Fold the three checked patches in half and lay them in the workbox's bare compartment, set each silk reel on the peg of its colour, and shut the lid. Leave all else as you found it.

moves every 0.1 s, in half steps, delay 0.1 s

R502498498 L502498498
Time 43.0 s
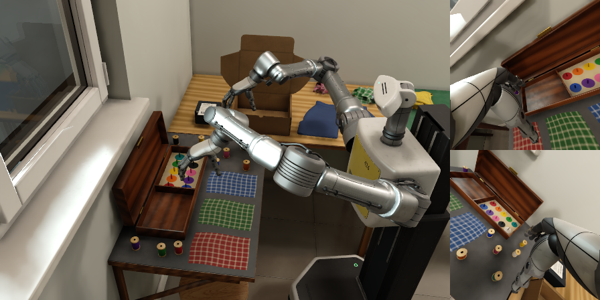C536 R517718623500600500400500491104t509490633i525612635m507613635r489613631e615693672 L482718517500600500600500509104t509510633i525388635m506387635r489387631e550655442

L508500498t501496501i500504501m500504500r500504500
L514502498500502500500t501493501i500507501m500507500r500507500
R504496498 L526506500500506500500t502490500i500510500m500510500r500510500
L536512502500508500500t502490500i500510500m500511500r500511500
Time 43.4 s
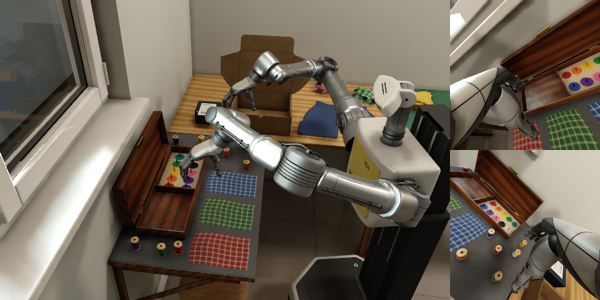C536 R517718623500600500400500491104t509490633i525612635m507613635r489613631e615693671 L484718517500600500600500508095t510504634i525394636m506393635r489392631e550654442

L548520502500510500500t502490500i500510500m500511500r500511500
L558526502500510500500t502491500i500510500m500511500r500511500
L564532502500512500500t502490500i500510500m500511500r500510500
L566538504500514500500t502490500i500510500m500511500r500511500
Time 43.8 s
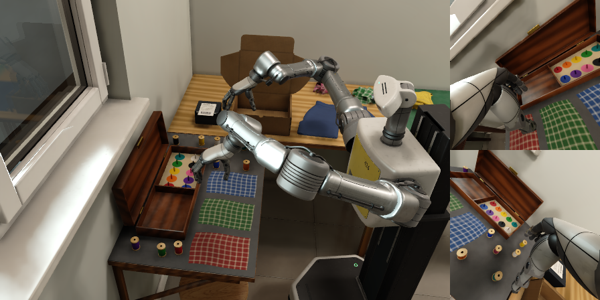C536 R517718623500600500400500491104t509490633i525612635m507613635r489613631e615693672 L494723517499600500600501501069t512492634i525407636m506407635r489406631e551654438

L564542504502512498500t502490500i500510500m500510500r500510500
L562548504502510498500t501497500i500504500m500505500r500505500
L558552502500510498500t500497500i500504500m500503500r500503500
L556558502500510498500t500502500m501500500
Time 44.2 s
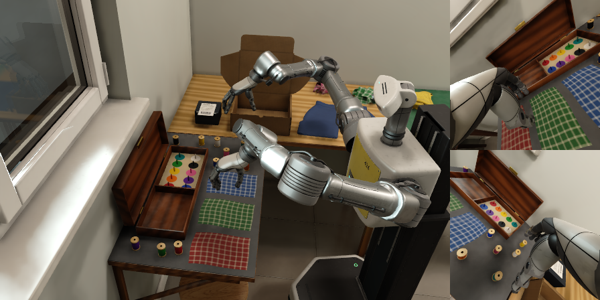C536 R517718623500600500400500491104t509490633i525612635m507613635r489613631e615693671 L507733519500600500600500492050t513483634i525417636m506417635r489417631e552655435

L548562502500506500500t500494499i500506499m500502499
L540562502500504500500t500499500i500501500m500501500r500501500e486520518
L534562500t500497500i500501500
L528560498i500498500
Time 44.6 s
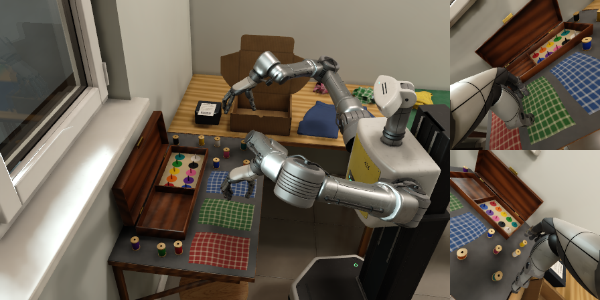C536 R517718623500600500400500491104t509490633i525612635m507613635r489613631e615693671 L517748519500600500599500487045t514480634i525420636m507419635r489418631e549660437

L520552498t500499500
L514546496
L512540496
L508534498
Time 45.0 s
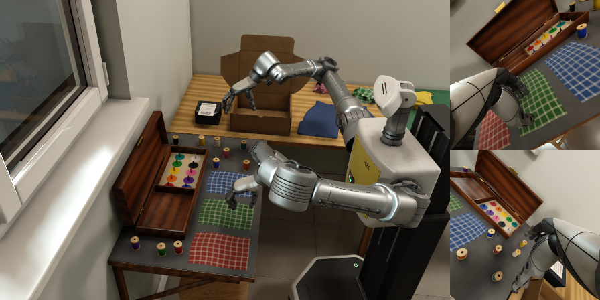C536 R517718623500600500400500491104t509490633i525612635m507613635r489613631e615693671 L520758519500600500599500488044t514479634i525419635m507419635r489418631e546664439

L506524498
L504516498
L504508498
hold
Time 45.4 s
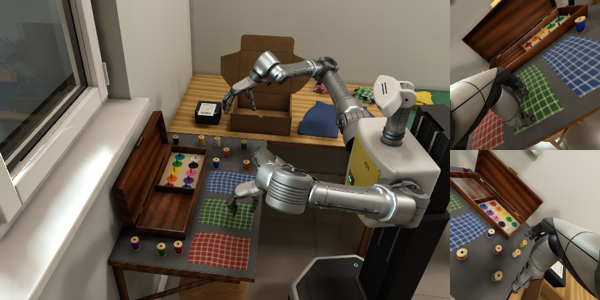C536 R517718623500600500400500491104t509490633i525612635m507613635r489613631e615693671 L521763519500600500599500488044t514479634i525419635m507419635r489418631e545668440

L502500498
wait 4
L504496498
hold
hold
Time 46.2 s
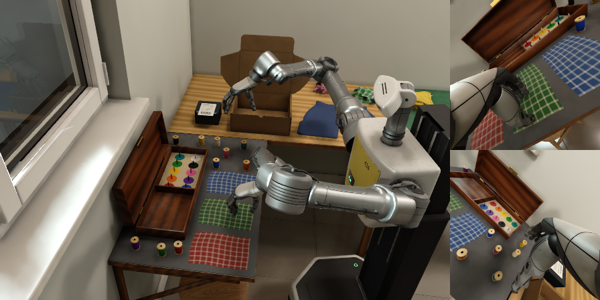C536 R517718623500600500400500491104t509490633i525612635m507613635r489613631e615693671 L521763519500600500599500488044t514479634i525419635m507419635r489418631e545668440

hold
L502502498
L500506498
L500510498500500502500
L500512498
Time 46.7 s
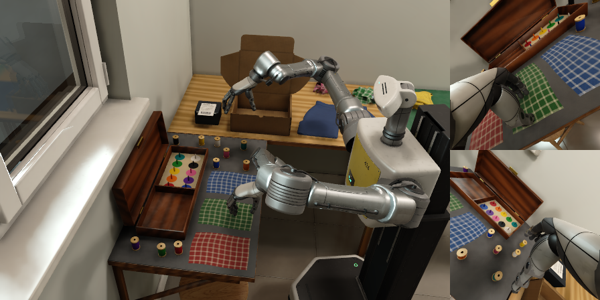C536 R517718623500600500400500491104t509490633i525612635m507613635r489613631e615693671 L520764519500600500599500487044t514479634i525419635m507419635r489418631e544669440

L502514500500500502500
L500514500
L500512498500500502500
L502510498
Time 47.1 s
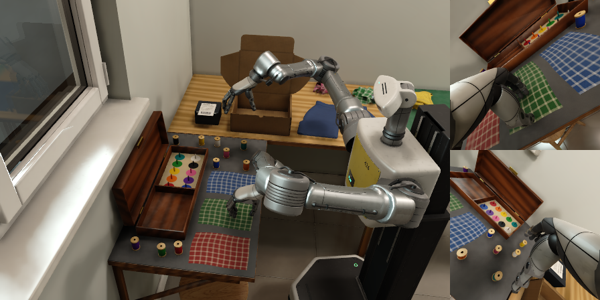C536 R517718623500600500400500491104t509490633i525612635m507613635r489613631e615693671 L520768519499600500599501488044t514479634i525419635m507419635r489418631e543672441

L504508498
L502506500
hold
L502502498
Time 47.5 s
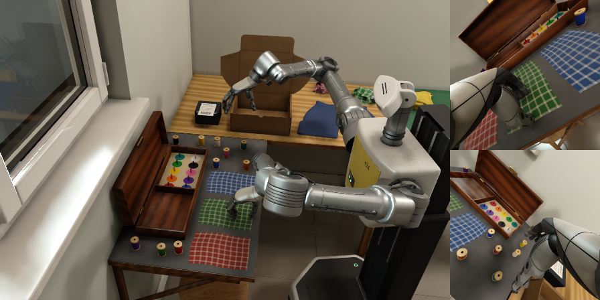C536 R517718623500600500400500491104t509490633i525612635m507613635r489613631e615693671 L520769519498600500599502487045t514480634i525419635m507419635r489418631e543672441

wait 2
Lt500497500i500503500m500503500r500504500
Lt501496500i500505500m500505500r500505500
Lm500505500r500505500
Lt501496500i500505500m500505500r500505500
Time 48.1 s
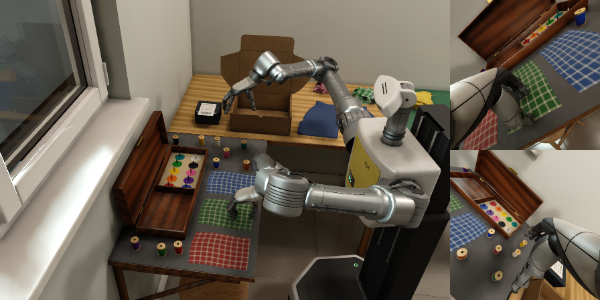C536 R517718623500600500400500491104t509490633i525612635m507613635r489613631e615693671 L520769519499600500599501487042t514479634i525422635m507421635r489421631e543672441

Lt501496500i500505500m500505500r500505500
Lt501495500i500505500m500505500r500505500
Li500505500m500505500r500505500
Lt501494500i500505500m500505500r500505500
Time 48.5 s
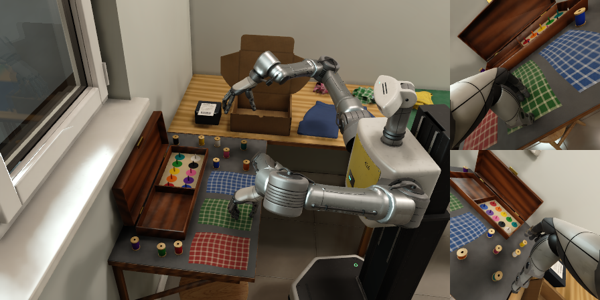C536 R517718623500600500400500491104t509490633i525612635m507613635r489613631e615693671 L520769519499600500599501487034t514478634i525428635m507428635r489428631e543672441

Lt501494500i500505500m500505500r500505500
Lt501493500i500505500m500505500r500505500
Lt501492500i500505500m500505500r500505500
Lt501491500i500505500m500505500r500505500
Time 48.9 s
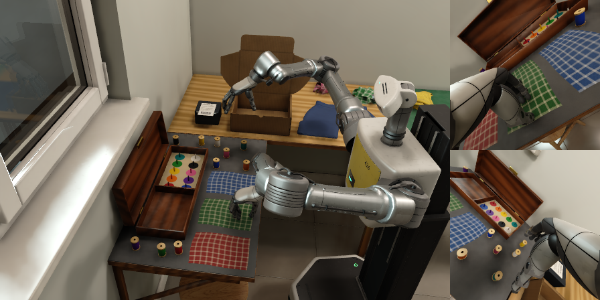C536 R517718623500600500400500491104t509490633i525612635m507613635r489613631e615693671 L520769519499600500599501487027t514477635i525435636m506435635r489435631e543672441

Lt502490500i500505500m500505500r500505500
Lt502489499i500506500m500505500r500505500
Lt502488499i500506500m500505500r500505500
Lt502488499i500506500m500505500r500505500
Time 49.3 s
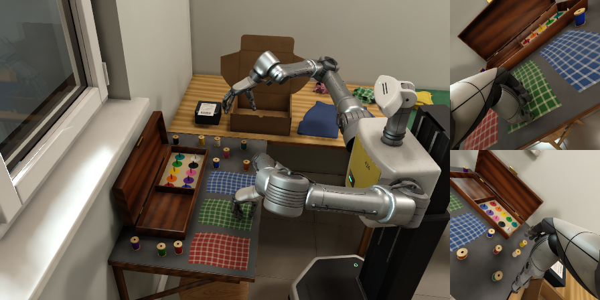C536 R517718623500600500400500491104t509490633i525612635m507613635r489613631e615693671 L521768519499600500599501487017t514474635i525440636m506440636r489440631e543672441

Li500506499m500506500r500505500
Lt502490499i500506499m500506500r500505500
Lt502490499r500504500
Lt502490499
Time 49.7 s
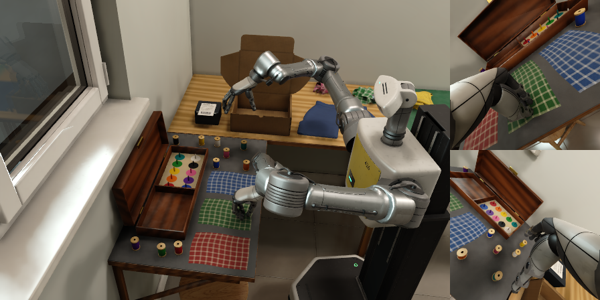C536 R517718623500600500400500491104t509490633i525612635m507613635r489613631e615693671 L520768519499600500599501487000t516465635i525448635m507448636r489447632e543672441

Lt501491499
Lt502491499
Lt502490499
Lt502489499
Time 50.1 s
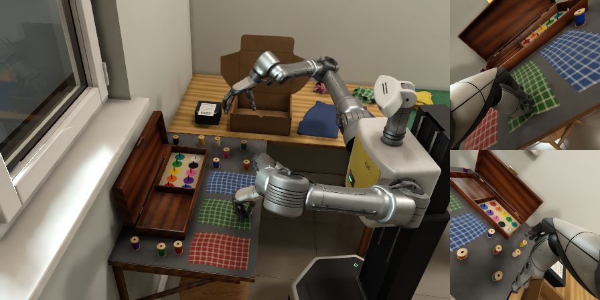C536 R517718623500600500400500491104t509490633i525612635m507613635r489613631e615693671 L520768519499600500599501487000t516462636i525450634m507449636r489449632e543672441

Lt502490498
Lt502483494i499504498m500503498
Lt503475491i497508497m499505497
Lt504472489i496511495m499507496
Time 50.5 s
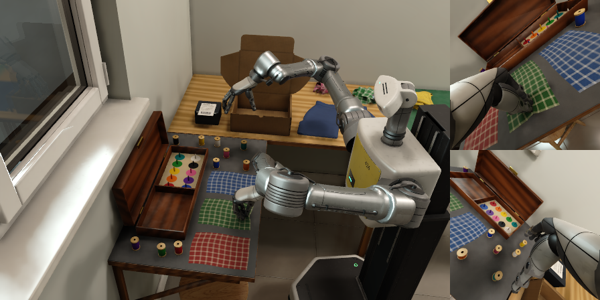C536 R517718623500600500400500491104t509490633i525612635m507613635r489613631e615693671 L520768519499600500599501487000t517459636i525450634m507449636r489449632e543672441

Lt503473489
Lt503474489
Lt503474489m500505497
Lt503474489
Lt503474489
Lt503474489
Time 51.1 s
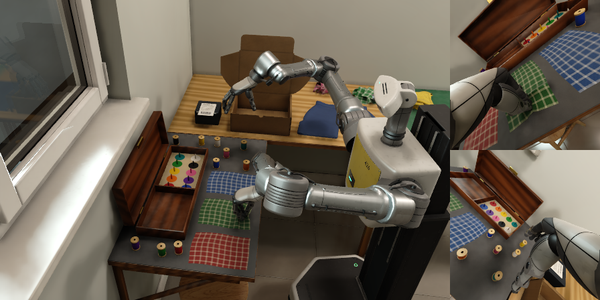C536 R517718623500600500400500491104t509490633i525612635m507613635r489613631e615693671 L520768519499600500599501487000t517457635i522447635m507451635r489449632e543672441

Lt503474489
Lt503474489
Lt503474489
Lt503474489
Lt503474489
Lt503474489
Lt503474489
L500502500t503474489
L500498500t503474489
L500494498t503474490
L500488498t503474490i499514494
L500482500t503474490
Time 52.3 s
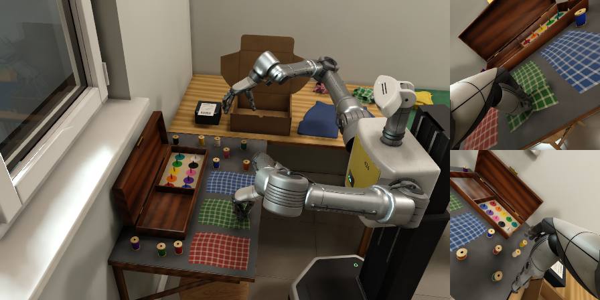C536 R517718623500600500400500491104t509490633i525612635m507613635r489613631e615693671 L520768519498600500599502488000t517456635i522447635m507450635r489449632e543672441

L498480500t503474489
L498482498t503474489
L500486498t503474489
L500488498t503474489
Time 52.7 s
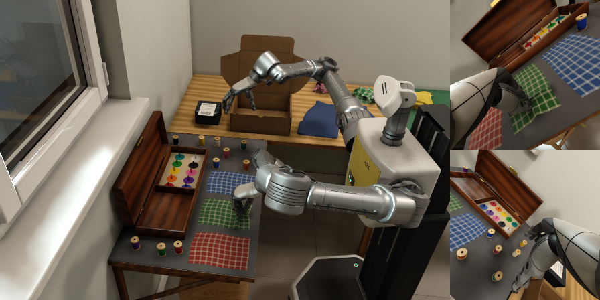C536 R517718623500600500400500491104t509490633i525612635m507613635r489613631e615693671 L519764519498600500599502487000t517456635i521447635m507450635r489449632e544670441

L500490498t501497499i504498500m500495501r500496500
Lt500498499
L502496498i503498500
Lt501497499i501500500
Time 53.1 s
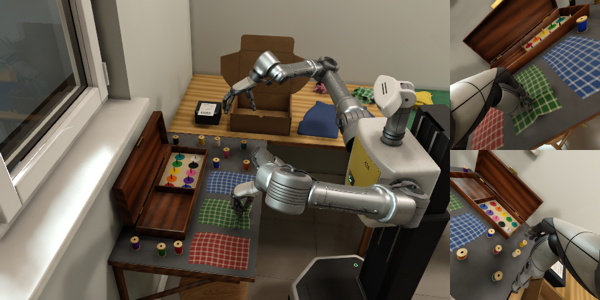C536 R517718623500600500400500491104t509490633i525612635m507613635r489613631e615693671 L519763519498600500599502488000t517456635i525444636m507446635r489445632e544669440

Lt501495499i500502500m500500499
Li500503499
Li499503499
hold
hold
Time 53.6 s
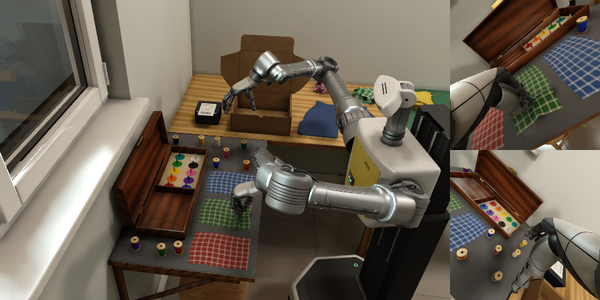C536 R517718623500600500400500491104t509490633i525612635m507613635r489613631e615693671 L519763519498600500599502488000t518455635i525444636m507446635r489445632e544669440

hold
L500498500
L496496500t499502499i500497500m500495501r500495501
L494496502t497515500i500489501m500483502r500484501
L492496502500500498500t497520500i501479501m501473501r500471501
L488494502t496525500i500478500m500479500r500478499
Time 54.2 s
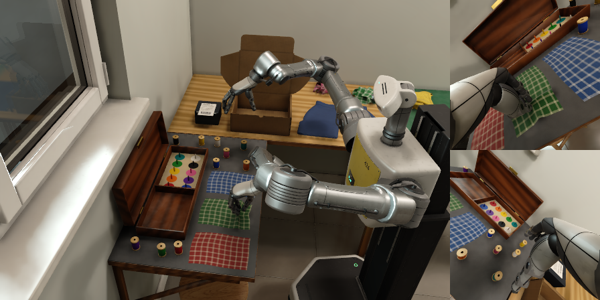C536 R517718623500600500400500491104t509490633i525612635m507613635r489613631e615693671 L518763520498600500599501487010t516462635i525438636m507435636r489434633e544669440

L484494502i500482499m500485499
L484496502r500495499
L484496504500500498500
L484496504
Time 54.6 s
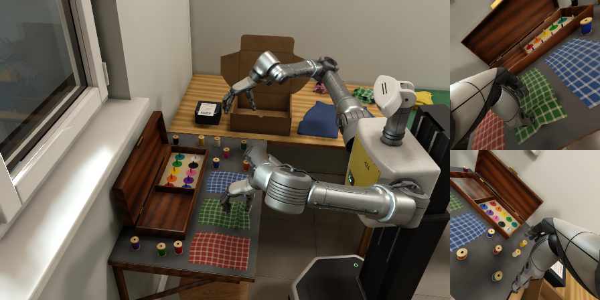C536 R517718623500600500400500491104t509490633i525612635m507613635r489613631e615693671 L514762520500600500599500487051t513483635i525416636m507415635r489416632e544669440

L482498504
L482500504
L482500504
L484500504
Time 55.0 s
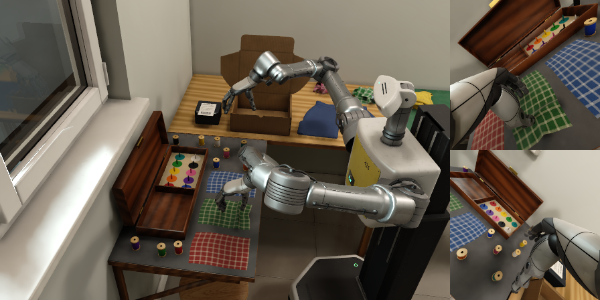C536 R517718623500600500400500491104t509490633i525612635m507613635r489613631e615693671 L510762522501600499599499487052t513483635i525416636m507415635r489415632e544670441

L484502504e496504510
L484504504e496506512
L484506504e496508508
L488510502
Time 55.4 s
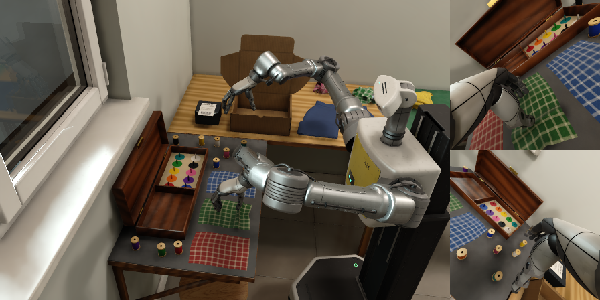C536 R517718623500600500400500491104t509490633i525612635m507613635r489613631e615693671 L506763523501600499599499487052t513483635i525416636m507415635r489415632e543671443

L492512500
L496514500
L500514500
L502512500
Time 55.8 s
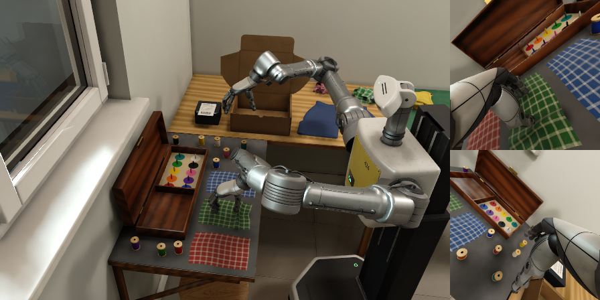C536 R517718623500600500400500491104t509490633i525612635m507613635r489613631e615693671 L504766523500600500599499487052t513483635i525416636m507415635r489415632e542673444

L502510498
L502508498
L502508498
L502506498
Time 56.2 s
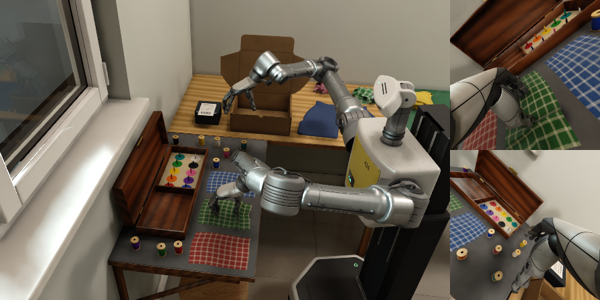C536 R517718623500600500400500491104t509490633i525612635m507613635r489613631e615693671 L504768523500600500599500487052t513483635i525416636m507415635r489415632e542675444

L502504498
Lm499500500
Lt500500499
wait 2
Lt500498500i500502500m500501500r500502500
Lt501495500i500505500m500505500r500506500
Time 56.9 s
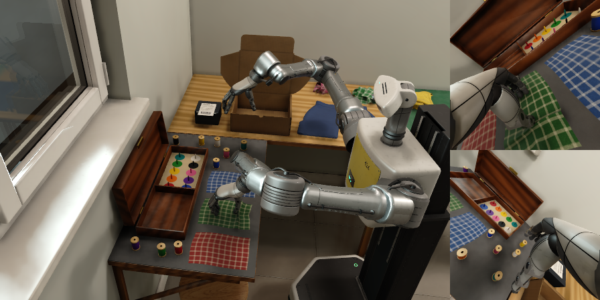C536 R517718623500600500400500491104t509490633i525612635m507613635r489613631e615693671 L504769524500600500599500487051t513483634i525416635m506415635r489415632e541675445

Lt501492500i500509500m500508500r500509500
Lt502490500i500512500m500511500r500511500
Lt500500501i500502500m500501500r500504500
Lt500493499i499508499m500501500r500503500
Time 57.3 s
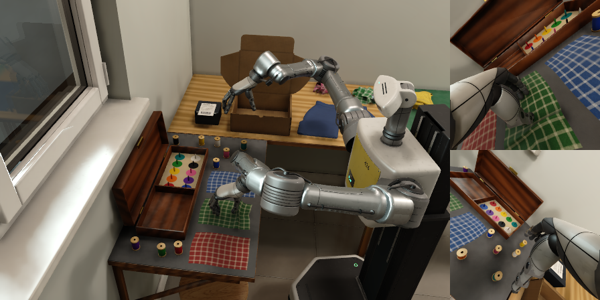C536 R517718623500600500400500491104t509490633i525612635m507613635r489613631e615693671 L504769523499600500599501488039t514476634i525419636m506423635r489424632e541675445

Lt501484496i499514497m500503499r500503500
Lt502478494i499517496m500507498
Lt501484495i499515496m500506498r500503500
Lt500491497i499509498m500505499r500503500
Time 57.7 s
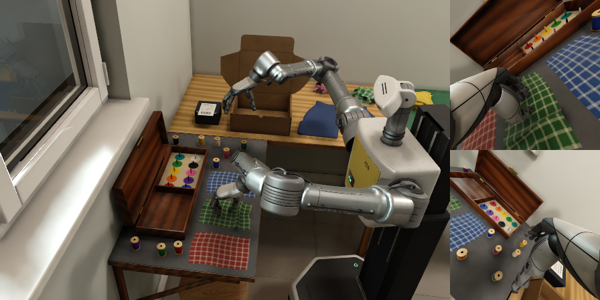C536 R517718623500600500400500491104t509490633i525612635m507613635r489613631e615693671 L504769524500600500599500487012t518458630i524432633m506428634r489428632e541675445

Lt497514505i501495503m500500502r500500499
Lt497512505i501493503m500497502r500501500
Lt498501502i500499501m500501501r500503500
L502502498t499505501i500495501m500500501r500499500
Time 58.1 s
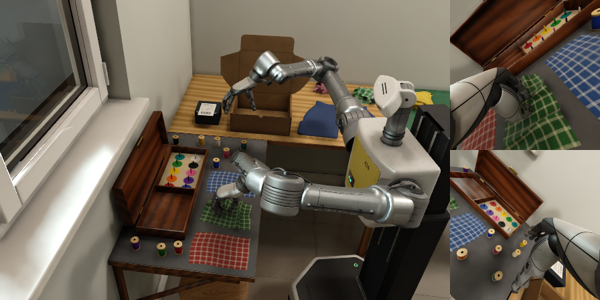C536 R517718623500600500400500491104t509490633i525612635m507613635r489613631e615693671 L504769523500600500599500487018t516465633i525432634m506429634r489430631e541675445

Lt499507501
Lt499508501i501494502
Lt499506501m501499501
Lt499504501
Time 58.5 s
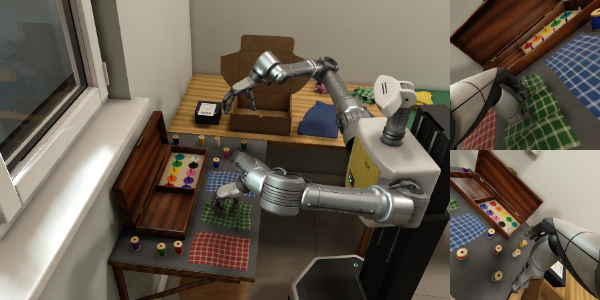C536 R517718623500600500400500491104t509490633i525612635m507613635r489613631e615693671 L504769523500600500599500487021t516467633i524431635m506430635r489429631e541675445

Li501495501
L502500498m500499501
L502494498
L502484498
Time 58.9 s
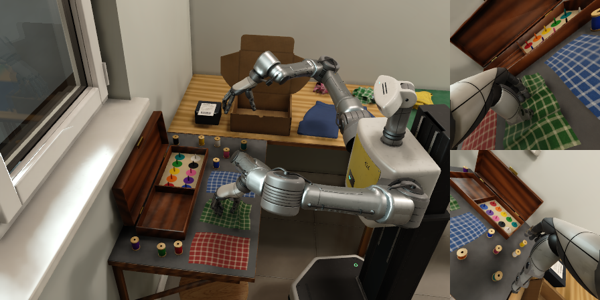C536 R517718623500600500400500491104t509490633i525612635m507613635r489613631e615693671 L504768523500600500599500487026t515471634i525427636m507429636r489429631e542675444

L502472498t500499500i500499501
L502462496502500500500i500502500m500500499
L502458494504500500500i499503499
L500460482512500498500
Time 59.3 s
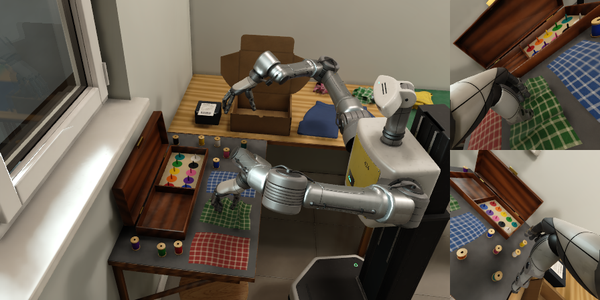C536 R517718623500600500400500491104t509490633i525612635m507613635r489613631e615693671 L504763523500600501599500488026t515470634i525427636m507429636r489429631e543672443

L498462470518500498500
L498470462522500498500
L498478462524500498500
L498486466522500496500
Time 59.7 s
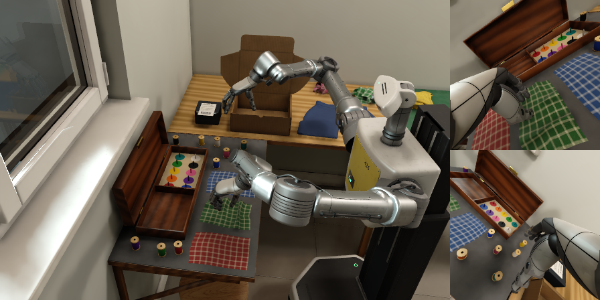C536 R517718623500600500400500491104t509490633i525612635m507613635r489613631e615693671 L504756518501599513599500487025t515470634i524429635m507429635r489429631e546670431

L498488470520500496500
L498490474516500498500
L500492478512500500500
L502496484510500498500
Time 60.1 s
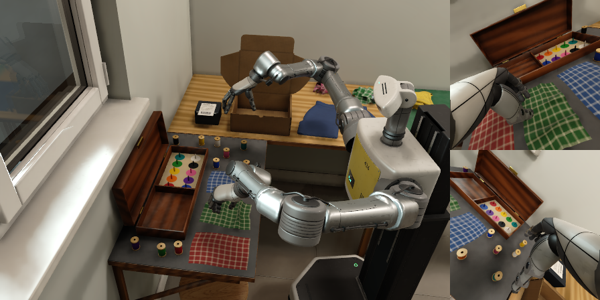C536 R517718623500600500400500491104t509490633i525612635m507613635r489613631e615693672 L503753512503596526599500487025t515470634i524429635m507429635r489429631e550673419

L500496488508500498500
L500496492
hold
hold
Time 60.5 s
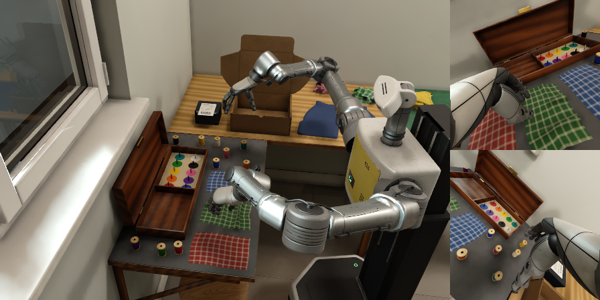C536 R517718623500600500400500491104t509490633i525612635m507613635r489613631e615693672 L503753511504595530599500487025t515470634i524429635m507429635r489429631e552674414

hold
Li500499501m500501500
Lt499507501i500491502m499507496r500503499
Lt497521502i497476503m499519479r499518487
Lt495529501i496466500m499523461r500527468
Lt495529498i495471497m500513457r500523455
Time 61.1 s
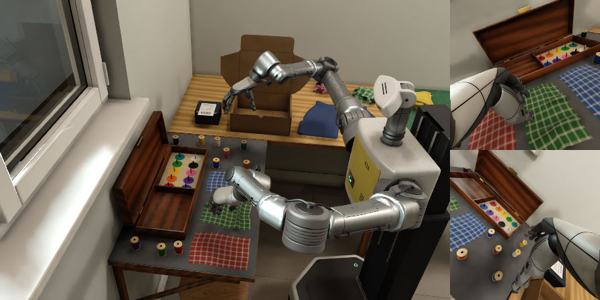C536 R517718623500600500400500491104t509490633i525612635m507613635r489613631e615693672 L503753511504595530599500487033t514477636i524418638m506438628r488435628e552674414

Lt497520497i496483496m500503470r501510459
Lt498512497i495493497m501500485
Lm501501493r501500490
Li498497499m501501497r500499495
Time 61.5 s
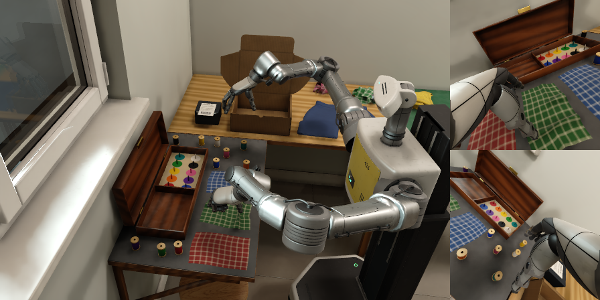C536 R517718623500600500400500491104t509490633i525612635m507613635r489613631e615693672 L503753511504595530599500487070t509507634i518391635m506452583r489458577e552674414

Lr500499496
Ri498500500m499486499r500495501 Lt500501500
Ri495500500m498458489r499471498
Ri493500500m499440463r499437474
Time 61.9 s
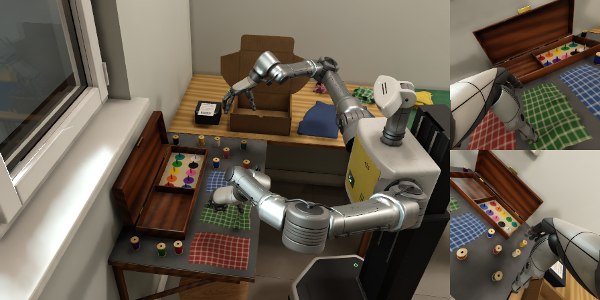C536 R517718623500600500400500491104t509490633i524612635m506609635r489612632e615693672 L503753511504595530599500487073t509510633i516388634m507453580r489457572e552674414

Ri494500499m501453449r501439447
Rm502478459r505467447
Rm501495481r502494470
Rm501499494r499498491
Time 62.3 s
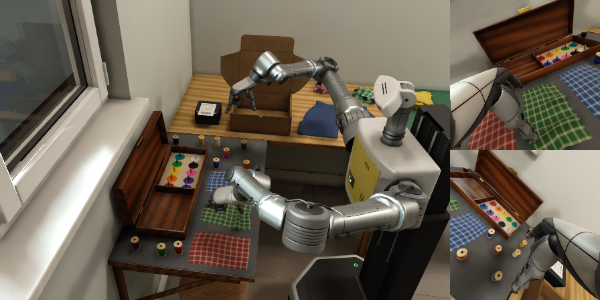C536 R517718623500600500400500491072t509490633i517609635m506548586r490544584e615693672 L503753511504595530599500487074t509510633i516388634m507453580r489457572e552674414

Rm500500498r500499495
hold
Re492508500
Re488524502
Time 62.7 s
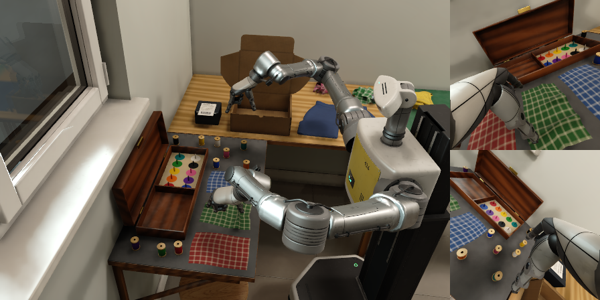C536 R517718623500600500400500491071t509490633i517608636m507547580r489543572e615693672 L503753511504595530599500487074t509510633i516388634m507453580r489457572e552674414

Rt500503501i499502500e486530502 Lt500497501i500501500
R502500494t501506501i499499500 L502500498t501493501i500504501
R502500484498502500500t502509501i500495500 Lt501490501i500507501
R500498472494504500500t502510500i500491500 L502500498t502489500i500509501
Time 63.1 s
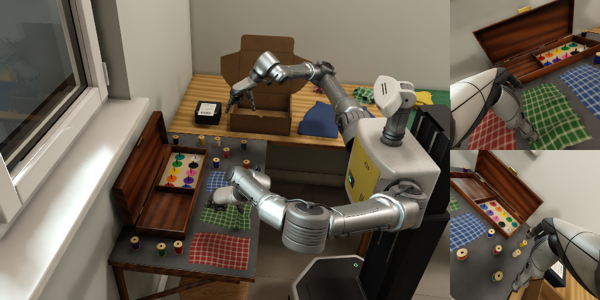C536 R517718623500600500400500491069t509493634i516608635m507547580r489543571e612698672 L503753511504595530599500487070t509507634i516390635m507453580r489457572e552674414

R498500460492506500500t501509500i500490500e488476496 L502502498t502491500i500510500
R496504446490508500500t502509500i500490500 L502504498t501491500i500510500
R494508434486508502500t502510500i500490500 L504504496t502490500i500510500
R494510430486508502500t502510500i500489500 L504504496t502489500i500510500
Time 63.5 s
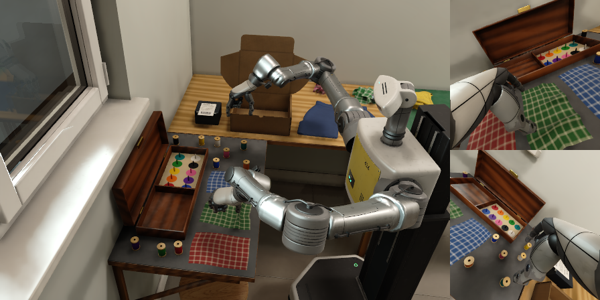C536 R516719614500600495400500495051t511505634i516596636m507547580r489543571e610693671 L503754511504595530599500487051t511495634i516403636m507453580r489457572e552675414

R496512430486508502500t502509500i500490500e478452486 L502502496t502490500i500511500
R496514432486510500500t501508500i500496500e456512496 L502504496t500499500i500503500
R494518428484510500500t500502500i500497500 L502506498t500492499i501509499m500500498r500500498
R492522424484508502500t500501500 L502506498t500501500i500502500m500501500r501500500
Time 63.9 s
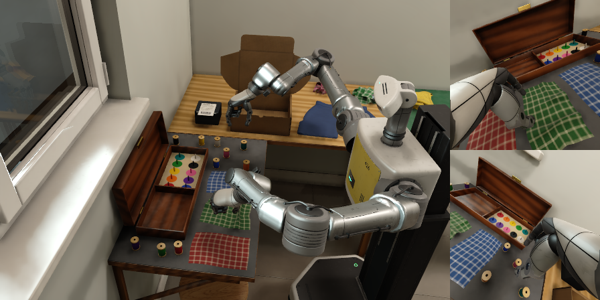C536 R515722600500599485400500502033t513516634i516584636m507547580r489543571e605685669 L503755510504595530599500487034t513484634i516414636m507453580r489457572e552675414

R494526422486506502500t500501500 L502506496t500499500i500502500r500500501
R496526422490506500500i500496499 L504506496t500499500i500503500m500500501r500500501
R496526422490506500500t500507499i501491499m500500498r500500498 L504508496t501490499i501511499m500500497r500500498
R496530424490506500500t500501500i500501500m500500501r500500499 L502508496t500499500i500499500m500499500r500500499
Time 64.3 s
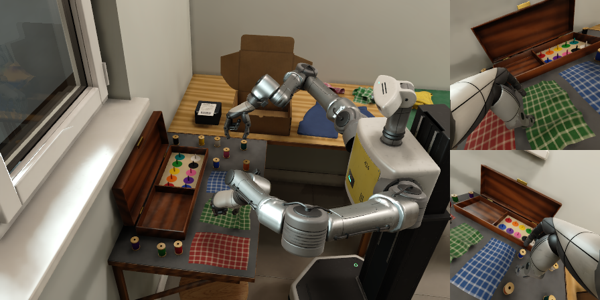C536 R513728581498597475400500508030t513518634i516581635m507547580r489543571e585705664 L503757510504595530599500487029t513481634i517419635m507453580r489457572e552677414

R494534426492504502500i500503500m500500501r500500501e416610446 L502508496m500500501
R494536426496504502500m500500501r500500501e406650420 L504506496r500500501
R496538426496504500500e420628416 L502506496
R496538426e438580428 L502506496
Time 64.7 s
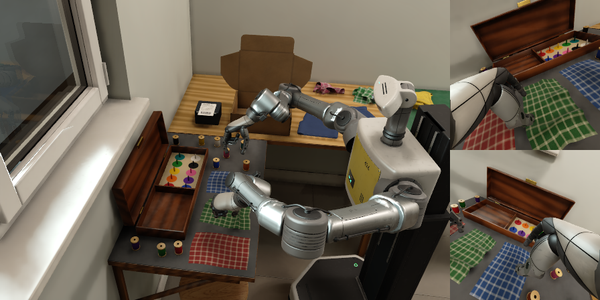C536 R511736566497595470401500512029t513519634i517582635m507547580r489543571e568729650 L503759509504595530599500487030t513481634i516417635m507453580r489457571e552678413

R498538428 L504504498
R498546432 L504504498
R490558440 L494510504
R486566454 L490512510
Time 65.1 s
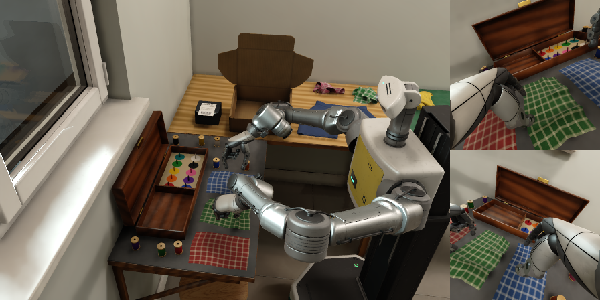C536 R511744549496595470401500512029t513519634i517582635m507547580r489544571e559739638 L505760507504595531599500488030t513481634i516417635m507453580r489457571e552679413

R494550458
R506538452 L510494494
R506534456 L510496494
R502534466 L504502498
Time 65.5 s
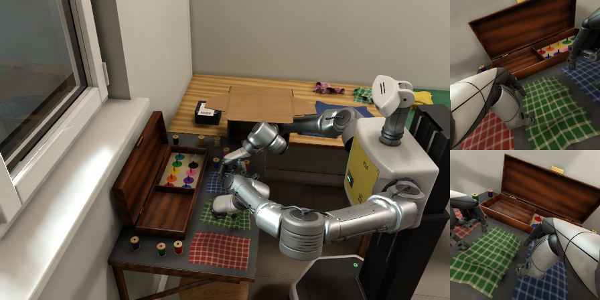C536 R509755541497595470401501512029t513519634i517582635m507547580r489544571e556746630 L503761508504595530599500487030t513481634i516417635m507453580r489457571e552679413

R498530476 L500504500
R498524482
R502516486
R502508492 L504500500
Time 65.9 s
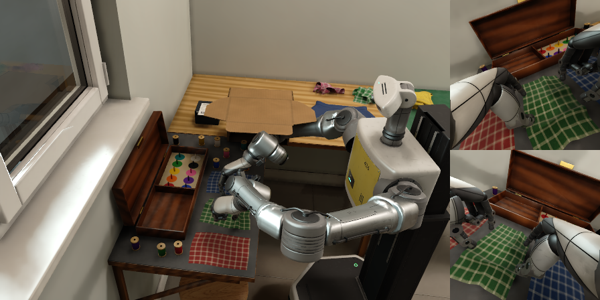C536 R509761536497595470401501512029t513519634i517582635m507547580r489544571e555750627 L503762508504595530599500487030t513481634i516417635m507453580r489457571e552679413

R502502496
R502500498
hold
hold
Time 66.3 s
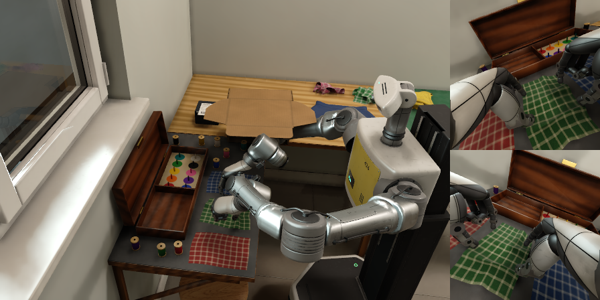C536 R509762535497595469401500512029t513519634i517582635m507547580r489544571e556751626 L503762508504595530599500487030t513481634i516417635m507453580r489457571e551679413

hold
hold
R504496500
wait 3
L498498496500498500500
L482492476500494500500
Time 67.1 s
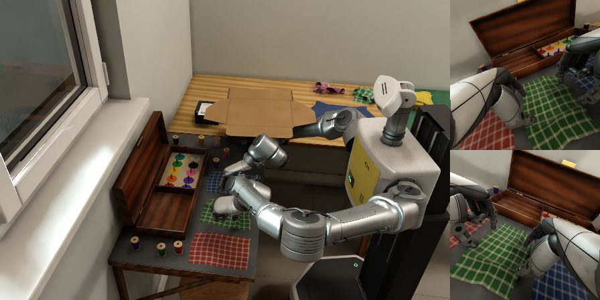C536 R509762535497595469401500512029t513519634i517582635m507547580r489544571e556751626 L503762508504595530599500488030t513481634i516417635m507453580r489457571e551679413

L452480438500486500500e520506464
L420468388502476502500e536514438
L399458330502468502500e556522414
L393446276502460502500e574522402
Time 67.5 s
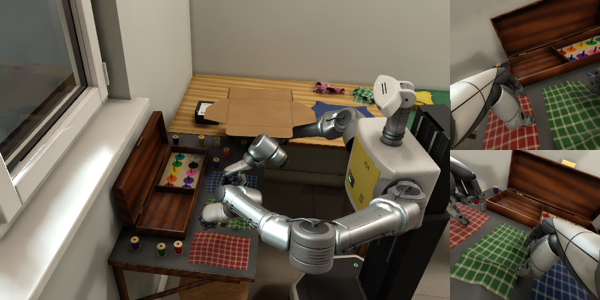C536 R509762535497595469401500512029t513519634i517582635m507547580r489544571e556751626 L491757492500595531600500500030t513481634i516417635m507453580r489457571e556680406

L405440228502456502500e590522398
L433436198502456504500e600516404
L469436192500458504500e604512416
R502498500 L503434208498460506500e600506432
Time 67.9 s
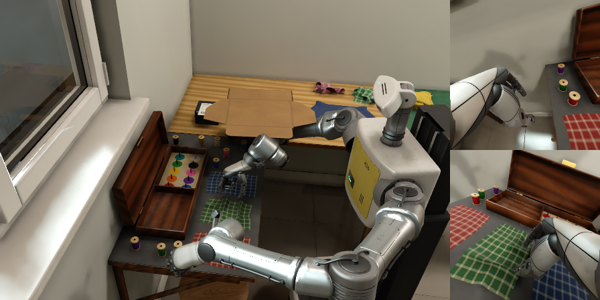C536 R509762535497595469401500512029t513519634i517582635m507547580r489544571e556751626 L472745433489595531595501531030t513481634i516417635m507453580r489457571e575684385

L527440248498466506500
L535450312498476506500
L526468388496486504500
L512484454
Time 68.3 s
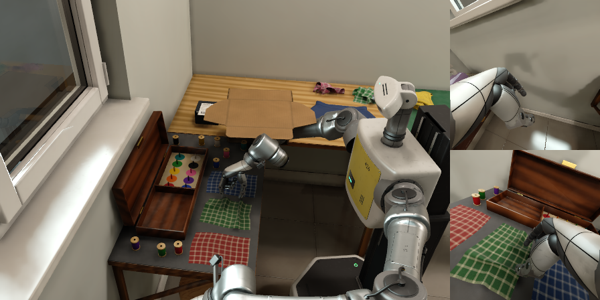C536 R509761534497595470401500512029t513519634i517582635m507547580r489544571e555751626 L477733384480594527586504551030t513481634i516417635m507453580r489457571e594684373

L502494492498498500500
L500498504
hold
hold
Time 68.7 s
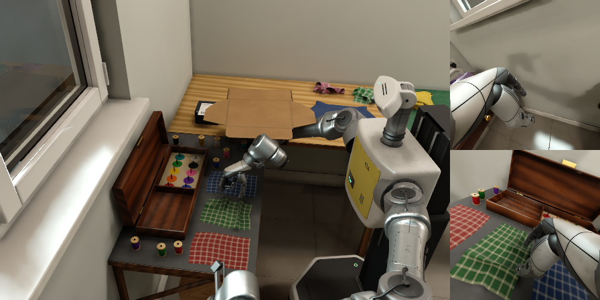C536 R509762535497595470401501512029t513519634i517582635m507547580r489544571e555751626 L477733381479594526585505552030t513481634i516417635m507453580r489457571e597684372

hold
L502496504
L502496508
hold
hold
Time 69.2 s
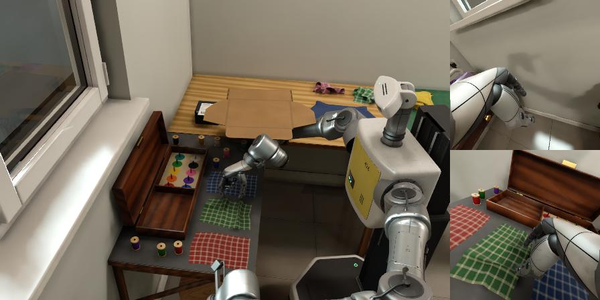C536 R509762535497595470401500512029t513519634i517582635m507547580r489544571e555751626 L477732382479594526585505552030t513481634i516417635m507453580r489457571e597684372

hold
R502500500500498500500
R508502494500492498500
R516504480502480496500e494490500
R526508466502464496500e492484502
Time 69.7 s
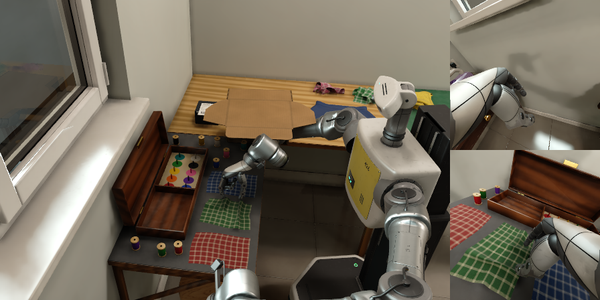C536 R509762534498595470400501510029t513519634i517582635m507547580r489544571e555751626 L477732382479594526585505552030t513481634i516417635m507453580r489457571e597684372

R538510454502450494500e490482502
R552512444500438492500e488480500
R564510436498426492500e486476500
R578504432492416494500e486472502
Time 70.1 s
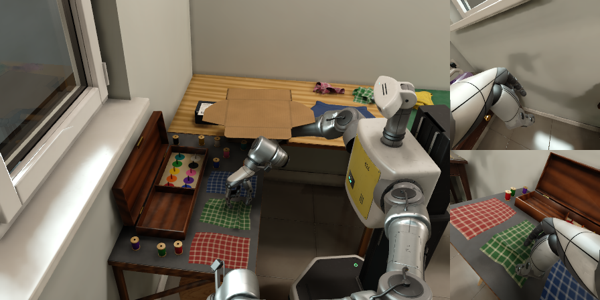C536 R518765524512596474403506476029t513519634i517582635m507547580r489544571e553747626 L477733382479594526585505552030t513481634i516417635m507453580r489457571e597684372

R588496432484412494500e484466504
R596488434474410496500e484466504
R600476438464412498500e484464502
R598462444454418502500e486462506
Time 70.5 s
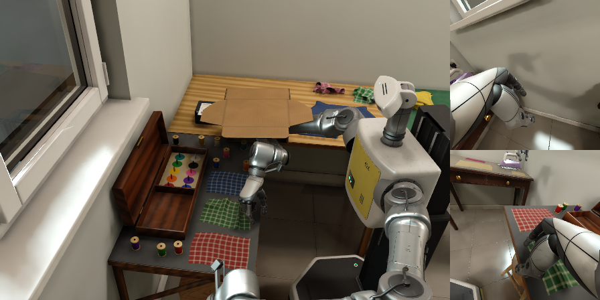C536 R536765510530593479436503423029t513519634i517582635m507547580r489544571e549740626 L477733382479594526585505552030t513481634i516417635m507453580r489457571e597684372

R590448450444428504500e486458506
R576438454436442504500e486458504
R556432458434460506500e488460506
R536428462432478508500e488456502
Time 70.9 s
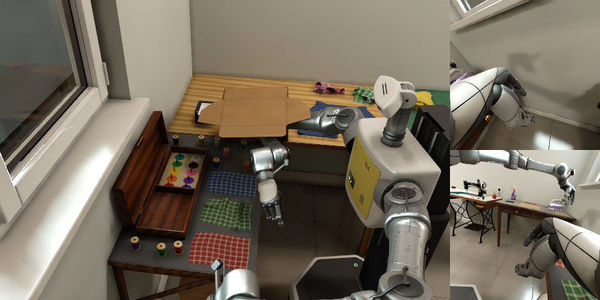C536 R555755498542584465484469406029t513519634i517582635m507547580r489544571e546732626 L477733382479594526585505552030t513481634i516417635m507453580r489457571e597684372

R516428466436494510500e490460502
R494432470442508512500e490462500
R476442474450520512500e492470498
R462452480460528514500e494476498
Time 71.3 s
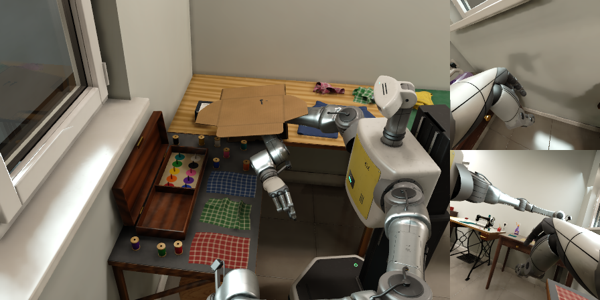C536 R558738488537562431495427432029t513519634i517582635m507547580r489544571e543719627 L477733382479594526585505552030t513481634i516417635m507453580r489457571e597683372

R454464486472532514500e496484498
R454474492480534514500e496484498
R456484498486532512500
R462494502492528510500e498488500
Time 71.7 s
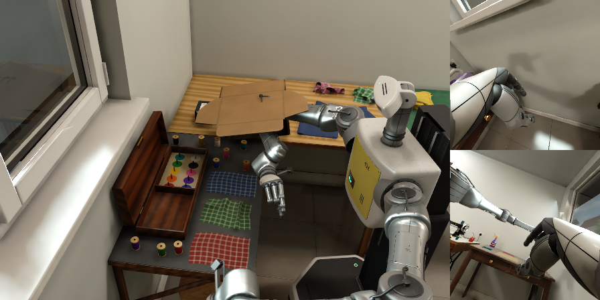C536 R548731485516551415490415448029t513519634i517582635m507547580r489544571e542715627 L477732382479594526585505552030t513481634i516417635m507453580r489457571e597683372

R470496504496522508500e498488500
R482498504500514506500e498490500
R492498504e500498500
hold
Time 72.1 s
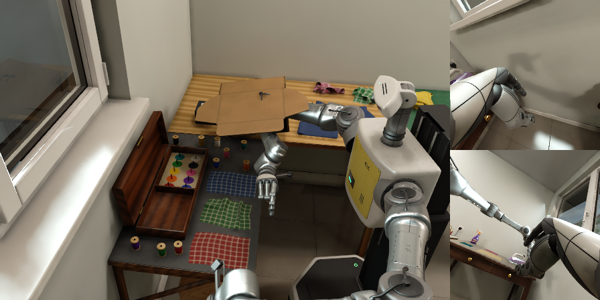C536 R541730485499548412487413453029t513519634i517582635m507547580r489544571e542713627 L477733382479594526585505552030t513481634i516417635m507453580r489457571e597683372

hold
hold
Lt500501500i500498500m500500501
Lt499508502i501490502m499499514r500501506
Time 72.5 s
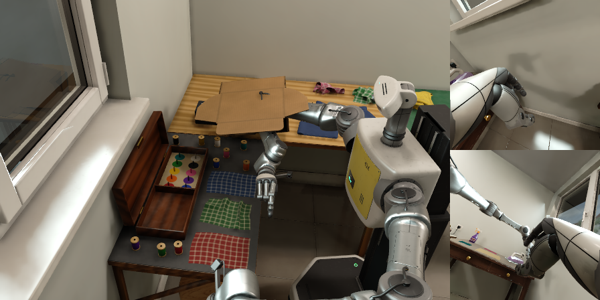C536 R540730485499548412487413452029t513519634i517582635m507547580r489544571e542712627 L477733382479594526585505552030t513481634i516417635m507453581r489457571e597683372

Lt497518502i504482502m498485537r499496531
Lt497521500i507476499m499453550r498472554
Lt497520497i506485498m500444537r496436551
Li505489498m501456516r499441529
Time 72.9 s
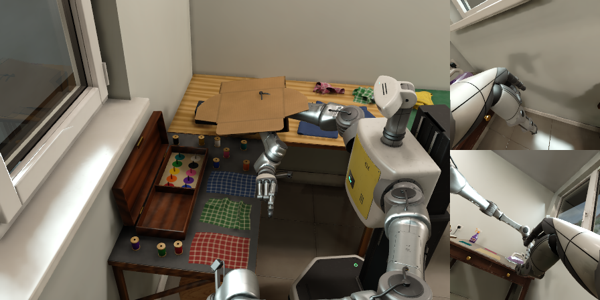C536 R540730485499548412487413452029t513519634i517582635m507547580r489544571e542712627 L477733382479594526585505552084t510503635i523392636m505413633r487430627e597683372

Li502495499m501478502r502463505
Lm501488500r503485498
Lr501491498
L502494506t501496500i500504500m500505500r500501499
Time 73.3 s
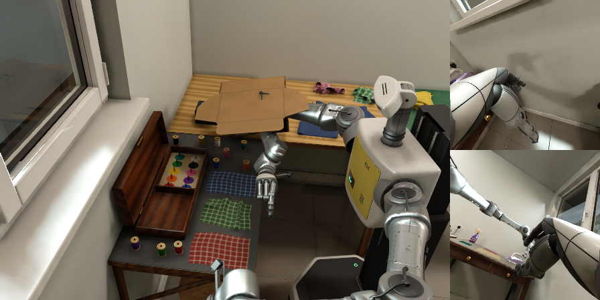C536 R540730485499548412487413452029t513519634i517582635m507547580r489544571e542712627 L477733382479594526585505552104t509510633i525387635m506389635r489389631e597683372

L500490512502498498500t501492500i500508500m500512500r500508500
L500486524506498494500t502490500i500510500m500512500r500511500
L498480538510496492500t502490500i500510500m500510500r500511500
L496472552512494488500t502490500i500510500m500510500r500511500
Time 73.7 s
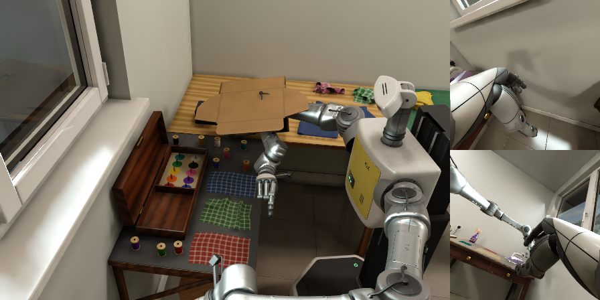C536 R540730485499548412487413452029t513519634i517582635m507547580r489544571e542712627 L477731385482594528585501553085t510500633i525397635m506401635r489398631e595683373

L496464566514492484500t502490500i500510500m500511500r500511500
L496460574518492482500t501494500i500510500m500505500r500505500
L498458582520492482500t501495500i500506500m500504500r500505500
L498460586520492480500t501495500i500505500m500502500
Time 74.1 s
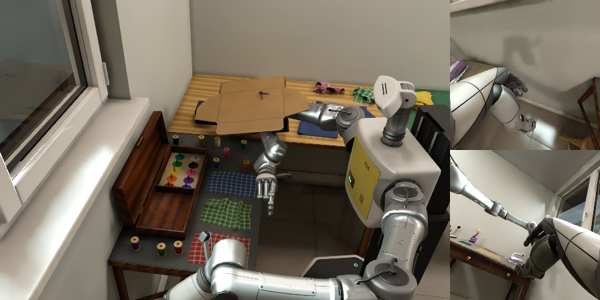C536 R540730485499548412487413452029t513519634i517582635m507547580r489544571e542712627 L476723402491591540580482557062t512490633i525411635m506411635r489410631e587679378

L500462586520492478500t500495500i500502500r500503500
L502464588520492478500t500500501i500501500r500501500
L504464588520490480500t500499500i500501500
L504466588520490480500t500499500
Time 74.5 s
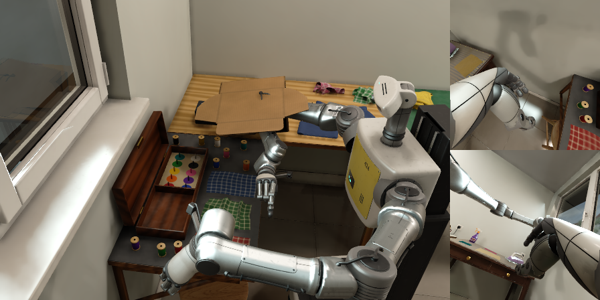C536 R540730485499548412487413452029t513519634i517582635m507547580r489544571e542712627 L476716418501586552573464558058t512487634i525413635m506413635r489412631e580677383

L506470588522492480500
L506472590522492478500e456490542
L508476590522490478500
L508476590522490480500
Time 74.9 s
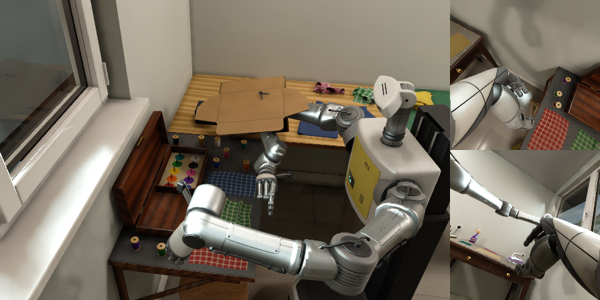C536 R540730485499548412487413453029t513519634i517582635m507547580r489544571e542712627 L477709440510574566560442556056t513485634i525414635m506413635r489412631e570674392

L510480590522492480500
L512484592522492478500
L512490592522490478500
L512492592522490480500
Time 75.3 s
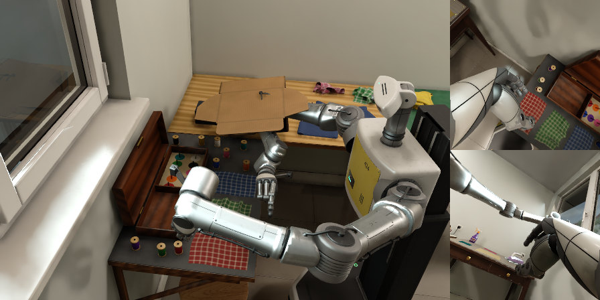C536 R540730485499548412487413453029t513519634i517582635m507547580r489544571e542712627 L479706457515562577548428550056t513485634i525414635m506413635r489412631e565675397

L514496592522492480500
L516500592522492478500
L518504592524490476500
L524506588524488476500e478524522
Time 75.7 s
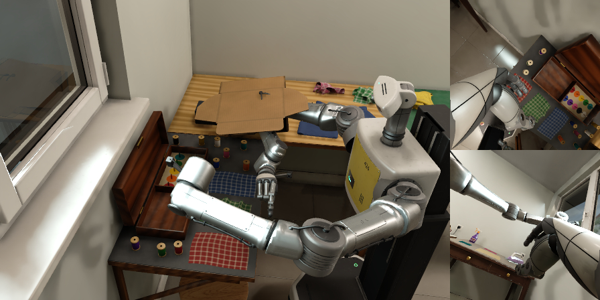C536 R540730485499548412487413453029t513519634i517582635m507547580r489544571e542712627 L482705480518544588529413538056t513485634i525414635m506413635r489412631e557679405

L528508584526488476500
R504498500 L532510582526488478500
L536512582526490476500
L538512584526490476500
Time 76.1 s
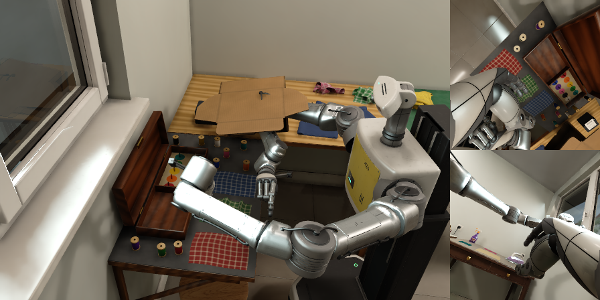C536 R540730485499548412487413453029t513519634i517582635m507547580r489544571e542712627 L487706496516527595513404526056t513485634i525414635m506413635r489412631e555683406

L538512584524490478500
L538514584524490478500
L540512586522490480500e486536516
L536512586520492482500
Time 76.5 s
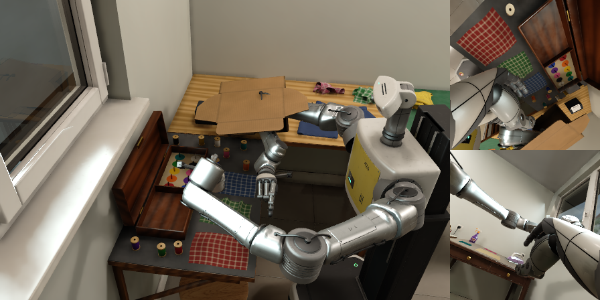C536 R540730485499548412487413453029t513519634i517582635m507547580r489544571e542712627 L495708514512508599495401509056t513485634i525414635m506413635r489412631e552692408

L534510588516494486500
L528508586512494490500
L522502580508496494500
L516500570
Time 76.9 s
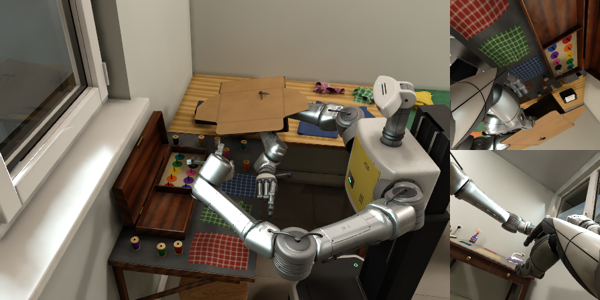C536 R540730485499548412487413453029t513519634i517582635m507547580r489544571e542712627 L501710533507497600485401498056t513485634i525414635m506413635r489412631e548697414

L512498562
L508498554
L506496544
L504496534
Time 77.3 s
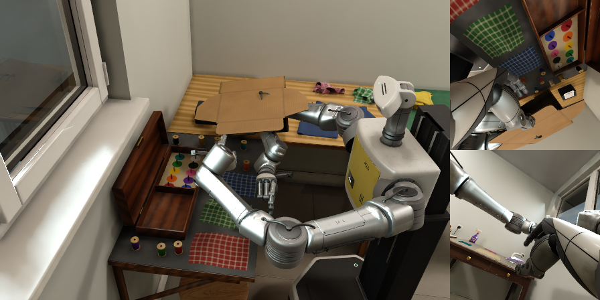C536 R540730485499548412487413453029t513519634i517582635m507547580r489544571e542712627 L502710547507496600484401497056t513485634i525414635m506413635r489412631e543698425

L504496524
L502496514
L502498506
hold
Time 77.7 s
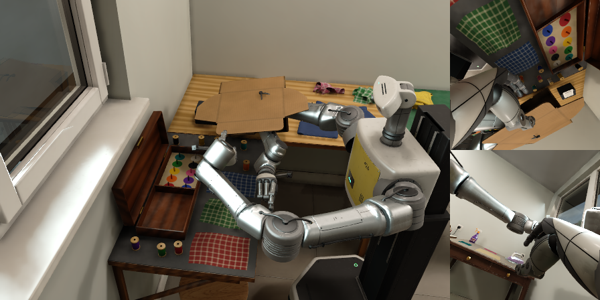C536 R540730485499548412487413453029t513519634i517582635m507547580r489544571e542712627 L503709551507496600484401497056t513485634i525414635m506413635r489412631e542697428

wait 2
L504498498
hold
L504498502
L502498508
L504496516
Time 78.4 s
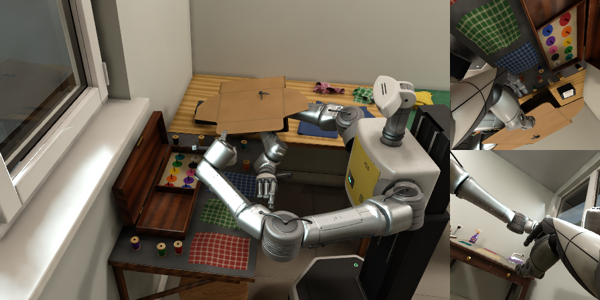C536 R540730485499548412487413453029t513519634i517582635m507547580r489544571e542712627 L503710551507496600484401497056t513485634i525414635m506413635r489412631e542697428

L504496522
L506496530
L506496536
L504494536e492490532
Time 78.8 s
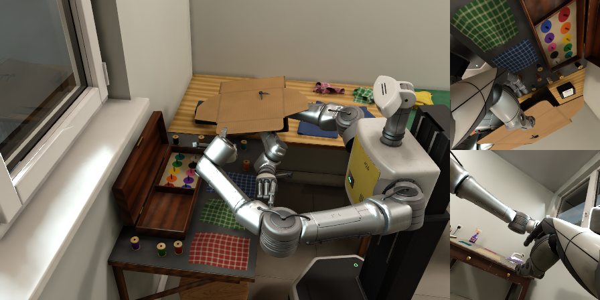C536 R540730485499548412487413453029t513519634i517582635m507547580r489544571e542712627 L503709556507496600484401497056t513485634i525414635m506413635r489412631e541697432

L504496534
L506496530
L506496528
L504496522
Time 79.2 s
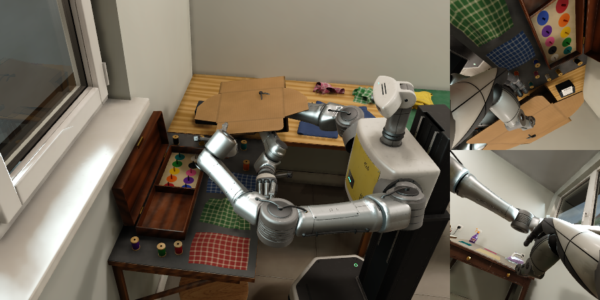C536 R540730485499548412487413453029t513519634i517582635m507547580r489544571e542712627 L504709564507496600484401497056t513485634i525414635m506413635r489412631e539695438

L504496518
L504496514
L502496508
L502498502
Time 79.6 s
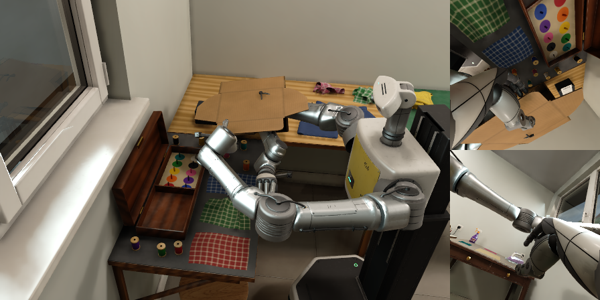C536 R540730485499548412487413453029t513519634i517582635m507547580r489544571e542712627 L504708568507496600484401497056t513485634i525414635m506413635r489412631e539694442

L504498500
hold
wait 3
L502498496
L504498492
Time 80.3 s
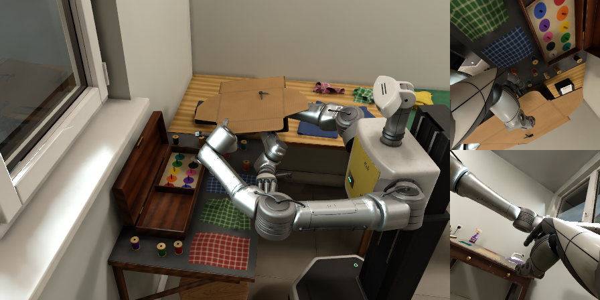C536 R540730485499548412487413453029t513519634i517582635m507547580r489544571e542712627 L504708569507496600484401497056t513485634i525414635m506413635r489412631e539694443

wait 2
L502498498
hold
Lt500499500i500501500m500501500r500501500
Lt501495500i500505500m500505500r500505500
hold
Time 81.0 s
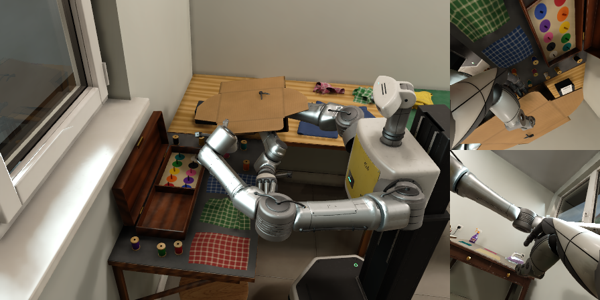C536 R540730485499548412487413453029t513519634i517582635m507547580r489544571e542712627 L504708568507496600484401497055t513485634i525414635m506414635r489413631e539694442

Li500505500m500505500r500505500
Lt501497500i500505500m500505500r500505500
Lt500497500m500505500r500505500
Lt500497500i500504500m500505500r500505500
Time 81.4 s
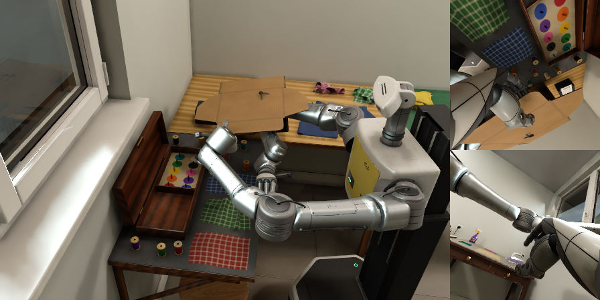C536 R540730485499548412487413453029t513519634i517582635m507547580r489544571e542712627 L504708568507496600484401497043t514480634i525421635m506420635r489420631e539694442

Lt500497500i500504500m500505500r500505500
Lt501497500i500504500m500505500r500505500
Lt501497500i500504500m500505500r500505500
Lt501497500i500504500m500505500r500505500
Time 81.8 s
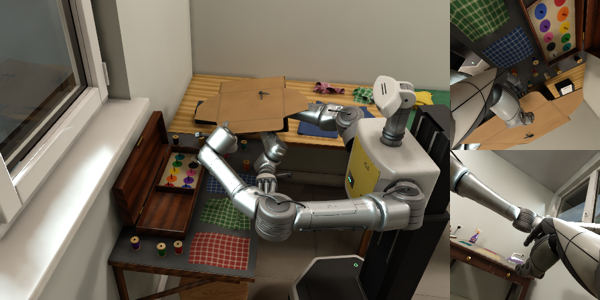C536 R540730485499548412487413453029t513519634i517582635m507547580r489544571e542712627 L504708568507496600484401497035t514477634i525425635m506426635r489425631e539694442

Lt500497500i500504500m500505500r500505500
Lt501497500i500504500m500505500r500505500
Lt501496500i500504500m500505500r500505500
Li500504500m500505500r500505500
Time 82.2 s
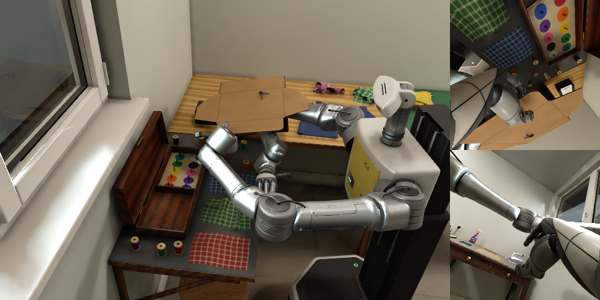C536 R540730485499548412487413453029t513519634i517582635m507547580r489544571e542712627 L504708568507496600484401497025t515473634i524431635m506433635r489432631e539694442

Lt501496500i500504500m500505500r500505500
Lt501496500i500505500m500505500r500505500
Li500505500m500505500r500505500
Lt501496501i500505500m500505500r500505500
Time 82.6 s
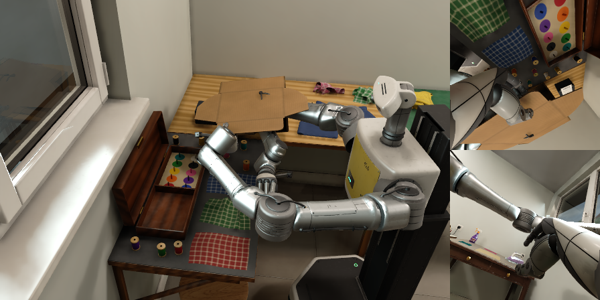C536 R540730485499548412487413453029t513519634i517582635m507547580r489544571e542712627 L504708568507496600484401497016t515469634i525435635m506439635r489438631e539694442

Li500505500m500505500r500505500
Lt501496500i500505500r500504500
Lt501494500i500505500
Lt501494500i500504500
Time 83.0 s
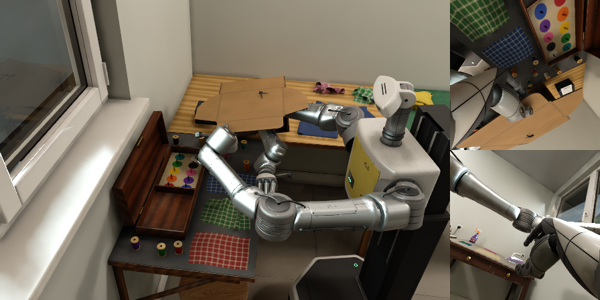C536 R540730485499548412487413453029t513519634i517582635m507547580r489544571e542712627 L504708568507496600484401497005t516465635i525442636m506444635r489444632e539694442

Lt501495500
Lt500496499i500503499m500502499r500503500
Lt501489496i499507497m500505498r500504500
Lt502482492i498510495m500507496
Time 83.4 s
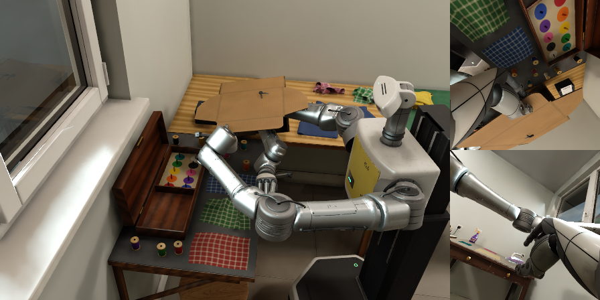C536 R540730485499548412487413453029t513519634i517582635m507547580r489544571e542712627 L504708568507496600484401497000t517461635i525444636m506444636r489445632e539694442

Lt502480492i497510495r500504498
Lt502479492i497511496m499506497r500504498
Lt502480493
Lt502480493r500503499
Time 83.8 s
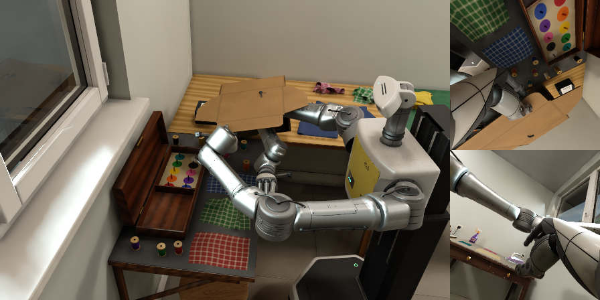C536 R540730485499548412487413453029t513519634i517582635m507547580r489544571e542712627 L504708568507496600484401497000t517460634i524446635m507446635r489447632e539694442

Lt502480492
Lt502479492
Lt502479492
Lt502479492
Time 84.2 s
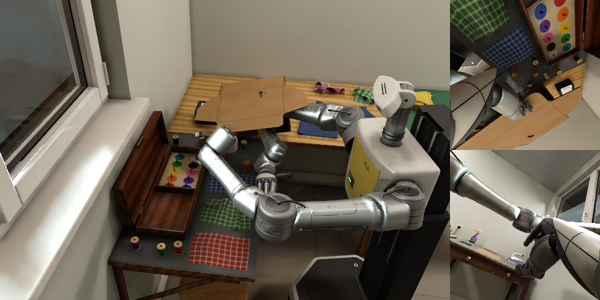C536 R540730485499548412487413453029t513519634i517582635m507547580r489544571e542712627 L504708568507496600484401497000t517460634i525446635m506446635r488448632e539694442

Lt502479492
Lt502479492r500504498
Lt501479492
Re504520502 Lt501479492
Re508536504 Lt501479492
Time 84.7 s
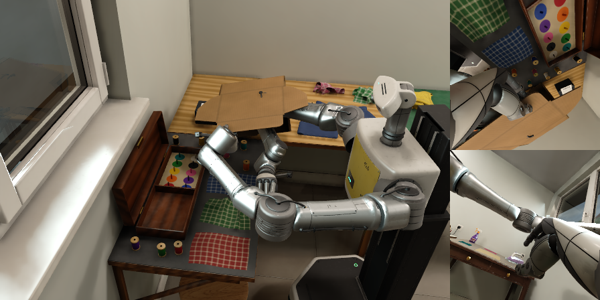C536 R540730485499548412487413453029t513519634i517582635m507547580r489544571e542712627 L504708568507496600484401497000t517460634i525446635m506446635r488448632e539694442

Re510544504 Lt501479492
Re510544502 Lt501479492
Lt501479493m500505498
Re504522500 Lt501479492i498509496
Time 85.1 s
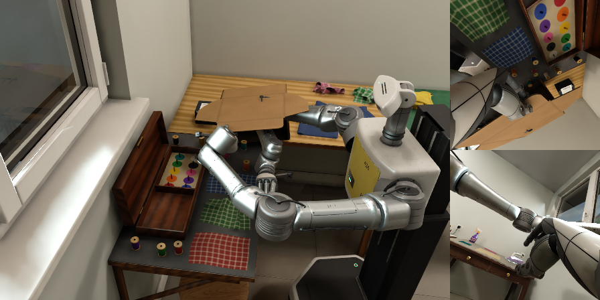C536 R540730485498548412486413453029t513519634i517582635m507547580r489544571e543719628 L504708568507496600485401497000t517461634i524447635m506446635r488447632e539694442

Lt501478492
Lt501478492i498508496
Lt501478492
Lt501478492
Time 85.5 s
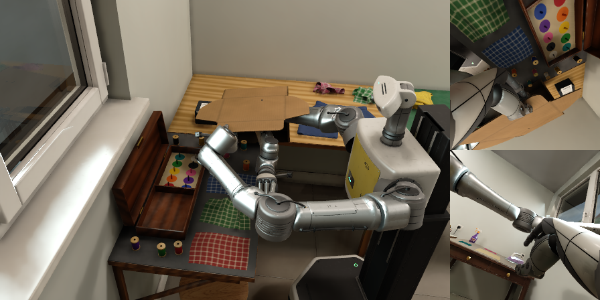C536 R540730485499548412487413453029t513519634i517582635m507547580r489544571e544722628 L504708568507496600485401497000t517461635i525447635m506446635r488447632e539694442

Lt501478492
L504494502t501478492
L506488504498500500500t501478492
L508482508496500502500t501478492
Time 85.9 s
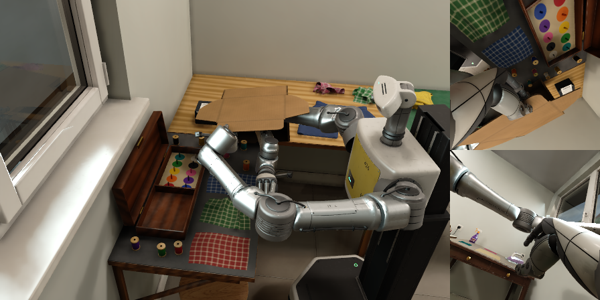C536 R540730485499548412487413453029t513519634i517582635m507547580r489544571e544722628 L504708568507496600485401497000t517461635i525447635m506446635r488447632e539693443

L510478512494500504500t501478492
L512474516492500504500t500478492
L512470520490500506500t500478492
L514470522490500506500t500478492
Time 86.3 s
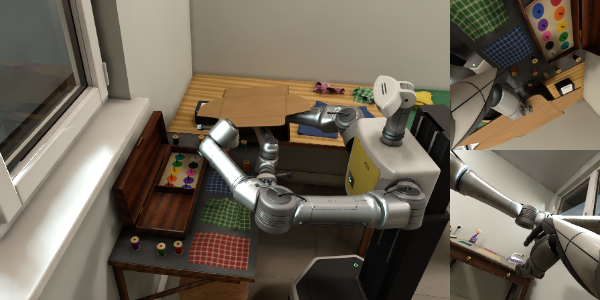C536 R540730485499548412487413453029t513519634i517582635m507547580r489544571e544722628 L505704571508500600487401501000t517461635i525447635m506446635r488447632e539688445

L516470520490500506500t500478492r501505498
L514470520490500506500t500478492
L514470522492500506500t500478492
L516470522492500504500t500478492
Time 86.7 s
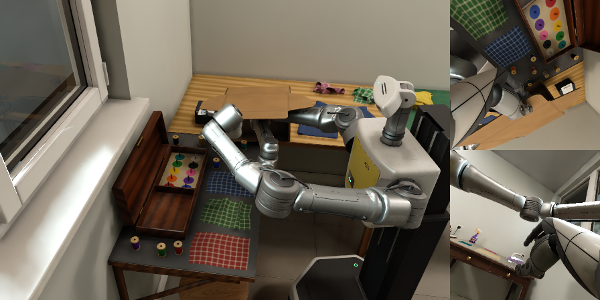C536 R540730485499548412487413453029t513519634i517582635m507547580r489544571e544722628 L508699576508508599492401509000t517461635i525447635m506446635r489447632e540679451

L516472522492500504500t500478492
L518472522492500506500t500478492
L520474524490500506500t500478492i498508497
L520474524490500506500t500478492
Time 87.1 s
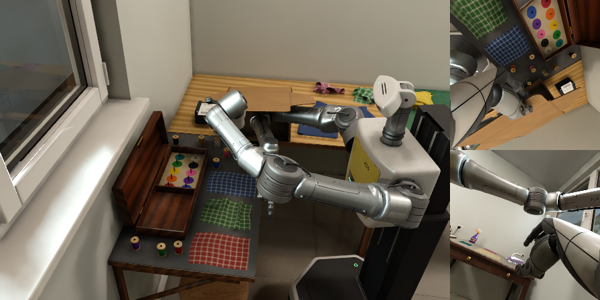C536 R540730485499548412487413453029t513519634i517582635m507547580r489544571e544722628 L511693582508515598497401516000t517461635i525447635m506446635r489447632e542670459

L516474524492500506500t500478492
L514474524492500504500t500479491
L510474526490500502500t500479491
L508472526490500502500t500478491
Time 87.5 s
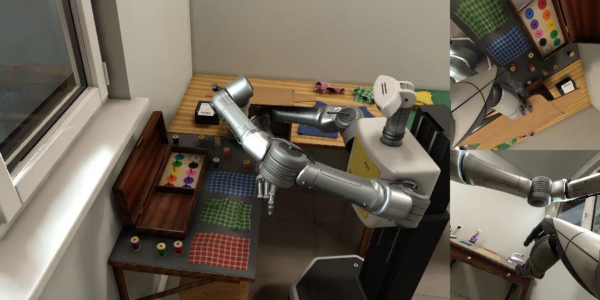C536 R540730485499548412487413453029t513519634i517582635m507547580r489544571e544722628 L514688587508523597501403523000t517461634i524447635m506446635r489447632e544663467

L508474528492498502500t500478492
L506476528492498500500t500479492r500505497
L506476526492498500500t500478492
L506480522492500502500t499478492
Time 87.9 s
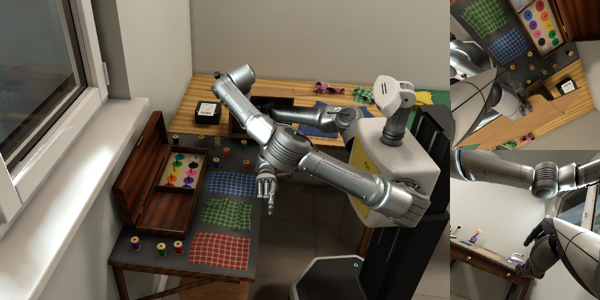C536 R540730485499548412487413453029t513519634i517582635m507547580r489544571e544722627 L515684593508529595502404529000t517461634i524447635m506446635r489447632e548659477

L506482520494500502500t499478492
L504484516496498500500t499478492r500504498
L504486514496498500500t499478492
L504488510t499478492
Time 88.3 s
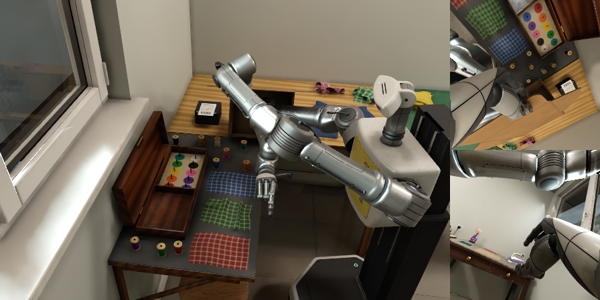C536 R540730485499548412487413453029t513519634i517582635m507547580r489544571e544722627 L515681597508534594503406533000t517461634i524447635m506446635r488447631e550657483

L504492506498500500500t499479492
L504496502t499478492
Lt499478492
Lt499478492
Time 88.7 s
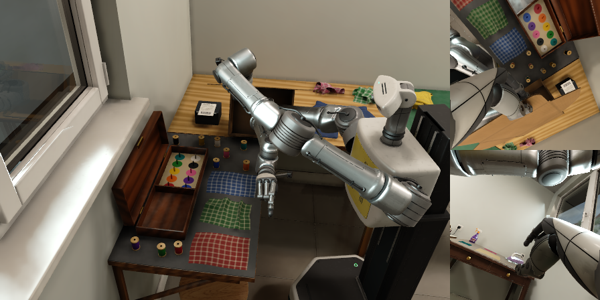C536 R540730485499548412487413453029t513519634i517582635m507547580r489544571e544722627 L516679599508535593503406535000t517461634i524447635m506446635r488447631e551657487

Lt499478492
R502498496 Lt499478492
R500498490500500502500 Lt499478492
R496498482498500506500 Lt499478492
R492496468498498510500e484506472 L502498496t499478492
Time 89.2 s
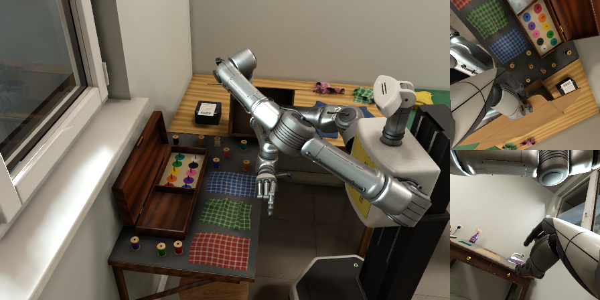C536 R540730484498548412488413453029t513519634i517582635m507547580r489544571e543722626 L516680599508535593503406535000t517461635i524447635m506446635r488447631e551657487

R490494456496498514500e478504460 Lt499478492i498507497
R488492442496496520500e472502446 Lt498478492
R490490432496496522500e468500436 Lt498479492
R496488424496496524500e466496428 Lt498479491
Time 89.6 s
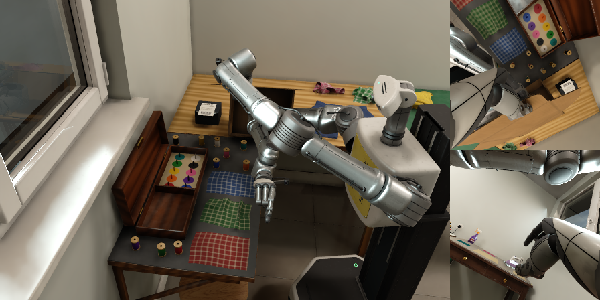C536 R537729474495545411499411455029t513519634i517582635m507547580r489544571e537722615 L515680599508535593503406535000t517461635i524446635m506446635r488446631e551656487

R502484422496494526500e470500426 Lt498479492
R508482422496494526500e476506422 Lt498479492
R514480424496494524500e480506424 Lt498479492
R518478424496492524500e482502424 Lt498479492
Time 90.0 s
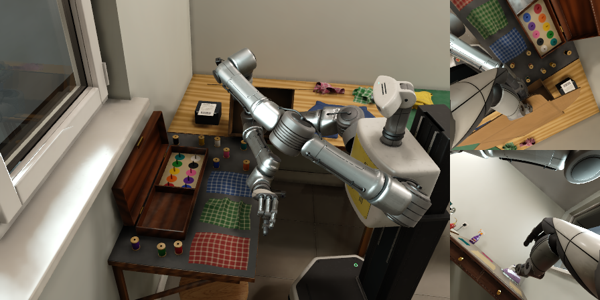C536 R537726460492541409515411458029t513519634i517582635m507547580r489544571e532721603 L515679599508535593503406535000t517461634i524446635m506446635r488447631e551657487

R520480424496492526500e486506426 Lt498479492
R522486424494492526500e492516424 Lt498479492
R526492424494492526500e496522424 Lt498479492i499507497
R532496426496492526500e500524426 Lt497479492
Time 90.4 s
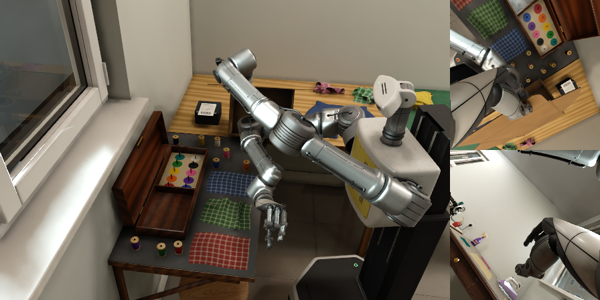C536 R541722442491536407536414463029t513519634i517582635m507547580r489544571e529723582 L515679599508535593503406535000t517461634i524446635m506446635r488447631e551656487

R538498430496492526500e504524426 Lt497479492
R546500434496490526500 Lt497479492
R550500436496490526500 Lt497479492
R552500438496490524500 Lt497479491
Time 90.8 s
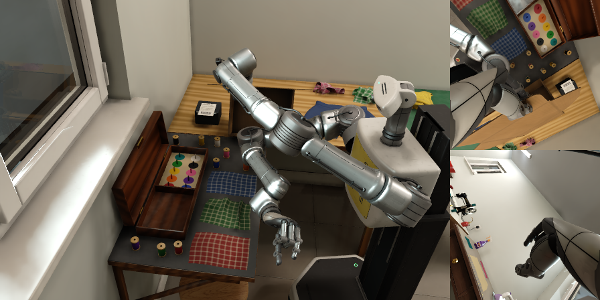C536 R549722427491531405554422469029t513519634i517582635m507547580r489544571e530726567 L516679599508535593503406535000t517461634i524446635m506446635r488447631e551656487

R554500440496490524500 Lt497479491
R556502444496490524500 Lt497479492
R556504448496490524500 Lt497479492
R556508452496490524500 Lt497479492
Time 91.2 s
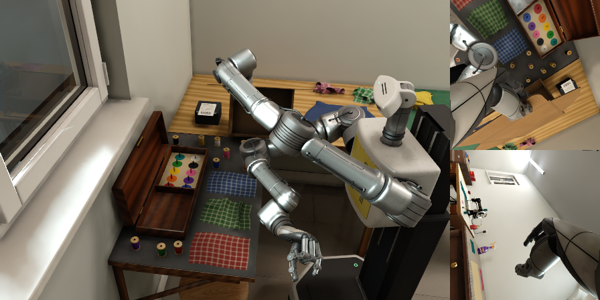C536 R560722414493527404570432476029t513519634i517582635m507547580r489544571e533730553 L516679599508535593503406535000t517461634i524446635m506446635r488447631e551656487

R554510458496492522500e520518452 Lt497479492
R550510466498492518500e516508460 Lt497479492
R544506474498492514500e516512466 Lt497479492
R536506480498494512500e516516472 Lt496479492
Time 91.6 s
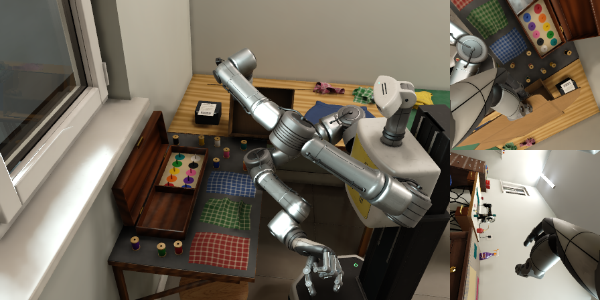C536 R571725406496524403580443483029t513519634i517582635m507547580r489544571e537733543 L516679599508535593503406535000t517461634i524446635m506446635r488447631e551657487

R532506484498496510500e514514478 L502498500t496479492
R524504488500496508500 Lt496479492
R518502492 Lt496479492
R510500496500500502500 Lt496479492
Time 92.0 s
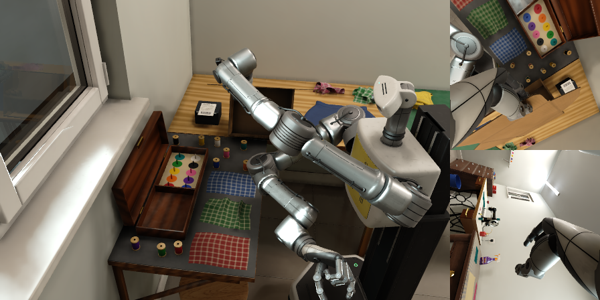C536 R576726403497523403584448486029t513519634i517582635m507547580r489544571e539733540 L516679599508535593503406535000t517461634i524446635m506446635r488447631e551657487

Lt496479492
Lt496479492i499506498
Lt496479492
Lt496479492
Lt496479492m500506497
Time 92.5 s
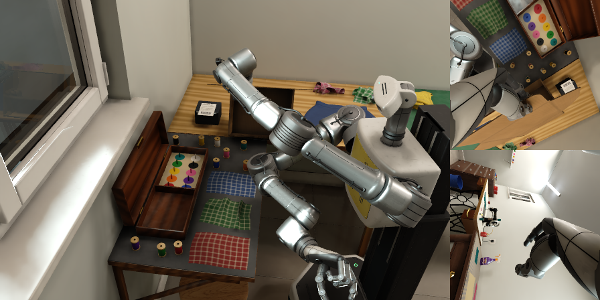C536 R577726402497522403585449486029t513519634i517582635m507547580r489544571e539733539 L515679599508535593503406535000t517461634i524446635m506446635r488447631e551657487

Lt496479492
R504494500 Lt496479492
R504488500e506506500 Lt495479492i499506497e498496502
R502484502e506502500 L502500500t495479492e496490498
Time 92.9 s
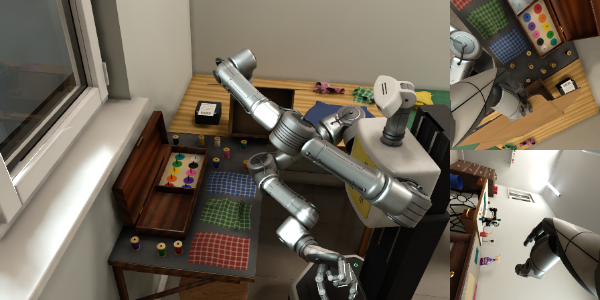C536 R577725402497523403585449486029t513519634i517582635m507547580r489544571e539732539 L515679599508535593503406535000t517461634i525446635m506446635r488447631e551656487

R502478502e506494502 Lt495479492e492490496
R502474500e504486500 Lt495479492r501505498e490490496
R504470500e504482500 Lt495479492e490488496
R504468500e504478500 Lt495479492e490486494
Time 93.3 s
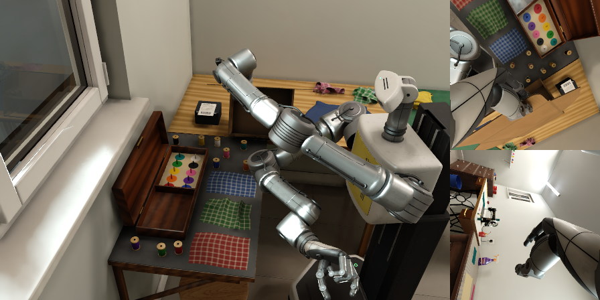C536 R577720402497523403585449486029t513519634i517582635m507547580r489544571e539727539 L515680599508535593503406535000t517461634i525446635m506446635r489447631e550653486

R504464500e504474500 Lt495479492e488484494
R504460500e504472500 Lt495479492e488482494
R504458502e504468502 Lt495479492e488482496
R502456502e502468502 Lt495479492e488480496
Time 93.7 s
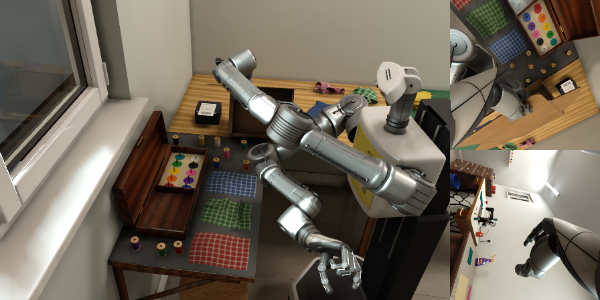C536 R577713402497523403585449486029t513519634i517582635m507547580r489544571e539721539 L515680599508535593503406535000t517461634i525446635m506446635r489447631e549649484

R502454500e502466500 Lt495479492e490482496
R504454500e502464500 Lt495479492e490484496
R504454500e502464500 Lt495479492e490484498
R504454502e502464500 Lt495479492e490484498
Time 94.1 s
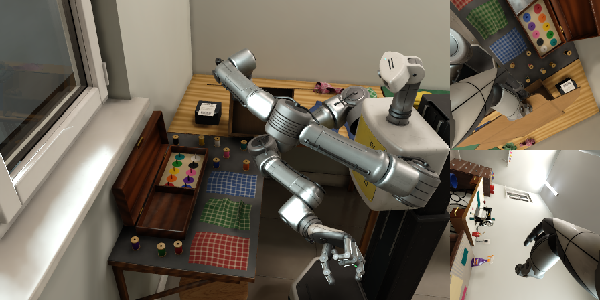C536 R577702402497523403585449486029t513519634i517582635m507547580r489544571e538709539 L515680599508535593503406535000t517461634i525446635m506446635r489447631e546643482

R504454502e502468500 Lt495479492e490484498
R504458500e504472500 Lt495479492e492484500
R504462500e504476500 Lt495479492e492484500
R504462500e504476500 Lt495479492e492486500
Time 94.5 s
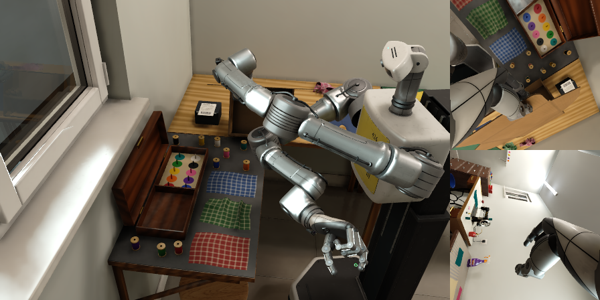C536 R577694402497523403585449486029t513519634i517582635m507547580r489544571e538701539 L515680599508535593503406535000t517461634i525446635m506446635r489447631e545639482

R504462502e504476502 Lt495479492e492486500
R504466502e506480502 Lt495479492e492486500
R504472502e508486502 Lt495479492i499505498e492486500
R504474500e508490500 Lt495479492e494488502
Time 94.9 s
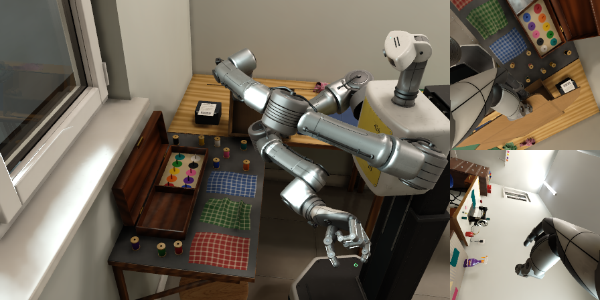C536 R577688402497522403585449486029t513519634i517582635m507547580r489544571e538695539 L515680599508535593503406535000t517461634i525446635m506446635r489447631e544635481

R504478500e506492500 L504498500t495479492e496494502
R502484500e504496500 Lt495479492e496498502
R502490502e504500500 L502496500t495479492
R504494502e504504500 Lt495479492
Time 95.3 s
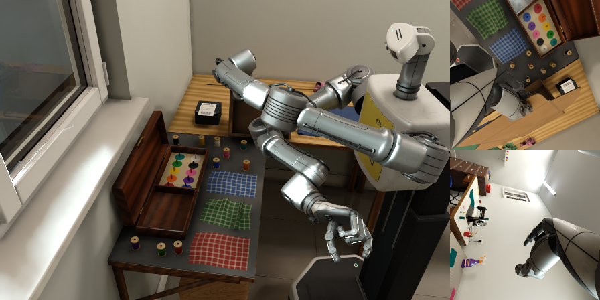C536 R577684402497522403585449486029t513519634i517582635m507547580r489544571e539691539 L515679599508535593503406535000t517461634i525446635m507446635r489447631e543632481

R504496500e504508500 Lt495479492
Re504510500 Lt495479492
Re502508500 Lt495479492
Lt495479492
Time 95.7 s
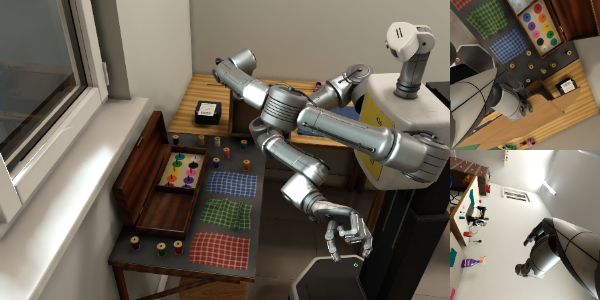C536 R577684402497522403585449486029t513519634i517582635m507547580r489544571e539691539 L515679599508535593503406535000t517461634i525446635m507446635r489447631e543632481

R504498502 Lt495479492
R502500502 Lt495479492
R498506502502500504500 Lt495479492
R492514504506500506500e502512506 Lt495479492
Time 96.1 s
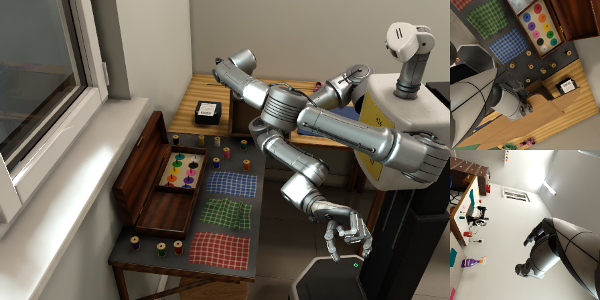C536 R577684402497523403585449486029t513519634i517582635m507547580r489544571e539691539 L515679599508535593503406535000t517461634i525446635m507446635r489447631e543632481

R482524508508502508500e500514512 Lt495479492
R474534510512504512500e500516516 Lt495479492
R466540514516506514500e498514518 Lt495479492
R458548516518510516500e498514522 Lt495479492r500505497
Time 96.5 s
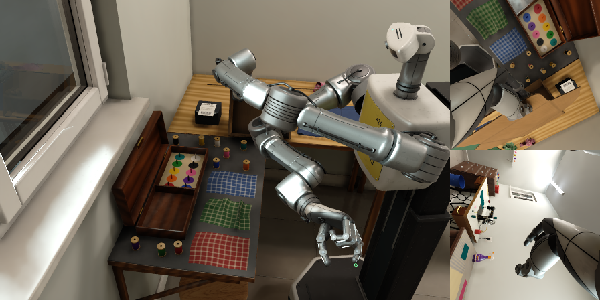C536 R570692404493531405588458480029t513519634i517582635m507547580r489544571e538693542 L515679599508535593503406535000t517461634i525446635m507446635r489447631e543632481

R450554520520514518500e496512526 Lt495479492i498505498
R442558526522518520500e494510528 Lt495479492
R434558530524522522500e494510530 Lt495479492r500504498
R424556534524526522500e494510532 Lt495479492
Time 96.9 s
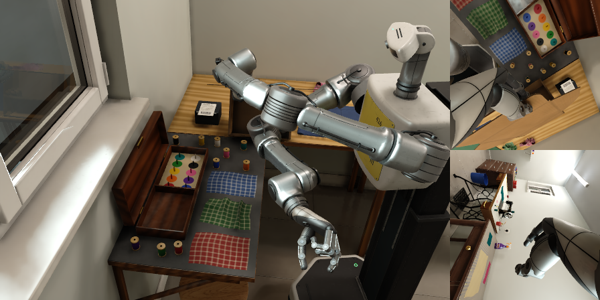C536 R559703409479541411590472466029t513519634i517582635m507547580r489544571e538695546 L515679599508535593503406535000t517461634i525446635m507446635r489447631e543632481

R422550538522532522500e494510532 Lt495479492
R420544542518536522500e494510534 Lt495479492
R422534546514538522500e496510534 Lt495479492
R424526548510540522500e496508534 Lt495479492
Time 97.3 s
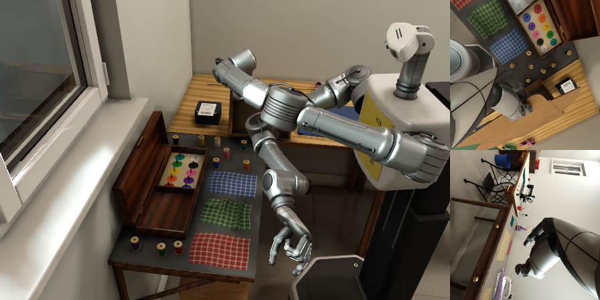C536 R540714418453549426582493443029t513519634i517582635m507547580r489544571e537697553 L515679599508535593503406535000t517461634i525446635m507446635r489447631e543632481

R430516548504540522500e498510532 Lt495479492
R440508546500538520500e500512530 Lt495479492
R450500544494534518500e500510528 Lt495479492
R458492540490530518500e500510526 Lt495479492
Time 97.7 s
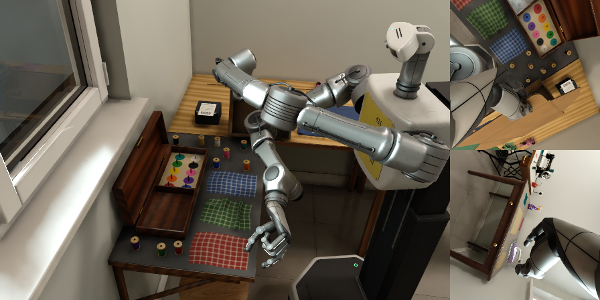C536 R524717429428542444563505422029t513519634i517582635m507547580r489544571e536699560 L515679599508535593503406535000t517461634i525446635m507446635r489447631e543632481

R468490536490526518500e500510524 Lt495479492
R476490532488522514500e500508520 Lt495479492
R486490526488516512500e500504518 Lt495479492
R490490520490512510500e502506514 Lt495479492
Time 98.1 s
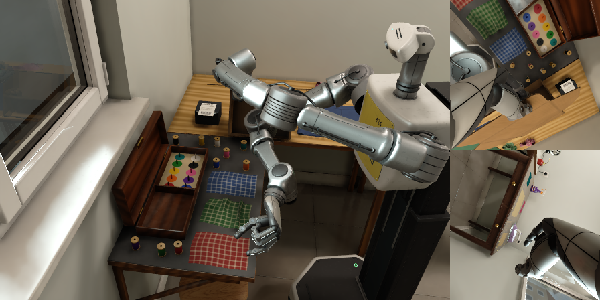C536 R517715437415529455548504412029t513519634i517582635m507547580r489544571e536701565 L515679599508535593503406535000t517461634i525446635m507446635r489447631e543632481

R494492514494508508500e502506510 Lt495479492
R498496506496504504500e502504506 Lt495479492
R502498502498502502500 Lt495479492
Lt495479492
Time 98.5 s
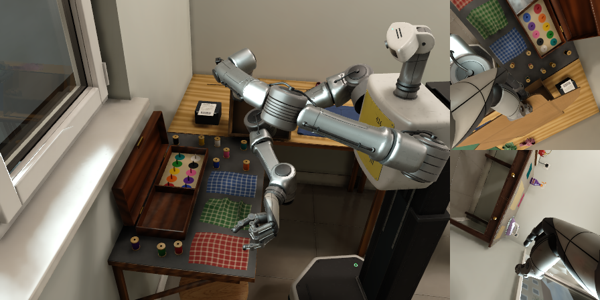C536 R515713440412524459543501410029t513519634i517582635m507547580r489544571e536701568 L515679599508535593503406535000t517461634i525446635m507446635r489447631e543632481

Lt495479492
R502498498 Lt495479492
Lt495479492
Re518538500 Lt495479492
Re542578496 Lt495479492
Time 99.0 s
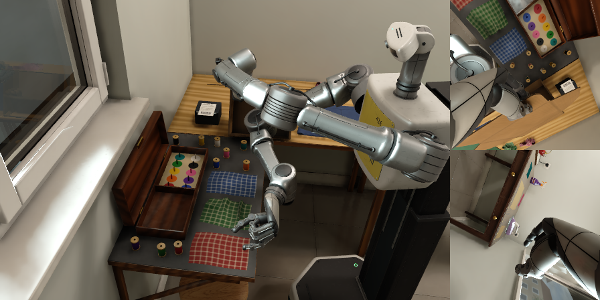C536 R515713440412524459543502410029t513519634i517582635m507547580r489544571e538704568 L515679599508535593503406535000t517461634i525446635m507446635r489447631e543632481

Re556592490 Lt495479492
Re562590484 Lt495479492
Re568586478 Lt495479492
Re574580472 Lt495478492
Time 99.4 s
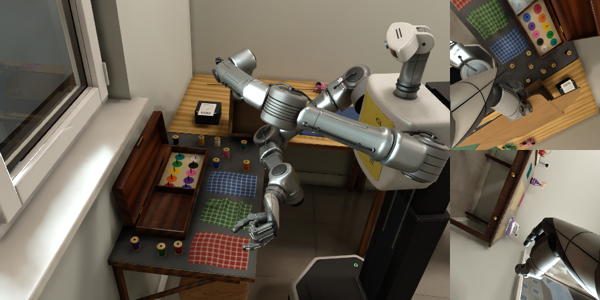C536 R515713440412524458543502410029t513519634i517582635m507547580r489544571e546719566 L515679599508535593503406535000t517461634i525446635m507446635r489447631e543632481

Re578574464 Lt495479492
Re572562464 Lt495479492
Lt495479491m499507496
Lt495479491
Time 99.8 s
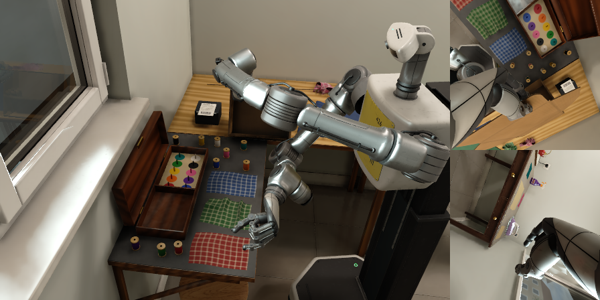C536 R516713440412524458543501410029t513519634i517582635m507547580r489544571e562734560 L515679599508535593503406535000t517461634i525446635m506446635r489447631e543632481

Lt495479491
Lt495479492
Lt495479492r500504498
Rt500499500i500502501m500500501 Lt495479492
Rt499493501i501509502m499501512r500499505 Lt495479492
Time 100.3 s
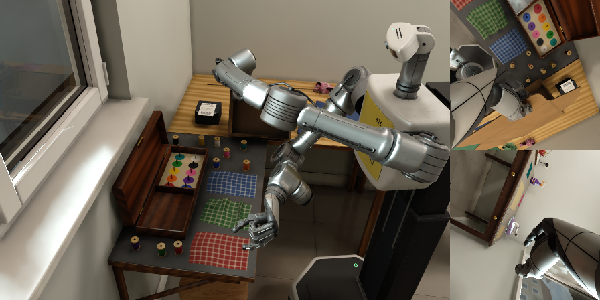C536 R515713440412524459543502410030t513519634i517582635m507547580r489544571e563735559 L515679599508535593503406535000t517461634i525446635m506446635r489447631e543632481

Rt497483501i504518502m498515537r499501526 Lt494479492
Rt496476499i506524499m499539549r498529554 Lt494479492
Rt497478498i506519498m499561539r499559553 Lt494479492
Ri505511498m501543519r501559531 Lt494479492
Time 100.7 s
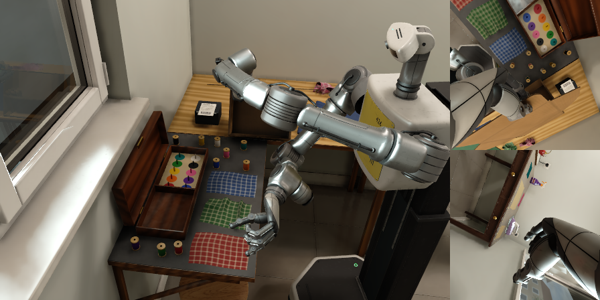C536 R515713440412524459543502410073t510499635i521605636m505572626r488555615e563735559 L515679599508535593503406535000t517461634i525446635m506446635r489447631e543632481

Rm501525502r501538506 Lt494479492
Ri501501500m501511500r501517498 Lt494479492
Rr500511499 Lt494479492
R500498502500502502500t501505500i500497500m501494500r500497499 Lt494479492
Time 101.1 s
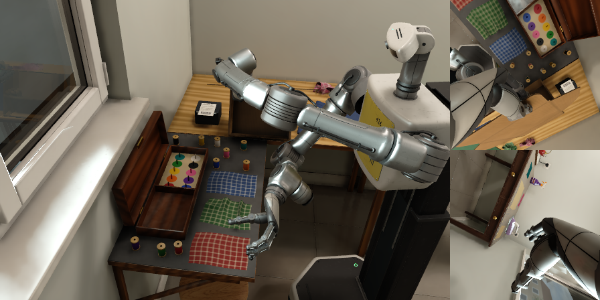C536 R516713440412523459543502410104t509490633i525612635m506610635r489608632e563735559 L515679599508535593503406535000t517461634i525446635m506446635r489447631e543632481

R498498508500506504500t501509501i500494500m500489500r500490500 Lt494479492
R494496516500512510500t502511501i500492500m500489500r500489500e524518496 Lt494479492
R490490524500516514500t502510500i500493499m500492500r500491500e530522496 Lt494479492
R488484530498518516500t502510500i500493499m500491500r500491500 Lt494479492
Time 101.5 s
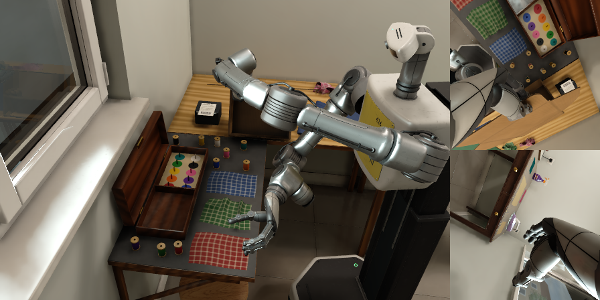C536 R514713442409519464537503407085t510500634i525603636m506600636r489600631e566737558 L515679599508535593503406535000t517461634i525446635m506446635r489447631e543632481

R488480536498522520500t502510500i500492500m500490500r500490500 Lt494479492
R488478542498526524500t502510500i500490500m500495500r500495500 Lt494479492
R492474546498528524500t501504500i500490500m500495500r500495500e524516506 Lt494479492
R496472546496528524500t501503500i500496500m500496500e512510512 Lt494479492
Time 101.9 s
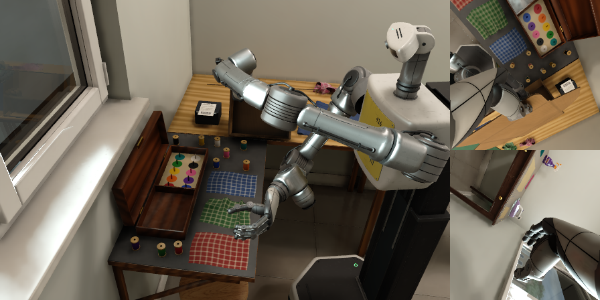C536 R510707453402503482518506402061t512513634i525590635m506590636r489590631e573742558 L515679599508535593503406535000t517461634i525446635m506446635r489447631e543632481

R500472548496526526500t500499500m500499500e514512512 Lt494479492
R504472548496526526500t500507500i500497500m500498500e506508516 Lt494479492
R508468548496526524500t500501500i500499500e504506514 Lt494479492
R514466550494528526500t500503500i500498500e514510508 Lt494479492
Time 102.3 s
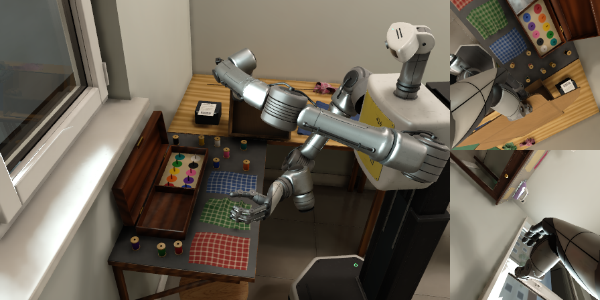C536 R510701463401488498501505400056t513516634i525588636m506588636r489588631e575744561 L515679599508535593503406535000t517461634i525446635m506446635r489447631e543632481

R518468550492528526500t500498500 Lt494479492
R524468548492526526500t500499500 Lt494479492
R528466548492526526500 Lt494479492
R532466548492526526500 Lt494479492
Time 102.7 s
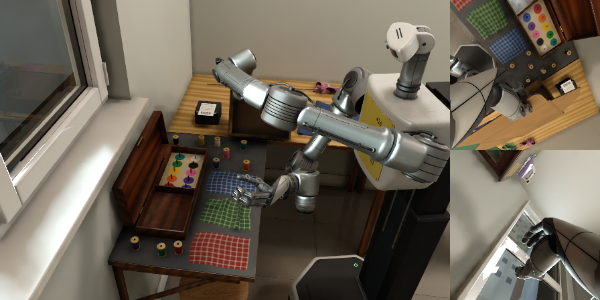C536 R515693476407469520480497402055t513515634i525587636m506587636r489588631e580747563 L515679599508535593503406535000t517461634i525446635m506446635r489447631e543632481

R536466548490524526500 Lt494479492
R540468548488524526500 Lt494479492
R544470548488524526500 Lt494479492
R548470546488522526500 Lt494479492
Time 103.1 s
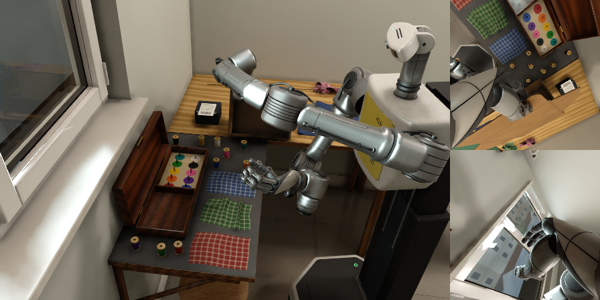C536 R522687485417457536467486407056t513515634i525587636m506587636r489588631e583749564 L515679599508535593503406535000t517461634i525446635m506446635r489447631e543632481

R550470546486520526500e496498514 Lt494479492
R554470546484520528500 Lt494479492
R556472544484520528500 Lt494479492
R558476544482518528500 Lt494479492
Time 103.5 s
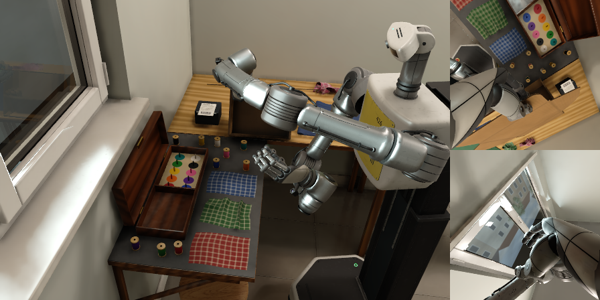C536 R533680496432448552458470414056t513515634i525587636m506587636r489588631e584749567 L515679599508535593503406535000t517461634i525446635m506446635r489447631e543632481

R558478544482518528500 Lt494479492
R558478544480516528500 Lt494479492
R558480544478514526500 Lt494479492
R556482544478510526500 Lt494479492
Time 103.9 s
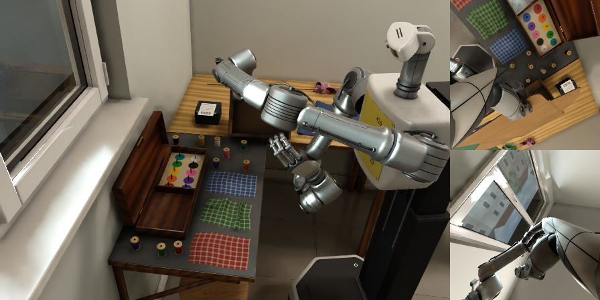C536 R546675507449444566457450425056t513515634i525587636m506587636r489588631e584749568 L515679599508535593503406535000t517461634i525446635m506446635r489447631e543632481

R554484544476508526500 Lt494479492
R550484544474508526500e482492504 Lt494479492
R544486544472506524500e480492502 Lt494479492
R536488544472502522500 Lt494479492
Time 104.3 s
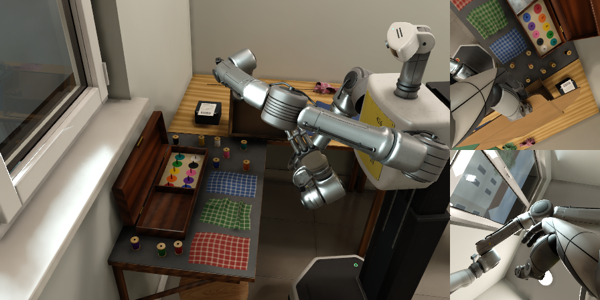C536 R558672518463451579465429439056t513515634i525587636m506587636r489588631e581748570 L515679599508535593503406535000t517461634i525446635m506446635r489447631e543632481

R530490546470498520500 Lt494479492
R522490546470498518500 Lt494479492
R512488546468496516500 Lt494479492
R504486550468498514500 Lt494479492
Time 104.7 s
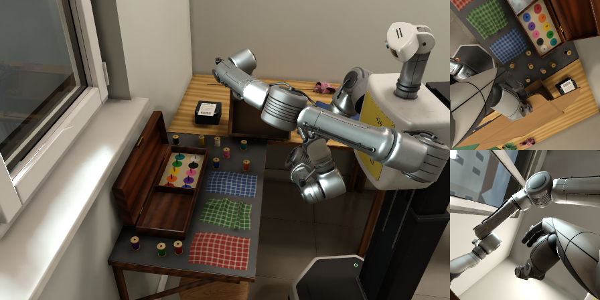C536 R562671527467462587475415454056t513515634i525587636m506587636r489588631e579748571 L515679599508535593503406535000t517461634i525446635m506446635r489447631e543632481

R494480556466500512500 Lt494479492
R488478560466504510500e492494492 Lt494479492
R486478562466506510500 Lt494479492
R488480562466508510500 Lt494479492
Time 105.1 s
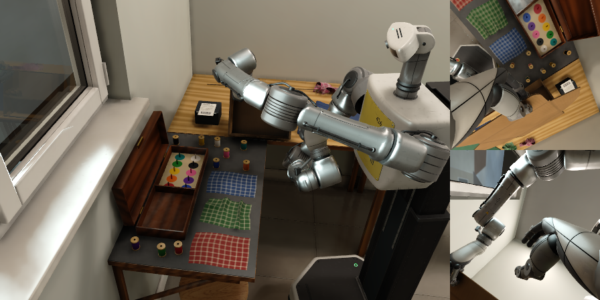C536 R560668542471485594484404479056t513515634i525587636m506587636r489588631e577746570 L515679599508535593503406535000t517461634i525446635m506446635r489447631e543632481

R488482564466508508500 Lt494479492
R490484566468508508500 Lt494479492
R490488566468508508500 Lt494479492
R492492566468508510500 Lt494479492
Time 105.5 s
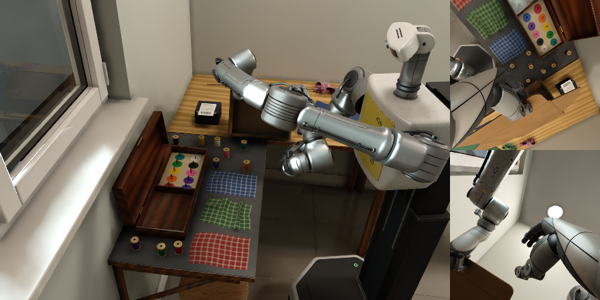C536 R558666554476504597488401501056t513515634i525587636m506587636r489588631e574744569 L515679599508535593503406535000t517461634i525446635m506446635r489447631e543632481

R494496566468508510500e478486506 Lt494479492
R498500564468508510500e478486508 Lt494479492
R500504558470508508500 Lt494479492
R500506552472508508500 Lt494479492
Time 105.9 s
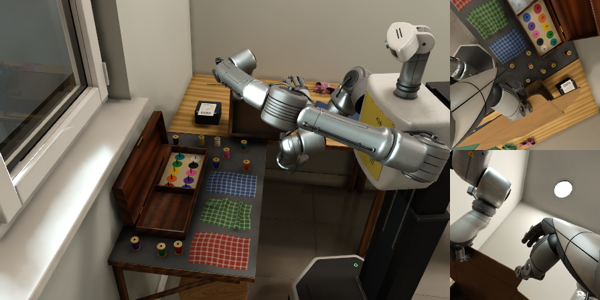C536 R557667569481525595496403525056t513515634i525587636m506587636r489588631e570742570 L515679599508535593503406535000t517461634i525446635m506446635r489447631e543632481

R502506544476506508500 Lt494479492
R502506536480504506500 Lt494479492
R502506528484504506500e502502498 Lt494479492
R504504522488504506500e510506492 Lt494479492
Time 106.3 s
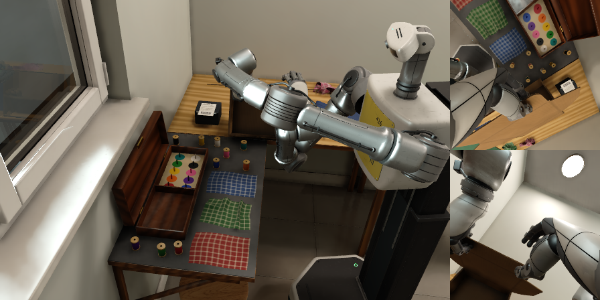C536 R557670579484541590503409542056t513515634i525587636m506587636r489588631e569741570 L515679599508535593503406535000t517461634i525446635m506446635r489447631e543632481

R504502516490502504500e514508488 Lt494479492i499504499
R504502510e512506490 Lt494479492
Re508504496 Lt494479492i499505498
Lt494479492
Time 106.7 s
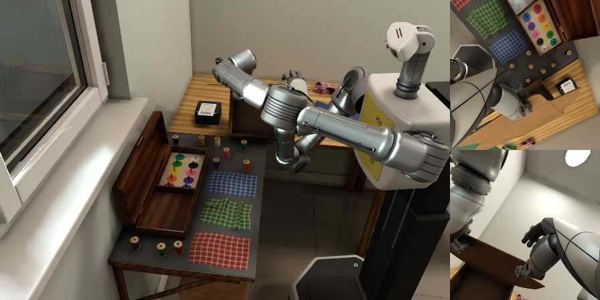C536 R557671581484545588505412547056t513515634i525587636m506587636r489588631e571742567 L515679599508535593503406535000t517461634i524446635m506446635r489447631e543632481

Lt494479492m500506497
Lt494479492
Lt494479492r500503498
Lt494479492
Lt494479492
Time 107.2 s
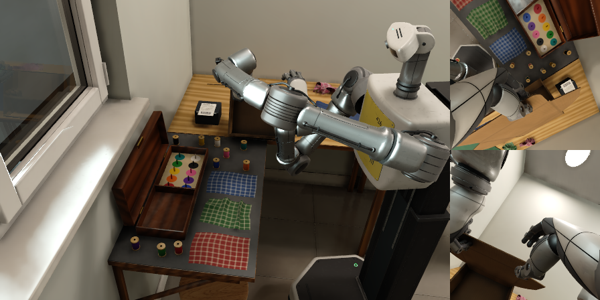C536 R557670581484545588505412546056t513515634i525587636m506587636r489588631e571742568 L515679599508535593503406535000t517461634i525446635m506446635r489446631e543632481

R504498496 Lt494479492
Lt494479492
Lt494479492r500503499
R502498498 Lt494479492
Rt500502500i500498500m500498500r500498500 Lt494479492
R500500502498502500500t501505500i500495500m500494500r500495500 Lt494479492
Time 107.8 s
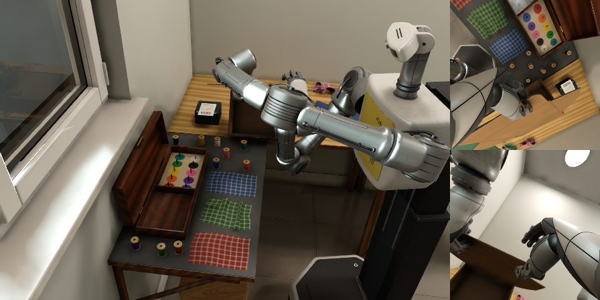C536 R557670581484545588505412546055t513515634i525587636m506586636r489587631e571742567 L515679599508535593503406535000t517461634i525446635m506446635r489446631e543632481

R500502508498504498500t501508500i500492500m500491500r500492500 Lt494479492
R498504514500506498500t502510500i500490500r500490500 Lt494479492
R498506520500508496500t501504500i500495500m500494500r500495500 Lt494479492
R496510524500510494500t500503500i500495500m500495500r500495500 Lt494479492
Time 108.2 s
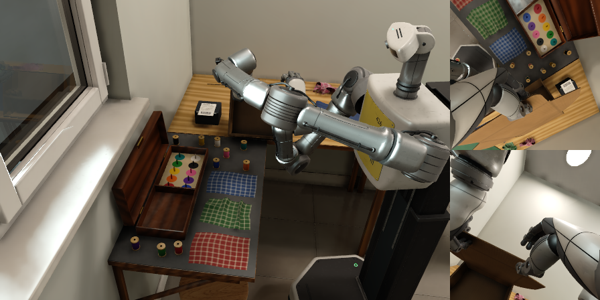C536 R556671583487546588505412547037t514524634i525577636m506578636r489578631e571743569 L515679599508535593503406535000t517461634i525446635m506446635r489446631e543632481

R494512528500512494500t500503500 Lt494479492
R492514530500512494500t500501500m500499500 Lt494479492
R494512528500512494500t501510498i500494499m500497499 Lt494479492
R496510524500510496500t500502500i500499500m500500499 Lt494479492
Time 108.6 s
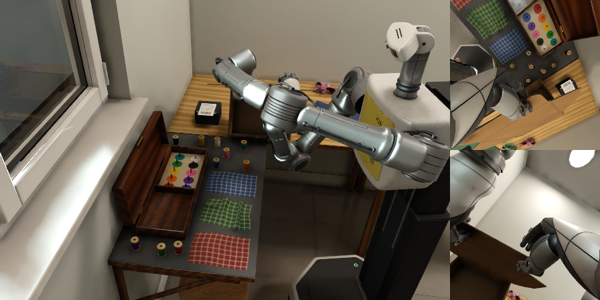C536 R555675590497547588505412547031t515526634i525574636m506574636r489575631e573744574 L515679599508535593503406535000t517461634i525446635m506446635r489446631e543632481

R496508522500508496500i500501500 Lt494479492
R496506516500506496500m500501500 Lt494479492
R498504514500506496500e500498518 Lt494479492
R500504510500504498500t500499500 Lt494479492
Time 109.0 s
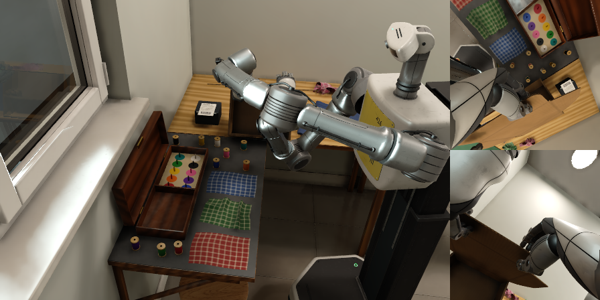C536 R554677595504547588505412547029t515528634i525574635m506573635r489575631e575745579 L515679599508535593503406535000t517460634i525446635m506446635r489446631e543632481

R500502506500504500500 Lt494479492
R502500502 Lt494479492
Lt494479492
Lt494479492
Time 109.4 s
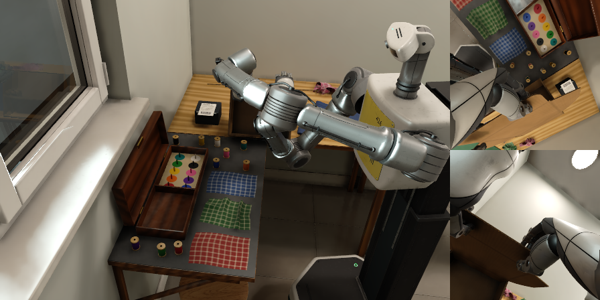C536 R553677596506547588506412546030t515528634i525574635m506573635r489575631e575745581 L515679599508535593503406535000t517460634i525446635m506446635r489446631e543632481

Lt494479492
Rt500501500i500498500m500499500r500498500 Lt494479492
Rt501505500i500495500m500496500r500495500 Lt494479492
Rr500495500 Lt494479492
Rt501504500i500495500m500496500r500495500 Lt494479492
Rt501503500i500495500m500496500r500495500 Lt494479492
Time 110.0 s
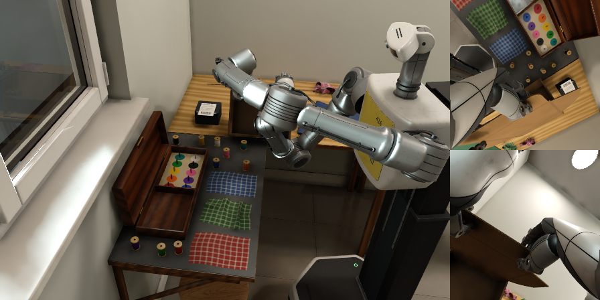C536 R553677596506547588506412546021t516532634i525569635m506570635r489570631e575745581 L515679599508535593503406535000t517460634i525446635m506446635r489446631e543632481

Rt501503500i500495500m500496500r500495500 Lt494479492
Rt501503500i500494500m500496500r500495500 Lt494479492
Rt501504500i500494500m500496500r500495500 Lt494479492
Ri500494499m500496500r500495500 Lt494479492
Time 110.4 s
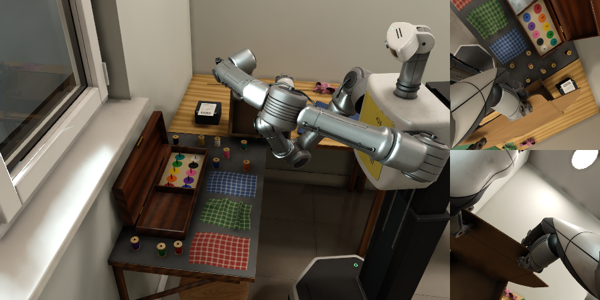C536 R553677596506547588506412546012t516535634i525563636m506565635r489564631e575745581 L515679599508535593503406535000t517460634i525446635m506446635r489446631e543632481

Rt501504500i500494499m500496500r500495500 Lt494479492
Rt501504500i500495500m500496500r500495500 Lt494479492
Rt501504500m500496500r500495500 Lt494479492
Rt500499500m500496500 Lt494479492
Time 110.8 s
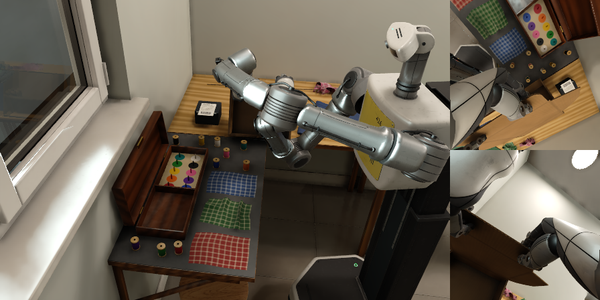C536 R553677596506547588506412546003t517539634i525556636m506560635r489558632e575745581 L515679599508535593503406535000t517460634i525446635m506446635r489446631e543632481

Ri500499500m500496500 Lt494479492
Rt501511497i499494498m500499499r500498499 Lt494479492
Rt502522492i498489495m500497497r500496498 Lt494479492
Rt503530488i496485493m500495497r500495498 Lt494479492
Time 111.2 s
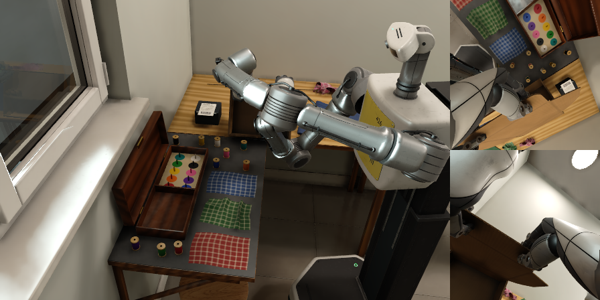C536 R553677596506547588506412546000t517540634i525555635m506556634r489555632e575745581 L515679599508535593503406535000t517460634i525446635m506446635r489446631e543632481

Rt503527488 Lt494479492
R502498498500500500500t503527489i497484493 Lt494479492m500507497
Rt502527489i501484493r500494497 Lt494479492
Rt502527489 Lt494479492
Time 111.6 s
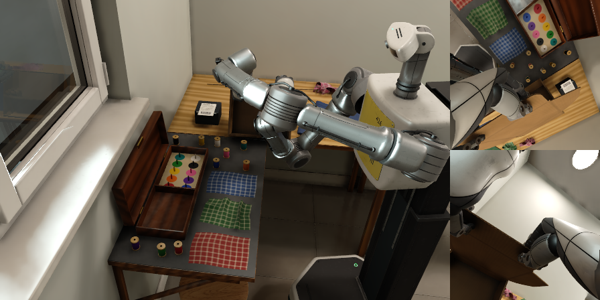C536 R553677596506547588505412547000t517541634i522554635m506556634r489555632e575745581 L515679599507535593503406535000t517460634i525446635m506446635r489446631e543632481

Rt502527488i496485493 Lt494479492
R502498498t503528487i492488494m500497498r500496498 Lt494480492
Rt503528488 L504498498500500500500t495485495i499504499m499505498r500503499
Rt502527488i495486493 Lt498495498i500501499m500502499r500501500
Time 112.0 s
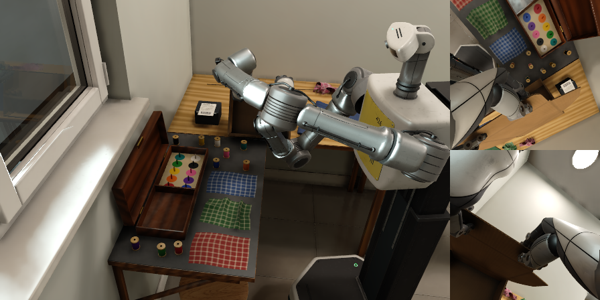C536 R553677596506547588505412547000t517541634i525554635m507556634r488555631e575745581 L515679599508535593503406535000t517461634i525446635m507446635r489446631e543632481

Rt502527489i496484493 Lt500500499i500499500m500499500r500499500
R504496496500500500500t502527488m499496498 Lt500500499
Rt502527489 Li500498500m500498500r500498500
R502498498t502527488i498484492 Lt500499500r500498500
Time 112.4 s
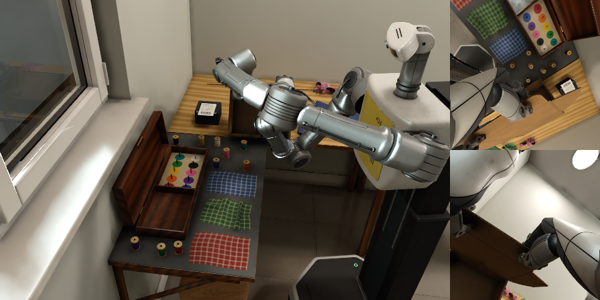C536 R553677596506547588505412547000t517541634i523554635m506556634r488555631e575745581 L515679599508535593503406535002t516463634i525445635m507445635r489445631e543632481

Rt502527488 Lt500501500i500496500m500497500r500496500
Rt502527488 Lt499505500i500491500m500492500r500491500
Rt502527488i495486493 Lt498510500i500488500m500487500r500491500
Rt502527488 Lt498511500i500487500m500486500r500491500
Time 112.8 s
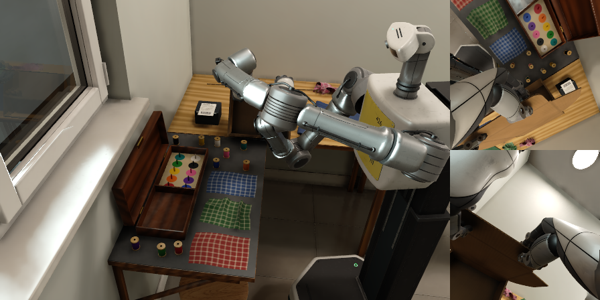C536 R553677596506547588505412547000t517541634i527554635m506555634r488555631e575745581 L515680599508535593503406535011t516466634i525439635m507439635r489438631e543632481

Rt502527488i494485493 Lt498511500i500487500m500487500r500490500
Rt502527488 Lt498510500i500488500m500488500r500489500
Rt502527488 Li500491500m500491500r500488500
Rt501526489 Lt500503500m500495500r500491500
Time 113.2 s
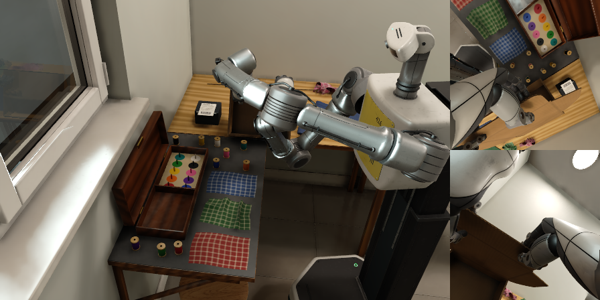C536 R553677596507547588505412547000t517541634i525555635m506556634r488555631e575745581 L515680599508535593503406535041t514480634i525422635m507422635r489426631e543632481

Rt501526488 Lt500499500
Rt501526488
Rt501526488 Lt500498500
Rt501526489
Rt501526489
Rt501526489
Rt501526489
Rt501526488
Rt501526488
Rt500526488
Rt500526489 L504496496
Rt500526489 L502492488
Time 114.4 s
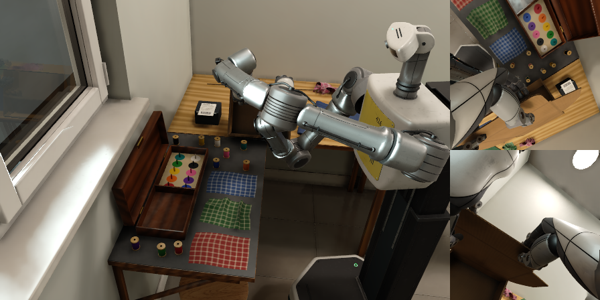C536 R553677596506547588505412547000t517541634i524555635m506556634r488555631e575745581 L515680599508535593503406535044t514479634i525419635m507419635r488419631e543632481

Rt500526489 L498486478
Rt500526489 L490478462
Rt500526488 L484470448
Rt500526488 L470462436
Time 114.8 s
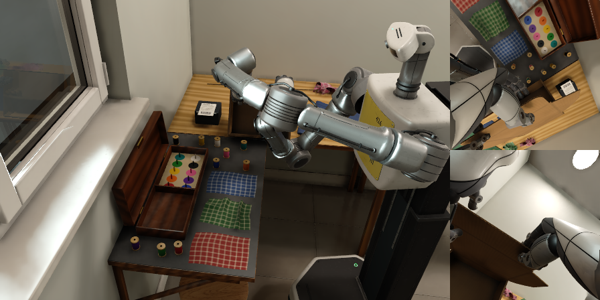C536 R553677596506547588505412547000t517541634i524555635m506556634r488555631e575745581 L514676594507535593503406535044t514479634i525419635m507419635r488419631e542630474

Rt500526488 L458458430
Rt500526489 L442454432
Rt499526489 L432456436
Rt499526489 L432468430
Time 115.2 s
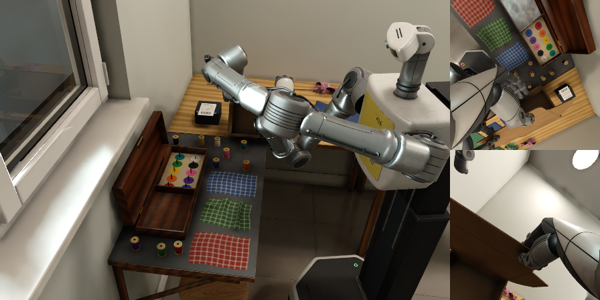C536 R553677596506547588505412547000t517541634i524555635m506556634r488555631e575745581 L505669581507535593503406535044t514479634i525419635m507419635r488419631e542629467

Rt499526489 L440482420498502502500
Rt499526489 L450494408496504506500
Rt499526489 L462506402492508510500
Rt499526489 L470514398488510512500
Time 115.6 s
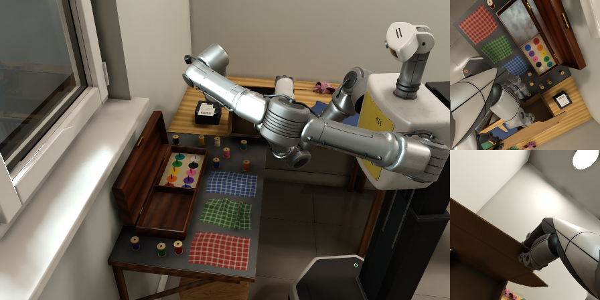C536 R553677596506547588505412547000t517541634i524554635m506556634r488555631e575745581 L490665562509538592506407537044t514479634i525419635m507419635r488419631e541630455

Rt499526489 L474516398486512514500
Rt499526489 L478520400486516518500
Rt499526489 L480522400484518518500
Rt499526489 L482524400482518520500e512494448
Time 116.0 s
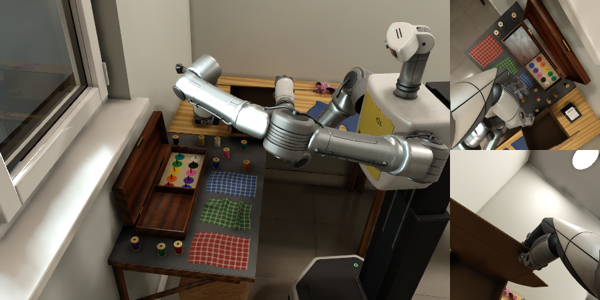C536 R553677596506547588505412547000t517541634i524554635m506556634r488555631e575745581 L485670541513547587521413544044t514479634i525419635m507419635r488419631e543630442

Rt498526489 L486522400482518520500e514490448
Rt498526489 L492524400482518520500
Rt498526489 L494526400480518520500
Rt498526489 L498528398480518522500
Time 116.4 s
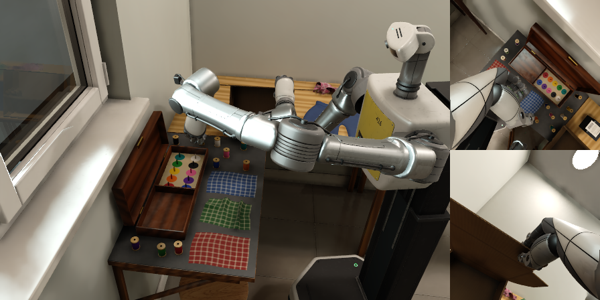C536 R553677596506547588505412547000t517541634i524554635m506556634r488555631e575745581 L482676519516560578539423551044t514479634i525419635m507419635r488419631e547628429

Rt498526489 L502526400482518520500
Rt498526489 L506526400482518520500
Rt498526489 L510526402482518518500
Rt498526489m500497499 L512526402484516518500
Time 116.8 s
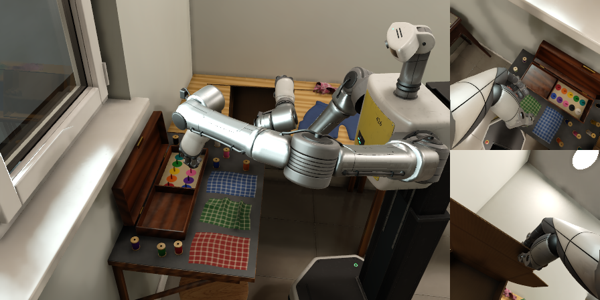C536 R553677596506547588505412547000t517541634i524554635m506556634r488555631e575745581 L482682497516572567557438554044t514479634i525419635m507419635r488419631e553628415

Rt498526489 L512528402484516518500e538500440
Rt497526489 L512530400482516518500
Rt497526489m500497498 L512530404482518518500
Rt497526489 L512532404484518518500
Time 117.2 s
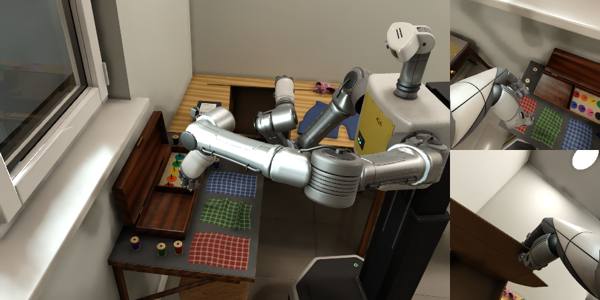C536 R553677596506547588505412547000t517541634i524554635m506556634r488555631e575745581 L484689475513582556571453553044t514479634i525419635m507419635r488419631e563628401

Rt497526489 L512532404484516518500
Rt497526489 L514534402482516520500
Rt497526489 L514534404482516520500e548510452
Rt497526489 L514534406484516518500e546514456
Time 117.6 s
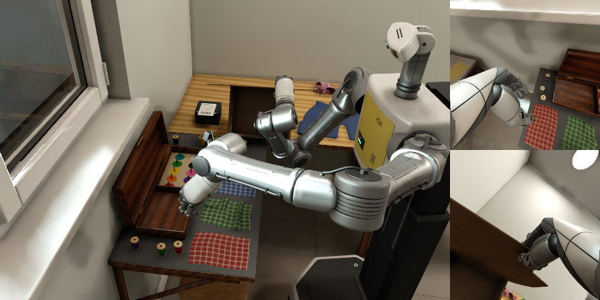C536 R553677596506547588505412547000t517541634i524554635m506556634r488555631e575745581 L485696456508589546582468548044t514479634i525419635m507419635r488418631e571630392

Rt497526489 L512534408484516518500e546516458
Rt497526489r501494497 L512534414484516518500e544518462
Rt497526489 L512532422486514516500e540516468
Rt496526489r500495498 L512528434488512514500
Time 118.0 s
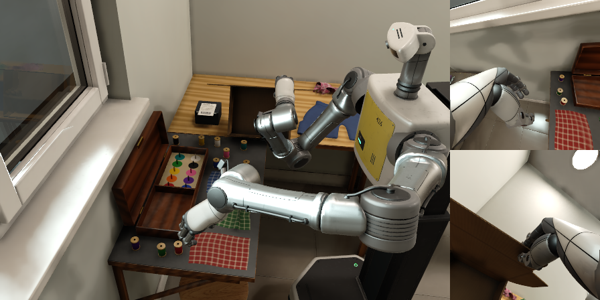C536 R553677596506547588505412547000t517541634i524554635m506556634r489555631e575745581 L487704436500594535590485540044t514479634i525419635m507419635r488418631e582633382

Rt496526489 L510522444488510512500
Rt496526489 L508518454490508510500
Rt496526489 L506516462492508508500
Rt496526489r501494497 L504512474496506506500
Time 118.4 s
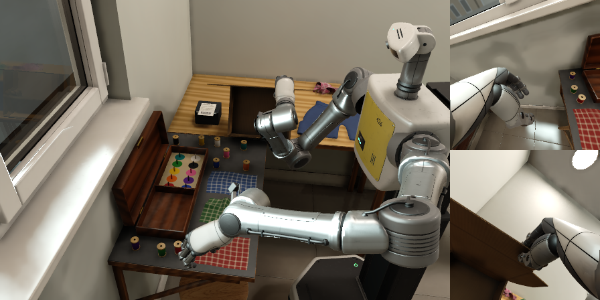C536 R553677596506547588505412547000t517541634i524554635m506556634r488555631e575745581 L489710423494596527594496534044t514479634i525419635m507419635r488418631e589635377

Rt496526489 L504506484498502504500
Rt496526489 L504502492498500502500
Rt496526489r500495498
Rt496526489i497485493
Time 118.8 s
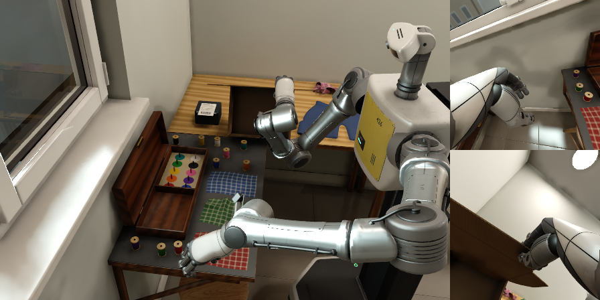C536 R553677596506547588505412547000t517541634i524554635m506556634r489555631e575745581 L489712418492597525595500531044t514479634i525419635m507419635r488418631e592637375

Rt496526489 L502496504
Rt496526489m500497499
Rt496526488i495487494
Rt496527488 L502498506
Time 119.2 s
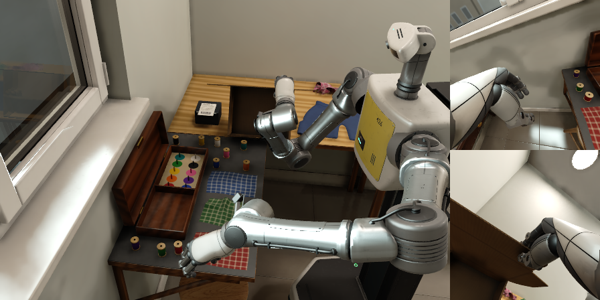C536 R553677596506547588505412546000t517541634i527554635m506555634r489555631e575745581 L489712418492597525595500531044t514479634i525419635m507419635r488419631e592637375

Rt496527488 L500498508
Rt496526489i494486494
Rt496526489 L502496504
Rt496526489i496485493
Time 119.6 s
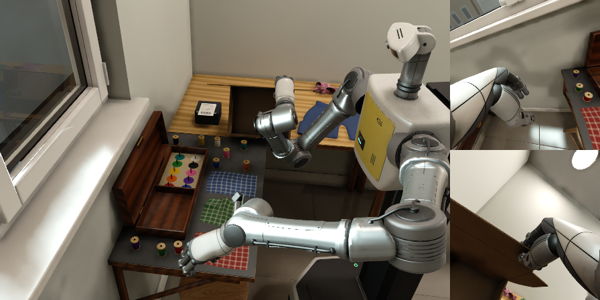C536 R553677596507547588505412546000t517541634i523555635m506556634r489555631e575745581 L489712419492597525595500531044t514479634i525419635m507419635r488418631e591636376

Rt496526488i499484492
R504498504t496526488
R504496508498500500500t496527489i495487494
R504492514496500500500t496526489i496486494
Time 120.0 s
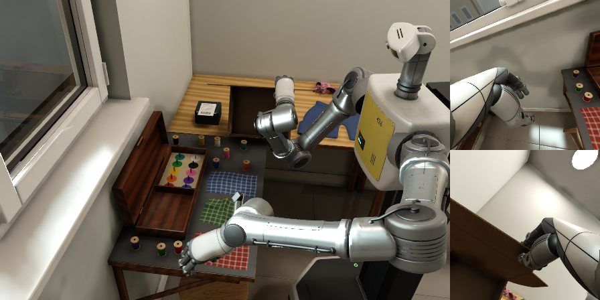C536 R553677596506547588505412546000t517541634i526554635m506555634r489555631e575745581 L489712419492597525595500531044t514479634i525419635m507419635r488419631e591636376

R504486522494500502500t496526489
R506482532492500502500t496526488
R506480540490500502500t496527489
R506478544490500502500t496527489
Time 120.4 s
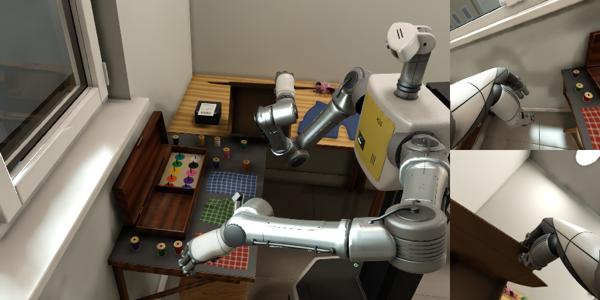C536 R554674601506551586506414551000t517541634i528554635m506555634r489555631e571743581 L489712419492597525595500531044t514479634i525419635m507419635r488418631e591636376

R508476546490500500500t496527489e472480514
R508476548490498500500t496527488
R508478550488498502500t496527488i493486493
R508480550488500502500t496527488
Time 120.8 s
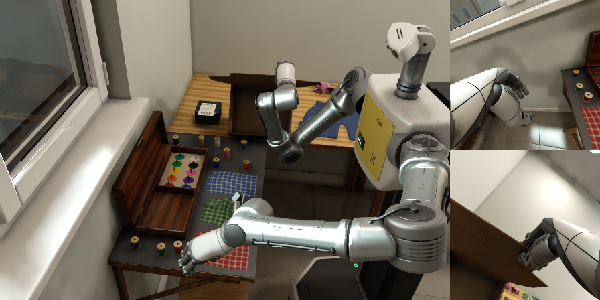C536 R555671609506557582506418557000t517541634i528554635m506555634r489555631e567739583 L489712419492597525595500531044t514479634i525419635m507419635r488418631e591636376

R508480550490500502500t496527488
R508480550490500502500t496526489i497484493e478482498
R510482552490500502500t496526488e478482484
R510484552488500502500t496526488i499484492e476480492
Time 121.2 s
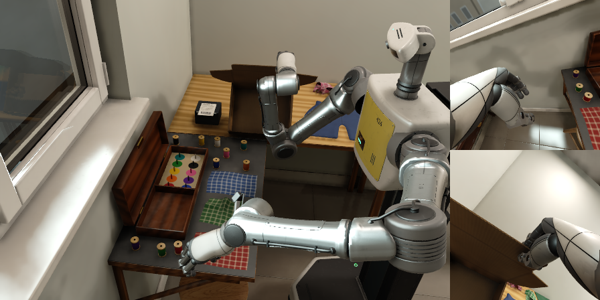C536 R556667619505565576507424564000t517541634i522555635m506556634r489555631e561734584 L489712419492597525595500531044t514479634i525419635m507419635r488419631e591636376

R508484550490500502500t496526489i502483492
R508486552490500502500t495526489m500496498
R508488554490500502500t495526488i496485493e476476502
R508488554490500502500t495527489i495487494e474474488
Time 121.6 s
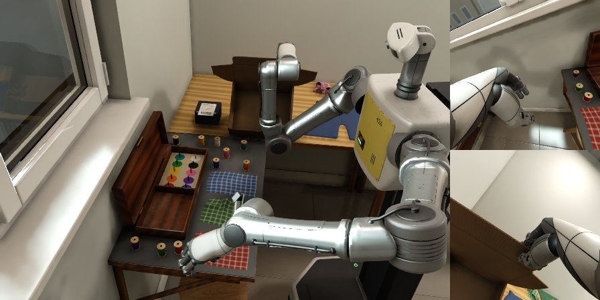C536 R557664629504571570508430571000t517541634i527553635m506555634r489554631e555729584 L489712419492597525595500531044t514479634i525419635m507419635r488419631e591636376

R508490552490500502500t495527489e478474498
R508490552490500502500t495527488i496486493e480472512
R510492554488500502500t495526488m499496497e476470506
R510494554488500502500t495526488e474468490
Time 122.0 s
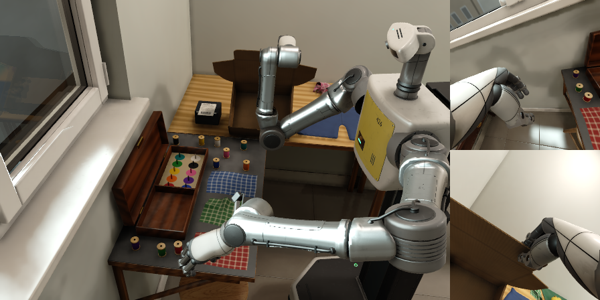C536 R558663640504577564509436577000t517541634i526554635m507555634r489555631e549723585 L489712419492597525595500531044t514479634i525419635m507419635r488419631e591636376

R508494550490500502500t495526489e474468480
R506494546492500500500t495527489i495487494m500496498e476470484
R506496540494500500500t495527488e482476498
R506498536494500500500t495527488e490484512
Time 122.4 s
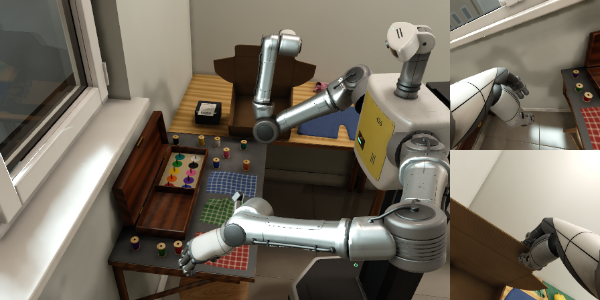C536 R560662651503583556509444582000t517541634i527554635m506555633r489555631e542713583 L489712419492597525595500531044t514479634i525419635m507419635r488419631e591637376

R506498532494500502500t495526488i495486493
R506498526496500502500t495526489
R504498518498500500500t495526489
R504498512498500500500t496527488i493488494
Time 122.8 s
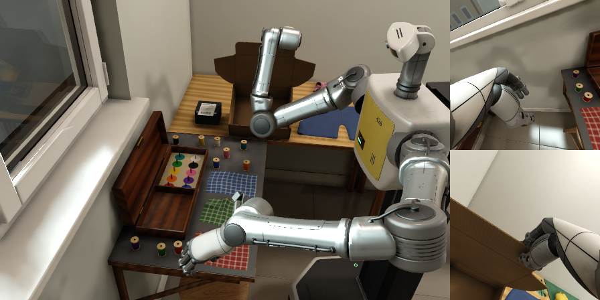C536 R560662657502585553510447584000t517540634i529553634m506555633r489555631e541710586 L489712419492597525595500531044t514479634i525419635m507419635r488419631e591636376

Rt496528488i493489495r500493497
Rt496527488i493488494
R502498502t496527489i494486494
Rt496526489i495484493
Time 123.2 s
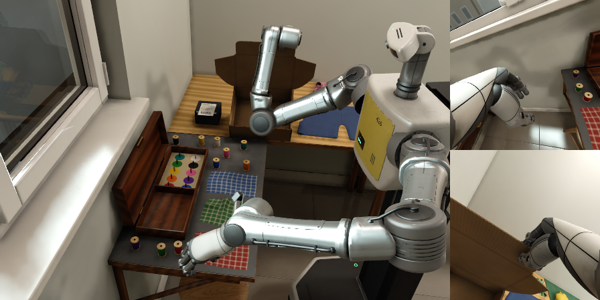C536 R560662658503586552510448585000t517541634i526554635m506555633r489554631e541709587 L489712419492597525595500531044t514479634i525419635m507419635r488419631e591636376

Rt496526489i495483492r500496498
R504498506t496526489
R504496510496500502500t495526489i502482492r500498499
R504492516494500502500t495525489i499481491
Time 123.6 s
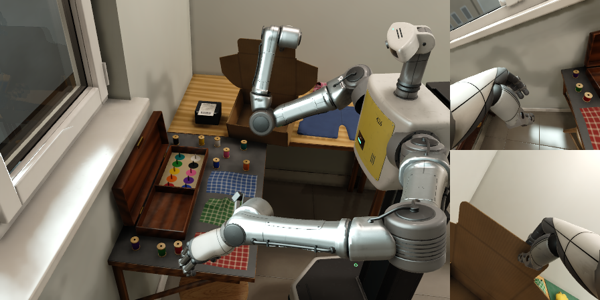C536 R560662659503586551510449585000t517542633i522556636m506555633r489552630e540708588 L489712419492597525595500531044t514479634i525419635m507419635r488418631e591636376

R506490520492500502500t495525489
R506490526490500502500t495525489
R508490532488502502500t495525489i497483492e480458508
R508492536488502502500t495526489r500496498e478454498
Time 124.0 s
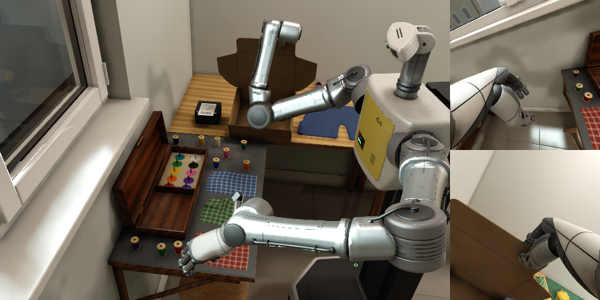C536 R561661663502589545511455589000t517541634i524554635m506555633r489554631e537701591 L489712419492597525595500531044t514479634i525419635m507419635r488418631e591636376

R508496536490500502500t495526489e484462504
R508496536492500500500t494525489i500482492
R510498538494500500500t494525489i501481491r500499500
R510498538494500502500t494525489i499481491
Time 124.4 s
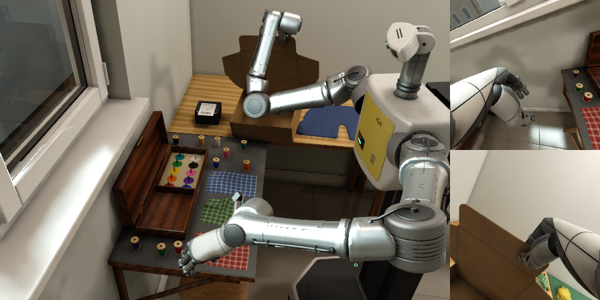C536 R562660670502592539511461591000t517541634i521556636m506555633r489552630e535695593 L489712419492597525595500531044t514479634i525419635m507419635r488419631e591637376

R508498538494500502500t494526489i496484493r500497499
R510498536494500502500t494526489i496487494r500494497
R510500536496500502500t494527489i495488495r500493497
R510500534496500502500t494527488i495488494
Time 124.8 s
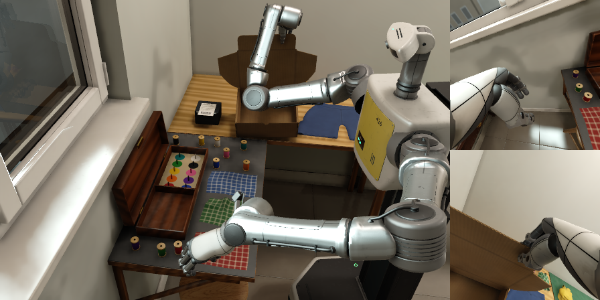C536 R563660677501594534512466593000t517540634i527553635m506555633r489556632e534690599 L489712419492597525595500531044t514479634i525419635m507419635r488418631e591636376

R508502532t494526489i498485493r500495498
R508502528498500500500t494526489i496483492r500497499
R508502524t494526489i495485493
R508500520t494527488i494488494r500493497
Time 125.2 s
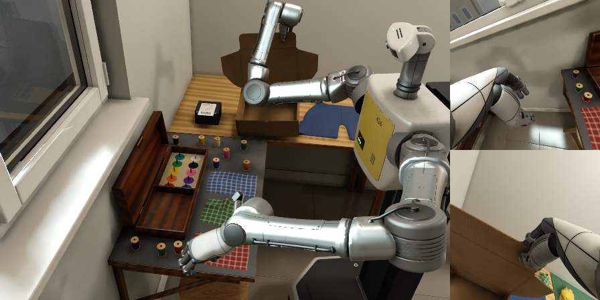C536 R564661684501595531512469594000t517540634i528553635m506555633r489555632e535688604 L489712419492597525595500531044t514479634i525419635m507419635r488419631e591636376

R508500518t494527488
R506500512t494527488i495487494
R504500508t494527488
Rt494527488
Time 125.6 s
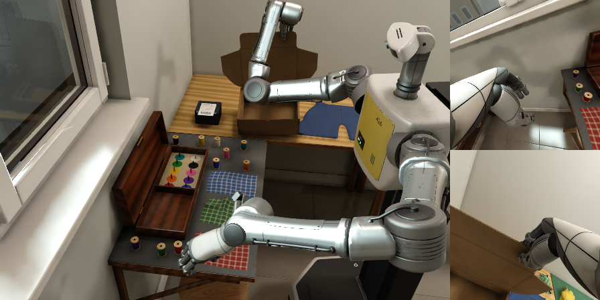C536 R565662688501595531512469594000t517540634i527553635m506555633r489555632e536687607 L489712419492597525595500531044t514479634i525419635m507419635r488418631e591636376

Rt494526488i494486493
Rt494526489
Rt494526489i496484493
Rt494526489i499483492
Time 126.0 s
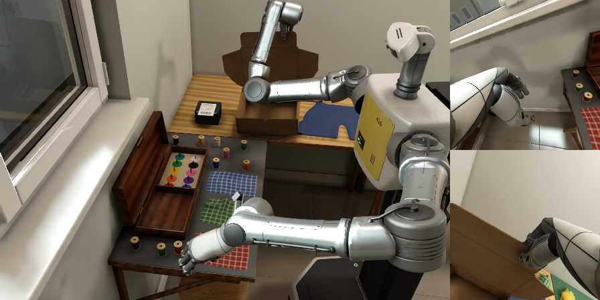C536 R565662689501595531512469594000t517541634i522555635m506555633r489553631e536688607 L489712419492597524595500531044t514479634i525419635m507419635r488418631e591636376

Rt494525489i501481491r500498499
R502498502t494525489
Rt493526489i498482492
Rt493526488i498484492
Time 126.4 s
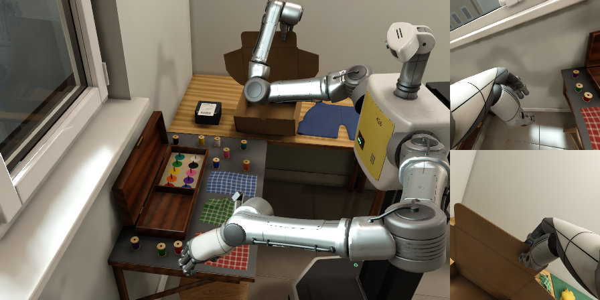C536 R565662689501595531512469594000t517541634i523554635m506555633r489554631e536688607 L489712419492597525595500531044t514479634i525419635m507419635r488419631e591636376

R504498500t493526489r500495498
Rt493526489i495485493
Rt494528488i494491496
Rt494528488i495490496r500491495
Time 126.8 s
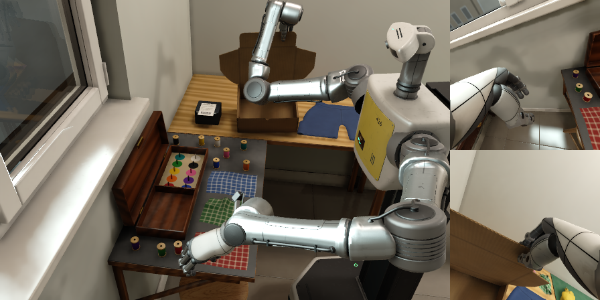C536 R565662689500595531512469594000t517540634i527552634m506555633r489556633e536688607 L489712419492597524595500531044t514479634i525419635m507419635r488418631e591636376

Rt493526489i498484493r500494497
R502494500t493525489i496481491r500499499
R500488500t493525489
R498482500t493526489i494486493r500496498
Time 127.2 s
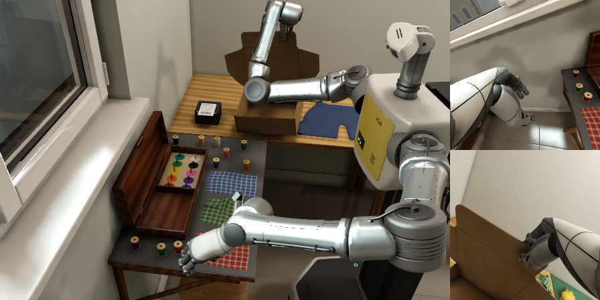C536 R565661689501595531512469594000t517540634i526553635m506555633r489554631e536687607 L489712419492597524595500531044t514479634i525419635m507419635r488419631e591636376

R496478500t493527488
R492474500t493526488i497486493
R488474502t493526489i500483492m500497499r500497499
R482478504t493525489i498481491r499500500
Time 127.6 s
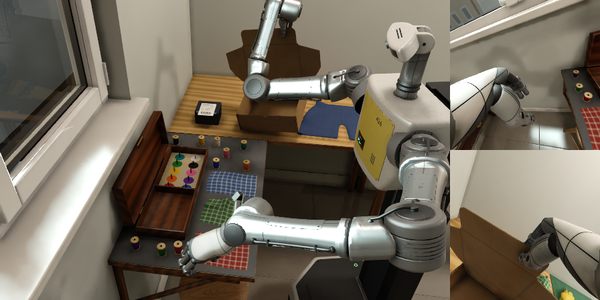C536 R564658689501595531512469594000t517541633i522556636m506554633r489551630e535684608 L489712419492597524595500531044t514479634i525419635m507419635r488419631e591636376

R478486506t493526489i496484493r500497499
R476490508t493526489r500494497
R476494510t493526489i495486494
R478494510t493528488i493491496r500492496
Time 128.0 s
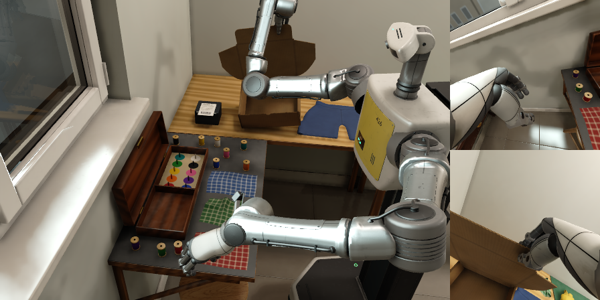C536 R559655690501595531512469594000t517540634i529552634m507555634r489556632e534682608 L489712419492597524595500531044t514479634i525419635m507419635r488419631e591636376

R480496510t493528488
R482496508t493527488i495487494r501494497
R484498508t493526488i496483492r501497499
R488498506t493526488r500499500
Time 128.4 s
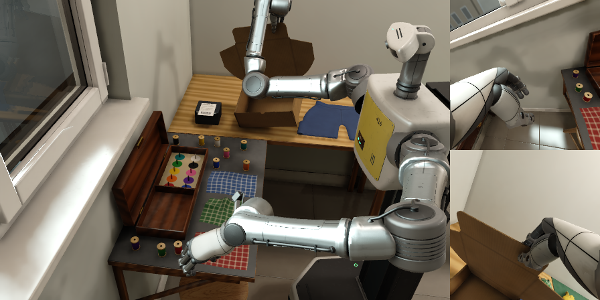C536 R554654692501595531512469594000t517541634i524556636m507554633r489551630e534681607 L489712419492597524595500531044t514479634i525419635m507419635r488418631e591636376

R492498506t493526489
R494496504t493526489i495485493r500496498
R496496502t493527488i495486493r500494497
Rt493527488
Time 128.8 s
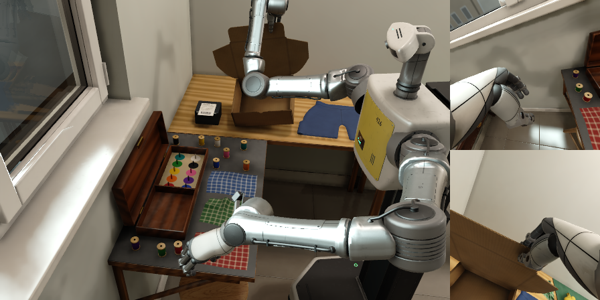C536 R551654694501595531512469594000t517540634i527554635m507555634r489554632e534681607 L489712419492597524595500531044t514479634i525419635m507419635r488419631e591636376

Rt493527488i494487494
Rt493528488i493489494
R504498500t493528488
R502498498t493527488i494487494
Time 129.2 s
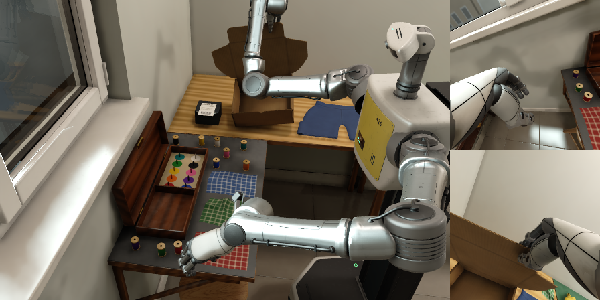C536 R551654694501595531512469594000t517540634i525554635m507555634r488554631e534681607 L489712419492597524595500531044t514479634i525419635m507419635r488419631e591636376

R500498494t493526489i497483492
R496498490t493526489i498480491r500499499
R490496484t492525489
R486496480t492526489
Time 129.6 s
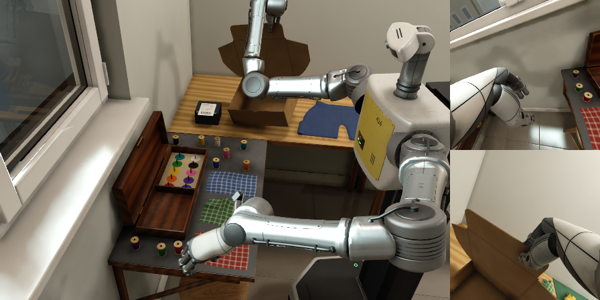C536 R550654693501595531512469594000t517541633i522556636m507554633r489550629e534682606 L489712419492597524595500531044t514479634i525419635m507419635r488418631e591636376

R484498478t492526488
R484502478t492526488i498482491
R486506478498500500500t492526488r501499500
R494512486t492526488
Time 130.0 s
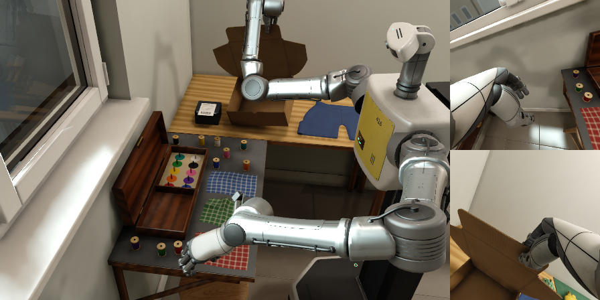C536 R546654688501595532512468594000t517541634i523555636m507554633r488552630e533683602 L489712419492597524595500531044t514479634i525419635m507419635r488419631e591636376

R504518496t492526488i497483492
R516520506498500502500t492526489i497484493r500497499
R526516510496500504500t492526489m499496498
R532510512t491526489i500481492
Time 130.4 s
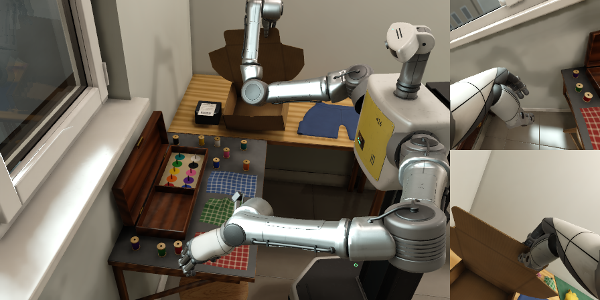C536 R546658687500595531512469594000t517541633i521555635m507555633r489553631e533686601 L489712419492597525595500531044t514479634i525419635m507419635r488418631e591636376

R534506512496498502500t491526489i502480490
R532504512494498502500t491525489r500499499
R532506512494500502500t491525489i499481491e506498520
R532508512496500502500t492526489i497486494r500495498
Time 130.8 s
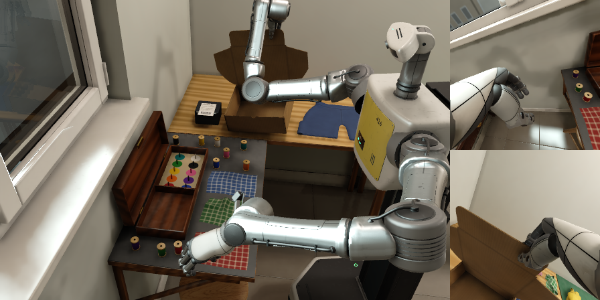C536 R553660689498596527512474596000t517540634i524553635m506554634r489554631e534684605 L489712419492597525595500531044t514479634i525419635m507419635r488418631e591636376

R532510512496500502500t492527489i498488495
R532510510496500502500t492526489i499485493
R532510508496500502500t491525489i498482491
R530512508496500504500t492526489i495485493
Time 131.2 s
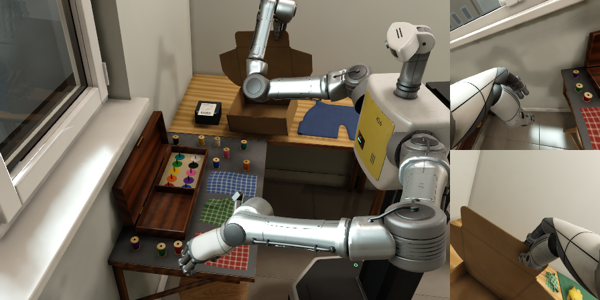C536 R559663692496597524512476596000t517541634i527555636m506554633r489551631e535684608 L489712419492597525595500531044t514479634i525419635m507419635r488418631e591636376

R530514510496500504500t492528488i494494497r500492496
R528514512496500502500t492528488r500490495
R526514516494500502500t492527489i495490496r500492496
R520514520494500504500t492525489i496484493r500495497
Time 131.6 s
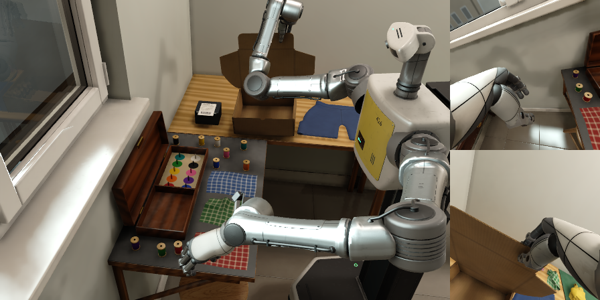C536 R565667694494598521513480597000t517541633i525556636m506554633r489551630e537683612 L489712419492597525595500531044t514479634i525419635m507419635r488419631e591636376

R514514524494500504500t491524490i496481492r500498499
R510512528494500504500t492525489i495483492
R506510530496498504500t492526489i495486494r500494497
R506508530496500504500t492525489i498485493
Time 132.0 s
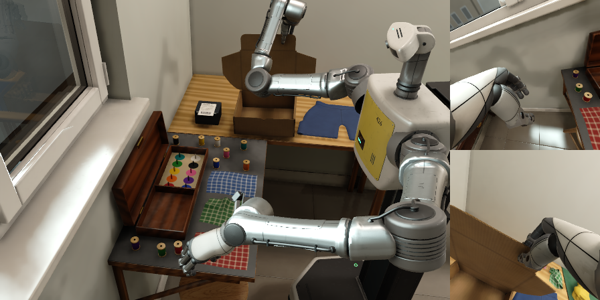C536 R567670699491598516513485598000t517541634i527554636m506554633r489553631e538681617 L489712419492597525595500531044t514479634i525419635m507419635r488419631e591636376

R506508530496500504500t492526489i494487494
R506510530496500504500t492525489i496486493m500496497
R506510530496500504500t492526489i495486494
R506510530494500504500t492525489i497485493
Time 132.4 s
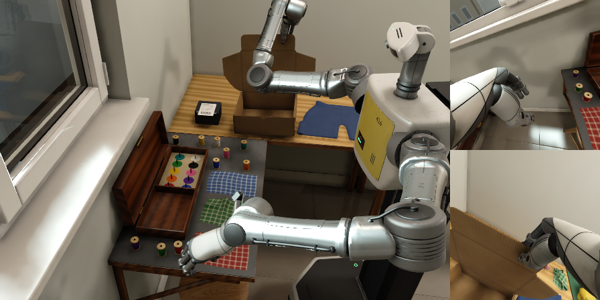C536 R567672706488598512513489599000t517541634i524555635m506554633r489552631e540679621 L489712419492597525595500531044t514479634i525419635m507419635r488418631e591636376

R506512528494500504500t492525489i498483492
R508512526496500504500t492525489i498483492
R508510524496500504500t492525489i500482492
R506510520t492525489
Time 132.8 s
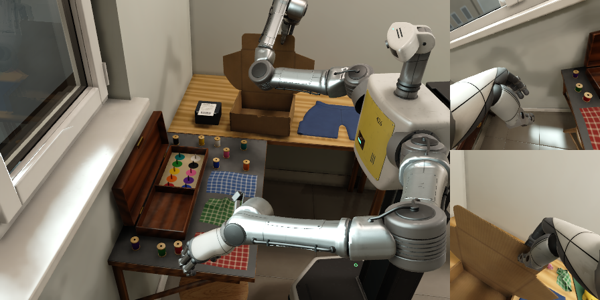C536 R568675712485599508513494599000t517541634i521555635m506554633r489552630e542677625 L489712419492597525595500531044t514479634i525419635m507419635r488418631e591636376

R504508516498500502500t492525489i498484493
R504504512498500502500t492526489i497487494r500494497
R504502510t492526489
R504502506t492526489
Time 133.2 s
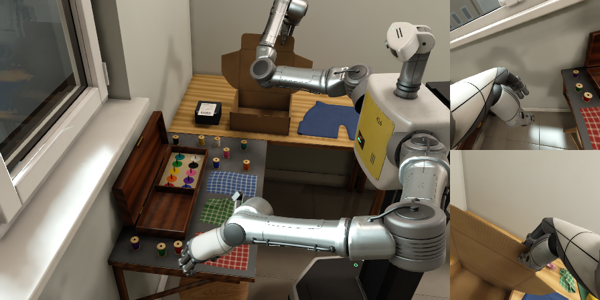C536 R568677715484598506513496599000t517540634i525554635m506554633r488553631e543677627 L489712419492597524595500531044t514479634i525419635m507419635r488418631e591636376

R504500502500500500500t492526489i496489495r501493496
Rt492526489
Rt492526489
Rt492526489i496488494m500496498
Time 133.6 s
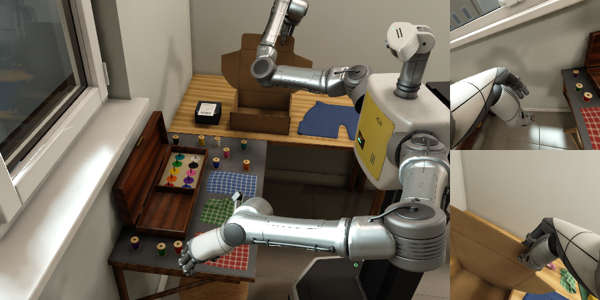C536 R569678716483598506513496599000t517540634i526554635m506554633r489553631e543677628 L489712419492597524595500531044t514479634i525419635m507419635r488419631e591636376

Rt495514495i498493497m500498499r500496498
Rt499501500i500499500m500499500r500499500
Rt500499500i501500500m500501500r500501500
Ri500501500
Rt500500499m500501499r500501500
Ri500501500m500502500r500501500
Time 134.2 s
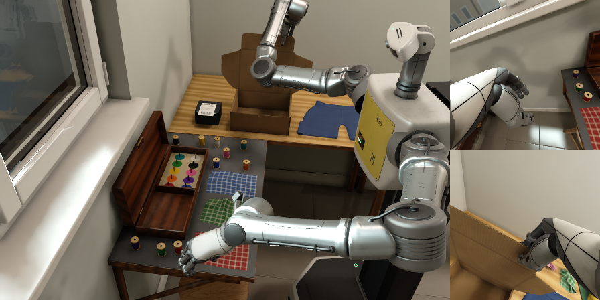C536 R569677716483598506513496599001t516538634i526555636m506556633r489555631e543677628 L489712419492597524595500531044t514479634i525419635m507419635r488419631e591636376

Rt499496499i500505499m500505500r500504500
Rt499492500i500512499m500510501r500508499
Rt498489500i500515500m500513502r500513500
Rt498489501i499515501m500514502r500516500
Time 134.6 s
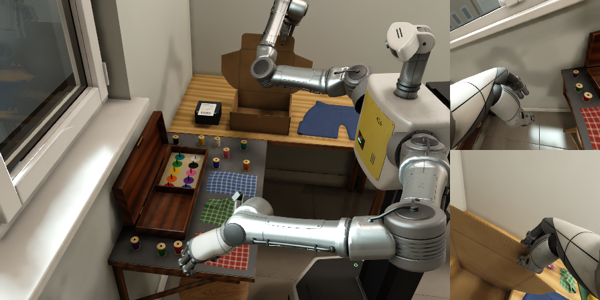C536 R569677716483598506513496599010t516534633i526560635m506561633r489559631e543677628 L489712419492597524595500531044t514479634i525419635m507419635r488419631e591636376

Rt498490501i499513501m500513502r500511500
Rt499492500i499510500m500510500r500512500
Rt499496500m500506500r500509500
Rt500499500
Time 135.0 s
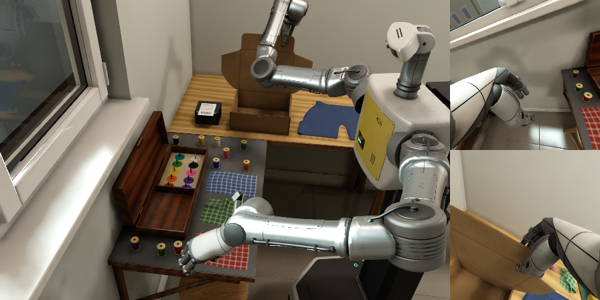C536 R569677716484598506513496599040t514522634i525578636m506578635r489575631e543677628 L489712419492597524595500531044t514479634i525419635m507419635r488419631e591636376

hold
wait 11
R502496498
R502492498
R502484500
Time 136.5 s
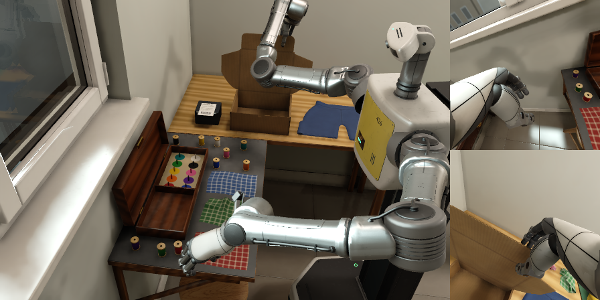C536 R569677716484598506513496599044t514521634i525581635m506580635r489581631e543677628 L489712419492597524595500531044t514479634i525419635m507419635r488419631e591636376

R504476500
R504468498
R504462498
R502460498
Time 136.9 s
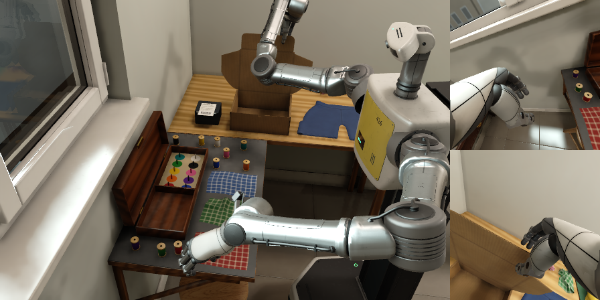C536 R569672716484598506513496599044t514521634i525581635m506580635r489581631e544672629 L489712419492597524595500531044t514479634i525419635m507419635r488418631e591636376

R502460500
R502462500
R502466498
R502470498
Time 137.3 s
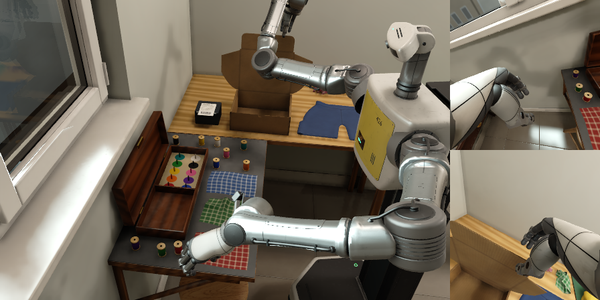C536 R569665716484598506513496599044t514521634i525581635m506580635r489581631e544668631 L489712419492597524595500531044t514479634i525419635m507419635r488418631e591636376

R504474500
R504480500
R502486500
R502490498
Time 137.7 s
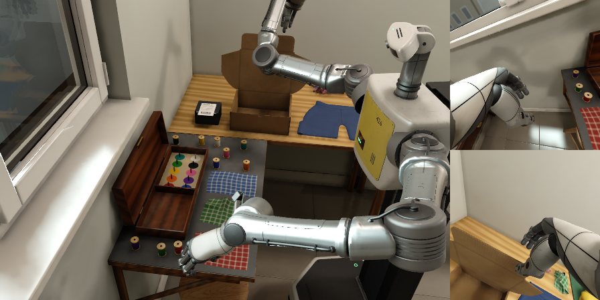C536 R569659716484598506513496599044t514521634i525581635m506580635r489581631e545664632 L489712419492597524595500531044t514479634i525419635m507419635r488418631e591636376

hold
hold
hold
R502498496502500498500
R500498490504502494500
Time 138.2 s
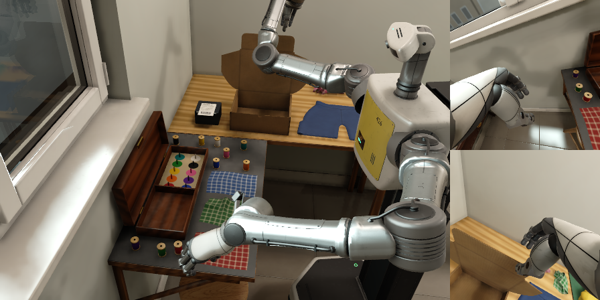C536 R569659716484598506513496599044t514521634i525581635m506580635r489581631e544664632 L489712419492597524595500531044t514479634i525419635m507419635r488418631e591636376

R494498484508502488500
R488498480512502482500
R480496476514502478500
R472496470518500474500
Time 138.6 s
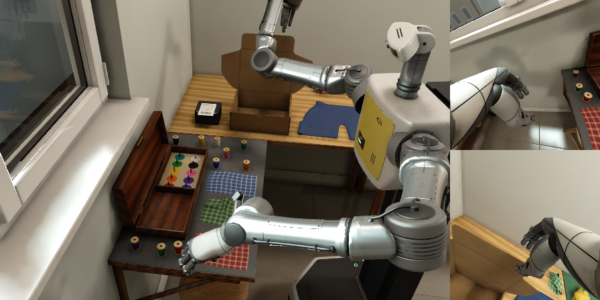C536 R567659713492599512513489599044t514521634i525581635m506580635r489581631e543669629 L489712419492597524595500531044t514479634i525419635m507419635r489418631e591636376

R466498464520498472500
R460502458522498472500
R456504456524496476500
R450506452526494478500
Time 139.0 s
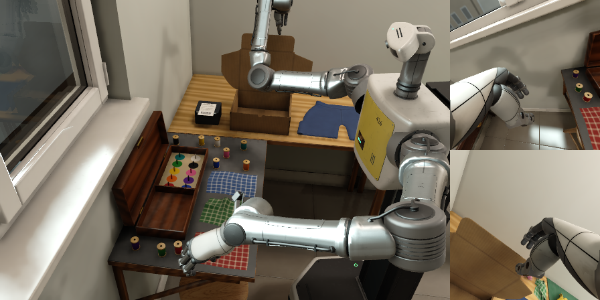C536 R560658705513595529508470595044t514521634i525581635m506580635r489581631e540687617 L489712419492597524595500531044t514479634i525419635m507419635r488419631e591636376

R444508448526490480500
R438512444526486482500
R434514440526482484500
R430514436526480488500
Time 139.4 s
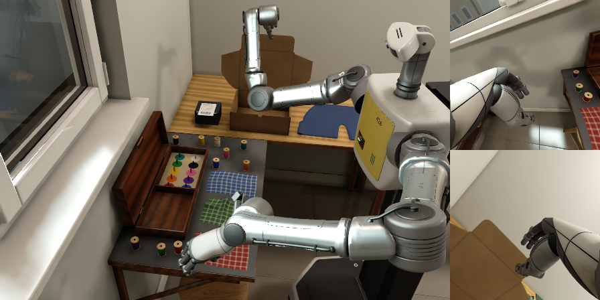C536 R547660695523585548495451587044t514521634i525581635m506580635r489581631e542704605 L489712419492597524595500531044t514479634i525419635m507419635r488419631e591636376

R430512434522478492500e520566442
R430512430520474496500e520558444
R432510430518474500500
R434508428514474502500
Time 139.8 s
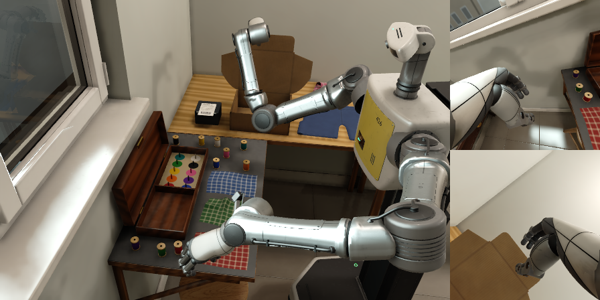C536 R533662683519575564480439577044t514521634i525581635m506580635r489581631e545714596 L489712419492597524595500531044t514479634i525419635m507419635r488418631e591636376

R438504426512472502500
R440502426512472504500e520532464
R442496426510472506500e524532484
R444490428510470508500e522526500
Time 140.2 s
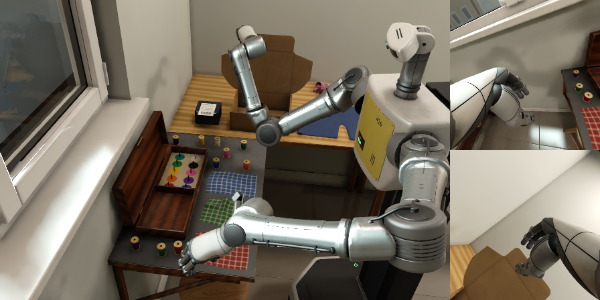C536 R517663665502567574465431563044t514521634i525581635m506580635r489581631e550723585 L489712419492597525595500531044t514479634i525419635m507419635r488419631e591636376

R450482434510472508500e518520508
R458480442510474508500e510512500
R464478450508476506500e504504488
R470478456506478506500e500502488
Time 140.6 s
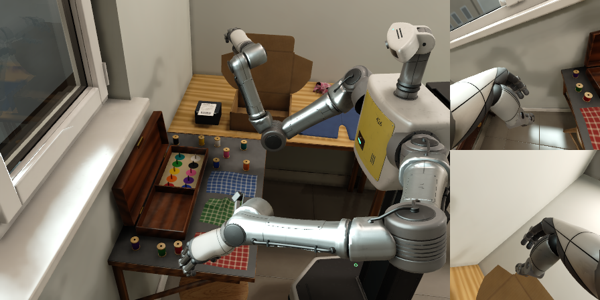C536 R506659651483560578458424550044t514521634i525581635m506580635r489581631e552726584 L489712419492597525595500531044t514479634i525419635m507419635r489419631e591636376

R478480464506482506500e502502504
R484484472504486504500e502502508
R488488480504490502500e502500510
R492490486502494502500e502500512
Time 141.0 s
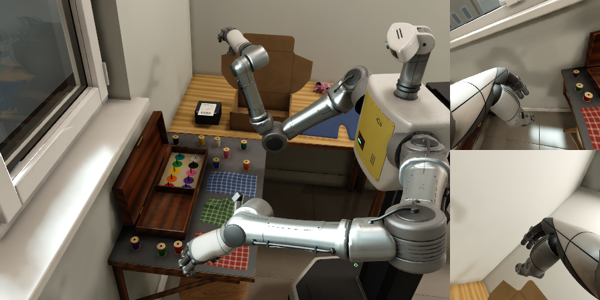C536 R500656644473557578455421542044t514521634i525581635m506580635r489581631e553726585 L489712419492597525595500531044t514479634i525419635m507419635r488419631e591636376

R498494494500496502500e502502512
hold
hold
hold
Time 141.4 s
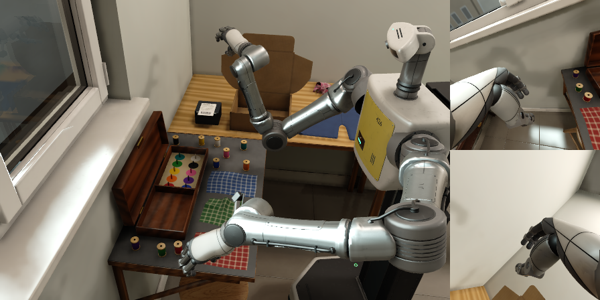C536 R499654641470556577454420540044t514521634i525581635m506580635r489581631e553726587 L489712419492597525595500531044t514479634i525419635m507419635r488418631e591636376

hold
hold
R502500504
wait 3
R502498502
R498494492500496504500
R488486476498492510500e498498506
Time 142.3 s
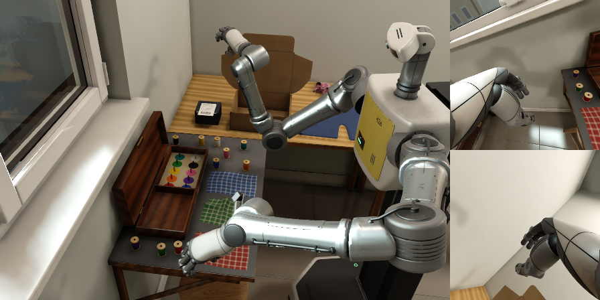C536 R499654642470556577454420540044t514521634i525581635m506580635r489581631e553726587 L489712419492597525595500531044t514479634i525419635m507419635r488418631e591636376

R478478454496486516500e496494514
R468470434496478520500e496492518
R462468412494470522500e494488518
R458470390490464524500e494486522
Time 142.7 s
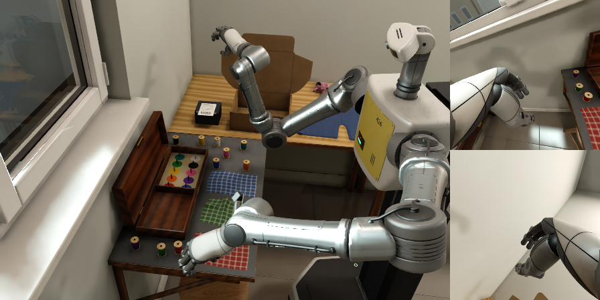C536 R492649630454553571460416536044t514521634i525581635m506580635r489581631e552724590 L489712419492597525595500531044t514479634i525419635m507419635r488418631e591636376

R459476368486458524500e492484528
R461488350482452522500e492484532
R465506336480448516500e494482534
R475530326478448508500e496480538
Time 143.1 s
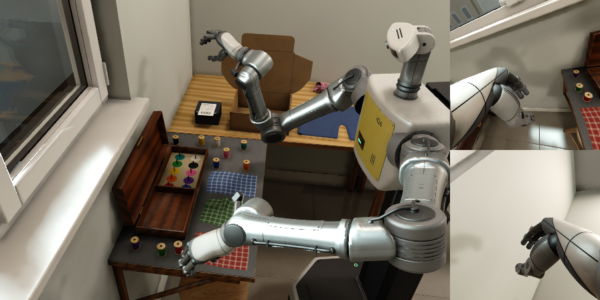C536 R482646599427549548463413533044t514521634i525581635m506580635r489582631e550721596 L489712419492597525595500531044t514479634i525419635m507419635r488418631e591637376

R487556322476448498500e496478540
R501586326474450488500e498478542
R517608340472456480500e498476544
R529618354474458476500e494466548
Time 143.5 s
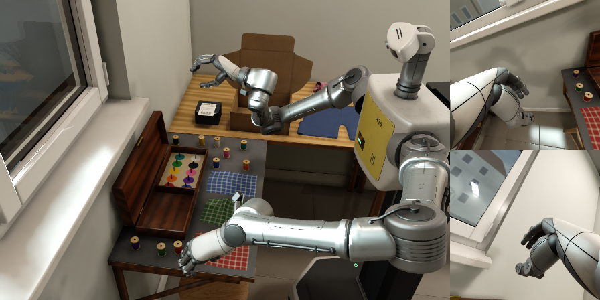C536 R479660560418556512450420532044t514521634i525581635m506580635r489582631e549716604 L489712419492597525595500531044t514479634i525419635m507419635r488418631e591636376

R535606364482456476500e484444556
R537586372492448474500e474410566
R538582392502444470500e472380574
R540590428506448462500e482368578
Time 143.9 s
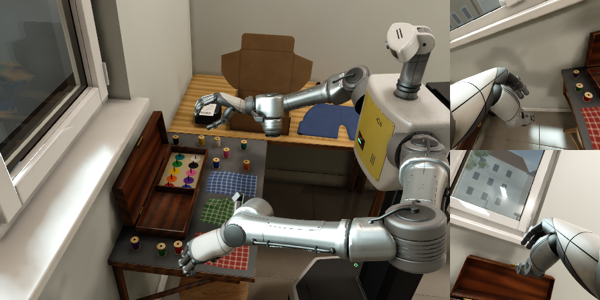C536 R486682530430569481429432519044t514521634i525581635m506580635r489582631e544699616 L489712419492597525595500531044t514479634i525419635m507419635r488419631e591636376

R544602472506460452500e494362576
R544604512504476448500e508372576
R544600544500490446500e518382564
R542588562498502446500e526394560
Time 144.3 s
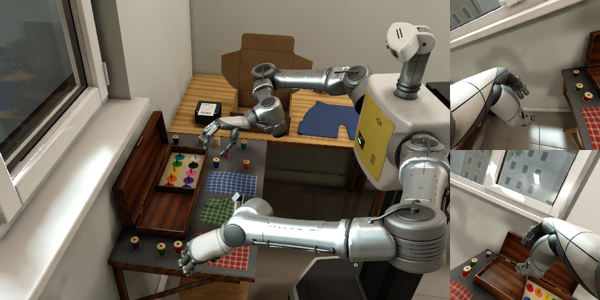C536 R496704525460587471409458498044t514521634i525581635m506580635r489582631e545674631 L489712419492597525595500531044t514479634i525419635m507419635r488419631e591636376

R540572570498510450500e528408548 Le494504502
R536556568496514458500e528422540
R530540558496514466500e526442530
R524528546498512474500e520456520 Le492500504
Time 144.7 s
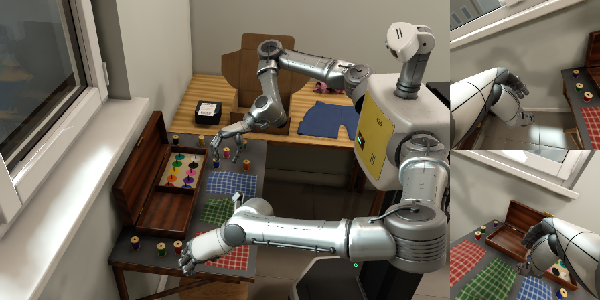C536 R504718537486594470401487505044t514521634i525581635m506580635r489582631e550661638 L489712419492597525595500531044t514479634i525419635m507419635r488418631e591637376

R518518532498510484500e512472510
R510506516500506492500
hold
hold
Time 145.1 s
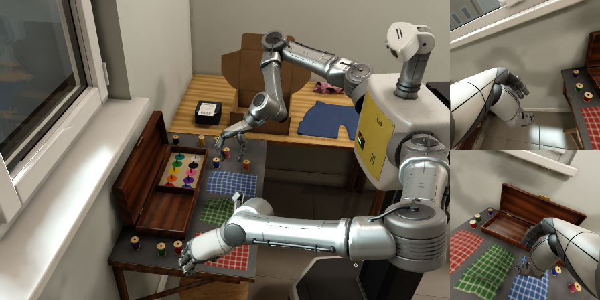C536 R508723544496595469401500512044t514521634i525581635m506580635r489582631e553654642 L489712419492597525595500531044t514479634i525419635m507419635r488418631e591636376

hold
hold
hold
R502496500
hold
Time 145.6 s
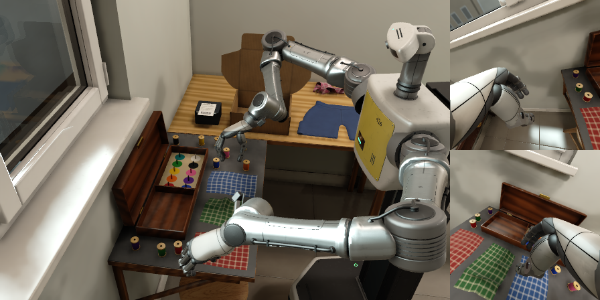C536 R508723544496595470401500512044t514521634i525581635m506580635r489582631e553654641 L489712419492597525595500531044t514479634i525419635m507419635r488418631e591636376

R500498500
hold
hold
Lt500501500i500499501
Lt499506501i499492502m499510495r500505499
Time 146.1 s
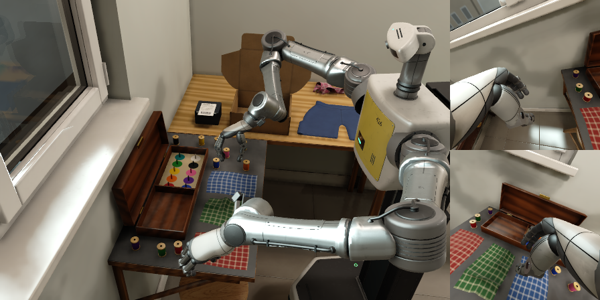C536 R507723544496595470401500512044t514521634i525581635m506580635r489582631e553654641 L489712419492597525595500531044t514479634i525419635m507419635r488419631e591636376

Lt497517502i496482502m499527478r499520488
Lt496525500i495477500m499530461r500534468
Lt496524498i494478497m500521456r501532452
Lm501508472r502516456
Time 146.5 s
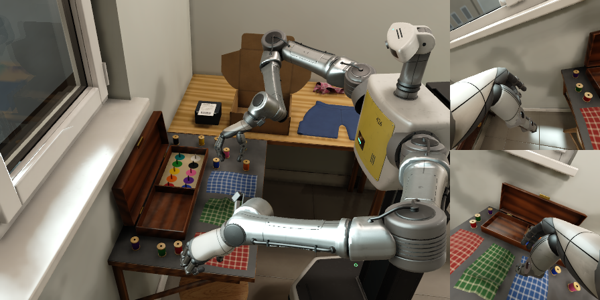C536 R507723544496595470401500512044t514521634i525581635m506580635r489582631e553654641 L489712419492597525595500531065t510504635i520394636m505451596r488453599e591636376

Li497494498m501503488r501504477
Lm501500494r500501492
Li499499500r500500496
Lr500499496
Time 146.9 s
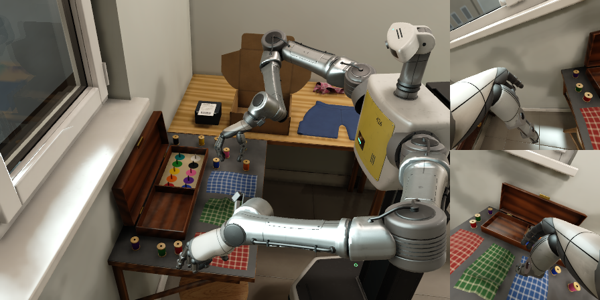C536 R507723544496595470401500512044t514521634i525581635m506580635r489582631e553654641 L489712419492597525595500531073t509510633i517388634m507453582r489458575e591636376

Rt499496501i499506502m500493497r500497499 Lm500500499
Rt497485501i496517502m499480484r499482491
Rt496476500i495524500m500469463r499466471
Rt496475498i494524497m501475456r500467452
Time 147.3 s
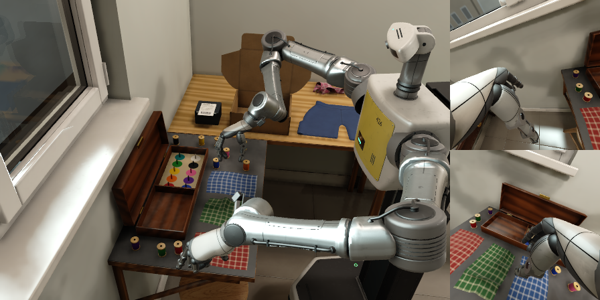C536 R507723544496595470401500512055t511507636i522597637m505558617r488561619e553654641 L489712419492597525595500531074t509510633i517388634m507453580r489456571e591636376

Ri495515497m501489465r500482453
Rt499492498m501498486r501496475
Rm500499494r502499491
Rm500500496r501500496
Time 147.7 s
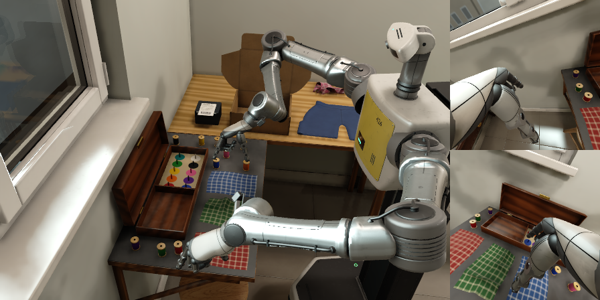C536 R507723544496595470401500512073t509490633i517613634m507547584r489543575e553654641 L489712419492597525595500531074t509510633i517388634m507453580r489456571e591636376

Rt501504501i500497501 L502498504t501495501i500502501
R504502500t501508501i499494501 L504500512500504502500t501492501i500506501
R504506498t502511501i500491501 L506502526500508502500t502490500i500509501
R502512496t502511500i500490500 L508506540500510500500t502490500i500510500
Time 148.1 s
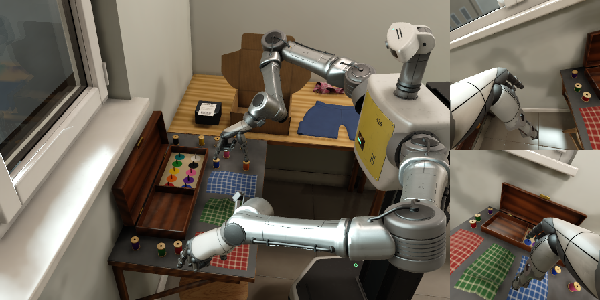C536 R508723544496595470401500512062t510498634i516606636m506547580r489543572e552655641 L489712422492597525596500529062t510502634i517394635m507453580r489456571e591636376

R502516494t502510500i500491500 L510508554502512500500t502490500i500510500
R504520494498500500500t502509500i500490500 L512514570502516500500t502490500i500510500
R504524492t502510500i500490500 L514518582502520500500t502489500i500510500
R502528492t502510500i500489500 L516522586502520500500t502489500i500510500
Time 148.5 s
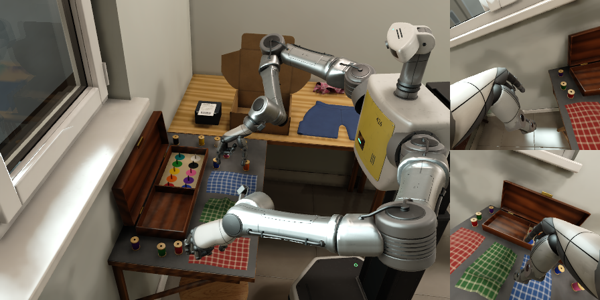C536 R508727542496595469401500512046t512508634i516595636m506547580r489543572e551657640 L491715433495596526598500519045t512491634i517406635m507453580r489456571e588637377

R504534490t502509500i500490500 L516526588504520500500t501496500i500510500e458510524
R504538488t500504500i500494500r500500499 L516530588504520500500t500498500i499505500
R504542488t500497500i500499500r500501500e486534480 L516532588502520500500t500499500i499504500
R504546488t500499500i500499500e488534482 L514536584502516500500
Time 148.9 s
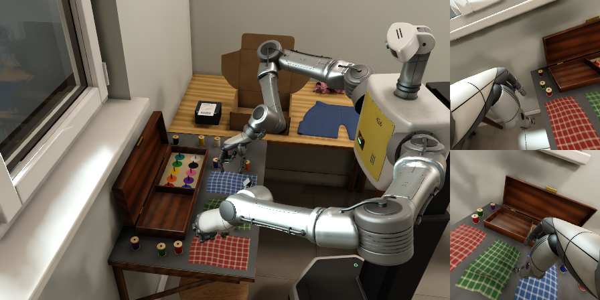C536 R508736539496595469401500512032t513517634i516584636m506547580r489543571e549665637 L494722454500596529600500503033t513484634i516416635m507453580r489456571e577640383

R504546488t500501500e490536484 L514538584502514500500t500498500i500501500
R502546492t501503500e492536484 L516542584502514500500t500501500i501502500
R502542492t501508499i501490499m500500499r500500499 L516544582502512500500t500495499i501507499m500500499r500500499
R504540494t500499500i500499500m501500500r500499500 L516546578502510502500t500499500i501500500m499500500r500501500
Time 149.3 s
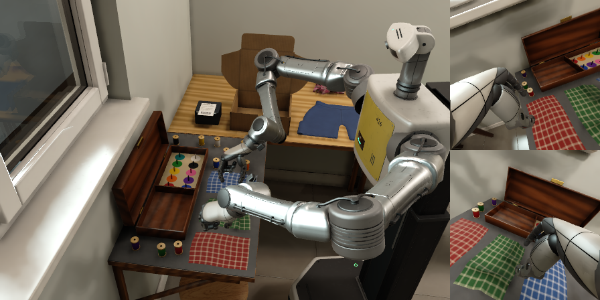C536 R508745537496595469401500512031t513518634i516583636m506547580r489544572e547671634 L497730469503595530600499494031t513483634i516418635m507453580r489456571e570644388

R504538494t500500501m500500501 L516548578502508502500t500499500i500498500m499500500r500500501
R502536496t500498500m500500501 L516550578500506500500m500500501r500500501
R502532496 L514552576500504500500
R502530496 L514554574
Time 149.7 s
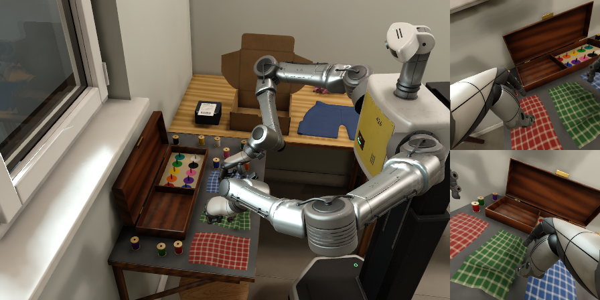C536 R508754536497595469401500512029t513519634i517582636m507547580r489543572e547679632 L500742488504595530599499488030t513481634i517418635m507453580r489457572e558656399

R502528498e498516492 L514554568
R502526498 L514554560
R502522498 L512554550
R502518498 L510550542
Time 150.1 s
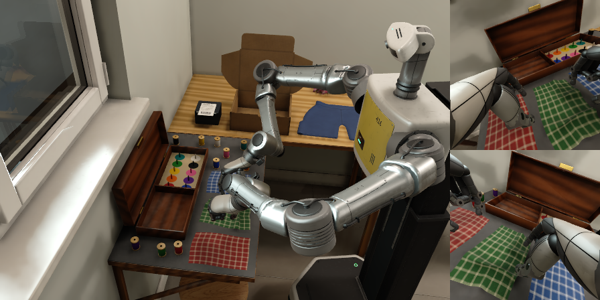C536 R508760536496595469401500512029t513519634i517582636m507547580r489543572e547683631 L502754501504595530599499488030t513481634i517418635m507453581r489457572e552668408

R502514498 L508544534
R502512498 L506534528
R502512498 L506528522
R502508498 L506520514
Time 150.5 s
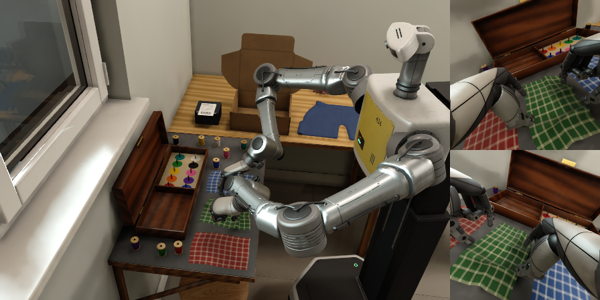C536 R508763535496595469401500512029t513519634i517582636m507547580r489543572e547685630 L503761507504595530599500488030t513481634i517418635m507453581r489457572e550674413

R504504500 L504512508
hold
hold
R502498498 L504498500
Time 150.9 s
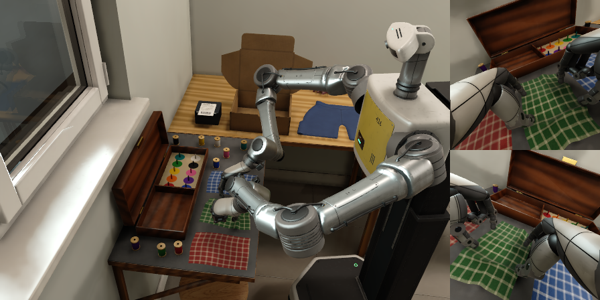C536 R508764535496595469401500512029t513519634i517582636m507547580r489543572e548686630 L503764509504595530599500488030t513481634i517418635m507453581r489457572e549677415

hold
hold
hold
L502500496
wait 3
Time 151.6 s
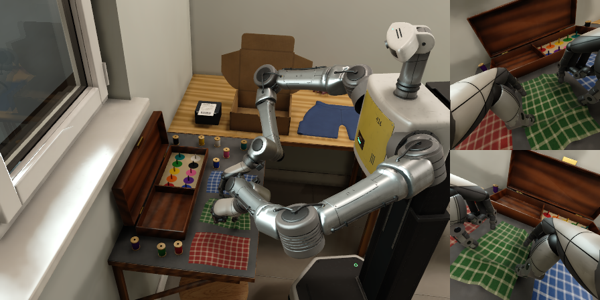C536 R508764535496595469401500512029t513519634i517582636m507547580r489543572e548686630 L503764509504595530599500488030t513481634i517418635m507453581r489457572e550677415

R502500500 L504502498
R502504500 L504504498
R502510498 L502508500
R502512498 L502512500
R502514500 L502514500
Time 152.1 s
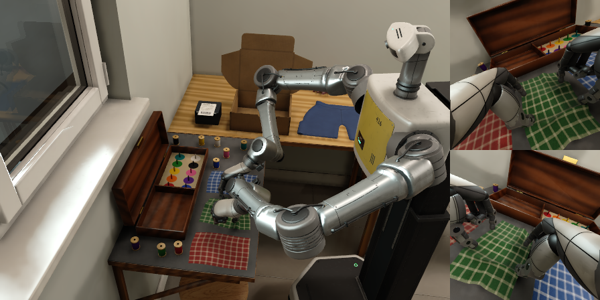C536 R509766535496595469401500512029t513519634i517582636m507547580r489543572e548688630 L503766509504595530599500488030t513481634i517418635m507453581r489457572e550679415

R500514500 L502512500
R502512500 L502510500
R502508500e496502494 L502508500
R502506500 L502506500
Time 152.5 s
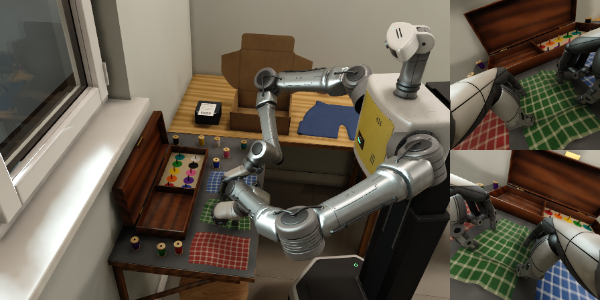C536 R508769535496595469401500512029t513519634i517582636m507547580r489543572e548689629 L503768509504595530599500488030t513482634i517418635m507453581r489457572e550680416

R500508500 L502508500
Rt500499501
Lt500500501
hold
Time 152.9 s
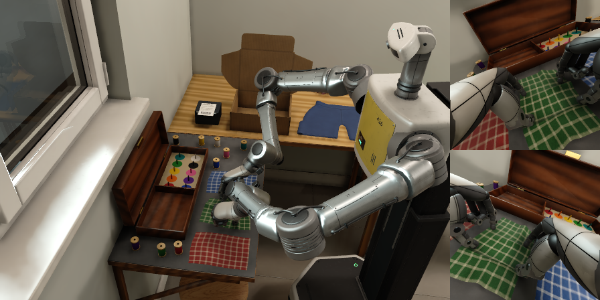C536 R508769535497595469401500512029t513519633i517582635m507547580r489543572e548689629 L503769509504595530599499488029t513481634i517418635m507453581r489457572e550680416

hold
Rt501503500i500496500 Lt501497500i500503500
Rt501506500i500495500 Lt501494500i500506500
Rt502509500i500495500 Lt502490500i500509500
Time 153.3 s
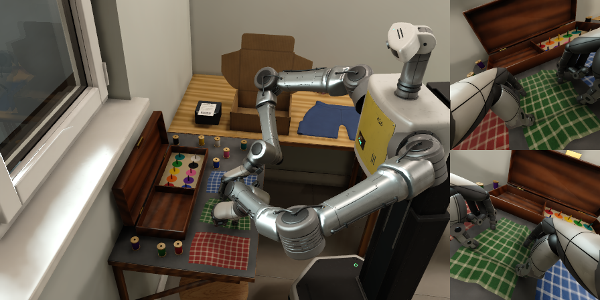C536 R508768535497595469401501512028t513519634i517580636m507547580r489543572e548689629 L504769509505595530599499488028t513481634i517420635m507453581r489457572e550680416

Rt501506500i500495500 Lt500493499i500505499m500500499r500500499
Ri500495500 Lt501482497i501514497m500500497r500500497
Rt501505500i500495500 Lt503471492i503522493m500500496r500500497
L498508500t503469492i503523493r500500497
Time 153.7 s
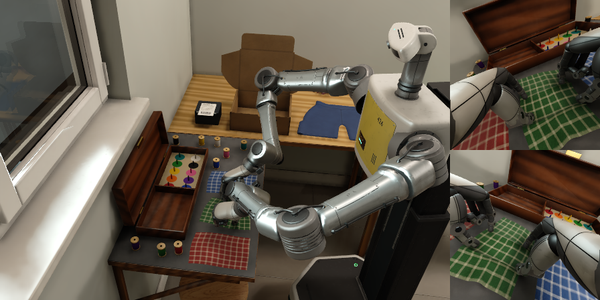C536 R509768535497595469401501512024t514521634i517574636m507547580r489543572e548689629 L504769509505595530599499488006t516467632i518436632m507453578r489457569e550680416

Rt501506500 Lt501478493i502516494m500500497r500500497
Lt497515505i497484506m500500502r500500503
Rt501507500
Rt501508500 Lt497516504m500501503
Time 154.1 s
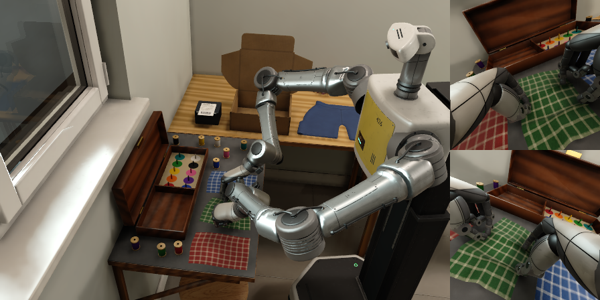C536 R509768535498595469401501512023t514520635i517573636m507547580r489543572e548688629 L503769509504595530599500488000t517458631i518439633m507453577r489457569e550681416

Rt501505499i500498499 Lt498513503i499489502m500500502
Rt502514497i501488497m500500498r500500498 Lt498510502i499490501
Rt502523494i502480494m500500496r500500497 Lt498511502i499491501
Rt503527494i503480494r500500497 Lt498512502i499493501
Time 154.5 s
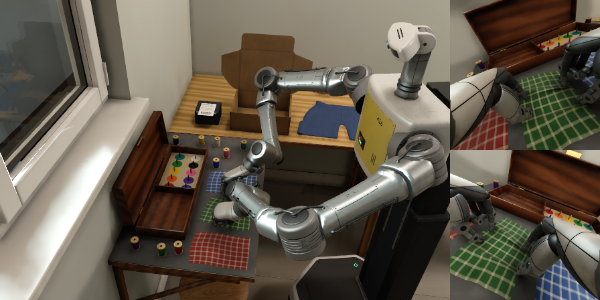C536 R509769535497595469401501512009t515529633i518561633m507547578r489543570e548689629 L503769509504595531599500488011t516467633i517427635m507453580r489457572e550681416

Rt501517496i501490497m500500497r500500497 Lt498512502i499495501
Rt497488504i497518505m500500502r500500502 Lt498512502
Rt497484505r500500503 Lt498512502
Rt497481505 Lt498512502
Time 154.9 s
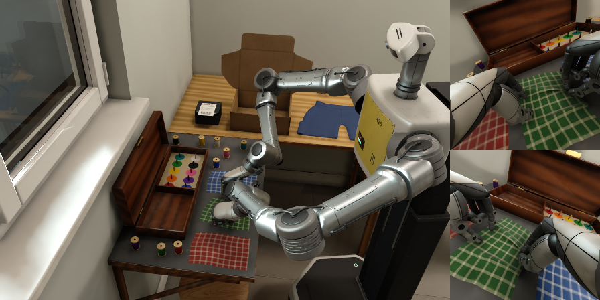C536 R508769535496595469401500512000t517540631i518561633m507547577r489543569e548689629 L503769509504595531599500488014t515469634i516426636m507453580r489457572e550681416

Rt497483503i499511502m500500502
R500500500t497483502i499508501 L502500500t498512501i499499500
R502500500t497483502i499507501 Li499500500
Ri500502500 L502500500i500502500
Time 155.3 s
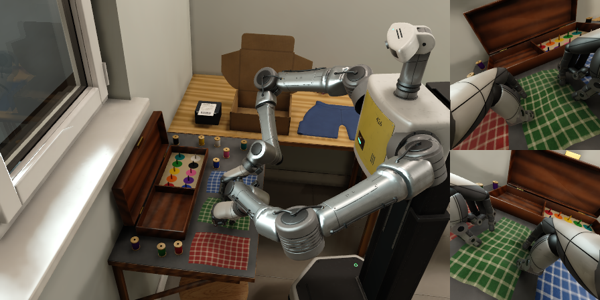C536 R508768535496595469401500512019t514526635i516575636m507547580r489543571e548689629 L503768509504595530599500488022t514476635i516424636m507453580r489457572e550680416

Ri500498500 Lt499505501i500503500
Rt499493501i500497500 Lt500502501i501503500
Rt499495500 Lt500500501
Rt500497500 Lt500499500
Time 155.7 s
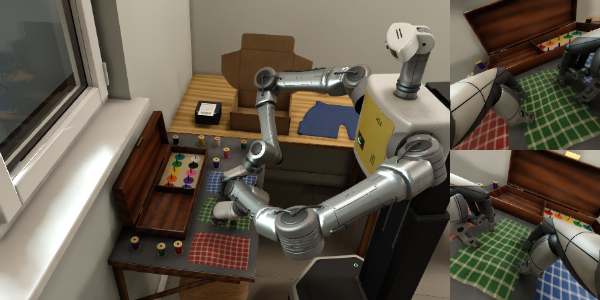C536 R508768535496595469401500512021t514523635i516574636m507547580r489543571e548689629 L503768509504595530599500488022t514478635i516426636m507453580r489457572e550680416

Rt500498500 Lt501498499
R502502500t500499500 Lt501497499
R502500500t500499500 L500498500t501496499
R500496500500500498500t500501500 L500494500500500500500t501495499
R498494500500500496500t500502500 L500492500500500498500
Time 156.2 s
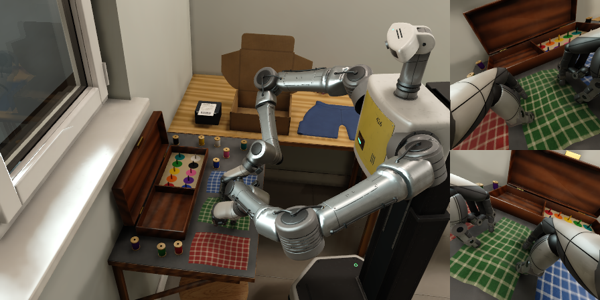C536 R508768535497595469401501512020t514524635i516574636m507547580r489543571e548688629 L503768509504595530599500488019t514475634i517427636m507453580r489457572e549680416

R498492498t501503500 L500492500t500498500
R500492498500500498500t501504499 L502492498
R500494500 L502494498t500499500
hold
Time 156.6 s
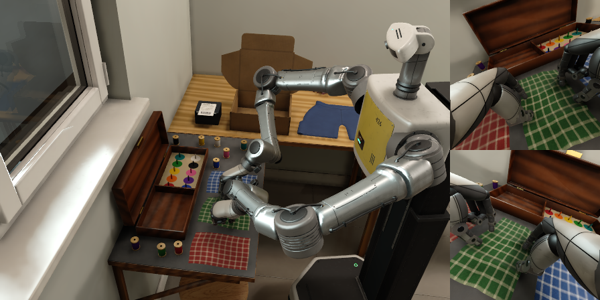C536 R507767535499595469401503512017t515527634i516574636m507547580r489543571e547687629 L503767509505595530599499488016t515472634i517427636m507453580r489457572e549679416

Rt500501500
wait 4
R502498498
hold
hold
hold
R500500500500500498500t499497500i500502499 L502500500500500498500t500503500i500497499
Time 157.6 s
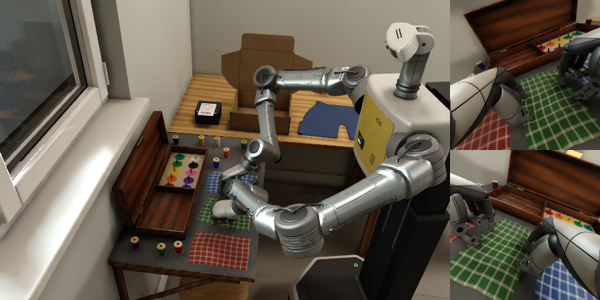C536 R507767535499595469401503512015t515529634i516574636m507547580r489543571e547687629 L502767509505595530599499488015t515471634i517427636m507453580r489457572e549679416

Rt499493500i500506499 L500500502t499507500i500494499
R498500500500500498500t498490500i500509500 Lt498510500i499491500
R496500500t499491500i500509500 L498500500500500498500t498509500i499491500
R496500500500500498500 L498500500
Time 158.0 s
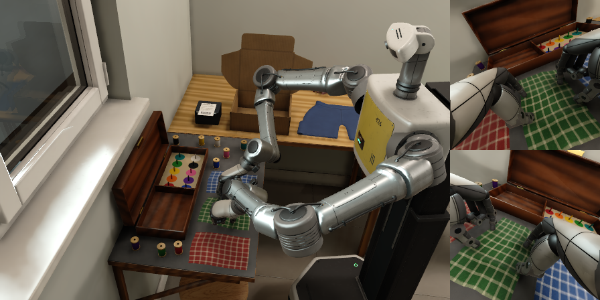C536 R506767535501595469401505512029t513520634i516582635m507547580r489543571e547686629 L502767509507595530599497488029t513481634i516418635m507453580r489457572e549678417

R498500500
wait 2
R502498500
hold
L502500500
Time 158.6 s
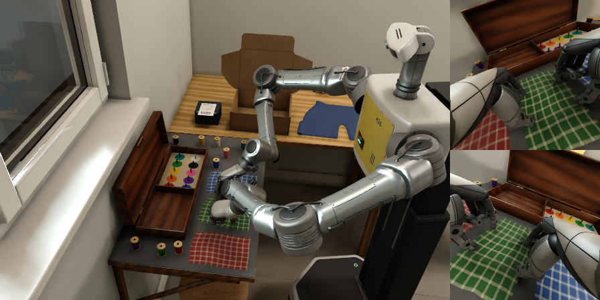C536 R506768535501595469401505512032t513517634i516584635m507547580r489543571e547686629 L502767509507595530599497488033t513483634i516415635m507453580r489457572e549678417

R502502500 L502502500
R502504500 L502504500
R502506498 L502506500
R502508498 L502508500
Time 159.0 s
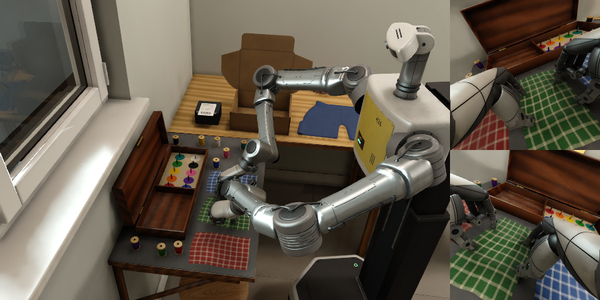C536 R506768536501595469401505512032t513517634i516584635m507547580r489543571e547686629 L502768509507595530599497488033t513483634i516415635m507453580r489457572e549679417

R504510500 L502508498
R504512500i500501501 L502508498
hold
R502512498i499501501 Li500500501
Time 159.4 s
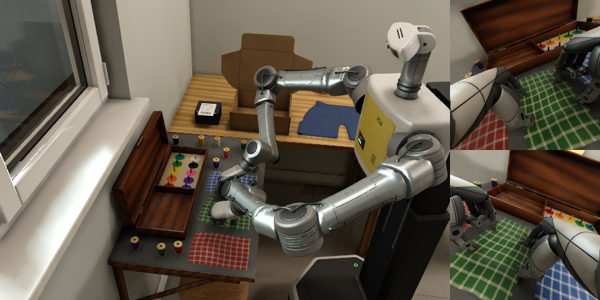C536 R506768536500595469401504512032t513517634i517584635m507547580r489543571e547687629 L502769510506595530599497488033t513483634i516415635m507453580r489457572e549679418

Ri499502501
hold
Ri500503501
R504514500500500498500 Li500499500
Ri500504500 L504508500500500498500
R504514498500500500500i500505500 L504508500500500500500
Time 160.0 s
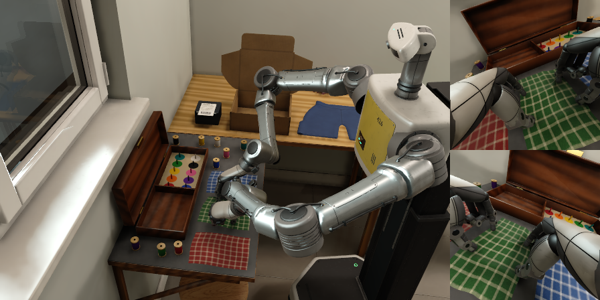C536 R505768536498595469401502513032t513517634i516582636m507547580r489543571e547688629 L501768509506595531599498488033t513483634i516416636m507453580r489457572e549680417

R504514498
Li500499500
Ri499505500
hold
Ri499505501
Rt500501500i499501501 Lt500499500i500501500
Rt501504500i500496500 Lt501496500i500505500
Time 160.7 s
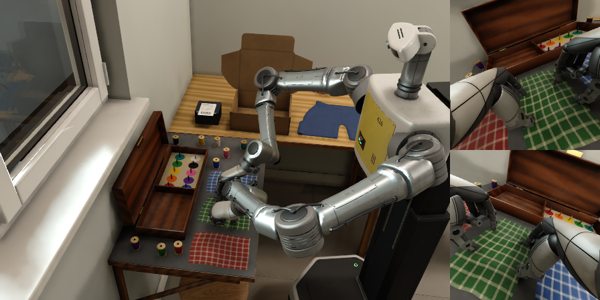C536 R506769535498595469401502512032t513517634i516583635m507547580r489543571e548688629 L502769509505595531599498488033t513483634i516415635m507453580r489457572e549680417

R504512500500500498500i500495500
hold
Lt501496500i500505500
Rt501505500i500495500
hold
L504508498t501496500i500505500
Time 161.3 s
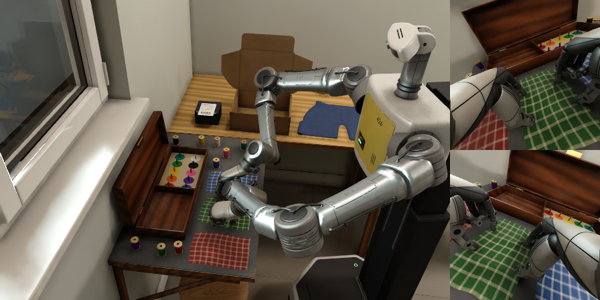C536 R505768535497595469401501512030t513519634i516582636m507547580r489543571e548689629 L501769510505595531599499488030t513481634i516416636m507453580r489457572e549680417

Rt501505500
Rt501508499i501491499 Lt501496500
Rt502522495i503476495m500500497r500501497 Li500506500
Rt504535489i505463488r500500497 Lt501494499i501508499
R506512498t502527491i504467489m500500496r500500497 Lt502479495i503522495m500500497r500500497
Rt497483504i497517504m500500502r500500503 Lt503467490i504534490
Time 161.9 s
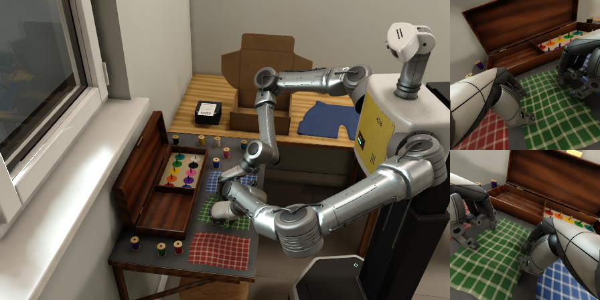C536 R506770536498595469401502512000t518544628i520556629m507547577r489544568e548689629 L501769509505595531599499488024t514476634i517418636m507453580r489457571e549680417

Lt501478494i502525493m500500496r500500497
Rt496478506i497521506r500500503 Lt499495500i500504500m500500497r500500497
R502498500500500500500t497482503i498516503m500500501 Lt498506503i499494503m500500497r500500497
Rt498486502i498513502 Lt498513504i498487504m500500497r500500497
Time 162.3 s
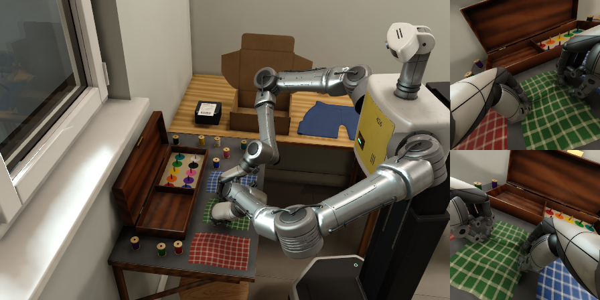C536 R506769535498595469401502512011t516532633i517571634m507547579r489544571e548689629 L502770509506595531599498488000t518456630i519441631m507453576r489456568e549681417

Rt498489500i498511501 Li498489504m500500497r500499497
Rt499492499 Lm500500501r500499500
Ri499506500 Lm500500503r500500503
Rt500501500i499504500 Li499495501m500500505r500500504
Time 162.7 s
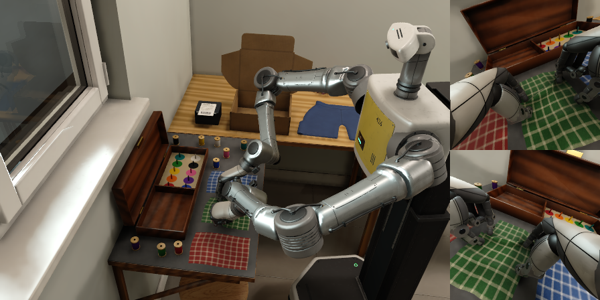C536 R506768535498595469401502512029t513518634i516579636m507547580r489544572e548689629 L502769509506595531599498488007t516466633i517433634m507453573r489456564e549680417

R500502500t501511499i501493499m500500499r500500499 L502502498t500501501i499496501r500501504
R500498500t502522497i502482496m500500497r500500497 L502498498
R500494500t503530493i504471492m500500496 L502494500
R502488500t499497501i499505501m500500499r500500499 L504488500i499498500m500500501
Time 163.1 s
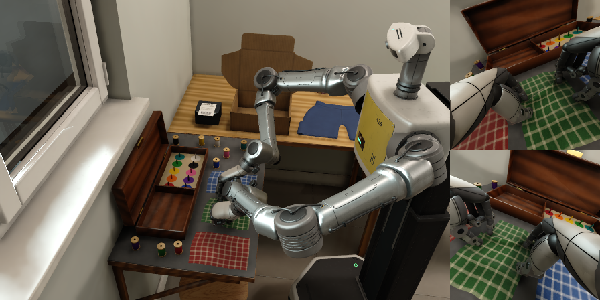C536 R505769535498595469401502512009t516532632i518568633m507547578r489544570e548688629 L502769509506595530599498488009t516468634i517431635m507453577r489457569e549680417

R502486502m500500502r500500502 L506486500t499503500i499498500m500500502r500500502
R502488502 L506486500500500502500t499506500i500495500m499500502
R502494500m500500502r500500502 Lt499508500i500493500
Ri500501500m500500502 Lm500500501
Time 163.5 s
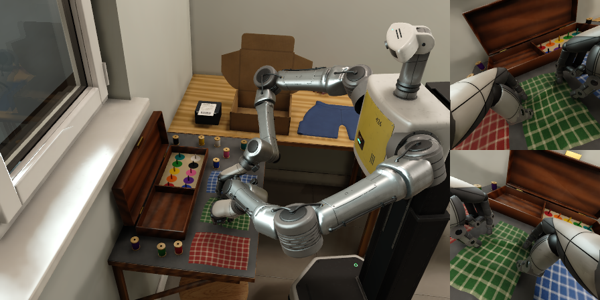C536 R505766536498595469401502512021t514525634i516577635m507547579r489544571e548687630 L502766510505595530599499488016t515472634i516427635m507453579r489457571e549679416

hold
hold
Rt500499500
Rt499496500i500504500 L504498498t500504500i500496500
R502498500t499493500i500507500 L506498498t499507500i500493500
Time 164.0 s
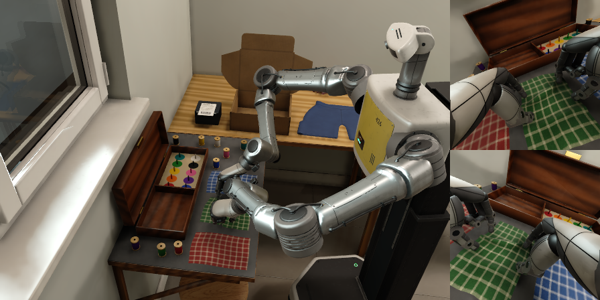C536 R505766536498595469401502512022t514524634i516578635m507547580r489543571e548687630 L502766510505595530599499488022t514476634i516422635m507453580r489457571e549679416

Rt499492500i500508500 L506498498t499508500i500492500
L506498498
hold
hold
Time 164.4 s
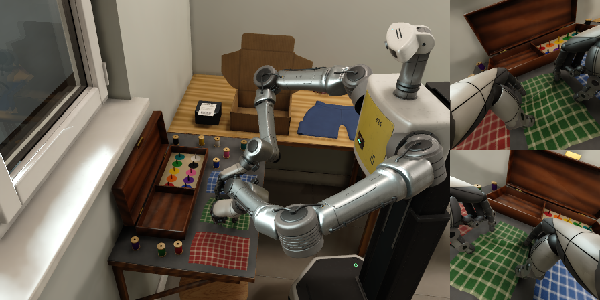C536 R505766536498595469401502512034t513516634i516586635m507547580r489543571e548687630 L503766509505595530599499488034t513484634i516414635m507453580r489457571e549679416

hold
R502502500 L502502500
R502506498 L504506500
R502510498 L504510500
R500510498 L502512498
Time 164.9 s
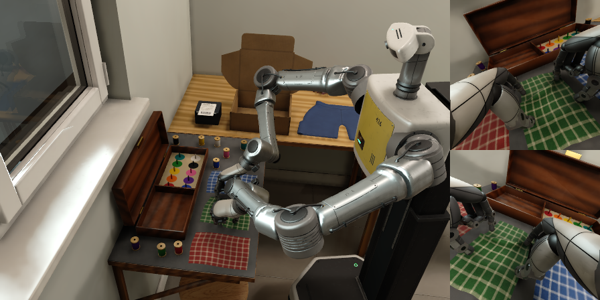C536 R505767536498595469401502512035t513515634i516586635m507547580r489543571e548688630 L503767509505595530599499488035t513484634i516414635m507453580r489457571e549679416

R500510498 L502510500
R500510498 L502508500
R502512498 L502510500
R502514498 L502512500t500501500
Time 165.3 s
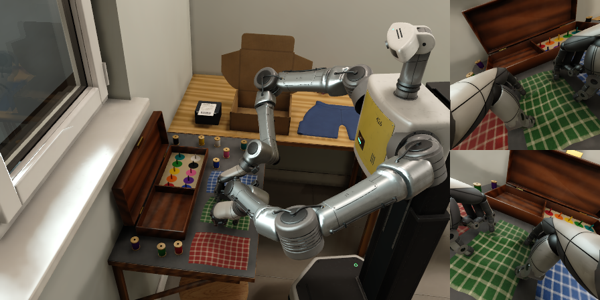C536 R505769536497595469401501512035t513515634i516586635m507547580r489543571e548689629 L503769509505595530599499488035t513484634i516414635m507453580r489457571e549680416

Ri500502500
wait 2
Ri500502501
Ri500499501 Li500501500
Rt501504500i500496500 Lt501497500i500505500
Rt501504500i500495500
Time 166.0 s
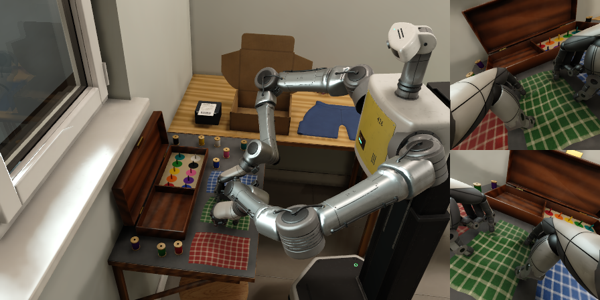C536 R505769536497595469401501512035t513514634i516585635m507547580r489543571e548689629 L503769509505595530599499488035t513485634i516414635m507453580r489457571e549680417

hold
hold
Ri500495500
Rt500499500 Lt500501500
hold
hold
Ri500495500 Li500505500
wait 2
Ri500495500
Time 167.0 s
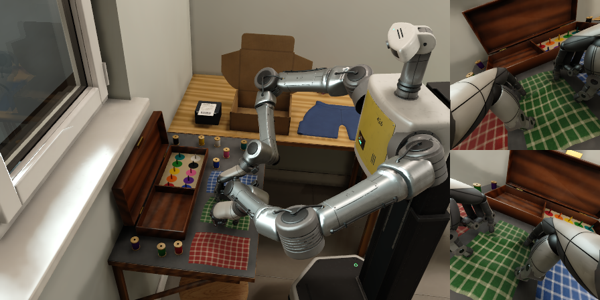C536 R505769536497595469401501512036t512513634i516583636m507547580r489543571e548689629 L503769509505595530599499488036t513486633i516415635m507453580r489457571e549681417

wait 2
Ri501499500 Li500501500
Rt501515499i502484498m500500498r500500498 Lt501485499i502515498m500500498r500500498
Rt502530494i504470492m500500496r500500497 Lt502470495i503529493m500500496r500500497
Rt504541489i505460486r500500497 Lt504459490i505539488r500500497
Rt504541488i504471488m500500496r500500497 Lt504461488i504528489m500500497r500500497
R498506498t501524492i503484494m500500497r500500497 Lt501477491i502518493m500500497r500500497
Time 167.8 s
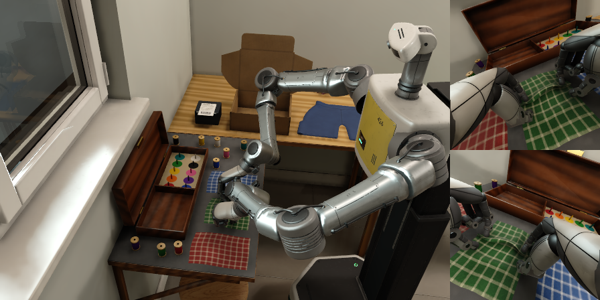C536 R505770535498595469401502512000t518541628i520551626m507547577r489544568e548690629 L503770509505595530599498488000t517459629i521445628m507453576r489457568e549681417

Rt500519493i502487495m500500497r500500497 Lt501479492m500500497r500500497
Rt501520492i503485493m500500497r500500497 Lt501480492i497514494m500500497r500500497
Rt501520491m500500497r500501497 Lt501479491i500517491m500500497r500499497
Rt501521492m500500497r500501497 Lt501478491m500500497r500499497
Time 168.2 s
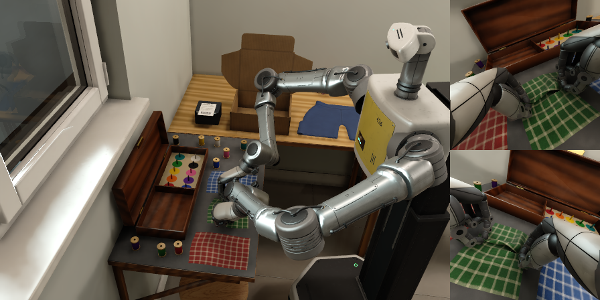C536 R505770535498595469401502512000t517541630i520551629m507547573r489544565e548690629 L503770509505595530599499488000t517460630i519446630m507453573r489457565e549681417

Rt501521492m500500497r500501497 Lt501478491m500500497r500499497
Rt501521491m500501497r500501498 Lt501478490m500499497r500499498
Rt501521491 Lt501478489i502520489
R502504500t501521490m500501498r500502499 L502504500t501477489i502521489r500498499
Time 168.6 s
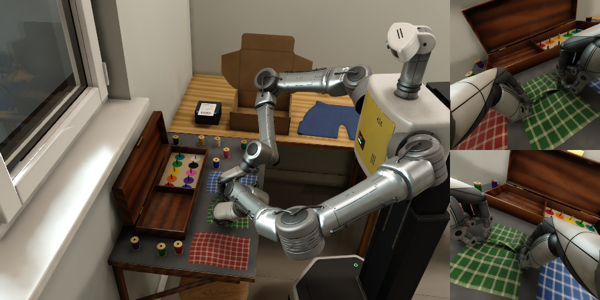C536 R505770535498595469401502512000t517542631i519551629m507547569r489545561e548690629 L503769509505595530599499488000t517458631i520444631m507453569r489455561e549681417

R502500500502500500500t501521490 L502500500t502477489i503522489m500499499
R502494500t501521490e494492496 L502492500t502476489
R502484500t501521490e494488498 L502484502500500502500t502474488i504523488
R502474498500500502500t501519492i503487493e494484500 L502474502t502474488
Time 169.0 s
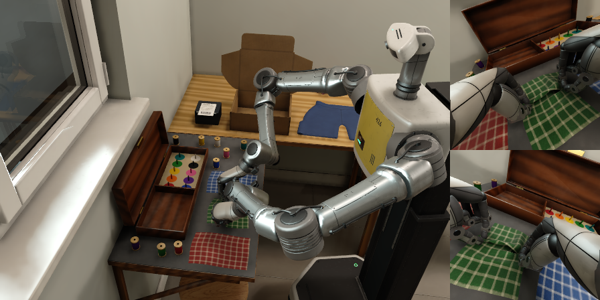C536 R505768535498595469401502512000t517542631i519551629m507548567r489547560e547688629 L503768509505595530599499488000t517459632i519445631m507451567r489453560e549680416

R502470498500500504500t500512495i502493497m500501499r500500499e496484502 L504468500t501481492i503516493m500500499r500499499
R502468500t500510496i501494498e496482502 L502468498500500502500t501488496i502510497
R502468500t497485503i497515506m499498509r500497508e496482502 L502470498t500489497i501508498
R502478498t498489503i497511505m499498514r500497512e496486500 L502480500t500488497i501509497
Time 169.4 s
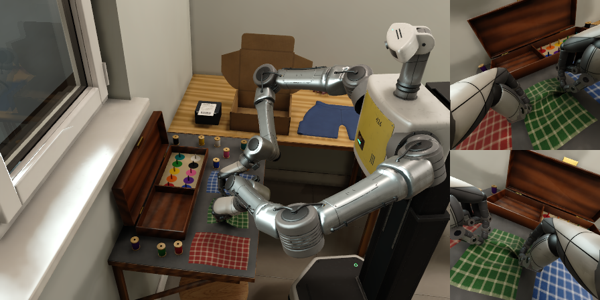C536 R505762535496595469401500512000t517540631i519554631m507548569r489546561e547684630 L503762509503595530599500488000t517460632i519445633m507451567r489452559e549676415

Rt498493503i498507504 Lt501487496i502510496m500500501r500501500
Rt500499501 Lt501486496i502511496
R502498500t500503500i500496500m500500501r500500501 L502498500t501487495
Rt501506500i501496500 Lt501486495
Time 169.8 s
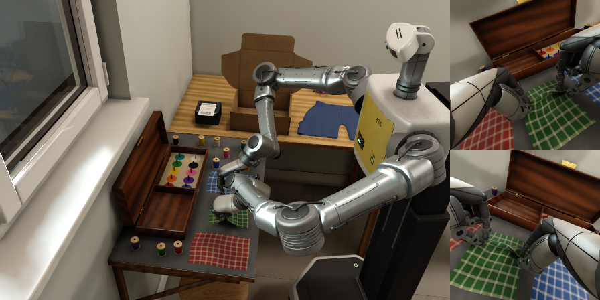C536 R505761535497595469401500512005t516532634i517561635m506547580r489544571e547683630 L503761509504595530599500488000t517460633i519445633m507451567r489453560e549675415

Ri501496500 Lt501486495i502512495
Rt501505500i501496500 Lt501485495
Rt501505500i500496500 Lt501485495
Rt501505500 Lt501485495
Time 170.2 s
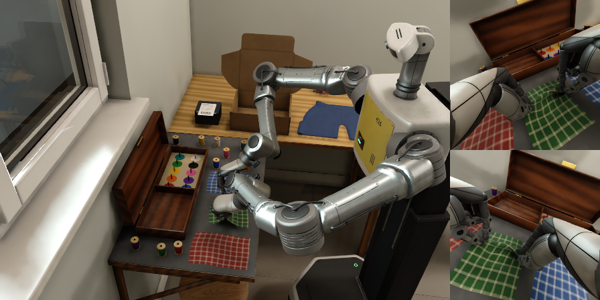C536 R505761535497595469401500512000t517538634i518557636m507547580r489544571e547683630 L503761509504595530599500488000t517460633i519445633m507451567r489453560e549675415

Rt501504500 Lt501485495
Rt501505500i500499500 Lt501485495
Rt501504499i501496499 Lt501485495i501513495r500500501
Rt502518493i504481492m500500498r500500498 Lt501485495
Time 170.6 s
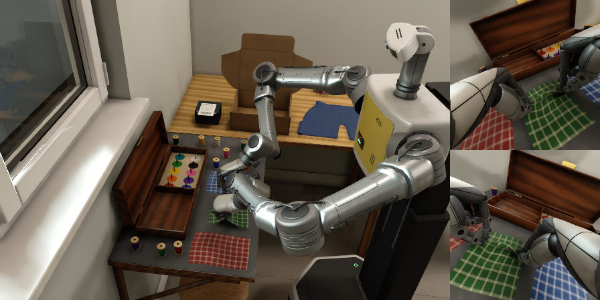C536 R505761535497595469401500512000t517542635i518556636m507547580r489544571e547683630 L503761509504595530599500488000t517459634i519444634m507451567r489453560e549675415

Rt501510496i502490496m500500496r500500497 Lt501485494
Rt500504499i501496499r500500497 Lt501483494i502513495
Rt501503499i501497499m500500497r500500497 Lt501483494
Rm500500497r500500497 Lt502483494
Rm500500497r500500497 Lt502482494i503513494
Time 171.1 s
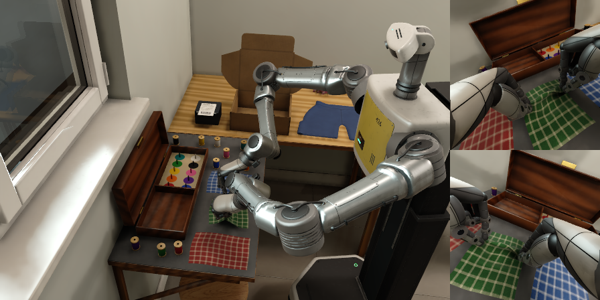C536 R505761535497595469401500512000t517542635i519554635m507547576r489544567e547683630 L503761509504595530599500488000t517460634i518446634m507451567r489453560e549675415

Rt501503499i499500500m500500499r500501499 Lt502482493
Ri500501500m500500502r500500501 Lt502482493i502514494
Rt501504499i500500499r500500503 Lt502483494
Rt501505498i501497499m500500501r500500501 Lt502483494
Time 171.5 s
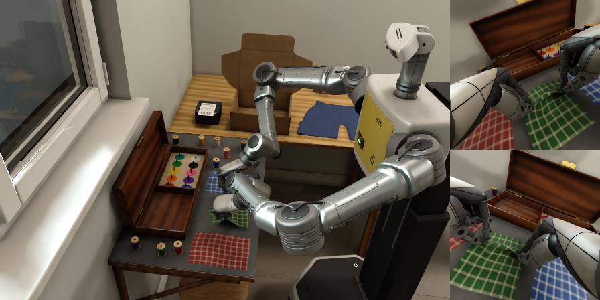C536 R505761535497595469401500512000t517541634i518554635m507547575r489544566e547683630 L503761509504595530599500488000t517460634i518445634m507451567r489453560e549675415

Rt501504499i500500499 Lt502480493i503515493
Rt501504499m500500501r500500501 Lt502482494i503514494
Rm500500501r500500501 Lt502482494
Lt502482494
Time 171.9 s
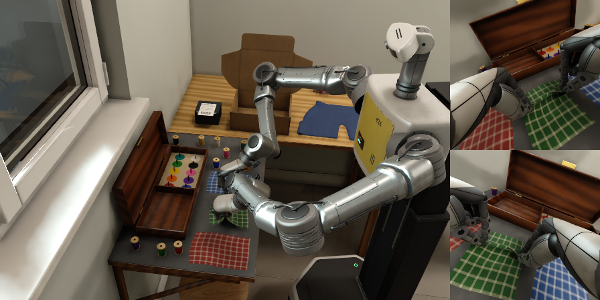C536 R505761535497595469401500512000t517541635i519553635m507547576r489544567e547683630 L503761509504595530599500488000t517460634i519446634m507451567r489453560e549675415

Rt501504499i500501500 Lt502483493
Lt501483493i498515493
Lt502481492i499517492
Lt502481493i500517492
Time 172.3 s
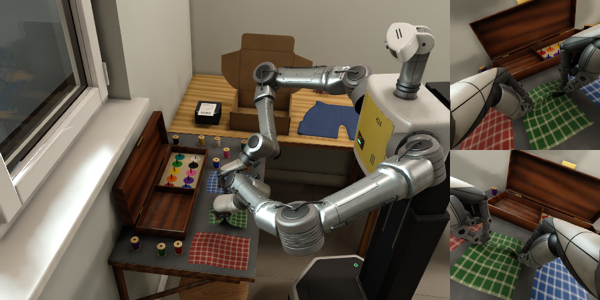C536 R505761535497595469401500512000t517541635i519553635m507547577r489544568e547683630 L503761509504595530599500488000t517459634i521445635m507451567r489453560e549675415

Rt501503498 Lt502477491i504521490
Lt502483494i503515493r500500499
Rt501504498 Lt502484494
Rt501505499i501500500m500500499r500500499 Lt501484494i502517493
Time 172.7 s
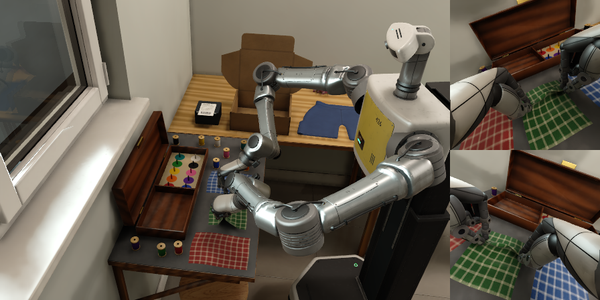C536 R505761535497595469401500512000t517540634i519553635m507547577r489544568e547683630 L503761509504595530599500488000t517458634i519444635m507451567r489453560e549675415

Rt501505499m500500498r500500498 Lt501484494
Ri500501500 Lt501484494
Rm500500498 Lt501483494
Rr500500499 Lt501483494r500500501
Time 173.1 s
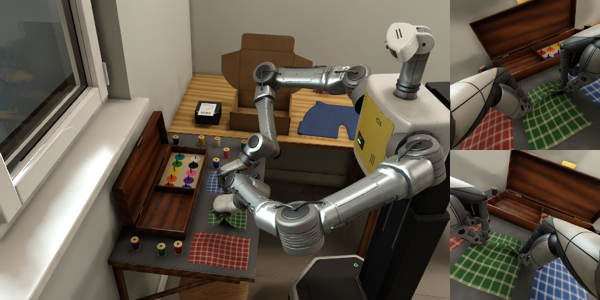C536 R505761535497595469401500512000t517540634i519553635m507547574r489544566e547683630 L503761509504595530599500488000t517458634i519445635m507451567r489453560e549675415

Rt501504499 Lt501483494
Rt500498499i499508501m500500501r500500501 Lt501491496i501507496m500501503r500501503
Rt498488500i498522503m500500504r500499504 Lt498507500i498491500m500502508r500501506
Rt497481499i497527502m500500506r500499505 Lt497517500i497479500m500501507r500504508
Rt497484500i498521500 Lt497520501i498478500m500502506r500503508
Ri499512498r500500502 Lt498513500i499485500m500501504r500501505
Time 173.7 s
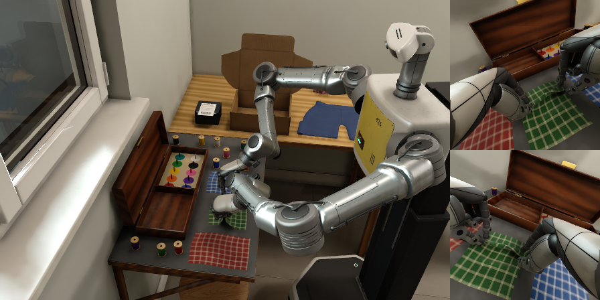C536 R505761535497595469401500512011t515530634i517569639m507547578r489543569e547683630 L503761509504595530599500488003t516464634i517437635m507453574r489455566e549675415

Rt500498500i500504498m500500501 Lt499505500i500495500m499501504
Lm499499503
Lr500500501
Lm500499501
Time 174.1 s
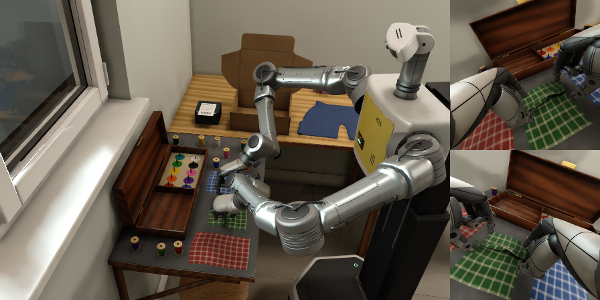C536 R505761535497595469401500512025t514522633i517579636m507547580r489543571e547683630 L503761509504595530599500488023t514477634i517421635m506453580r489457572e549675415

Rt500501500i499501500
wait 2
R504494498 L504494498
R504486498 L504488498
R508478498t500501501 L508478496
R512476496 L514476496
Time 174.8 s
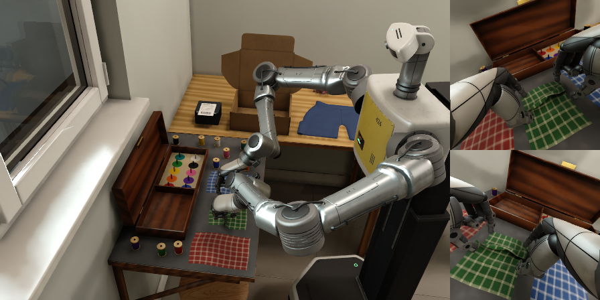C536 R505760535497595469401500512024t514523633i516580636m507547580r489543571e547683630 L503760509504595530599500488023t514477634i517421635m507453580r489457572e549675415

R524484494 L526484494
R536496492 L536496492500500498500
R540506492500500498500e500512496 L540506490
R538510492e500514494 L538510492
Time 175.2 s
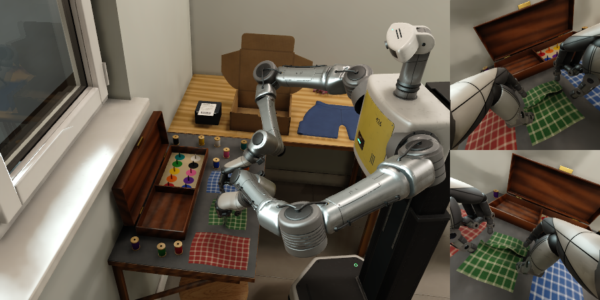C536 R511757534497595469401500512023t514524634i516580636m507547580r489543571e547683631 L509757508504595530599499488023t514477634i517421635m507453580r489457572e551674411

R530514494e500514494 L532514494
R524518496 L524516496
R514518496 L516520496
R508518496 L508518498
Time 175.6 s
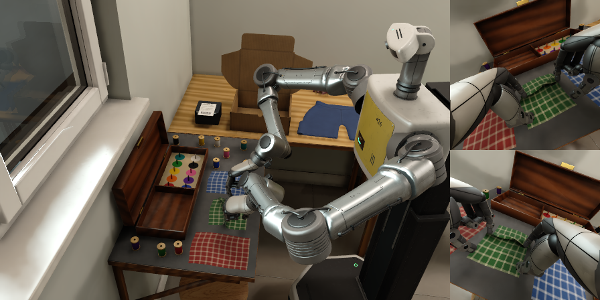C536 R516760533497595469401501512023t514524634i516580636m507547580r489543571e547686630 L514760507504595530599499488023t514477634i517421635m507453580r489457572e552676409

R504514498 L504514498
R502510500 L504510500
R502504500
hold
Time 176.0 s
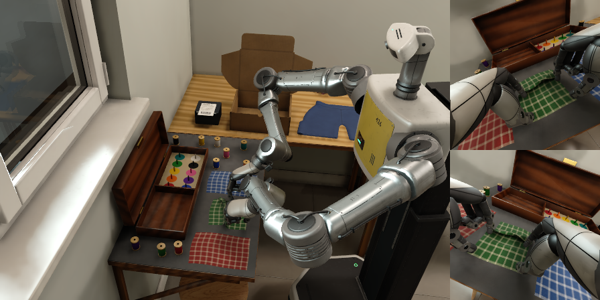C536 R517763533497595469401501512023t514524634i516580636m507547580r489543571e548689629 L515763506504595530599499488023t514477634i517421635m507453580r489457572e553679409

hold
R500500498 L498500498
R496504498 L496504498
R494508498 L496510498
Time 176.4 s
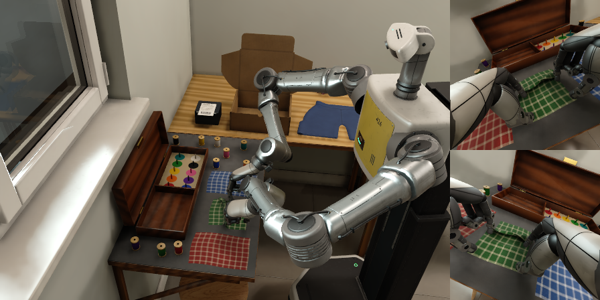C536 R516764533497595469401501512023t514524634i516580636m507547580r489543571e548689629 L514764506504595530599499488023t514477634i517421635m507453580r489457572e553679410

R494512498 L496512498
R496514498 L496514498
R498514500 L498514498
R500514500 L500514498
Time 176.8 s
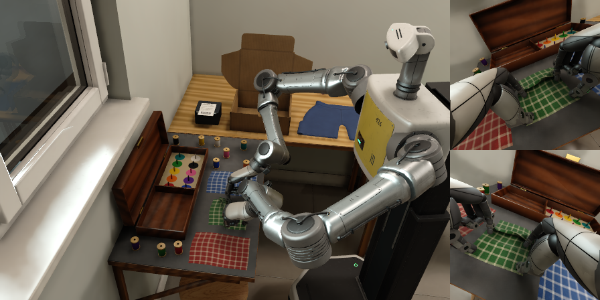C536 R515767532497595469401501512023t514524634i516580636m507547580r489543571e548691628 L513767506504595530599499488023t514477634i517421635m507453580r489457572e553681410

R502512500 L502510500
R502508500i500499500 L502508500
R502508500 L502506500
Ri500498500 Lt500497500i500503500r500500499
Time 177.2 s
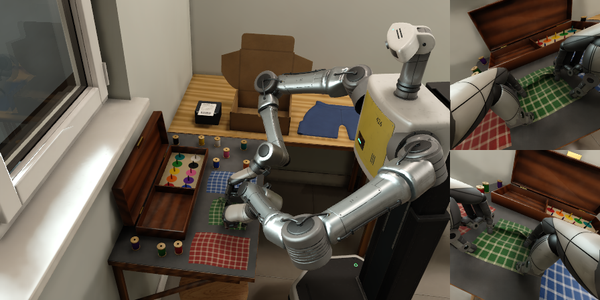C536 R515768532497595469401501512023t514524634i516580636m507547580r489543571e548692628 L513769506504595530599499488023t514477634i517421635m507453580r489457572e553682411

Ri500497500 Lt500492499i500507499m500500498r500500497
Ri500496500 Lt501488498i501512498m500500496
Ri500496500 L500506500t501489498i501509498r500500497
Ri500495499 Lt500492499i500504500m500500497r500500497
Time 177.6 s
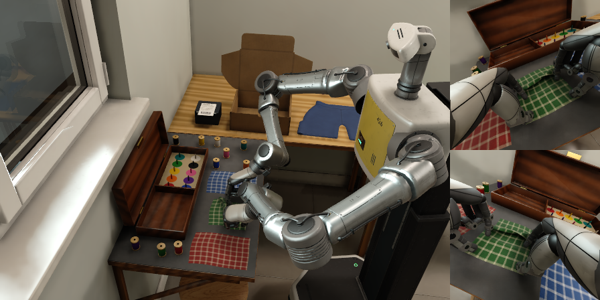C536 R515768532497595469401501512023t514524634i516580636m507547580r489543571e548692628 L513769506505595530599499488011t515469633i517432634m507453576r489457569e553682411

Rt501505500i500494500 L500504500t501489498i501507499m500500497r500500497
Ri500493500 Lt501482495i502515495m500500497r500500497
Rt501505500i500495500 Lt501481495i502516495m500500497r500499497
Rt501506500i500493500 Lt500487496m500500497r500499497
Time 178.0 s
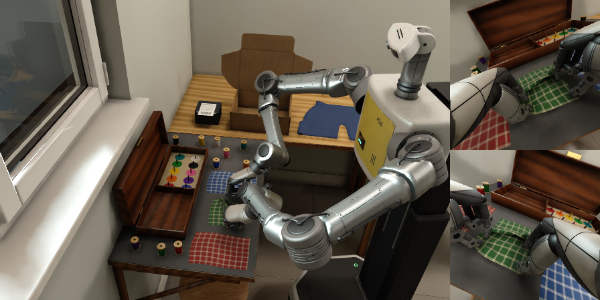C536 R515768532497595469401501512020t514525635i516576636m507547580r489543571e548692628 L513770506505595530599499488000t518455630i519443631m507453572r489456565e553683411

Rt501506500i500493500 Lt499499501i500500501m500500497r500499497
Rt501507499i500492499 Lt498503502i499497502m500499497r500499497
R504508500500500498500t501506500i501490499 Lt498502501i499498501
Rt501505500i501495499e496496496 Lt499500500i500501500m500499498r500499499
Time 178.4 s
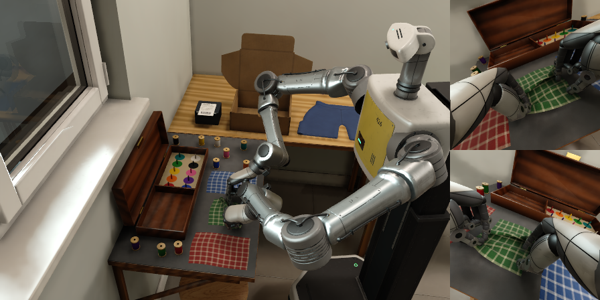C536 R514768532496595469401500512013t515531634i516573636m507547580r489543571e548692628 L513769506504595530599499488000t518455631i518441633m507453569r489455561e553683411

Ri500496499 Lt499497499i500504498m500499499r500498499
Rt501505500i500496499 Lt499500501i500501500
Rt501505500 Lt499500500i500501500
Rt501505500i500496499 Lt499498499i500503499
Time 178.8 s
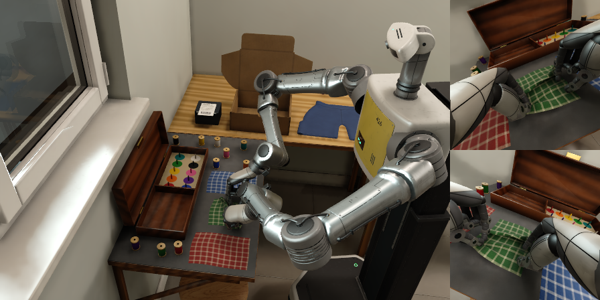C536 R514768532496595469401500512007t516536635i516573636m507547580r489543571e548691628 L513769506504595530599499488000t518455631i518441633m507452568r489453560e553683411

Rt501505500 Lt499495498i501507498
Rt501505500 Lt500493498i502509497
Rt501504500i500497499 Lt500491497i502510496
Rt501504500 Lt500488496i502512495
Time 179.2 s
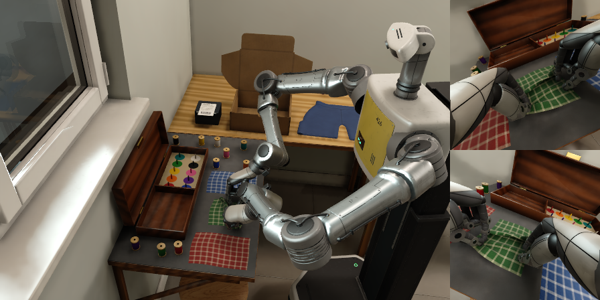C536 R514768532496595469401500512001t517543635i516573636m507547580r489543571e548692628 L513769506504595530599499488000t518455631i519443633m507452568r489453560e553683411

Rt501504500i500497500 Lt501487495i502513494
Rt501504500i500498500 Lt500487495
Rt500504500i500497500 Lt500487495
R506508500t501510497i502487497m500500498r500500499 Lt500490496i501511496
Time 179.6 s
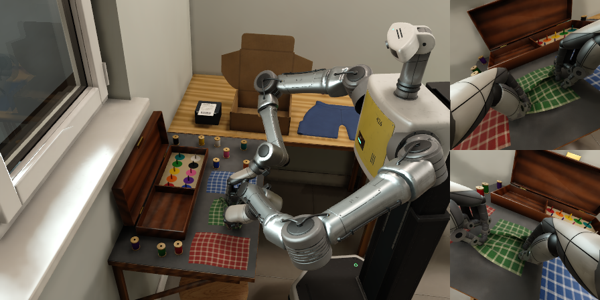C536 R514768532496595469401500512000t518548635i516574636m507547580r489543571e548692628 L513769506504595530599499488000t518454631i519443633m507452568r489453560e553683411

Rt502517493i503478494m500500496r500500497 Lt500488495i502513495
Rt502521490i504473491 Lt500487495i502514494
Rt501516492i503482493m500500497r500500497 Lt501486495
Rt501515492m500500497r500500497 Lt501486495i503514494
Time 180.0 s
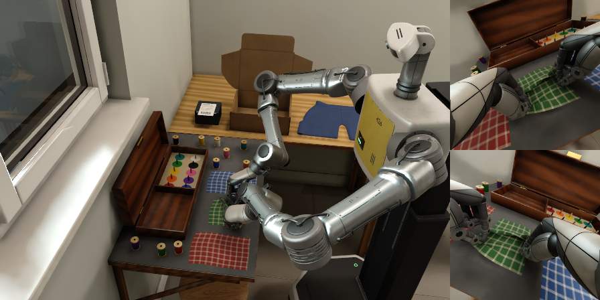C536 R514769532497595469401501512000t520556632i517565634m507547577r489543568e548692628 L513769506504595530599499488000t518454631i518443633m507452568r489453560e553683411

Rt501515493m500500497r500500497 Lt501486494
Rt501515493m500500497r500500497 Lt501486494i503515494
Rt501515493m500500497r500501497 Lt501486494
Rt501515493m500500497r500501497 Lt499506503i497495502m500501512r500504511
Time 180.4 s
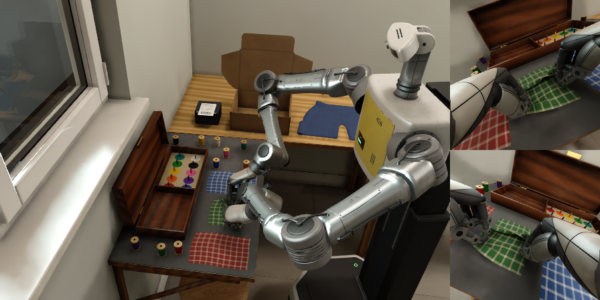C536 R514769533497595469401501512000t520555632i518565634m507547573r489543565e548692628 L513769506504595530599499488000t518453632i520443634m507452568r489453560e553683411

Rt501515493m500500497r500501497 Lt499503503i497498502
Rt501515493m500500497r500501498 Li498499502
Rt501515493m500501497 Lt500499501i500502501r500500503
Rt501515492r500501499 Lt500497501i500504500m500500501
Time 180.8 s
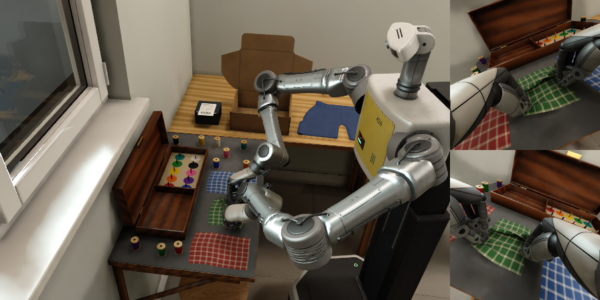C536 R514769533497595469401501512000t520555632i518565634m507548569r489545561e548692628 L513769506504595530599499488000t518455634i518442636m507453580r489457571e553682411

Rt501515492m500501499r500501499 Li501505499
R504500500t501515493 Lt501496500i501506498
R504494500t501515493 L502504500t501494498i502509498
R502486500t501515493 L502502500t502485494i503517494m500500497r500499497
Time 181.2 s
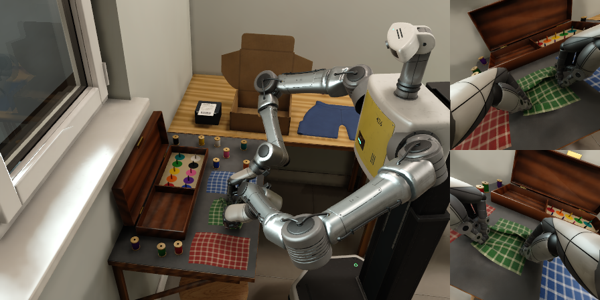C536 R515769532498595469401501512000t519555632i518565634m507548568r489546560e548692628 L513768506504595530599499488000t518454635i518442636m507453580r489457571e553682411

R502480500t501511495i502486495r499501500 L504500500t502477490i504525490r500500497
R502478500t501511495 L504498498t503475489i504526488m500500496r500500497
R502484500t499493502i499503501m500499509r500498508 L502498500t503476489m500500497r500500497
Rt499495502i499499501m500499513r501497511 L502498500t503476489m500500497r500500497
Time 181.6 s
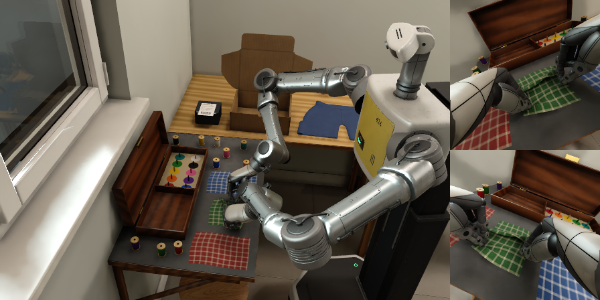C536 R515765533498595469401502512000t519555632i517565634m507548568r489547561e548690629 L513768506504595530599499488000t518453635i518444636m507453576r489456568e553682411

Rt499492502 Lt503476490m500500497r500500497
Ri500496500 Lt503476490i505525489m500500497r500499497
Ri501495500 Lt503476490m500500497r500499497
Ri501495500 Lt503475489m500500497r500499497
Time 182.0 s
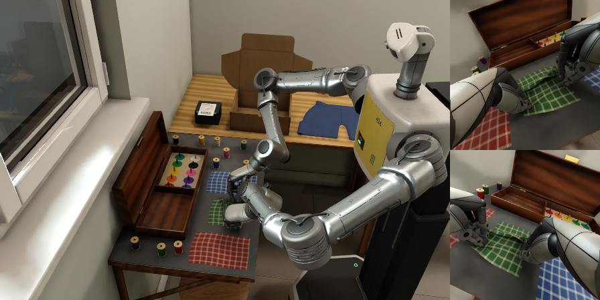C536 R515765533498595469401502512000t518547634i517563635m507547581r490544571e548689629 L513768506504595530599499488000t518454635i518444636m507453572r489455563e553682411

Ri501495500 Lt503475490m500500497r500499497
Ri500495500 Lt503476490i505524489m500499497
R502498500i500495500 L502498500t502484494i503516494r500499498
R500494500t501508497i501492497m500500499r500500499 L502494500t501488496i502512496m500499498r500499499
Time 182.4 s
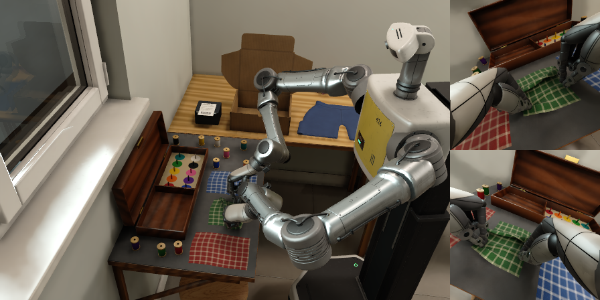C536 R515765533498595469401502512000t518545635i517559636m507547581r490544571e548689629 L513768506504595530599499488000t518454635i518444636m507452569r489455561e553682411

R498488500500500502500t502517494i503483493m500500496r500500497 L504488500500500502500t501488496
R496482500500500504500t501508497i501493497 L506480502t502486495i502514495
R496478500t501505499i501496499m500500497r500500497 L506474502500500504500t502484494i503516494
R494476500502500504500t501504499m500500497r500500497 L504472502t502481493i503518493
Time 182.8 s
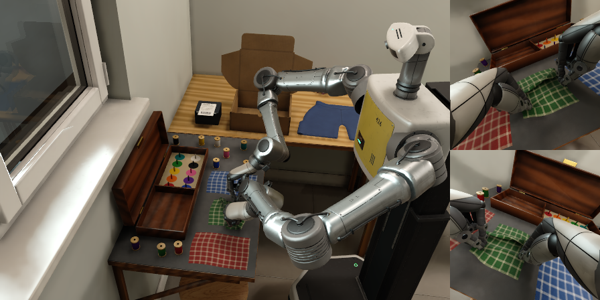C536 R514762533496595469401500512000t518546634i518558636m507548577r490544568e548688629 L513766506503595530599500488000t518454635i518444636m507451567r489454560e553681410

R494476500502500504500t501504499i501496499m500500497r500500497 L504474502502500504500t502479491i503521491
R494478500500500504500m500500497r500501498 L504476500t500496498i499505498m500500501r500500501
R496482500 L506480500t501495498i500506498m500501505r500501504
R498486500500500502500t501503498 L504486502500502502500t501492497i501508497m500501504
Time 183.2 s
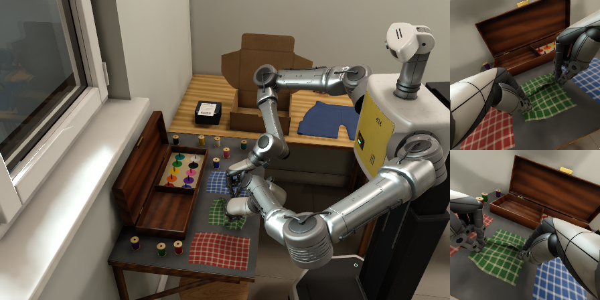C536 R512757533494595469401497512000t518546635i518559636m507548573r490545565e547686630 L514760507501595531599503488000t518455635i518443636m507452569r489454561e553678409

R498490500 L504490502t501495498i501506498m500500501r500500501
Lt501496499i501504499m500500501r500501501
Lt501496498i501505498m500500502r500501502
Lt501495498
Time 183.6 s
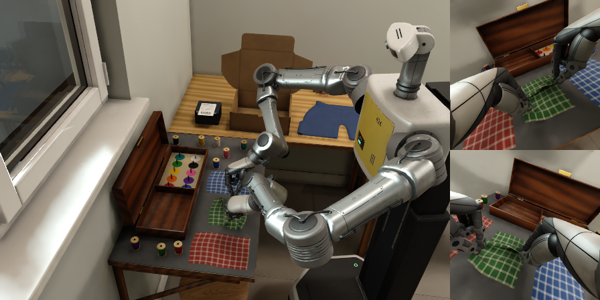C536 R511756533493595470401497512000t518545634i518558636m507548573r490545565e547685630 L514759507501595531599503487000t517456635i518443636m507452572r489455564e553677409

Lt501496498i501505498m500500502r500500502
Ri501497499 Lt501495498i501503499
Lt502489497i499485503m500502509r500501502
Ri500497499 Lt505474491i499450500m498491540r500504519
Lt510454477i504420483m497443561r497478555
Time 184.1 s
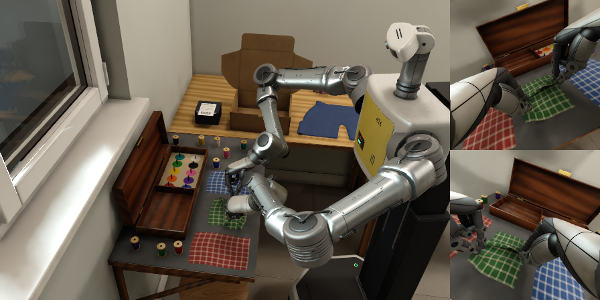C536 R511756533493595470401497512000t518545634i518558636m507548573r490545565e547685630 L514759507501595531599503487000t518454634i518440637m507453575r489456566e553677409

Lt510456474i507423469m497393535r493422557
Lt508467476i510450469m499394496r492388518
Lt504483486i508479481m501438475r495411484
Lt502494494
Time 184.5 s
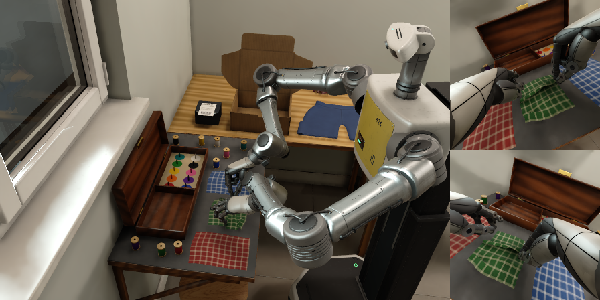C536 R511756533493595470401497512000t518545634i518558636m507548573r490545565e547685630 L514759507501595531599503487034t528404608i524351612m503356628r483385630e553678409

Lt500501500i497512512m500507505r500493494
Lt497515501i490544529m499556523r501524516
Lt495533495i491579530m501601501r504581517
Lt494548486i495583515m502597465r507604477
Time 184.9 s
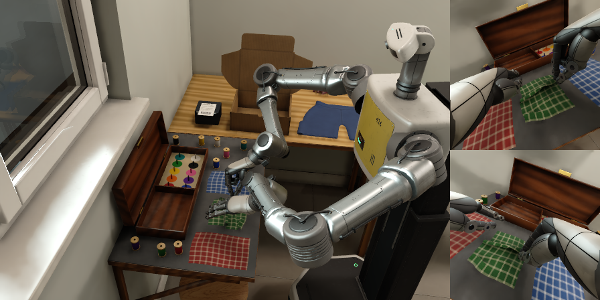C536 R511756533493595470401497512000t518545634i518558636m507548573r490545565e547685630 L514759507501595531599503487015t529405603i521374629m503373633r482361620e553678409

Lt495539484i499555501m503556447r507578447
Lt498520488i501527497r504530449
Lt500505495i500506499
Rt501503499 Lt500502499i500505499m500501495
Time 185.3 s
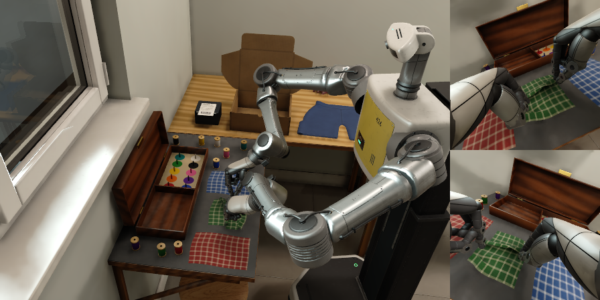C536 R511756533493595470401497512000t518545634i518558636m507548573r490545565e547685630 L514759507501595531599503487000t522451590i518444636m507453583r489457574e553677408

Rt501504499i500499500 Lt500502497
Rt502510497i499516503m500498509r500499502
Rt506529489i499551499m498507538r500496519
Rt509545477i506580481m497552561r497521555 Lt500500499
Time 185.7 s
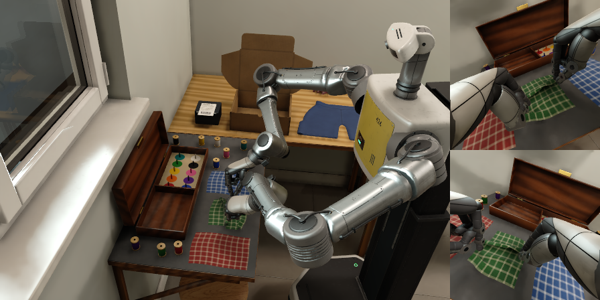C536 R511756533493595470401497512000t518548633i517562637m507547575r490545566e547685630 L514759507501595531599503487000t522452588i518448635m507453580r489457572e553678409

Rt510545471i507574470m494611532r493577558
Rt507528480i510547470m499604503r492612519
Rt503513490i508519482m502561479r495586488
Rt501504497i505506494m503514490
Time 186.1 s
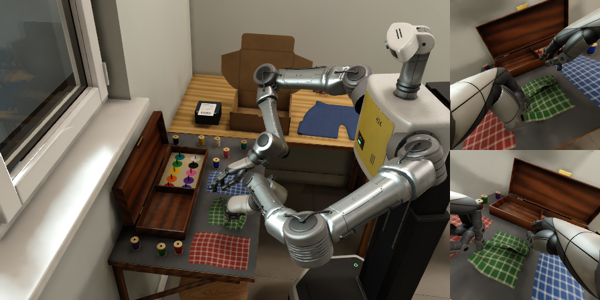C536 R511756533493595470401497512038t529599605i525652609m503653622r482634623e547685630 L514759507501595531599503487000t522452587i519448634m507453580r489457572e553678409

Rt500499500i498490510m501491506r500504496
Rt498486500i490456528m499450519r501475514
Rt495468494i491420530m500404497r504420512
Rt494452484i494420516m502408462r507399472
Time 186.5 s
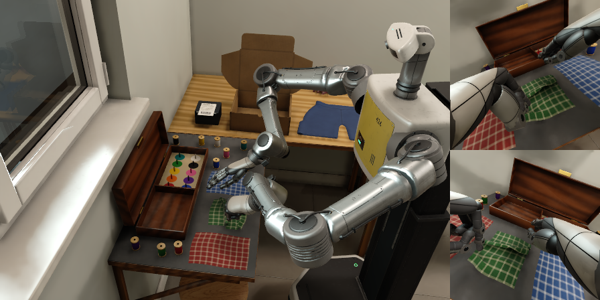C536 R511756533493595470401497512026t529598604i524639620m504641628r482644616e547685630 L514759507501595531599503487000t522452587i519448634m507453580r489457572e553678409

Rt495463485i499445501m503444447r507426446
Rr504472455
hold
Rt499496498i501494498m500499495r500500494
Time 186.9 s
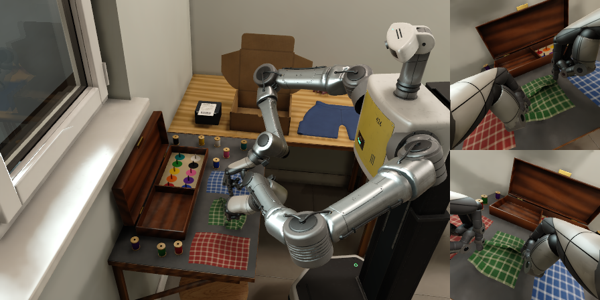C536 R511756533493595470401497512000t523552589i518559636m506548585r489543578e547685630 L514759507501595531599503487000t522452587i519448634m507453580r489457572e553678409

Ri501495499r500501495
R494498498500500502500e494494494 L504498504
R486498494500500504500i500497499 L508498508502500502500
R476498490498500506500i500499500 L512498514504500504500
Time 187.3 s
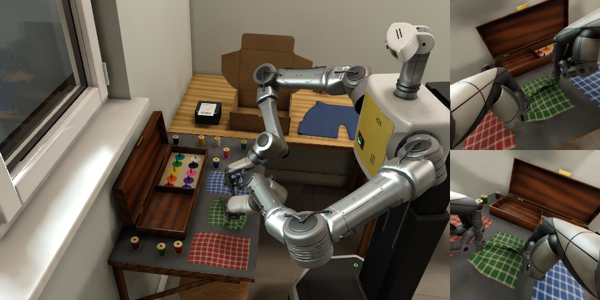C536 R510756533492595470401496512000t523548587i519552635m506547580r490544571e546684629 L514759508501595531599503487000t522452587i519448634m507453580r489457572e553678409

R466498488498500506500 L516500518504500504500
R454498486498500508500 L520502524504500506500
R448500482498500512500e488508478 L522502526504500506500
R448502480498500514500e486510474 L520506528504500508500
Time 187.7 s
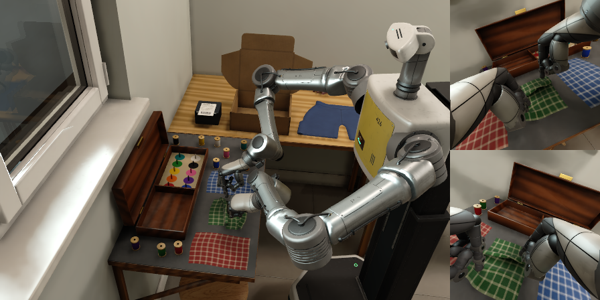C536 R502756530488594468401492512000t523548587i519552635m506547580r490544571e545686626 L518759512498594534599507487000t522452587i519448634m507453580r489457572e553683410

R454504482500500512500 L516508528502500508500
R466516486500500510500 L514512522502500506500
R478526490500500508500 L510516516502500504500
R490530494 L506516510500500504500
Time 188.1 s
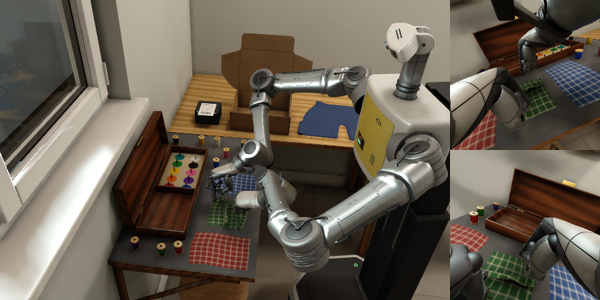C536 R493758527482593468402485512000t523548587i519552635m506547580r490544571e543688622 L520761517494593536599512487000t522452587i519448634m507453580r489457572e553688413

R498526498 L504514506
R500518500 L504510504500500502500
R502512500 L502506502
Re498500494 L502502500
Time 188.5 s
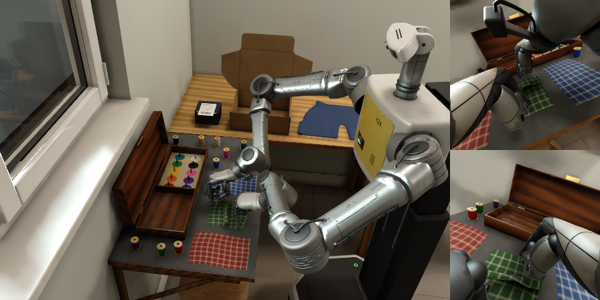C536 R491764526480593468402483512000t523548587i519552635m506547580r490544571e544693621 L521764519492593535598513487000t522452587i519448634m507453580r489457572e554691415

hold
R502498498
hold
hold
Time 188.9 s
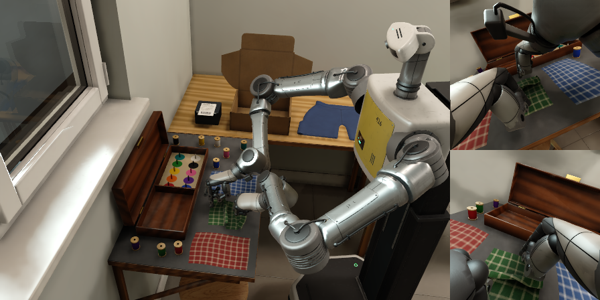C536 R491765526480593468402483512000t523548587i519552635m506547580r490544571e544693620 L521765519492593536598514487000t522452587i519448634m507453580r489457572e554692415

R502502500 L502502500500500498500
R502504502 L500504498500500496500
R504508502 L500508498500500492500
R504510502498500500500 L500510496500500490500
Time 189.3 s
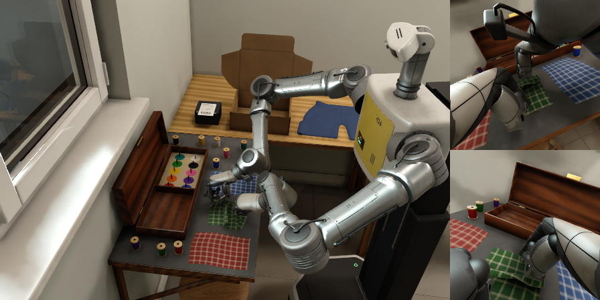C536 R491766526480593468402483512000t523548587i519552635m506547580r490544571e544694620 L521766519494593536599511487000t522452587i519448634m507453580r489457572e553691415

R504510500498500498500 L500510496500500488500
R504510500 L498510496500500488500
R504510500 L500508498500500490500
R504508500498500500500 L500508498500500492500
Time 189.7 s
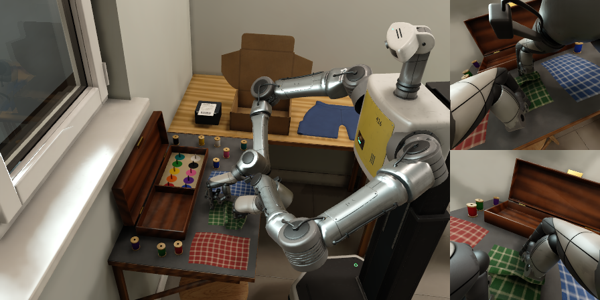C536 R491768526481592467402484512000t523548587i519552635m506547580r490544571e545695620 L520768518501593536599504487000t522452587i519448634m507453580r489457572e553690416

R502504500 L500506498500500494500
R502504500 L502504498500500494500i500502500
R502504500
Li500501500
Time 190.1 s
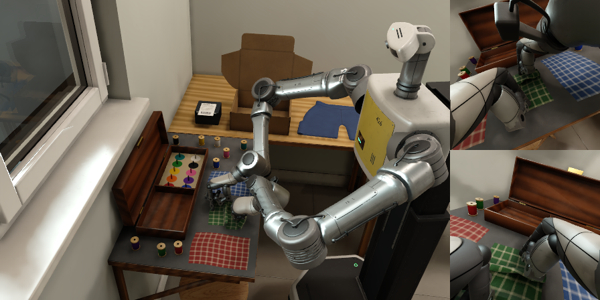C536 R492769526481592466402484512000t523548587i519552635m506547580r490544571e546696621 L520769518505593536599499488000t522452587i519448634m507453580r489457572e552689416

Li500499500
Ri499500500
hold
R500504502 L508504498
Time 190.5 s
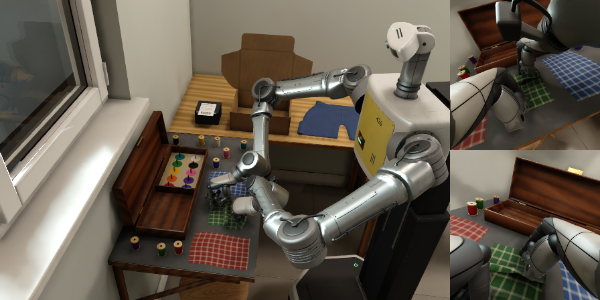C536 R492769526481592466402484512000t523548587i518552635m506547580r490544571e546697621 L520769518506593536599499488000t522452587i519449634m507453580r489457572e552689416

R496504502 L510504498i500499501
R492504502 L514504498498500498500i500501500
R490504502 L518506498i500503499
R488504502i499503501e494496494 L522506496500500496500i500502499
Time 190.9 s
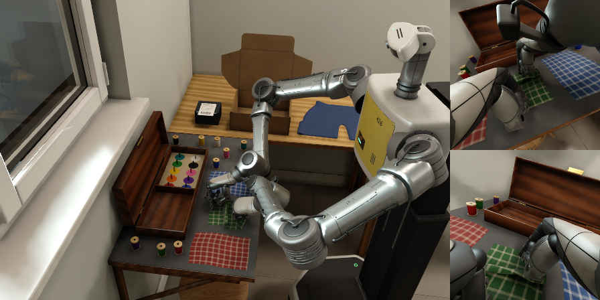C536 R491769526481592466402484512000t523548587i519549634m506547580r490544571e545696621 L521769518506593536599498488000t522452587i519446635m507453580r489457572e552689416

R488502502i499505502e492492494 L522506496i500502499
R488502502i498507502 L520504498
R488502502i498507502 L520504498498500498500
R490502504 L518504498498500496500i499498501
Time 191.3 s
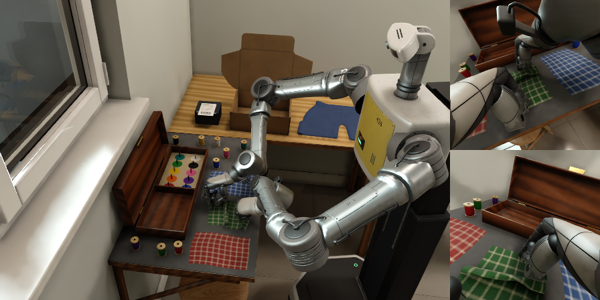C536 R488769527481592466402484512000t522548587i519548633m506547580r490544571e544695620 L525769517507593536599497488000t522452587i519448634m507453580r489457572e553689415

R492502502 L516504498
R494502502 L514506498i500499500
R496502500i498506502 L512506498i500504498
Ri498507502 Li500504498
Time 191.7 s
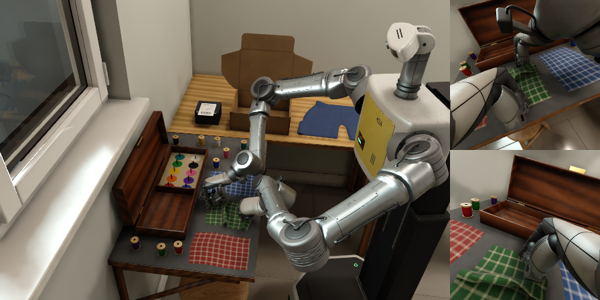C536 R487769527481592466402484512000t522547587i519549633m506547580r490544571e544695620 L527769517508593535599496488000t522452587i518445636m507453580r489457572e553689414

Li501504499
Ri498508503 Li500503499
Li500504499
Ri498509503 L506504500i501506498
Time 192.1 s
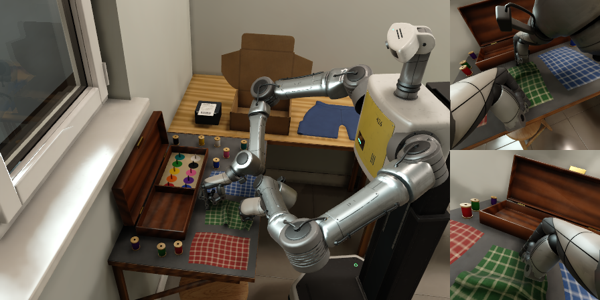C536 R486769527481592466402484512000t523548587i519550634m506547580r490544571e544695620 L528769517509593535599495488000t522452587i519450634m507453580r489457572e553690414

R500504500i498509503 L508502500500500498500i501505498
L510502500i500502499
Ri498507502 L510500500500500498500
Ri499506502 L510500498i499497501
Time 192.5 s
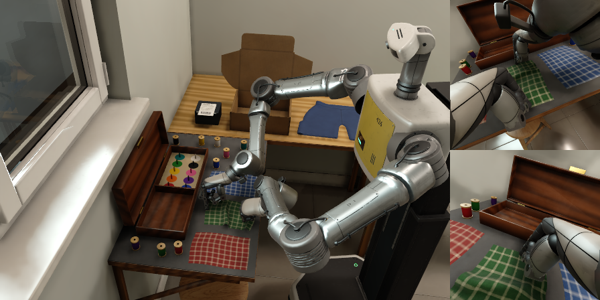C536 R486769527481592466402484512000t523548587i519552635m506547580r490544571e544695620 L529770517510593535599494488000t522453587i520455632m507453580r489457572e553690414

Ri499505502 L510500498i499497501
L508498498500500498500i499497501
R500498502 L504494498i500498501
R500490502i498506502 L502486498i500498501
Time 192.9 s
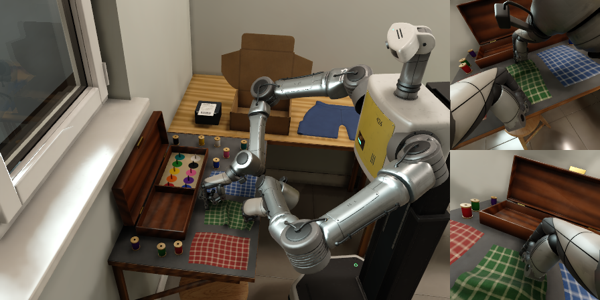C536 R486769527481592466402484512000t523548587i519552634m506547580r490544571e544695620 L531769516511593535599493488000t522452587i519451633m507453580r489457572e554690414

R502478500 L502474496i500498501
R506468500i500498500 L500464490i499498501
R510458502i501495499 L498456482
R516454504502500498500e492462510 L494454474
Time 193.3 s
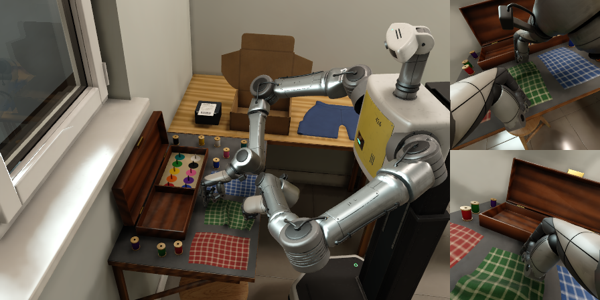C536 R486766527481592466402484512000t523548587i518557636m506547580r490544571e544693621 L530765515511593535599493488000t522452587i519448635m507453580r489457572e553686412

R524458510504500496500 L490456464
R528462514506500494500 L484462458i500499500
R530468516506500492500 L484472456
R530474516506500492500 L484478458e512458472
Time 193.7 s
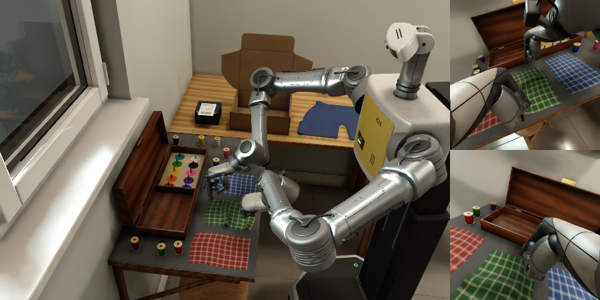C536 R491757529483593468402486512000t523548587i519552635m506547580r490544571e543686624 L528756508511593535599493488000t522452587i519449634m507453580r489457572e555678406

R528482516506500492500 L484484464i500498501e512468476
R526486514506500494500 L484488468e512476480
R522488512506500494500 L488492472
R518492510506502496500 L492496476
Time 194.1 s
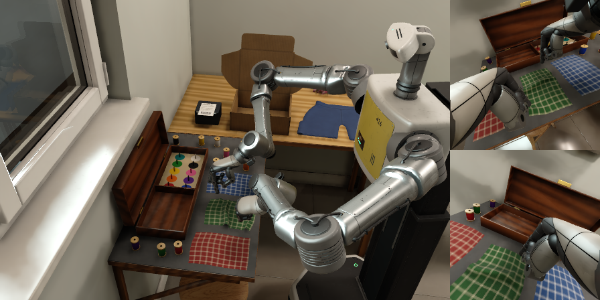C536 R497753533488595473401491512000t523548587i519552635m506547580r490544571e544679627 L524752500511593535599493488000t522452587i519449634m507453580r489457572e559670399

R514494506504500496500 L494498482
R510496504 L498498490
R506496502 L500498496
hold
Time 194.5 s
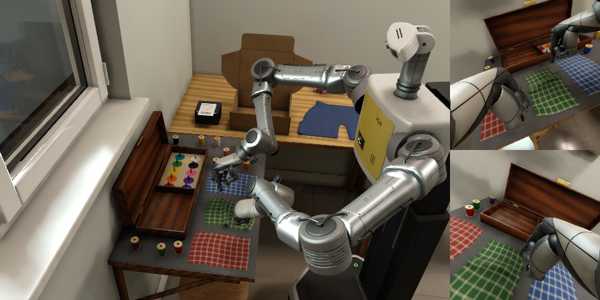C536 R499752535490596475401493512000t523548587i519552635m506547580r490544571e544678628 L522752496511593535599493488000t522452587i519449634m507453580r489457572e560669397

hold
R502498500
Rt500500503i499504501m500500501
Rt498497521i499518504m500501514 L502498500
Rt493478542i502540504m499514537
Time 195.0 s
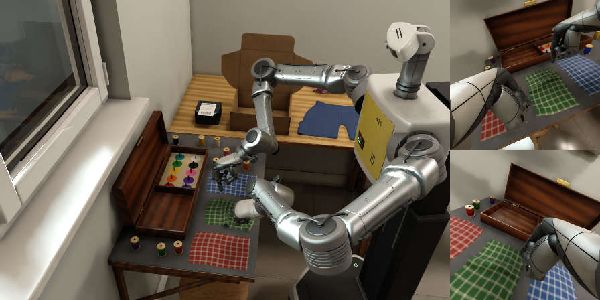C536 R500752535490596475401493512000t522548589i518554635m506547581r490544571e544678628 L522752496511593535599493488000t522452587i519449634m507453580r489457572e560668397

Rt489454542i506551500m499547550
Rt490450525i505540497m501556538
Rt494465506i506522496m502545517
Rt497483498i503508498m501521502
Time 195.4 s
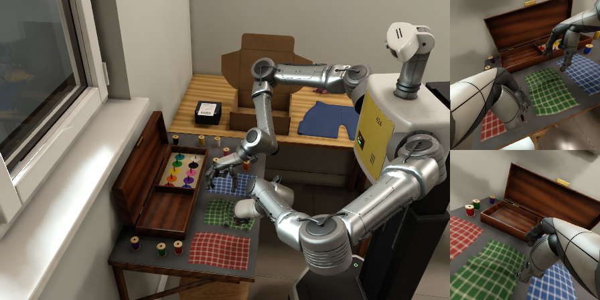C536 R500752535490596475401493512084t510501635i523607636m506595635r490544571e544678628 L522752496511593535599493488000t522452587i519449634m507453580r489457572e560668397

Rt499493498m500512500
hold
Rt500502500i501500500m500498500
R504498496502502500500t501506501i500497500m500491500 L500498494
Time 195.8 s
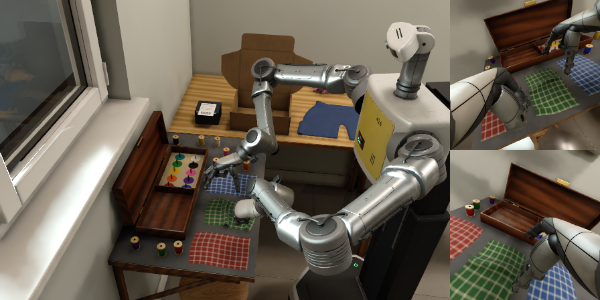C536 R500752535490596475401493512104t509491633i525611635m507612635r490544571e544678628 L522752496511593535599493488000t522452587i519449634m507453580r489457572e560668397

R506500492504502498500t501509501i500493500m500488500 L496496488
R510502484506500496500t502510500i500492499m500495500 L492494476498500502500
R514502478510500494500t501505500i500494499m500495500e478494468 L486492466
R518504472514502494500t501503500m500496500e470492452 L480490456
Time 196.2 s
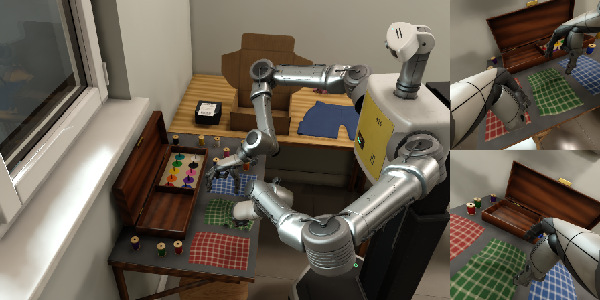C536 R501753532493598479401495512082t511503634i526601635m507601635r490544571e541678624 L520751492510593534599493488000t522452587i519449634m507453580r489457572e562666395

R520508466516502494500t500503500i500496500e468496442 L474488448498500502500
R522514464518504492500t500504500i500498500m500499500 L470488446498500504500
R522518466520506492500t500500499i500501500m500499500 L466488446498500504500
R520522470518506494500t500501500i500498500 L466490448498500504500
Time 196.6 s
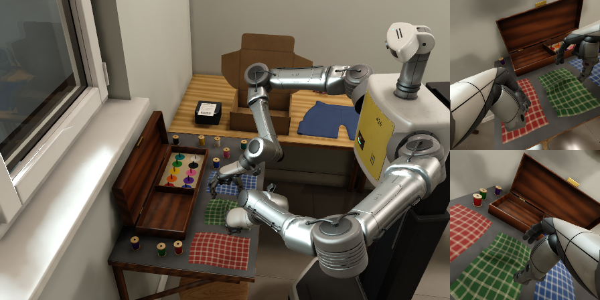C536 R505756526498600492401499515077t511505634i525599636m507597635r490544571e535678611 L514749480509594533599495488000t522452587i519449634m507453580r489457572e566660390

R516522476514506496500 L466490454498500504500
R510524484510504498500 L470492460498500504500
R506524490 L474490468498500504500
R504522496502500500500 L478494474498500504500
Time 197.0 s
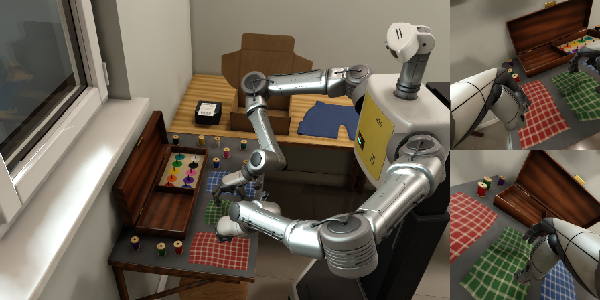C536 R508761522500600499402500518075t511505634i525597635m507597635r490544571e533681603 L507748472506595532599498488000t522452587i519449634m507453580r489457572e568657388

R504518498e498508488 L480494480498500504500
R504514500 L486496486
R502508500 L492496490500500502500
R502504502 L496496496
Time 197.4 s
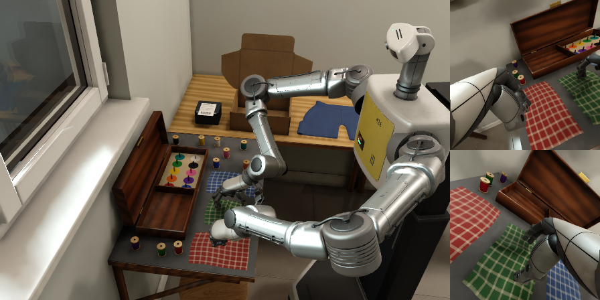C536 R508764521500600500402500518075t511505634i525597635m507597635r490544571e533684601 L503747468505595531599499488000t522452587i519449634m507453580r489457572e569655387

L500498500
hold
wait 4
R502498504 L504498504
hold
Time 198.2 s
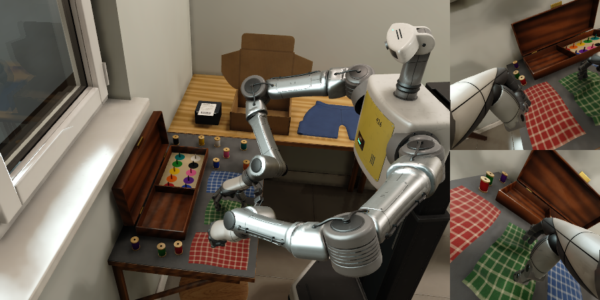C536 R508765521500600500402500518075t511505634i525597635m507597635r490544571e533684601 L502747467504595531599500488000t522452587i519449634m507453580r489457572e570655387

L502498504
hold
hold
R502500500
R502504500
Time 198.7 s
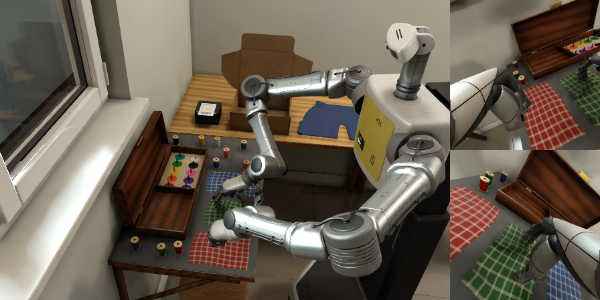C536 R508765522500600500402500518075t511505634i525597635m507597635r490544571e533684601 L502747467504595531599500488000t522452587i519449634m507453580r489457572e569655387

R500508500
R500510500
R502512500
R502512500
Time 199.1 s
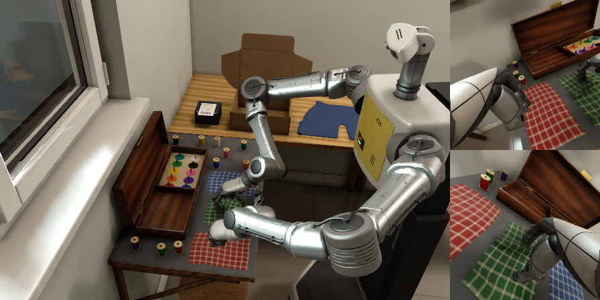C536 R508767521500600500402500518075t511505634i525597635m507597635r490544571e533686601 L502747467504595531599500488000t522452587i519449634m507453580r489457572e569655387

R502510500
R502508500
R502506502
R504508502
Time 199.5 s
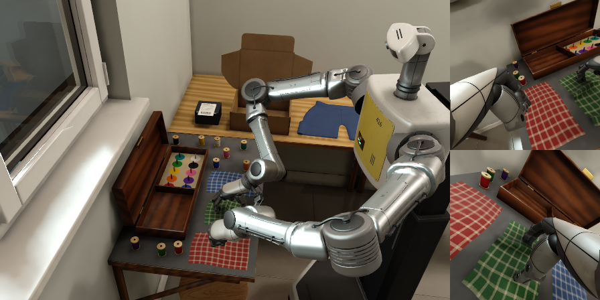C536 R508769521499600500402499518075t511505634i525597635m506596635r490544571e533687600 L502747467504595531599500488000t522452587i519449634m507453580r489457572e569655387

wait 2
Rt501503500i500497500m501496501
Rt501507500i500493500m500493501
Rt502510500i500490500m500490501
Rt502512500i500489500m500496500
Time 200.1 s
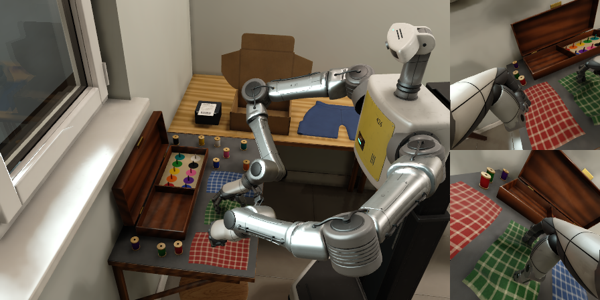C536 R508769521499600500402499518071t511507634i525592635m506596635r490544571e533687600 L502747467504595531599500488000t522452587i519449634m507453580r489457572e569655387

Rt502512500i500489500m501500500
Rt502512500i500489500
R504508502500500498500t502512500i500488500
Rt502511500i500500499
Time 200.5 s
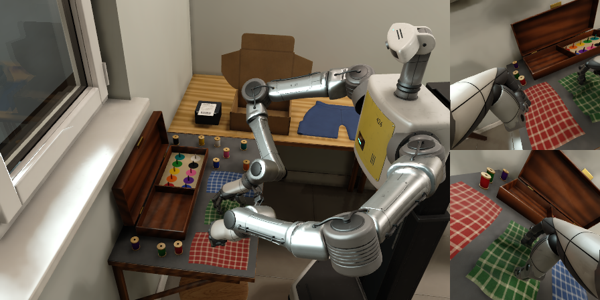C536 R507769521499600500402499518057t513516634i526584636m507595635r490544571e533687600 L503747468504595531599500488000t522452587i519449634m507453580r489457572e569655387

R504510500t502510500
Rt502510500i500501499
Rt500503500i500496500m499496500
Rt501515497i499489499m499489499r500500497
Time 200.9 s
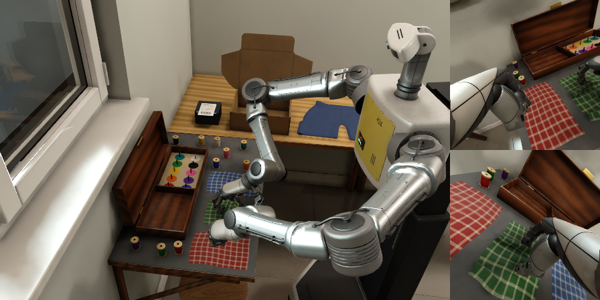C536 R508769521500600500402500517053t514521634i526584635m507597635r490544571e533687600 L503747468504595531599500488000t522452587i519449634m507453580r489457572e569655387

Rt502527493i498484498m499483498
Rt503531491i499485497m500482497r500500497
Rt502523492i499487497m500484497r500500497
Rt500512496i499486497m500489498r500500497
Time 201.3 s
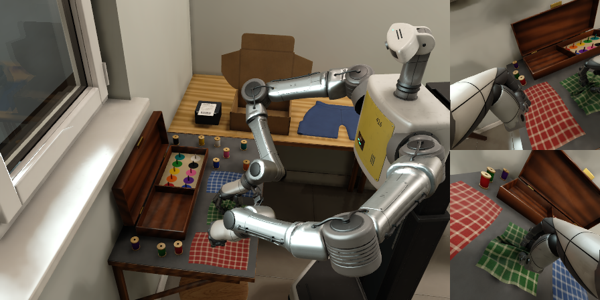C536 R507769521499600500402499518013t519547628i525572634m507580633r490544568e533687600 L502747467504595531599500488000t522452587i519449634m507453580r489457572e569656387

Rt499506499i499487498m500492500r500500497
Rt498504500i499490498m500494500r500500497
Rt498502501m500497501r500501497
Rt498498502i500492499m500500501r500501497
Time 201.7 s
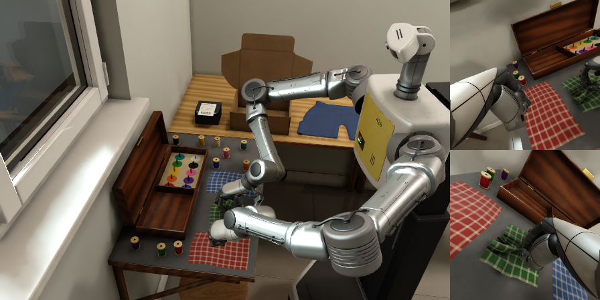C536 R507769521499600500402499518000t519552627i524566634m507570632r490544564e533687600 L502747467504595531599500488000t522452587i519449634m507453580r489457572e569655387

Rt497494504i500494500m500503502
Rt498494503r499501498
Rt498494503
Rt498495502i500496500r500502499
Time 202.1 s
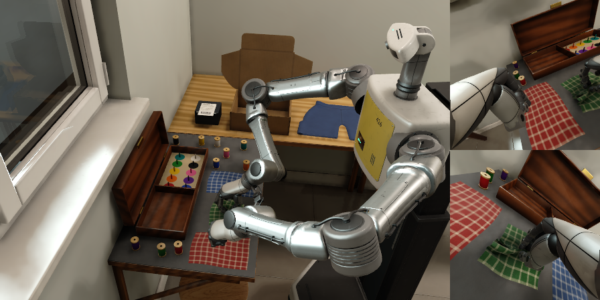C536 R507769521499600500402499518007t518545631i525564635m507573634r489545561e533687600 L502747468504595531599500487000t522452587i519449634m507453580r489457572e569655387

Rt498495502i500497500m500502501r500501501
Ri500498500r500500502
Rt499497501r500499503
Rr500498504
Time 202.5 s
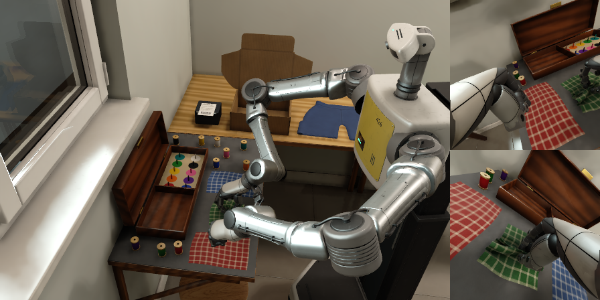C536 R507769521498600500402499518013t517540633i525564635m507574635r489546563e533687600 L502747468504595531599500487000t522452587i519449634m507453580r489457572e569655387

Rt499497501i501500500m500501500
R508508500t497485502i501512502m500511501r500499504
Rt494466502i501531502m500524501r500499505
Rt493457500i500536501m500529500r500499505
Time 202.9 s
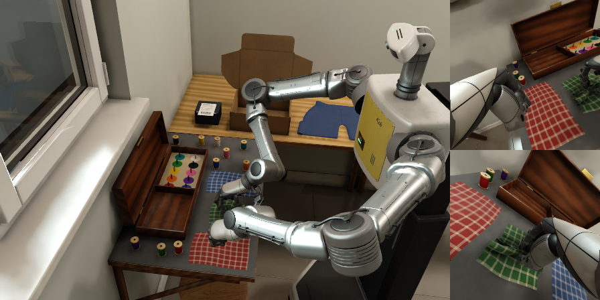C536 R507769521499600500402499518021t516536634i525567636m507580635r489544567e534687600 L502747468504595531599500488000t522452587i519449634m507453580r489457572e569655387

R504510502502500500500t494460499i501533500m500525499
Rt495466495i500530495m500512499
Rt496473494i500515497m500503500
Rt497477493i500503499
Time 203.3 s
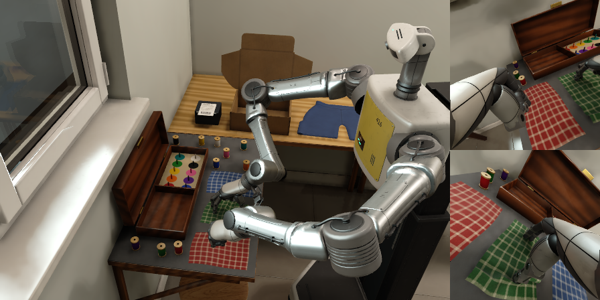C536 R507769521499600500402499518095t510497634i526609635m507608635r489543571e533687600 L502747467504595531599500488000t522452587i519449634m507453580r489457572e569655387

Rt499492498i500495502m500498501
Rt501508503i500495501m500497501
Rt502512504m500497501
Rt501515504i500497501m500496501
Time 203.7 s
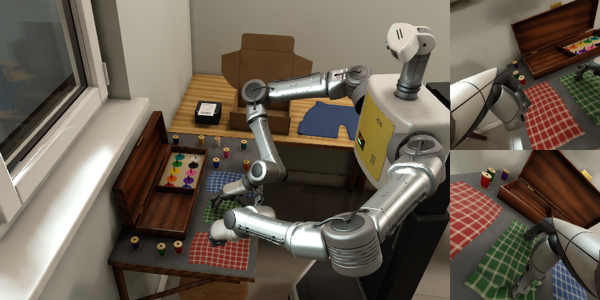C536 R508769521498600501402498518104t508486632i526607635m507610635r489543571e533688599 L502747467504595531599500488000t522452587i519449634m507453580r489457572e569655387

Rt501517503i500495501m500493501r500501497
Rt501519503i500493501m500491501r500500497
Rt501517503r500500497
Rt500513502r500500497
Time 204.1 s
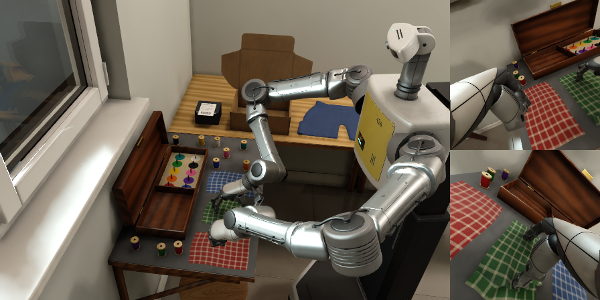C536 R508769521499600501402499518090t510497634i526601636m507607635r489543568e533687600 L503747467504595531599500488000t522452587i519449634m507453580r489457572e569655387

Rt500508501i499500500m500496500r500500497
Rt500505500i500502500m500497500r500501497
Rt500503500m500498500r500501497
Rt500502500i500503499r500501499
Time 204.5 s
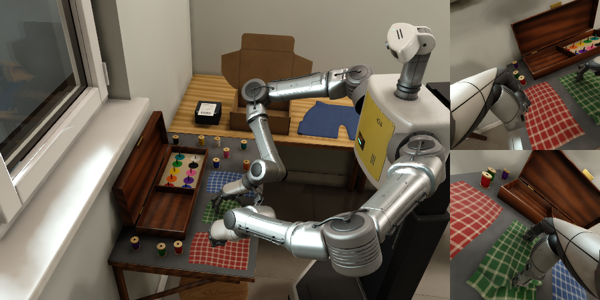C536 R508769521499600501402499517090t510497634i526601636m507606635r489544564e533687600 L503747467504595531599500488000t522452587i519449634m507453580r489457572e569655387

Rr500500501
Rt500502500r500500502
Rr500500503
hold
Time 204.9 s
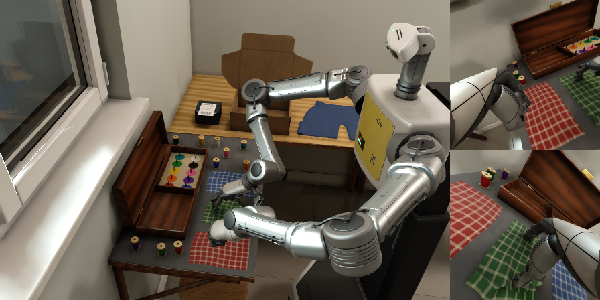C536 R508769521499600501402499518092t510496634i525604635m507606635r489545566e533687600 L502747467504595531599500488000t522452587i519449634m507453580r489457572e569655387

Ri500499500r500499503
R502504502
R502502502
R502496502r500500501
R502490504
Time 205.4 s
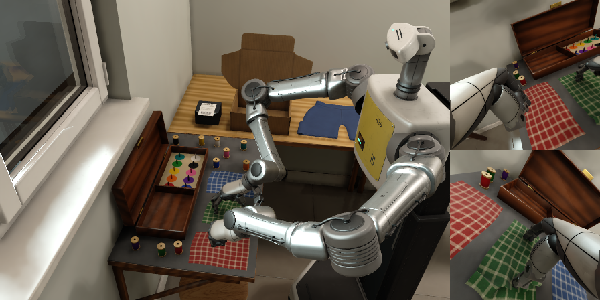C536 R508769521499600501402499518090t510498634i525603635m507605635r489544569e533687600 L502747467504595531599500488000t522452587i519449634m507453580r489457572e569655387

R502484502r500500501
R502482502t500498500i500503500m500501500r500500502e496484500
R502484502t499497500i500504500m500502500
R500488500
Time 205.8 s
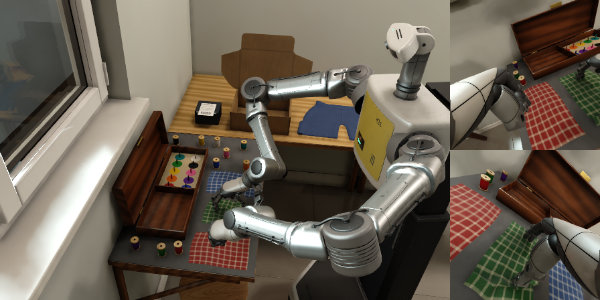C536 R508766521499600501402499518091t510498634i526605635m507605635r489544570e533686600 L502747467504595531599500488000t522452587i519449634m507453580r489457572e569655387

R502492500
hold
R502498502
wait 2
Rt500502500i500497500m500497500
Rt501505500i500494500m500494500
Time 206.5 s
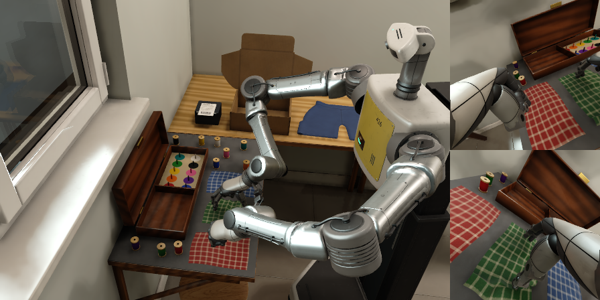C536 R508765521499600501402499518094t510496634i526607635m507606635r489544571e533684600 L502747467504595531599500488000t522452587i519449634m507453580r489457572e569655387

Rt501508500i500491500m500491500
Rt502510500i500490500m500490500
Rt502510500i500490500m500489500
Rt502511500i500489500m500489500
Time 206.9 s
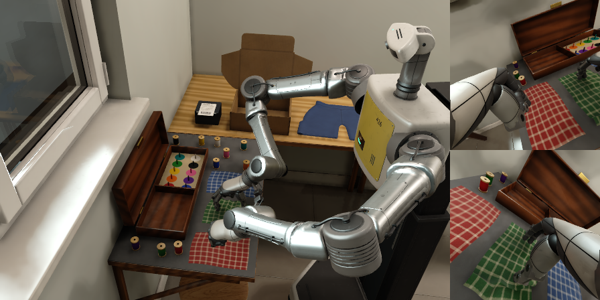C536 R508765521499600501402499518070t511507634i525594635m507594635r489544571e533684600 L502747467504595531599500488000t522452587i519449634m507453580r489457572e569655387

Rt502510500i500489500m500489500
Rt502510500i500494500m500495500
Rt500503500i500495500m500495500
Rt500503500i500496500m500496500
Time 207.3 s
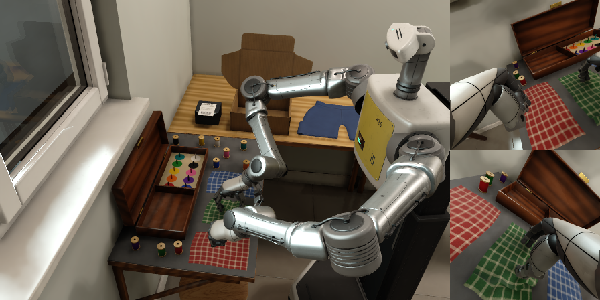C536 R508765521499600501402499518050t513518634i525584635m507584635r489544571e533684600 L502747467504595531599500488000t522452587i519449634m507453580r489457572e569655387

Rt500499500i500499500m500499500
Rt501509499i500496499m500496499r500500499
Rt500501500i500499500m500499500r500500501
Rt500503500i500498500m500498500r500500501
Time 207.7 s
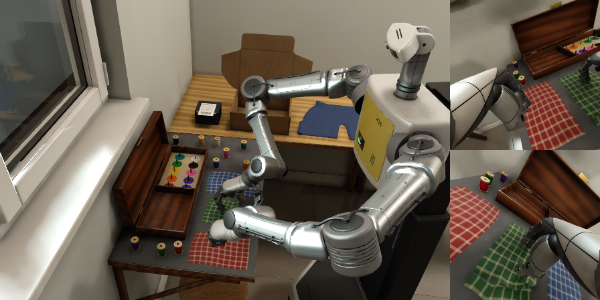C536 R508765521499600501402499518041t514523634i525580635m507580635r489544571e533684600 L502747467504595531599500488000t522452587i519449634m507453580r489457572e569655387

Rt500498501i500501501m500501501
R500498502t500499500
hold
hold
hold
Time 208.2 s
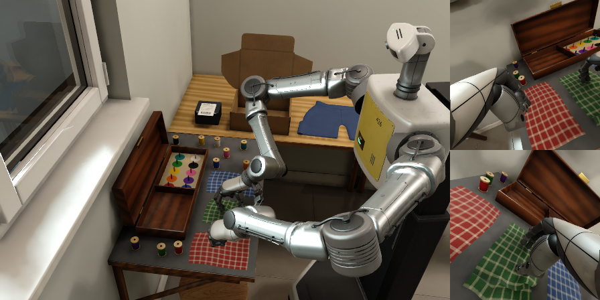C536 R507765521499600501402499518044t514521634i525581636m507581636r489544572e533684600 L502747467504595531599500488000t522452587i519449634m507453580r489457572e569655387

R500498504
hold
R500498502498500498500
hold
R500498502500500500500
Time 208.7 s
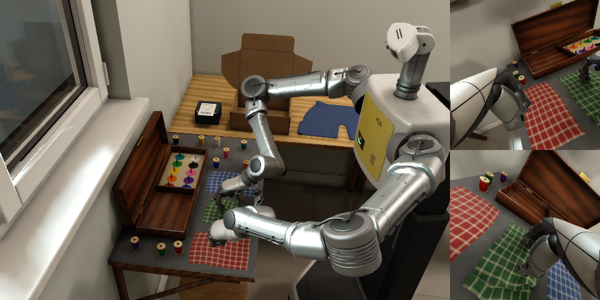C536 R507765521500600500402500518044t514521634i525581636m507581636r489544572e533684601 L502747467504595531599500488000t522452587i519449634m507453580r489457572e569655387

hold
hold
R502500502
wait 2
R502498502
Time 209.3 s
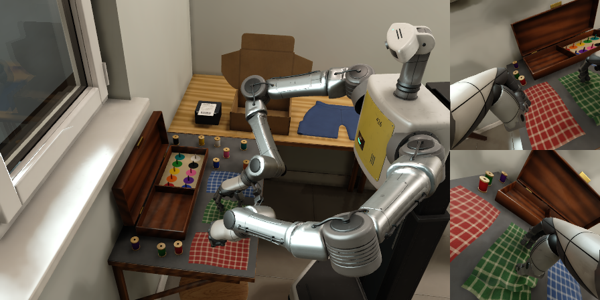C536 R507765522500600500402499518044t514521634i525581636m507581636r489544572e533684601 L502747467504595531599500488000t522452587i519449634m507453580r489457572e569655387

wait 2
R502500502
R502504504
R502508504
R504510504
R504510504
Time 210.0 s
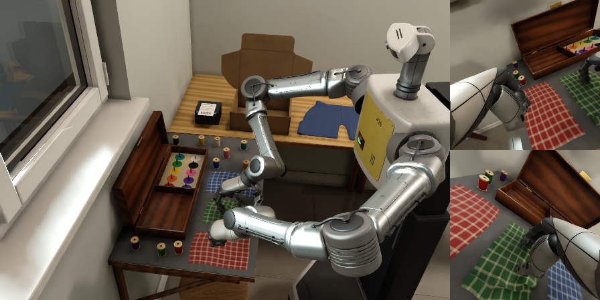C536 R507766522500600500402500518044t514521634i525581636m507581636r489544572e533685601 L502747467504595531599500488000t522452587i519449634m507453580r489457572e569655387

R502510502
R502510502
R502510502
R502508502
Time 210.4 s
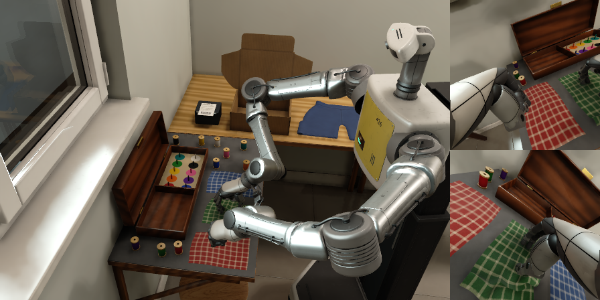C536 R507769522499600500402499518044t514521634i525581636m507580636r489544572e534687601 L502747467504595531599500488000t522452587i519449634m507453580r489457572e569655387

hold
hold
R502508502t500502501i500497500m500498500
Rt501505501i500494500m500495500
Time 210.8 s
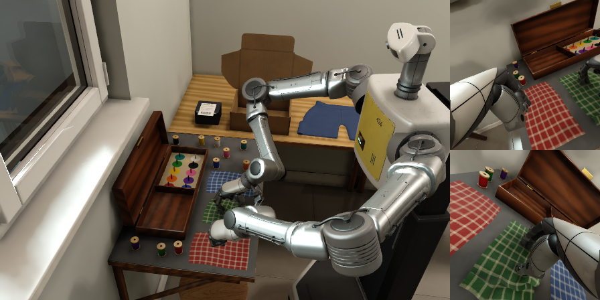C536 R507769522499600500402499518044t514520634i525580636m507580635r489544572e534687601 L503747467504595531599500488000t522452587i519449634m507453580r489457572e569655387

Rt501505500m500495500
R504510502t501506500i500493500m500495500
Rt501507499i500492499m500495500
Rt500502499i500497499m500495500
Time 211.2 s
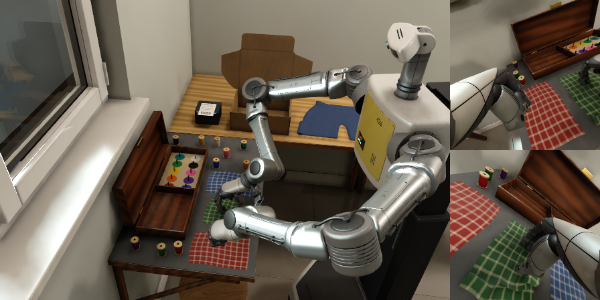C536 R507768522499600500402499518039t514521635i526578636m507574635r489544572e534687601 L503747467504595531599500488000t522452587i519449634m507453580r489457572e569655387

Rm500495500
Rm500495500
Rt500501500i500499500m500494500
Rt500506499i500497499m500497499
Rt502519497i499492498m499492497r500500497
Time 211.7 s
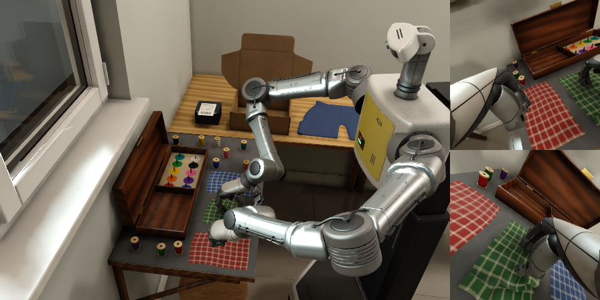C536 R507769522499600500402499518037t513519634i526575635m507570636r489544572e534687601 L502747467504595531599500488000t522452587i519449634m507453580r489457572e569655387

Rt503531492i498487496m499487494
Rt503533491i498487497m499487495r500500497
Rt502525492i499490498m500490496r500500497
Rt499511496i499491498m500493498r500500497
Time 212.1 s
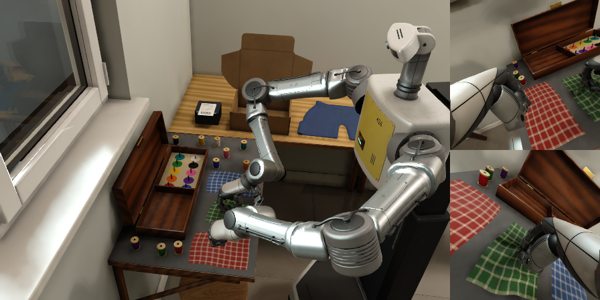C536 R507769522499600500402499518000t518547628i524564632m506558631r489544568e534687601 L502747467504595531599500488000t522452587i519449634m507453580r489457572e569655387

Rt499510497i500491498m500492498r500500497
Rt500511496i499490498m499491497r500501497
Rt500513495i499489497m499490496r500501497
Rt500514494i499488496m499489495r500501497
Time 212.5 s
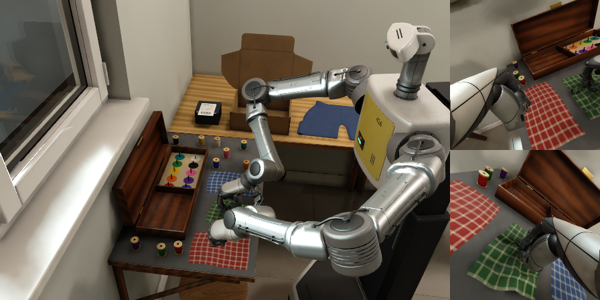C536 R507769522499600500402499518000t518547629i524562634m506556632r489545564e534687601 L502747467504595531599500488000t522452587i519449634m507453580r489457572e569655387

Rt500515494i499487496m500489496r500501497
Rt501516493
Rt501517493i498488496m500489495r500501498
Rt501518492i497487495m500488494r500501499
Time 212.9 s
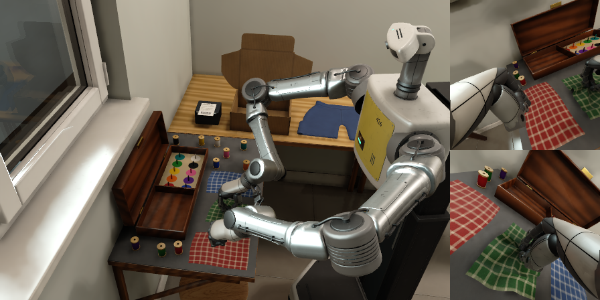C536 R507769523499600500402499518000t518546630i525560634m505554633r489546561e534687601 L502747468504595531599500488000t522452587i519449634m507453580r489457572e569655387

Rt501518492
Rt501518492
Rt501518492m503492496
Rt501518492i498486495
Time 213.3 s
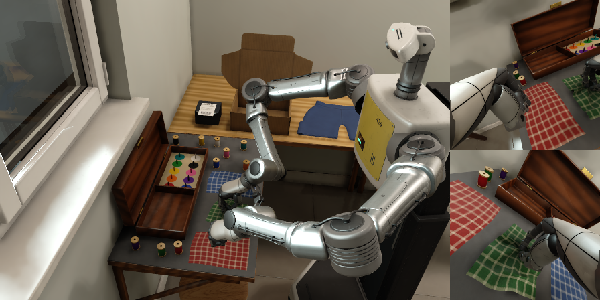C536 R507769522499600500402499518000t518546630i525561634m503551632r489546560e534687601 L502747467504595531599500488000t522452587i519449634m507453580r489457572e569655387

R506504500t501518492m501490495
R504502500t501519492i498485495
R504498500t501519492
R504492500t502521491i497485494m497489494e496490496
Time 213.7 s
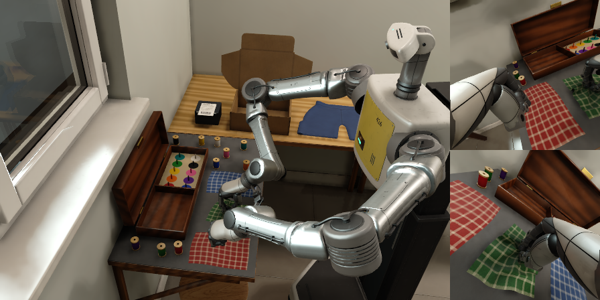C536 R507769522499600500402499518000t518546631i526560635m508552634r489546560e534687601 L502747468504595531599500488000t522452587i519449634m507453580r489457572e569655387

R502488500t502521491i496484494m497488493
R502484500t502521491
R502484502t502521490m497487493
R502486502t502522490
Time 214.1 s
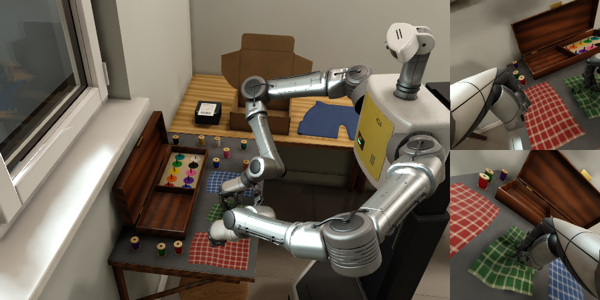C536 R507766522499600500402499518000t518546631i525560635m507552634r489546560e533685601 L502747467504595531599500488000t522452587i519449634m507453580r489457572e569655387

R500488502t502522489i497483493
R500490502t502523489m498487492
R502490500t502523489
R502488500t502523489m498486492
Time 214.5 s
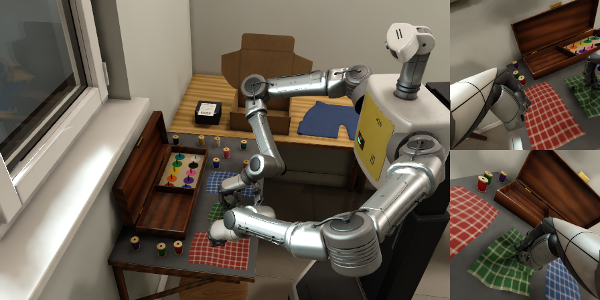C536 R507764522499600500402499518000t518546632i527558635m506551634r489546560e533684602 L502747467504595531599500488000t522452587i519449634m507453580r489457572e569655387

R502484500t502523490
R502476502500498502500t502523490
R500466502t502523489
R500458500500500502500t502523489e494472500
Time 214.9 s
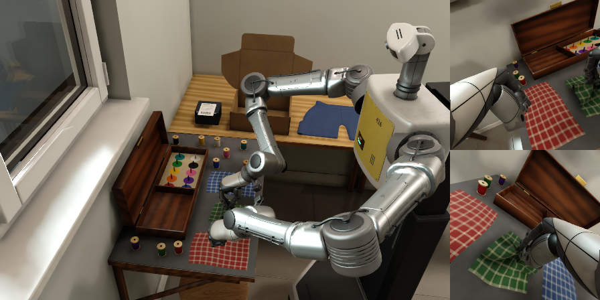C536 R507760522499600500401499517000t518547632i528558635m506550635r489546560e533682602 L502747467504595531599500488000t522452587i519449634m507453580r489457572e569655387

R500454500500500502500t502523489e494470500
R500452502502500504500t502523489e494468502
R500454502t502523489e496472504
R502456500500498502500t502523489e496470500
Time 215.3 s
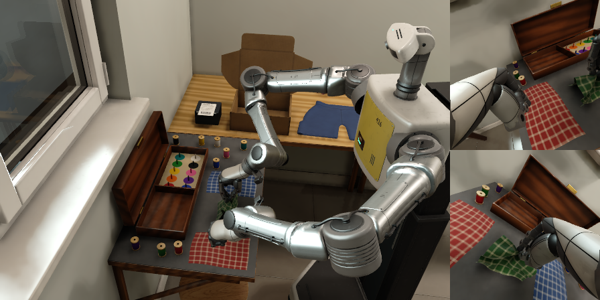C536 R506750522496600501401496517000t518547632i528558635m506550634r489546560e531675603 L502747467504595531599500487000t522452587i519449634m507453580r489457572e569655387

R502460500t502523489e498476504
R500466502t502523489e498480500
R500470502502500502500t502523489m498487492
R502474500t502523489
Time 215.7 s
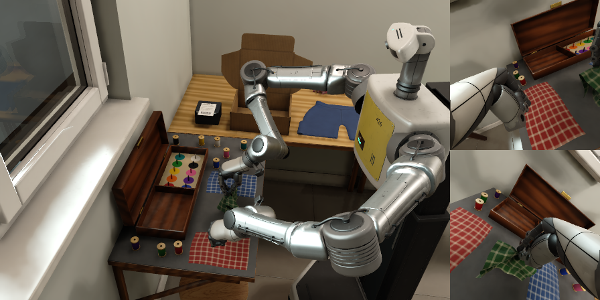C536 R506743522496600501401496516000t518547632i528558635m506550634r489546560e531670604 L502747467504595531599500488000t522452587i519449634m507453580r489457572e569655387

R502480500t502523489
R500486502t502523489
R502490502t502523489
Rt502523489i494484494
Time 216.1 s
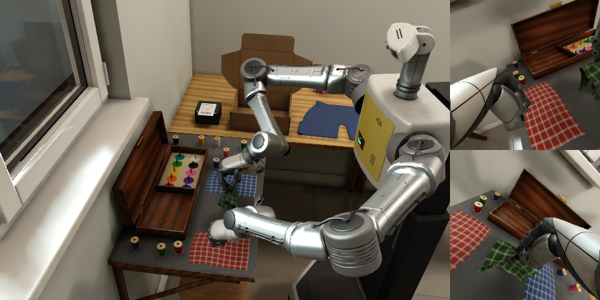C536 R506740522495600501401495516000t518547632i528558635m507550635r489546560e531668604 L502747467504595531599500488000t522452587i519449634m507453580r489457572e569655387

R502498500t502523489
Rt502524489i495484493
Rt502525488i496483492
Rt503525488
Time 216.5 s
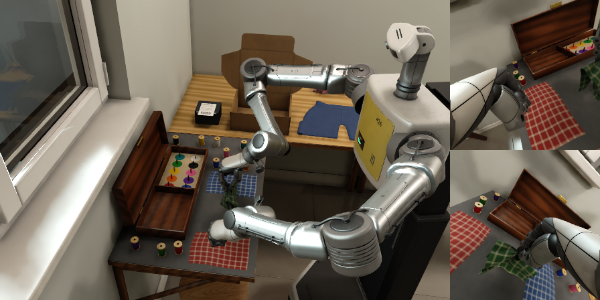C536 R506739522495600501401495516000t518546632i527558636m507549634r489546560e531668604 L502747467504595531599500488000t522452587i519449634m507453580r489457572e569655387

R502498502t503525488i494484493
Rt503525488
Rt502525488
Rt503525488
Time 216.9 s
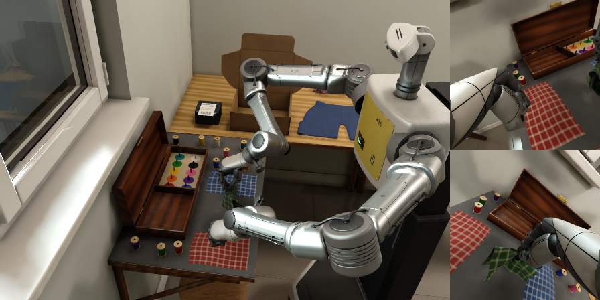C536 R506739522495600501401495516000t518546632i525557636m507549634r489546560e531668604 L502747467504595531599500488000t522452587i519449634m507453580r489457572e569655387

Rt503525488
Rt503525488
Rt503525488
Rt503525488
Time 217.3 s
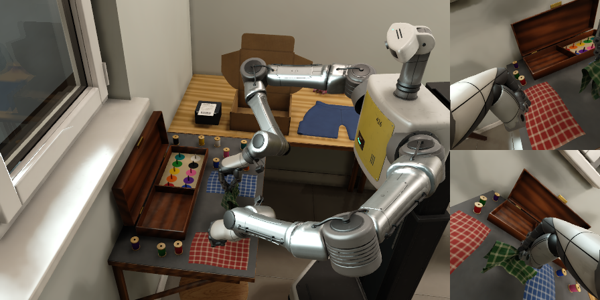C536 R506739522495600501401495516000t518546632i525557636m507549634r489546560e531668604 L502747467504595531599500488000t522452587i519449634m507453580r489457572e569655387

Rt503525488
Rt503525488
Rt503525488
Rt503525488
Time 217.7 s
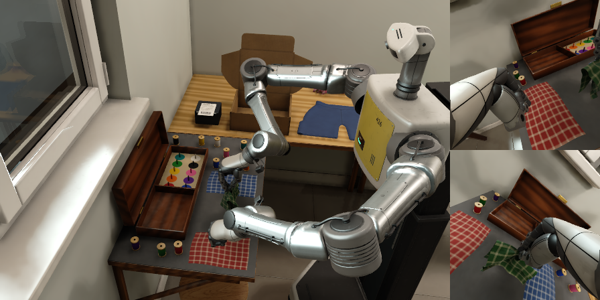C536 R506739522495600501401495516000t518546632i525558636m507549634r489546560e531668604 L502747467504595531599500488000t522452587i519449634m507453580r489457572e569655387

Rt503525488
Rt503525488
Rt503525488
Rt503525488
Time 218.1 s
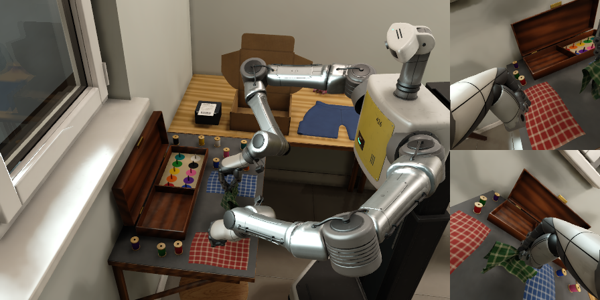C536 R506739522495600501401495516000t518546632i525558636m507549634r489546560e531668604 L502747467504595531599500488000t522452587i519449634m507453580r489457572e569655387

Rt503525488
Rt503525488
Rt503525488
Rt503525488
Rt503525488
Rt503525488
Rm499506500
hold
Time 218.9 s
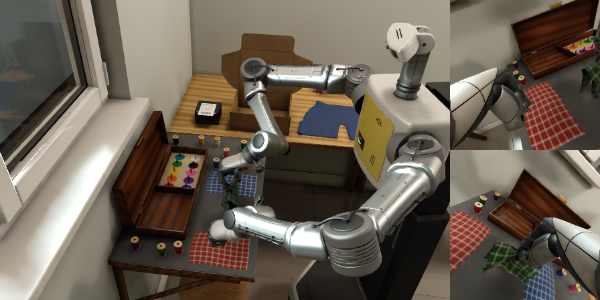C536 R506739522495600501401495516000t518546632i525558636m507549634r489546560e531668604 L502747467504595531599500488000t522452587i519449634m507453580r489457572e569655387

Rm499506500
Rm499506500
Rm500506500
Rm500506500
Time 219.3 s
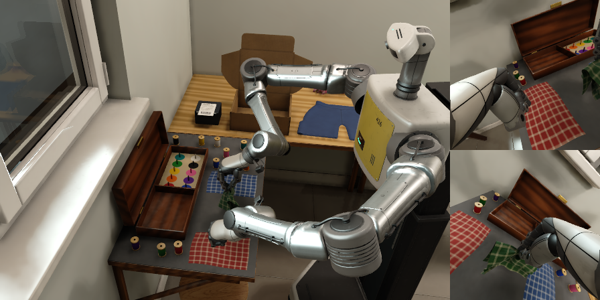C536 R506739522495600501401495516000t518549632i525559636m506555634r489546560e531668604 L502747467504595531599500488000t522452587i519449634m507453580r489457572e569655387

Rm500506500
Rm500507500
Rm500507500
Rm500508501
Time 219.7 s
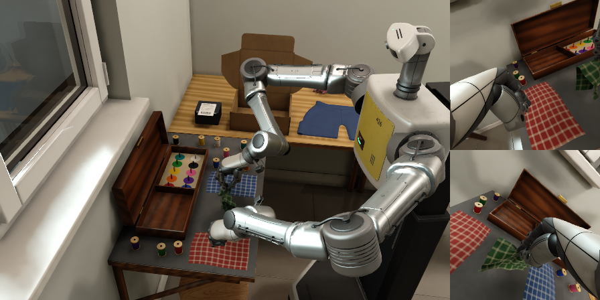C536 R506739522495600501401495516000t518549632i525559636m506564634r489546560e531668604 L502747467504595531599500488000t522452587i519449634m507453580r489457572e569655387

Rm500509501
Rm500509501
Rm500509501
Rm500510501
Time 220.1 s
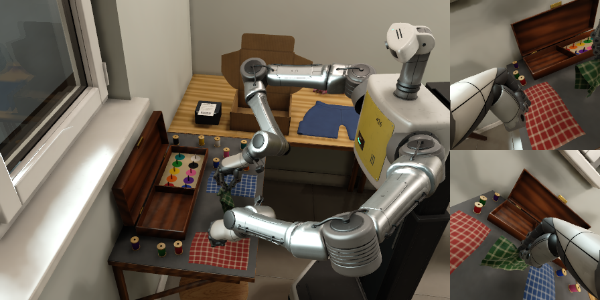C536 R506739522495600501401495516003t518549632i525559636m506576635r489546560e531668604 L502747467504595531599500488000t522452587i519449634m507453580r489457572e569655387

Rm501510501
Rm501510500
Rm500509500
hold
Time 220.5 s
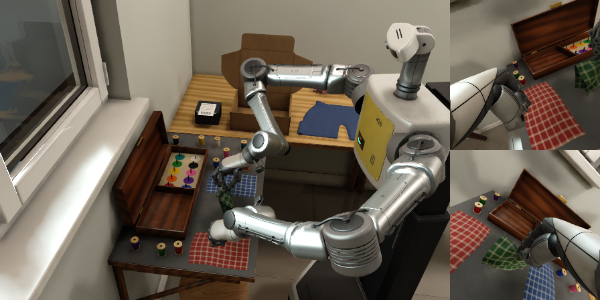C536 R506739522495600501401495516008t518549632i525559636m507587636r489546560e531668604 L502747467504595531599500488000t522452587i519449634m507453580r489457572e569655387

Rm500503500
hold
hold
hold
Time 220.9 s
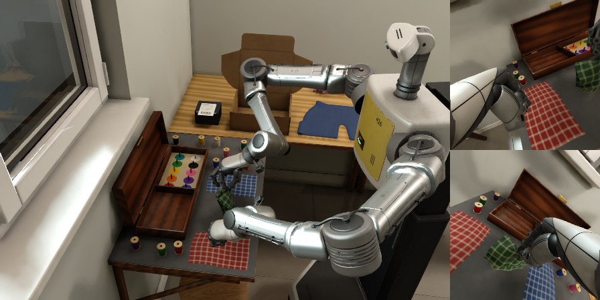C536 R506739522495600501401495516011t518549632i525559636m507593636r489546560e531668604 L502747467504595531599500488000t522452587i519449634m507453580r489457572e569655387

hold
hold
hold
hold
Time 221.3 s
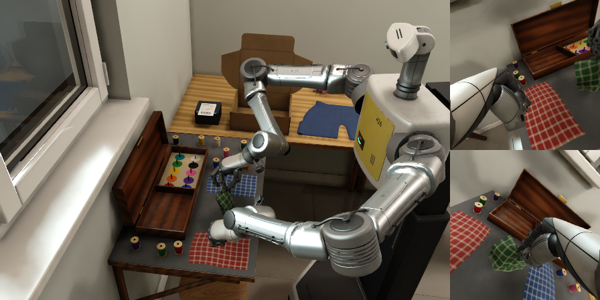C536 R506739522495600501401495516011t518549632i525559636m507593636r489546560e531668604 L502747467504595531599500488000t522452587i519449634m507453580r489457572e569655387

hold
hold
hold
hold
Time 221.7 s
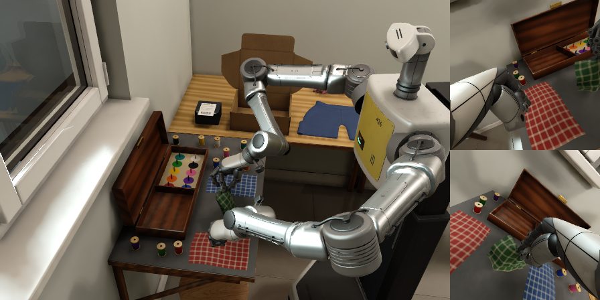C536 R506739522495600501401495516011t518549632i525559636m507593636r489546560e531668604 L502747467504595531599500488000t522452587i519449634m507453580r489457572e569655387

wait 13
R498492502500498502500
R492484500
R484474500500496502500
R476468500500496504500
R464468500500496506500
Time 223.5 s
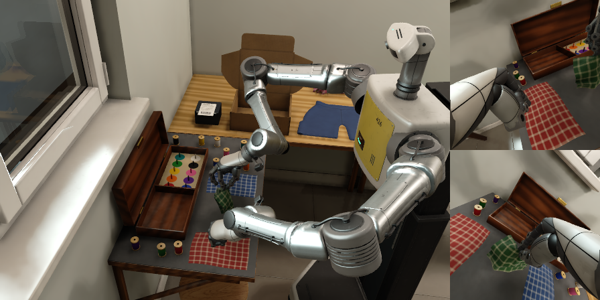C536 R503736522494600501401494514011t518549632i525559636m507593636r489546560e531665604 L502747467504595531599500488000t522452587i519449634m507453580r489457572e569655387

R452472500500496506500e498478498
R440480498500498506500e496482492
R436488496500500506500e496492488
R434492496500500506500e494500486
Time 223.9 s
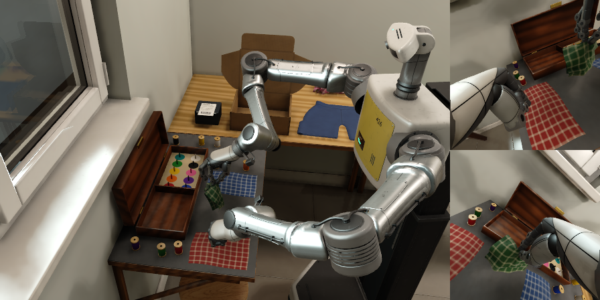C536 R494731521490600502401490512011t518549632i525559636m507593636r489546560e531661604 L502747467504595531599500488000t522452587i519449634m507453580r489457572e569655387

R434494498500500506500e496504486 Le494494506
R434496498500500506500e496504484
R432494498498500506500e496506484
R434498498498500508500e494508480
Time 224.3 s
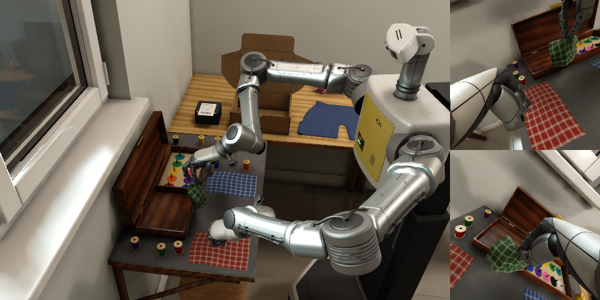C536 R479730520487599502402487512011t518549632i525559636m507593636r489546560e530661601 L502747467504595531599500487000t522452587i519449634m507453580r489457572e569654388

R434498498500500508500
R434498500500500508500
R434500502500500508500
R434502504500500508500
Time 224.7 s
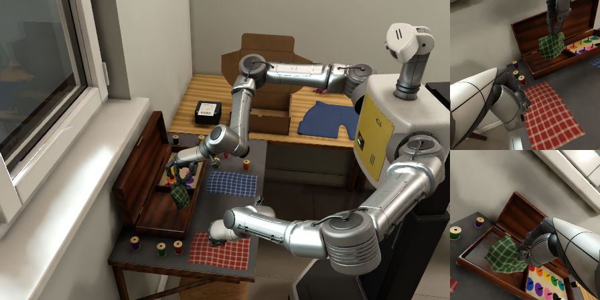C536 R464730519483599503402483512011t518549632i525559636m507593636r489546560e529662597 L502747467504595531599500488000t522452587i519449634m507453580r489457572e569655388

R434504506500500508500e496514474
R440508506500500510500e494514470
R448512506500500510500
R464524504
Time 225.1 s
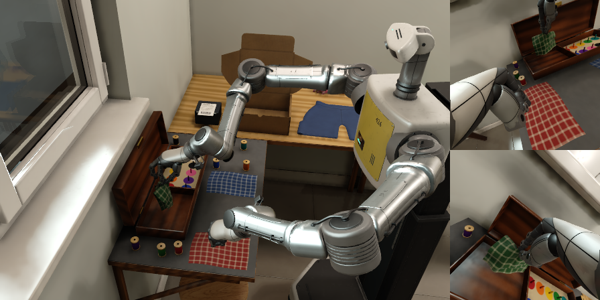C536 R449731520478598503403478512011t518549632i525559636m507593636r489546560e528664592 L502747467504595531599500488000t522452587i519449634m507453580r489457572e569654388

R478534506500500506500
R492536504
R498530504
R502522502
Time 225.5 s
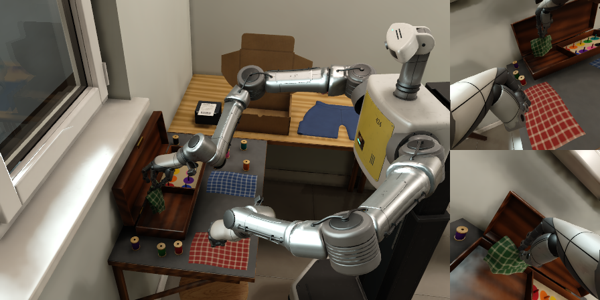C536 R443737521475597504404475512011t518549632i525559636m507593636r489546560e528669589 L502747467504595531599500488000t522452587i519449634m507453580r489457572e569654388

R502514502
R502506502498500502500
R502502502
hold
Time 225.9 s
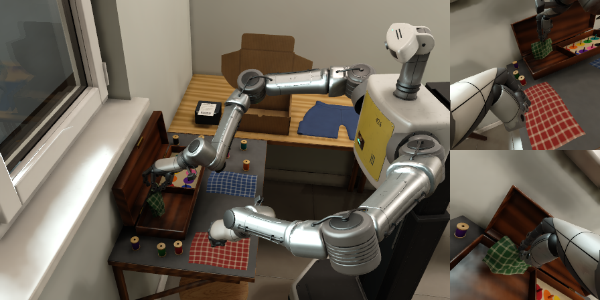C536 R443741521474597503404474512011t518549632i525559636m507593636r489546560e528673589 L502747467504595531599500488000t522452587i519449634m507453580r489457572e569654387

hold
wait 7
R498498502502500502500
R494500502502500504500
R492502502500500508500
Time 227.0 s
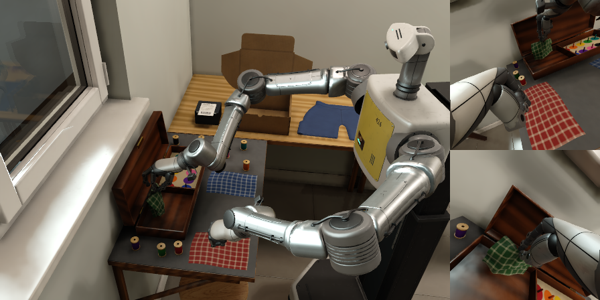C536 R443741521474596503404474512011t518549632i525559636m507593636r489546560e528673588 L502747467504595531599500488000t522452587i519449634m507453580r489457572e569654388

R488504504500500512500
R484506506502500514500e502516488
R482510506502500512500e502516484
R484510504500500510500
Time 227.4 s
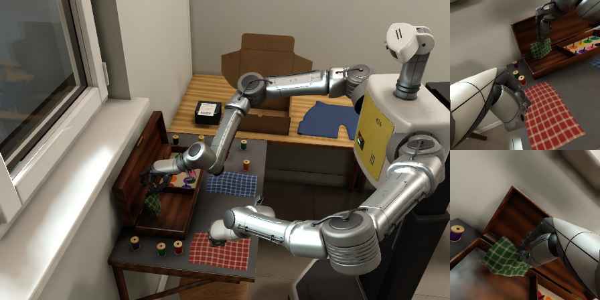C536 R439742521467594505406467511011t518549632i525559636m507593636r489546560e528675587 L502747467504595531599500488000t522452587i519449634m507453580r489457572e569654388

R490512502500500510500
R494512504
R496510504500500504500
R496508502500500504500
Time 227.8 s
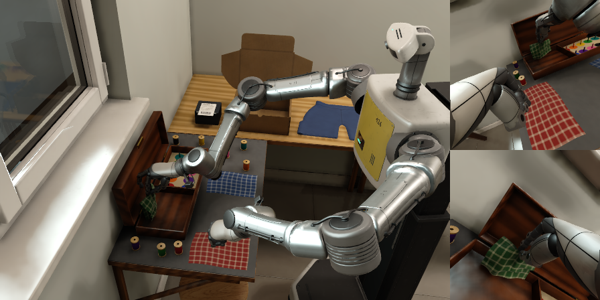C536 R436745521461592505409461511011t518549632i525559636m507593636r489546560e529679585 L502747467504595531599500488000t522452587i519449634m507453580r489457572e569654388

R498506502
R504504502
R510504502498500498500
R516506500498500494500
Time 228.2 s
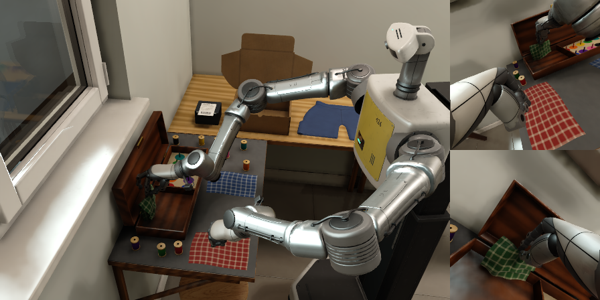C536 R435747522460591505409460511011t518549632i525559636m507593636r489546560e529680585 L502747467504595531599500488000t522452587i519449634m507453580r489457572e569654388

R518508500500500492500
R522510500500500490500
R524512498498500490500
R526514498498500490500
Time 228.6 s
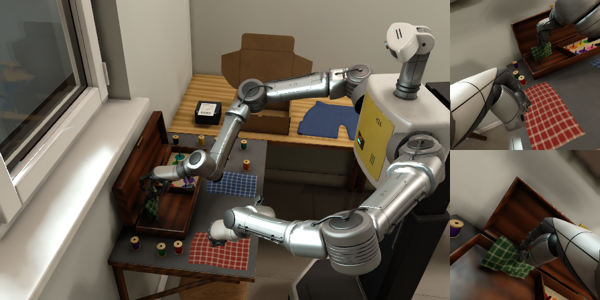C536 R439749521466594504407466511011t518549632i525559636m507593636r489546560e529681586 L502747467504595531599500488000t522452587i519449634m507453580r489457572e569654388

R526514500498500490500e500500500
R526514500498500490500e498498496
R524514500500500490500
R524518498500500488500
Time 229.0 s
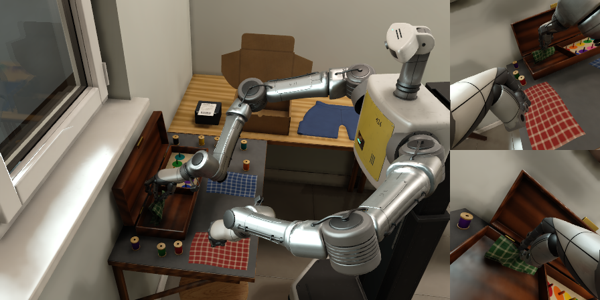C536 R445753520473596503405472512011t518549632i525560636m507593636r489546560e529680587 L502747467504595531599500488000t522452587i519449634m507453580r489457572e569654388

R524518498498500488500
R524516500498500490500
R524516500498500490500
R524516498498500488500
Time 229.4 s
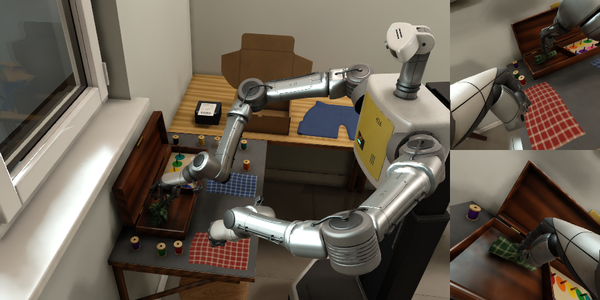C536 R449757520479598503403479512011t518549632i525560636m507593636r489546560e529681587 L502747467504595531599500488000t522452587i519449634m507453580r489457572e569654388

R522516498500500488500
R520514500500500492500
R518512500498500494500
R516512502498500494500
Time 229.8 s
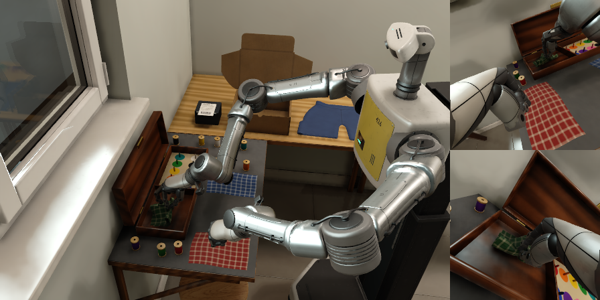C536 R454761519487599502402487512011t518549632i525560637m507593636r489546560e530682587 L502747467504595531599500488000t522452587i519449634m507453580r489457572e569654388

R514510502500500494500
R510506500500500496500
R508502500
R504502502500500498500
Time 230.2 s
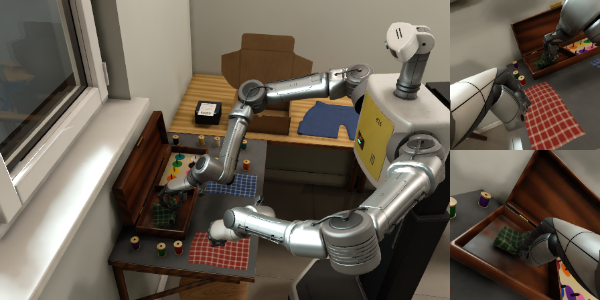C536 R456763519491600501401491512011t519549632i525560637m507593636r489546560e530683588 L502747467504595531599500488000t522452587i519449634m507453580r489457572e569654388

R502500502e498496492
hold
hold
Ri499492497
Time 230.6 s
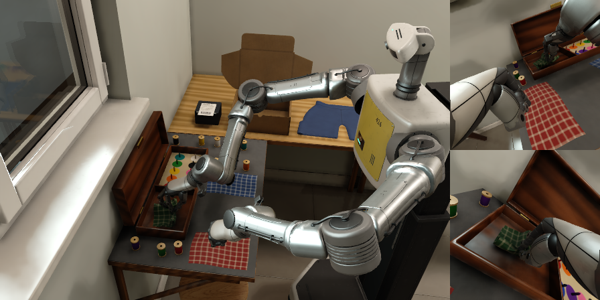C536 R457764519492600501401491512011t519549632i525560637m507593636r489546560e530682587 L502747467504595531599500488000t522452587i519449634m507453580r489457572e569655388

Ri498506501
Ri498506501
Ri498506500
Ri500506500
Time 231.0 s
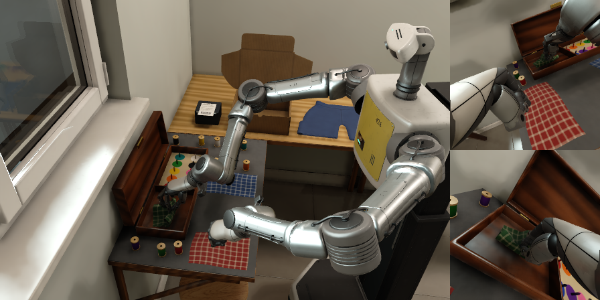C536 R457763519492600501401491512002t522564625i524571639m507593636r489546560e530682587 L502747467504595531599500488000t522452587i519449634m507453580r489457572e569654388

Ri500506500
Ri500506500
Ri500506499
Ri501506500
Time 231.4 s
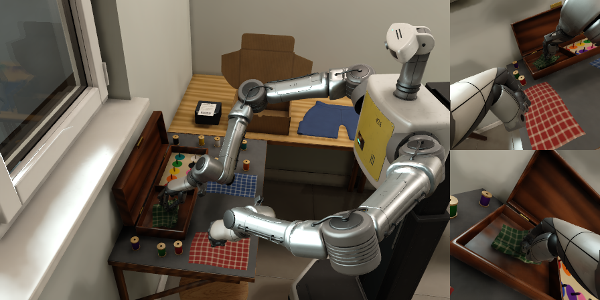C536 R457763519492600501401491512001t523569622i525579639m507593636r489546560e530682587 L502747467504595531599500488000t522452587i519449634m507453580r489457572e569654388

Ri501505499
Ri500502499
hold
R502496502i500497499
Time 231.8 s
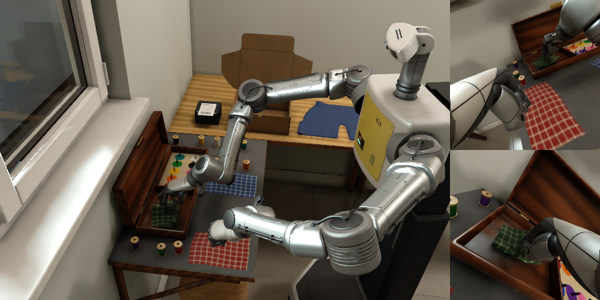C536 R457763519492600501401491512001t523571621i525584637m507593636r489546560e530682587 L502747467504595531599500488000t522452587i519449634m507453580r489457572e569654388

R502492502i500496499
R502486502498500502500i500496499
R502478504
R504470504496500502500
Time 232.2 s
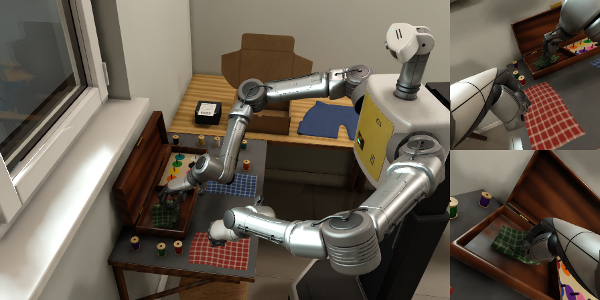C536 R457762519491600501401491512000t523571621i525580636m507593636r489546560e530681588 L502747467504595531599500488000t522452587i519449634m507453580r489457572e569654388

R504462508492498504500
R504460516488498508500
R508464526484498508500
R508472532482498508500e514494558
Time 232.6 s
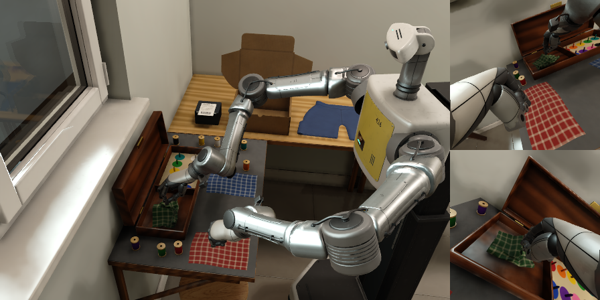C536 R457755520488599496401488512000t523571621i525580636m507593636r489546560e530679594 L502747467504595531599500487000t522452587i519449634m507453580r489457572e569654388

R508480536482498506500
R508486534484498506500
R508490528486498506500
R506492522488498504500
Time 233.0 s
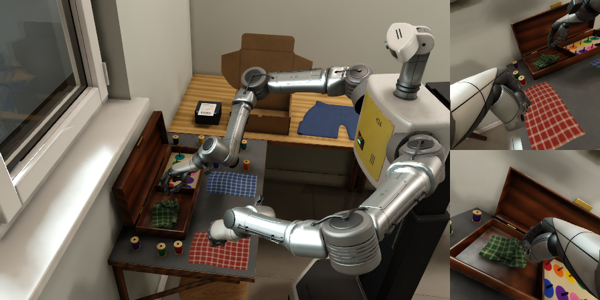C536 R458750526483597484402484512000t523571621i525580636m507593636r489546560e533678607 L502747468504595531599500487000t522452587i519449634m507453580r489457572e569654388

R504494518492498502500
R504498514494498502500
hold
hold
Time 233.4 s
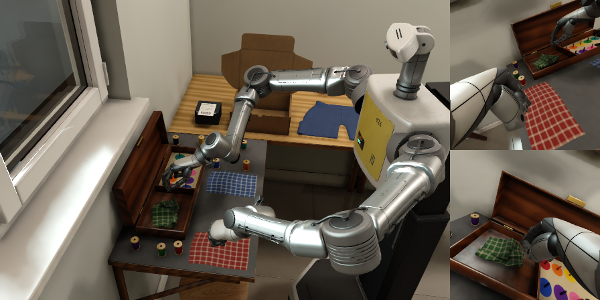C536 R459750530481595477402483512000t523571621i525580636m507593636r489546560e536680613 L502747467504595531599500488000t522452587i519449634m507453580r489457572e569654388

hold
hold
Rt501504499i500510500m500504501r500500501
Rt503515494i502536495m500518501r500495518
Rt505525487i503559482m499543496r498513556
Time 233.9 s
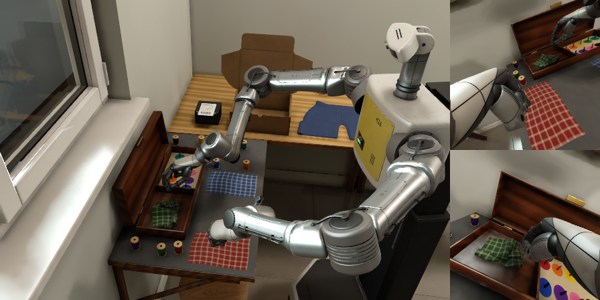C536 R459750530480595476402483512001t523573620i525586636m507595636r489546561e536680613 L502747468504595531599500488000t522452587i519449634m507453580r489457572e569654388

Rt506526485i503557474m498560480r494567566
Rt504518487i502538475m498551474r492615524
Rt502509493i501517485m499528480
Rt501505495i500504496m500505495r499536484
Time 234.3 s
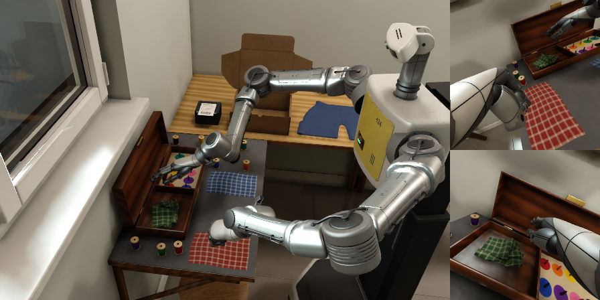C536 R459750530480595477402483512040t530601604i529652608m505663613r481646616e536680613 L502747468504595531599500488000t522452587i519449634m507453580r489457572e569654388

Rt500499499i496488511m500489509r500503496
Rt498488501i490457528m499448523r501474515
Rt495469496i490424529m500403502r504424509
Rt493450485i494416514m502404465r507400472
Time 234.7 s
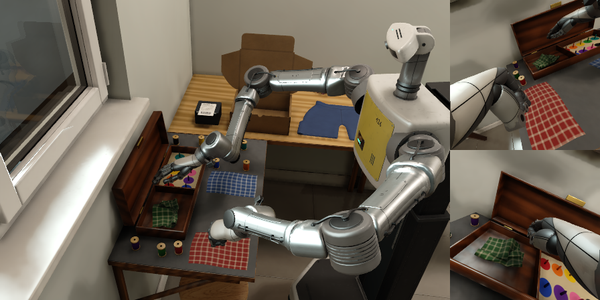C536 R459750530480595477402483512014t529597603i522626628m504628633r482634622e536680613 L502747468504595531599500488000t522452587i519449634m507453580r489457572e569654388

Rt495458484i500438500m503441449r506427448
Rt498478487i502468496r503472453
Rt499494495i501490497r501496481
Rt500498499i500498499m500499494r501499493
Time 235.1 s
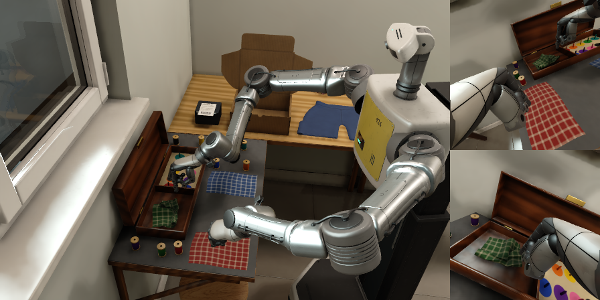C536 R459750530480595477402483512000t523549590i519554635m507547585r489543576e536680613 L502747468504595531599500488000t522452587i519449634m507453580r489457572e569654388

Rt500498499i500498499r500500496
R496498500502498502500t500498498i500499500
R488498500504498504500m500500499
R480498498508496504500
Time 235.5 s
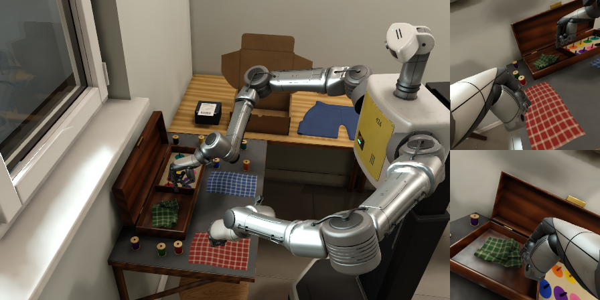C536 R458750530480595477402482511000t522548588i519552635m507547581r489543572e536680613 L502747468504595531599500488000t522452587i519449634m507453580r489457572e569654388

R472500496510492506500e486496470
R462504496512490508500e486500466
R456510496512490510500e488510462
R454514496508490510500e492518464
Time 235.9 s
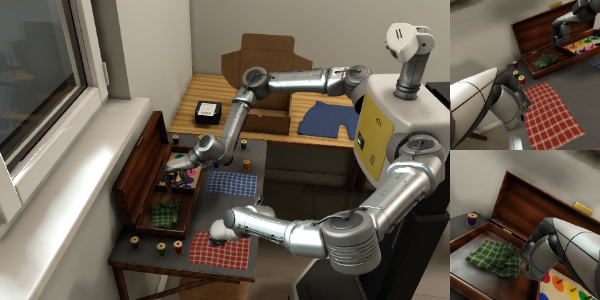C536 R449751529476596484403476503000t522548587i519552635m507547581r489543572e534680607 L502747467504595531599500488000t522452587i519449634m507453580r489457572e569654388

R454518498506490510500
R458524500502492508500
R466526500500494508500
R476528502498496506500
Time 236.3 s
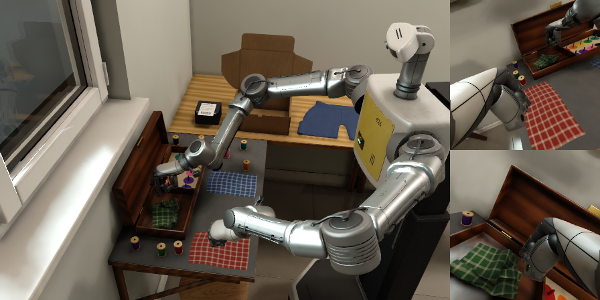C536 R440755529472595486404472496000t522548587i519552635m507547581r489543572e533683602 L502747467504595531599500488000t522452587i519449634m507453580r489457572e569654388

R484530502
R492528502
R498522502500500502500
R502516500
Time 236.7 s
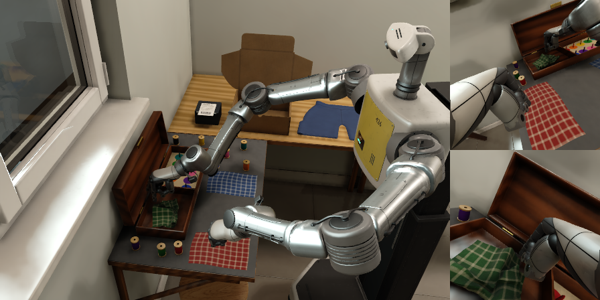C536 R437762529471594485405470495000t522548587i519552635m507547581r489543572e534691598 L502747467504595531599500488000t522452587i519449634m507453580r489457572e569654388

R502512500
hold
hold
hold
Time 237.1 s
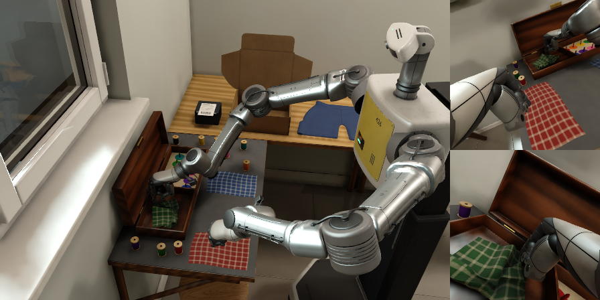C536 R436764528471594485405469495000t522548587i519552635m507547581r489543572e534692597 L502747467504595531599500488000t522452587i519449634m507453580r489457572e569654388

hold
R504500502500500506500e500508494
R506502502502502512500
R508506500504502516500
R508510500504502518500
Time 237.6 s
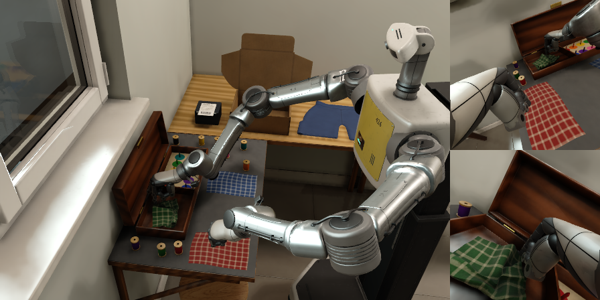C536 R437764529465593486407464495000t522548587i519552635m507547581r489543572e535694597 L502747467504595531599500488000t522452587i519449634m507453580r489457572e569654388

R506512500502500512500
R504510500
R502508502
R502506502
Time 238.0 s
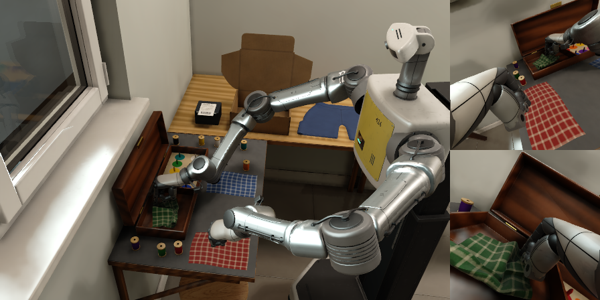C536 R437767529459590487409458495000t522548587i519552635m507547581r489543572e537699597 L502747467504595531599500488000t522452587i519449634m507453580r489457572e569654388

hold
hold
R504500504
R504500508500502500500
R506500512500504500500
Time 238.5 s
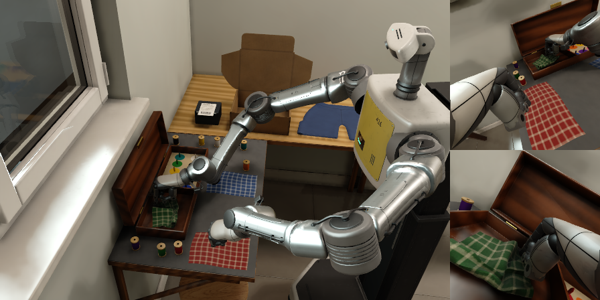C536 R437767529459590487409458495000t522548587i519552635m507547581r489543572e537700597 L502747467504595531599500488000t522452587i519449634m507453580r489457572e569654388

R508500514500504498500
R508500516500504498500
R508500516500506498500
R510500514500506496500
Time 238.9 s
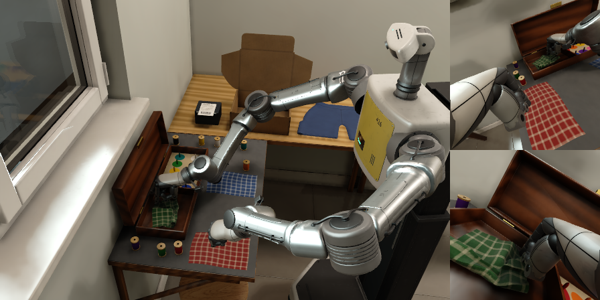C536 R438767532459591489409459498000t522548587i519552635m507547581r489543572e538699599 L502747467504595531599500488000t522452587i519449634m507453580r489457572e569654388

R512500512500506496500
R510498510500504496500
R510498510500504496500i500498499
R508500508500504496500
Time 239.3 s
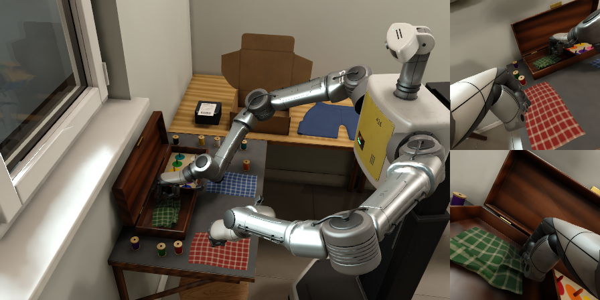C536 R440767534461592490408461501000t522548587i518553635m507547581r489543572e538699601 L502747467504595531599500488000t522452587i519449634m507453580r489457572e569654388

R508500504500504498500
Ri500498500
R502498502i500498499
Ri500499500
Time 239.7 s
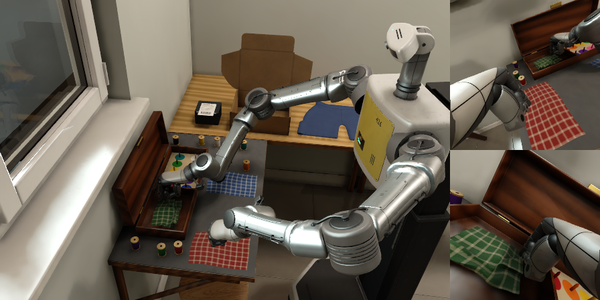C536 R441767535462592491407462503000t522548587i519552634m507547581r489543572e538698602 L502747467504595531599500487000t522452587i519449634m507453580r489457572e569654388

hold
Ri500501500
R502496500i500502501
R502490500500500498500
R502482502500500496500e490478498
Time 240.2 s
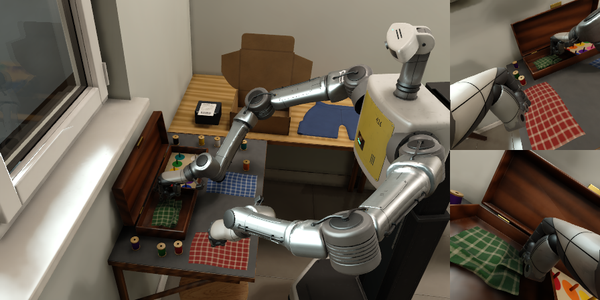C536 R441767535462592491407463503000t522547587i519549634m507547581r489543572e538698602 L502747467504595531599500488000t522452587i519449634m507453580r489457572e569654388

R502472502500500494500
R504466502500502492500
R508464502498502490500
R508464502498504492500
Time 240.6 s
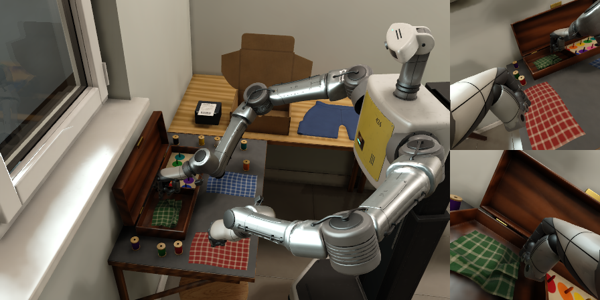C536 R442762535467594491406467504000t522547587i519550634m507547581r489543572e536691604 L502747467504595531599500488000t522452587i519449634m507453580r489457572e569654388

R508468504496506492500
R508472504496508492500
R510478504498506492500
R508484504498506494500
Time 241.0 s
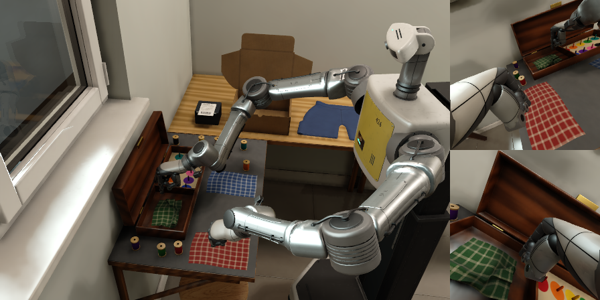C536 R443756535472595489404472508000t522547587i519550634m507547581r489543572e535687605 L502747467504595531599500488000t522452587i519449634m507453580r489457572e569654388

R506486502498504496500
hold
hold
hold
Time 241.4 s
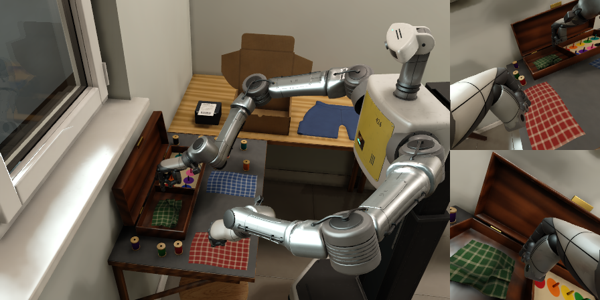C536 R444754536474596489404476511000t522547587i519550634m507547581r489543572e535685606 L502747467504595531599500488000t522452587i519449634m507453580r489457572e569654388

R502502500
R500506498502502500500
R496512494504502498500e492504472
R494518492506502498500e492508466
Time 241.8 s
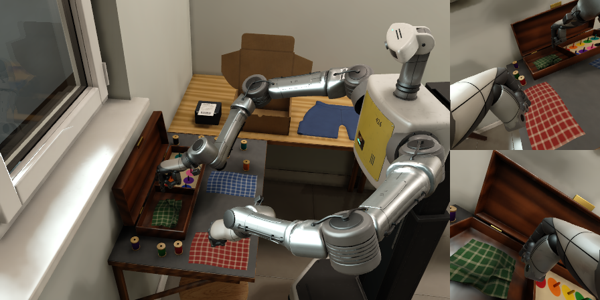C536 R443756535475596491404476512000t522547587i519550634m507547581r489543572e534686604 L502747468504595531599500488000t522452587i519449634m507453580r489457572e569654388

R496524494506502500500e494514468
R498528494
R500526496502500500500
R504524498
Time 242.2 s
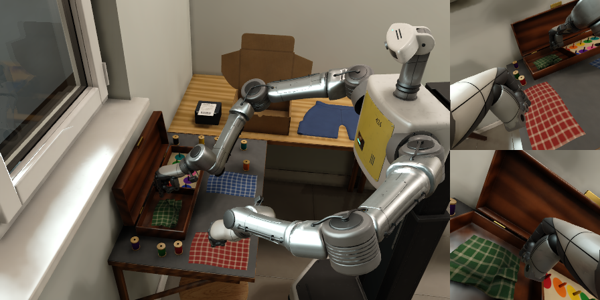C536 R442762533475597494404476512000t522547587i519550634m507547581r489543572e534689599 L502747467504595531599500488000t522452587i519449634m507453580r489457572e569655388

R504520500
R504516500
R504512500
R504508502
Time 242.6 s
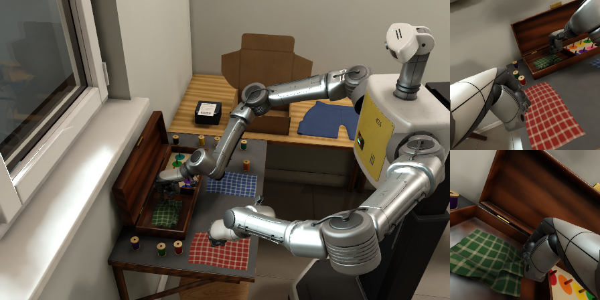C536 R443765533475597494404476512000t522547587i519550634m507547581r489543572e534691598 L502747467504595531599500488000t522452587i519449634m507453580r489457572e569655388

R506502500
R510498500500500498500
R514498500500500496500
R518498500500500496500
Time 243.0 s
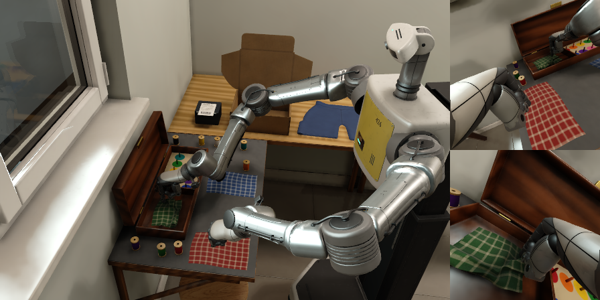C536 R444766533476597494403477512000t522547587i519550634m507547581r489543572e534692598 L502747467504595531599500488000t522452587i519449634m507453580r489457572e569655388

R522498500500500494500
R526498498498500492500e498486504
R526496498498500492500
R526498498500500492500
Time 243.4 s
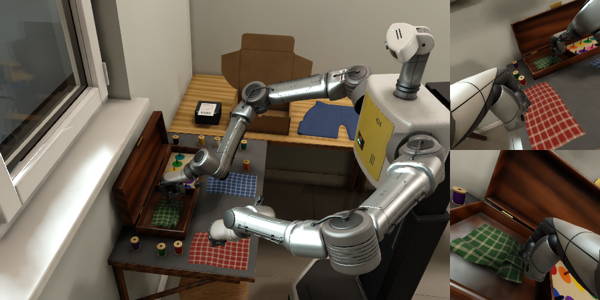C536 R449766532481598493402482512000t522547587i519550634m507547581r489543572e534690600 L502747467504595531599500487000t522452587i519449634m507453580r489457572e569654388

R526498498500500490500
R526498498498500490500
R526498498498500490500
R526498498500500492500
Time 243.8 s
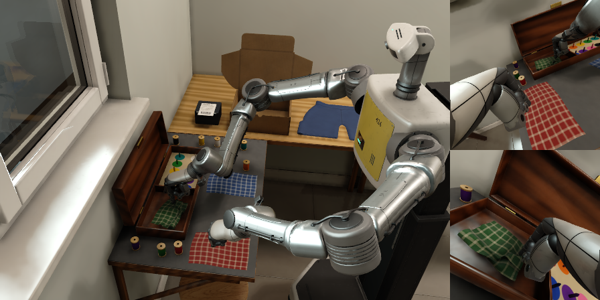C536 R455766532488599492401489512000t522547587i519550634m507547581r489543572e534688602 L502747467504595531599500488000t522452587i519449634m507453580r489457572e569654388

R524496498500500492500
R524498498498500490500
R522498500498500490500
R520498500500500492500
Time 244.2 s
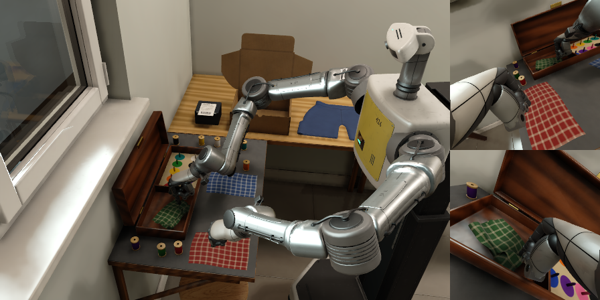C536 R460766531494599492401495512000t522547587i519550634m507547581r489543572e534687604 L502747467504595531599500487000t522452587i519449634m507453580r489457572e569654388

R516496498500500494500
R514498498500500494500
R512498500
R510498500500500496500
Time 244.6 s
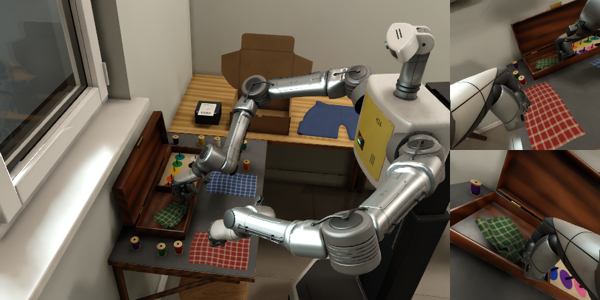C536 R462766531498600492401499512000t522547587i519550634m507547581r489543572e534686604 L502747467504595531599500488000t522452587i519449634m507453580r489457572e569654388

R506494502
R502488500
R502480500e494488494
R502474496e496482498
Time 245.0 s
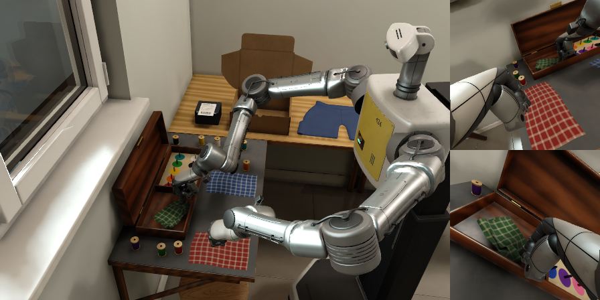C536 R463764530499600492401500512000t522547587i519550634m507547581r489543572e534684604 L502747467504595531599500488000t522452587i519449634m507453580r489457572e569654388

R500472490e492486488
R498470484500500502500e490486482
R496476476502500502500
R496484474502500502500
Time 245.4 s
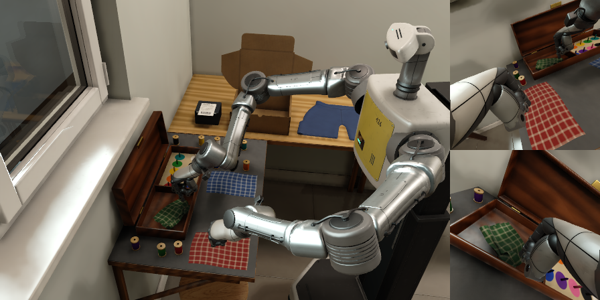C536 R462759527498600492401499512000t522547587i519550634m507547581r489543572e532681602 L502747467504595531599500488000t522452587i519449634m507453580r489457572e569654388

R494488472504500502500
R496492476
R496494480502500504500
R498496484502500504500
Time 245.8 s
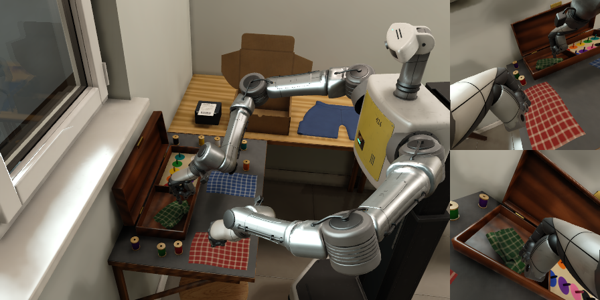C536 R461758522497600494401498512000t522547587i519550634m507547581r489543572e531681597 L502747467504595531599500488000t522452587i519449634m507453580r489457572e569654388

R498496488
R500498492
hold
R502498500
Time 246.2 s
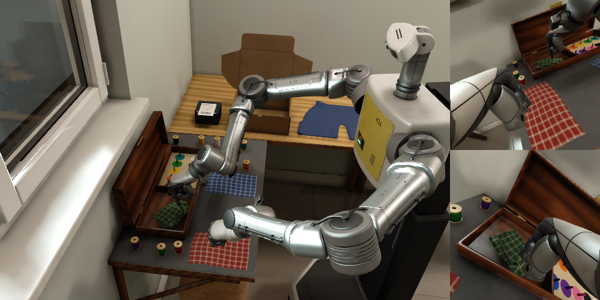C536 R460757520496600495401497512000t522547587i519550634m507547581r489543572e531681594 L502747467504595531599500487000t522452587i519449634m507453580r489457572e569654388

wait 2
R500498506
R498498514
R496500522
R496502528
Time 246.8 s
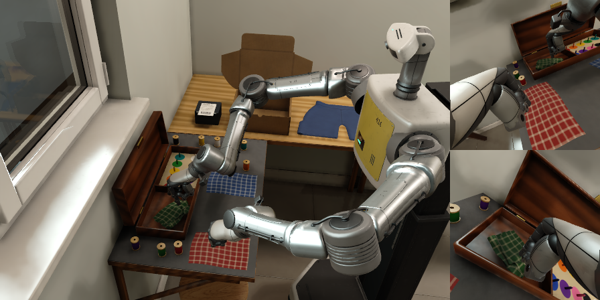C536 R459758522496600495401497512000t522547587i519550634m507547581r489543572e531681596 L502747467504595531599500488000t522452587i519449634m507453580r489457572e569654388

R496506534498500500500e504500518
R496510540e506502522
R498514538496500502500e508508524
R502518534496500504500
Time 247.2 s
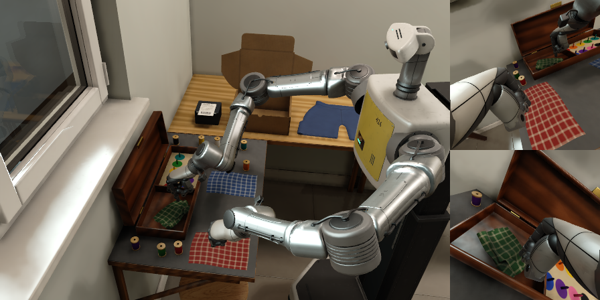C536 R458759528496600494401497512000t522547587i519550634m507547581r489543572e532681600 L502747467504595531599500488000t522452587i519449634m507453580r489457572e569654388

R502520524
R502522516498500502500
R502522508
R502520504
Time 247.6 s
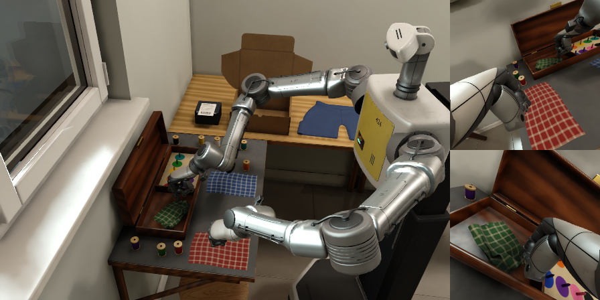C536 R458764533494600492401495512000t522547587i519550634m507547581r489543572e534684604 L502747467504595531599500488000t522452587i519449634m507453580r489457572e569654388

R502514500
R502510500
R500504502500500502500
R496500502
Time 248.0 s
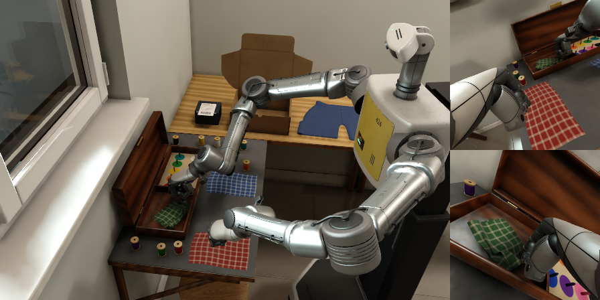C536 R458767533494599492401495512000t522547587i519550634m507547581r489543572e534687603 L502747467504595531599500488000t522452587i519449634m507453580r489457572e569654388

R492500504500500504500i499502501
R488500504500500506500i499503501
R484500504502500508500
R482500504502500508500i499504501
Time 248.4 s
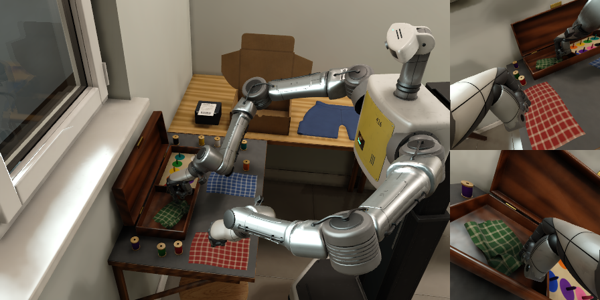C536 R455767533491599492401492512000t522547587i519550634m507547581r489543572e534687603 L502747467504595531599500488000t522452587i519449634m507453580r489457572e569655388

R480500504502500508500
R480500506500500508500i499503501
R480500504500500508500
R482500502500500508500i499505501e498508484
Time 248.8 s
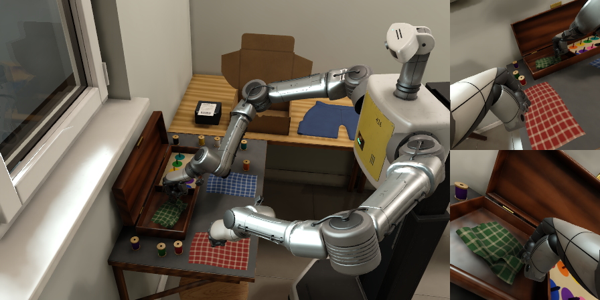C536 R451767534485599493402486512000t522547587i519550634m507547581r489543572e534689602 L502747467504595531599500488000t522452587i519449634m507453580r489457572e569655388

R482500502500500508500e498506484
R482500502500500508500
R482500502502500508500i499505502
R484500502502500508500
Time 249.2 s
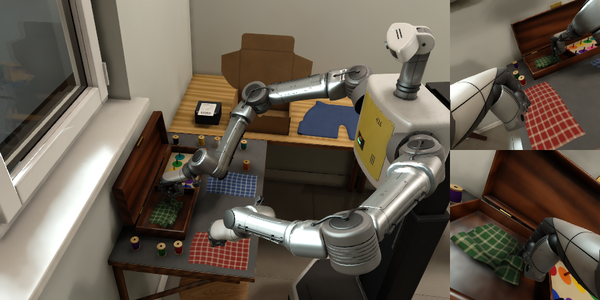C536 R446767534480598494403481512000t522547587i519550634m507547581r489543572e534690600 L502747467504595531599500488000t522452587i519449634m507453580r489457572e569654388

R488500500500500506500
R492500500500500506500
R492500500i499501500
R494500500
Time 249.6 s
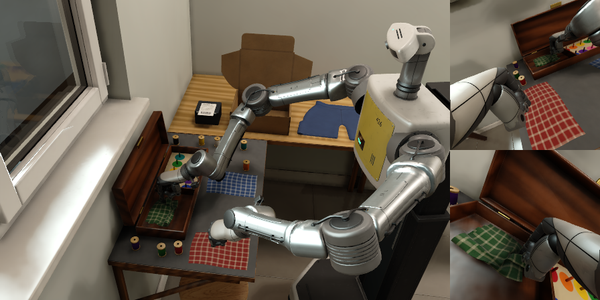C536 R443767534476597495403477512000t522547587i518554635m507547581r489543572e534692598 L502747467504595531599500488000t522452587i519449634m507453580r489457572e569654388

R498500502500500502500
Ri500499500
R502500502i500498500
Ri500499500
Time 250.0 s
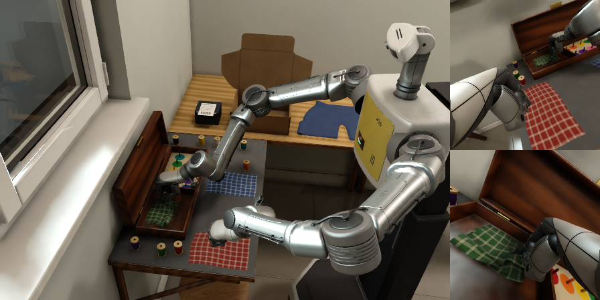C536 R442767534475597495404476511000t522547587i518553635m507547581r489543572e535693597 L502747467504595531599500488000t522452587i519449634m507453580r489457572e569654388

hold
R502494502
R502486502
R502474502
R502466502i500499500
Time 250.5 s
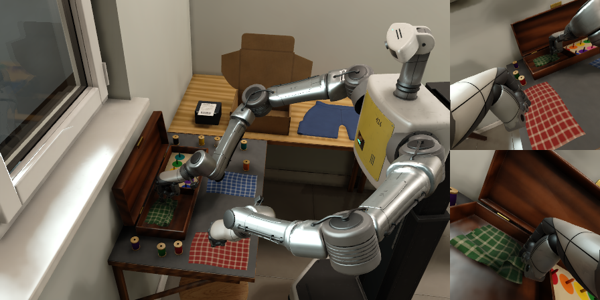C536 R442766534475597495404476512000t522547587i518553635m507547581r489543572e534692598 L502747467504595531599500488000t522452587i519449634m507453580r489457572e569654388

R506458506498500500500e494472512
R510456514498500498500
R512458522496500498500
R514466528496500498500
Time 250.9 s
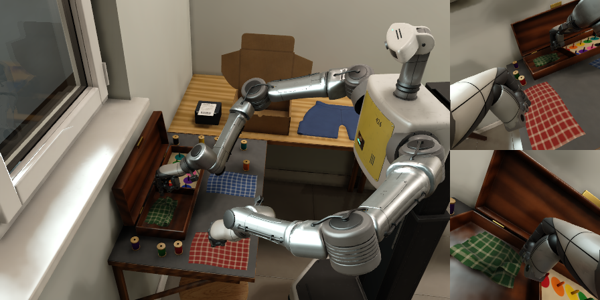C536 R443757536475597493404476512000t522547587i519552634m507547581r489543572e534685604 L502747467504595531599500487000t522452587i519449634m507453580r489457572e569654388

R516472530496498498500
R516478528496498496500
R514484524
R510488520496500498500
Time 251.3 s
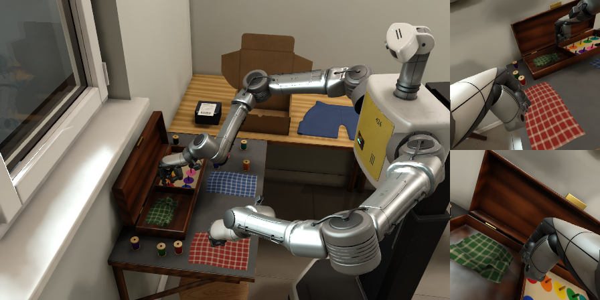C536 R446752541477597490403478512000t522547587i519552634m507547581r489543572e536682611 L502747468504595531599500487000t522452587i519449634m507453580r489457572e569654388

R510492514
R506494512
R504494506
hold
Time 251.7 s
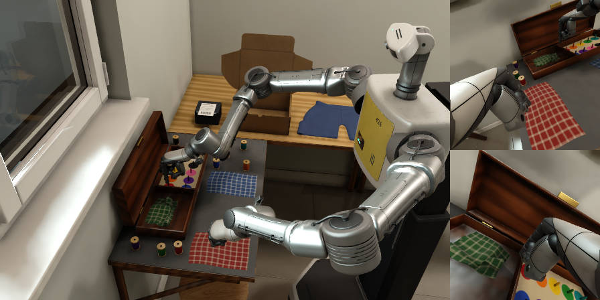C536 R447751544477597489403479512000t522547587i519552634m507547581r489543572e537681614 L502747468504595531599500488000t522452587i519449634m507453580r489457572e569654388

hold
hold
Rt500501502i500503501
Rt498499519i499517504m499501512
Rt493481541i500540505m498512534
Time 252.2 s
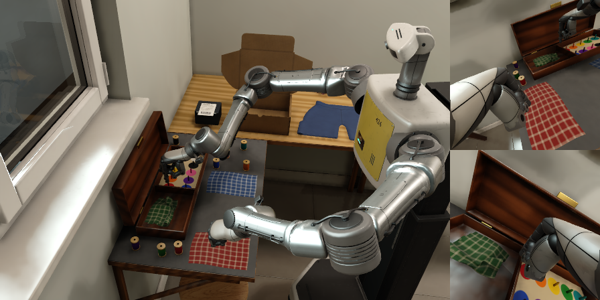C536 R447751544478597489403479512000t522548588i518553635m507547581r489543572e537681614 L502747468504595531599500488000t522452587i519449634m507453580r489457572e569654388

Rt489457543i503548501m499542550
Rt489446526i505536498m501556541
Rt494465508i506519497m502546519
Rt497481498i505511497m502523502
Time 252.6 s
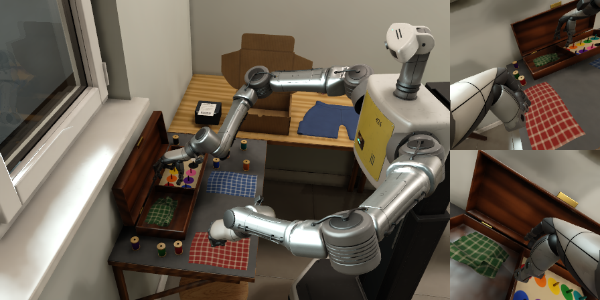C536 R447751544478597489403479512088t510497635i522603637m506599636r489543572e537681614 L502747468504595531599500488000t522452587i519449634m507453580r489457572e569654388

Rt499493498m500513499
hold
Lt500500501i499498501
Lt499499511i499486504m500499508
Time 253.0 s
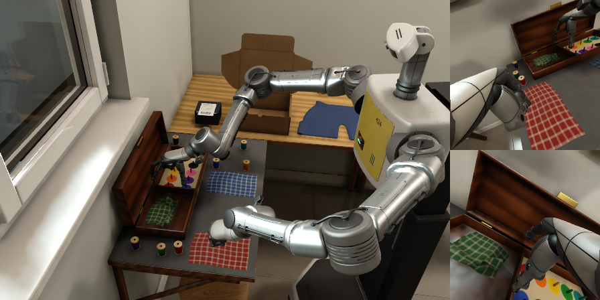C536 R447751544478597489403479512104t509490633i525608636m506612635r489543572e537681614 L502747468504595531599500488000t522452587i519448635m507453580r489457572e569654388

Lt495512536i500467505m499493529
Lt489539546i505451502m499465549
Lt488552533i505460498m500440544
Lt492543512i505474496m501444524
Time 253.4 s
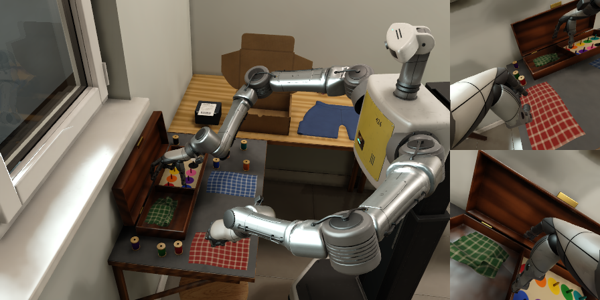C536 R447751544478597489403479512104t509490633i525608636m506612635r489543572e537681614 L502747468504595531599500488037t515475631i521407639m506435622r489457572e569654388

Lt496523499i504486497
Lt499510498m501488500
hold
R506498500t501506501i500502499m500497500 L502498500t500498500i500502500m500504500
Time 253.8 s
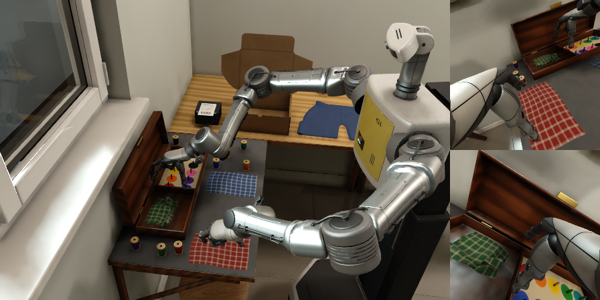C536 R447751544478597489403479512104t509490633i525608636m506612635r489543572e537681614 L502747468504595531599500487104t509509633i526389635m507389636r489457572e569654388

R512496496500500498500t501509501i500498499m500493500 L502498498t501493501i500505500m500508500
R520492488t502511501i500495499m500490500e494490492 L502498494498500500500t502490501i500507500m500511500
R530486480500500496500t502510500i500493499m500490500 L502498492t502490500i500505499m500511500
R542484474502500494500t502510500i500492499m500490500 L500498488498500502500t501491500i500503498m500511500
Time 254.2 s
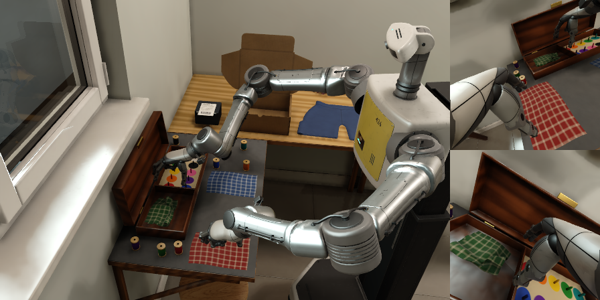C536 R451749542479597489403481512084t511502634i525602636m506602635r489543572e536679614 L502747466504595530599500487084t510499634i525399637m507400636r489457572e569654387

R552484466502500494500t502510500i500491500m500489500 L498498484498500502500t501492500i500504499m500511500
R558484458504500492500t502510500i500490500m500489500 L498498482496500502500t501491500i500507500m500511500
R560486454504500492500t502510500i500490500m500489500e488488478 L496500480t502491500i500510500m500511500
R562488450504500492500t502509500i500490500m500489500e486488472 L496500478496500500500t501491500i500510500m500505500
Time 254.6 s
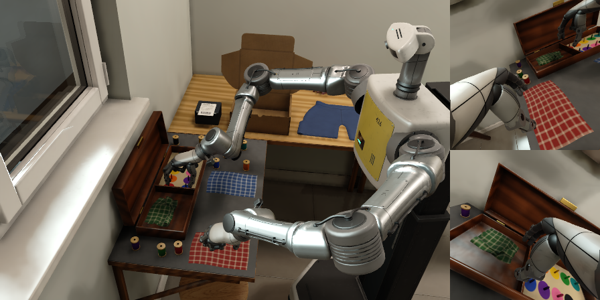C536 R463747533484598491402485512059t513515634i525590635m506589635r489543572e535677613 L501747462503596528599501487062t512488634i525406636m507414636r489457572e571653386

R562492446504500492500t500502500i500494500m500495500e486492468 L494500474494500500500t501491500i500510500m500505500
R560496444504500490500t500502500i500495500m501496500 L492498472494500502500t500498500i500510500m500503500
R558500442504500490500t500499500i500499500m500499500 L492500470494500502500t500498500i500505500
R554502440504500492500t500510499i500495500m500495499r500501498 L494500472
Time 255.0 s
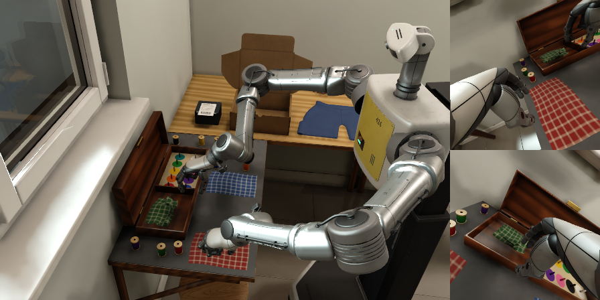C536 R475746522490599493401491512048t513518634i525583635m507582635r489543572e532676605 L499747456503597524599501487048t513482634i525418636m507419636r489457572e572651386

R552504440504500494500t500501500i500498500m500499500r500500499 L494502474496500500500t501492499i500503499m500504499r500500498
R552508440504500494500t500504500i500497500m500498500e486506442 L494500476494498502500t500498500i500502500m500501500r500499500
R550512440502500494500t500498501i501500500m500501501r500500501 L494502478i500501500
R548516440504500494500t500499500 L494502480496500500500t500502500m500498500r500500501
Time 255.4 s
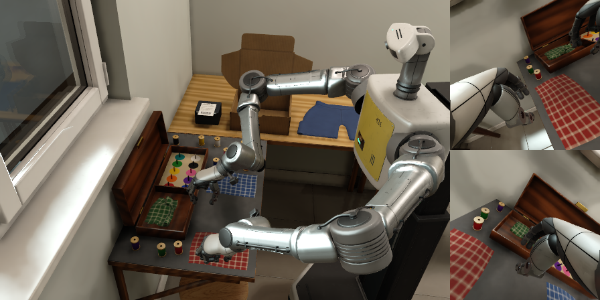C536 R485747510493600496401494512041t514522634i525580635m507580635r489543571e530678597 L497748451502598522599501488041t514478634i525420635m507421635r489456571e572650385

R546520442504500494500m500501500 L494504482496500500500
R544524444504500494500 L494504486496500502500
R540530452e500524444 L496508488
R534534460502500496500e502522450 L498508490498500500500
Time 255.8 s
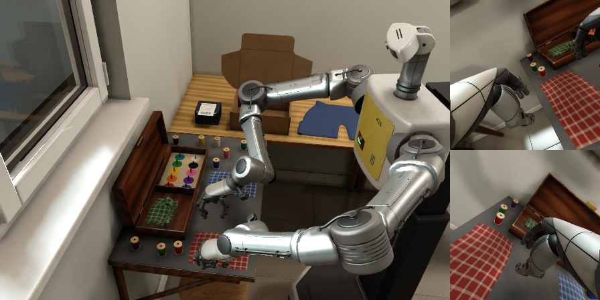C536 R495754497498600499401498512043t514521634i526580635m507581635r489544571e529683582 L495750446501598519599501488044t514479634i525420636m507419635r489457572e573651385

R524538472502500498500e504524460 L500508492498500500500
R518538482 L498506494
R512534490500500500500 L498504496498500500500
R508526494 L500502498
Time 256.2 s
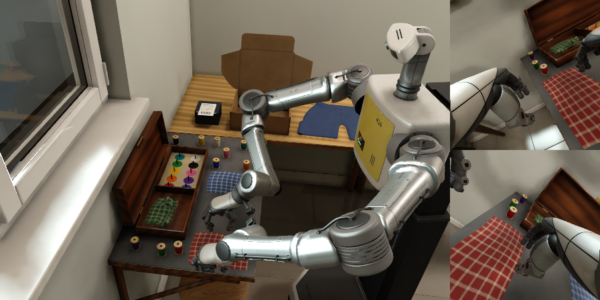C536 R499761492499600500401499512043t514521634i526580635m507581635r489544571e530687577 L495751444502598518599501488044t514479634i525420636m507419635r489457572e572651385

R506520496500500500500 L502500498
R506512498 L502500500
R504504500500500500500
hold
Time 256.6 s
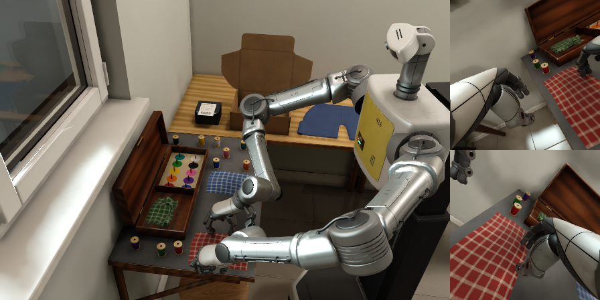C536 R500765491499600500401499512043t514521634i526580635m507581635r489544571e531690575 L494752443502598518599500488044t514479634i525420636m507419635r489457572e572651385

R502498502
hold
R502500502
R502502502
R502504500
R504508500
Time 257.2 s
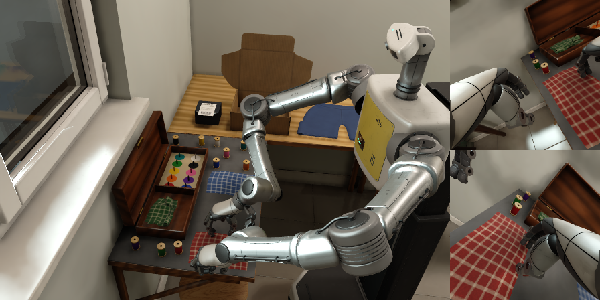C536 R500765491499600500401499512043t514521634i526580635m507581635r489544571e531691574 L494752443502598518599500488044t514479634i525420636m507419635r489457572e572652385

R504510500
R502510502
R502510502
R502510502
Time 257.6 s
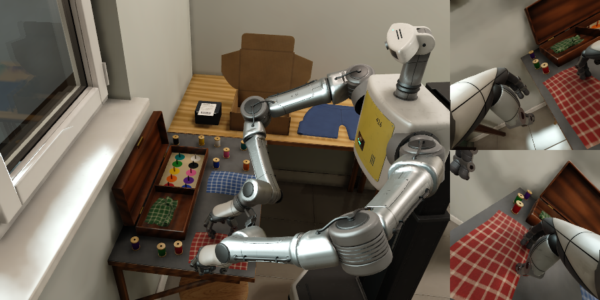C536 R500768491499600500401499512043t514521634i526580635m507581635r489544571e532692574 L494752443502598518599500488044t514479634i525420636m507419635r489457572e572652385

R502508502
R502508502
Ri499500500 L502500502
R502510502
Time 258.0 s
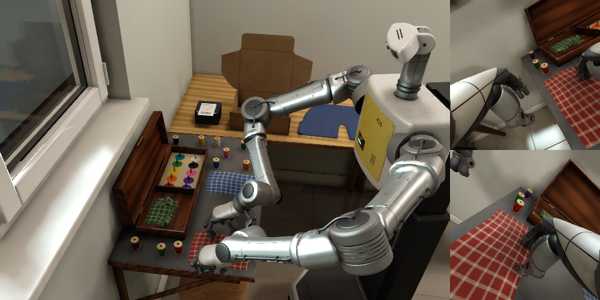C536 R500769491499600500401499512043t514521634i526580635m507580635r489544571e532693574 L495752443502598518599501488044t514479634i525420636m507419635r489457572e572652385

hold
Ri500501500
hold
Rt500502500i500498500m500498500
Rt501504500i500496500m500496500
hold
Ri500495500m500496500
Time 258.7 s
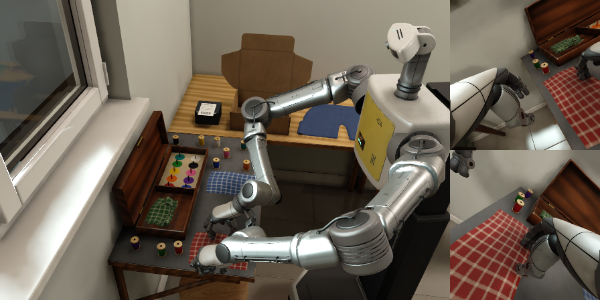C536 R500769491499600500401499512042t514520634i526579635m506578635r489544571e532693574 L494752443502598518599501488044t514479634i525420636m507419635r489457572e572652385

Rm500496500
Rt501505500i500495500m500496500
Rt500501500i500499500m500496500
Rm500496500
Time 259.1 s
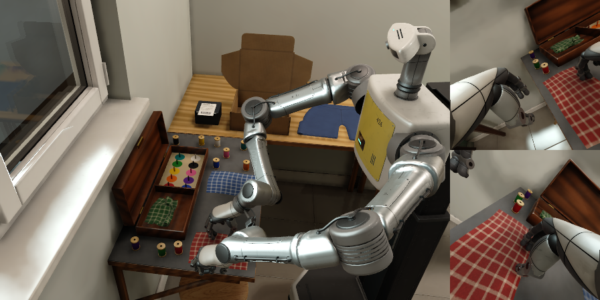C536 R500769491499600500401499512040t514520634i526579636m506574635r489544571e532693574 L494752443502598518599501488044t514479634i525420636m507419635r489457572e572652385

R504510502m500496500
Rm500496500
Rm500496500
Rm500496500
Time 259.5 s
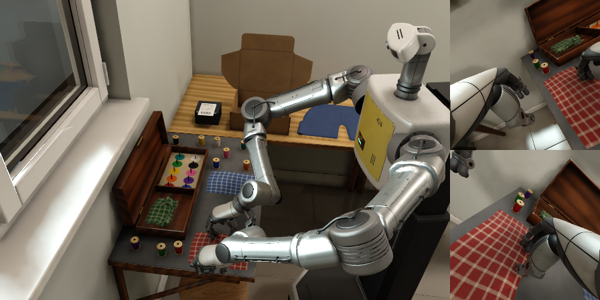C536 R500769491499600500401499512037t514520634i526579636m506568635r489544571e532693574 L494752443502598518599501488044t514479634i525420636m507419635r489457572e572652385

Rm500496500
Rm500496500
Rm500496500
Rm500495500
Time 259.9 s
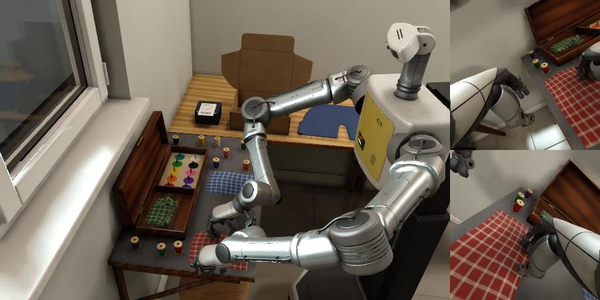C536 R500769491499600500401499512035t514520634i526579636m506563635r489544571e532693574 L494752443502598518599501488044t514479634i525420636m507419635r489457572e572652385

Rm500495500
Rm500495500
Rt500504500i500498500m500499500
Rt501517497i499492498m500493496r500500498
Rt503529493i498486497m499488494r500500497
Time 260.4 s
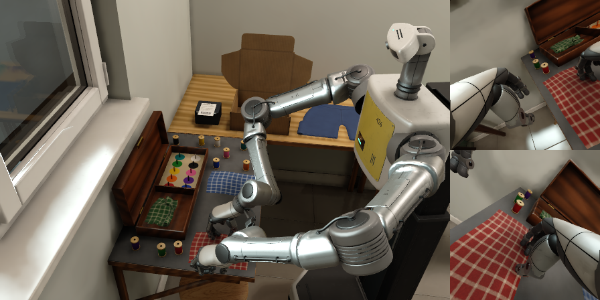C536 R500769491499600500401499512034t513520634i526578636m507561636r489544571e532693574 L494752443502598518599501488044t514479634i525420636m507419635r489457572e572652385

Rt503534490i498483496m499487493r500500497
Rt502527492i499488497m499490496r500500497
Rt500514495i499488497m500492497r500500497
Rt500511496m500490496r500500497
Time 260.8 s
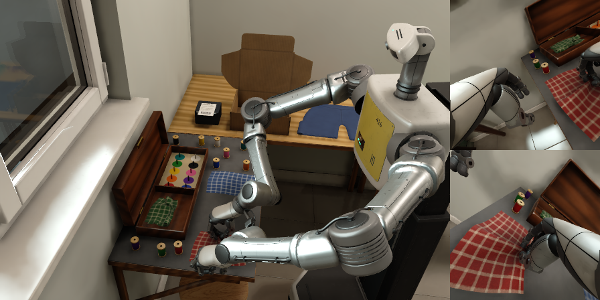C536 R499769491499600500401499512000t518547628i525566633m505552632r489544567e532694574 L494752443502598518599500488044t514479634i525420636m507419635r489457572e572652385

R508504502t500511496i499490498m500489495r500501497
Rt500512496m499487495r500501497
Rt500513495i499491498m500487494r500501497
Rt500513495i499490497m500487494r500501497
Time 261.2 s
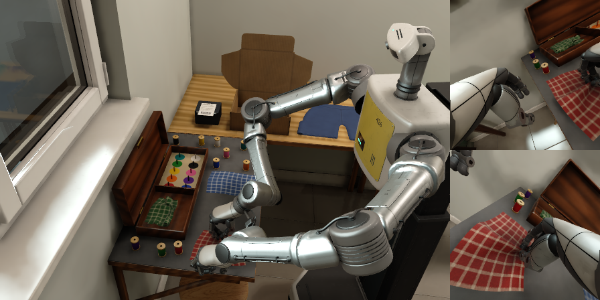C536 R500769491499600500401499512000t519548629i524562633m505550633r489545563e532694574 L494752443502598518599501488044t514479634i525420636m507419635r489457572e572652385

Rt500514494i499490497
Rt501515493i499489496r500501498
Rt501516493r500501499
Rt501516493
Rt501516493
Rt501516493
Rt501516493
Rt501516493
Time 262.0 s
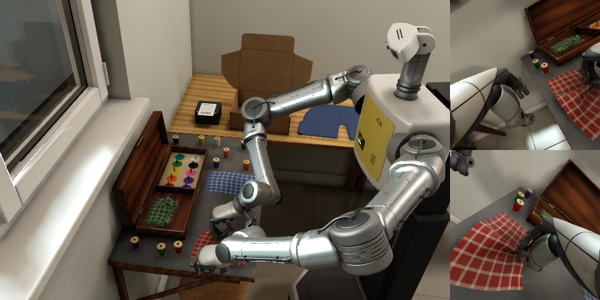C536 R500769491499600500401499512000t519548629i526560633m506550634r489546560e532693574 L494752443502598518599501488044t514479634i525420636m507419635r489457572e572652385

R504506500t501516493
R504504500498500500500t501516493e500498498
R504500500496500500500t501516493i497489496
R502498502494500500500t501516493
R502494502492500500500t501516493
R502492502492500500500t501517493
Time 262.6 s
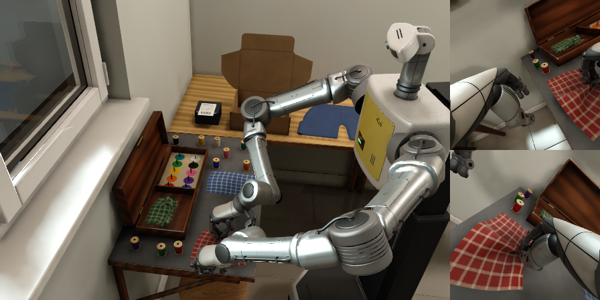C536 R500769491499600498401499512000t519548630i525560634m506550635r489546560e532693574 L494752443502598518599500488044t514479634i525420636m507419635r489457572e572652385

R502490504494500502500t501517493i498488496
R502492504496500502500t501517492
R502494502496500500500t501517492 L504498504
R502496502494500500500t501517492i497487495 L504498508498500502500
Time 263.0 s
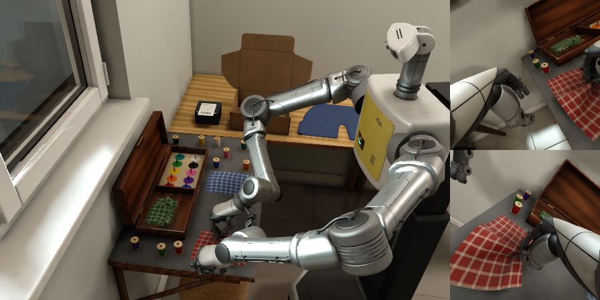C536 R500767491498600494401499512000t519548630i525561635m506550635r489546560e532693577 L494752443502598518599501488044t514479634i525420636m507419635r489457572e572651385

R502496504492500502500t501517492 L504500514
R502496504490500502500t501517492 L504500520498500500500
R502496506486500502500t501517492 L506500524496500500500
R502496506480500502500t501517492 L506500530496500500500
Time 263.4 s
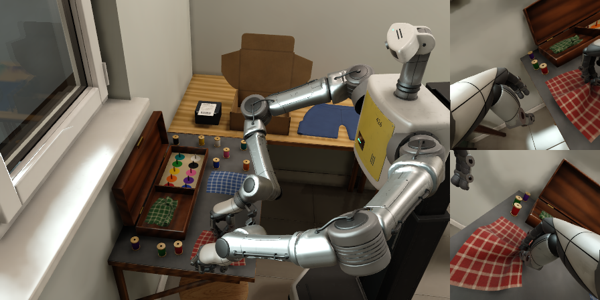C536 R500767491498599489401499512000t519548630i525561635m506550635r489546560e533694580 L495752445501599517599501488044t514479634i525420636m507419635r489457572e571652386

R502496506478500502500t501517492 L506502536496500500500
R502496506478500504500t501517492e510514536 L506504538494500500500
R504496506478500504500t501517492 L506504538494500502500
R502496506476500502500t501517492 L508504538494500502500
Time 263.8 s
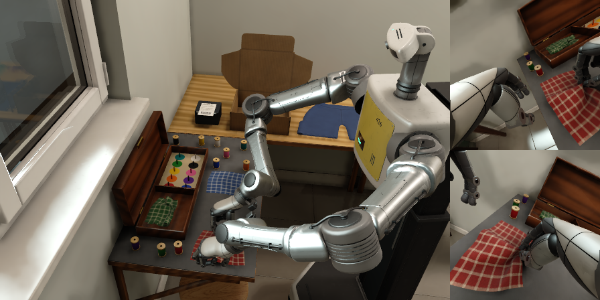C536 R500766491496597475401499512000t519549630i525561635m506550635r489546560e534697587 L495753452501599514599500488044t514479634i525420636m507419635r489457572e568654388

R502496506476500502500t501517492 L508504536494500502500
R502496506478500504500t501517492 L508504534494500500500
R502496504480500504500t501517492 L506504530494500500500
R502498504482498502500t501517492 L504504526494500500500
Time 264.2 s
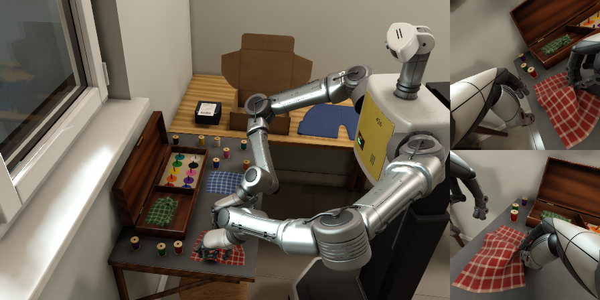C536 R500765491494591459401499513000t519548630i525561635m506550635r489546560e538701595 L496754459500600510599501488044t514479634i525420636m507419635r489457572e565656391

R502498504484498502500t501517492 L504504522
R502498504488500502500t501517492e508508516 L504502518496500502500
R502498502490500502500t501517492 L506502516
R502498502492500500500t501517492 L504502512498500500500
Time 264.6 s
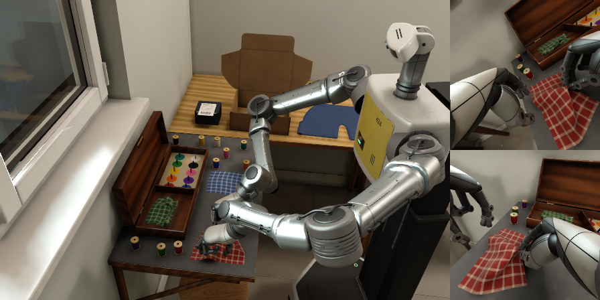C536 R500765491493586450401499512000t519548630i525561635m506550635r489546560e541705600 L497755463500600507599501488044t514479634i525420636m507419635r489457572e562658394

R502498502494500500500t501517492 L502500508498500500500
Rt501517492
Rt501517492
Rt501517492
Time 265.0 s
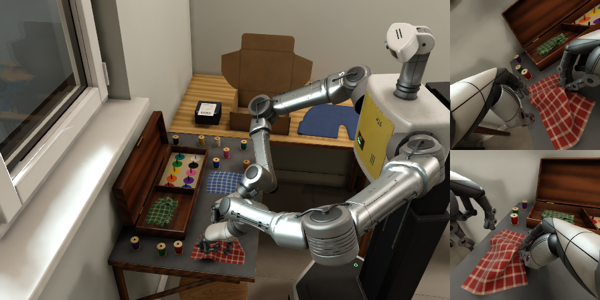C536 R500765491493584446401499512000t519548630i525561635m506550635r489546560e542706601 L497756465500600505599501488044t514479634i525420636m507419635r489457572e561658396

Rt501517492
Rt501517492 L502500502t500497500i500503500m500502500
R502498502498500500500t501517492 L504502506502500500500t500499500i500501500m500500501
R502498502494500502500t501517492 L504504510504500500500t501492499i500504499m500503499r500500499
R502498502492500502500t501517492 L504506514506500500500t500498500i500502500m500502500r499500500
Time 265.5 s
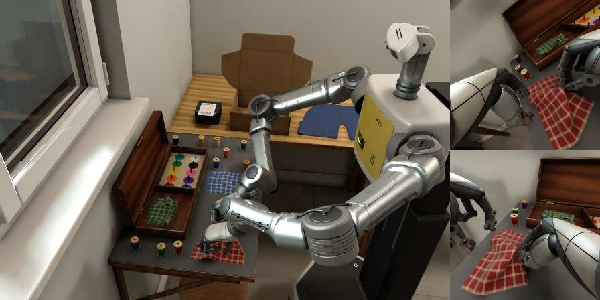C536 R500764491493583445401499512000t519548630i525561635m506550635r489546560e542707602 L497757465500600507599501488040t514477634i525422635m507420635r489457571e561659396

R502500502492500500500t501517492 L504510518506500500500i500501500r499500500
R502498502492500500500t501517492 L504516516504500500500t500492498i500505499m500505499r500500498
R502498502492500502500t501517492 L504518512t500500501i500501500m500502500r501500500
R502498502492500502500t501517492 L502516508t500496500i500502500m500502500
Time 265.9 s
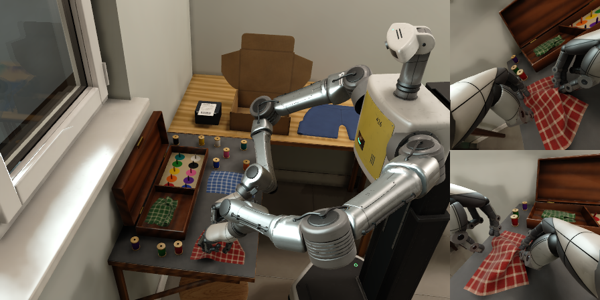C536 R500764491492580440401499512000t519548630i525561635m506550635r489546560e544709604 L497760468500600510599501488029t515471633i525426635m507425634r489457570e560663397

Rt501517492 L502512506t499504501i500498501m500499501r500500501
R502498502496500500500t501517492 L502508504498500500500
R502498502496500500500t501517492 L502506504
Rt501517492 L502506504496500500500
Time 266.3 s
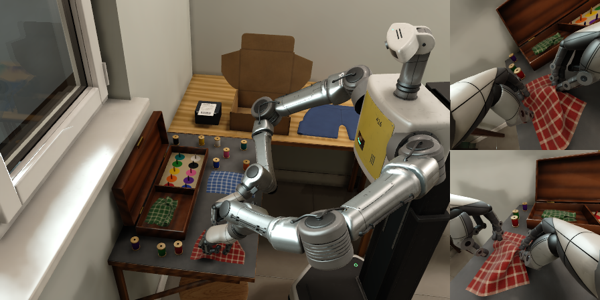C536 R500764491492578438401500512000t519548630i525561635m506550635r489546560e545710605 L497762469500600509599501488034t514474634i525424636m507424635r489457571e559664398

Rt501517492 L502508502494500502500
Rt501517492 L502510502494500502500
Rt501517492 L504512502494500500500
Rt501517492 L504514502494500500500
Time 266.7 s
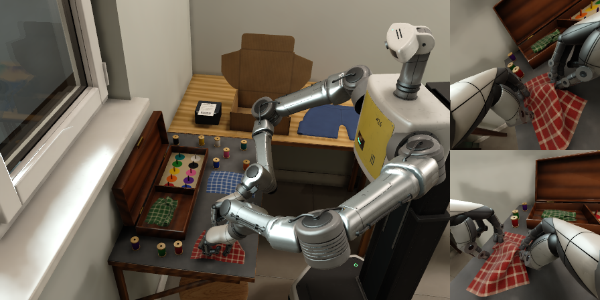C536 R500764491492578438401500512000t519548630i525561635m506550635r489546560e546710605 L497764469500600506599501488034t514475634i525424636m507424635r489457571e558666399

Rt501517492 L502514502494500502500
Rt501517492 L502514502494500502500
Rt501517492 L502512502
Rt501517492 L502510502496500500500
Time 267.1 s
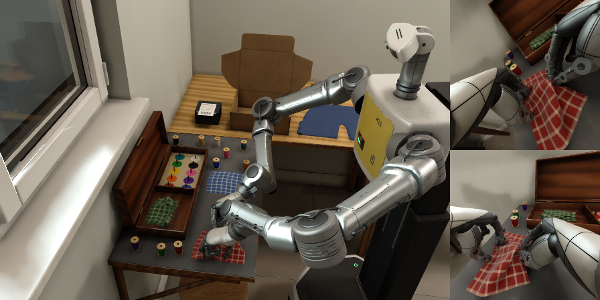C536 R500764491492578438401500512000t519548630i525561635m506550635r489546560e546710605 L497768469499600502599501488034t514475634i525424636m507424635r489457571e557668401

Rt501517492 L502508502
Rt501517492 L502506502
Rt501517492 L502508500
Rt501517492
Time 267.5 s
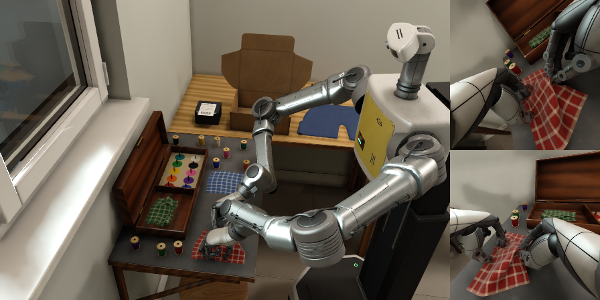C536 R500764491492578438401499512000t519548630i525561635m506550635r489546560e546710605 L497769470499600500599501488034t514475634i525424636m507424635r489457571e556669402

Rt501517492 Li501499500
Rt501517492
Rt501517492
Rt501517492
Rt501517492
Rt501517492 Lt500497500i500503500m500503500
Rt501517492 Lt501496500i500505500m500505500
Rt501517492 L504508500500500500500
Rt501517492 L504508500t501495500i500506500m500505500
Rt501517492 Lt501495500i500501500m500505500
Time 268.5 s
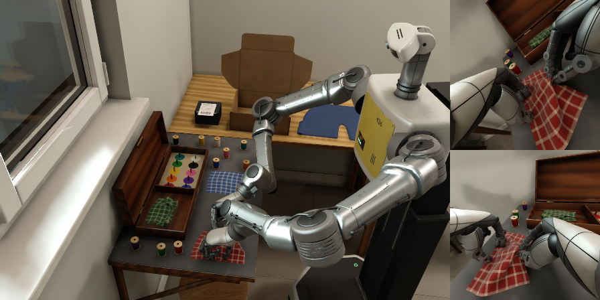C536 R500764491492578438401500512000t519548630i525561635m506550635r489546560e546710605 L497769470499600500599501488030t515474634i526426636m507429635r489457571e556669402

Rt501517492 Lt501495500m500505500
Rt501517492 Lt501495500m500505500
Rt501517492 Lt501495500m500505500
Rt501517492 Lt501494500m500505500
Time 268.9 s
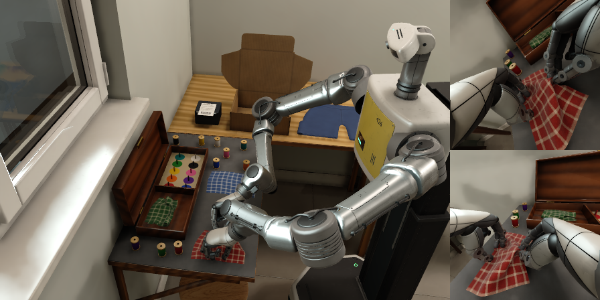C536 R500764491492578438401499512000t519548630i525561635m506550635r489546560e546710605 L497769469499600500599501488025t515471635i526425636m507435635r489457571e556668402

Rt501517492 Lt501494500m500505500
Rt501517492 Lt501493500m500505500
Rt501517492 Lt501492500m500505500
Rt501517492 Lt502491499m500506500
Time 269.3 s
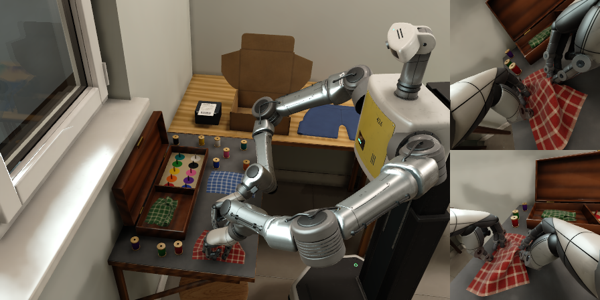C536 R500764491492578438401499512000t519548630i525561635m506550635r489546560e546710605 L498768469500600500599500488019t515469635i526426636m507441636r489457571e556668402

Rt501517492 Lt502490499m500506500
Rt501517492 Lt502489499m500506500
Rt501517492
Rt501517492 Lt502487498
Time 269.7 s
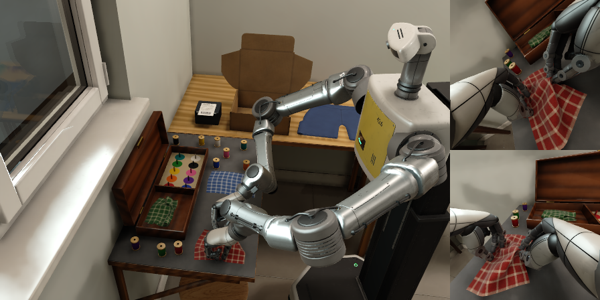C536 R500764491492578438401499512000t519548630i525561635m506550635r489546560e546710605 L498768469501600500599499487014t515467636i526426636m507448636r489457571e556668402

Rt501517492 Lt503486498
Rt501517492 Lt503485498
Rt501517492 Lt503484498
Rt501517492 Lt503482495i500505499m500503498
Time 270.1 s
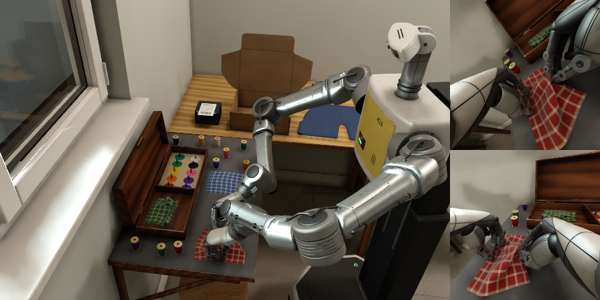C536 R500764491492578438401499512000t519548630i525561635m506550635r489546560e546710605 L498768469501600500599499487012t516466637i526426636m507449636r489457571e556668402

Rt501517492 Lt504470490i499511497m499508495r500500498
Rt501517492 Lt506459483i498516495m498512492r500500497
Rt501517492 Lt504465483i498514496m498512492r500500497
Rt501517492 Lt503474486r500500497
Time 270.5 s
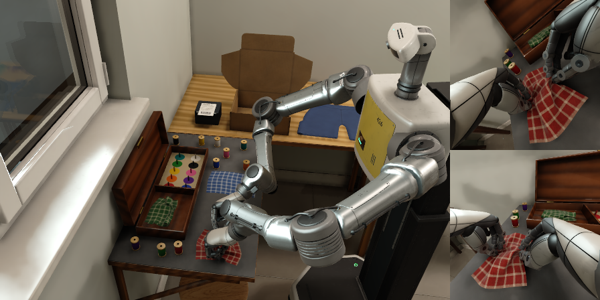C536 R500764491492578438401500512000t519548630i525561635m506550635r489546560e545710605 L498769470500600500599500487000t519449633i525434634m506455632r489457569e556668402

Rt501517492 Lt503474486m499506496r500500497
Rt501517492 Lt503474486r500500497
Rt501517492 Lt503474487r500499497
Rt501517492 L500504500t503474487r500499497
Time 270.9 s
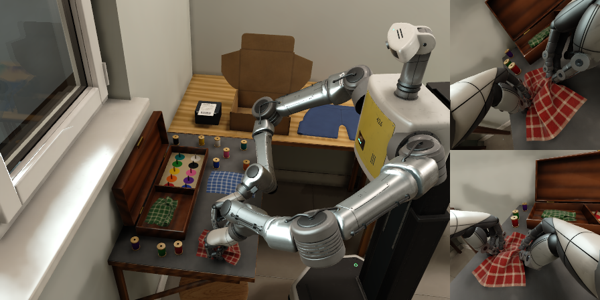C536 R500764491492578438401499512000t519548630i525561635m506550635r489546560e546710605 L498769470500600500599500488000t519448633i525434634m505460629r489457566e556669402

Rt501517492 L500502500t503474487r500499497
Rt501517492 L500500500t503474486r500499497
Rt501517492 L500496500t503475486
Rt501517492 Lt503475486r500499499
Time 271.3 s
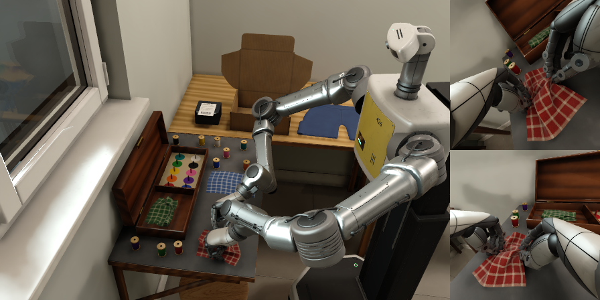C536 R500764491492578438401500512000t519548630i525561635m506550635r489546560e546710605 L498769470500600500599500488000t519448633i525434634m505460629r489455561e556669402

Rt501517492 L500494502t503476487m500502499r500498499
Rt501517492 Lt502476487
Rt501517492 Lt502476487
Rt501517492 L504498500t502476487
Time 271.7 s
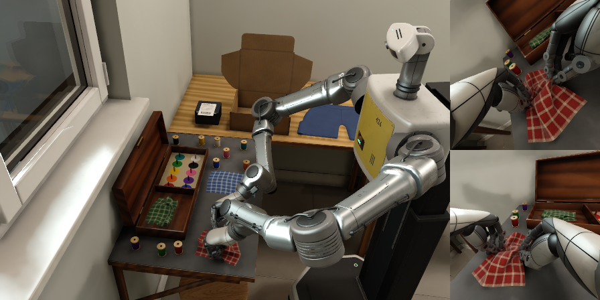C536 R500764491492578438401500512000t519548630i525561635m506550635r489546560e546710605 L497768470500600500599500488000t519446632i526433634m505460629r489453560e556668402

Rt501517492 Lt502476487
Rt501517492 Lt502476487
Rt501517492 Lt502476487
Rt501517492 Lt502476487
Rt501517492 Lt502476487
Rt501517492 Lt502476487
Rt501517492 Lt502476487
Rt501517492 Lt502476487
Rt501517492 Lt502476487
Rt501517492 Lt502476487
R502496500502500500500t501517492 L502494500502500500500t502476487
R502492500504500500500t501517492 L502490498506500500500t502476487
R502486498508500500500t501517492 L502482496508500500500t502476487e506486490
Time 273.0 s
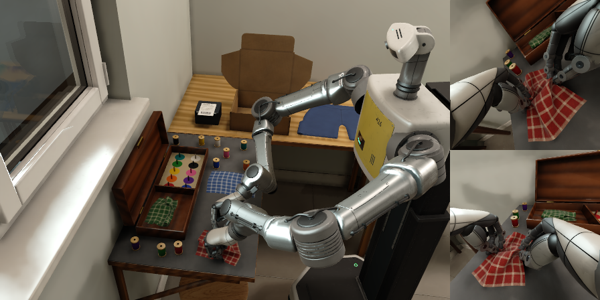C536 R500764491492578439401500512000t519548630i525561635m506550635r489546560e545710605 L497768469500600501599501488000t519446632i526433635m505460629r489453560e557668401

R502484498510500500500t501517492 L502478494512500500500t502476487
R502480498512500500500t501517492 L500472492514500500500t502476487
R500480500512500500500t501517492e478470484 L500472492514500498500t502476487
R500478500512500500500t501517492e478468486 L500472494512500498500t502476487
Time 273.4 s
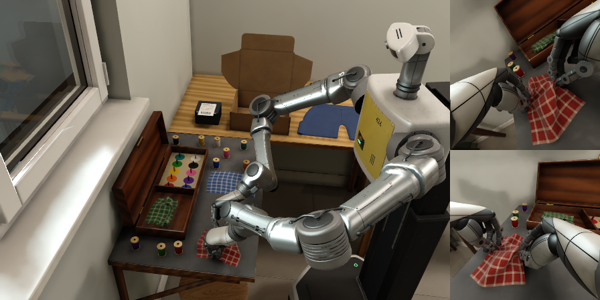C536 R500762491492582444401499512000t519548630i525561635m506550635r489546560e542706603 L497764469500600509599501488000t519446632i526433635m505460629r489453560e559665398

R500482500510500498500t501517492e482472486 L500474494510500500500t502476487
R500484500508500498500t501517492 L500476494508500500500t502476487
R500486500506500500500t501517492 L500480496508500500500t502476487
R502490502506500500500t501517492 L500486498t502476487
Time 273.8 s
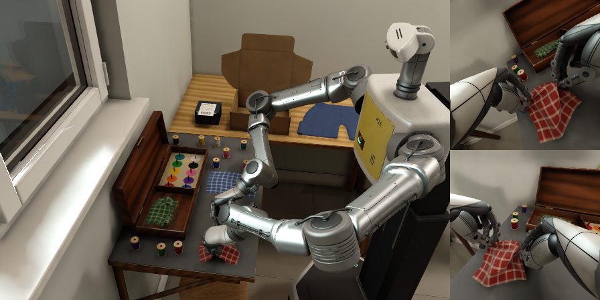C536 R500758491493586450401499512000t519548630i525561635m506550635r489546560e538700600 L497758467500599517599502488000t519446632i526433635m505460629r489453560e563661394

R502490502504500500500t501517492 L502490498504500500500t502476487
Rt501517492 L502494500t502476487
Rt501517492 Lt502476487
Rt501517492 Lt502476487
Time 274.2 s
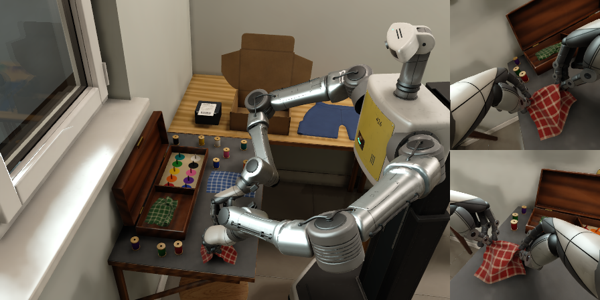C536 R500756491493587452401498512000t519548630i525561635m506550635r489546560e538699600 L497756467501598520599502488000t519446632i526433635m505460629r489453560e563660393

Rt501517492 Lt502476487
Rt501517492 Lt502476487
R502494502502500500500t501517492 L504494502t502476487
R500488502504500500500t501517492 L504488500498500500500t502476487
R500480502506500502500t501517492 L504480498t502476487
R502474502508500502500t501517492 L504474498498500502500t502476487
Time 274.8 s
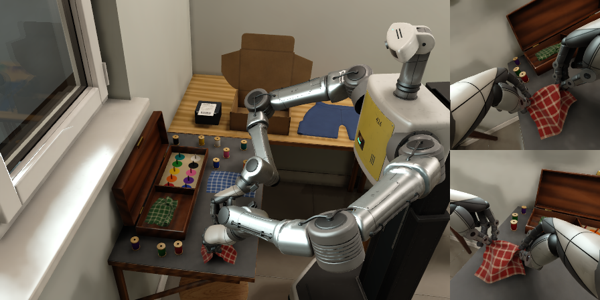C536 R500755491493588454401498512000t519548630i525561635m506550635r489546560e537697599 L497755466501598519599502488000t519446632i526433635m505460629r489453560e564659393

R502466502508500500500t501517492 L506468498t502476487
R500460504508500500500t501517492e484464490 L506462498498500502500t502476487
R498458504508500502500t501517492e482458488 L504458498498500502500t502476487
R500458504508500502500t501517492 L502458500500500502500t502476487
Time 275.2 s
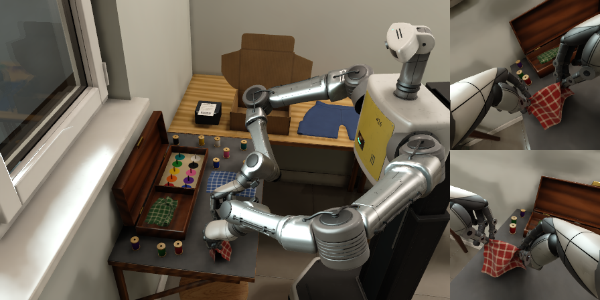C536 R499748492492591459401497512000t519548630i525561635m506550635r489546560e534690598 L497748466499598518599503488000t519446632i526433635m505460629r489453560e565654391

R500458504506500500500t501517492 L500460500500500504500t502476487
R500460502504500502500t501517492 L502462502t502476487
R500466502504500502500t501517492 L502466502500500502500t502476487
R500470502504500502500t501517492 L500470502500500502500t502477487
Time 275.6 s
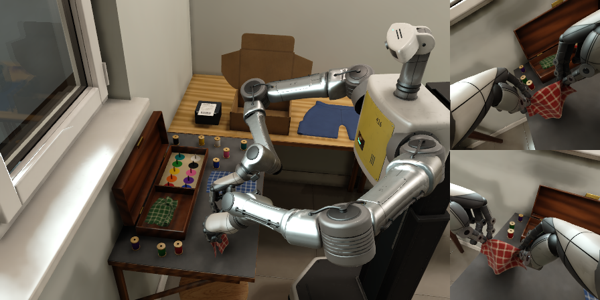C536 R499741493491592462401495512000t519548630i525561635m506550635r489546560e532686597 L497741465497598518599505488000t519446632i526433635m505460629r489453560e567651390

R500476504502500502500t501517492 L500476502t502477488
R500480504t501517492 L500480502500500502500t502477488
R500482502500500502500t501517492 L500484504t502477488
R500486502t501517492 L500486504t502477488
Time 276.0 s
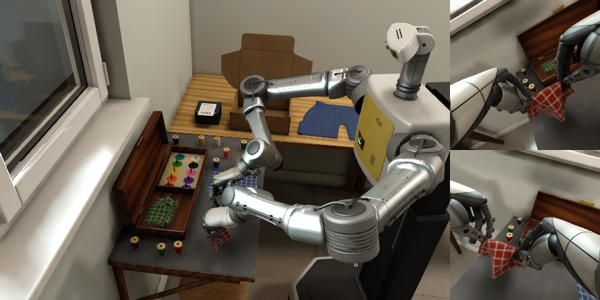C536 R498736493490593464401494512000t519548630i525561635m506550635r489546560e531682597 L497736465496598518599507488000t519446632i526433635m505460629r489453560e568647389

Rt501517492 Lt502477488
Rt501517492 Lt502477488
Rt501517492 Lt502477487
Rt501517492 Lt502477487
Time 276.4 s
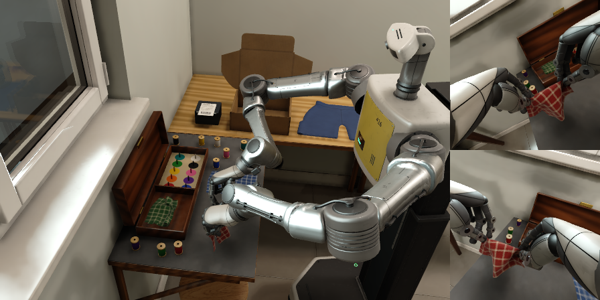C536 R498735493489593464401493512000t519548630i525561635m506550635r489546560e531682597 L496734466495598518599507488000t519446632i526433635m505460629r489453560e568647389

Rt501517492 Lt502477487
Rt501517492 Lt502477488
Rt501517492 Lt502477488
Rt501517492 Lt502477488
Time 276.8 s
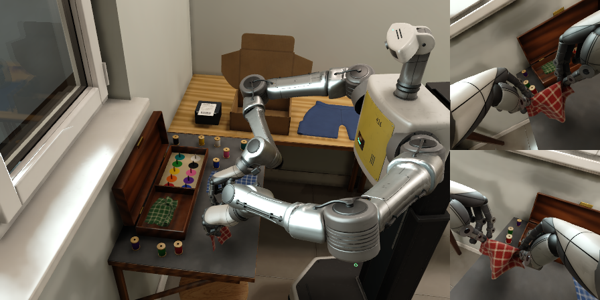C536 R498735493489593464401493512000t519548630i525561635m506550635r489546560e531682597 L496734466496598518599507488000t519446632i526433635m505460629r489453560e568647389

Rt501517492 Lt502477488
Rt501517492 Lt502477487
Rt501517492 Lt502477487
Rt501517492 Lt502477487
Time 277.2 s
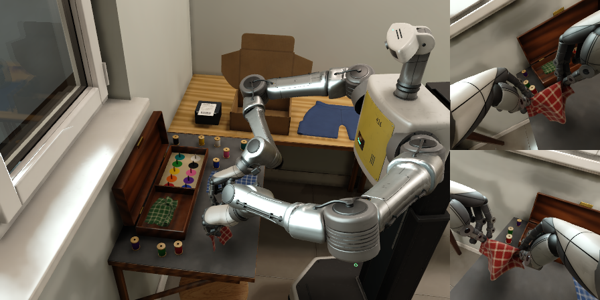C536 R498735493489593464401493512000t519548630i525561635m506550635r489546560e531682597 L496734466496598518599507488000t519446632i526432635m505460629r489453560e568647389

Rt501517492 Lt502477488
Rt501517492 Lt502478488
Rt501517492 Lt502478488
Rt501517492 Lt502478488
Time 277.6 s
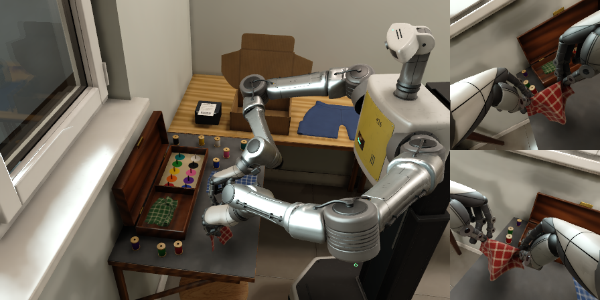C536 R498735493489593464401493512000t519548630i525561635m506550635r489546560e531682597 L496734466496598518599507488000t519445632i526432635m505460629r489453560e568647389

Rt501517492 Lt502478488
Rt501517492 Lt502478488
Rt501517492 Lt502478488
Rt501517492 Lt502478488
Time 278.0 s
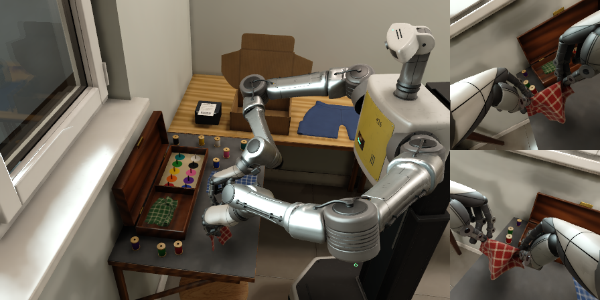C536 R498735493489593464401493512000t519548630i525561635m506550635r489546560e531682597 L496734466496598518599507488000t519445632i526432635m505460629r489453560e568647389

Rt501517492 Lt502478488
Rt501517492 Lt502478488
Rt501517492 Lt502478488
Rt501517492 Lm500494501
Rt501517492
Rt501517492 Lm500494501
Rt501517492 Lm500494501
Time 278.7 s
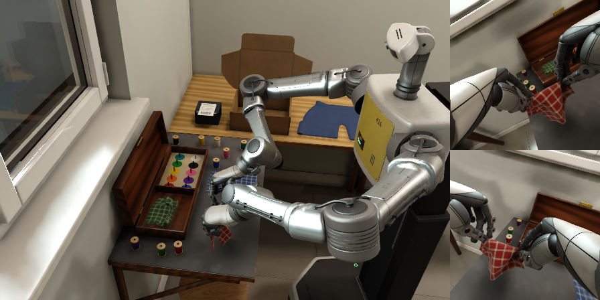C536 R498735493489593464401493512000t519548630i525561635m506550635r489546560e531682597 L496734466496598518599507488000t520445632i526432635m505456629r489453560e568647389

Rt501517492 Lm500494501
Rt501517492 Lm500494500
Rt501517492 Lm500493501
Rt501517492 Lm500492502
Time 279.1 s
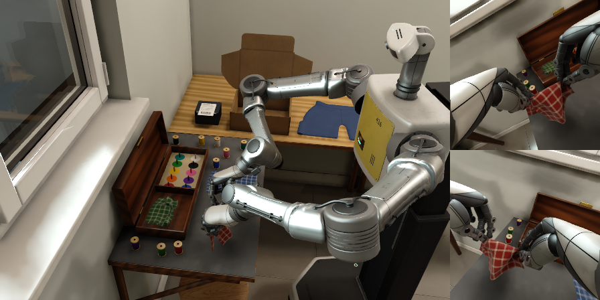C536 R498735493489593464401493512000t519548630i525561635m506550635r489546560e531682597 L496734466496598518599507488000t520445632i526432635m505451628r489453560e568647389

Rt501517492 Lm501491503
Rt501517492 Lm501491503
Rt501517492 Lm501491503
Rt501517492 Lm500490503
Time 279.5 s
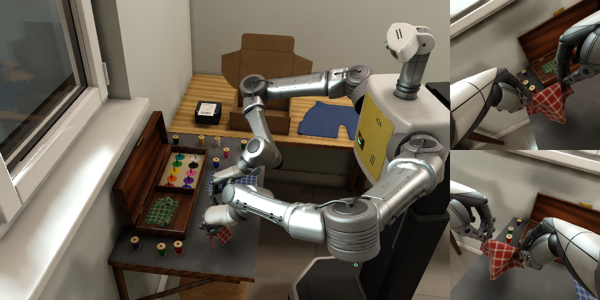C536 R498735493489593464401493512000t519548630i525561635m506550635r489546560e531682597 L496734466496598518599507488000t520445632i526432635m506442631r489453560e568647389

Rt501517492 Lm500490503
Rm500500498 Lm500490502
Rm500506501 Lm500490502
Rm500506500 Lm500492501
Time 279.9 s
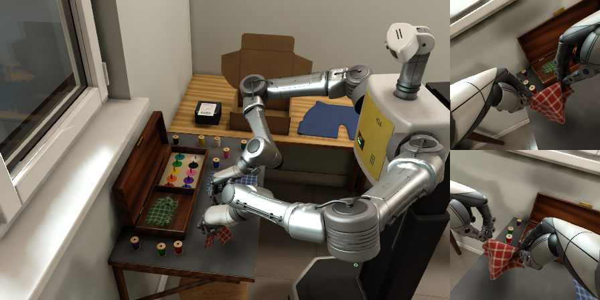C536 R498735493489593464401493512000t519550630i525561635m506553635r489546560e531682597 L496734466496598518599507488000t520445632i526432635m506427635r489453560e568647389

Rm500506500
Rm500506500
Rm500506500
Rm500506500
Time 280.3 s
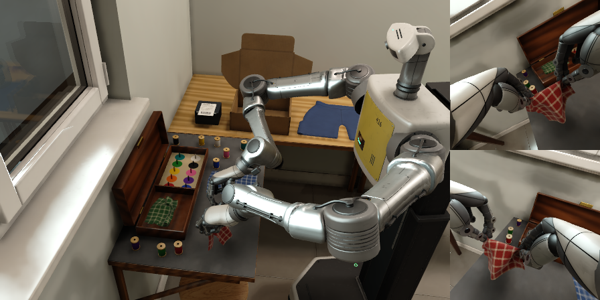C536 R498735493489593464401493512000t519550630i525562635m506559635r489546560e531682597 L496734466496598518599507488001t520445632i526432635m506423635r489453560e568647389

Rm500506499
Rm500506499
Rm500507500
Rm500509501
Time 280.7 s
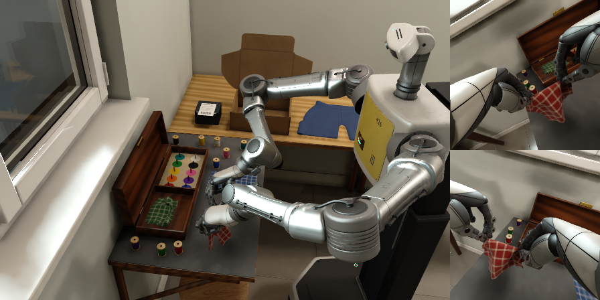C536 R498735493489593464401493512000t519550630i525562635m506566634r489546560e531682597 L496734466496598518599507488001t520445632i526432635m506423635r489453560e568647389

Rm500509501
Rm500507501
hold
hold
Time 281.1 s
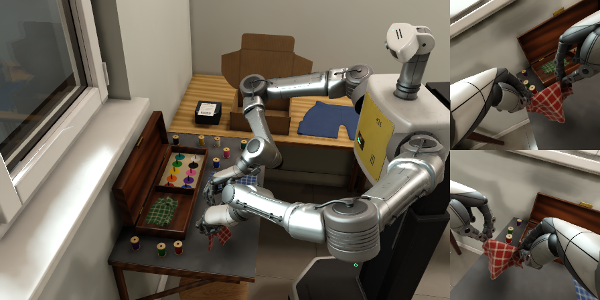C536 R498735493489593464401493512003t519550630i525562635m506577635r489546560e531682597 L496734466496598518599507488001t520445632i526432635m506423635r489453560e568647389

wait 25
R502498504
R502498506e498490500
R502498506502500500500e498490500
hold
R504498504
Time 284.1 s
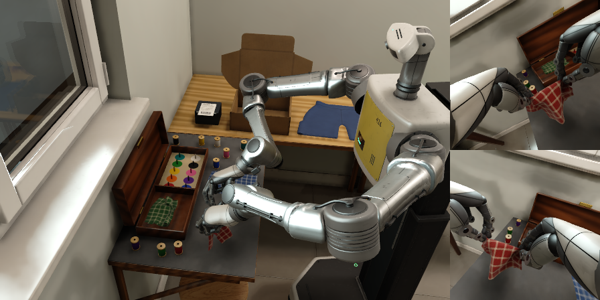C536 R498734494489593464401493512003t519550630i525562635m506577635r489546560e531680597 L496734466496598518599507488001t520445632i526432635m506423635r489453560e568647389

R504498506
R502498506
R502498504502500500500
hold
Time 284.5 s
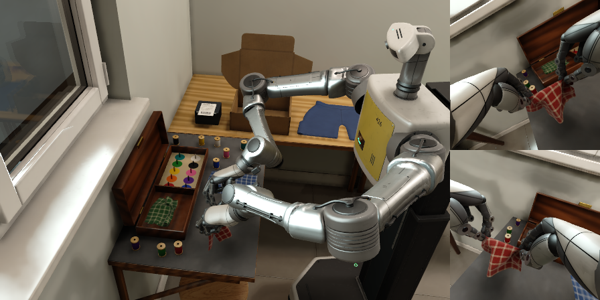C536 R498735494489593465401493512003t519550630i525562635m506577635r489546560e531680597 L496734466496598518599507488001t520445632i526432635m506423635r489453560e568647389

hold
hold
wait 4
R502498502500500504500
R504498502500500506500 L502498502500500498500
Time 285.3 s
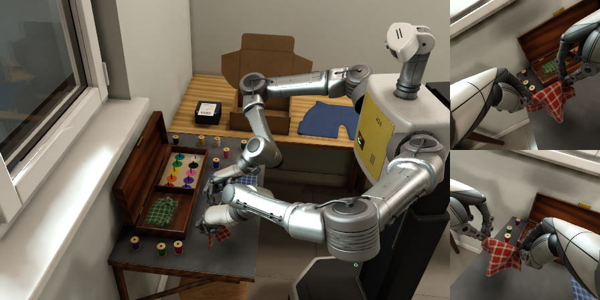C536 R498735494490593466401493512003t519550630i525562635m506577635r489546560e531680597 L496734466496598518599507488001t520445632i526432635m506423635r489453560e568647389

R504500500500500510500 L502498504
R504500500500502514500 L502498506500500496500
R504498498502502518500 L502498506498500496500
R506498496506500522500 L502498506496500498500
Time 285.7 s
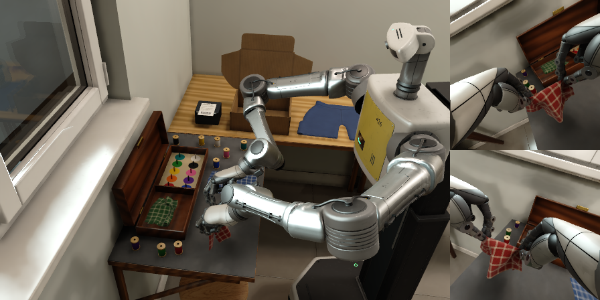C536 R498735494481592466402485513003t519550630i525562635m506577635r489546560e531683596 L496734466498598518599504488001t520445632i526432635m506423635r489453560e567646390

R506498496508500522500 L502498506494500498500
R504498494510502520500e494502470 L504498506492500498500
R502500494516504514500 L502496504492500500500e488490514
R504500492520506508500 L502496504492500500500
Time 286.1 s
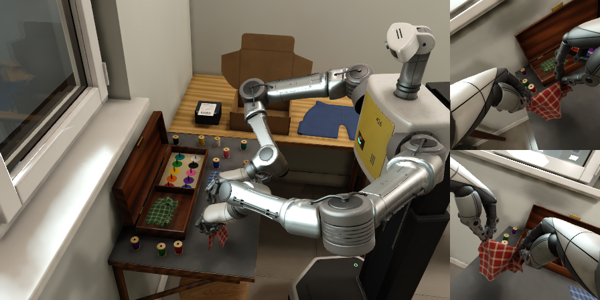C536 R498734493467590473406469511003t519550630i525562635m506577635r489546560e530683590 L497735467499599514599502488001t520445632i526432635m506423635r489453560e566645392

R502496494520508504500 L502496502494500500500
R502496494520508502500 L504498504494500500500
R502498496518506500500 L504498504494500500500
R502498498516506500500 L502500504494500500500
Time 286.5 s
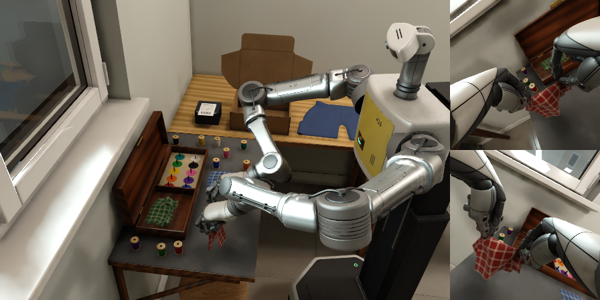C536 R498734492464592488407465512003t519550630i525562635m506577635r489546560e529681581 L497734467499600509599502488001t520445632i526432635m506423635r489453560e564644394

R502498498512504500500
R502498498510504500500 L502498502496500500500
R502498500508504500500
R502496500506502500500
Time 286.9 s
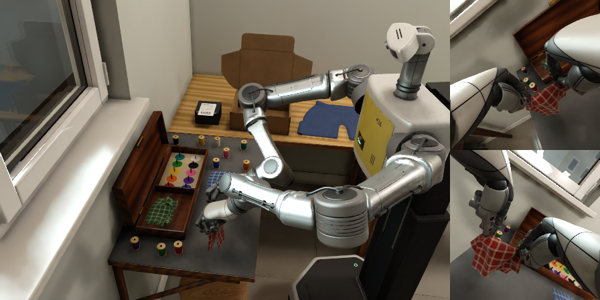C536 R498735492464593496407465511003t519550630i525562635m506577635r489546560e529681577 L496734467499600507599502488001t520445632i526432635m506423635r489453560e564643395

Re498492492 L502498504
R502498502
hold
hold
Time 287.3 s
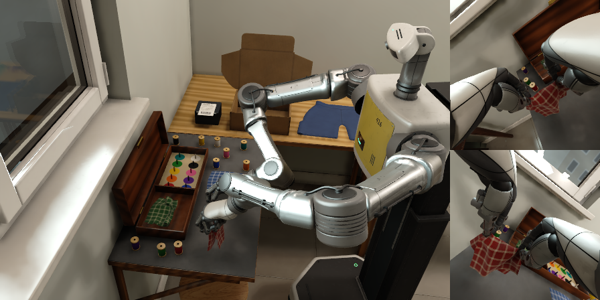C536 R498734491464593499407464511003t519550630i525562635m506577635r489546560e528680575 L496734467499600506599501488001t520445632i526432635m506423635r489453560e563643395

hold
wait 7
R506498508 L506498508
R508498514500498500500 L510498514498498502500
R512498524 L516498524498496502500
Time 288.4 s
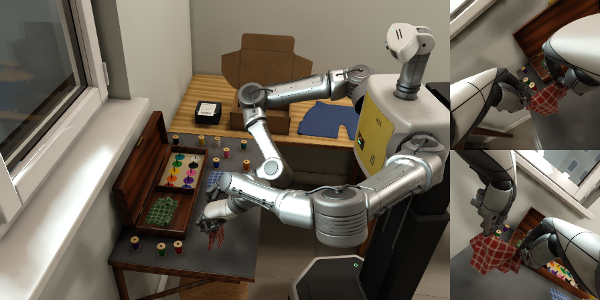C536 R499734492464593499407464511003t519550630i525562635m506577635r489546560e528680576 L497734467499600506599502488001t520445632i526432635m506423635r489453560e563643395

R514498534500496500500 L522498534500494500500
R520500542500494500500e502496542 L526498544500492500500
R524500548500492500500e502490550 L532500550500492500500
R528502552500490500500e506494558 L536502554500492500500
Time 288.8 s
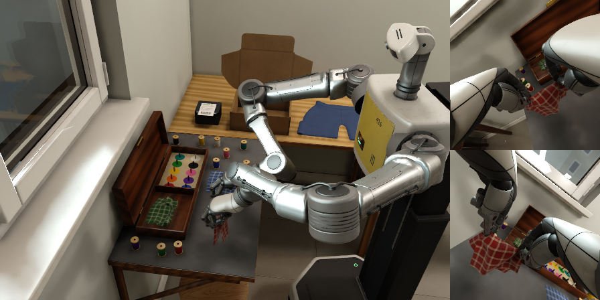C536 R502735499464593498407464507003t519550630i525562635m506577635r489546560e529680583 L501734475498600506600502493001t520445632i526432635m506423635r489453560e560644398

R530504554500490500500e508496562 L538502554498490500500
R532504554500490500500e510496560 L540504554498490500500
R530508552500490500500e512498558 L542508550500490500500
R528510544500490500500e514502550 L538512544500492500500
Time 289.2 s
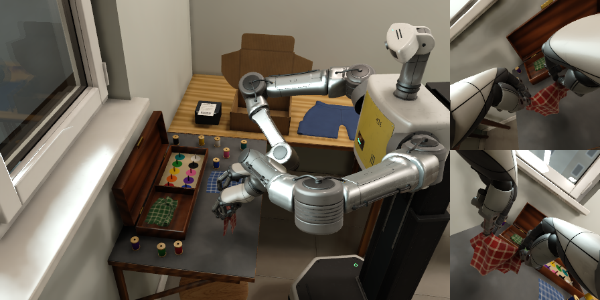C536 R509736512464593494407464499003t519550630i525562635m506577635r489546560e531678598 L510736487498600506600502501001t520445632i526432635m506423635r489453560e553647407

R526516538500492500500e514506542 L534516538500492500500
R524520530500494498500e512506534 L530518532500492500500
R520518524500494498500 L526518526500494498500
R518516520500494500500 L522516520500496498500
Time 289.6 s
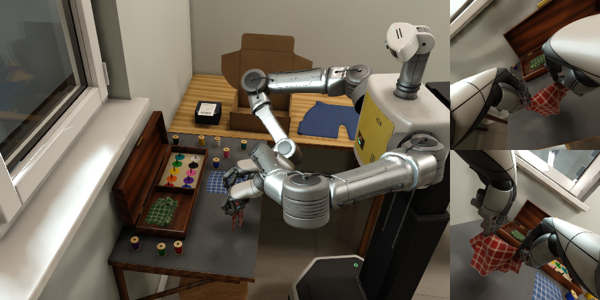C536 R513739518465593493407464495003t519550630i525562635m506577635r489546560e533679604 L516739493498600506600502506001t520445632i526432635m506423635r489453560e549650413

R516514516 L518514516500496500500
R512510512500498500500 L514508510
R508506508500498500500 L512506508498498500500
R502506504 L504506504
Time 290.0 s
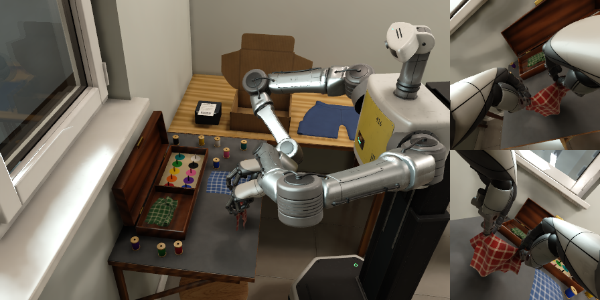C536 R515742521465593492407464493003t519550630i525562635m506577635r489546560e535681609 L519742496498600506600502508001t520445632i526432635m506423635r489453560e547654417

R498508502 L498510502
R492512502 L494514500
R490516500 L490516500
R486520502e500500500 L486518502
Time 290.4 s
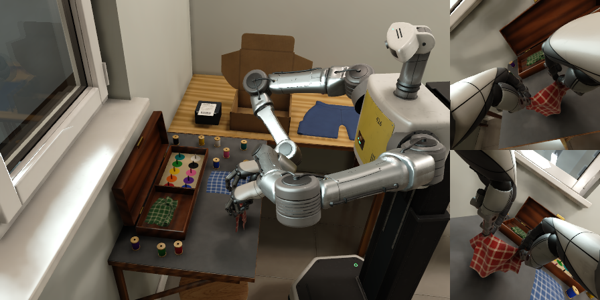C536 R514745521465593492407464492003t519550630i525562635m506577635r489546560e535682610 L517745497498600505600501509001t520445632i526432635m506423635r489453560e546656418

R484522502 L484522502
R482522502 L482524502
R482522502 L482522502
R480520504 L480522502
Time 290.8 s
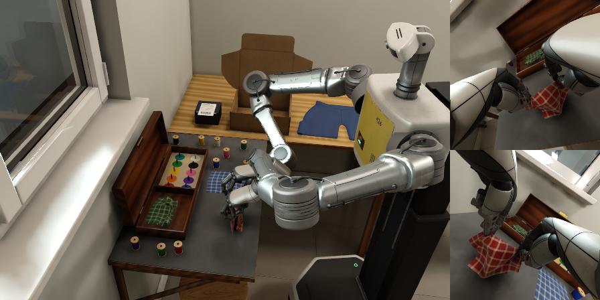C536 R510750522465593492407464492003t519550630i525562635m506577635r489546560e536684610 L513750497498600505600501509001t520445632i526432635m506423635r489453560e545659420

R480520504 L480520504
R480520502 L480520504
R480520502e500504498 L478520502
R478520502e498500498 L478520502
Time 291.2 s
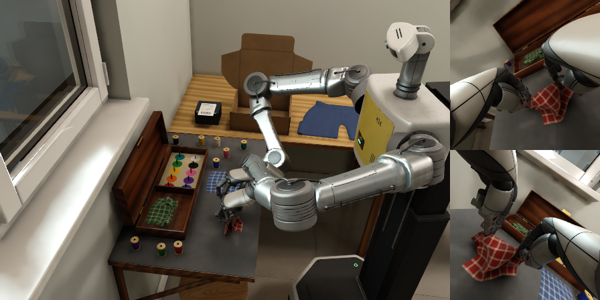C536 R506755522465593492407464492003t519550630i525562635m506577635r489546560e536685610 L509754498498600505600501509001t520445632i526432635m506423635r489453560e545662421

R478518504 L478518502
R478518504 L478518502
R478518504 L478518502
R476518502 L478518502
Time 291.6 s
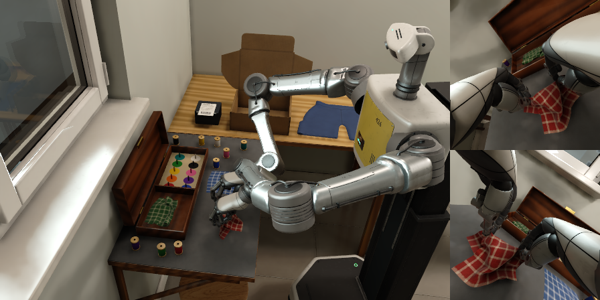C536 R500759523465593492407464492003t519550630i525562635m506577635r489546560e536686610 L504759499498600505600501508001t520445632i526432635m506423635r489453560e544665423

R476516502 L476518504
R478516502 L476516504
R478514504e498500494 L478514502
R480512504 L480512502
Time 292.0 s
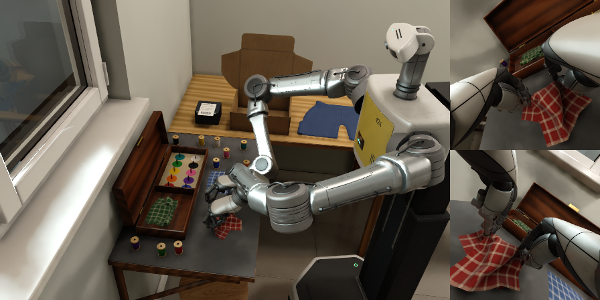C536 R495763524465593492407464492003t519550630i525562635m506577635r489546560e537687610 L498763499498600505600501508001t520445632i526432635m506423635r489453560e543668425

R482510502 L482512502
R484510502 L486510502
R488508502 L488506500
R492504502 L490504500
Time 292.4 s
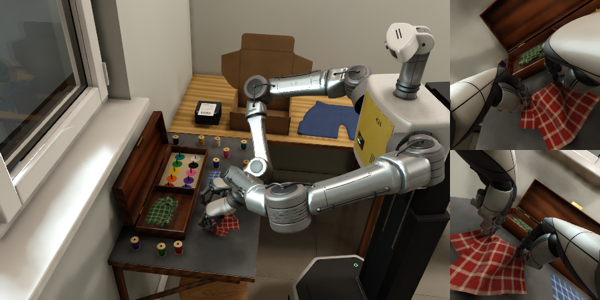C536 R491766524465593492407464492003t519550630i525562635m506577635r489546560e537688609 L494766500498600505600501509001t520445632i526432635m506423635r489453560e543670427

R494502500 L494502500
L498500500
hold
hold
hold
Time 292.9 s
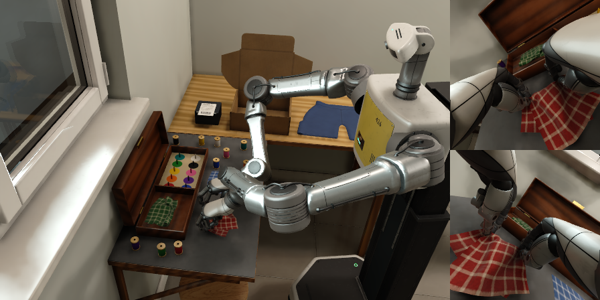C536 R489767524465593491407464492003t519550630i525562635m506577635r489546560e537688609 L493766500498600505600502509001t520445632i526432635m506423635r489453560e543671428

hold
hold
R502498498 L502498498
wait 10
Rt499494502i500501499m501491500r500497511 Lt501494495i500503500m501512500r500504511
Rt495474505i501512500m501494500 Lt495529502i499500501m501509500
Rt495470505i501513500m500496500 Lt494537501i499497500m500503500r500502509
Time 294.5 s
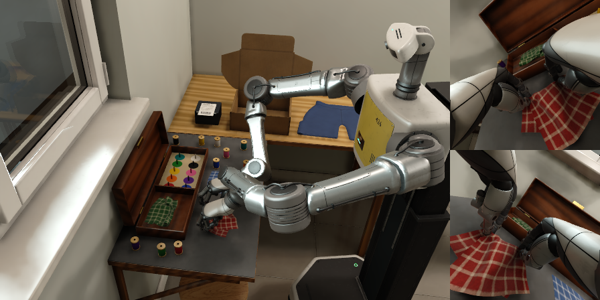C536 R489767524465593491407464492008t518544632i525564634m507571635r489543569e537688609 L493766500498600505600502509000t519447631i526432635m507431635r489457568e543671428

Rt496480503i501510501m500501500 Lt494533502i499496500
Rt499497500i500501500m500501500 Lt499508501
Ri500498500 Lt501495501
hold
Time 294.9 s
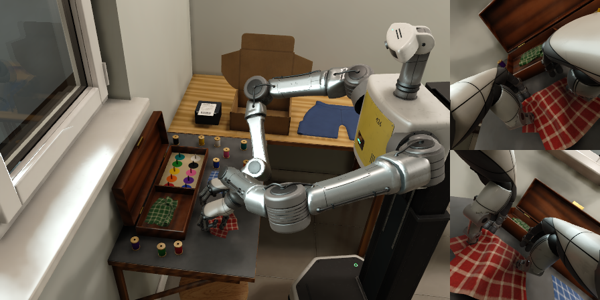C536 R489766524465593491407464492028t515528634i526573635m507572635r489543571e537688609 L493766500498600505600502509031t514475634i525428635m507428635r489456571e543671428

Lt501496500
Rt500500501
Lt500499500
hold
Rt500501500
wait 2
Rt500500499 Lt501492500i502489501m500496501r500500501
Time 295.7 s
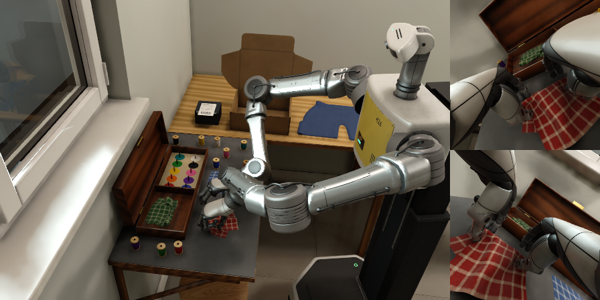C536 R489766524465593491407464492026t515530635i526572635m507572635r489543571e537688609 L493766500498600505600502509026t515471634i525428635m507428635r489456571e543671428

Lt505472496i503469500m501474505r500503514
Lt510447485i504434483m500440498r497477549
Lt513438471i502435474m498424483r493423553
Lt511451470i500455474m497437472r492390518
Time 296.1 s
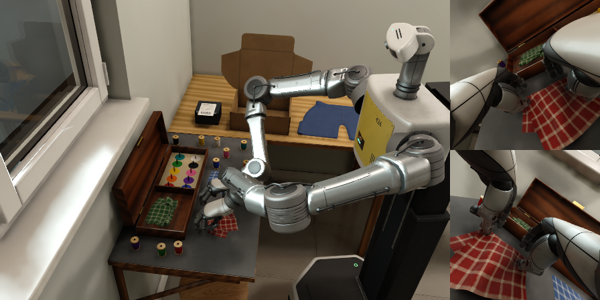C536 R489767524465593491407464492026t515530634i526572635m507572635r489543571e537688609 L493766500498600505600502509036t522433628i529378630m507384639r488450607e543671428

Lt506475480m498467477r495411484
Lt502492492i500493494m500485486r498458476
Lt500502501i497509508m501500499r500490491
L500498500t498512502i491539525m500534516r501520515
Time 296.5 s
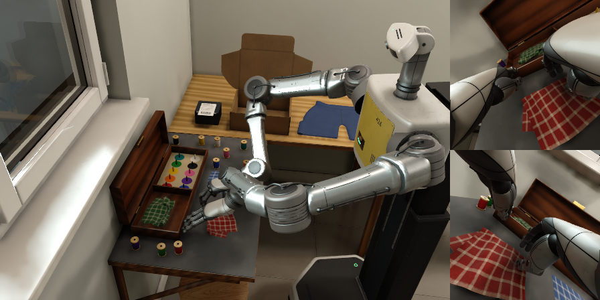C536 R489767524465593491407464492026t515530634i526572635m507572635r489543571e537688609 L493767500498600505600501509036t530397603i528349610m504342618r481345607e543671428

Rt500500501 Lt496529496i489572528m501588507r504571522
Lt494548485i494581515m502600470r507604488
Lt495541484i499559502m503569450r507584450
Lt498523483i501531497m502525461r504539448
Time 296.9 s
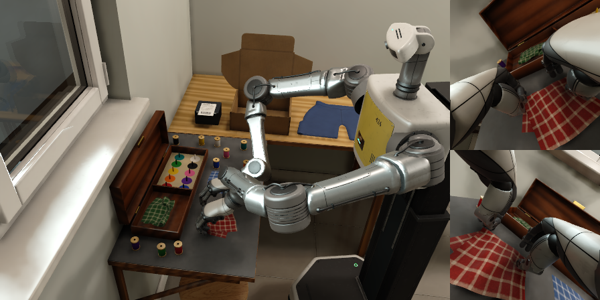C536 R489767524465593491407464492026t515530635i526572635m507572635r489543571e537688609 L493767500498600505600502509000t523443596i517433638m506448599r488450601e543671428

hold
Rt500499500 Lt500502497i500503499m500502493r500501493
Lt500502498i501505498m500500495r500500495
Rt501503500i500506501m500501500
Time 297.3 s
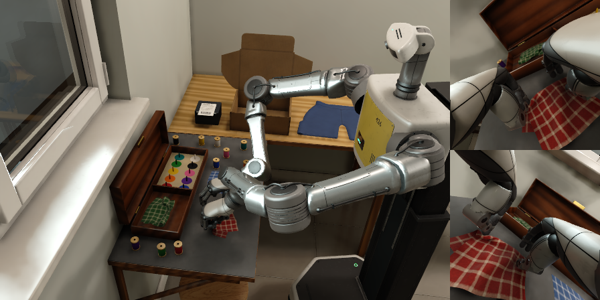C536 R489767524465593491407464492026t515530635i526572635m507572635r489543571e537688609 L493767500498600505600502509000t523451587i518444636m506453583r489457574e543671428

Rt503517499i502528500m500518504r500499509 Li501504499
Rt508545489i503557490m500542504r498512540 Li500501500m500500499
Rt513564473i502565477m499573488r495559557
Rt512556469i501552471m498568477r492606528
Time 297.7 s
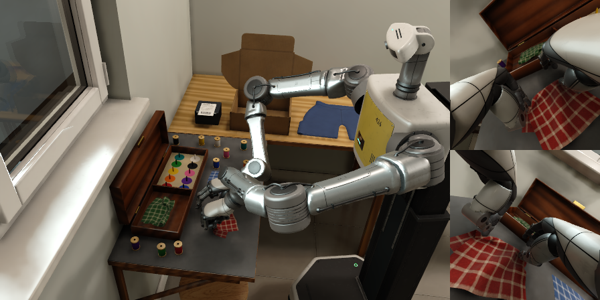C536 R489767524465593491407464492034t520559630i528615632m507602641r489546599e537688609 L493767500498600505600502509000t523452586i519448634m506453580r489457571e543671428

Rt507530479i500527478r495595497
Rt502509492i500508492r498552479
Rt501502497i498495505m499508493r500513489
Rt499494500i492473522m499477513r500495503
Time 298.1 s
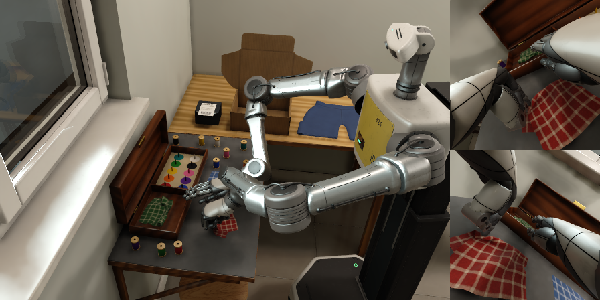C536 R489767524465593491407464492039t529600606i529652607m505659617r481651612e537688609 L493767500498600505600502509000t523452586i519448634m506453580r489457571e543671428

Rt497479497i490438530m499424515r502446519
Rt494458488i492414521m501394480r506403496
Rt494454483i497431506m503418449r507407455
Ri502458497m502465451r505449444
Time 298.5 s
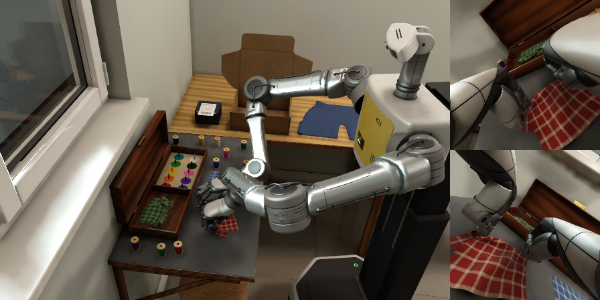C536 R489767524465593491407464492000t524562598i517571639m505553604r487555608e537688609 L493767500498600505600502509000t523452586i519448634m506453580r489457571e543671428

Rt499487489i502480496m501494477
Rt499495497m500499494
Rr500500497
L502494498502502500500
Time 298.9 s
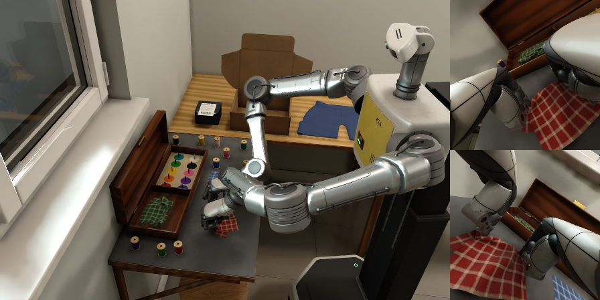C536 R489767524465593491407464492000t523549587i519552635m506547581r489543573e537688609 L493767500498600505600502509000t523452586i519448634m506453580r489457571e543671428

L502490498506504500500
L502480494510506502500
L502472492514508502500
L506466488516512500500
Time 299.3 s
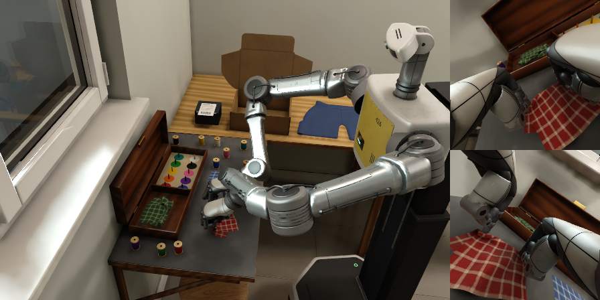C536 R489767524465593491407464492000t523548587i519552635m506547581r489543572e537688609 L493764499497599510600502505000t523452586i519448634m506453580r489457571e544670425

L510464482520516500500
R502494500 L520466478520518500500
R502486502498500500500 L532474476516514498500
R500476506494500498500 L538482480512510496500
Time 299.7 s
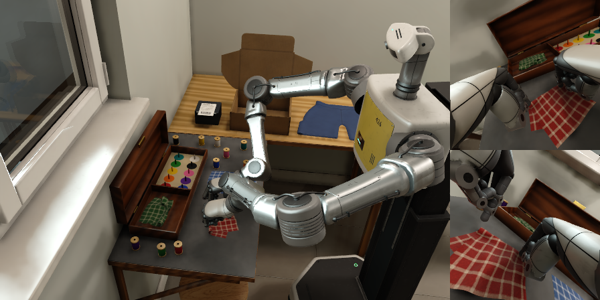C536 R489766524465593491407464492000t523548587i519552635m506547581r489543572e537688610 L496756496500597524600502494000t523452586i519448634m506453580r489457571e550665411

R498468510490502498500e502478520 L538488486508508498500
R492460516488504496500e502472522 L532494488504506498500
R484456522492508494500e502464526 L528496490502506498500
R472456526496510488500e498458518 L522498492
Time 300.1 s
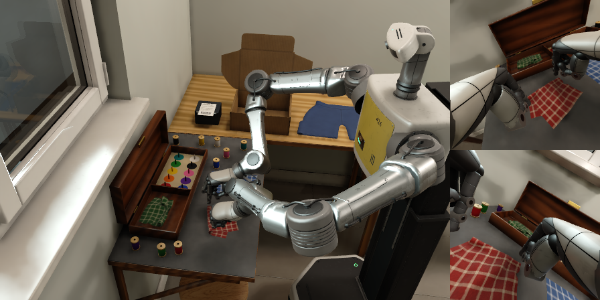C536 R488759527467593486406466497000t523548587i519552635m506547581r489543572e537684613 L502755493502596527599501489000t523452586i519448634m506453580r489457571e553664406

R460462528498510486500e496454512 L518498496500502498500
R452472530500512484500e494458504
R446480530502512482500e492462496 L504498498
R448490526502510482500e490466490
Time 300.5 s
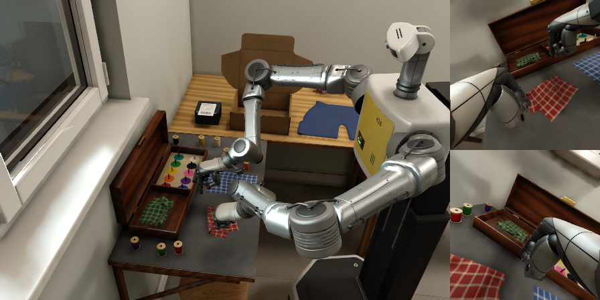C536 R479753533476596487403477505000t523548587i519552635m506547581r489543572e537675617 L505755492503596527599500488000t523452586i519448634m506453580r489457571e555663404

R448496520504508484500
R454500514506508486500 L504498500
R460502510508506488500
R466504508506504490500
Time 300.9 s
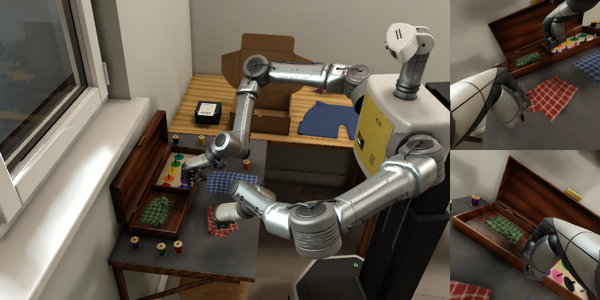C536 R468753537488599492401489510000t523548587i519552635m506547581r489543572e534668612 L505755492504596527599500488000t523452586i519448634m506453580r489457571e555663403

R474506506506504492500
R480506506504502494500
R486504504504502496500
R492504502502500496500
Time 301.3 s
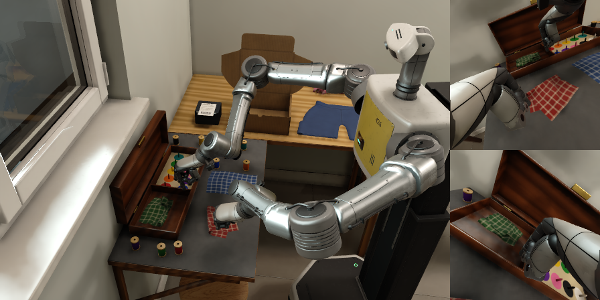C536 R463755538493600495401494512000t523548587i519552635m506547581r489543572e533667609 L505755492504596527599500488000t523452586i519448634m506453580r489457571e555663403

R498506500502500498500
R502510500502500498500e496502486
R502516500504500498500e494502480
R502520498504500496500e492510476
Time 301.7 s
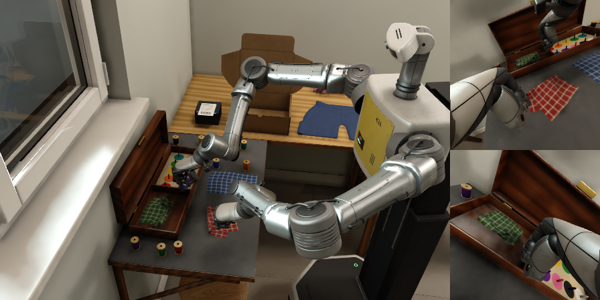C536 R462757538496600496401496512000t523548587i519552635m506547581r489543572e532668607 L505755492503596527599500488000t523452586i519448634m506453580r489457571e555663403

R502522498504500496500
R502520502504500496500
R502516502
R502512500502502498500
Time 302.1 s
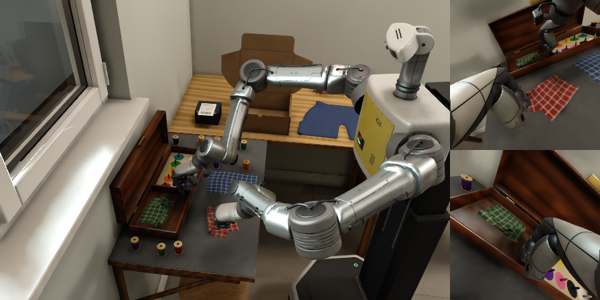C536 R462762538499600499401499512000t523548587i519552635m506547581r489543572e531669604 L505755492504596527599500488000t523452586i519448634m506453580r489457571e555663403

R502508500502502498500
R502504500
hold
hold
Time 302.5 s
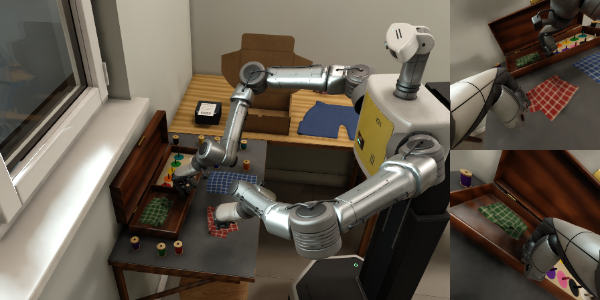C536 R462764538500600500401500513000t523548587i519552635m506547581r489543572e531671602 L505755492504596527599500488000t523452586i519448634m506453580r489457571e555663403

hold
R504498500
R508498498
R512498498
R516498500
R516498500
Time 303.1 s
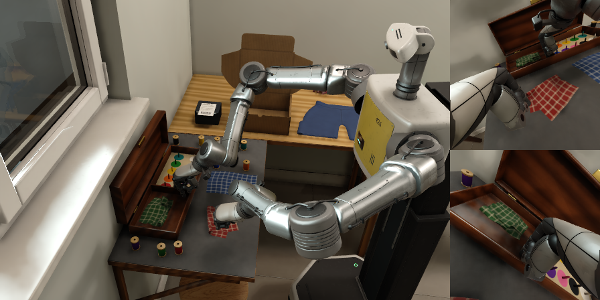C536 R463764538500600500401500513000t523548587i519552635m506547581r489543572e531671603 L505755492504596527599500488000t523452586i519448634m506453580r489457571e555663403

R518498498
R518498498
R518498498
R518498498
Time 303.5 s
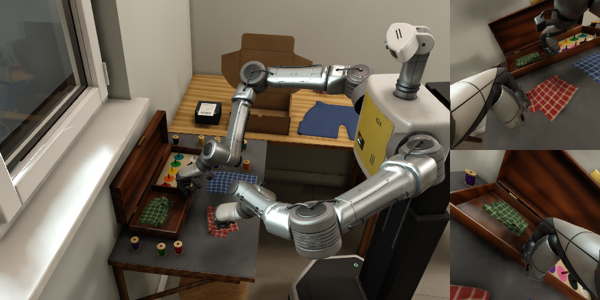C536 R467763538500600500401500513000t523548587i519552635m506547581r489543572e531671604 L505755492504596527599500488000t523452586i519448634m506453580r489457571e555663403

R518500498
R518500500
R516500500i501494498
R514502498e498498494
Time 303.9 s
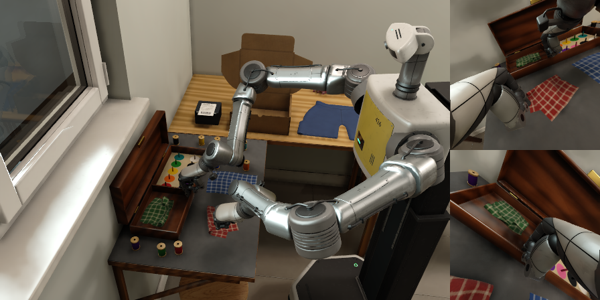C536 R469763537499600500401499513000t523548587i518557636m506547581r489543572e532671605 L505755492504596527599500488000t523452586i519448634m506453580r489457571e555663403

R512500498
hold
Ri501492498
Ri501491497
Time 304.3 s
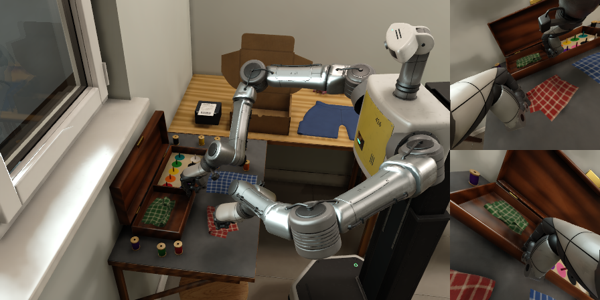C536 R471763537499600500401499513000t523548587i518558636m506547581r489543572e532670605 L505755492504596527599500488000t523452586i519448634m506453580r489457571e555663403

hold
Ri502488496
R508500498
R510498498
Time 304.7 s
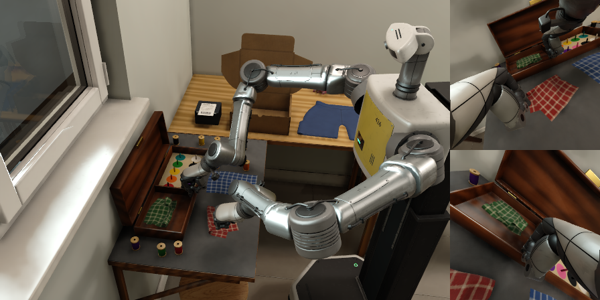C536 R471764537500600500401500513000t523548586i519552634m506547581r489543572e532670605 L505755492504596527599500488000t523452586i519448634m506453580r489457571e555663403

R512498496
R512498496
R510498498
R510498498
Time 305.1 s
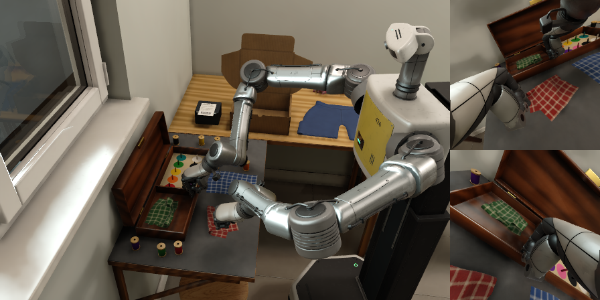C536 R472764537500600500401500513000t523548586i519551634m506547581r489543572e532670606 L505755492504596527599500488000t523452586i519448634m506453580r489457571e555663403

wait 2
Ri501495498
hold
Ri501496498
R500494498 L506498504
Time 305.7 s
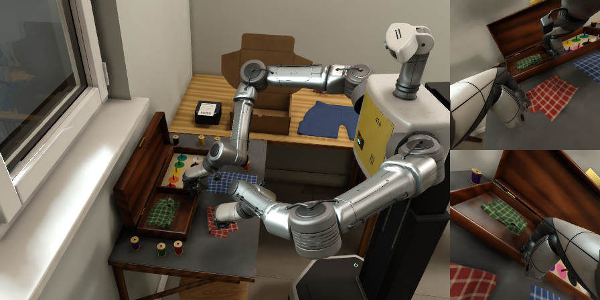C536 R473764537500600500401500513000t523548587i519550634m506547581r489543572e532670606 L505755492504596527599500488000t523452586i519448634m506453580r489457571e555663403

R496490500i500497499 L508500506502500500500
R496480500i500497499 L512502510504500500500
R498470500498500500500i500497499 L516504512506500500500
R500460500494500500500i500498499 L520506518506500500500
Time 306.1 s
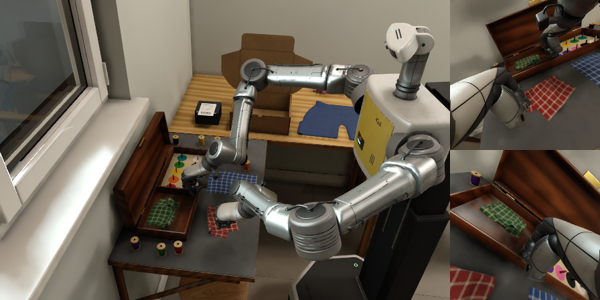C536 R472761537500600500401500513000t522548587i519548633m506547581r489543572e532669606 L507755494504596529599500488000t523452586i519448634m506453580r489457571e555664403

R504458500488498502500i500501500 L522510520508500500500
R516470494480500504500e512494532 L524516522508500498500
R530484486472500504500i499504502 L524520522508500498500
R538492482470500502500i499505502 L520522520506500500500
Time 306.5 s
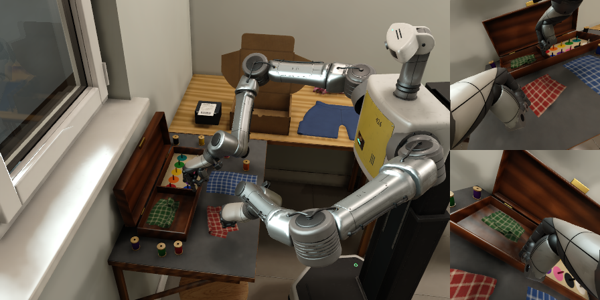C536 R473754535498599489401499512000t522547587i519548633m506547581r489543572e533666611 L511758498505594534599500488000t523452586i519448634m506453580r489457571e555669403

R540494480472500502500i500502501 L516526516506500500500
R540498480476500502500i500501500 L512526510
R536500480478500502500 L506526504
R534500482482500502500 L502524502e496514510
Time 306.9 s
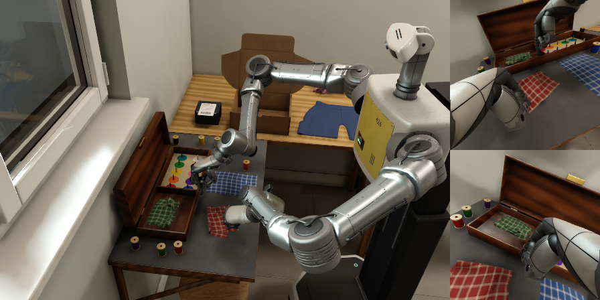C536 R481753531496595470401500512000t523548586i519550634m506547581r489543572e538671620 L514764501505593537599500488000t523452586i519448634m506453580r489457571e556676404

R530500486484500502500 L502522502
R524500488486500502500i500502501 L502516500
R520500490488498502500 L502514500
R516500492492498502500 L502510500
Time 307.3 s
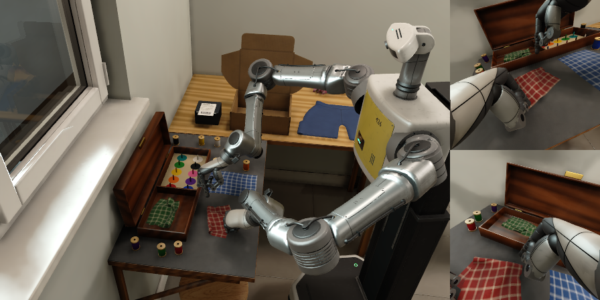C536 R487753527495592460401500512000t523548587i519550634m506547581r489543572e541677624 L514768501505593537599500488000t523452586i519448634m506453580r489457571e556679405

R512498494494500502500e502504502 L502508500
R508498496496500500500e500504498 Li500499501
Re500504498
Li500499500
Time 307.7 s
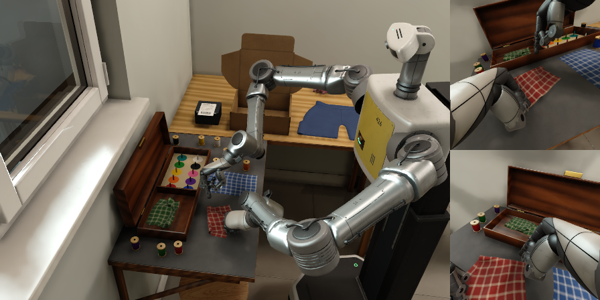C536 R489753526495590457401500512000t523548586i519551634m506547581r489543572e542679625 L513769501505593538599500488000t523452586i519450634m506453580r489457571e556680405

hold
hold
R502498500 L502500496
L500500494i499497501
L496500490
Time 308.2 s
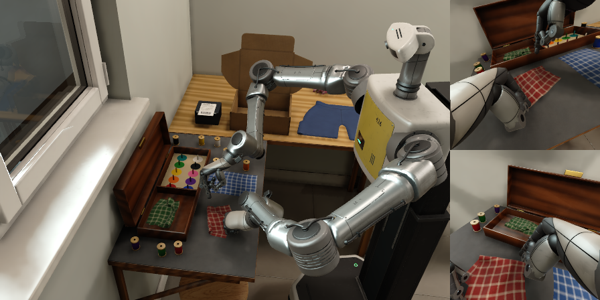C536 R489753526495590457401500512000t523548586i519551634m506547581r489543572e542679625 L513769501505593537599500488000t522453587i519451634m506453580r489457571e556680405

L492500488
L488500484502500500500i499496501
L486500484
L486500484i499495502
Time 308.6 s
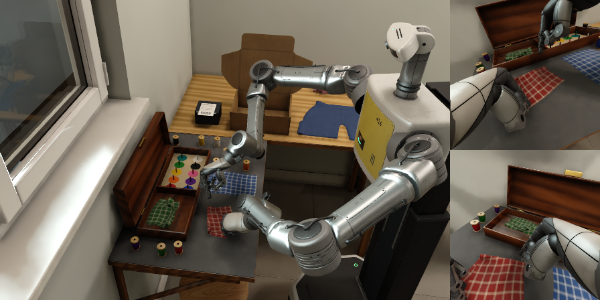C536 R489753526495590457401500512000t523548586i519551634m506547581r489543572e542679625 L511769498505592538599500488000t522453587i519451633m506453580r489457571e557679404

L486500484
L486500484502500500500
L486500486i499494502
L486500486i499493502
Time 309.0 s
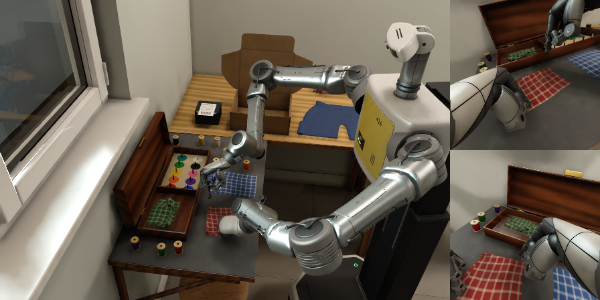C536 R489753526495590457401500512000t523548586i519551634m506547581r489543572e542679625 L508769496505592539599500487000t522453587i519450634m506453580r489457571e557677403

L484500486
L484500488
L486500490502500500500i498494502
L490500492i498493502
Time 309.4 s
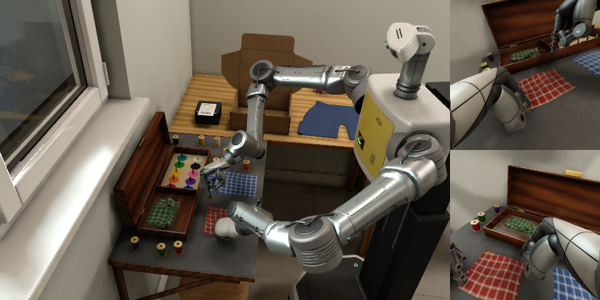C536 R489753526495590457401500512000t523548586i519551634m506547581r489543572e542679625 L505769493505592539599500487000t522452587i519449634m506453580r489457571e556675403

L492500492
L492500494
L494500494
hold
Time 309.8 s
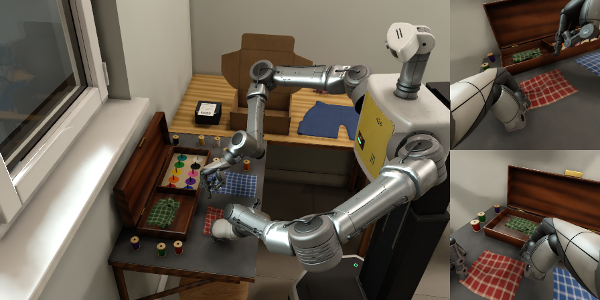C536 R489753526495590457401500512000t523548586i519551634m506547581r489543572e542679625 L503769492505591540599500487000t523452587i518447635m506453580r489457571e556674403

L500502498
Li499496501
hold
Li499497501
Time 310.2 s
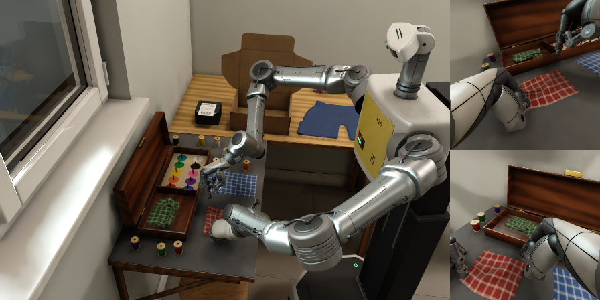C536 R489753526495590457401500512000t523548586i519551634m506547581r489543572e542679625 L502769492505591540599500487000t523452587i518447635m506453580r489457571e556674403

R506498500
R512500498502500500500
R522500498504500500500
R528502496506500500500
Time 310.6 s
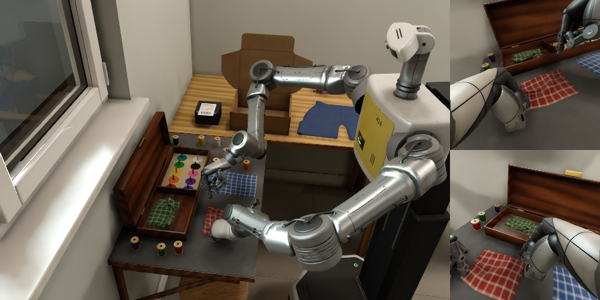C536 R490754526495590457401500512000t523548586i519551634m506547581r489543572e542679625 L502769492505591540599500487000t523452587i518448635m506453580r489457571e556674403

R534504496508500498500e492496488
R540508494510500498500e490496486 Li499497501
R542512496510500498500e492504484
R544516496510500498500e494510486
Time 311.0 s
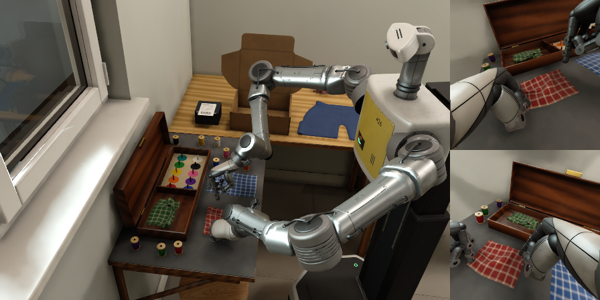C536 R497755525495593463401500512000t523548586i519551634m506547581r489543572e541679624 L502769492505591540599500487000t523452587i518448635m506453580r489457571e556674403

R540522496510500498500e494516482
R536526494508500500500e496520484 Li499498501
R528528496506500500500
R520530498
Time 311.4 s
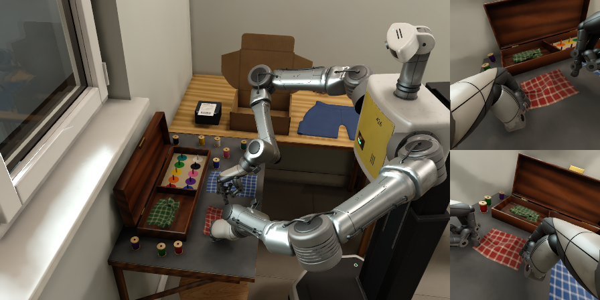C536 R505760525496595468401500512000t523548586i519551634m506547581r489543572e541682621 L502769492505591540599500487000t523452587i518447635m506453580r489457571e556674403

R514530498 Li499497501
R510528500
R504522500
R504518500 Li499499500
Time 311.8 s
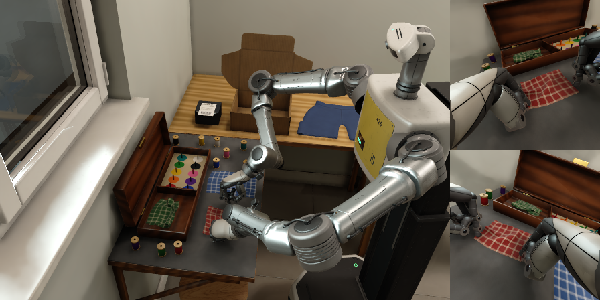C536 R508767525496595469401500512000t523548586i519551634m506547581r489543572e542689620 L502769492505591540599500487000t523452587i518447635m506453580r489457571e556674404

R502514500
R502510500e496500492 Li500499500
Re496496494
Ri499501500 Li500501500
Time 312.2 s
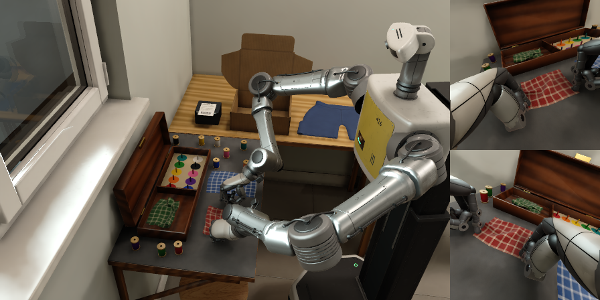C536 R508769525496595469401500512000t523548586i519551634m506547581r489543572e542690619 L502769492505591540599500487000t523452587i518447635m506453580r489457571e556674404

hold
Li500502500
R502500500i499502501 Li500499500
R504500500i499503501 L506500500
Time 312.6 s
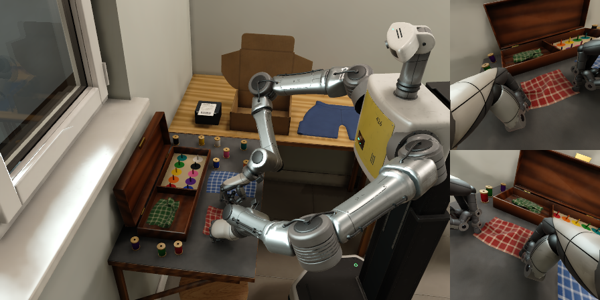C536 R508769525496595469401500512000t523548587i519550634m506547581r489543572e542689619 L502769492505591540599500487000t523452587i519448634m506453580r489457571e556674404

R506500500 L508500500
R510502498 L512502500i499497501
R512502498 L514502500i499497501
R516502498 L518502498498500500500
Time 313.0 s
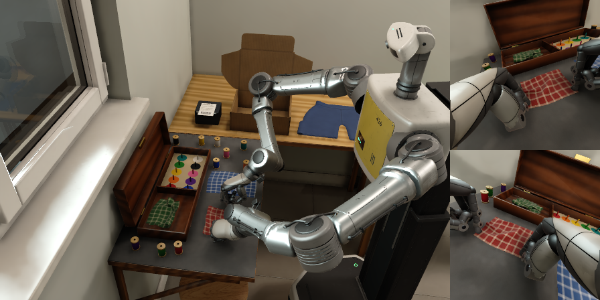C536 R509769524496595469401500512000t523548586i518554635m506547581r489543572e542689619 L503769492505591540599500487000t523452587i518445635m506453580r489457571e556674403

R518504498 L520504498496500500500i500501499
R518504498i500498499 L522504498i500504498
R518504498 L522504498i501507498
R518504498 L518504500498500500500i501508498
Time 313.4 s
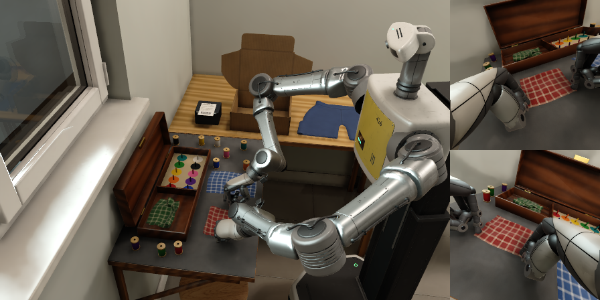C536 R511769524496595469401499512000t523548586i518554635m506547581r489543572e542691619 L506769491504592539599500487000t523452587i518445635m506453580r489457571e558675401

R516504500i501496499 L516502500i501508497
R512502500i500496499 L514502500i501509497
R510504500i501494498 L510500500498500500500
R508502500i500498499 L506498500i500499501
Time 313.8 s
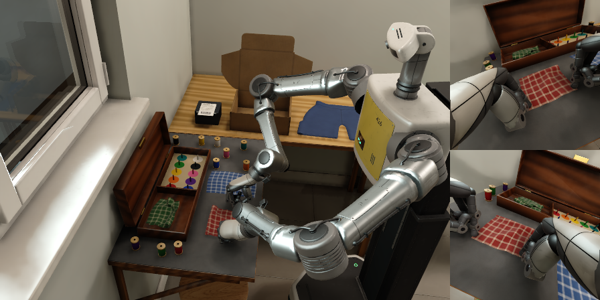C536 R514769524496595469401500512000t523548586i519551634m506547581r489543572e543692619 L509770491504593537599500488000t523452587i520454632m506453580r489457571e559676400

Li499496502
hold
Ri500501501 Li499496501
Ri499502501
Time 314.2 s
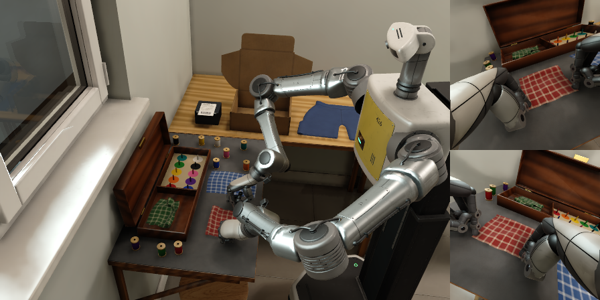C536 R514769524496595469401500512000t523548586i519550634m506547581r489543572e543692619 L509769491504593537599500487000t523452587i519451633m506453580r489457571e559676400

R504498500i500501501 L502496500i500498501
R502494500 L502492500i500498501
R500484500i500501500 L500484502498500500500i500498501
R498474502e492478500 L498474502
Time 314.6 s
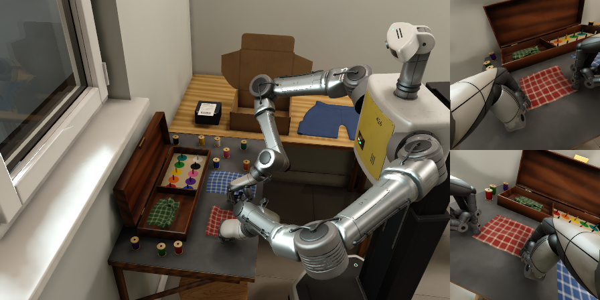C536 R514769524496595469401500512000t523548586i519551634m506547581r489543572e543692619 L509769491504593537599500488000t523452587i519449634m506453580r489457571e559676400

R496468502 L498466502496500500500i499499500
R492462502 L494462504496500500500
R488458502502502500500 L490460506496502500500e484458514
R486462504 L488462508494502500500e482458518
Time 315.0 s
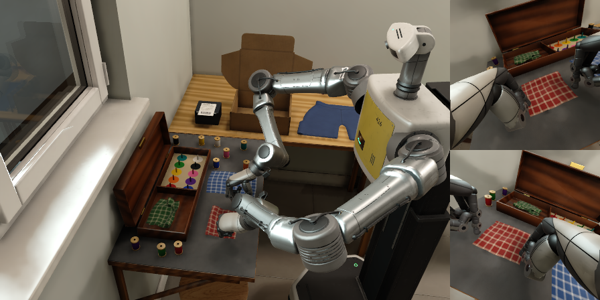C536 R513762524496595469401500512000t523548586i519551634m506547581r489543572e542687620 L508762491504594535599500488000t523452587i519448634m506453580r489457571e558670400

R484466504502502500500 L486466510494504502500i500501500e482462522
R484472504502504500500 L486470510496504502500e484466520
R486476504 L488476508496504500500i500500501e486474516
R490482504500502500500 L490482508496502500500
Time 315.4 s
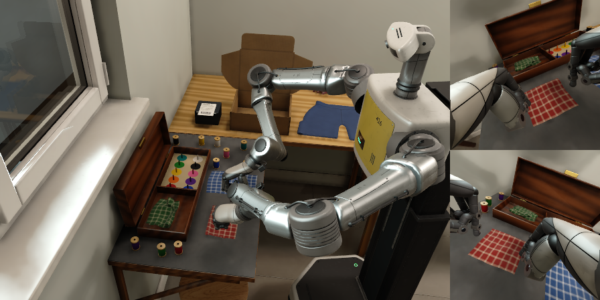C536 R509755525495595471401500515000t523548586i519551634m506547581r489543572e540681620 L505755493504595531599500485000t523452587i519449634m506453580r489457571e555662404

R490482502500502500500 L490484508496502500500
R492486502 L494488506
R496492502502502500500 L498492502
hold
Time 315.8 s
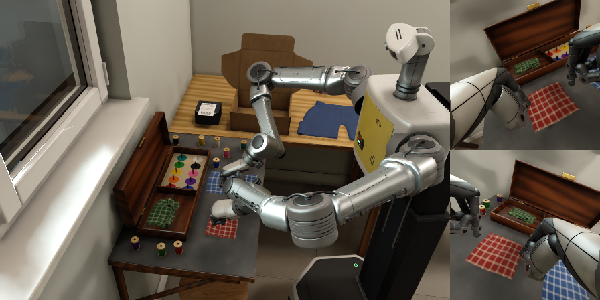C536 R507752526495596471401500516000t523548586i519551634m506547581r489543572e539679621 L502752494505596529599500484000t523452587i519449634m506453580r489457571e553659406

hold
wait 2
Lt499500508i498490503
Lt496507530i497471505
Lt491532546i497455503
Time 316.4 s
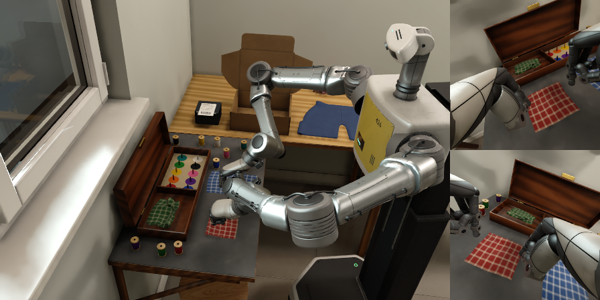C536 R507752525495596471401500516000t523548586i519551634m506547581r489543572e539679621 L502752494505596529599500484000t522452588i518447635m506453580r489457571e553659406

Lt488551537i499456499
Lt490549516i500465495
hold
Lt498512498
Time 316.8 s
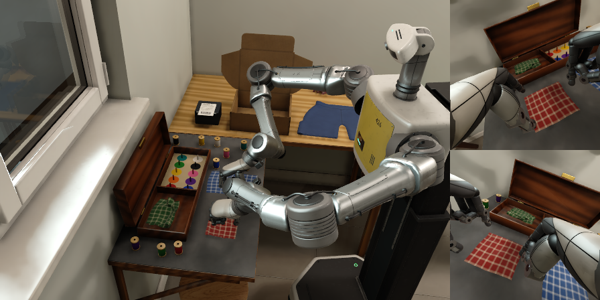C536 R507752525495596471401500516000t523548586i519551634m506547581r489543572e539679621 L502752494505596529599500484056t511498635i516398637m506453580r489457571e553659406

hold
Ri500498500
Rt499500509i499507503
Rt495492531i497528505
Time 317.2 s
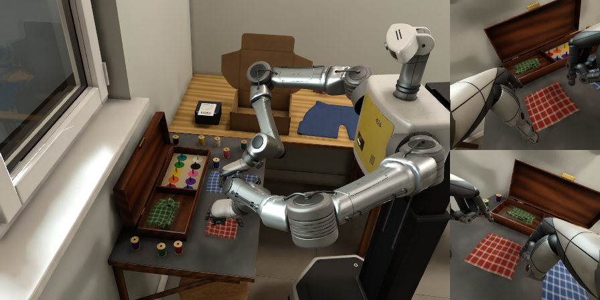C536 R507752525495596471401500516000t523548587i519551634m506547581r489543572e539679621 L502752494505596529599500484074t509510633i516387634m506453580r489457571e553659406

Rt490467546i497544504
Rt488448536i499551498
Rt491453516i500536495
Rt495472500
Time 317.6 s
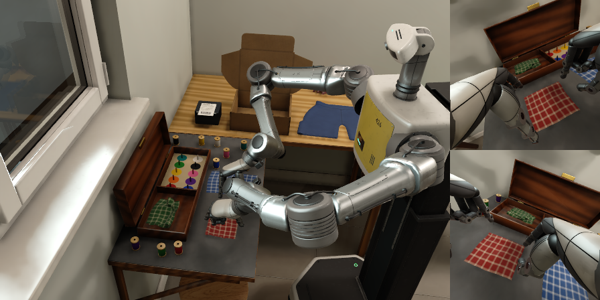C536 R507752525495596471401500516049t512509635i516601637m506547581r489543572e539679621 L502752494505596529599500484074t509510633i516387634m506453580r489457571e553659406

Rt498489498i500506498
hold
hold
R500500500t501504500i500493501 L500500502t501496501i501502501
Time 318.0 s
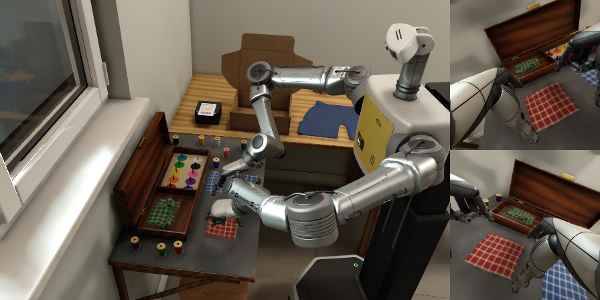C536 R507752525495596471401500516073t509490633i516612634m506547581r489543572e539679621 L502752494505596529599500484074t509510633i516387634m506453580r489457571e553659406

R498502500t501507501i500490502 L498502502t501492501i500506502
R496502500t502510500i500488501 L498502502t501490500i500509501
R494504500t502510500i500489500 L496504502t502490500i500510501
R492506500t502510500i500490500e498498494 L494506504t502490500i500510500
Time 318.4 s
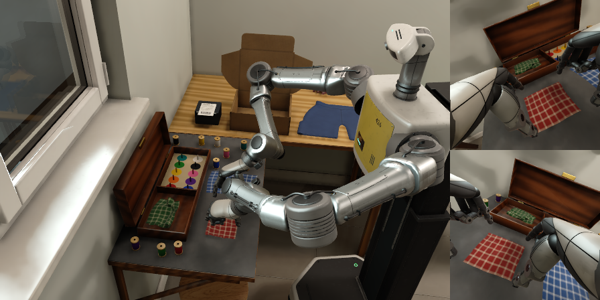C536 R506753525495596471401500516058t510499634i516600636m506547581r489543572e539679620 L501753495505596529599500484060t510501634i516396636m506453580r489457571e552659407

R492506500t502510500i500490500e496494492 L492506504t502490500i500509499
R490506500t502511500i500490500e498502494 L488506504t502489500i500510499
R488510500t502511500i500489500e498506494 L488510504t502489500i500509500
R486510500t502511501i500489500e498506492 L486510506498500502500t502489500i500510500
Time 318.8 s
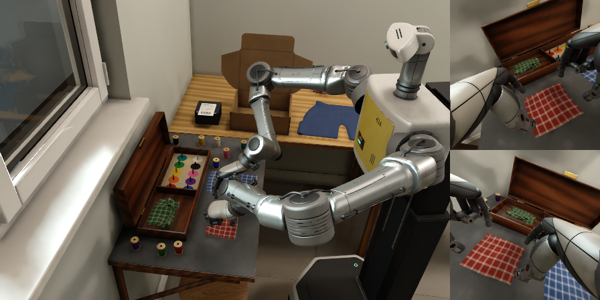C536 R503755525495596472401500517038t512512634i516587636m506547581r489543572e539679620 L499755495505596529599500484041t512488634i516408635m506453580r489457571e551660409

R484510498t501509501i500489500 L486510506t502491500i500510500
R484510500502500500500t501508500i500495500 L484510506t501492500i500511500
R486510500t501507500i500496500 L486510506t501493500i500506500
R486510500t500504498i501491498m500500499r500500499 L488510504i500505500
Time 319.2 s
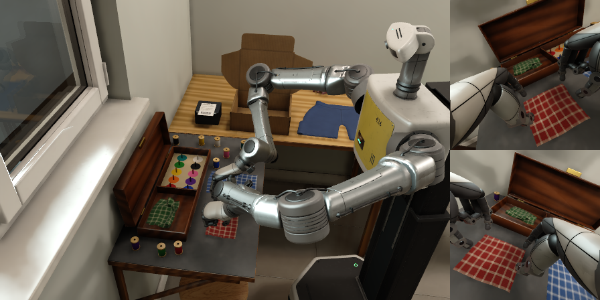C536 R500758525496596472401500516022t514523634i516576636m507547580r489543572e539680618 L495757497505596528599500483024t514477634i516421635m506453580r489457571e550661412

R488510500t500499500i500498500m500501500 L488510504t500499500i500504500
R488508500t500501500 L490508504t500502500i500501500
R490506500t500507499i500495499m500500499 L490508504t500493499i500508499m500500499r500500499
R490506500t500501500i499501500m500500501 L492508504498500500500t500499500i500501500m500500501r500500501
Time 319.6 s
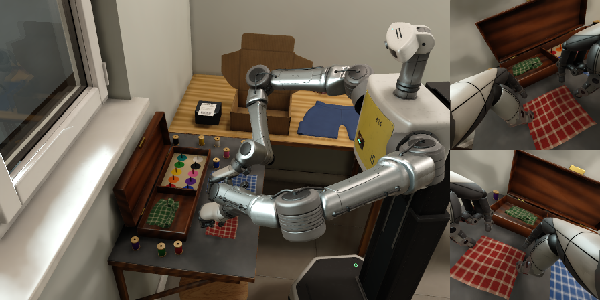C536 R496760525496596472401500516016t515527634i517573635m507547580r489543571e538681617 L492760498505596528599500483019t515474634i517425635m507453580r489457571e548663415

R492504500t500500501m500500501 L494506504t500497500i500504500m500500501r500500501
R494504498m500500501 L494504504t500502500i500498500m500500501
R494504498i500501500 L494504502t500501500
R494504500 L496502502
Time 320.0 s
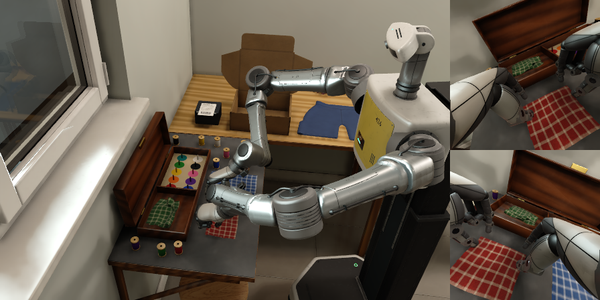C536 R494761525495596472401500516017t515527635i516574635m507547581r489543571e538682617 L490761498505596527599500483016t515472634i517427635m507453580r489457572e547664416

R496502500t500500499 L496502502
R498500500
R500500500 L500500500
hold
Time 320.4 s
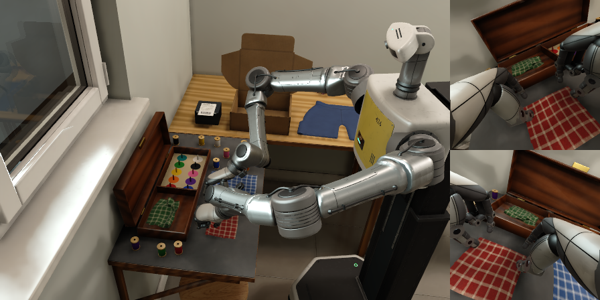C536 R493762525495596472401500516017t515527634i516574635m507547581r489543571e538682616 L489762499505596527599500483017t515472634i517426635m507453580r489457572e547664418

L502500500
hold
hold
R502502500 L504502500
R502506500 L504506498
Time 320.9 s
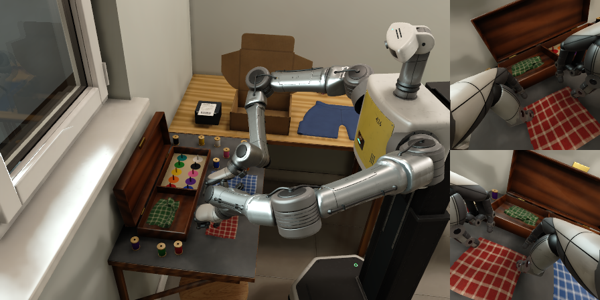C536 R493763525495596472401500516017t515527634i516574635m507547581r489543571e538683616 L489763499505596527599500483017t515472634i517426635m507453580r489457572e546665418

R502510498 L502510498
R502514498e496504490 L502512498
R502514498e496504490 L504514498
R502514498e498510490 L504514498
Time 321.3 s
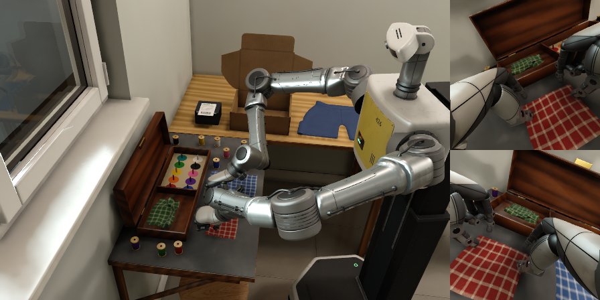C536 R493765525495596472401500516017t515527634i516574635m507547581r489543571e538684615 L489765498505596527599500484017t515472634i517426635m507453580r489457572e547667418

R502512498e500514492 L502512498
R502510498 L502510500
R502508498 L504508500
R502506498 L504506500
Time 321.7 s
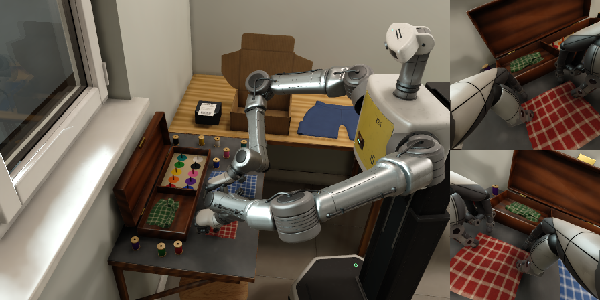C536 R493768525495596472401500516017t515527634i516574635m507547581r489543571e538686615 L489768498505596527599500483017t515472634i517426635m507453580r489457572e546668418

hold
L502500498
hold
Rt500500501
Rt500499501 Lt500501501i500499501
Rt501503500i500496500 Lt500497500i499502500
Rt501505500 Lt500496500i499504500
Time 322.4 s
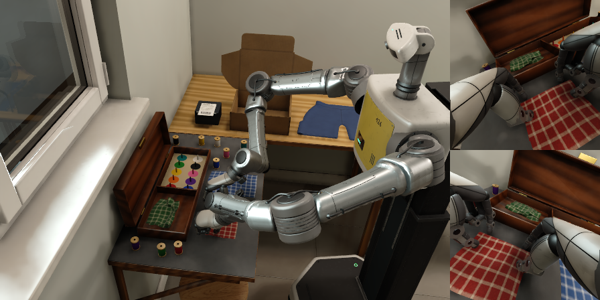C536 R493768524495596472401500516017t515528634i516574635m507547581r489543571e538686615 L489769498505596527599500483017t515472634i517425635m507453580r489457572e547669418

R502500500i500495500 Lt501495500i500506500
Rt501505500i500495500 Li500505500
Rt501505500i500495500 Lt500497500i500505500
Rt501505500i500495500 Lt500496500i500506500
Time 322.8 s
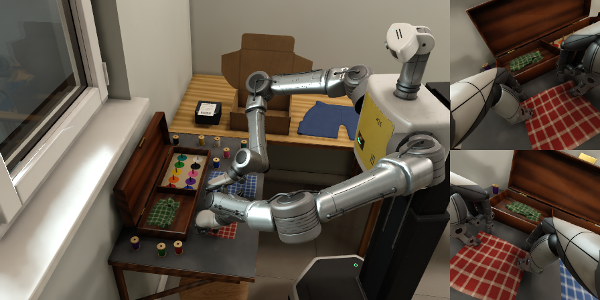C536 R493768524496596472401500516010t515531634i517568635m507547580r489543571e538686615 L489769498505596527599500483011t515469634i517430636m507453580r489457572e547669418

Rt501505500i501495500 Lt501496500i501505500
Rt501506500i501495500 Lt501496500i501506500
Rt501506500i501495500 Lt501496500i501506500
Rt501507500i500495500 Lt501496500i501506500
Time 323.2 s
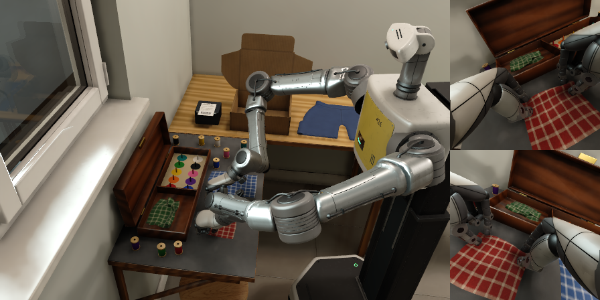C536 R493768524496596472401500516002t516536635i518562636m507547580r489543571e538686615 L489768498505596527599500483003t516464634i517437636m507453580r489457572e547669418

Rt501507499i500495500 Lt501496500i501507499
Rt501508499i500494499 Lt501495500i501507499
Rt501507499i501494498
R502500500t501507499i501494498 Lt501495500i500505499
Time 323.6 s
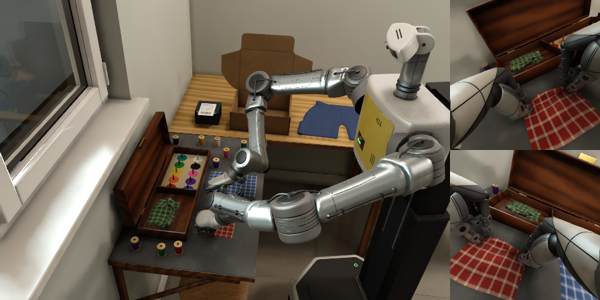C536 R493768524496596472401500516000t517541635i518557636m507547580r489543571e538686615 L489768498505596527599500483000t517460635i518443636m507453580r489457572e547669418

Rt501508500i500499500 Lt501494500
Rt501511496i501490497m500500499 Lt501493500i500504499
Rt503524490i504477490m500500497r500501497 Lt502492499
Rt504535483i507465482m500500496r500500497 Lt502488496i502509497m500500499r500500499
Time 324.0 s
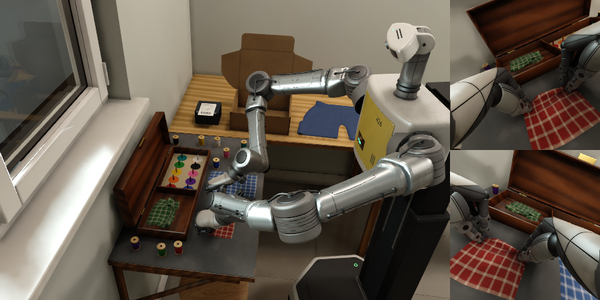C536 R493768525495596472401500516000t517542636i518558636m507547580r489543571e538686615 L489768498505596527599500483000t517458636i518445636m507453580r489457572e547669418

Rt505537483i507466482r500500497 Lt503475490i504521491m500500497r500500497
Rt505536483m500500497r500500497 Lt504465483i506531483m500500496
Rt505536483m500500497r500500497 Lt504465484i506531483r500500497
Rt505536483m500500497r500501497 Lt504465484i506530483m500500497r500500497
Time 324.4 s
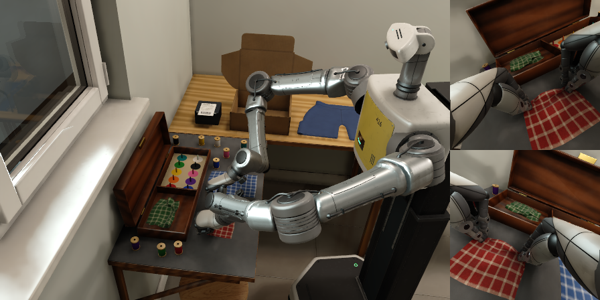C536 R493768524495596472401500516000t517542636i518557636m507547575r489544566e538686615 L489768498505596527599500483000t517456635i519447635m507453577r489457569e547669418

Rt505536483m500500497r500501497 Lt504465484m500500497r500500497
Rt505536483m500500497r500501497 Lt504465484m500500497r500500497
Rt505536483m500500497r500501497 Lt504465483m500500497r500499497
Rt505536483m500500497 Lt504465483m500500497r500499497
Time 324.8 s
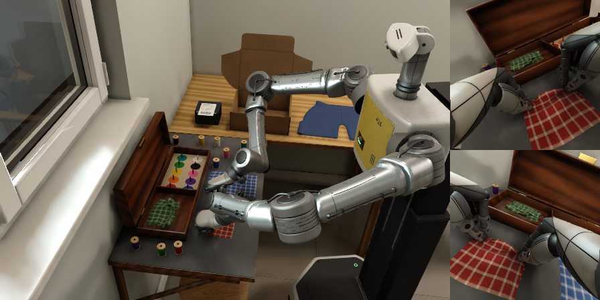C536 R493768524495596472401500516000t517542636i518557636m507547572r489545563e538686615 L489768498505596527599500483000t517456635i519447635m507453574r489457566e547669418

Rt505536483m500501497r500501498 Lt504465483m500500497r500499497
Rt505536483r500501499 Lt504465483m500500497r500499497
Rt505536483m500501498 Lt504465483m500499497
Rt505536483 Lt504465483r500499499
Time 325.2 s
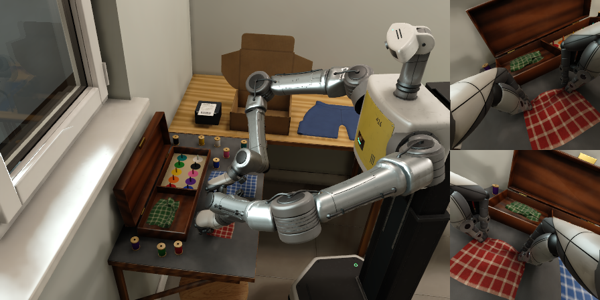C536 R493768524495596472401500516000t517542636i518557636m507548568r489546561e538686615 L489768498505596527599500483000t517456635i519447635m507453570r489455562e547669418

Rt505536483 Lt504465483r500498499
Rt505536483 Lt504465483m500499499
Rt505536483 Lt504465483
Rt505536483 Lt504465483
Rt505536483 Lt504465483
Rt505536483 Lt504465483
Rt505536483 Lt504465483
Rt505536483 Lt504465483
R502500500t505536483 L502498500t504465483
R502498500t505536483 L502496500t504465483
R502494500t505536483 L502492500t504465483
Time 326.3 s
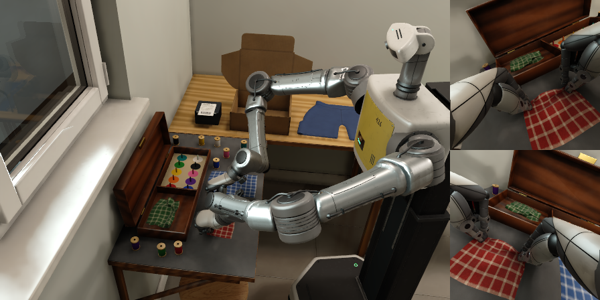C536 R493768524495596472401500516000t517542636i518557636m507548567r489546560e538686615 L489768498505596527599500483000t517456635i519447635m507451567r489453560e547669418

R502488500t505536483 L504488502t504465483
R502484500t504531487i506471486 L504486502t504465483
R502484498t503523491i504479491m500501500r500501499 L504486502t504465483
R502486498t502520493i503482493 L504486500t504465483
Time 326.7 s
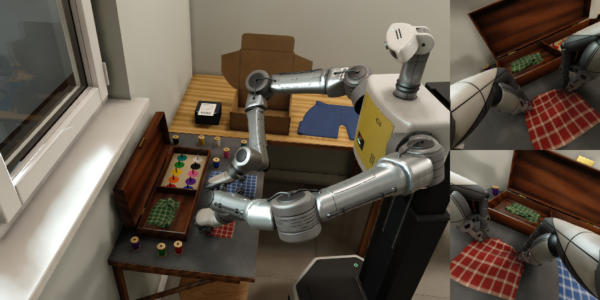C536 R493766524495596472401500516000t517542636i518557636m507549567r489547560e538685615 L489766498505596527599500484000t517456635i519447635m507451567r489453560e547667418

R502488498t502520493 L504486500t504465483
R502488500t502520493 L502488500t504465483
R502490500t502520493 L502490500t500498499i499498500m500501502r500501502
R502492500t502520493 L504494500m500502506r500503505
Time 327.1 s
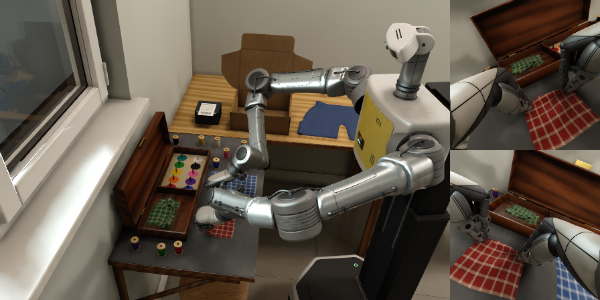C536 R493764524495596472401500516000t517542636i518557636m507549567r489547560e538684615 L489764498505596527599500483000t517456635i518447635m507451568r489453560e547666417

Rt502520493 L504496500t503487495i502510496m500502507r500503506
Rt502520493 Lt505477490i504521491m500499499r500499499
Rt502520493 Lt503485494i503515495m500500497r500499497
Rt502520493r500499501 Lt501495498i501505498m500500497
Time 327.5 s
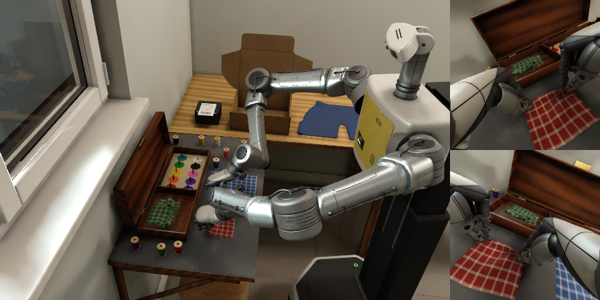C536 R493763524495596472401500516000t517542636i518557636m507549567r489547559e538683616 L489763498505596527599500483000t518455634i518444636m507452571r489455563e547665417

Rt502520493 Lt501496498i501504498m500499498r500499498
Rt502520493 Lt500499499i499499500m500500501r500500502
Rt502520493 Lt500498499i499497501m500500505r500501505
Rt502520493 Li499497501m500501508r500502507
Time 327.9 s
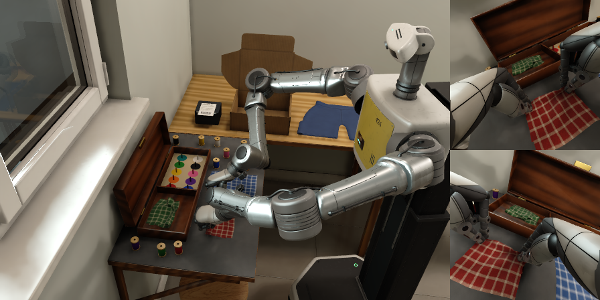C536 R493763524495596472401500516000t517542636i518557636m507549567r489546560e538683616 L489763498505596527599500483000t517459635i519446635m507452570r489454562e547665417

Rt502520493 Lt501495498i500500499
Rt502520493 Lt503487496i502511496m500500502
Rt502520493 Lt504478491i504520491m500500498r500500498
Rt502520493 Lt503488496i502511496m500500497r500500497
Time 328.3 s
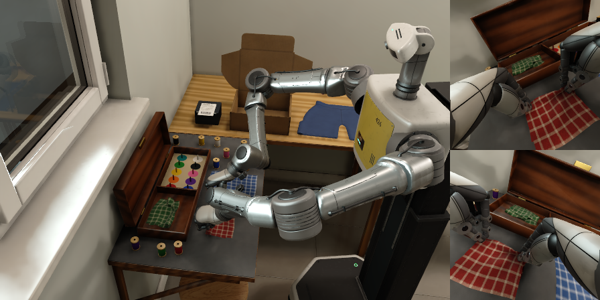C536 R493764524495596472401500516000t517542636i518557636m507549567r489546560e538683616 L489763498505596527599500483000t518455634i519444636m507453577r489456568e547665417

Rt502520493 Lt501497499i501502499m500500497
Rt502520493 Lm500500497r500499497
Rt502520493 Lt500498498
Rt502520493 Lm500500499r500499499
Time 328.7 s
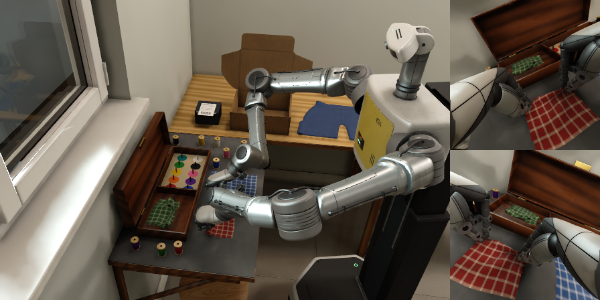C536 R493764524495596472401500516000t517542636i518557636m507549567r489546560e538683616 L489763498505596527599500483000t518456634i519443636m507453572r489455564e547665417

Rt502520493 Lm500500501r500500501
Rt502520493
Rt502520493
Rt502520493
Rt502520493 Lt499506500i500498500m500500507r500502507
Rt502520493 Lt499504500i500500499m500500505r500501504
Rt502520493 Lt500500499i500502499m500500502r500500502
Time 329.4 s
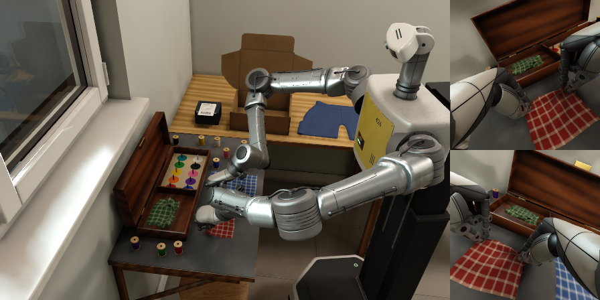C536 R493764524495596472401500516000t517542636i518557636m507549567r489546560e538683616 L489763498505596527599500483000t517457633i519443635m507453575r489456566e547665417

Rt502520493 Lt503486495i503515494m500500497r500499497
Rt502520493 Lt505475489i505524487r500500497
Rt502520493 Li504523487m500500497r500500497
Rt502520493 Lt503487494i501513493m500500497r500499497
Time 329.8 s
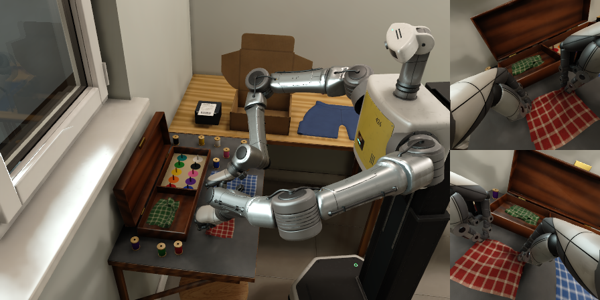C536 R493764524495596472401500516000t517542636i518557636m507549567r489546560e538683616 L489763498505596527599500483000t518457632i521447634m507453575r489456567e547665417

Rt502520493 Lt501495498i502505498m500500497r500499497
Rt502520493 Lt499505501i497496502m500500497r500499497
Rt502520493 Li492494502m500500497r500499497
Rt502520493 Li497497501m500499498r500500499
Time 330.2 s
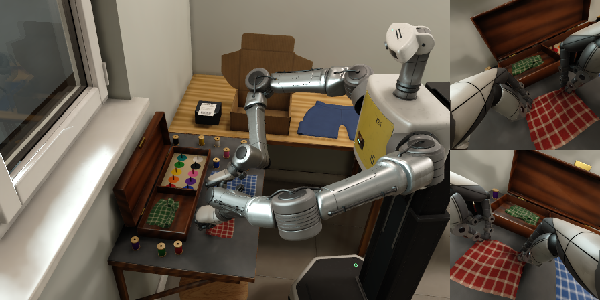C536 R493764524495596472401500516000t517542636i518557636m507549567r489546560e538683616 L489763498505596527599500483000t517458632i521444635m507453571r489455562e547665417

Rt502520493 Lt501493497i501508496m500500501r500501502
Rt502520493 Lt504480492i504520490r500501502
Rt502520493 Lt505474489i504526486m500499500r500499500
Rt502520493 Lt504482493i505518492m500500497r500499497
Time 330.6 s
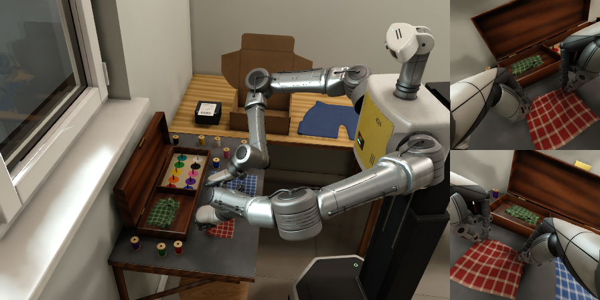C536 R493764524495596472401500516000t517542636i518557636m507549567r489546560e538683616 L489763498505596527599500483000t517458631i518447633m507453571r489455563e547665417

Rt502520493 Lt502491496i503509496m500500497
Rt502520493 Lt500500499i501501500m500500497r500499497
Rt502520493 Lt499504501i500496502m500499498
Rt502520493 Lt499504501i499496501m500499501r500500501
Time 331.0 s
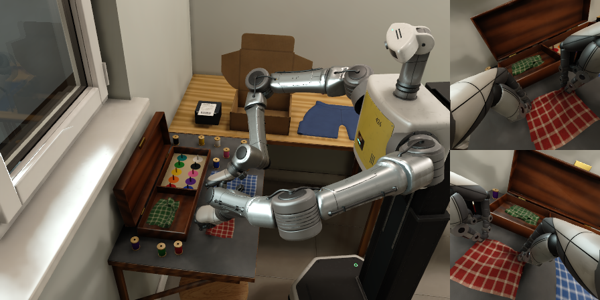C536 R493764524495596472401500516000t517542636i518557636m507549567r489546560e538683616 L489763498505596527599500483000t518457631i520446634m507452568r489454560e547665417

Rt502520493 Lt500501500i500500499m500500504r500501504
Rt502520493 Lt503487495i503514493m500501504r500502504
Rt502520493 Lt505476490i504524487m500501502r500501502
Rt502520493 Lt505476489i503523487m500500499r500500499
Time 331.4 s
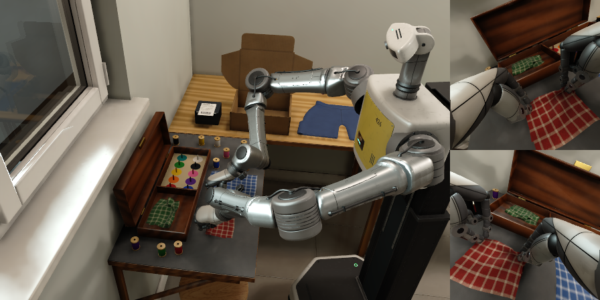C536 R493764524495596472401500516000t517542636i518557636m507549567r489546560e538683616 L489763498505596527599500483000t517458631i521446634m507452571r489455563e547665417

Rt502520493 Lt503485494i501515493m500500497r500499497
Rt502520493 Lt501493498i501507498
Rt502520493 Lt500502500i501498501m500500497r500499497
Rt502520493 Lt499505501i500496502m500499498r500499499
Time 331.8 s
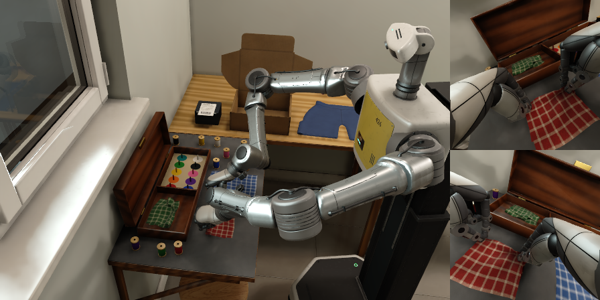C536 R493764524495596472401500516000t517542636i518557636m507549567r489546560e538683616 L489763498505596527599500483000t517457631i518446634m507452569r489454560e547665417

Rt502520493 Li500496501m500500501r500500502
Rt502520493 Lt501497499i501502499m500500504r500501504
Rt502520493 Lt503484495i503515493m500501504
Rt502520493 Lt506473489i505525486m500500501
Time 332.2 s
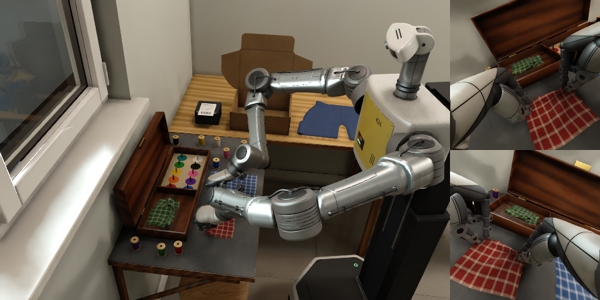C536 R493764524495596472401500516000t517542636i518557636m507549567r489546560e538683616 L489763498505596527599500483000t517459631i520445634m507452570r489454562e547665417

Rt502520493 Lt504480492i502519490m500499497r500499498
Rt502520493 Lt502490496i500511495m500500497
Rt502520493 Lt500498499i501502500m500500497r500499497
Rt502520493 Lt499505501i500495502m500499497r500499497
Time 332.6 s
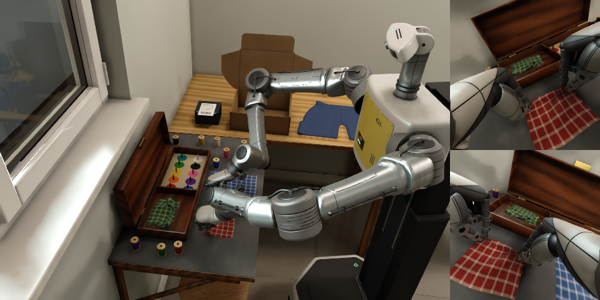C536 R493764524495596472401500516000t517542636i518557636m507549567r489546560e538683616 L489763498505596527599500483000t518456631i520446634m507452568r489453561e547665417

Rt502520493 Lm500500501r500501500
Rt502520493 Lm500501503r500501503
Rt502520493 Lt502491497i502509496m500501505r500502505
Rt502520493 Lt504479491i503520489r500501503
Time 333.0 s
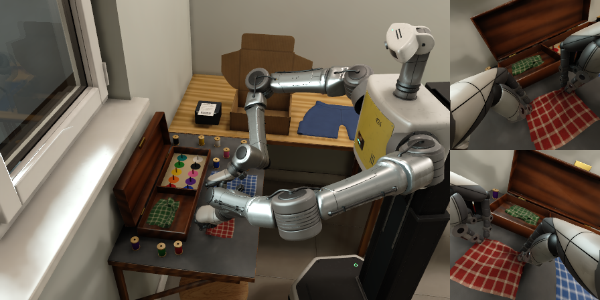C536 R493764524495596472401500516000t517542636i518557636m507549567r489546560e538683616 L489763498505596527599500483000t517460632i519441635m507452568r489454561e547665417

Rt502520493 Lt505475489i504524486m500499500r500500499
Rt502520493 Lt503485494i502515493m500500497r500499497
Rt502520493 Lt501494498i502506498m500500497
Rt502520493 Lt499503501i500497502m500500497r500499497
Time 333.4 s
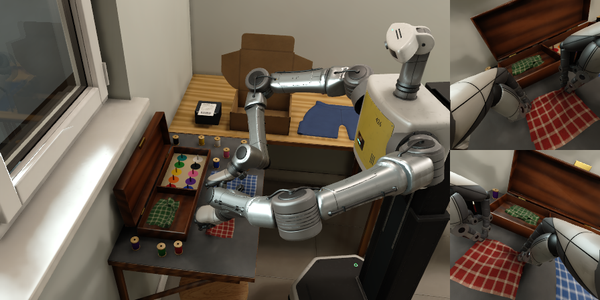C536 R493764524495596472401500516000t517542636i518557636m507549567r489546560e538683616 L489763498505596527599500483000t518456631i518445633m507452569r489454561e547665417

Rt502520493 Lt499505501i500495502m500499498r500499499
Rt502520493 Lm500500501r500500501
Rt502520493 Lt500497499i500502499m500501504r500501504
Rt502520493 Lt503484494i503515493
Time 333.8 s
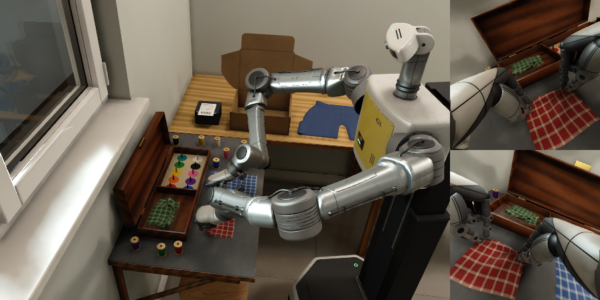C536 R493764524495596472401500516000t517542636i518557636m507549567r489546560e538683616 L489763498505596527599500483000t517460632i518441635m507451568r489453560e547665417

Rt502520493 Lt505474489i505524486m500500502r500501501
Rt502520493 Li504521488m500499499r500500499
Rt502520493 Lt504480491i503519490m500499497r500499498
Rt502520493 Lt502489495i503511495r500499497
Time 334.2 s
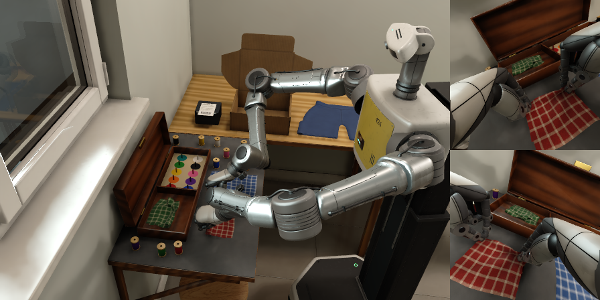C536 R493764524495596472401500516000t517542636i518557636m507549567r489546560e538683616 L489763498505596527599500483000t518454631i518445633m507452570r489455562e547665417

Rt502520493 Lt501498498i502503499m500500497
Rt502520493 Lt499507501i500495503m500499497r500499497
Rt502520493 Lm500500499r500499500
Rt502520493 Lm500501503r500501503
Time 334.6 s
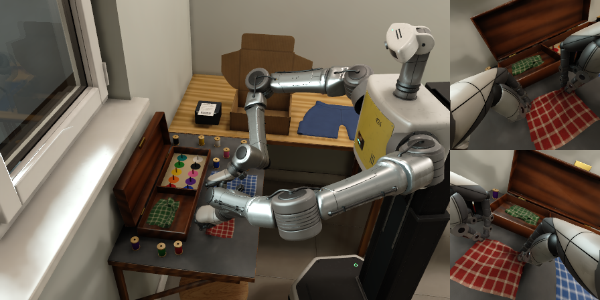C536 R493764524495596472401500516000t517542636i518557636m507549567r489546560e538683616 L489763498505596527599500483000t518456630i520443634m507451567r489453559e547665417

Rt502520493 Lt500502501i500498500m500500502
Rt502520493 L502500500t499507502i499491502m500500502r500502505
R504500500t502520493 L500500500t497515502i498479502m500501507r500501506
Rt502520493 L500502502t497519502i498475501m500502510r500501506
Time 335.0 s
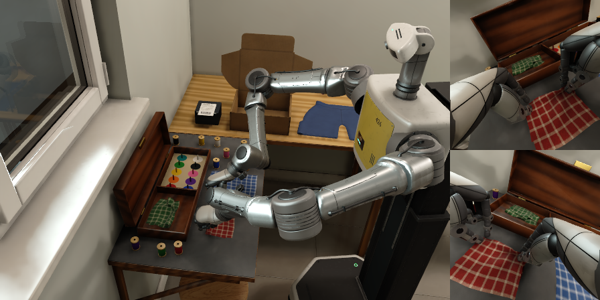C536 R493764524495596472401500516000t517542636i518557636m507549567r489546560e538684616 L489764498505596527599500483006t516464633i518434637m507451569r489455564e547666417

R502500500t502520493 L500502502i499481499r500501506
R502500500t502520493 L500504502500500498500t499507500m500500505
Rt502520493 L498504502i500499499
R504500498t502520493 L498502502i500502500
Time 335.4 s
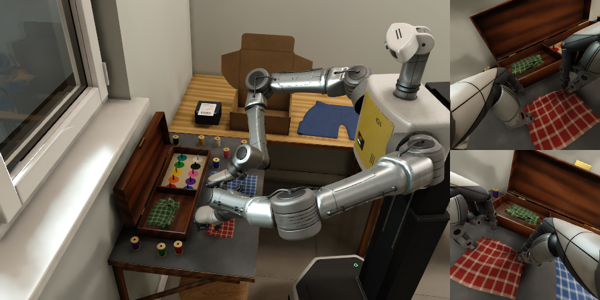C536 R493764524495596472401500516000t517542636i518557636m507549567r489546560e538684616 L488764498505596527599499484032t513480634i516412637m507453579r489456570e546666418

R502502498t502520493 L498502500i500503499
R502502500t502520493 L498502500500500498500t500499500i500503499
Rt502520493 L500504500i500503499
Rt502520493 L500502502
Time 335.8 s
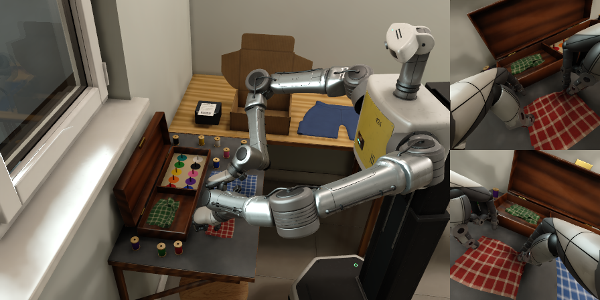C536 R493765524495596472401500516000t517542636i518557636m507549567r489546560e538684615 L487765499506596527599498483031t513481634i517415636m507453580r489456571e546666420

Rt502520493 L500502502
R504500498t502520493 Li500501500
Rt502520493 L502500500i500501500
Rt502520493 Li500501500
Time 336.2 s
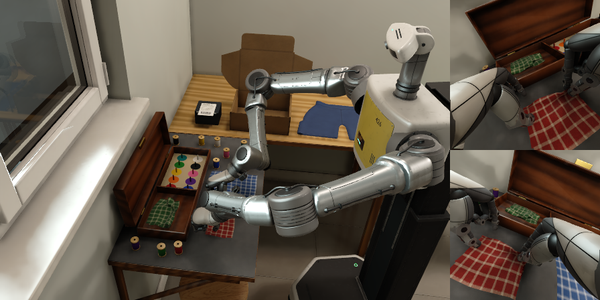C536 R494765524495596472401500516000t517542636i518557636m507549567r489546560e538685615 L487766499507596527599498483029t514480634i517417636m507453580r489456571e545666420

Rt502520493
Rt502520493
Rt502520493 Li500501499
Rt502520493
Rt502520493 L504500500
Rt502520493 L504504500
Rt502520493 L504506500
Rt502520493 L502508500
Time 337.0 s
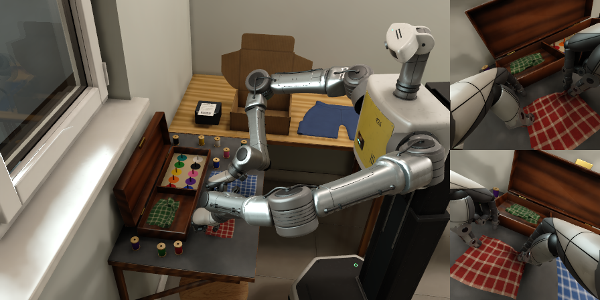C536 R494765524495596472401500516000t517542636i518557636m507549567r489546560e538685615 L487767499507596527599498483028t514480634i517419635m507453580r489456571e545667421

Rt502520493 L502508500
Rt502520493 L504506500
Rt502520493
Rt502520493
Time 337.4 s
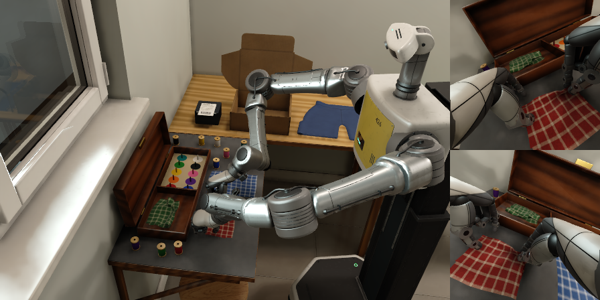C536 R494765524495596472401500516000t517542636i518557636m507549567r489546560e538685615 L487769499507596527599498483028t514480634i517419635m507453580r489456571e545668421

Rt502520493 L502500500i500501501
Rt502520493
Rt502520493 Li499500501
Rt502520493
Rt502520493 L506500498
Rt502520493 L510500498
R504498500t502520493 L514502498
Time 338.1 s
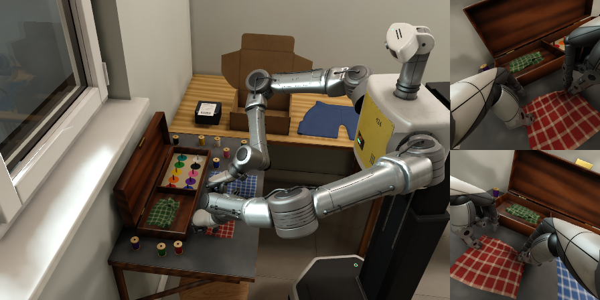C536 R494765524495596472401500516000t517542636i518557636m507549567r489546560e538685615 L487768499506596527599498483028t514480634i516419636m507453580r489456571e545668420

Rt502520493 L518502498i500500499
R504498500t502520493 L522502498i500502499
R504498500t502520493 L522500498
R504500500t502520493 L520500498i500502500
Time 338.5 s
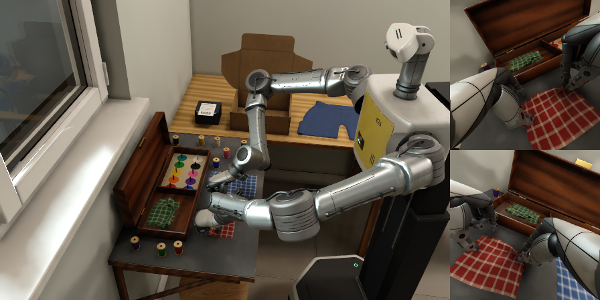C536 R494765524495596472401500516000t517542636i518557636m507549567r489546560e538685615 L489769499506596527599498483028t514480634i516418635m507453580r489456571e546669419

Rt502520493 L516500498
R504498498t502520493 L514500500
Rt502520493 L510500500i500502500
Rt502520493
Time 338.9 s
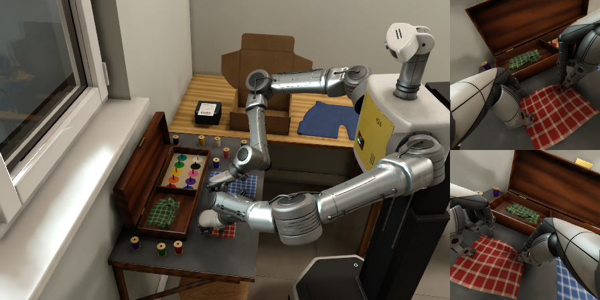C536 R494765524495596472401500516000t517542636i518557636m507549567r489546560e538685615 L492769498506596527599498484028t514480634i516418635m507453580r489456571e547669417

Rt502520493 Li500503500
Rt502520493
Rt502520493
Rt502520493 Li501503499
Rt502520493
Rt502520493
Rt502520493 Li500501500
Rt502520493 Li500499501
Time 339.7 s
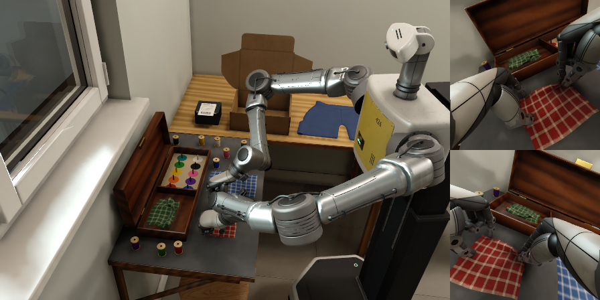C536 R495765524495596472401500516000t517542636i518557636m507549567r489546560e538685615 L492769498507596527599498483026t514479634i517421635m507453580r489456571e547669417

Rt502520493 Li500498501
Rt502520493 Lt500501501
Rt502520493 L504500500i499497500
Rt502520493
Rt502520493 Li499497500
Rt502520493
Rt502520493 Lt500501499
Rt502520493
Rt502520493
Rt502520493
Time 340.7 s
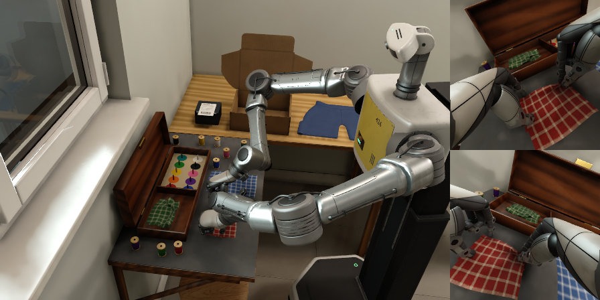C536 R495765524495596472401500516000t517542636i518557636m507549567r489546560e538685615 L493769498507596527599498483028t514480634i516419635m507453580r489456571e547669417

Rt502520493 Li500500501
Rt502520493 Lt500495500i501505500m500500499r500500499
Rt502520493 Lt500490499i501509499m500500496r500500497
Rt502520493 Lt501492500
Rt502520493 Lt500496500i500505499m500500497r500500497
Rt502520493 Lm500500497r500500497
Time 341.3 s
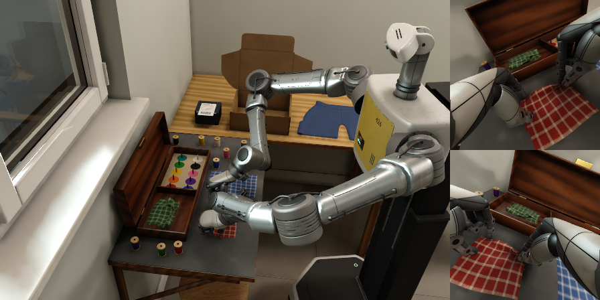C536 R494765524495596472401500516000t517542636i518557636m507549567r489546560e538685615 L493769498507596527599498483017t515473633i517426635m507453577r489456569e547669417

Rt502520493 Lr500499497
Rt502520493 Lt500501500i500499500m500500499r500499499
Rt502520493 Li500499501m500500501r500500501
Rt502520493 Lm500500502r500501502
Rt502520493 Lm500500502r500501502
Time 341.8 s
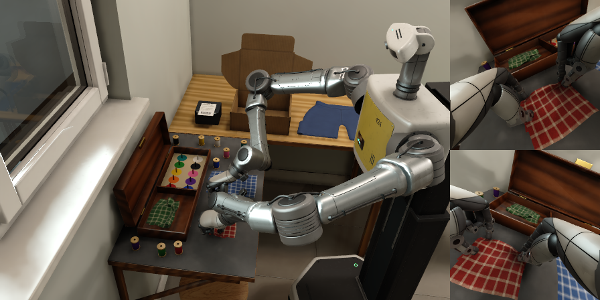C536 R495765524495596472401500516000t517542636i518557636m507549567r489546560e538685615 L493769498507596527599498483017t515473633i517427635m507453576r489456567e547669417

Rt502520493 Lm500500502r500500502
Rt502520493 Lm500500502r500500502
Rt502520493
Rt502520493 Lm500500502
Rt502520493 Lt500501501r500500501
Rt502520493
Rt502520493
Rt502520493 Lt500499500
Rt502520493 Li499500500
Rt502520493
Rt502520493
Rt502520493
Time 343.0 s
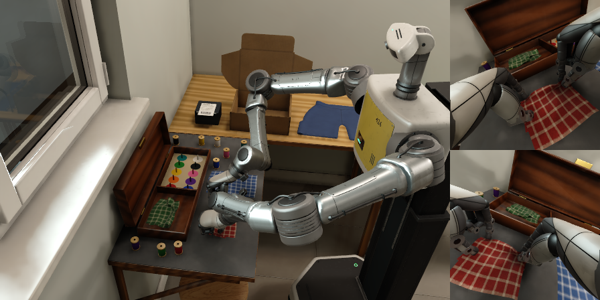C536 R495765524495596472401500516000t517542636i518557636m507549567r489546560e538685615 L493769498507596527599498483016t515473634i516427635m507453578r489456570e547669417

Rt502520493 L502498500
Rt502520493 L502494500498500498500
Rt502520493 L504488500
Rt502520493 L506482500500500496500
Rt502520493 L510484498500500494500t499503500i500497500m499500502r500500502e494472508
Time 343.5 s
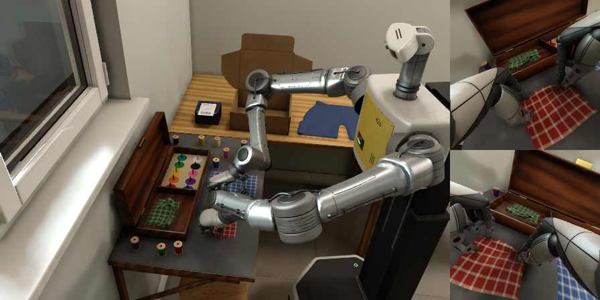C536 R494765524495596472401500516000t517542636i518557636m507549567r489546560e538685615 L493767498508596526599497483016t515472634i516426635m507453578r489456570e547668417

Rt502520493e496494494 L516488498498500492500t499507500i500493500e494476510
Rt502520493 L522494498498500492500t499507500i500493500r500500501e496488508
Rt502520493 L522498498500500492500
Rt502520493 L518504498
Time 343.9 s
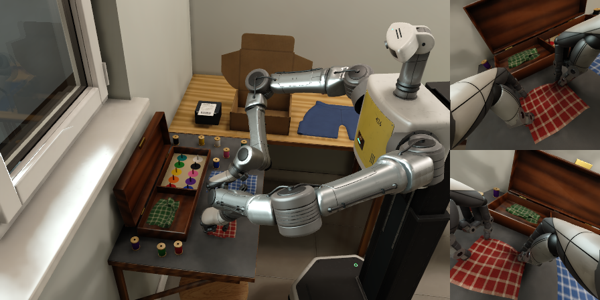C536 R494765524495596472401500516000t517542636i518557636m507549567r489546560e538684615 L496765498513596526598491483026t514479634i516420635m506453580r489456572e546663418

Rt502520493 L512508498
Rt502520493 L506510500
Rt502520493 L504508500
Rt502520493 L504506500
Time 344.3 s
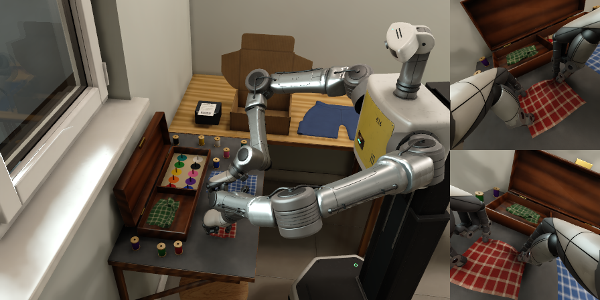C536 R495765524495596472401500516000t517542636i518557636m507549567r489546560e538684615 L498767497514595526598490483027t514480634i516419635m506453580r489456571e547664418

Rt502520493 L508502498
Rt502520493 L512500498
Rt502520493 L516500498
Rt502520493 L520498498
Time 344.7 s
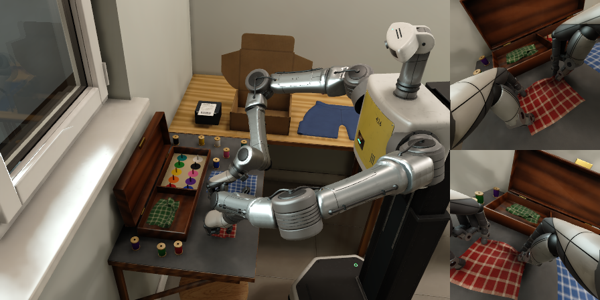C536 R495765524495596472401500516000t517542636i518557636m507549567r489546560e538684615 L499768497514595526598490483027t514480634i516419635m506453580r489456571e547665417

Rt502520493 L520498498
Rt502520493 L520500498
Rt502520493 L518500500
Rt502520493 L514498500
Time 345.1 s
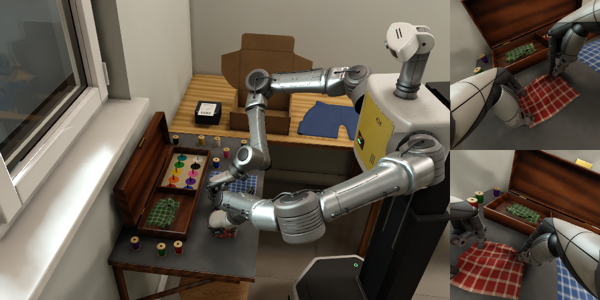C536 R495765524495596472401500516000t517542636i518557636m507549567r489546560e538684615 L502768497514596526598490483028t514480634i516418635m506453580r489456571e548666415

Rt502520493 L512498500
Rt502520493 L508496498
Rt502520493 L506492498
Rt502520493 L502486500500500502500
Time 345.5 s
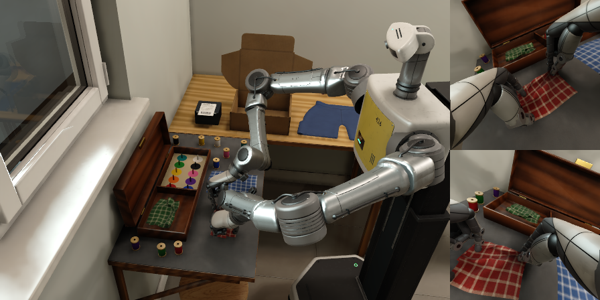C536 R494765524495596472401500516000t517542636i518557636m507549567r489546560e538684615 L504768497514595526598490483028t514480634i516418635m506453580r489456571e549666414

Rt502520493 L498482502
Rt502520493 L490482502500500504500
Rt502520493 L480488504500500504500
Rt502520493 L472496504500500504500
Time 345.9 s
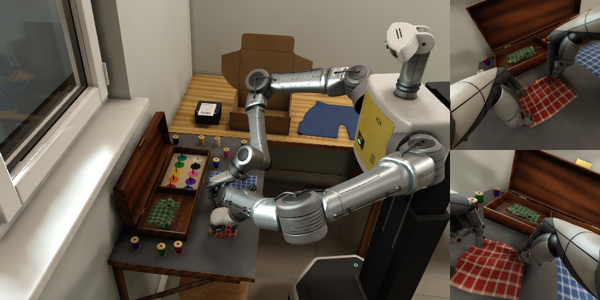C536 R495765524495596472401500516000t517542636i518557636m507549567r489546560e538684615 L501764497512596526598492483028t514480634i516419635m506453580r489456571e548664414

Rt502520493 L470498504500500504500
Rt502520493 L474500504
Rt502520493 L482506502502500504500
Rt502520493 L490514500
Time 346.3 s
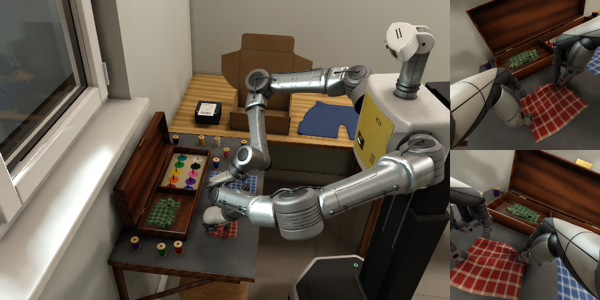C536 R494765524495596472401500516000t517542636i518557636m507549567r489546560e538684615 L495765498510596526598494483028t514480634i516419635m506453580r489456571e547664416

Rt502520493 L498516500
Rt502520493 L502514500500500502500
Rt502520493 L502510500
Rt502520493 L502506500
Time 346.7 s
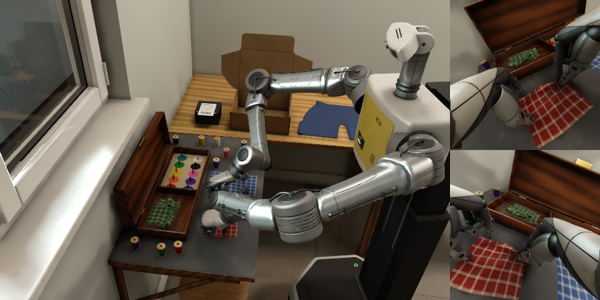C536 R495765524495596472401500516000t517542636i518557636m507549567r489546560e538684615 L495768498509596527598495483028t514480634i516419635m506453580r489456571e547667417

Rt502520493
Rt502520493
Rt502520493
Rt502520493
Rt502520493
Rt502520493
Rt502520493
Rt502520493
Rt502520493
Rt502520493
Rt502520493
Rt502520493 Li499500501
Rt502520493
Rt502520493
Rt502520493 Li500499500
Rt502520493
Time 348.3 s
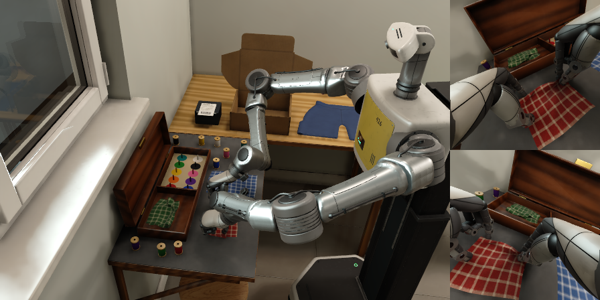C536 R495765524495596472401500516000t517542636i518557636m507549567r489546560e538684615 L495768498508596527598496483027t514480634i516419636m506453580r489456571e547668417

Rt502520493
Rt502520493
Rt502520493
Rt502520493
Rt502520493
Rt502520493 Li499498500
Rt502520493
Rt502520493
Rt502520493
Rt502520493
Rt502520493
Rt502520493 Li500498499
Rt502520493
Rt502520493
Rt502520493
Rt502520493 Li499499501
Rt502520493
Rt502520493
Rt502520493
Rt502520493
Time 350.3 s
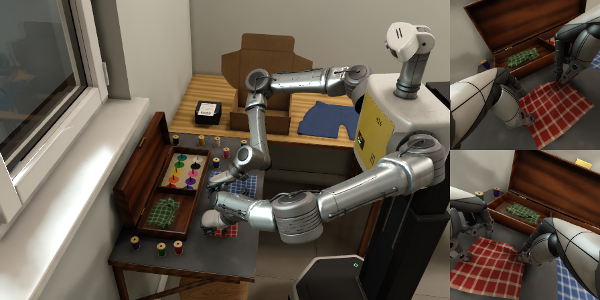C536 R495765524495596472401500516000t517542636i518557636m507549567r489546560e538684615 L495768498509596527598496483028t514480634i516419635m506453580r489456571e547668417

Rt502520493
Rt502520493
Rt502520493
Rt502520493
Rt502520493
Rt502520493
Rt502520493 Lt500497500i500503500
Rt502520493 L502498500t501495500i500505500
Rt502520493 L502496500
Rt502520493 L500492500t501496500i500505500
Rt502520493 L498490500t501491498i501509498m500500499r500500499
Rt502520493 L498494502t502480495i503520495m500500497r500500497
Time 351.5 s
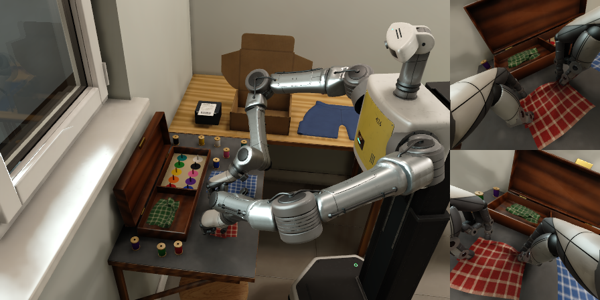C536 R494765524495596472401500516000t517542636i518557636m507549567r489546560e538684615 L494768498509596527598496483020t514474634i516424635m506453580r489456571e547667417

Rt502520493 L498496502t502474492i503526492m500500496r500500497
Rt502520493 L496498502t499507502i499493502m500499501r500500501
Rt502520493
Rt502520493 L502500500t497518504i498481504
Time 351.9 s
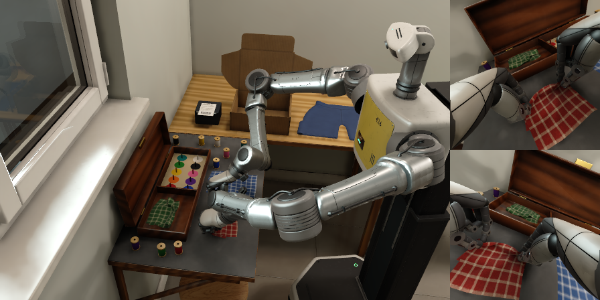C536 R495765524495596472401500516000t517542636i518557636m507549567r489546560e538684615 L493767498509596527598495483002t517463632i518435633m506453578r489456570e547667418

Rt502520493 Lt499507501i499494501m500500501
Rt502520493 Lt500501500i499500500
Rt502520493 Lt501498500i500501500
Rt502520493 Lt501494500i500504500
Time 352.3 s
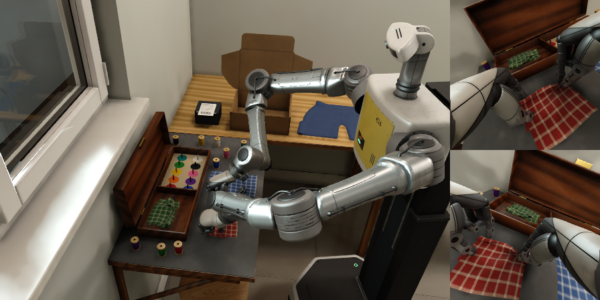C536 R495765524495596472401500516000t517542636i518557636m507549567r489546560e538684615 L493767498509596527598496483019t515474634i516425635m507453580r489456571e547667418

Rt502520493 Li500505500
Rt502520493 Lt501495500i500505500
Rt502520493 Lt501496500i500506500
Rt502520493 Li500505500
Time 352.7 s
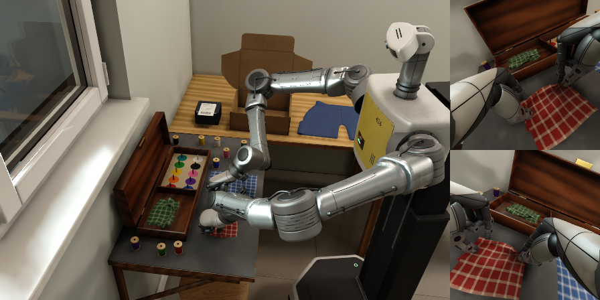C536 R495765524495596472401500516000t517542636i518557636m507549567r489546560e538684615 L493767498509596527598496483011t516468634i517429636m507453580r489456571e547667418

Rt502520493 Lt500496500i500506500
Rt502520493 Lt501496500i501506500
Rt502520493 Lt501496500i501506500
Rt502520493 Lt501496500i501506500
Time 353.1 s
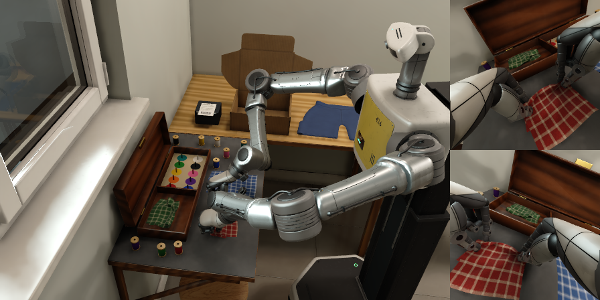C536 R495765524495596472401500516000t517542636i518557636m507549567r489546560e538684615 L493767498509596527598496483003t516463634i517436636m507453580r489456571e547667418

Rt502520493 Lt500496500i500506500
Rt502520493 Lt500496500i500506499
Rt502520493 Lt501496500i501507499
Rt502520493 Lt501496500i501506498
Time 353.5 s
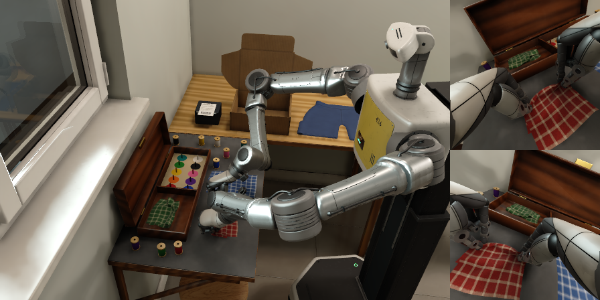C536 R495765524495596472401500516000t517542636i518557636m507549567r489546560e538684615 L493767498509596527598496483000t517459634i518443636m507453580r489456571e547667418

Rt502520493 Lt501496500
Rt502520493 Lt501495500
Rt502520493 Lt501494500
Rt502520493 Lt501493500i500503500
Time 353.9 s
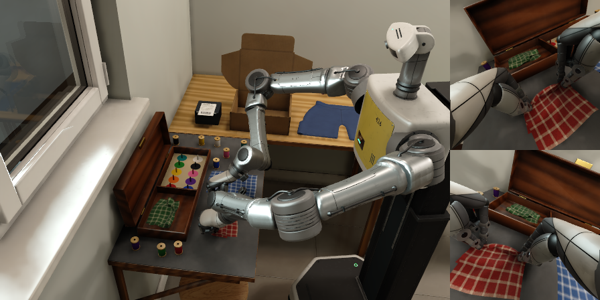C536 R495765524495596472401500516000t517542636i518557636m507549567r489546560e538684615 L493767498509596527598496483000t517457636i518444635m506453580r489456571e547667418

Rt502520493 Lt501493499
Rt502520493
Rt502520493
Rt502520493 Lt502486495i502511496m500500499r500500499
Rt502520493 Lt503474490i504522490m500500497r500500497
Rt502520493 Lt504465483i506532483
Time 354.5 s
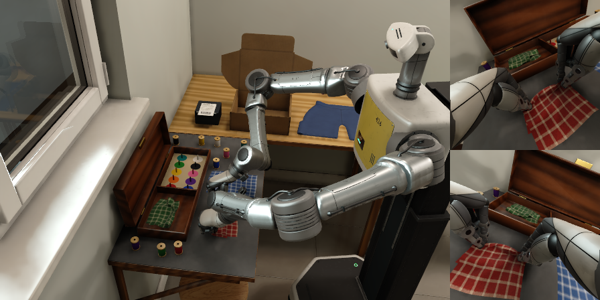C536 R495765524495596472401500516000t517542636i518557636m507549567r489546560e538684615 L493767498509596527598496483000t518454635i518443636m507453579r489456571e547667418

Rt502520493 Lt504465483i506532483m500500497r500500497
Rt502520493 Lt504466483m500500497r500500497
Rt502520493 Lt504466484m500500497r500500497
Rt502520493 Lt504466484m500500497r500500497
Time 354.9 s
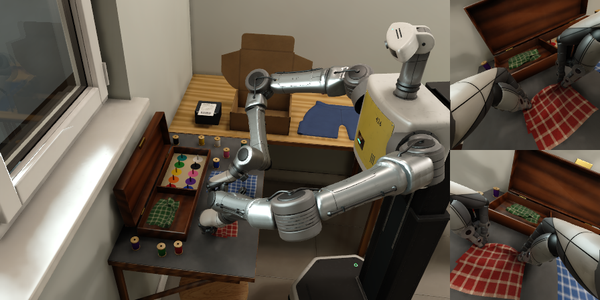C536 R495765524495596472401500516000t517542636i518557636m507549567r489546560e538684615 L493767498509596527598496483000t518452635i518443636m507453575r489456566e547667418

Rt502520493 Lt504466484m500500497r500499497
Rt502520493 Lt504466484m500500497r500499497
Rt502520493 Lt504466483m500500497r500499497
Rt502520493 Lt504466483m500500497
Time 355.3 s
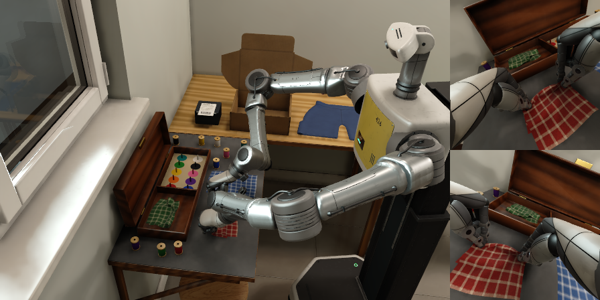C536 R495765524495596472401500516000t517542636i518557636m507549567r489546560e538684615 L493767498509596527598496483000t518453635i518443636m507453572r489455563e547667418

Rt502520493 Lt504466483m500500497r500499498
Rt502520493 Lt504466484m500499498r500498499
Rt502520493 Lt504466484
Rt502520493 Lt504466484
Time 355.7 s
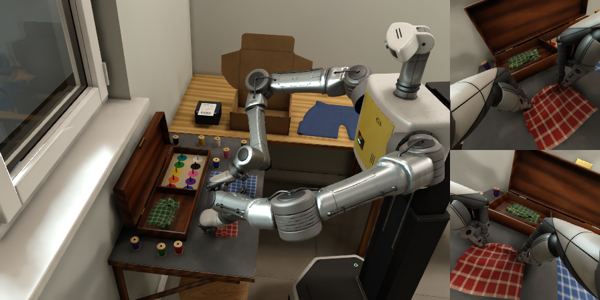C536 R495765524495596472401500516000t517542636i518557636m507549567r489546560e538684615 L493767498509596527598496483000t518452635i518443636m507452568r489453560e547667418

Rt502520493 Lt504466483
Rt502520493 Lt504466483
Rt502520493 Lt504466483
Rt502520493 Lt504466484
Rt502520493 Lt504466484
Rt502520493 Lt504466484
Rt502520493 Lt504466483
Rt502520493 Lt504466483
Rt502520493 Lt504466483
Rt502520493 Lt504466484
Rt502520493 Lt504466484
Rt502520493 Lt504466484
Rt502520493 Lt504466483
Rt502520493 Lt504466483
Rt502520493 Lt504466483
Rt502520493 Lt504466484
Rt502520493 Lt504466484
Rt502520493 Lt504466484
Rt502520493 Lt504466483
Rt502520493 Lt504466483
Rt502520493 Lt504466483
Rt502520493 Lt504466484
Rt502520493 L504496500t504466484
Rt502520493 L504492500t504466484
Rt502520493 L502488500t504466483
Rt502520493 L502486500t504466483
Rt502520493 L504488500t504466483
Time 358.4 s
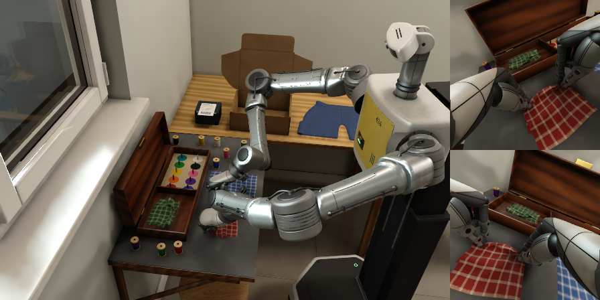C536 R495765524495596472401500516000t517542636i518557636m507549567r489546560e538684615 L493766498509596527598496483000t518453635i518443636m507452568r489453560e547666417

Rt502520493 L504490500t504466484
Rt502520493 L504492500t504466484
Rt502520493 L504492500t504466484
Rt502520493 Lt500498498i500504499m500501504r500502503
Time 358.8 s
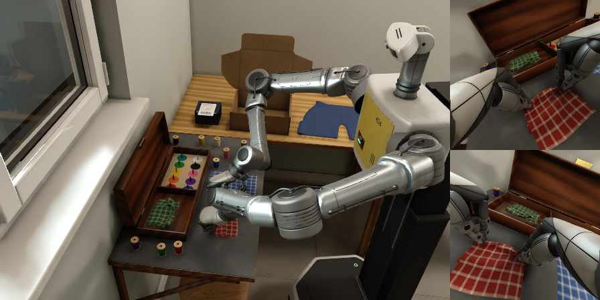C536 R495765524495596472401500516000t517542636i518557636m507549567r489546560e538684615 L493764498509596527598496483000t518453635i518443636m507452568r489453560e547664417

Rt502520493 Lm500501506r500503506
Rt502520493 Lt500499498i500504499m500501507r500502507
Rt502520493 Lt502491497i502509497m500500503r500500503
Rt502520493 Lt502490496i502509496m500500497r500499497
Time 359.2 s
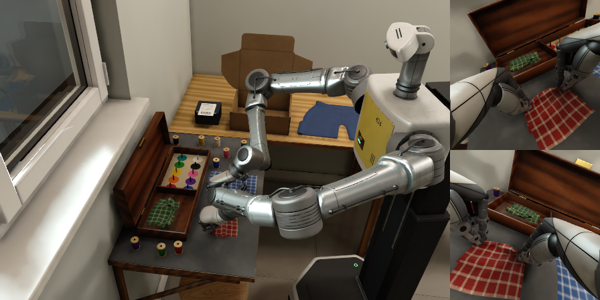C536 R495765524495596472401500516000t517542636i518557636m507549567r489546560e538684615 L493764498509596527598496483000t517456635i518443636m507453575r489456567e547664417

Rt502520493 Lt501495498i501504498m500500497r500500497
Rt502520493 Li500504499m500500497r500499497
Rt502520493 Li500504499r500500499
Rt502520493 Lm500500501r500500501
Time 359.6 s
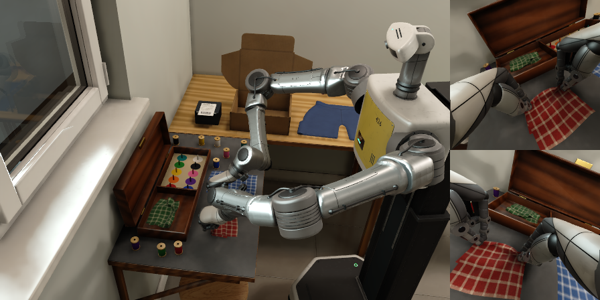C536 R495765524495596472401500516000t517542636i518557636m507549567r489546560e538684615 L493764498509596527598496483000t518455634i518443636m507453572r489455564e547664417

Rt502520493
Rt502520493 Lt500498499i500499500m500500503r500501503
Rt502520493 Li500497500m500500504r500501504
Rt502520493 Lm500500505r500501504
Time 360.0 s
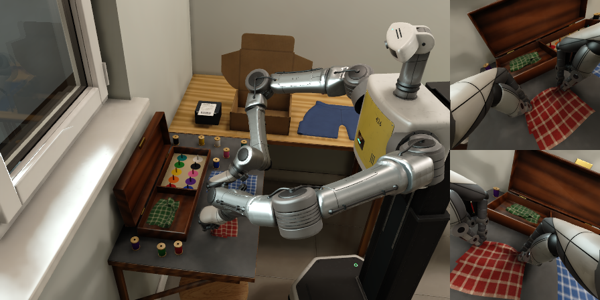C536 R495765524495596472401500516000t517542636i518557636m507549567r489546560e538684615 L493764498509596527598496483000t517458635i518445635m507453574r489456566e547664417

Rt502520493 Li500498500m500500504r500500503
Rt502520493 Lt501496499r500500502
Rt502520493
Rt502520493
Rt502520493
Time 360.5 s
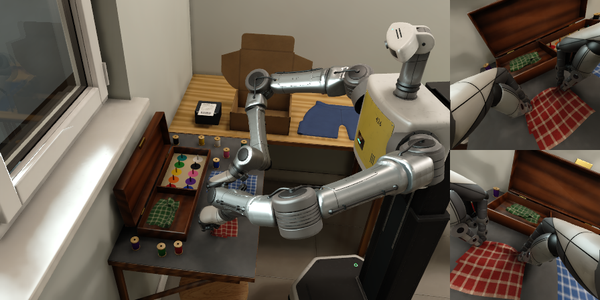C536 R495765524495596472401500516000t517542636i518557636m507549567r489546560e538684615 L493764498509596527598496483000t517458634i518445635m507453577r489456569e547664417

Rt502520493
Rt502520493
Rt502520493
Rt502520493 Lt501497499
Rt502520493
Rt502520493
Rt502520493
Rt502520493 Lt501496499
Rt502520493
Rt502520493
Rt502520493
Rt502520493
Rt502520493 Lt501497499
Rt502520493
Rt502520493
Rt502520493
Rt502520493
Rt502520493 Lr500500499
Rt502520493 Lm500500499
Rt502520493
Rt502520493
Rt502520493
Rt502520493
Rt502520493
Rt502520493 L502500500t500503499i500492501m500500501r500500501
Rt502520493 Lt498514500i499481502m500500502r500500502
Rt502520493 L504500500t497520499i498475501m500500503
Rt502520493 Li498480499
Rt502520493 Lr500500501
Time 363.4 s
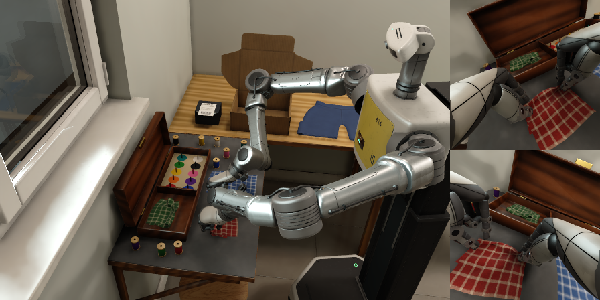C536 R495765524495596472401500516000t517542636i518557636m507549567r489546560e538684615 L493764498509596527598496483018t515473634i517426637m507453580r489456571e547664417

Rt502520493
Rt502520493 Lt500500501
Rt502520493
Rt502520493 L502500500
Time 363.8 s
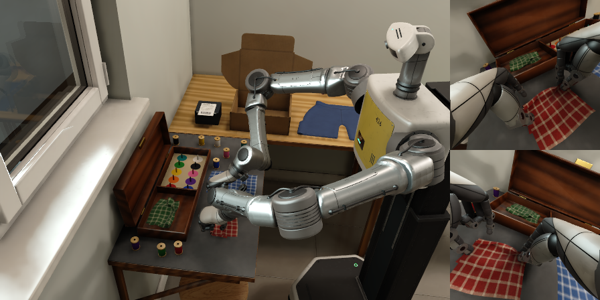C536 R495765524495596472401500516000t517542636i518557636m507549567r489546560e538684615 L493764498509596527598496483026t514478634i516419636m507453580r489456571e547664417

Rt502520493 Lt500499500
Rt502520493 L504502500
Rt502520493 L504502500
Rt502520493 L504502500
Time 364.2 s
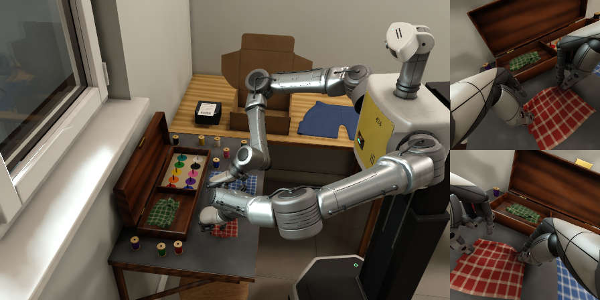C536 R495765524495596472401500516000t517542636i518557636m507549567r489546560e538684615 L493765498509596527598496483025t514477634i516419636m507453580r489456571e547665417

Rt502520493 L504502500
Rt502520493
Rt502520493 L504500500
Rt502520493 L504502500
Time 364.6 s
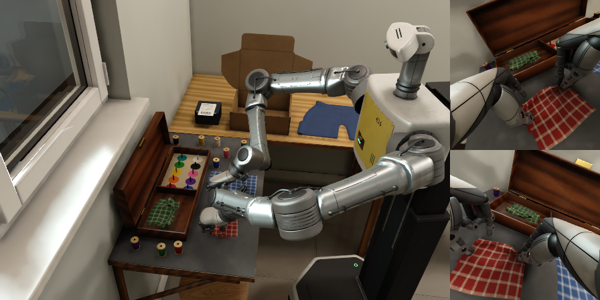C536 R495765524495596472401500516000t517542636i518557636m507549567r489546560e538684615 L493765498509596527598496483025t514477634i516419636m507453580r489456571e547665417

Rt502520493 L504506500
Rt502520493 L502508500
Rt502520493 L502508500
Rt502520493 L504508502
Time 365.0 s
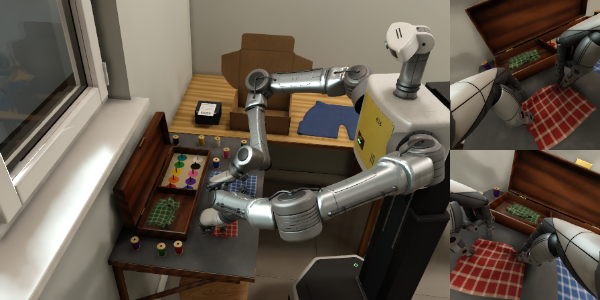C536 R495765524495596472401500516000t517542636i518557636m507549567r489546560e538684615 L493767498509596527598495483025t514477634i516419636m507453580r489456571e547666417

Rt502520493 L504508502
Rt502520493 L504506500
Rt502520493 L504506500i500501500
Rt502520493
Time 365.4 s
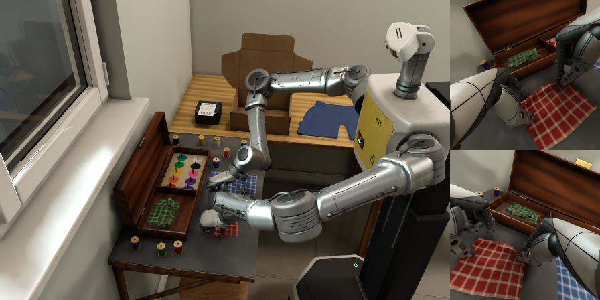C536 R495765524495596472401500516000t517542636i518557636m507549567r489546560e538684615 L493768498509596527598496483025t514477634i516420636m507453580r489456571e547668418

Rt502520493 Li500502499
Rt502520493
Rt502520493 Li499503499
Rt502520493 Li499501500
Rt502520493 Lt501496500i500503500
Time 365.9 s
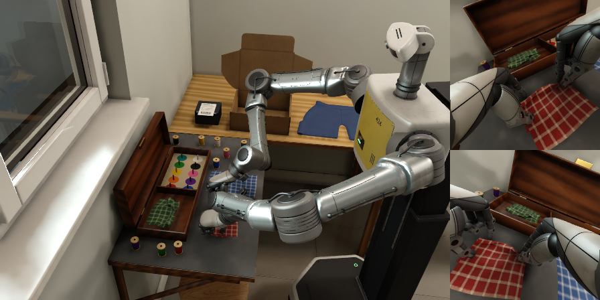C536 R495765524495596472401500516000t517542636i518557636m507549567r489546560e538684615 L493768498508596527599496483024t514477634i516420635m507453580r489456571e547668417

Rt502520493 Li500504500
Rt502520493 L504504498t501496500
Rt502520493 Lt501496500i500505500
Rt502520493 Li500505500
Rt502520493 Lt501497500i500505500
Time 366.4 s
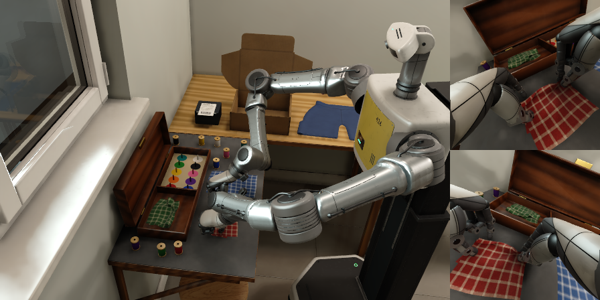C536 R495765524495596472401500516000t517542636i518557636m507549567r489546560e538684615 L493768498508596527598496483019t515473634i516421635m507453580r489456571e547668418

Rt502520493 Lt501497500i500506500
Rt502520493 Lt501497500i500506500
Rt502520493 Lt501497500i500507499
Rt502520493 Lt500497500i500508499
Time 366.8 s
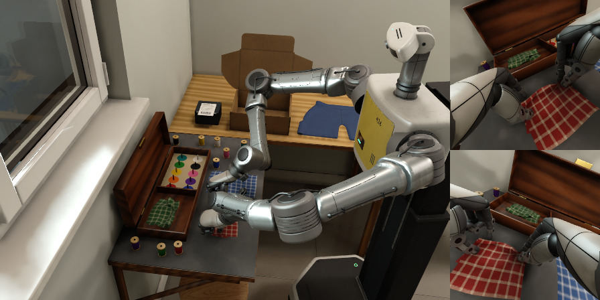C536 R495765524495596472401500516000t517542636i518557636m507549567r489546560e538684615 L493768498508596527599497483015t515469634i516423636m507453580r489456571e547668418

Rt502520493 Lt500497500i500507499
Rt502520493 Lt500497500i500505500
Rt502520493 Lt500497500i500505500
Rt502520493 Lt500497500i500506500
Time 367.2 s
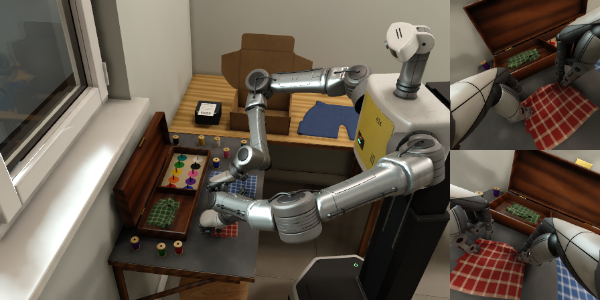C536 R495765524495596472401500516000t517542636i518557636m507549567r489546560e538684615 L493768498508596527599496483009t516465634i516428636m507453580r489456571e547668418

Rt502520493 Lt500497500i500507499
Rt502520493 Lt501497500i501508499
Rt502520493 Lt501497500i501507499
Rt502520493 Lt501497500i501505500
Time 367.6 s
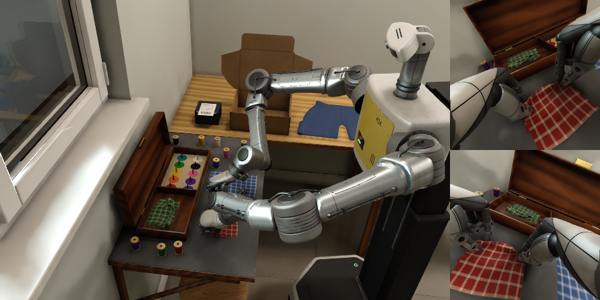C536 R495765524495596472401500516000t517542636i518557636m507549567r489546560e538684615 L493768498508596527598496483002t517462634i517433636m507453580r489456571e547668418

Rt502520493 Lt500497500i500505500
Rt502520493 Lt500497500i500505500
Rt502520493 Lt501497501i501506500
Rt502520493 Lt501496500i501507499
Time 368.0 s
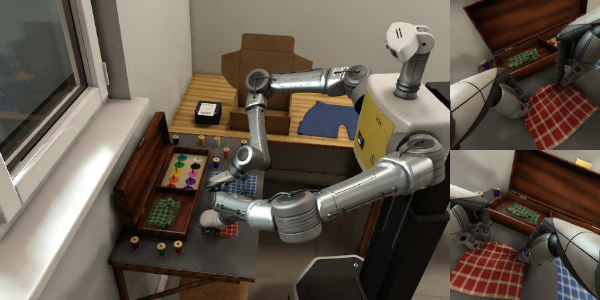C536 R495765524495596472401500516000t517542636i518557636m507549567r489546560e538684615 L493768498508596527598496483000t517458634i517437636m507453580r489456571e547668418

Rt502520493 Lt501495500i501508499
Rt502520493 Lt501494500i501508499
Rt502520493
Rt502520493 Lt501494498
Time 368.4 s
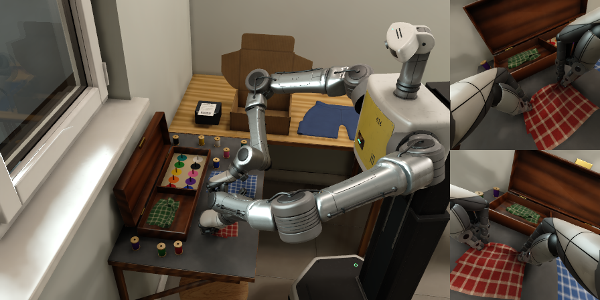C536 R495765524495596472401500516000t517542636i518557636m507549567r489546560e538684615 L493768498508596527598496483000t517456636i518441637m507453580r489456571e547668418

Rt502520493 Lt502482493i503519493m500500498r500500498
Rt502520493 Lt504471487i506530486m500500496r500500497
Rt502520493 Lt505464483i507535482r500500497
Rt502520493 Lt504465483m500500497r500500497
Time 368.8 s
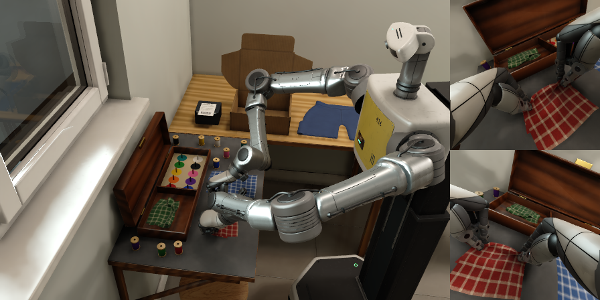C536 R495765524495596472401500516000t517542636i518557636m507549567r489546560e538684615 L493769498509596527598496483000t517456635i517442636m507453578r489456570e547668418

Rt502520493 Lt504465483m500500497r500500497
Rt502520493 Lt504465483m500500497r500500497
Rt502520493 Lt504465483m500500497r500500497
Rt502520493 Lt504465483m500500497r500499497
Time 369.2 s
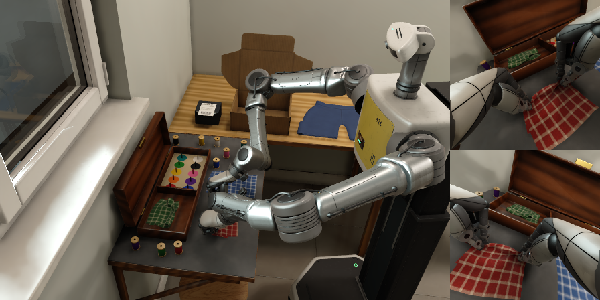C536 R495765524495596472401500516000t517542636i518557636m507549567r489546560e538684615 L493769498509596527598496483000t517456635i518442636m507453574r489456566e547668418

Rt502520493 Lt504465483m500500497r500499497
Rt502520493 Lt504465483m500500497r500499497
Rt502520493 Lt504465483m500500497
Rt502520493 Lt504465483m500499497r500499498
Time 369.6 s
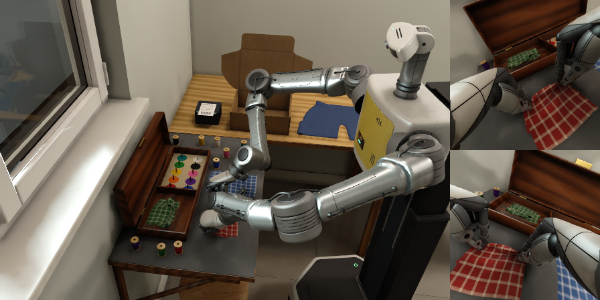C536 R495765524495596472401500516000t517542636i518557636m507549567r489546560e538684615 L493769498509596527598496483000t517456635i518442636m507453570r489455562e547668418

Rt502520493 Lt504465483r500498499
Rt502520493 Lt504465483m500499499
Rt502520493 Lt504465483
Rt502520493 Lt504465483
Rt502520493 Lt504465483
Rt502520493 Lt504465483
Rt502520493 Lt504465483
Rt502520493 Lt504465483
Rt502520493 Lt504465483
Rt502520493 Lt504465483
R502496500t502520493 L506502500t504465483
R504494500t502520493 L506496500500498502500t504465483
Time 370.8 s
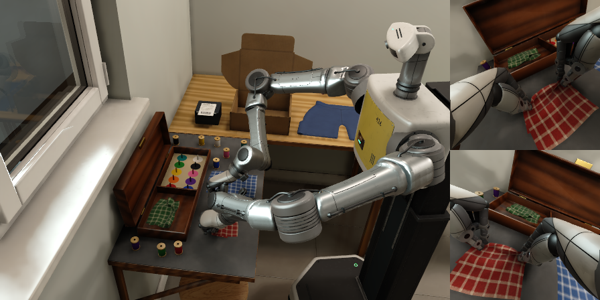C536 R495765524495596472401500516000t517542636i518557636m507549567r489546560e538684615 L493769498509596527598496483000t517456635i518442636m507452568r489453560e547668418

R506490500500498500500t502520493 L506490498t504465483
R510482500t502520493 L508482498500498504500t504465483
R512476500500496500500t502520493 L508472500500498504500t504465483
R512472500t502520493 L508466500500496504500t504465483
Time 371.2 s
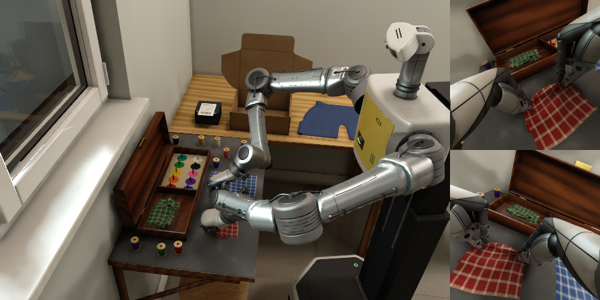C536 R495763524496596472401500516000t517542636i518557636m507549567r489546560e538683616 L494767498507596527599498484000t517456635i517442636m507452568r489453560e548668416

R510468500t502520493 L506462500500498504500t504465483
R508464500t502520493 L506462502t504465483
R506464502t502520493e496472504 L504462500t504465483
R506464502t502520493e496472504 L502462500t504465483
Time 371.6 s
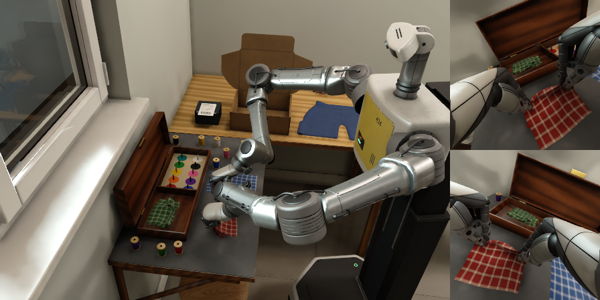C536 R497756524496596472401500514000t517542636i518557636m507549567r489546560e538678618 L495758498504596527599500486000t517456635i517442636m507452568r489453560e549663413

R506464502t502520493e496472502 L504462502500500500500t504465483
R506464500t502520493 L504460502t504465483
R502464502t502520493 L502460500t504465483
R500464502t502520493 L502462500t504465483
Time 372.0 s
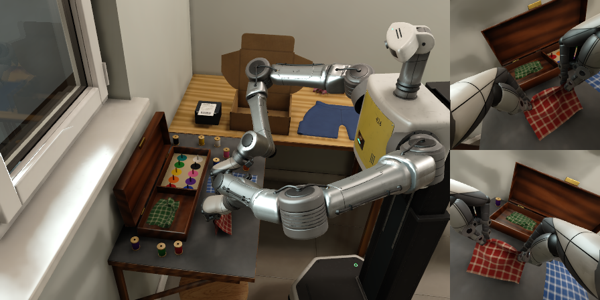C536 R498748524496596472401500514000t517542636i518557636m507549567r489546560e538672619 L495750498504596527599500486000t517456635i517442636m507452568r489453560e549657412

R498464502t502520493 L502462502t504465483
R494464502t502520493 L498462502t504465483
R492466502t502520493 L492462502t504465483
R490468504t502520493e498474500 L488464504t504465483
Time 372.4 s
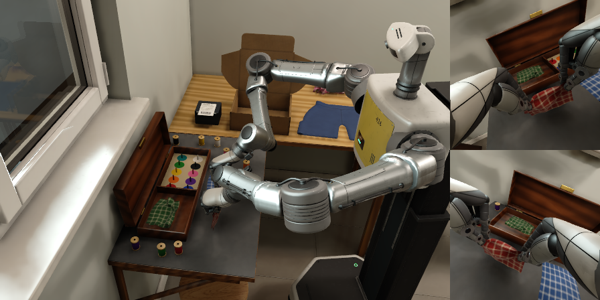C536 R497741525496596472401500514000t517542636i518557636m507549567r489546560e538667620 L494743499504596527599500486000t517456635i517442636m507452568r489453560e550651412

R488472502t502520493e498474500 L488468504t504465483
R488474502t502520493e498482498 L488472504t504465483
R490478502t502520493e498482498 L488476502t504465483
R490480502t502520493e498488498 L490478502t504465483
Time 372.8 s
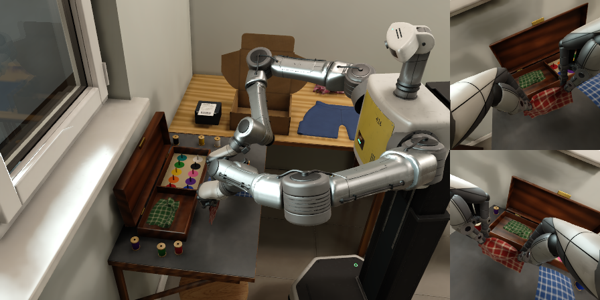C536 R495736525496596472401500514000t517542636i518557636m507549567r489546560e538664621 L491737499504596527599500486000t517456635i517442636m507452568r489453560e550648413

R492486502t502520493e500492500 L494484502t504465483e498492506
R494488502t502520493 L496488502t504465483e496490510
R496490500t502520493 L496490502t504465483e496496508
Rt502520493 Lt504465483
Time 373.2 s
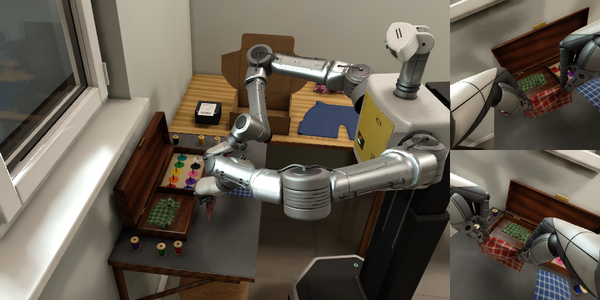C536 R492733526496596472401500514000t517542636i518557636m507549567r489546560e538661621 L489733500504596527599500486000t517456635i517442636m507452568r489453560e549645414

Rt502520493 L502498498t504465483
Rt502520493 Lt504465483
Rt502520493 Lt504465483
Rt502520493 Lt504465483
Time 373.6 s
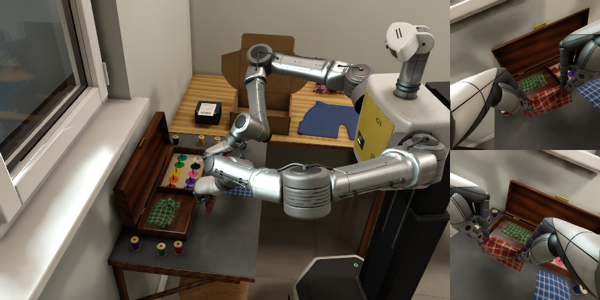C536 R492733526496596472401500514000t517542636i518557636m507549567r489546560e538661621 L489733500504596527599500486000t517456635i517442636m507452568r489453560e549645414

Rt502520493 Lt504465483
Rt502520493 Lt504465483
Rt502520493 Lt504465483
Rt502520493 Lt504465483
Rt502520493 Lt504465483
Rt502520493 Lt504465483
Rt502520493 Lt504465483
Rt502520493 Lt504465483
Rt502520493 Lt504465483
Rt502520493 Lt504465483
Rt502520493 Lt504465483
Rt502520493 Lt504465483
Rt502520493 Lt504465483
Rt502520493 Lt504465483
Rt502520493 Lt504465483
Rt502520493 Lt504465483
Rt502520493 Lt504465483
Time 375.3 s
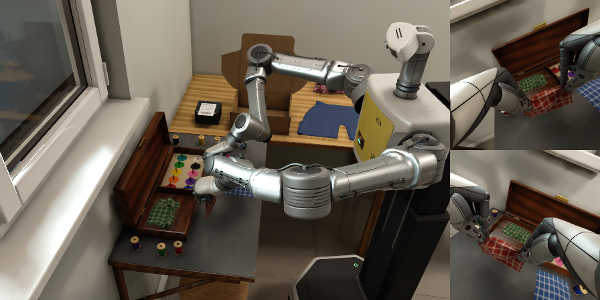C536 R492733526496596472401500514000t517542636i518557636m507549567r489546560e538661621 L489733500504596527599500486000t517456635i517442636m507452568r489453560e549645414

Rt502520493 Lt504465483
Rt502520493 Lt504465483
Rt502520493 Lt504465483
Rt502520493 Lt504465483
Rt502520493 Lt504465483
Rt502520493 Lt504465483
Rt502520493 Lt504465483
Rt502520493 Lt504465483
Rt502520493 Lt504465483
Rt502520493 Lt504465483
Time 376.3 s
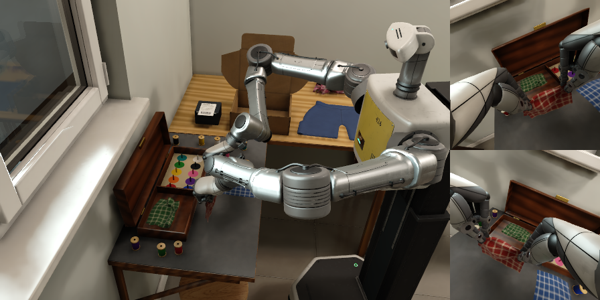C536 R492733526496596472401500514000t517542636i518557636m507549567r489546560e538661621 L489733500504596527599500486000t517456635i517442636m507452568r489453560e549645414

Rt502520493 Lt504465483
Rt502520493 Lt504465483
Rt502520493 Lt504465483
Rt502520493 Lt504465483
Rt502520493 Lt504465483
Rt502520493 Lt504465483
Rt502520493 Lt504465483
Rt502520493 Lt504465483
Rt502520493 Lt504465483
Rt502520493 Lt504465483
Rt502520493 Lt504465483
Rt502520493 Lt504465483
Rt502520493 Lt504465483
Rt502520493 Lt504465483
Rt502520493 Lt504465483
Rt502520493 Lt504465483
Rt502520493 Lt504465483
Rt502520493 Lt504465483
Rt502520493 Lt504465483
Rt502520493 Lt504465483
Rt502520493 Lt504465483
Rt502520493 Lt504465483
Rt502520493 Lt504465483
Rt502520493 Lt504465483
Rt502520493 Lt504465483
Rt502520493 Lt504465483
Rt502520493 Lt504465483
Rt502520493 Lt504465483
Rt502520493 Lt504465483
Rt502520493 Lt504465483
Rt502520493 Lt504465483
Rt502520493 Lt504465483
Rt502520493 Lt504465483
Rt502520493 Lt504465483
Rt502520493 Lt504465483
Rt502520493 Lt504465483
Rt502520493 Lt504465483
Rt502520493 Lt504465483
Rt502520493 Lt504465483
Rt502520493 Lt504465483
Rt502520493 Lt504465483
R498498500t502520493 L498498500t504465483
R494496500t502520493 L494496500t504465483
R486496500t502520493 L488496500t504465483
R480496500t502520493 L482496500t504465483
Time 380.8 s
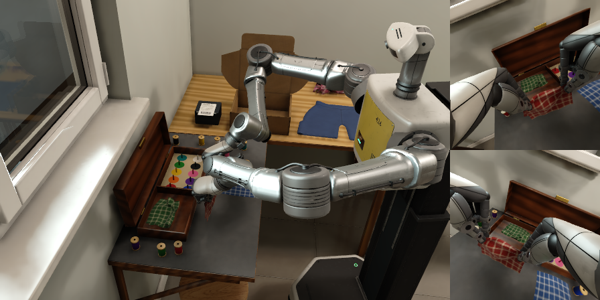C536 R490733526496596472401500514000t517542636i518557636m507549567r489546560e537660620 L487733500504596527599500486000t517456635i517442636m507452568r489453560e549645414

R474496502t502520493 L474496500t504465483
R472496500t502520493 L470496500t504465483
R468496500t502520493 L468498500t504465483
R468496500t502520493 L468498500t504465483
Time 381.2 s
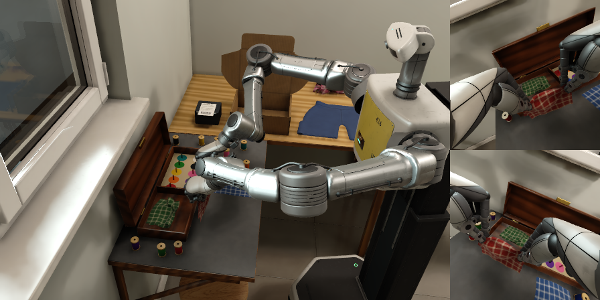C536 R484732526496596472401500514000t517542636i518557636m507549567r489546560e537660619 L480733500504596527599499486000t517456635i517442636m507452568r489453560e548647417

R468498500t502520493e492496486 L468498500t504465483
R468498502t502520493 L468498500t504465483
R468500502t502520493 L468500500t504465483
R468502502t502520493 L468504500t504465483
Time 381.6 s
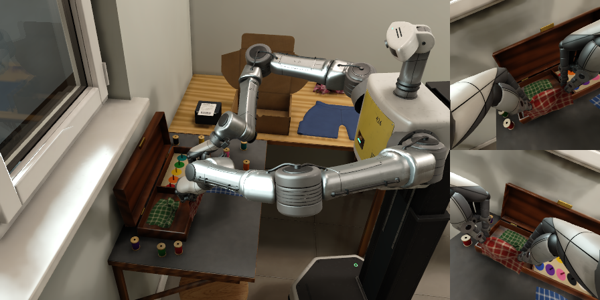C536 R477732526497596472401500514000t517542636i518557636m507549567r489546560e536659618 L474733500504596527599499486000t517456635i517442636m507452568r489453560e546648419

R468506500t502520493 L468506502t504465483
R468510500t502520493 L470510502t504465483
R474516500t502520493 L476516500t504465483
R482522500500500502500t502520493 L482522500t504465483
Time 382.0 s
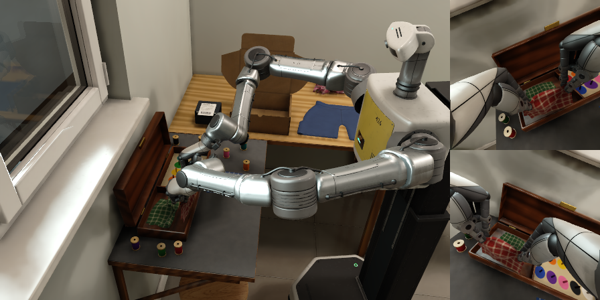C536 R469735526497596472401501514000t517542636i518557636m507549567r489546560e535662615 L466736500505596527599499486000t517456635i517442636m507452568r489453560e544655423

R492526500t502520493e494518486 L492526500t504465483
R498530500t502520493 L500532500t504465483
R500532500t502520493 L502534500t504465483
R502534500t502520493 L502532500t504465483
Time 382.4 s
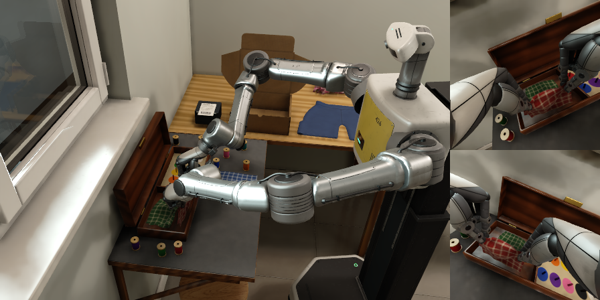C536 R468742526496596472401500514000t517542636i518557636m507549567r489546560e534666613 L464742500504596527599500486000t517456635i517442636m507452568r489453560e543660424

R500532500t502520493 L502532500t504465483
R498528500t502520493 L500530500t504465483
R494524500t502520493 L496526500t504465483
R492522502t502520493 L496522500t504465483
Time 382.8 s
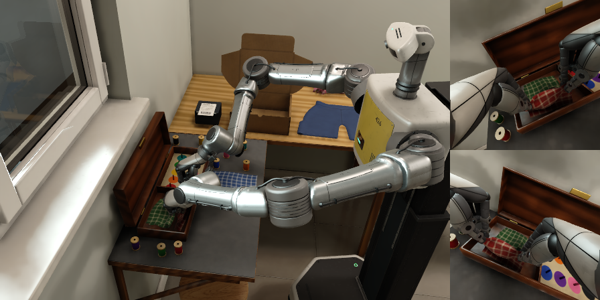C536 R467748526496596472401500514000t517542636i518557636m507549567r489546560e534671612 L464749500504596527599500486000t517456635i517442636m507452568r489453560e543665426

R490516502t502520493 L494518500t504465483
R492512502t502520493 L496514502t504465483
R494508500t502520493 L498510502t504465483
R496504500t502520493 L500506500t504465483
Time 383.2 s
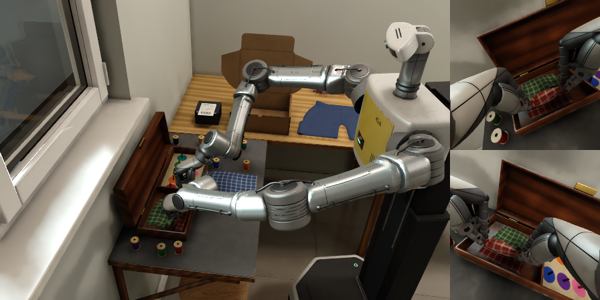C536 R465752527496596472401500514000t517542636i518557636m507549567r489546560e534673611 L462752500504596527599500486000t517456635i517442636m507452568r489453560e543668427

Rt502520493 L500502500t504465483
Rt502520493 Lt504465483
R502498500t502520493 Lt504465483
Rt502520493 Lt504465483
Rt502520493 Lt504465483
Rt502520493 Lt504465483
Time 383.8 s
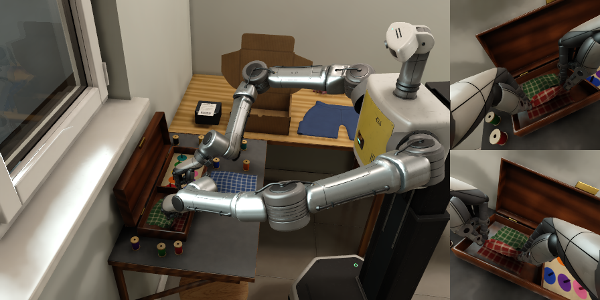C536 R464752527496596472401500514000t517542636i518557636m507549567r489546560e534674611 L461753501504596527599500486000t517456635i517442636m507452568r489453560e543669428

Rt502520493 Lt504465483
Rt502520493 Lt504465483
Rt502520493 Lt504465483
Rt502520493 Lt504465483
Rt502520493 Lt504465483
Rt502520493 Lt504465483
Rt502520493 Lt504465483
Rt502520493 Lt504465483
Rt502520493 Lt504465483
Rt502520493 Lt504465483
Rt502520493 Lt504465483
Rt502520493 Lt504465483
Rt502520493 Lt504465483
Rt502520493 Lt504465483
Rt502520493 Lt504465483
Rt502520493 Lt504465483
Rt502520493 Lt504465483
Rt502520493 Lt504465483
Rt502520493 Lt504465483
Rt502520493 Lt504465483
Rt502520493 Lt504465483
Rt502520493 Lt504465483
Rt502520493 Lt504465483
Rt502520493 Lt504465483
Rt502520493 Lt504465483
Rt502520493 Lt504465483
Rt502520493 Lt504465483
Rt502520493 Lt504465483
Rt502520493 Lt504465483
Rt502520493 Lt504465483
Rt502520493 Lt504465483
R506498498t502520493 L506498500t504465483
R508498498t502520493e498496496 L510498498t504465483
R512498498t502520493 L514496498t504465483
R518498498t502520493 L518496498t504465483
R516502500t502520493 L518500498t504465483
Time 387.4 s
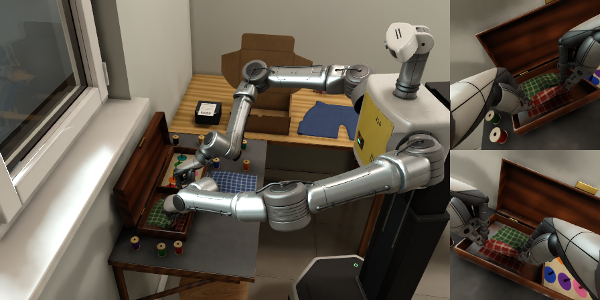C536 R465752526496596472401500514000t517542636i518557636m507549567r489546560e534673611 L463753500504596527599500486000t517456635i517442636m507452568r489453560e543668427

R510508500t502520493 L514506498t504465483
R500512500t502520493 L506510500t504465483
R490514500t502520493 L496514502t504465483
R484512502t502520493 L488516502t504465483
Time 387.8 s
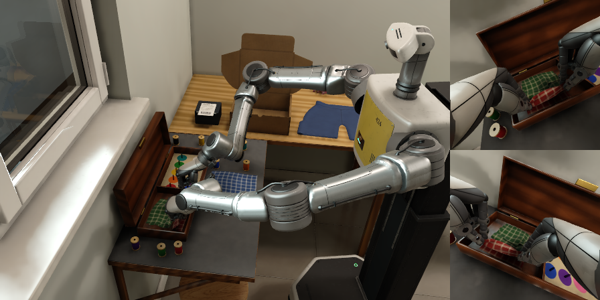C536 R467754527496596472401500514000t517542636i518557636m507549567r489546560e534675611 L465754500504596527599500486000t517456635i517442636m507452568r489453560e543668426

R482510502t502520493 L484514502t504465483
R482510502500500502500t502520493 L482510502500500502500t504465483
R480508504t502520493 L482508504t504465483
R480508502500500502500t502520493 L482506502500500504500t504465483
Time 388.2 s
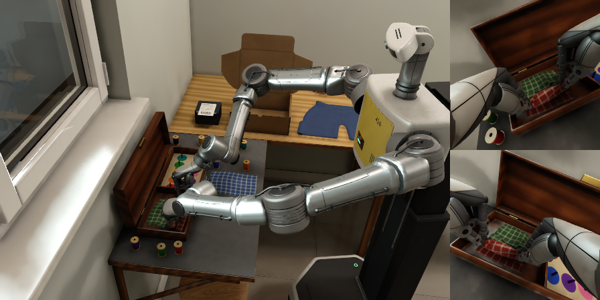C536 R462757527496596472401500514000t517542636i518557636m507549567r489546560e534677609 L461758500504596527599500486000t517456635i517442636m507452568r489453560e543673429

R482508502500500504500t502520493 L482508504t504465483
R482506504t502520493e494506482 L482508502502498504500t504465483
R480506504t502520493 L482506502t504465483
R482504502500500502500t502520493 L482504502t504465483
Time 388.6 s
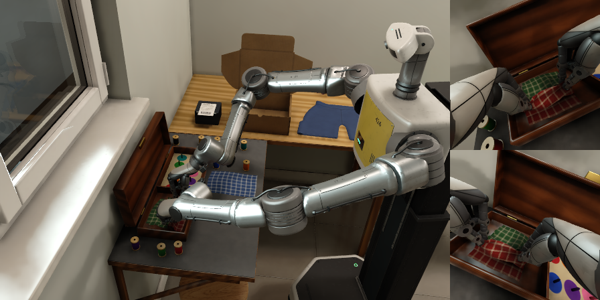C536 R457759528494596472401498514000t517542636i518557636m507549567r489546560e533678606 L455760501502596527599502486000t517456635i517442636m507452568r489453560e542679434

R484504502t502520493 L486506502500500502500t504465483
R486502502t502520493 L488504502t504465483
R488502502500500502500t502520493 L490502502500500504500t504465483
R492500500t502520493 L494502500t504465483
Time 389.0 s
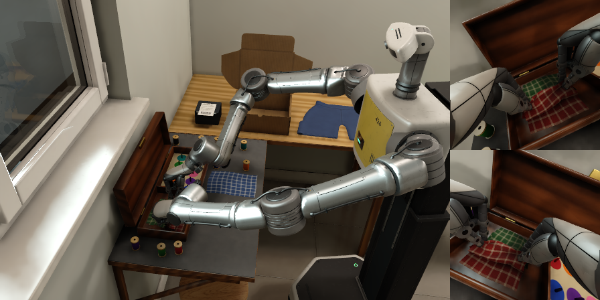C536 R453760528494596472401497514000t517542636i518557636m507549567r489546560e533679605 L452762502502596528599502486000t517456635i517442636m507452568r489453560e542683437

R494500500500500502500t502520493 L496500502t504465483
Rt502520493 L498498502t504465483
Rt502520493 Lt504465483
Rt502520493 Lt504465483
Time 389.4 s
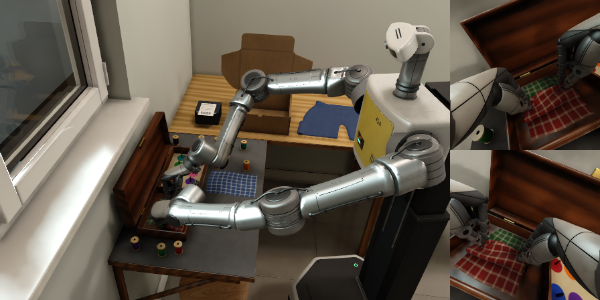C536 R452761528493596472401497514000t517542636i518557636m507549567r489546560e533680604 L450762502501596528599503486000t517456635i517442636m507452568r489453560e542684438

Rt502520493 Lt504465483
Rt502520493 Lt504465483
Rt502520493 Lt504465483
Rt502520493 Lt504465483
Rt502520493 L506496500t504465483
Rt502520493 Lt504465483
Rt502520493 Lt504465483
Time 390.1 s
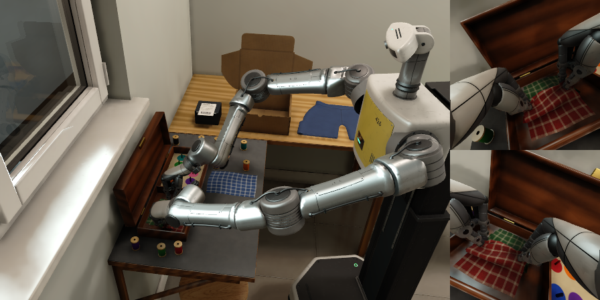C536 R452761528493596472401497514000t517542636i518557636m507549567r489546560e533680604 L450762502501596528599503486000t517456635i517442636m507452568r489453560e542684438

Rt502520493 Lt504465483
Rt502520493 Lt504465483
Rt502520493 Lt504465483
Rt502520493 Lt504465483
Rt502520493 Lt504465483
Rt502520493 Lt504465483
Rt502520493 Lt504465483
Rt502520493 Lt504465483
Rt502520493 Lt504465483
Rt502520493 Lt504465483
Rt502520493 Lt504465483
Rt502520493 Lt504465483
Rt502520493 Lt504465483
Rt502520493 Lt504465483
Rt502520493 Lt504465483
Rt502520493 Lt504465483
Rt502520493 Lt504465483
Rt502520493 Lt504465483
Rt502520493 Lt504465483
Rt502520493 Lt504465483
Rt502520493 Lt504465483
Rt502520493 Lt504465483
Rt502520493 Lt504465483
Rt502520493 Lt504465483
Rt502520493 Lt504465483
Rt502520493 Lt504465483
Rt502520493 Lt504465483
Rt502520493 Lt504465483
Rt502520493 Lt504465483
Rt502520493 Lt504465483
Rt502520493 Lt504465483
Rt502520493 Lt504465483
Rt502520493 Lt504465483
Rt502520493 Lt504465483
R502498500t502520493 L504496500t504465483
R500498500t502520493 L502496500t504465483
R498498500t502520493 L500496500t504465483
R496498500t502520493 L496500500t504465483
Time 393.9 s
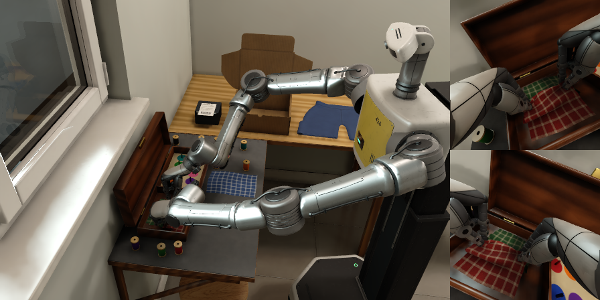C536 R451761528493596472401497514000t517542636i518557636m507549567r489546560e533680604 L450762502501596528599503486000t517456635i517442636m507452568r489453560e542684439

R496498500t502520493 L494500502t504465483
R494500500t502520493 L494500502t504465483
R494500502t502520493 L494498502t504465483
R496498502t502520493 L494498500t504465483
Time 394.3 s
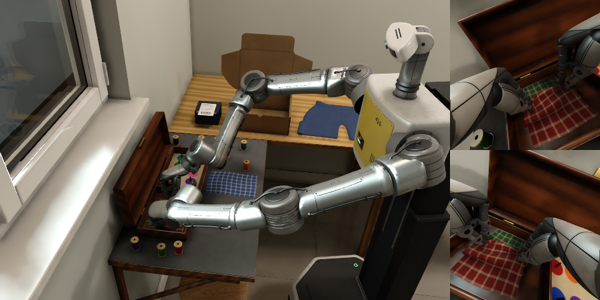C536 R450761528493596472401497514000t517542636i518557636m507549567r489546560e533680603 L448763502501596528599503486000t517456635i517442636m507452568r489453560e542686441

R496498500t502520493 L496500500t504465483
R498498500t502520493 L498500502t504465483
R500498500t502520493 L500498500t504465483
Rt502520493 L502496500t504465483
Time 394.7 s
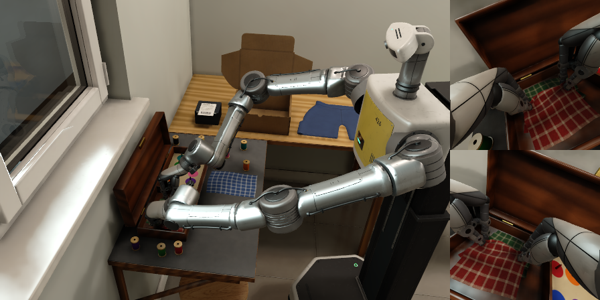C536 R449761529493596472401497514000t517542636i518557636m507549567r489546560e532680602 L446763503501596528599503486000t517456635i517442636m507452568r489453560e543688444

Rt502520493 Lt504465483
R502498500t502520493 Lt504465483
Rt502520493 Lt504465483
Rt502520493 Lt504465483
Rt502520493 Lt504465483
Rt502520493 Lt504465483
Rt502520493 Lt504465483
Rt502520493 Lt504465483
Rt502520493 Lt504465483
Rt502520493m500499500 Lt504465483i507535482
Rt501515495i502487495m500499502r500500501 L504496500500500502500t503472487i505528486m500500502r500501501
R500496500502500502500t499500498i500501499m500498507r500498505 L502496500t500493495i502507496m500501506r500502505
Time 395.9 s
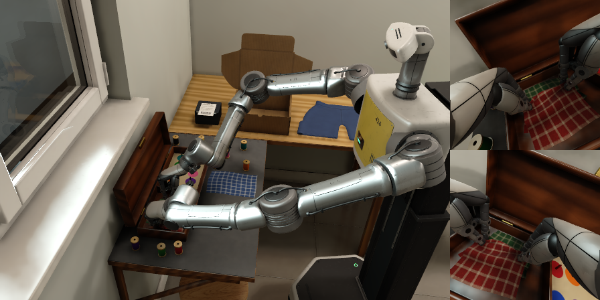C536 R448761529493596472401496514000t517542636i518557636m507549567r489546560e532680602 L446763503500596528599504486000t517456635i518442636m507452568r489453560e542688444

R498496500502500506500t498487499i498518501m500499508r500499506 L502496500500500504500t498514498i499485500m500501509r500504508
R498496500500500506500t497484499i498519500r501497508 L500494500502500506500t497519499i498483499m500501505r500501507
R498496500500500506500t498484499i499517499r500499506 L500494500502500508500t497521500i498481499m500500502r500501506
R496494500502500508500t499493500i500506499m500500502r500499505 L498494500502500508500t498510501i499492500m500500502
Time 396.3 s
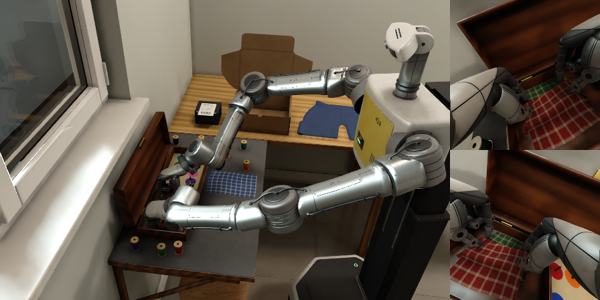C536 R447761529489596473401493514017t515528634i516575636m507547576r489543569e533682603 L444763503497596528599508486017t515472634i517426635m507453576r489456569e543688444

R496496500502500508500t500498500m500500502r500500502 L498494500500500508500
R496496500500500508500m500500502 L498494500500500508500t500499500i500501500m500500502r500500501
R496496500500500508500i500499500m500500502 L500492500502500508500m500500502
R498496500500500506500m500500502 L502494500502500506500t500499500i500501500m500500502
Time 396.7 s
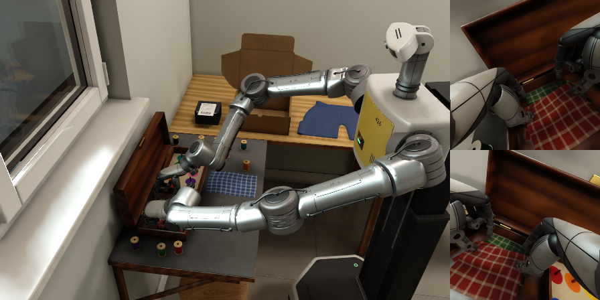C536 R446760529484595474402488513020t514526634i516577636m507547578r489543571e533683603 L443762503492595529598512486021t514475634i516423635m507453578r489456571e543689443

R498496498500500504500m500500502 L502494500500500504500m500500502
R500496500500500504500m500500502 L502496500500500504500
R502494500 L502492500m500500501
R502492500 L506488500
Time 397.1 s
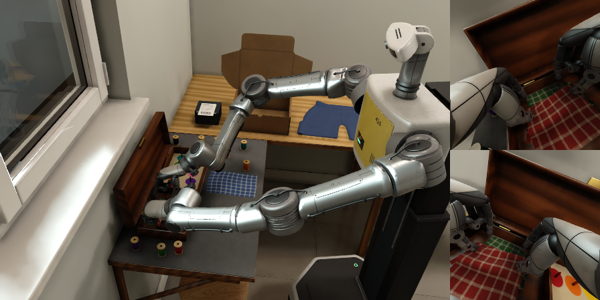C536 R445760529481595474402484513020t514526634i516576636m507547580r489543571e534685603 L442762503489595529598516486020t514474634i516424636m507453580r489456571e543689443

R502486500500500502500e496490494 L506482500500500502500
R504480502 L506478500
R504476502502500502500 L508474500500500502500
R506474502 L510470498
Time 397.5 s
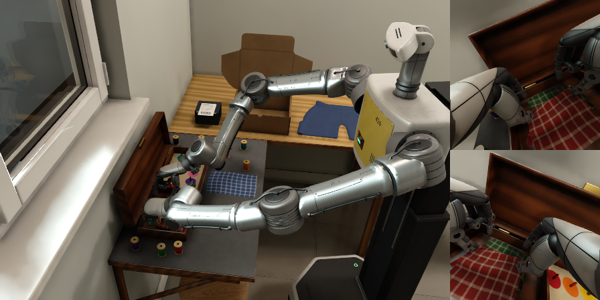C536 R445757529480595474402483513020t514526634i516576636m507547580r489543571e533682604 L442759503488595529598517486020t514474634i516424636m507453580r489456571e543687442

R510474500 L510468496
R514476500498500500500 L514470496502500500500
R518480502496500498500 L518476494502500498500
R520486502496500498500 L520480494502500496500
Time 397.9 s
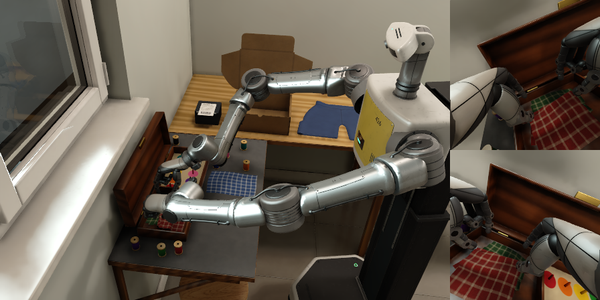C536 R447752530480594474402483514020t514526634i516576636m507547580r489543571e533680606 L443753502488595530598517486020t514474634i516424636m507453580r489456571e542681438

R518490500496500498500 L520486494502500496500
R516494500 L518488496504500496500
R512494502498500498500 L516490496
R510496500498498498500 L514494498502502498500
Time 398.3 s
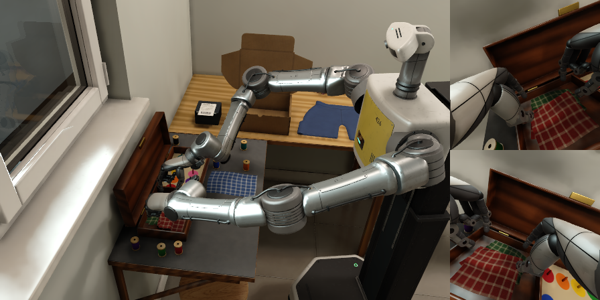C536 R450751530481594472402485514020t514526634i516576636m507547580r489543571e535679610 L447751501490594532598515487020t514474634i516424636m507453580r489456571e542677433

R508496500 L510494500
hold
hold
hold
Lt502489500
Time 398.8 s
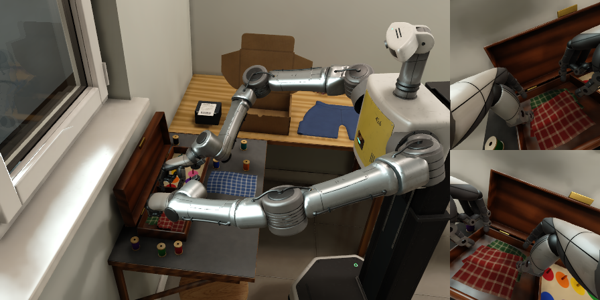C536 R451750530482594471402486514020t514526634i516576636m507547580r489543571e535678611 L447750501491594532598514486020t514474634i516424636m507453580r489456571e543677432

Lt504480497
Lt506470490
Lt506471487
Lt506473484
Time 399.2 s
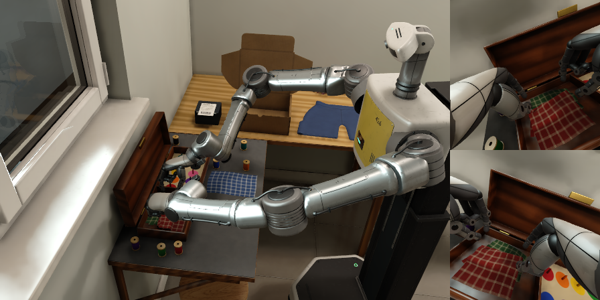C536 R451750530482594471402486514020t514526634i516576636m507547580r489543571e535678610 L447751501491594532598514486000t519450629i516424636m507453580r489456571e543677432

Lt506476481
Lt505480482
Lt504484484
Lt504484482
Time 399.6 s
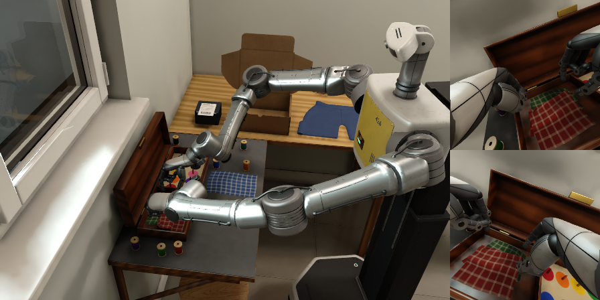C536 R451750530482594471402486513020t514526634i516576636m507547580r489543571e535678610 L447751501491594532598514486000t525424612i516420636m507453580r489456571e543677432

Lt502492494
Lt500499500
Lt499503503
Lt500501501
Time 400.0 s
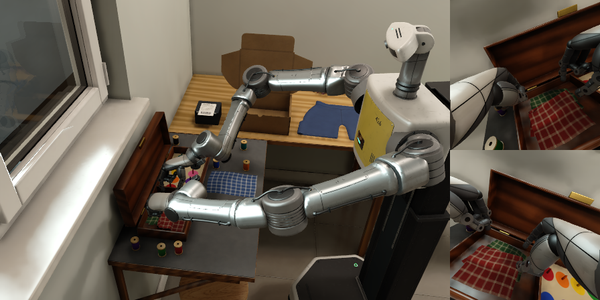C536 R451750530482594471402486513020t514526634i516576636m507547580r489543571e535678610 L447751501491594532598514486000t525423612i515417636m507453580r489456571e543677432

R508494502500500498500 L506496498t502492493
R516490504502500498500 L508496498498498498500t503488489
R526482508504500496500e500476510 L510494498t503489489
R536476512504500494500e500468514 L514494500498500498500t502491491e498492504
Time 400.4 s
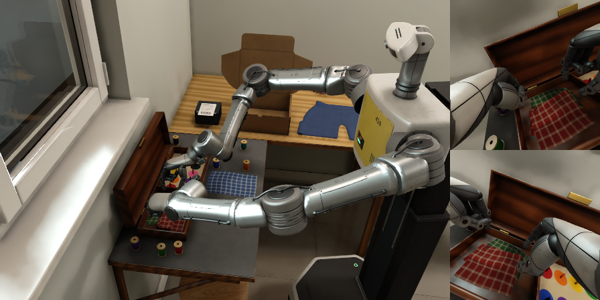C536 R453749531483594472402487513020t514526634i516576636m507547580r489543571e535677611 L448751501492594532598513486000t525421610i515416636m507453580r489456571e543676432

R546470516504498492500e504462522 L516492498498500498500t501493494
R554470522506498492500e508462528 L516492496498500498500
R564478528508500492500e512466532 L518492496496500496500t502493492
R568486532508500492500e514474532 L522492498496500496500t502493491
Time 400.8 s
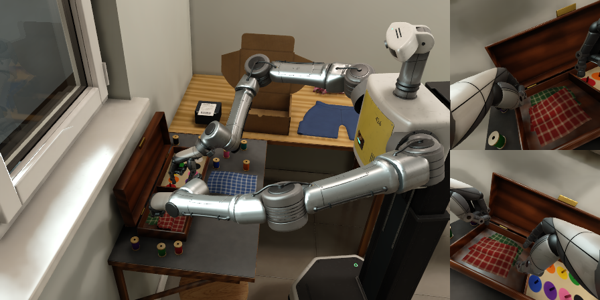C536 R465744536488596476401491513020t514526634i516576636m507547580r489543571e537668619 L451750500493595530598511486000t526420610i515416636m507452580r489456571e542672431

R570494536508498492500e518476536 L524490496496498496500
R568498538508498492500 L524490494494498494500t502492491
R568500540508500492500 L522490494t502492490
R566500542508500492500 L522490496496500496500
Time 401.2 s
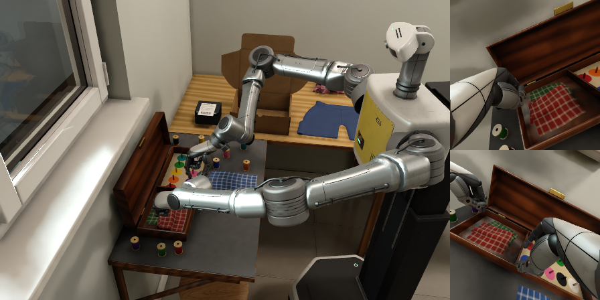C536 R479743544493598481401495512020t514526634i516576636m507547580r489543571e542664628 L455748499496596527599508487000t526420609i515416636m507453580r489456571e542666429

R564502544508500492500 L522492496496500496500
R562502546508500494500e524482534 L520492494496498494500e498500500
R562502548508500494500 L520492494496498494500e500490500
R558502546508500494500 L518492496496500496500e498488504
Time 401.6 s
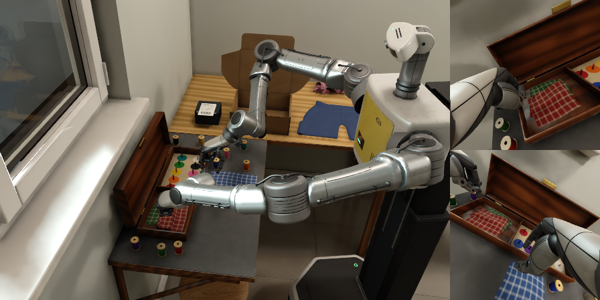C536 R490743553496599485401498512020t514526634i516576636m507547580r489543571e546662634 L458747498499597525599504488000t526419609i515415636m507453580r489456571e542664428

R554504546508500496500 L516492498496500498500e500496500
R548506542506500498500 L516496496496500498500
R540506536506500498500 L514494496498500498500
R534502532 L510492498498500498500
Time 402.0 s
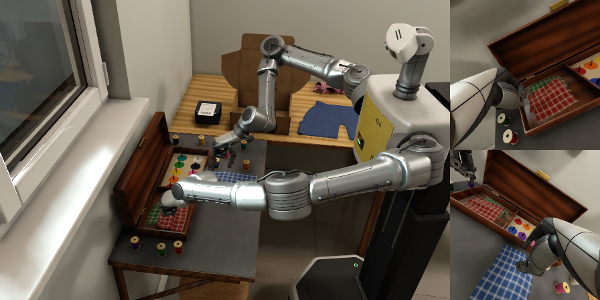C536 R501745563498599490401499512020t514526634i516576636m507547580r489543571e553660642 L461746497501598522599502488000t526419609i515415636m507453580r489456571e542661427

R528502526504500498500 L510496496498500498500
R524502520 L510496498498500498500
R518502514 L508496496
R512500510502500500500 L508498498
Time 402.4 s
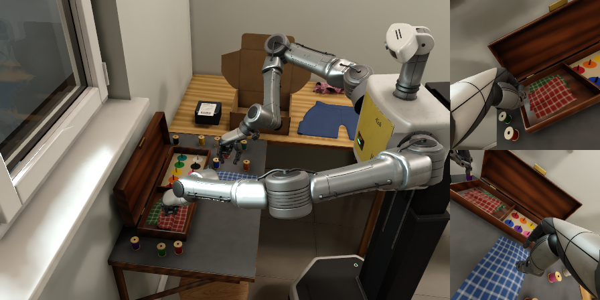C536 R506745568499600492401500512020t514526634i516576636m507547580r489543571e558659647 L462745497502598521599501488000t526419609i515415636m507453580r489456571e542659427

hold
R504498500
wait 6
L502498498
hold
hold
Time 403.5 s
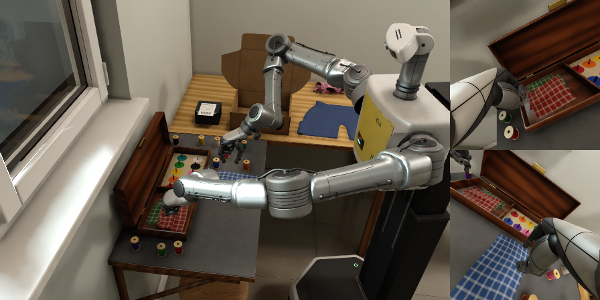C536 R507746569499600493401500512020t514526634i516576636m507547580r489543571e559659648 L463746497502598521599501488000t526419609i515415636m507453580r489456571e543659427

L504498498
Lt502493492i501504500m500501501
Lt502489494i501489500m499498519r500501507
Lt504482494i505460491m497471549r498491536
Lt504480494i510441476m495415549r495446557
Lt503486495i511450474m498393515r492399533
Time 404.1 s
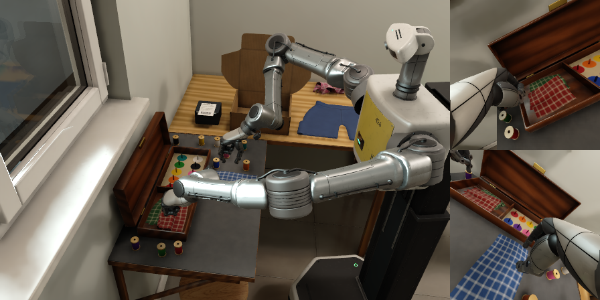C536 R507746569499600493401500512020t514526634i516576636m507547580r489543571e559659648 L463746496502598521599501488000t528407606i517388632m505440618r489455596e543659427

Lt502492496i509470478m501413480r493399496
Li505488489r498439476
Lt500499499i501500500m501489490r500485489
Lt499506502i494524520m500520514r501504503
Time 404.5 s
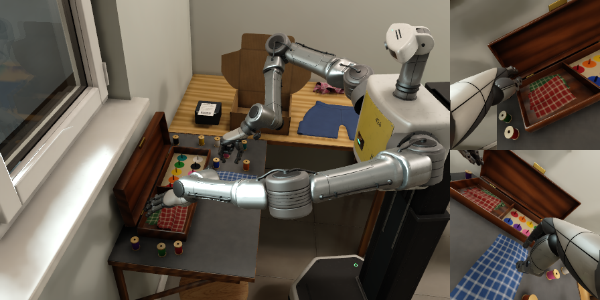C536 R507746569499600493401500512020t514526634i516576636m507547580r489543571e559659648 L463746496502598521599501488038t530396602i528347607m504338614r481348611e543659427

Lt496522501i490559532m499573522r503553522
Lt494541492i491587524m501607489r506596499
Lt494546486i497577507m503587456r507596459
Lt496531484i501544499m502542448r505555447
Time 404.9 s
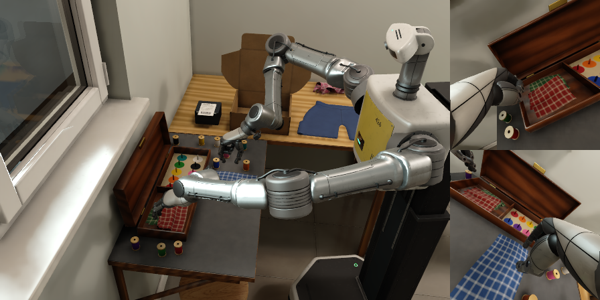C536 R507746569499600493401500512020t514526634i516576636m507547580r489543571e559659648 L463746496502598521599501488000t526418604i517399637m504411632r484402630e543659427

Lt499512486i502517497r502514466
Lt500504494i500505499
Lt500502496i500504499r500500494
L502500500498500498500r500499495
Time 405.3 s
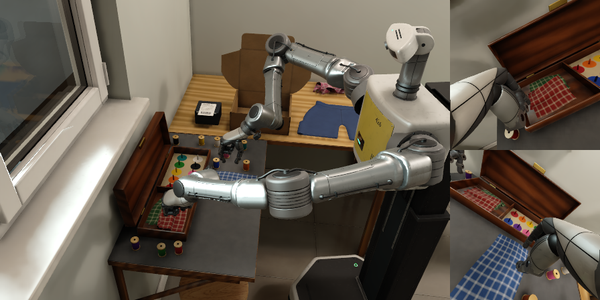C536 R507746569499600493401500512020t514526634i516576636m507547580r489543571e559659648 L463746496502598521599501488000t522451590i518445635m506453581r489457577e543659427

L498504500494500498500
L494508500488500498500
L490514498482500498500
L486520500478500498500
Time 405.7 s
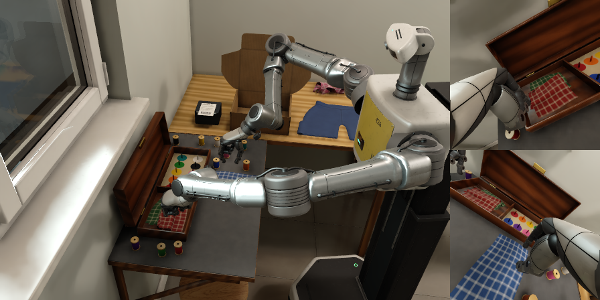C536 R507746569499600493401500512020t514526634i516576636m507547580r489543571e559659648 L462747496503599516599499488000t523452587i518448635m506453581r489456572e542659429

L480526500474502498500
L482530500474502496500
L486536498478500496500
L488536496484500498500
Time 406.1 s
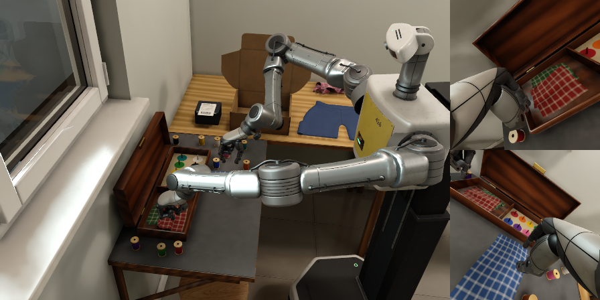C536 R507746569499600493401500512020t514526634i516576636m507547580r489543571e559659648 L457754496507600497599493487000t523452587i518448635m506453581r489456572e538664443

R502498498 L492536496492500498500
L498534498
L500530498500500500500
L502526498
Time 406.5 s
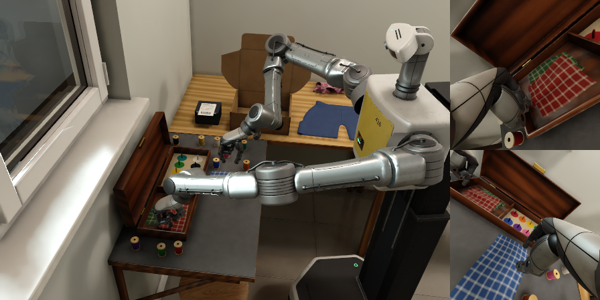C536 R507746569499600493401500512020t514526634i516576636m507547580r489543571e559659648 L455761495509599492599490488000t523452587i518448635m506453581r489456572e538669447

L502522498500500500500
L502516498
L504512498
L504506498
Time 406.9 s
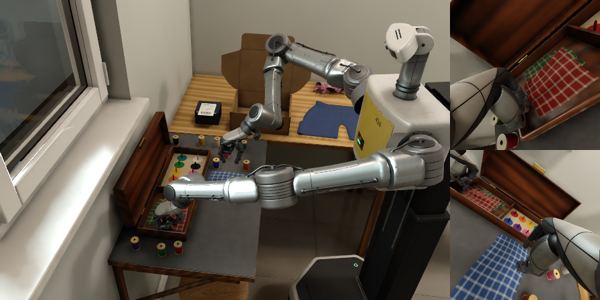C536 R507746569499600493401500512020t514526634i516576636m507547580r489543571e559659648 L455766495510599492599489488000t523452587i518448635m506453581r489456572e539675449

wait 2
L504502498
hold
L504502498
L504504500
L506504500500500498500
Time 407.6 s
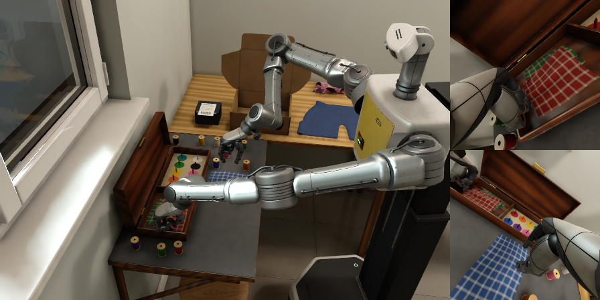C536 R507746569499600493401500512020t514526634i516576636m507547580r489543571e559659648 L455767495509599492599490488000t523452587i519449634m506453581r489456572e539675450

L510504498500500496500
L512504498498500494500
L516504498498500492500
L516504498500500492500
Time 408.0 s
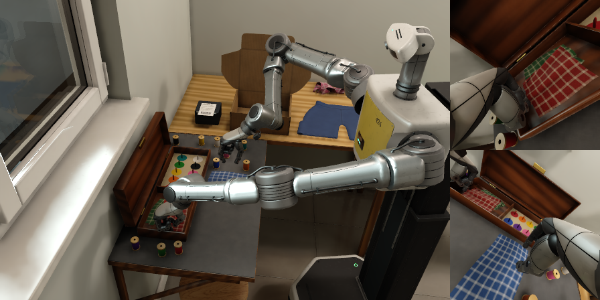C536 R507746569499600493401500512020t514526634i516576636m507547580r489543571e559659648 L456767495512599491598487488000t523452587i518448635m506453581r489456572e539675450

L516504496500500492500
L516504496498500492500
L514504498498500492500
L512504498
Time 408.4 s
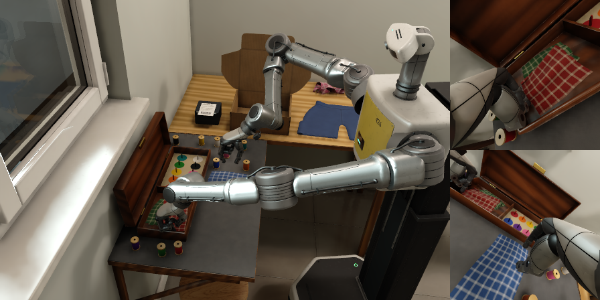C536 R507746569499600493401500512020t514526634i516576636m507547580r489543571e559659648 L458767495517598491598482488000t523452587i519448635m506453581r489456572e539675450

L510504498500500496500
hold
hold
L510504496500500496500
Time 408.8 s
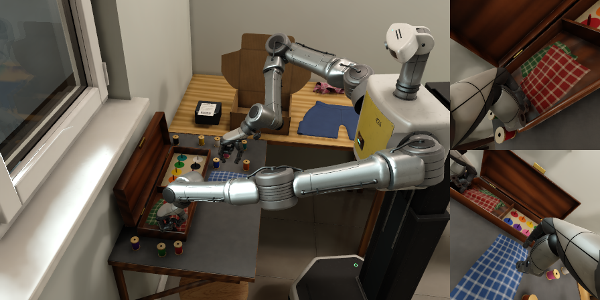C536 R507746569499600493401500512020t514526634i516576636m507547580r489543571e559659648 L459767495519598491597480488000t523452587i519448635m506453581r489456572e539676450

L514504496500500494500
L516504496498500492500
L516504498498500490500
L516504498498500490500
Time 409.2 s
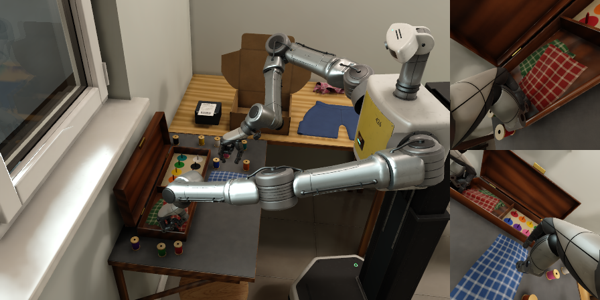C536 R507746569499600493401500512020t514526634i516576636m507547580r489543571e559659648 L461767495523597490596476488000t523452587i519449634m506453581r489456572e539676450

L516504498500500492500
L514504498500500492500
L512504498r500500499
L510506498500500496500
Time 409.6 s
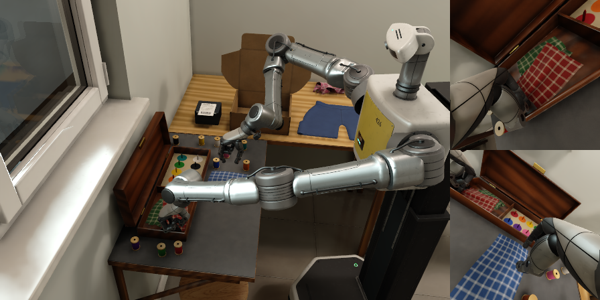C536 R507746569499600493401500512020t514526634i516576636m507547580r489543571e559659648 L462767495528595489595471489000t523452587i519448635m506453581r489456572e539677452

hold
hold
hold
Rt501508500i500512500m500499505r500500501 Lr500501500
Rt506532496i501535496m498510532r500499517
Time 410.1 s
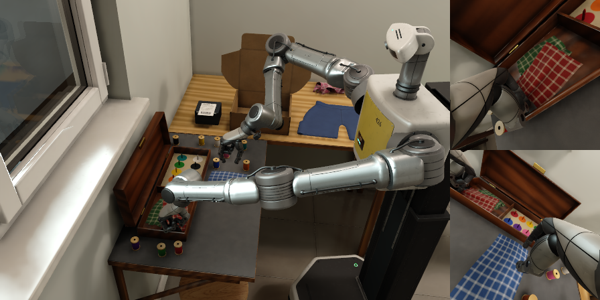C536 R507746569499600493401500512020t514526634i516576636m507547580r489543571e559659648 L463767495528595489595470489000t523452587i519448635m506453581r489456571e539677452

Rt511557484i505561483m495556555r496527551
Rt513565471i509559475m498604533r493583551 Lr500500499
Rt511549471i509538478m500602498r493606518
Rt506524482i507515488m502560478r496581486
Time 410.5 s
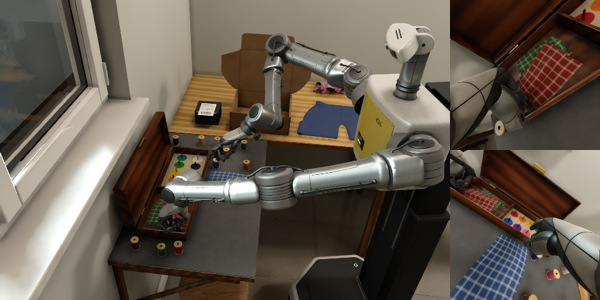C536 R507746569499600493401500512030t526587616i523642617m503625635r484595631e559659648 L463767495528595489595470489000t523452587i519448635m506453581r489457571e539677452

Rt502507494i504507493m501519486
Rt500500498i499493507m500499500r499511490
Rt498487500i491461525m499460519r500481512
Rt496469494i490424529m500408506r504423515
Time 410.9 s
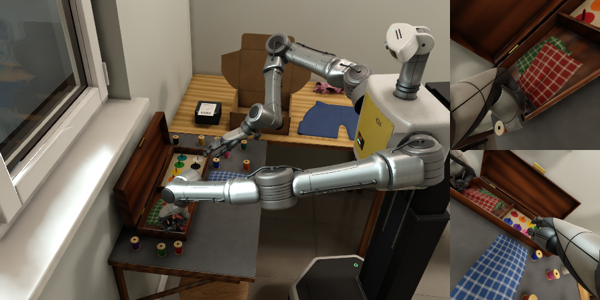C536 R507746569499600493401500512034t530601604i526647613m504657618r481652610e559659648 L463767495528595489595470489000t523452587i519448635m506453581r489457571e539677452

Rt494454486i494415515m502399468r508396479
Rt495458485i500439501m503433449r507420450
Ri502468496r504469449
Ri501490498m501497488
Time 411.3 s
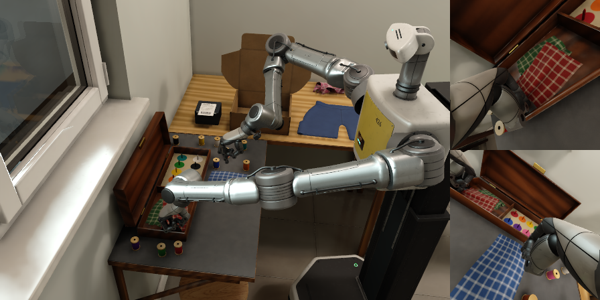C536 R507746569499600493401500512000t523553591i518558636m506548590r489544586e559659648 L463767495528595489595470489000t523452587i519448635m506453581r489457571e539677452

Ri500496499m500499494r500500492 Lr500499500
Rt500498499m500500496 L508504498
R498498492t500499499 L508500498i500501500
R492498484498500500500 L506496498502500500500
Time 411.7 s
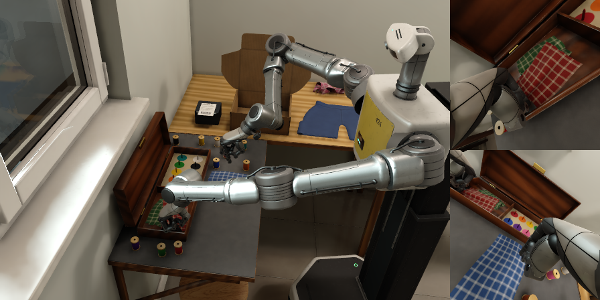C536 R507746569499600493401500512000t522548587i519552635m507547581r489544572e559659647 L463767495529595489595470489000t523452587i519448635m506453581r489456571e539676451

R484498476494500500500e482498484 L500490498506498504500
R478496468492498500500 L496486498510498510500i500499500
R470496458492498500500 L496488498514498518500r500501500
R464498450490498498500 L498494498516498522500
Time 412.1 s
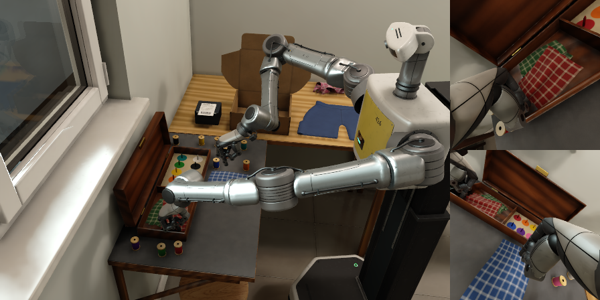C536 R503746564499599488401501511000t523548587i519552634m507547581r489544572e556659645 L462765495524597493596476488000t522452587i519450634m506453581r489456571e539675449

R460496446488498498500 L498496496516498522500
R458496446488498500500 L500498496514498518500
R456496446488498500500 L502504498510498512500
R456498446488498500500e466510458 L504510500506500506500
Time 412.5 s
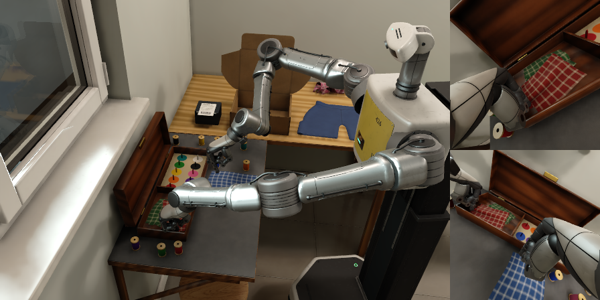C536 R493745551502598479401504510000t523548587i519552634m507547581r489544572e548662637 L460765495509600504599492488000t522453587i519451634m506453581r489457571e540672439

R454496446490498500500 L504512500504500502500
R454496446490498500500 L504508498
R454496446488498500500
R454498448488498500500
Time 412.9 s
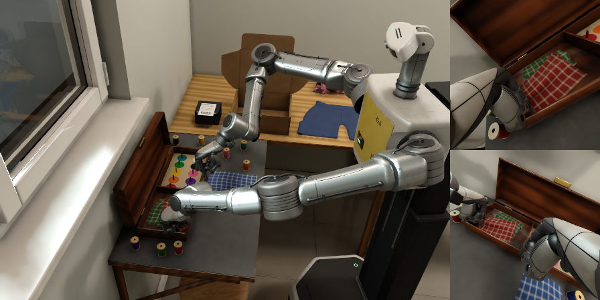C536 R484745541503596473400505508000t523548587i519552634m507547581r489544572e543663630 L460767495508600506599493488000t522453587i519451634m506453581r489457571e540673439

R454498448490498500500
R454498448490496498500
R452500450488496498500e474512450 Li499497501
R448504454488496498500e476514450
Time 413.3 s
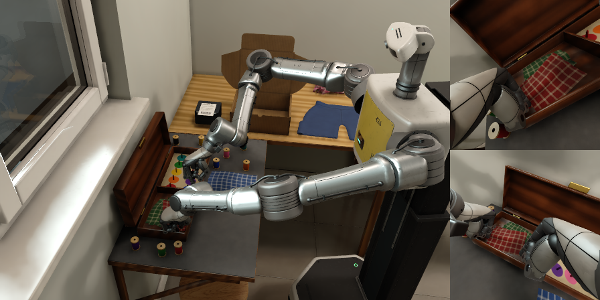C536 R473745529506594465400508505000t523548587i519552634m507547581r489544572e538666621 L460767495508600506599493488000t522453587i519451634m506453581r489457571e540673439

R448512456490496498500e476516444 Li499496501
R448518458490496496500e478518442
R448520458490496496500e476520434 Li499496501
R452524460490496498500e480522436
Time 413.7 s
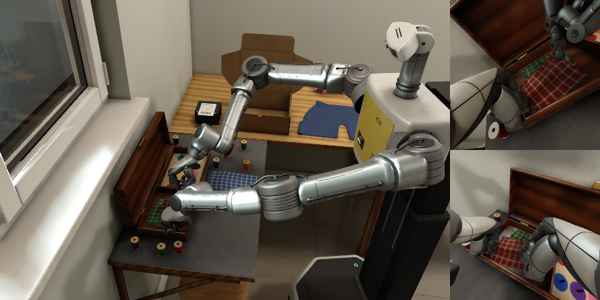C536 R462748520511590458401512501000t523548587i519552634m507547581r489544572e533668610 L460767495508600506599493488000t522453587i519451634m506453581r489457571e540673439

R460526458494498498500 Li499495502
R470526460496500498500
R482524462498500500500 Li499494502
R490524466
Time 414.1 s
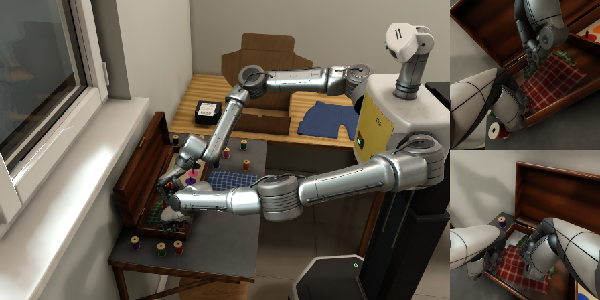C536 R454754510514588454401515498000t523548587i519552634m507547581r489544572e529673595 L460767495508600506599493488000t523452587i519449634m506453581r489457571e540673439

R496522472
R498518476
R500514484
R500508488 Li499495502
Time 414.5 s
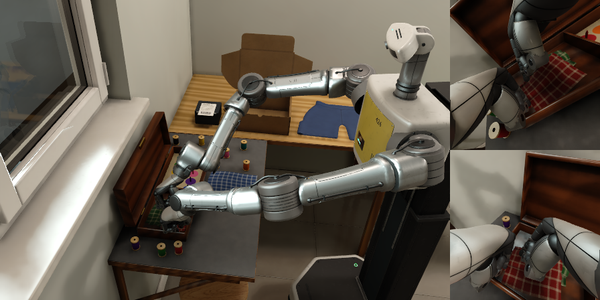C536 R452758505514588454401514498000t523548587i519552634m507547581r489544572e529677589 L460767495508600506599493488000t523452587i519449634m506453581r489457571e540673439

R502502494
hold
hold
Li499494502
R502500500
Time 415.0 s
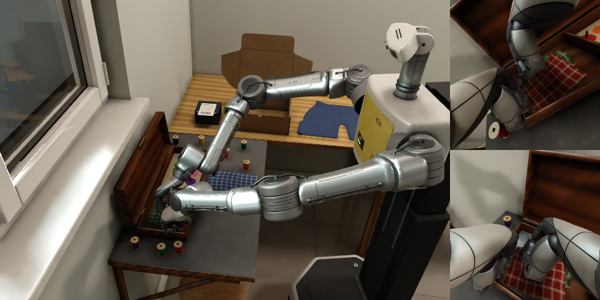C536 R452759503513588454401514498000t523548587i519552634m507547581r489544572e529678588 L460767495508600506599493488000t523452587i519449634m506453581r489457571e540673439

R502502498
R502506496
R502512494 Li499495501
R502516494 Li499496501
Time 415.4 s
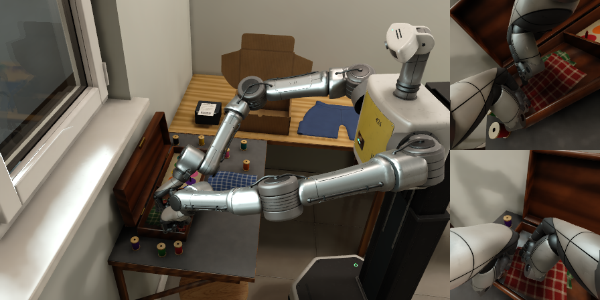C536 R452760503513588454401514498000t523548587i519552634m507547581r489544572e529679587 L460767495508600506599493488000t523452587i519448635m506453581r489457571e540673439

R502518496 Li499494502
R504518496 Li498491503
R504518496 Li499493502
R502514498 Li499497501
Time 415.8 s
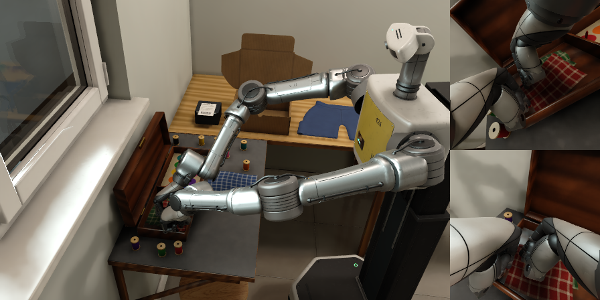C536 R452764502513588454401514498000t523548587i519552634m507547581r489544572e529682585 L460767495508600506599493488000t523452587i518447635m506453581r489457571e540673439

R502510500
R504508500
hold
Li500498501
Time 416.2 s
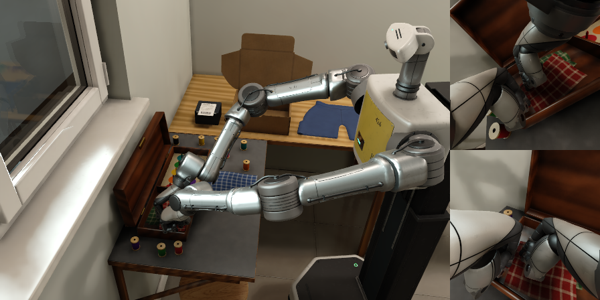C536 R452767502513588454401514498000t523548587i519552634m507547581r489544572e530684584 L460767495508600506599493488000t523452587i518447635m506453581r489457571e540673439

hold
Li500499500
L504504500
R500498500
R498498500500500502500 Li500501500
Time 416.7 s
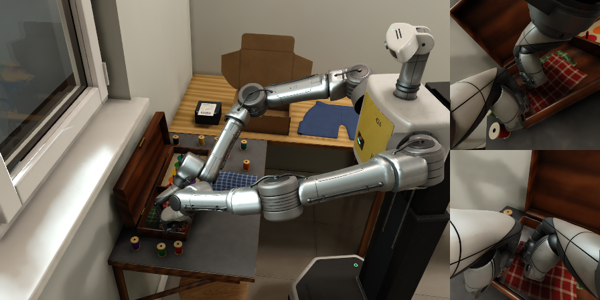C536 R452767502513588454401514498000t523548587i519551634m507547581r489544572e530684584 L460767495507600506599493488000t523452587i519447635m506453581r489457571e540673439

R496498500500500504500
R494498502500500504500e500502486 Li500501500
R492498502500500504500e500500484 Li499499500
R492498500500500504500
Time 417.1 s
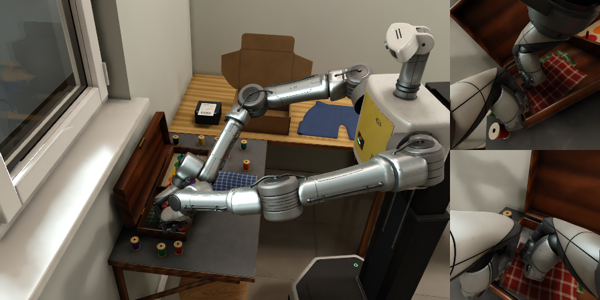C536 R450767502512588454401512498000t523548587i519551634m507547581r489544572e530684583 L460767495508600506599493488000t523452587i519448634m506453581r489457571e540673439

R494500500500500504500
R496498500 Li499497501
R498498502500500502500
R498498502 Li499496501
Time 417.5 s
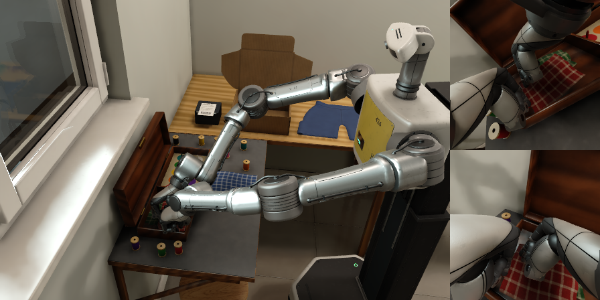C536 R448767502510588454401510498000t523548587i519551634m507547581r489544572e530685581 L460767495508600506599493488000t522452587i519450634m506453581r489457571e540673439

R500498500500500502500 Li499497501
hold
hold
hold
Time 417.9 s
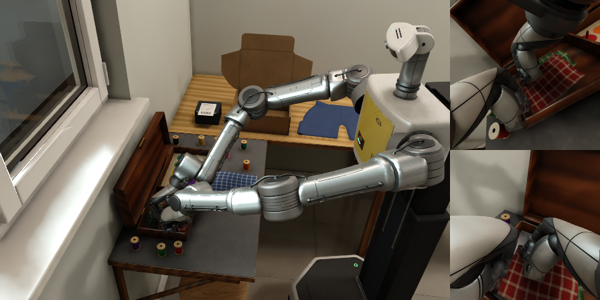C536 R447767502509589454400509498000t523548587i519551634m507547581r489544572e530685581 L460767495508600506599493488000t523452587i519449634m506453581r489457571e540673439

Li499497501
hold
R506500502
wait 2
R504498500 Li499496501
Ri500501500
hold
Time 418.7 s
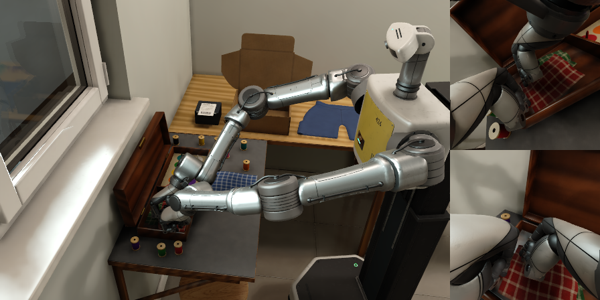C536 R448767502509589454400509498000t523548587i519551634m507547581r489544572e530686582 L460767495508600506599493488000t523452587i519449634m506453581r489457571e540673439

R502498500500502502500
R498498500500502504500i500499500
R496498500500502506500i500500501
R494498500500502508500i500499500 Li499495502
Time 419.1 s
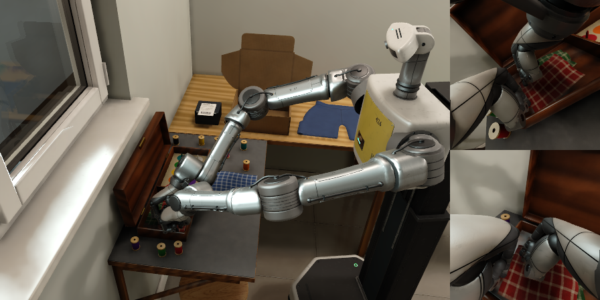C536 R447767502507589454400507499000t523548587i519552634m507547581r489544572e530687582 L460767495508600506599493488000t523452587i519449634m506453581r489457571e540673439

R494500500500502510500i499500500
R494500500500504510500i500501500
R494498498500504508500i500501500
R494500498500502508500 Li499495502
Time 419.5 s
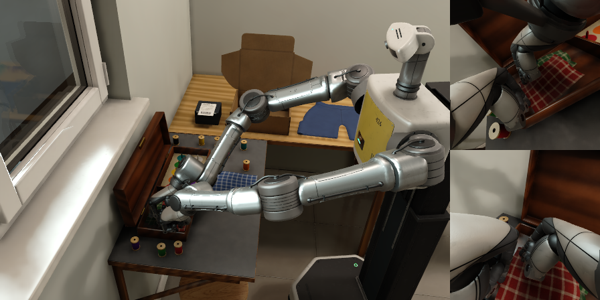C536 R445767502500589455400500501000t522548587i519551634m507547581r489544572e532691582 L460767495508600506599493488000t523452587i519448634m506453581r489457571e540673439

R496500500
R498498500498500504500i500502501 Li499496501
hold
R502500502500502502500
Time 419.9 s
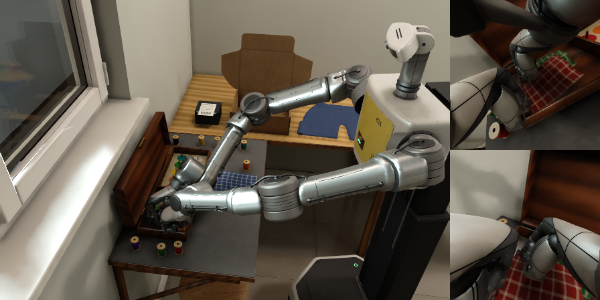C536 R443767501497589454400497501000t522547587i519550634m507547581r489544572e532693581 L460767495508600506599493488000t523452587i519448634m506453581r489457571e540673439

hold
Li499494502
hold
hold
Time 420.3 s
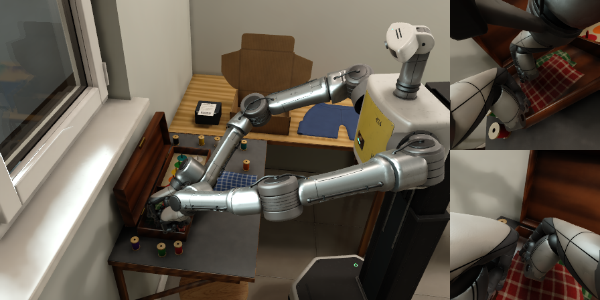C536 R443767502496589454400496502000t522548587i519551634m507547581r489544572e533694582 L460767495508600506599493488000t523452587i519449634m506453581r489457571e540673439

R502494500
R504490500
R504484502500500498500
R506482504500498496500
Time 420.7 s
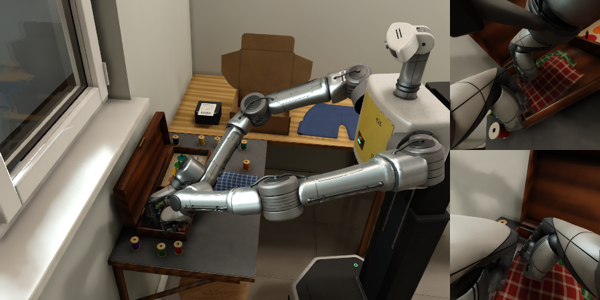C536 R443766501496589454400496502000t522548587i519551634m507547581r489544572e532693582 L460767495508600506599493488000t523452587i519448635m506453581r489457571e540673439

R514486504500498492500
R522492502500496488500
R526496502500496486500e488464496
R526498502500496486500
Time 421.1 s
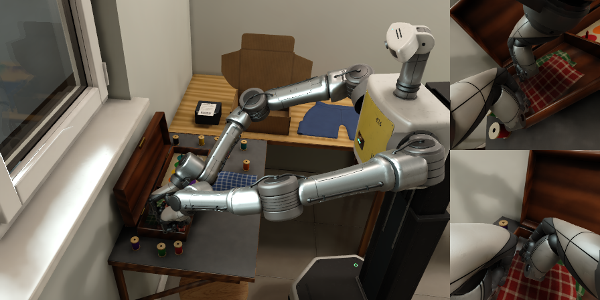C536 R446764502502589454400503500000t522548587i519551634m507547581r489544572e530686584 L460767495508600506599493488000t523452587i519448635m506453581r489457571e540673439

R520502502
R514508502500498496500 Li499496501
R508512502
R506512500
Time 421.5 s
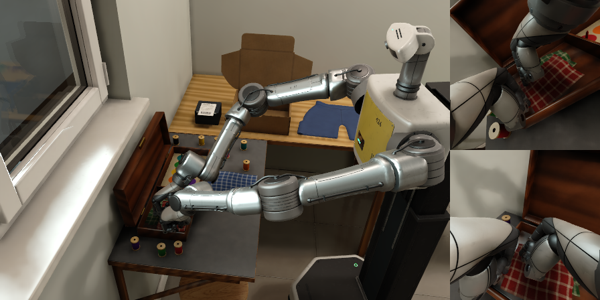C536 R449765502508588454400508499000t522548587i519551634m507547581r489544572e530685585 L460767495508600506599493488000t523452587i519448635m506453581r489457571e540673439

R504508500 Li499494502
R502506500
hold
R498500498502500502500 Li499497501
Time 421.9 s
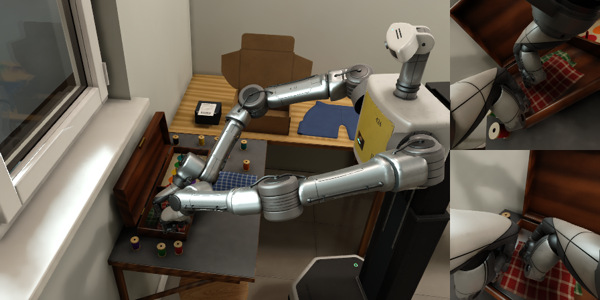C536 R450767502508588454400508498000t522548587i519551634m507547581r489544572e530686584 L460767495508600506599493488000t523452587i518448635m506453581r489457571e540673439

R494500496502502504500i499501500
R492500496500502506500
R490500496500502508500
R490500498500504508500
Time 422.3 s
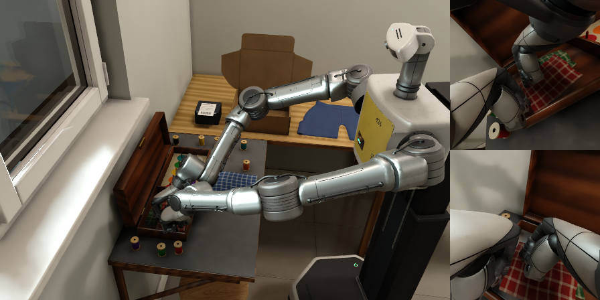C536 R448767502506589455400506499000t522548587i519550634m507547581r489544572e531688583 L460767495508600506599493488000t523452587i519448635m506453581r489457571e540673439

R492498496500504506500
R494498496500502504500
R496500496500502504500
R496500500i500502501
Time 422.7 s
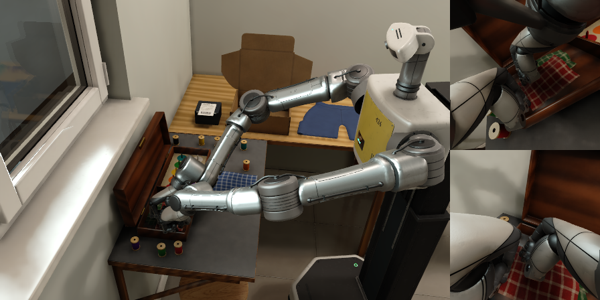C536 R445767501501589455400502501000t522547587i519549634m507547581r489544572e531690582 L460767495508600506599493488000t523452587i519448635m506453581r489457571e540673439

R500498500498500502500
R502498500
Ri499502501
hold
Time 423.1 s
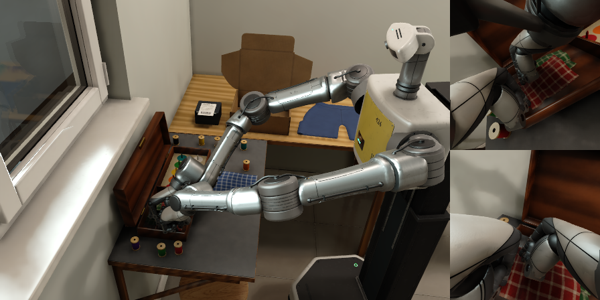C536 R445767501499589454400500501000t522548587i519551634m507547581r489544572e532692581 L460767495508600506599493488000t523452587i519448635m506453581r489457571e540673439

hold
R504492502
R504484502
R506470506
R510462510i500501500
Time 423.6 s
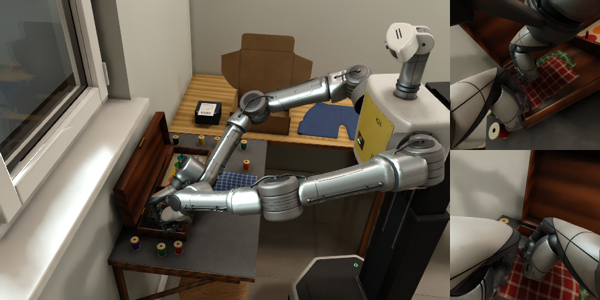C536 R445766501499589454400500501000t522548587i519551634m507547581r489544572e532691582 L460767495508600506599493488000t523452587i519448634m506453581r489457571e540673439

R514456520502502500500e494466530
R520454528504502500500e494462536 L504502500
R526454538504502500500e498460548 L504496500
R530460544506502498500i500502501 L504488500
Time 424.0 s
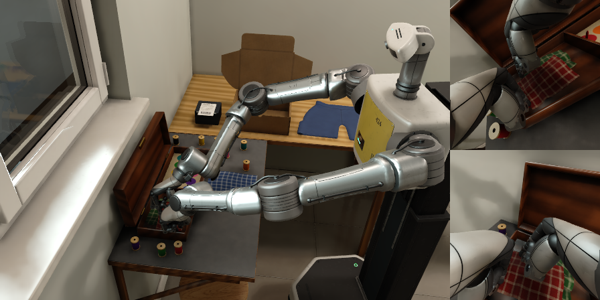C536 R448756506498590455400499503000t522547587i519549634m507547581r489544572e531682593 L460767495508600506599493488000t523452587i519448635m506453581r489457571e540673439

R534466548508504498500 L504476498
R536468550508504498500 L504464498i500502499
R538470550508504498500 L508452496502500502500
R538472550508502498500 L514444498506500502500i500503499
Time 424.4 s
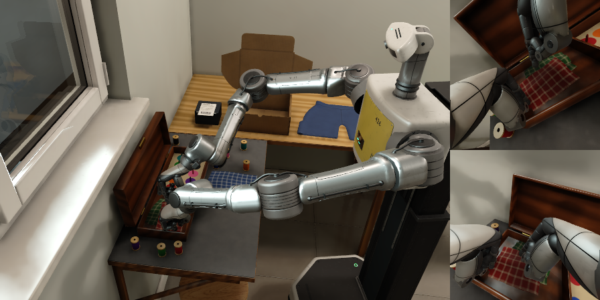C536 R453750515497591459400499506000t522548587i519551634m507547581r489544572e532677603 L460763495508600506599493488000t523452587i518446635m506453581r489457571e540670438

R538476550510504498500 L522442494510500502500i500502500
R536478550510504498500e512468540 L530444496512500504500i500501500e512460462
R536482546510504498500e512470536 L540450498512500504500e508456462
R534486544510502498500e510474528 L546458502510500502500
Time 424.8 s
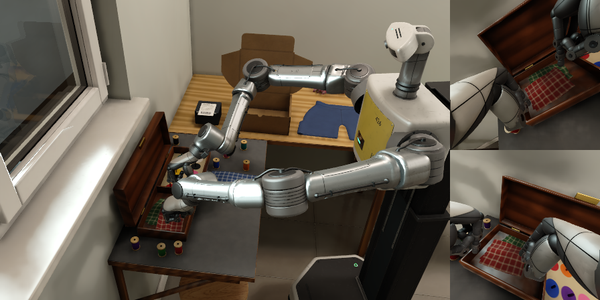C536 R461744527496594466400499509000t522548587i519551634m507547581r489544572e536670616 L465750494504599513599497488000t523452587i519449634m506453581r489457571e542657428

R530490538508502498500 L548468504508500500500
R526494534508502498500 L548476504506500500500
R524498526506502498500 L544484502504500500500
R520496522506502498500 L540490502502500500500
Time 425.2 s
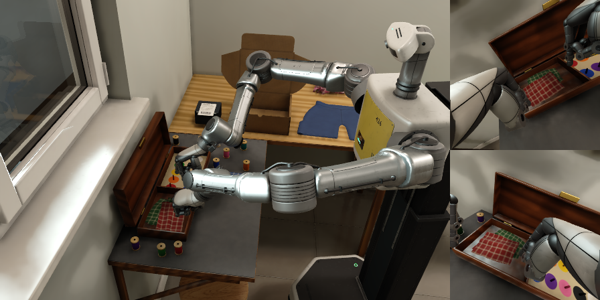C536 R467743534496596471401499511000t522548587i519551634m507547581r489544572e538667620 L473744495503598518599499488000t523452587i519448634m506453581r489457571e544651423

R514496516 L534492502502500500500
R510496510 L528492502502500500500
L522496502
R504500500502500500500 L516498502
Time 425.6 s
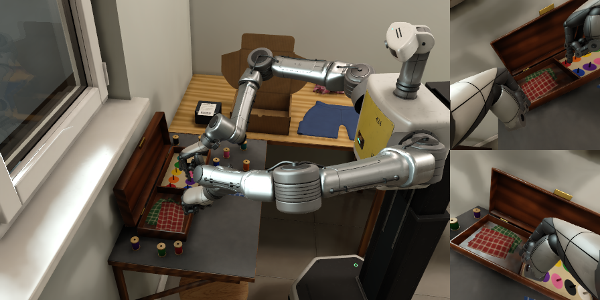C536 R470742538497596473401500512000t522548587i519551634m507547581r489544572e539665623 L480743496502598520599500488000t523452587i519448634m506453581r489457571e546648420

hold
R502498500
hold
hold
hold
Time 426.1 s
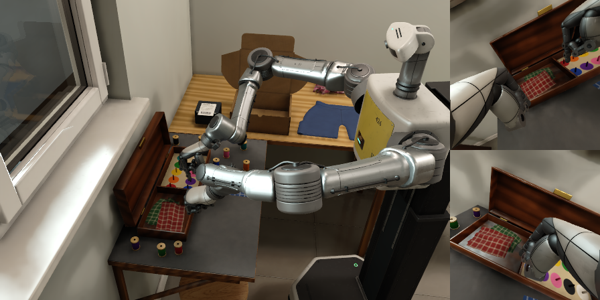C536 R470742539497597474401500512000t522548587i519551634m507547581r489544572e539665623 L481743496503598520599500488000t523452587i519448634m506453581r489457571e546648420

hold
R502498498
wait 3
Rt500500502i499503501
Rt498498519i497518504
Rt493481541i497539504
Rt489457543i498546501
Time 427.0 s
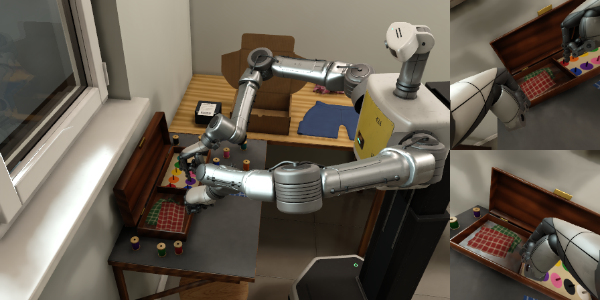C536 R470742538497597474401500512000t522548592i518557636m507547581r489544572e539665623 L481743496503598520599500488000t523452587i519448634m506453581r489457571e546648420

Rt489447526i500543496
Rt493462507
Rt497482499
Rt499493498
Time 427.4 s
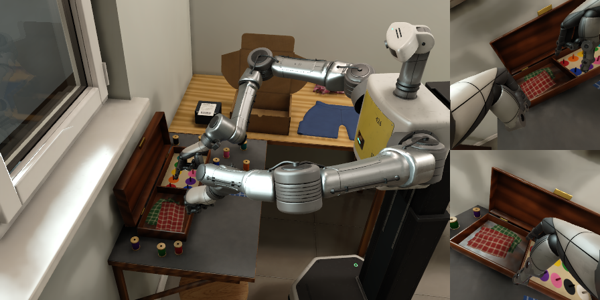C536 R470742538497597474401500512065t510496635i516608636m507547581r489544572e539665623 L481743496503598520599500488000t523452587i519448634m506453581r489457571e546648420

hold
Lt500500502i500497501
Lt498502519i498482504
Lt493519541i497461504
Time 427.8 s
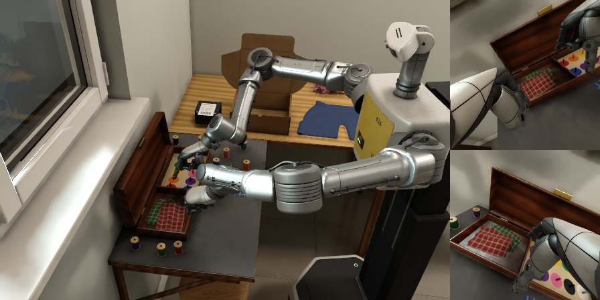C536 R470742538497597474401500512073t509490633i516611635m507547581r489544572e539665623 L481743496503598520599500488000t522452587i519448635m506453581r489457571e546648420

Lt489543543i498454501
Lt489553526i500457496
Lt493538507
Lt497518499i500488497
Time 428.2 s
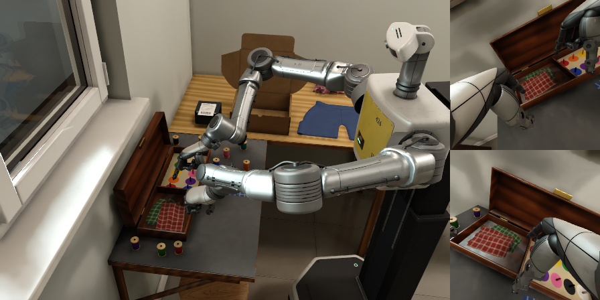C536 R470742538497597474401500512073t509490633i516611635m507547581r489544572e539665623 L481743496503598520599500488059t510498635i516395636m506453581r489457571e546648420

Lt499507498
hold
R504498502t501507501i500496501 L506498502t501496500i500504501
R510498506t502510501i500493501 L510498508502500500500t501491501i500507501
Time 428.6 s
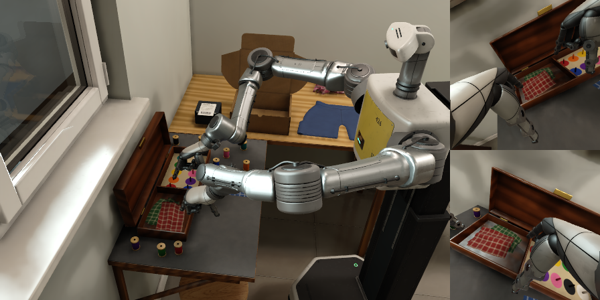C536 R470742538497597474401500512073t509490633i516611635m507547581r489544572e539665623 L481743496503598520599500488073t509510633i516388634m506453581r489457571e546648420

R518498512t502512501i500491500 L516498518t502489501i500510501
R528498520t502511500i500494499 L524500528504500500500i500510500
R536500528t502511500e516494526 L530500538i500510500
R544502534t502511500i500495499 L534502546504500500500t501498499i500510500
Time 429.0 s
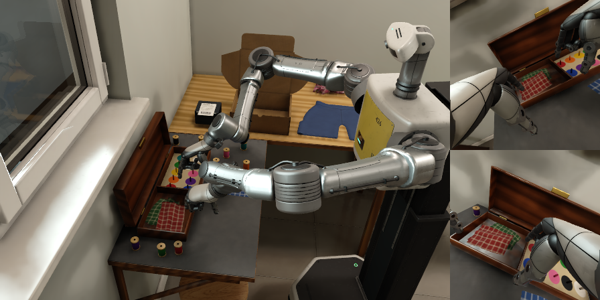C536 R473742541496597474401499512054t511503634i516599636m507547581r489544572e541665626 L484743500503598522599500488055t511498635i516400636m506453581r489457571e546648421

R548502540t502511500i500493500 L538502554504500500500t501495500i500510500
R552504542t502511500i500490500 L538506556504500500500t502492500i500511500
R552504544t501503500i500490500 L538506560504500500500t502490500i500510500
R552506544t500502500i499490500 L538508560504500500500t502490500i500504500
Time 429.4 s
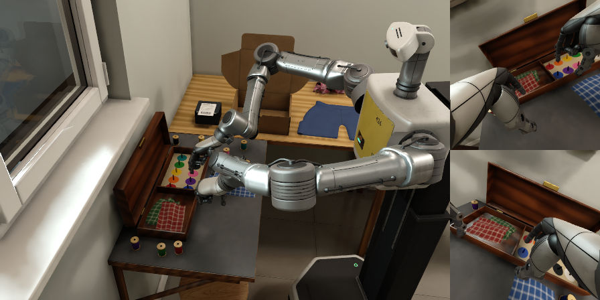C536 R482743549496596474401499512037t513516634i517591636m507547581r489544572e547665635 L491743511503597525599500488044t511493634i516413636m506453581r489457571e544650425

R550508542t500501500i500496500e534494538 L536508558504500500500t502490500i500503500
R550510542t500501500i500496500 L534510560t500499500i500505499
R550510544500500498500t500501500i500498500 L532512560t500492499i501515498m500500497r500499498e486516550
R548512544i500497500 L528512562502500500500t500502500i499500500m501500500r500499500
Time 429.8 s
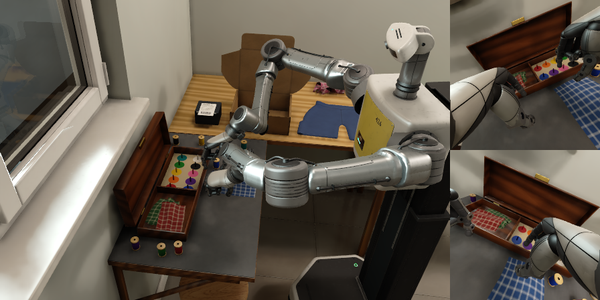C536 R494745560496596474401499512030t513519634i516582636m507547581r489544572e558664647 L499746525503596527599500488030t513483634i517420635m506453580r489457571e540655435

R548516544t500508499i501490498m500500498r500500498 L528516562502500498500t500498500m500500501r500500501
R546522542500500498500t500501500i500500499m500500499r500500499 L526520558t500499500i499492501
R544526542i500502500m500500501 L526522558t500498500
R542530540500500498500m500500501r500500501 L524524556502500500500
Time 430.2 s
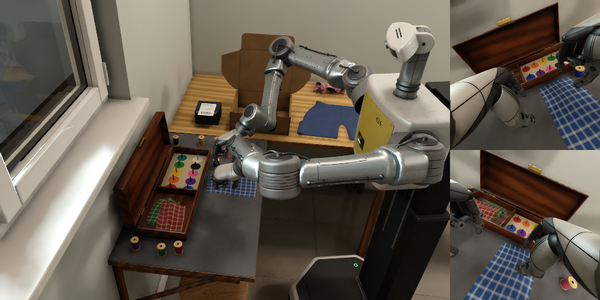C536 R503750570497596474401500512024t514522634i517578635m507547579r489544571e567665654 L504750539504596528599499488028t513480634i516419636m507453580r489457572e538661447

R538532536t500499500 L522528554
R532536530500500498500 L518534546
R522538522e512516506 L514536534500500500500
R514538512e502516500 L510538518
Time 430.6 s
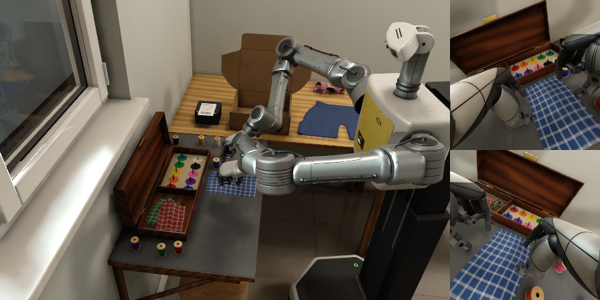C536 R510756577498596474401501512027t514520634i517581635m507547580r489544571e572667657 L508756549505596528599499488028t514480634i516419636m506453581r489457572e537666454

R506534502 L506536508
R504530498 L504532502
R504522498 L502526498
R502516500 L502518496
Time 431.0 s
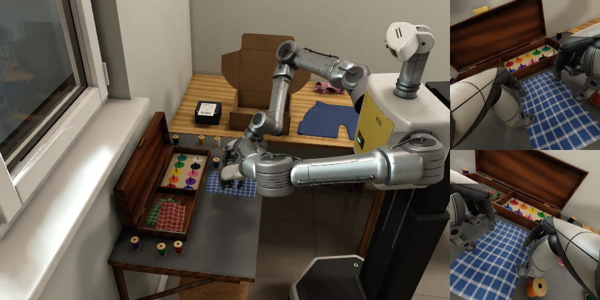C536 R512764578498596474401502512027t514520634i517581635m507547580r489544571e573671657 L509764552505596528599498488028t514480634i516419636m506453581r489457572e538672458

R502510500 L502508498
R502502498
hold
hold
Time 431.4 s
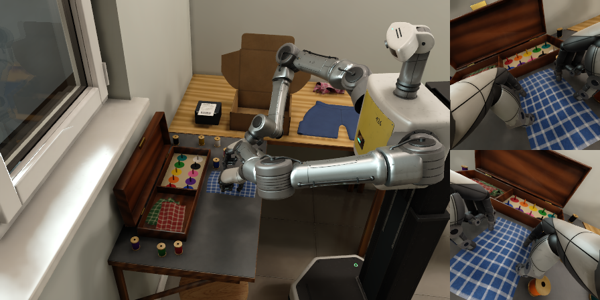C536 R512766579498596474401501512027t514520634i517581635m507547580r489544571e573673657 L509767552505596528599499488028t514480634i516419636m506453581r489457572e538674459

hold
R502500498 L502500498
R502502498 L502504498
R502506498 L502506498
R502508498 L502506498
R504506498 L500506500
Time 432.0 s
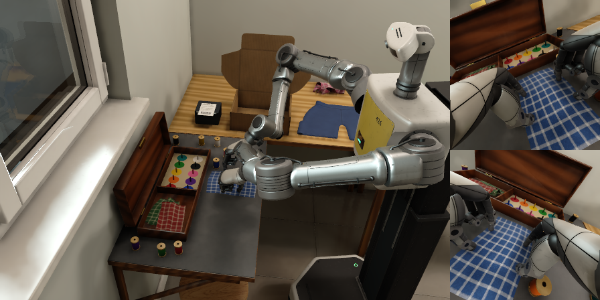C536 R512767578498596474401501512027t514520634i517581635m507547580r489544571e572674657 L509768552505596528599498488028t514480634i516419636m506453581r489457572e538675459

R504504496 L500504500502500502500
R502504496 L502502498
R502504498 L502504498
hold
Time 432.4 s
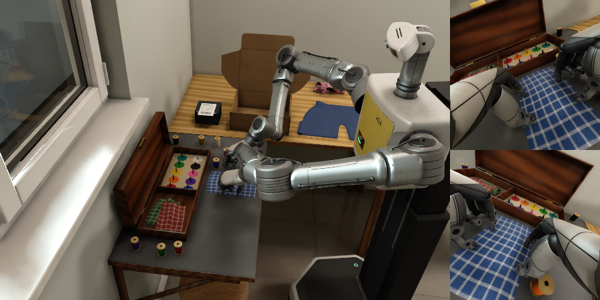C536 R512769578498597474401501512027t514520634i516581635m507547580r489544571e572675656 L509769552504596529599499488028t514479634i516419636m506453581r489457572e538676459

hold
R504504498t500501500 L504504498t500499500i500503500
R508504498t501504500i500496500 L506504498t501495500i500506500
R510504498 L508504498
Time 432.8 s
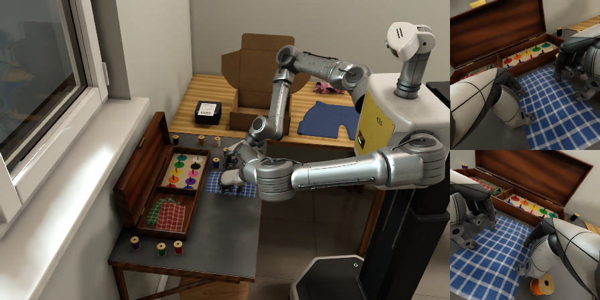C536 R512769578498597474401501512027t514522634i516582635m507547580r489544571e572675657 L509768552504596529599500488027t514479634i516418636m506453581r489457572e538676459

R510504496t501504500 L510504496
R512504496 L510504498t501496500i500507499
R512504496t501503501 L510504498t501496500i500507499
R512504498 L512504498
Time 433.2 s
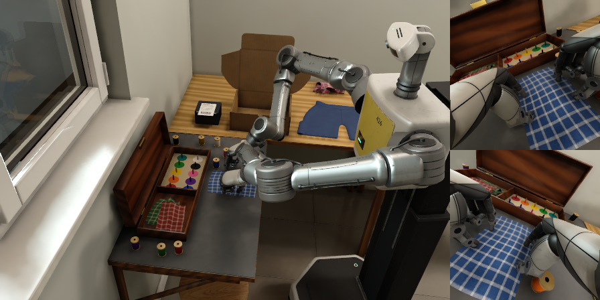C536 R513769578497597474401500512022t515526634i516582635m507547580r489544571e573676657 L510769552504596529599499488018t515474634i516425635m506453580r489457572e538676458

R512504498t500502501 L510504498t501497500i500505500
R510504498t501503500i500495500 L510504498
R510504498t501503500 L510504498t500498501i500505500
R512504496 L512504498t500498501i500506500
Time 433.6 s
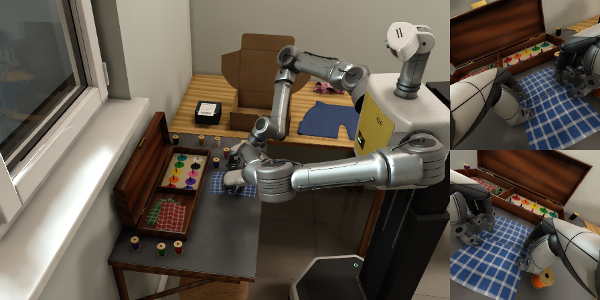C536 R515769578498596474401501512017t515531634i516580636m507547580r489544571e574676657 L511769551504596529599500488015t515471634i516426636m506453580r489457572e538676458

R512504496t501503500i500494499 L514504498t500497500i500507499
R512504498 L512504498t500496500i500508499
R512504498t500503500 L512504498t501496500i501508499
R512504498i500495500 L512504498
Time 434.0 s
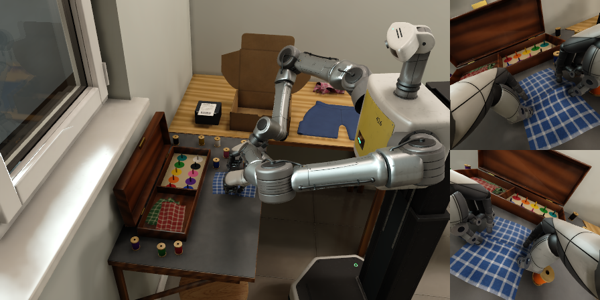C536 R516769578497597474401500512011t516535634i516578635m507547580r489544571e574676658 L513769551504596529599500488006t516465634i517433636m506453580r489457572e539676458

R512504498t500502500 L510504498t500497500i500505500
Lt500498500i500505500
R506504498t500502500i500493499 L506504500t500497501i500506500
Rt500502500 Li501508499
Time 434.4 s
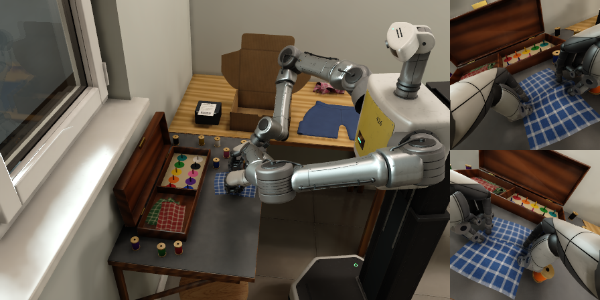C536 R517768578497596474401500512011t516537634i516580636m507547580r489544571e575676658 L514768551504596529599500488002t517462634i517435636m506453581r489457572e539676458

Rt500502500 Lt501496500i501509499
Rt500502501i500494500 Lt501494500i501510499
Rt500502501 Li501509498
Rt500503500 Lt501495500i502509498
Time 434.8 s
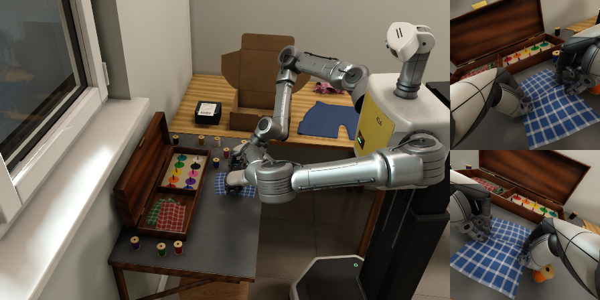C536 R517768577497596474401500512008t517539635i516579636m507547580r489544571e575676658 L514769551504596529599500488000t517457635i517441637m506453581r489457572e539677458

Rt501505499i500491499 Lt501494498i502509497
Rt501505500 Lt502482493i504521492m500500497r500500497
Lt503472487i506533485
R504504500t501503500i501491499 Lt504468484i508536481m500500496r500500497
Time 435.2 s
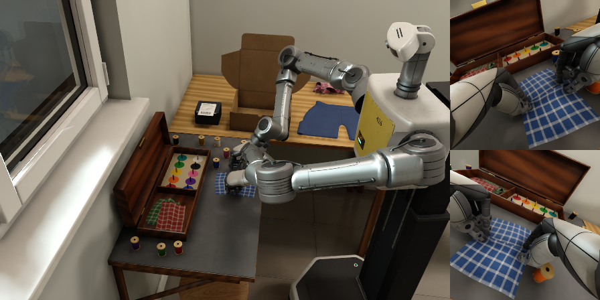C536 R517768577497596474401500512002t517544635i516576636m507547580r489544571e575676658 L514769551504596529599499488000t517456635i517441636m506453579r489457570e539677458

R504502500t501504500 Lt504468485i507536482m500500497r500500497
Rt501505500i501492499 Lt504468484m500500497r500500497
R502502498i501493500 Lt504468484m500500497r500500497
Ri500494500 Lt504468484m500500497r500499497
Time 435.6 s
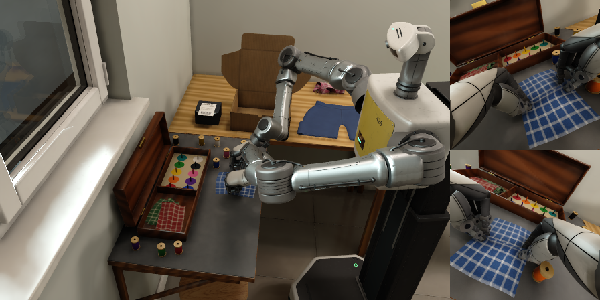C536 R517768578498596474401501512000t518548635i517571636m507547580r489544571e575676658 L514769551504596529599499488000t517456635i518442636m506453575r489457566e539677458

Ri500493500 Lt504468484m500500497r500499497
Ri500491499 Lt504468484m500500497r500499497
R504502498i501490499 Lt504468485m501500497r500499497
Ri501489499 Lt504468485m501500497
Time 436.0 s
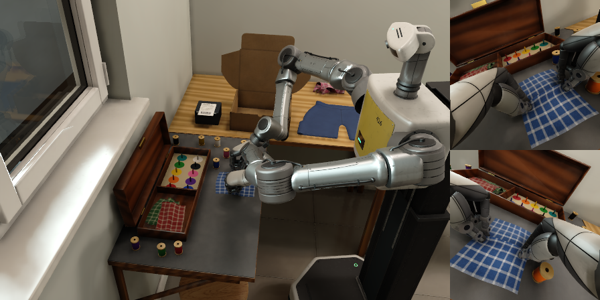C536 R517768578497597474401501512000t518549635i516566637m507547580r489544571e575676658 L514769551504596529599499488000t517456635i518442636m507453571r489455562e539677458

Rt501505498i502490497 Lt504468485m500499498r500499498
Rt502518494i504478492m500500497r500500497 Lt504468485m500499498r500498499
Rt503530487i506468485 Lt504468485
Rt504533484i507464482m500500496r500500497 Lt504468485
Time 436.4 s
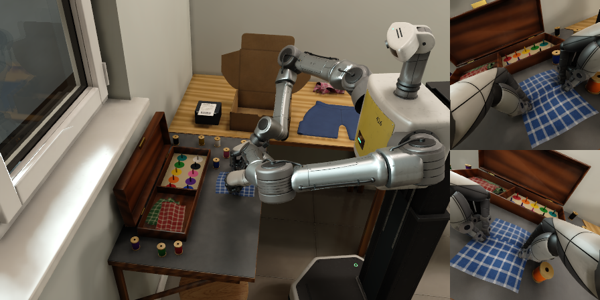C536 R517768578498597474401501512000t518549635i517565637m507547579r489544570e575676658 L514769551504596529599499488000t517456635i518442636m507452568r489453560e539677458

Rt504533484m500500497r500500497 Lt504468485
Rt504532484m500500497r500500497 Lt504468485
Rt504532484m500500497r500500497 Lt504468485
Rt504532484m500500497r500501497 Lt504468485
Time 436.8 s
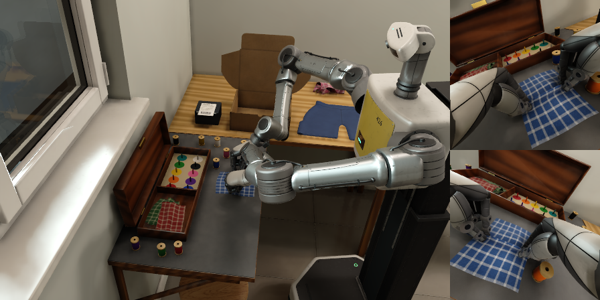C536 R517768578498597474401501512000t518550635i517565637m507547574r489544566e575676658 L514769551504596529599499488000t517456635i518442636m507452568r489453560e539677458

Rt504532484m500500497r500501497 Lt504468485
Rt504532484m500500497r500501497 L504502498t504468485
R502496498t504532484m500500497r500501497 L504496498t504468485
R500488498t504532484m500500497 L504488498t504468485
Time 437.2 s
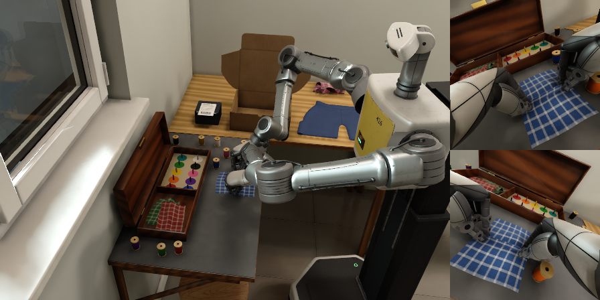C536 R517768578498597474401501512000t518550635i517565637m507548571r489545562e575676658 L514769551504596529599499488000t517456635i518442636m507452568r489453560e539677458

R500476498t503528487i506467485m500501497r500501498e496482500 L502478498t504468485
R500466500t502520492i504475490r500501499e498470504 L502466500t503475490i505527488
R498458500500500502500t501515495i503479493m500501498r500501499e500468504 L502458500t502484494i503519493m500499499r500500499
R498454500t501515494 L502454498t502484494
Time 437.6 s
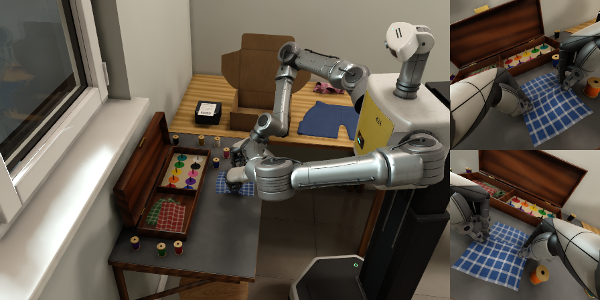C536 R517763578498596474401501512000t518550635i517565637m507549568r489546560e575672658 L514763552504596529599499488000t517457635i518443636m507452568r489453560e538674457

R496450498t502516494 L498450498t502483494
R496450498t502516494 L498448498t502483494r500500501
R496448498t502516494 L496448498t502483494m500500501
R496448496t502516494m500500501 L494450496t502483494
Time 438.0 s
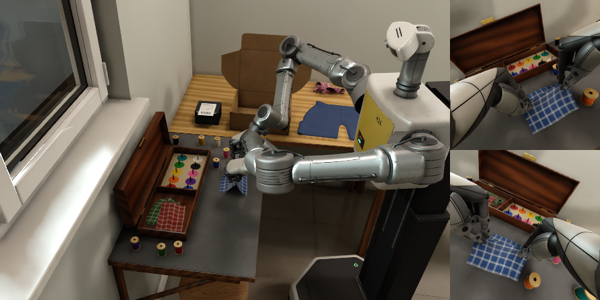C536 R516753578497596474401501512000t518549635i517564637m507549567r489547560e576665660 L513753551504596529599500488000t517457635i519443636m507451567r489453560e537666456

R490448494t502516494 L490450496500500502500t502483494
R486452492t502516494 L486452492t502483494
R482458484t502516494 L480458484t502483494
R480464474502500502500t502516494e474484486 L478464474t502483494
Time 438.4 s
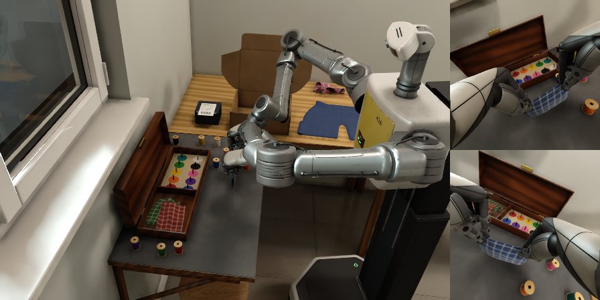C536 R512742576497596473401501512000t518549635i517564637m507549568r489547560e575658660 L510742550503596529599500488000t517457635i519443636m507451568r489453560e537657453

R476470466t502516494e464490478 L476470466t502483494
R476474462t502516494 L476474462t502483494
R476476462t502517494 L476478460t502483494
R476480460t502517494 L476482460t502483494
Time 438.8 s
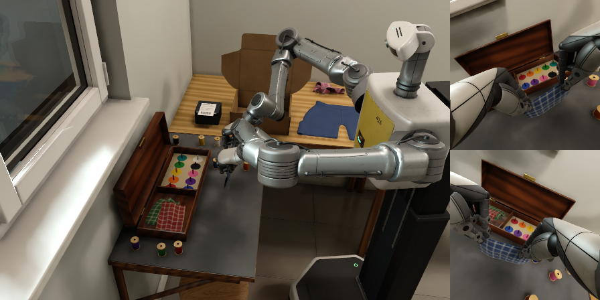C536 R508737570497597474401500512000t518549635i517564637m507549568r489547560e570657656 L505737544503596529599500488000t517457635i519443636m507451568r489453560e538653447

R474482460t502517494 L476482460t502483494
R476486458t502516494 L474484458t502483494
R474488458t502516494 L474488458t502483494
R474488458t502516494e460500466 L474490458t502483494
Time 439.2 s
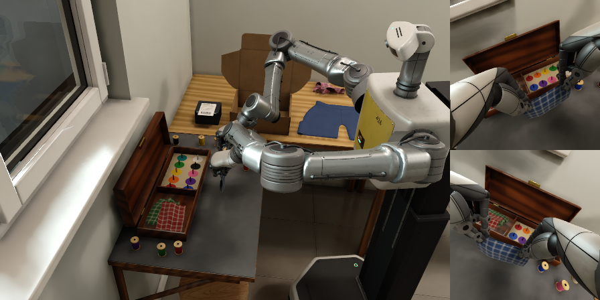C536 R501734560497597474401500512000t518549635i517564637m507549568r489547560e560658649 L498734534503596529599500488000t517457635i519443636m507451568r489453560e540650438

R472490458t502516494e460500466 L474492458t502483494
R474494460t502516494e462502462 L474494460t502483494
R472496460t502516494 L472494460t502483494
R472494458t502516494 L472496458t502483494
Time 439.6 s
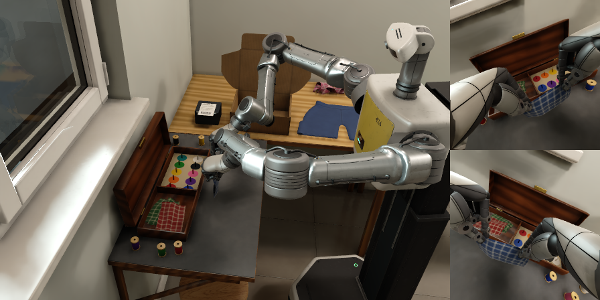C536 R495733552497597474401500512000t518549635i517564637m507549568r489547560e553657642 L492733526503596529599500488000t517457635i519443636m507451568r489453560e541649432

R472494458t502516494 L472496458t502483494
R472496460t502516494 L472498458t502483494
R472496460t502517494 L470498460t502483494
R472496462t502517494 L470498460t502483494
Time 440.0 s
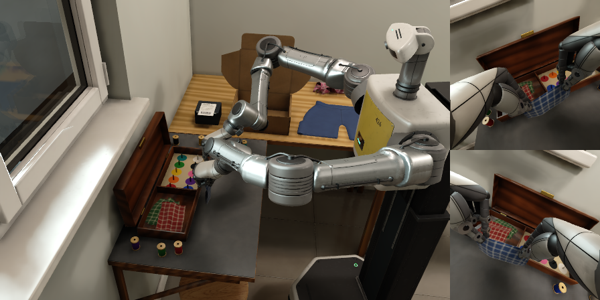C536 R489732545497597474401500512000t518549635i517564637m507549568r489547560e548658636 L486733518503596529599500488000t517457635i519443636m507451568r489453560e543649428

R472496462t502517494 L474496462t502483494
R474496466t502516494 L478496466t502483494
R480496470t502516494 L478498470t502483494e504500490
R482498474t502516494 L482498474t502483494e502502494
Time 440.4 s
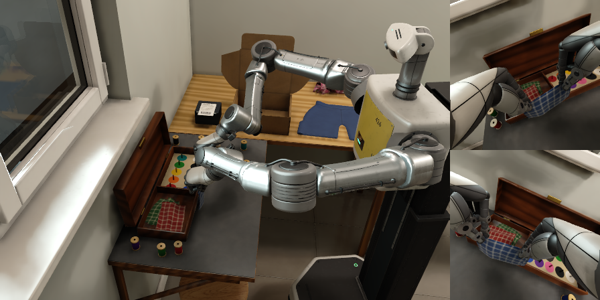C536 R483732537497597474401500512000t518549635i517564637m507549568r489547560e542660628 L480732511503596529599500488000t517457635i519443636m507451568r489453560e544650424

R486498478t502516494 L484498478t502483494
R488498482t502516494 L488498482t502483494
R492498486t502516494 L492498486t502483494
R496498490t502516494 L496498490t502483494
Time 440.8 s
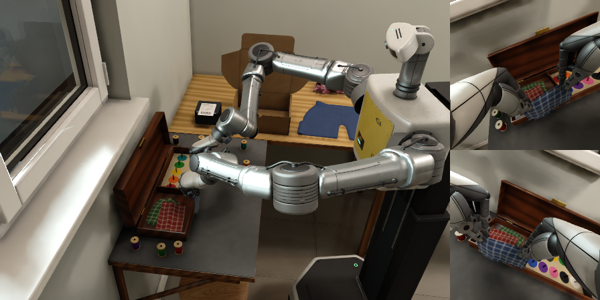C536 R479732532497597474401500512000t518549635i517564637m507549568r489547560e539660623 L476732506503596529599500488000t517457635i519443636m507451568r489453560e545650422

Rt502516494e494498492 Lt502483494
Rt502517494 Lt502483494
R502498500t502517494 Lt502483494
Rt502517494 Lt502483494
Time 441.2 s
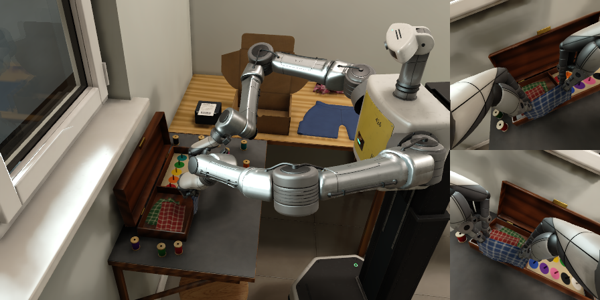C536 R479732532497597474401500512000t518549635i517564637m507549568r489547560e538660622 L476732506503596529599500488000t517457635i519443636m507451568r489453560e545650421

Rt502516494 Lt502483494
Rt502516494 Lt502483494
Rt502516494 Lt502483494
Rt502516494 Lt502483494
Rt502516494 Lt502483494
Rt502516494 Lt502483494
Rt502516494 Lt502483494
Rt502517494 Lt502483494
Rt502517494 Lt502483494
Rt502517494 Lt502483494
Rt502516494 Lt502483494
Rt502516494 Lt502483494
Rt502516494 Lt502483494
Rt502516494 Lt502483494
Rt502516494 Lt502483494
Rt502516494 Lt502483494
Rt502516494 Lt502483494
Rt502517494 Lt502483494
Rt502517494 Lt502483494
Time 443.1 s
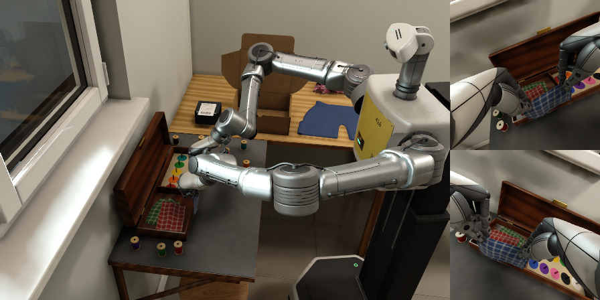C536 R479732532497597474401500512000t518549635i517564637m507549568r489547560e538660622 L476732506503596529599500488000t517457635i519443636m507451568r489453560e545650421

Rt502517494 Lt502483494
Rt502516494 Lt502483494
Rt502516494 Lt502483494
Rt502516494 Lt502483494
Rt502516494 Lt502483494
Rt502516494 Lt502483494
Rt502516494 Lt502483494
Rt502517494 Lt502483494
Rt502517494 Lt502483494
Rt502517494 Lt502483494
Rt502516494 Lt502483494
Rt502516494 Lt502483494
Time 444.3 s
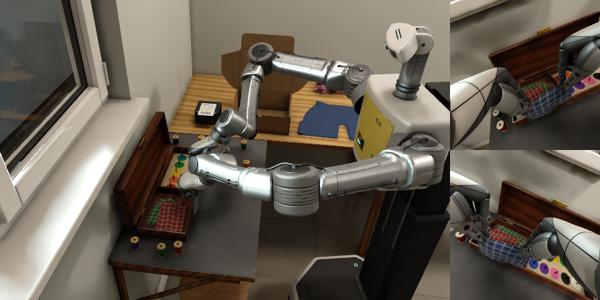C536 R479732532497597474401500512000t518549635i517564637m507549568r489547560e538660622 L476732506503596529599500488000t517457635i519443636m507451568r489453560e545650421

Rt502516494 Lt502483494
Rt502516494 Lt502483494
Rt502516494 Lt502483494
R500498500t502516494 L502498498t502483494
R496498498t502517494 L498498498t502483494
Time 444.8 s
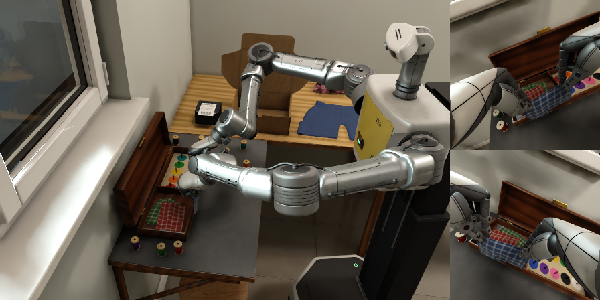C536 R479732532497597474401500512000t518549635i517564637m507549568r489547560e538660622 L476732506503596529599500488000t517457635i519443636m507451568r489453560e545650421

R492498496t502517494 L492498496t502483494
R486498494t502517494 L484500494t502483494
R480500492t502516494 L476500494t502483494
R474502490t502516494 L470500492t502483494
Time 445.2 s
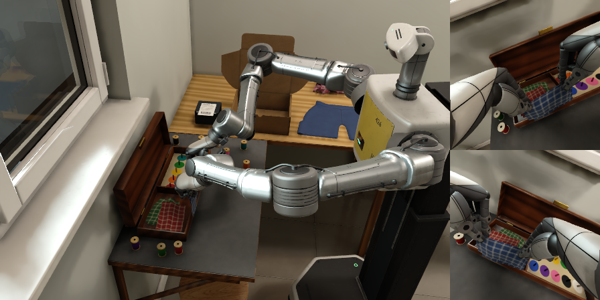C536 R476732531497597474401500512000t518549635i517564637m507549568r489547560e538660621 L473733505504596529599500488000t517457635i519443636m507451568r489453560e545651422

R468504490t502516494 L468502492t502483494
R466506492t502516494e486504474 L466506492t502483494
R470512492t502516494 L466510492t502483494
R474518496t502517494 L470518494t502483494
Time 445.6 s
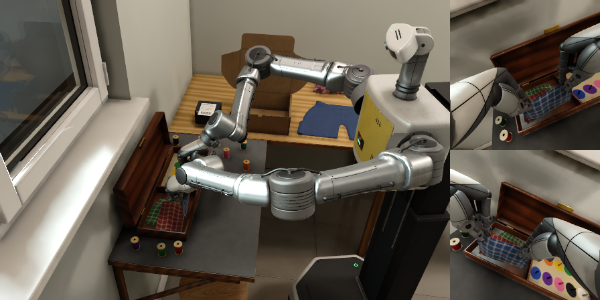C536 R468734529497597474401500512000t518549635i517564637m507549568r489547560e535661616 L464734503504596529599500488000t517457635i519443636m507451568r489453560e544657424

R480524496t502517494 L476524498t502482494
R488528498t502517494 L484530498t502481493i502521492
R494530500t502516494 L492530498t502483494i502518493
R498526498t502516494 L498528498t502483494
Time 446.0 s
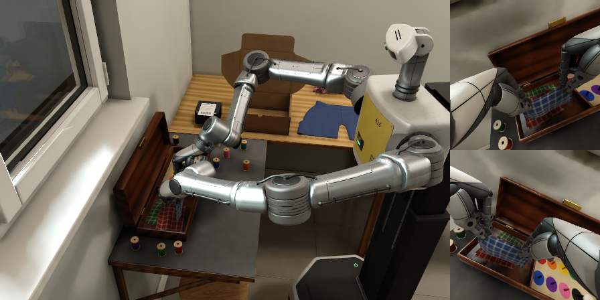C536 R464740529497597474401500512000t518549635i517564637m507549568r489547560e534666614 L460741502504596529599500488000t517457635i519443636m507451568r489453560e543664427

R502522498t502516494 L502524500t502482494i502519493
R502518500t502516494 L504520500t502481493
R502516502t502516494 L504518500t502481494
R502510500t502516494 L502512500t502480493
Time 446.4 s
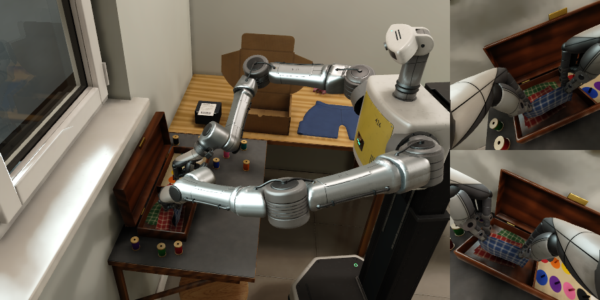C536 R464745528497597474401500512000t518549635i517564637m507549568r489547560e534669613 L460745502504596529599500488000t517458635i518444636m507451568r489453560e542666428

R502508500t502516494e498504492 L502508500t502481493
R500506500t502517494 L500504500t502481493
R498506500t502517494 L498504500t502481493
R496510500t502517494 L496510500t502481493
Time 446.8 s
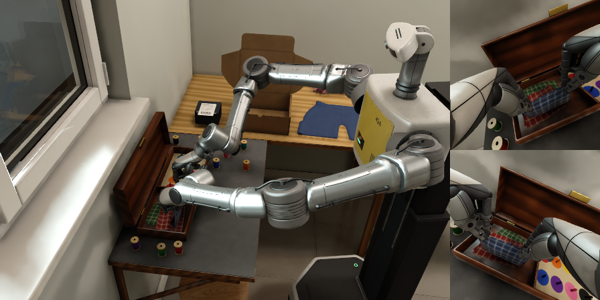C536 R464747529497597474401500512000t518549635i517564637m507549568r489547560e534670613 L459747503503596529599500488000t517458635i518444636m507451568r489453560e542668429

R496512500t502516494 L496514500t502481493
R498516500t502516494 L500518500t502481494
R500518500t502516494 L502518500t502481494
R498518500t502516494 L498518500t502481493
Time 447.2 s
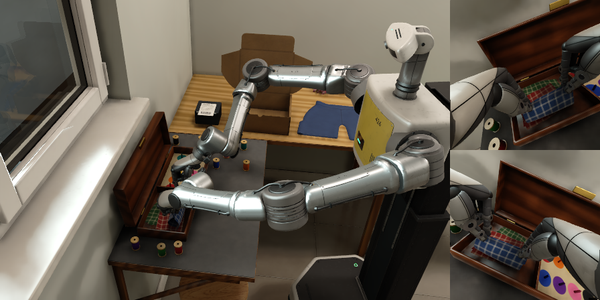C536 R463750529497597474401500512000t518549635i517564637m507549568r489547560e534672612 L458751503504596529599500488000t517458635i518444636m507451568r489453560e542671430

R494516500500500502500t502516494 L494518500500500502500t502481493
R488514502t502517494 L490516502t502481493
R486514502500500502500t502517494 L488514502t502481494
R486512502t502517494 L488514502500500502500t502481494
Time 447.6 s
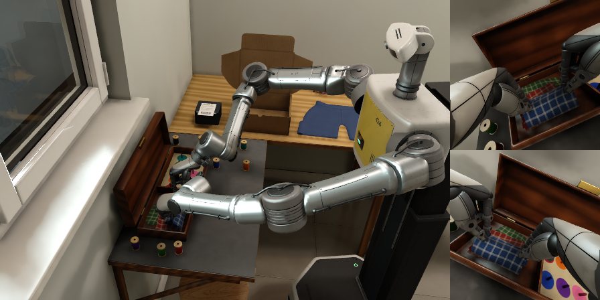C536 R460754529496597474401499512000t518549635i517564637m507549568r489547560e534675610 L455755503503596529599501488000t517458635i518444636m507451568r489453560e542675432

R486512502500500504500t502516494 L488514502500500504500t502481493
R486512502t502516494 L486512502t502481493
R486512502500500504500t502516494 L486512502500498504500t502481493
R484510502500500504500t502516494e498510486 L486512502500500504500t502481494
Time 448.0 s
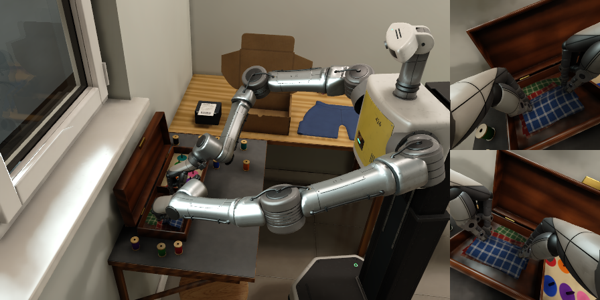C536 R456757529494596474401497512000t518549635i517564637m507549568r489547560e534679608 L451759504501596529599502488000t517458635i518444636m507451568r489453560e542681437

R484510502500500504500t502516494e494508480 L486510502502500506500t502481494
R484508502500500506500t502516494e496514482 L486510502502500506500t502481493
R484506500500500506500t502517494 L486510500500498506500t502480493
R486506502500500506500t502517494 L488508502500498506500t502481493
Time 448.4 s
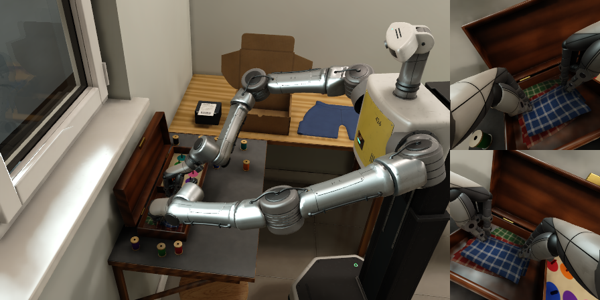C536 R453760530492596474401494512000t518549635i517564637m507549568r489547560e534680607 L448761504499595530599505487000t517458636i518444636m507451568r489453560e542685440

R486504504t502517494 L490506502500500506500t502481493
R490504502500500504500t502516494 L492504502500500506500t502481493
R492502500502502506500t502516494 L494502500500500506500t502481493
R496502500t502516494 L496500500t502481494
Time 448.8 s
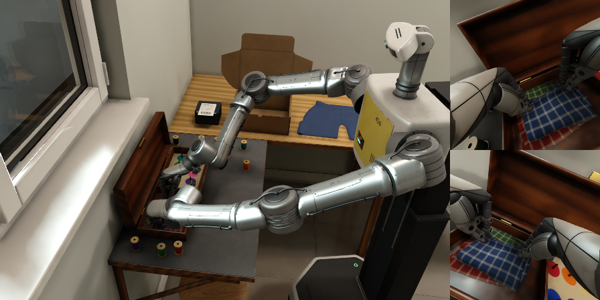C536 R449761530488596475401491512000t518549635i517564637m507549568r489547560e534683605 L444763504495595530599509488000t517458635i518444636m507451568r489453560e543689444

R496500500500500504500t502516494 L498500500502500504500t502481494
Rt502516494 Lt502481493
Rt502516494 Lt502481493
Rt502517494 Lt502481493
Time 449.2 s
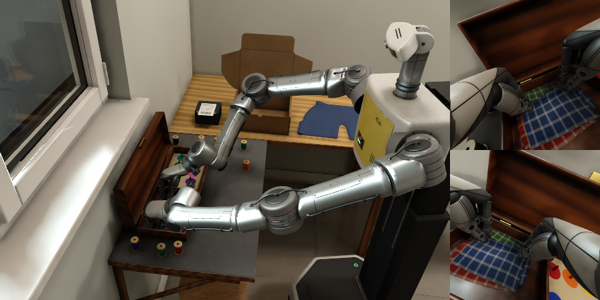C536 R448761530486596475401489512000t518549635i517564637m507549568r489547560e534684605 L443763505494595531599511488000t517458636i518444636m507451568r489453560e543690445

Rt502517494 Lt502481494
Rt502517494 Lt502481494
Rt502516494 Lt502481493
Rt502516494 L508494500t502481493
Rt502516494 Lt502481493
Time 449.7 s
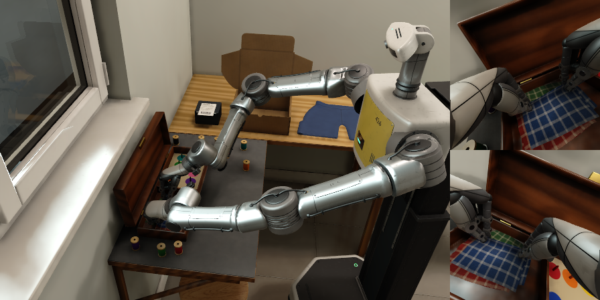C536 R448761530486596475401489512000t518549635i517564637m507549568r489547560e534684605 L443763504493595531599511488000t517458636i518444636m507451568r489453560e543690445

Rt502516494 L506494500t502481493
Rt502516494 Lt502481493
Rt502516494 Lt502481494
Rt502517494 Lt502481494
Rt502517494 Lt502481493
Rt502517494 Lt502481493
Rt502516494 Lt502481493
Rt502516494 Lt502481493
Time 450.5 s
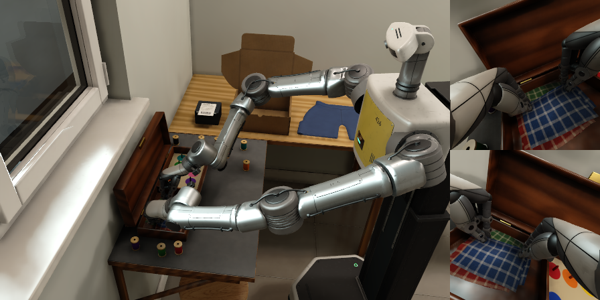C536 R448761530486596475401489512000t518549635i517564637m507549568r489547560e534684605 L444763505493595531599511488000t517458636i518444636m507451568r489453560e543690444

Rt502516494 Lt502481494
Rt502516494 Lt502481494
Rt502516494 Lt502481493
Rt502516494 Lt502481493
Rt502517494 Lt502481493
Rt502517494 Lt502481493
Rt502517494 Lt502481493
Rt502516494 Lt502481494
Rt502516494 Lt502481494
Rt502516494 Lt502481493
Rt502516494 Lt502481493
Rt502516494 Lt502481493
Rt502517494 Lt502481493
Rt502517494 Lt502481493
Rt502517494 Lt502481494
Rt502516494 Lt502481494
Rt502516494 Lt502481493
Rt502516494 Lt502481493
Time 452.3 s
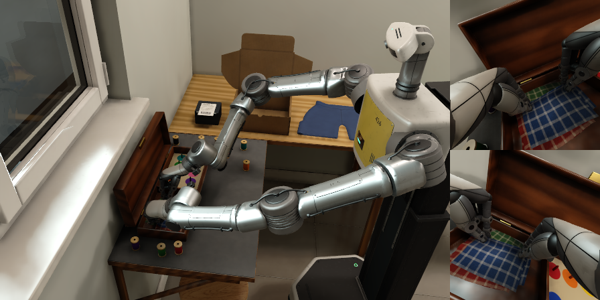C536 R448761530486596475401489512000t518549635i517564637m507549568r489547560e534684605 L444763505493595531599511488000t517458636i518444636m507451568r489453560e543690444

Rt502516494 Lt502481493
Rt502516494 Lt502481493
Rt502517494 Lt502481494
Rt502517494 Lt502481494
Rt502517494 Lt502481493
Rt502516494 Lt502481493
Rt502516494 Lt502481493
Rt502516494 Lt502481493
Rt502516494 Lt502481493
Rt502516494 Lt502481494
R502498500t502517494 L504496500t502481494
R500498502500500504500t502517494 L502496502500500504500t502481493
R498498506502500508500t502517494 L502496506500500508500t502481493
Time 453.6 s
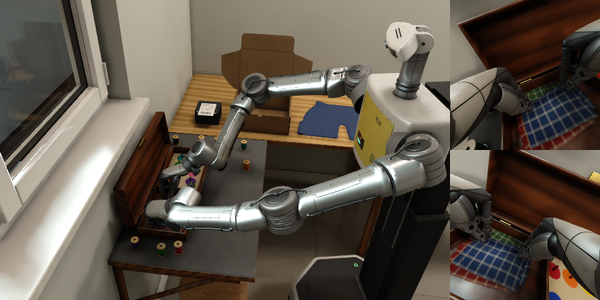C536 R448761530486596475401489512000t518549635i517564637m507549568r489547560e534684605 L443763505493595531599511488000t517457636i518443636m507451568r489453560e543690445

R496498508502500510500t502516494 L500496508500500510500t502481493
R496498508500500512500t502516494 L498496508502500512500t502481493
R496498506500500510500t502516494 L500498508502500510500t502481493
R496500506502500508500t502518493i504478492 L500496506502500508500t502481493
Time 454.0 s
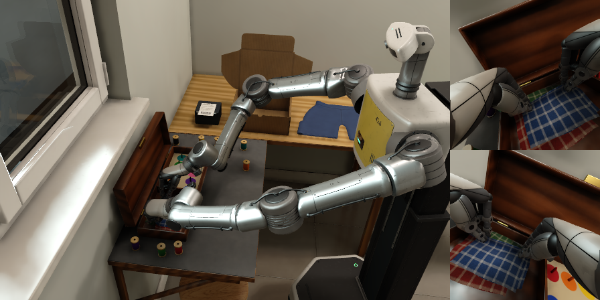C536 R447761532479595476402481512000t518549635i517564637m507549568r489547560e536687606 L442763506486594531598518488000t517458636i518444636m507451568r489453560e543691445

R496500504502500508500t502516494i504480493 L502496504500500508500t502481493
Rt502516494 Lt502481493
Rt502516494 L506496500t502481494
Rt502516494 Lt502481494
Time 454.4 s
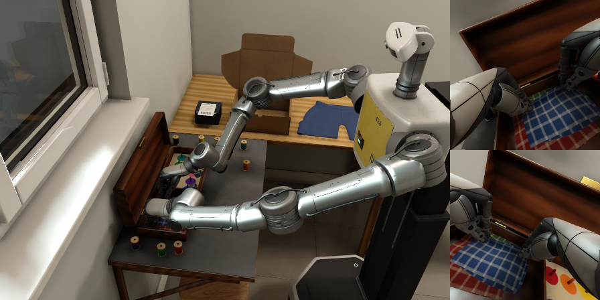C536 R445762533475594477403478512000t518549635i518564637m507549568r489547560e536689606 L441763507483593531597522488000t517458635i518444636m507451568r489453560e543691446

Rt502517494 Lt502481493
Rt502517494 Lt502481493
R502496500500500502500t501513496i501483494m500499501r500500502 L506494500t502485494i503515494m500501501r500501501
R500496500t499499499i499494497m500499505r500498505 L504494500500500504500t500497497i500502498m500501505r500502505
R498496500500500504500t498485499i499505498m500499506r500497508 L504492500502500506500t499509499i498486501m500503509r500502506
R496494500500500504500i498508499m500499509r500499506 L504492500502500506500t498513499i497486499m500502509r500503508
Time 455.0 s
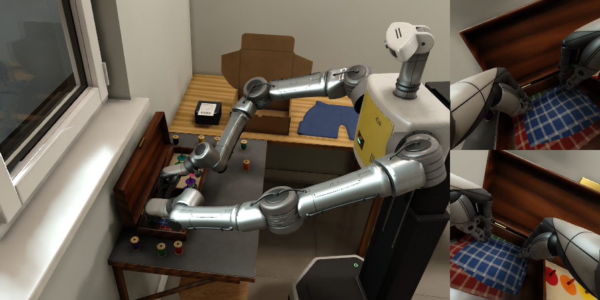C536 R445761533474594477404477512000t518547635i518563636m507548571r489545563e536689607 L440763507481593532596524488000t517458634i519442636m507452571r489455563e543691445

R494494500500500504500t497482499i498511500r500499506 L502492500500500506500t498513500i498485499r500502507
R494492500500500506500t499490500i499505500m500500505r500499504 L502492500500500506500t499507500i499494499
R496494502t499495500r500499503 L502492500500500506500t500502500m499499502
R496494502502500504500 L504492500502498506500
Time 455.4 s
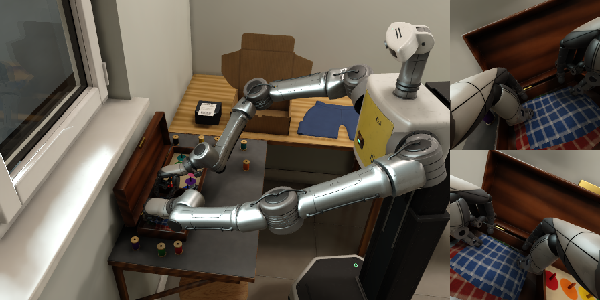C536 R443760533472593477404474512013t515530634i516572635m507547579r489543570e537690606 L439762507478592532595527488014t515471634i516428635m507454578r489457571e543691445

R496494500502500504500
R498496500500500504500 L506492500500500504500i500501500m500500501
R500494500 L506490500
R502488500 L508486500
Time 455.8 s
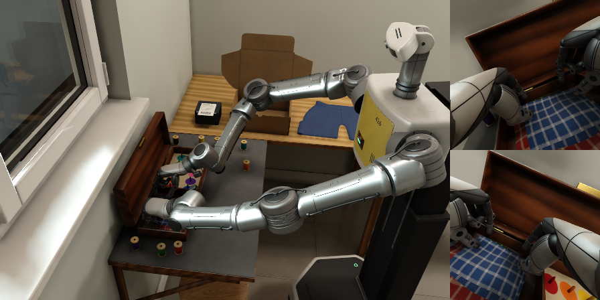C536 R442760534469592477405471512014t515529634i516572635m507547580r489543571e537691606 L438762507474591533594531488014t515471634i516427635m507453580r489457572e543690445

R504480500e494486498 L510480500
R508476502e494482502 L512472498
R512470504500500496500 L518468498500500496500
R516466506500500494500 L522462496500500494500
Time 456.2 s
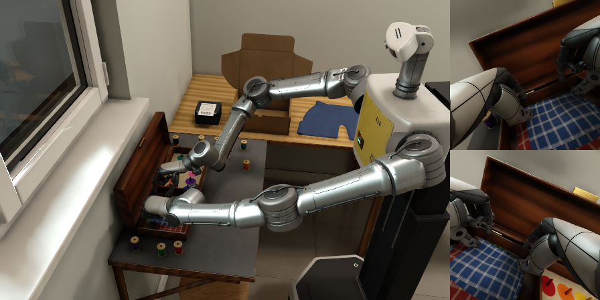C536 R442757534469592477405471512014t515529634i516572635m507547580r489543571e536688608 L438759507474591533594531488014t515471634i516428635m507453580r489457572e542686444

R522464508500500494500 L528462492498500492500
R528468508498500492500 L532462490498500492500
R530472508498500490500 L534468490498500490500
R532478506500500490500 L536474490498500488500
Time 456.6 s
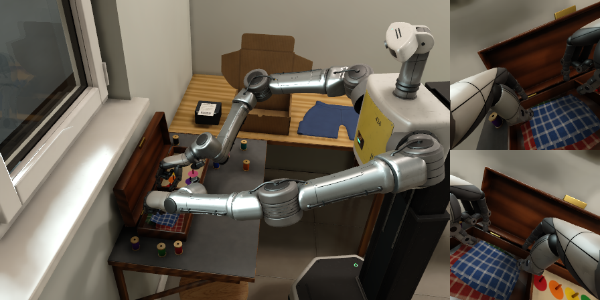C536 R447750536473593476404475512014t515529634i516572635m507547580r489543571e536682612 L442752506478592532596527488014t515471634i516428635m507453580r489457572e541676439

R532484506500500490500e498472510 L534480490498500488500
R528488506500500490500 L532486492498500490500
R524490504500500492500 L526488494500500492500
R522494504500500494500 L522490494500500492500
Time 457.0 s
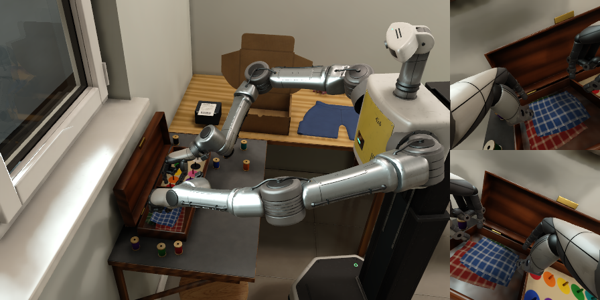C536 R454747537480595476402483512014t515529634i516572635m507547580r489543571e537675617 L449748503486594531598519488014t515471634i516428635m507453580r489457572e541670432

R518494502500500496500 L520492494
R512496500500500496500 L516494498500502496500
R508496500 L512496498500502496500
hold
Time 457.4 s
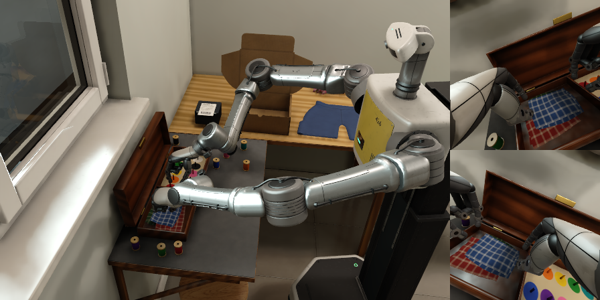C536 R456746538483595476402485513014t515529634i516572635m507547580r489543571e538674618 L451747503489594531598515488014t515471634i516428635m507453580r489457572e542668431

hold
hold
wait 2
L504500500
hold
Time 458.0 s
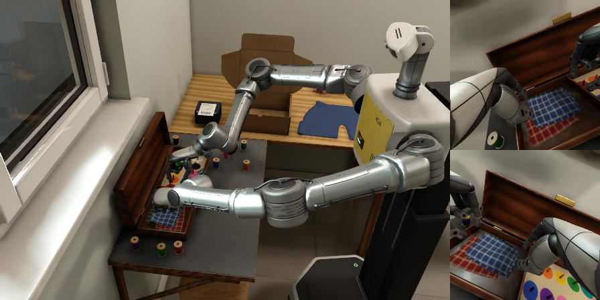C536 R457746538483596476402486512014t515529634i516572635m507547580r489543571e538674618 L452747502491595531598514487014t515471634i516428635m507453580r489457572e542669430

L504498500
hold
hold
R508496506
R514496514502500498500
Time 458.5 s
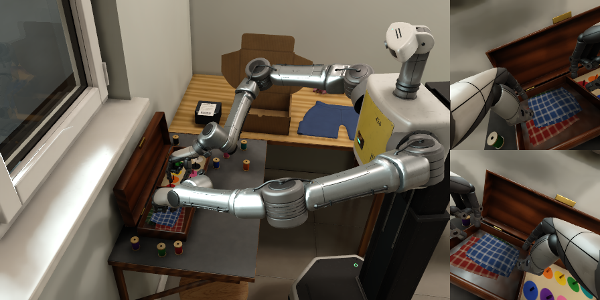C536 R457746538483596476402486512014t515529634i516572635m507547580r489543571e538674619 L451747502491595531598514487014t515471634i516428635m507453580r489457572e542669430

R520494524504500496500
R528490532506500494500
R536490542508500492500e512468528
R542490552508500490500e514464532 Le498502508
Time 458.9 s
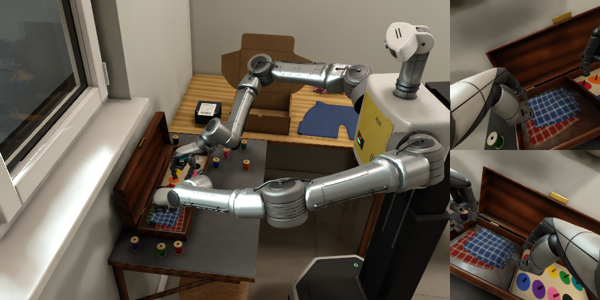C536 R461745544486597479401488512014t515529634i516572635m507547580r489543571e539672623 L452747502491595531598514487014t515471634i516428635m507453580r489457572e542669430

R544490558510500490500e520468536
R546492562510502492500e524470538
R546496564510502492500
R546498564510500492500
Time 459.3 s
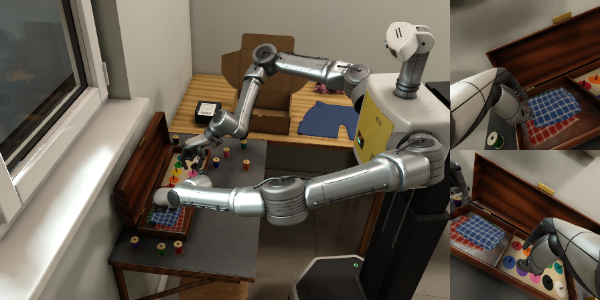C536 R472744558492599486401494512014t515529634i516572635m507547580r489543571e546663634 L452747502491595531598514487014t515471634i516428635m507453580r489457572e542668431

R546500564510500492500
R544502564508500494500
R542504564508500494500
R542506564508500494500e532482530
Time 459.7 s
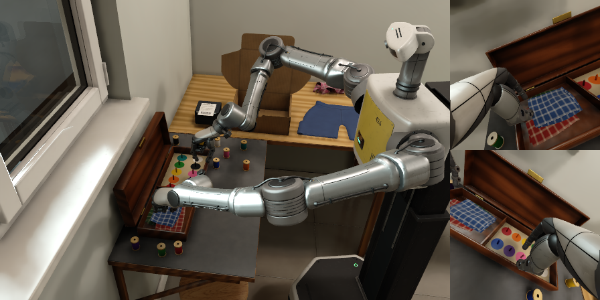C536 R481744573496600492401497512014t515529634i516572635m507547580r489543571e554660643 L452747502491595531598514487014t515471634i516428635m507453580r489457572e542668431

R538506558508500496500
R536506552508500496500
R532508546506500496500
R526506540504500498500
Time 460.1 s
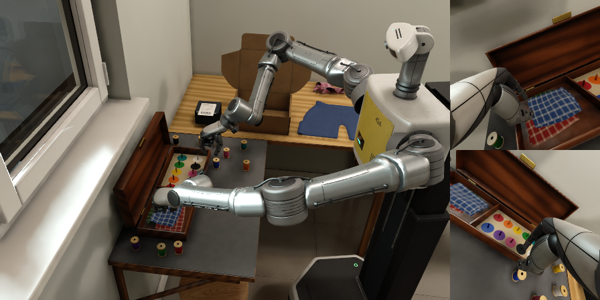C536 R488746585499600497401499512014t515529634i516572635m507547580r489543571e561657649 L452747502491595531598514487014t515471634i516428635m507453580r489457572e542668431

R520504532504500498500
R518504524
R514504518502500500500
R510502512502500500500
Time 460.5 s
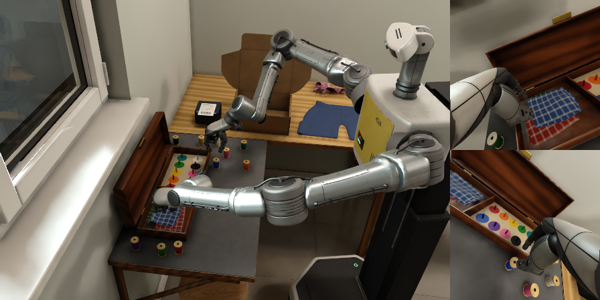C536 R492748590500600499401500512014t515529634i516572635m507547580r489543571e565656652 L452747502491595531598514487014t515471634i516428635m507453580r489457572e542668431

hold
hold
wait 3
Rt499496501i500506502m499500505
Rt497485502i501518502m498505524
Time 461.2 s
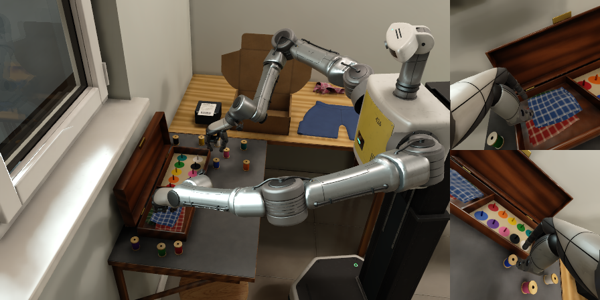C536 R492748592500600499401500512014t515529634i516572635m507547580r489543571e566656653 L452747502491595531598514487014t515471634i516428635m507453580r489457572e542668431

Rt495471501i504530501m498528547
Rt495469499i507532498m500553548
Rt496476497i507522498m501554529
Rm501538508
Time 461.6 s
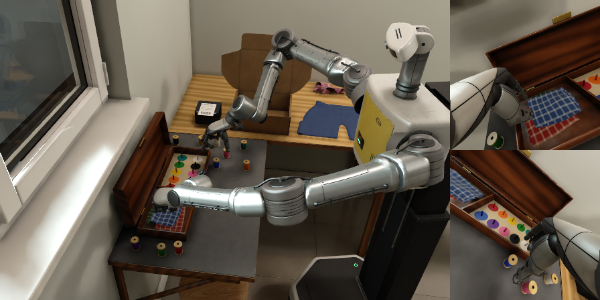C536 R492748592500600499401500512082t510498635i522607636m506585633r489543571e566656653 L452747502491595531598514487014t515471634i516428635m507453580r489457572e542668431

Rm501519500
hold
Rt500503501i501500500m500497500
R504498500t501507501i500497500m500491500
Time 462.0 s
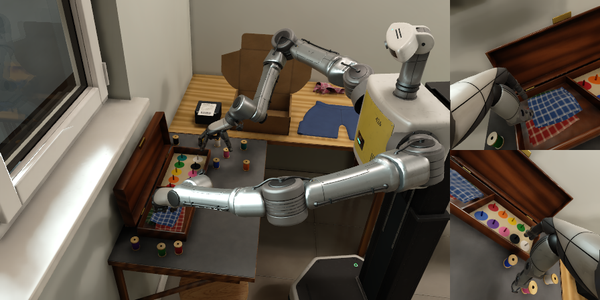C536 R492748592500600499401500512104t509491633i525610636m507612635r489543571e566656653 L452747502491595531598514487014t515471634i516428635m507453580r489457572e542668431

R504500500t502510501i500494500m500488500
R502502498t502510500i500492499m500489500
R502502498t501508499m500489500
R502504498t501508499i500495499m500489500
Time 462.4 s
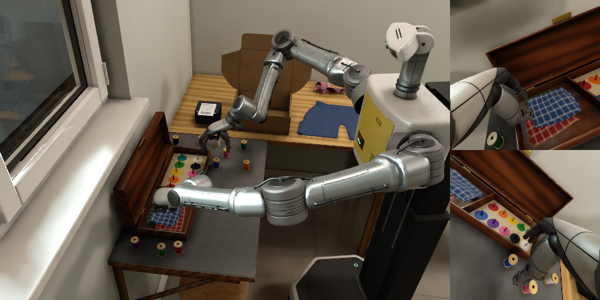C536 R492749592500600499401500512079t511503634i525601635m507597635r489543571e566657653 L452747502491595531598514487014t515471634i516428635m507453580r489457572e542668431

R504506498t501509500i500493500m500489500
R504506498t502510500i500490500m500489500
R504506498t502511500i500489500m500489500
R502508498t502510500i500489500m500489500
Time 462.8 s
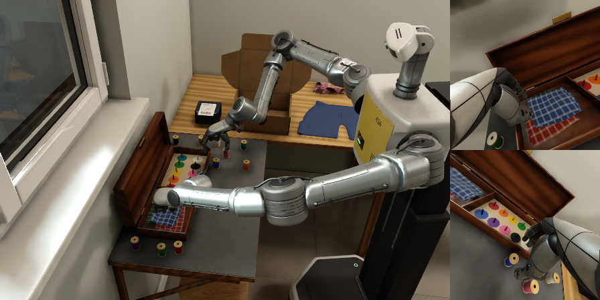C536 R493750592500600500401500512055t513515634i525590635m506582635r489543571e565658653 L452747502491595531598514487014t515471634i516428635m507453580r489457572e542668431

R502508498t502510500i500489500m500495500e490504492
R502508496t501508500i500489500m500496500
R504506498t500501500i500499500m500497500
R504508500t500510498i500495499m500492498r500500498
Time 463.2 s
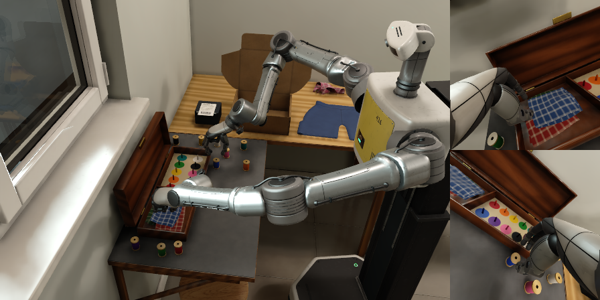C536 R493752591500600499401500512036t514525634i525578635m506576635r489543571e565658652 L452747502491595531598514487014t515471634i516428635m507453580r489457572e542668431

R502506500t500500501i500498500m501500500r500500501
R502506498t500502500i500498500m500500499r500500501
R504506496t500510498i500494499m500497499r500501499
R504506496t500499500i500499500m500502500r500501500
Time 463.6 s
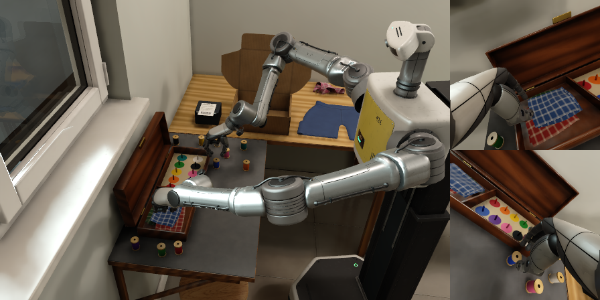C536 R493754591500600499401500512028t515529634i525575635m507572634r489543571e564660652 L452747502491595531598514487014t515471634i516428635m507453580r489457572e542668431

R502504498m500503501
R502502498r500499501
R502502498
R502502498
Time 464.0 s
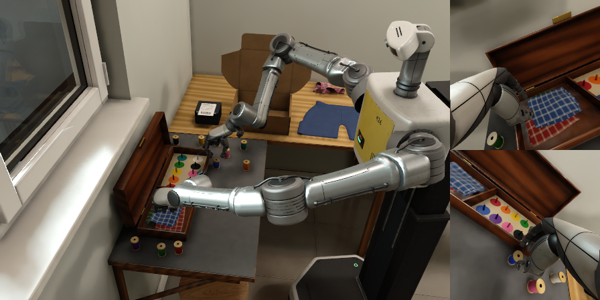C536 R493756591500600500401500512033t515526634i525575635m507575635r489543571e564661652 L452747502491595531598514487014t515471634i516428635m507453580r489457572e542668431

R502502498
hold
R504500498
hold
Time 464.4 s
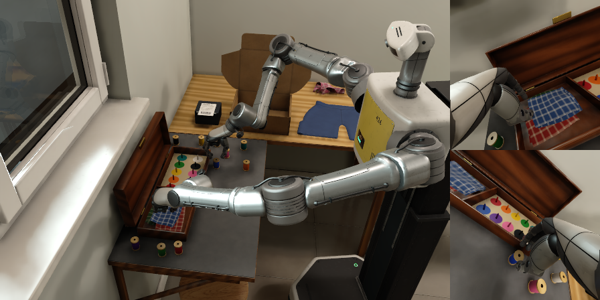C536 R493756591500600499401500512033t515526634i525575635m507575635r489543571e564661652 L452747502491595531598514487014t515471634i516428635m507453580r489457572e542668431

hold
R502498500
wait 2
R502500498
R502504498
R502510498
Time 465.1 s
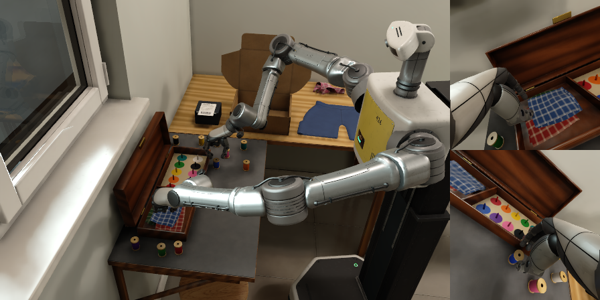C536 R493757591500600499401500512033t515526634i525575635m507575635r489543571e564662652 L452747502491595531598514487014t515471634i516428635m507453580r489457572e542668431

R502514498
R502514498
R502514498
R502512498
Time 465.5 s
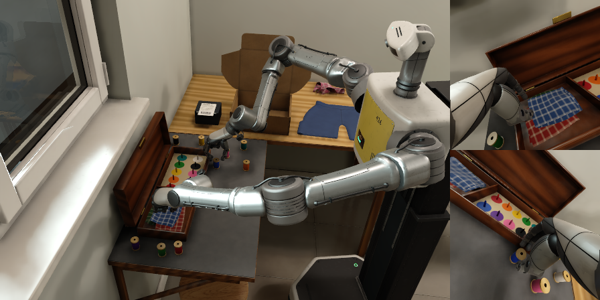C536 R493760591500600500401500512033t515526634i525575635m507575635r489543571e564664652 L452747502491595531598514487014t515471634i516428635m507453580r489457572e542668431

R502512498
R502512498
R502514498m500503501
Rm501504502
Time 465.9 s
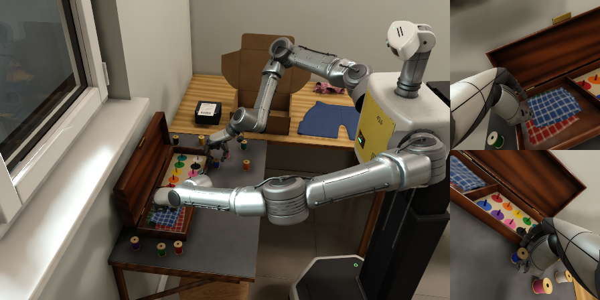C536 R493761591499600500401499512032t515526634i525575635m506573634r489543571e563665651 L452747502490595531598514487014t515471634i516428635m507453580r489457572e542668431

hold
Rm501506503
hold
Rt500502500i500499500m500503502
Rt501505500i500496500m500498501
hold
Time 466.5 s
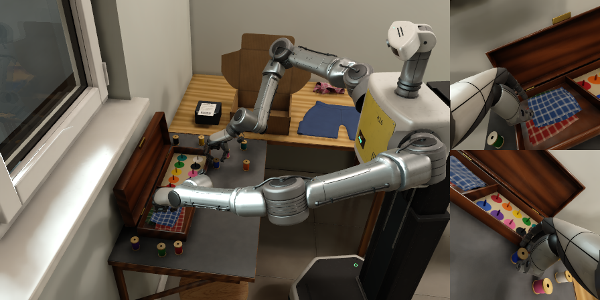C536 R493761591498600500401498512030t515527634i525575635m506572634r489543571e563666651 L452747502490595531598514487014t515471634i516428635m507453580r489457572e542668431

Rt501504500i500496500m500498501
Rt501504500i500496500m500498501
Ri500496500m501498501
Rt500499500i501500500m501497501
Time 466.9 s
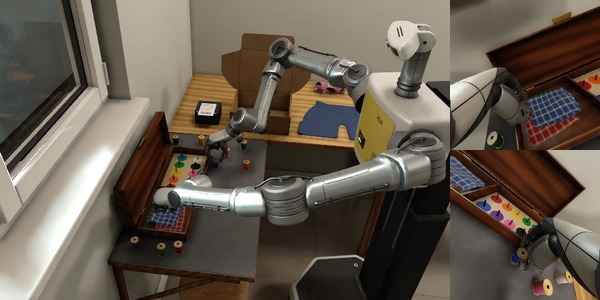C536 R492761591497600500401497512022t515532634i526570635m506570634r489543571e563666651 L452747502490595531598514487014t515471634i516428635m507453580r489457572e542668431

Ri500501500
Rm500496501
hold
Rm500495500
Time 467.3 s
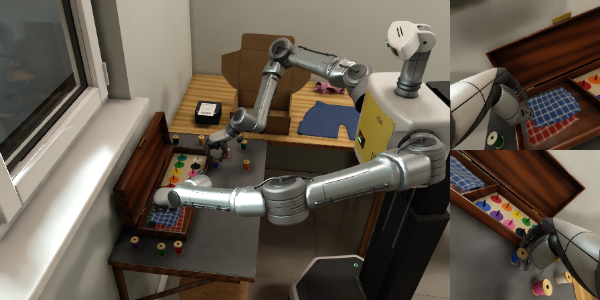C536 R492761591497600500401497512024t515530634i526571636m507569635r489543571e563666651 L452747502490595531598514487014t515471634i516428635m507453580r489457572e542668431

Rm500494500
hold
Rm500498500
Rt500505499i500497499m500500499
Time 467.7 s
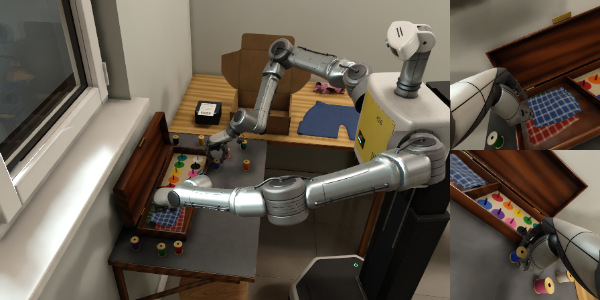C536 R493763591499600500401499512020t515530634i526571636m507562635r489543571e563667651 L452747502491595531598514487014t515471634i516428635m507453580r489457572e542668431

Rt501511498i499494499m500499499r500501497
Rt501516496i499492498m500496498r500500497
Rt501514496r500500497
Rt501513497i499491498m500495498r500500497
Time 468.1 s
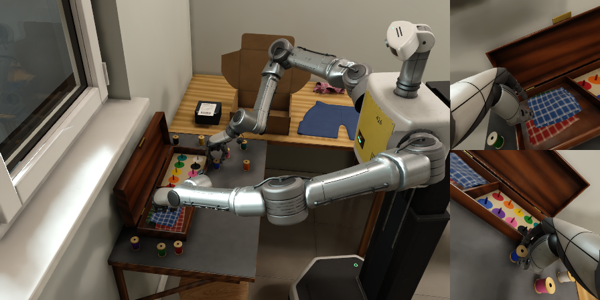C536 R493763591500600500401500512016t516534634i526570636m507562634r489543569e563666651 L452747502490595531598514487014t515471634i516428635m507453580r489457572e542668431

Rt500512496r500500497
Rt500512497r500500497
Rt500512497i498489497m500498499r500501497
Rt500511497r500501497
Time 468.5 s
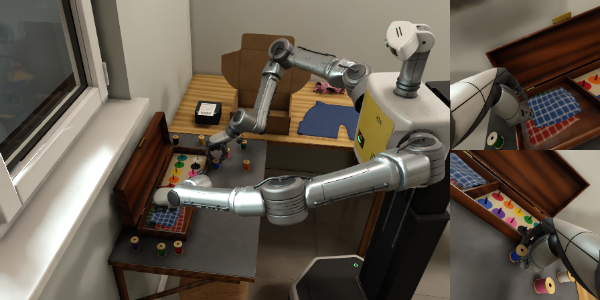C536 R493763591500600499401500512014t516535634i526571636m507560634r489543565e563666651 L452747502491595531598514487014t515471634i516428635m507453580r489457572e542668431

Rt500512497r500501497
Rt500512497
R502498500t500512497m500499500r500501498
R502490500t500512496
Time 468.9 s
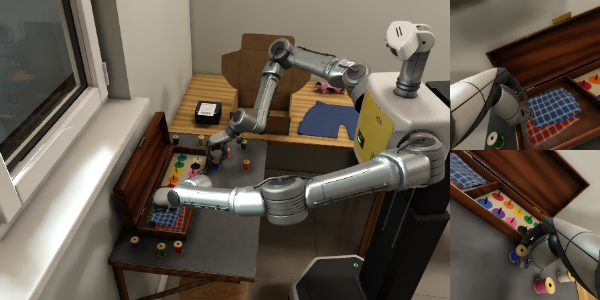C536 R493763591500600499401500512014t516534634i526570636m507560634r489545562e563666651 L452747502491595531598514487014t515471634i516428635m507453580r489457572e542668431

R504482498t500512496r500502499e496486498
R504468498t500512496e498474500
R502456498t500512496
R500442492t500512497
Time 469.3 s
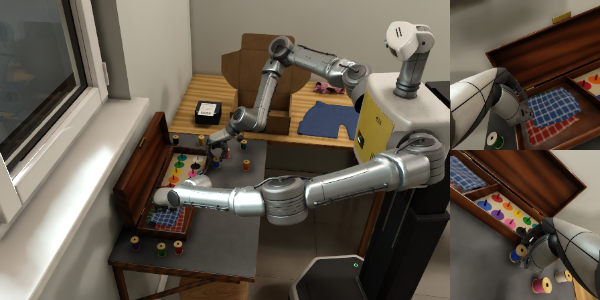C536 R493759591500600499401500512014t516535634i526570636m507560634r489547560e563663651 L452747502491595531598514487014t515471634i516428635m507453580r489457572e542668431

R494436484t500512497
R482452468t500512497
R470474454500500500500t500512497
R458488444498500502500t500512496
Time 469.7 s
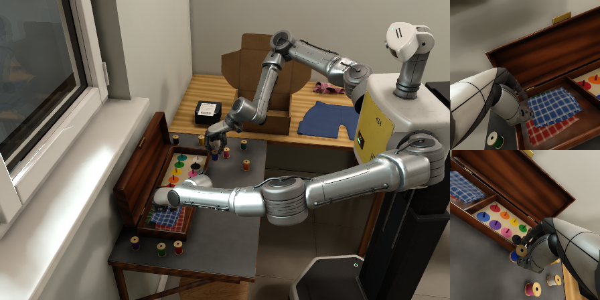C536 R491748588500600499401500512014t516535634i526570636m507560634r489547560e563657651 L452747502490595531598514487014t515471634i516428635m507453580r489457572e542668431

R454494444t500512496e450510456
R454496444498500502500t500512496m500499500e450512452
R454496444496500504500t500512496i498488496e454512452
R454496444t500512497m500499500
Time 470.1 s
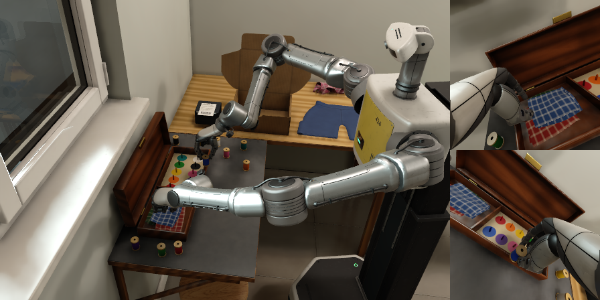C536 R480747575499600497401499512014t516535634i526570636m507560634r489547560e551659640 L451747502491595531598514487014t515471634i516428635m507453580r489457572e542668431

R456498446498500504500t499512497
R460496448t500512497m500501500
R464498450498500502500t500513496i498489497
R472504456t500513496
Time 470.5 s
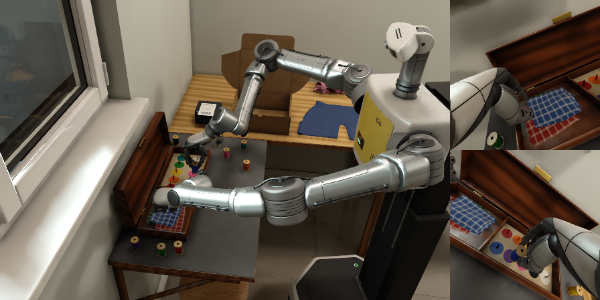C536 R470747564497600496401498512015t516534634i526570636m506560634r489547560e544662630 L451747502491595531598514487014t515471634i516428635m507453580r489457572e542668431

R480512462t500512496
R488518472t499512496
R494518480t499511496
R496514484t499511497
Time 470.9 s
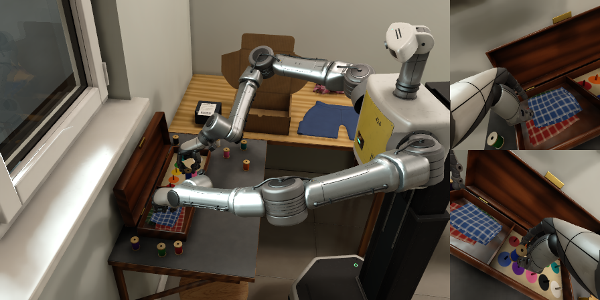C536 R466750557497600495401498512014t516535634i527570636m506561634r489547560e540665625 L452747502491595531598514487014t515471634i516428635m507453580r489457572e542668431

R498510490t499511497
Rt499512497i497488496
R502500498t499512496
Rt499512496
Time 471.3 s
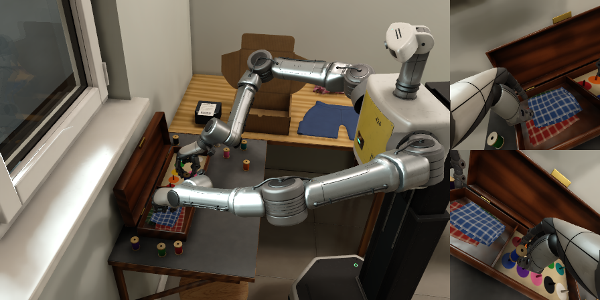C536 R465752555497600495401498512015t516534634i526570636m506561634r489547560e539668623 L451747502491595531598514487014t515471634i516428635m507453580r489457572e542668431

Rt499512496
Rt499512497
R504500496t499512497e494498490
R506502496502500502500t499512497
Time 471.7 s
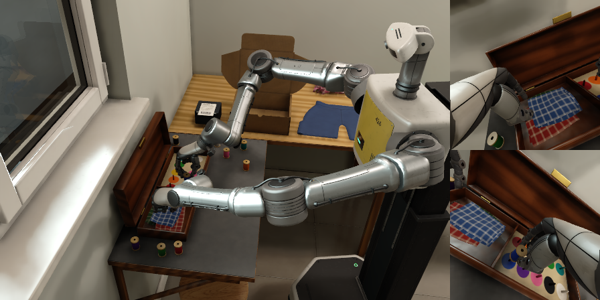C536 R465752555497600495401498512015t516534634i526570636m506560634r489547560e539668623 L452747502491595531598514487014t515471634i516428635m507453580r489457572e542668431

R504506496t499512496
R504510496502500500500t499512496
R502510498t499512496
R502510498t499512497
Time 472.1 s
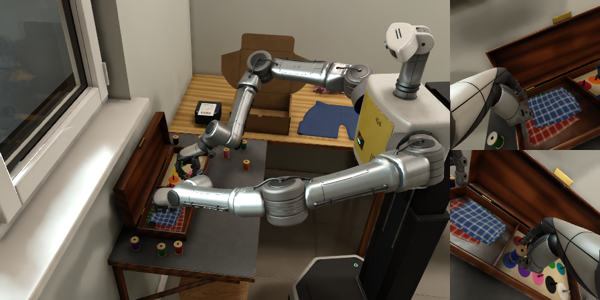C536 R466754554496600496401497512015t516534634i526570636m506560634r489547560e539668622 L452747502491595531598514487014t515471634i516428635m507453580r489457572e542668431

R502510498t498512497
R502510498t498512497
R502506500t498512496
R504502500t498512496
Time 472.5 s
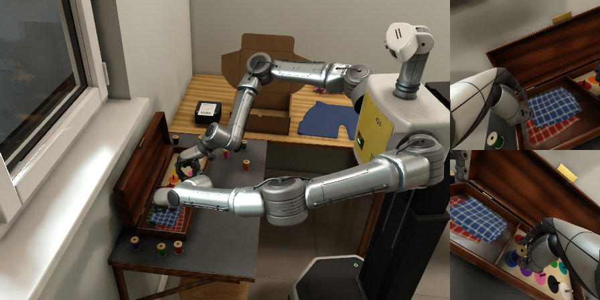C536 R466757554497600496401497512015t516534634i526570636m506560634r489547560e539670621 L452747502491595531598514487014t515471634i516428635m507453580r489457572e542668431

R504500500t498512496
Rt498512496
R502498498t498512496
Rt498512496
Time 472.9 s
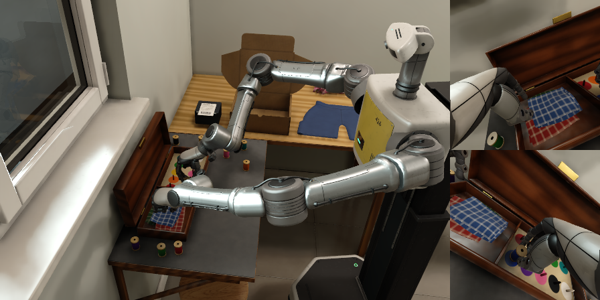C536 R466757554496600496401497512015t516534634i526570636m506560634r489547560e539671622 L452747502491595531598514487014t515471634i516428635m507453580r489457572e542668431

R502498498t498512497
R502500498t498512497
R502504498t498512497
R502506500t498512496
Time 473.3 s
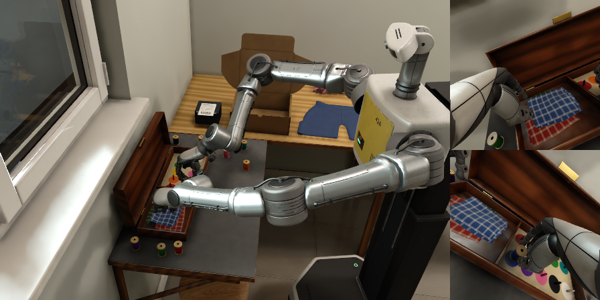C536 R466758554497600496401497512015t516534634i526570636m506560634r489547560e539671621 L452747502491595531598514487014t515471634i516428635m507453580r489457572e542668431

R502508500t498512496
R502508500t497512496
R502506498t497512496
R504504498t497512497
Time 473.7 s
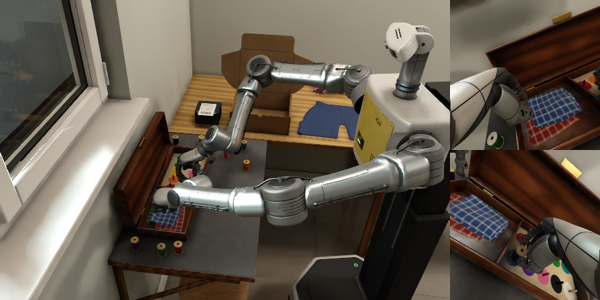C536 R466760554497600496401497512015t516534634i526570636m506560634r489547560e539672621 L452747502491595531598514487014t515471634i516428635m507453580r489457572e542668431

R504502498t497512497
Rt497512497
R502500500t497512496
Rt497512496
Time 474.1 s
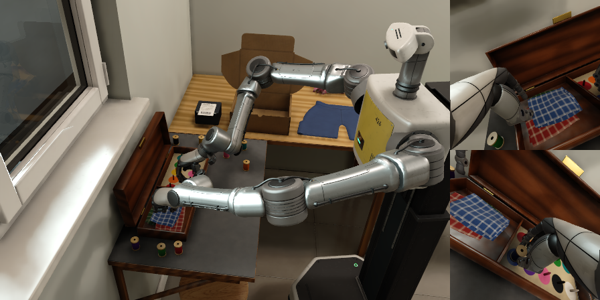C536 R466761554496600496401497512015t516534634i526570636m506560634r489547560e539673621 L452747502491595531598514487014t515471634i516428635m507453580r489457572e542668431

R502498498t497512496
Rt497512496
Rt497512496
Rt498506498i499494498
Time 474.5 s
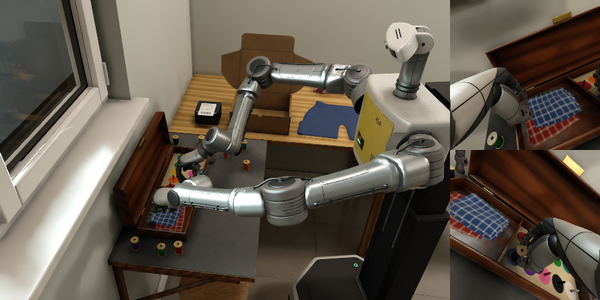C536 R466761554497600496401497512015t516534634i526570636m506560634r489547560e539673621 L452747502491595531598514487014t515471634i516428635m507453580r489457572e542668431

Rt500500501i500500501
Rt500499500i500501500
Rm500501500
Rt500499499i500500499m500502500
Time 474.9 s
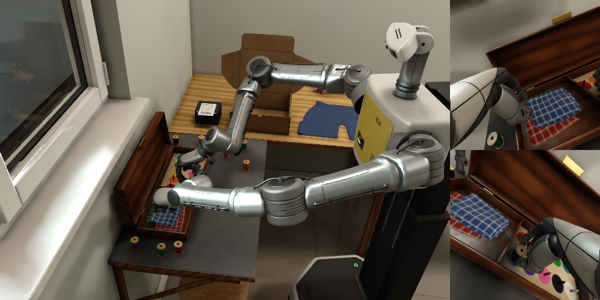C536 R466761554497600496401497512017t516533634i526572636m506561634r489547560e539673621 L452747502491595531598514487014t515471634i516428635m507453580r489457572e542668431

Rt500499500i500501500
Rt499495500i500505500m500507500
Rt499492501i499508500m500516501r500498505
Rm500517501
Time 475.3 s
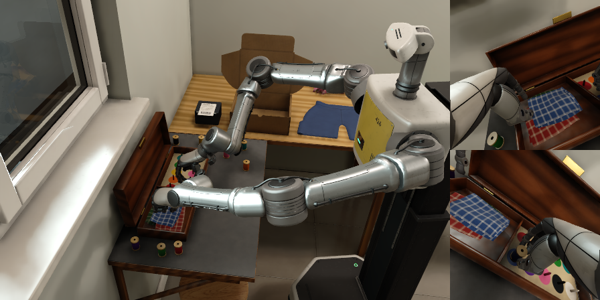C536 R466761554497600496401497512024t515530634i526575636m506565634r489547560e539673621 L452747502491595531598514487014t515471634i516428635m507453580r489457572e542668431

Ri500502500m500510501r500499506
Rt500498500i500499500r500499506
Rm500499500r500499505
Ri500499500r500499504
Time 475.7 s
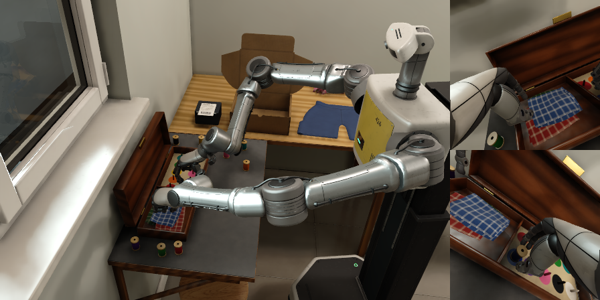C536 R466761554497600496401497512038t514524634i525579636m506579635r489544569e539673621 L452747502491595531598514487014t515471634i516428635m507453580r489457572e542668431

hold
hold
R502488500
R504478500
R506464500e498474502
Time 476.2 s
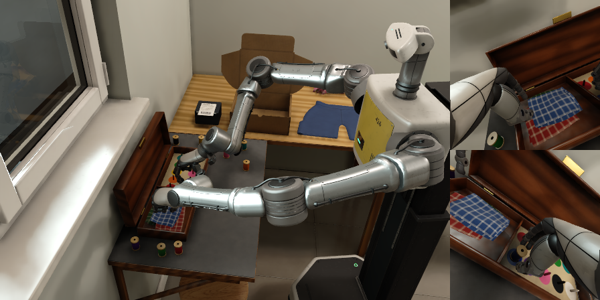C536 R466760554497600496401497512038t514524634i525578636m506578635r489544571e539673621 L451747502491595531598514487014t515471634i516428635m507453580r489457572e542668431

R510456504
R530456514
R552466528
R566478536500498500500
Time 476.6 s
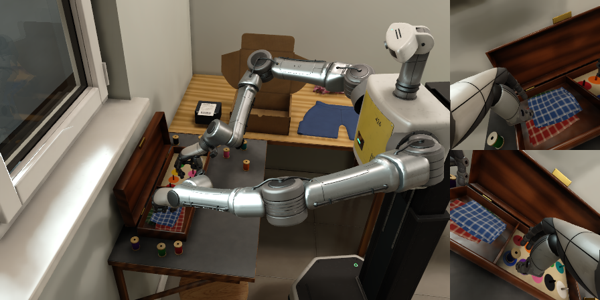C536 R470751556496600496401497512038t514524634i525578636m506578635r489544571e542666627 L451747502491595531598514487014t515471634i516428635m507453580r489457572e542668431

R572492542502494500500e534484550
R574500542502488498500
R574500540502484496500
R574502540502480496500
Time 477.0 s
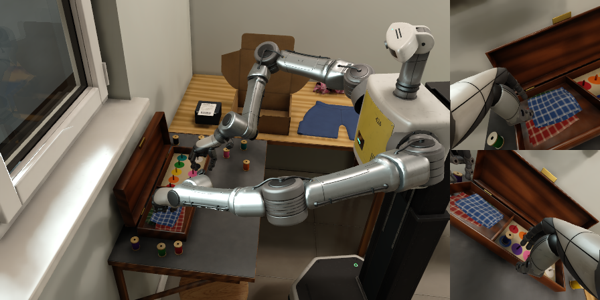C536 R482750564496600497400496508038t514524634i525578636m506578635r489544571e548663636 L452747502491595531598514487014t515471634i516428635m507453580r489457572e542668431

R576502540502478496500
R576500540502478498500e552484550
R576502542502478498500e554480546
R574502540502480496500
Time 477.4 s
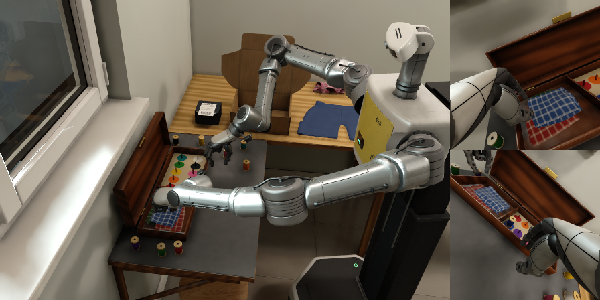C536 R500750574497600498400497491038t514524634i525578636m506578635r489544571e563659651 L452747502491595531598514487014t515471634i516428635m507453580r489457572e542668431

R572502538502482496500
R568502536502486498500
R562504534502490498500
R554506528500494498500
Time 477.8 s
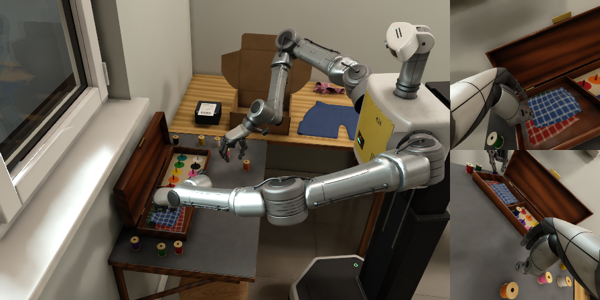C536 R512750581499600500402499480038t514524634i525578636m506578635r489544571e572657657 L452747502491595531598514487014t515471634i516428635m507453580r489457572e542668431

R546508524
R536514518
R528516514
R520512510
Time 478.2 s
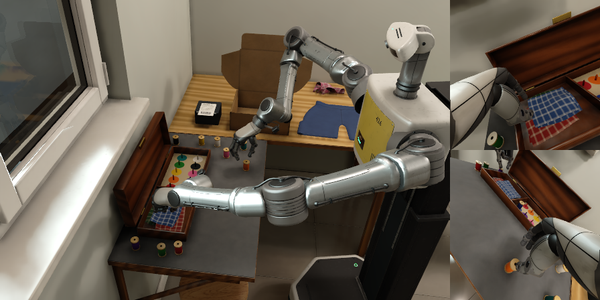C536 R522753587499600500403499477038t514524634i525578636m506578635r489544571e580657662 L452747502491595531598514487014t515471634i516428635m507453580r489457572e542668431

R514508506
R508504502
hold
hold
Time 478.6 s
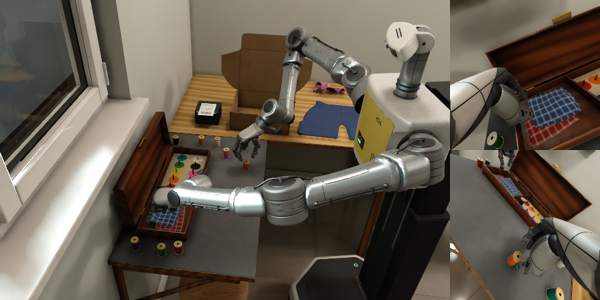C536 R525755589500600500403499477038t514524634i525578636m506578635r489544571e582658663 L452747502491595531598514487014t515471634i516428635m507453580r489457572e542668431

hold
R502502498e490500494
R504506498
R504512498
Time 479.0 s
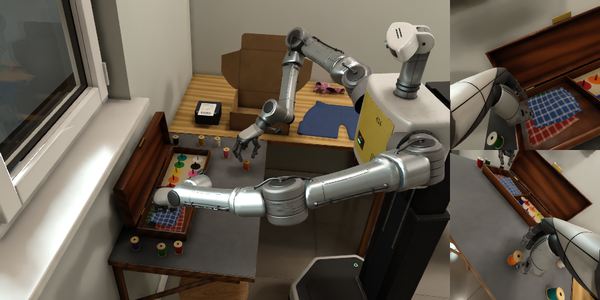C536 R525756589500600500403500477038t514524634i525578636m506578635r489544571e582658663 L452747502491595531598514487014t515471634i516428635m507453580r489457572e542668431

R502516498
R502520498
R502518498
R502516498
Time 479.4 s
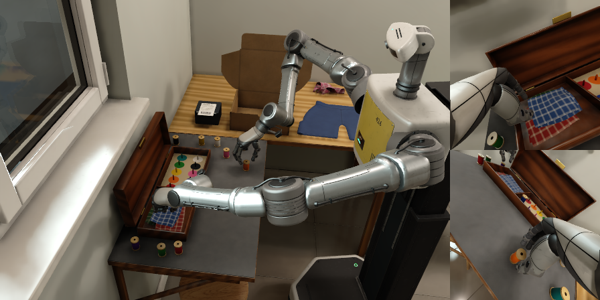C536 R525760589500600500403500477038t514524634i525578636m506578635r489544571e580661662 L452747502491595531598514487014t515471634i516428635m507453580r489457572e542668431

R502514498
R504510498
R502506498
R502502498
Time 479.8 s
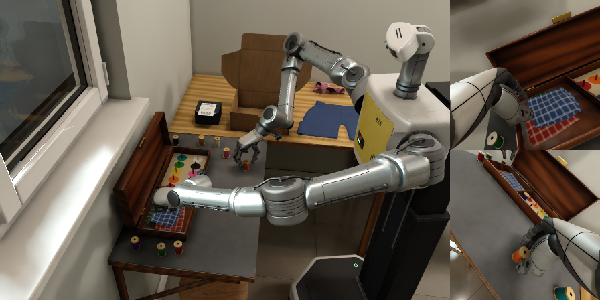C536 R525763589500600500403500477038t514524634i525578636m506578635r489544571e580663662 L452747502491595531598514487014t515471634i516428635m507453580r489457572e542668431

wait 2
Rt501504500i500495500m500497500
Rt501505500i500494500m500495500
Rt501505500i500494500
Rt501505500i500494500m500495500
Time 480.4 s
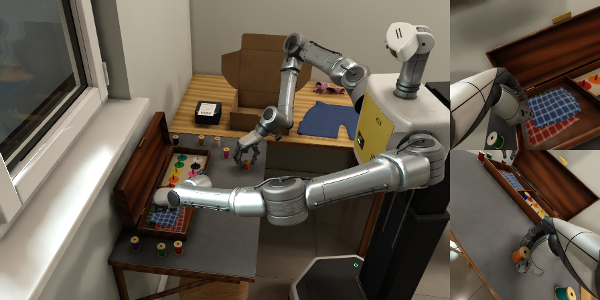C536 R525763588500600500403500477030t515528634i525573636m506574635r489544571e580663662 L452747502491595531598514487014t515471634i516428635m507453580r489457572e542668431

Rt501504500i500494500m500495500
Rt501504500i500494500m500495500
Rt500499500i500498499m500495500
Rt500503499i500497499m500499500
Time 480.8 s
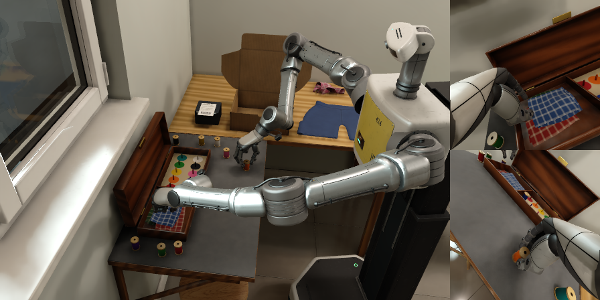C536 R525763588500600500403500477022t515531635i526568636m506570635r489544571e580663662 L452747502491595531598514487014t515471634i516428635m507453580r489457572e542668431

Rt501510497i499495498m500498498r500500498
Rt502516496i499493498m500496498r500500497
Rt501516496i499492498m500494498r500500497
Rt501514496m500494498r500500497
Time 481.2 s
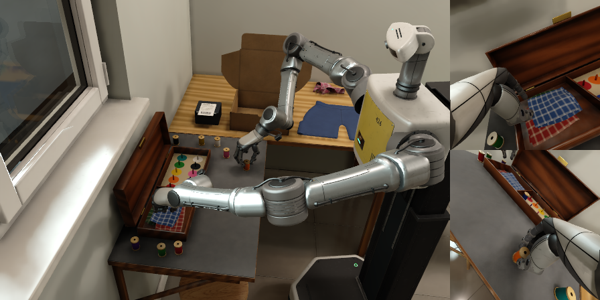C536 R525763589500600500403500477020t515532634i526567635m506569635r489544570e580663662 L452747502491595531598514487014t515471634i516428635m507453580r489457572e542668431

Rt501513496r500500497
Rt501513496r500500497
Rt501513496r500501497
R502492498t501514496r500501497
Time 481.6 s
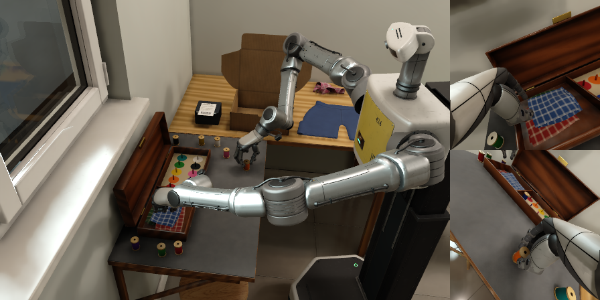C536 R525763588500600500403500477019t516532634i526567636m507569635r489544565e580663662 L452747502491595531598514487014t515471634i516428635m507453580r489457572e542668431

R502484498t501514496r500501497
R502472498t501513496r500501497
R500460498t501513496
R492450496t501513496r500501498
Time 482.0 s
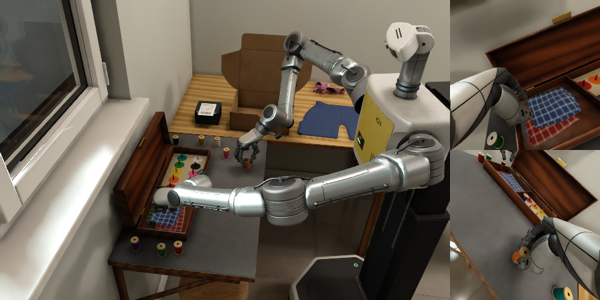C536 R525760588500600500403500477019t516532634i526567636m507569635r489545562e581661662 L452747502491595531598514487014t515471634i516428635m507453580r489457572e542668431

R476442490t501513496r500501499e492462496
R456450486t501513496e474470484
R440470480500502500500t501513496e458484478
R428486478500504500500t501513497
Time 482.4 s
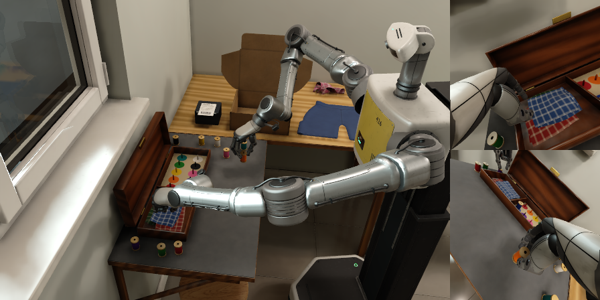C536 R520750587500600499403500477019t516532634i526567636m507569635r489546560e580654662 L452747502490595531598514487014t515471634i516428635m507453580r489457572e542668431

R424494476500506500500t501513497
R426494476500510502500t501513497
R428494476500510502500t501514496
R428494478500510502500t501514496
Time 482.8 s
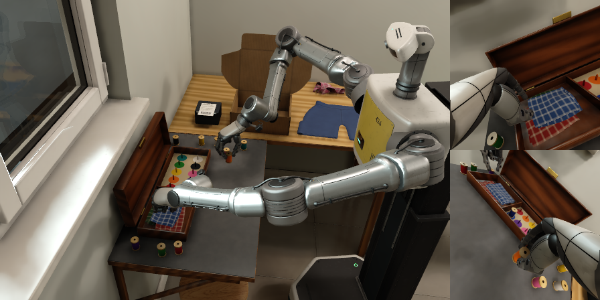C536 R504748582500600499402500482019t516532634i526567636m507569635r489546560e569655655 L451747502491595531598514487014t515471634i516428635m507453580r489457572e542668431

R426496478500512502500t501514496e446510458
R426498478500514502500t501513496e444508452
R426496476500512504500t501513496e448508454
R426496476500512504500t501513496
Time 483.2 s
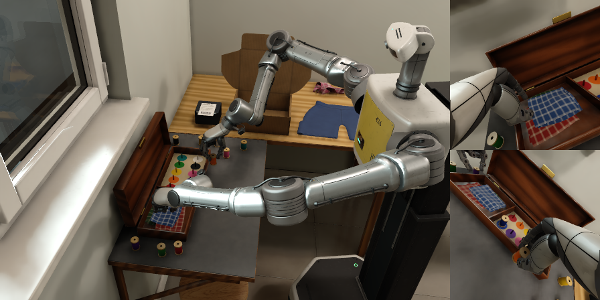C536 R488748578500600498400500490019t516532634i526567636m507569635r489546560e558656647 L452747502490595531598514487014t515471634i516428635m507453580r489457572e542668431

R426496478500512502500t501513496
R426496478500510502500t501513496
R426496476500508502500t501513496
R430498478500508502500t501513496e456510446
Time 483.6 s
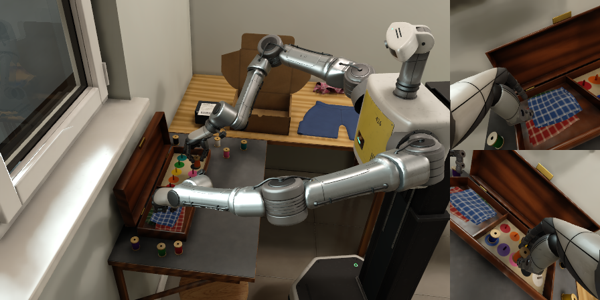C536 R469748573499600498400499499019t516532634i526567636m507569635r489546560e547659635 L452747502490595531598514487014t515471634i516428635m507453580r489457572e542668431

R436496480500506502500t501513497e460508448
R444498482500504504500e468510452
R452504484e470518456
R462510490502502502500
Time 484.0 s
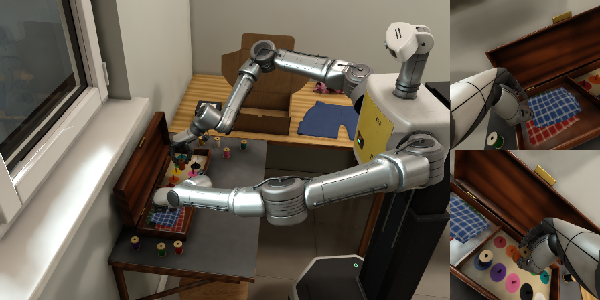C536 R457748569499600497400499503019t516532634i526567636m507569635r489546560e541659627 L451747502491595531598514487014t515471634i516428635m507453580r489457572e542668431

R474516492
R484518494
R490514496
R496508496
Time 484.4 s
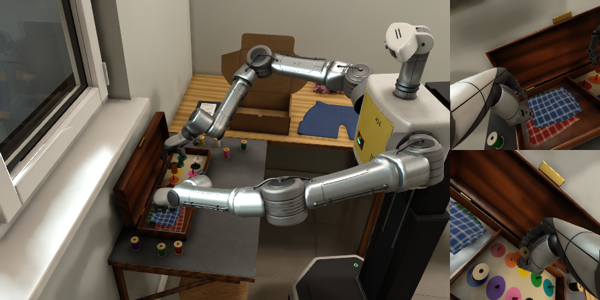C536 R450751567499600498400499504019t516532634i526567636m507569635r489546560e538663622 L451747502491595531598514487014t515471634i516428635m507453580r489457572e542668431

R500502498
hold
hold
R502500500
R502504500
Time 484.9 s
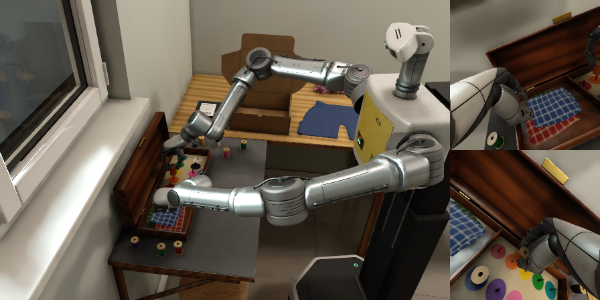C536 R449752567498600498400498504019t516532634i526567636m507569635r489546560e538664621 L452747502491595531598514487014t515471634i516428635m507453580r489457572e542668431

R502510500
R502512498
R502514498
R502516498
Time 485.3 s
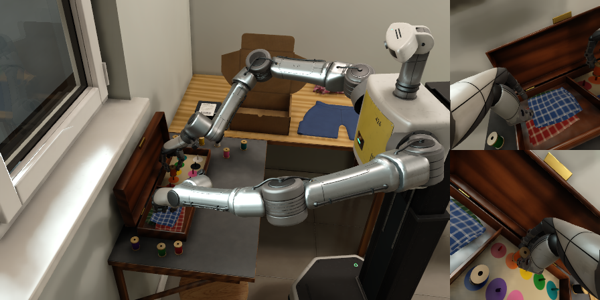C536 R449755567498600498400498504019t516532634i526567636m507569635r489546560e538667620 L451747502491595531598514487014t515471634i516428635m507453580r489457572e542668431

R502516500
R504514500
R504512500
R502510500
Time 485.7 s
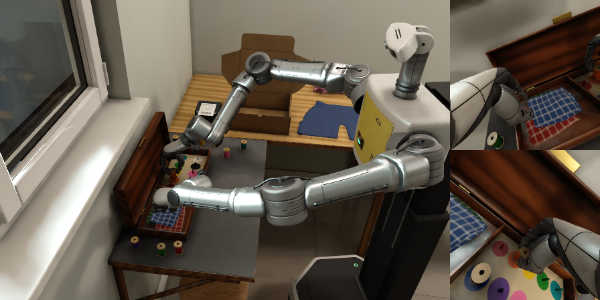C536 R449759567498600498400498503019t516532634i526567636m507569635r489546560e538669620 L451747502491595531598514487014t515471634i516428635m507453580r489457572e542668431

R502508498
R502504498
hold
hold
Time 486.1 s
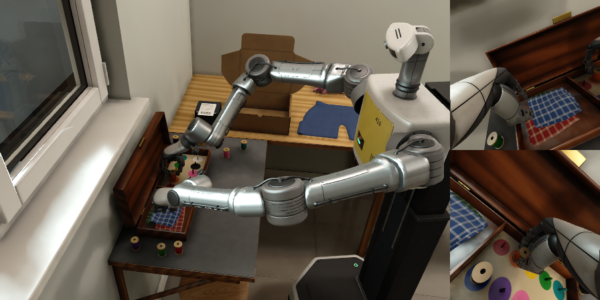C536 R449761567498600498400498504019t516532634i526567636m507569635r489546560e537671619 L451747502491595531598514487014t515471634i516428635m507453580r489457572e542668431

R504498498
hold
Rt501510498i498494498m500495498
Rt500503499i499498499m500498499
Rt500499500i500501500m500501500
hold
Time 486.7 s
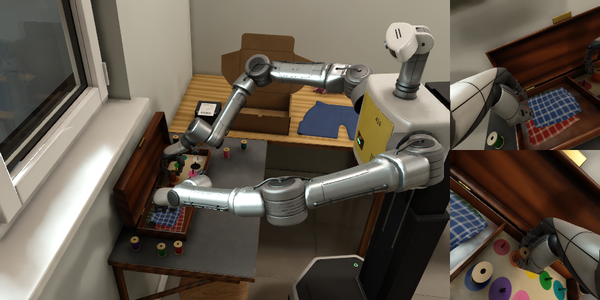C536 R449761567498600498400498504021t515531634i526567636m507569635r489546560e537671619 L451747502491595531598514487014t515471634i516428635m507453580r489457572e542668431

Ri500501500m500501500
Rt500499500i500501500m500501500
Rt500497500i500503500m500503500
Rt499493500i500508500m500507500r500499503
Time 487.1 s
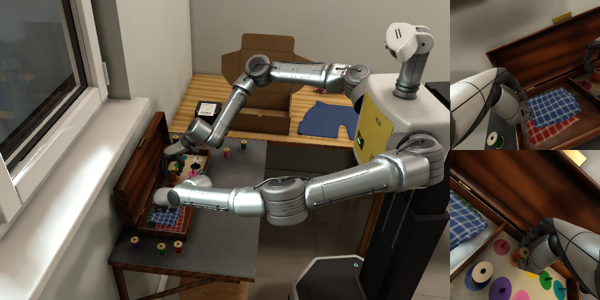C536 R449761567498600498400498504023t515530634i526569636m507570635r489546560e537671619 L452747502491595531598514487014t515471634i516428635m507453580r489457572e542668431

Rt499495500m500506500r500499506
Rm500503500r500499506
Rr500499506
Rr500499505
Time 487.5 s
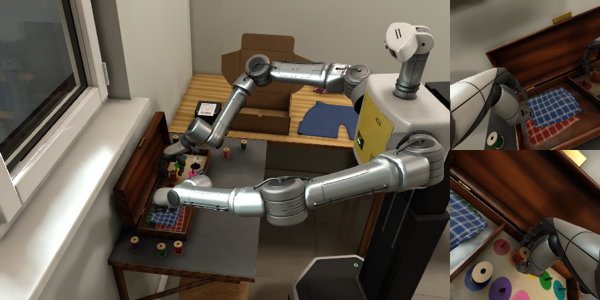C536 R449761567498600498400498504036t514524634i526576636m507577635r489545566e537671619 L452747502491595531598514487014t515471634i516428635m507453580r489457572e542668431

Rr500498504
Rr500499502
Rt500501500
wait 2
R504490500
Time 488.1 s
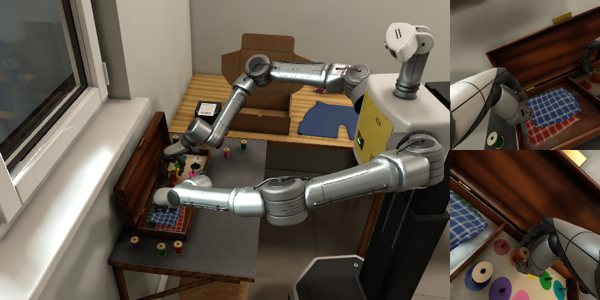C536 R449761567498600498400498504036t514525634i526577636m507577635r489543571e537671619 L452747502491595531598514487014t515471634i516428635m507453580r489457572e542668431

R504478500
R504464500e500472500
R508456504
R526454518
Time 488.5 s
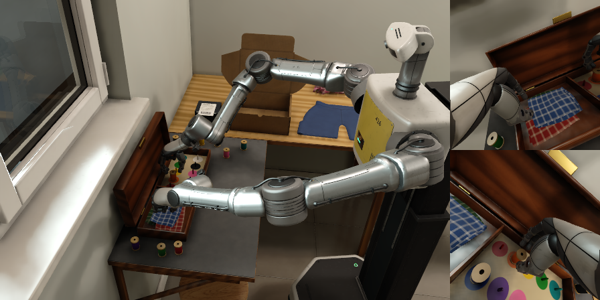C536 R449756567498600498400498503035t514525634i526577636m507576635r489543571e538668620 L451747502491595531598514487014t515471634i516428635m507453580r489457572e542668431

R548464534
R560476546
R566492550
R568500552e540488554
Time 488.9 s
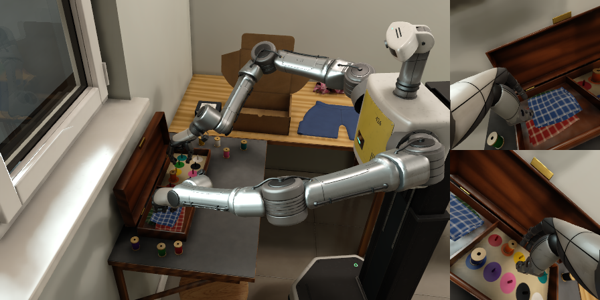C536 R459750575497600498400498504035t514525634i526577636m507576635r489543571e543661630 L452747502491595531598514487014t515471634i516428635m507453580r489457572e542668431

R568500550e542488552
R568498550e544488548
R568498550
R568500552
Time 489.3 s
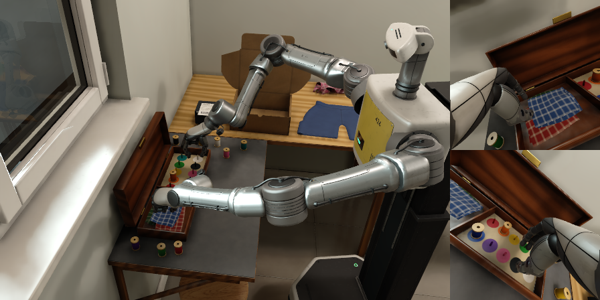C536 R473750586497600498400498504035t514525634i526577636m507576635r489543571e553659642 L451747502491595531598514487014t515471634i516428635m507453580r489457572e542668431

R566500550
R568500550502500496500
R568502550
R566500548e550480534
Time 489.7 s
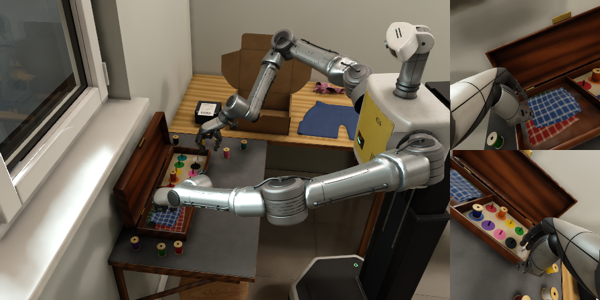C536 R487750597499600499400499504035t514525634i526577636m507576635r489543571e565657653 L452747503491595531598514487014t515471634i516428635m507453580r489457572e542668431

R566500550
R566498550
R568502550
R566500548
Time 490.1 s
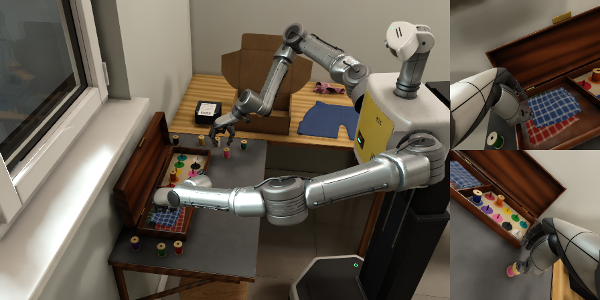C536 R500750608499600499400499504035t514525634i526577636m507576635r489543571e578653661 L452747502491595531598514487014t515471634i516428635m507453580r489457572e542668431

R566500546
R562500544502500498500
R556502540
R548506536
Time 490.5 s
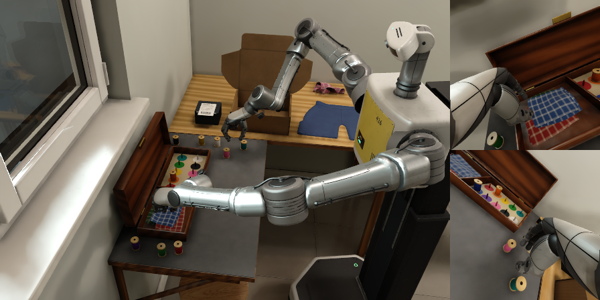C536 R514751618499600500400499504035t514525634i526577636m507576635r489543571e591649666 L452747502491595531598514487014t515471634i516428635m507453580r489457572e542668431

R542510530
R532512522
R524514518
R518512512
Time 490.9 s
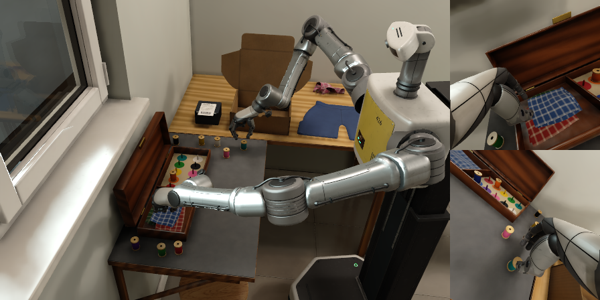C536 R521753624499600500400499504035t514525634i526577636m507576635r489543571e599647668 L452747502491595531598514487014t515471634i516428635m507453580r489457572e542668431

R514508508
hold
R504500500
hold
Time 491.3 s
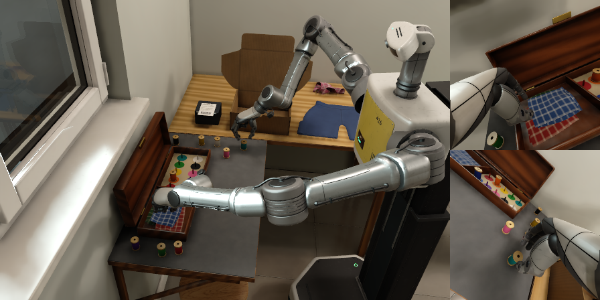C536 R523755626500600500400500504035t514525634i526577636m507576635r489543571e600647668 L452747502491595531598514487014t515471634i516428635m507453580r489457572e542668431

hold
R502502498
R502506498
R504512498
R504516498
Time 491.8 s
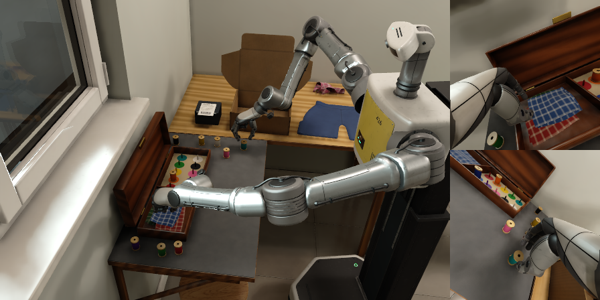C536 R523757626500600500400500504035t514525634i526577636m507576635r489543571e600648668 L452747502491595531598514487014t515471634i516428635m507453580r489457572e542668431

R502518498
R502518498
R504516498
R504514498
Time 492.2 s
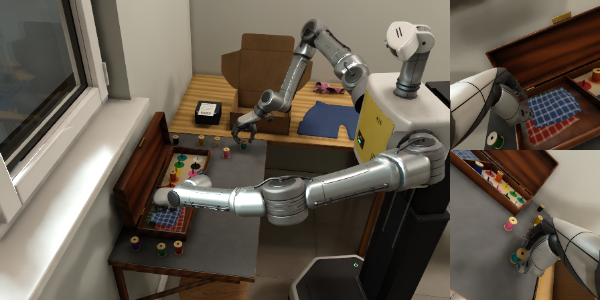C536 R524761626500600500400500504035t514525634i526577636m507576635r489543571e598651668 L452747502491595531598514487014t515471634i516428635m507453580r489457572e542668431

R502510498
R502506498
hold
hold
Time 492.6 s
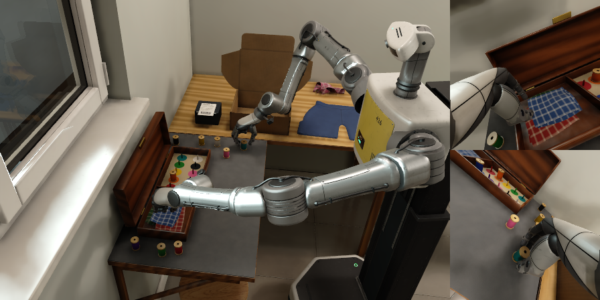C536 R524763626500600500400500504035t514525634i526577636m507576635r489543571e597653668 L452747502491595531598514487014t515471634i516428635m507453580r489457572e542668431

hold
Rt501504500i500495500m500497500
Rt501505500i500494500m500495500
Rt501505500i499493500m500495500
Rt501504500i499493500m500495500
Rt501504500i500493500m500495500
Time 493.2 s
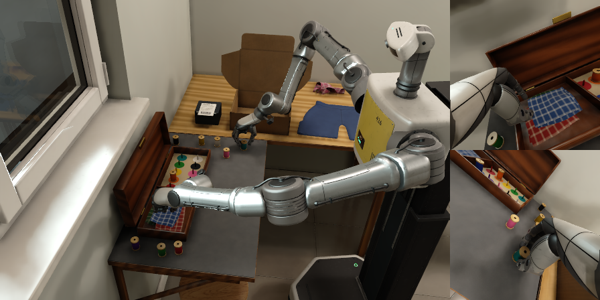C536 R524763626500600500400500504026t515530634i526571636m507572635r489543571e597653668 L452747502491595531598514487014t515471634i516428635m507453580r489457572e542668431

Rt500499500i500498499m500495500
Rm500495500
Rt501506499i499495499m500499499
Rt501513497i499492499m500498498r500500497
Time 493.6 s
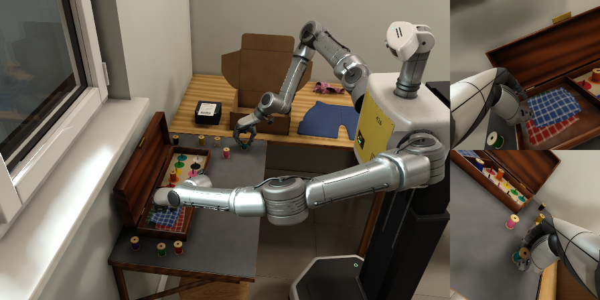C536 R524763626500600500400500504023t515529635i526568635m507567636r489543571e597653668 L452747502491595531598514487014t515471634i516428635m507453580r489457572e542668431

Rt501514497
Rt501512497m500496499r500500497
Rt501512497i499492497r500500497
Rt501512497r500500497
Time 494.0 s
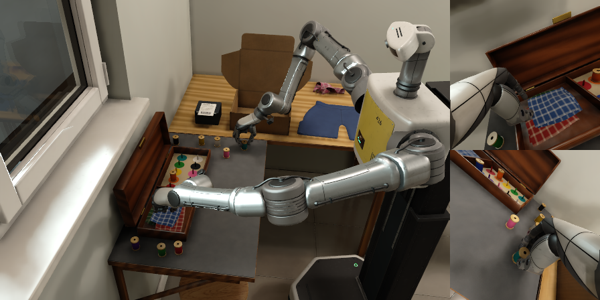C536 R524763626500600500400500504020t515531634i526567636m507568635r489543568e597653668 L452747502491595531598514487014t515471634i516428635m507453580r489457572e542668431

Rt501512497m500496498r500500497
Rt501512497r500501497
R502494498t501513497i498492498r500501497
R502486498t501513497r500501497
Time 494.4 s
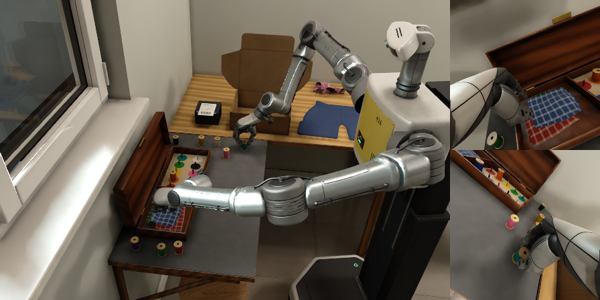C536 R524763626500600500400500504020t515531634i526566636m507567635r489544564e597653668 L452747502491595531598514487014t515471634i516428635m507453580r489457572e542668431

R502474498t501513497r500501498
R502462498t501514496i498491497
R494452496t502514496m499495498r500502499
R480444494t502514496i499490497
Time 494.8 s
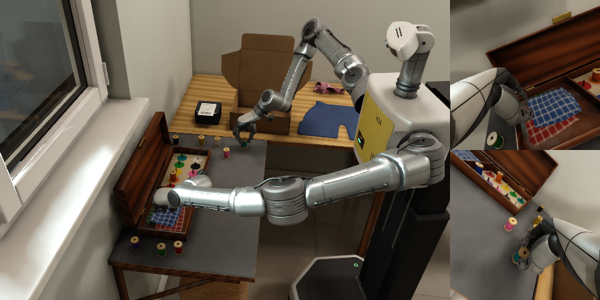C536 R523757625500600500400500504020t515531634i526567636m507568635r489545561e600648668 L452747502491595531598514487014t515471634i516428635m507453580r489457572e542668431

R464450486e484482492
R446466482t502514496e462496488
R434482478t502515496i498490497
R430492476500502500500t502515496
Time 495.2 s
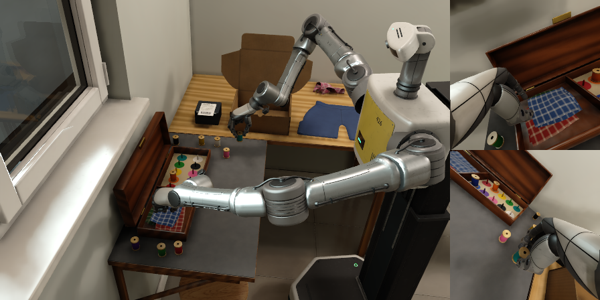C536 R514749623500600500400500504019t515531634i527567636m506567635r489547560e594646667 L452747502490595531598514487014t515471634i516428635m507453580r489457572e542668431

R430494476t502515496i497489497
R430494476500504502500
R432494476500504502500
R432496476500504502500e434514470
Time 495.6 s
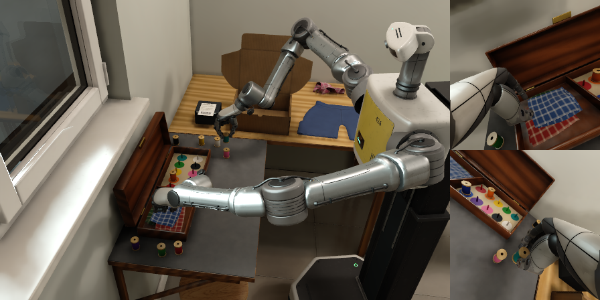C536 R499748618500600499400500506019t515531634i526567636m506567635r489547560e583650663 L452747503491595531598514487014t515471634i516428635m507453580r489457572e542668431

R430496478500504502500
R430496478500504502500
R430496476500504502500
R430494476500504502500t501515496i498489496m500496499
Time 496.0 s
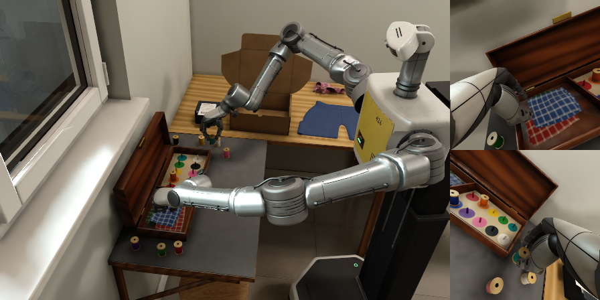C536 R483748613500600498400500508019t515531634i526567636m506567635r489547560e571652656 L452747502491595531598514487014t515471634i516428635m507453580r489457572e542668431

R432494476500504500500t501515496
R432496476500504502500t501515496
R436496478502504502500t501515496e446508456
R442496480t501515496
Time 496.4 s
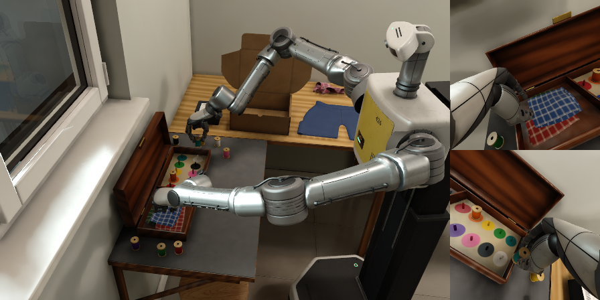C536 R470748609500600498401500511019t515531634i526567636m506567635r489547560e562654650 L452747502490595531598514487014t515471634i516428635m507453580r489457572e542668431

R448498482t501515496i498488496
R458506486t501515496
R468512488t501514496
R478516492t501514496
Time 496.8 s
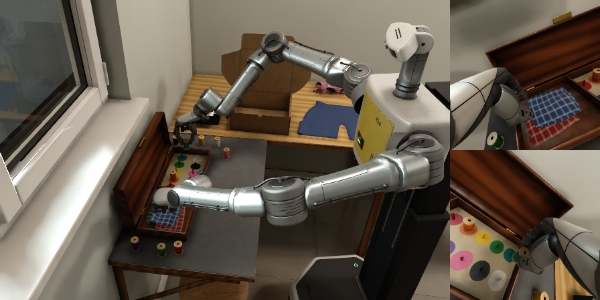C536 R457749605500600498401500512019t515531634i526567636m506567635r489547560e552657641 L451747502491595531598514487014t515471634i516428635m507453580r489457572e542668431

R486516494t501514496
R492512496t501515496
R496506494t501515496
R500500496t501515496
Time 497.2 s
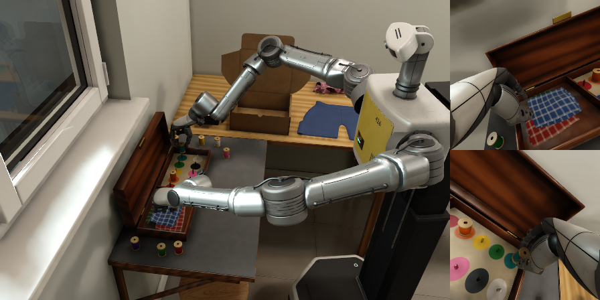C536 R454752605500600499401500512020t515531634i526566636m506567635r489547560e550659639 L451747502491595531598514487014t515471634i516428635m507453580r489457572e542668431

Rt501515496
Rt501515496
Rt501515496
R502500498t501515496
R502502498498500502500t501515496
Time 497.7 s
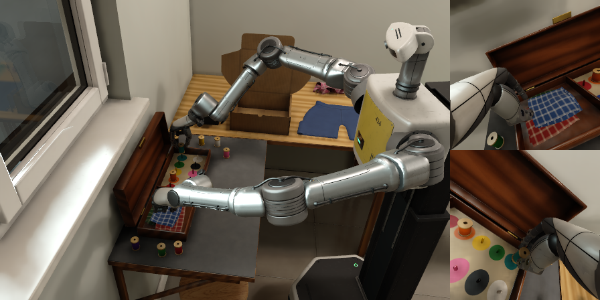C536 R454753604500600499401500512019t515531634i526566636m506567635r489547560e550660639 L452747502491595531598514487014t515471634i516428635m507453580r489457572e542668431

R502506500t501515496
R504510500t501515496
R504514498t501515496
R502514498t501515496
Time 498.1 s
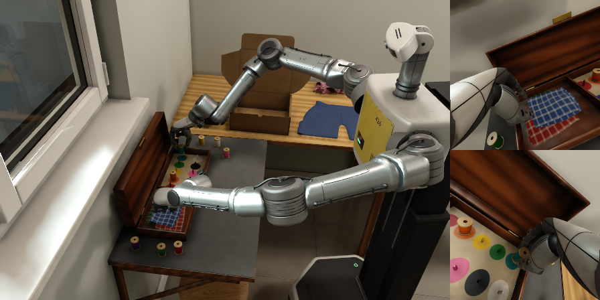C536 R454755604499600498401499512019t515531634i526566636m506567635r489547560e550662639 L452747502491595531598514487014t515471634i516428635m507453580r489457572e542668431

R502514498t501515496
R504516498t501515496
R504514498t501515496m501497499
R502510498t501515496
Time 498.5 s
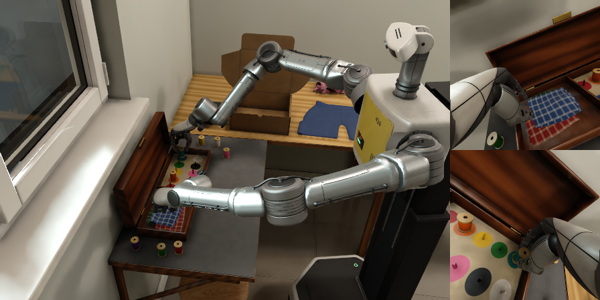C536 R454759604499600498401499512019t515531634i526566636m506567635r489547560e550664639 L452747502491595531598514487014t515471634i516428635m507453580r489457572e542668431

R502506498t501515496
R502504498t501515496
R504502498t501515496
R504500498t501515496
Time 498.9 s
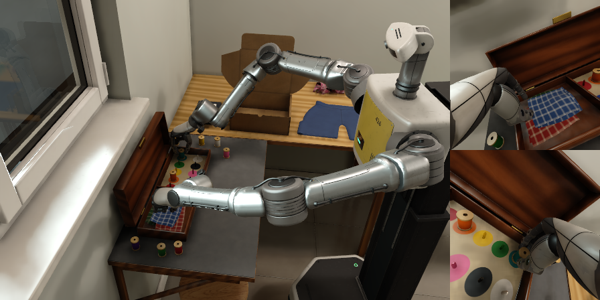C536 R453761604499600498401499512020t515531634i526566636m507567635r489547560e550666638 L452747502491595531598514487014t515471634i516428635m507453580r489457572e542668431

Rt501515496
Rt501515496
Rt501515496
Rt501514496
Rt500511497i498491497m500498499
Rt500504499i499497499m500499500
Rt500499500i500501500m500501500
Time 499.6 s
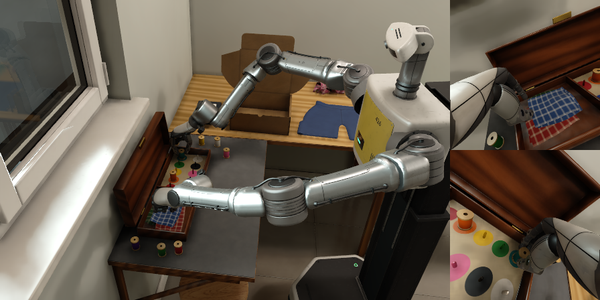C536 R454761604499600498401499512020t515531634i526566636m507568635r489547560e550667638 L452747502491595531598514487014t515471634i516428635m507453580r489457572e542668431

hold
Ri500501500m500501500
Rt500499500i500501500m500501500
Rt500497500i500503500m500503500
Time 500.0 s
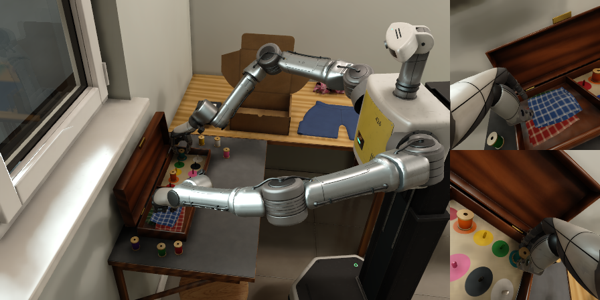C536 R454761604499600498401499512024t515529634i526569636m507569636r489547560e550666638 L452747502491595531598514487014t515471634i516428635m507453580r489457572e542668431

Rt499493500i500508500m500507500r500499503
Rt499495500i500508500m500507500r500499506
Rt500498500i500505499
Rt500501500r500499506
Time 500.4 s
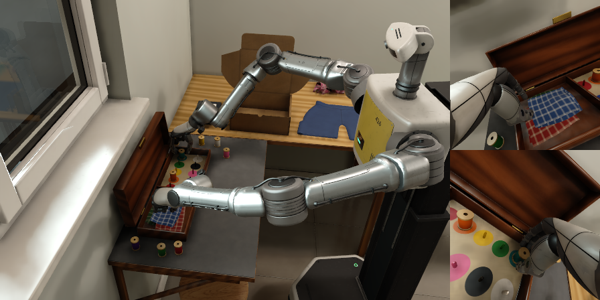C536 R454761604499600498401499512036t514524634i526576636m507576635r489546565e550666638 L452747502491595531598514487014t515471634i516428635m507453580r489457572e542668431

Rr500498505
Rr500498504
hold
hold
R502490498r500500501e494492492
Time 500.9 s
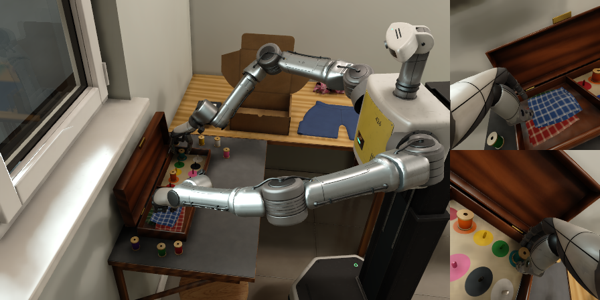C536 R454761604499600498401499512036t514525634i526577635m507577635r489543571e550666638 L452747502491595531598514487014t515471634i516428635m507453580r489457572e542668431

R502480498e496484494
R504468500e496482498
R506458504e498476502
R516456518e510470514
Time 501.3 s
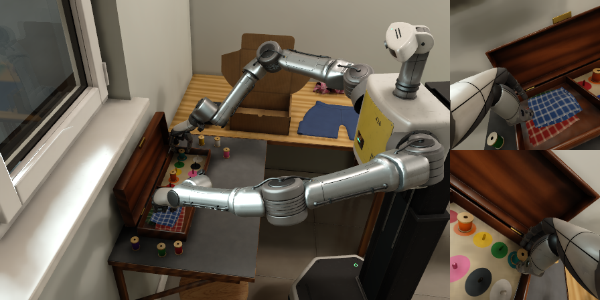C536 R454756605499600498401499512036t514525634i526577635m507577635r489543572e550662639 L451747502491595531598514487014t515471634i516428635m507453580r489457572e542668431

R528460534e524470526
R538476550e532478532
R544490558
R546498560502500498500
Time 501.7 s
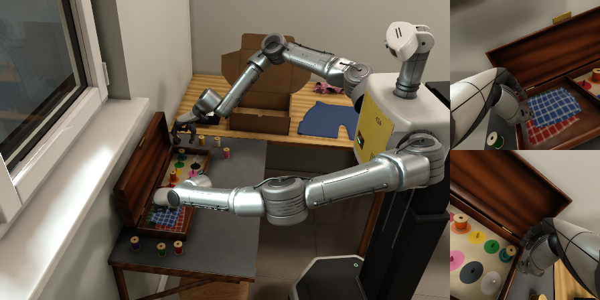C536 R458750611498600498401499512036t514525634i526577635m507577635r489543572e556657645 L452747502491595531598514487014t515471634i516428635m507453580r489457572e542668431

R544500558
R540502552502500498500
R538504546
R532508538
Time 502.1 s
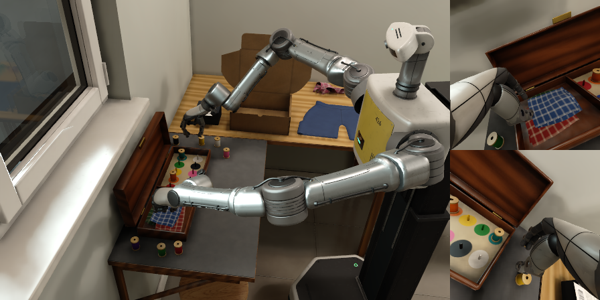C536 R467750624499600499401499512036t514525634i526577635m507577635r489543572e564655652 L452747502491595531598514487014t515471634i516428635m507453580r489457572e542668431

R526510534
R522514526
R518512520
R514510514
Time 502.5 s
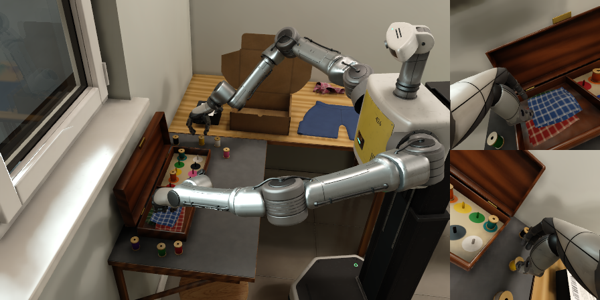C536 R473754632500600499401500512036t514525634i526577635m507577635r489543572e570656656 L452747502491595531598514487014t515471634i516428635m507453580r489457572e542668431

R508506508
hold
hold
R504498498
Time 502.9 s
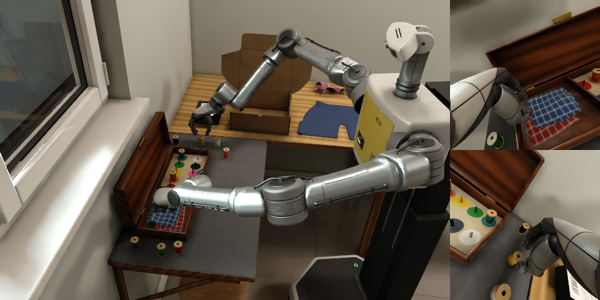C536 R474755634500600499401500512036t514525634i526577635m507577635r489543572e571657657 L452747502491595531598514487014t515471634i516428635m507453580r489457572e542668431

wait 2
R502500498
R502506498
R502512498
R504516498
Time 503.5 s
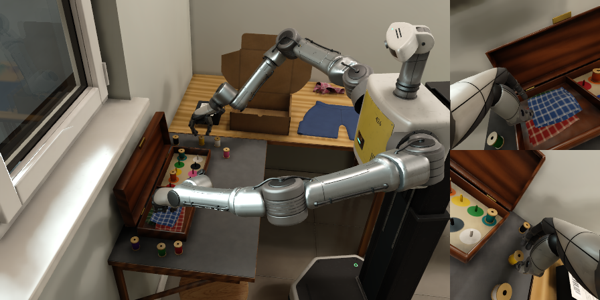C536 R474757634500600499401500512036t514525634i526577635m507577635r489543572e571658657 L452747502491595531598514487014t515471634i516428635m507453580r489457572e542668431

R504518498502500500500
R504518498e486510492
R502514498
R502512498
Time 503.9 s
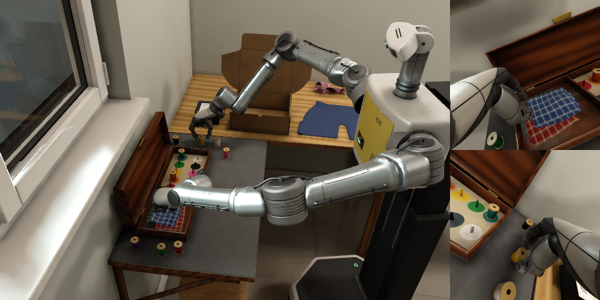C536 R474761634500600500401500512036t514525634i526577635m507577635r489543572e569660656 L452747502491595531598514487014t515471634i516428635m507453580r489457572e542668431

R504510498
R502506498
hold
hold
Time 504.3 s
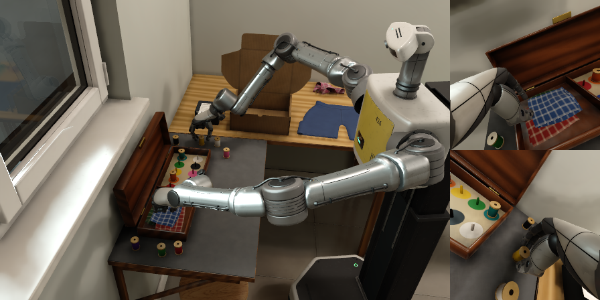C536 R474763634500600500401500512036t514525634i526577635m507577635r489543572e569661656 L452747502491595531598514487014t515471634i516428635m507453580r489457572e542668431

hold
Rt501504500i500497500m500496500
Rt501506500i500496500m500495500
Ri500496500m500495500
Rt501505500i500496500m500495500
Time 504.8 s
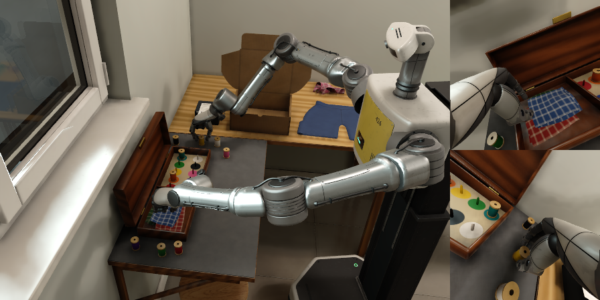C536 R474763634500600500401500512028t515529634i526574635m507573635r489543572e569661656 L452747502491595531598514487014t515471634i516428635m507453580r489457572e542668431

Rt501504500i500496500m500495500
Rt501504500i500496500m500494500
Rt500499500i500495500m499500499
Rt500504499i499499500m499497499
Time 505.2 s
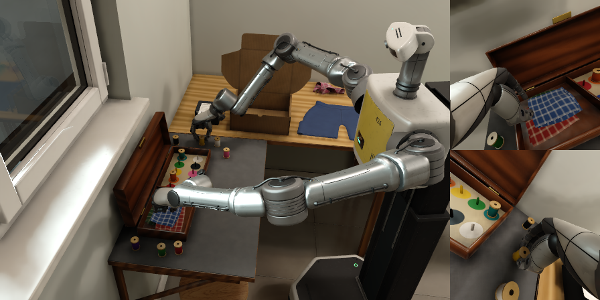C536 R474763634500600500401500512022t515531635i526570635m507569636r489543572e569661656 L452747502491595531598514487014t515471634i516428635m507453580r489457572e542668431

Rt501510497i499498499m499495498r500500498
Rt501513497i499498499r500500497
Rt501511497i499496499m500495498r500500497
Rt501510498i499495499m500494498r500500497
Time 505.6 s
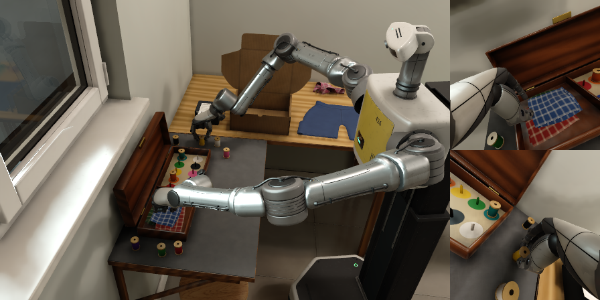C536 R474763634500600500401500512020t516533634i526570635m506569636r489544569e569661656 L452747502491595531598514487014t515471634i516428635m507453580r489457572e542668431

Rt500509498r500500497
Rt500509498r500500497
Rt500510497r500500497
R504492498t500510497r500501497
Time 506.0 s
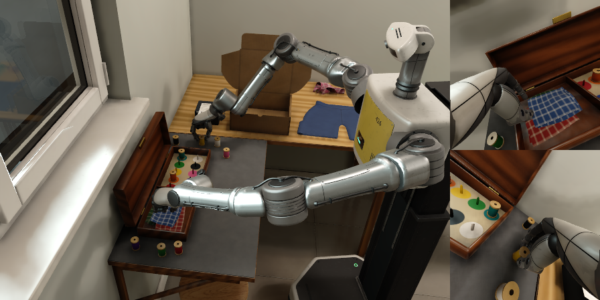C536 R474763634500600500401500512020t516533634i525569636m506568636r489544566e569662656 L452747502491595531598514487014t515471634i516428635m507453580r489457572e542668431

R504484498t500510497r500501497
R502474498t500510497r500501497
R502462496t500510497r500501498
R498450488t500510497r500501498
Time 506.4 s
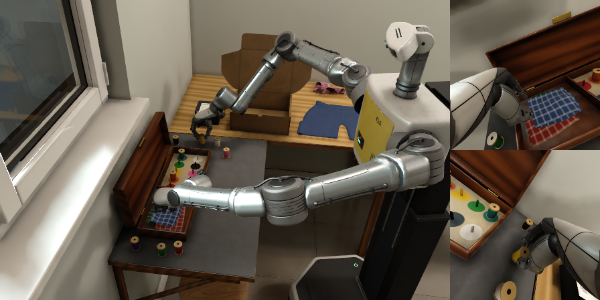C536 R475758634500600500401500512020t516533634i525570636m506568636r489545561e570658656 L452747502491595531598514487014t515471634i516428635m507453580r489457572e542668431

R492442476t499510497r500502499
R484448458t499510498
R478466442t499509498 L504498498
R474484432t499510498
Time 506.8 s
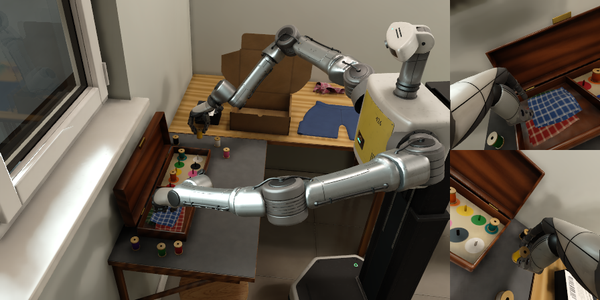C536 R472749628500600500401500512020t516533634i525569636m506568636r489547560e569653655 L452747502490595531598514487014t515471634i516428635m507453580r489457572e542668431

R470492430500498500500t499510497e452502464
R470494428500496500500t499510497m500495498
R470494428t499510497
R472494426500496500500t499510497
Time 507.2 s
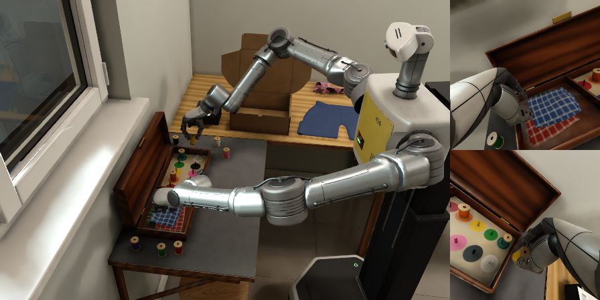C536 R464748611500600500401500510020t516533634i525569636m506568636r489547560e559654647 L451747502491595531598514487014t515471634i516428635m507453580r489457572e542668431

R472494426t498510497
R472496428500498500500t498510497
R472496430500498500500t498509497
R472496432500496500500t498509497e458508452
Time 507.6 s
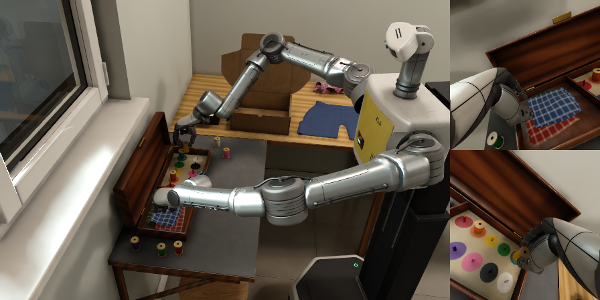C536 R459748598501600499400501509020t516533634i525569636m506568636r489547560e552656641 L452747502491595531598514487014t515471634i516428635m507453580r489457572e542668431

R474496436t498510497e460506452
R480500444t498510498e466510456
R484504454t498509498
R488512464t498509498
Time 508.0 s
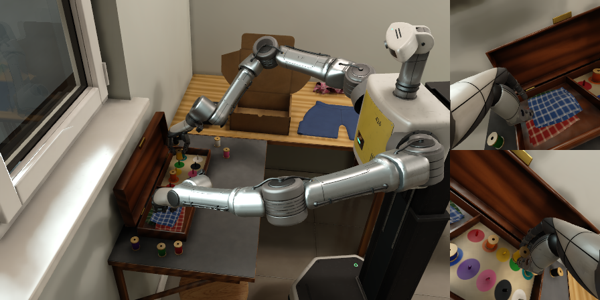C536 R453748585501600499400501507020t516533634i525569636m506568636r489547560e545657632 L452747502491595531598514487014t515471634i516428635m507453580r489457572e542668431

R490516474t498510497
R496518482t497510497
R498512486t497510497
R500506490t497509497
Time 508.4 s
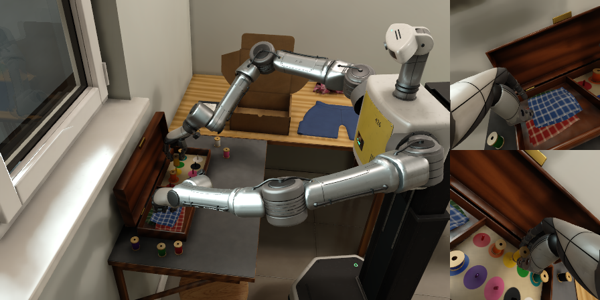C536 R451752580501600499400501507020t516533634i525569636m506568636r489547560e541661627 L451747502491595531598514487014t515471634i516428635m507453580r489457572e542668431

Rt497509497
Rt497509497m501496498
Rt497509498
Rt497509498
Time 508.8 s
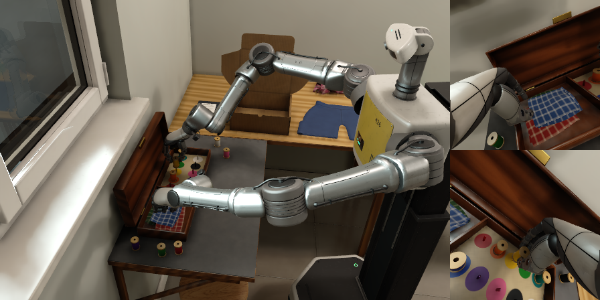C536 R451753579501600499400501507020t516533634i525569636m507568635r489547560e541662627 L452747502491595531598514487014t515471634i516428635m507453580r489457572e542668430

R502500500502500502500t497509498
R502502500t497510498
R502506500500500502500t497510498
R502510500500500502500t497510498
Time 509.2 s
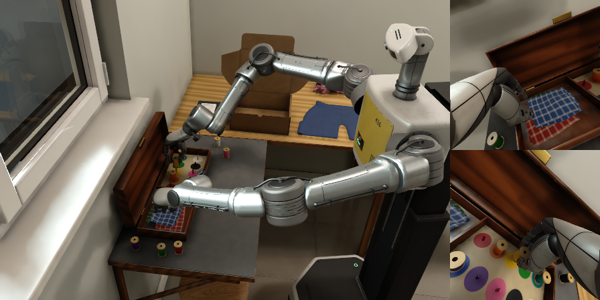C536 R451753580500600500400500507020t516532634i525569636m507569635r489547560e541662627 L451747502491595531598514487014t515471634i516428635m507453580r489457572e542668430

R502516500t496510497
R502516498t496510497
R504516498t496510497
R504516498t496509497
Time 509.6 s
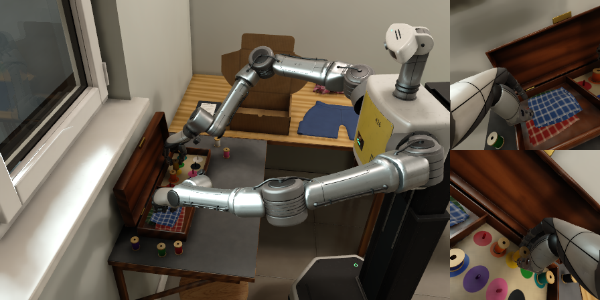C536 R450757580499600500400499507020t516533634i525569636m507569635r489547560e541665626 L452747502491595531598514487014t515471634i516428635m507453580r489457572e542668431

R502514498t496509497m500495499
R502510498t496509497
R502508498t496510498
R504506500t497510497i500495498
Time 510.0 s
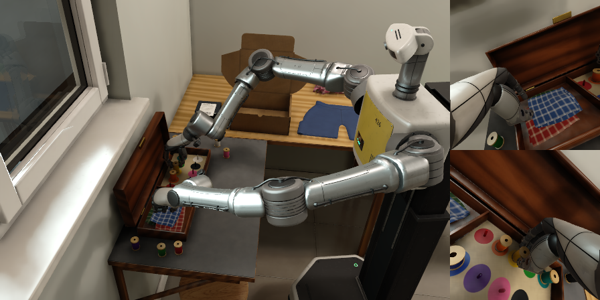C536 R450760580499600500400499507020t516532634i525569636m507569636r489547560e541668626 L451747502491595531598514487014t515471634i516428635m507453580r489457572e542668431

R504504500t497510497
Rt497510497
Rt497509498
Rt497509498
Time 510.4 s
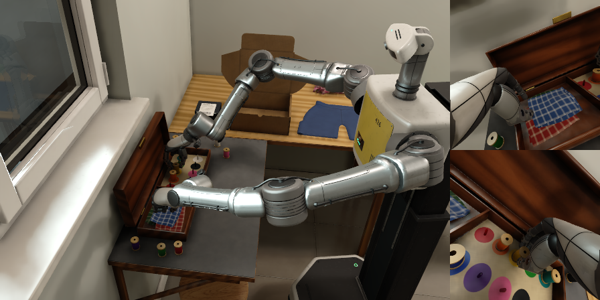C536 R451761580499600500400499507020t516533634i526569635m507568636r489547560e541669626 L452747502491595531598514487014t515471634i516428635m507453580r489457572e542668431

Rt497509498
Rt498505499i499498500m500498500
Rt500500499i500501500m500501500
Rt500499500
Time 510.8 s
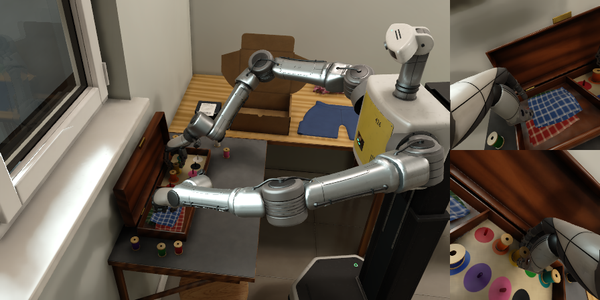C536 R451761580499600500400499507021t516532634i526569635m507569636r489547560e541669626 L452747502491595531598514487014t515471634i516428635m507453580r489457572e542668431

hold
Rt500499500i500501500m500501500
Rm500502500
Rt499495500i500505500m500506500
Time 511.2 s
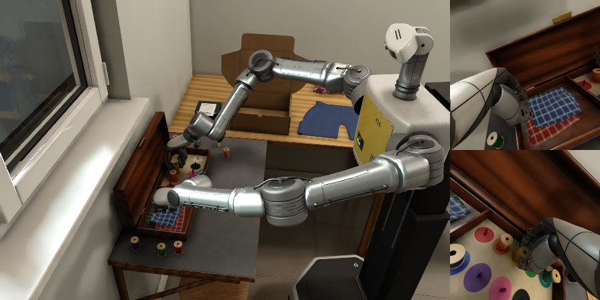C536 R451761580499600500400499507024t515530634i526571635m507570636r489547560e541669626 L452747502491595531598514487014t515471634i516428635m507453580r489457572e542668431

Rt499494500i500506500m500507500r500498505
Rt499496500i499505500r500497507
Ri499502500r500497507
Rr500499506
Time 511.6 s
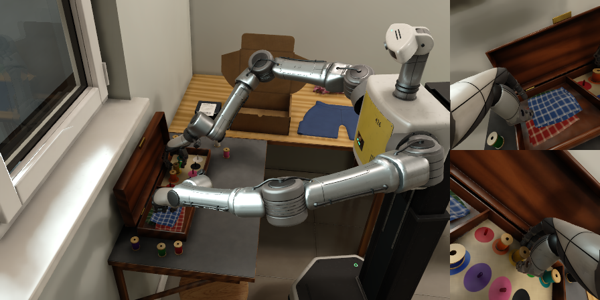C536 R451761580499600500400499507035t514525634i526577635m507576636r489544567e541669626 L452747502491595531598514487014t515471634i516428635m507453580r489457572e542668431

Rm499502499
hold
Rr500500501
hold
Rm500502501
hold
R502494498
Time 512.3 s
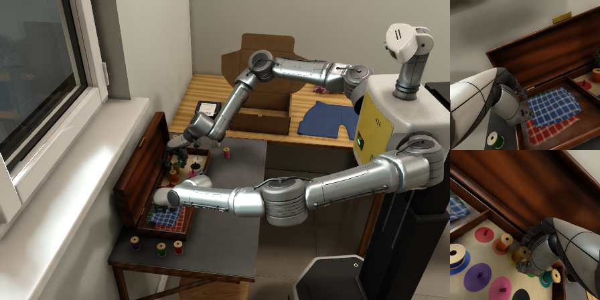C536 R451761580499600500400499507035t514525634i526577635m506576635r489544571e541669626 L452747502491595531598514487014t515471634i516428635m507453580r489457572e542668431

R502486498e496488492
R502474500
R504462500m500499500
R506458512
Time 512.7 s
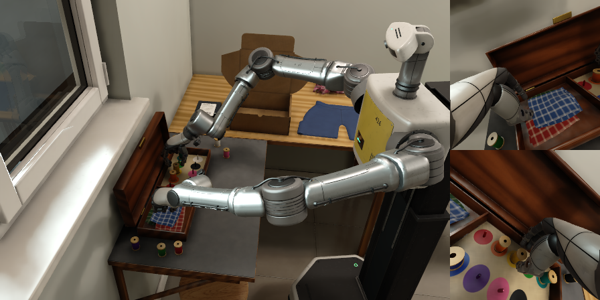C536 R451758580499600500400499507036t514525634i526577635m507578635r489544571e541666626 L451747502491595531598514487014t515471634i516428635m507453580r489457572e542668431

R510458534
R516468558
R520478568e524476536
R522486574500504500500
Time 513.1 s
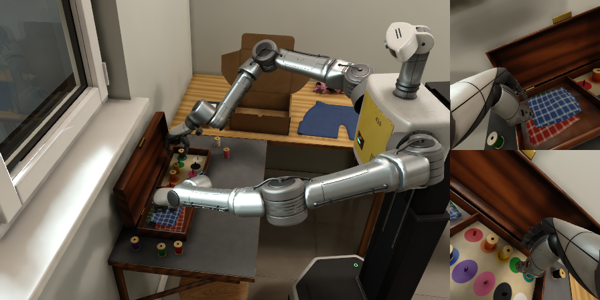C536 R453750589499600500400499507035t514525634i526577635m506577635r489544571e545661632 L452747502491595531598514487014t515471634i516428635m507453580r489457572e542668431

R524490574500506498500
R520494574498506498500
R512494574500506500500
R504496576500506500500
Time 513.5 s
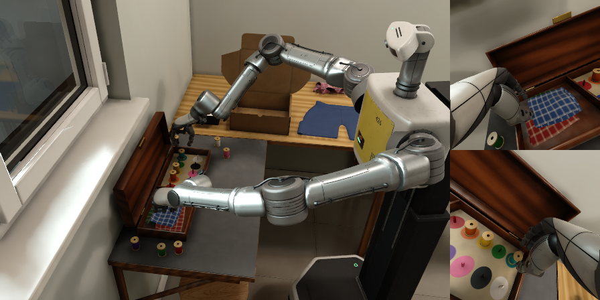C536 R456749605500600499401500511035t514525634i526577635m506577635r489544571e551657640 L452747502491595531598514487014t515471634i516428635m507453580r489457572e542668431

R500498576500506500500e508494508
R498498576500506500500
R496496574500506500500
R490498564500506500500
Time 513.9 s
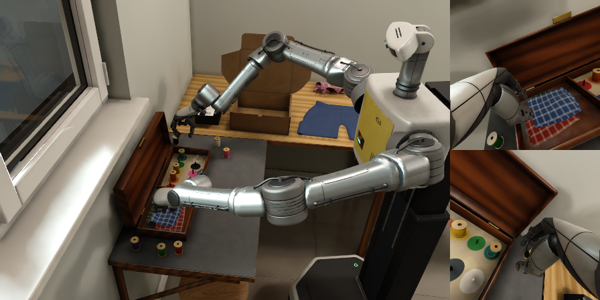C536 R456749621500600499401500515035t514525634i526577635m506577635r489544571e555655644 L452747502491595531598514487014t515471634i516428635m507453580r489457572e542668431

R476502550502508500500
R466506532502508500500
R462508520
R466512512
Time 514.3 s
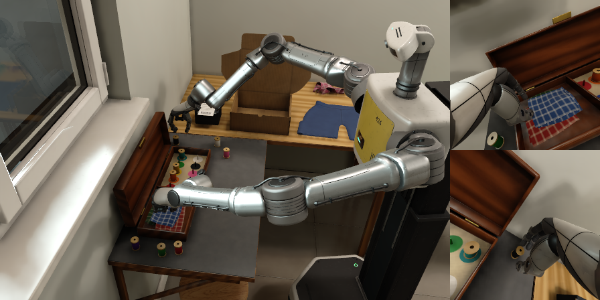C536 R449751632500600499402501520035t514525634i526577635m506577635r489544571e552658641 L451747502491595531598514487014t515471634i516428635m507453580r489457572e542668431

R476516508502502502500
R486516506
R494512504
R498506502
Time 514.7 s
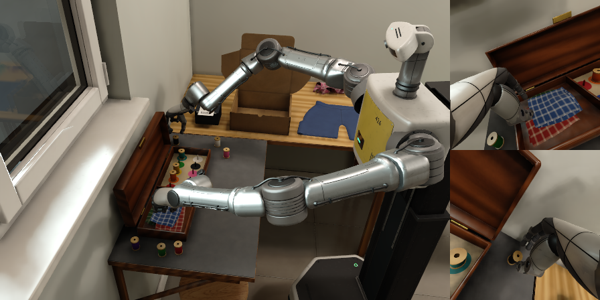C536 R444754634500600499402500521035t514525634i526577635m506577635r489544571e549662637 L451747502491595531598514487014t515471634i516428635m507453580r489457572e542668431

hold
hold
R504498496
hold
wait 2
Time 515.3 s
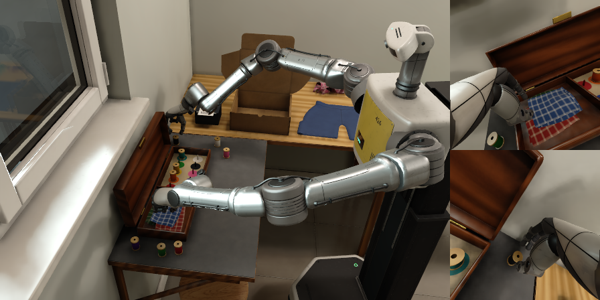C536 R444755634500600500402500521035t514525634i526577635m506577635r489544571e548662637 L451747502491595531598514487014t515471634i516428635m507453580r489457572e542668431

R506496496
hold
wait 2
R504502498
R504506498
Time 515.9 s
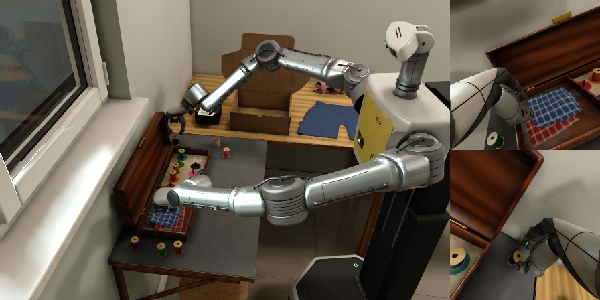C536 R444755634500600500402500521035t514525634i526577635m506577635r489544571e549662637 L452747502491595531598514487014t515471634i516428635m507453580r489457572e542668431

R504512498
R504514496e484514484
R504516496
R504516496
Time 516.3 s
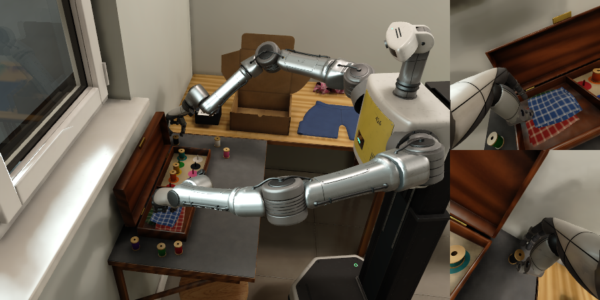C536 R444758634500600500402500521035t514525634i526577635m506577635r489544571e548664636 L452747502491595531598514487014t515471634i516428635m507453580r489457572e542668431

R504516498500500500500
R504512498
R504510498
R504506498
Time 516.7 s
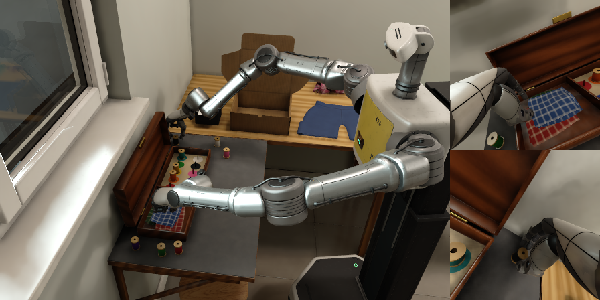C536 R444762634500600500402500521035t514525634i526577635m506577635r489544571e547666635 L451747502491595531598514487014t515471634i516428635m507453580r489457572e542668431

hold
hold
hold
Rt500503500i500498500m500497500
Rt501504500i500496500m500495500
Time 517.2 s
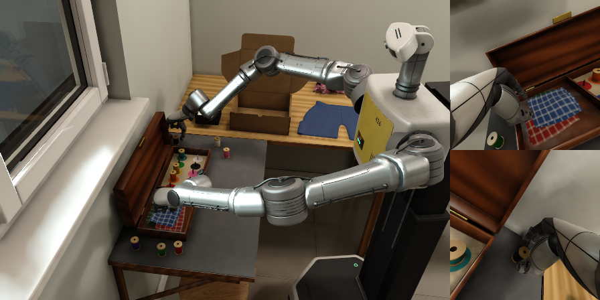C536 R444763634500600500402500521035t514525634i526577635m506577635r489544571e547667635 L452747502491595531598514487014t515471634i516428635m507453580r489457572e542668431

Rt501504500m500495500
Rt501504500i500496500m500495500
Rt501503500i500496500m500495500
Rt501503500i500496500m500495500
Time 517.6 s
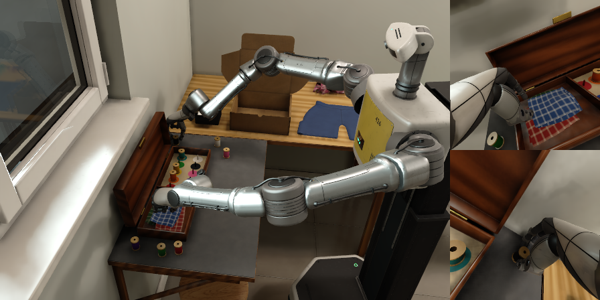C536 R444763634500600500402500521024t515531634i526571635m506570635r489544571e547667635 L452747502491595531598514487014t515471634i516428635m507453580r489457572e542668431

Rt501503500i500496500m500495500
Rt500501500i499500500m500499500
Rt500507498i499498499m500498498r500500499
Rt501513496i499496498m500495497r500500497
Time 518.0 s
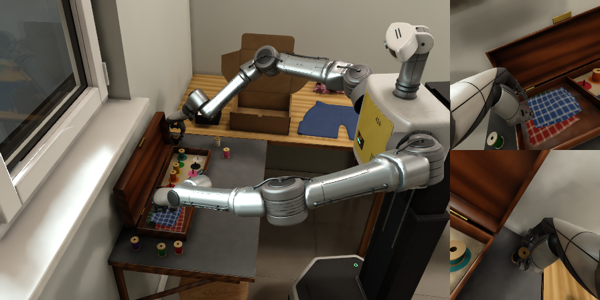C536 R444763634500600500402500521022t515531634i525570635m506568636r489544571e547667635 L452747502491595531598514487014t515471634i516428635m507453580r489457572e542668431

Rt501514496i500494498m500494497
Rt501512497i500493499m500493498r500500497
Rt500511497r500500497
Rt500511497i499493498m500494498r500500497
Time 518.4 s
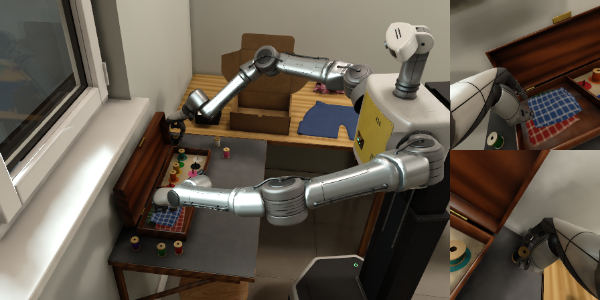C536 R444763634500600500402500521019t516533634i526570635m507567635r489544567e547667635 L452747502491595531598514487014t515471634i516428635m507453580r489457572e542668431

Rt500512497r500500497
R504494498t500512497r500501497
R504486498t501512497r500501497
R506474496t501512497r500501497
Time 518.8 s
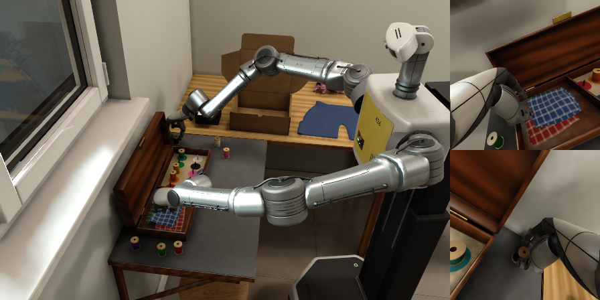C536 R444762634500600500402500521019t516533634i526569635m507567635r489544563e547667635 L451747502491595531598514487014t515471634i516428635m507453580r489457572e542668431

R506462496t501512497r500501498
R512452496t501512497
R520442492t501512497r500502499
R536444486t501512497
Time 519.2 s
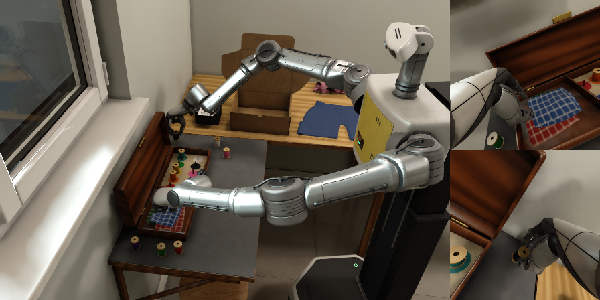C536 R445754633499600500402499521019t516533634i526569635m507567635r489545561e549662637 L451747502491595531598514487014t515471634i516428635m507453580r489457572e542668431

R554456480500498500500t501512497
R562474472500494498500t501512497e532470530
R562488460498492498500t501512497e524480522
R552494446498492498500t501512497
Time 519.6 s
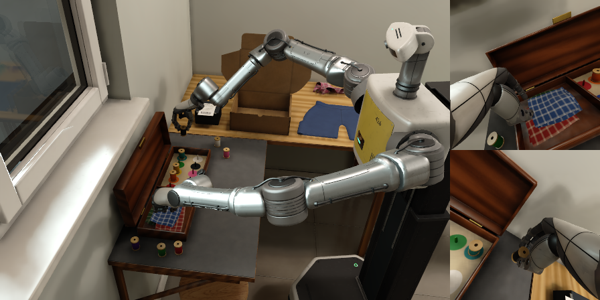C536 R455746629499600500402499518019t516533634i526569635m507567635r489547560e557654645 L452747502491595531598514487014t515471634i516428635m507453580r489457572e542668431

R540498436498494498500t501512497
R530500428496496500500t501512497
R526502426496496500500t501512497
R522502428t501512497
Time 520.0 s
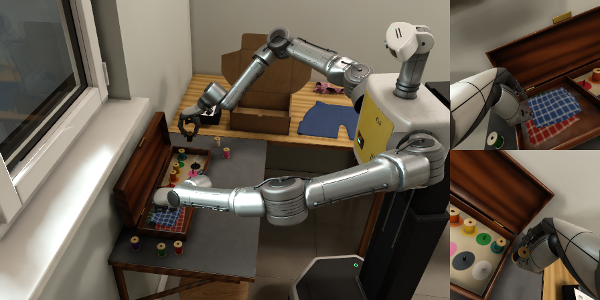C536 R463746615499600499401499515019t516533634i526569635m507567635r489547560e560653648 L451747502491595531598514487014t515471634i516428635m507453580r489457572e542668431

R520500428498496500500t501512497e480502482
R520502430496496500500t501512496e480502482
R518500434t501512496e480508482
R516504446t501512497
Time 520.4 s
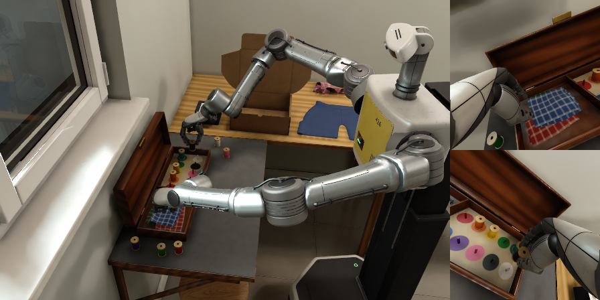C536 R467747599499600497401499512019t516533634i526569635m507567635r489547560e557655646 L452747502491595531598514487014t515471634i516428635m507453580r489457572e542668431

R516510454t501512497
R514514464t501512497
R510518474t501512497
R508516480t501512497
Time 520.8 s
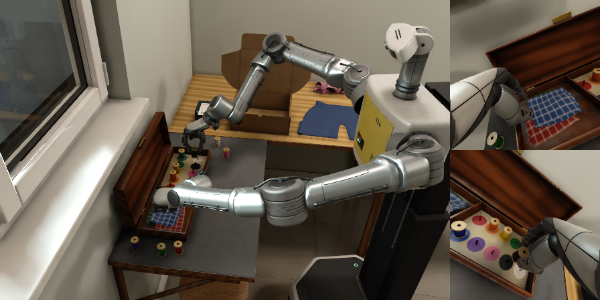C536 R469750592499600496401500512019t516533634i526569635m507567635r489547560e555657644 L452747502491595531598514487014t515471634i516428635m507453580r489457572e542668431

R506512486t501512497
R506506492t501512497
R504502496t501512497
Rt501512496
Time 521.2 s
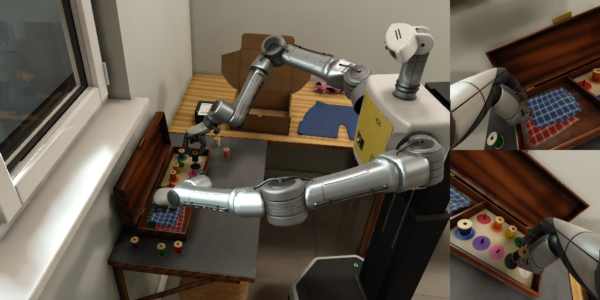C536 R470752590499600496401500512019t516533634i526569635m507567635r489547560e554660643 L452747502491595531598514487014t515471634i516428635m507453580r489457572e542668431

Rt501512496
Rt501512496
Rt501512497
Rt501512497
R500496500t501512497
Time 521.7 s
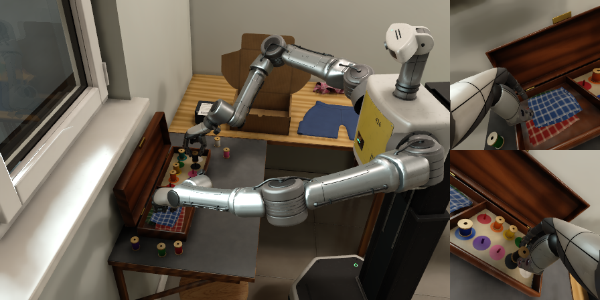C536 R470753590499600496401500512019t516533633i526569635m507567635r489547560e554660643 L452747502491595531598514487014t515471634i516428635m507453580r489457572e542668431

Rt501512497
Rt501512497
Rt501512497
Rt501512497
Rt501512497
R504500498502500498500t501512497
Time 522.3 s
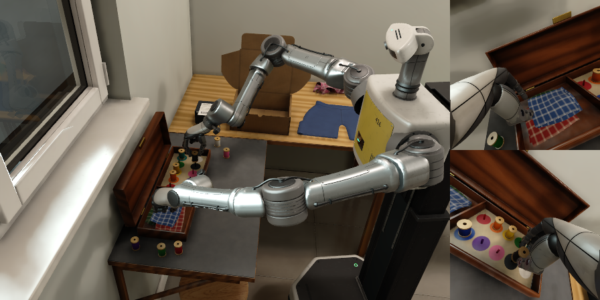C536 R470752590499600496401500512019t516533634i526569635m507567635r489547560e554660643 L452747502491595531598514487014t515471634i516428635m507453580r489457572e542668431

R504504498504500498500t501512497
R502510498t501512496
R502514498502500498500t501512496
R502516498t501512496
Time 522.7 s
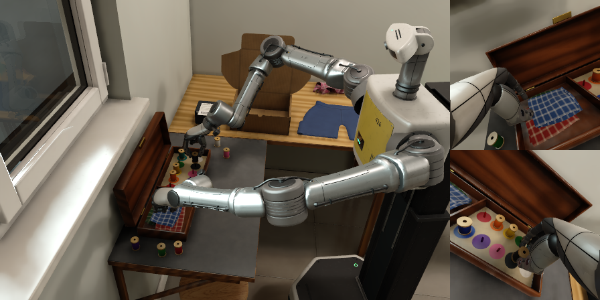C536 R470755590501600498401501512019t516533633i526569635m507567635r489547560e553661642 L452747502491595531598514487014t515471634i516428635m507453580r489457572e542668431

R504516498t501512497
R504514498t501512497i498493498
R502514500t501512497
R502512500t501512497
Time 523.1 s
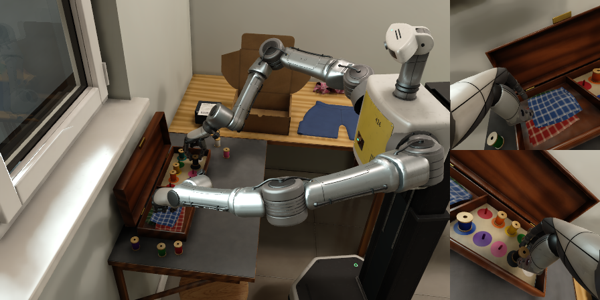C536 R470758590501600498401501512019t516533634i525569635m507567635r489547560e552663641 L452747502491595531598514487014t515471634i516428635m507453580r489457572e542668431

R502510498t501512497m500495498
R502506496t501512497
R504504498t501512497
Rt501512496
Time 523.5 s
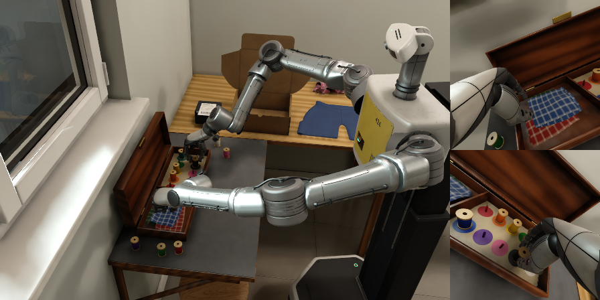C536 R470760590501600498401501512019t516533634i525569635m507567635r489547560e552665641 L452747502491595531598514487014t515471634i516428635m507453580r489457572e542668431

Rt501512496
R502498498t501512497
Rt501512497
Rt500509498i499495499m500496499
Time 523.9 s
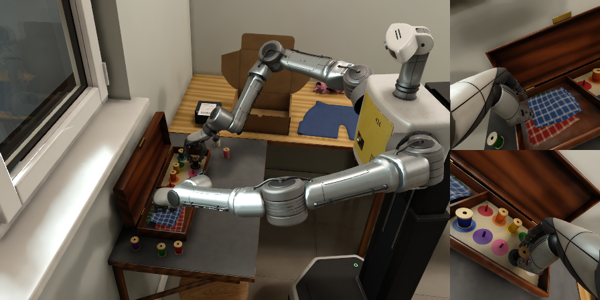C536 R470761590501600498401501512019t516533634i525569635m507567635r489547560e552665641 L452747502491595531598514487014t515471634i516428635m507453580r489457572e542668431

Rt500503499i500498499m500499499
Rt500500499i500501500m500501500
Rt500499500
Ri500501500m500501500
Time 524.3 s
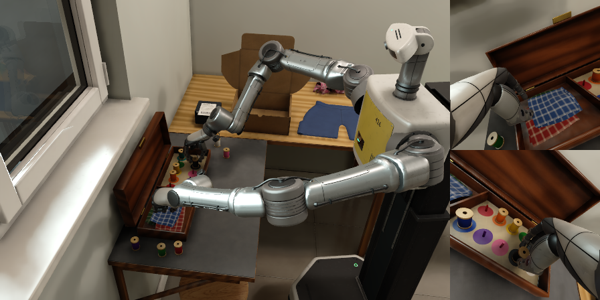C536 R470761590501600498401501512022t515531633i526570635m507568635r489547560e552665641 L452747502491595531598514487014t515471634i516428635m507453580r489457572e542668431

Rt500499500i500501500m500501500
Rt500498500i500503500m500503500
Rt499495500i500505500m500507500r500499503
Rm500507500r500497506
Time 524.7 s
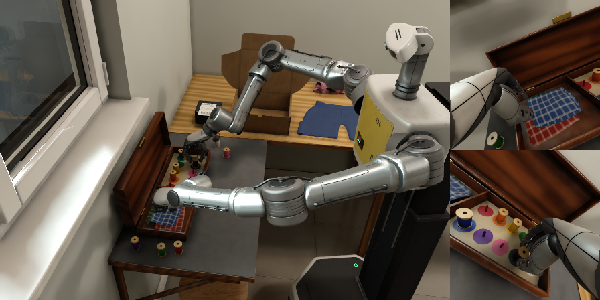C536 R470761590501600498401501512026t515530634i526573635m507570635r489547560e552665641 L452747502491595531598514487014t515471634i516428635m507453580r489457572e542668431

Rm500505500r500497507
Rr500498507
Rt500499500
Rr500500503
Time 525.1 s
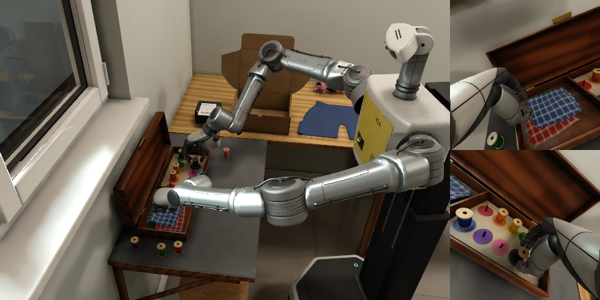C536 R470761590501600498401501512034t515526634i526576635m507576635r489543569e552665641 L452747502491595531598514487014t515471634i516428635m507453580r489457572e542668431

hold
Rr500500501
R502496498
R502490498
R502480498
R504466500e496476498
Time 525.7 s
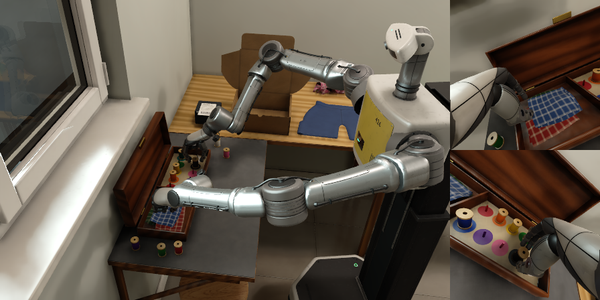C536 R470760590501600498401501512035t514525634i526576635m507576635r489543571e553664641 L451747502491595531598514487014t515471634i516428635m507453580r489457572e542668431

R506458504
R514456522
R528464544
R536476560
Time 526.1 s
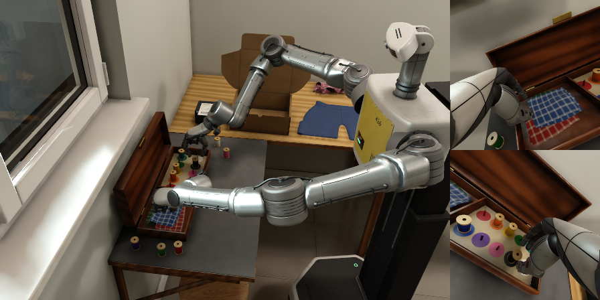C536 R472752593501600498401501512035t514525634i526576635m507576635r489543571e557657646 L451747502491595531598514487014t515471634i516428635m507453580r489457572e542668431

R540488566
R540496566500500500500
R540500566e542486530
R540502568502500502500
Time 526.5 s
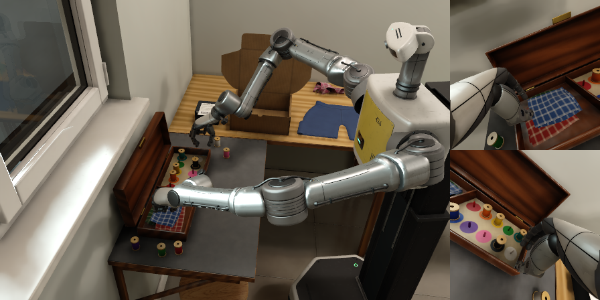C536 R479750606500600498401501512035t514525634i526576635m507576635r489543571e565655653 L452747503491595531598514487014t515471634i516428635m507453580r489457572e542668431

R538500566
R536502560
R532502552
R528506546
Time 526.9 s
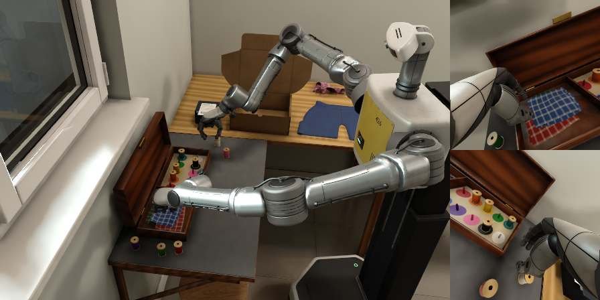C536 R487751621499600499401500512035t514525634i526576635m507576635r489543571e578652660 L452747502491595531598514487014t515471634i516428635m507453580r489457572e542668431

R524510540
R520512530
R516514522
R512510516
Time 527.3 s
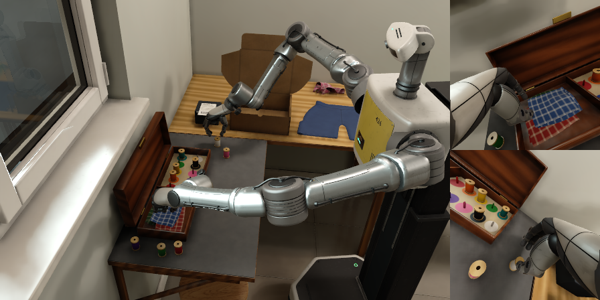C536 R491753629500600499401500512035t514525634i526576635m507576635r489543571e582652662 L452747502491595531598514487014t515471634i516428635m507453580r489457572e542668431

R508508510
R506502504
hold
hold
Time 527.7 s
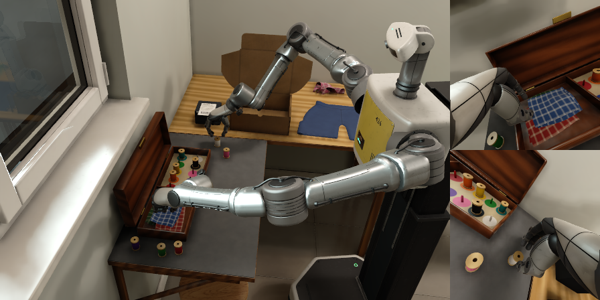C536 R493755631500600499401500512035t514525634i526576635m507576635r489543571e583653663 L452747502491595531598514487014t515471634i516428635m507453580r489457572e542668431

hold
R502502498
R502506498
R502512498
R502516498
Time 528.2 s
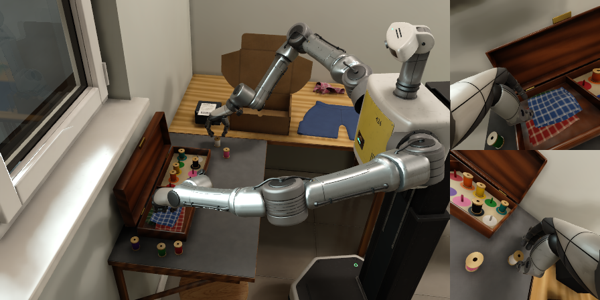C536 R493756631500600499401500512035t514525634i526576635m507576635r489543571e583654663 L452747502491595531598514487014t515471634i516428635m507453580r489457572e542668431

R502520498
R502518498
R502516498e486510494
R502512498
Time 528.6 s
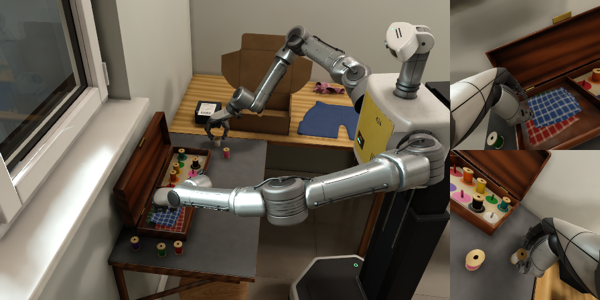C536 R493761631500600499401500512035t514525634i526576635m507576635r489543571e581657662 L452747502491595531598514487014t515471634i516428635m507453580r489457572e542668431

R502508498
R504508500
hold
R502498498
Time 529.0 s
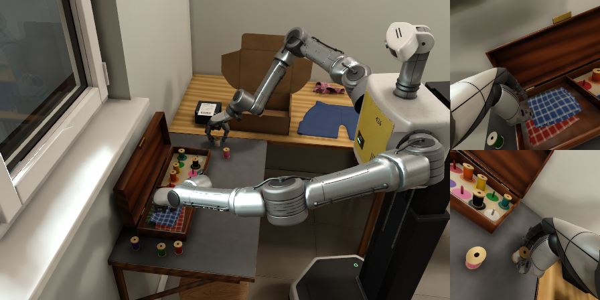C536 R493763632500600499401500512035t514525634i526576635m507576635r489543571e580658662 L452747502491595531598514487014t515471634i516428635m507453580r489457572e542668431

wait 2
Rt500502500i500498500m500497500
Rt500503500i500496500m500495500
hold
Rt500503500i500496500m500495500
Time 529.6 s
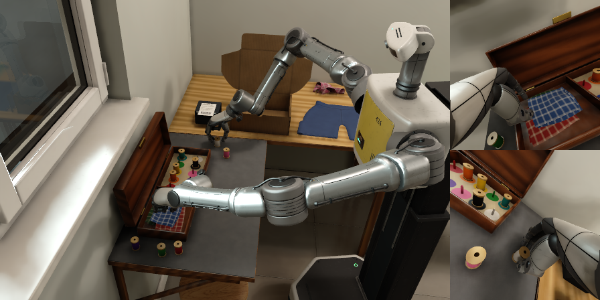C536 R493763631500600499401500512031t515527634i526574635m507574635r489543571e580658662 L452747502491595531598514487014t515471634i516428635m507453580r489457572e542668431

Ri500496500m500495500
Rt500503500m500495500
Ri500496500m500495500
Rt500500501i500496500m500495500
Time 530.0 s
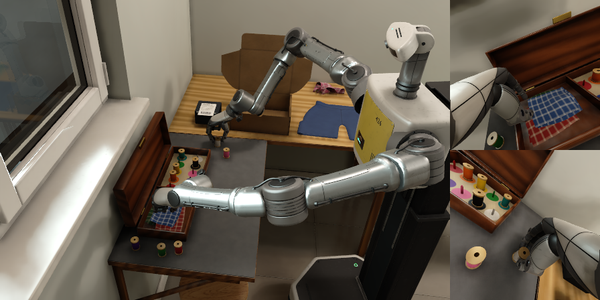C536 R493763631500600499401500512023t515530634i526569635m507567635r489543571e580658662 L452747502491595531598514487014t515471634i516428635m507453580r489457572e542668431

Rt500499500i500501500m500499499
Rt500506499i499500500m500498499
Rt501513497i499498499m500497498r500500497
Rt501515496i499494498m499494498
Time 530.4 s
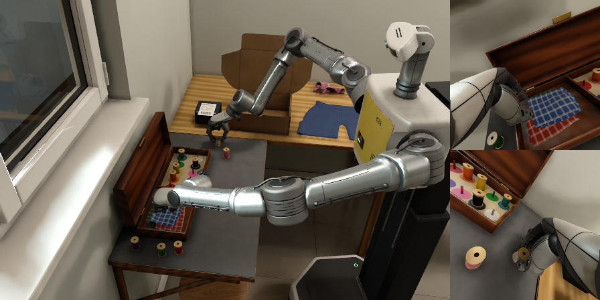C536 R493763631500600499401500512021t515530634i525569635m507566635r489543571e580658662 L452747502491595531598514487014t515471634i516428635m507453580r489457572e542668431

Rt501512497r500500497
Rt501512497i499492498m499492497r500500497
Rt501512497r500500497
Rt501512497r500500497
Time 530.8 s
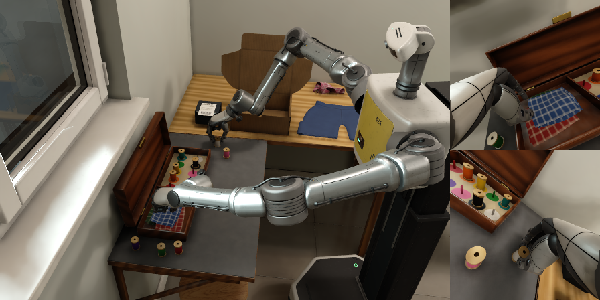C536 R493763631500600499401500512019t516532634i525569635m506565635r489544567e580658662 L452747502491595531598514487014t515471634i516428635m507453580r489457572e542668431

Rt500513497m500494498r500501497
R502492498t500513497r500501497
R502484498t500513497r500501497
R502472498t500513496
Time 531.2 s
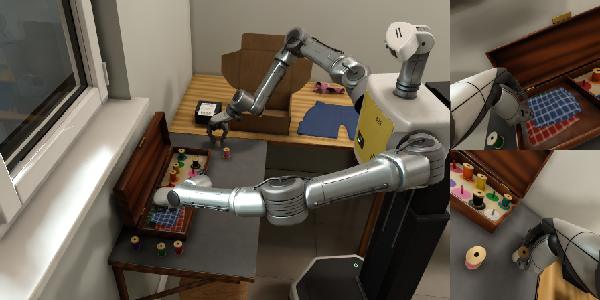C536 R493762631500600499401500512018t515532634i525568635m506565635r489545563e581657662 L452747502491595531598514487014t515471634i516428635m507453580r489457572e542668431

R502460498t500513496r500501498
R496450490t500513496
R486442478t500513497r500502499
R474448460t500513497
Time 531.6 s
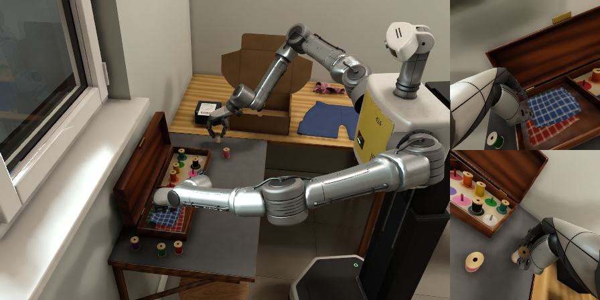C536 R492755631500600499401500512018t516532634i525568635m506565635r489545561e582653663 L452747502491595531598514487014t515471634i516428635m507453580r489457572e542668431

R464468448500500498500t500513497
R458484438498500496500t500513496
R454490436t500513496e438502464
R456494438498500498500t500513496
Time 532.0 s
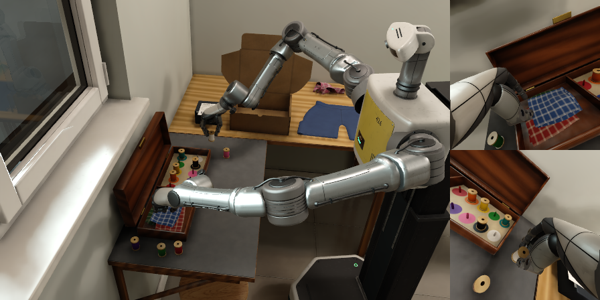C536 R485748621501600498401501512018t515532634i525568635m506565635r489547560e575651659 L452747502491595531598514487014t515471634i516428635m507453580r489457572e542668431

R460494442496500498500t499513497
R466498450498500498500t499513497
R472504458t499513497
R478510464500500500500t499513496
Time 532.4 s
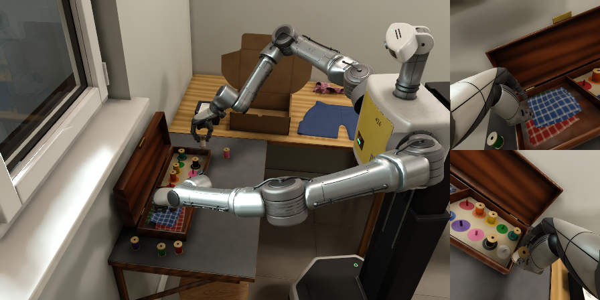C536 R475748608503600496401504512018t515532634i525568635m506565635r489547560e563653650 L452747502491595531598514487014t515471634i516428635m507453580r489457572e542668431

R484518474t499513496
R492518484t499513496
R496514490t499513496
R500508492t499513496
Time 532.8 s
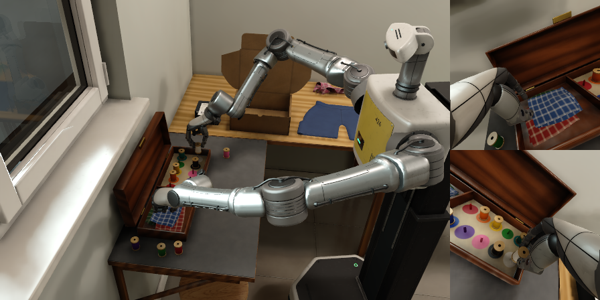C536 R472752603504600496401504512018t516532634i525568635m506565635r489547560e559656648 L451747502491595531598514487014t515471634i516428635m507453580r489457572e542668431

Rt499513497
R502498498t499513497
Rt499513497
Rt499513496
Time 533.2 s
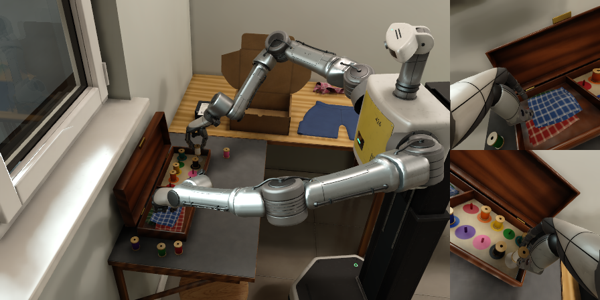C536 R471753603503600496401504512018t515532634i525568635m506565635r489547560e559657647 L452747502491595531598514487014t515471634i516428635m507453580r489457572e542668431

R502498500t498513496
R502502500t498513496
R502506498502500500500t498513496
R502510498t498513496
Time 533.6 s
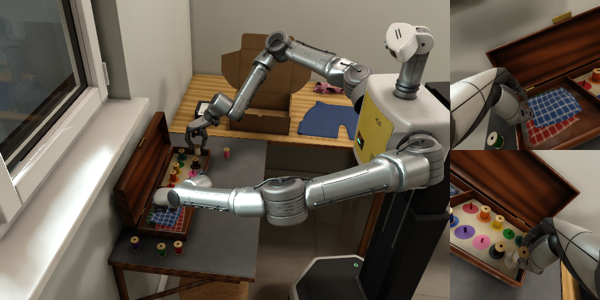C536 R471753603503600496401504512018t516532634i525568635m506565635r489547560e559657647 L452747502491595531598514487014t515471634i516428635m507453580r489457572e542668431

R502514498t498513496
R502516498t498513496
R502516498t498513496
R502514498t498513496
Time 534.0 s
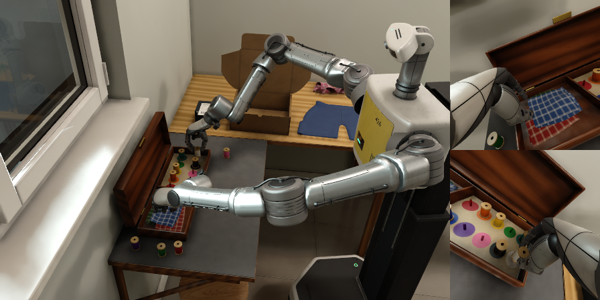C536 R471757603504600497401504512018t516532634i525568635m506565635r489547560e558659647 L452747502491595531598514487014t515471634i516428635m507453580r489457572e542668431

R502512498t498513497
R502510498t498513497
R504508498t497513497
R504506498t497513496m501495498e488502490
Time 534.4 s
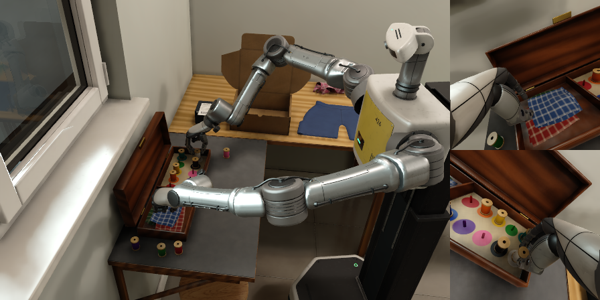C536 R471760603504600497401504512018t515532634i525568635m506565635r489547560e557662646 L452747502491595531598514487014t515471634i516428635m507453580r489457572e542668431

Rt497513496e492500492
Rt497513496
Rt497513496
Rt497513496
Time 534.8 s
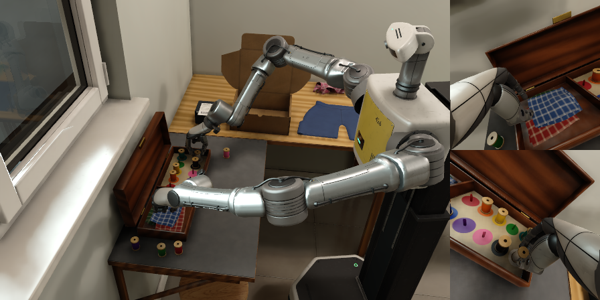C536 R471761603504600497401504512018t515532634i525568635m507565635r489547560e557662646 L452747502491595531598514487014t515471634i516428635m507453580r489457572e542668431

R502498500t497513496
Rt498507498i500496499m500497499
Rt500500501i500499500m500499500
Rt500499500i500501500m500501500
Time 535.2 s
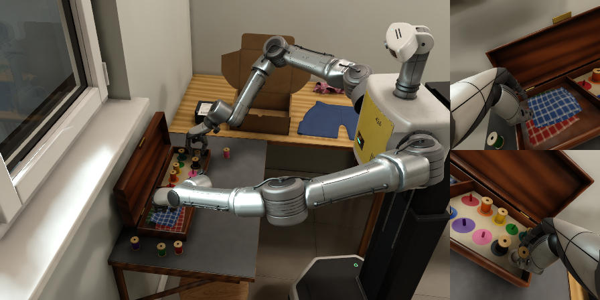C536 R471761603504600497401504512019t515532634i526568635m507565635r489547560e557662646 L452747502491595531598514487014t515471634i516428635m507453580r489457572e542668431

hold
Rt500500499i500502500m500501500
Rt500499500m500502500
Rt499495500i500505500m500506500
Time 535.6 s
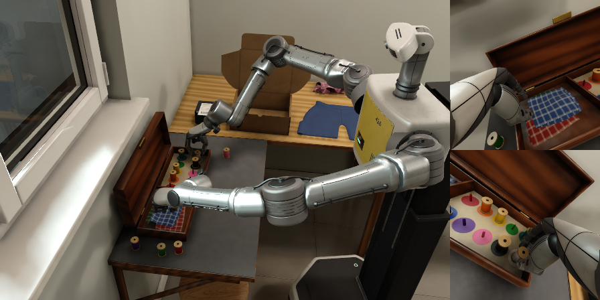C536 R471761603504600497401504512022t515530634i526570635m507567636r489547560e557662646 L452747502491595531598514487014t515471634i516428635m507453580r489457572e542668431

Rt499494500i500506500m500510500r500498505
hold
Rt500499500m499505500r500499506
Ri500501500r500499506
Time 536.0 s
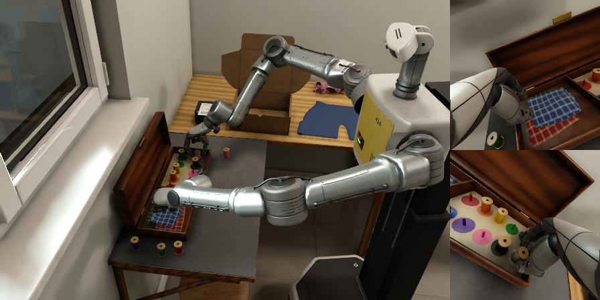C536 R471761603504600497401504512036t514524634i526576635m507576636r489545565e557662646 L452747502491595531598514487014t515471634i516428635m507453580r489457572e542668431

Rr500499505
Rr500499504
hold
hold
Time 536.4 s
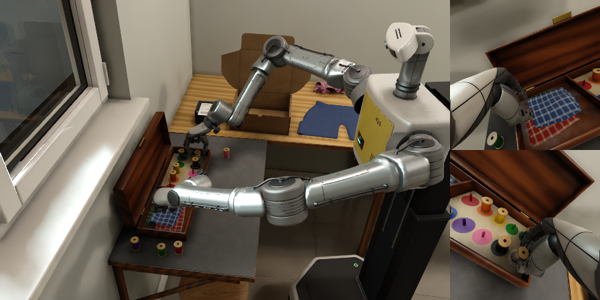C536 R471761603504600497401504512036t514525634i526576635m507577636r489544571e557662646 L452747502491595531598514487014t515471634i516428635m507453580r489457572e542668431

R502488498
R504478498
R506464498
R510456500
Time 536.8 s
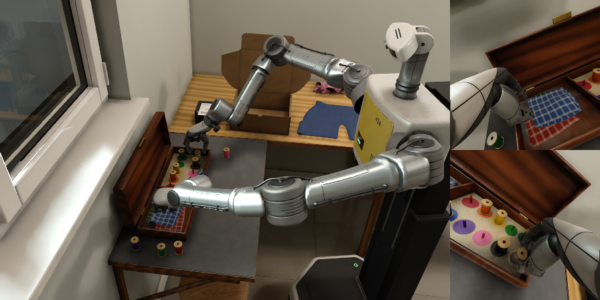C536 R472758603504600497401504512036t514525634i526576635m507577636r489544571e557660646 L451747502491595531598514487014t515471634i516428635m507453580r489457572e542668431

R532456506
R556464512
R574478514e542478532
R580492516502500502500e546490532
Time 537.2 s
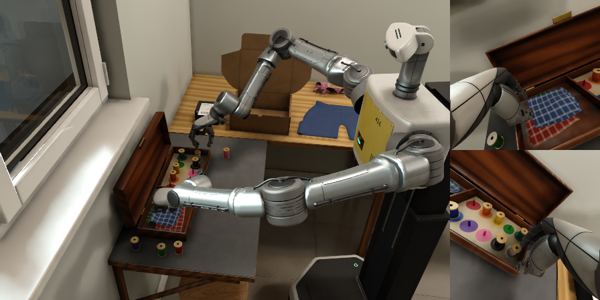C536 R481750605503600497401503512036t514525634i526576635m507577636r489544571e566654653 L452747502491595531598514487014t515471634i516428635m507453580r489457572e542668431

R576500516504500504500e544496530
R570506512504500504500
R560506510
R554512510
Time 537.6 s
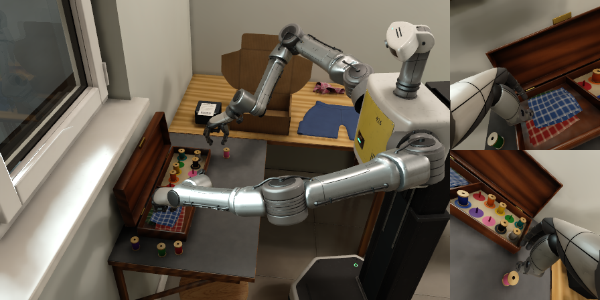C536 R494751608500600499401500512036t514525634i526576635m507577636r489544571e573653658 L452747502491595531598514487014t515471634i516428635m507453580r489457572e542668431

R542514506500500500500
R532516506
R522514502
R516508502
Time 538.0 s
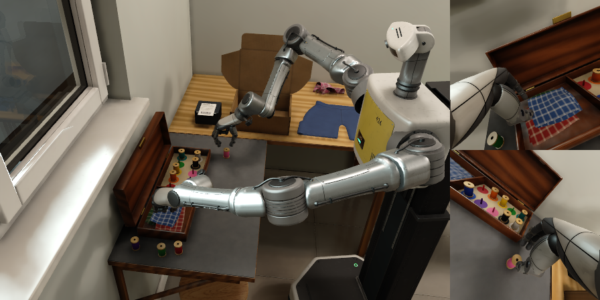C536 R502754610499600500401500512036t514525634i526576635m507577636r489544571e579654661 L452747502491595531598514487014t515471634i516428635m507453580r489457572e542668431

hold
hold
R502498498
hold
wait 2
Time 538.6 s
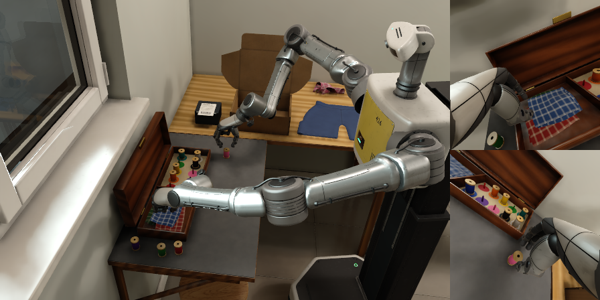C536 R503755610500600500401500512036t514525634i526576635m507577636r489544571e580655662 L452747502491595531598514487014t515471634i516428635m507453580r489457572e542668431

R502502498
R502506498
R502512498
R504516498
R504518498
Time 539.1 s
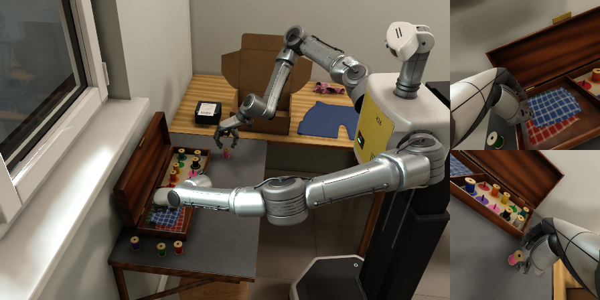C536 R503757610500600500401500512036t514525634i526576635m507577636r489544571e579656661 L452747502491595531598514487014t515471634i516428635m507453580r489457572e542668431

R504518498
R502516498
R502514498
R502510498
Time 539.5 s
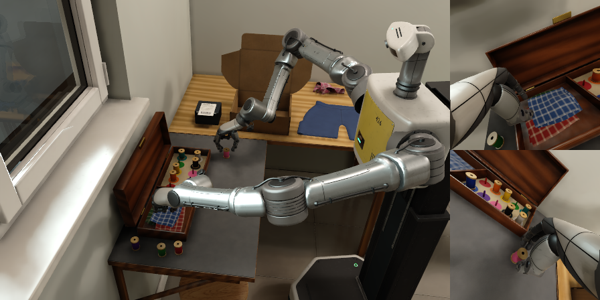C536 R504761610500600500401500512036t514525634i526576635m507577636r489544571e578659661 L452747502491595531598514487014t515471634i516428635m507453580r489457572e542668431

R502506498
Re490498494
hold
hold
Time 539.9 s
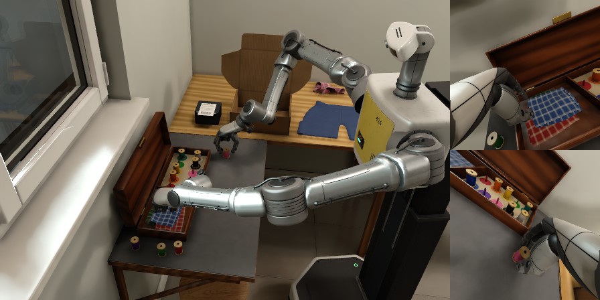C536 R504763610500600500401500512036t514525634i526576635m507577636r489544571e577660661 L452747502491595531598514487014t515471634i516428635m507453580r489457572e542668431

hold
Rt500501500i500498500m500497500
Rt501505500i500495500m500494500
Ri500495500
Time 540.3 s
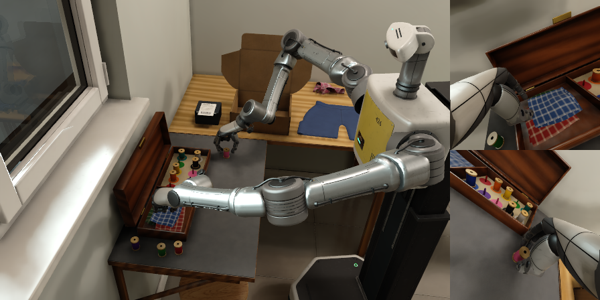C536 R504763610500600499401500512034t514525634i526575635m507576636r489544571e577659660 L452747502491595531598514487014t515471634i516428635m507453580r489457572e542668431

Rt501504500i500495500m500494499
Rt501504500i500495500m500494499
Ri500495500m500494500
Rt500499500i500495500m501500500
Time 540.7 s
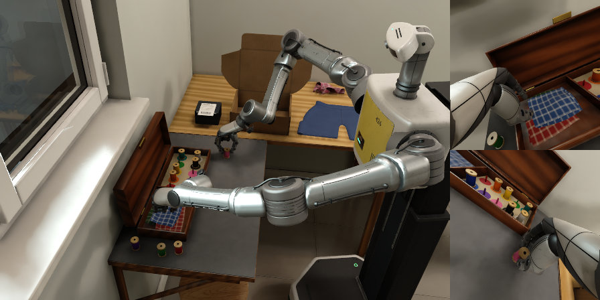C536 R504763610500600500401500512022t515530634i526569636m507569635r489544571e577659660 L452747502491595531598514487014t515471634i516428635m507453580r489457572e542668431

Rt500502499i500498499m500499499
Rt501508498i499497499m500497498r500500499
Rt501512497m499495498r500500497
Rt501509498i499497499m500496499
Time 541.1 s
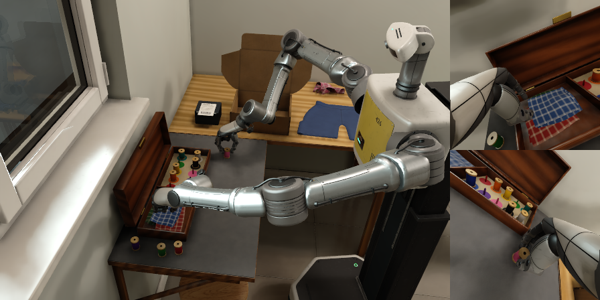C536 R504763610500600500401500512021t515531634i526568636m507568635r489544570e577659660 L452747502491595531598514487014t515471634i516428635m507453580r489457572e542668431

Rt501509498i499495498m500495498r500500497
Rt500509498r500500497
Rt500509498r500500497
Rt501509498r500500497
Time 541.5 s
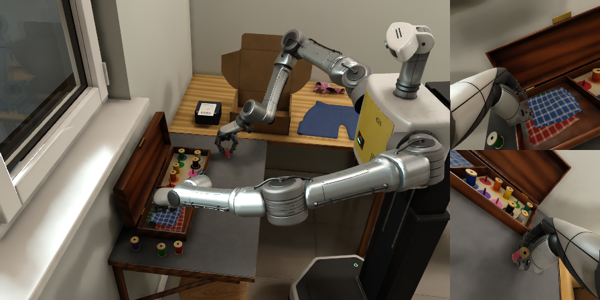C536 R504763610500600500401500512020t515531634i526567635m507568635r489544566e577659660 L452747502491595531598514487014t515471634i516428635m507453580r489457572e542668431

R502496498
R502490498t500509498i499496499m500496499r500501497
R502482498
R502468498
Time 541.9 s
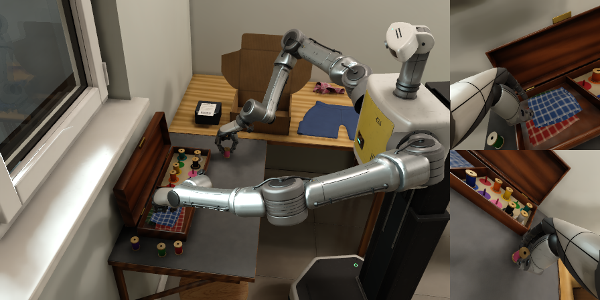C536 R504761610500600500401500512020t515531634i526568635m507568635r489545563e578658661 L452747502491595531598514487014t515471634i516428635m507453580r489457572e542668431

R500456496t500509498r500501498
R492448488
R480446478t500509498r500501498
R466456466t500509498m500495498r500501499
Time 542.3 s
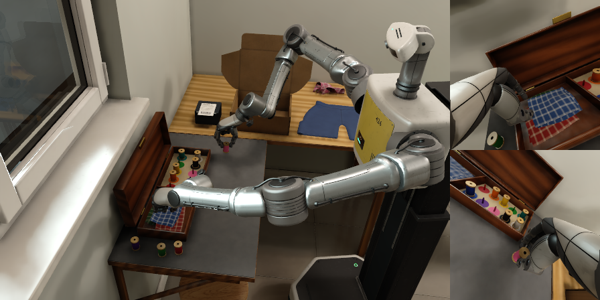C536 R502753609500600499401500512020t515531634i526568635m507568635r489546561e579654661 L452747502490595531598514487014t515471634i516428635m507453580r489457572e542668431

R456472454t500509498
R448486448500498498500t500509498e438506462
R446492448t500509498e434506456
R446494448500500498500t500510498
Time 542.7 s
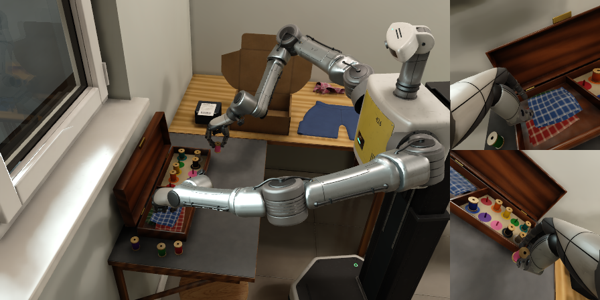C536 R491748598501600499401501512020t515531634i526568635m507568635r489547560e568653654 L451747502491595531598514487014t515471634i516428635m507453580r489457572e542668431

R446494448500500496500t500511497i499494499m500494498
R448494448500500496500t500513497
R448494450t500513496i499493498
R452496454500500500500t500513496m499493497
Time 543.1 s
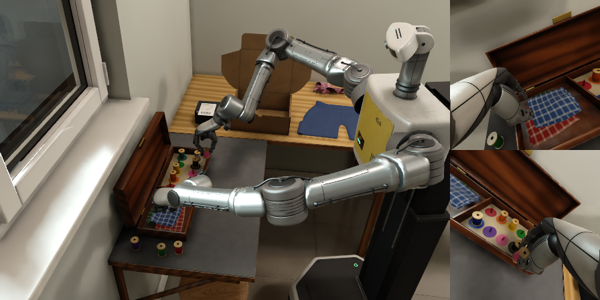C536 R479748587504600499401504512020t515532634i526568636m507568635r489547560e556655645 L452747502491595531598514487014t515471634i516428635m507453580r489457572e542668431

R458498458500500500500t500513496e456506456
R466502464t500513497
R472508470t500512497
R480516478t500510497i499494498m500495498
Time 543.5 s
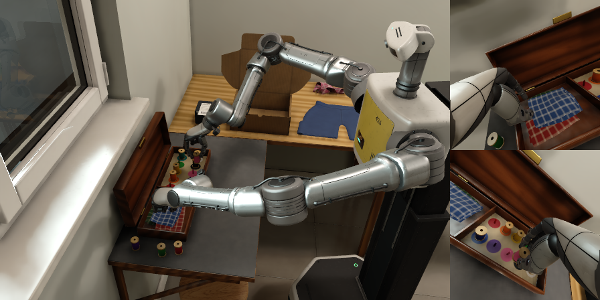C536 R471749580505600499401505512019t516532634i526568635m506567635r489547560e549657637 L451747502491595531598514487014t515471634i516428635m507453580r489457572e542668431

R486518484t500508498i499496499m501496499
R492514488t500508498
R496508492t500509498
R500504496t500509498
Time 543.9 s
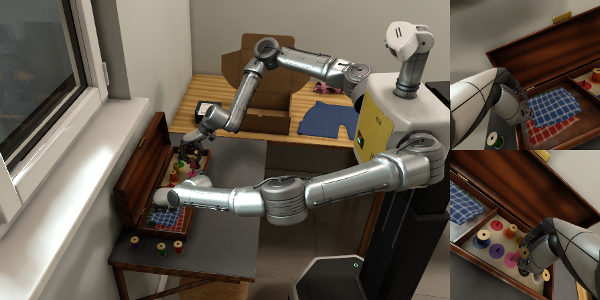C536 R468752577505600499401505512020t515532634i526568636m507568635r489547560e546659634 L451747502491595531598514487014t515471634i516428635m507453580r489457572e542668431

R502500498t500509498
Rt500508498
Rt500508498
Rt500508498
R502500500t500509498
R502504500t500509498
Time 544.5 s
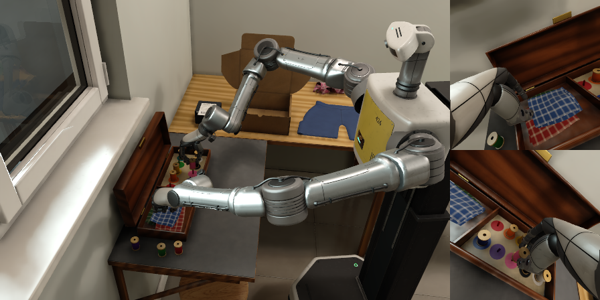C536 R468753577504600499401504512020t515532634i526568636m507568635r489547560e546660634 L451747502491595531598514487014t515471634i516428635m507453580r489457572e542668431

R502510500t499508498
R502512500t499508498
R502514498t499508498
R502516496t499509498
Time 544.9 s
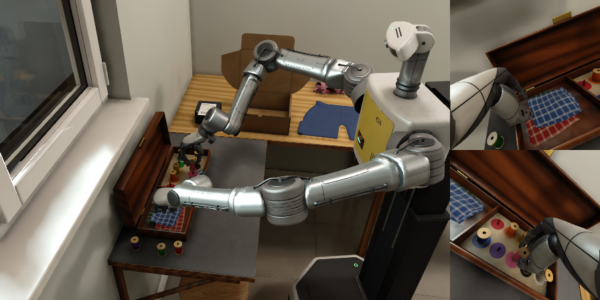C536 R468756578504600499401505512020t515532634i526568636m507568635r489547560e546662634 L451747502491595531598514487014t515471634i516428635m507453580r489457572e542668431

R504516498500500500500t499509498
R504514498t499509498
R502510498t499508497
R502508498t499508497
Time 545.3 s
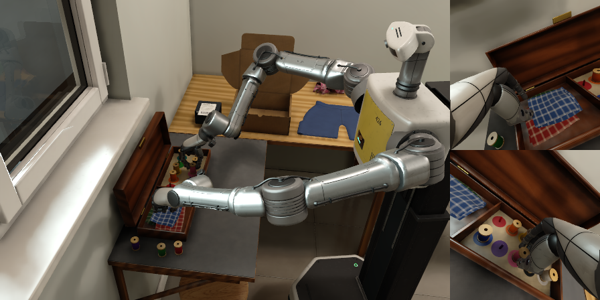C536 R468759577505600499401505512020t515532634i526568636m507568635r489547560e546664633 L452747502491595531598514487014t515471634i516428635m507453580r489457572e542668431

R502506500t499508498e492504490
R502506500t499508498
Rt499508498
Rt499509498
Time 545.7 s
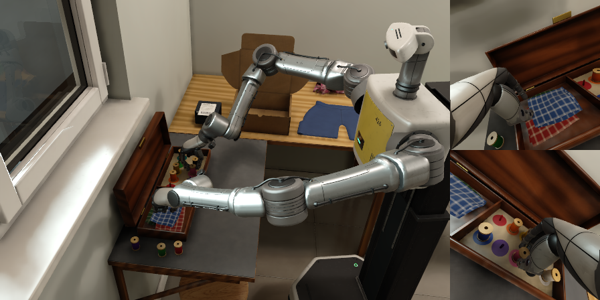C536 R468761577505600499401505512020t515531634i526568636m507567635r489547560e545665633 L451747502491595531598514487014t515471634i516428635m507453580r489457572e542668431

Rt499509498
Rt499509498
Rt500506499i500496499m500497499
Rt500502500i500499500m500499500
Rt500499500i500501500m500501500
hold
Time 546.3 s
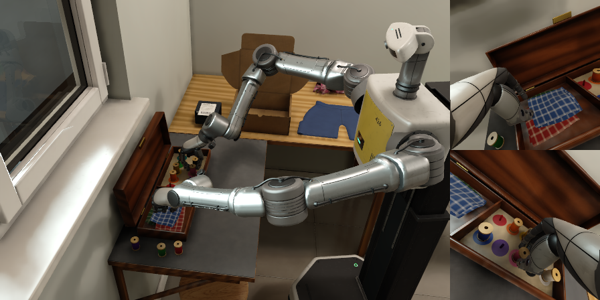C536 R468761577505600499401505512021t515531634i526568636m507568635r489547560e545665633 L451747502491595531598514487014t515471634i516428635m507453580r489457572e542668431

Ri499501500m500501500
Rt500499500i500501500m500501500
Rt500497500i500503500m500503500
Rt499493500i500508500m500508500r500499503
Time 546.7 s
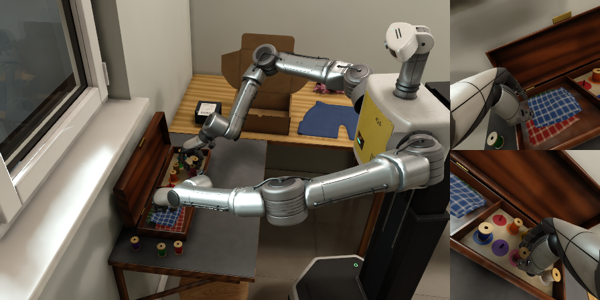C536 R468761577505600499401505512024t515529634i526570636m507569635r489547560e545665633 L452747502491595531598514487014t515471634i516428635m507453580r489457572e542668431

Rt499495500i500507500m500507500r500499506
Rt500498500i500504500r500499506
Rr500499506
Rr500499505
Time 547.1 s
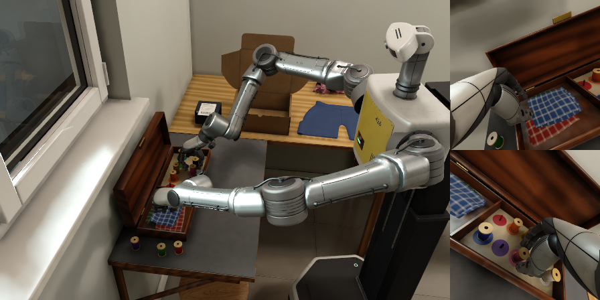C536 R468761577505600499401505512036t514524634i526577636m507577635r489545565e545665633 L452747502491595531598514487014t515471634i516428635m507453580r489457572e542668431

Rr500498504
hold
hold
R504490498r500500501 L508494492498498500500
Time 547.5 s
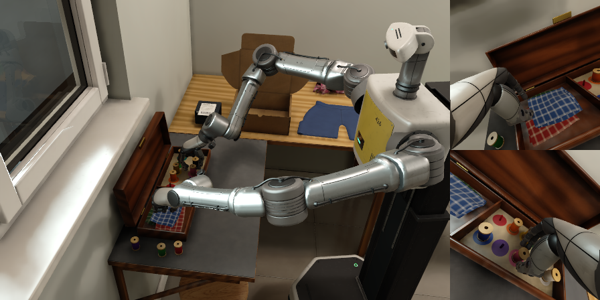C536 R468761577505600499401505512036t514525634i526577636m507577635r489543571e545665633 L452747502491595531598514487014t515471634i516428635m507453580r489457572e542668431

R504480498 L510490482496496500500
R502466498 L514482470494494502500
R502456494 L518478460492494502500
R500454472502498504500 L522474448490492500500
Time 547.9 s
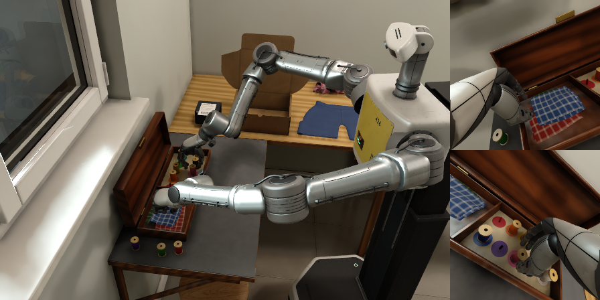C536 R468756577504600499401504512036t514525634i526577636m507577635r489543572e546662634 L453745498489595527598514490014t515471634i516428635m507453580r489457572e542661427

R494456448502494508500 L526472436488490500500
R492470432502490508500e472494464 L528474428488490500500
R490480424500488504500 L530480424488490498500
R490488420500486502500 L530484420488490498500
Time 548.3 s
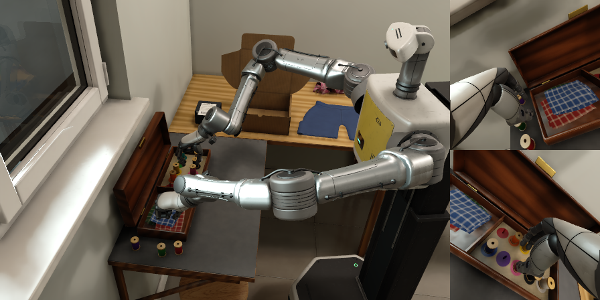C536 R467749568500600500400500508036t514525634i526577636m507577635r489543572e543660630 L457740486486597520599515495014t515471634i516428635m507453580r489457572e545654421

R492490422500484500500 L532490420488490498500
R492490422500482500500e470504448 L532490420490490498500
R492492420500482500500e470504444 L532490420490490498500
R494494420500482502500e470504442 L532490422490490498500
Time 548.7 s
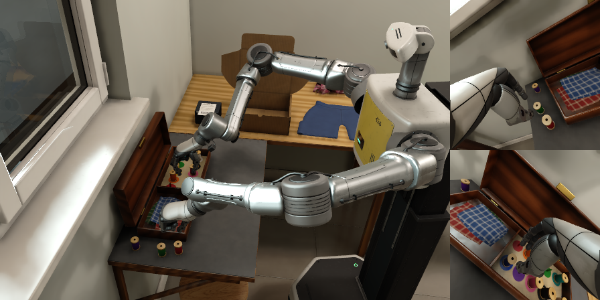C536 R464747550500600500400500495036t514525634i526577636m507577635r489543572e536660618 L463737467486598511599514502014t515471634i516428635m507453580r489457572e552647408

R494494420500480502500 L532492422490492498500
R492494422498480500500 L530492422492492498500
R492496420498480500500 L532496424492492498500
R490496422500482502500 L530496430494492500500
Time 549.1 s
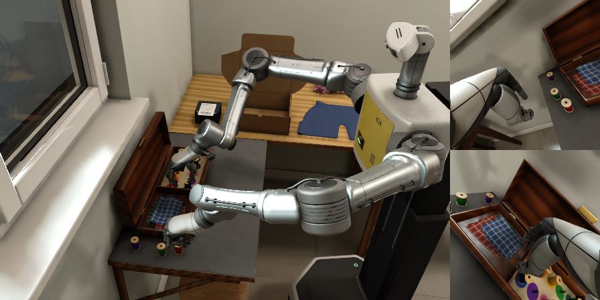C536 R462747535500600500402500482036t514525634i526577636m507577635r489543572e532660609 L468736452486599505599514507014t515471634i516428635m507453580r489457572e558644401

R492498422500482502500e480502432 L526496436494494500500
R492498422500480500500e484500432 L524498444496494498500
R490498422498478502500e484510432 L520496454496496498500
R490502424498476502500 L518498462496496500500
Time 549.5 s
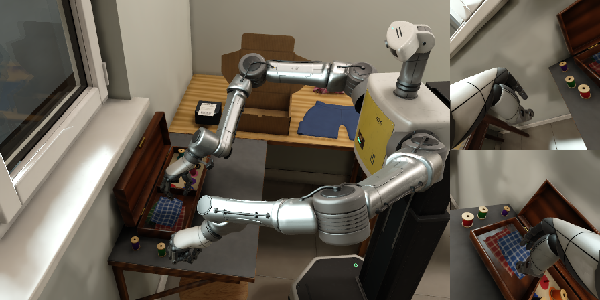C536 R460747515500600500406500466036t514525634i526577636m507577635r489543572e528661593 L474736436486599500598514512014t515471634i516428635m507453580r489457572e566642393

R490502426500476502500 L514496470
R490504426500478500500 L512498478498498500500
R490504424498478500500 L510498486
R488504424498482502500e500512416
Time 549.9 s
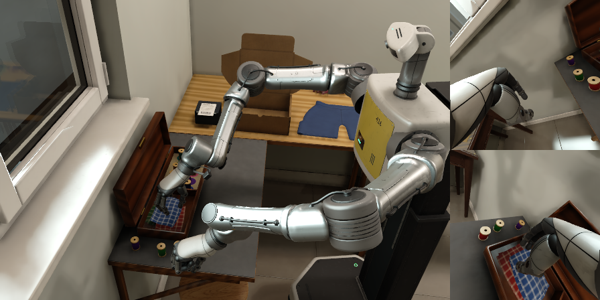C536 R457748501500600500412501453036t514525634i526577636m507577635r489543572e526662582 L476736430486599498598514513014t515471634i516428635m507453580r489457572e568641390

R488506428500484502500
R488506434500488502500
R490508442498494502500
R490510452498498502500
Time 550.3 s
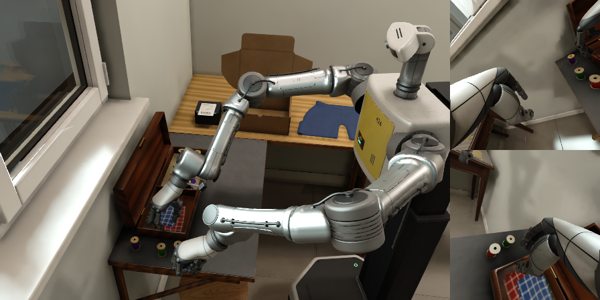C536 R454749485501600500419501442036t514525634i526577636m507577635r489543572e527665565 L477736429486599498598514513014t515471634i516428635m507453580r489457572e569641390

R490512460
R492512468
R496512476
R498510484
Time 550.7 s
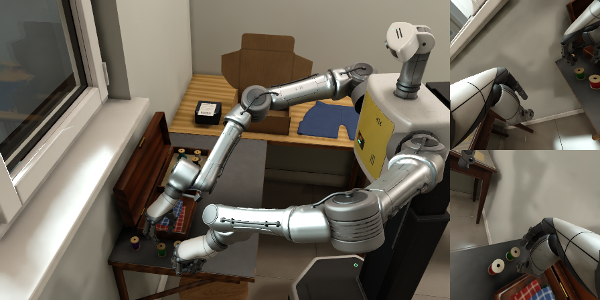C536 R451752475500600500419500441036t514525634i526577636m507577635r489543572e530671552 L477736429486599498598514513014t515471634i516428635m507453580r489457572e569641390

R500506490
R502502498
hold
hold
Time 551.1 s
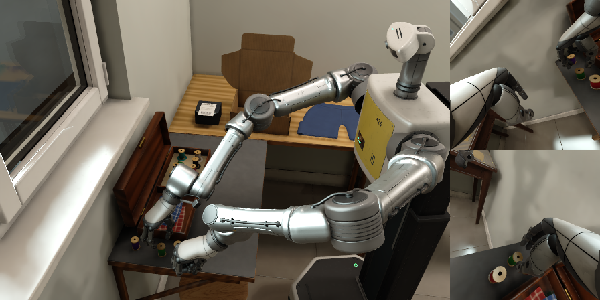C536 R450754472500600499419500441036t514525634i526577636m507577635r489543572e532675546 L477736429486599498598514513014t515471634i516428635m507453580r489457572e569641390

hold
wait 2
R508496506 L500498502
R508496508 L500498504
hold
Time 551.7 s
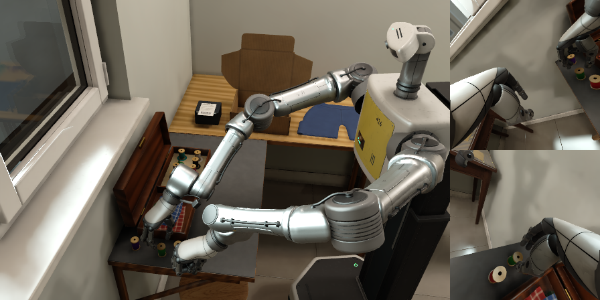C536 R450754473500600499419500441036t514525634i526577636m507577635r489543572e532674547 L477736429486599498598514514014t515471634i516428635m507453580r489457572e568641390

hold
hold
R506500504
R506506504
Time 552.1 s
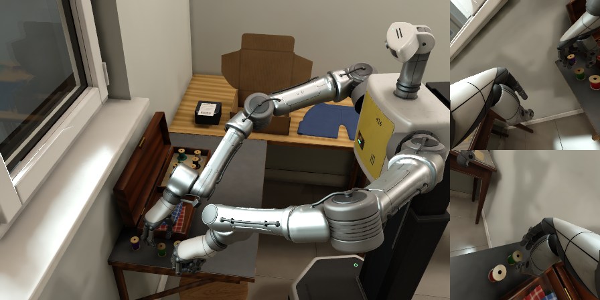C536 R450754473500600499419500441036t514525634i526577636m507577635r489543572e532674547 L476736429486599498598514513014t515471634i516428635m507453580r489457572e568641390

R506512502
R506516502
R508518502
R506518504
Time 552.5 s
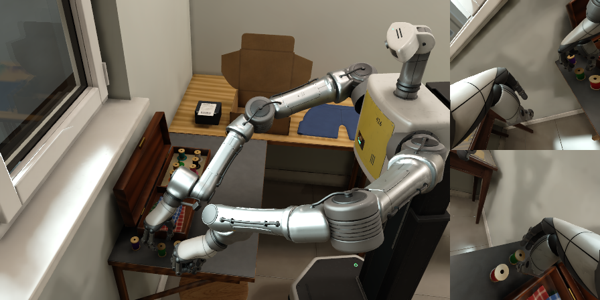C536 R451758473500600499419500441036t514525634i526577636m507577635r489543572e533677546 L476736429486599498598514513014t515471634i516428635m507453580r489457572e568641390

R506516504
R506514504
R506508504
R506504504
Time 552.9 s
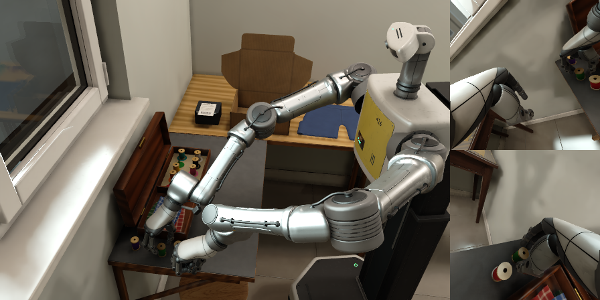C536 R450762473500600499419500441036t514525634i526577636m507577635r489543572e534681543 L477736429486599498598514513014t515471634i516428635m507453580r489457572e568641390

hold
hold
R508496504
hold
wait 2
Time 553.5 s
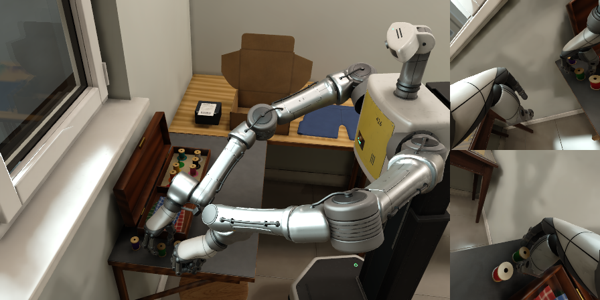C536 R450763472500600499419500441036t514525634i526577636m507577635r489543572e535682542 L476736429486599498598514513014t515471634i516428635m507453580r489457572e568641390

hold
R510494506
hold
hold
hold
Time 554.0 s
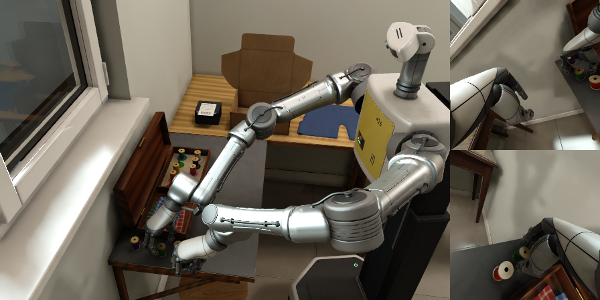C536 R451762473500600500419500441036t514525634i526577636m507577635r489543572e534681544 L476736429486599498598514513014t515471634i516428635m507453580r489457572e568641390

Rt500501500i500497500m500498500
Rt501504500i500494500m500495500
Ri500494500m500495500
Rt501504501i500493500m500495500
R506496504t501503501i500493500m500495500
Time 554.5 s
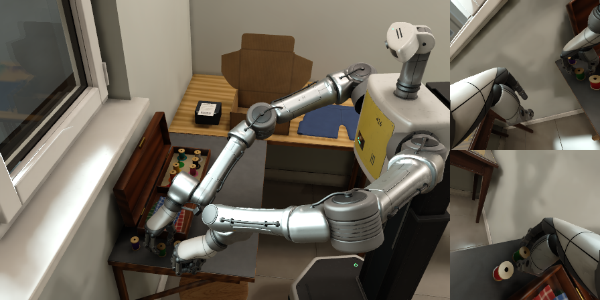C536 R451762473500600499419500441026t515528634i526570636m507572635r489543572e534681544 L477736429486599498598514513014t515471634i516428635m507453580r489457572e568641390

Rt501504500i500493500m500495500
Rm500494500
Rt501505499i499497499m500499499
Rt501510498i499495498m500497498r500500498
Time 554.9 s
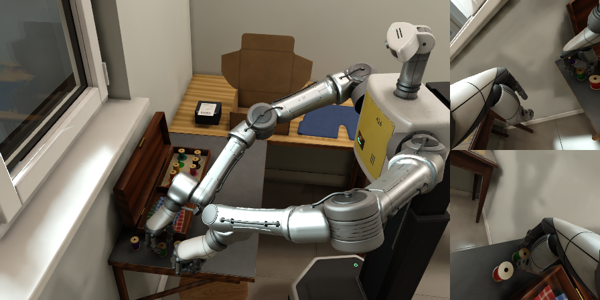C536 R451762472500600499419500441021t515529635i526566636m507568636r489543572e535682543 L477736429486599498598514513014t515471634i516428635m507453580r489457572e568641390

Rt502516496i498493497m499495497r500500497
Rt502517495i498492497m499493497r500500497
Rt502517495i498491497r500500497
Rt501515496r500500497
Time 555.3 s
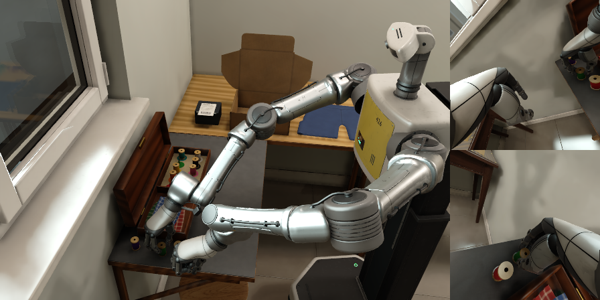C536 R451763473500600499419500441019t515532634i525565635m506568635r489543569e535682543 L476736429486599498598514513014t515471634i516428635m507453580r489457572e568641390

Rt501515496m500492497r500500497
Rt501515496r500500497
Rt501515496r500501497
R508488504t501515496r500501497
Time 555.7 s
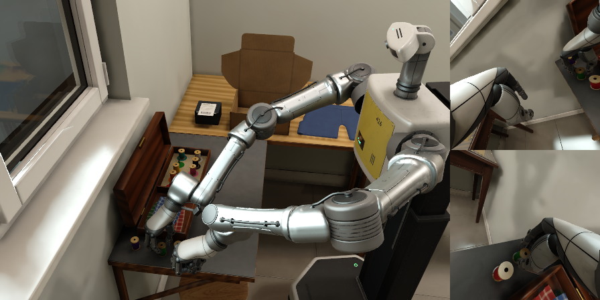C536 R451763472500600499419500441019t515532634i526565635m507568635r489543565e535682543 L476736429486599498598514513014t515471634i516428635m507453580r489457572e568641390

R508476506t501515496r500501497e492482506
R506460508t500515496r500501498e488466514
R506450512t500515496r500501498
R508442524t500515496r500502499
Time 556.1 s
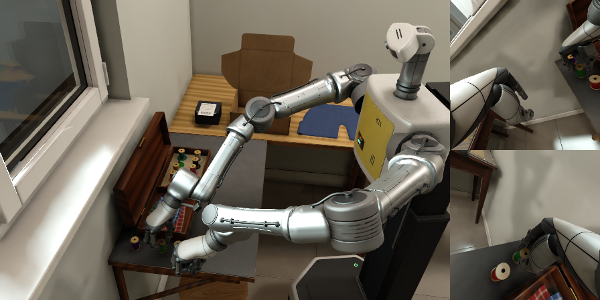C536 R451757473500600499419499441019t515532634i526565635m507568635r489545561e533677546 L476736429486599498598514513014t515471634i516428635m507453580r489457572e568642390

R510440542t500515496i499492498
R510456566500502500500t500515496
R508474580500506498500t500515496
R508488588500512498500t500515496e490476574
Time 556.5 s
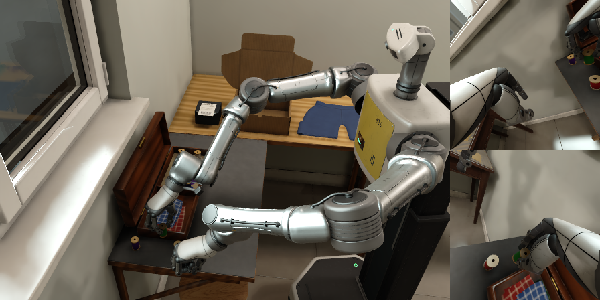C536 R452747483499600500418499442018t515532634i526565636m507568635r489547560e528666559 L477736429486599498598514513014t515471634i516428635m507453580r489457572e568642390

R510494588500516498500t500515496e494478570
R510496586500518498500t500515496
R510496586500520498500t500515496
R508496588500522498500t500515496
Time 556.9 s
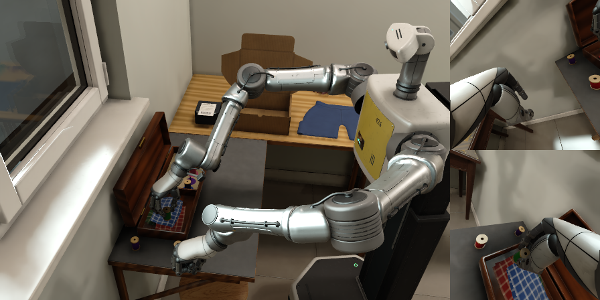C536 R453746503499600500411499454018t515532634i526565636m507568635r489547560e526660581 L477736429486599498598514513014t515471634i516428635m507453580r489457572e569642390

R508498588500522498500t499515496
R508498586500522500500t499515496
R508498586500522500500t499515496e508496556
R506500586500520498500t499515496e508492550
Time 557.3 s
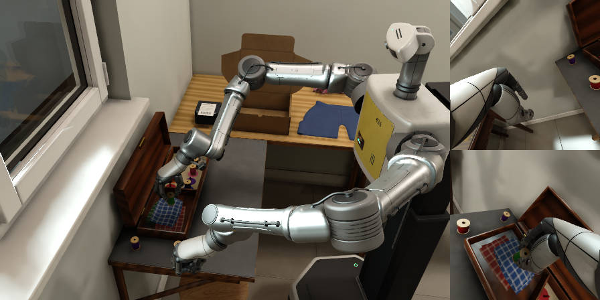C536 R454746521499600500405499469018t515531634i526565636m507568635r489547560e528660595 L477736429486599498598514513014t515471634i516428635m507453580r489457572e569642390

R504498584500520498500t499515496e510494548
R502500584500518500500t499515496e512498548
R502500586502518500500t499515496
R502500586502518498500t499515496
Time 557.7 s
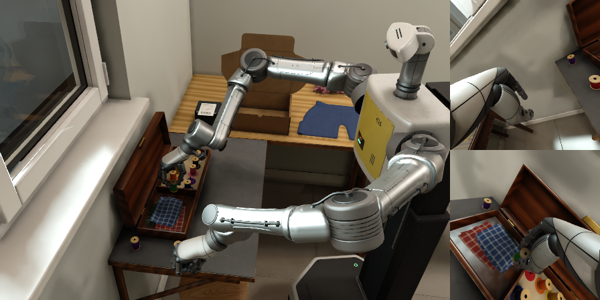C536 R454746538499600500401499483018t515531634i526565636m507568635r489547560e532658607 L477736429486599498598514513014t515471634i516428635m507453580r489457572e569641390

R502500586500518498500t499515496
R500498584500518498500t499515496
R500500584502520498500t499515496e514496530
R500500584502518498500t499515496e514490528
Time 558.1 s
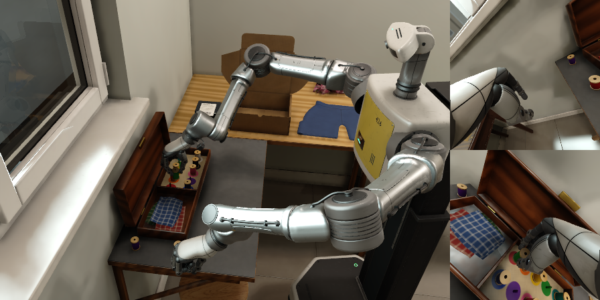C536 R454746554500600500400500495018t515531634i526565636m507568635r489547560e535658615 L477736429486599498598514513014t515471634i516428635m507453580r489457572e568642390

R500500584502518498500t499515496
R500500582502516498500t499515496
R500500582502514500500t498515496
R500502578502510500500t498515496
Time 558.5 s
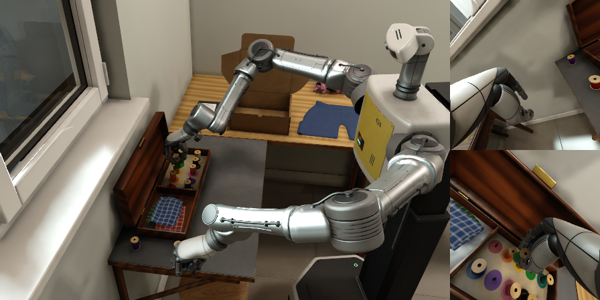C536 R453746574502600501400501509018t515531634i526565636m507568635r489547560e540657625 L476736429486599498598514513014t515471634i516428635m507453580r489457572e569642390

R500502570502506500500t498515496e514498522
R500506558500504500500t498515496m500493498e510500516
R500508550t498515496e508502512
R502516538t498515495e502512504
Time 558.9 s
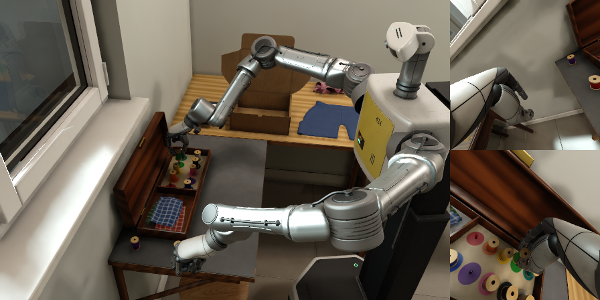C536 R453748587502600501401502512019t515531634i526564636m507568636r489547560e543656630 L476736430486599498598514513014t515471634i516428635m507453580r489457572e568641390

R502520528t498515496m500493497e502518504
R502516518t498515496
R504514512t498515496
Rt498515496
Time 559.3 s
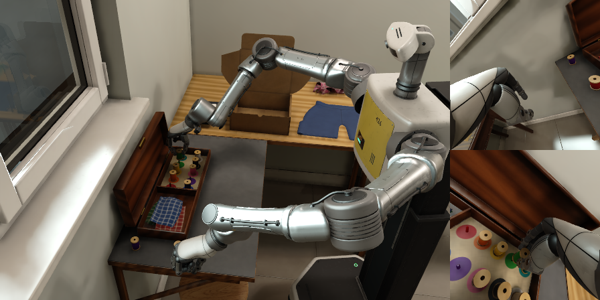C536 R453752591502600501401502512019t515531634i526564636m507568635r489547560e544658631 L476736430486599498598514513014t515471634i516428635m507453580r489457572e568641390

Rt498515495
Rt498515495
R502498500t498515496
Rt498515496
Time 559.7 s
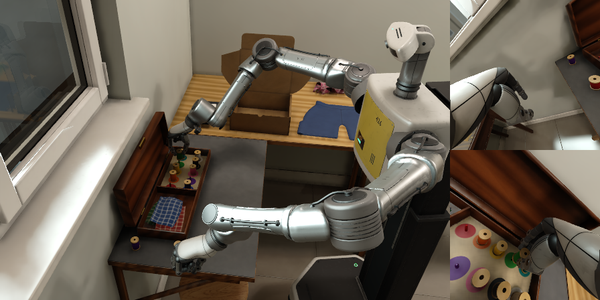C536 R453752592502600501401501512019t515531634i526564636m507568635r489547560e544659632 L477736430486599498598514513014t515471634i516428635m507453580r489457572e568641390

R502500500t498515496
R500502498t498515496
R498504498t498515496
R498506498t498515496
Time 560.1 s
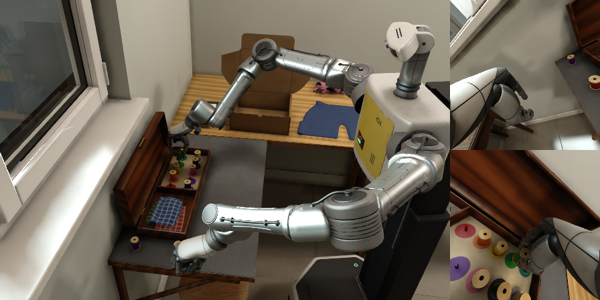C536 R452753591502600501401502512019t515531634i526564636m507568635r489547560e544659631 L477736430486599498598514513014t515471634i516428635m507453580r489457572e568641390

R500504500t498515496
R500502500t498515496
Rt498515496
Rt498515496m499493497
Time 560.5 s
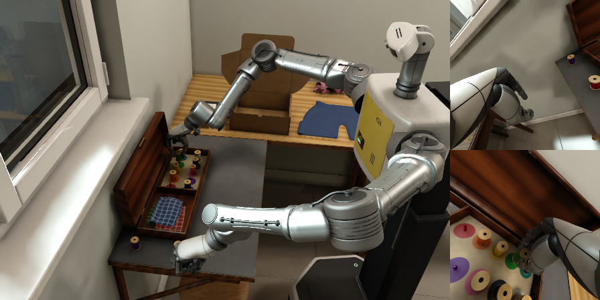C536 R452754592502600501401502512019t515531634i526564636m507568635r489547560e544660630 L476736430486599498598514513014t515471634i516428635m507453580r489457572e568641390

Rt498515496
Rt498515496
Rt497515496
Rt497515496
R502498498t497515496
R500500496t497515496
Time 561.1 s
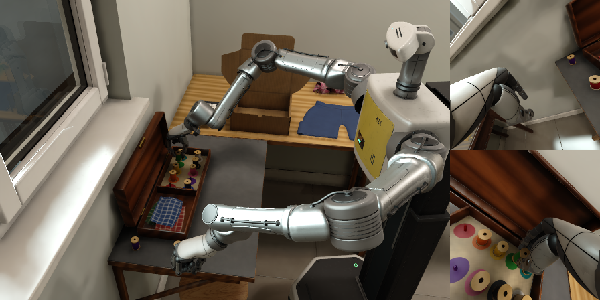C536 R452754591502600501401502512019t515531634i526564636m507567635r489547560e544660630 L476736430486599498598514513014t515471634i516428635m507453580r489457572e568641390

R498500496t497515496
Rt497515496
Rt497515496
Rt497515496
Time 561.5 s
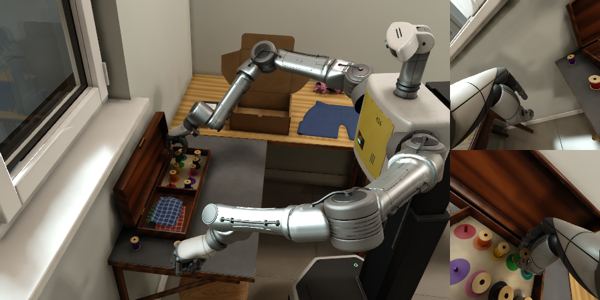C536 R451754591502600501401502512019t515531634i526564636m507567635r489547560e543661630 L476736430486599498598514513014t515471634i516428635m507453580r489457572e568641390

Rt497515496
R504498500t497515496
R506500502498500502500t497515496
R508504504t497515496
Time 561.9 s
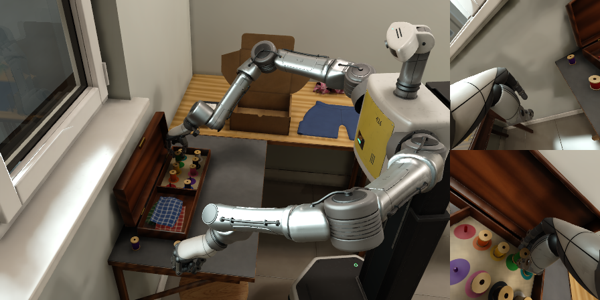C536 R451754591502600501401502512019t515531634i526564636m507567635r489547560e543661630 L476736430486599498598514513014t515471634i516428635m507453580r489457572e568641390

R506508502t497515496
R504510500t497515496
R502514500t497515496
R502514500t496515496
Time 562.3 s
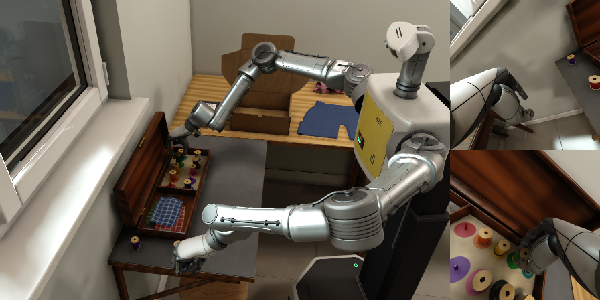C536 R452757591501600500401501512019t515531634i526564636m507567635r489547560e544663631 L477736430486599498598514513014t515471634i516428635m507453580r489457572e568641390

R502512500t496515496
R502508500t496515496
R504508500t496515496
R504506500t496515496
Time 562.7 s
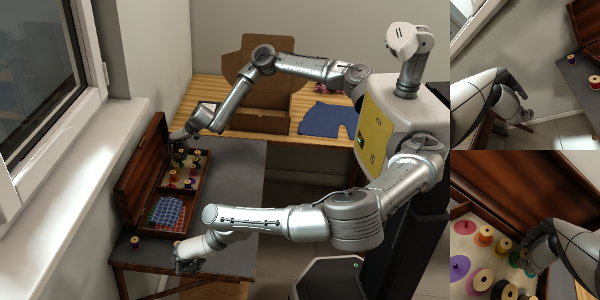C536 R452759591501600500401501512019t515531634i526564636m507567635r489547560e543665630 L476736430486599498598514513014t515471634i516428635m507453580r489457572e568641390

R502504500t496515496
R502502500t496515496
Rt496515496
Rt496515496
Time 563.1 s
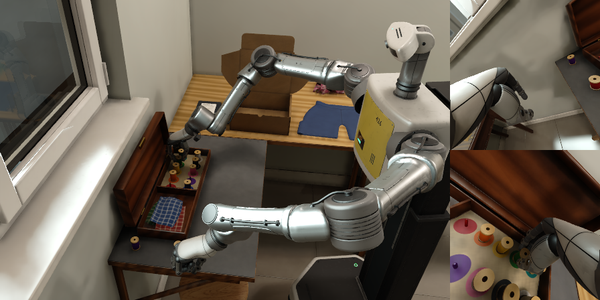C536 R452761591501600500401501512019t515531634i526564636m507567635r489547560e543666630 L476736430486599498598514513014t515471634i516428635m507453580r489457572e568641390

Rt496515496
Rt496513497i499494498m500494498
Rt498505499i500498499m500498499
Rt500499500i500501500m500501500
hold
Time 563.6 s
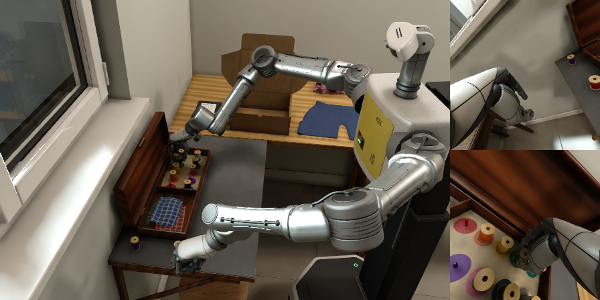C536 R452761591501600500401501512021t515529634i526565636m507569635r489547560e543666630 L476736430486599498598514513014t515471634i516428635m507453580r489457572e568641390

Ri500501500m500501500
Rt500499500i500501500m500501500
Rt500498500i500502500m500502500
Rt499494500i500507500m500505500r500499502
Ri499511500m500507500r500498505
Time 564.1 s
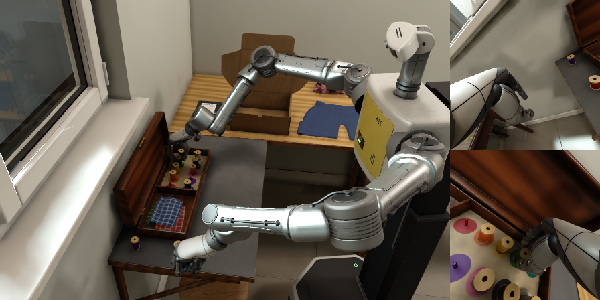C536 R452761591501600500401501512024t515528634i526566636m507570635r489547560e543666630 L476736430486599498598514513014t515471634i516428635m507453580r489457572e568641390

Rt500497500i499509500r500499506
Rr500499506
Rt500501500i500501500r500499505
Rr500498504
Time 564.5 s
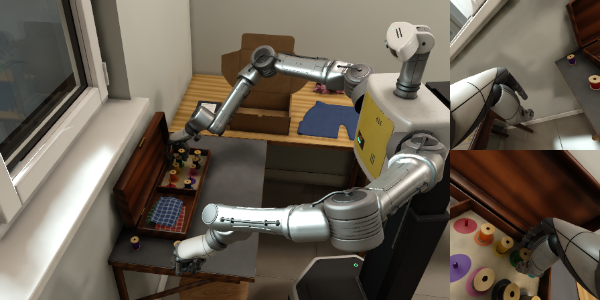C536 R452761591501600500401501512037t514524634i525577636m507576635r489545568e543666630 L477736430486599498598514513014t515471634i516428635m507453580r489457572e568641390

Rr500499503
Rm500501500
hold
hold
R502490500
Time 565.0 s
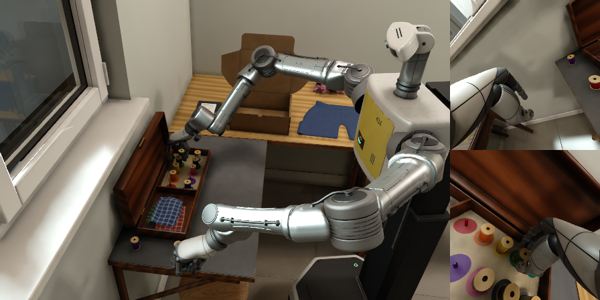C536 R452761591501600500401501512036t514524634i525577636m507576635r489543571e543666630 L477736430486599498598514513014t515471634i516428635m507453580r489457572e568641390

R502480500
R504466498
R504456494e498472498
R504456472e490470486
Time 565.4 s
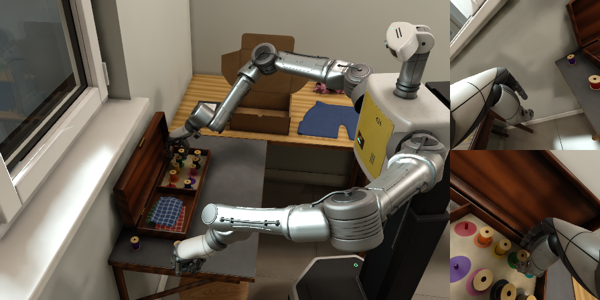C536 R452756591501600500401501512036t514524634i525577636m507577635r489543571e544663631 L476736430486599498598514513014t515471634i516428635m507453580r489457572e568641390

R508464446e484476478
R508474428
R508482422500498500500
R510490420500496500500
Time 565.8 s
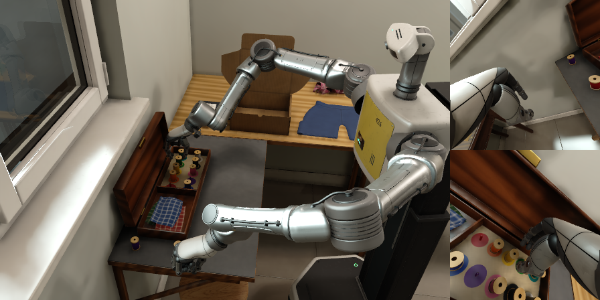C536 R453749579501600500401501512036t514524634i525577636m507577635r489543571e542658628 L477736429486599498598514513014t515471634i516428635m507453580r489457572e569642390

R510490420500492500500
R510492420500490500500e474500458
R510492420500490500500e474500456
R510494420500490502500e476502454
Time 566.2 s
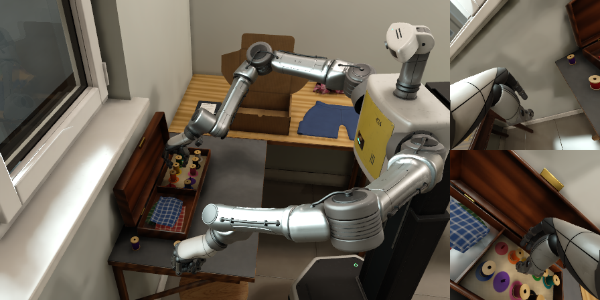C536 R455748560501600500400500505036t514524634i525577636m507577635r489543571e536658618 L476735430486599498598514513014t515471634i516428635m507453580r489457572e568641390

R512496422500488502500
R510496422498488500500
R510496420498488500500
R510496420500488500500
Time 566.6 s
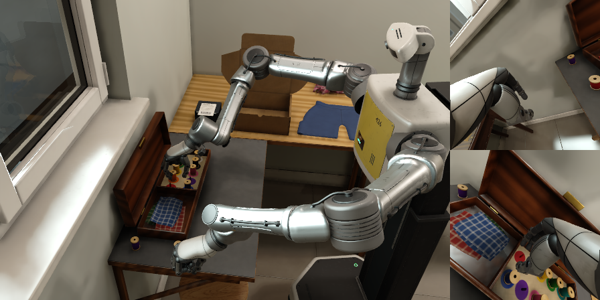C536 R456747545500600500400500498036t514524634i525577636m507577635r489543571e534659612 L477736429486599498598514513014t515471634i516428635m507453580r489457572e569642390

R510496422500488500500e482506446
R510498422498488502500e480508444
R510498422500488502500e484506442
R512498422500488500500e484512440
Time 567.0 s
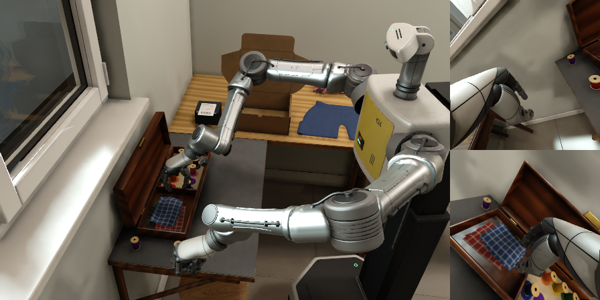C536 R458747528500600500401500489036t514524634i525577636m507577635r489543571e530660602 L476736429486599498598514513014t515471634i516428635m507453580r489457572e569642390

R512500422500488500500e488510440
R512502422498488500500
R512502422498486500500
R512502422500486502500
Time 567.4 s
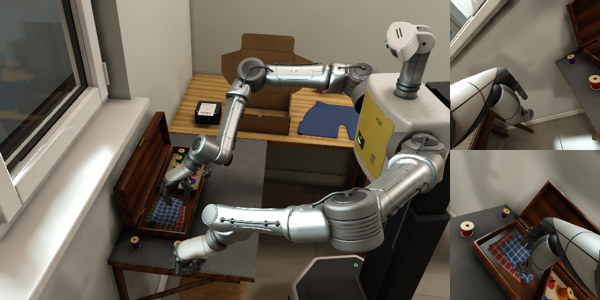C536 R460748511500600500402500480036t514524634i525577636m507577635r489543571e527661590 L477736429486599498598514513014t515471634i516428635m507453580r489457572e568641390

R512502424500488502500e494514434
R512504424500490502500e498514434
R512504426498492500500e500514434
R512506432498494500500
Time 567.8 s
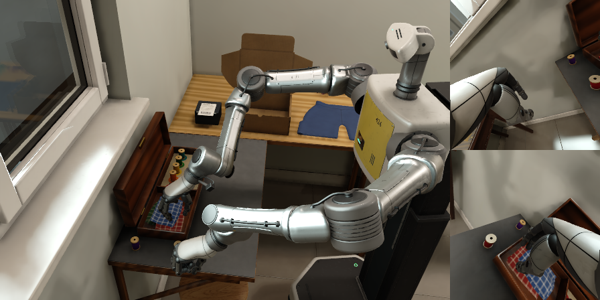C536 R462749492500600500404500471036t514524634i525577636m507577635r489543571e526664574 L477736429486599498598514513014t515471634i516428635m507453580r489457572e569642390

R510506440500496502500
R508510448500498502500
R508510454
R508512466
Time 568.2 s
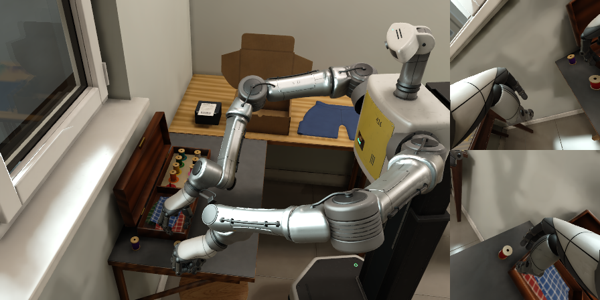C536 R464751481500600500405500469036t514524634i525577636m507577635r489543571e527667565 L477736429486599498598514513014t515471634i516428635m507453580r489457572e568642390

R506514474
R504512482
R504506488
hold
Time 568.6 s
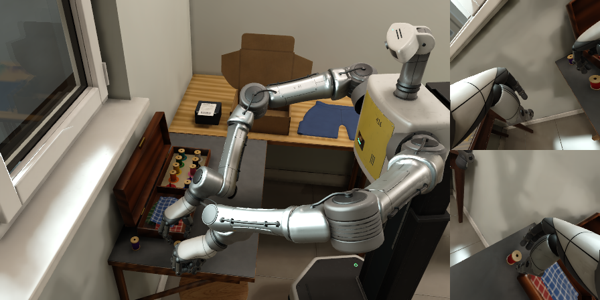C536 R464754475500600500405500469036t514524634i525577636m507577635r489543571e528671559 L476736429486599498598514513014t515471634i516428635m507453580r489457572e568642390

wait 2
R502498502
hold
R502502502e502502488
R502508502
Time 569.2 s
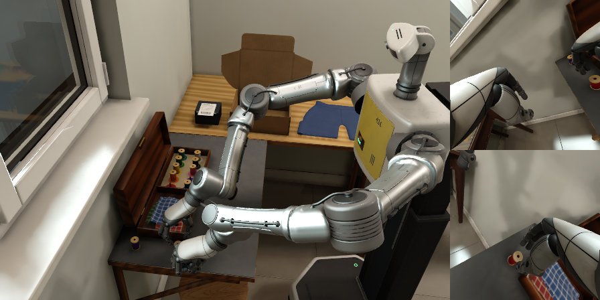C536 R464754475500600500405500469036t514524634i525577636m507577635r489543571e529671558 L477736429486599498598514513014t515471634i516428635m507453580r489457572e568642390

R502512502
R504518502
R504520504
R502520504
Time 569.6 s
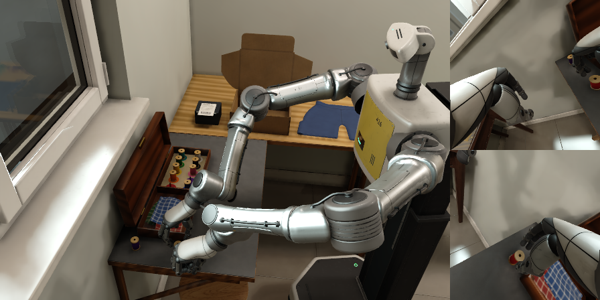C536 R464757475500600500405500469036t514524634i525577636m507577635r489543571e529673557 L477736429486599498598514513014t515471634i516428635m507453580r489457572e568642390

R502518502
R502514502
R502510502
R502506502
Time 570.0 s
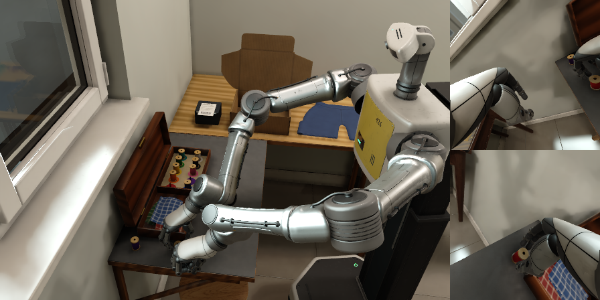C536 R464762475500600500405500469036t514524634i525577636m507577635r489543571e530677556 L476736429486599498598514513014t515471634i516428635m507453580r489457572e568642390

hold
R504500504
hold
hold
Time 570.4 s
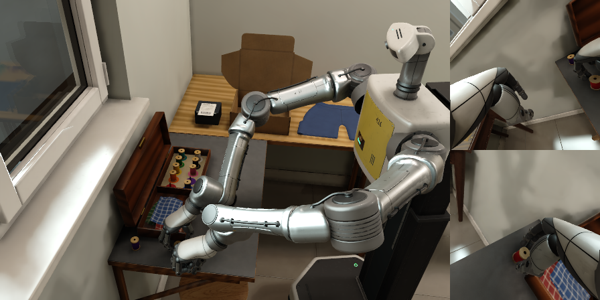C536 R464763475500600500405500469036t514524634i525577636m507577635r489543571e530677556 L477736429486599498598514513014t515471634i516428635m507453580r489457572e568642390

hold
hold
hold
R502496504
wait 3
Rt501504500i500495500m500497500
Rt501506500i500494500m500495500
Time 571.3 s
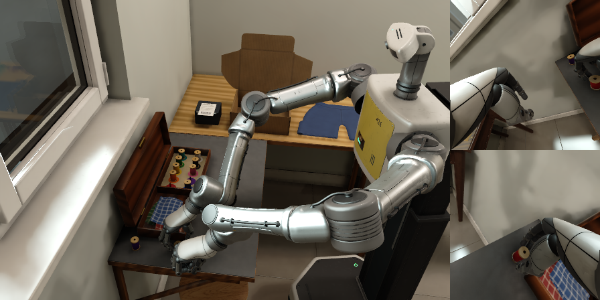C536 R464763475500600500405500469035t514525634i525576636m507577635r489543571e530677556 L477736429486599498598514513014t515471634i516428635m507453580r489457572e568642390

Ri500493500m500495500
Rt501505500i500493500m500495500
Rt501504500i500493500m500495500
Rt500499500i500498499m500495500
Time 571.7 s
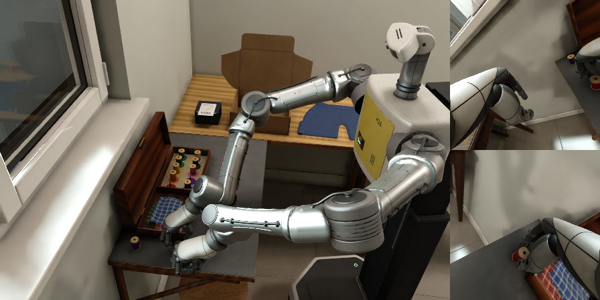C536 R464763475500600500405500469023t515530635i526569636m507571635r489543571e530677556 L477736429486599498598514513014t515471634i516428635m507453580r489457572e568642390

Rt500499500m500495500
Rm500495500
Rm500495500
Rt501507499i500498500m500499499
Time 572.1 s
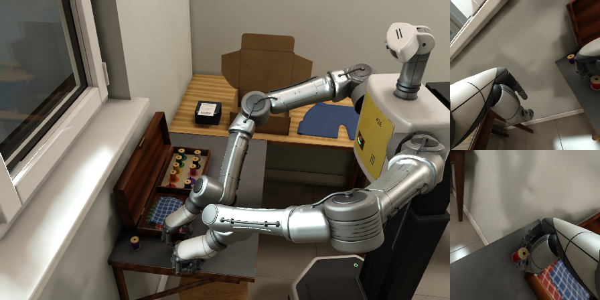C536 R464763475500600500405500469022t515529635i526568635m507565636r489543571e530677556 L477736429486599498598514513014t515471634i516428635m507453580r489457572e568642390

Rt501512497i499496499m500498498r500500497
Rt501514497i499495499m500498498
Rt501511497m500496498r500500497
Rt501510497i499493498m500495498r500500497
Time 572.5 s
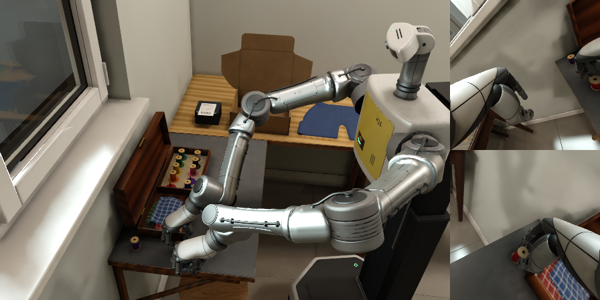C536 R464763475500600500405500469019t515532634i526569636m507566635r489543568e530677556 L477736429486599498598514513014t515471634i516428635m507453580r489457572e568642390

Rt500510498r500500497
Rt500510498r500500497
Rt500510497r500501497
R502494502t501511497r500501497
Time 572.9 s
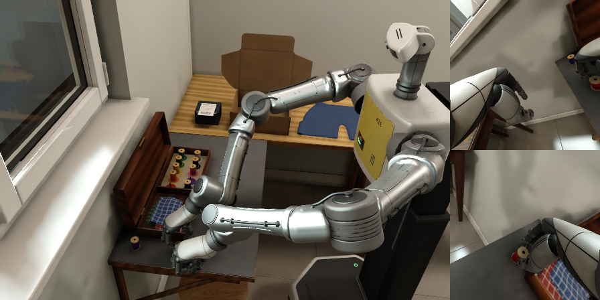C536 R464763475500600500405500469019t515531634i526568635m507565635r489544565e530677556 L477736429486599498598514513014t515471634i516428635m507453580r489457572e568642390

R502486502t501511497r500501497
R504474504t500510497r500501497
R504462504t500510497e496474502
R500450512t500510497r500501499e492466508
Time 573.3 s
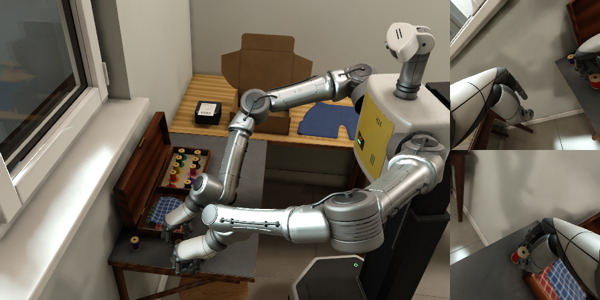C536 R464759475500600500405500469019t515532634i526568635m507565635r489545561e529676557 L476736429486599498598514513014t515471634i516428635m507453580r489457572e568642390

R496442524t500510498r500501499e492456522
R496450542t500510498
R490462560t500511497i499493498
R488480572500504500500t501513497
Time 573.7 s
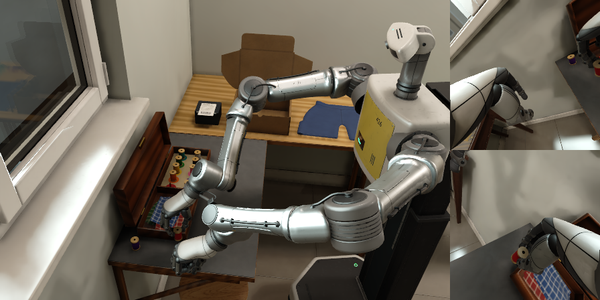C536 R463748483499600500405499469019t515531634i526568635m507565635r489546560e527665566 L477736429486599498598514513014t515471634i516428635m507453580r489457572e568641390

R486490576498508500500t501514496i499492498m499495498
R488496576498510498500t500513497e498494550
R488498576498512498500t500510498i499493498m500496499e500496548
R488498576498512500500t500510498e502500550
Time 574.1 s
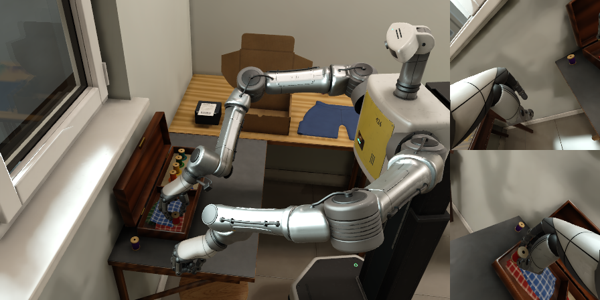C536 R459747499499600498403499476018t515532634i526568636m507564635r489546560e526663579 L476736429486599498598514513014t515471634i516428635m507453580r489457572e569642390

R486498578498514500500t500510498m500497499e504500548
R486498578498514500500t500511497e504498544
R486496576498514500500t500511497
R488498578498514500500t500511497
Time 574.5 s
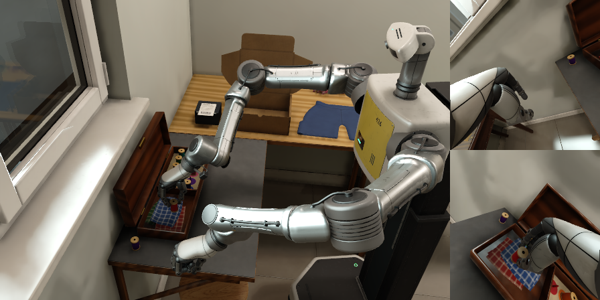C536 R456747515499600497401498486018t515531634i526567635m507565635r489546560e527663590 L477736429486599498598514513014t515471634i516428635m507453580r489457572e569642390

R488498578498514500500t500510497
R488500578498514502500t500510497e508502540
R486498576498514502500t500510497
R486498576498512500500t500511497
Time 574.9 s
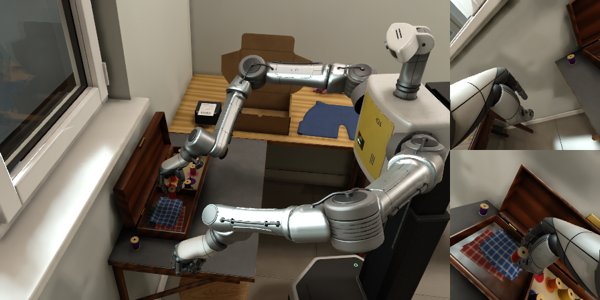C536 R453747531497600495400497496018t515531634i526567635m507564635r489546560e530662601 L477736429486599498598514513014t515471634i516428635m507453580r489457572e569642390

R488498576500510500500t500511498
R488498570500508500500t500510498e510500530
R490498564500506500500t500510498e508496524
R490502558500504500500t500511497e508498520
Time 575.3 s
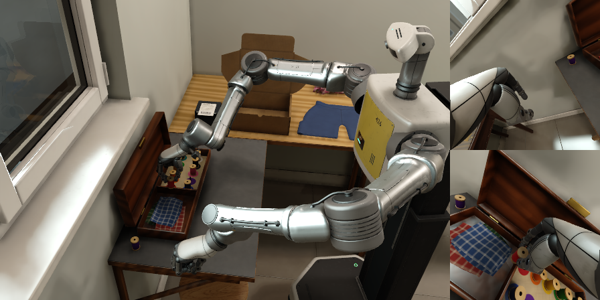C536 R449747545497600495400497502018t515531634i526567635m507564635r489546560e532662609 L476736429486599498598514513014t515471634i516428635m507453580r489457572e568641390

R492506550t500511497
R494512538t500511497
R498518528t500510498
R498518520t500510498
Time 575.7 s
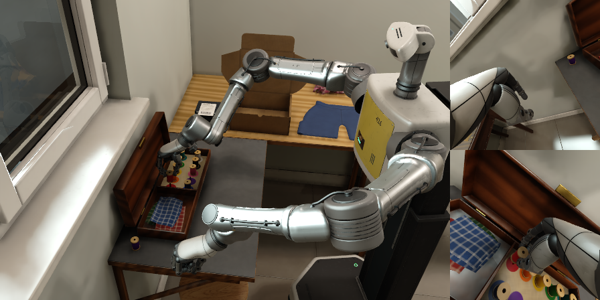C536 R448749553498600495400498503018t515531634i526567635m507564635r489546560e534662613 L477736429486599498598514513014t515471634i516428635m507453580r489457572e568641390

R500512514t500510498
R502506508t500511497
Rt500511497
Rt500511497
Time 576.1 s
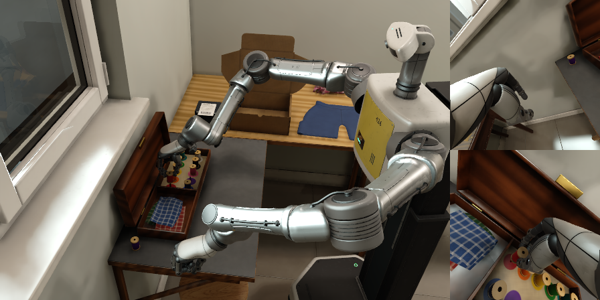C536 R447752556497600495400498503018t515531634i526567635m507564635r489546560e534665614 L476736429486599498598514513014t515471634i516428635m507453580r489457572e568641390

R502498500t500510497
Rt500510497
Rt500510497
Rt500510498
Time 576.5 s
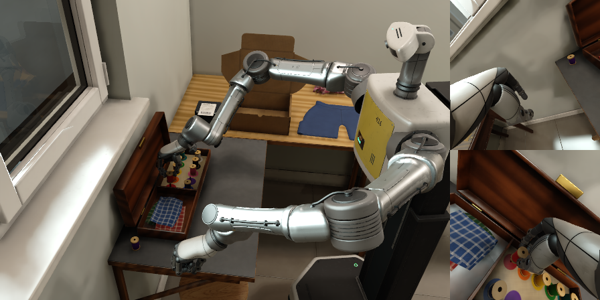C536 R447752556497600495400498503018t515531634i526567635m507564635r489546560e534665614 L476736429486599498598514513014t515471634i516428635m507453580r489457572e568641390

R502498500t500510498
Rt500510498
Rt500511497
R502498500t500511497
Rt500511497
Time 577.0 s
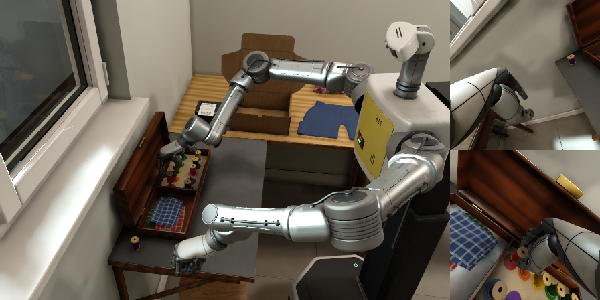C536 R447752556497600495400498503018t515531634i526567635m507564635r489546560e534665614 L476736429486599498598514513014t515471634i516428635m507453580r489457572e568641390

Rt499510498
R502500500t499510498
R502504500t499510498
R502510502500500498500t499511497
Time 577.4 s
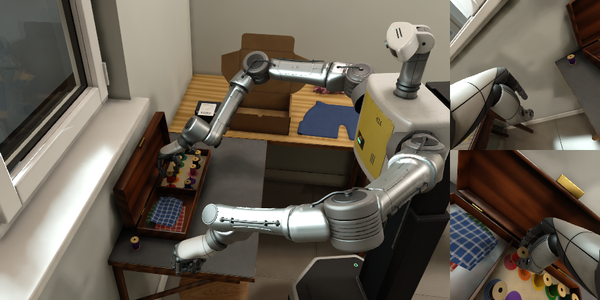C536 R447753555497600495400498503018t515531635i526567635m507564635r489546560e534665613 L477736429486599498598514513014t515471634i516428635m507453580r489457572e568641390

R502514502t499511497
R502516500t499511497
R502518500t499510497i498493498
R502516500t499510497
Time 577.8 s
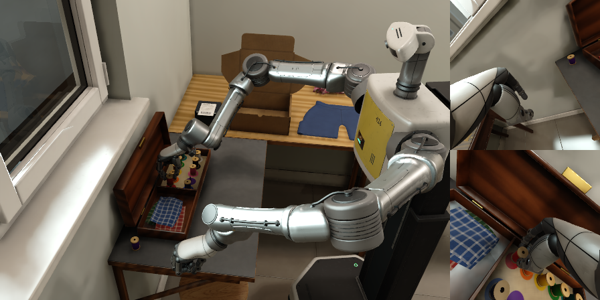C536 R447756555498600495400499503018t515531635i526567635m507564635r489546560e534667612 L476736429486599498598514513014t515471634i516428635m507453580r489457572e568641390

R502516500t499510497m500498499
R502512500t499510497
R504510502t499510498
R504508502t499510498
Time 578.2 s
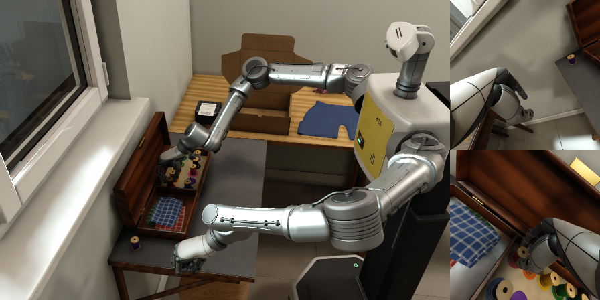C536 R447760555498600495400499503019t515531634i525568635m507565635r489546560e534670612 L476736429486599498598514513014t515471634i516428635m507453580r489457572e568641390

Rt499510498
R502502500t499510497
Rt499510497
Rt499510497
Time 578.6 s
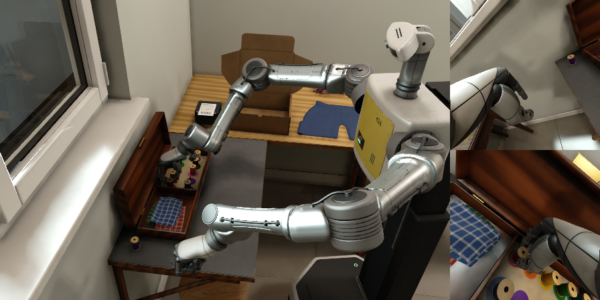C536 R447761555498600495400499503019t515531634i525568635m507565635r489546560e534671611 L477736429486599498598514513014t515471634i516428635m507453580r489457572e568641390

Rt499510498
Rt499508498i499494498
Rt500503500i500498500m500499500
Rt500499500i500501500m500501500
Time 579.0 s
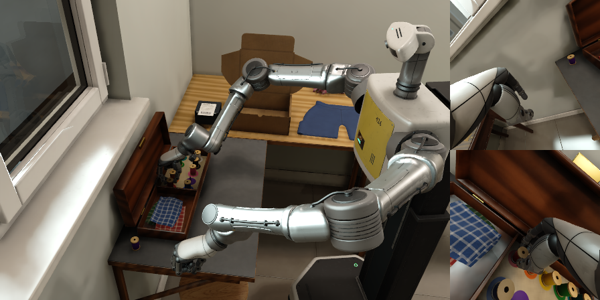C536 R447761555498600495400498503020t515531635i526568636m507565635r489546560e534671611 L476736429486599498598514513014t515471634i516428635m507453580r489457572e568641390

hold
Ri500501500m500501500
Rt500499500i500501500m500501500
Rt500497500i500503500m500504500
Rt499494500i500507500m500509500r500499503
Rm500509500r500498506
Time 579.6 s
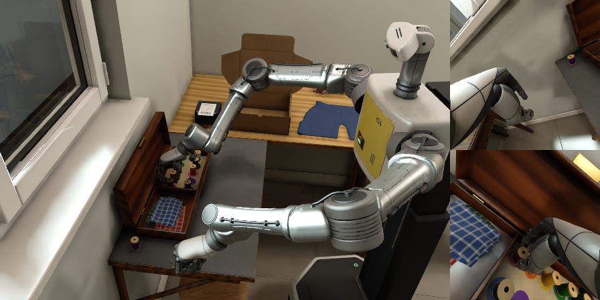C536 R447761555498600495400499503026t515528634i526571636m507568635r489546560e534671611 L476736429486599498598514513014t515471634i516428635m507453580r489457572e568641390

Rt500498500r500498508
Rm500503500r500498507
Rr500499505
hold
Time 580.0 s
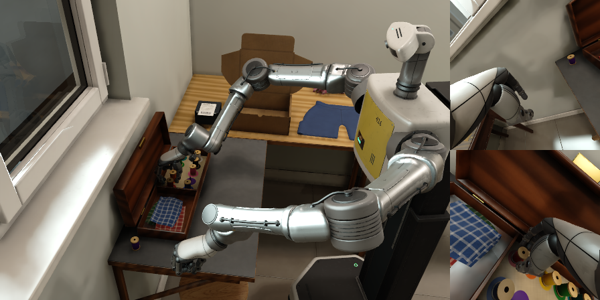C536 R447761555498600495400499503035t514525634i526576636m507576635r489543569e534671611 L477736429486599498598514513014t515471634i516428635m507453580r489457572e568641390

hold
Rr500500501 Lt500501501i500498501m500500501
Lt498509502i500489502m499499510
Lt496523502i503477502m498485537
Lt495531499i506468499m498461550
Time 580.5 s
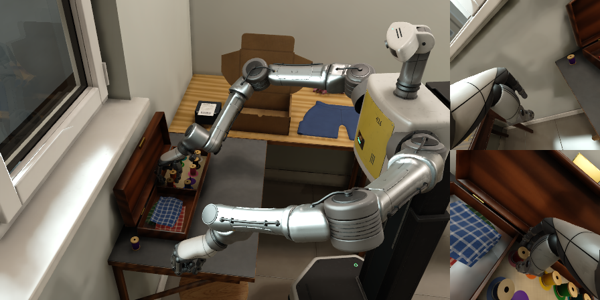C536 R447761555498600495400498503035t514525634i526576636m507576635r489543571e534671611 L477736429486599498598514513023t514476636i517420637m506454587r489457572e568641390

Lt495530497i506475498m499438541
Li506485498m502455518
Li504493499m502473502
Lm502489499
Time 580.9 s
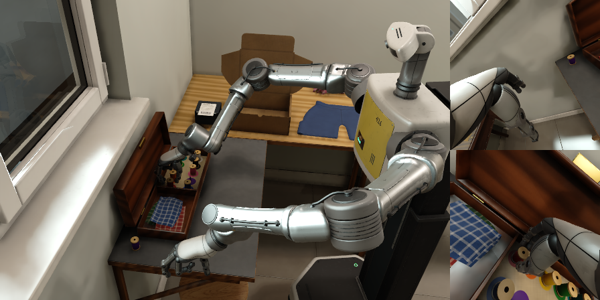C536 R447761555498600495400498503035t514525634i526576636m507576635r489543571e534671611 L476736429486599498598514513102t509510633i525389635m506394635r489457572e568641390

hold
Lt500497500i500501500m500503500
R502490502 L500496504t501494501i500504501m500509501
R502480502e494488494 L498494506t501491500i500507500m500511500
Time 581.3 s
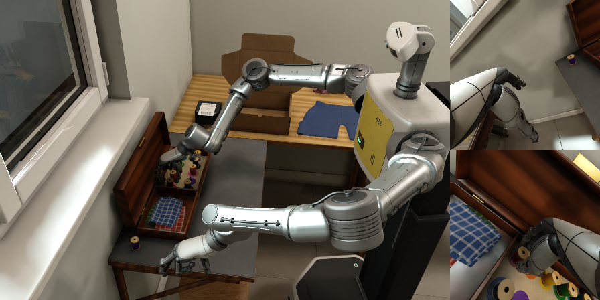C536 R447761555498600495400499503036t514525634i526576636m507577635r489543571e534671611 L476736429486599498598514513102t509508633i525389635m507391635r489457572e568641390

R502466502e496476498 L494492512t502490500i500509500m500511500
R506454502e498466502 L488492516t502490500i500510500m500511500
R514442512502500502500 L484488522t502490500i500510500m500511500
R524438526506500504500 L480486526t502490500i500511500m500511500
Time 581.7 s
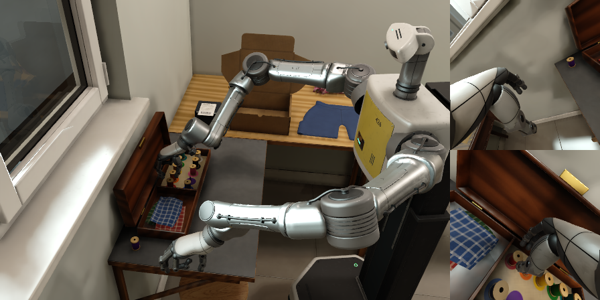C536 R447753556498600495400498503036t514525634i526576636m507577635r489543571e534666613 L474734432486599498598514514077t511496634i525401636m507405635r489457572e567641392

R534436540506500506500 L476484530t502489500i500510500m500511500
R540440550506500508500 L472482534t502489500i500510500m500511500
R540442554504500508500e534460556 L468480538t502489501i500510500m500505500
R538442556502500508500 L466478540t501491501i500511500m500505500
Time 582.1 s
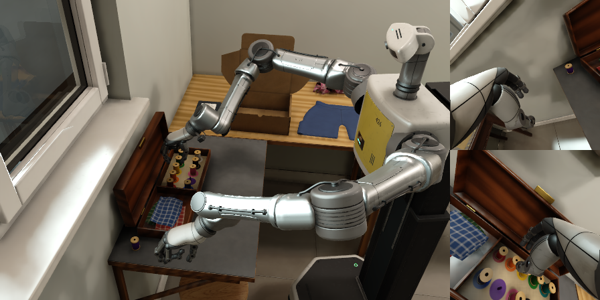C536 R454740565492600500400492503036t514525634i526576636m507577635r489543571e539657623 L468731438486599498598514514050t513483634i525414636m507419635r489457572e562641396

R538442556502500508500 L464478540t500498500i500505500m500504500
R538444558500498508500 L464480540t500497500i500504500m500503500
R536444560500498510500 L464480542t500496499i500503499m500502499r500500499
R536446562500498510500 L466478542t500500499i500502500m500501500r500499500
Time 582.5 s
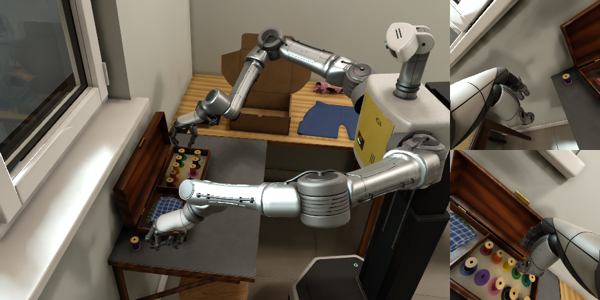C536 R462726578484599500401484503036t514525634i526576636m507577635r489543571e552648640 L459727448486599498598514514036t514476634i525423636m507423635r489457571e555641406

R536446562500498510500e556472550 L466478538t500499500m500500501
R536448562500496510500e558472546 L466480536t500501500
R536452564500496510500 L468482536
R534454566500496512500 L470482534m500500499r500501500
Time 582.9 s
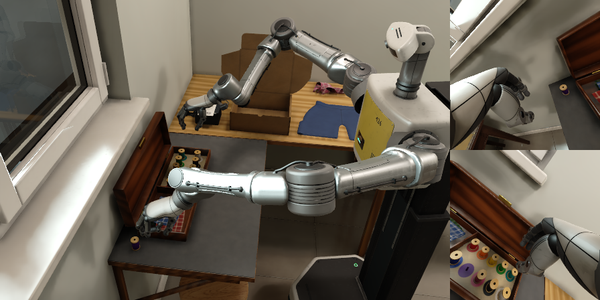C536 R469716592476597500403476500036t514525634i526576636m507577635r489543571e566643652 L451723456486599498598514513036t514475634i525424636m507423636r489456572e550642414

R534456568500496512500 L472482530
R534460568500496512500 L476484528
R530464564500498512500 L478486524
R526466560500498512500 L480486522
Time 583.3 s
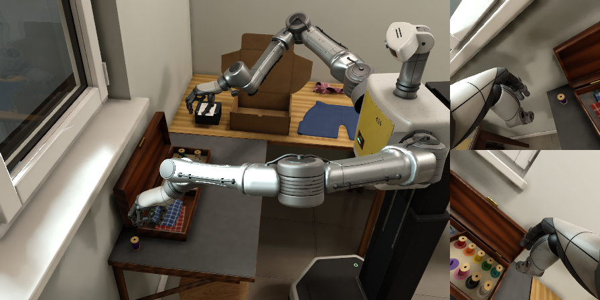C536 R475707606466594499406466498036t514525634i526576636m507577635r489543571e582640661 L445720463486599498598514513036t514475634i525424636m507423635r489457572e546643421

R524472552498496510500 L482488518
R522476546498496510500 L486490516
R518482540500498508500 L490492512
R516486532500498506500 L492494510
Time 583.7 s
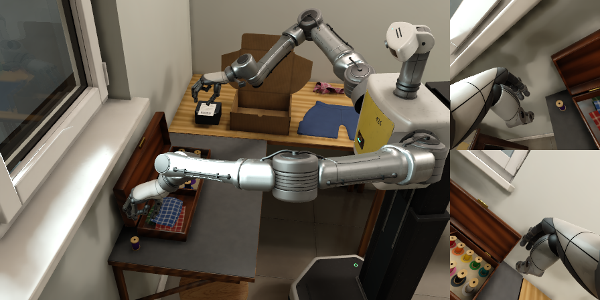C536 R478703616460592498408460496036t514525634i526576636m507577635r489543571e591639664 L442718466486599498598514513036t514475634i525424636m507423635r489457572e544644425

R512488524500498504500 L494494506
R508492516500498504500 L496496504
R506494508 L498496502
hold
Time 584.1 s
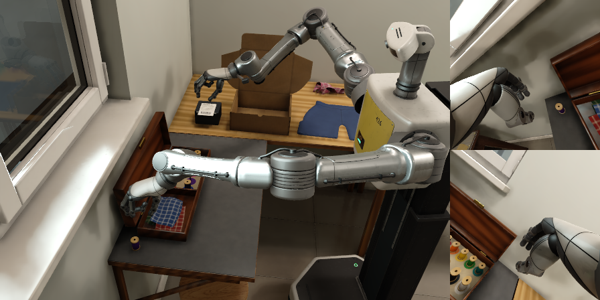C536 R480701621458591497410457495036t514525634i526576636m507577635r489543571e597638666 L440717468486599498598514513036t514475634i525424636m507423635r489457572e543645427

hold
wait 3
R502496496 L504498496
hold
L504498496
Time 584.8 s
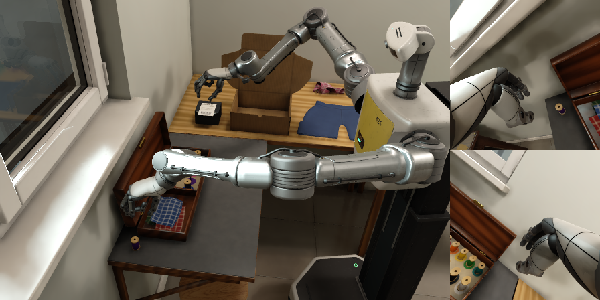C536 R480701621458591497410457495036t514525634i526576636m507577635r489543571e598638666 L440717468486599498598514513036t514475634i525424636m507423635r489457572e543645428

hold
R502498498
hold
R502504498e492504496 L504504498e496508510
R502516498e492516496 L504516498e496520510
R502528498e492534498 L504530498e496540506
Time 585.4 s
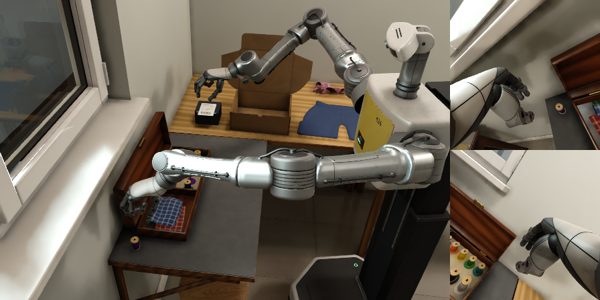C536 R480701621458591497410458495036t514525634i526576636m507577635r489543571e597638666 L440718468486599498598514514036t514475634i525424636m507423635r489457572e543645428

R502542498e492546500 L502542500e496552506
R504554498e490552500 L502554498e496558508
R502550498e490550498 L502552498e496556508
R502546498e492550498 L504546498e496554506
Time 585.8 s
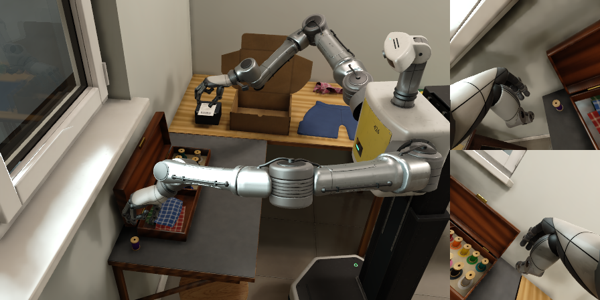C536 R480710621458591497410457495036t514525634i526576636m507577635r489543571e597647666 L440727468486599498598514513036t514475634i525424636m507423635r489457572e543653428

R504542496e492548498 L504542498e498554504
R504544496e494548498 L504542498e498554504
R502544498e492550500 L504544498e496554506
R502540498e494546500 L504540498e496550506
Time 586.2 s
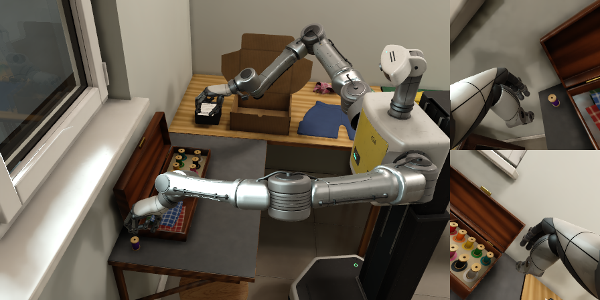C536 R480722621458590497410457495036t514525634i526576636m507577635r489543571e597659666 L440738468486599498598514513036t514475634i525424636m507423635r489457572e543666428

R502538498e494544498 L502540498e496550506
R502532498e496544498 L502534498e498548506
R504522498e498536498 L504524498e498538504
R504508498
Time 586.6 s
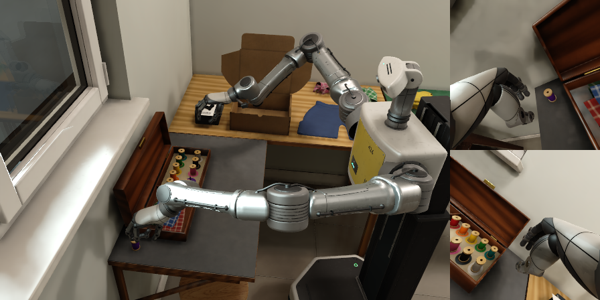C536 R480730621458591497410458495036t514525634i526576636m507577635r489543571e597667666 L440747468486599498598514513036t514475634i525424636m507423635r489457572e543674428

hold
hold
hold
hold
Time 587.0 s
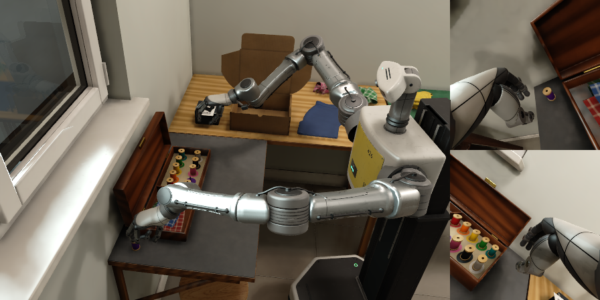C536 R480731621457590497410457495036t514525634i526576636m507577635r489543571e597668666 L440747468486599498598514513036t514475634i525424636m507423635r489457572e543674428

L496500504
L492500510500500498500
L484502516500500496500
L478506520
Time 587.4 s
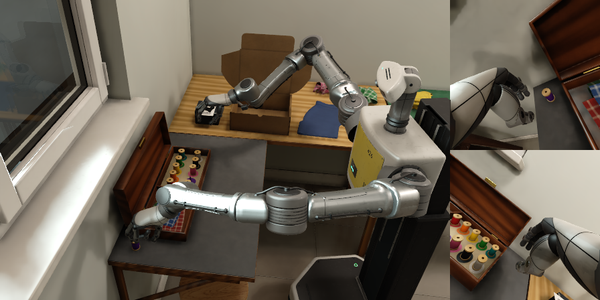C536 R480731621458591497410457495036t514525634i526576636m507577635r489543571e597668666 L439747469487599498598513513036t514475634i525424636m507423635r489457572e543675430

L472512526502500498500
L470514528502500498500
L472516524
L478516522
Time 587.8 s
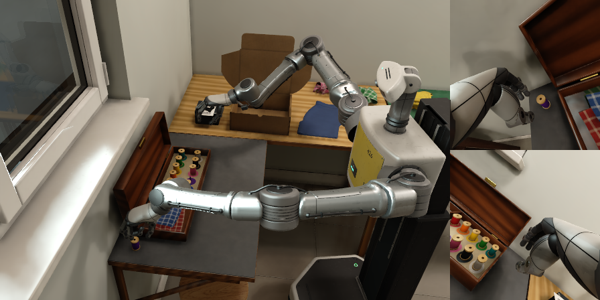C536 R480731621458591497410458495036t514525634i526576636m507577635r489543571e597668666 L432750475490599499599510513036t514476634i525424636m507423635r489457572e539684442

L484516518
R502496498 L488514514
L492512508
L496508504
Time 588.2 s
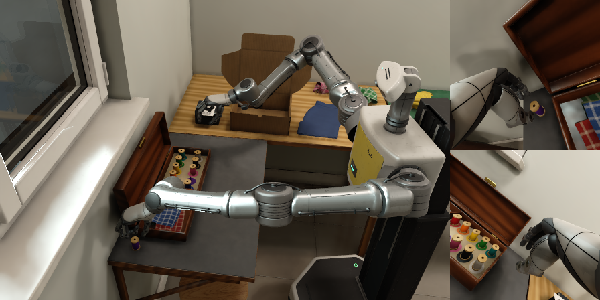C536 R480731621458591497410457495036t514525634i526576636m507577635r489543571e597668666 L428753479490599499599510513036t514476634i525424636m507423635r489457572e537689449

hold
L504500500
hold
hold
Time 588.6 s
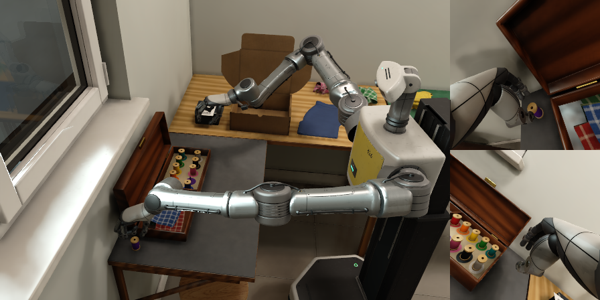C536 R480731621458591497410457495036t514525634i526576636m507577635r489543571e597668666 L427755480489599499599511513036t514476634i525424636m507423635r489457572e537691451

L504500498
L504506498
L506512498
L506516498
L506518498
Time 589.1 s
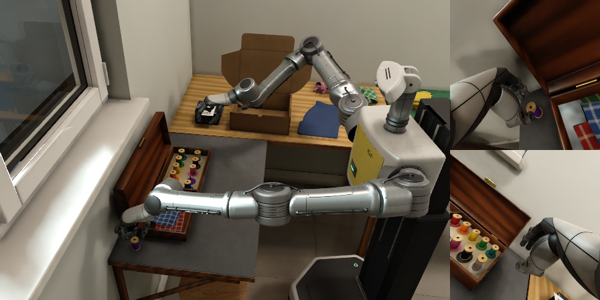C536 R480731621458591497410457495036t514525634i526576636m507577635r489543571e597668666 L427757480489599499599511513036t514476634i525424636m507423635r489457572e537692452

L506520498
L506518498
L504514500
L504508500
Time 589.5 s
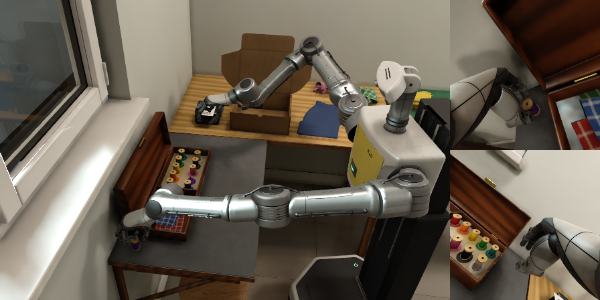C536 R480731621458591497410458495036t514525634i526576636m507577635r489543571e597668666 L427761479489599499598511514036t514476634i525424636m507423635r489457572e537695453

L506506498
hold
hold
hold
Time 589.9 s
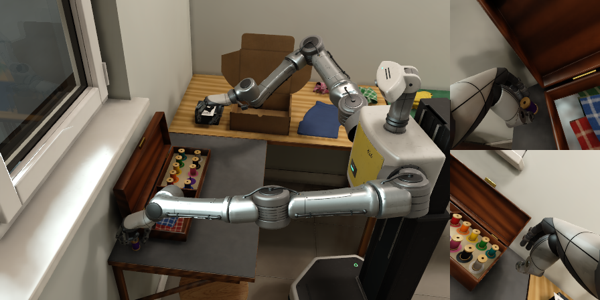C536 R480731621458591497410457495036t514525634i526576636m507577635r489543571e597668666 L427763480489599499598511513036t514476634i525424636m507423635r489457572e537696453

hold
hold
hold
L506496498
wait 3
Lt500498501i500504500m500503501
Lt501496501i500506500m500504501
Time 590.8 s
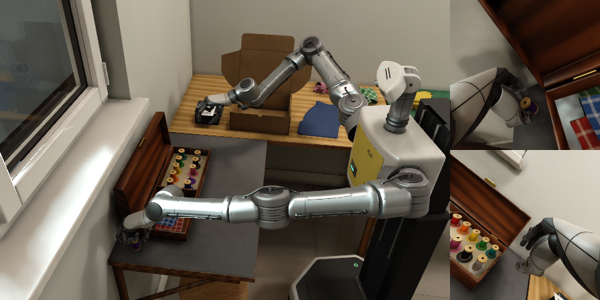C536 R480731621458591497410457495036t514525634i526576636m507577635r489543571e597668666 L427763479489599499598511514036t514476634i525424636m507423635r489457572e537696453

Lt501496500i500506500m500505500
Lt501494500i500506500m500506500
Lt501494500i500506500m500506500
Li500506500m500505500
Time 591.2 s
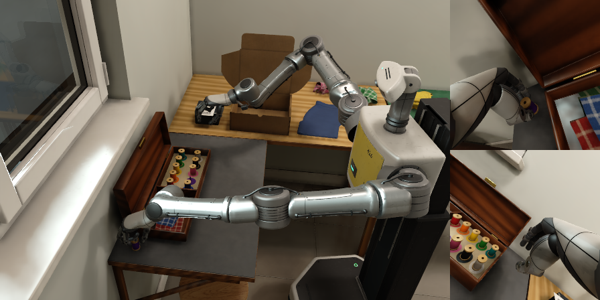C536 R480731621458591497410457495036t514525634i526576636m507577635r489543571e597668666 L427763479489599499598511514025t515471634i525430636m507429635r489457572e537696453

Lt500498499i500502499m500501499
Lt501493498i499504498m500503498r500500499
Lt501487496i499506497m500505497r500500497
L506498498t501484496i499507498m500507498
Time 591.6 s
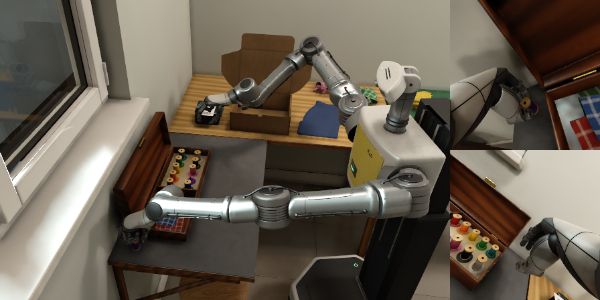C536 R480731621458591497410457495036t514525634i526576636m507577635r489543571e597668666 L427763479489599499598511514021t515470634i525433635m507432635r489457571e537696453

Lt501485496r500500497
Lt501485496i499507498r500500497
Lt501486496i499508498r500500497
Lt501486496m499507497r500500497
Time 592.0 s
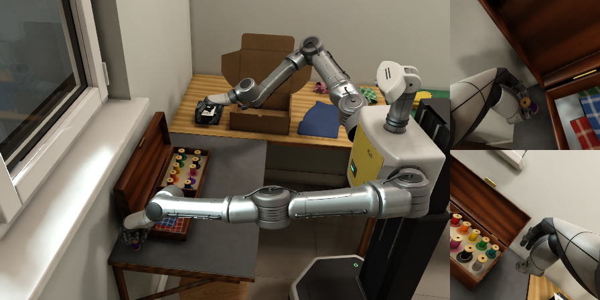C536 R480731621458591497410457495036t514525634i526576636m507577635r489543571e597668666 L427763479489599499598511514020t515468634i526433635m507432636r489457567e537696453

Lt501486496r500499497
L506492500t501486496r500499497
L506486500t501486496r500499497
L506472498t501486496
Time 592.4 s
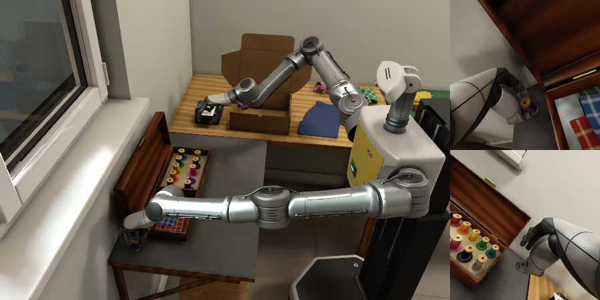C536 R480731621458591497410458495036t514525634i526576636m507577635r489543571e597668666 L427762480489599499598511514020t515469634i526433636m506432635r489456563e537695452

L506460498t501486496r500499498
L512448502t501486496
L526442510t501486496r500498499
L540444518500500498500t501485496
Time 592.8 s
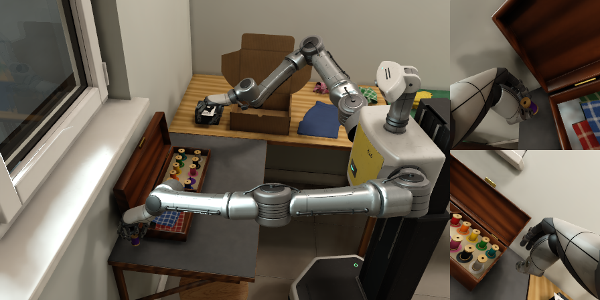C536 R480731621458591497410458495036t514525634i526576636m507577635r489543571e597668666 L428754480489599499598511514020t515469634i526434636m506432635r489455561e538686448

L556458526500502496500t501485496m500506498
L566474532500506496500t501486496
L568484538500510496500t501486496
L562492546500512496500t501486496
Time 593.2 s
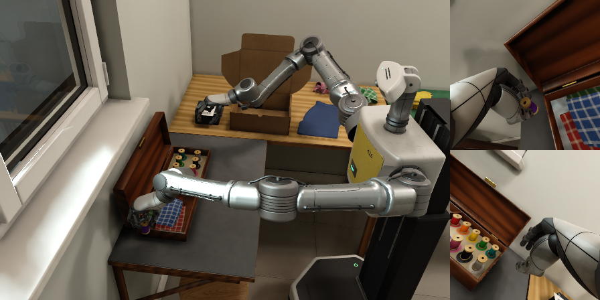C536 R480731621458591497410457495036t514525634i526576636m507577635r489543571e597668666 L440746486490599499599510511020t515469634i526434636m506432635r489453560e540674440

L554496556500512496500t501486496
L546500564500512498500t501486496
L538498568500512498500t501486496
L534498570500512498500t501486496
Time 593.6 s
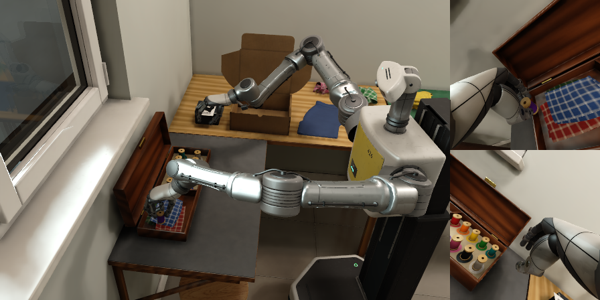C536 R480731621458591497410457495036t514525634i526576636m507577635r489543571e597668666 L449746497491600499600509503020t515469634i526434636m506432635r489453560e540671441

L530500570500512498500t501486496
L526500570502510500500t501486496
L524498572502510500500t501486496
L522498574500510500500t501486496
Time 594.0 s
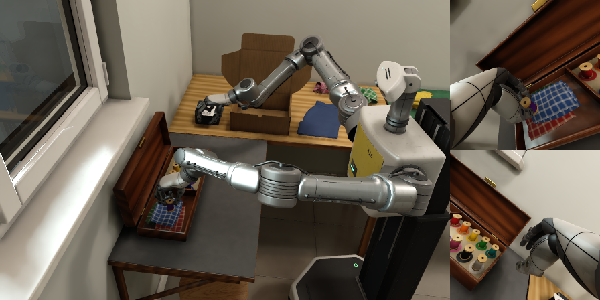C536 R480731621458591497410458495036t514525634i526576636m507577635r489543571e597668665 L455746514491600500599509494020t515469634i526434636m506432635r489453560e539670450

L520498574500510500500t501486496
L520498574500510500500t501486496
L520500572500510500500t501486496
L520500572500508500500t501486496
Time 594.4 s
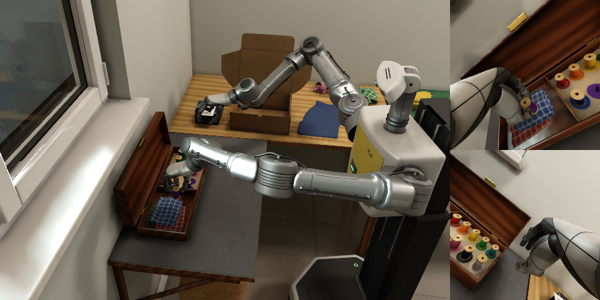C536 R480731621458591497410458495036t514525634i526576636m507577635r489543571e597668665 L459746530492600500599508487020t515469634i526434636m506432635r489453560e538672460

L518500572500508500500t501486496
L518500574500508502500t501486496
L518500574500506502500t501486496
L520500570502504502500t501486496
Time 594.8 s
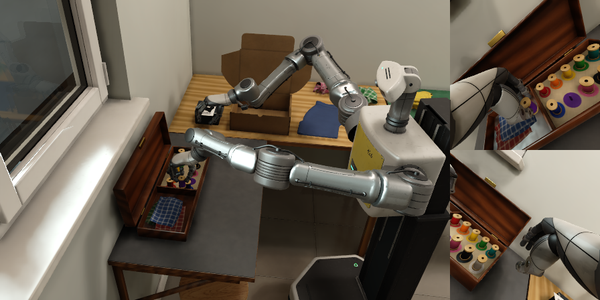C536 R480731621458591497410458495036t514525634i526576636m507577635r489543571e597668665 L462747544492600500598508482020t515469634i526434636m506432635r489453560e539673469

L520500562502504500500t501486496
L518504554t501486496
L516508546t501486496
L514512534t501486496
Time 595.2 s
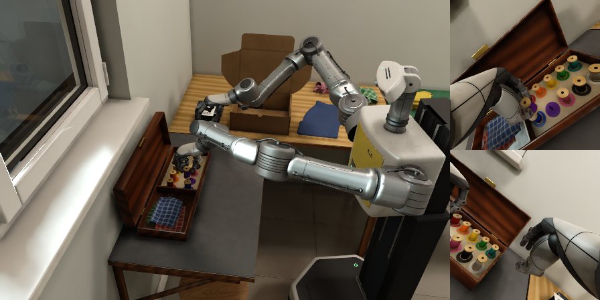C536 R480731621458591497410457495036t514525634i526576636m507577635r489543571e597668665 L466748559492600501597508479020t515469634i526434636m506432635r489453560e540677483

L512516524500500502500t501486496
L508518514t501486496
L506514510t501486496
L504506504t501486496
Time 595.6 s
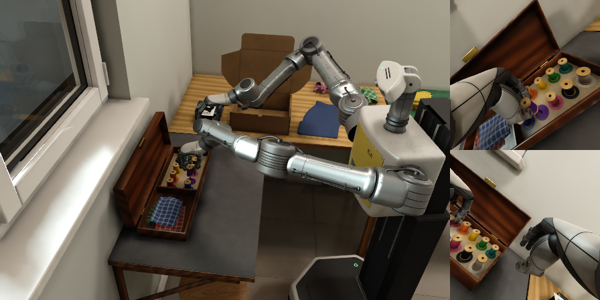C536 R480731621458591497410457495036t514525634i526576636m507577635r489543571e597668665 L467751564492600500597508479020t515469634i526434636m506432635r489453560e541679487

Lt501486496
L504498500t501486496
Lt501486496
Lt501486496
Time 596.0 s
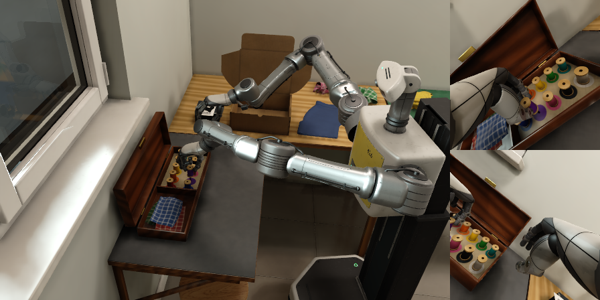C536 R480731621458591497410457495036t514525634i526576636m507577635r489543571e597668665 L467752565492600501597508479020t515469634i526434636m506432635r489453560e542680488

Lt501486496
Lt501486496i498508497
L502498496t501486496
Lt501486496
Lt501485496
Lt501485496
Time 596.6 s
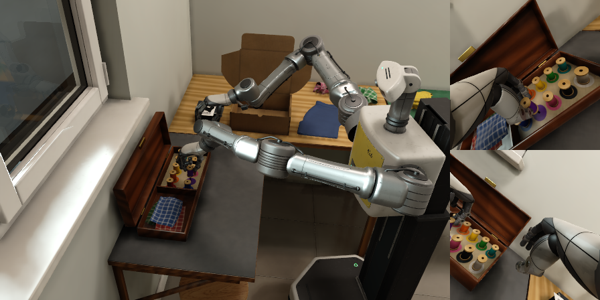C536 R480731621458591497410457495036t514525634i526576636m507577635r489543571e597668665 L467753565492600501597508479020t515469634i525434635m506432635r489453560e541680488

Lt501485496
Lt501485496
L502500500t501485496
L502504500t501485496i499507498
L502510498t501485496
L502512498t501485496
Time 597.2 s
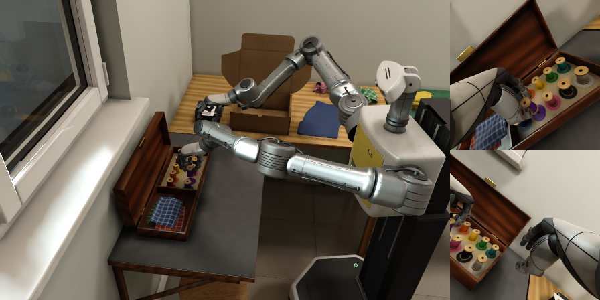C536 R480731621458591497410457495036t514525634i526576636m507577635r489543571e597668665 L467753565492600501597508479020t515469634i526434635m506432635r489453560e542681488

L502514498t501486496
L504516498t501486496
L504516496t501486496
L504514496t501486496
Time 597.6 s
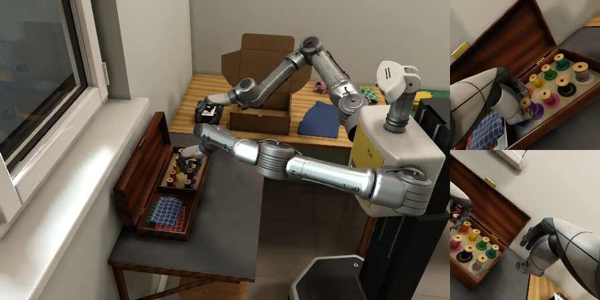C536 R480731621458591497410457495036t514525634i526576636m507577635r489543571e597668665 L467757566492600501597508479020t515469634i526433635m506432635r489453560e542683489

L502512498t500486496
L502510498t500486496
L504506498t500486496
L504504498t500486496
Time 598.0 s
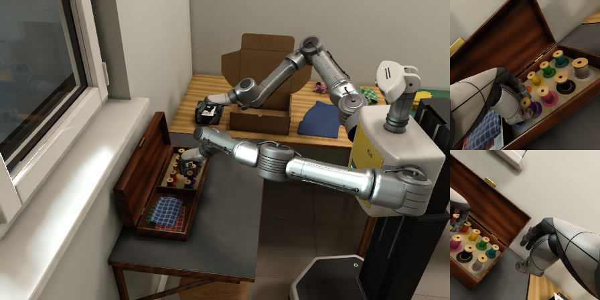C536 R480731621458591497410457495036t514525634i526576636m507577635r489543571e597668665 L467760565492600501597508479020t515469634i526433635m506432635r489453560e542685489

Lt500486496
Lt500486496
Lt500486496
Lt500486496
Lt500489497i499506498m500505498
Lt500496499i500502499m500502499
Lt500501500i500499500m500499500
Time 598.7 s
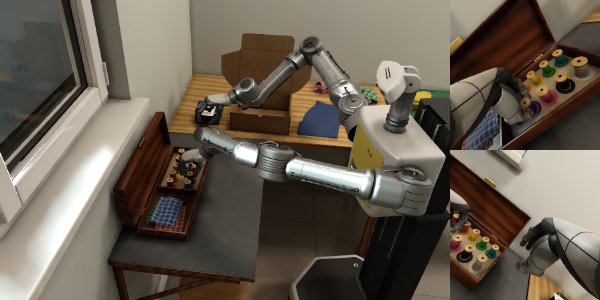C536 R480731621458591497410457495036t514525634i526576636m507577635r489543571e597668665 L467761565492600501597508479020t515469634i526433635m507432635r489453560e542685489

hold
Li500499500m500499500
Lt500501500i500499500m500499500
Lt500503500i500497500m500497500
Lt499507500i500492500m500493500r500501503
Lt499506500i500492500m500493500r500501506
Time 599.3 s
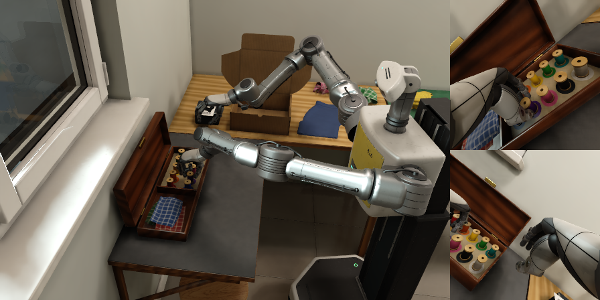C536 R480731621458591497410457495036t514525634i526576636m507577635r489543571e597668665 L467761565492600501597508479027t515472634i526430635m507429635r489453560e542685489

Lt500503500r500501506
Lr500501506
Lt500499500r500502505
hold
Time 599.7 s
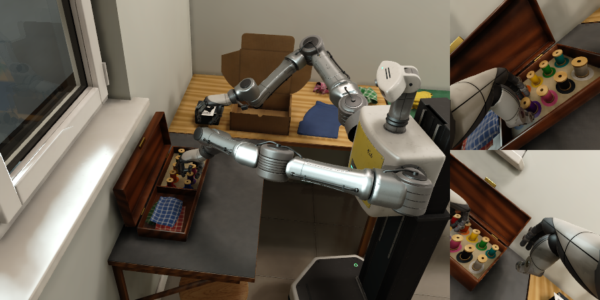C536 R480731621458591497410457495036t514525634i526576636m507577635r489543571e597668665 L467761565492600501597508479038t514477634i526423635m507423635r489455568e542685489

Lr500501502
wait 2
Rt500497500i500503500m500503500 L504488498
L504478498
L502462496
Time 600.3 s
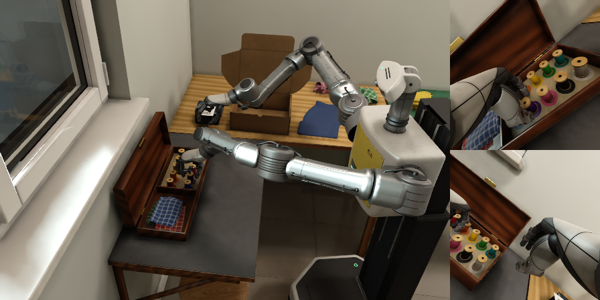C536 R480731621458591497410458495037t514524634i526577636m507577635r489543571e597668665 L467760565492600501597508479037t514476634i526423635m507423635r489457571e542685489

L504450492
L506446470
L512452446502498502500
R502492490 L514460424502496504500
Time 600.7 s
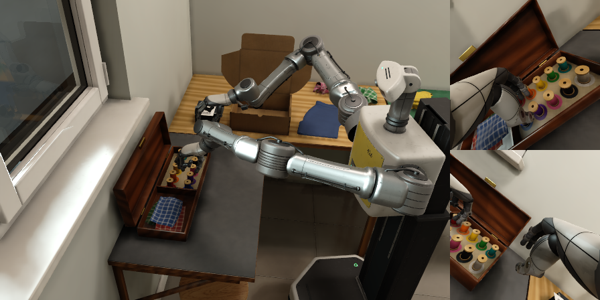C536 R480731621458591497410457495041t514522634i526579636m507580635r489543571e597668665 L468751563491600501597509479037t514476634i526423635m507423635r489457571e541678485

R500488480500502502500 L516468414502496502500
R498482468 L518474412502498502500
R494478458500504504500 L518478410502498502500
R490470444500504506500 L520478410502498504500
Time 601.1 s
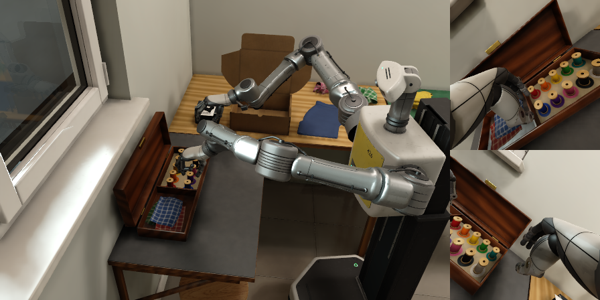C536 R480729617457590498410457496041t514522634i526579636m507580635r489543571e596668665 L470745547488599503598512482037t514476634i526423635m507423635r489457571e540667468

R486466436500506506500 L520480410500498504500
R482466430500506506500 L522482408500498504500
R478466426500506506500 L520484410500496502500
R474468426502506506500 L520484410500496504500e520472428
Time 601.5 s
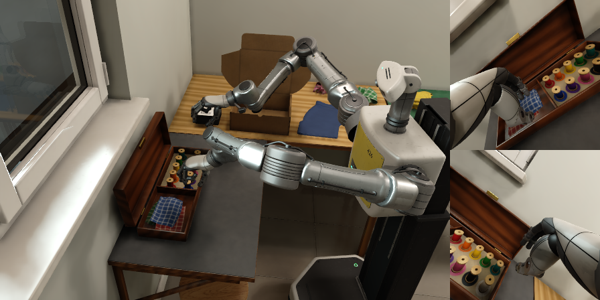C536 R475722603453588499412453500041t514522634i526579636m507580635r489543571e584668661 L474740526484599504597517483037t514476634i526423635m507423635r489457571e543657446

R472470426502506506500 L522486410500498504500e522476430
R470474426500506506500 L522488410500498504500e526480426
R466478426500506506500 L522488410500498504500
R462482426502506506500e422502446 L524488408500498506500
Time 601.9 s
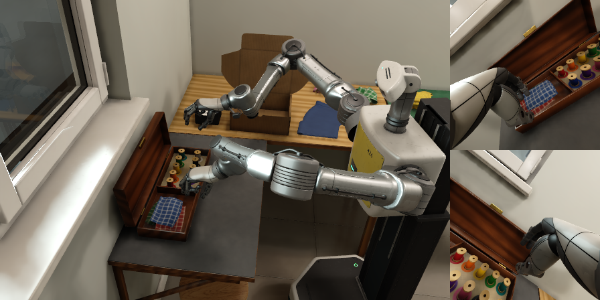C536 R469716588450586501414449504041t514522634i526579636m507580635r489543571e569669653 L478737508480598504597520485037t514476634i526423635m507423635r489457571e549652430

R458484428502508508500 L524492410500498506500
R454484432500508508500 L524492410500498506500
R452488434500506508500 L524492412500498506500
R450490438502506506500 L524494414500498506500
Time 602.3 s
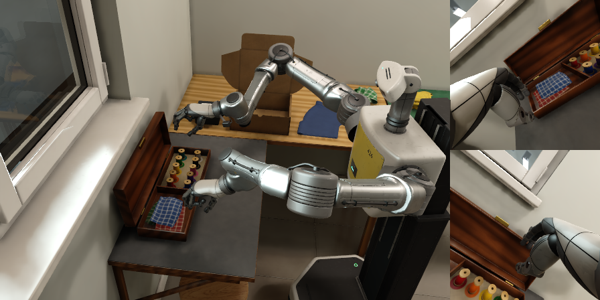C536 R459713573446584504416446508041t514522634i526579636m507580635r489543571e555670641 L482735489475597505596525486037t514476634i526423635m507423635r489457571e558650413

R448490440502506506500e440508434 L524494416500498506500
R448490446e448504436 L522496420500498506500
R452494454500502504500e456508442 L522496428500498506500
R456496466e464510450 L520498440500498506500
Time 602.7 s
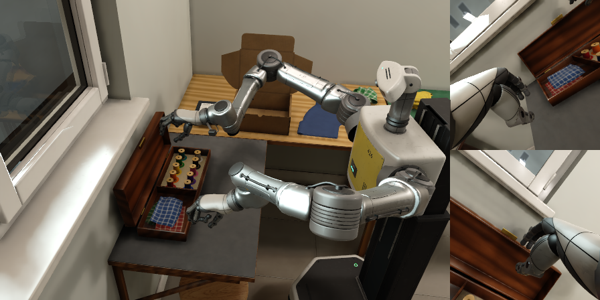C536 R447712561444582507418443511041t514522634i526579636m507580635r489543571e544671628 L487735471470595505595530488037t514476634i526423635m507423635r489457571e568651399

R460498472 L516498448
R466500480 L514498458500500504500
R472500486 L512498466
R480500492 L510498474500500502500
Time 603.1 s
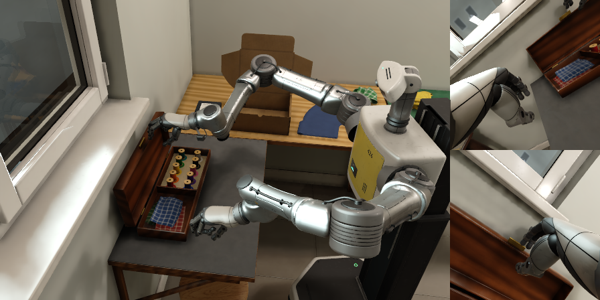C536 R439712556443582507419443511041t514522634i526579636m507580635r489543571e540673622 L489734462467594505594533488037t514476634i526423635m507423635r489457571e573652393

R488500492 L506498482e506498498
R494498498
L502498500
hold
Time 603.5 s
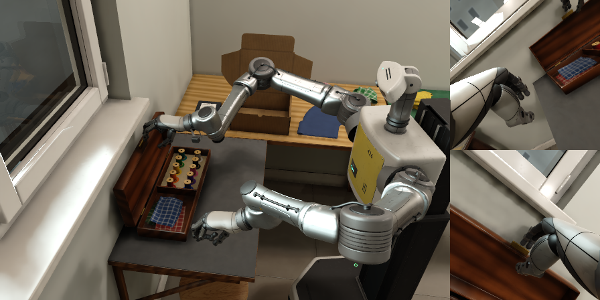C536 R436712554443582507419443511041t514522634i526579636m507580635r489543571e538674620 L490734458466594505593534488037t514476634i526423635m507423635r489457571e576652391

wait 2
R502498500
R502498502 L502498502
R502500502
L502498502
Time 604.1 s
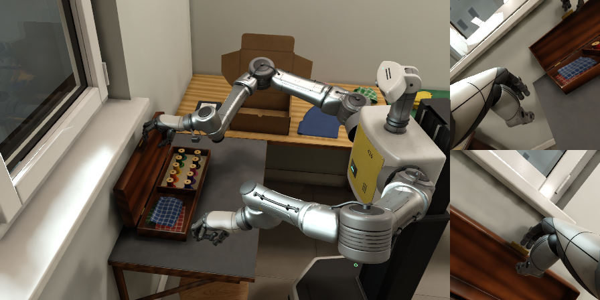C536 R436712554443582507419443511041t514522634i526579636m507580635r489543571e538674620 L490734458466594505593534488037t514476634i526423635m507423635r489457571e576652391

hold
hold
R500496502
R496498502
R490498502
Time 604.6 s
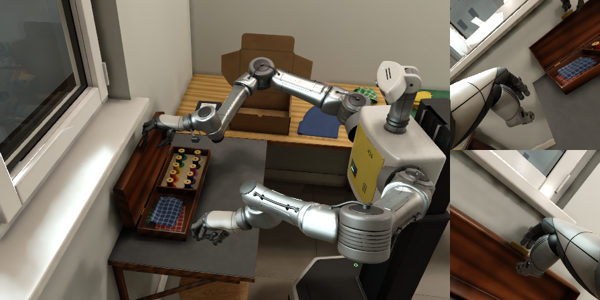C536 R435712554443582507419443511041t514522634i526579636m507580635r489543571e538674620 L490734458466594505593534488037t514476634i526423635m507423635r489457571e576652391

R486500502
R486502502
R486502504
R484502504e494502488
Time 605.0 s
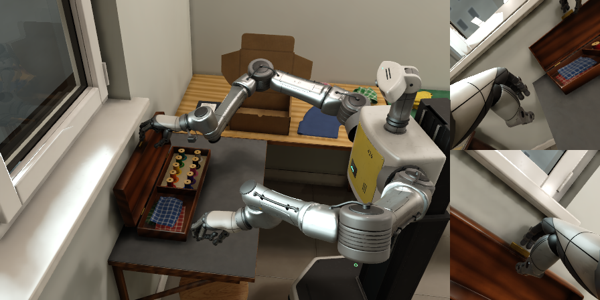C536 R432713555443582507419443511041t514522634i526579636m507580635r489543571e538675618 L490734458466594505593534488037t514476634i526423635m507423635r489457571e576652391

R484504504
R490510502
R494514502
R498516500
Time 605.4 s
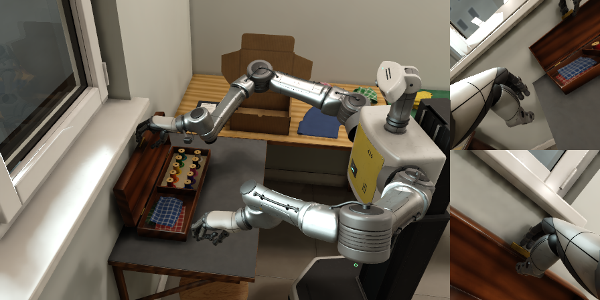C536 R429715555443582507419443511041t514522634i526579636m507580635r489543571e537676617 L490734458466594505593534488037t514476634i526423635m507423635r489457571e576652391

R504514500500500498500
R510508500500500494500
R516498500498500492500
R518490498498500488500
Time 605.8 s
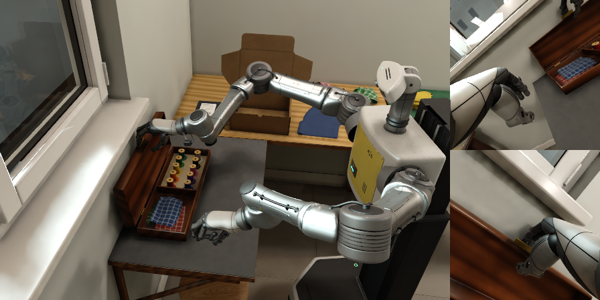C536 R429718555445583507417445511042t514522634i526580636m507580635r489543571e536677616 L490734458466594505593534488037t514476634i526423635m507423635r489457571e576652391

R520488498498500486500
R518488498498500484500
R518488498498500482500i500499499
R518488498498500482500
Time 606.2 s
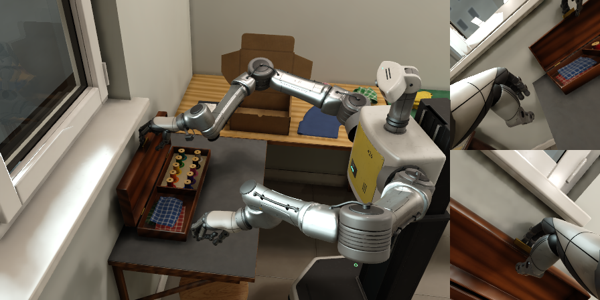C536 R433716555455589505412454512042t514522634i526580636m507580635r489543571e537673617 L490734458466594505593534488037t514476634i526423635m507423635r489457571e576652391

R516488498498500482500e500472488
R516490500498500482500
R516488500498500482500
R516490500498502482500
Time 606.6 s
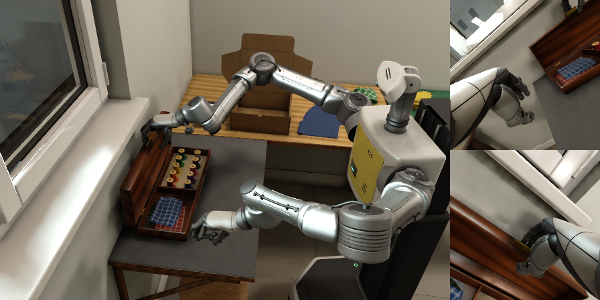C536 R437715554467594504407467512042t514522634i526580635m507580635r489543571e538667616 L490734458466594505593534488037t514476634i526423635m507423635r489457571e576651391

R514490498498502484500
R514492498498500486500
R512494498498498488500
R510494500500500490500i499499501
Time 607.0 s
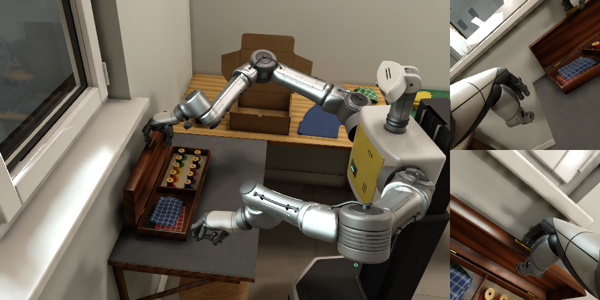C536 R439714554478597502403478513042t514522634i526580635m507580635r489543571e538664615 L490734458466594505593534488037t514476634i526423635m507423635r489457571e576651391

R508496500500500494500
R506496500
hold
hold
Ri501500499
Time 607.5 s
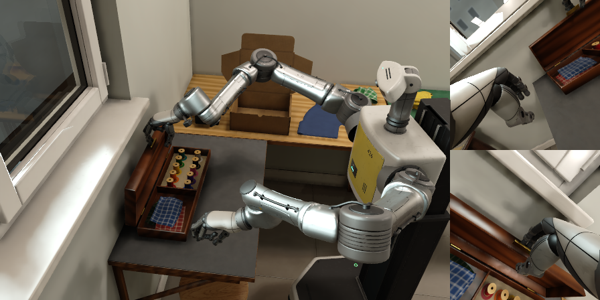C536 R441713554481598502403481513042t514522634i525579635m507580635r489543571e538663614 L490734458466594505593534488037t514476634i526423635m507423635r489457571e576651391

Rt500503500i501498499m500498500
R504500500t501506500m500495500
R508500500t502509500i500500501m500492500
R512500500500500502500t501505500i500501500
R514500500500500504500t501505500m500502500
R516500498500500506500t500500499i500498500m500499500
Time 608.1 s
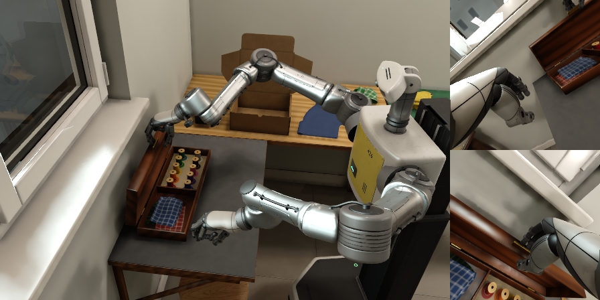C536 R442713553481598502403481513030t515530634i526579636m507574635r489543571e539663615 L490734458466594505593534488037t514476634i526423635m507423635r489457571e576651391

R518500498502500510500t500507498i499494499m500496498r500500499
R520502498502500510500t501515495i499490498m500489497r500500497
R524502498502500512500t502524492i499487497m499487495e504504510
R526504498502500512500t501520492i499490497m499489496r500500497e504504510
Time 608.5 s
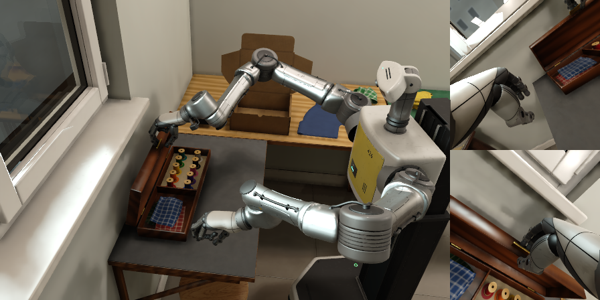C536 R444714553475597503404474513019t516537632i525573634m507571634r489543570e540664618 L490734458466594505593534488037t514476634i526423635m507423635r489457571e576651391

R528504496502500514500t500514495i499492498m500492497r500500497
R528506496502500514500t500511496m500491497r500500497
R528508496502500516500t500511496r500500497
R530510496502500516500t499510496i500495499m499490497r500501497
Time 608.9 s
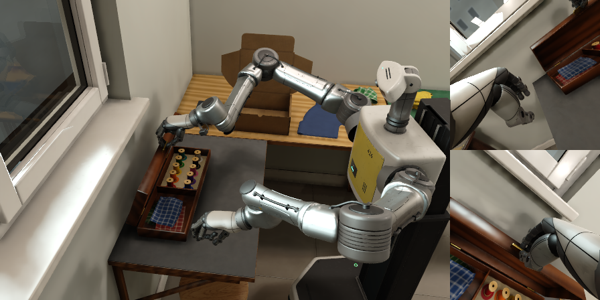C536 R450715552463593505408463512001t518548630i524566633m507565633r489543566e542666622 L490734458466594505593534488037t514476634i526423635m507423635r489457571e576651391

R530512496502500516500t499507498i500496500m500493498r500501497
R530512496502500516500t499503500i500498501m500494499r500501497
R530514496502500516500t498500501i500501501m500497499r500501498e500518508
R530518496502500516500t498497501i500502500m500498499r500501498e498520504
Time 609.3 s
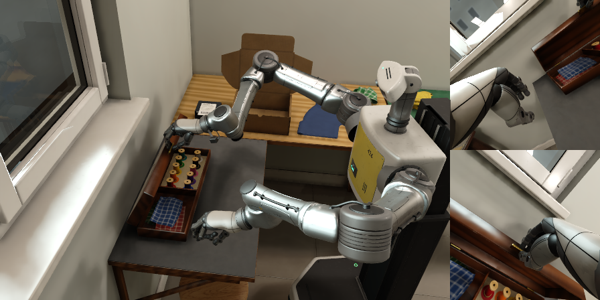C536 R455717552453588506413453511002t518547631i525565634m507565634r489544562e542669624 L490734458466594505593534488037t514476634i526423635m507423635r489457571e576651391

R528518496502500516500t499498501i500501501m500497500r500502499e496524502
R526516496502502516500t499498501m500499501r500501501e494526500
R526518498502502516500t499498501i500500501m500500501r500500502e494528500
R524516498502500516500r500499504e494526496
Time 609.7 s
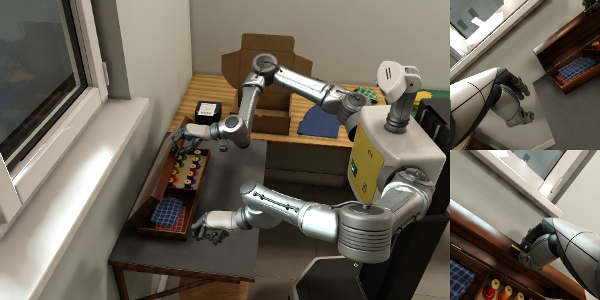C536 R460720551443582507419442511006t517542633i525567635m507563635r489546561e542673626 L490734458466594505593534488037t514476634i526423635m507423635r489457571e576651391

R522516498502500514500t499494501m500503500r500499504
R518512498502500510500r500499504
R516510498502500508500t499493501i501501500m500504501r500498507
R512508498502500508500r500499505
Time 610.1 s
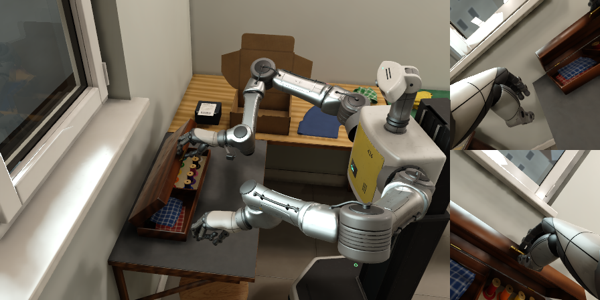C536 R465724550434575508426434510014t516536634i525567635m507566635r489545566e541679626 L490734458466594505593534488037t514476634i526423635m507423635r489457571e576652391

R510506498500500506500m500501500r500499504
R506502500500500504500t500499500r500500501
hold
hold
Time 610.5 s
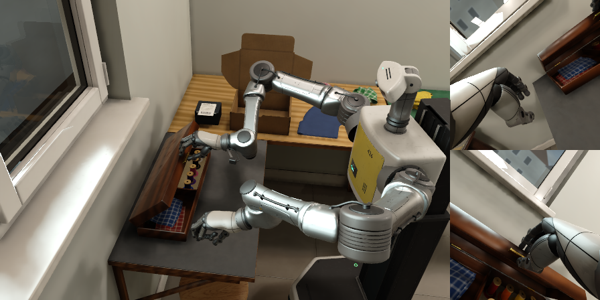C536 R466725550431572509428431510019t516533634i526568635m507567635r489543571e541680625 L490734458466594505593534488037t514476634i526423635m507423635r489457571e576652391

hold
R502500502t500497500i500504500m500504500
R504504502t499492499i500507500m500507500
R506506500500500502500t498488499i500510500m500510500
R508506500t498489500i500511500m500514501
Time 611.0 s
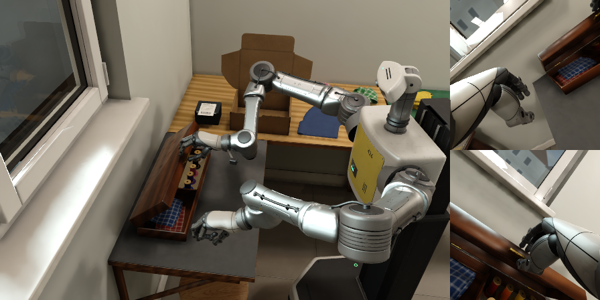C536 R466726550431572509428431510028t515528634i526573635m507571634r489543571e541681626 L490734458466594505593534488037t514476634i526423635m507423635r489457571e576652391

R508508500500500502500t499492500i500509500m500513500
R510508500500500504500m500506500
R512512498500500504500
R512516498500500504500e494508490
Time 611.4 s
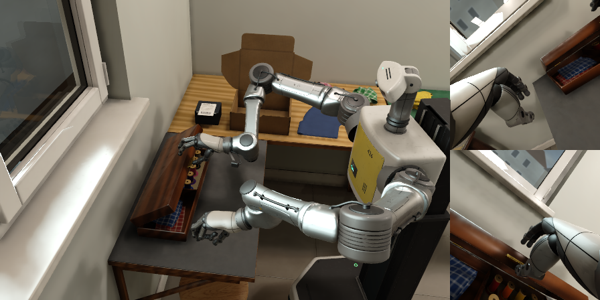C536 R468728550430570509430429510051t513517634i526583635m507585635r489543571e540683625 L490734458466594505593534488037t514476634i526423635m507423635r489457571e576652391

R512516498m500499500e494508492
R512516498502500502500
R514520500502500502500
R514524500
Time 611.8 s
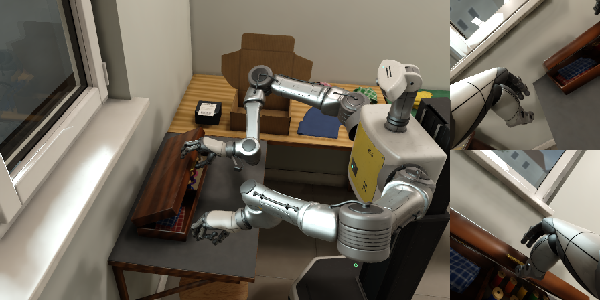C536 R470732550428569509431428509051t513517634i526583635m507584635r489543571e540685624 L490734458466594505593534488037t514476634i526423635m507423635r489457571e576651391

R514524500500500502500t500502500
R514526498
R512526498500500502500
R512526498e494518490
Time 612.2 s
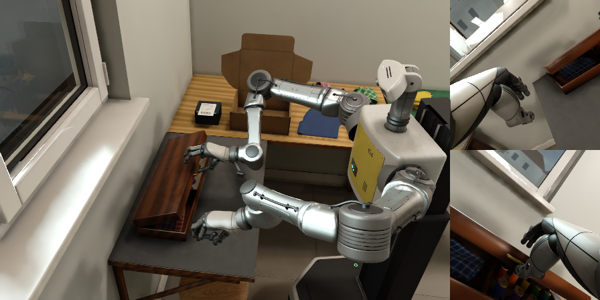C536 R473738549427568509432427509050t513517634i526583635m507584635r489543571e539691624 L490734458466594505593534488037t514476634i526423635m507423635r489457571e576651391

R510524500500500502500e494514490
R510524498500500502500t500502501
R508522500500500502500
R508522500500500502500
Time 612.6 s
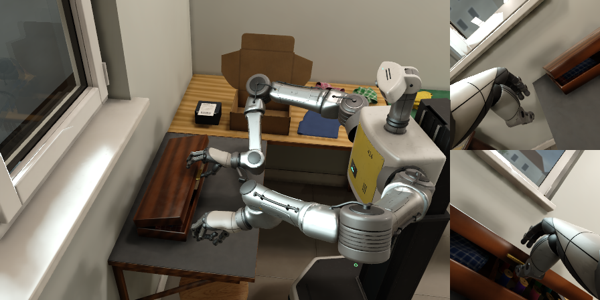C536 R474743549427567509433426509050t513517634i526583635m507584635r489543571e539693623 L490734458466594505593534488037t514476634i526423635m507423635r489457571e576652391

R508522500
R506520500
R504516500t500502499
R504514500
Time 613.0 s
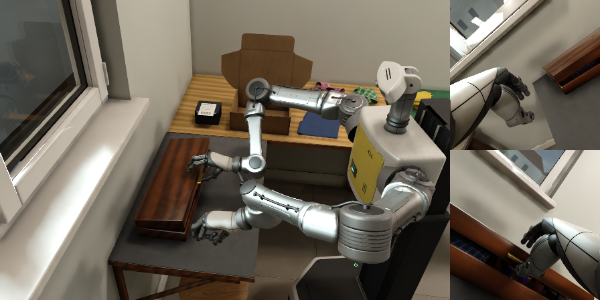C536 R475748549426567509434426509050t513518635i526583635m507584635r489543571e539698622 L490734458466594505593534488037t514476634i526423635m507423635r489457571e576652391

R502514500e496508490
R502512500
R502508500
R502508500
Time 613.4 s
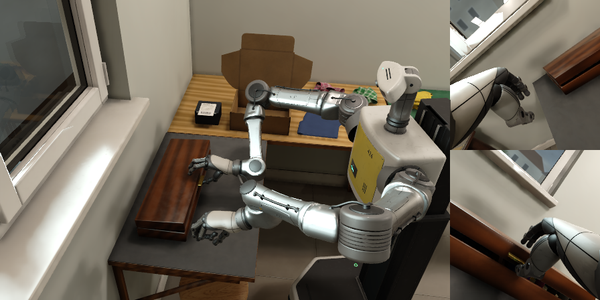C536 R475751549426567509434426509049t513518634i526583635m507584635r489543571e538699621 L490734458466594505593534488037t514476634i526423635m507423635r489457571e576652391

R502506500
R502506500
R502506502
R502506502
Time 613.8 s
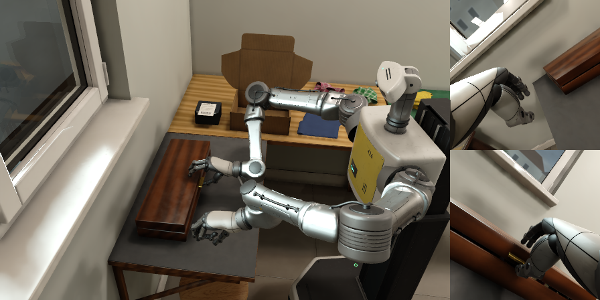C536 R476753549426567509434426509049t513518634i526583635m507584635r489543571e538700621 L490734458466594505593534488037t514476634i526423635m507423635r489457571e576652391

R502506500
R502504500
R502502500
hold
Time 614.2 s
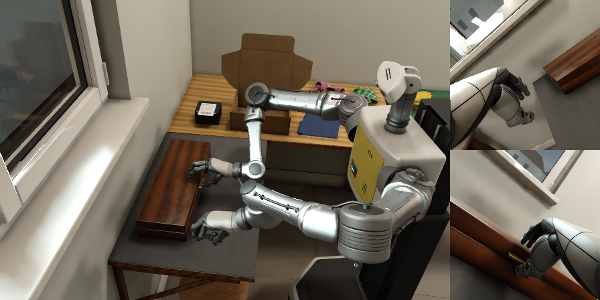C536 R476754549426567509434426509049t513518634i526583635m507584635r489543571e538702621 L490734458466594505593534488037t514476634i526423635m507423635r489457571e576652391

hold
hold
R508498500t500498500i500504500m500503500
R516496498t499493500i500507500m500507500
R526494498t498489500i500510500m500510500e498498496
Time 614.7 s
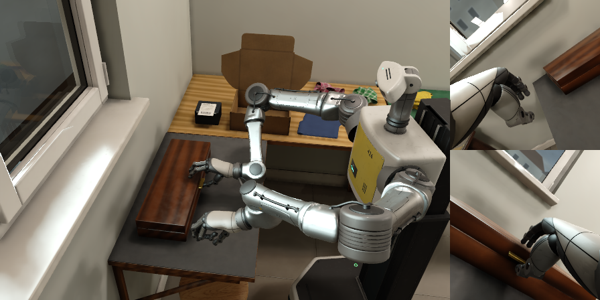C536 R476754549426567509434426509051t513518634i526585635m507585635r489543571e538702621 L490734458466594505593534488037t514476634i526423635m507423635r489457571e576652391

R532492498t498488500i500511500m500511500
R538482496500500496500t499491500i500509500m500509500
R540472496500498490500i500505500m500505500
R538460498498498488500
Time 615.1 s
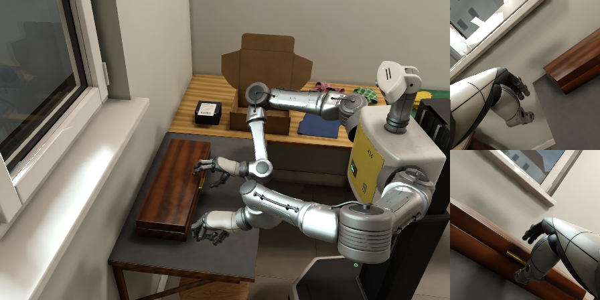C536 R483752548427568509432427509077t511505634i526598636m507598635r489543571e539701621 L490734458466594505593534488037t514476634i526423635m507423635r489457571e576652391

R536456504498498484500e508460520
R532456508498498482500e512454526
R528452510498496482500e514450528
R524454512498496482500
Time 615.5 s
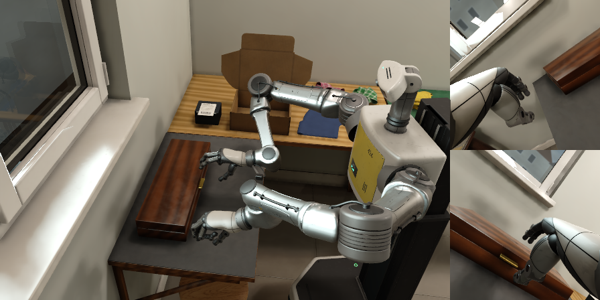C536 R491742549437577506423437508079t511504634i526599636m507599635r489543571e541691627 L490734458466594505593534488037t514476634i526423635m507423635r489457571e576651391

R520456514498496480500
R516460514500498482500
R512464512500498486500
R508472512498498488500
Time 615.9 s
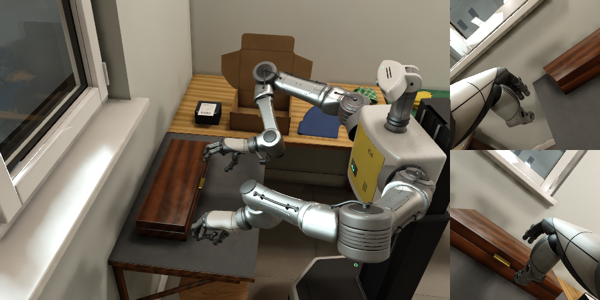C536 R495734552447585504415447507079t511504634i526599636m507599635r489543571e546682633 L490734458466594505593534488037t514476634i526423635m507423635r489457571e576651391

R506476510498498490500
R504482508500498492500
R504486504500500494500e506480502
Re502486500
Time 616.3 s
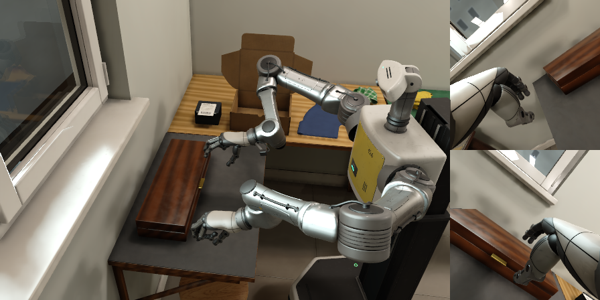C536 R496731553453588503412453506079t511504634i526599636m507599635r489543571e549677636 L490734458466594505593534488037t514476634i526423635m507423635r489457571e576651391

hold
hold
R502498502
hold
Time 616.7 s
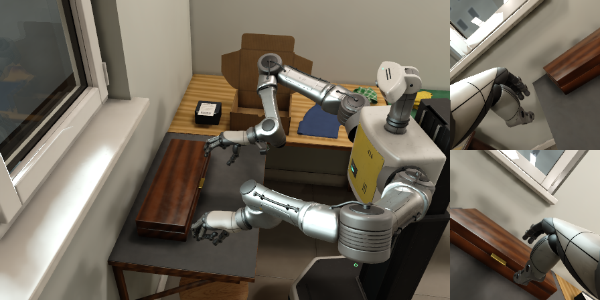C536 R496730553453588503412453506079t511504634i526599636m507599635r489543571e549677636 L490734458466594505593534488037t514476634i526423635m507423635r489457571e576652391

hold
hold
hold
hold
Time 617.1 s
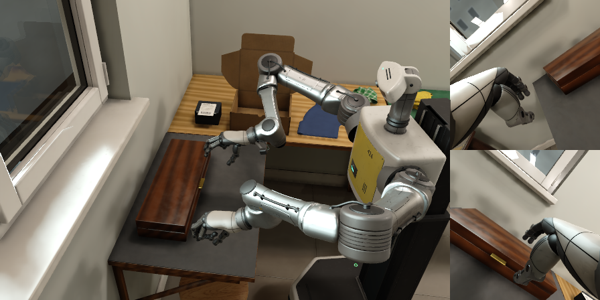C536 R496731553453588503412453506079t511504634i526599636m507599635r489543571e549677636 L490734458466594505593534488037t514476634i526423635m507423635r489457571e576652391

hold
hold
hold
hold
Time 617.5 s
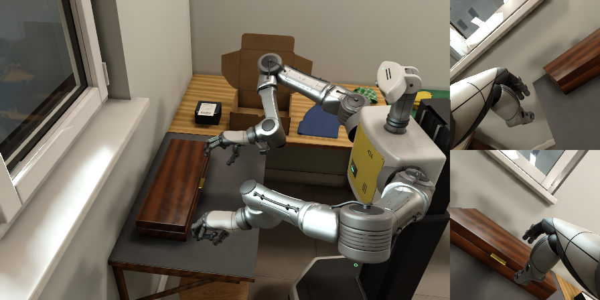C536 R496731553453588503412453506079t511504634i526599636m507599635r489543571e549677636 L490734458466594505593534488037t514476634i526423635m507423635r489457571e576652391

done
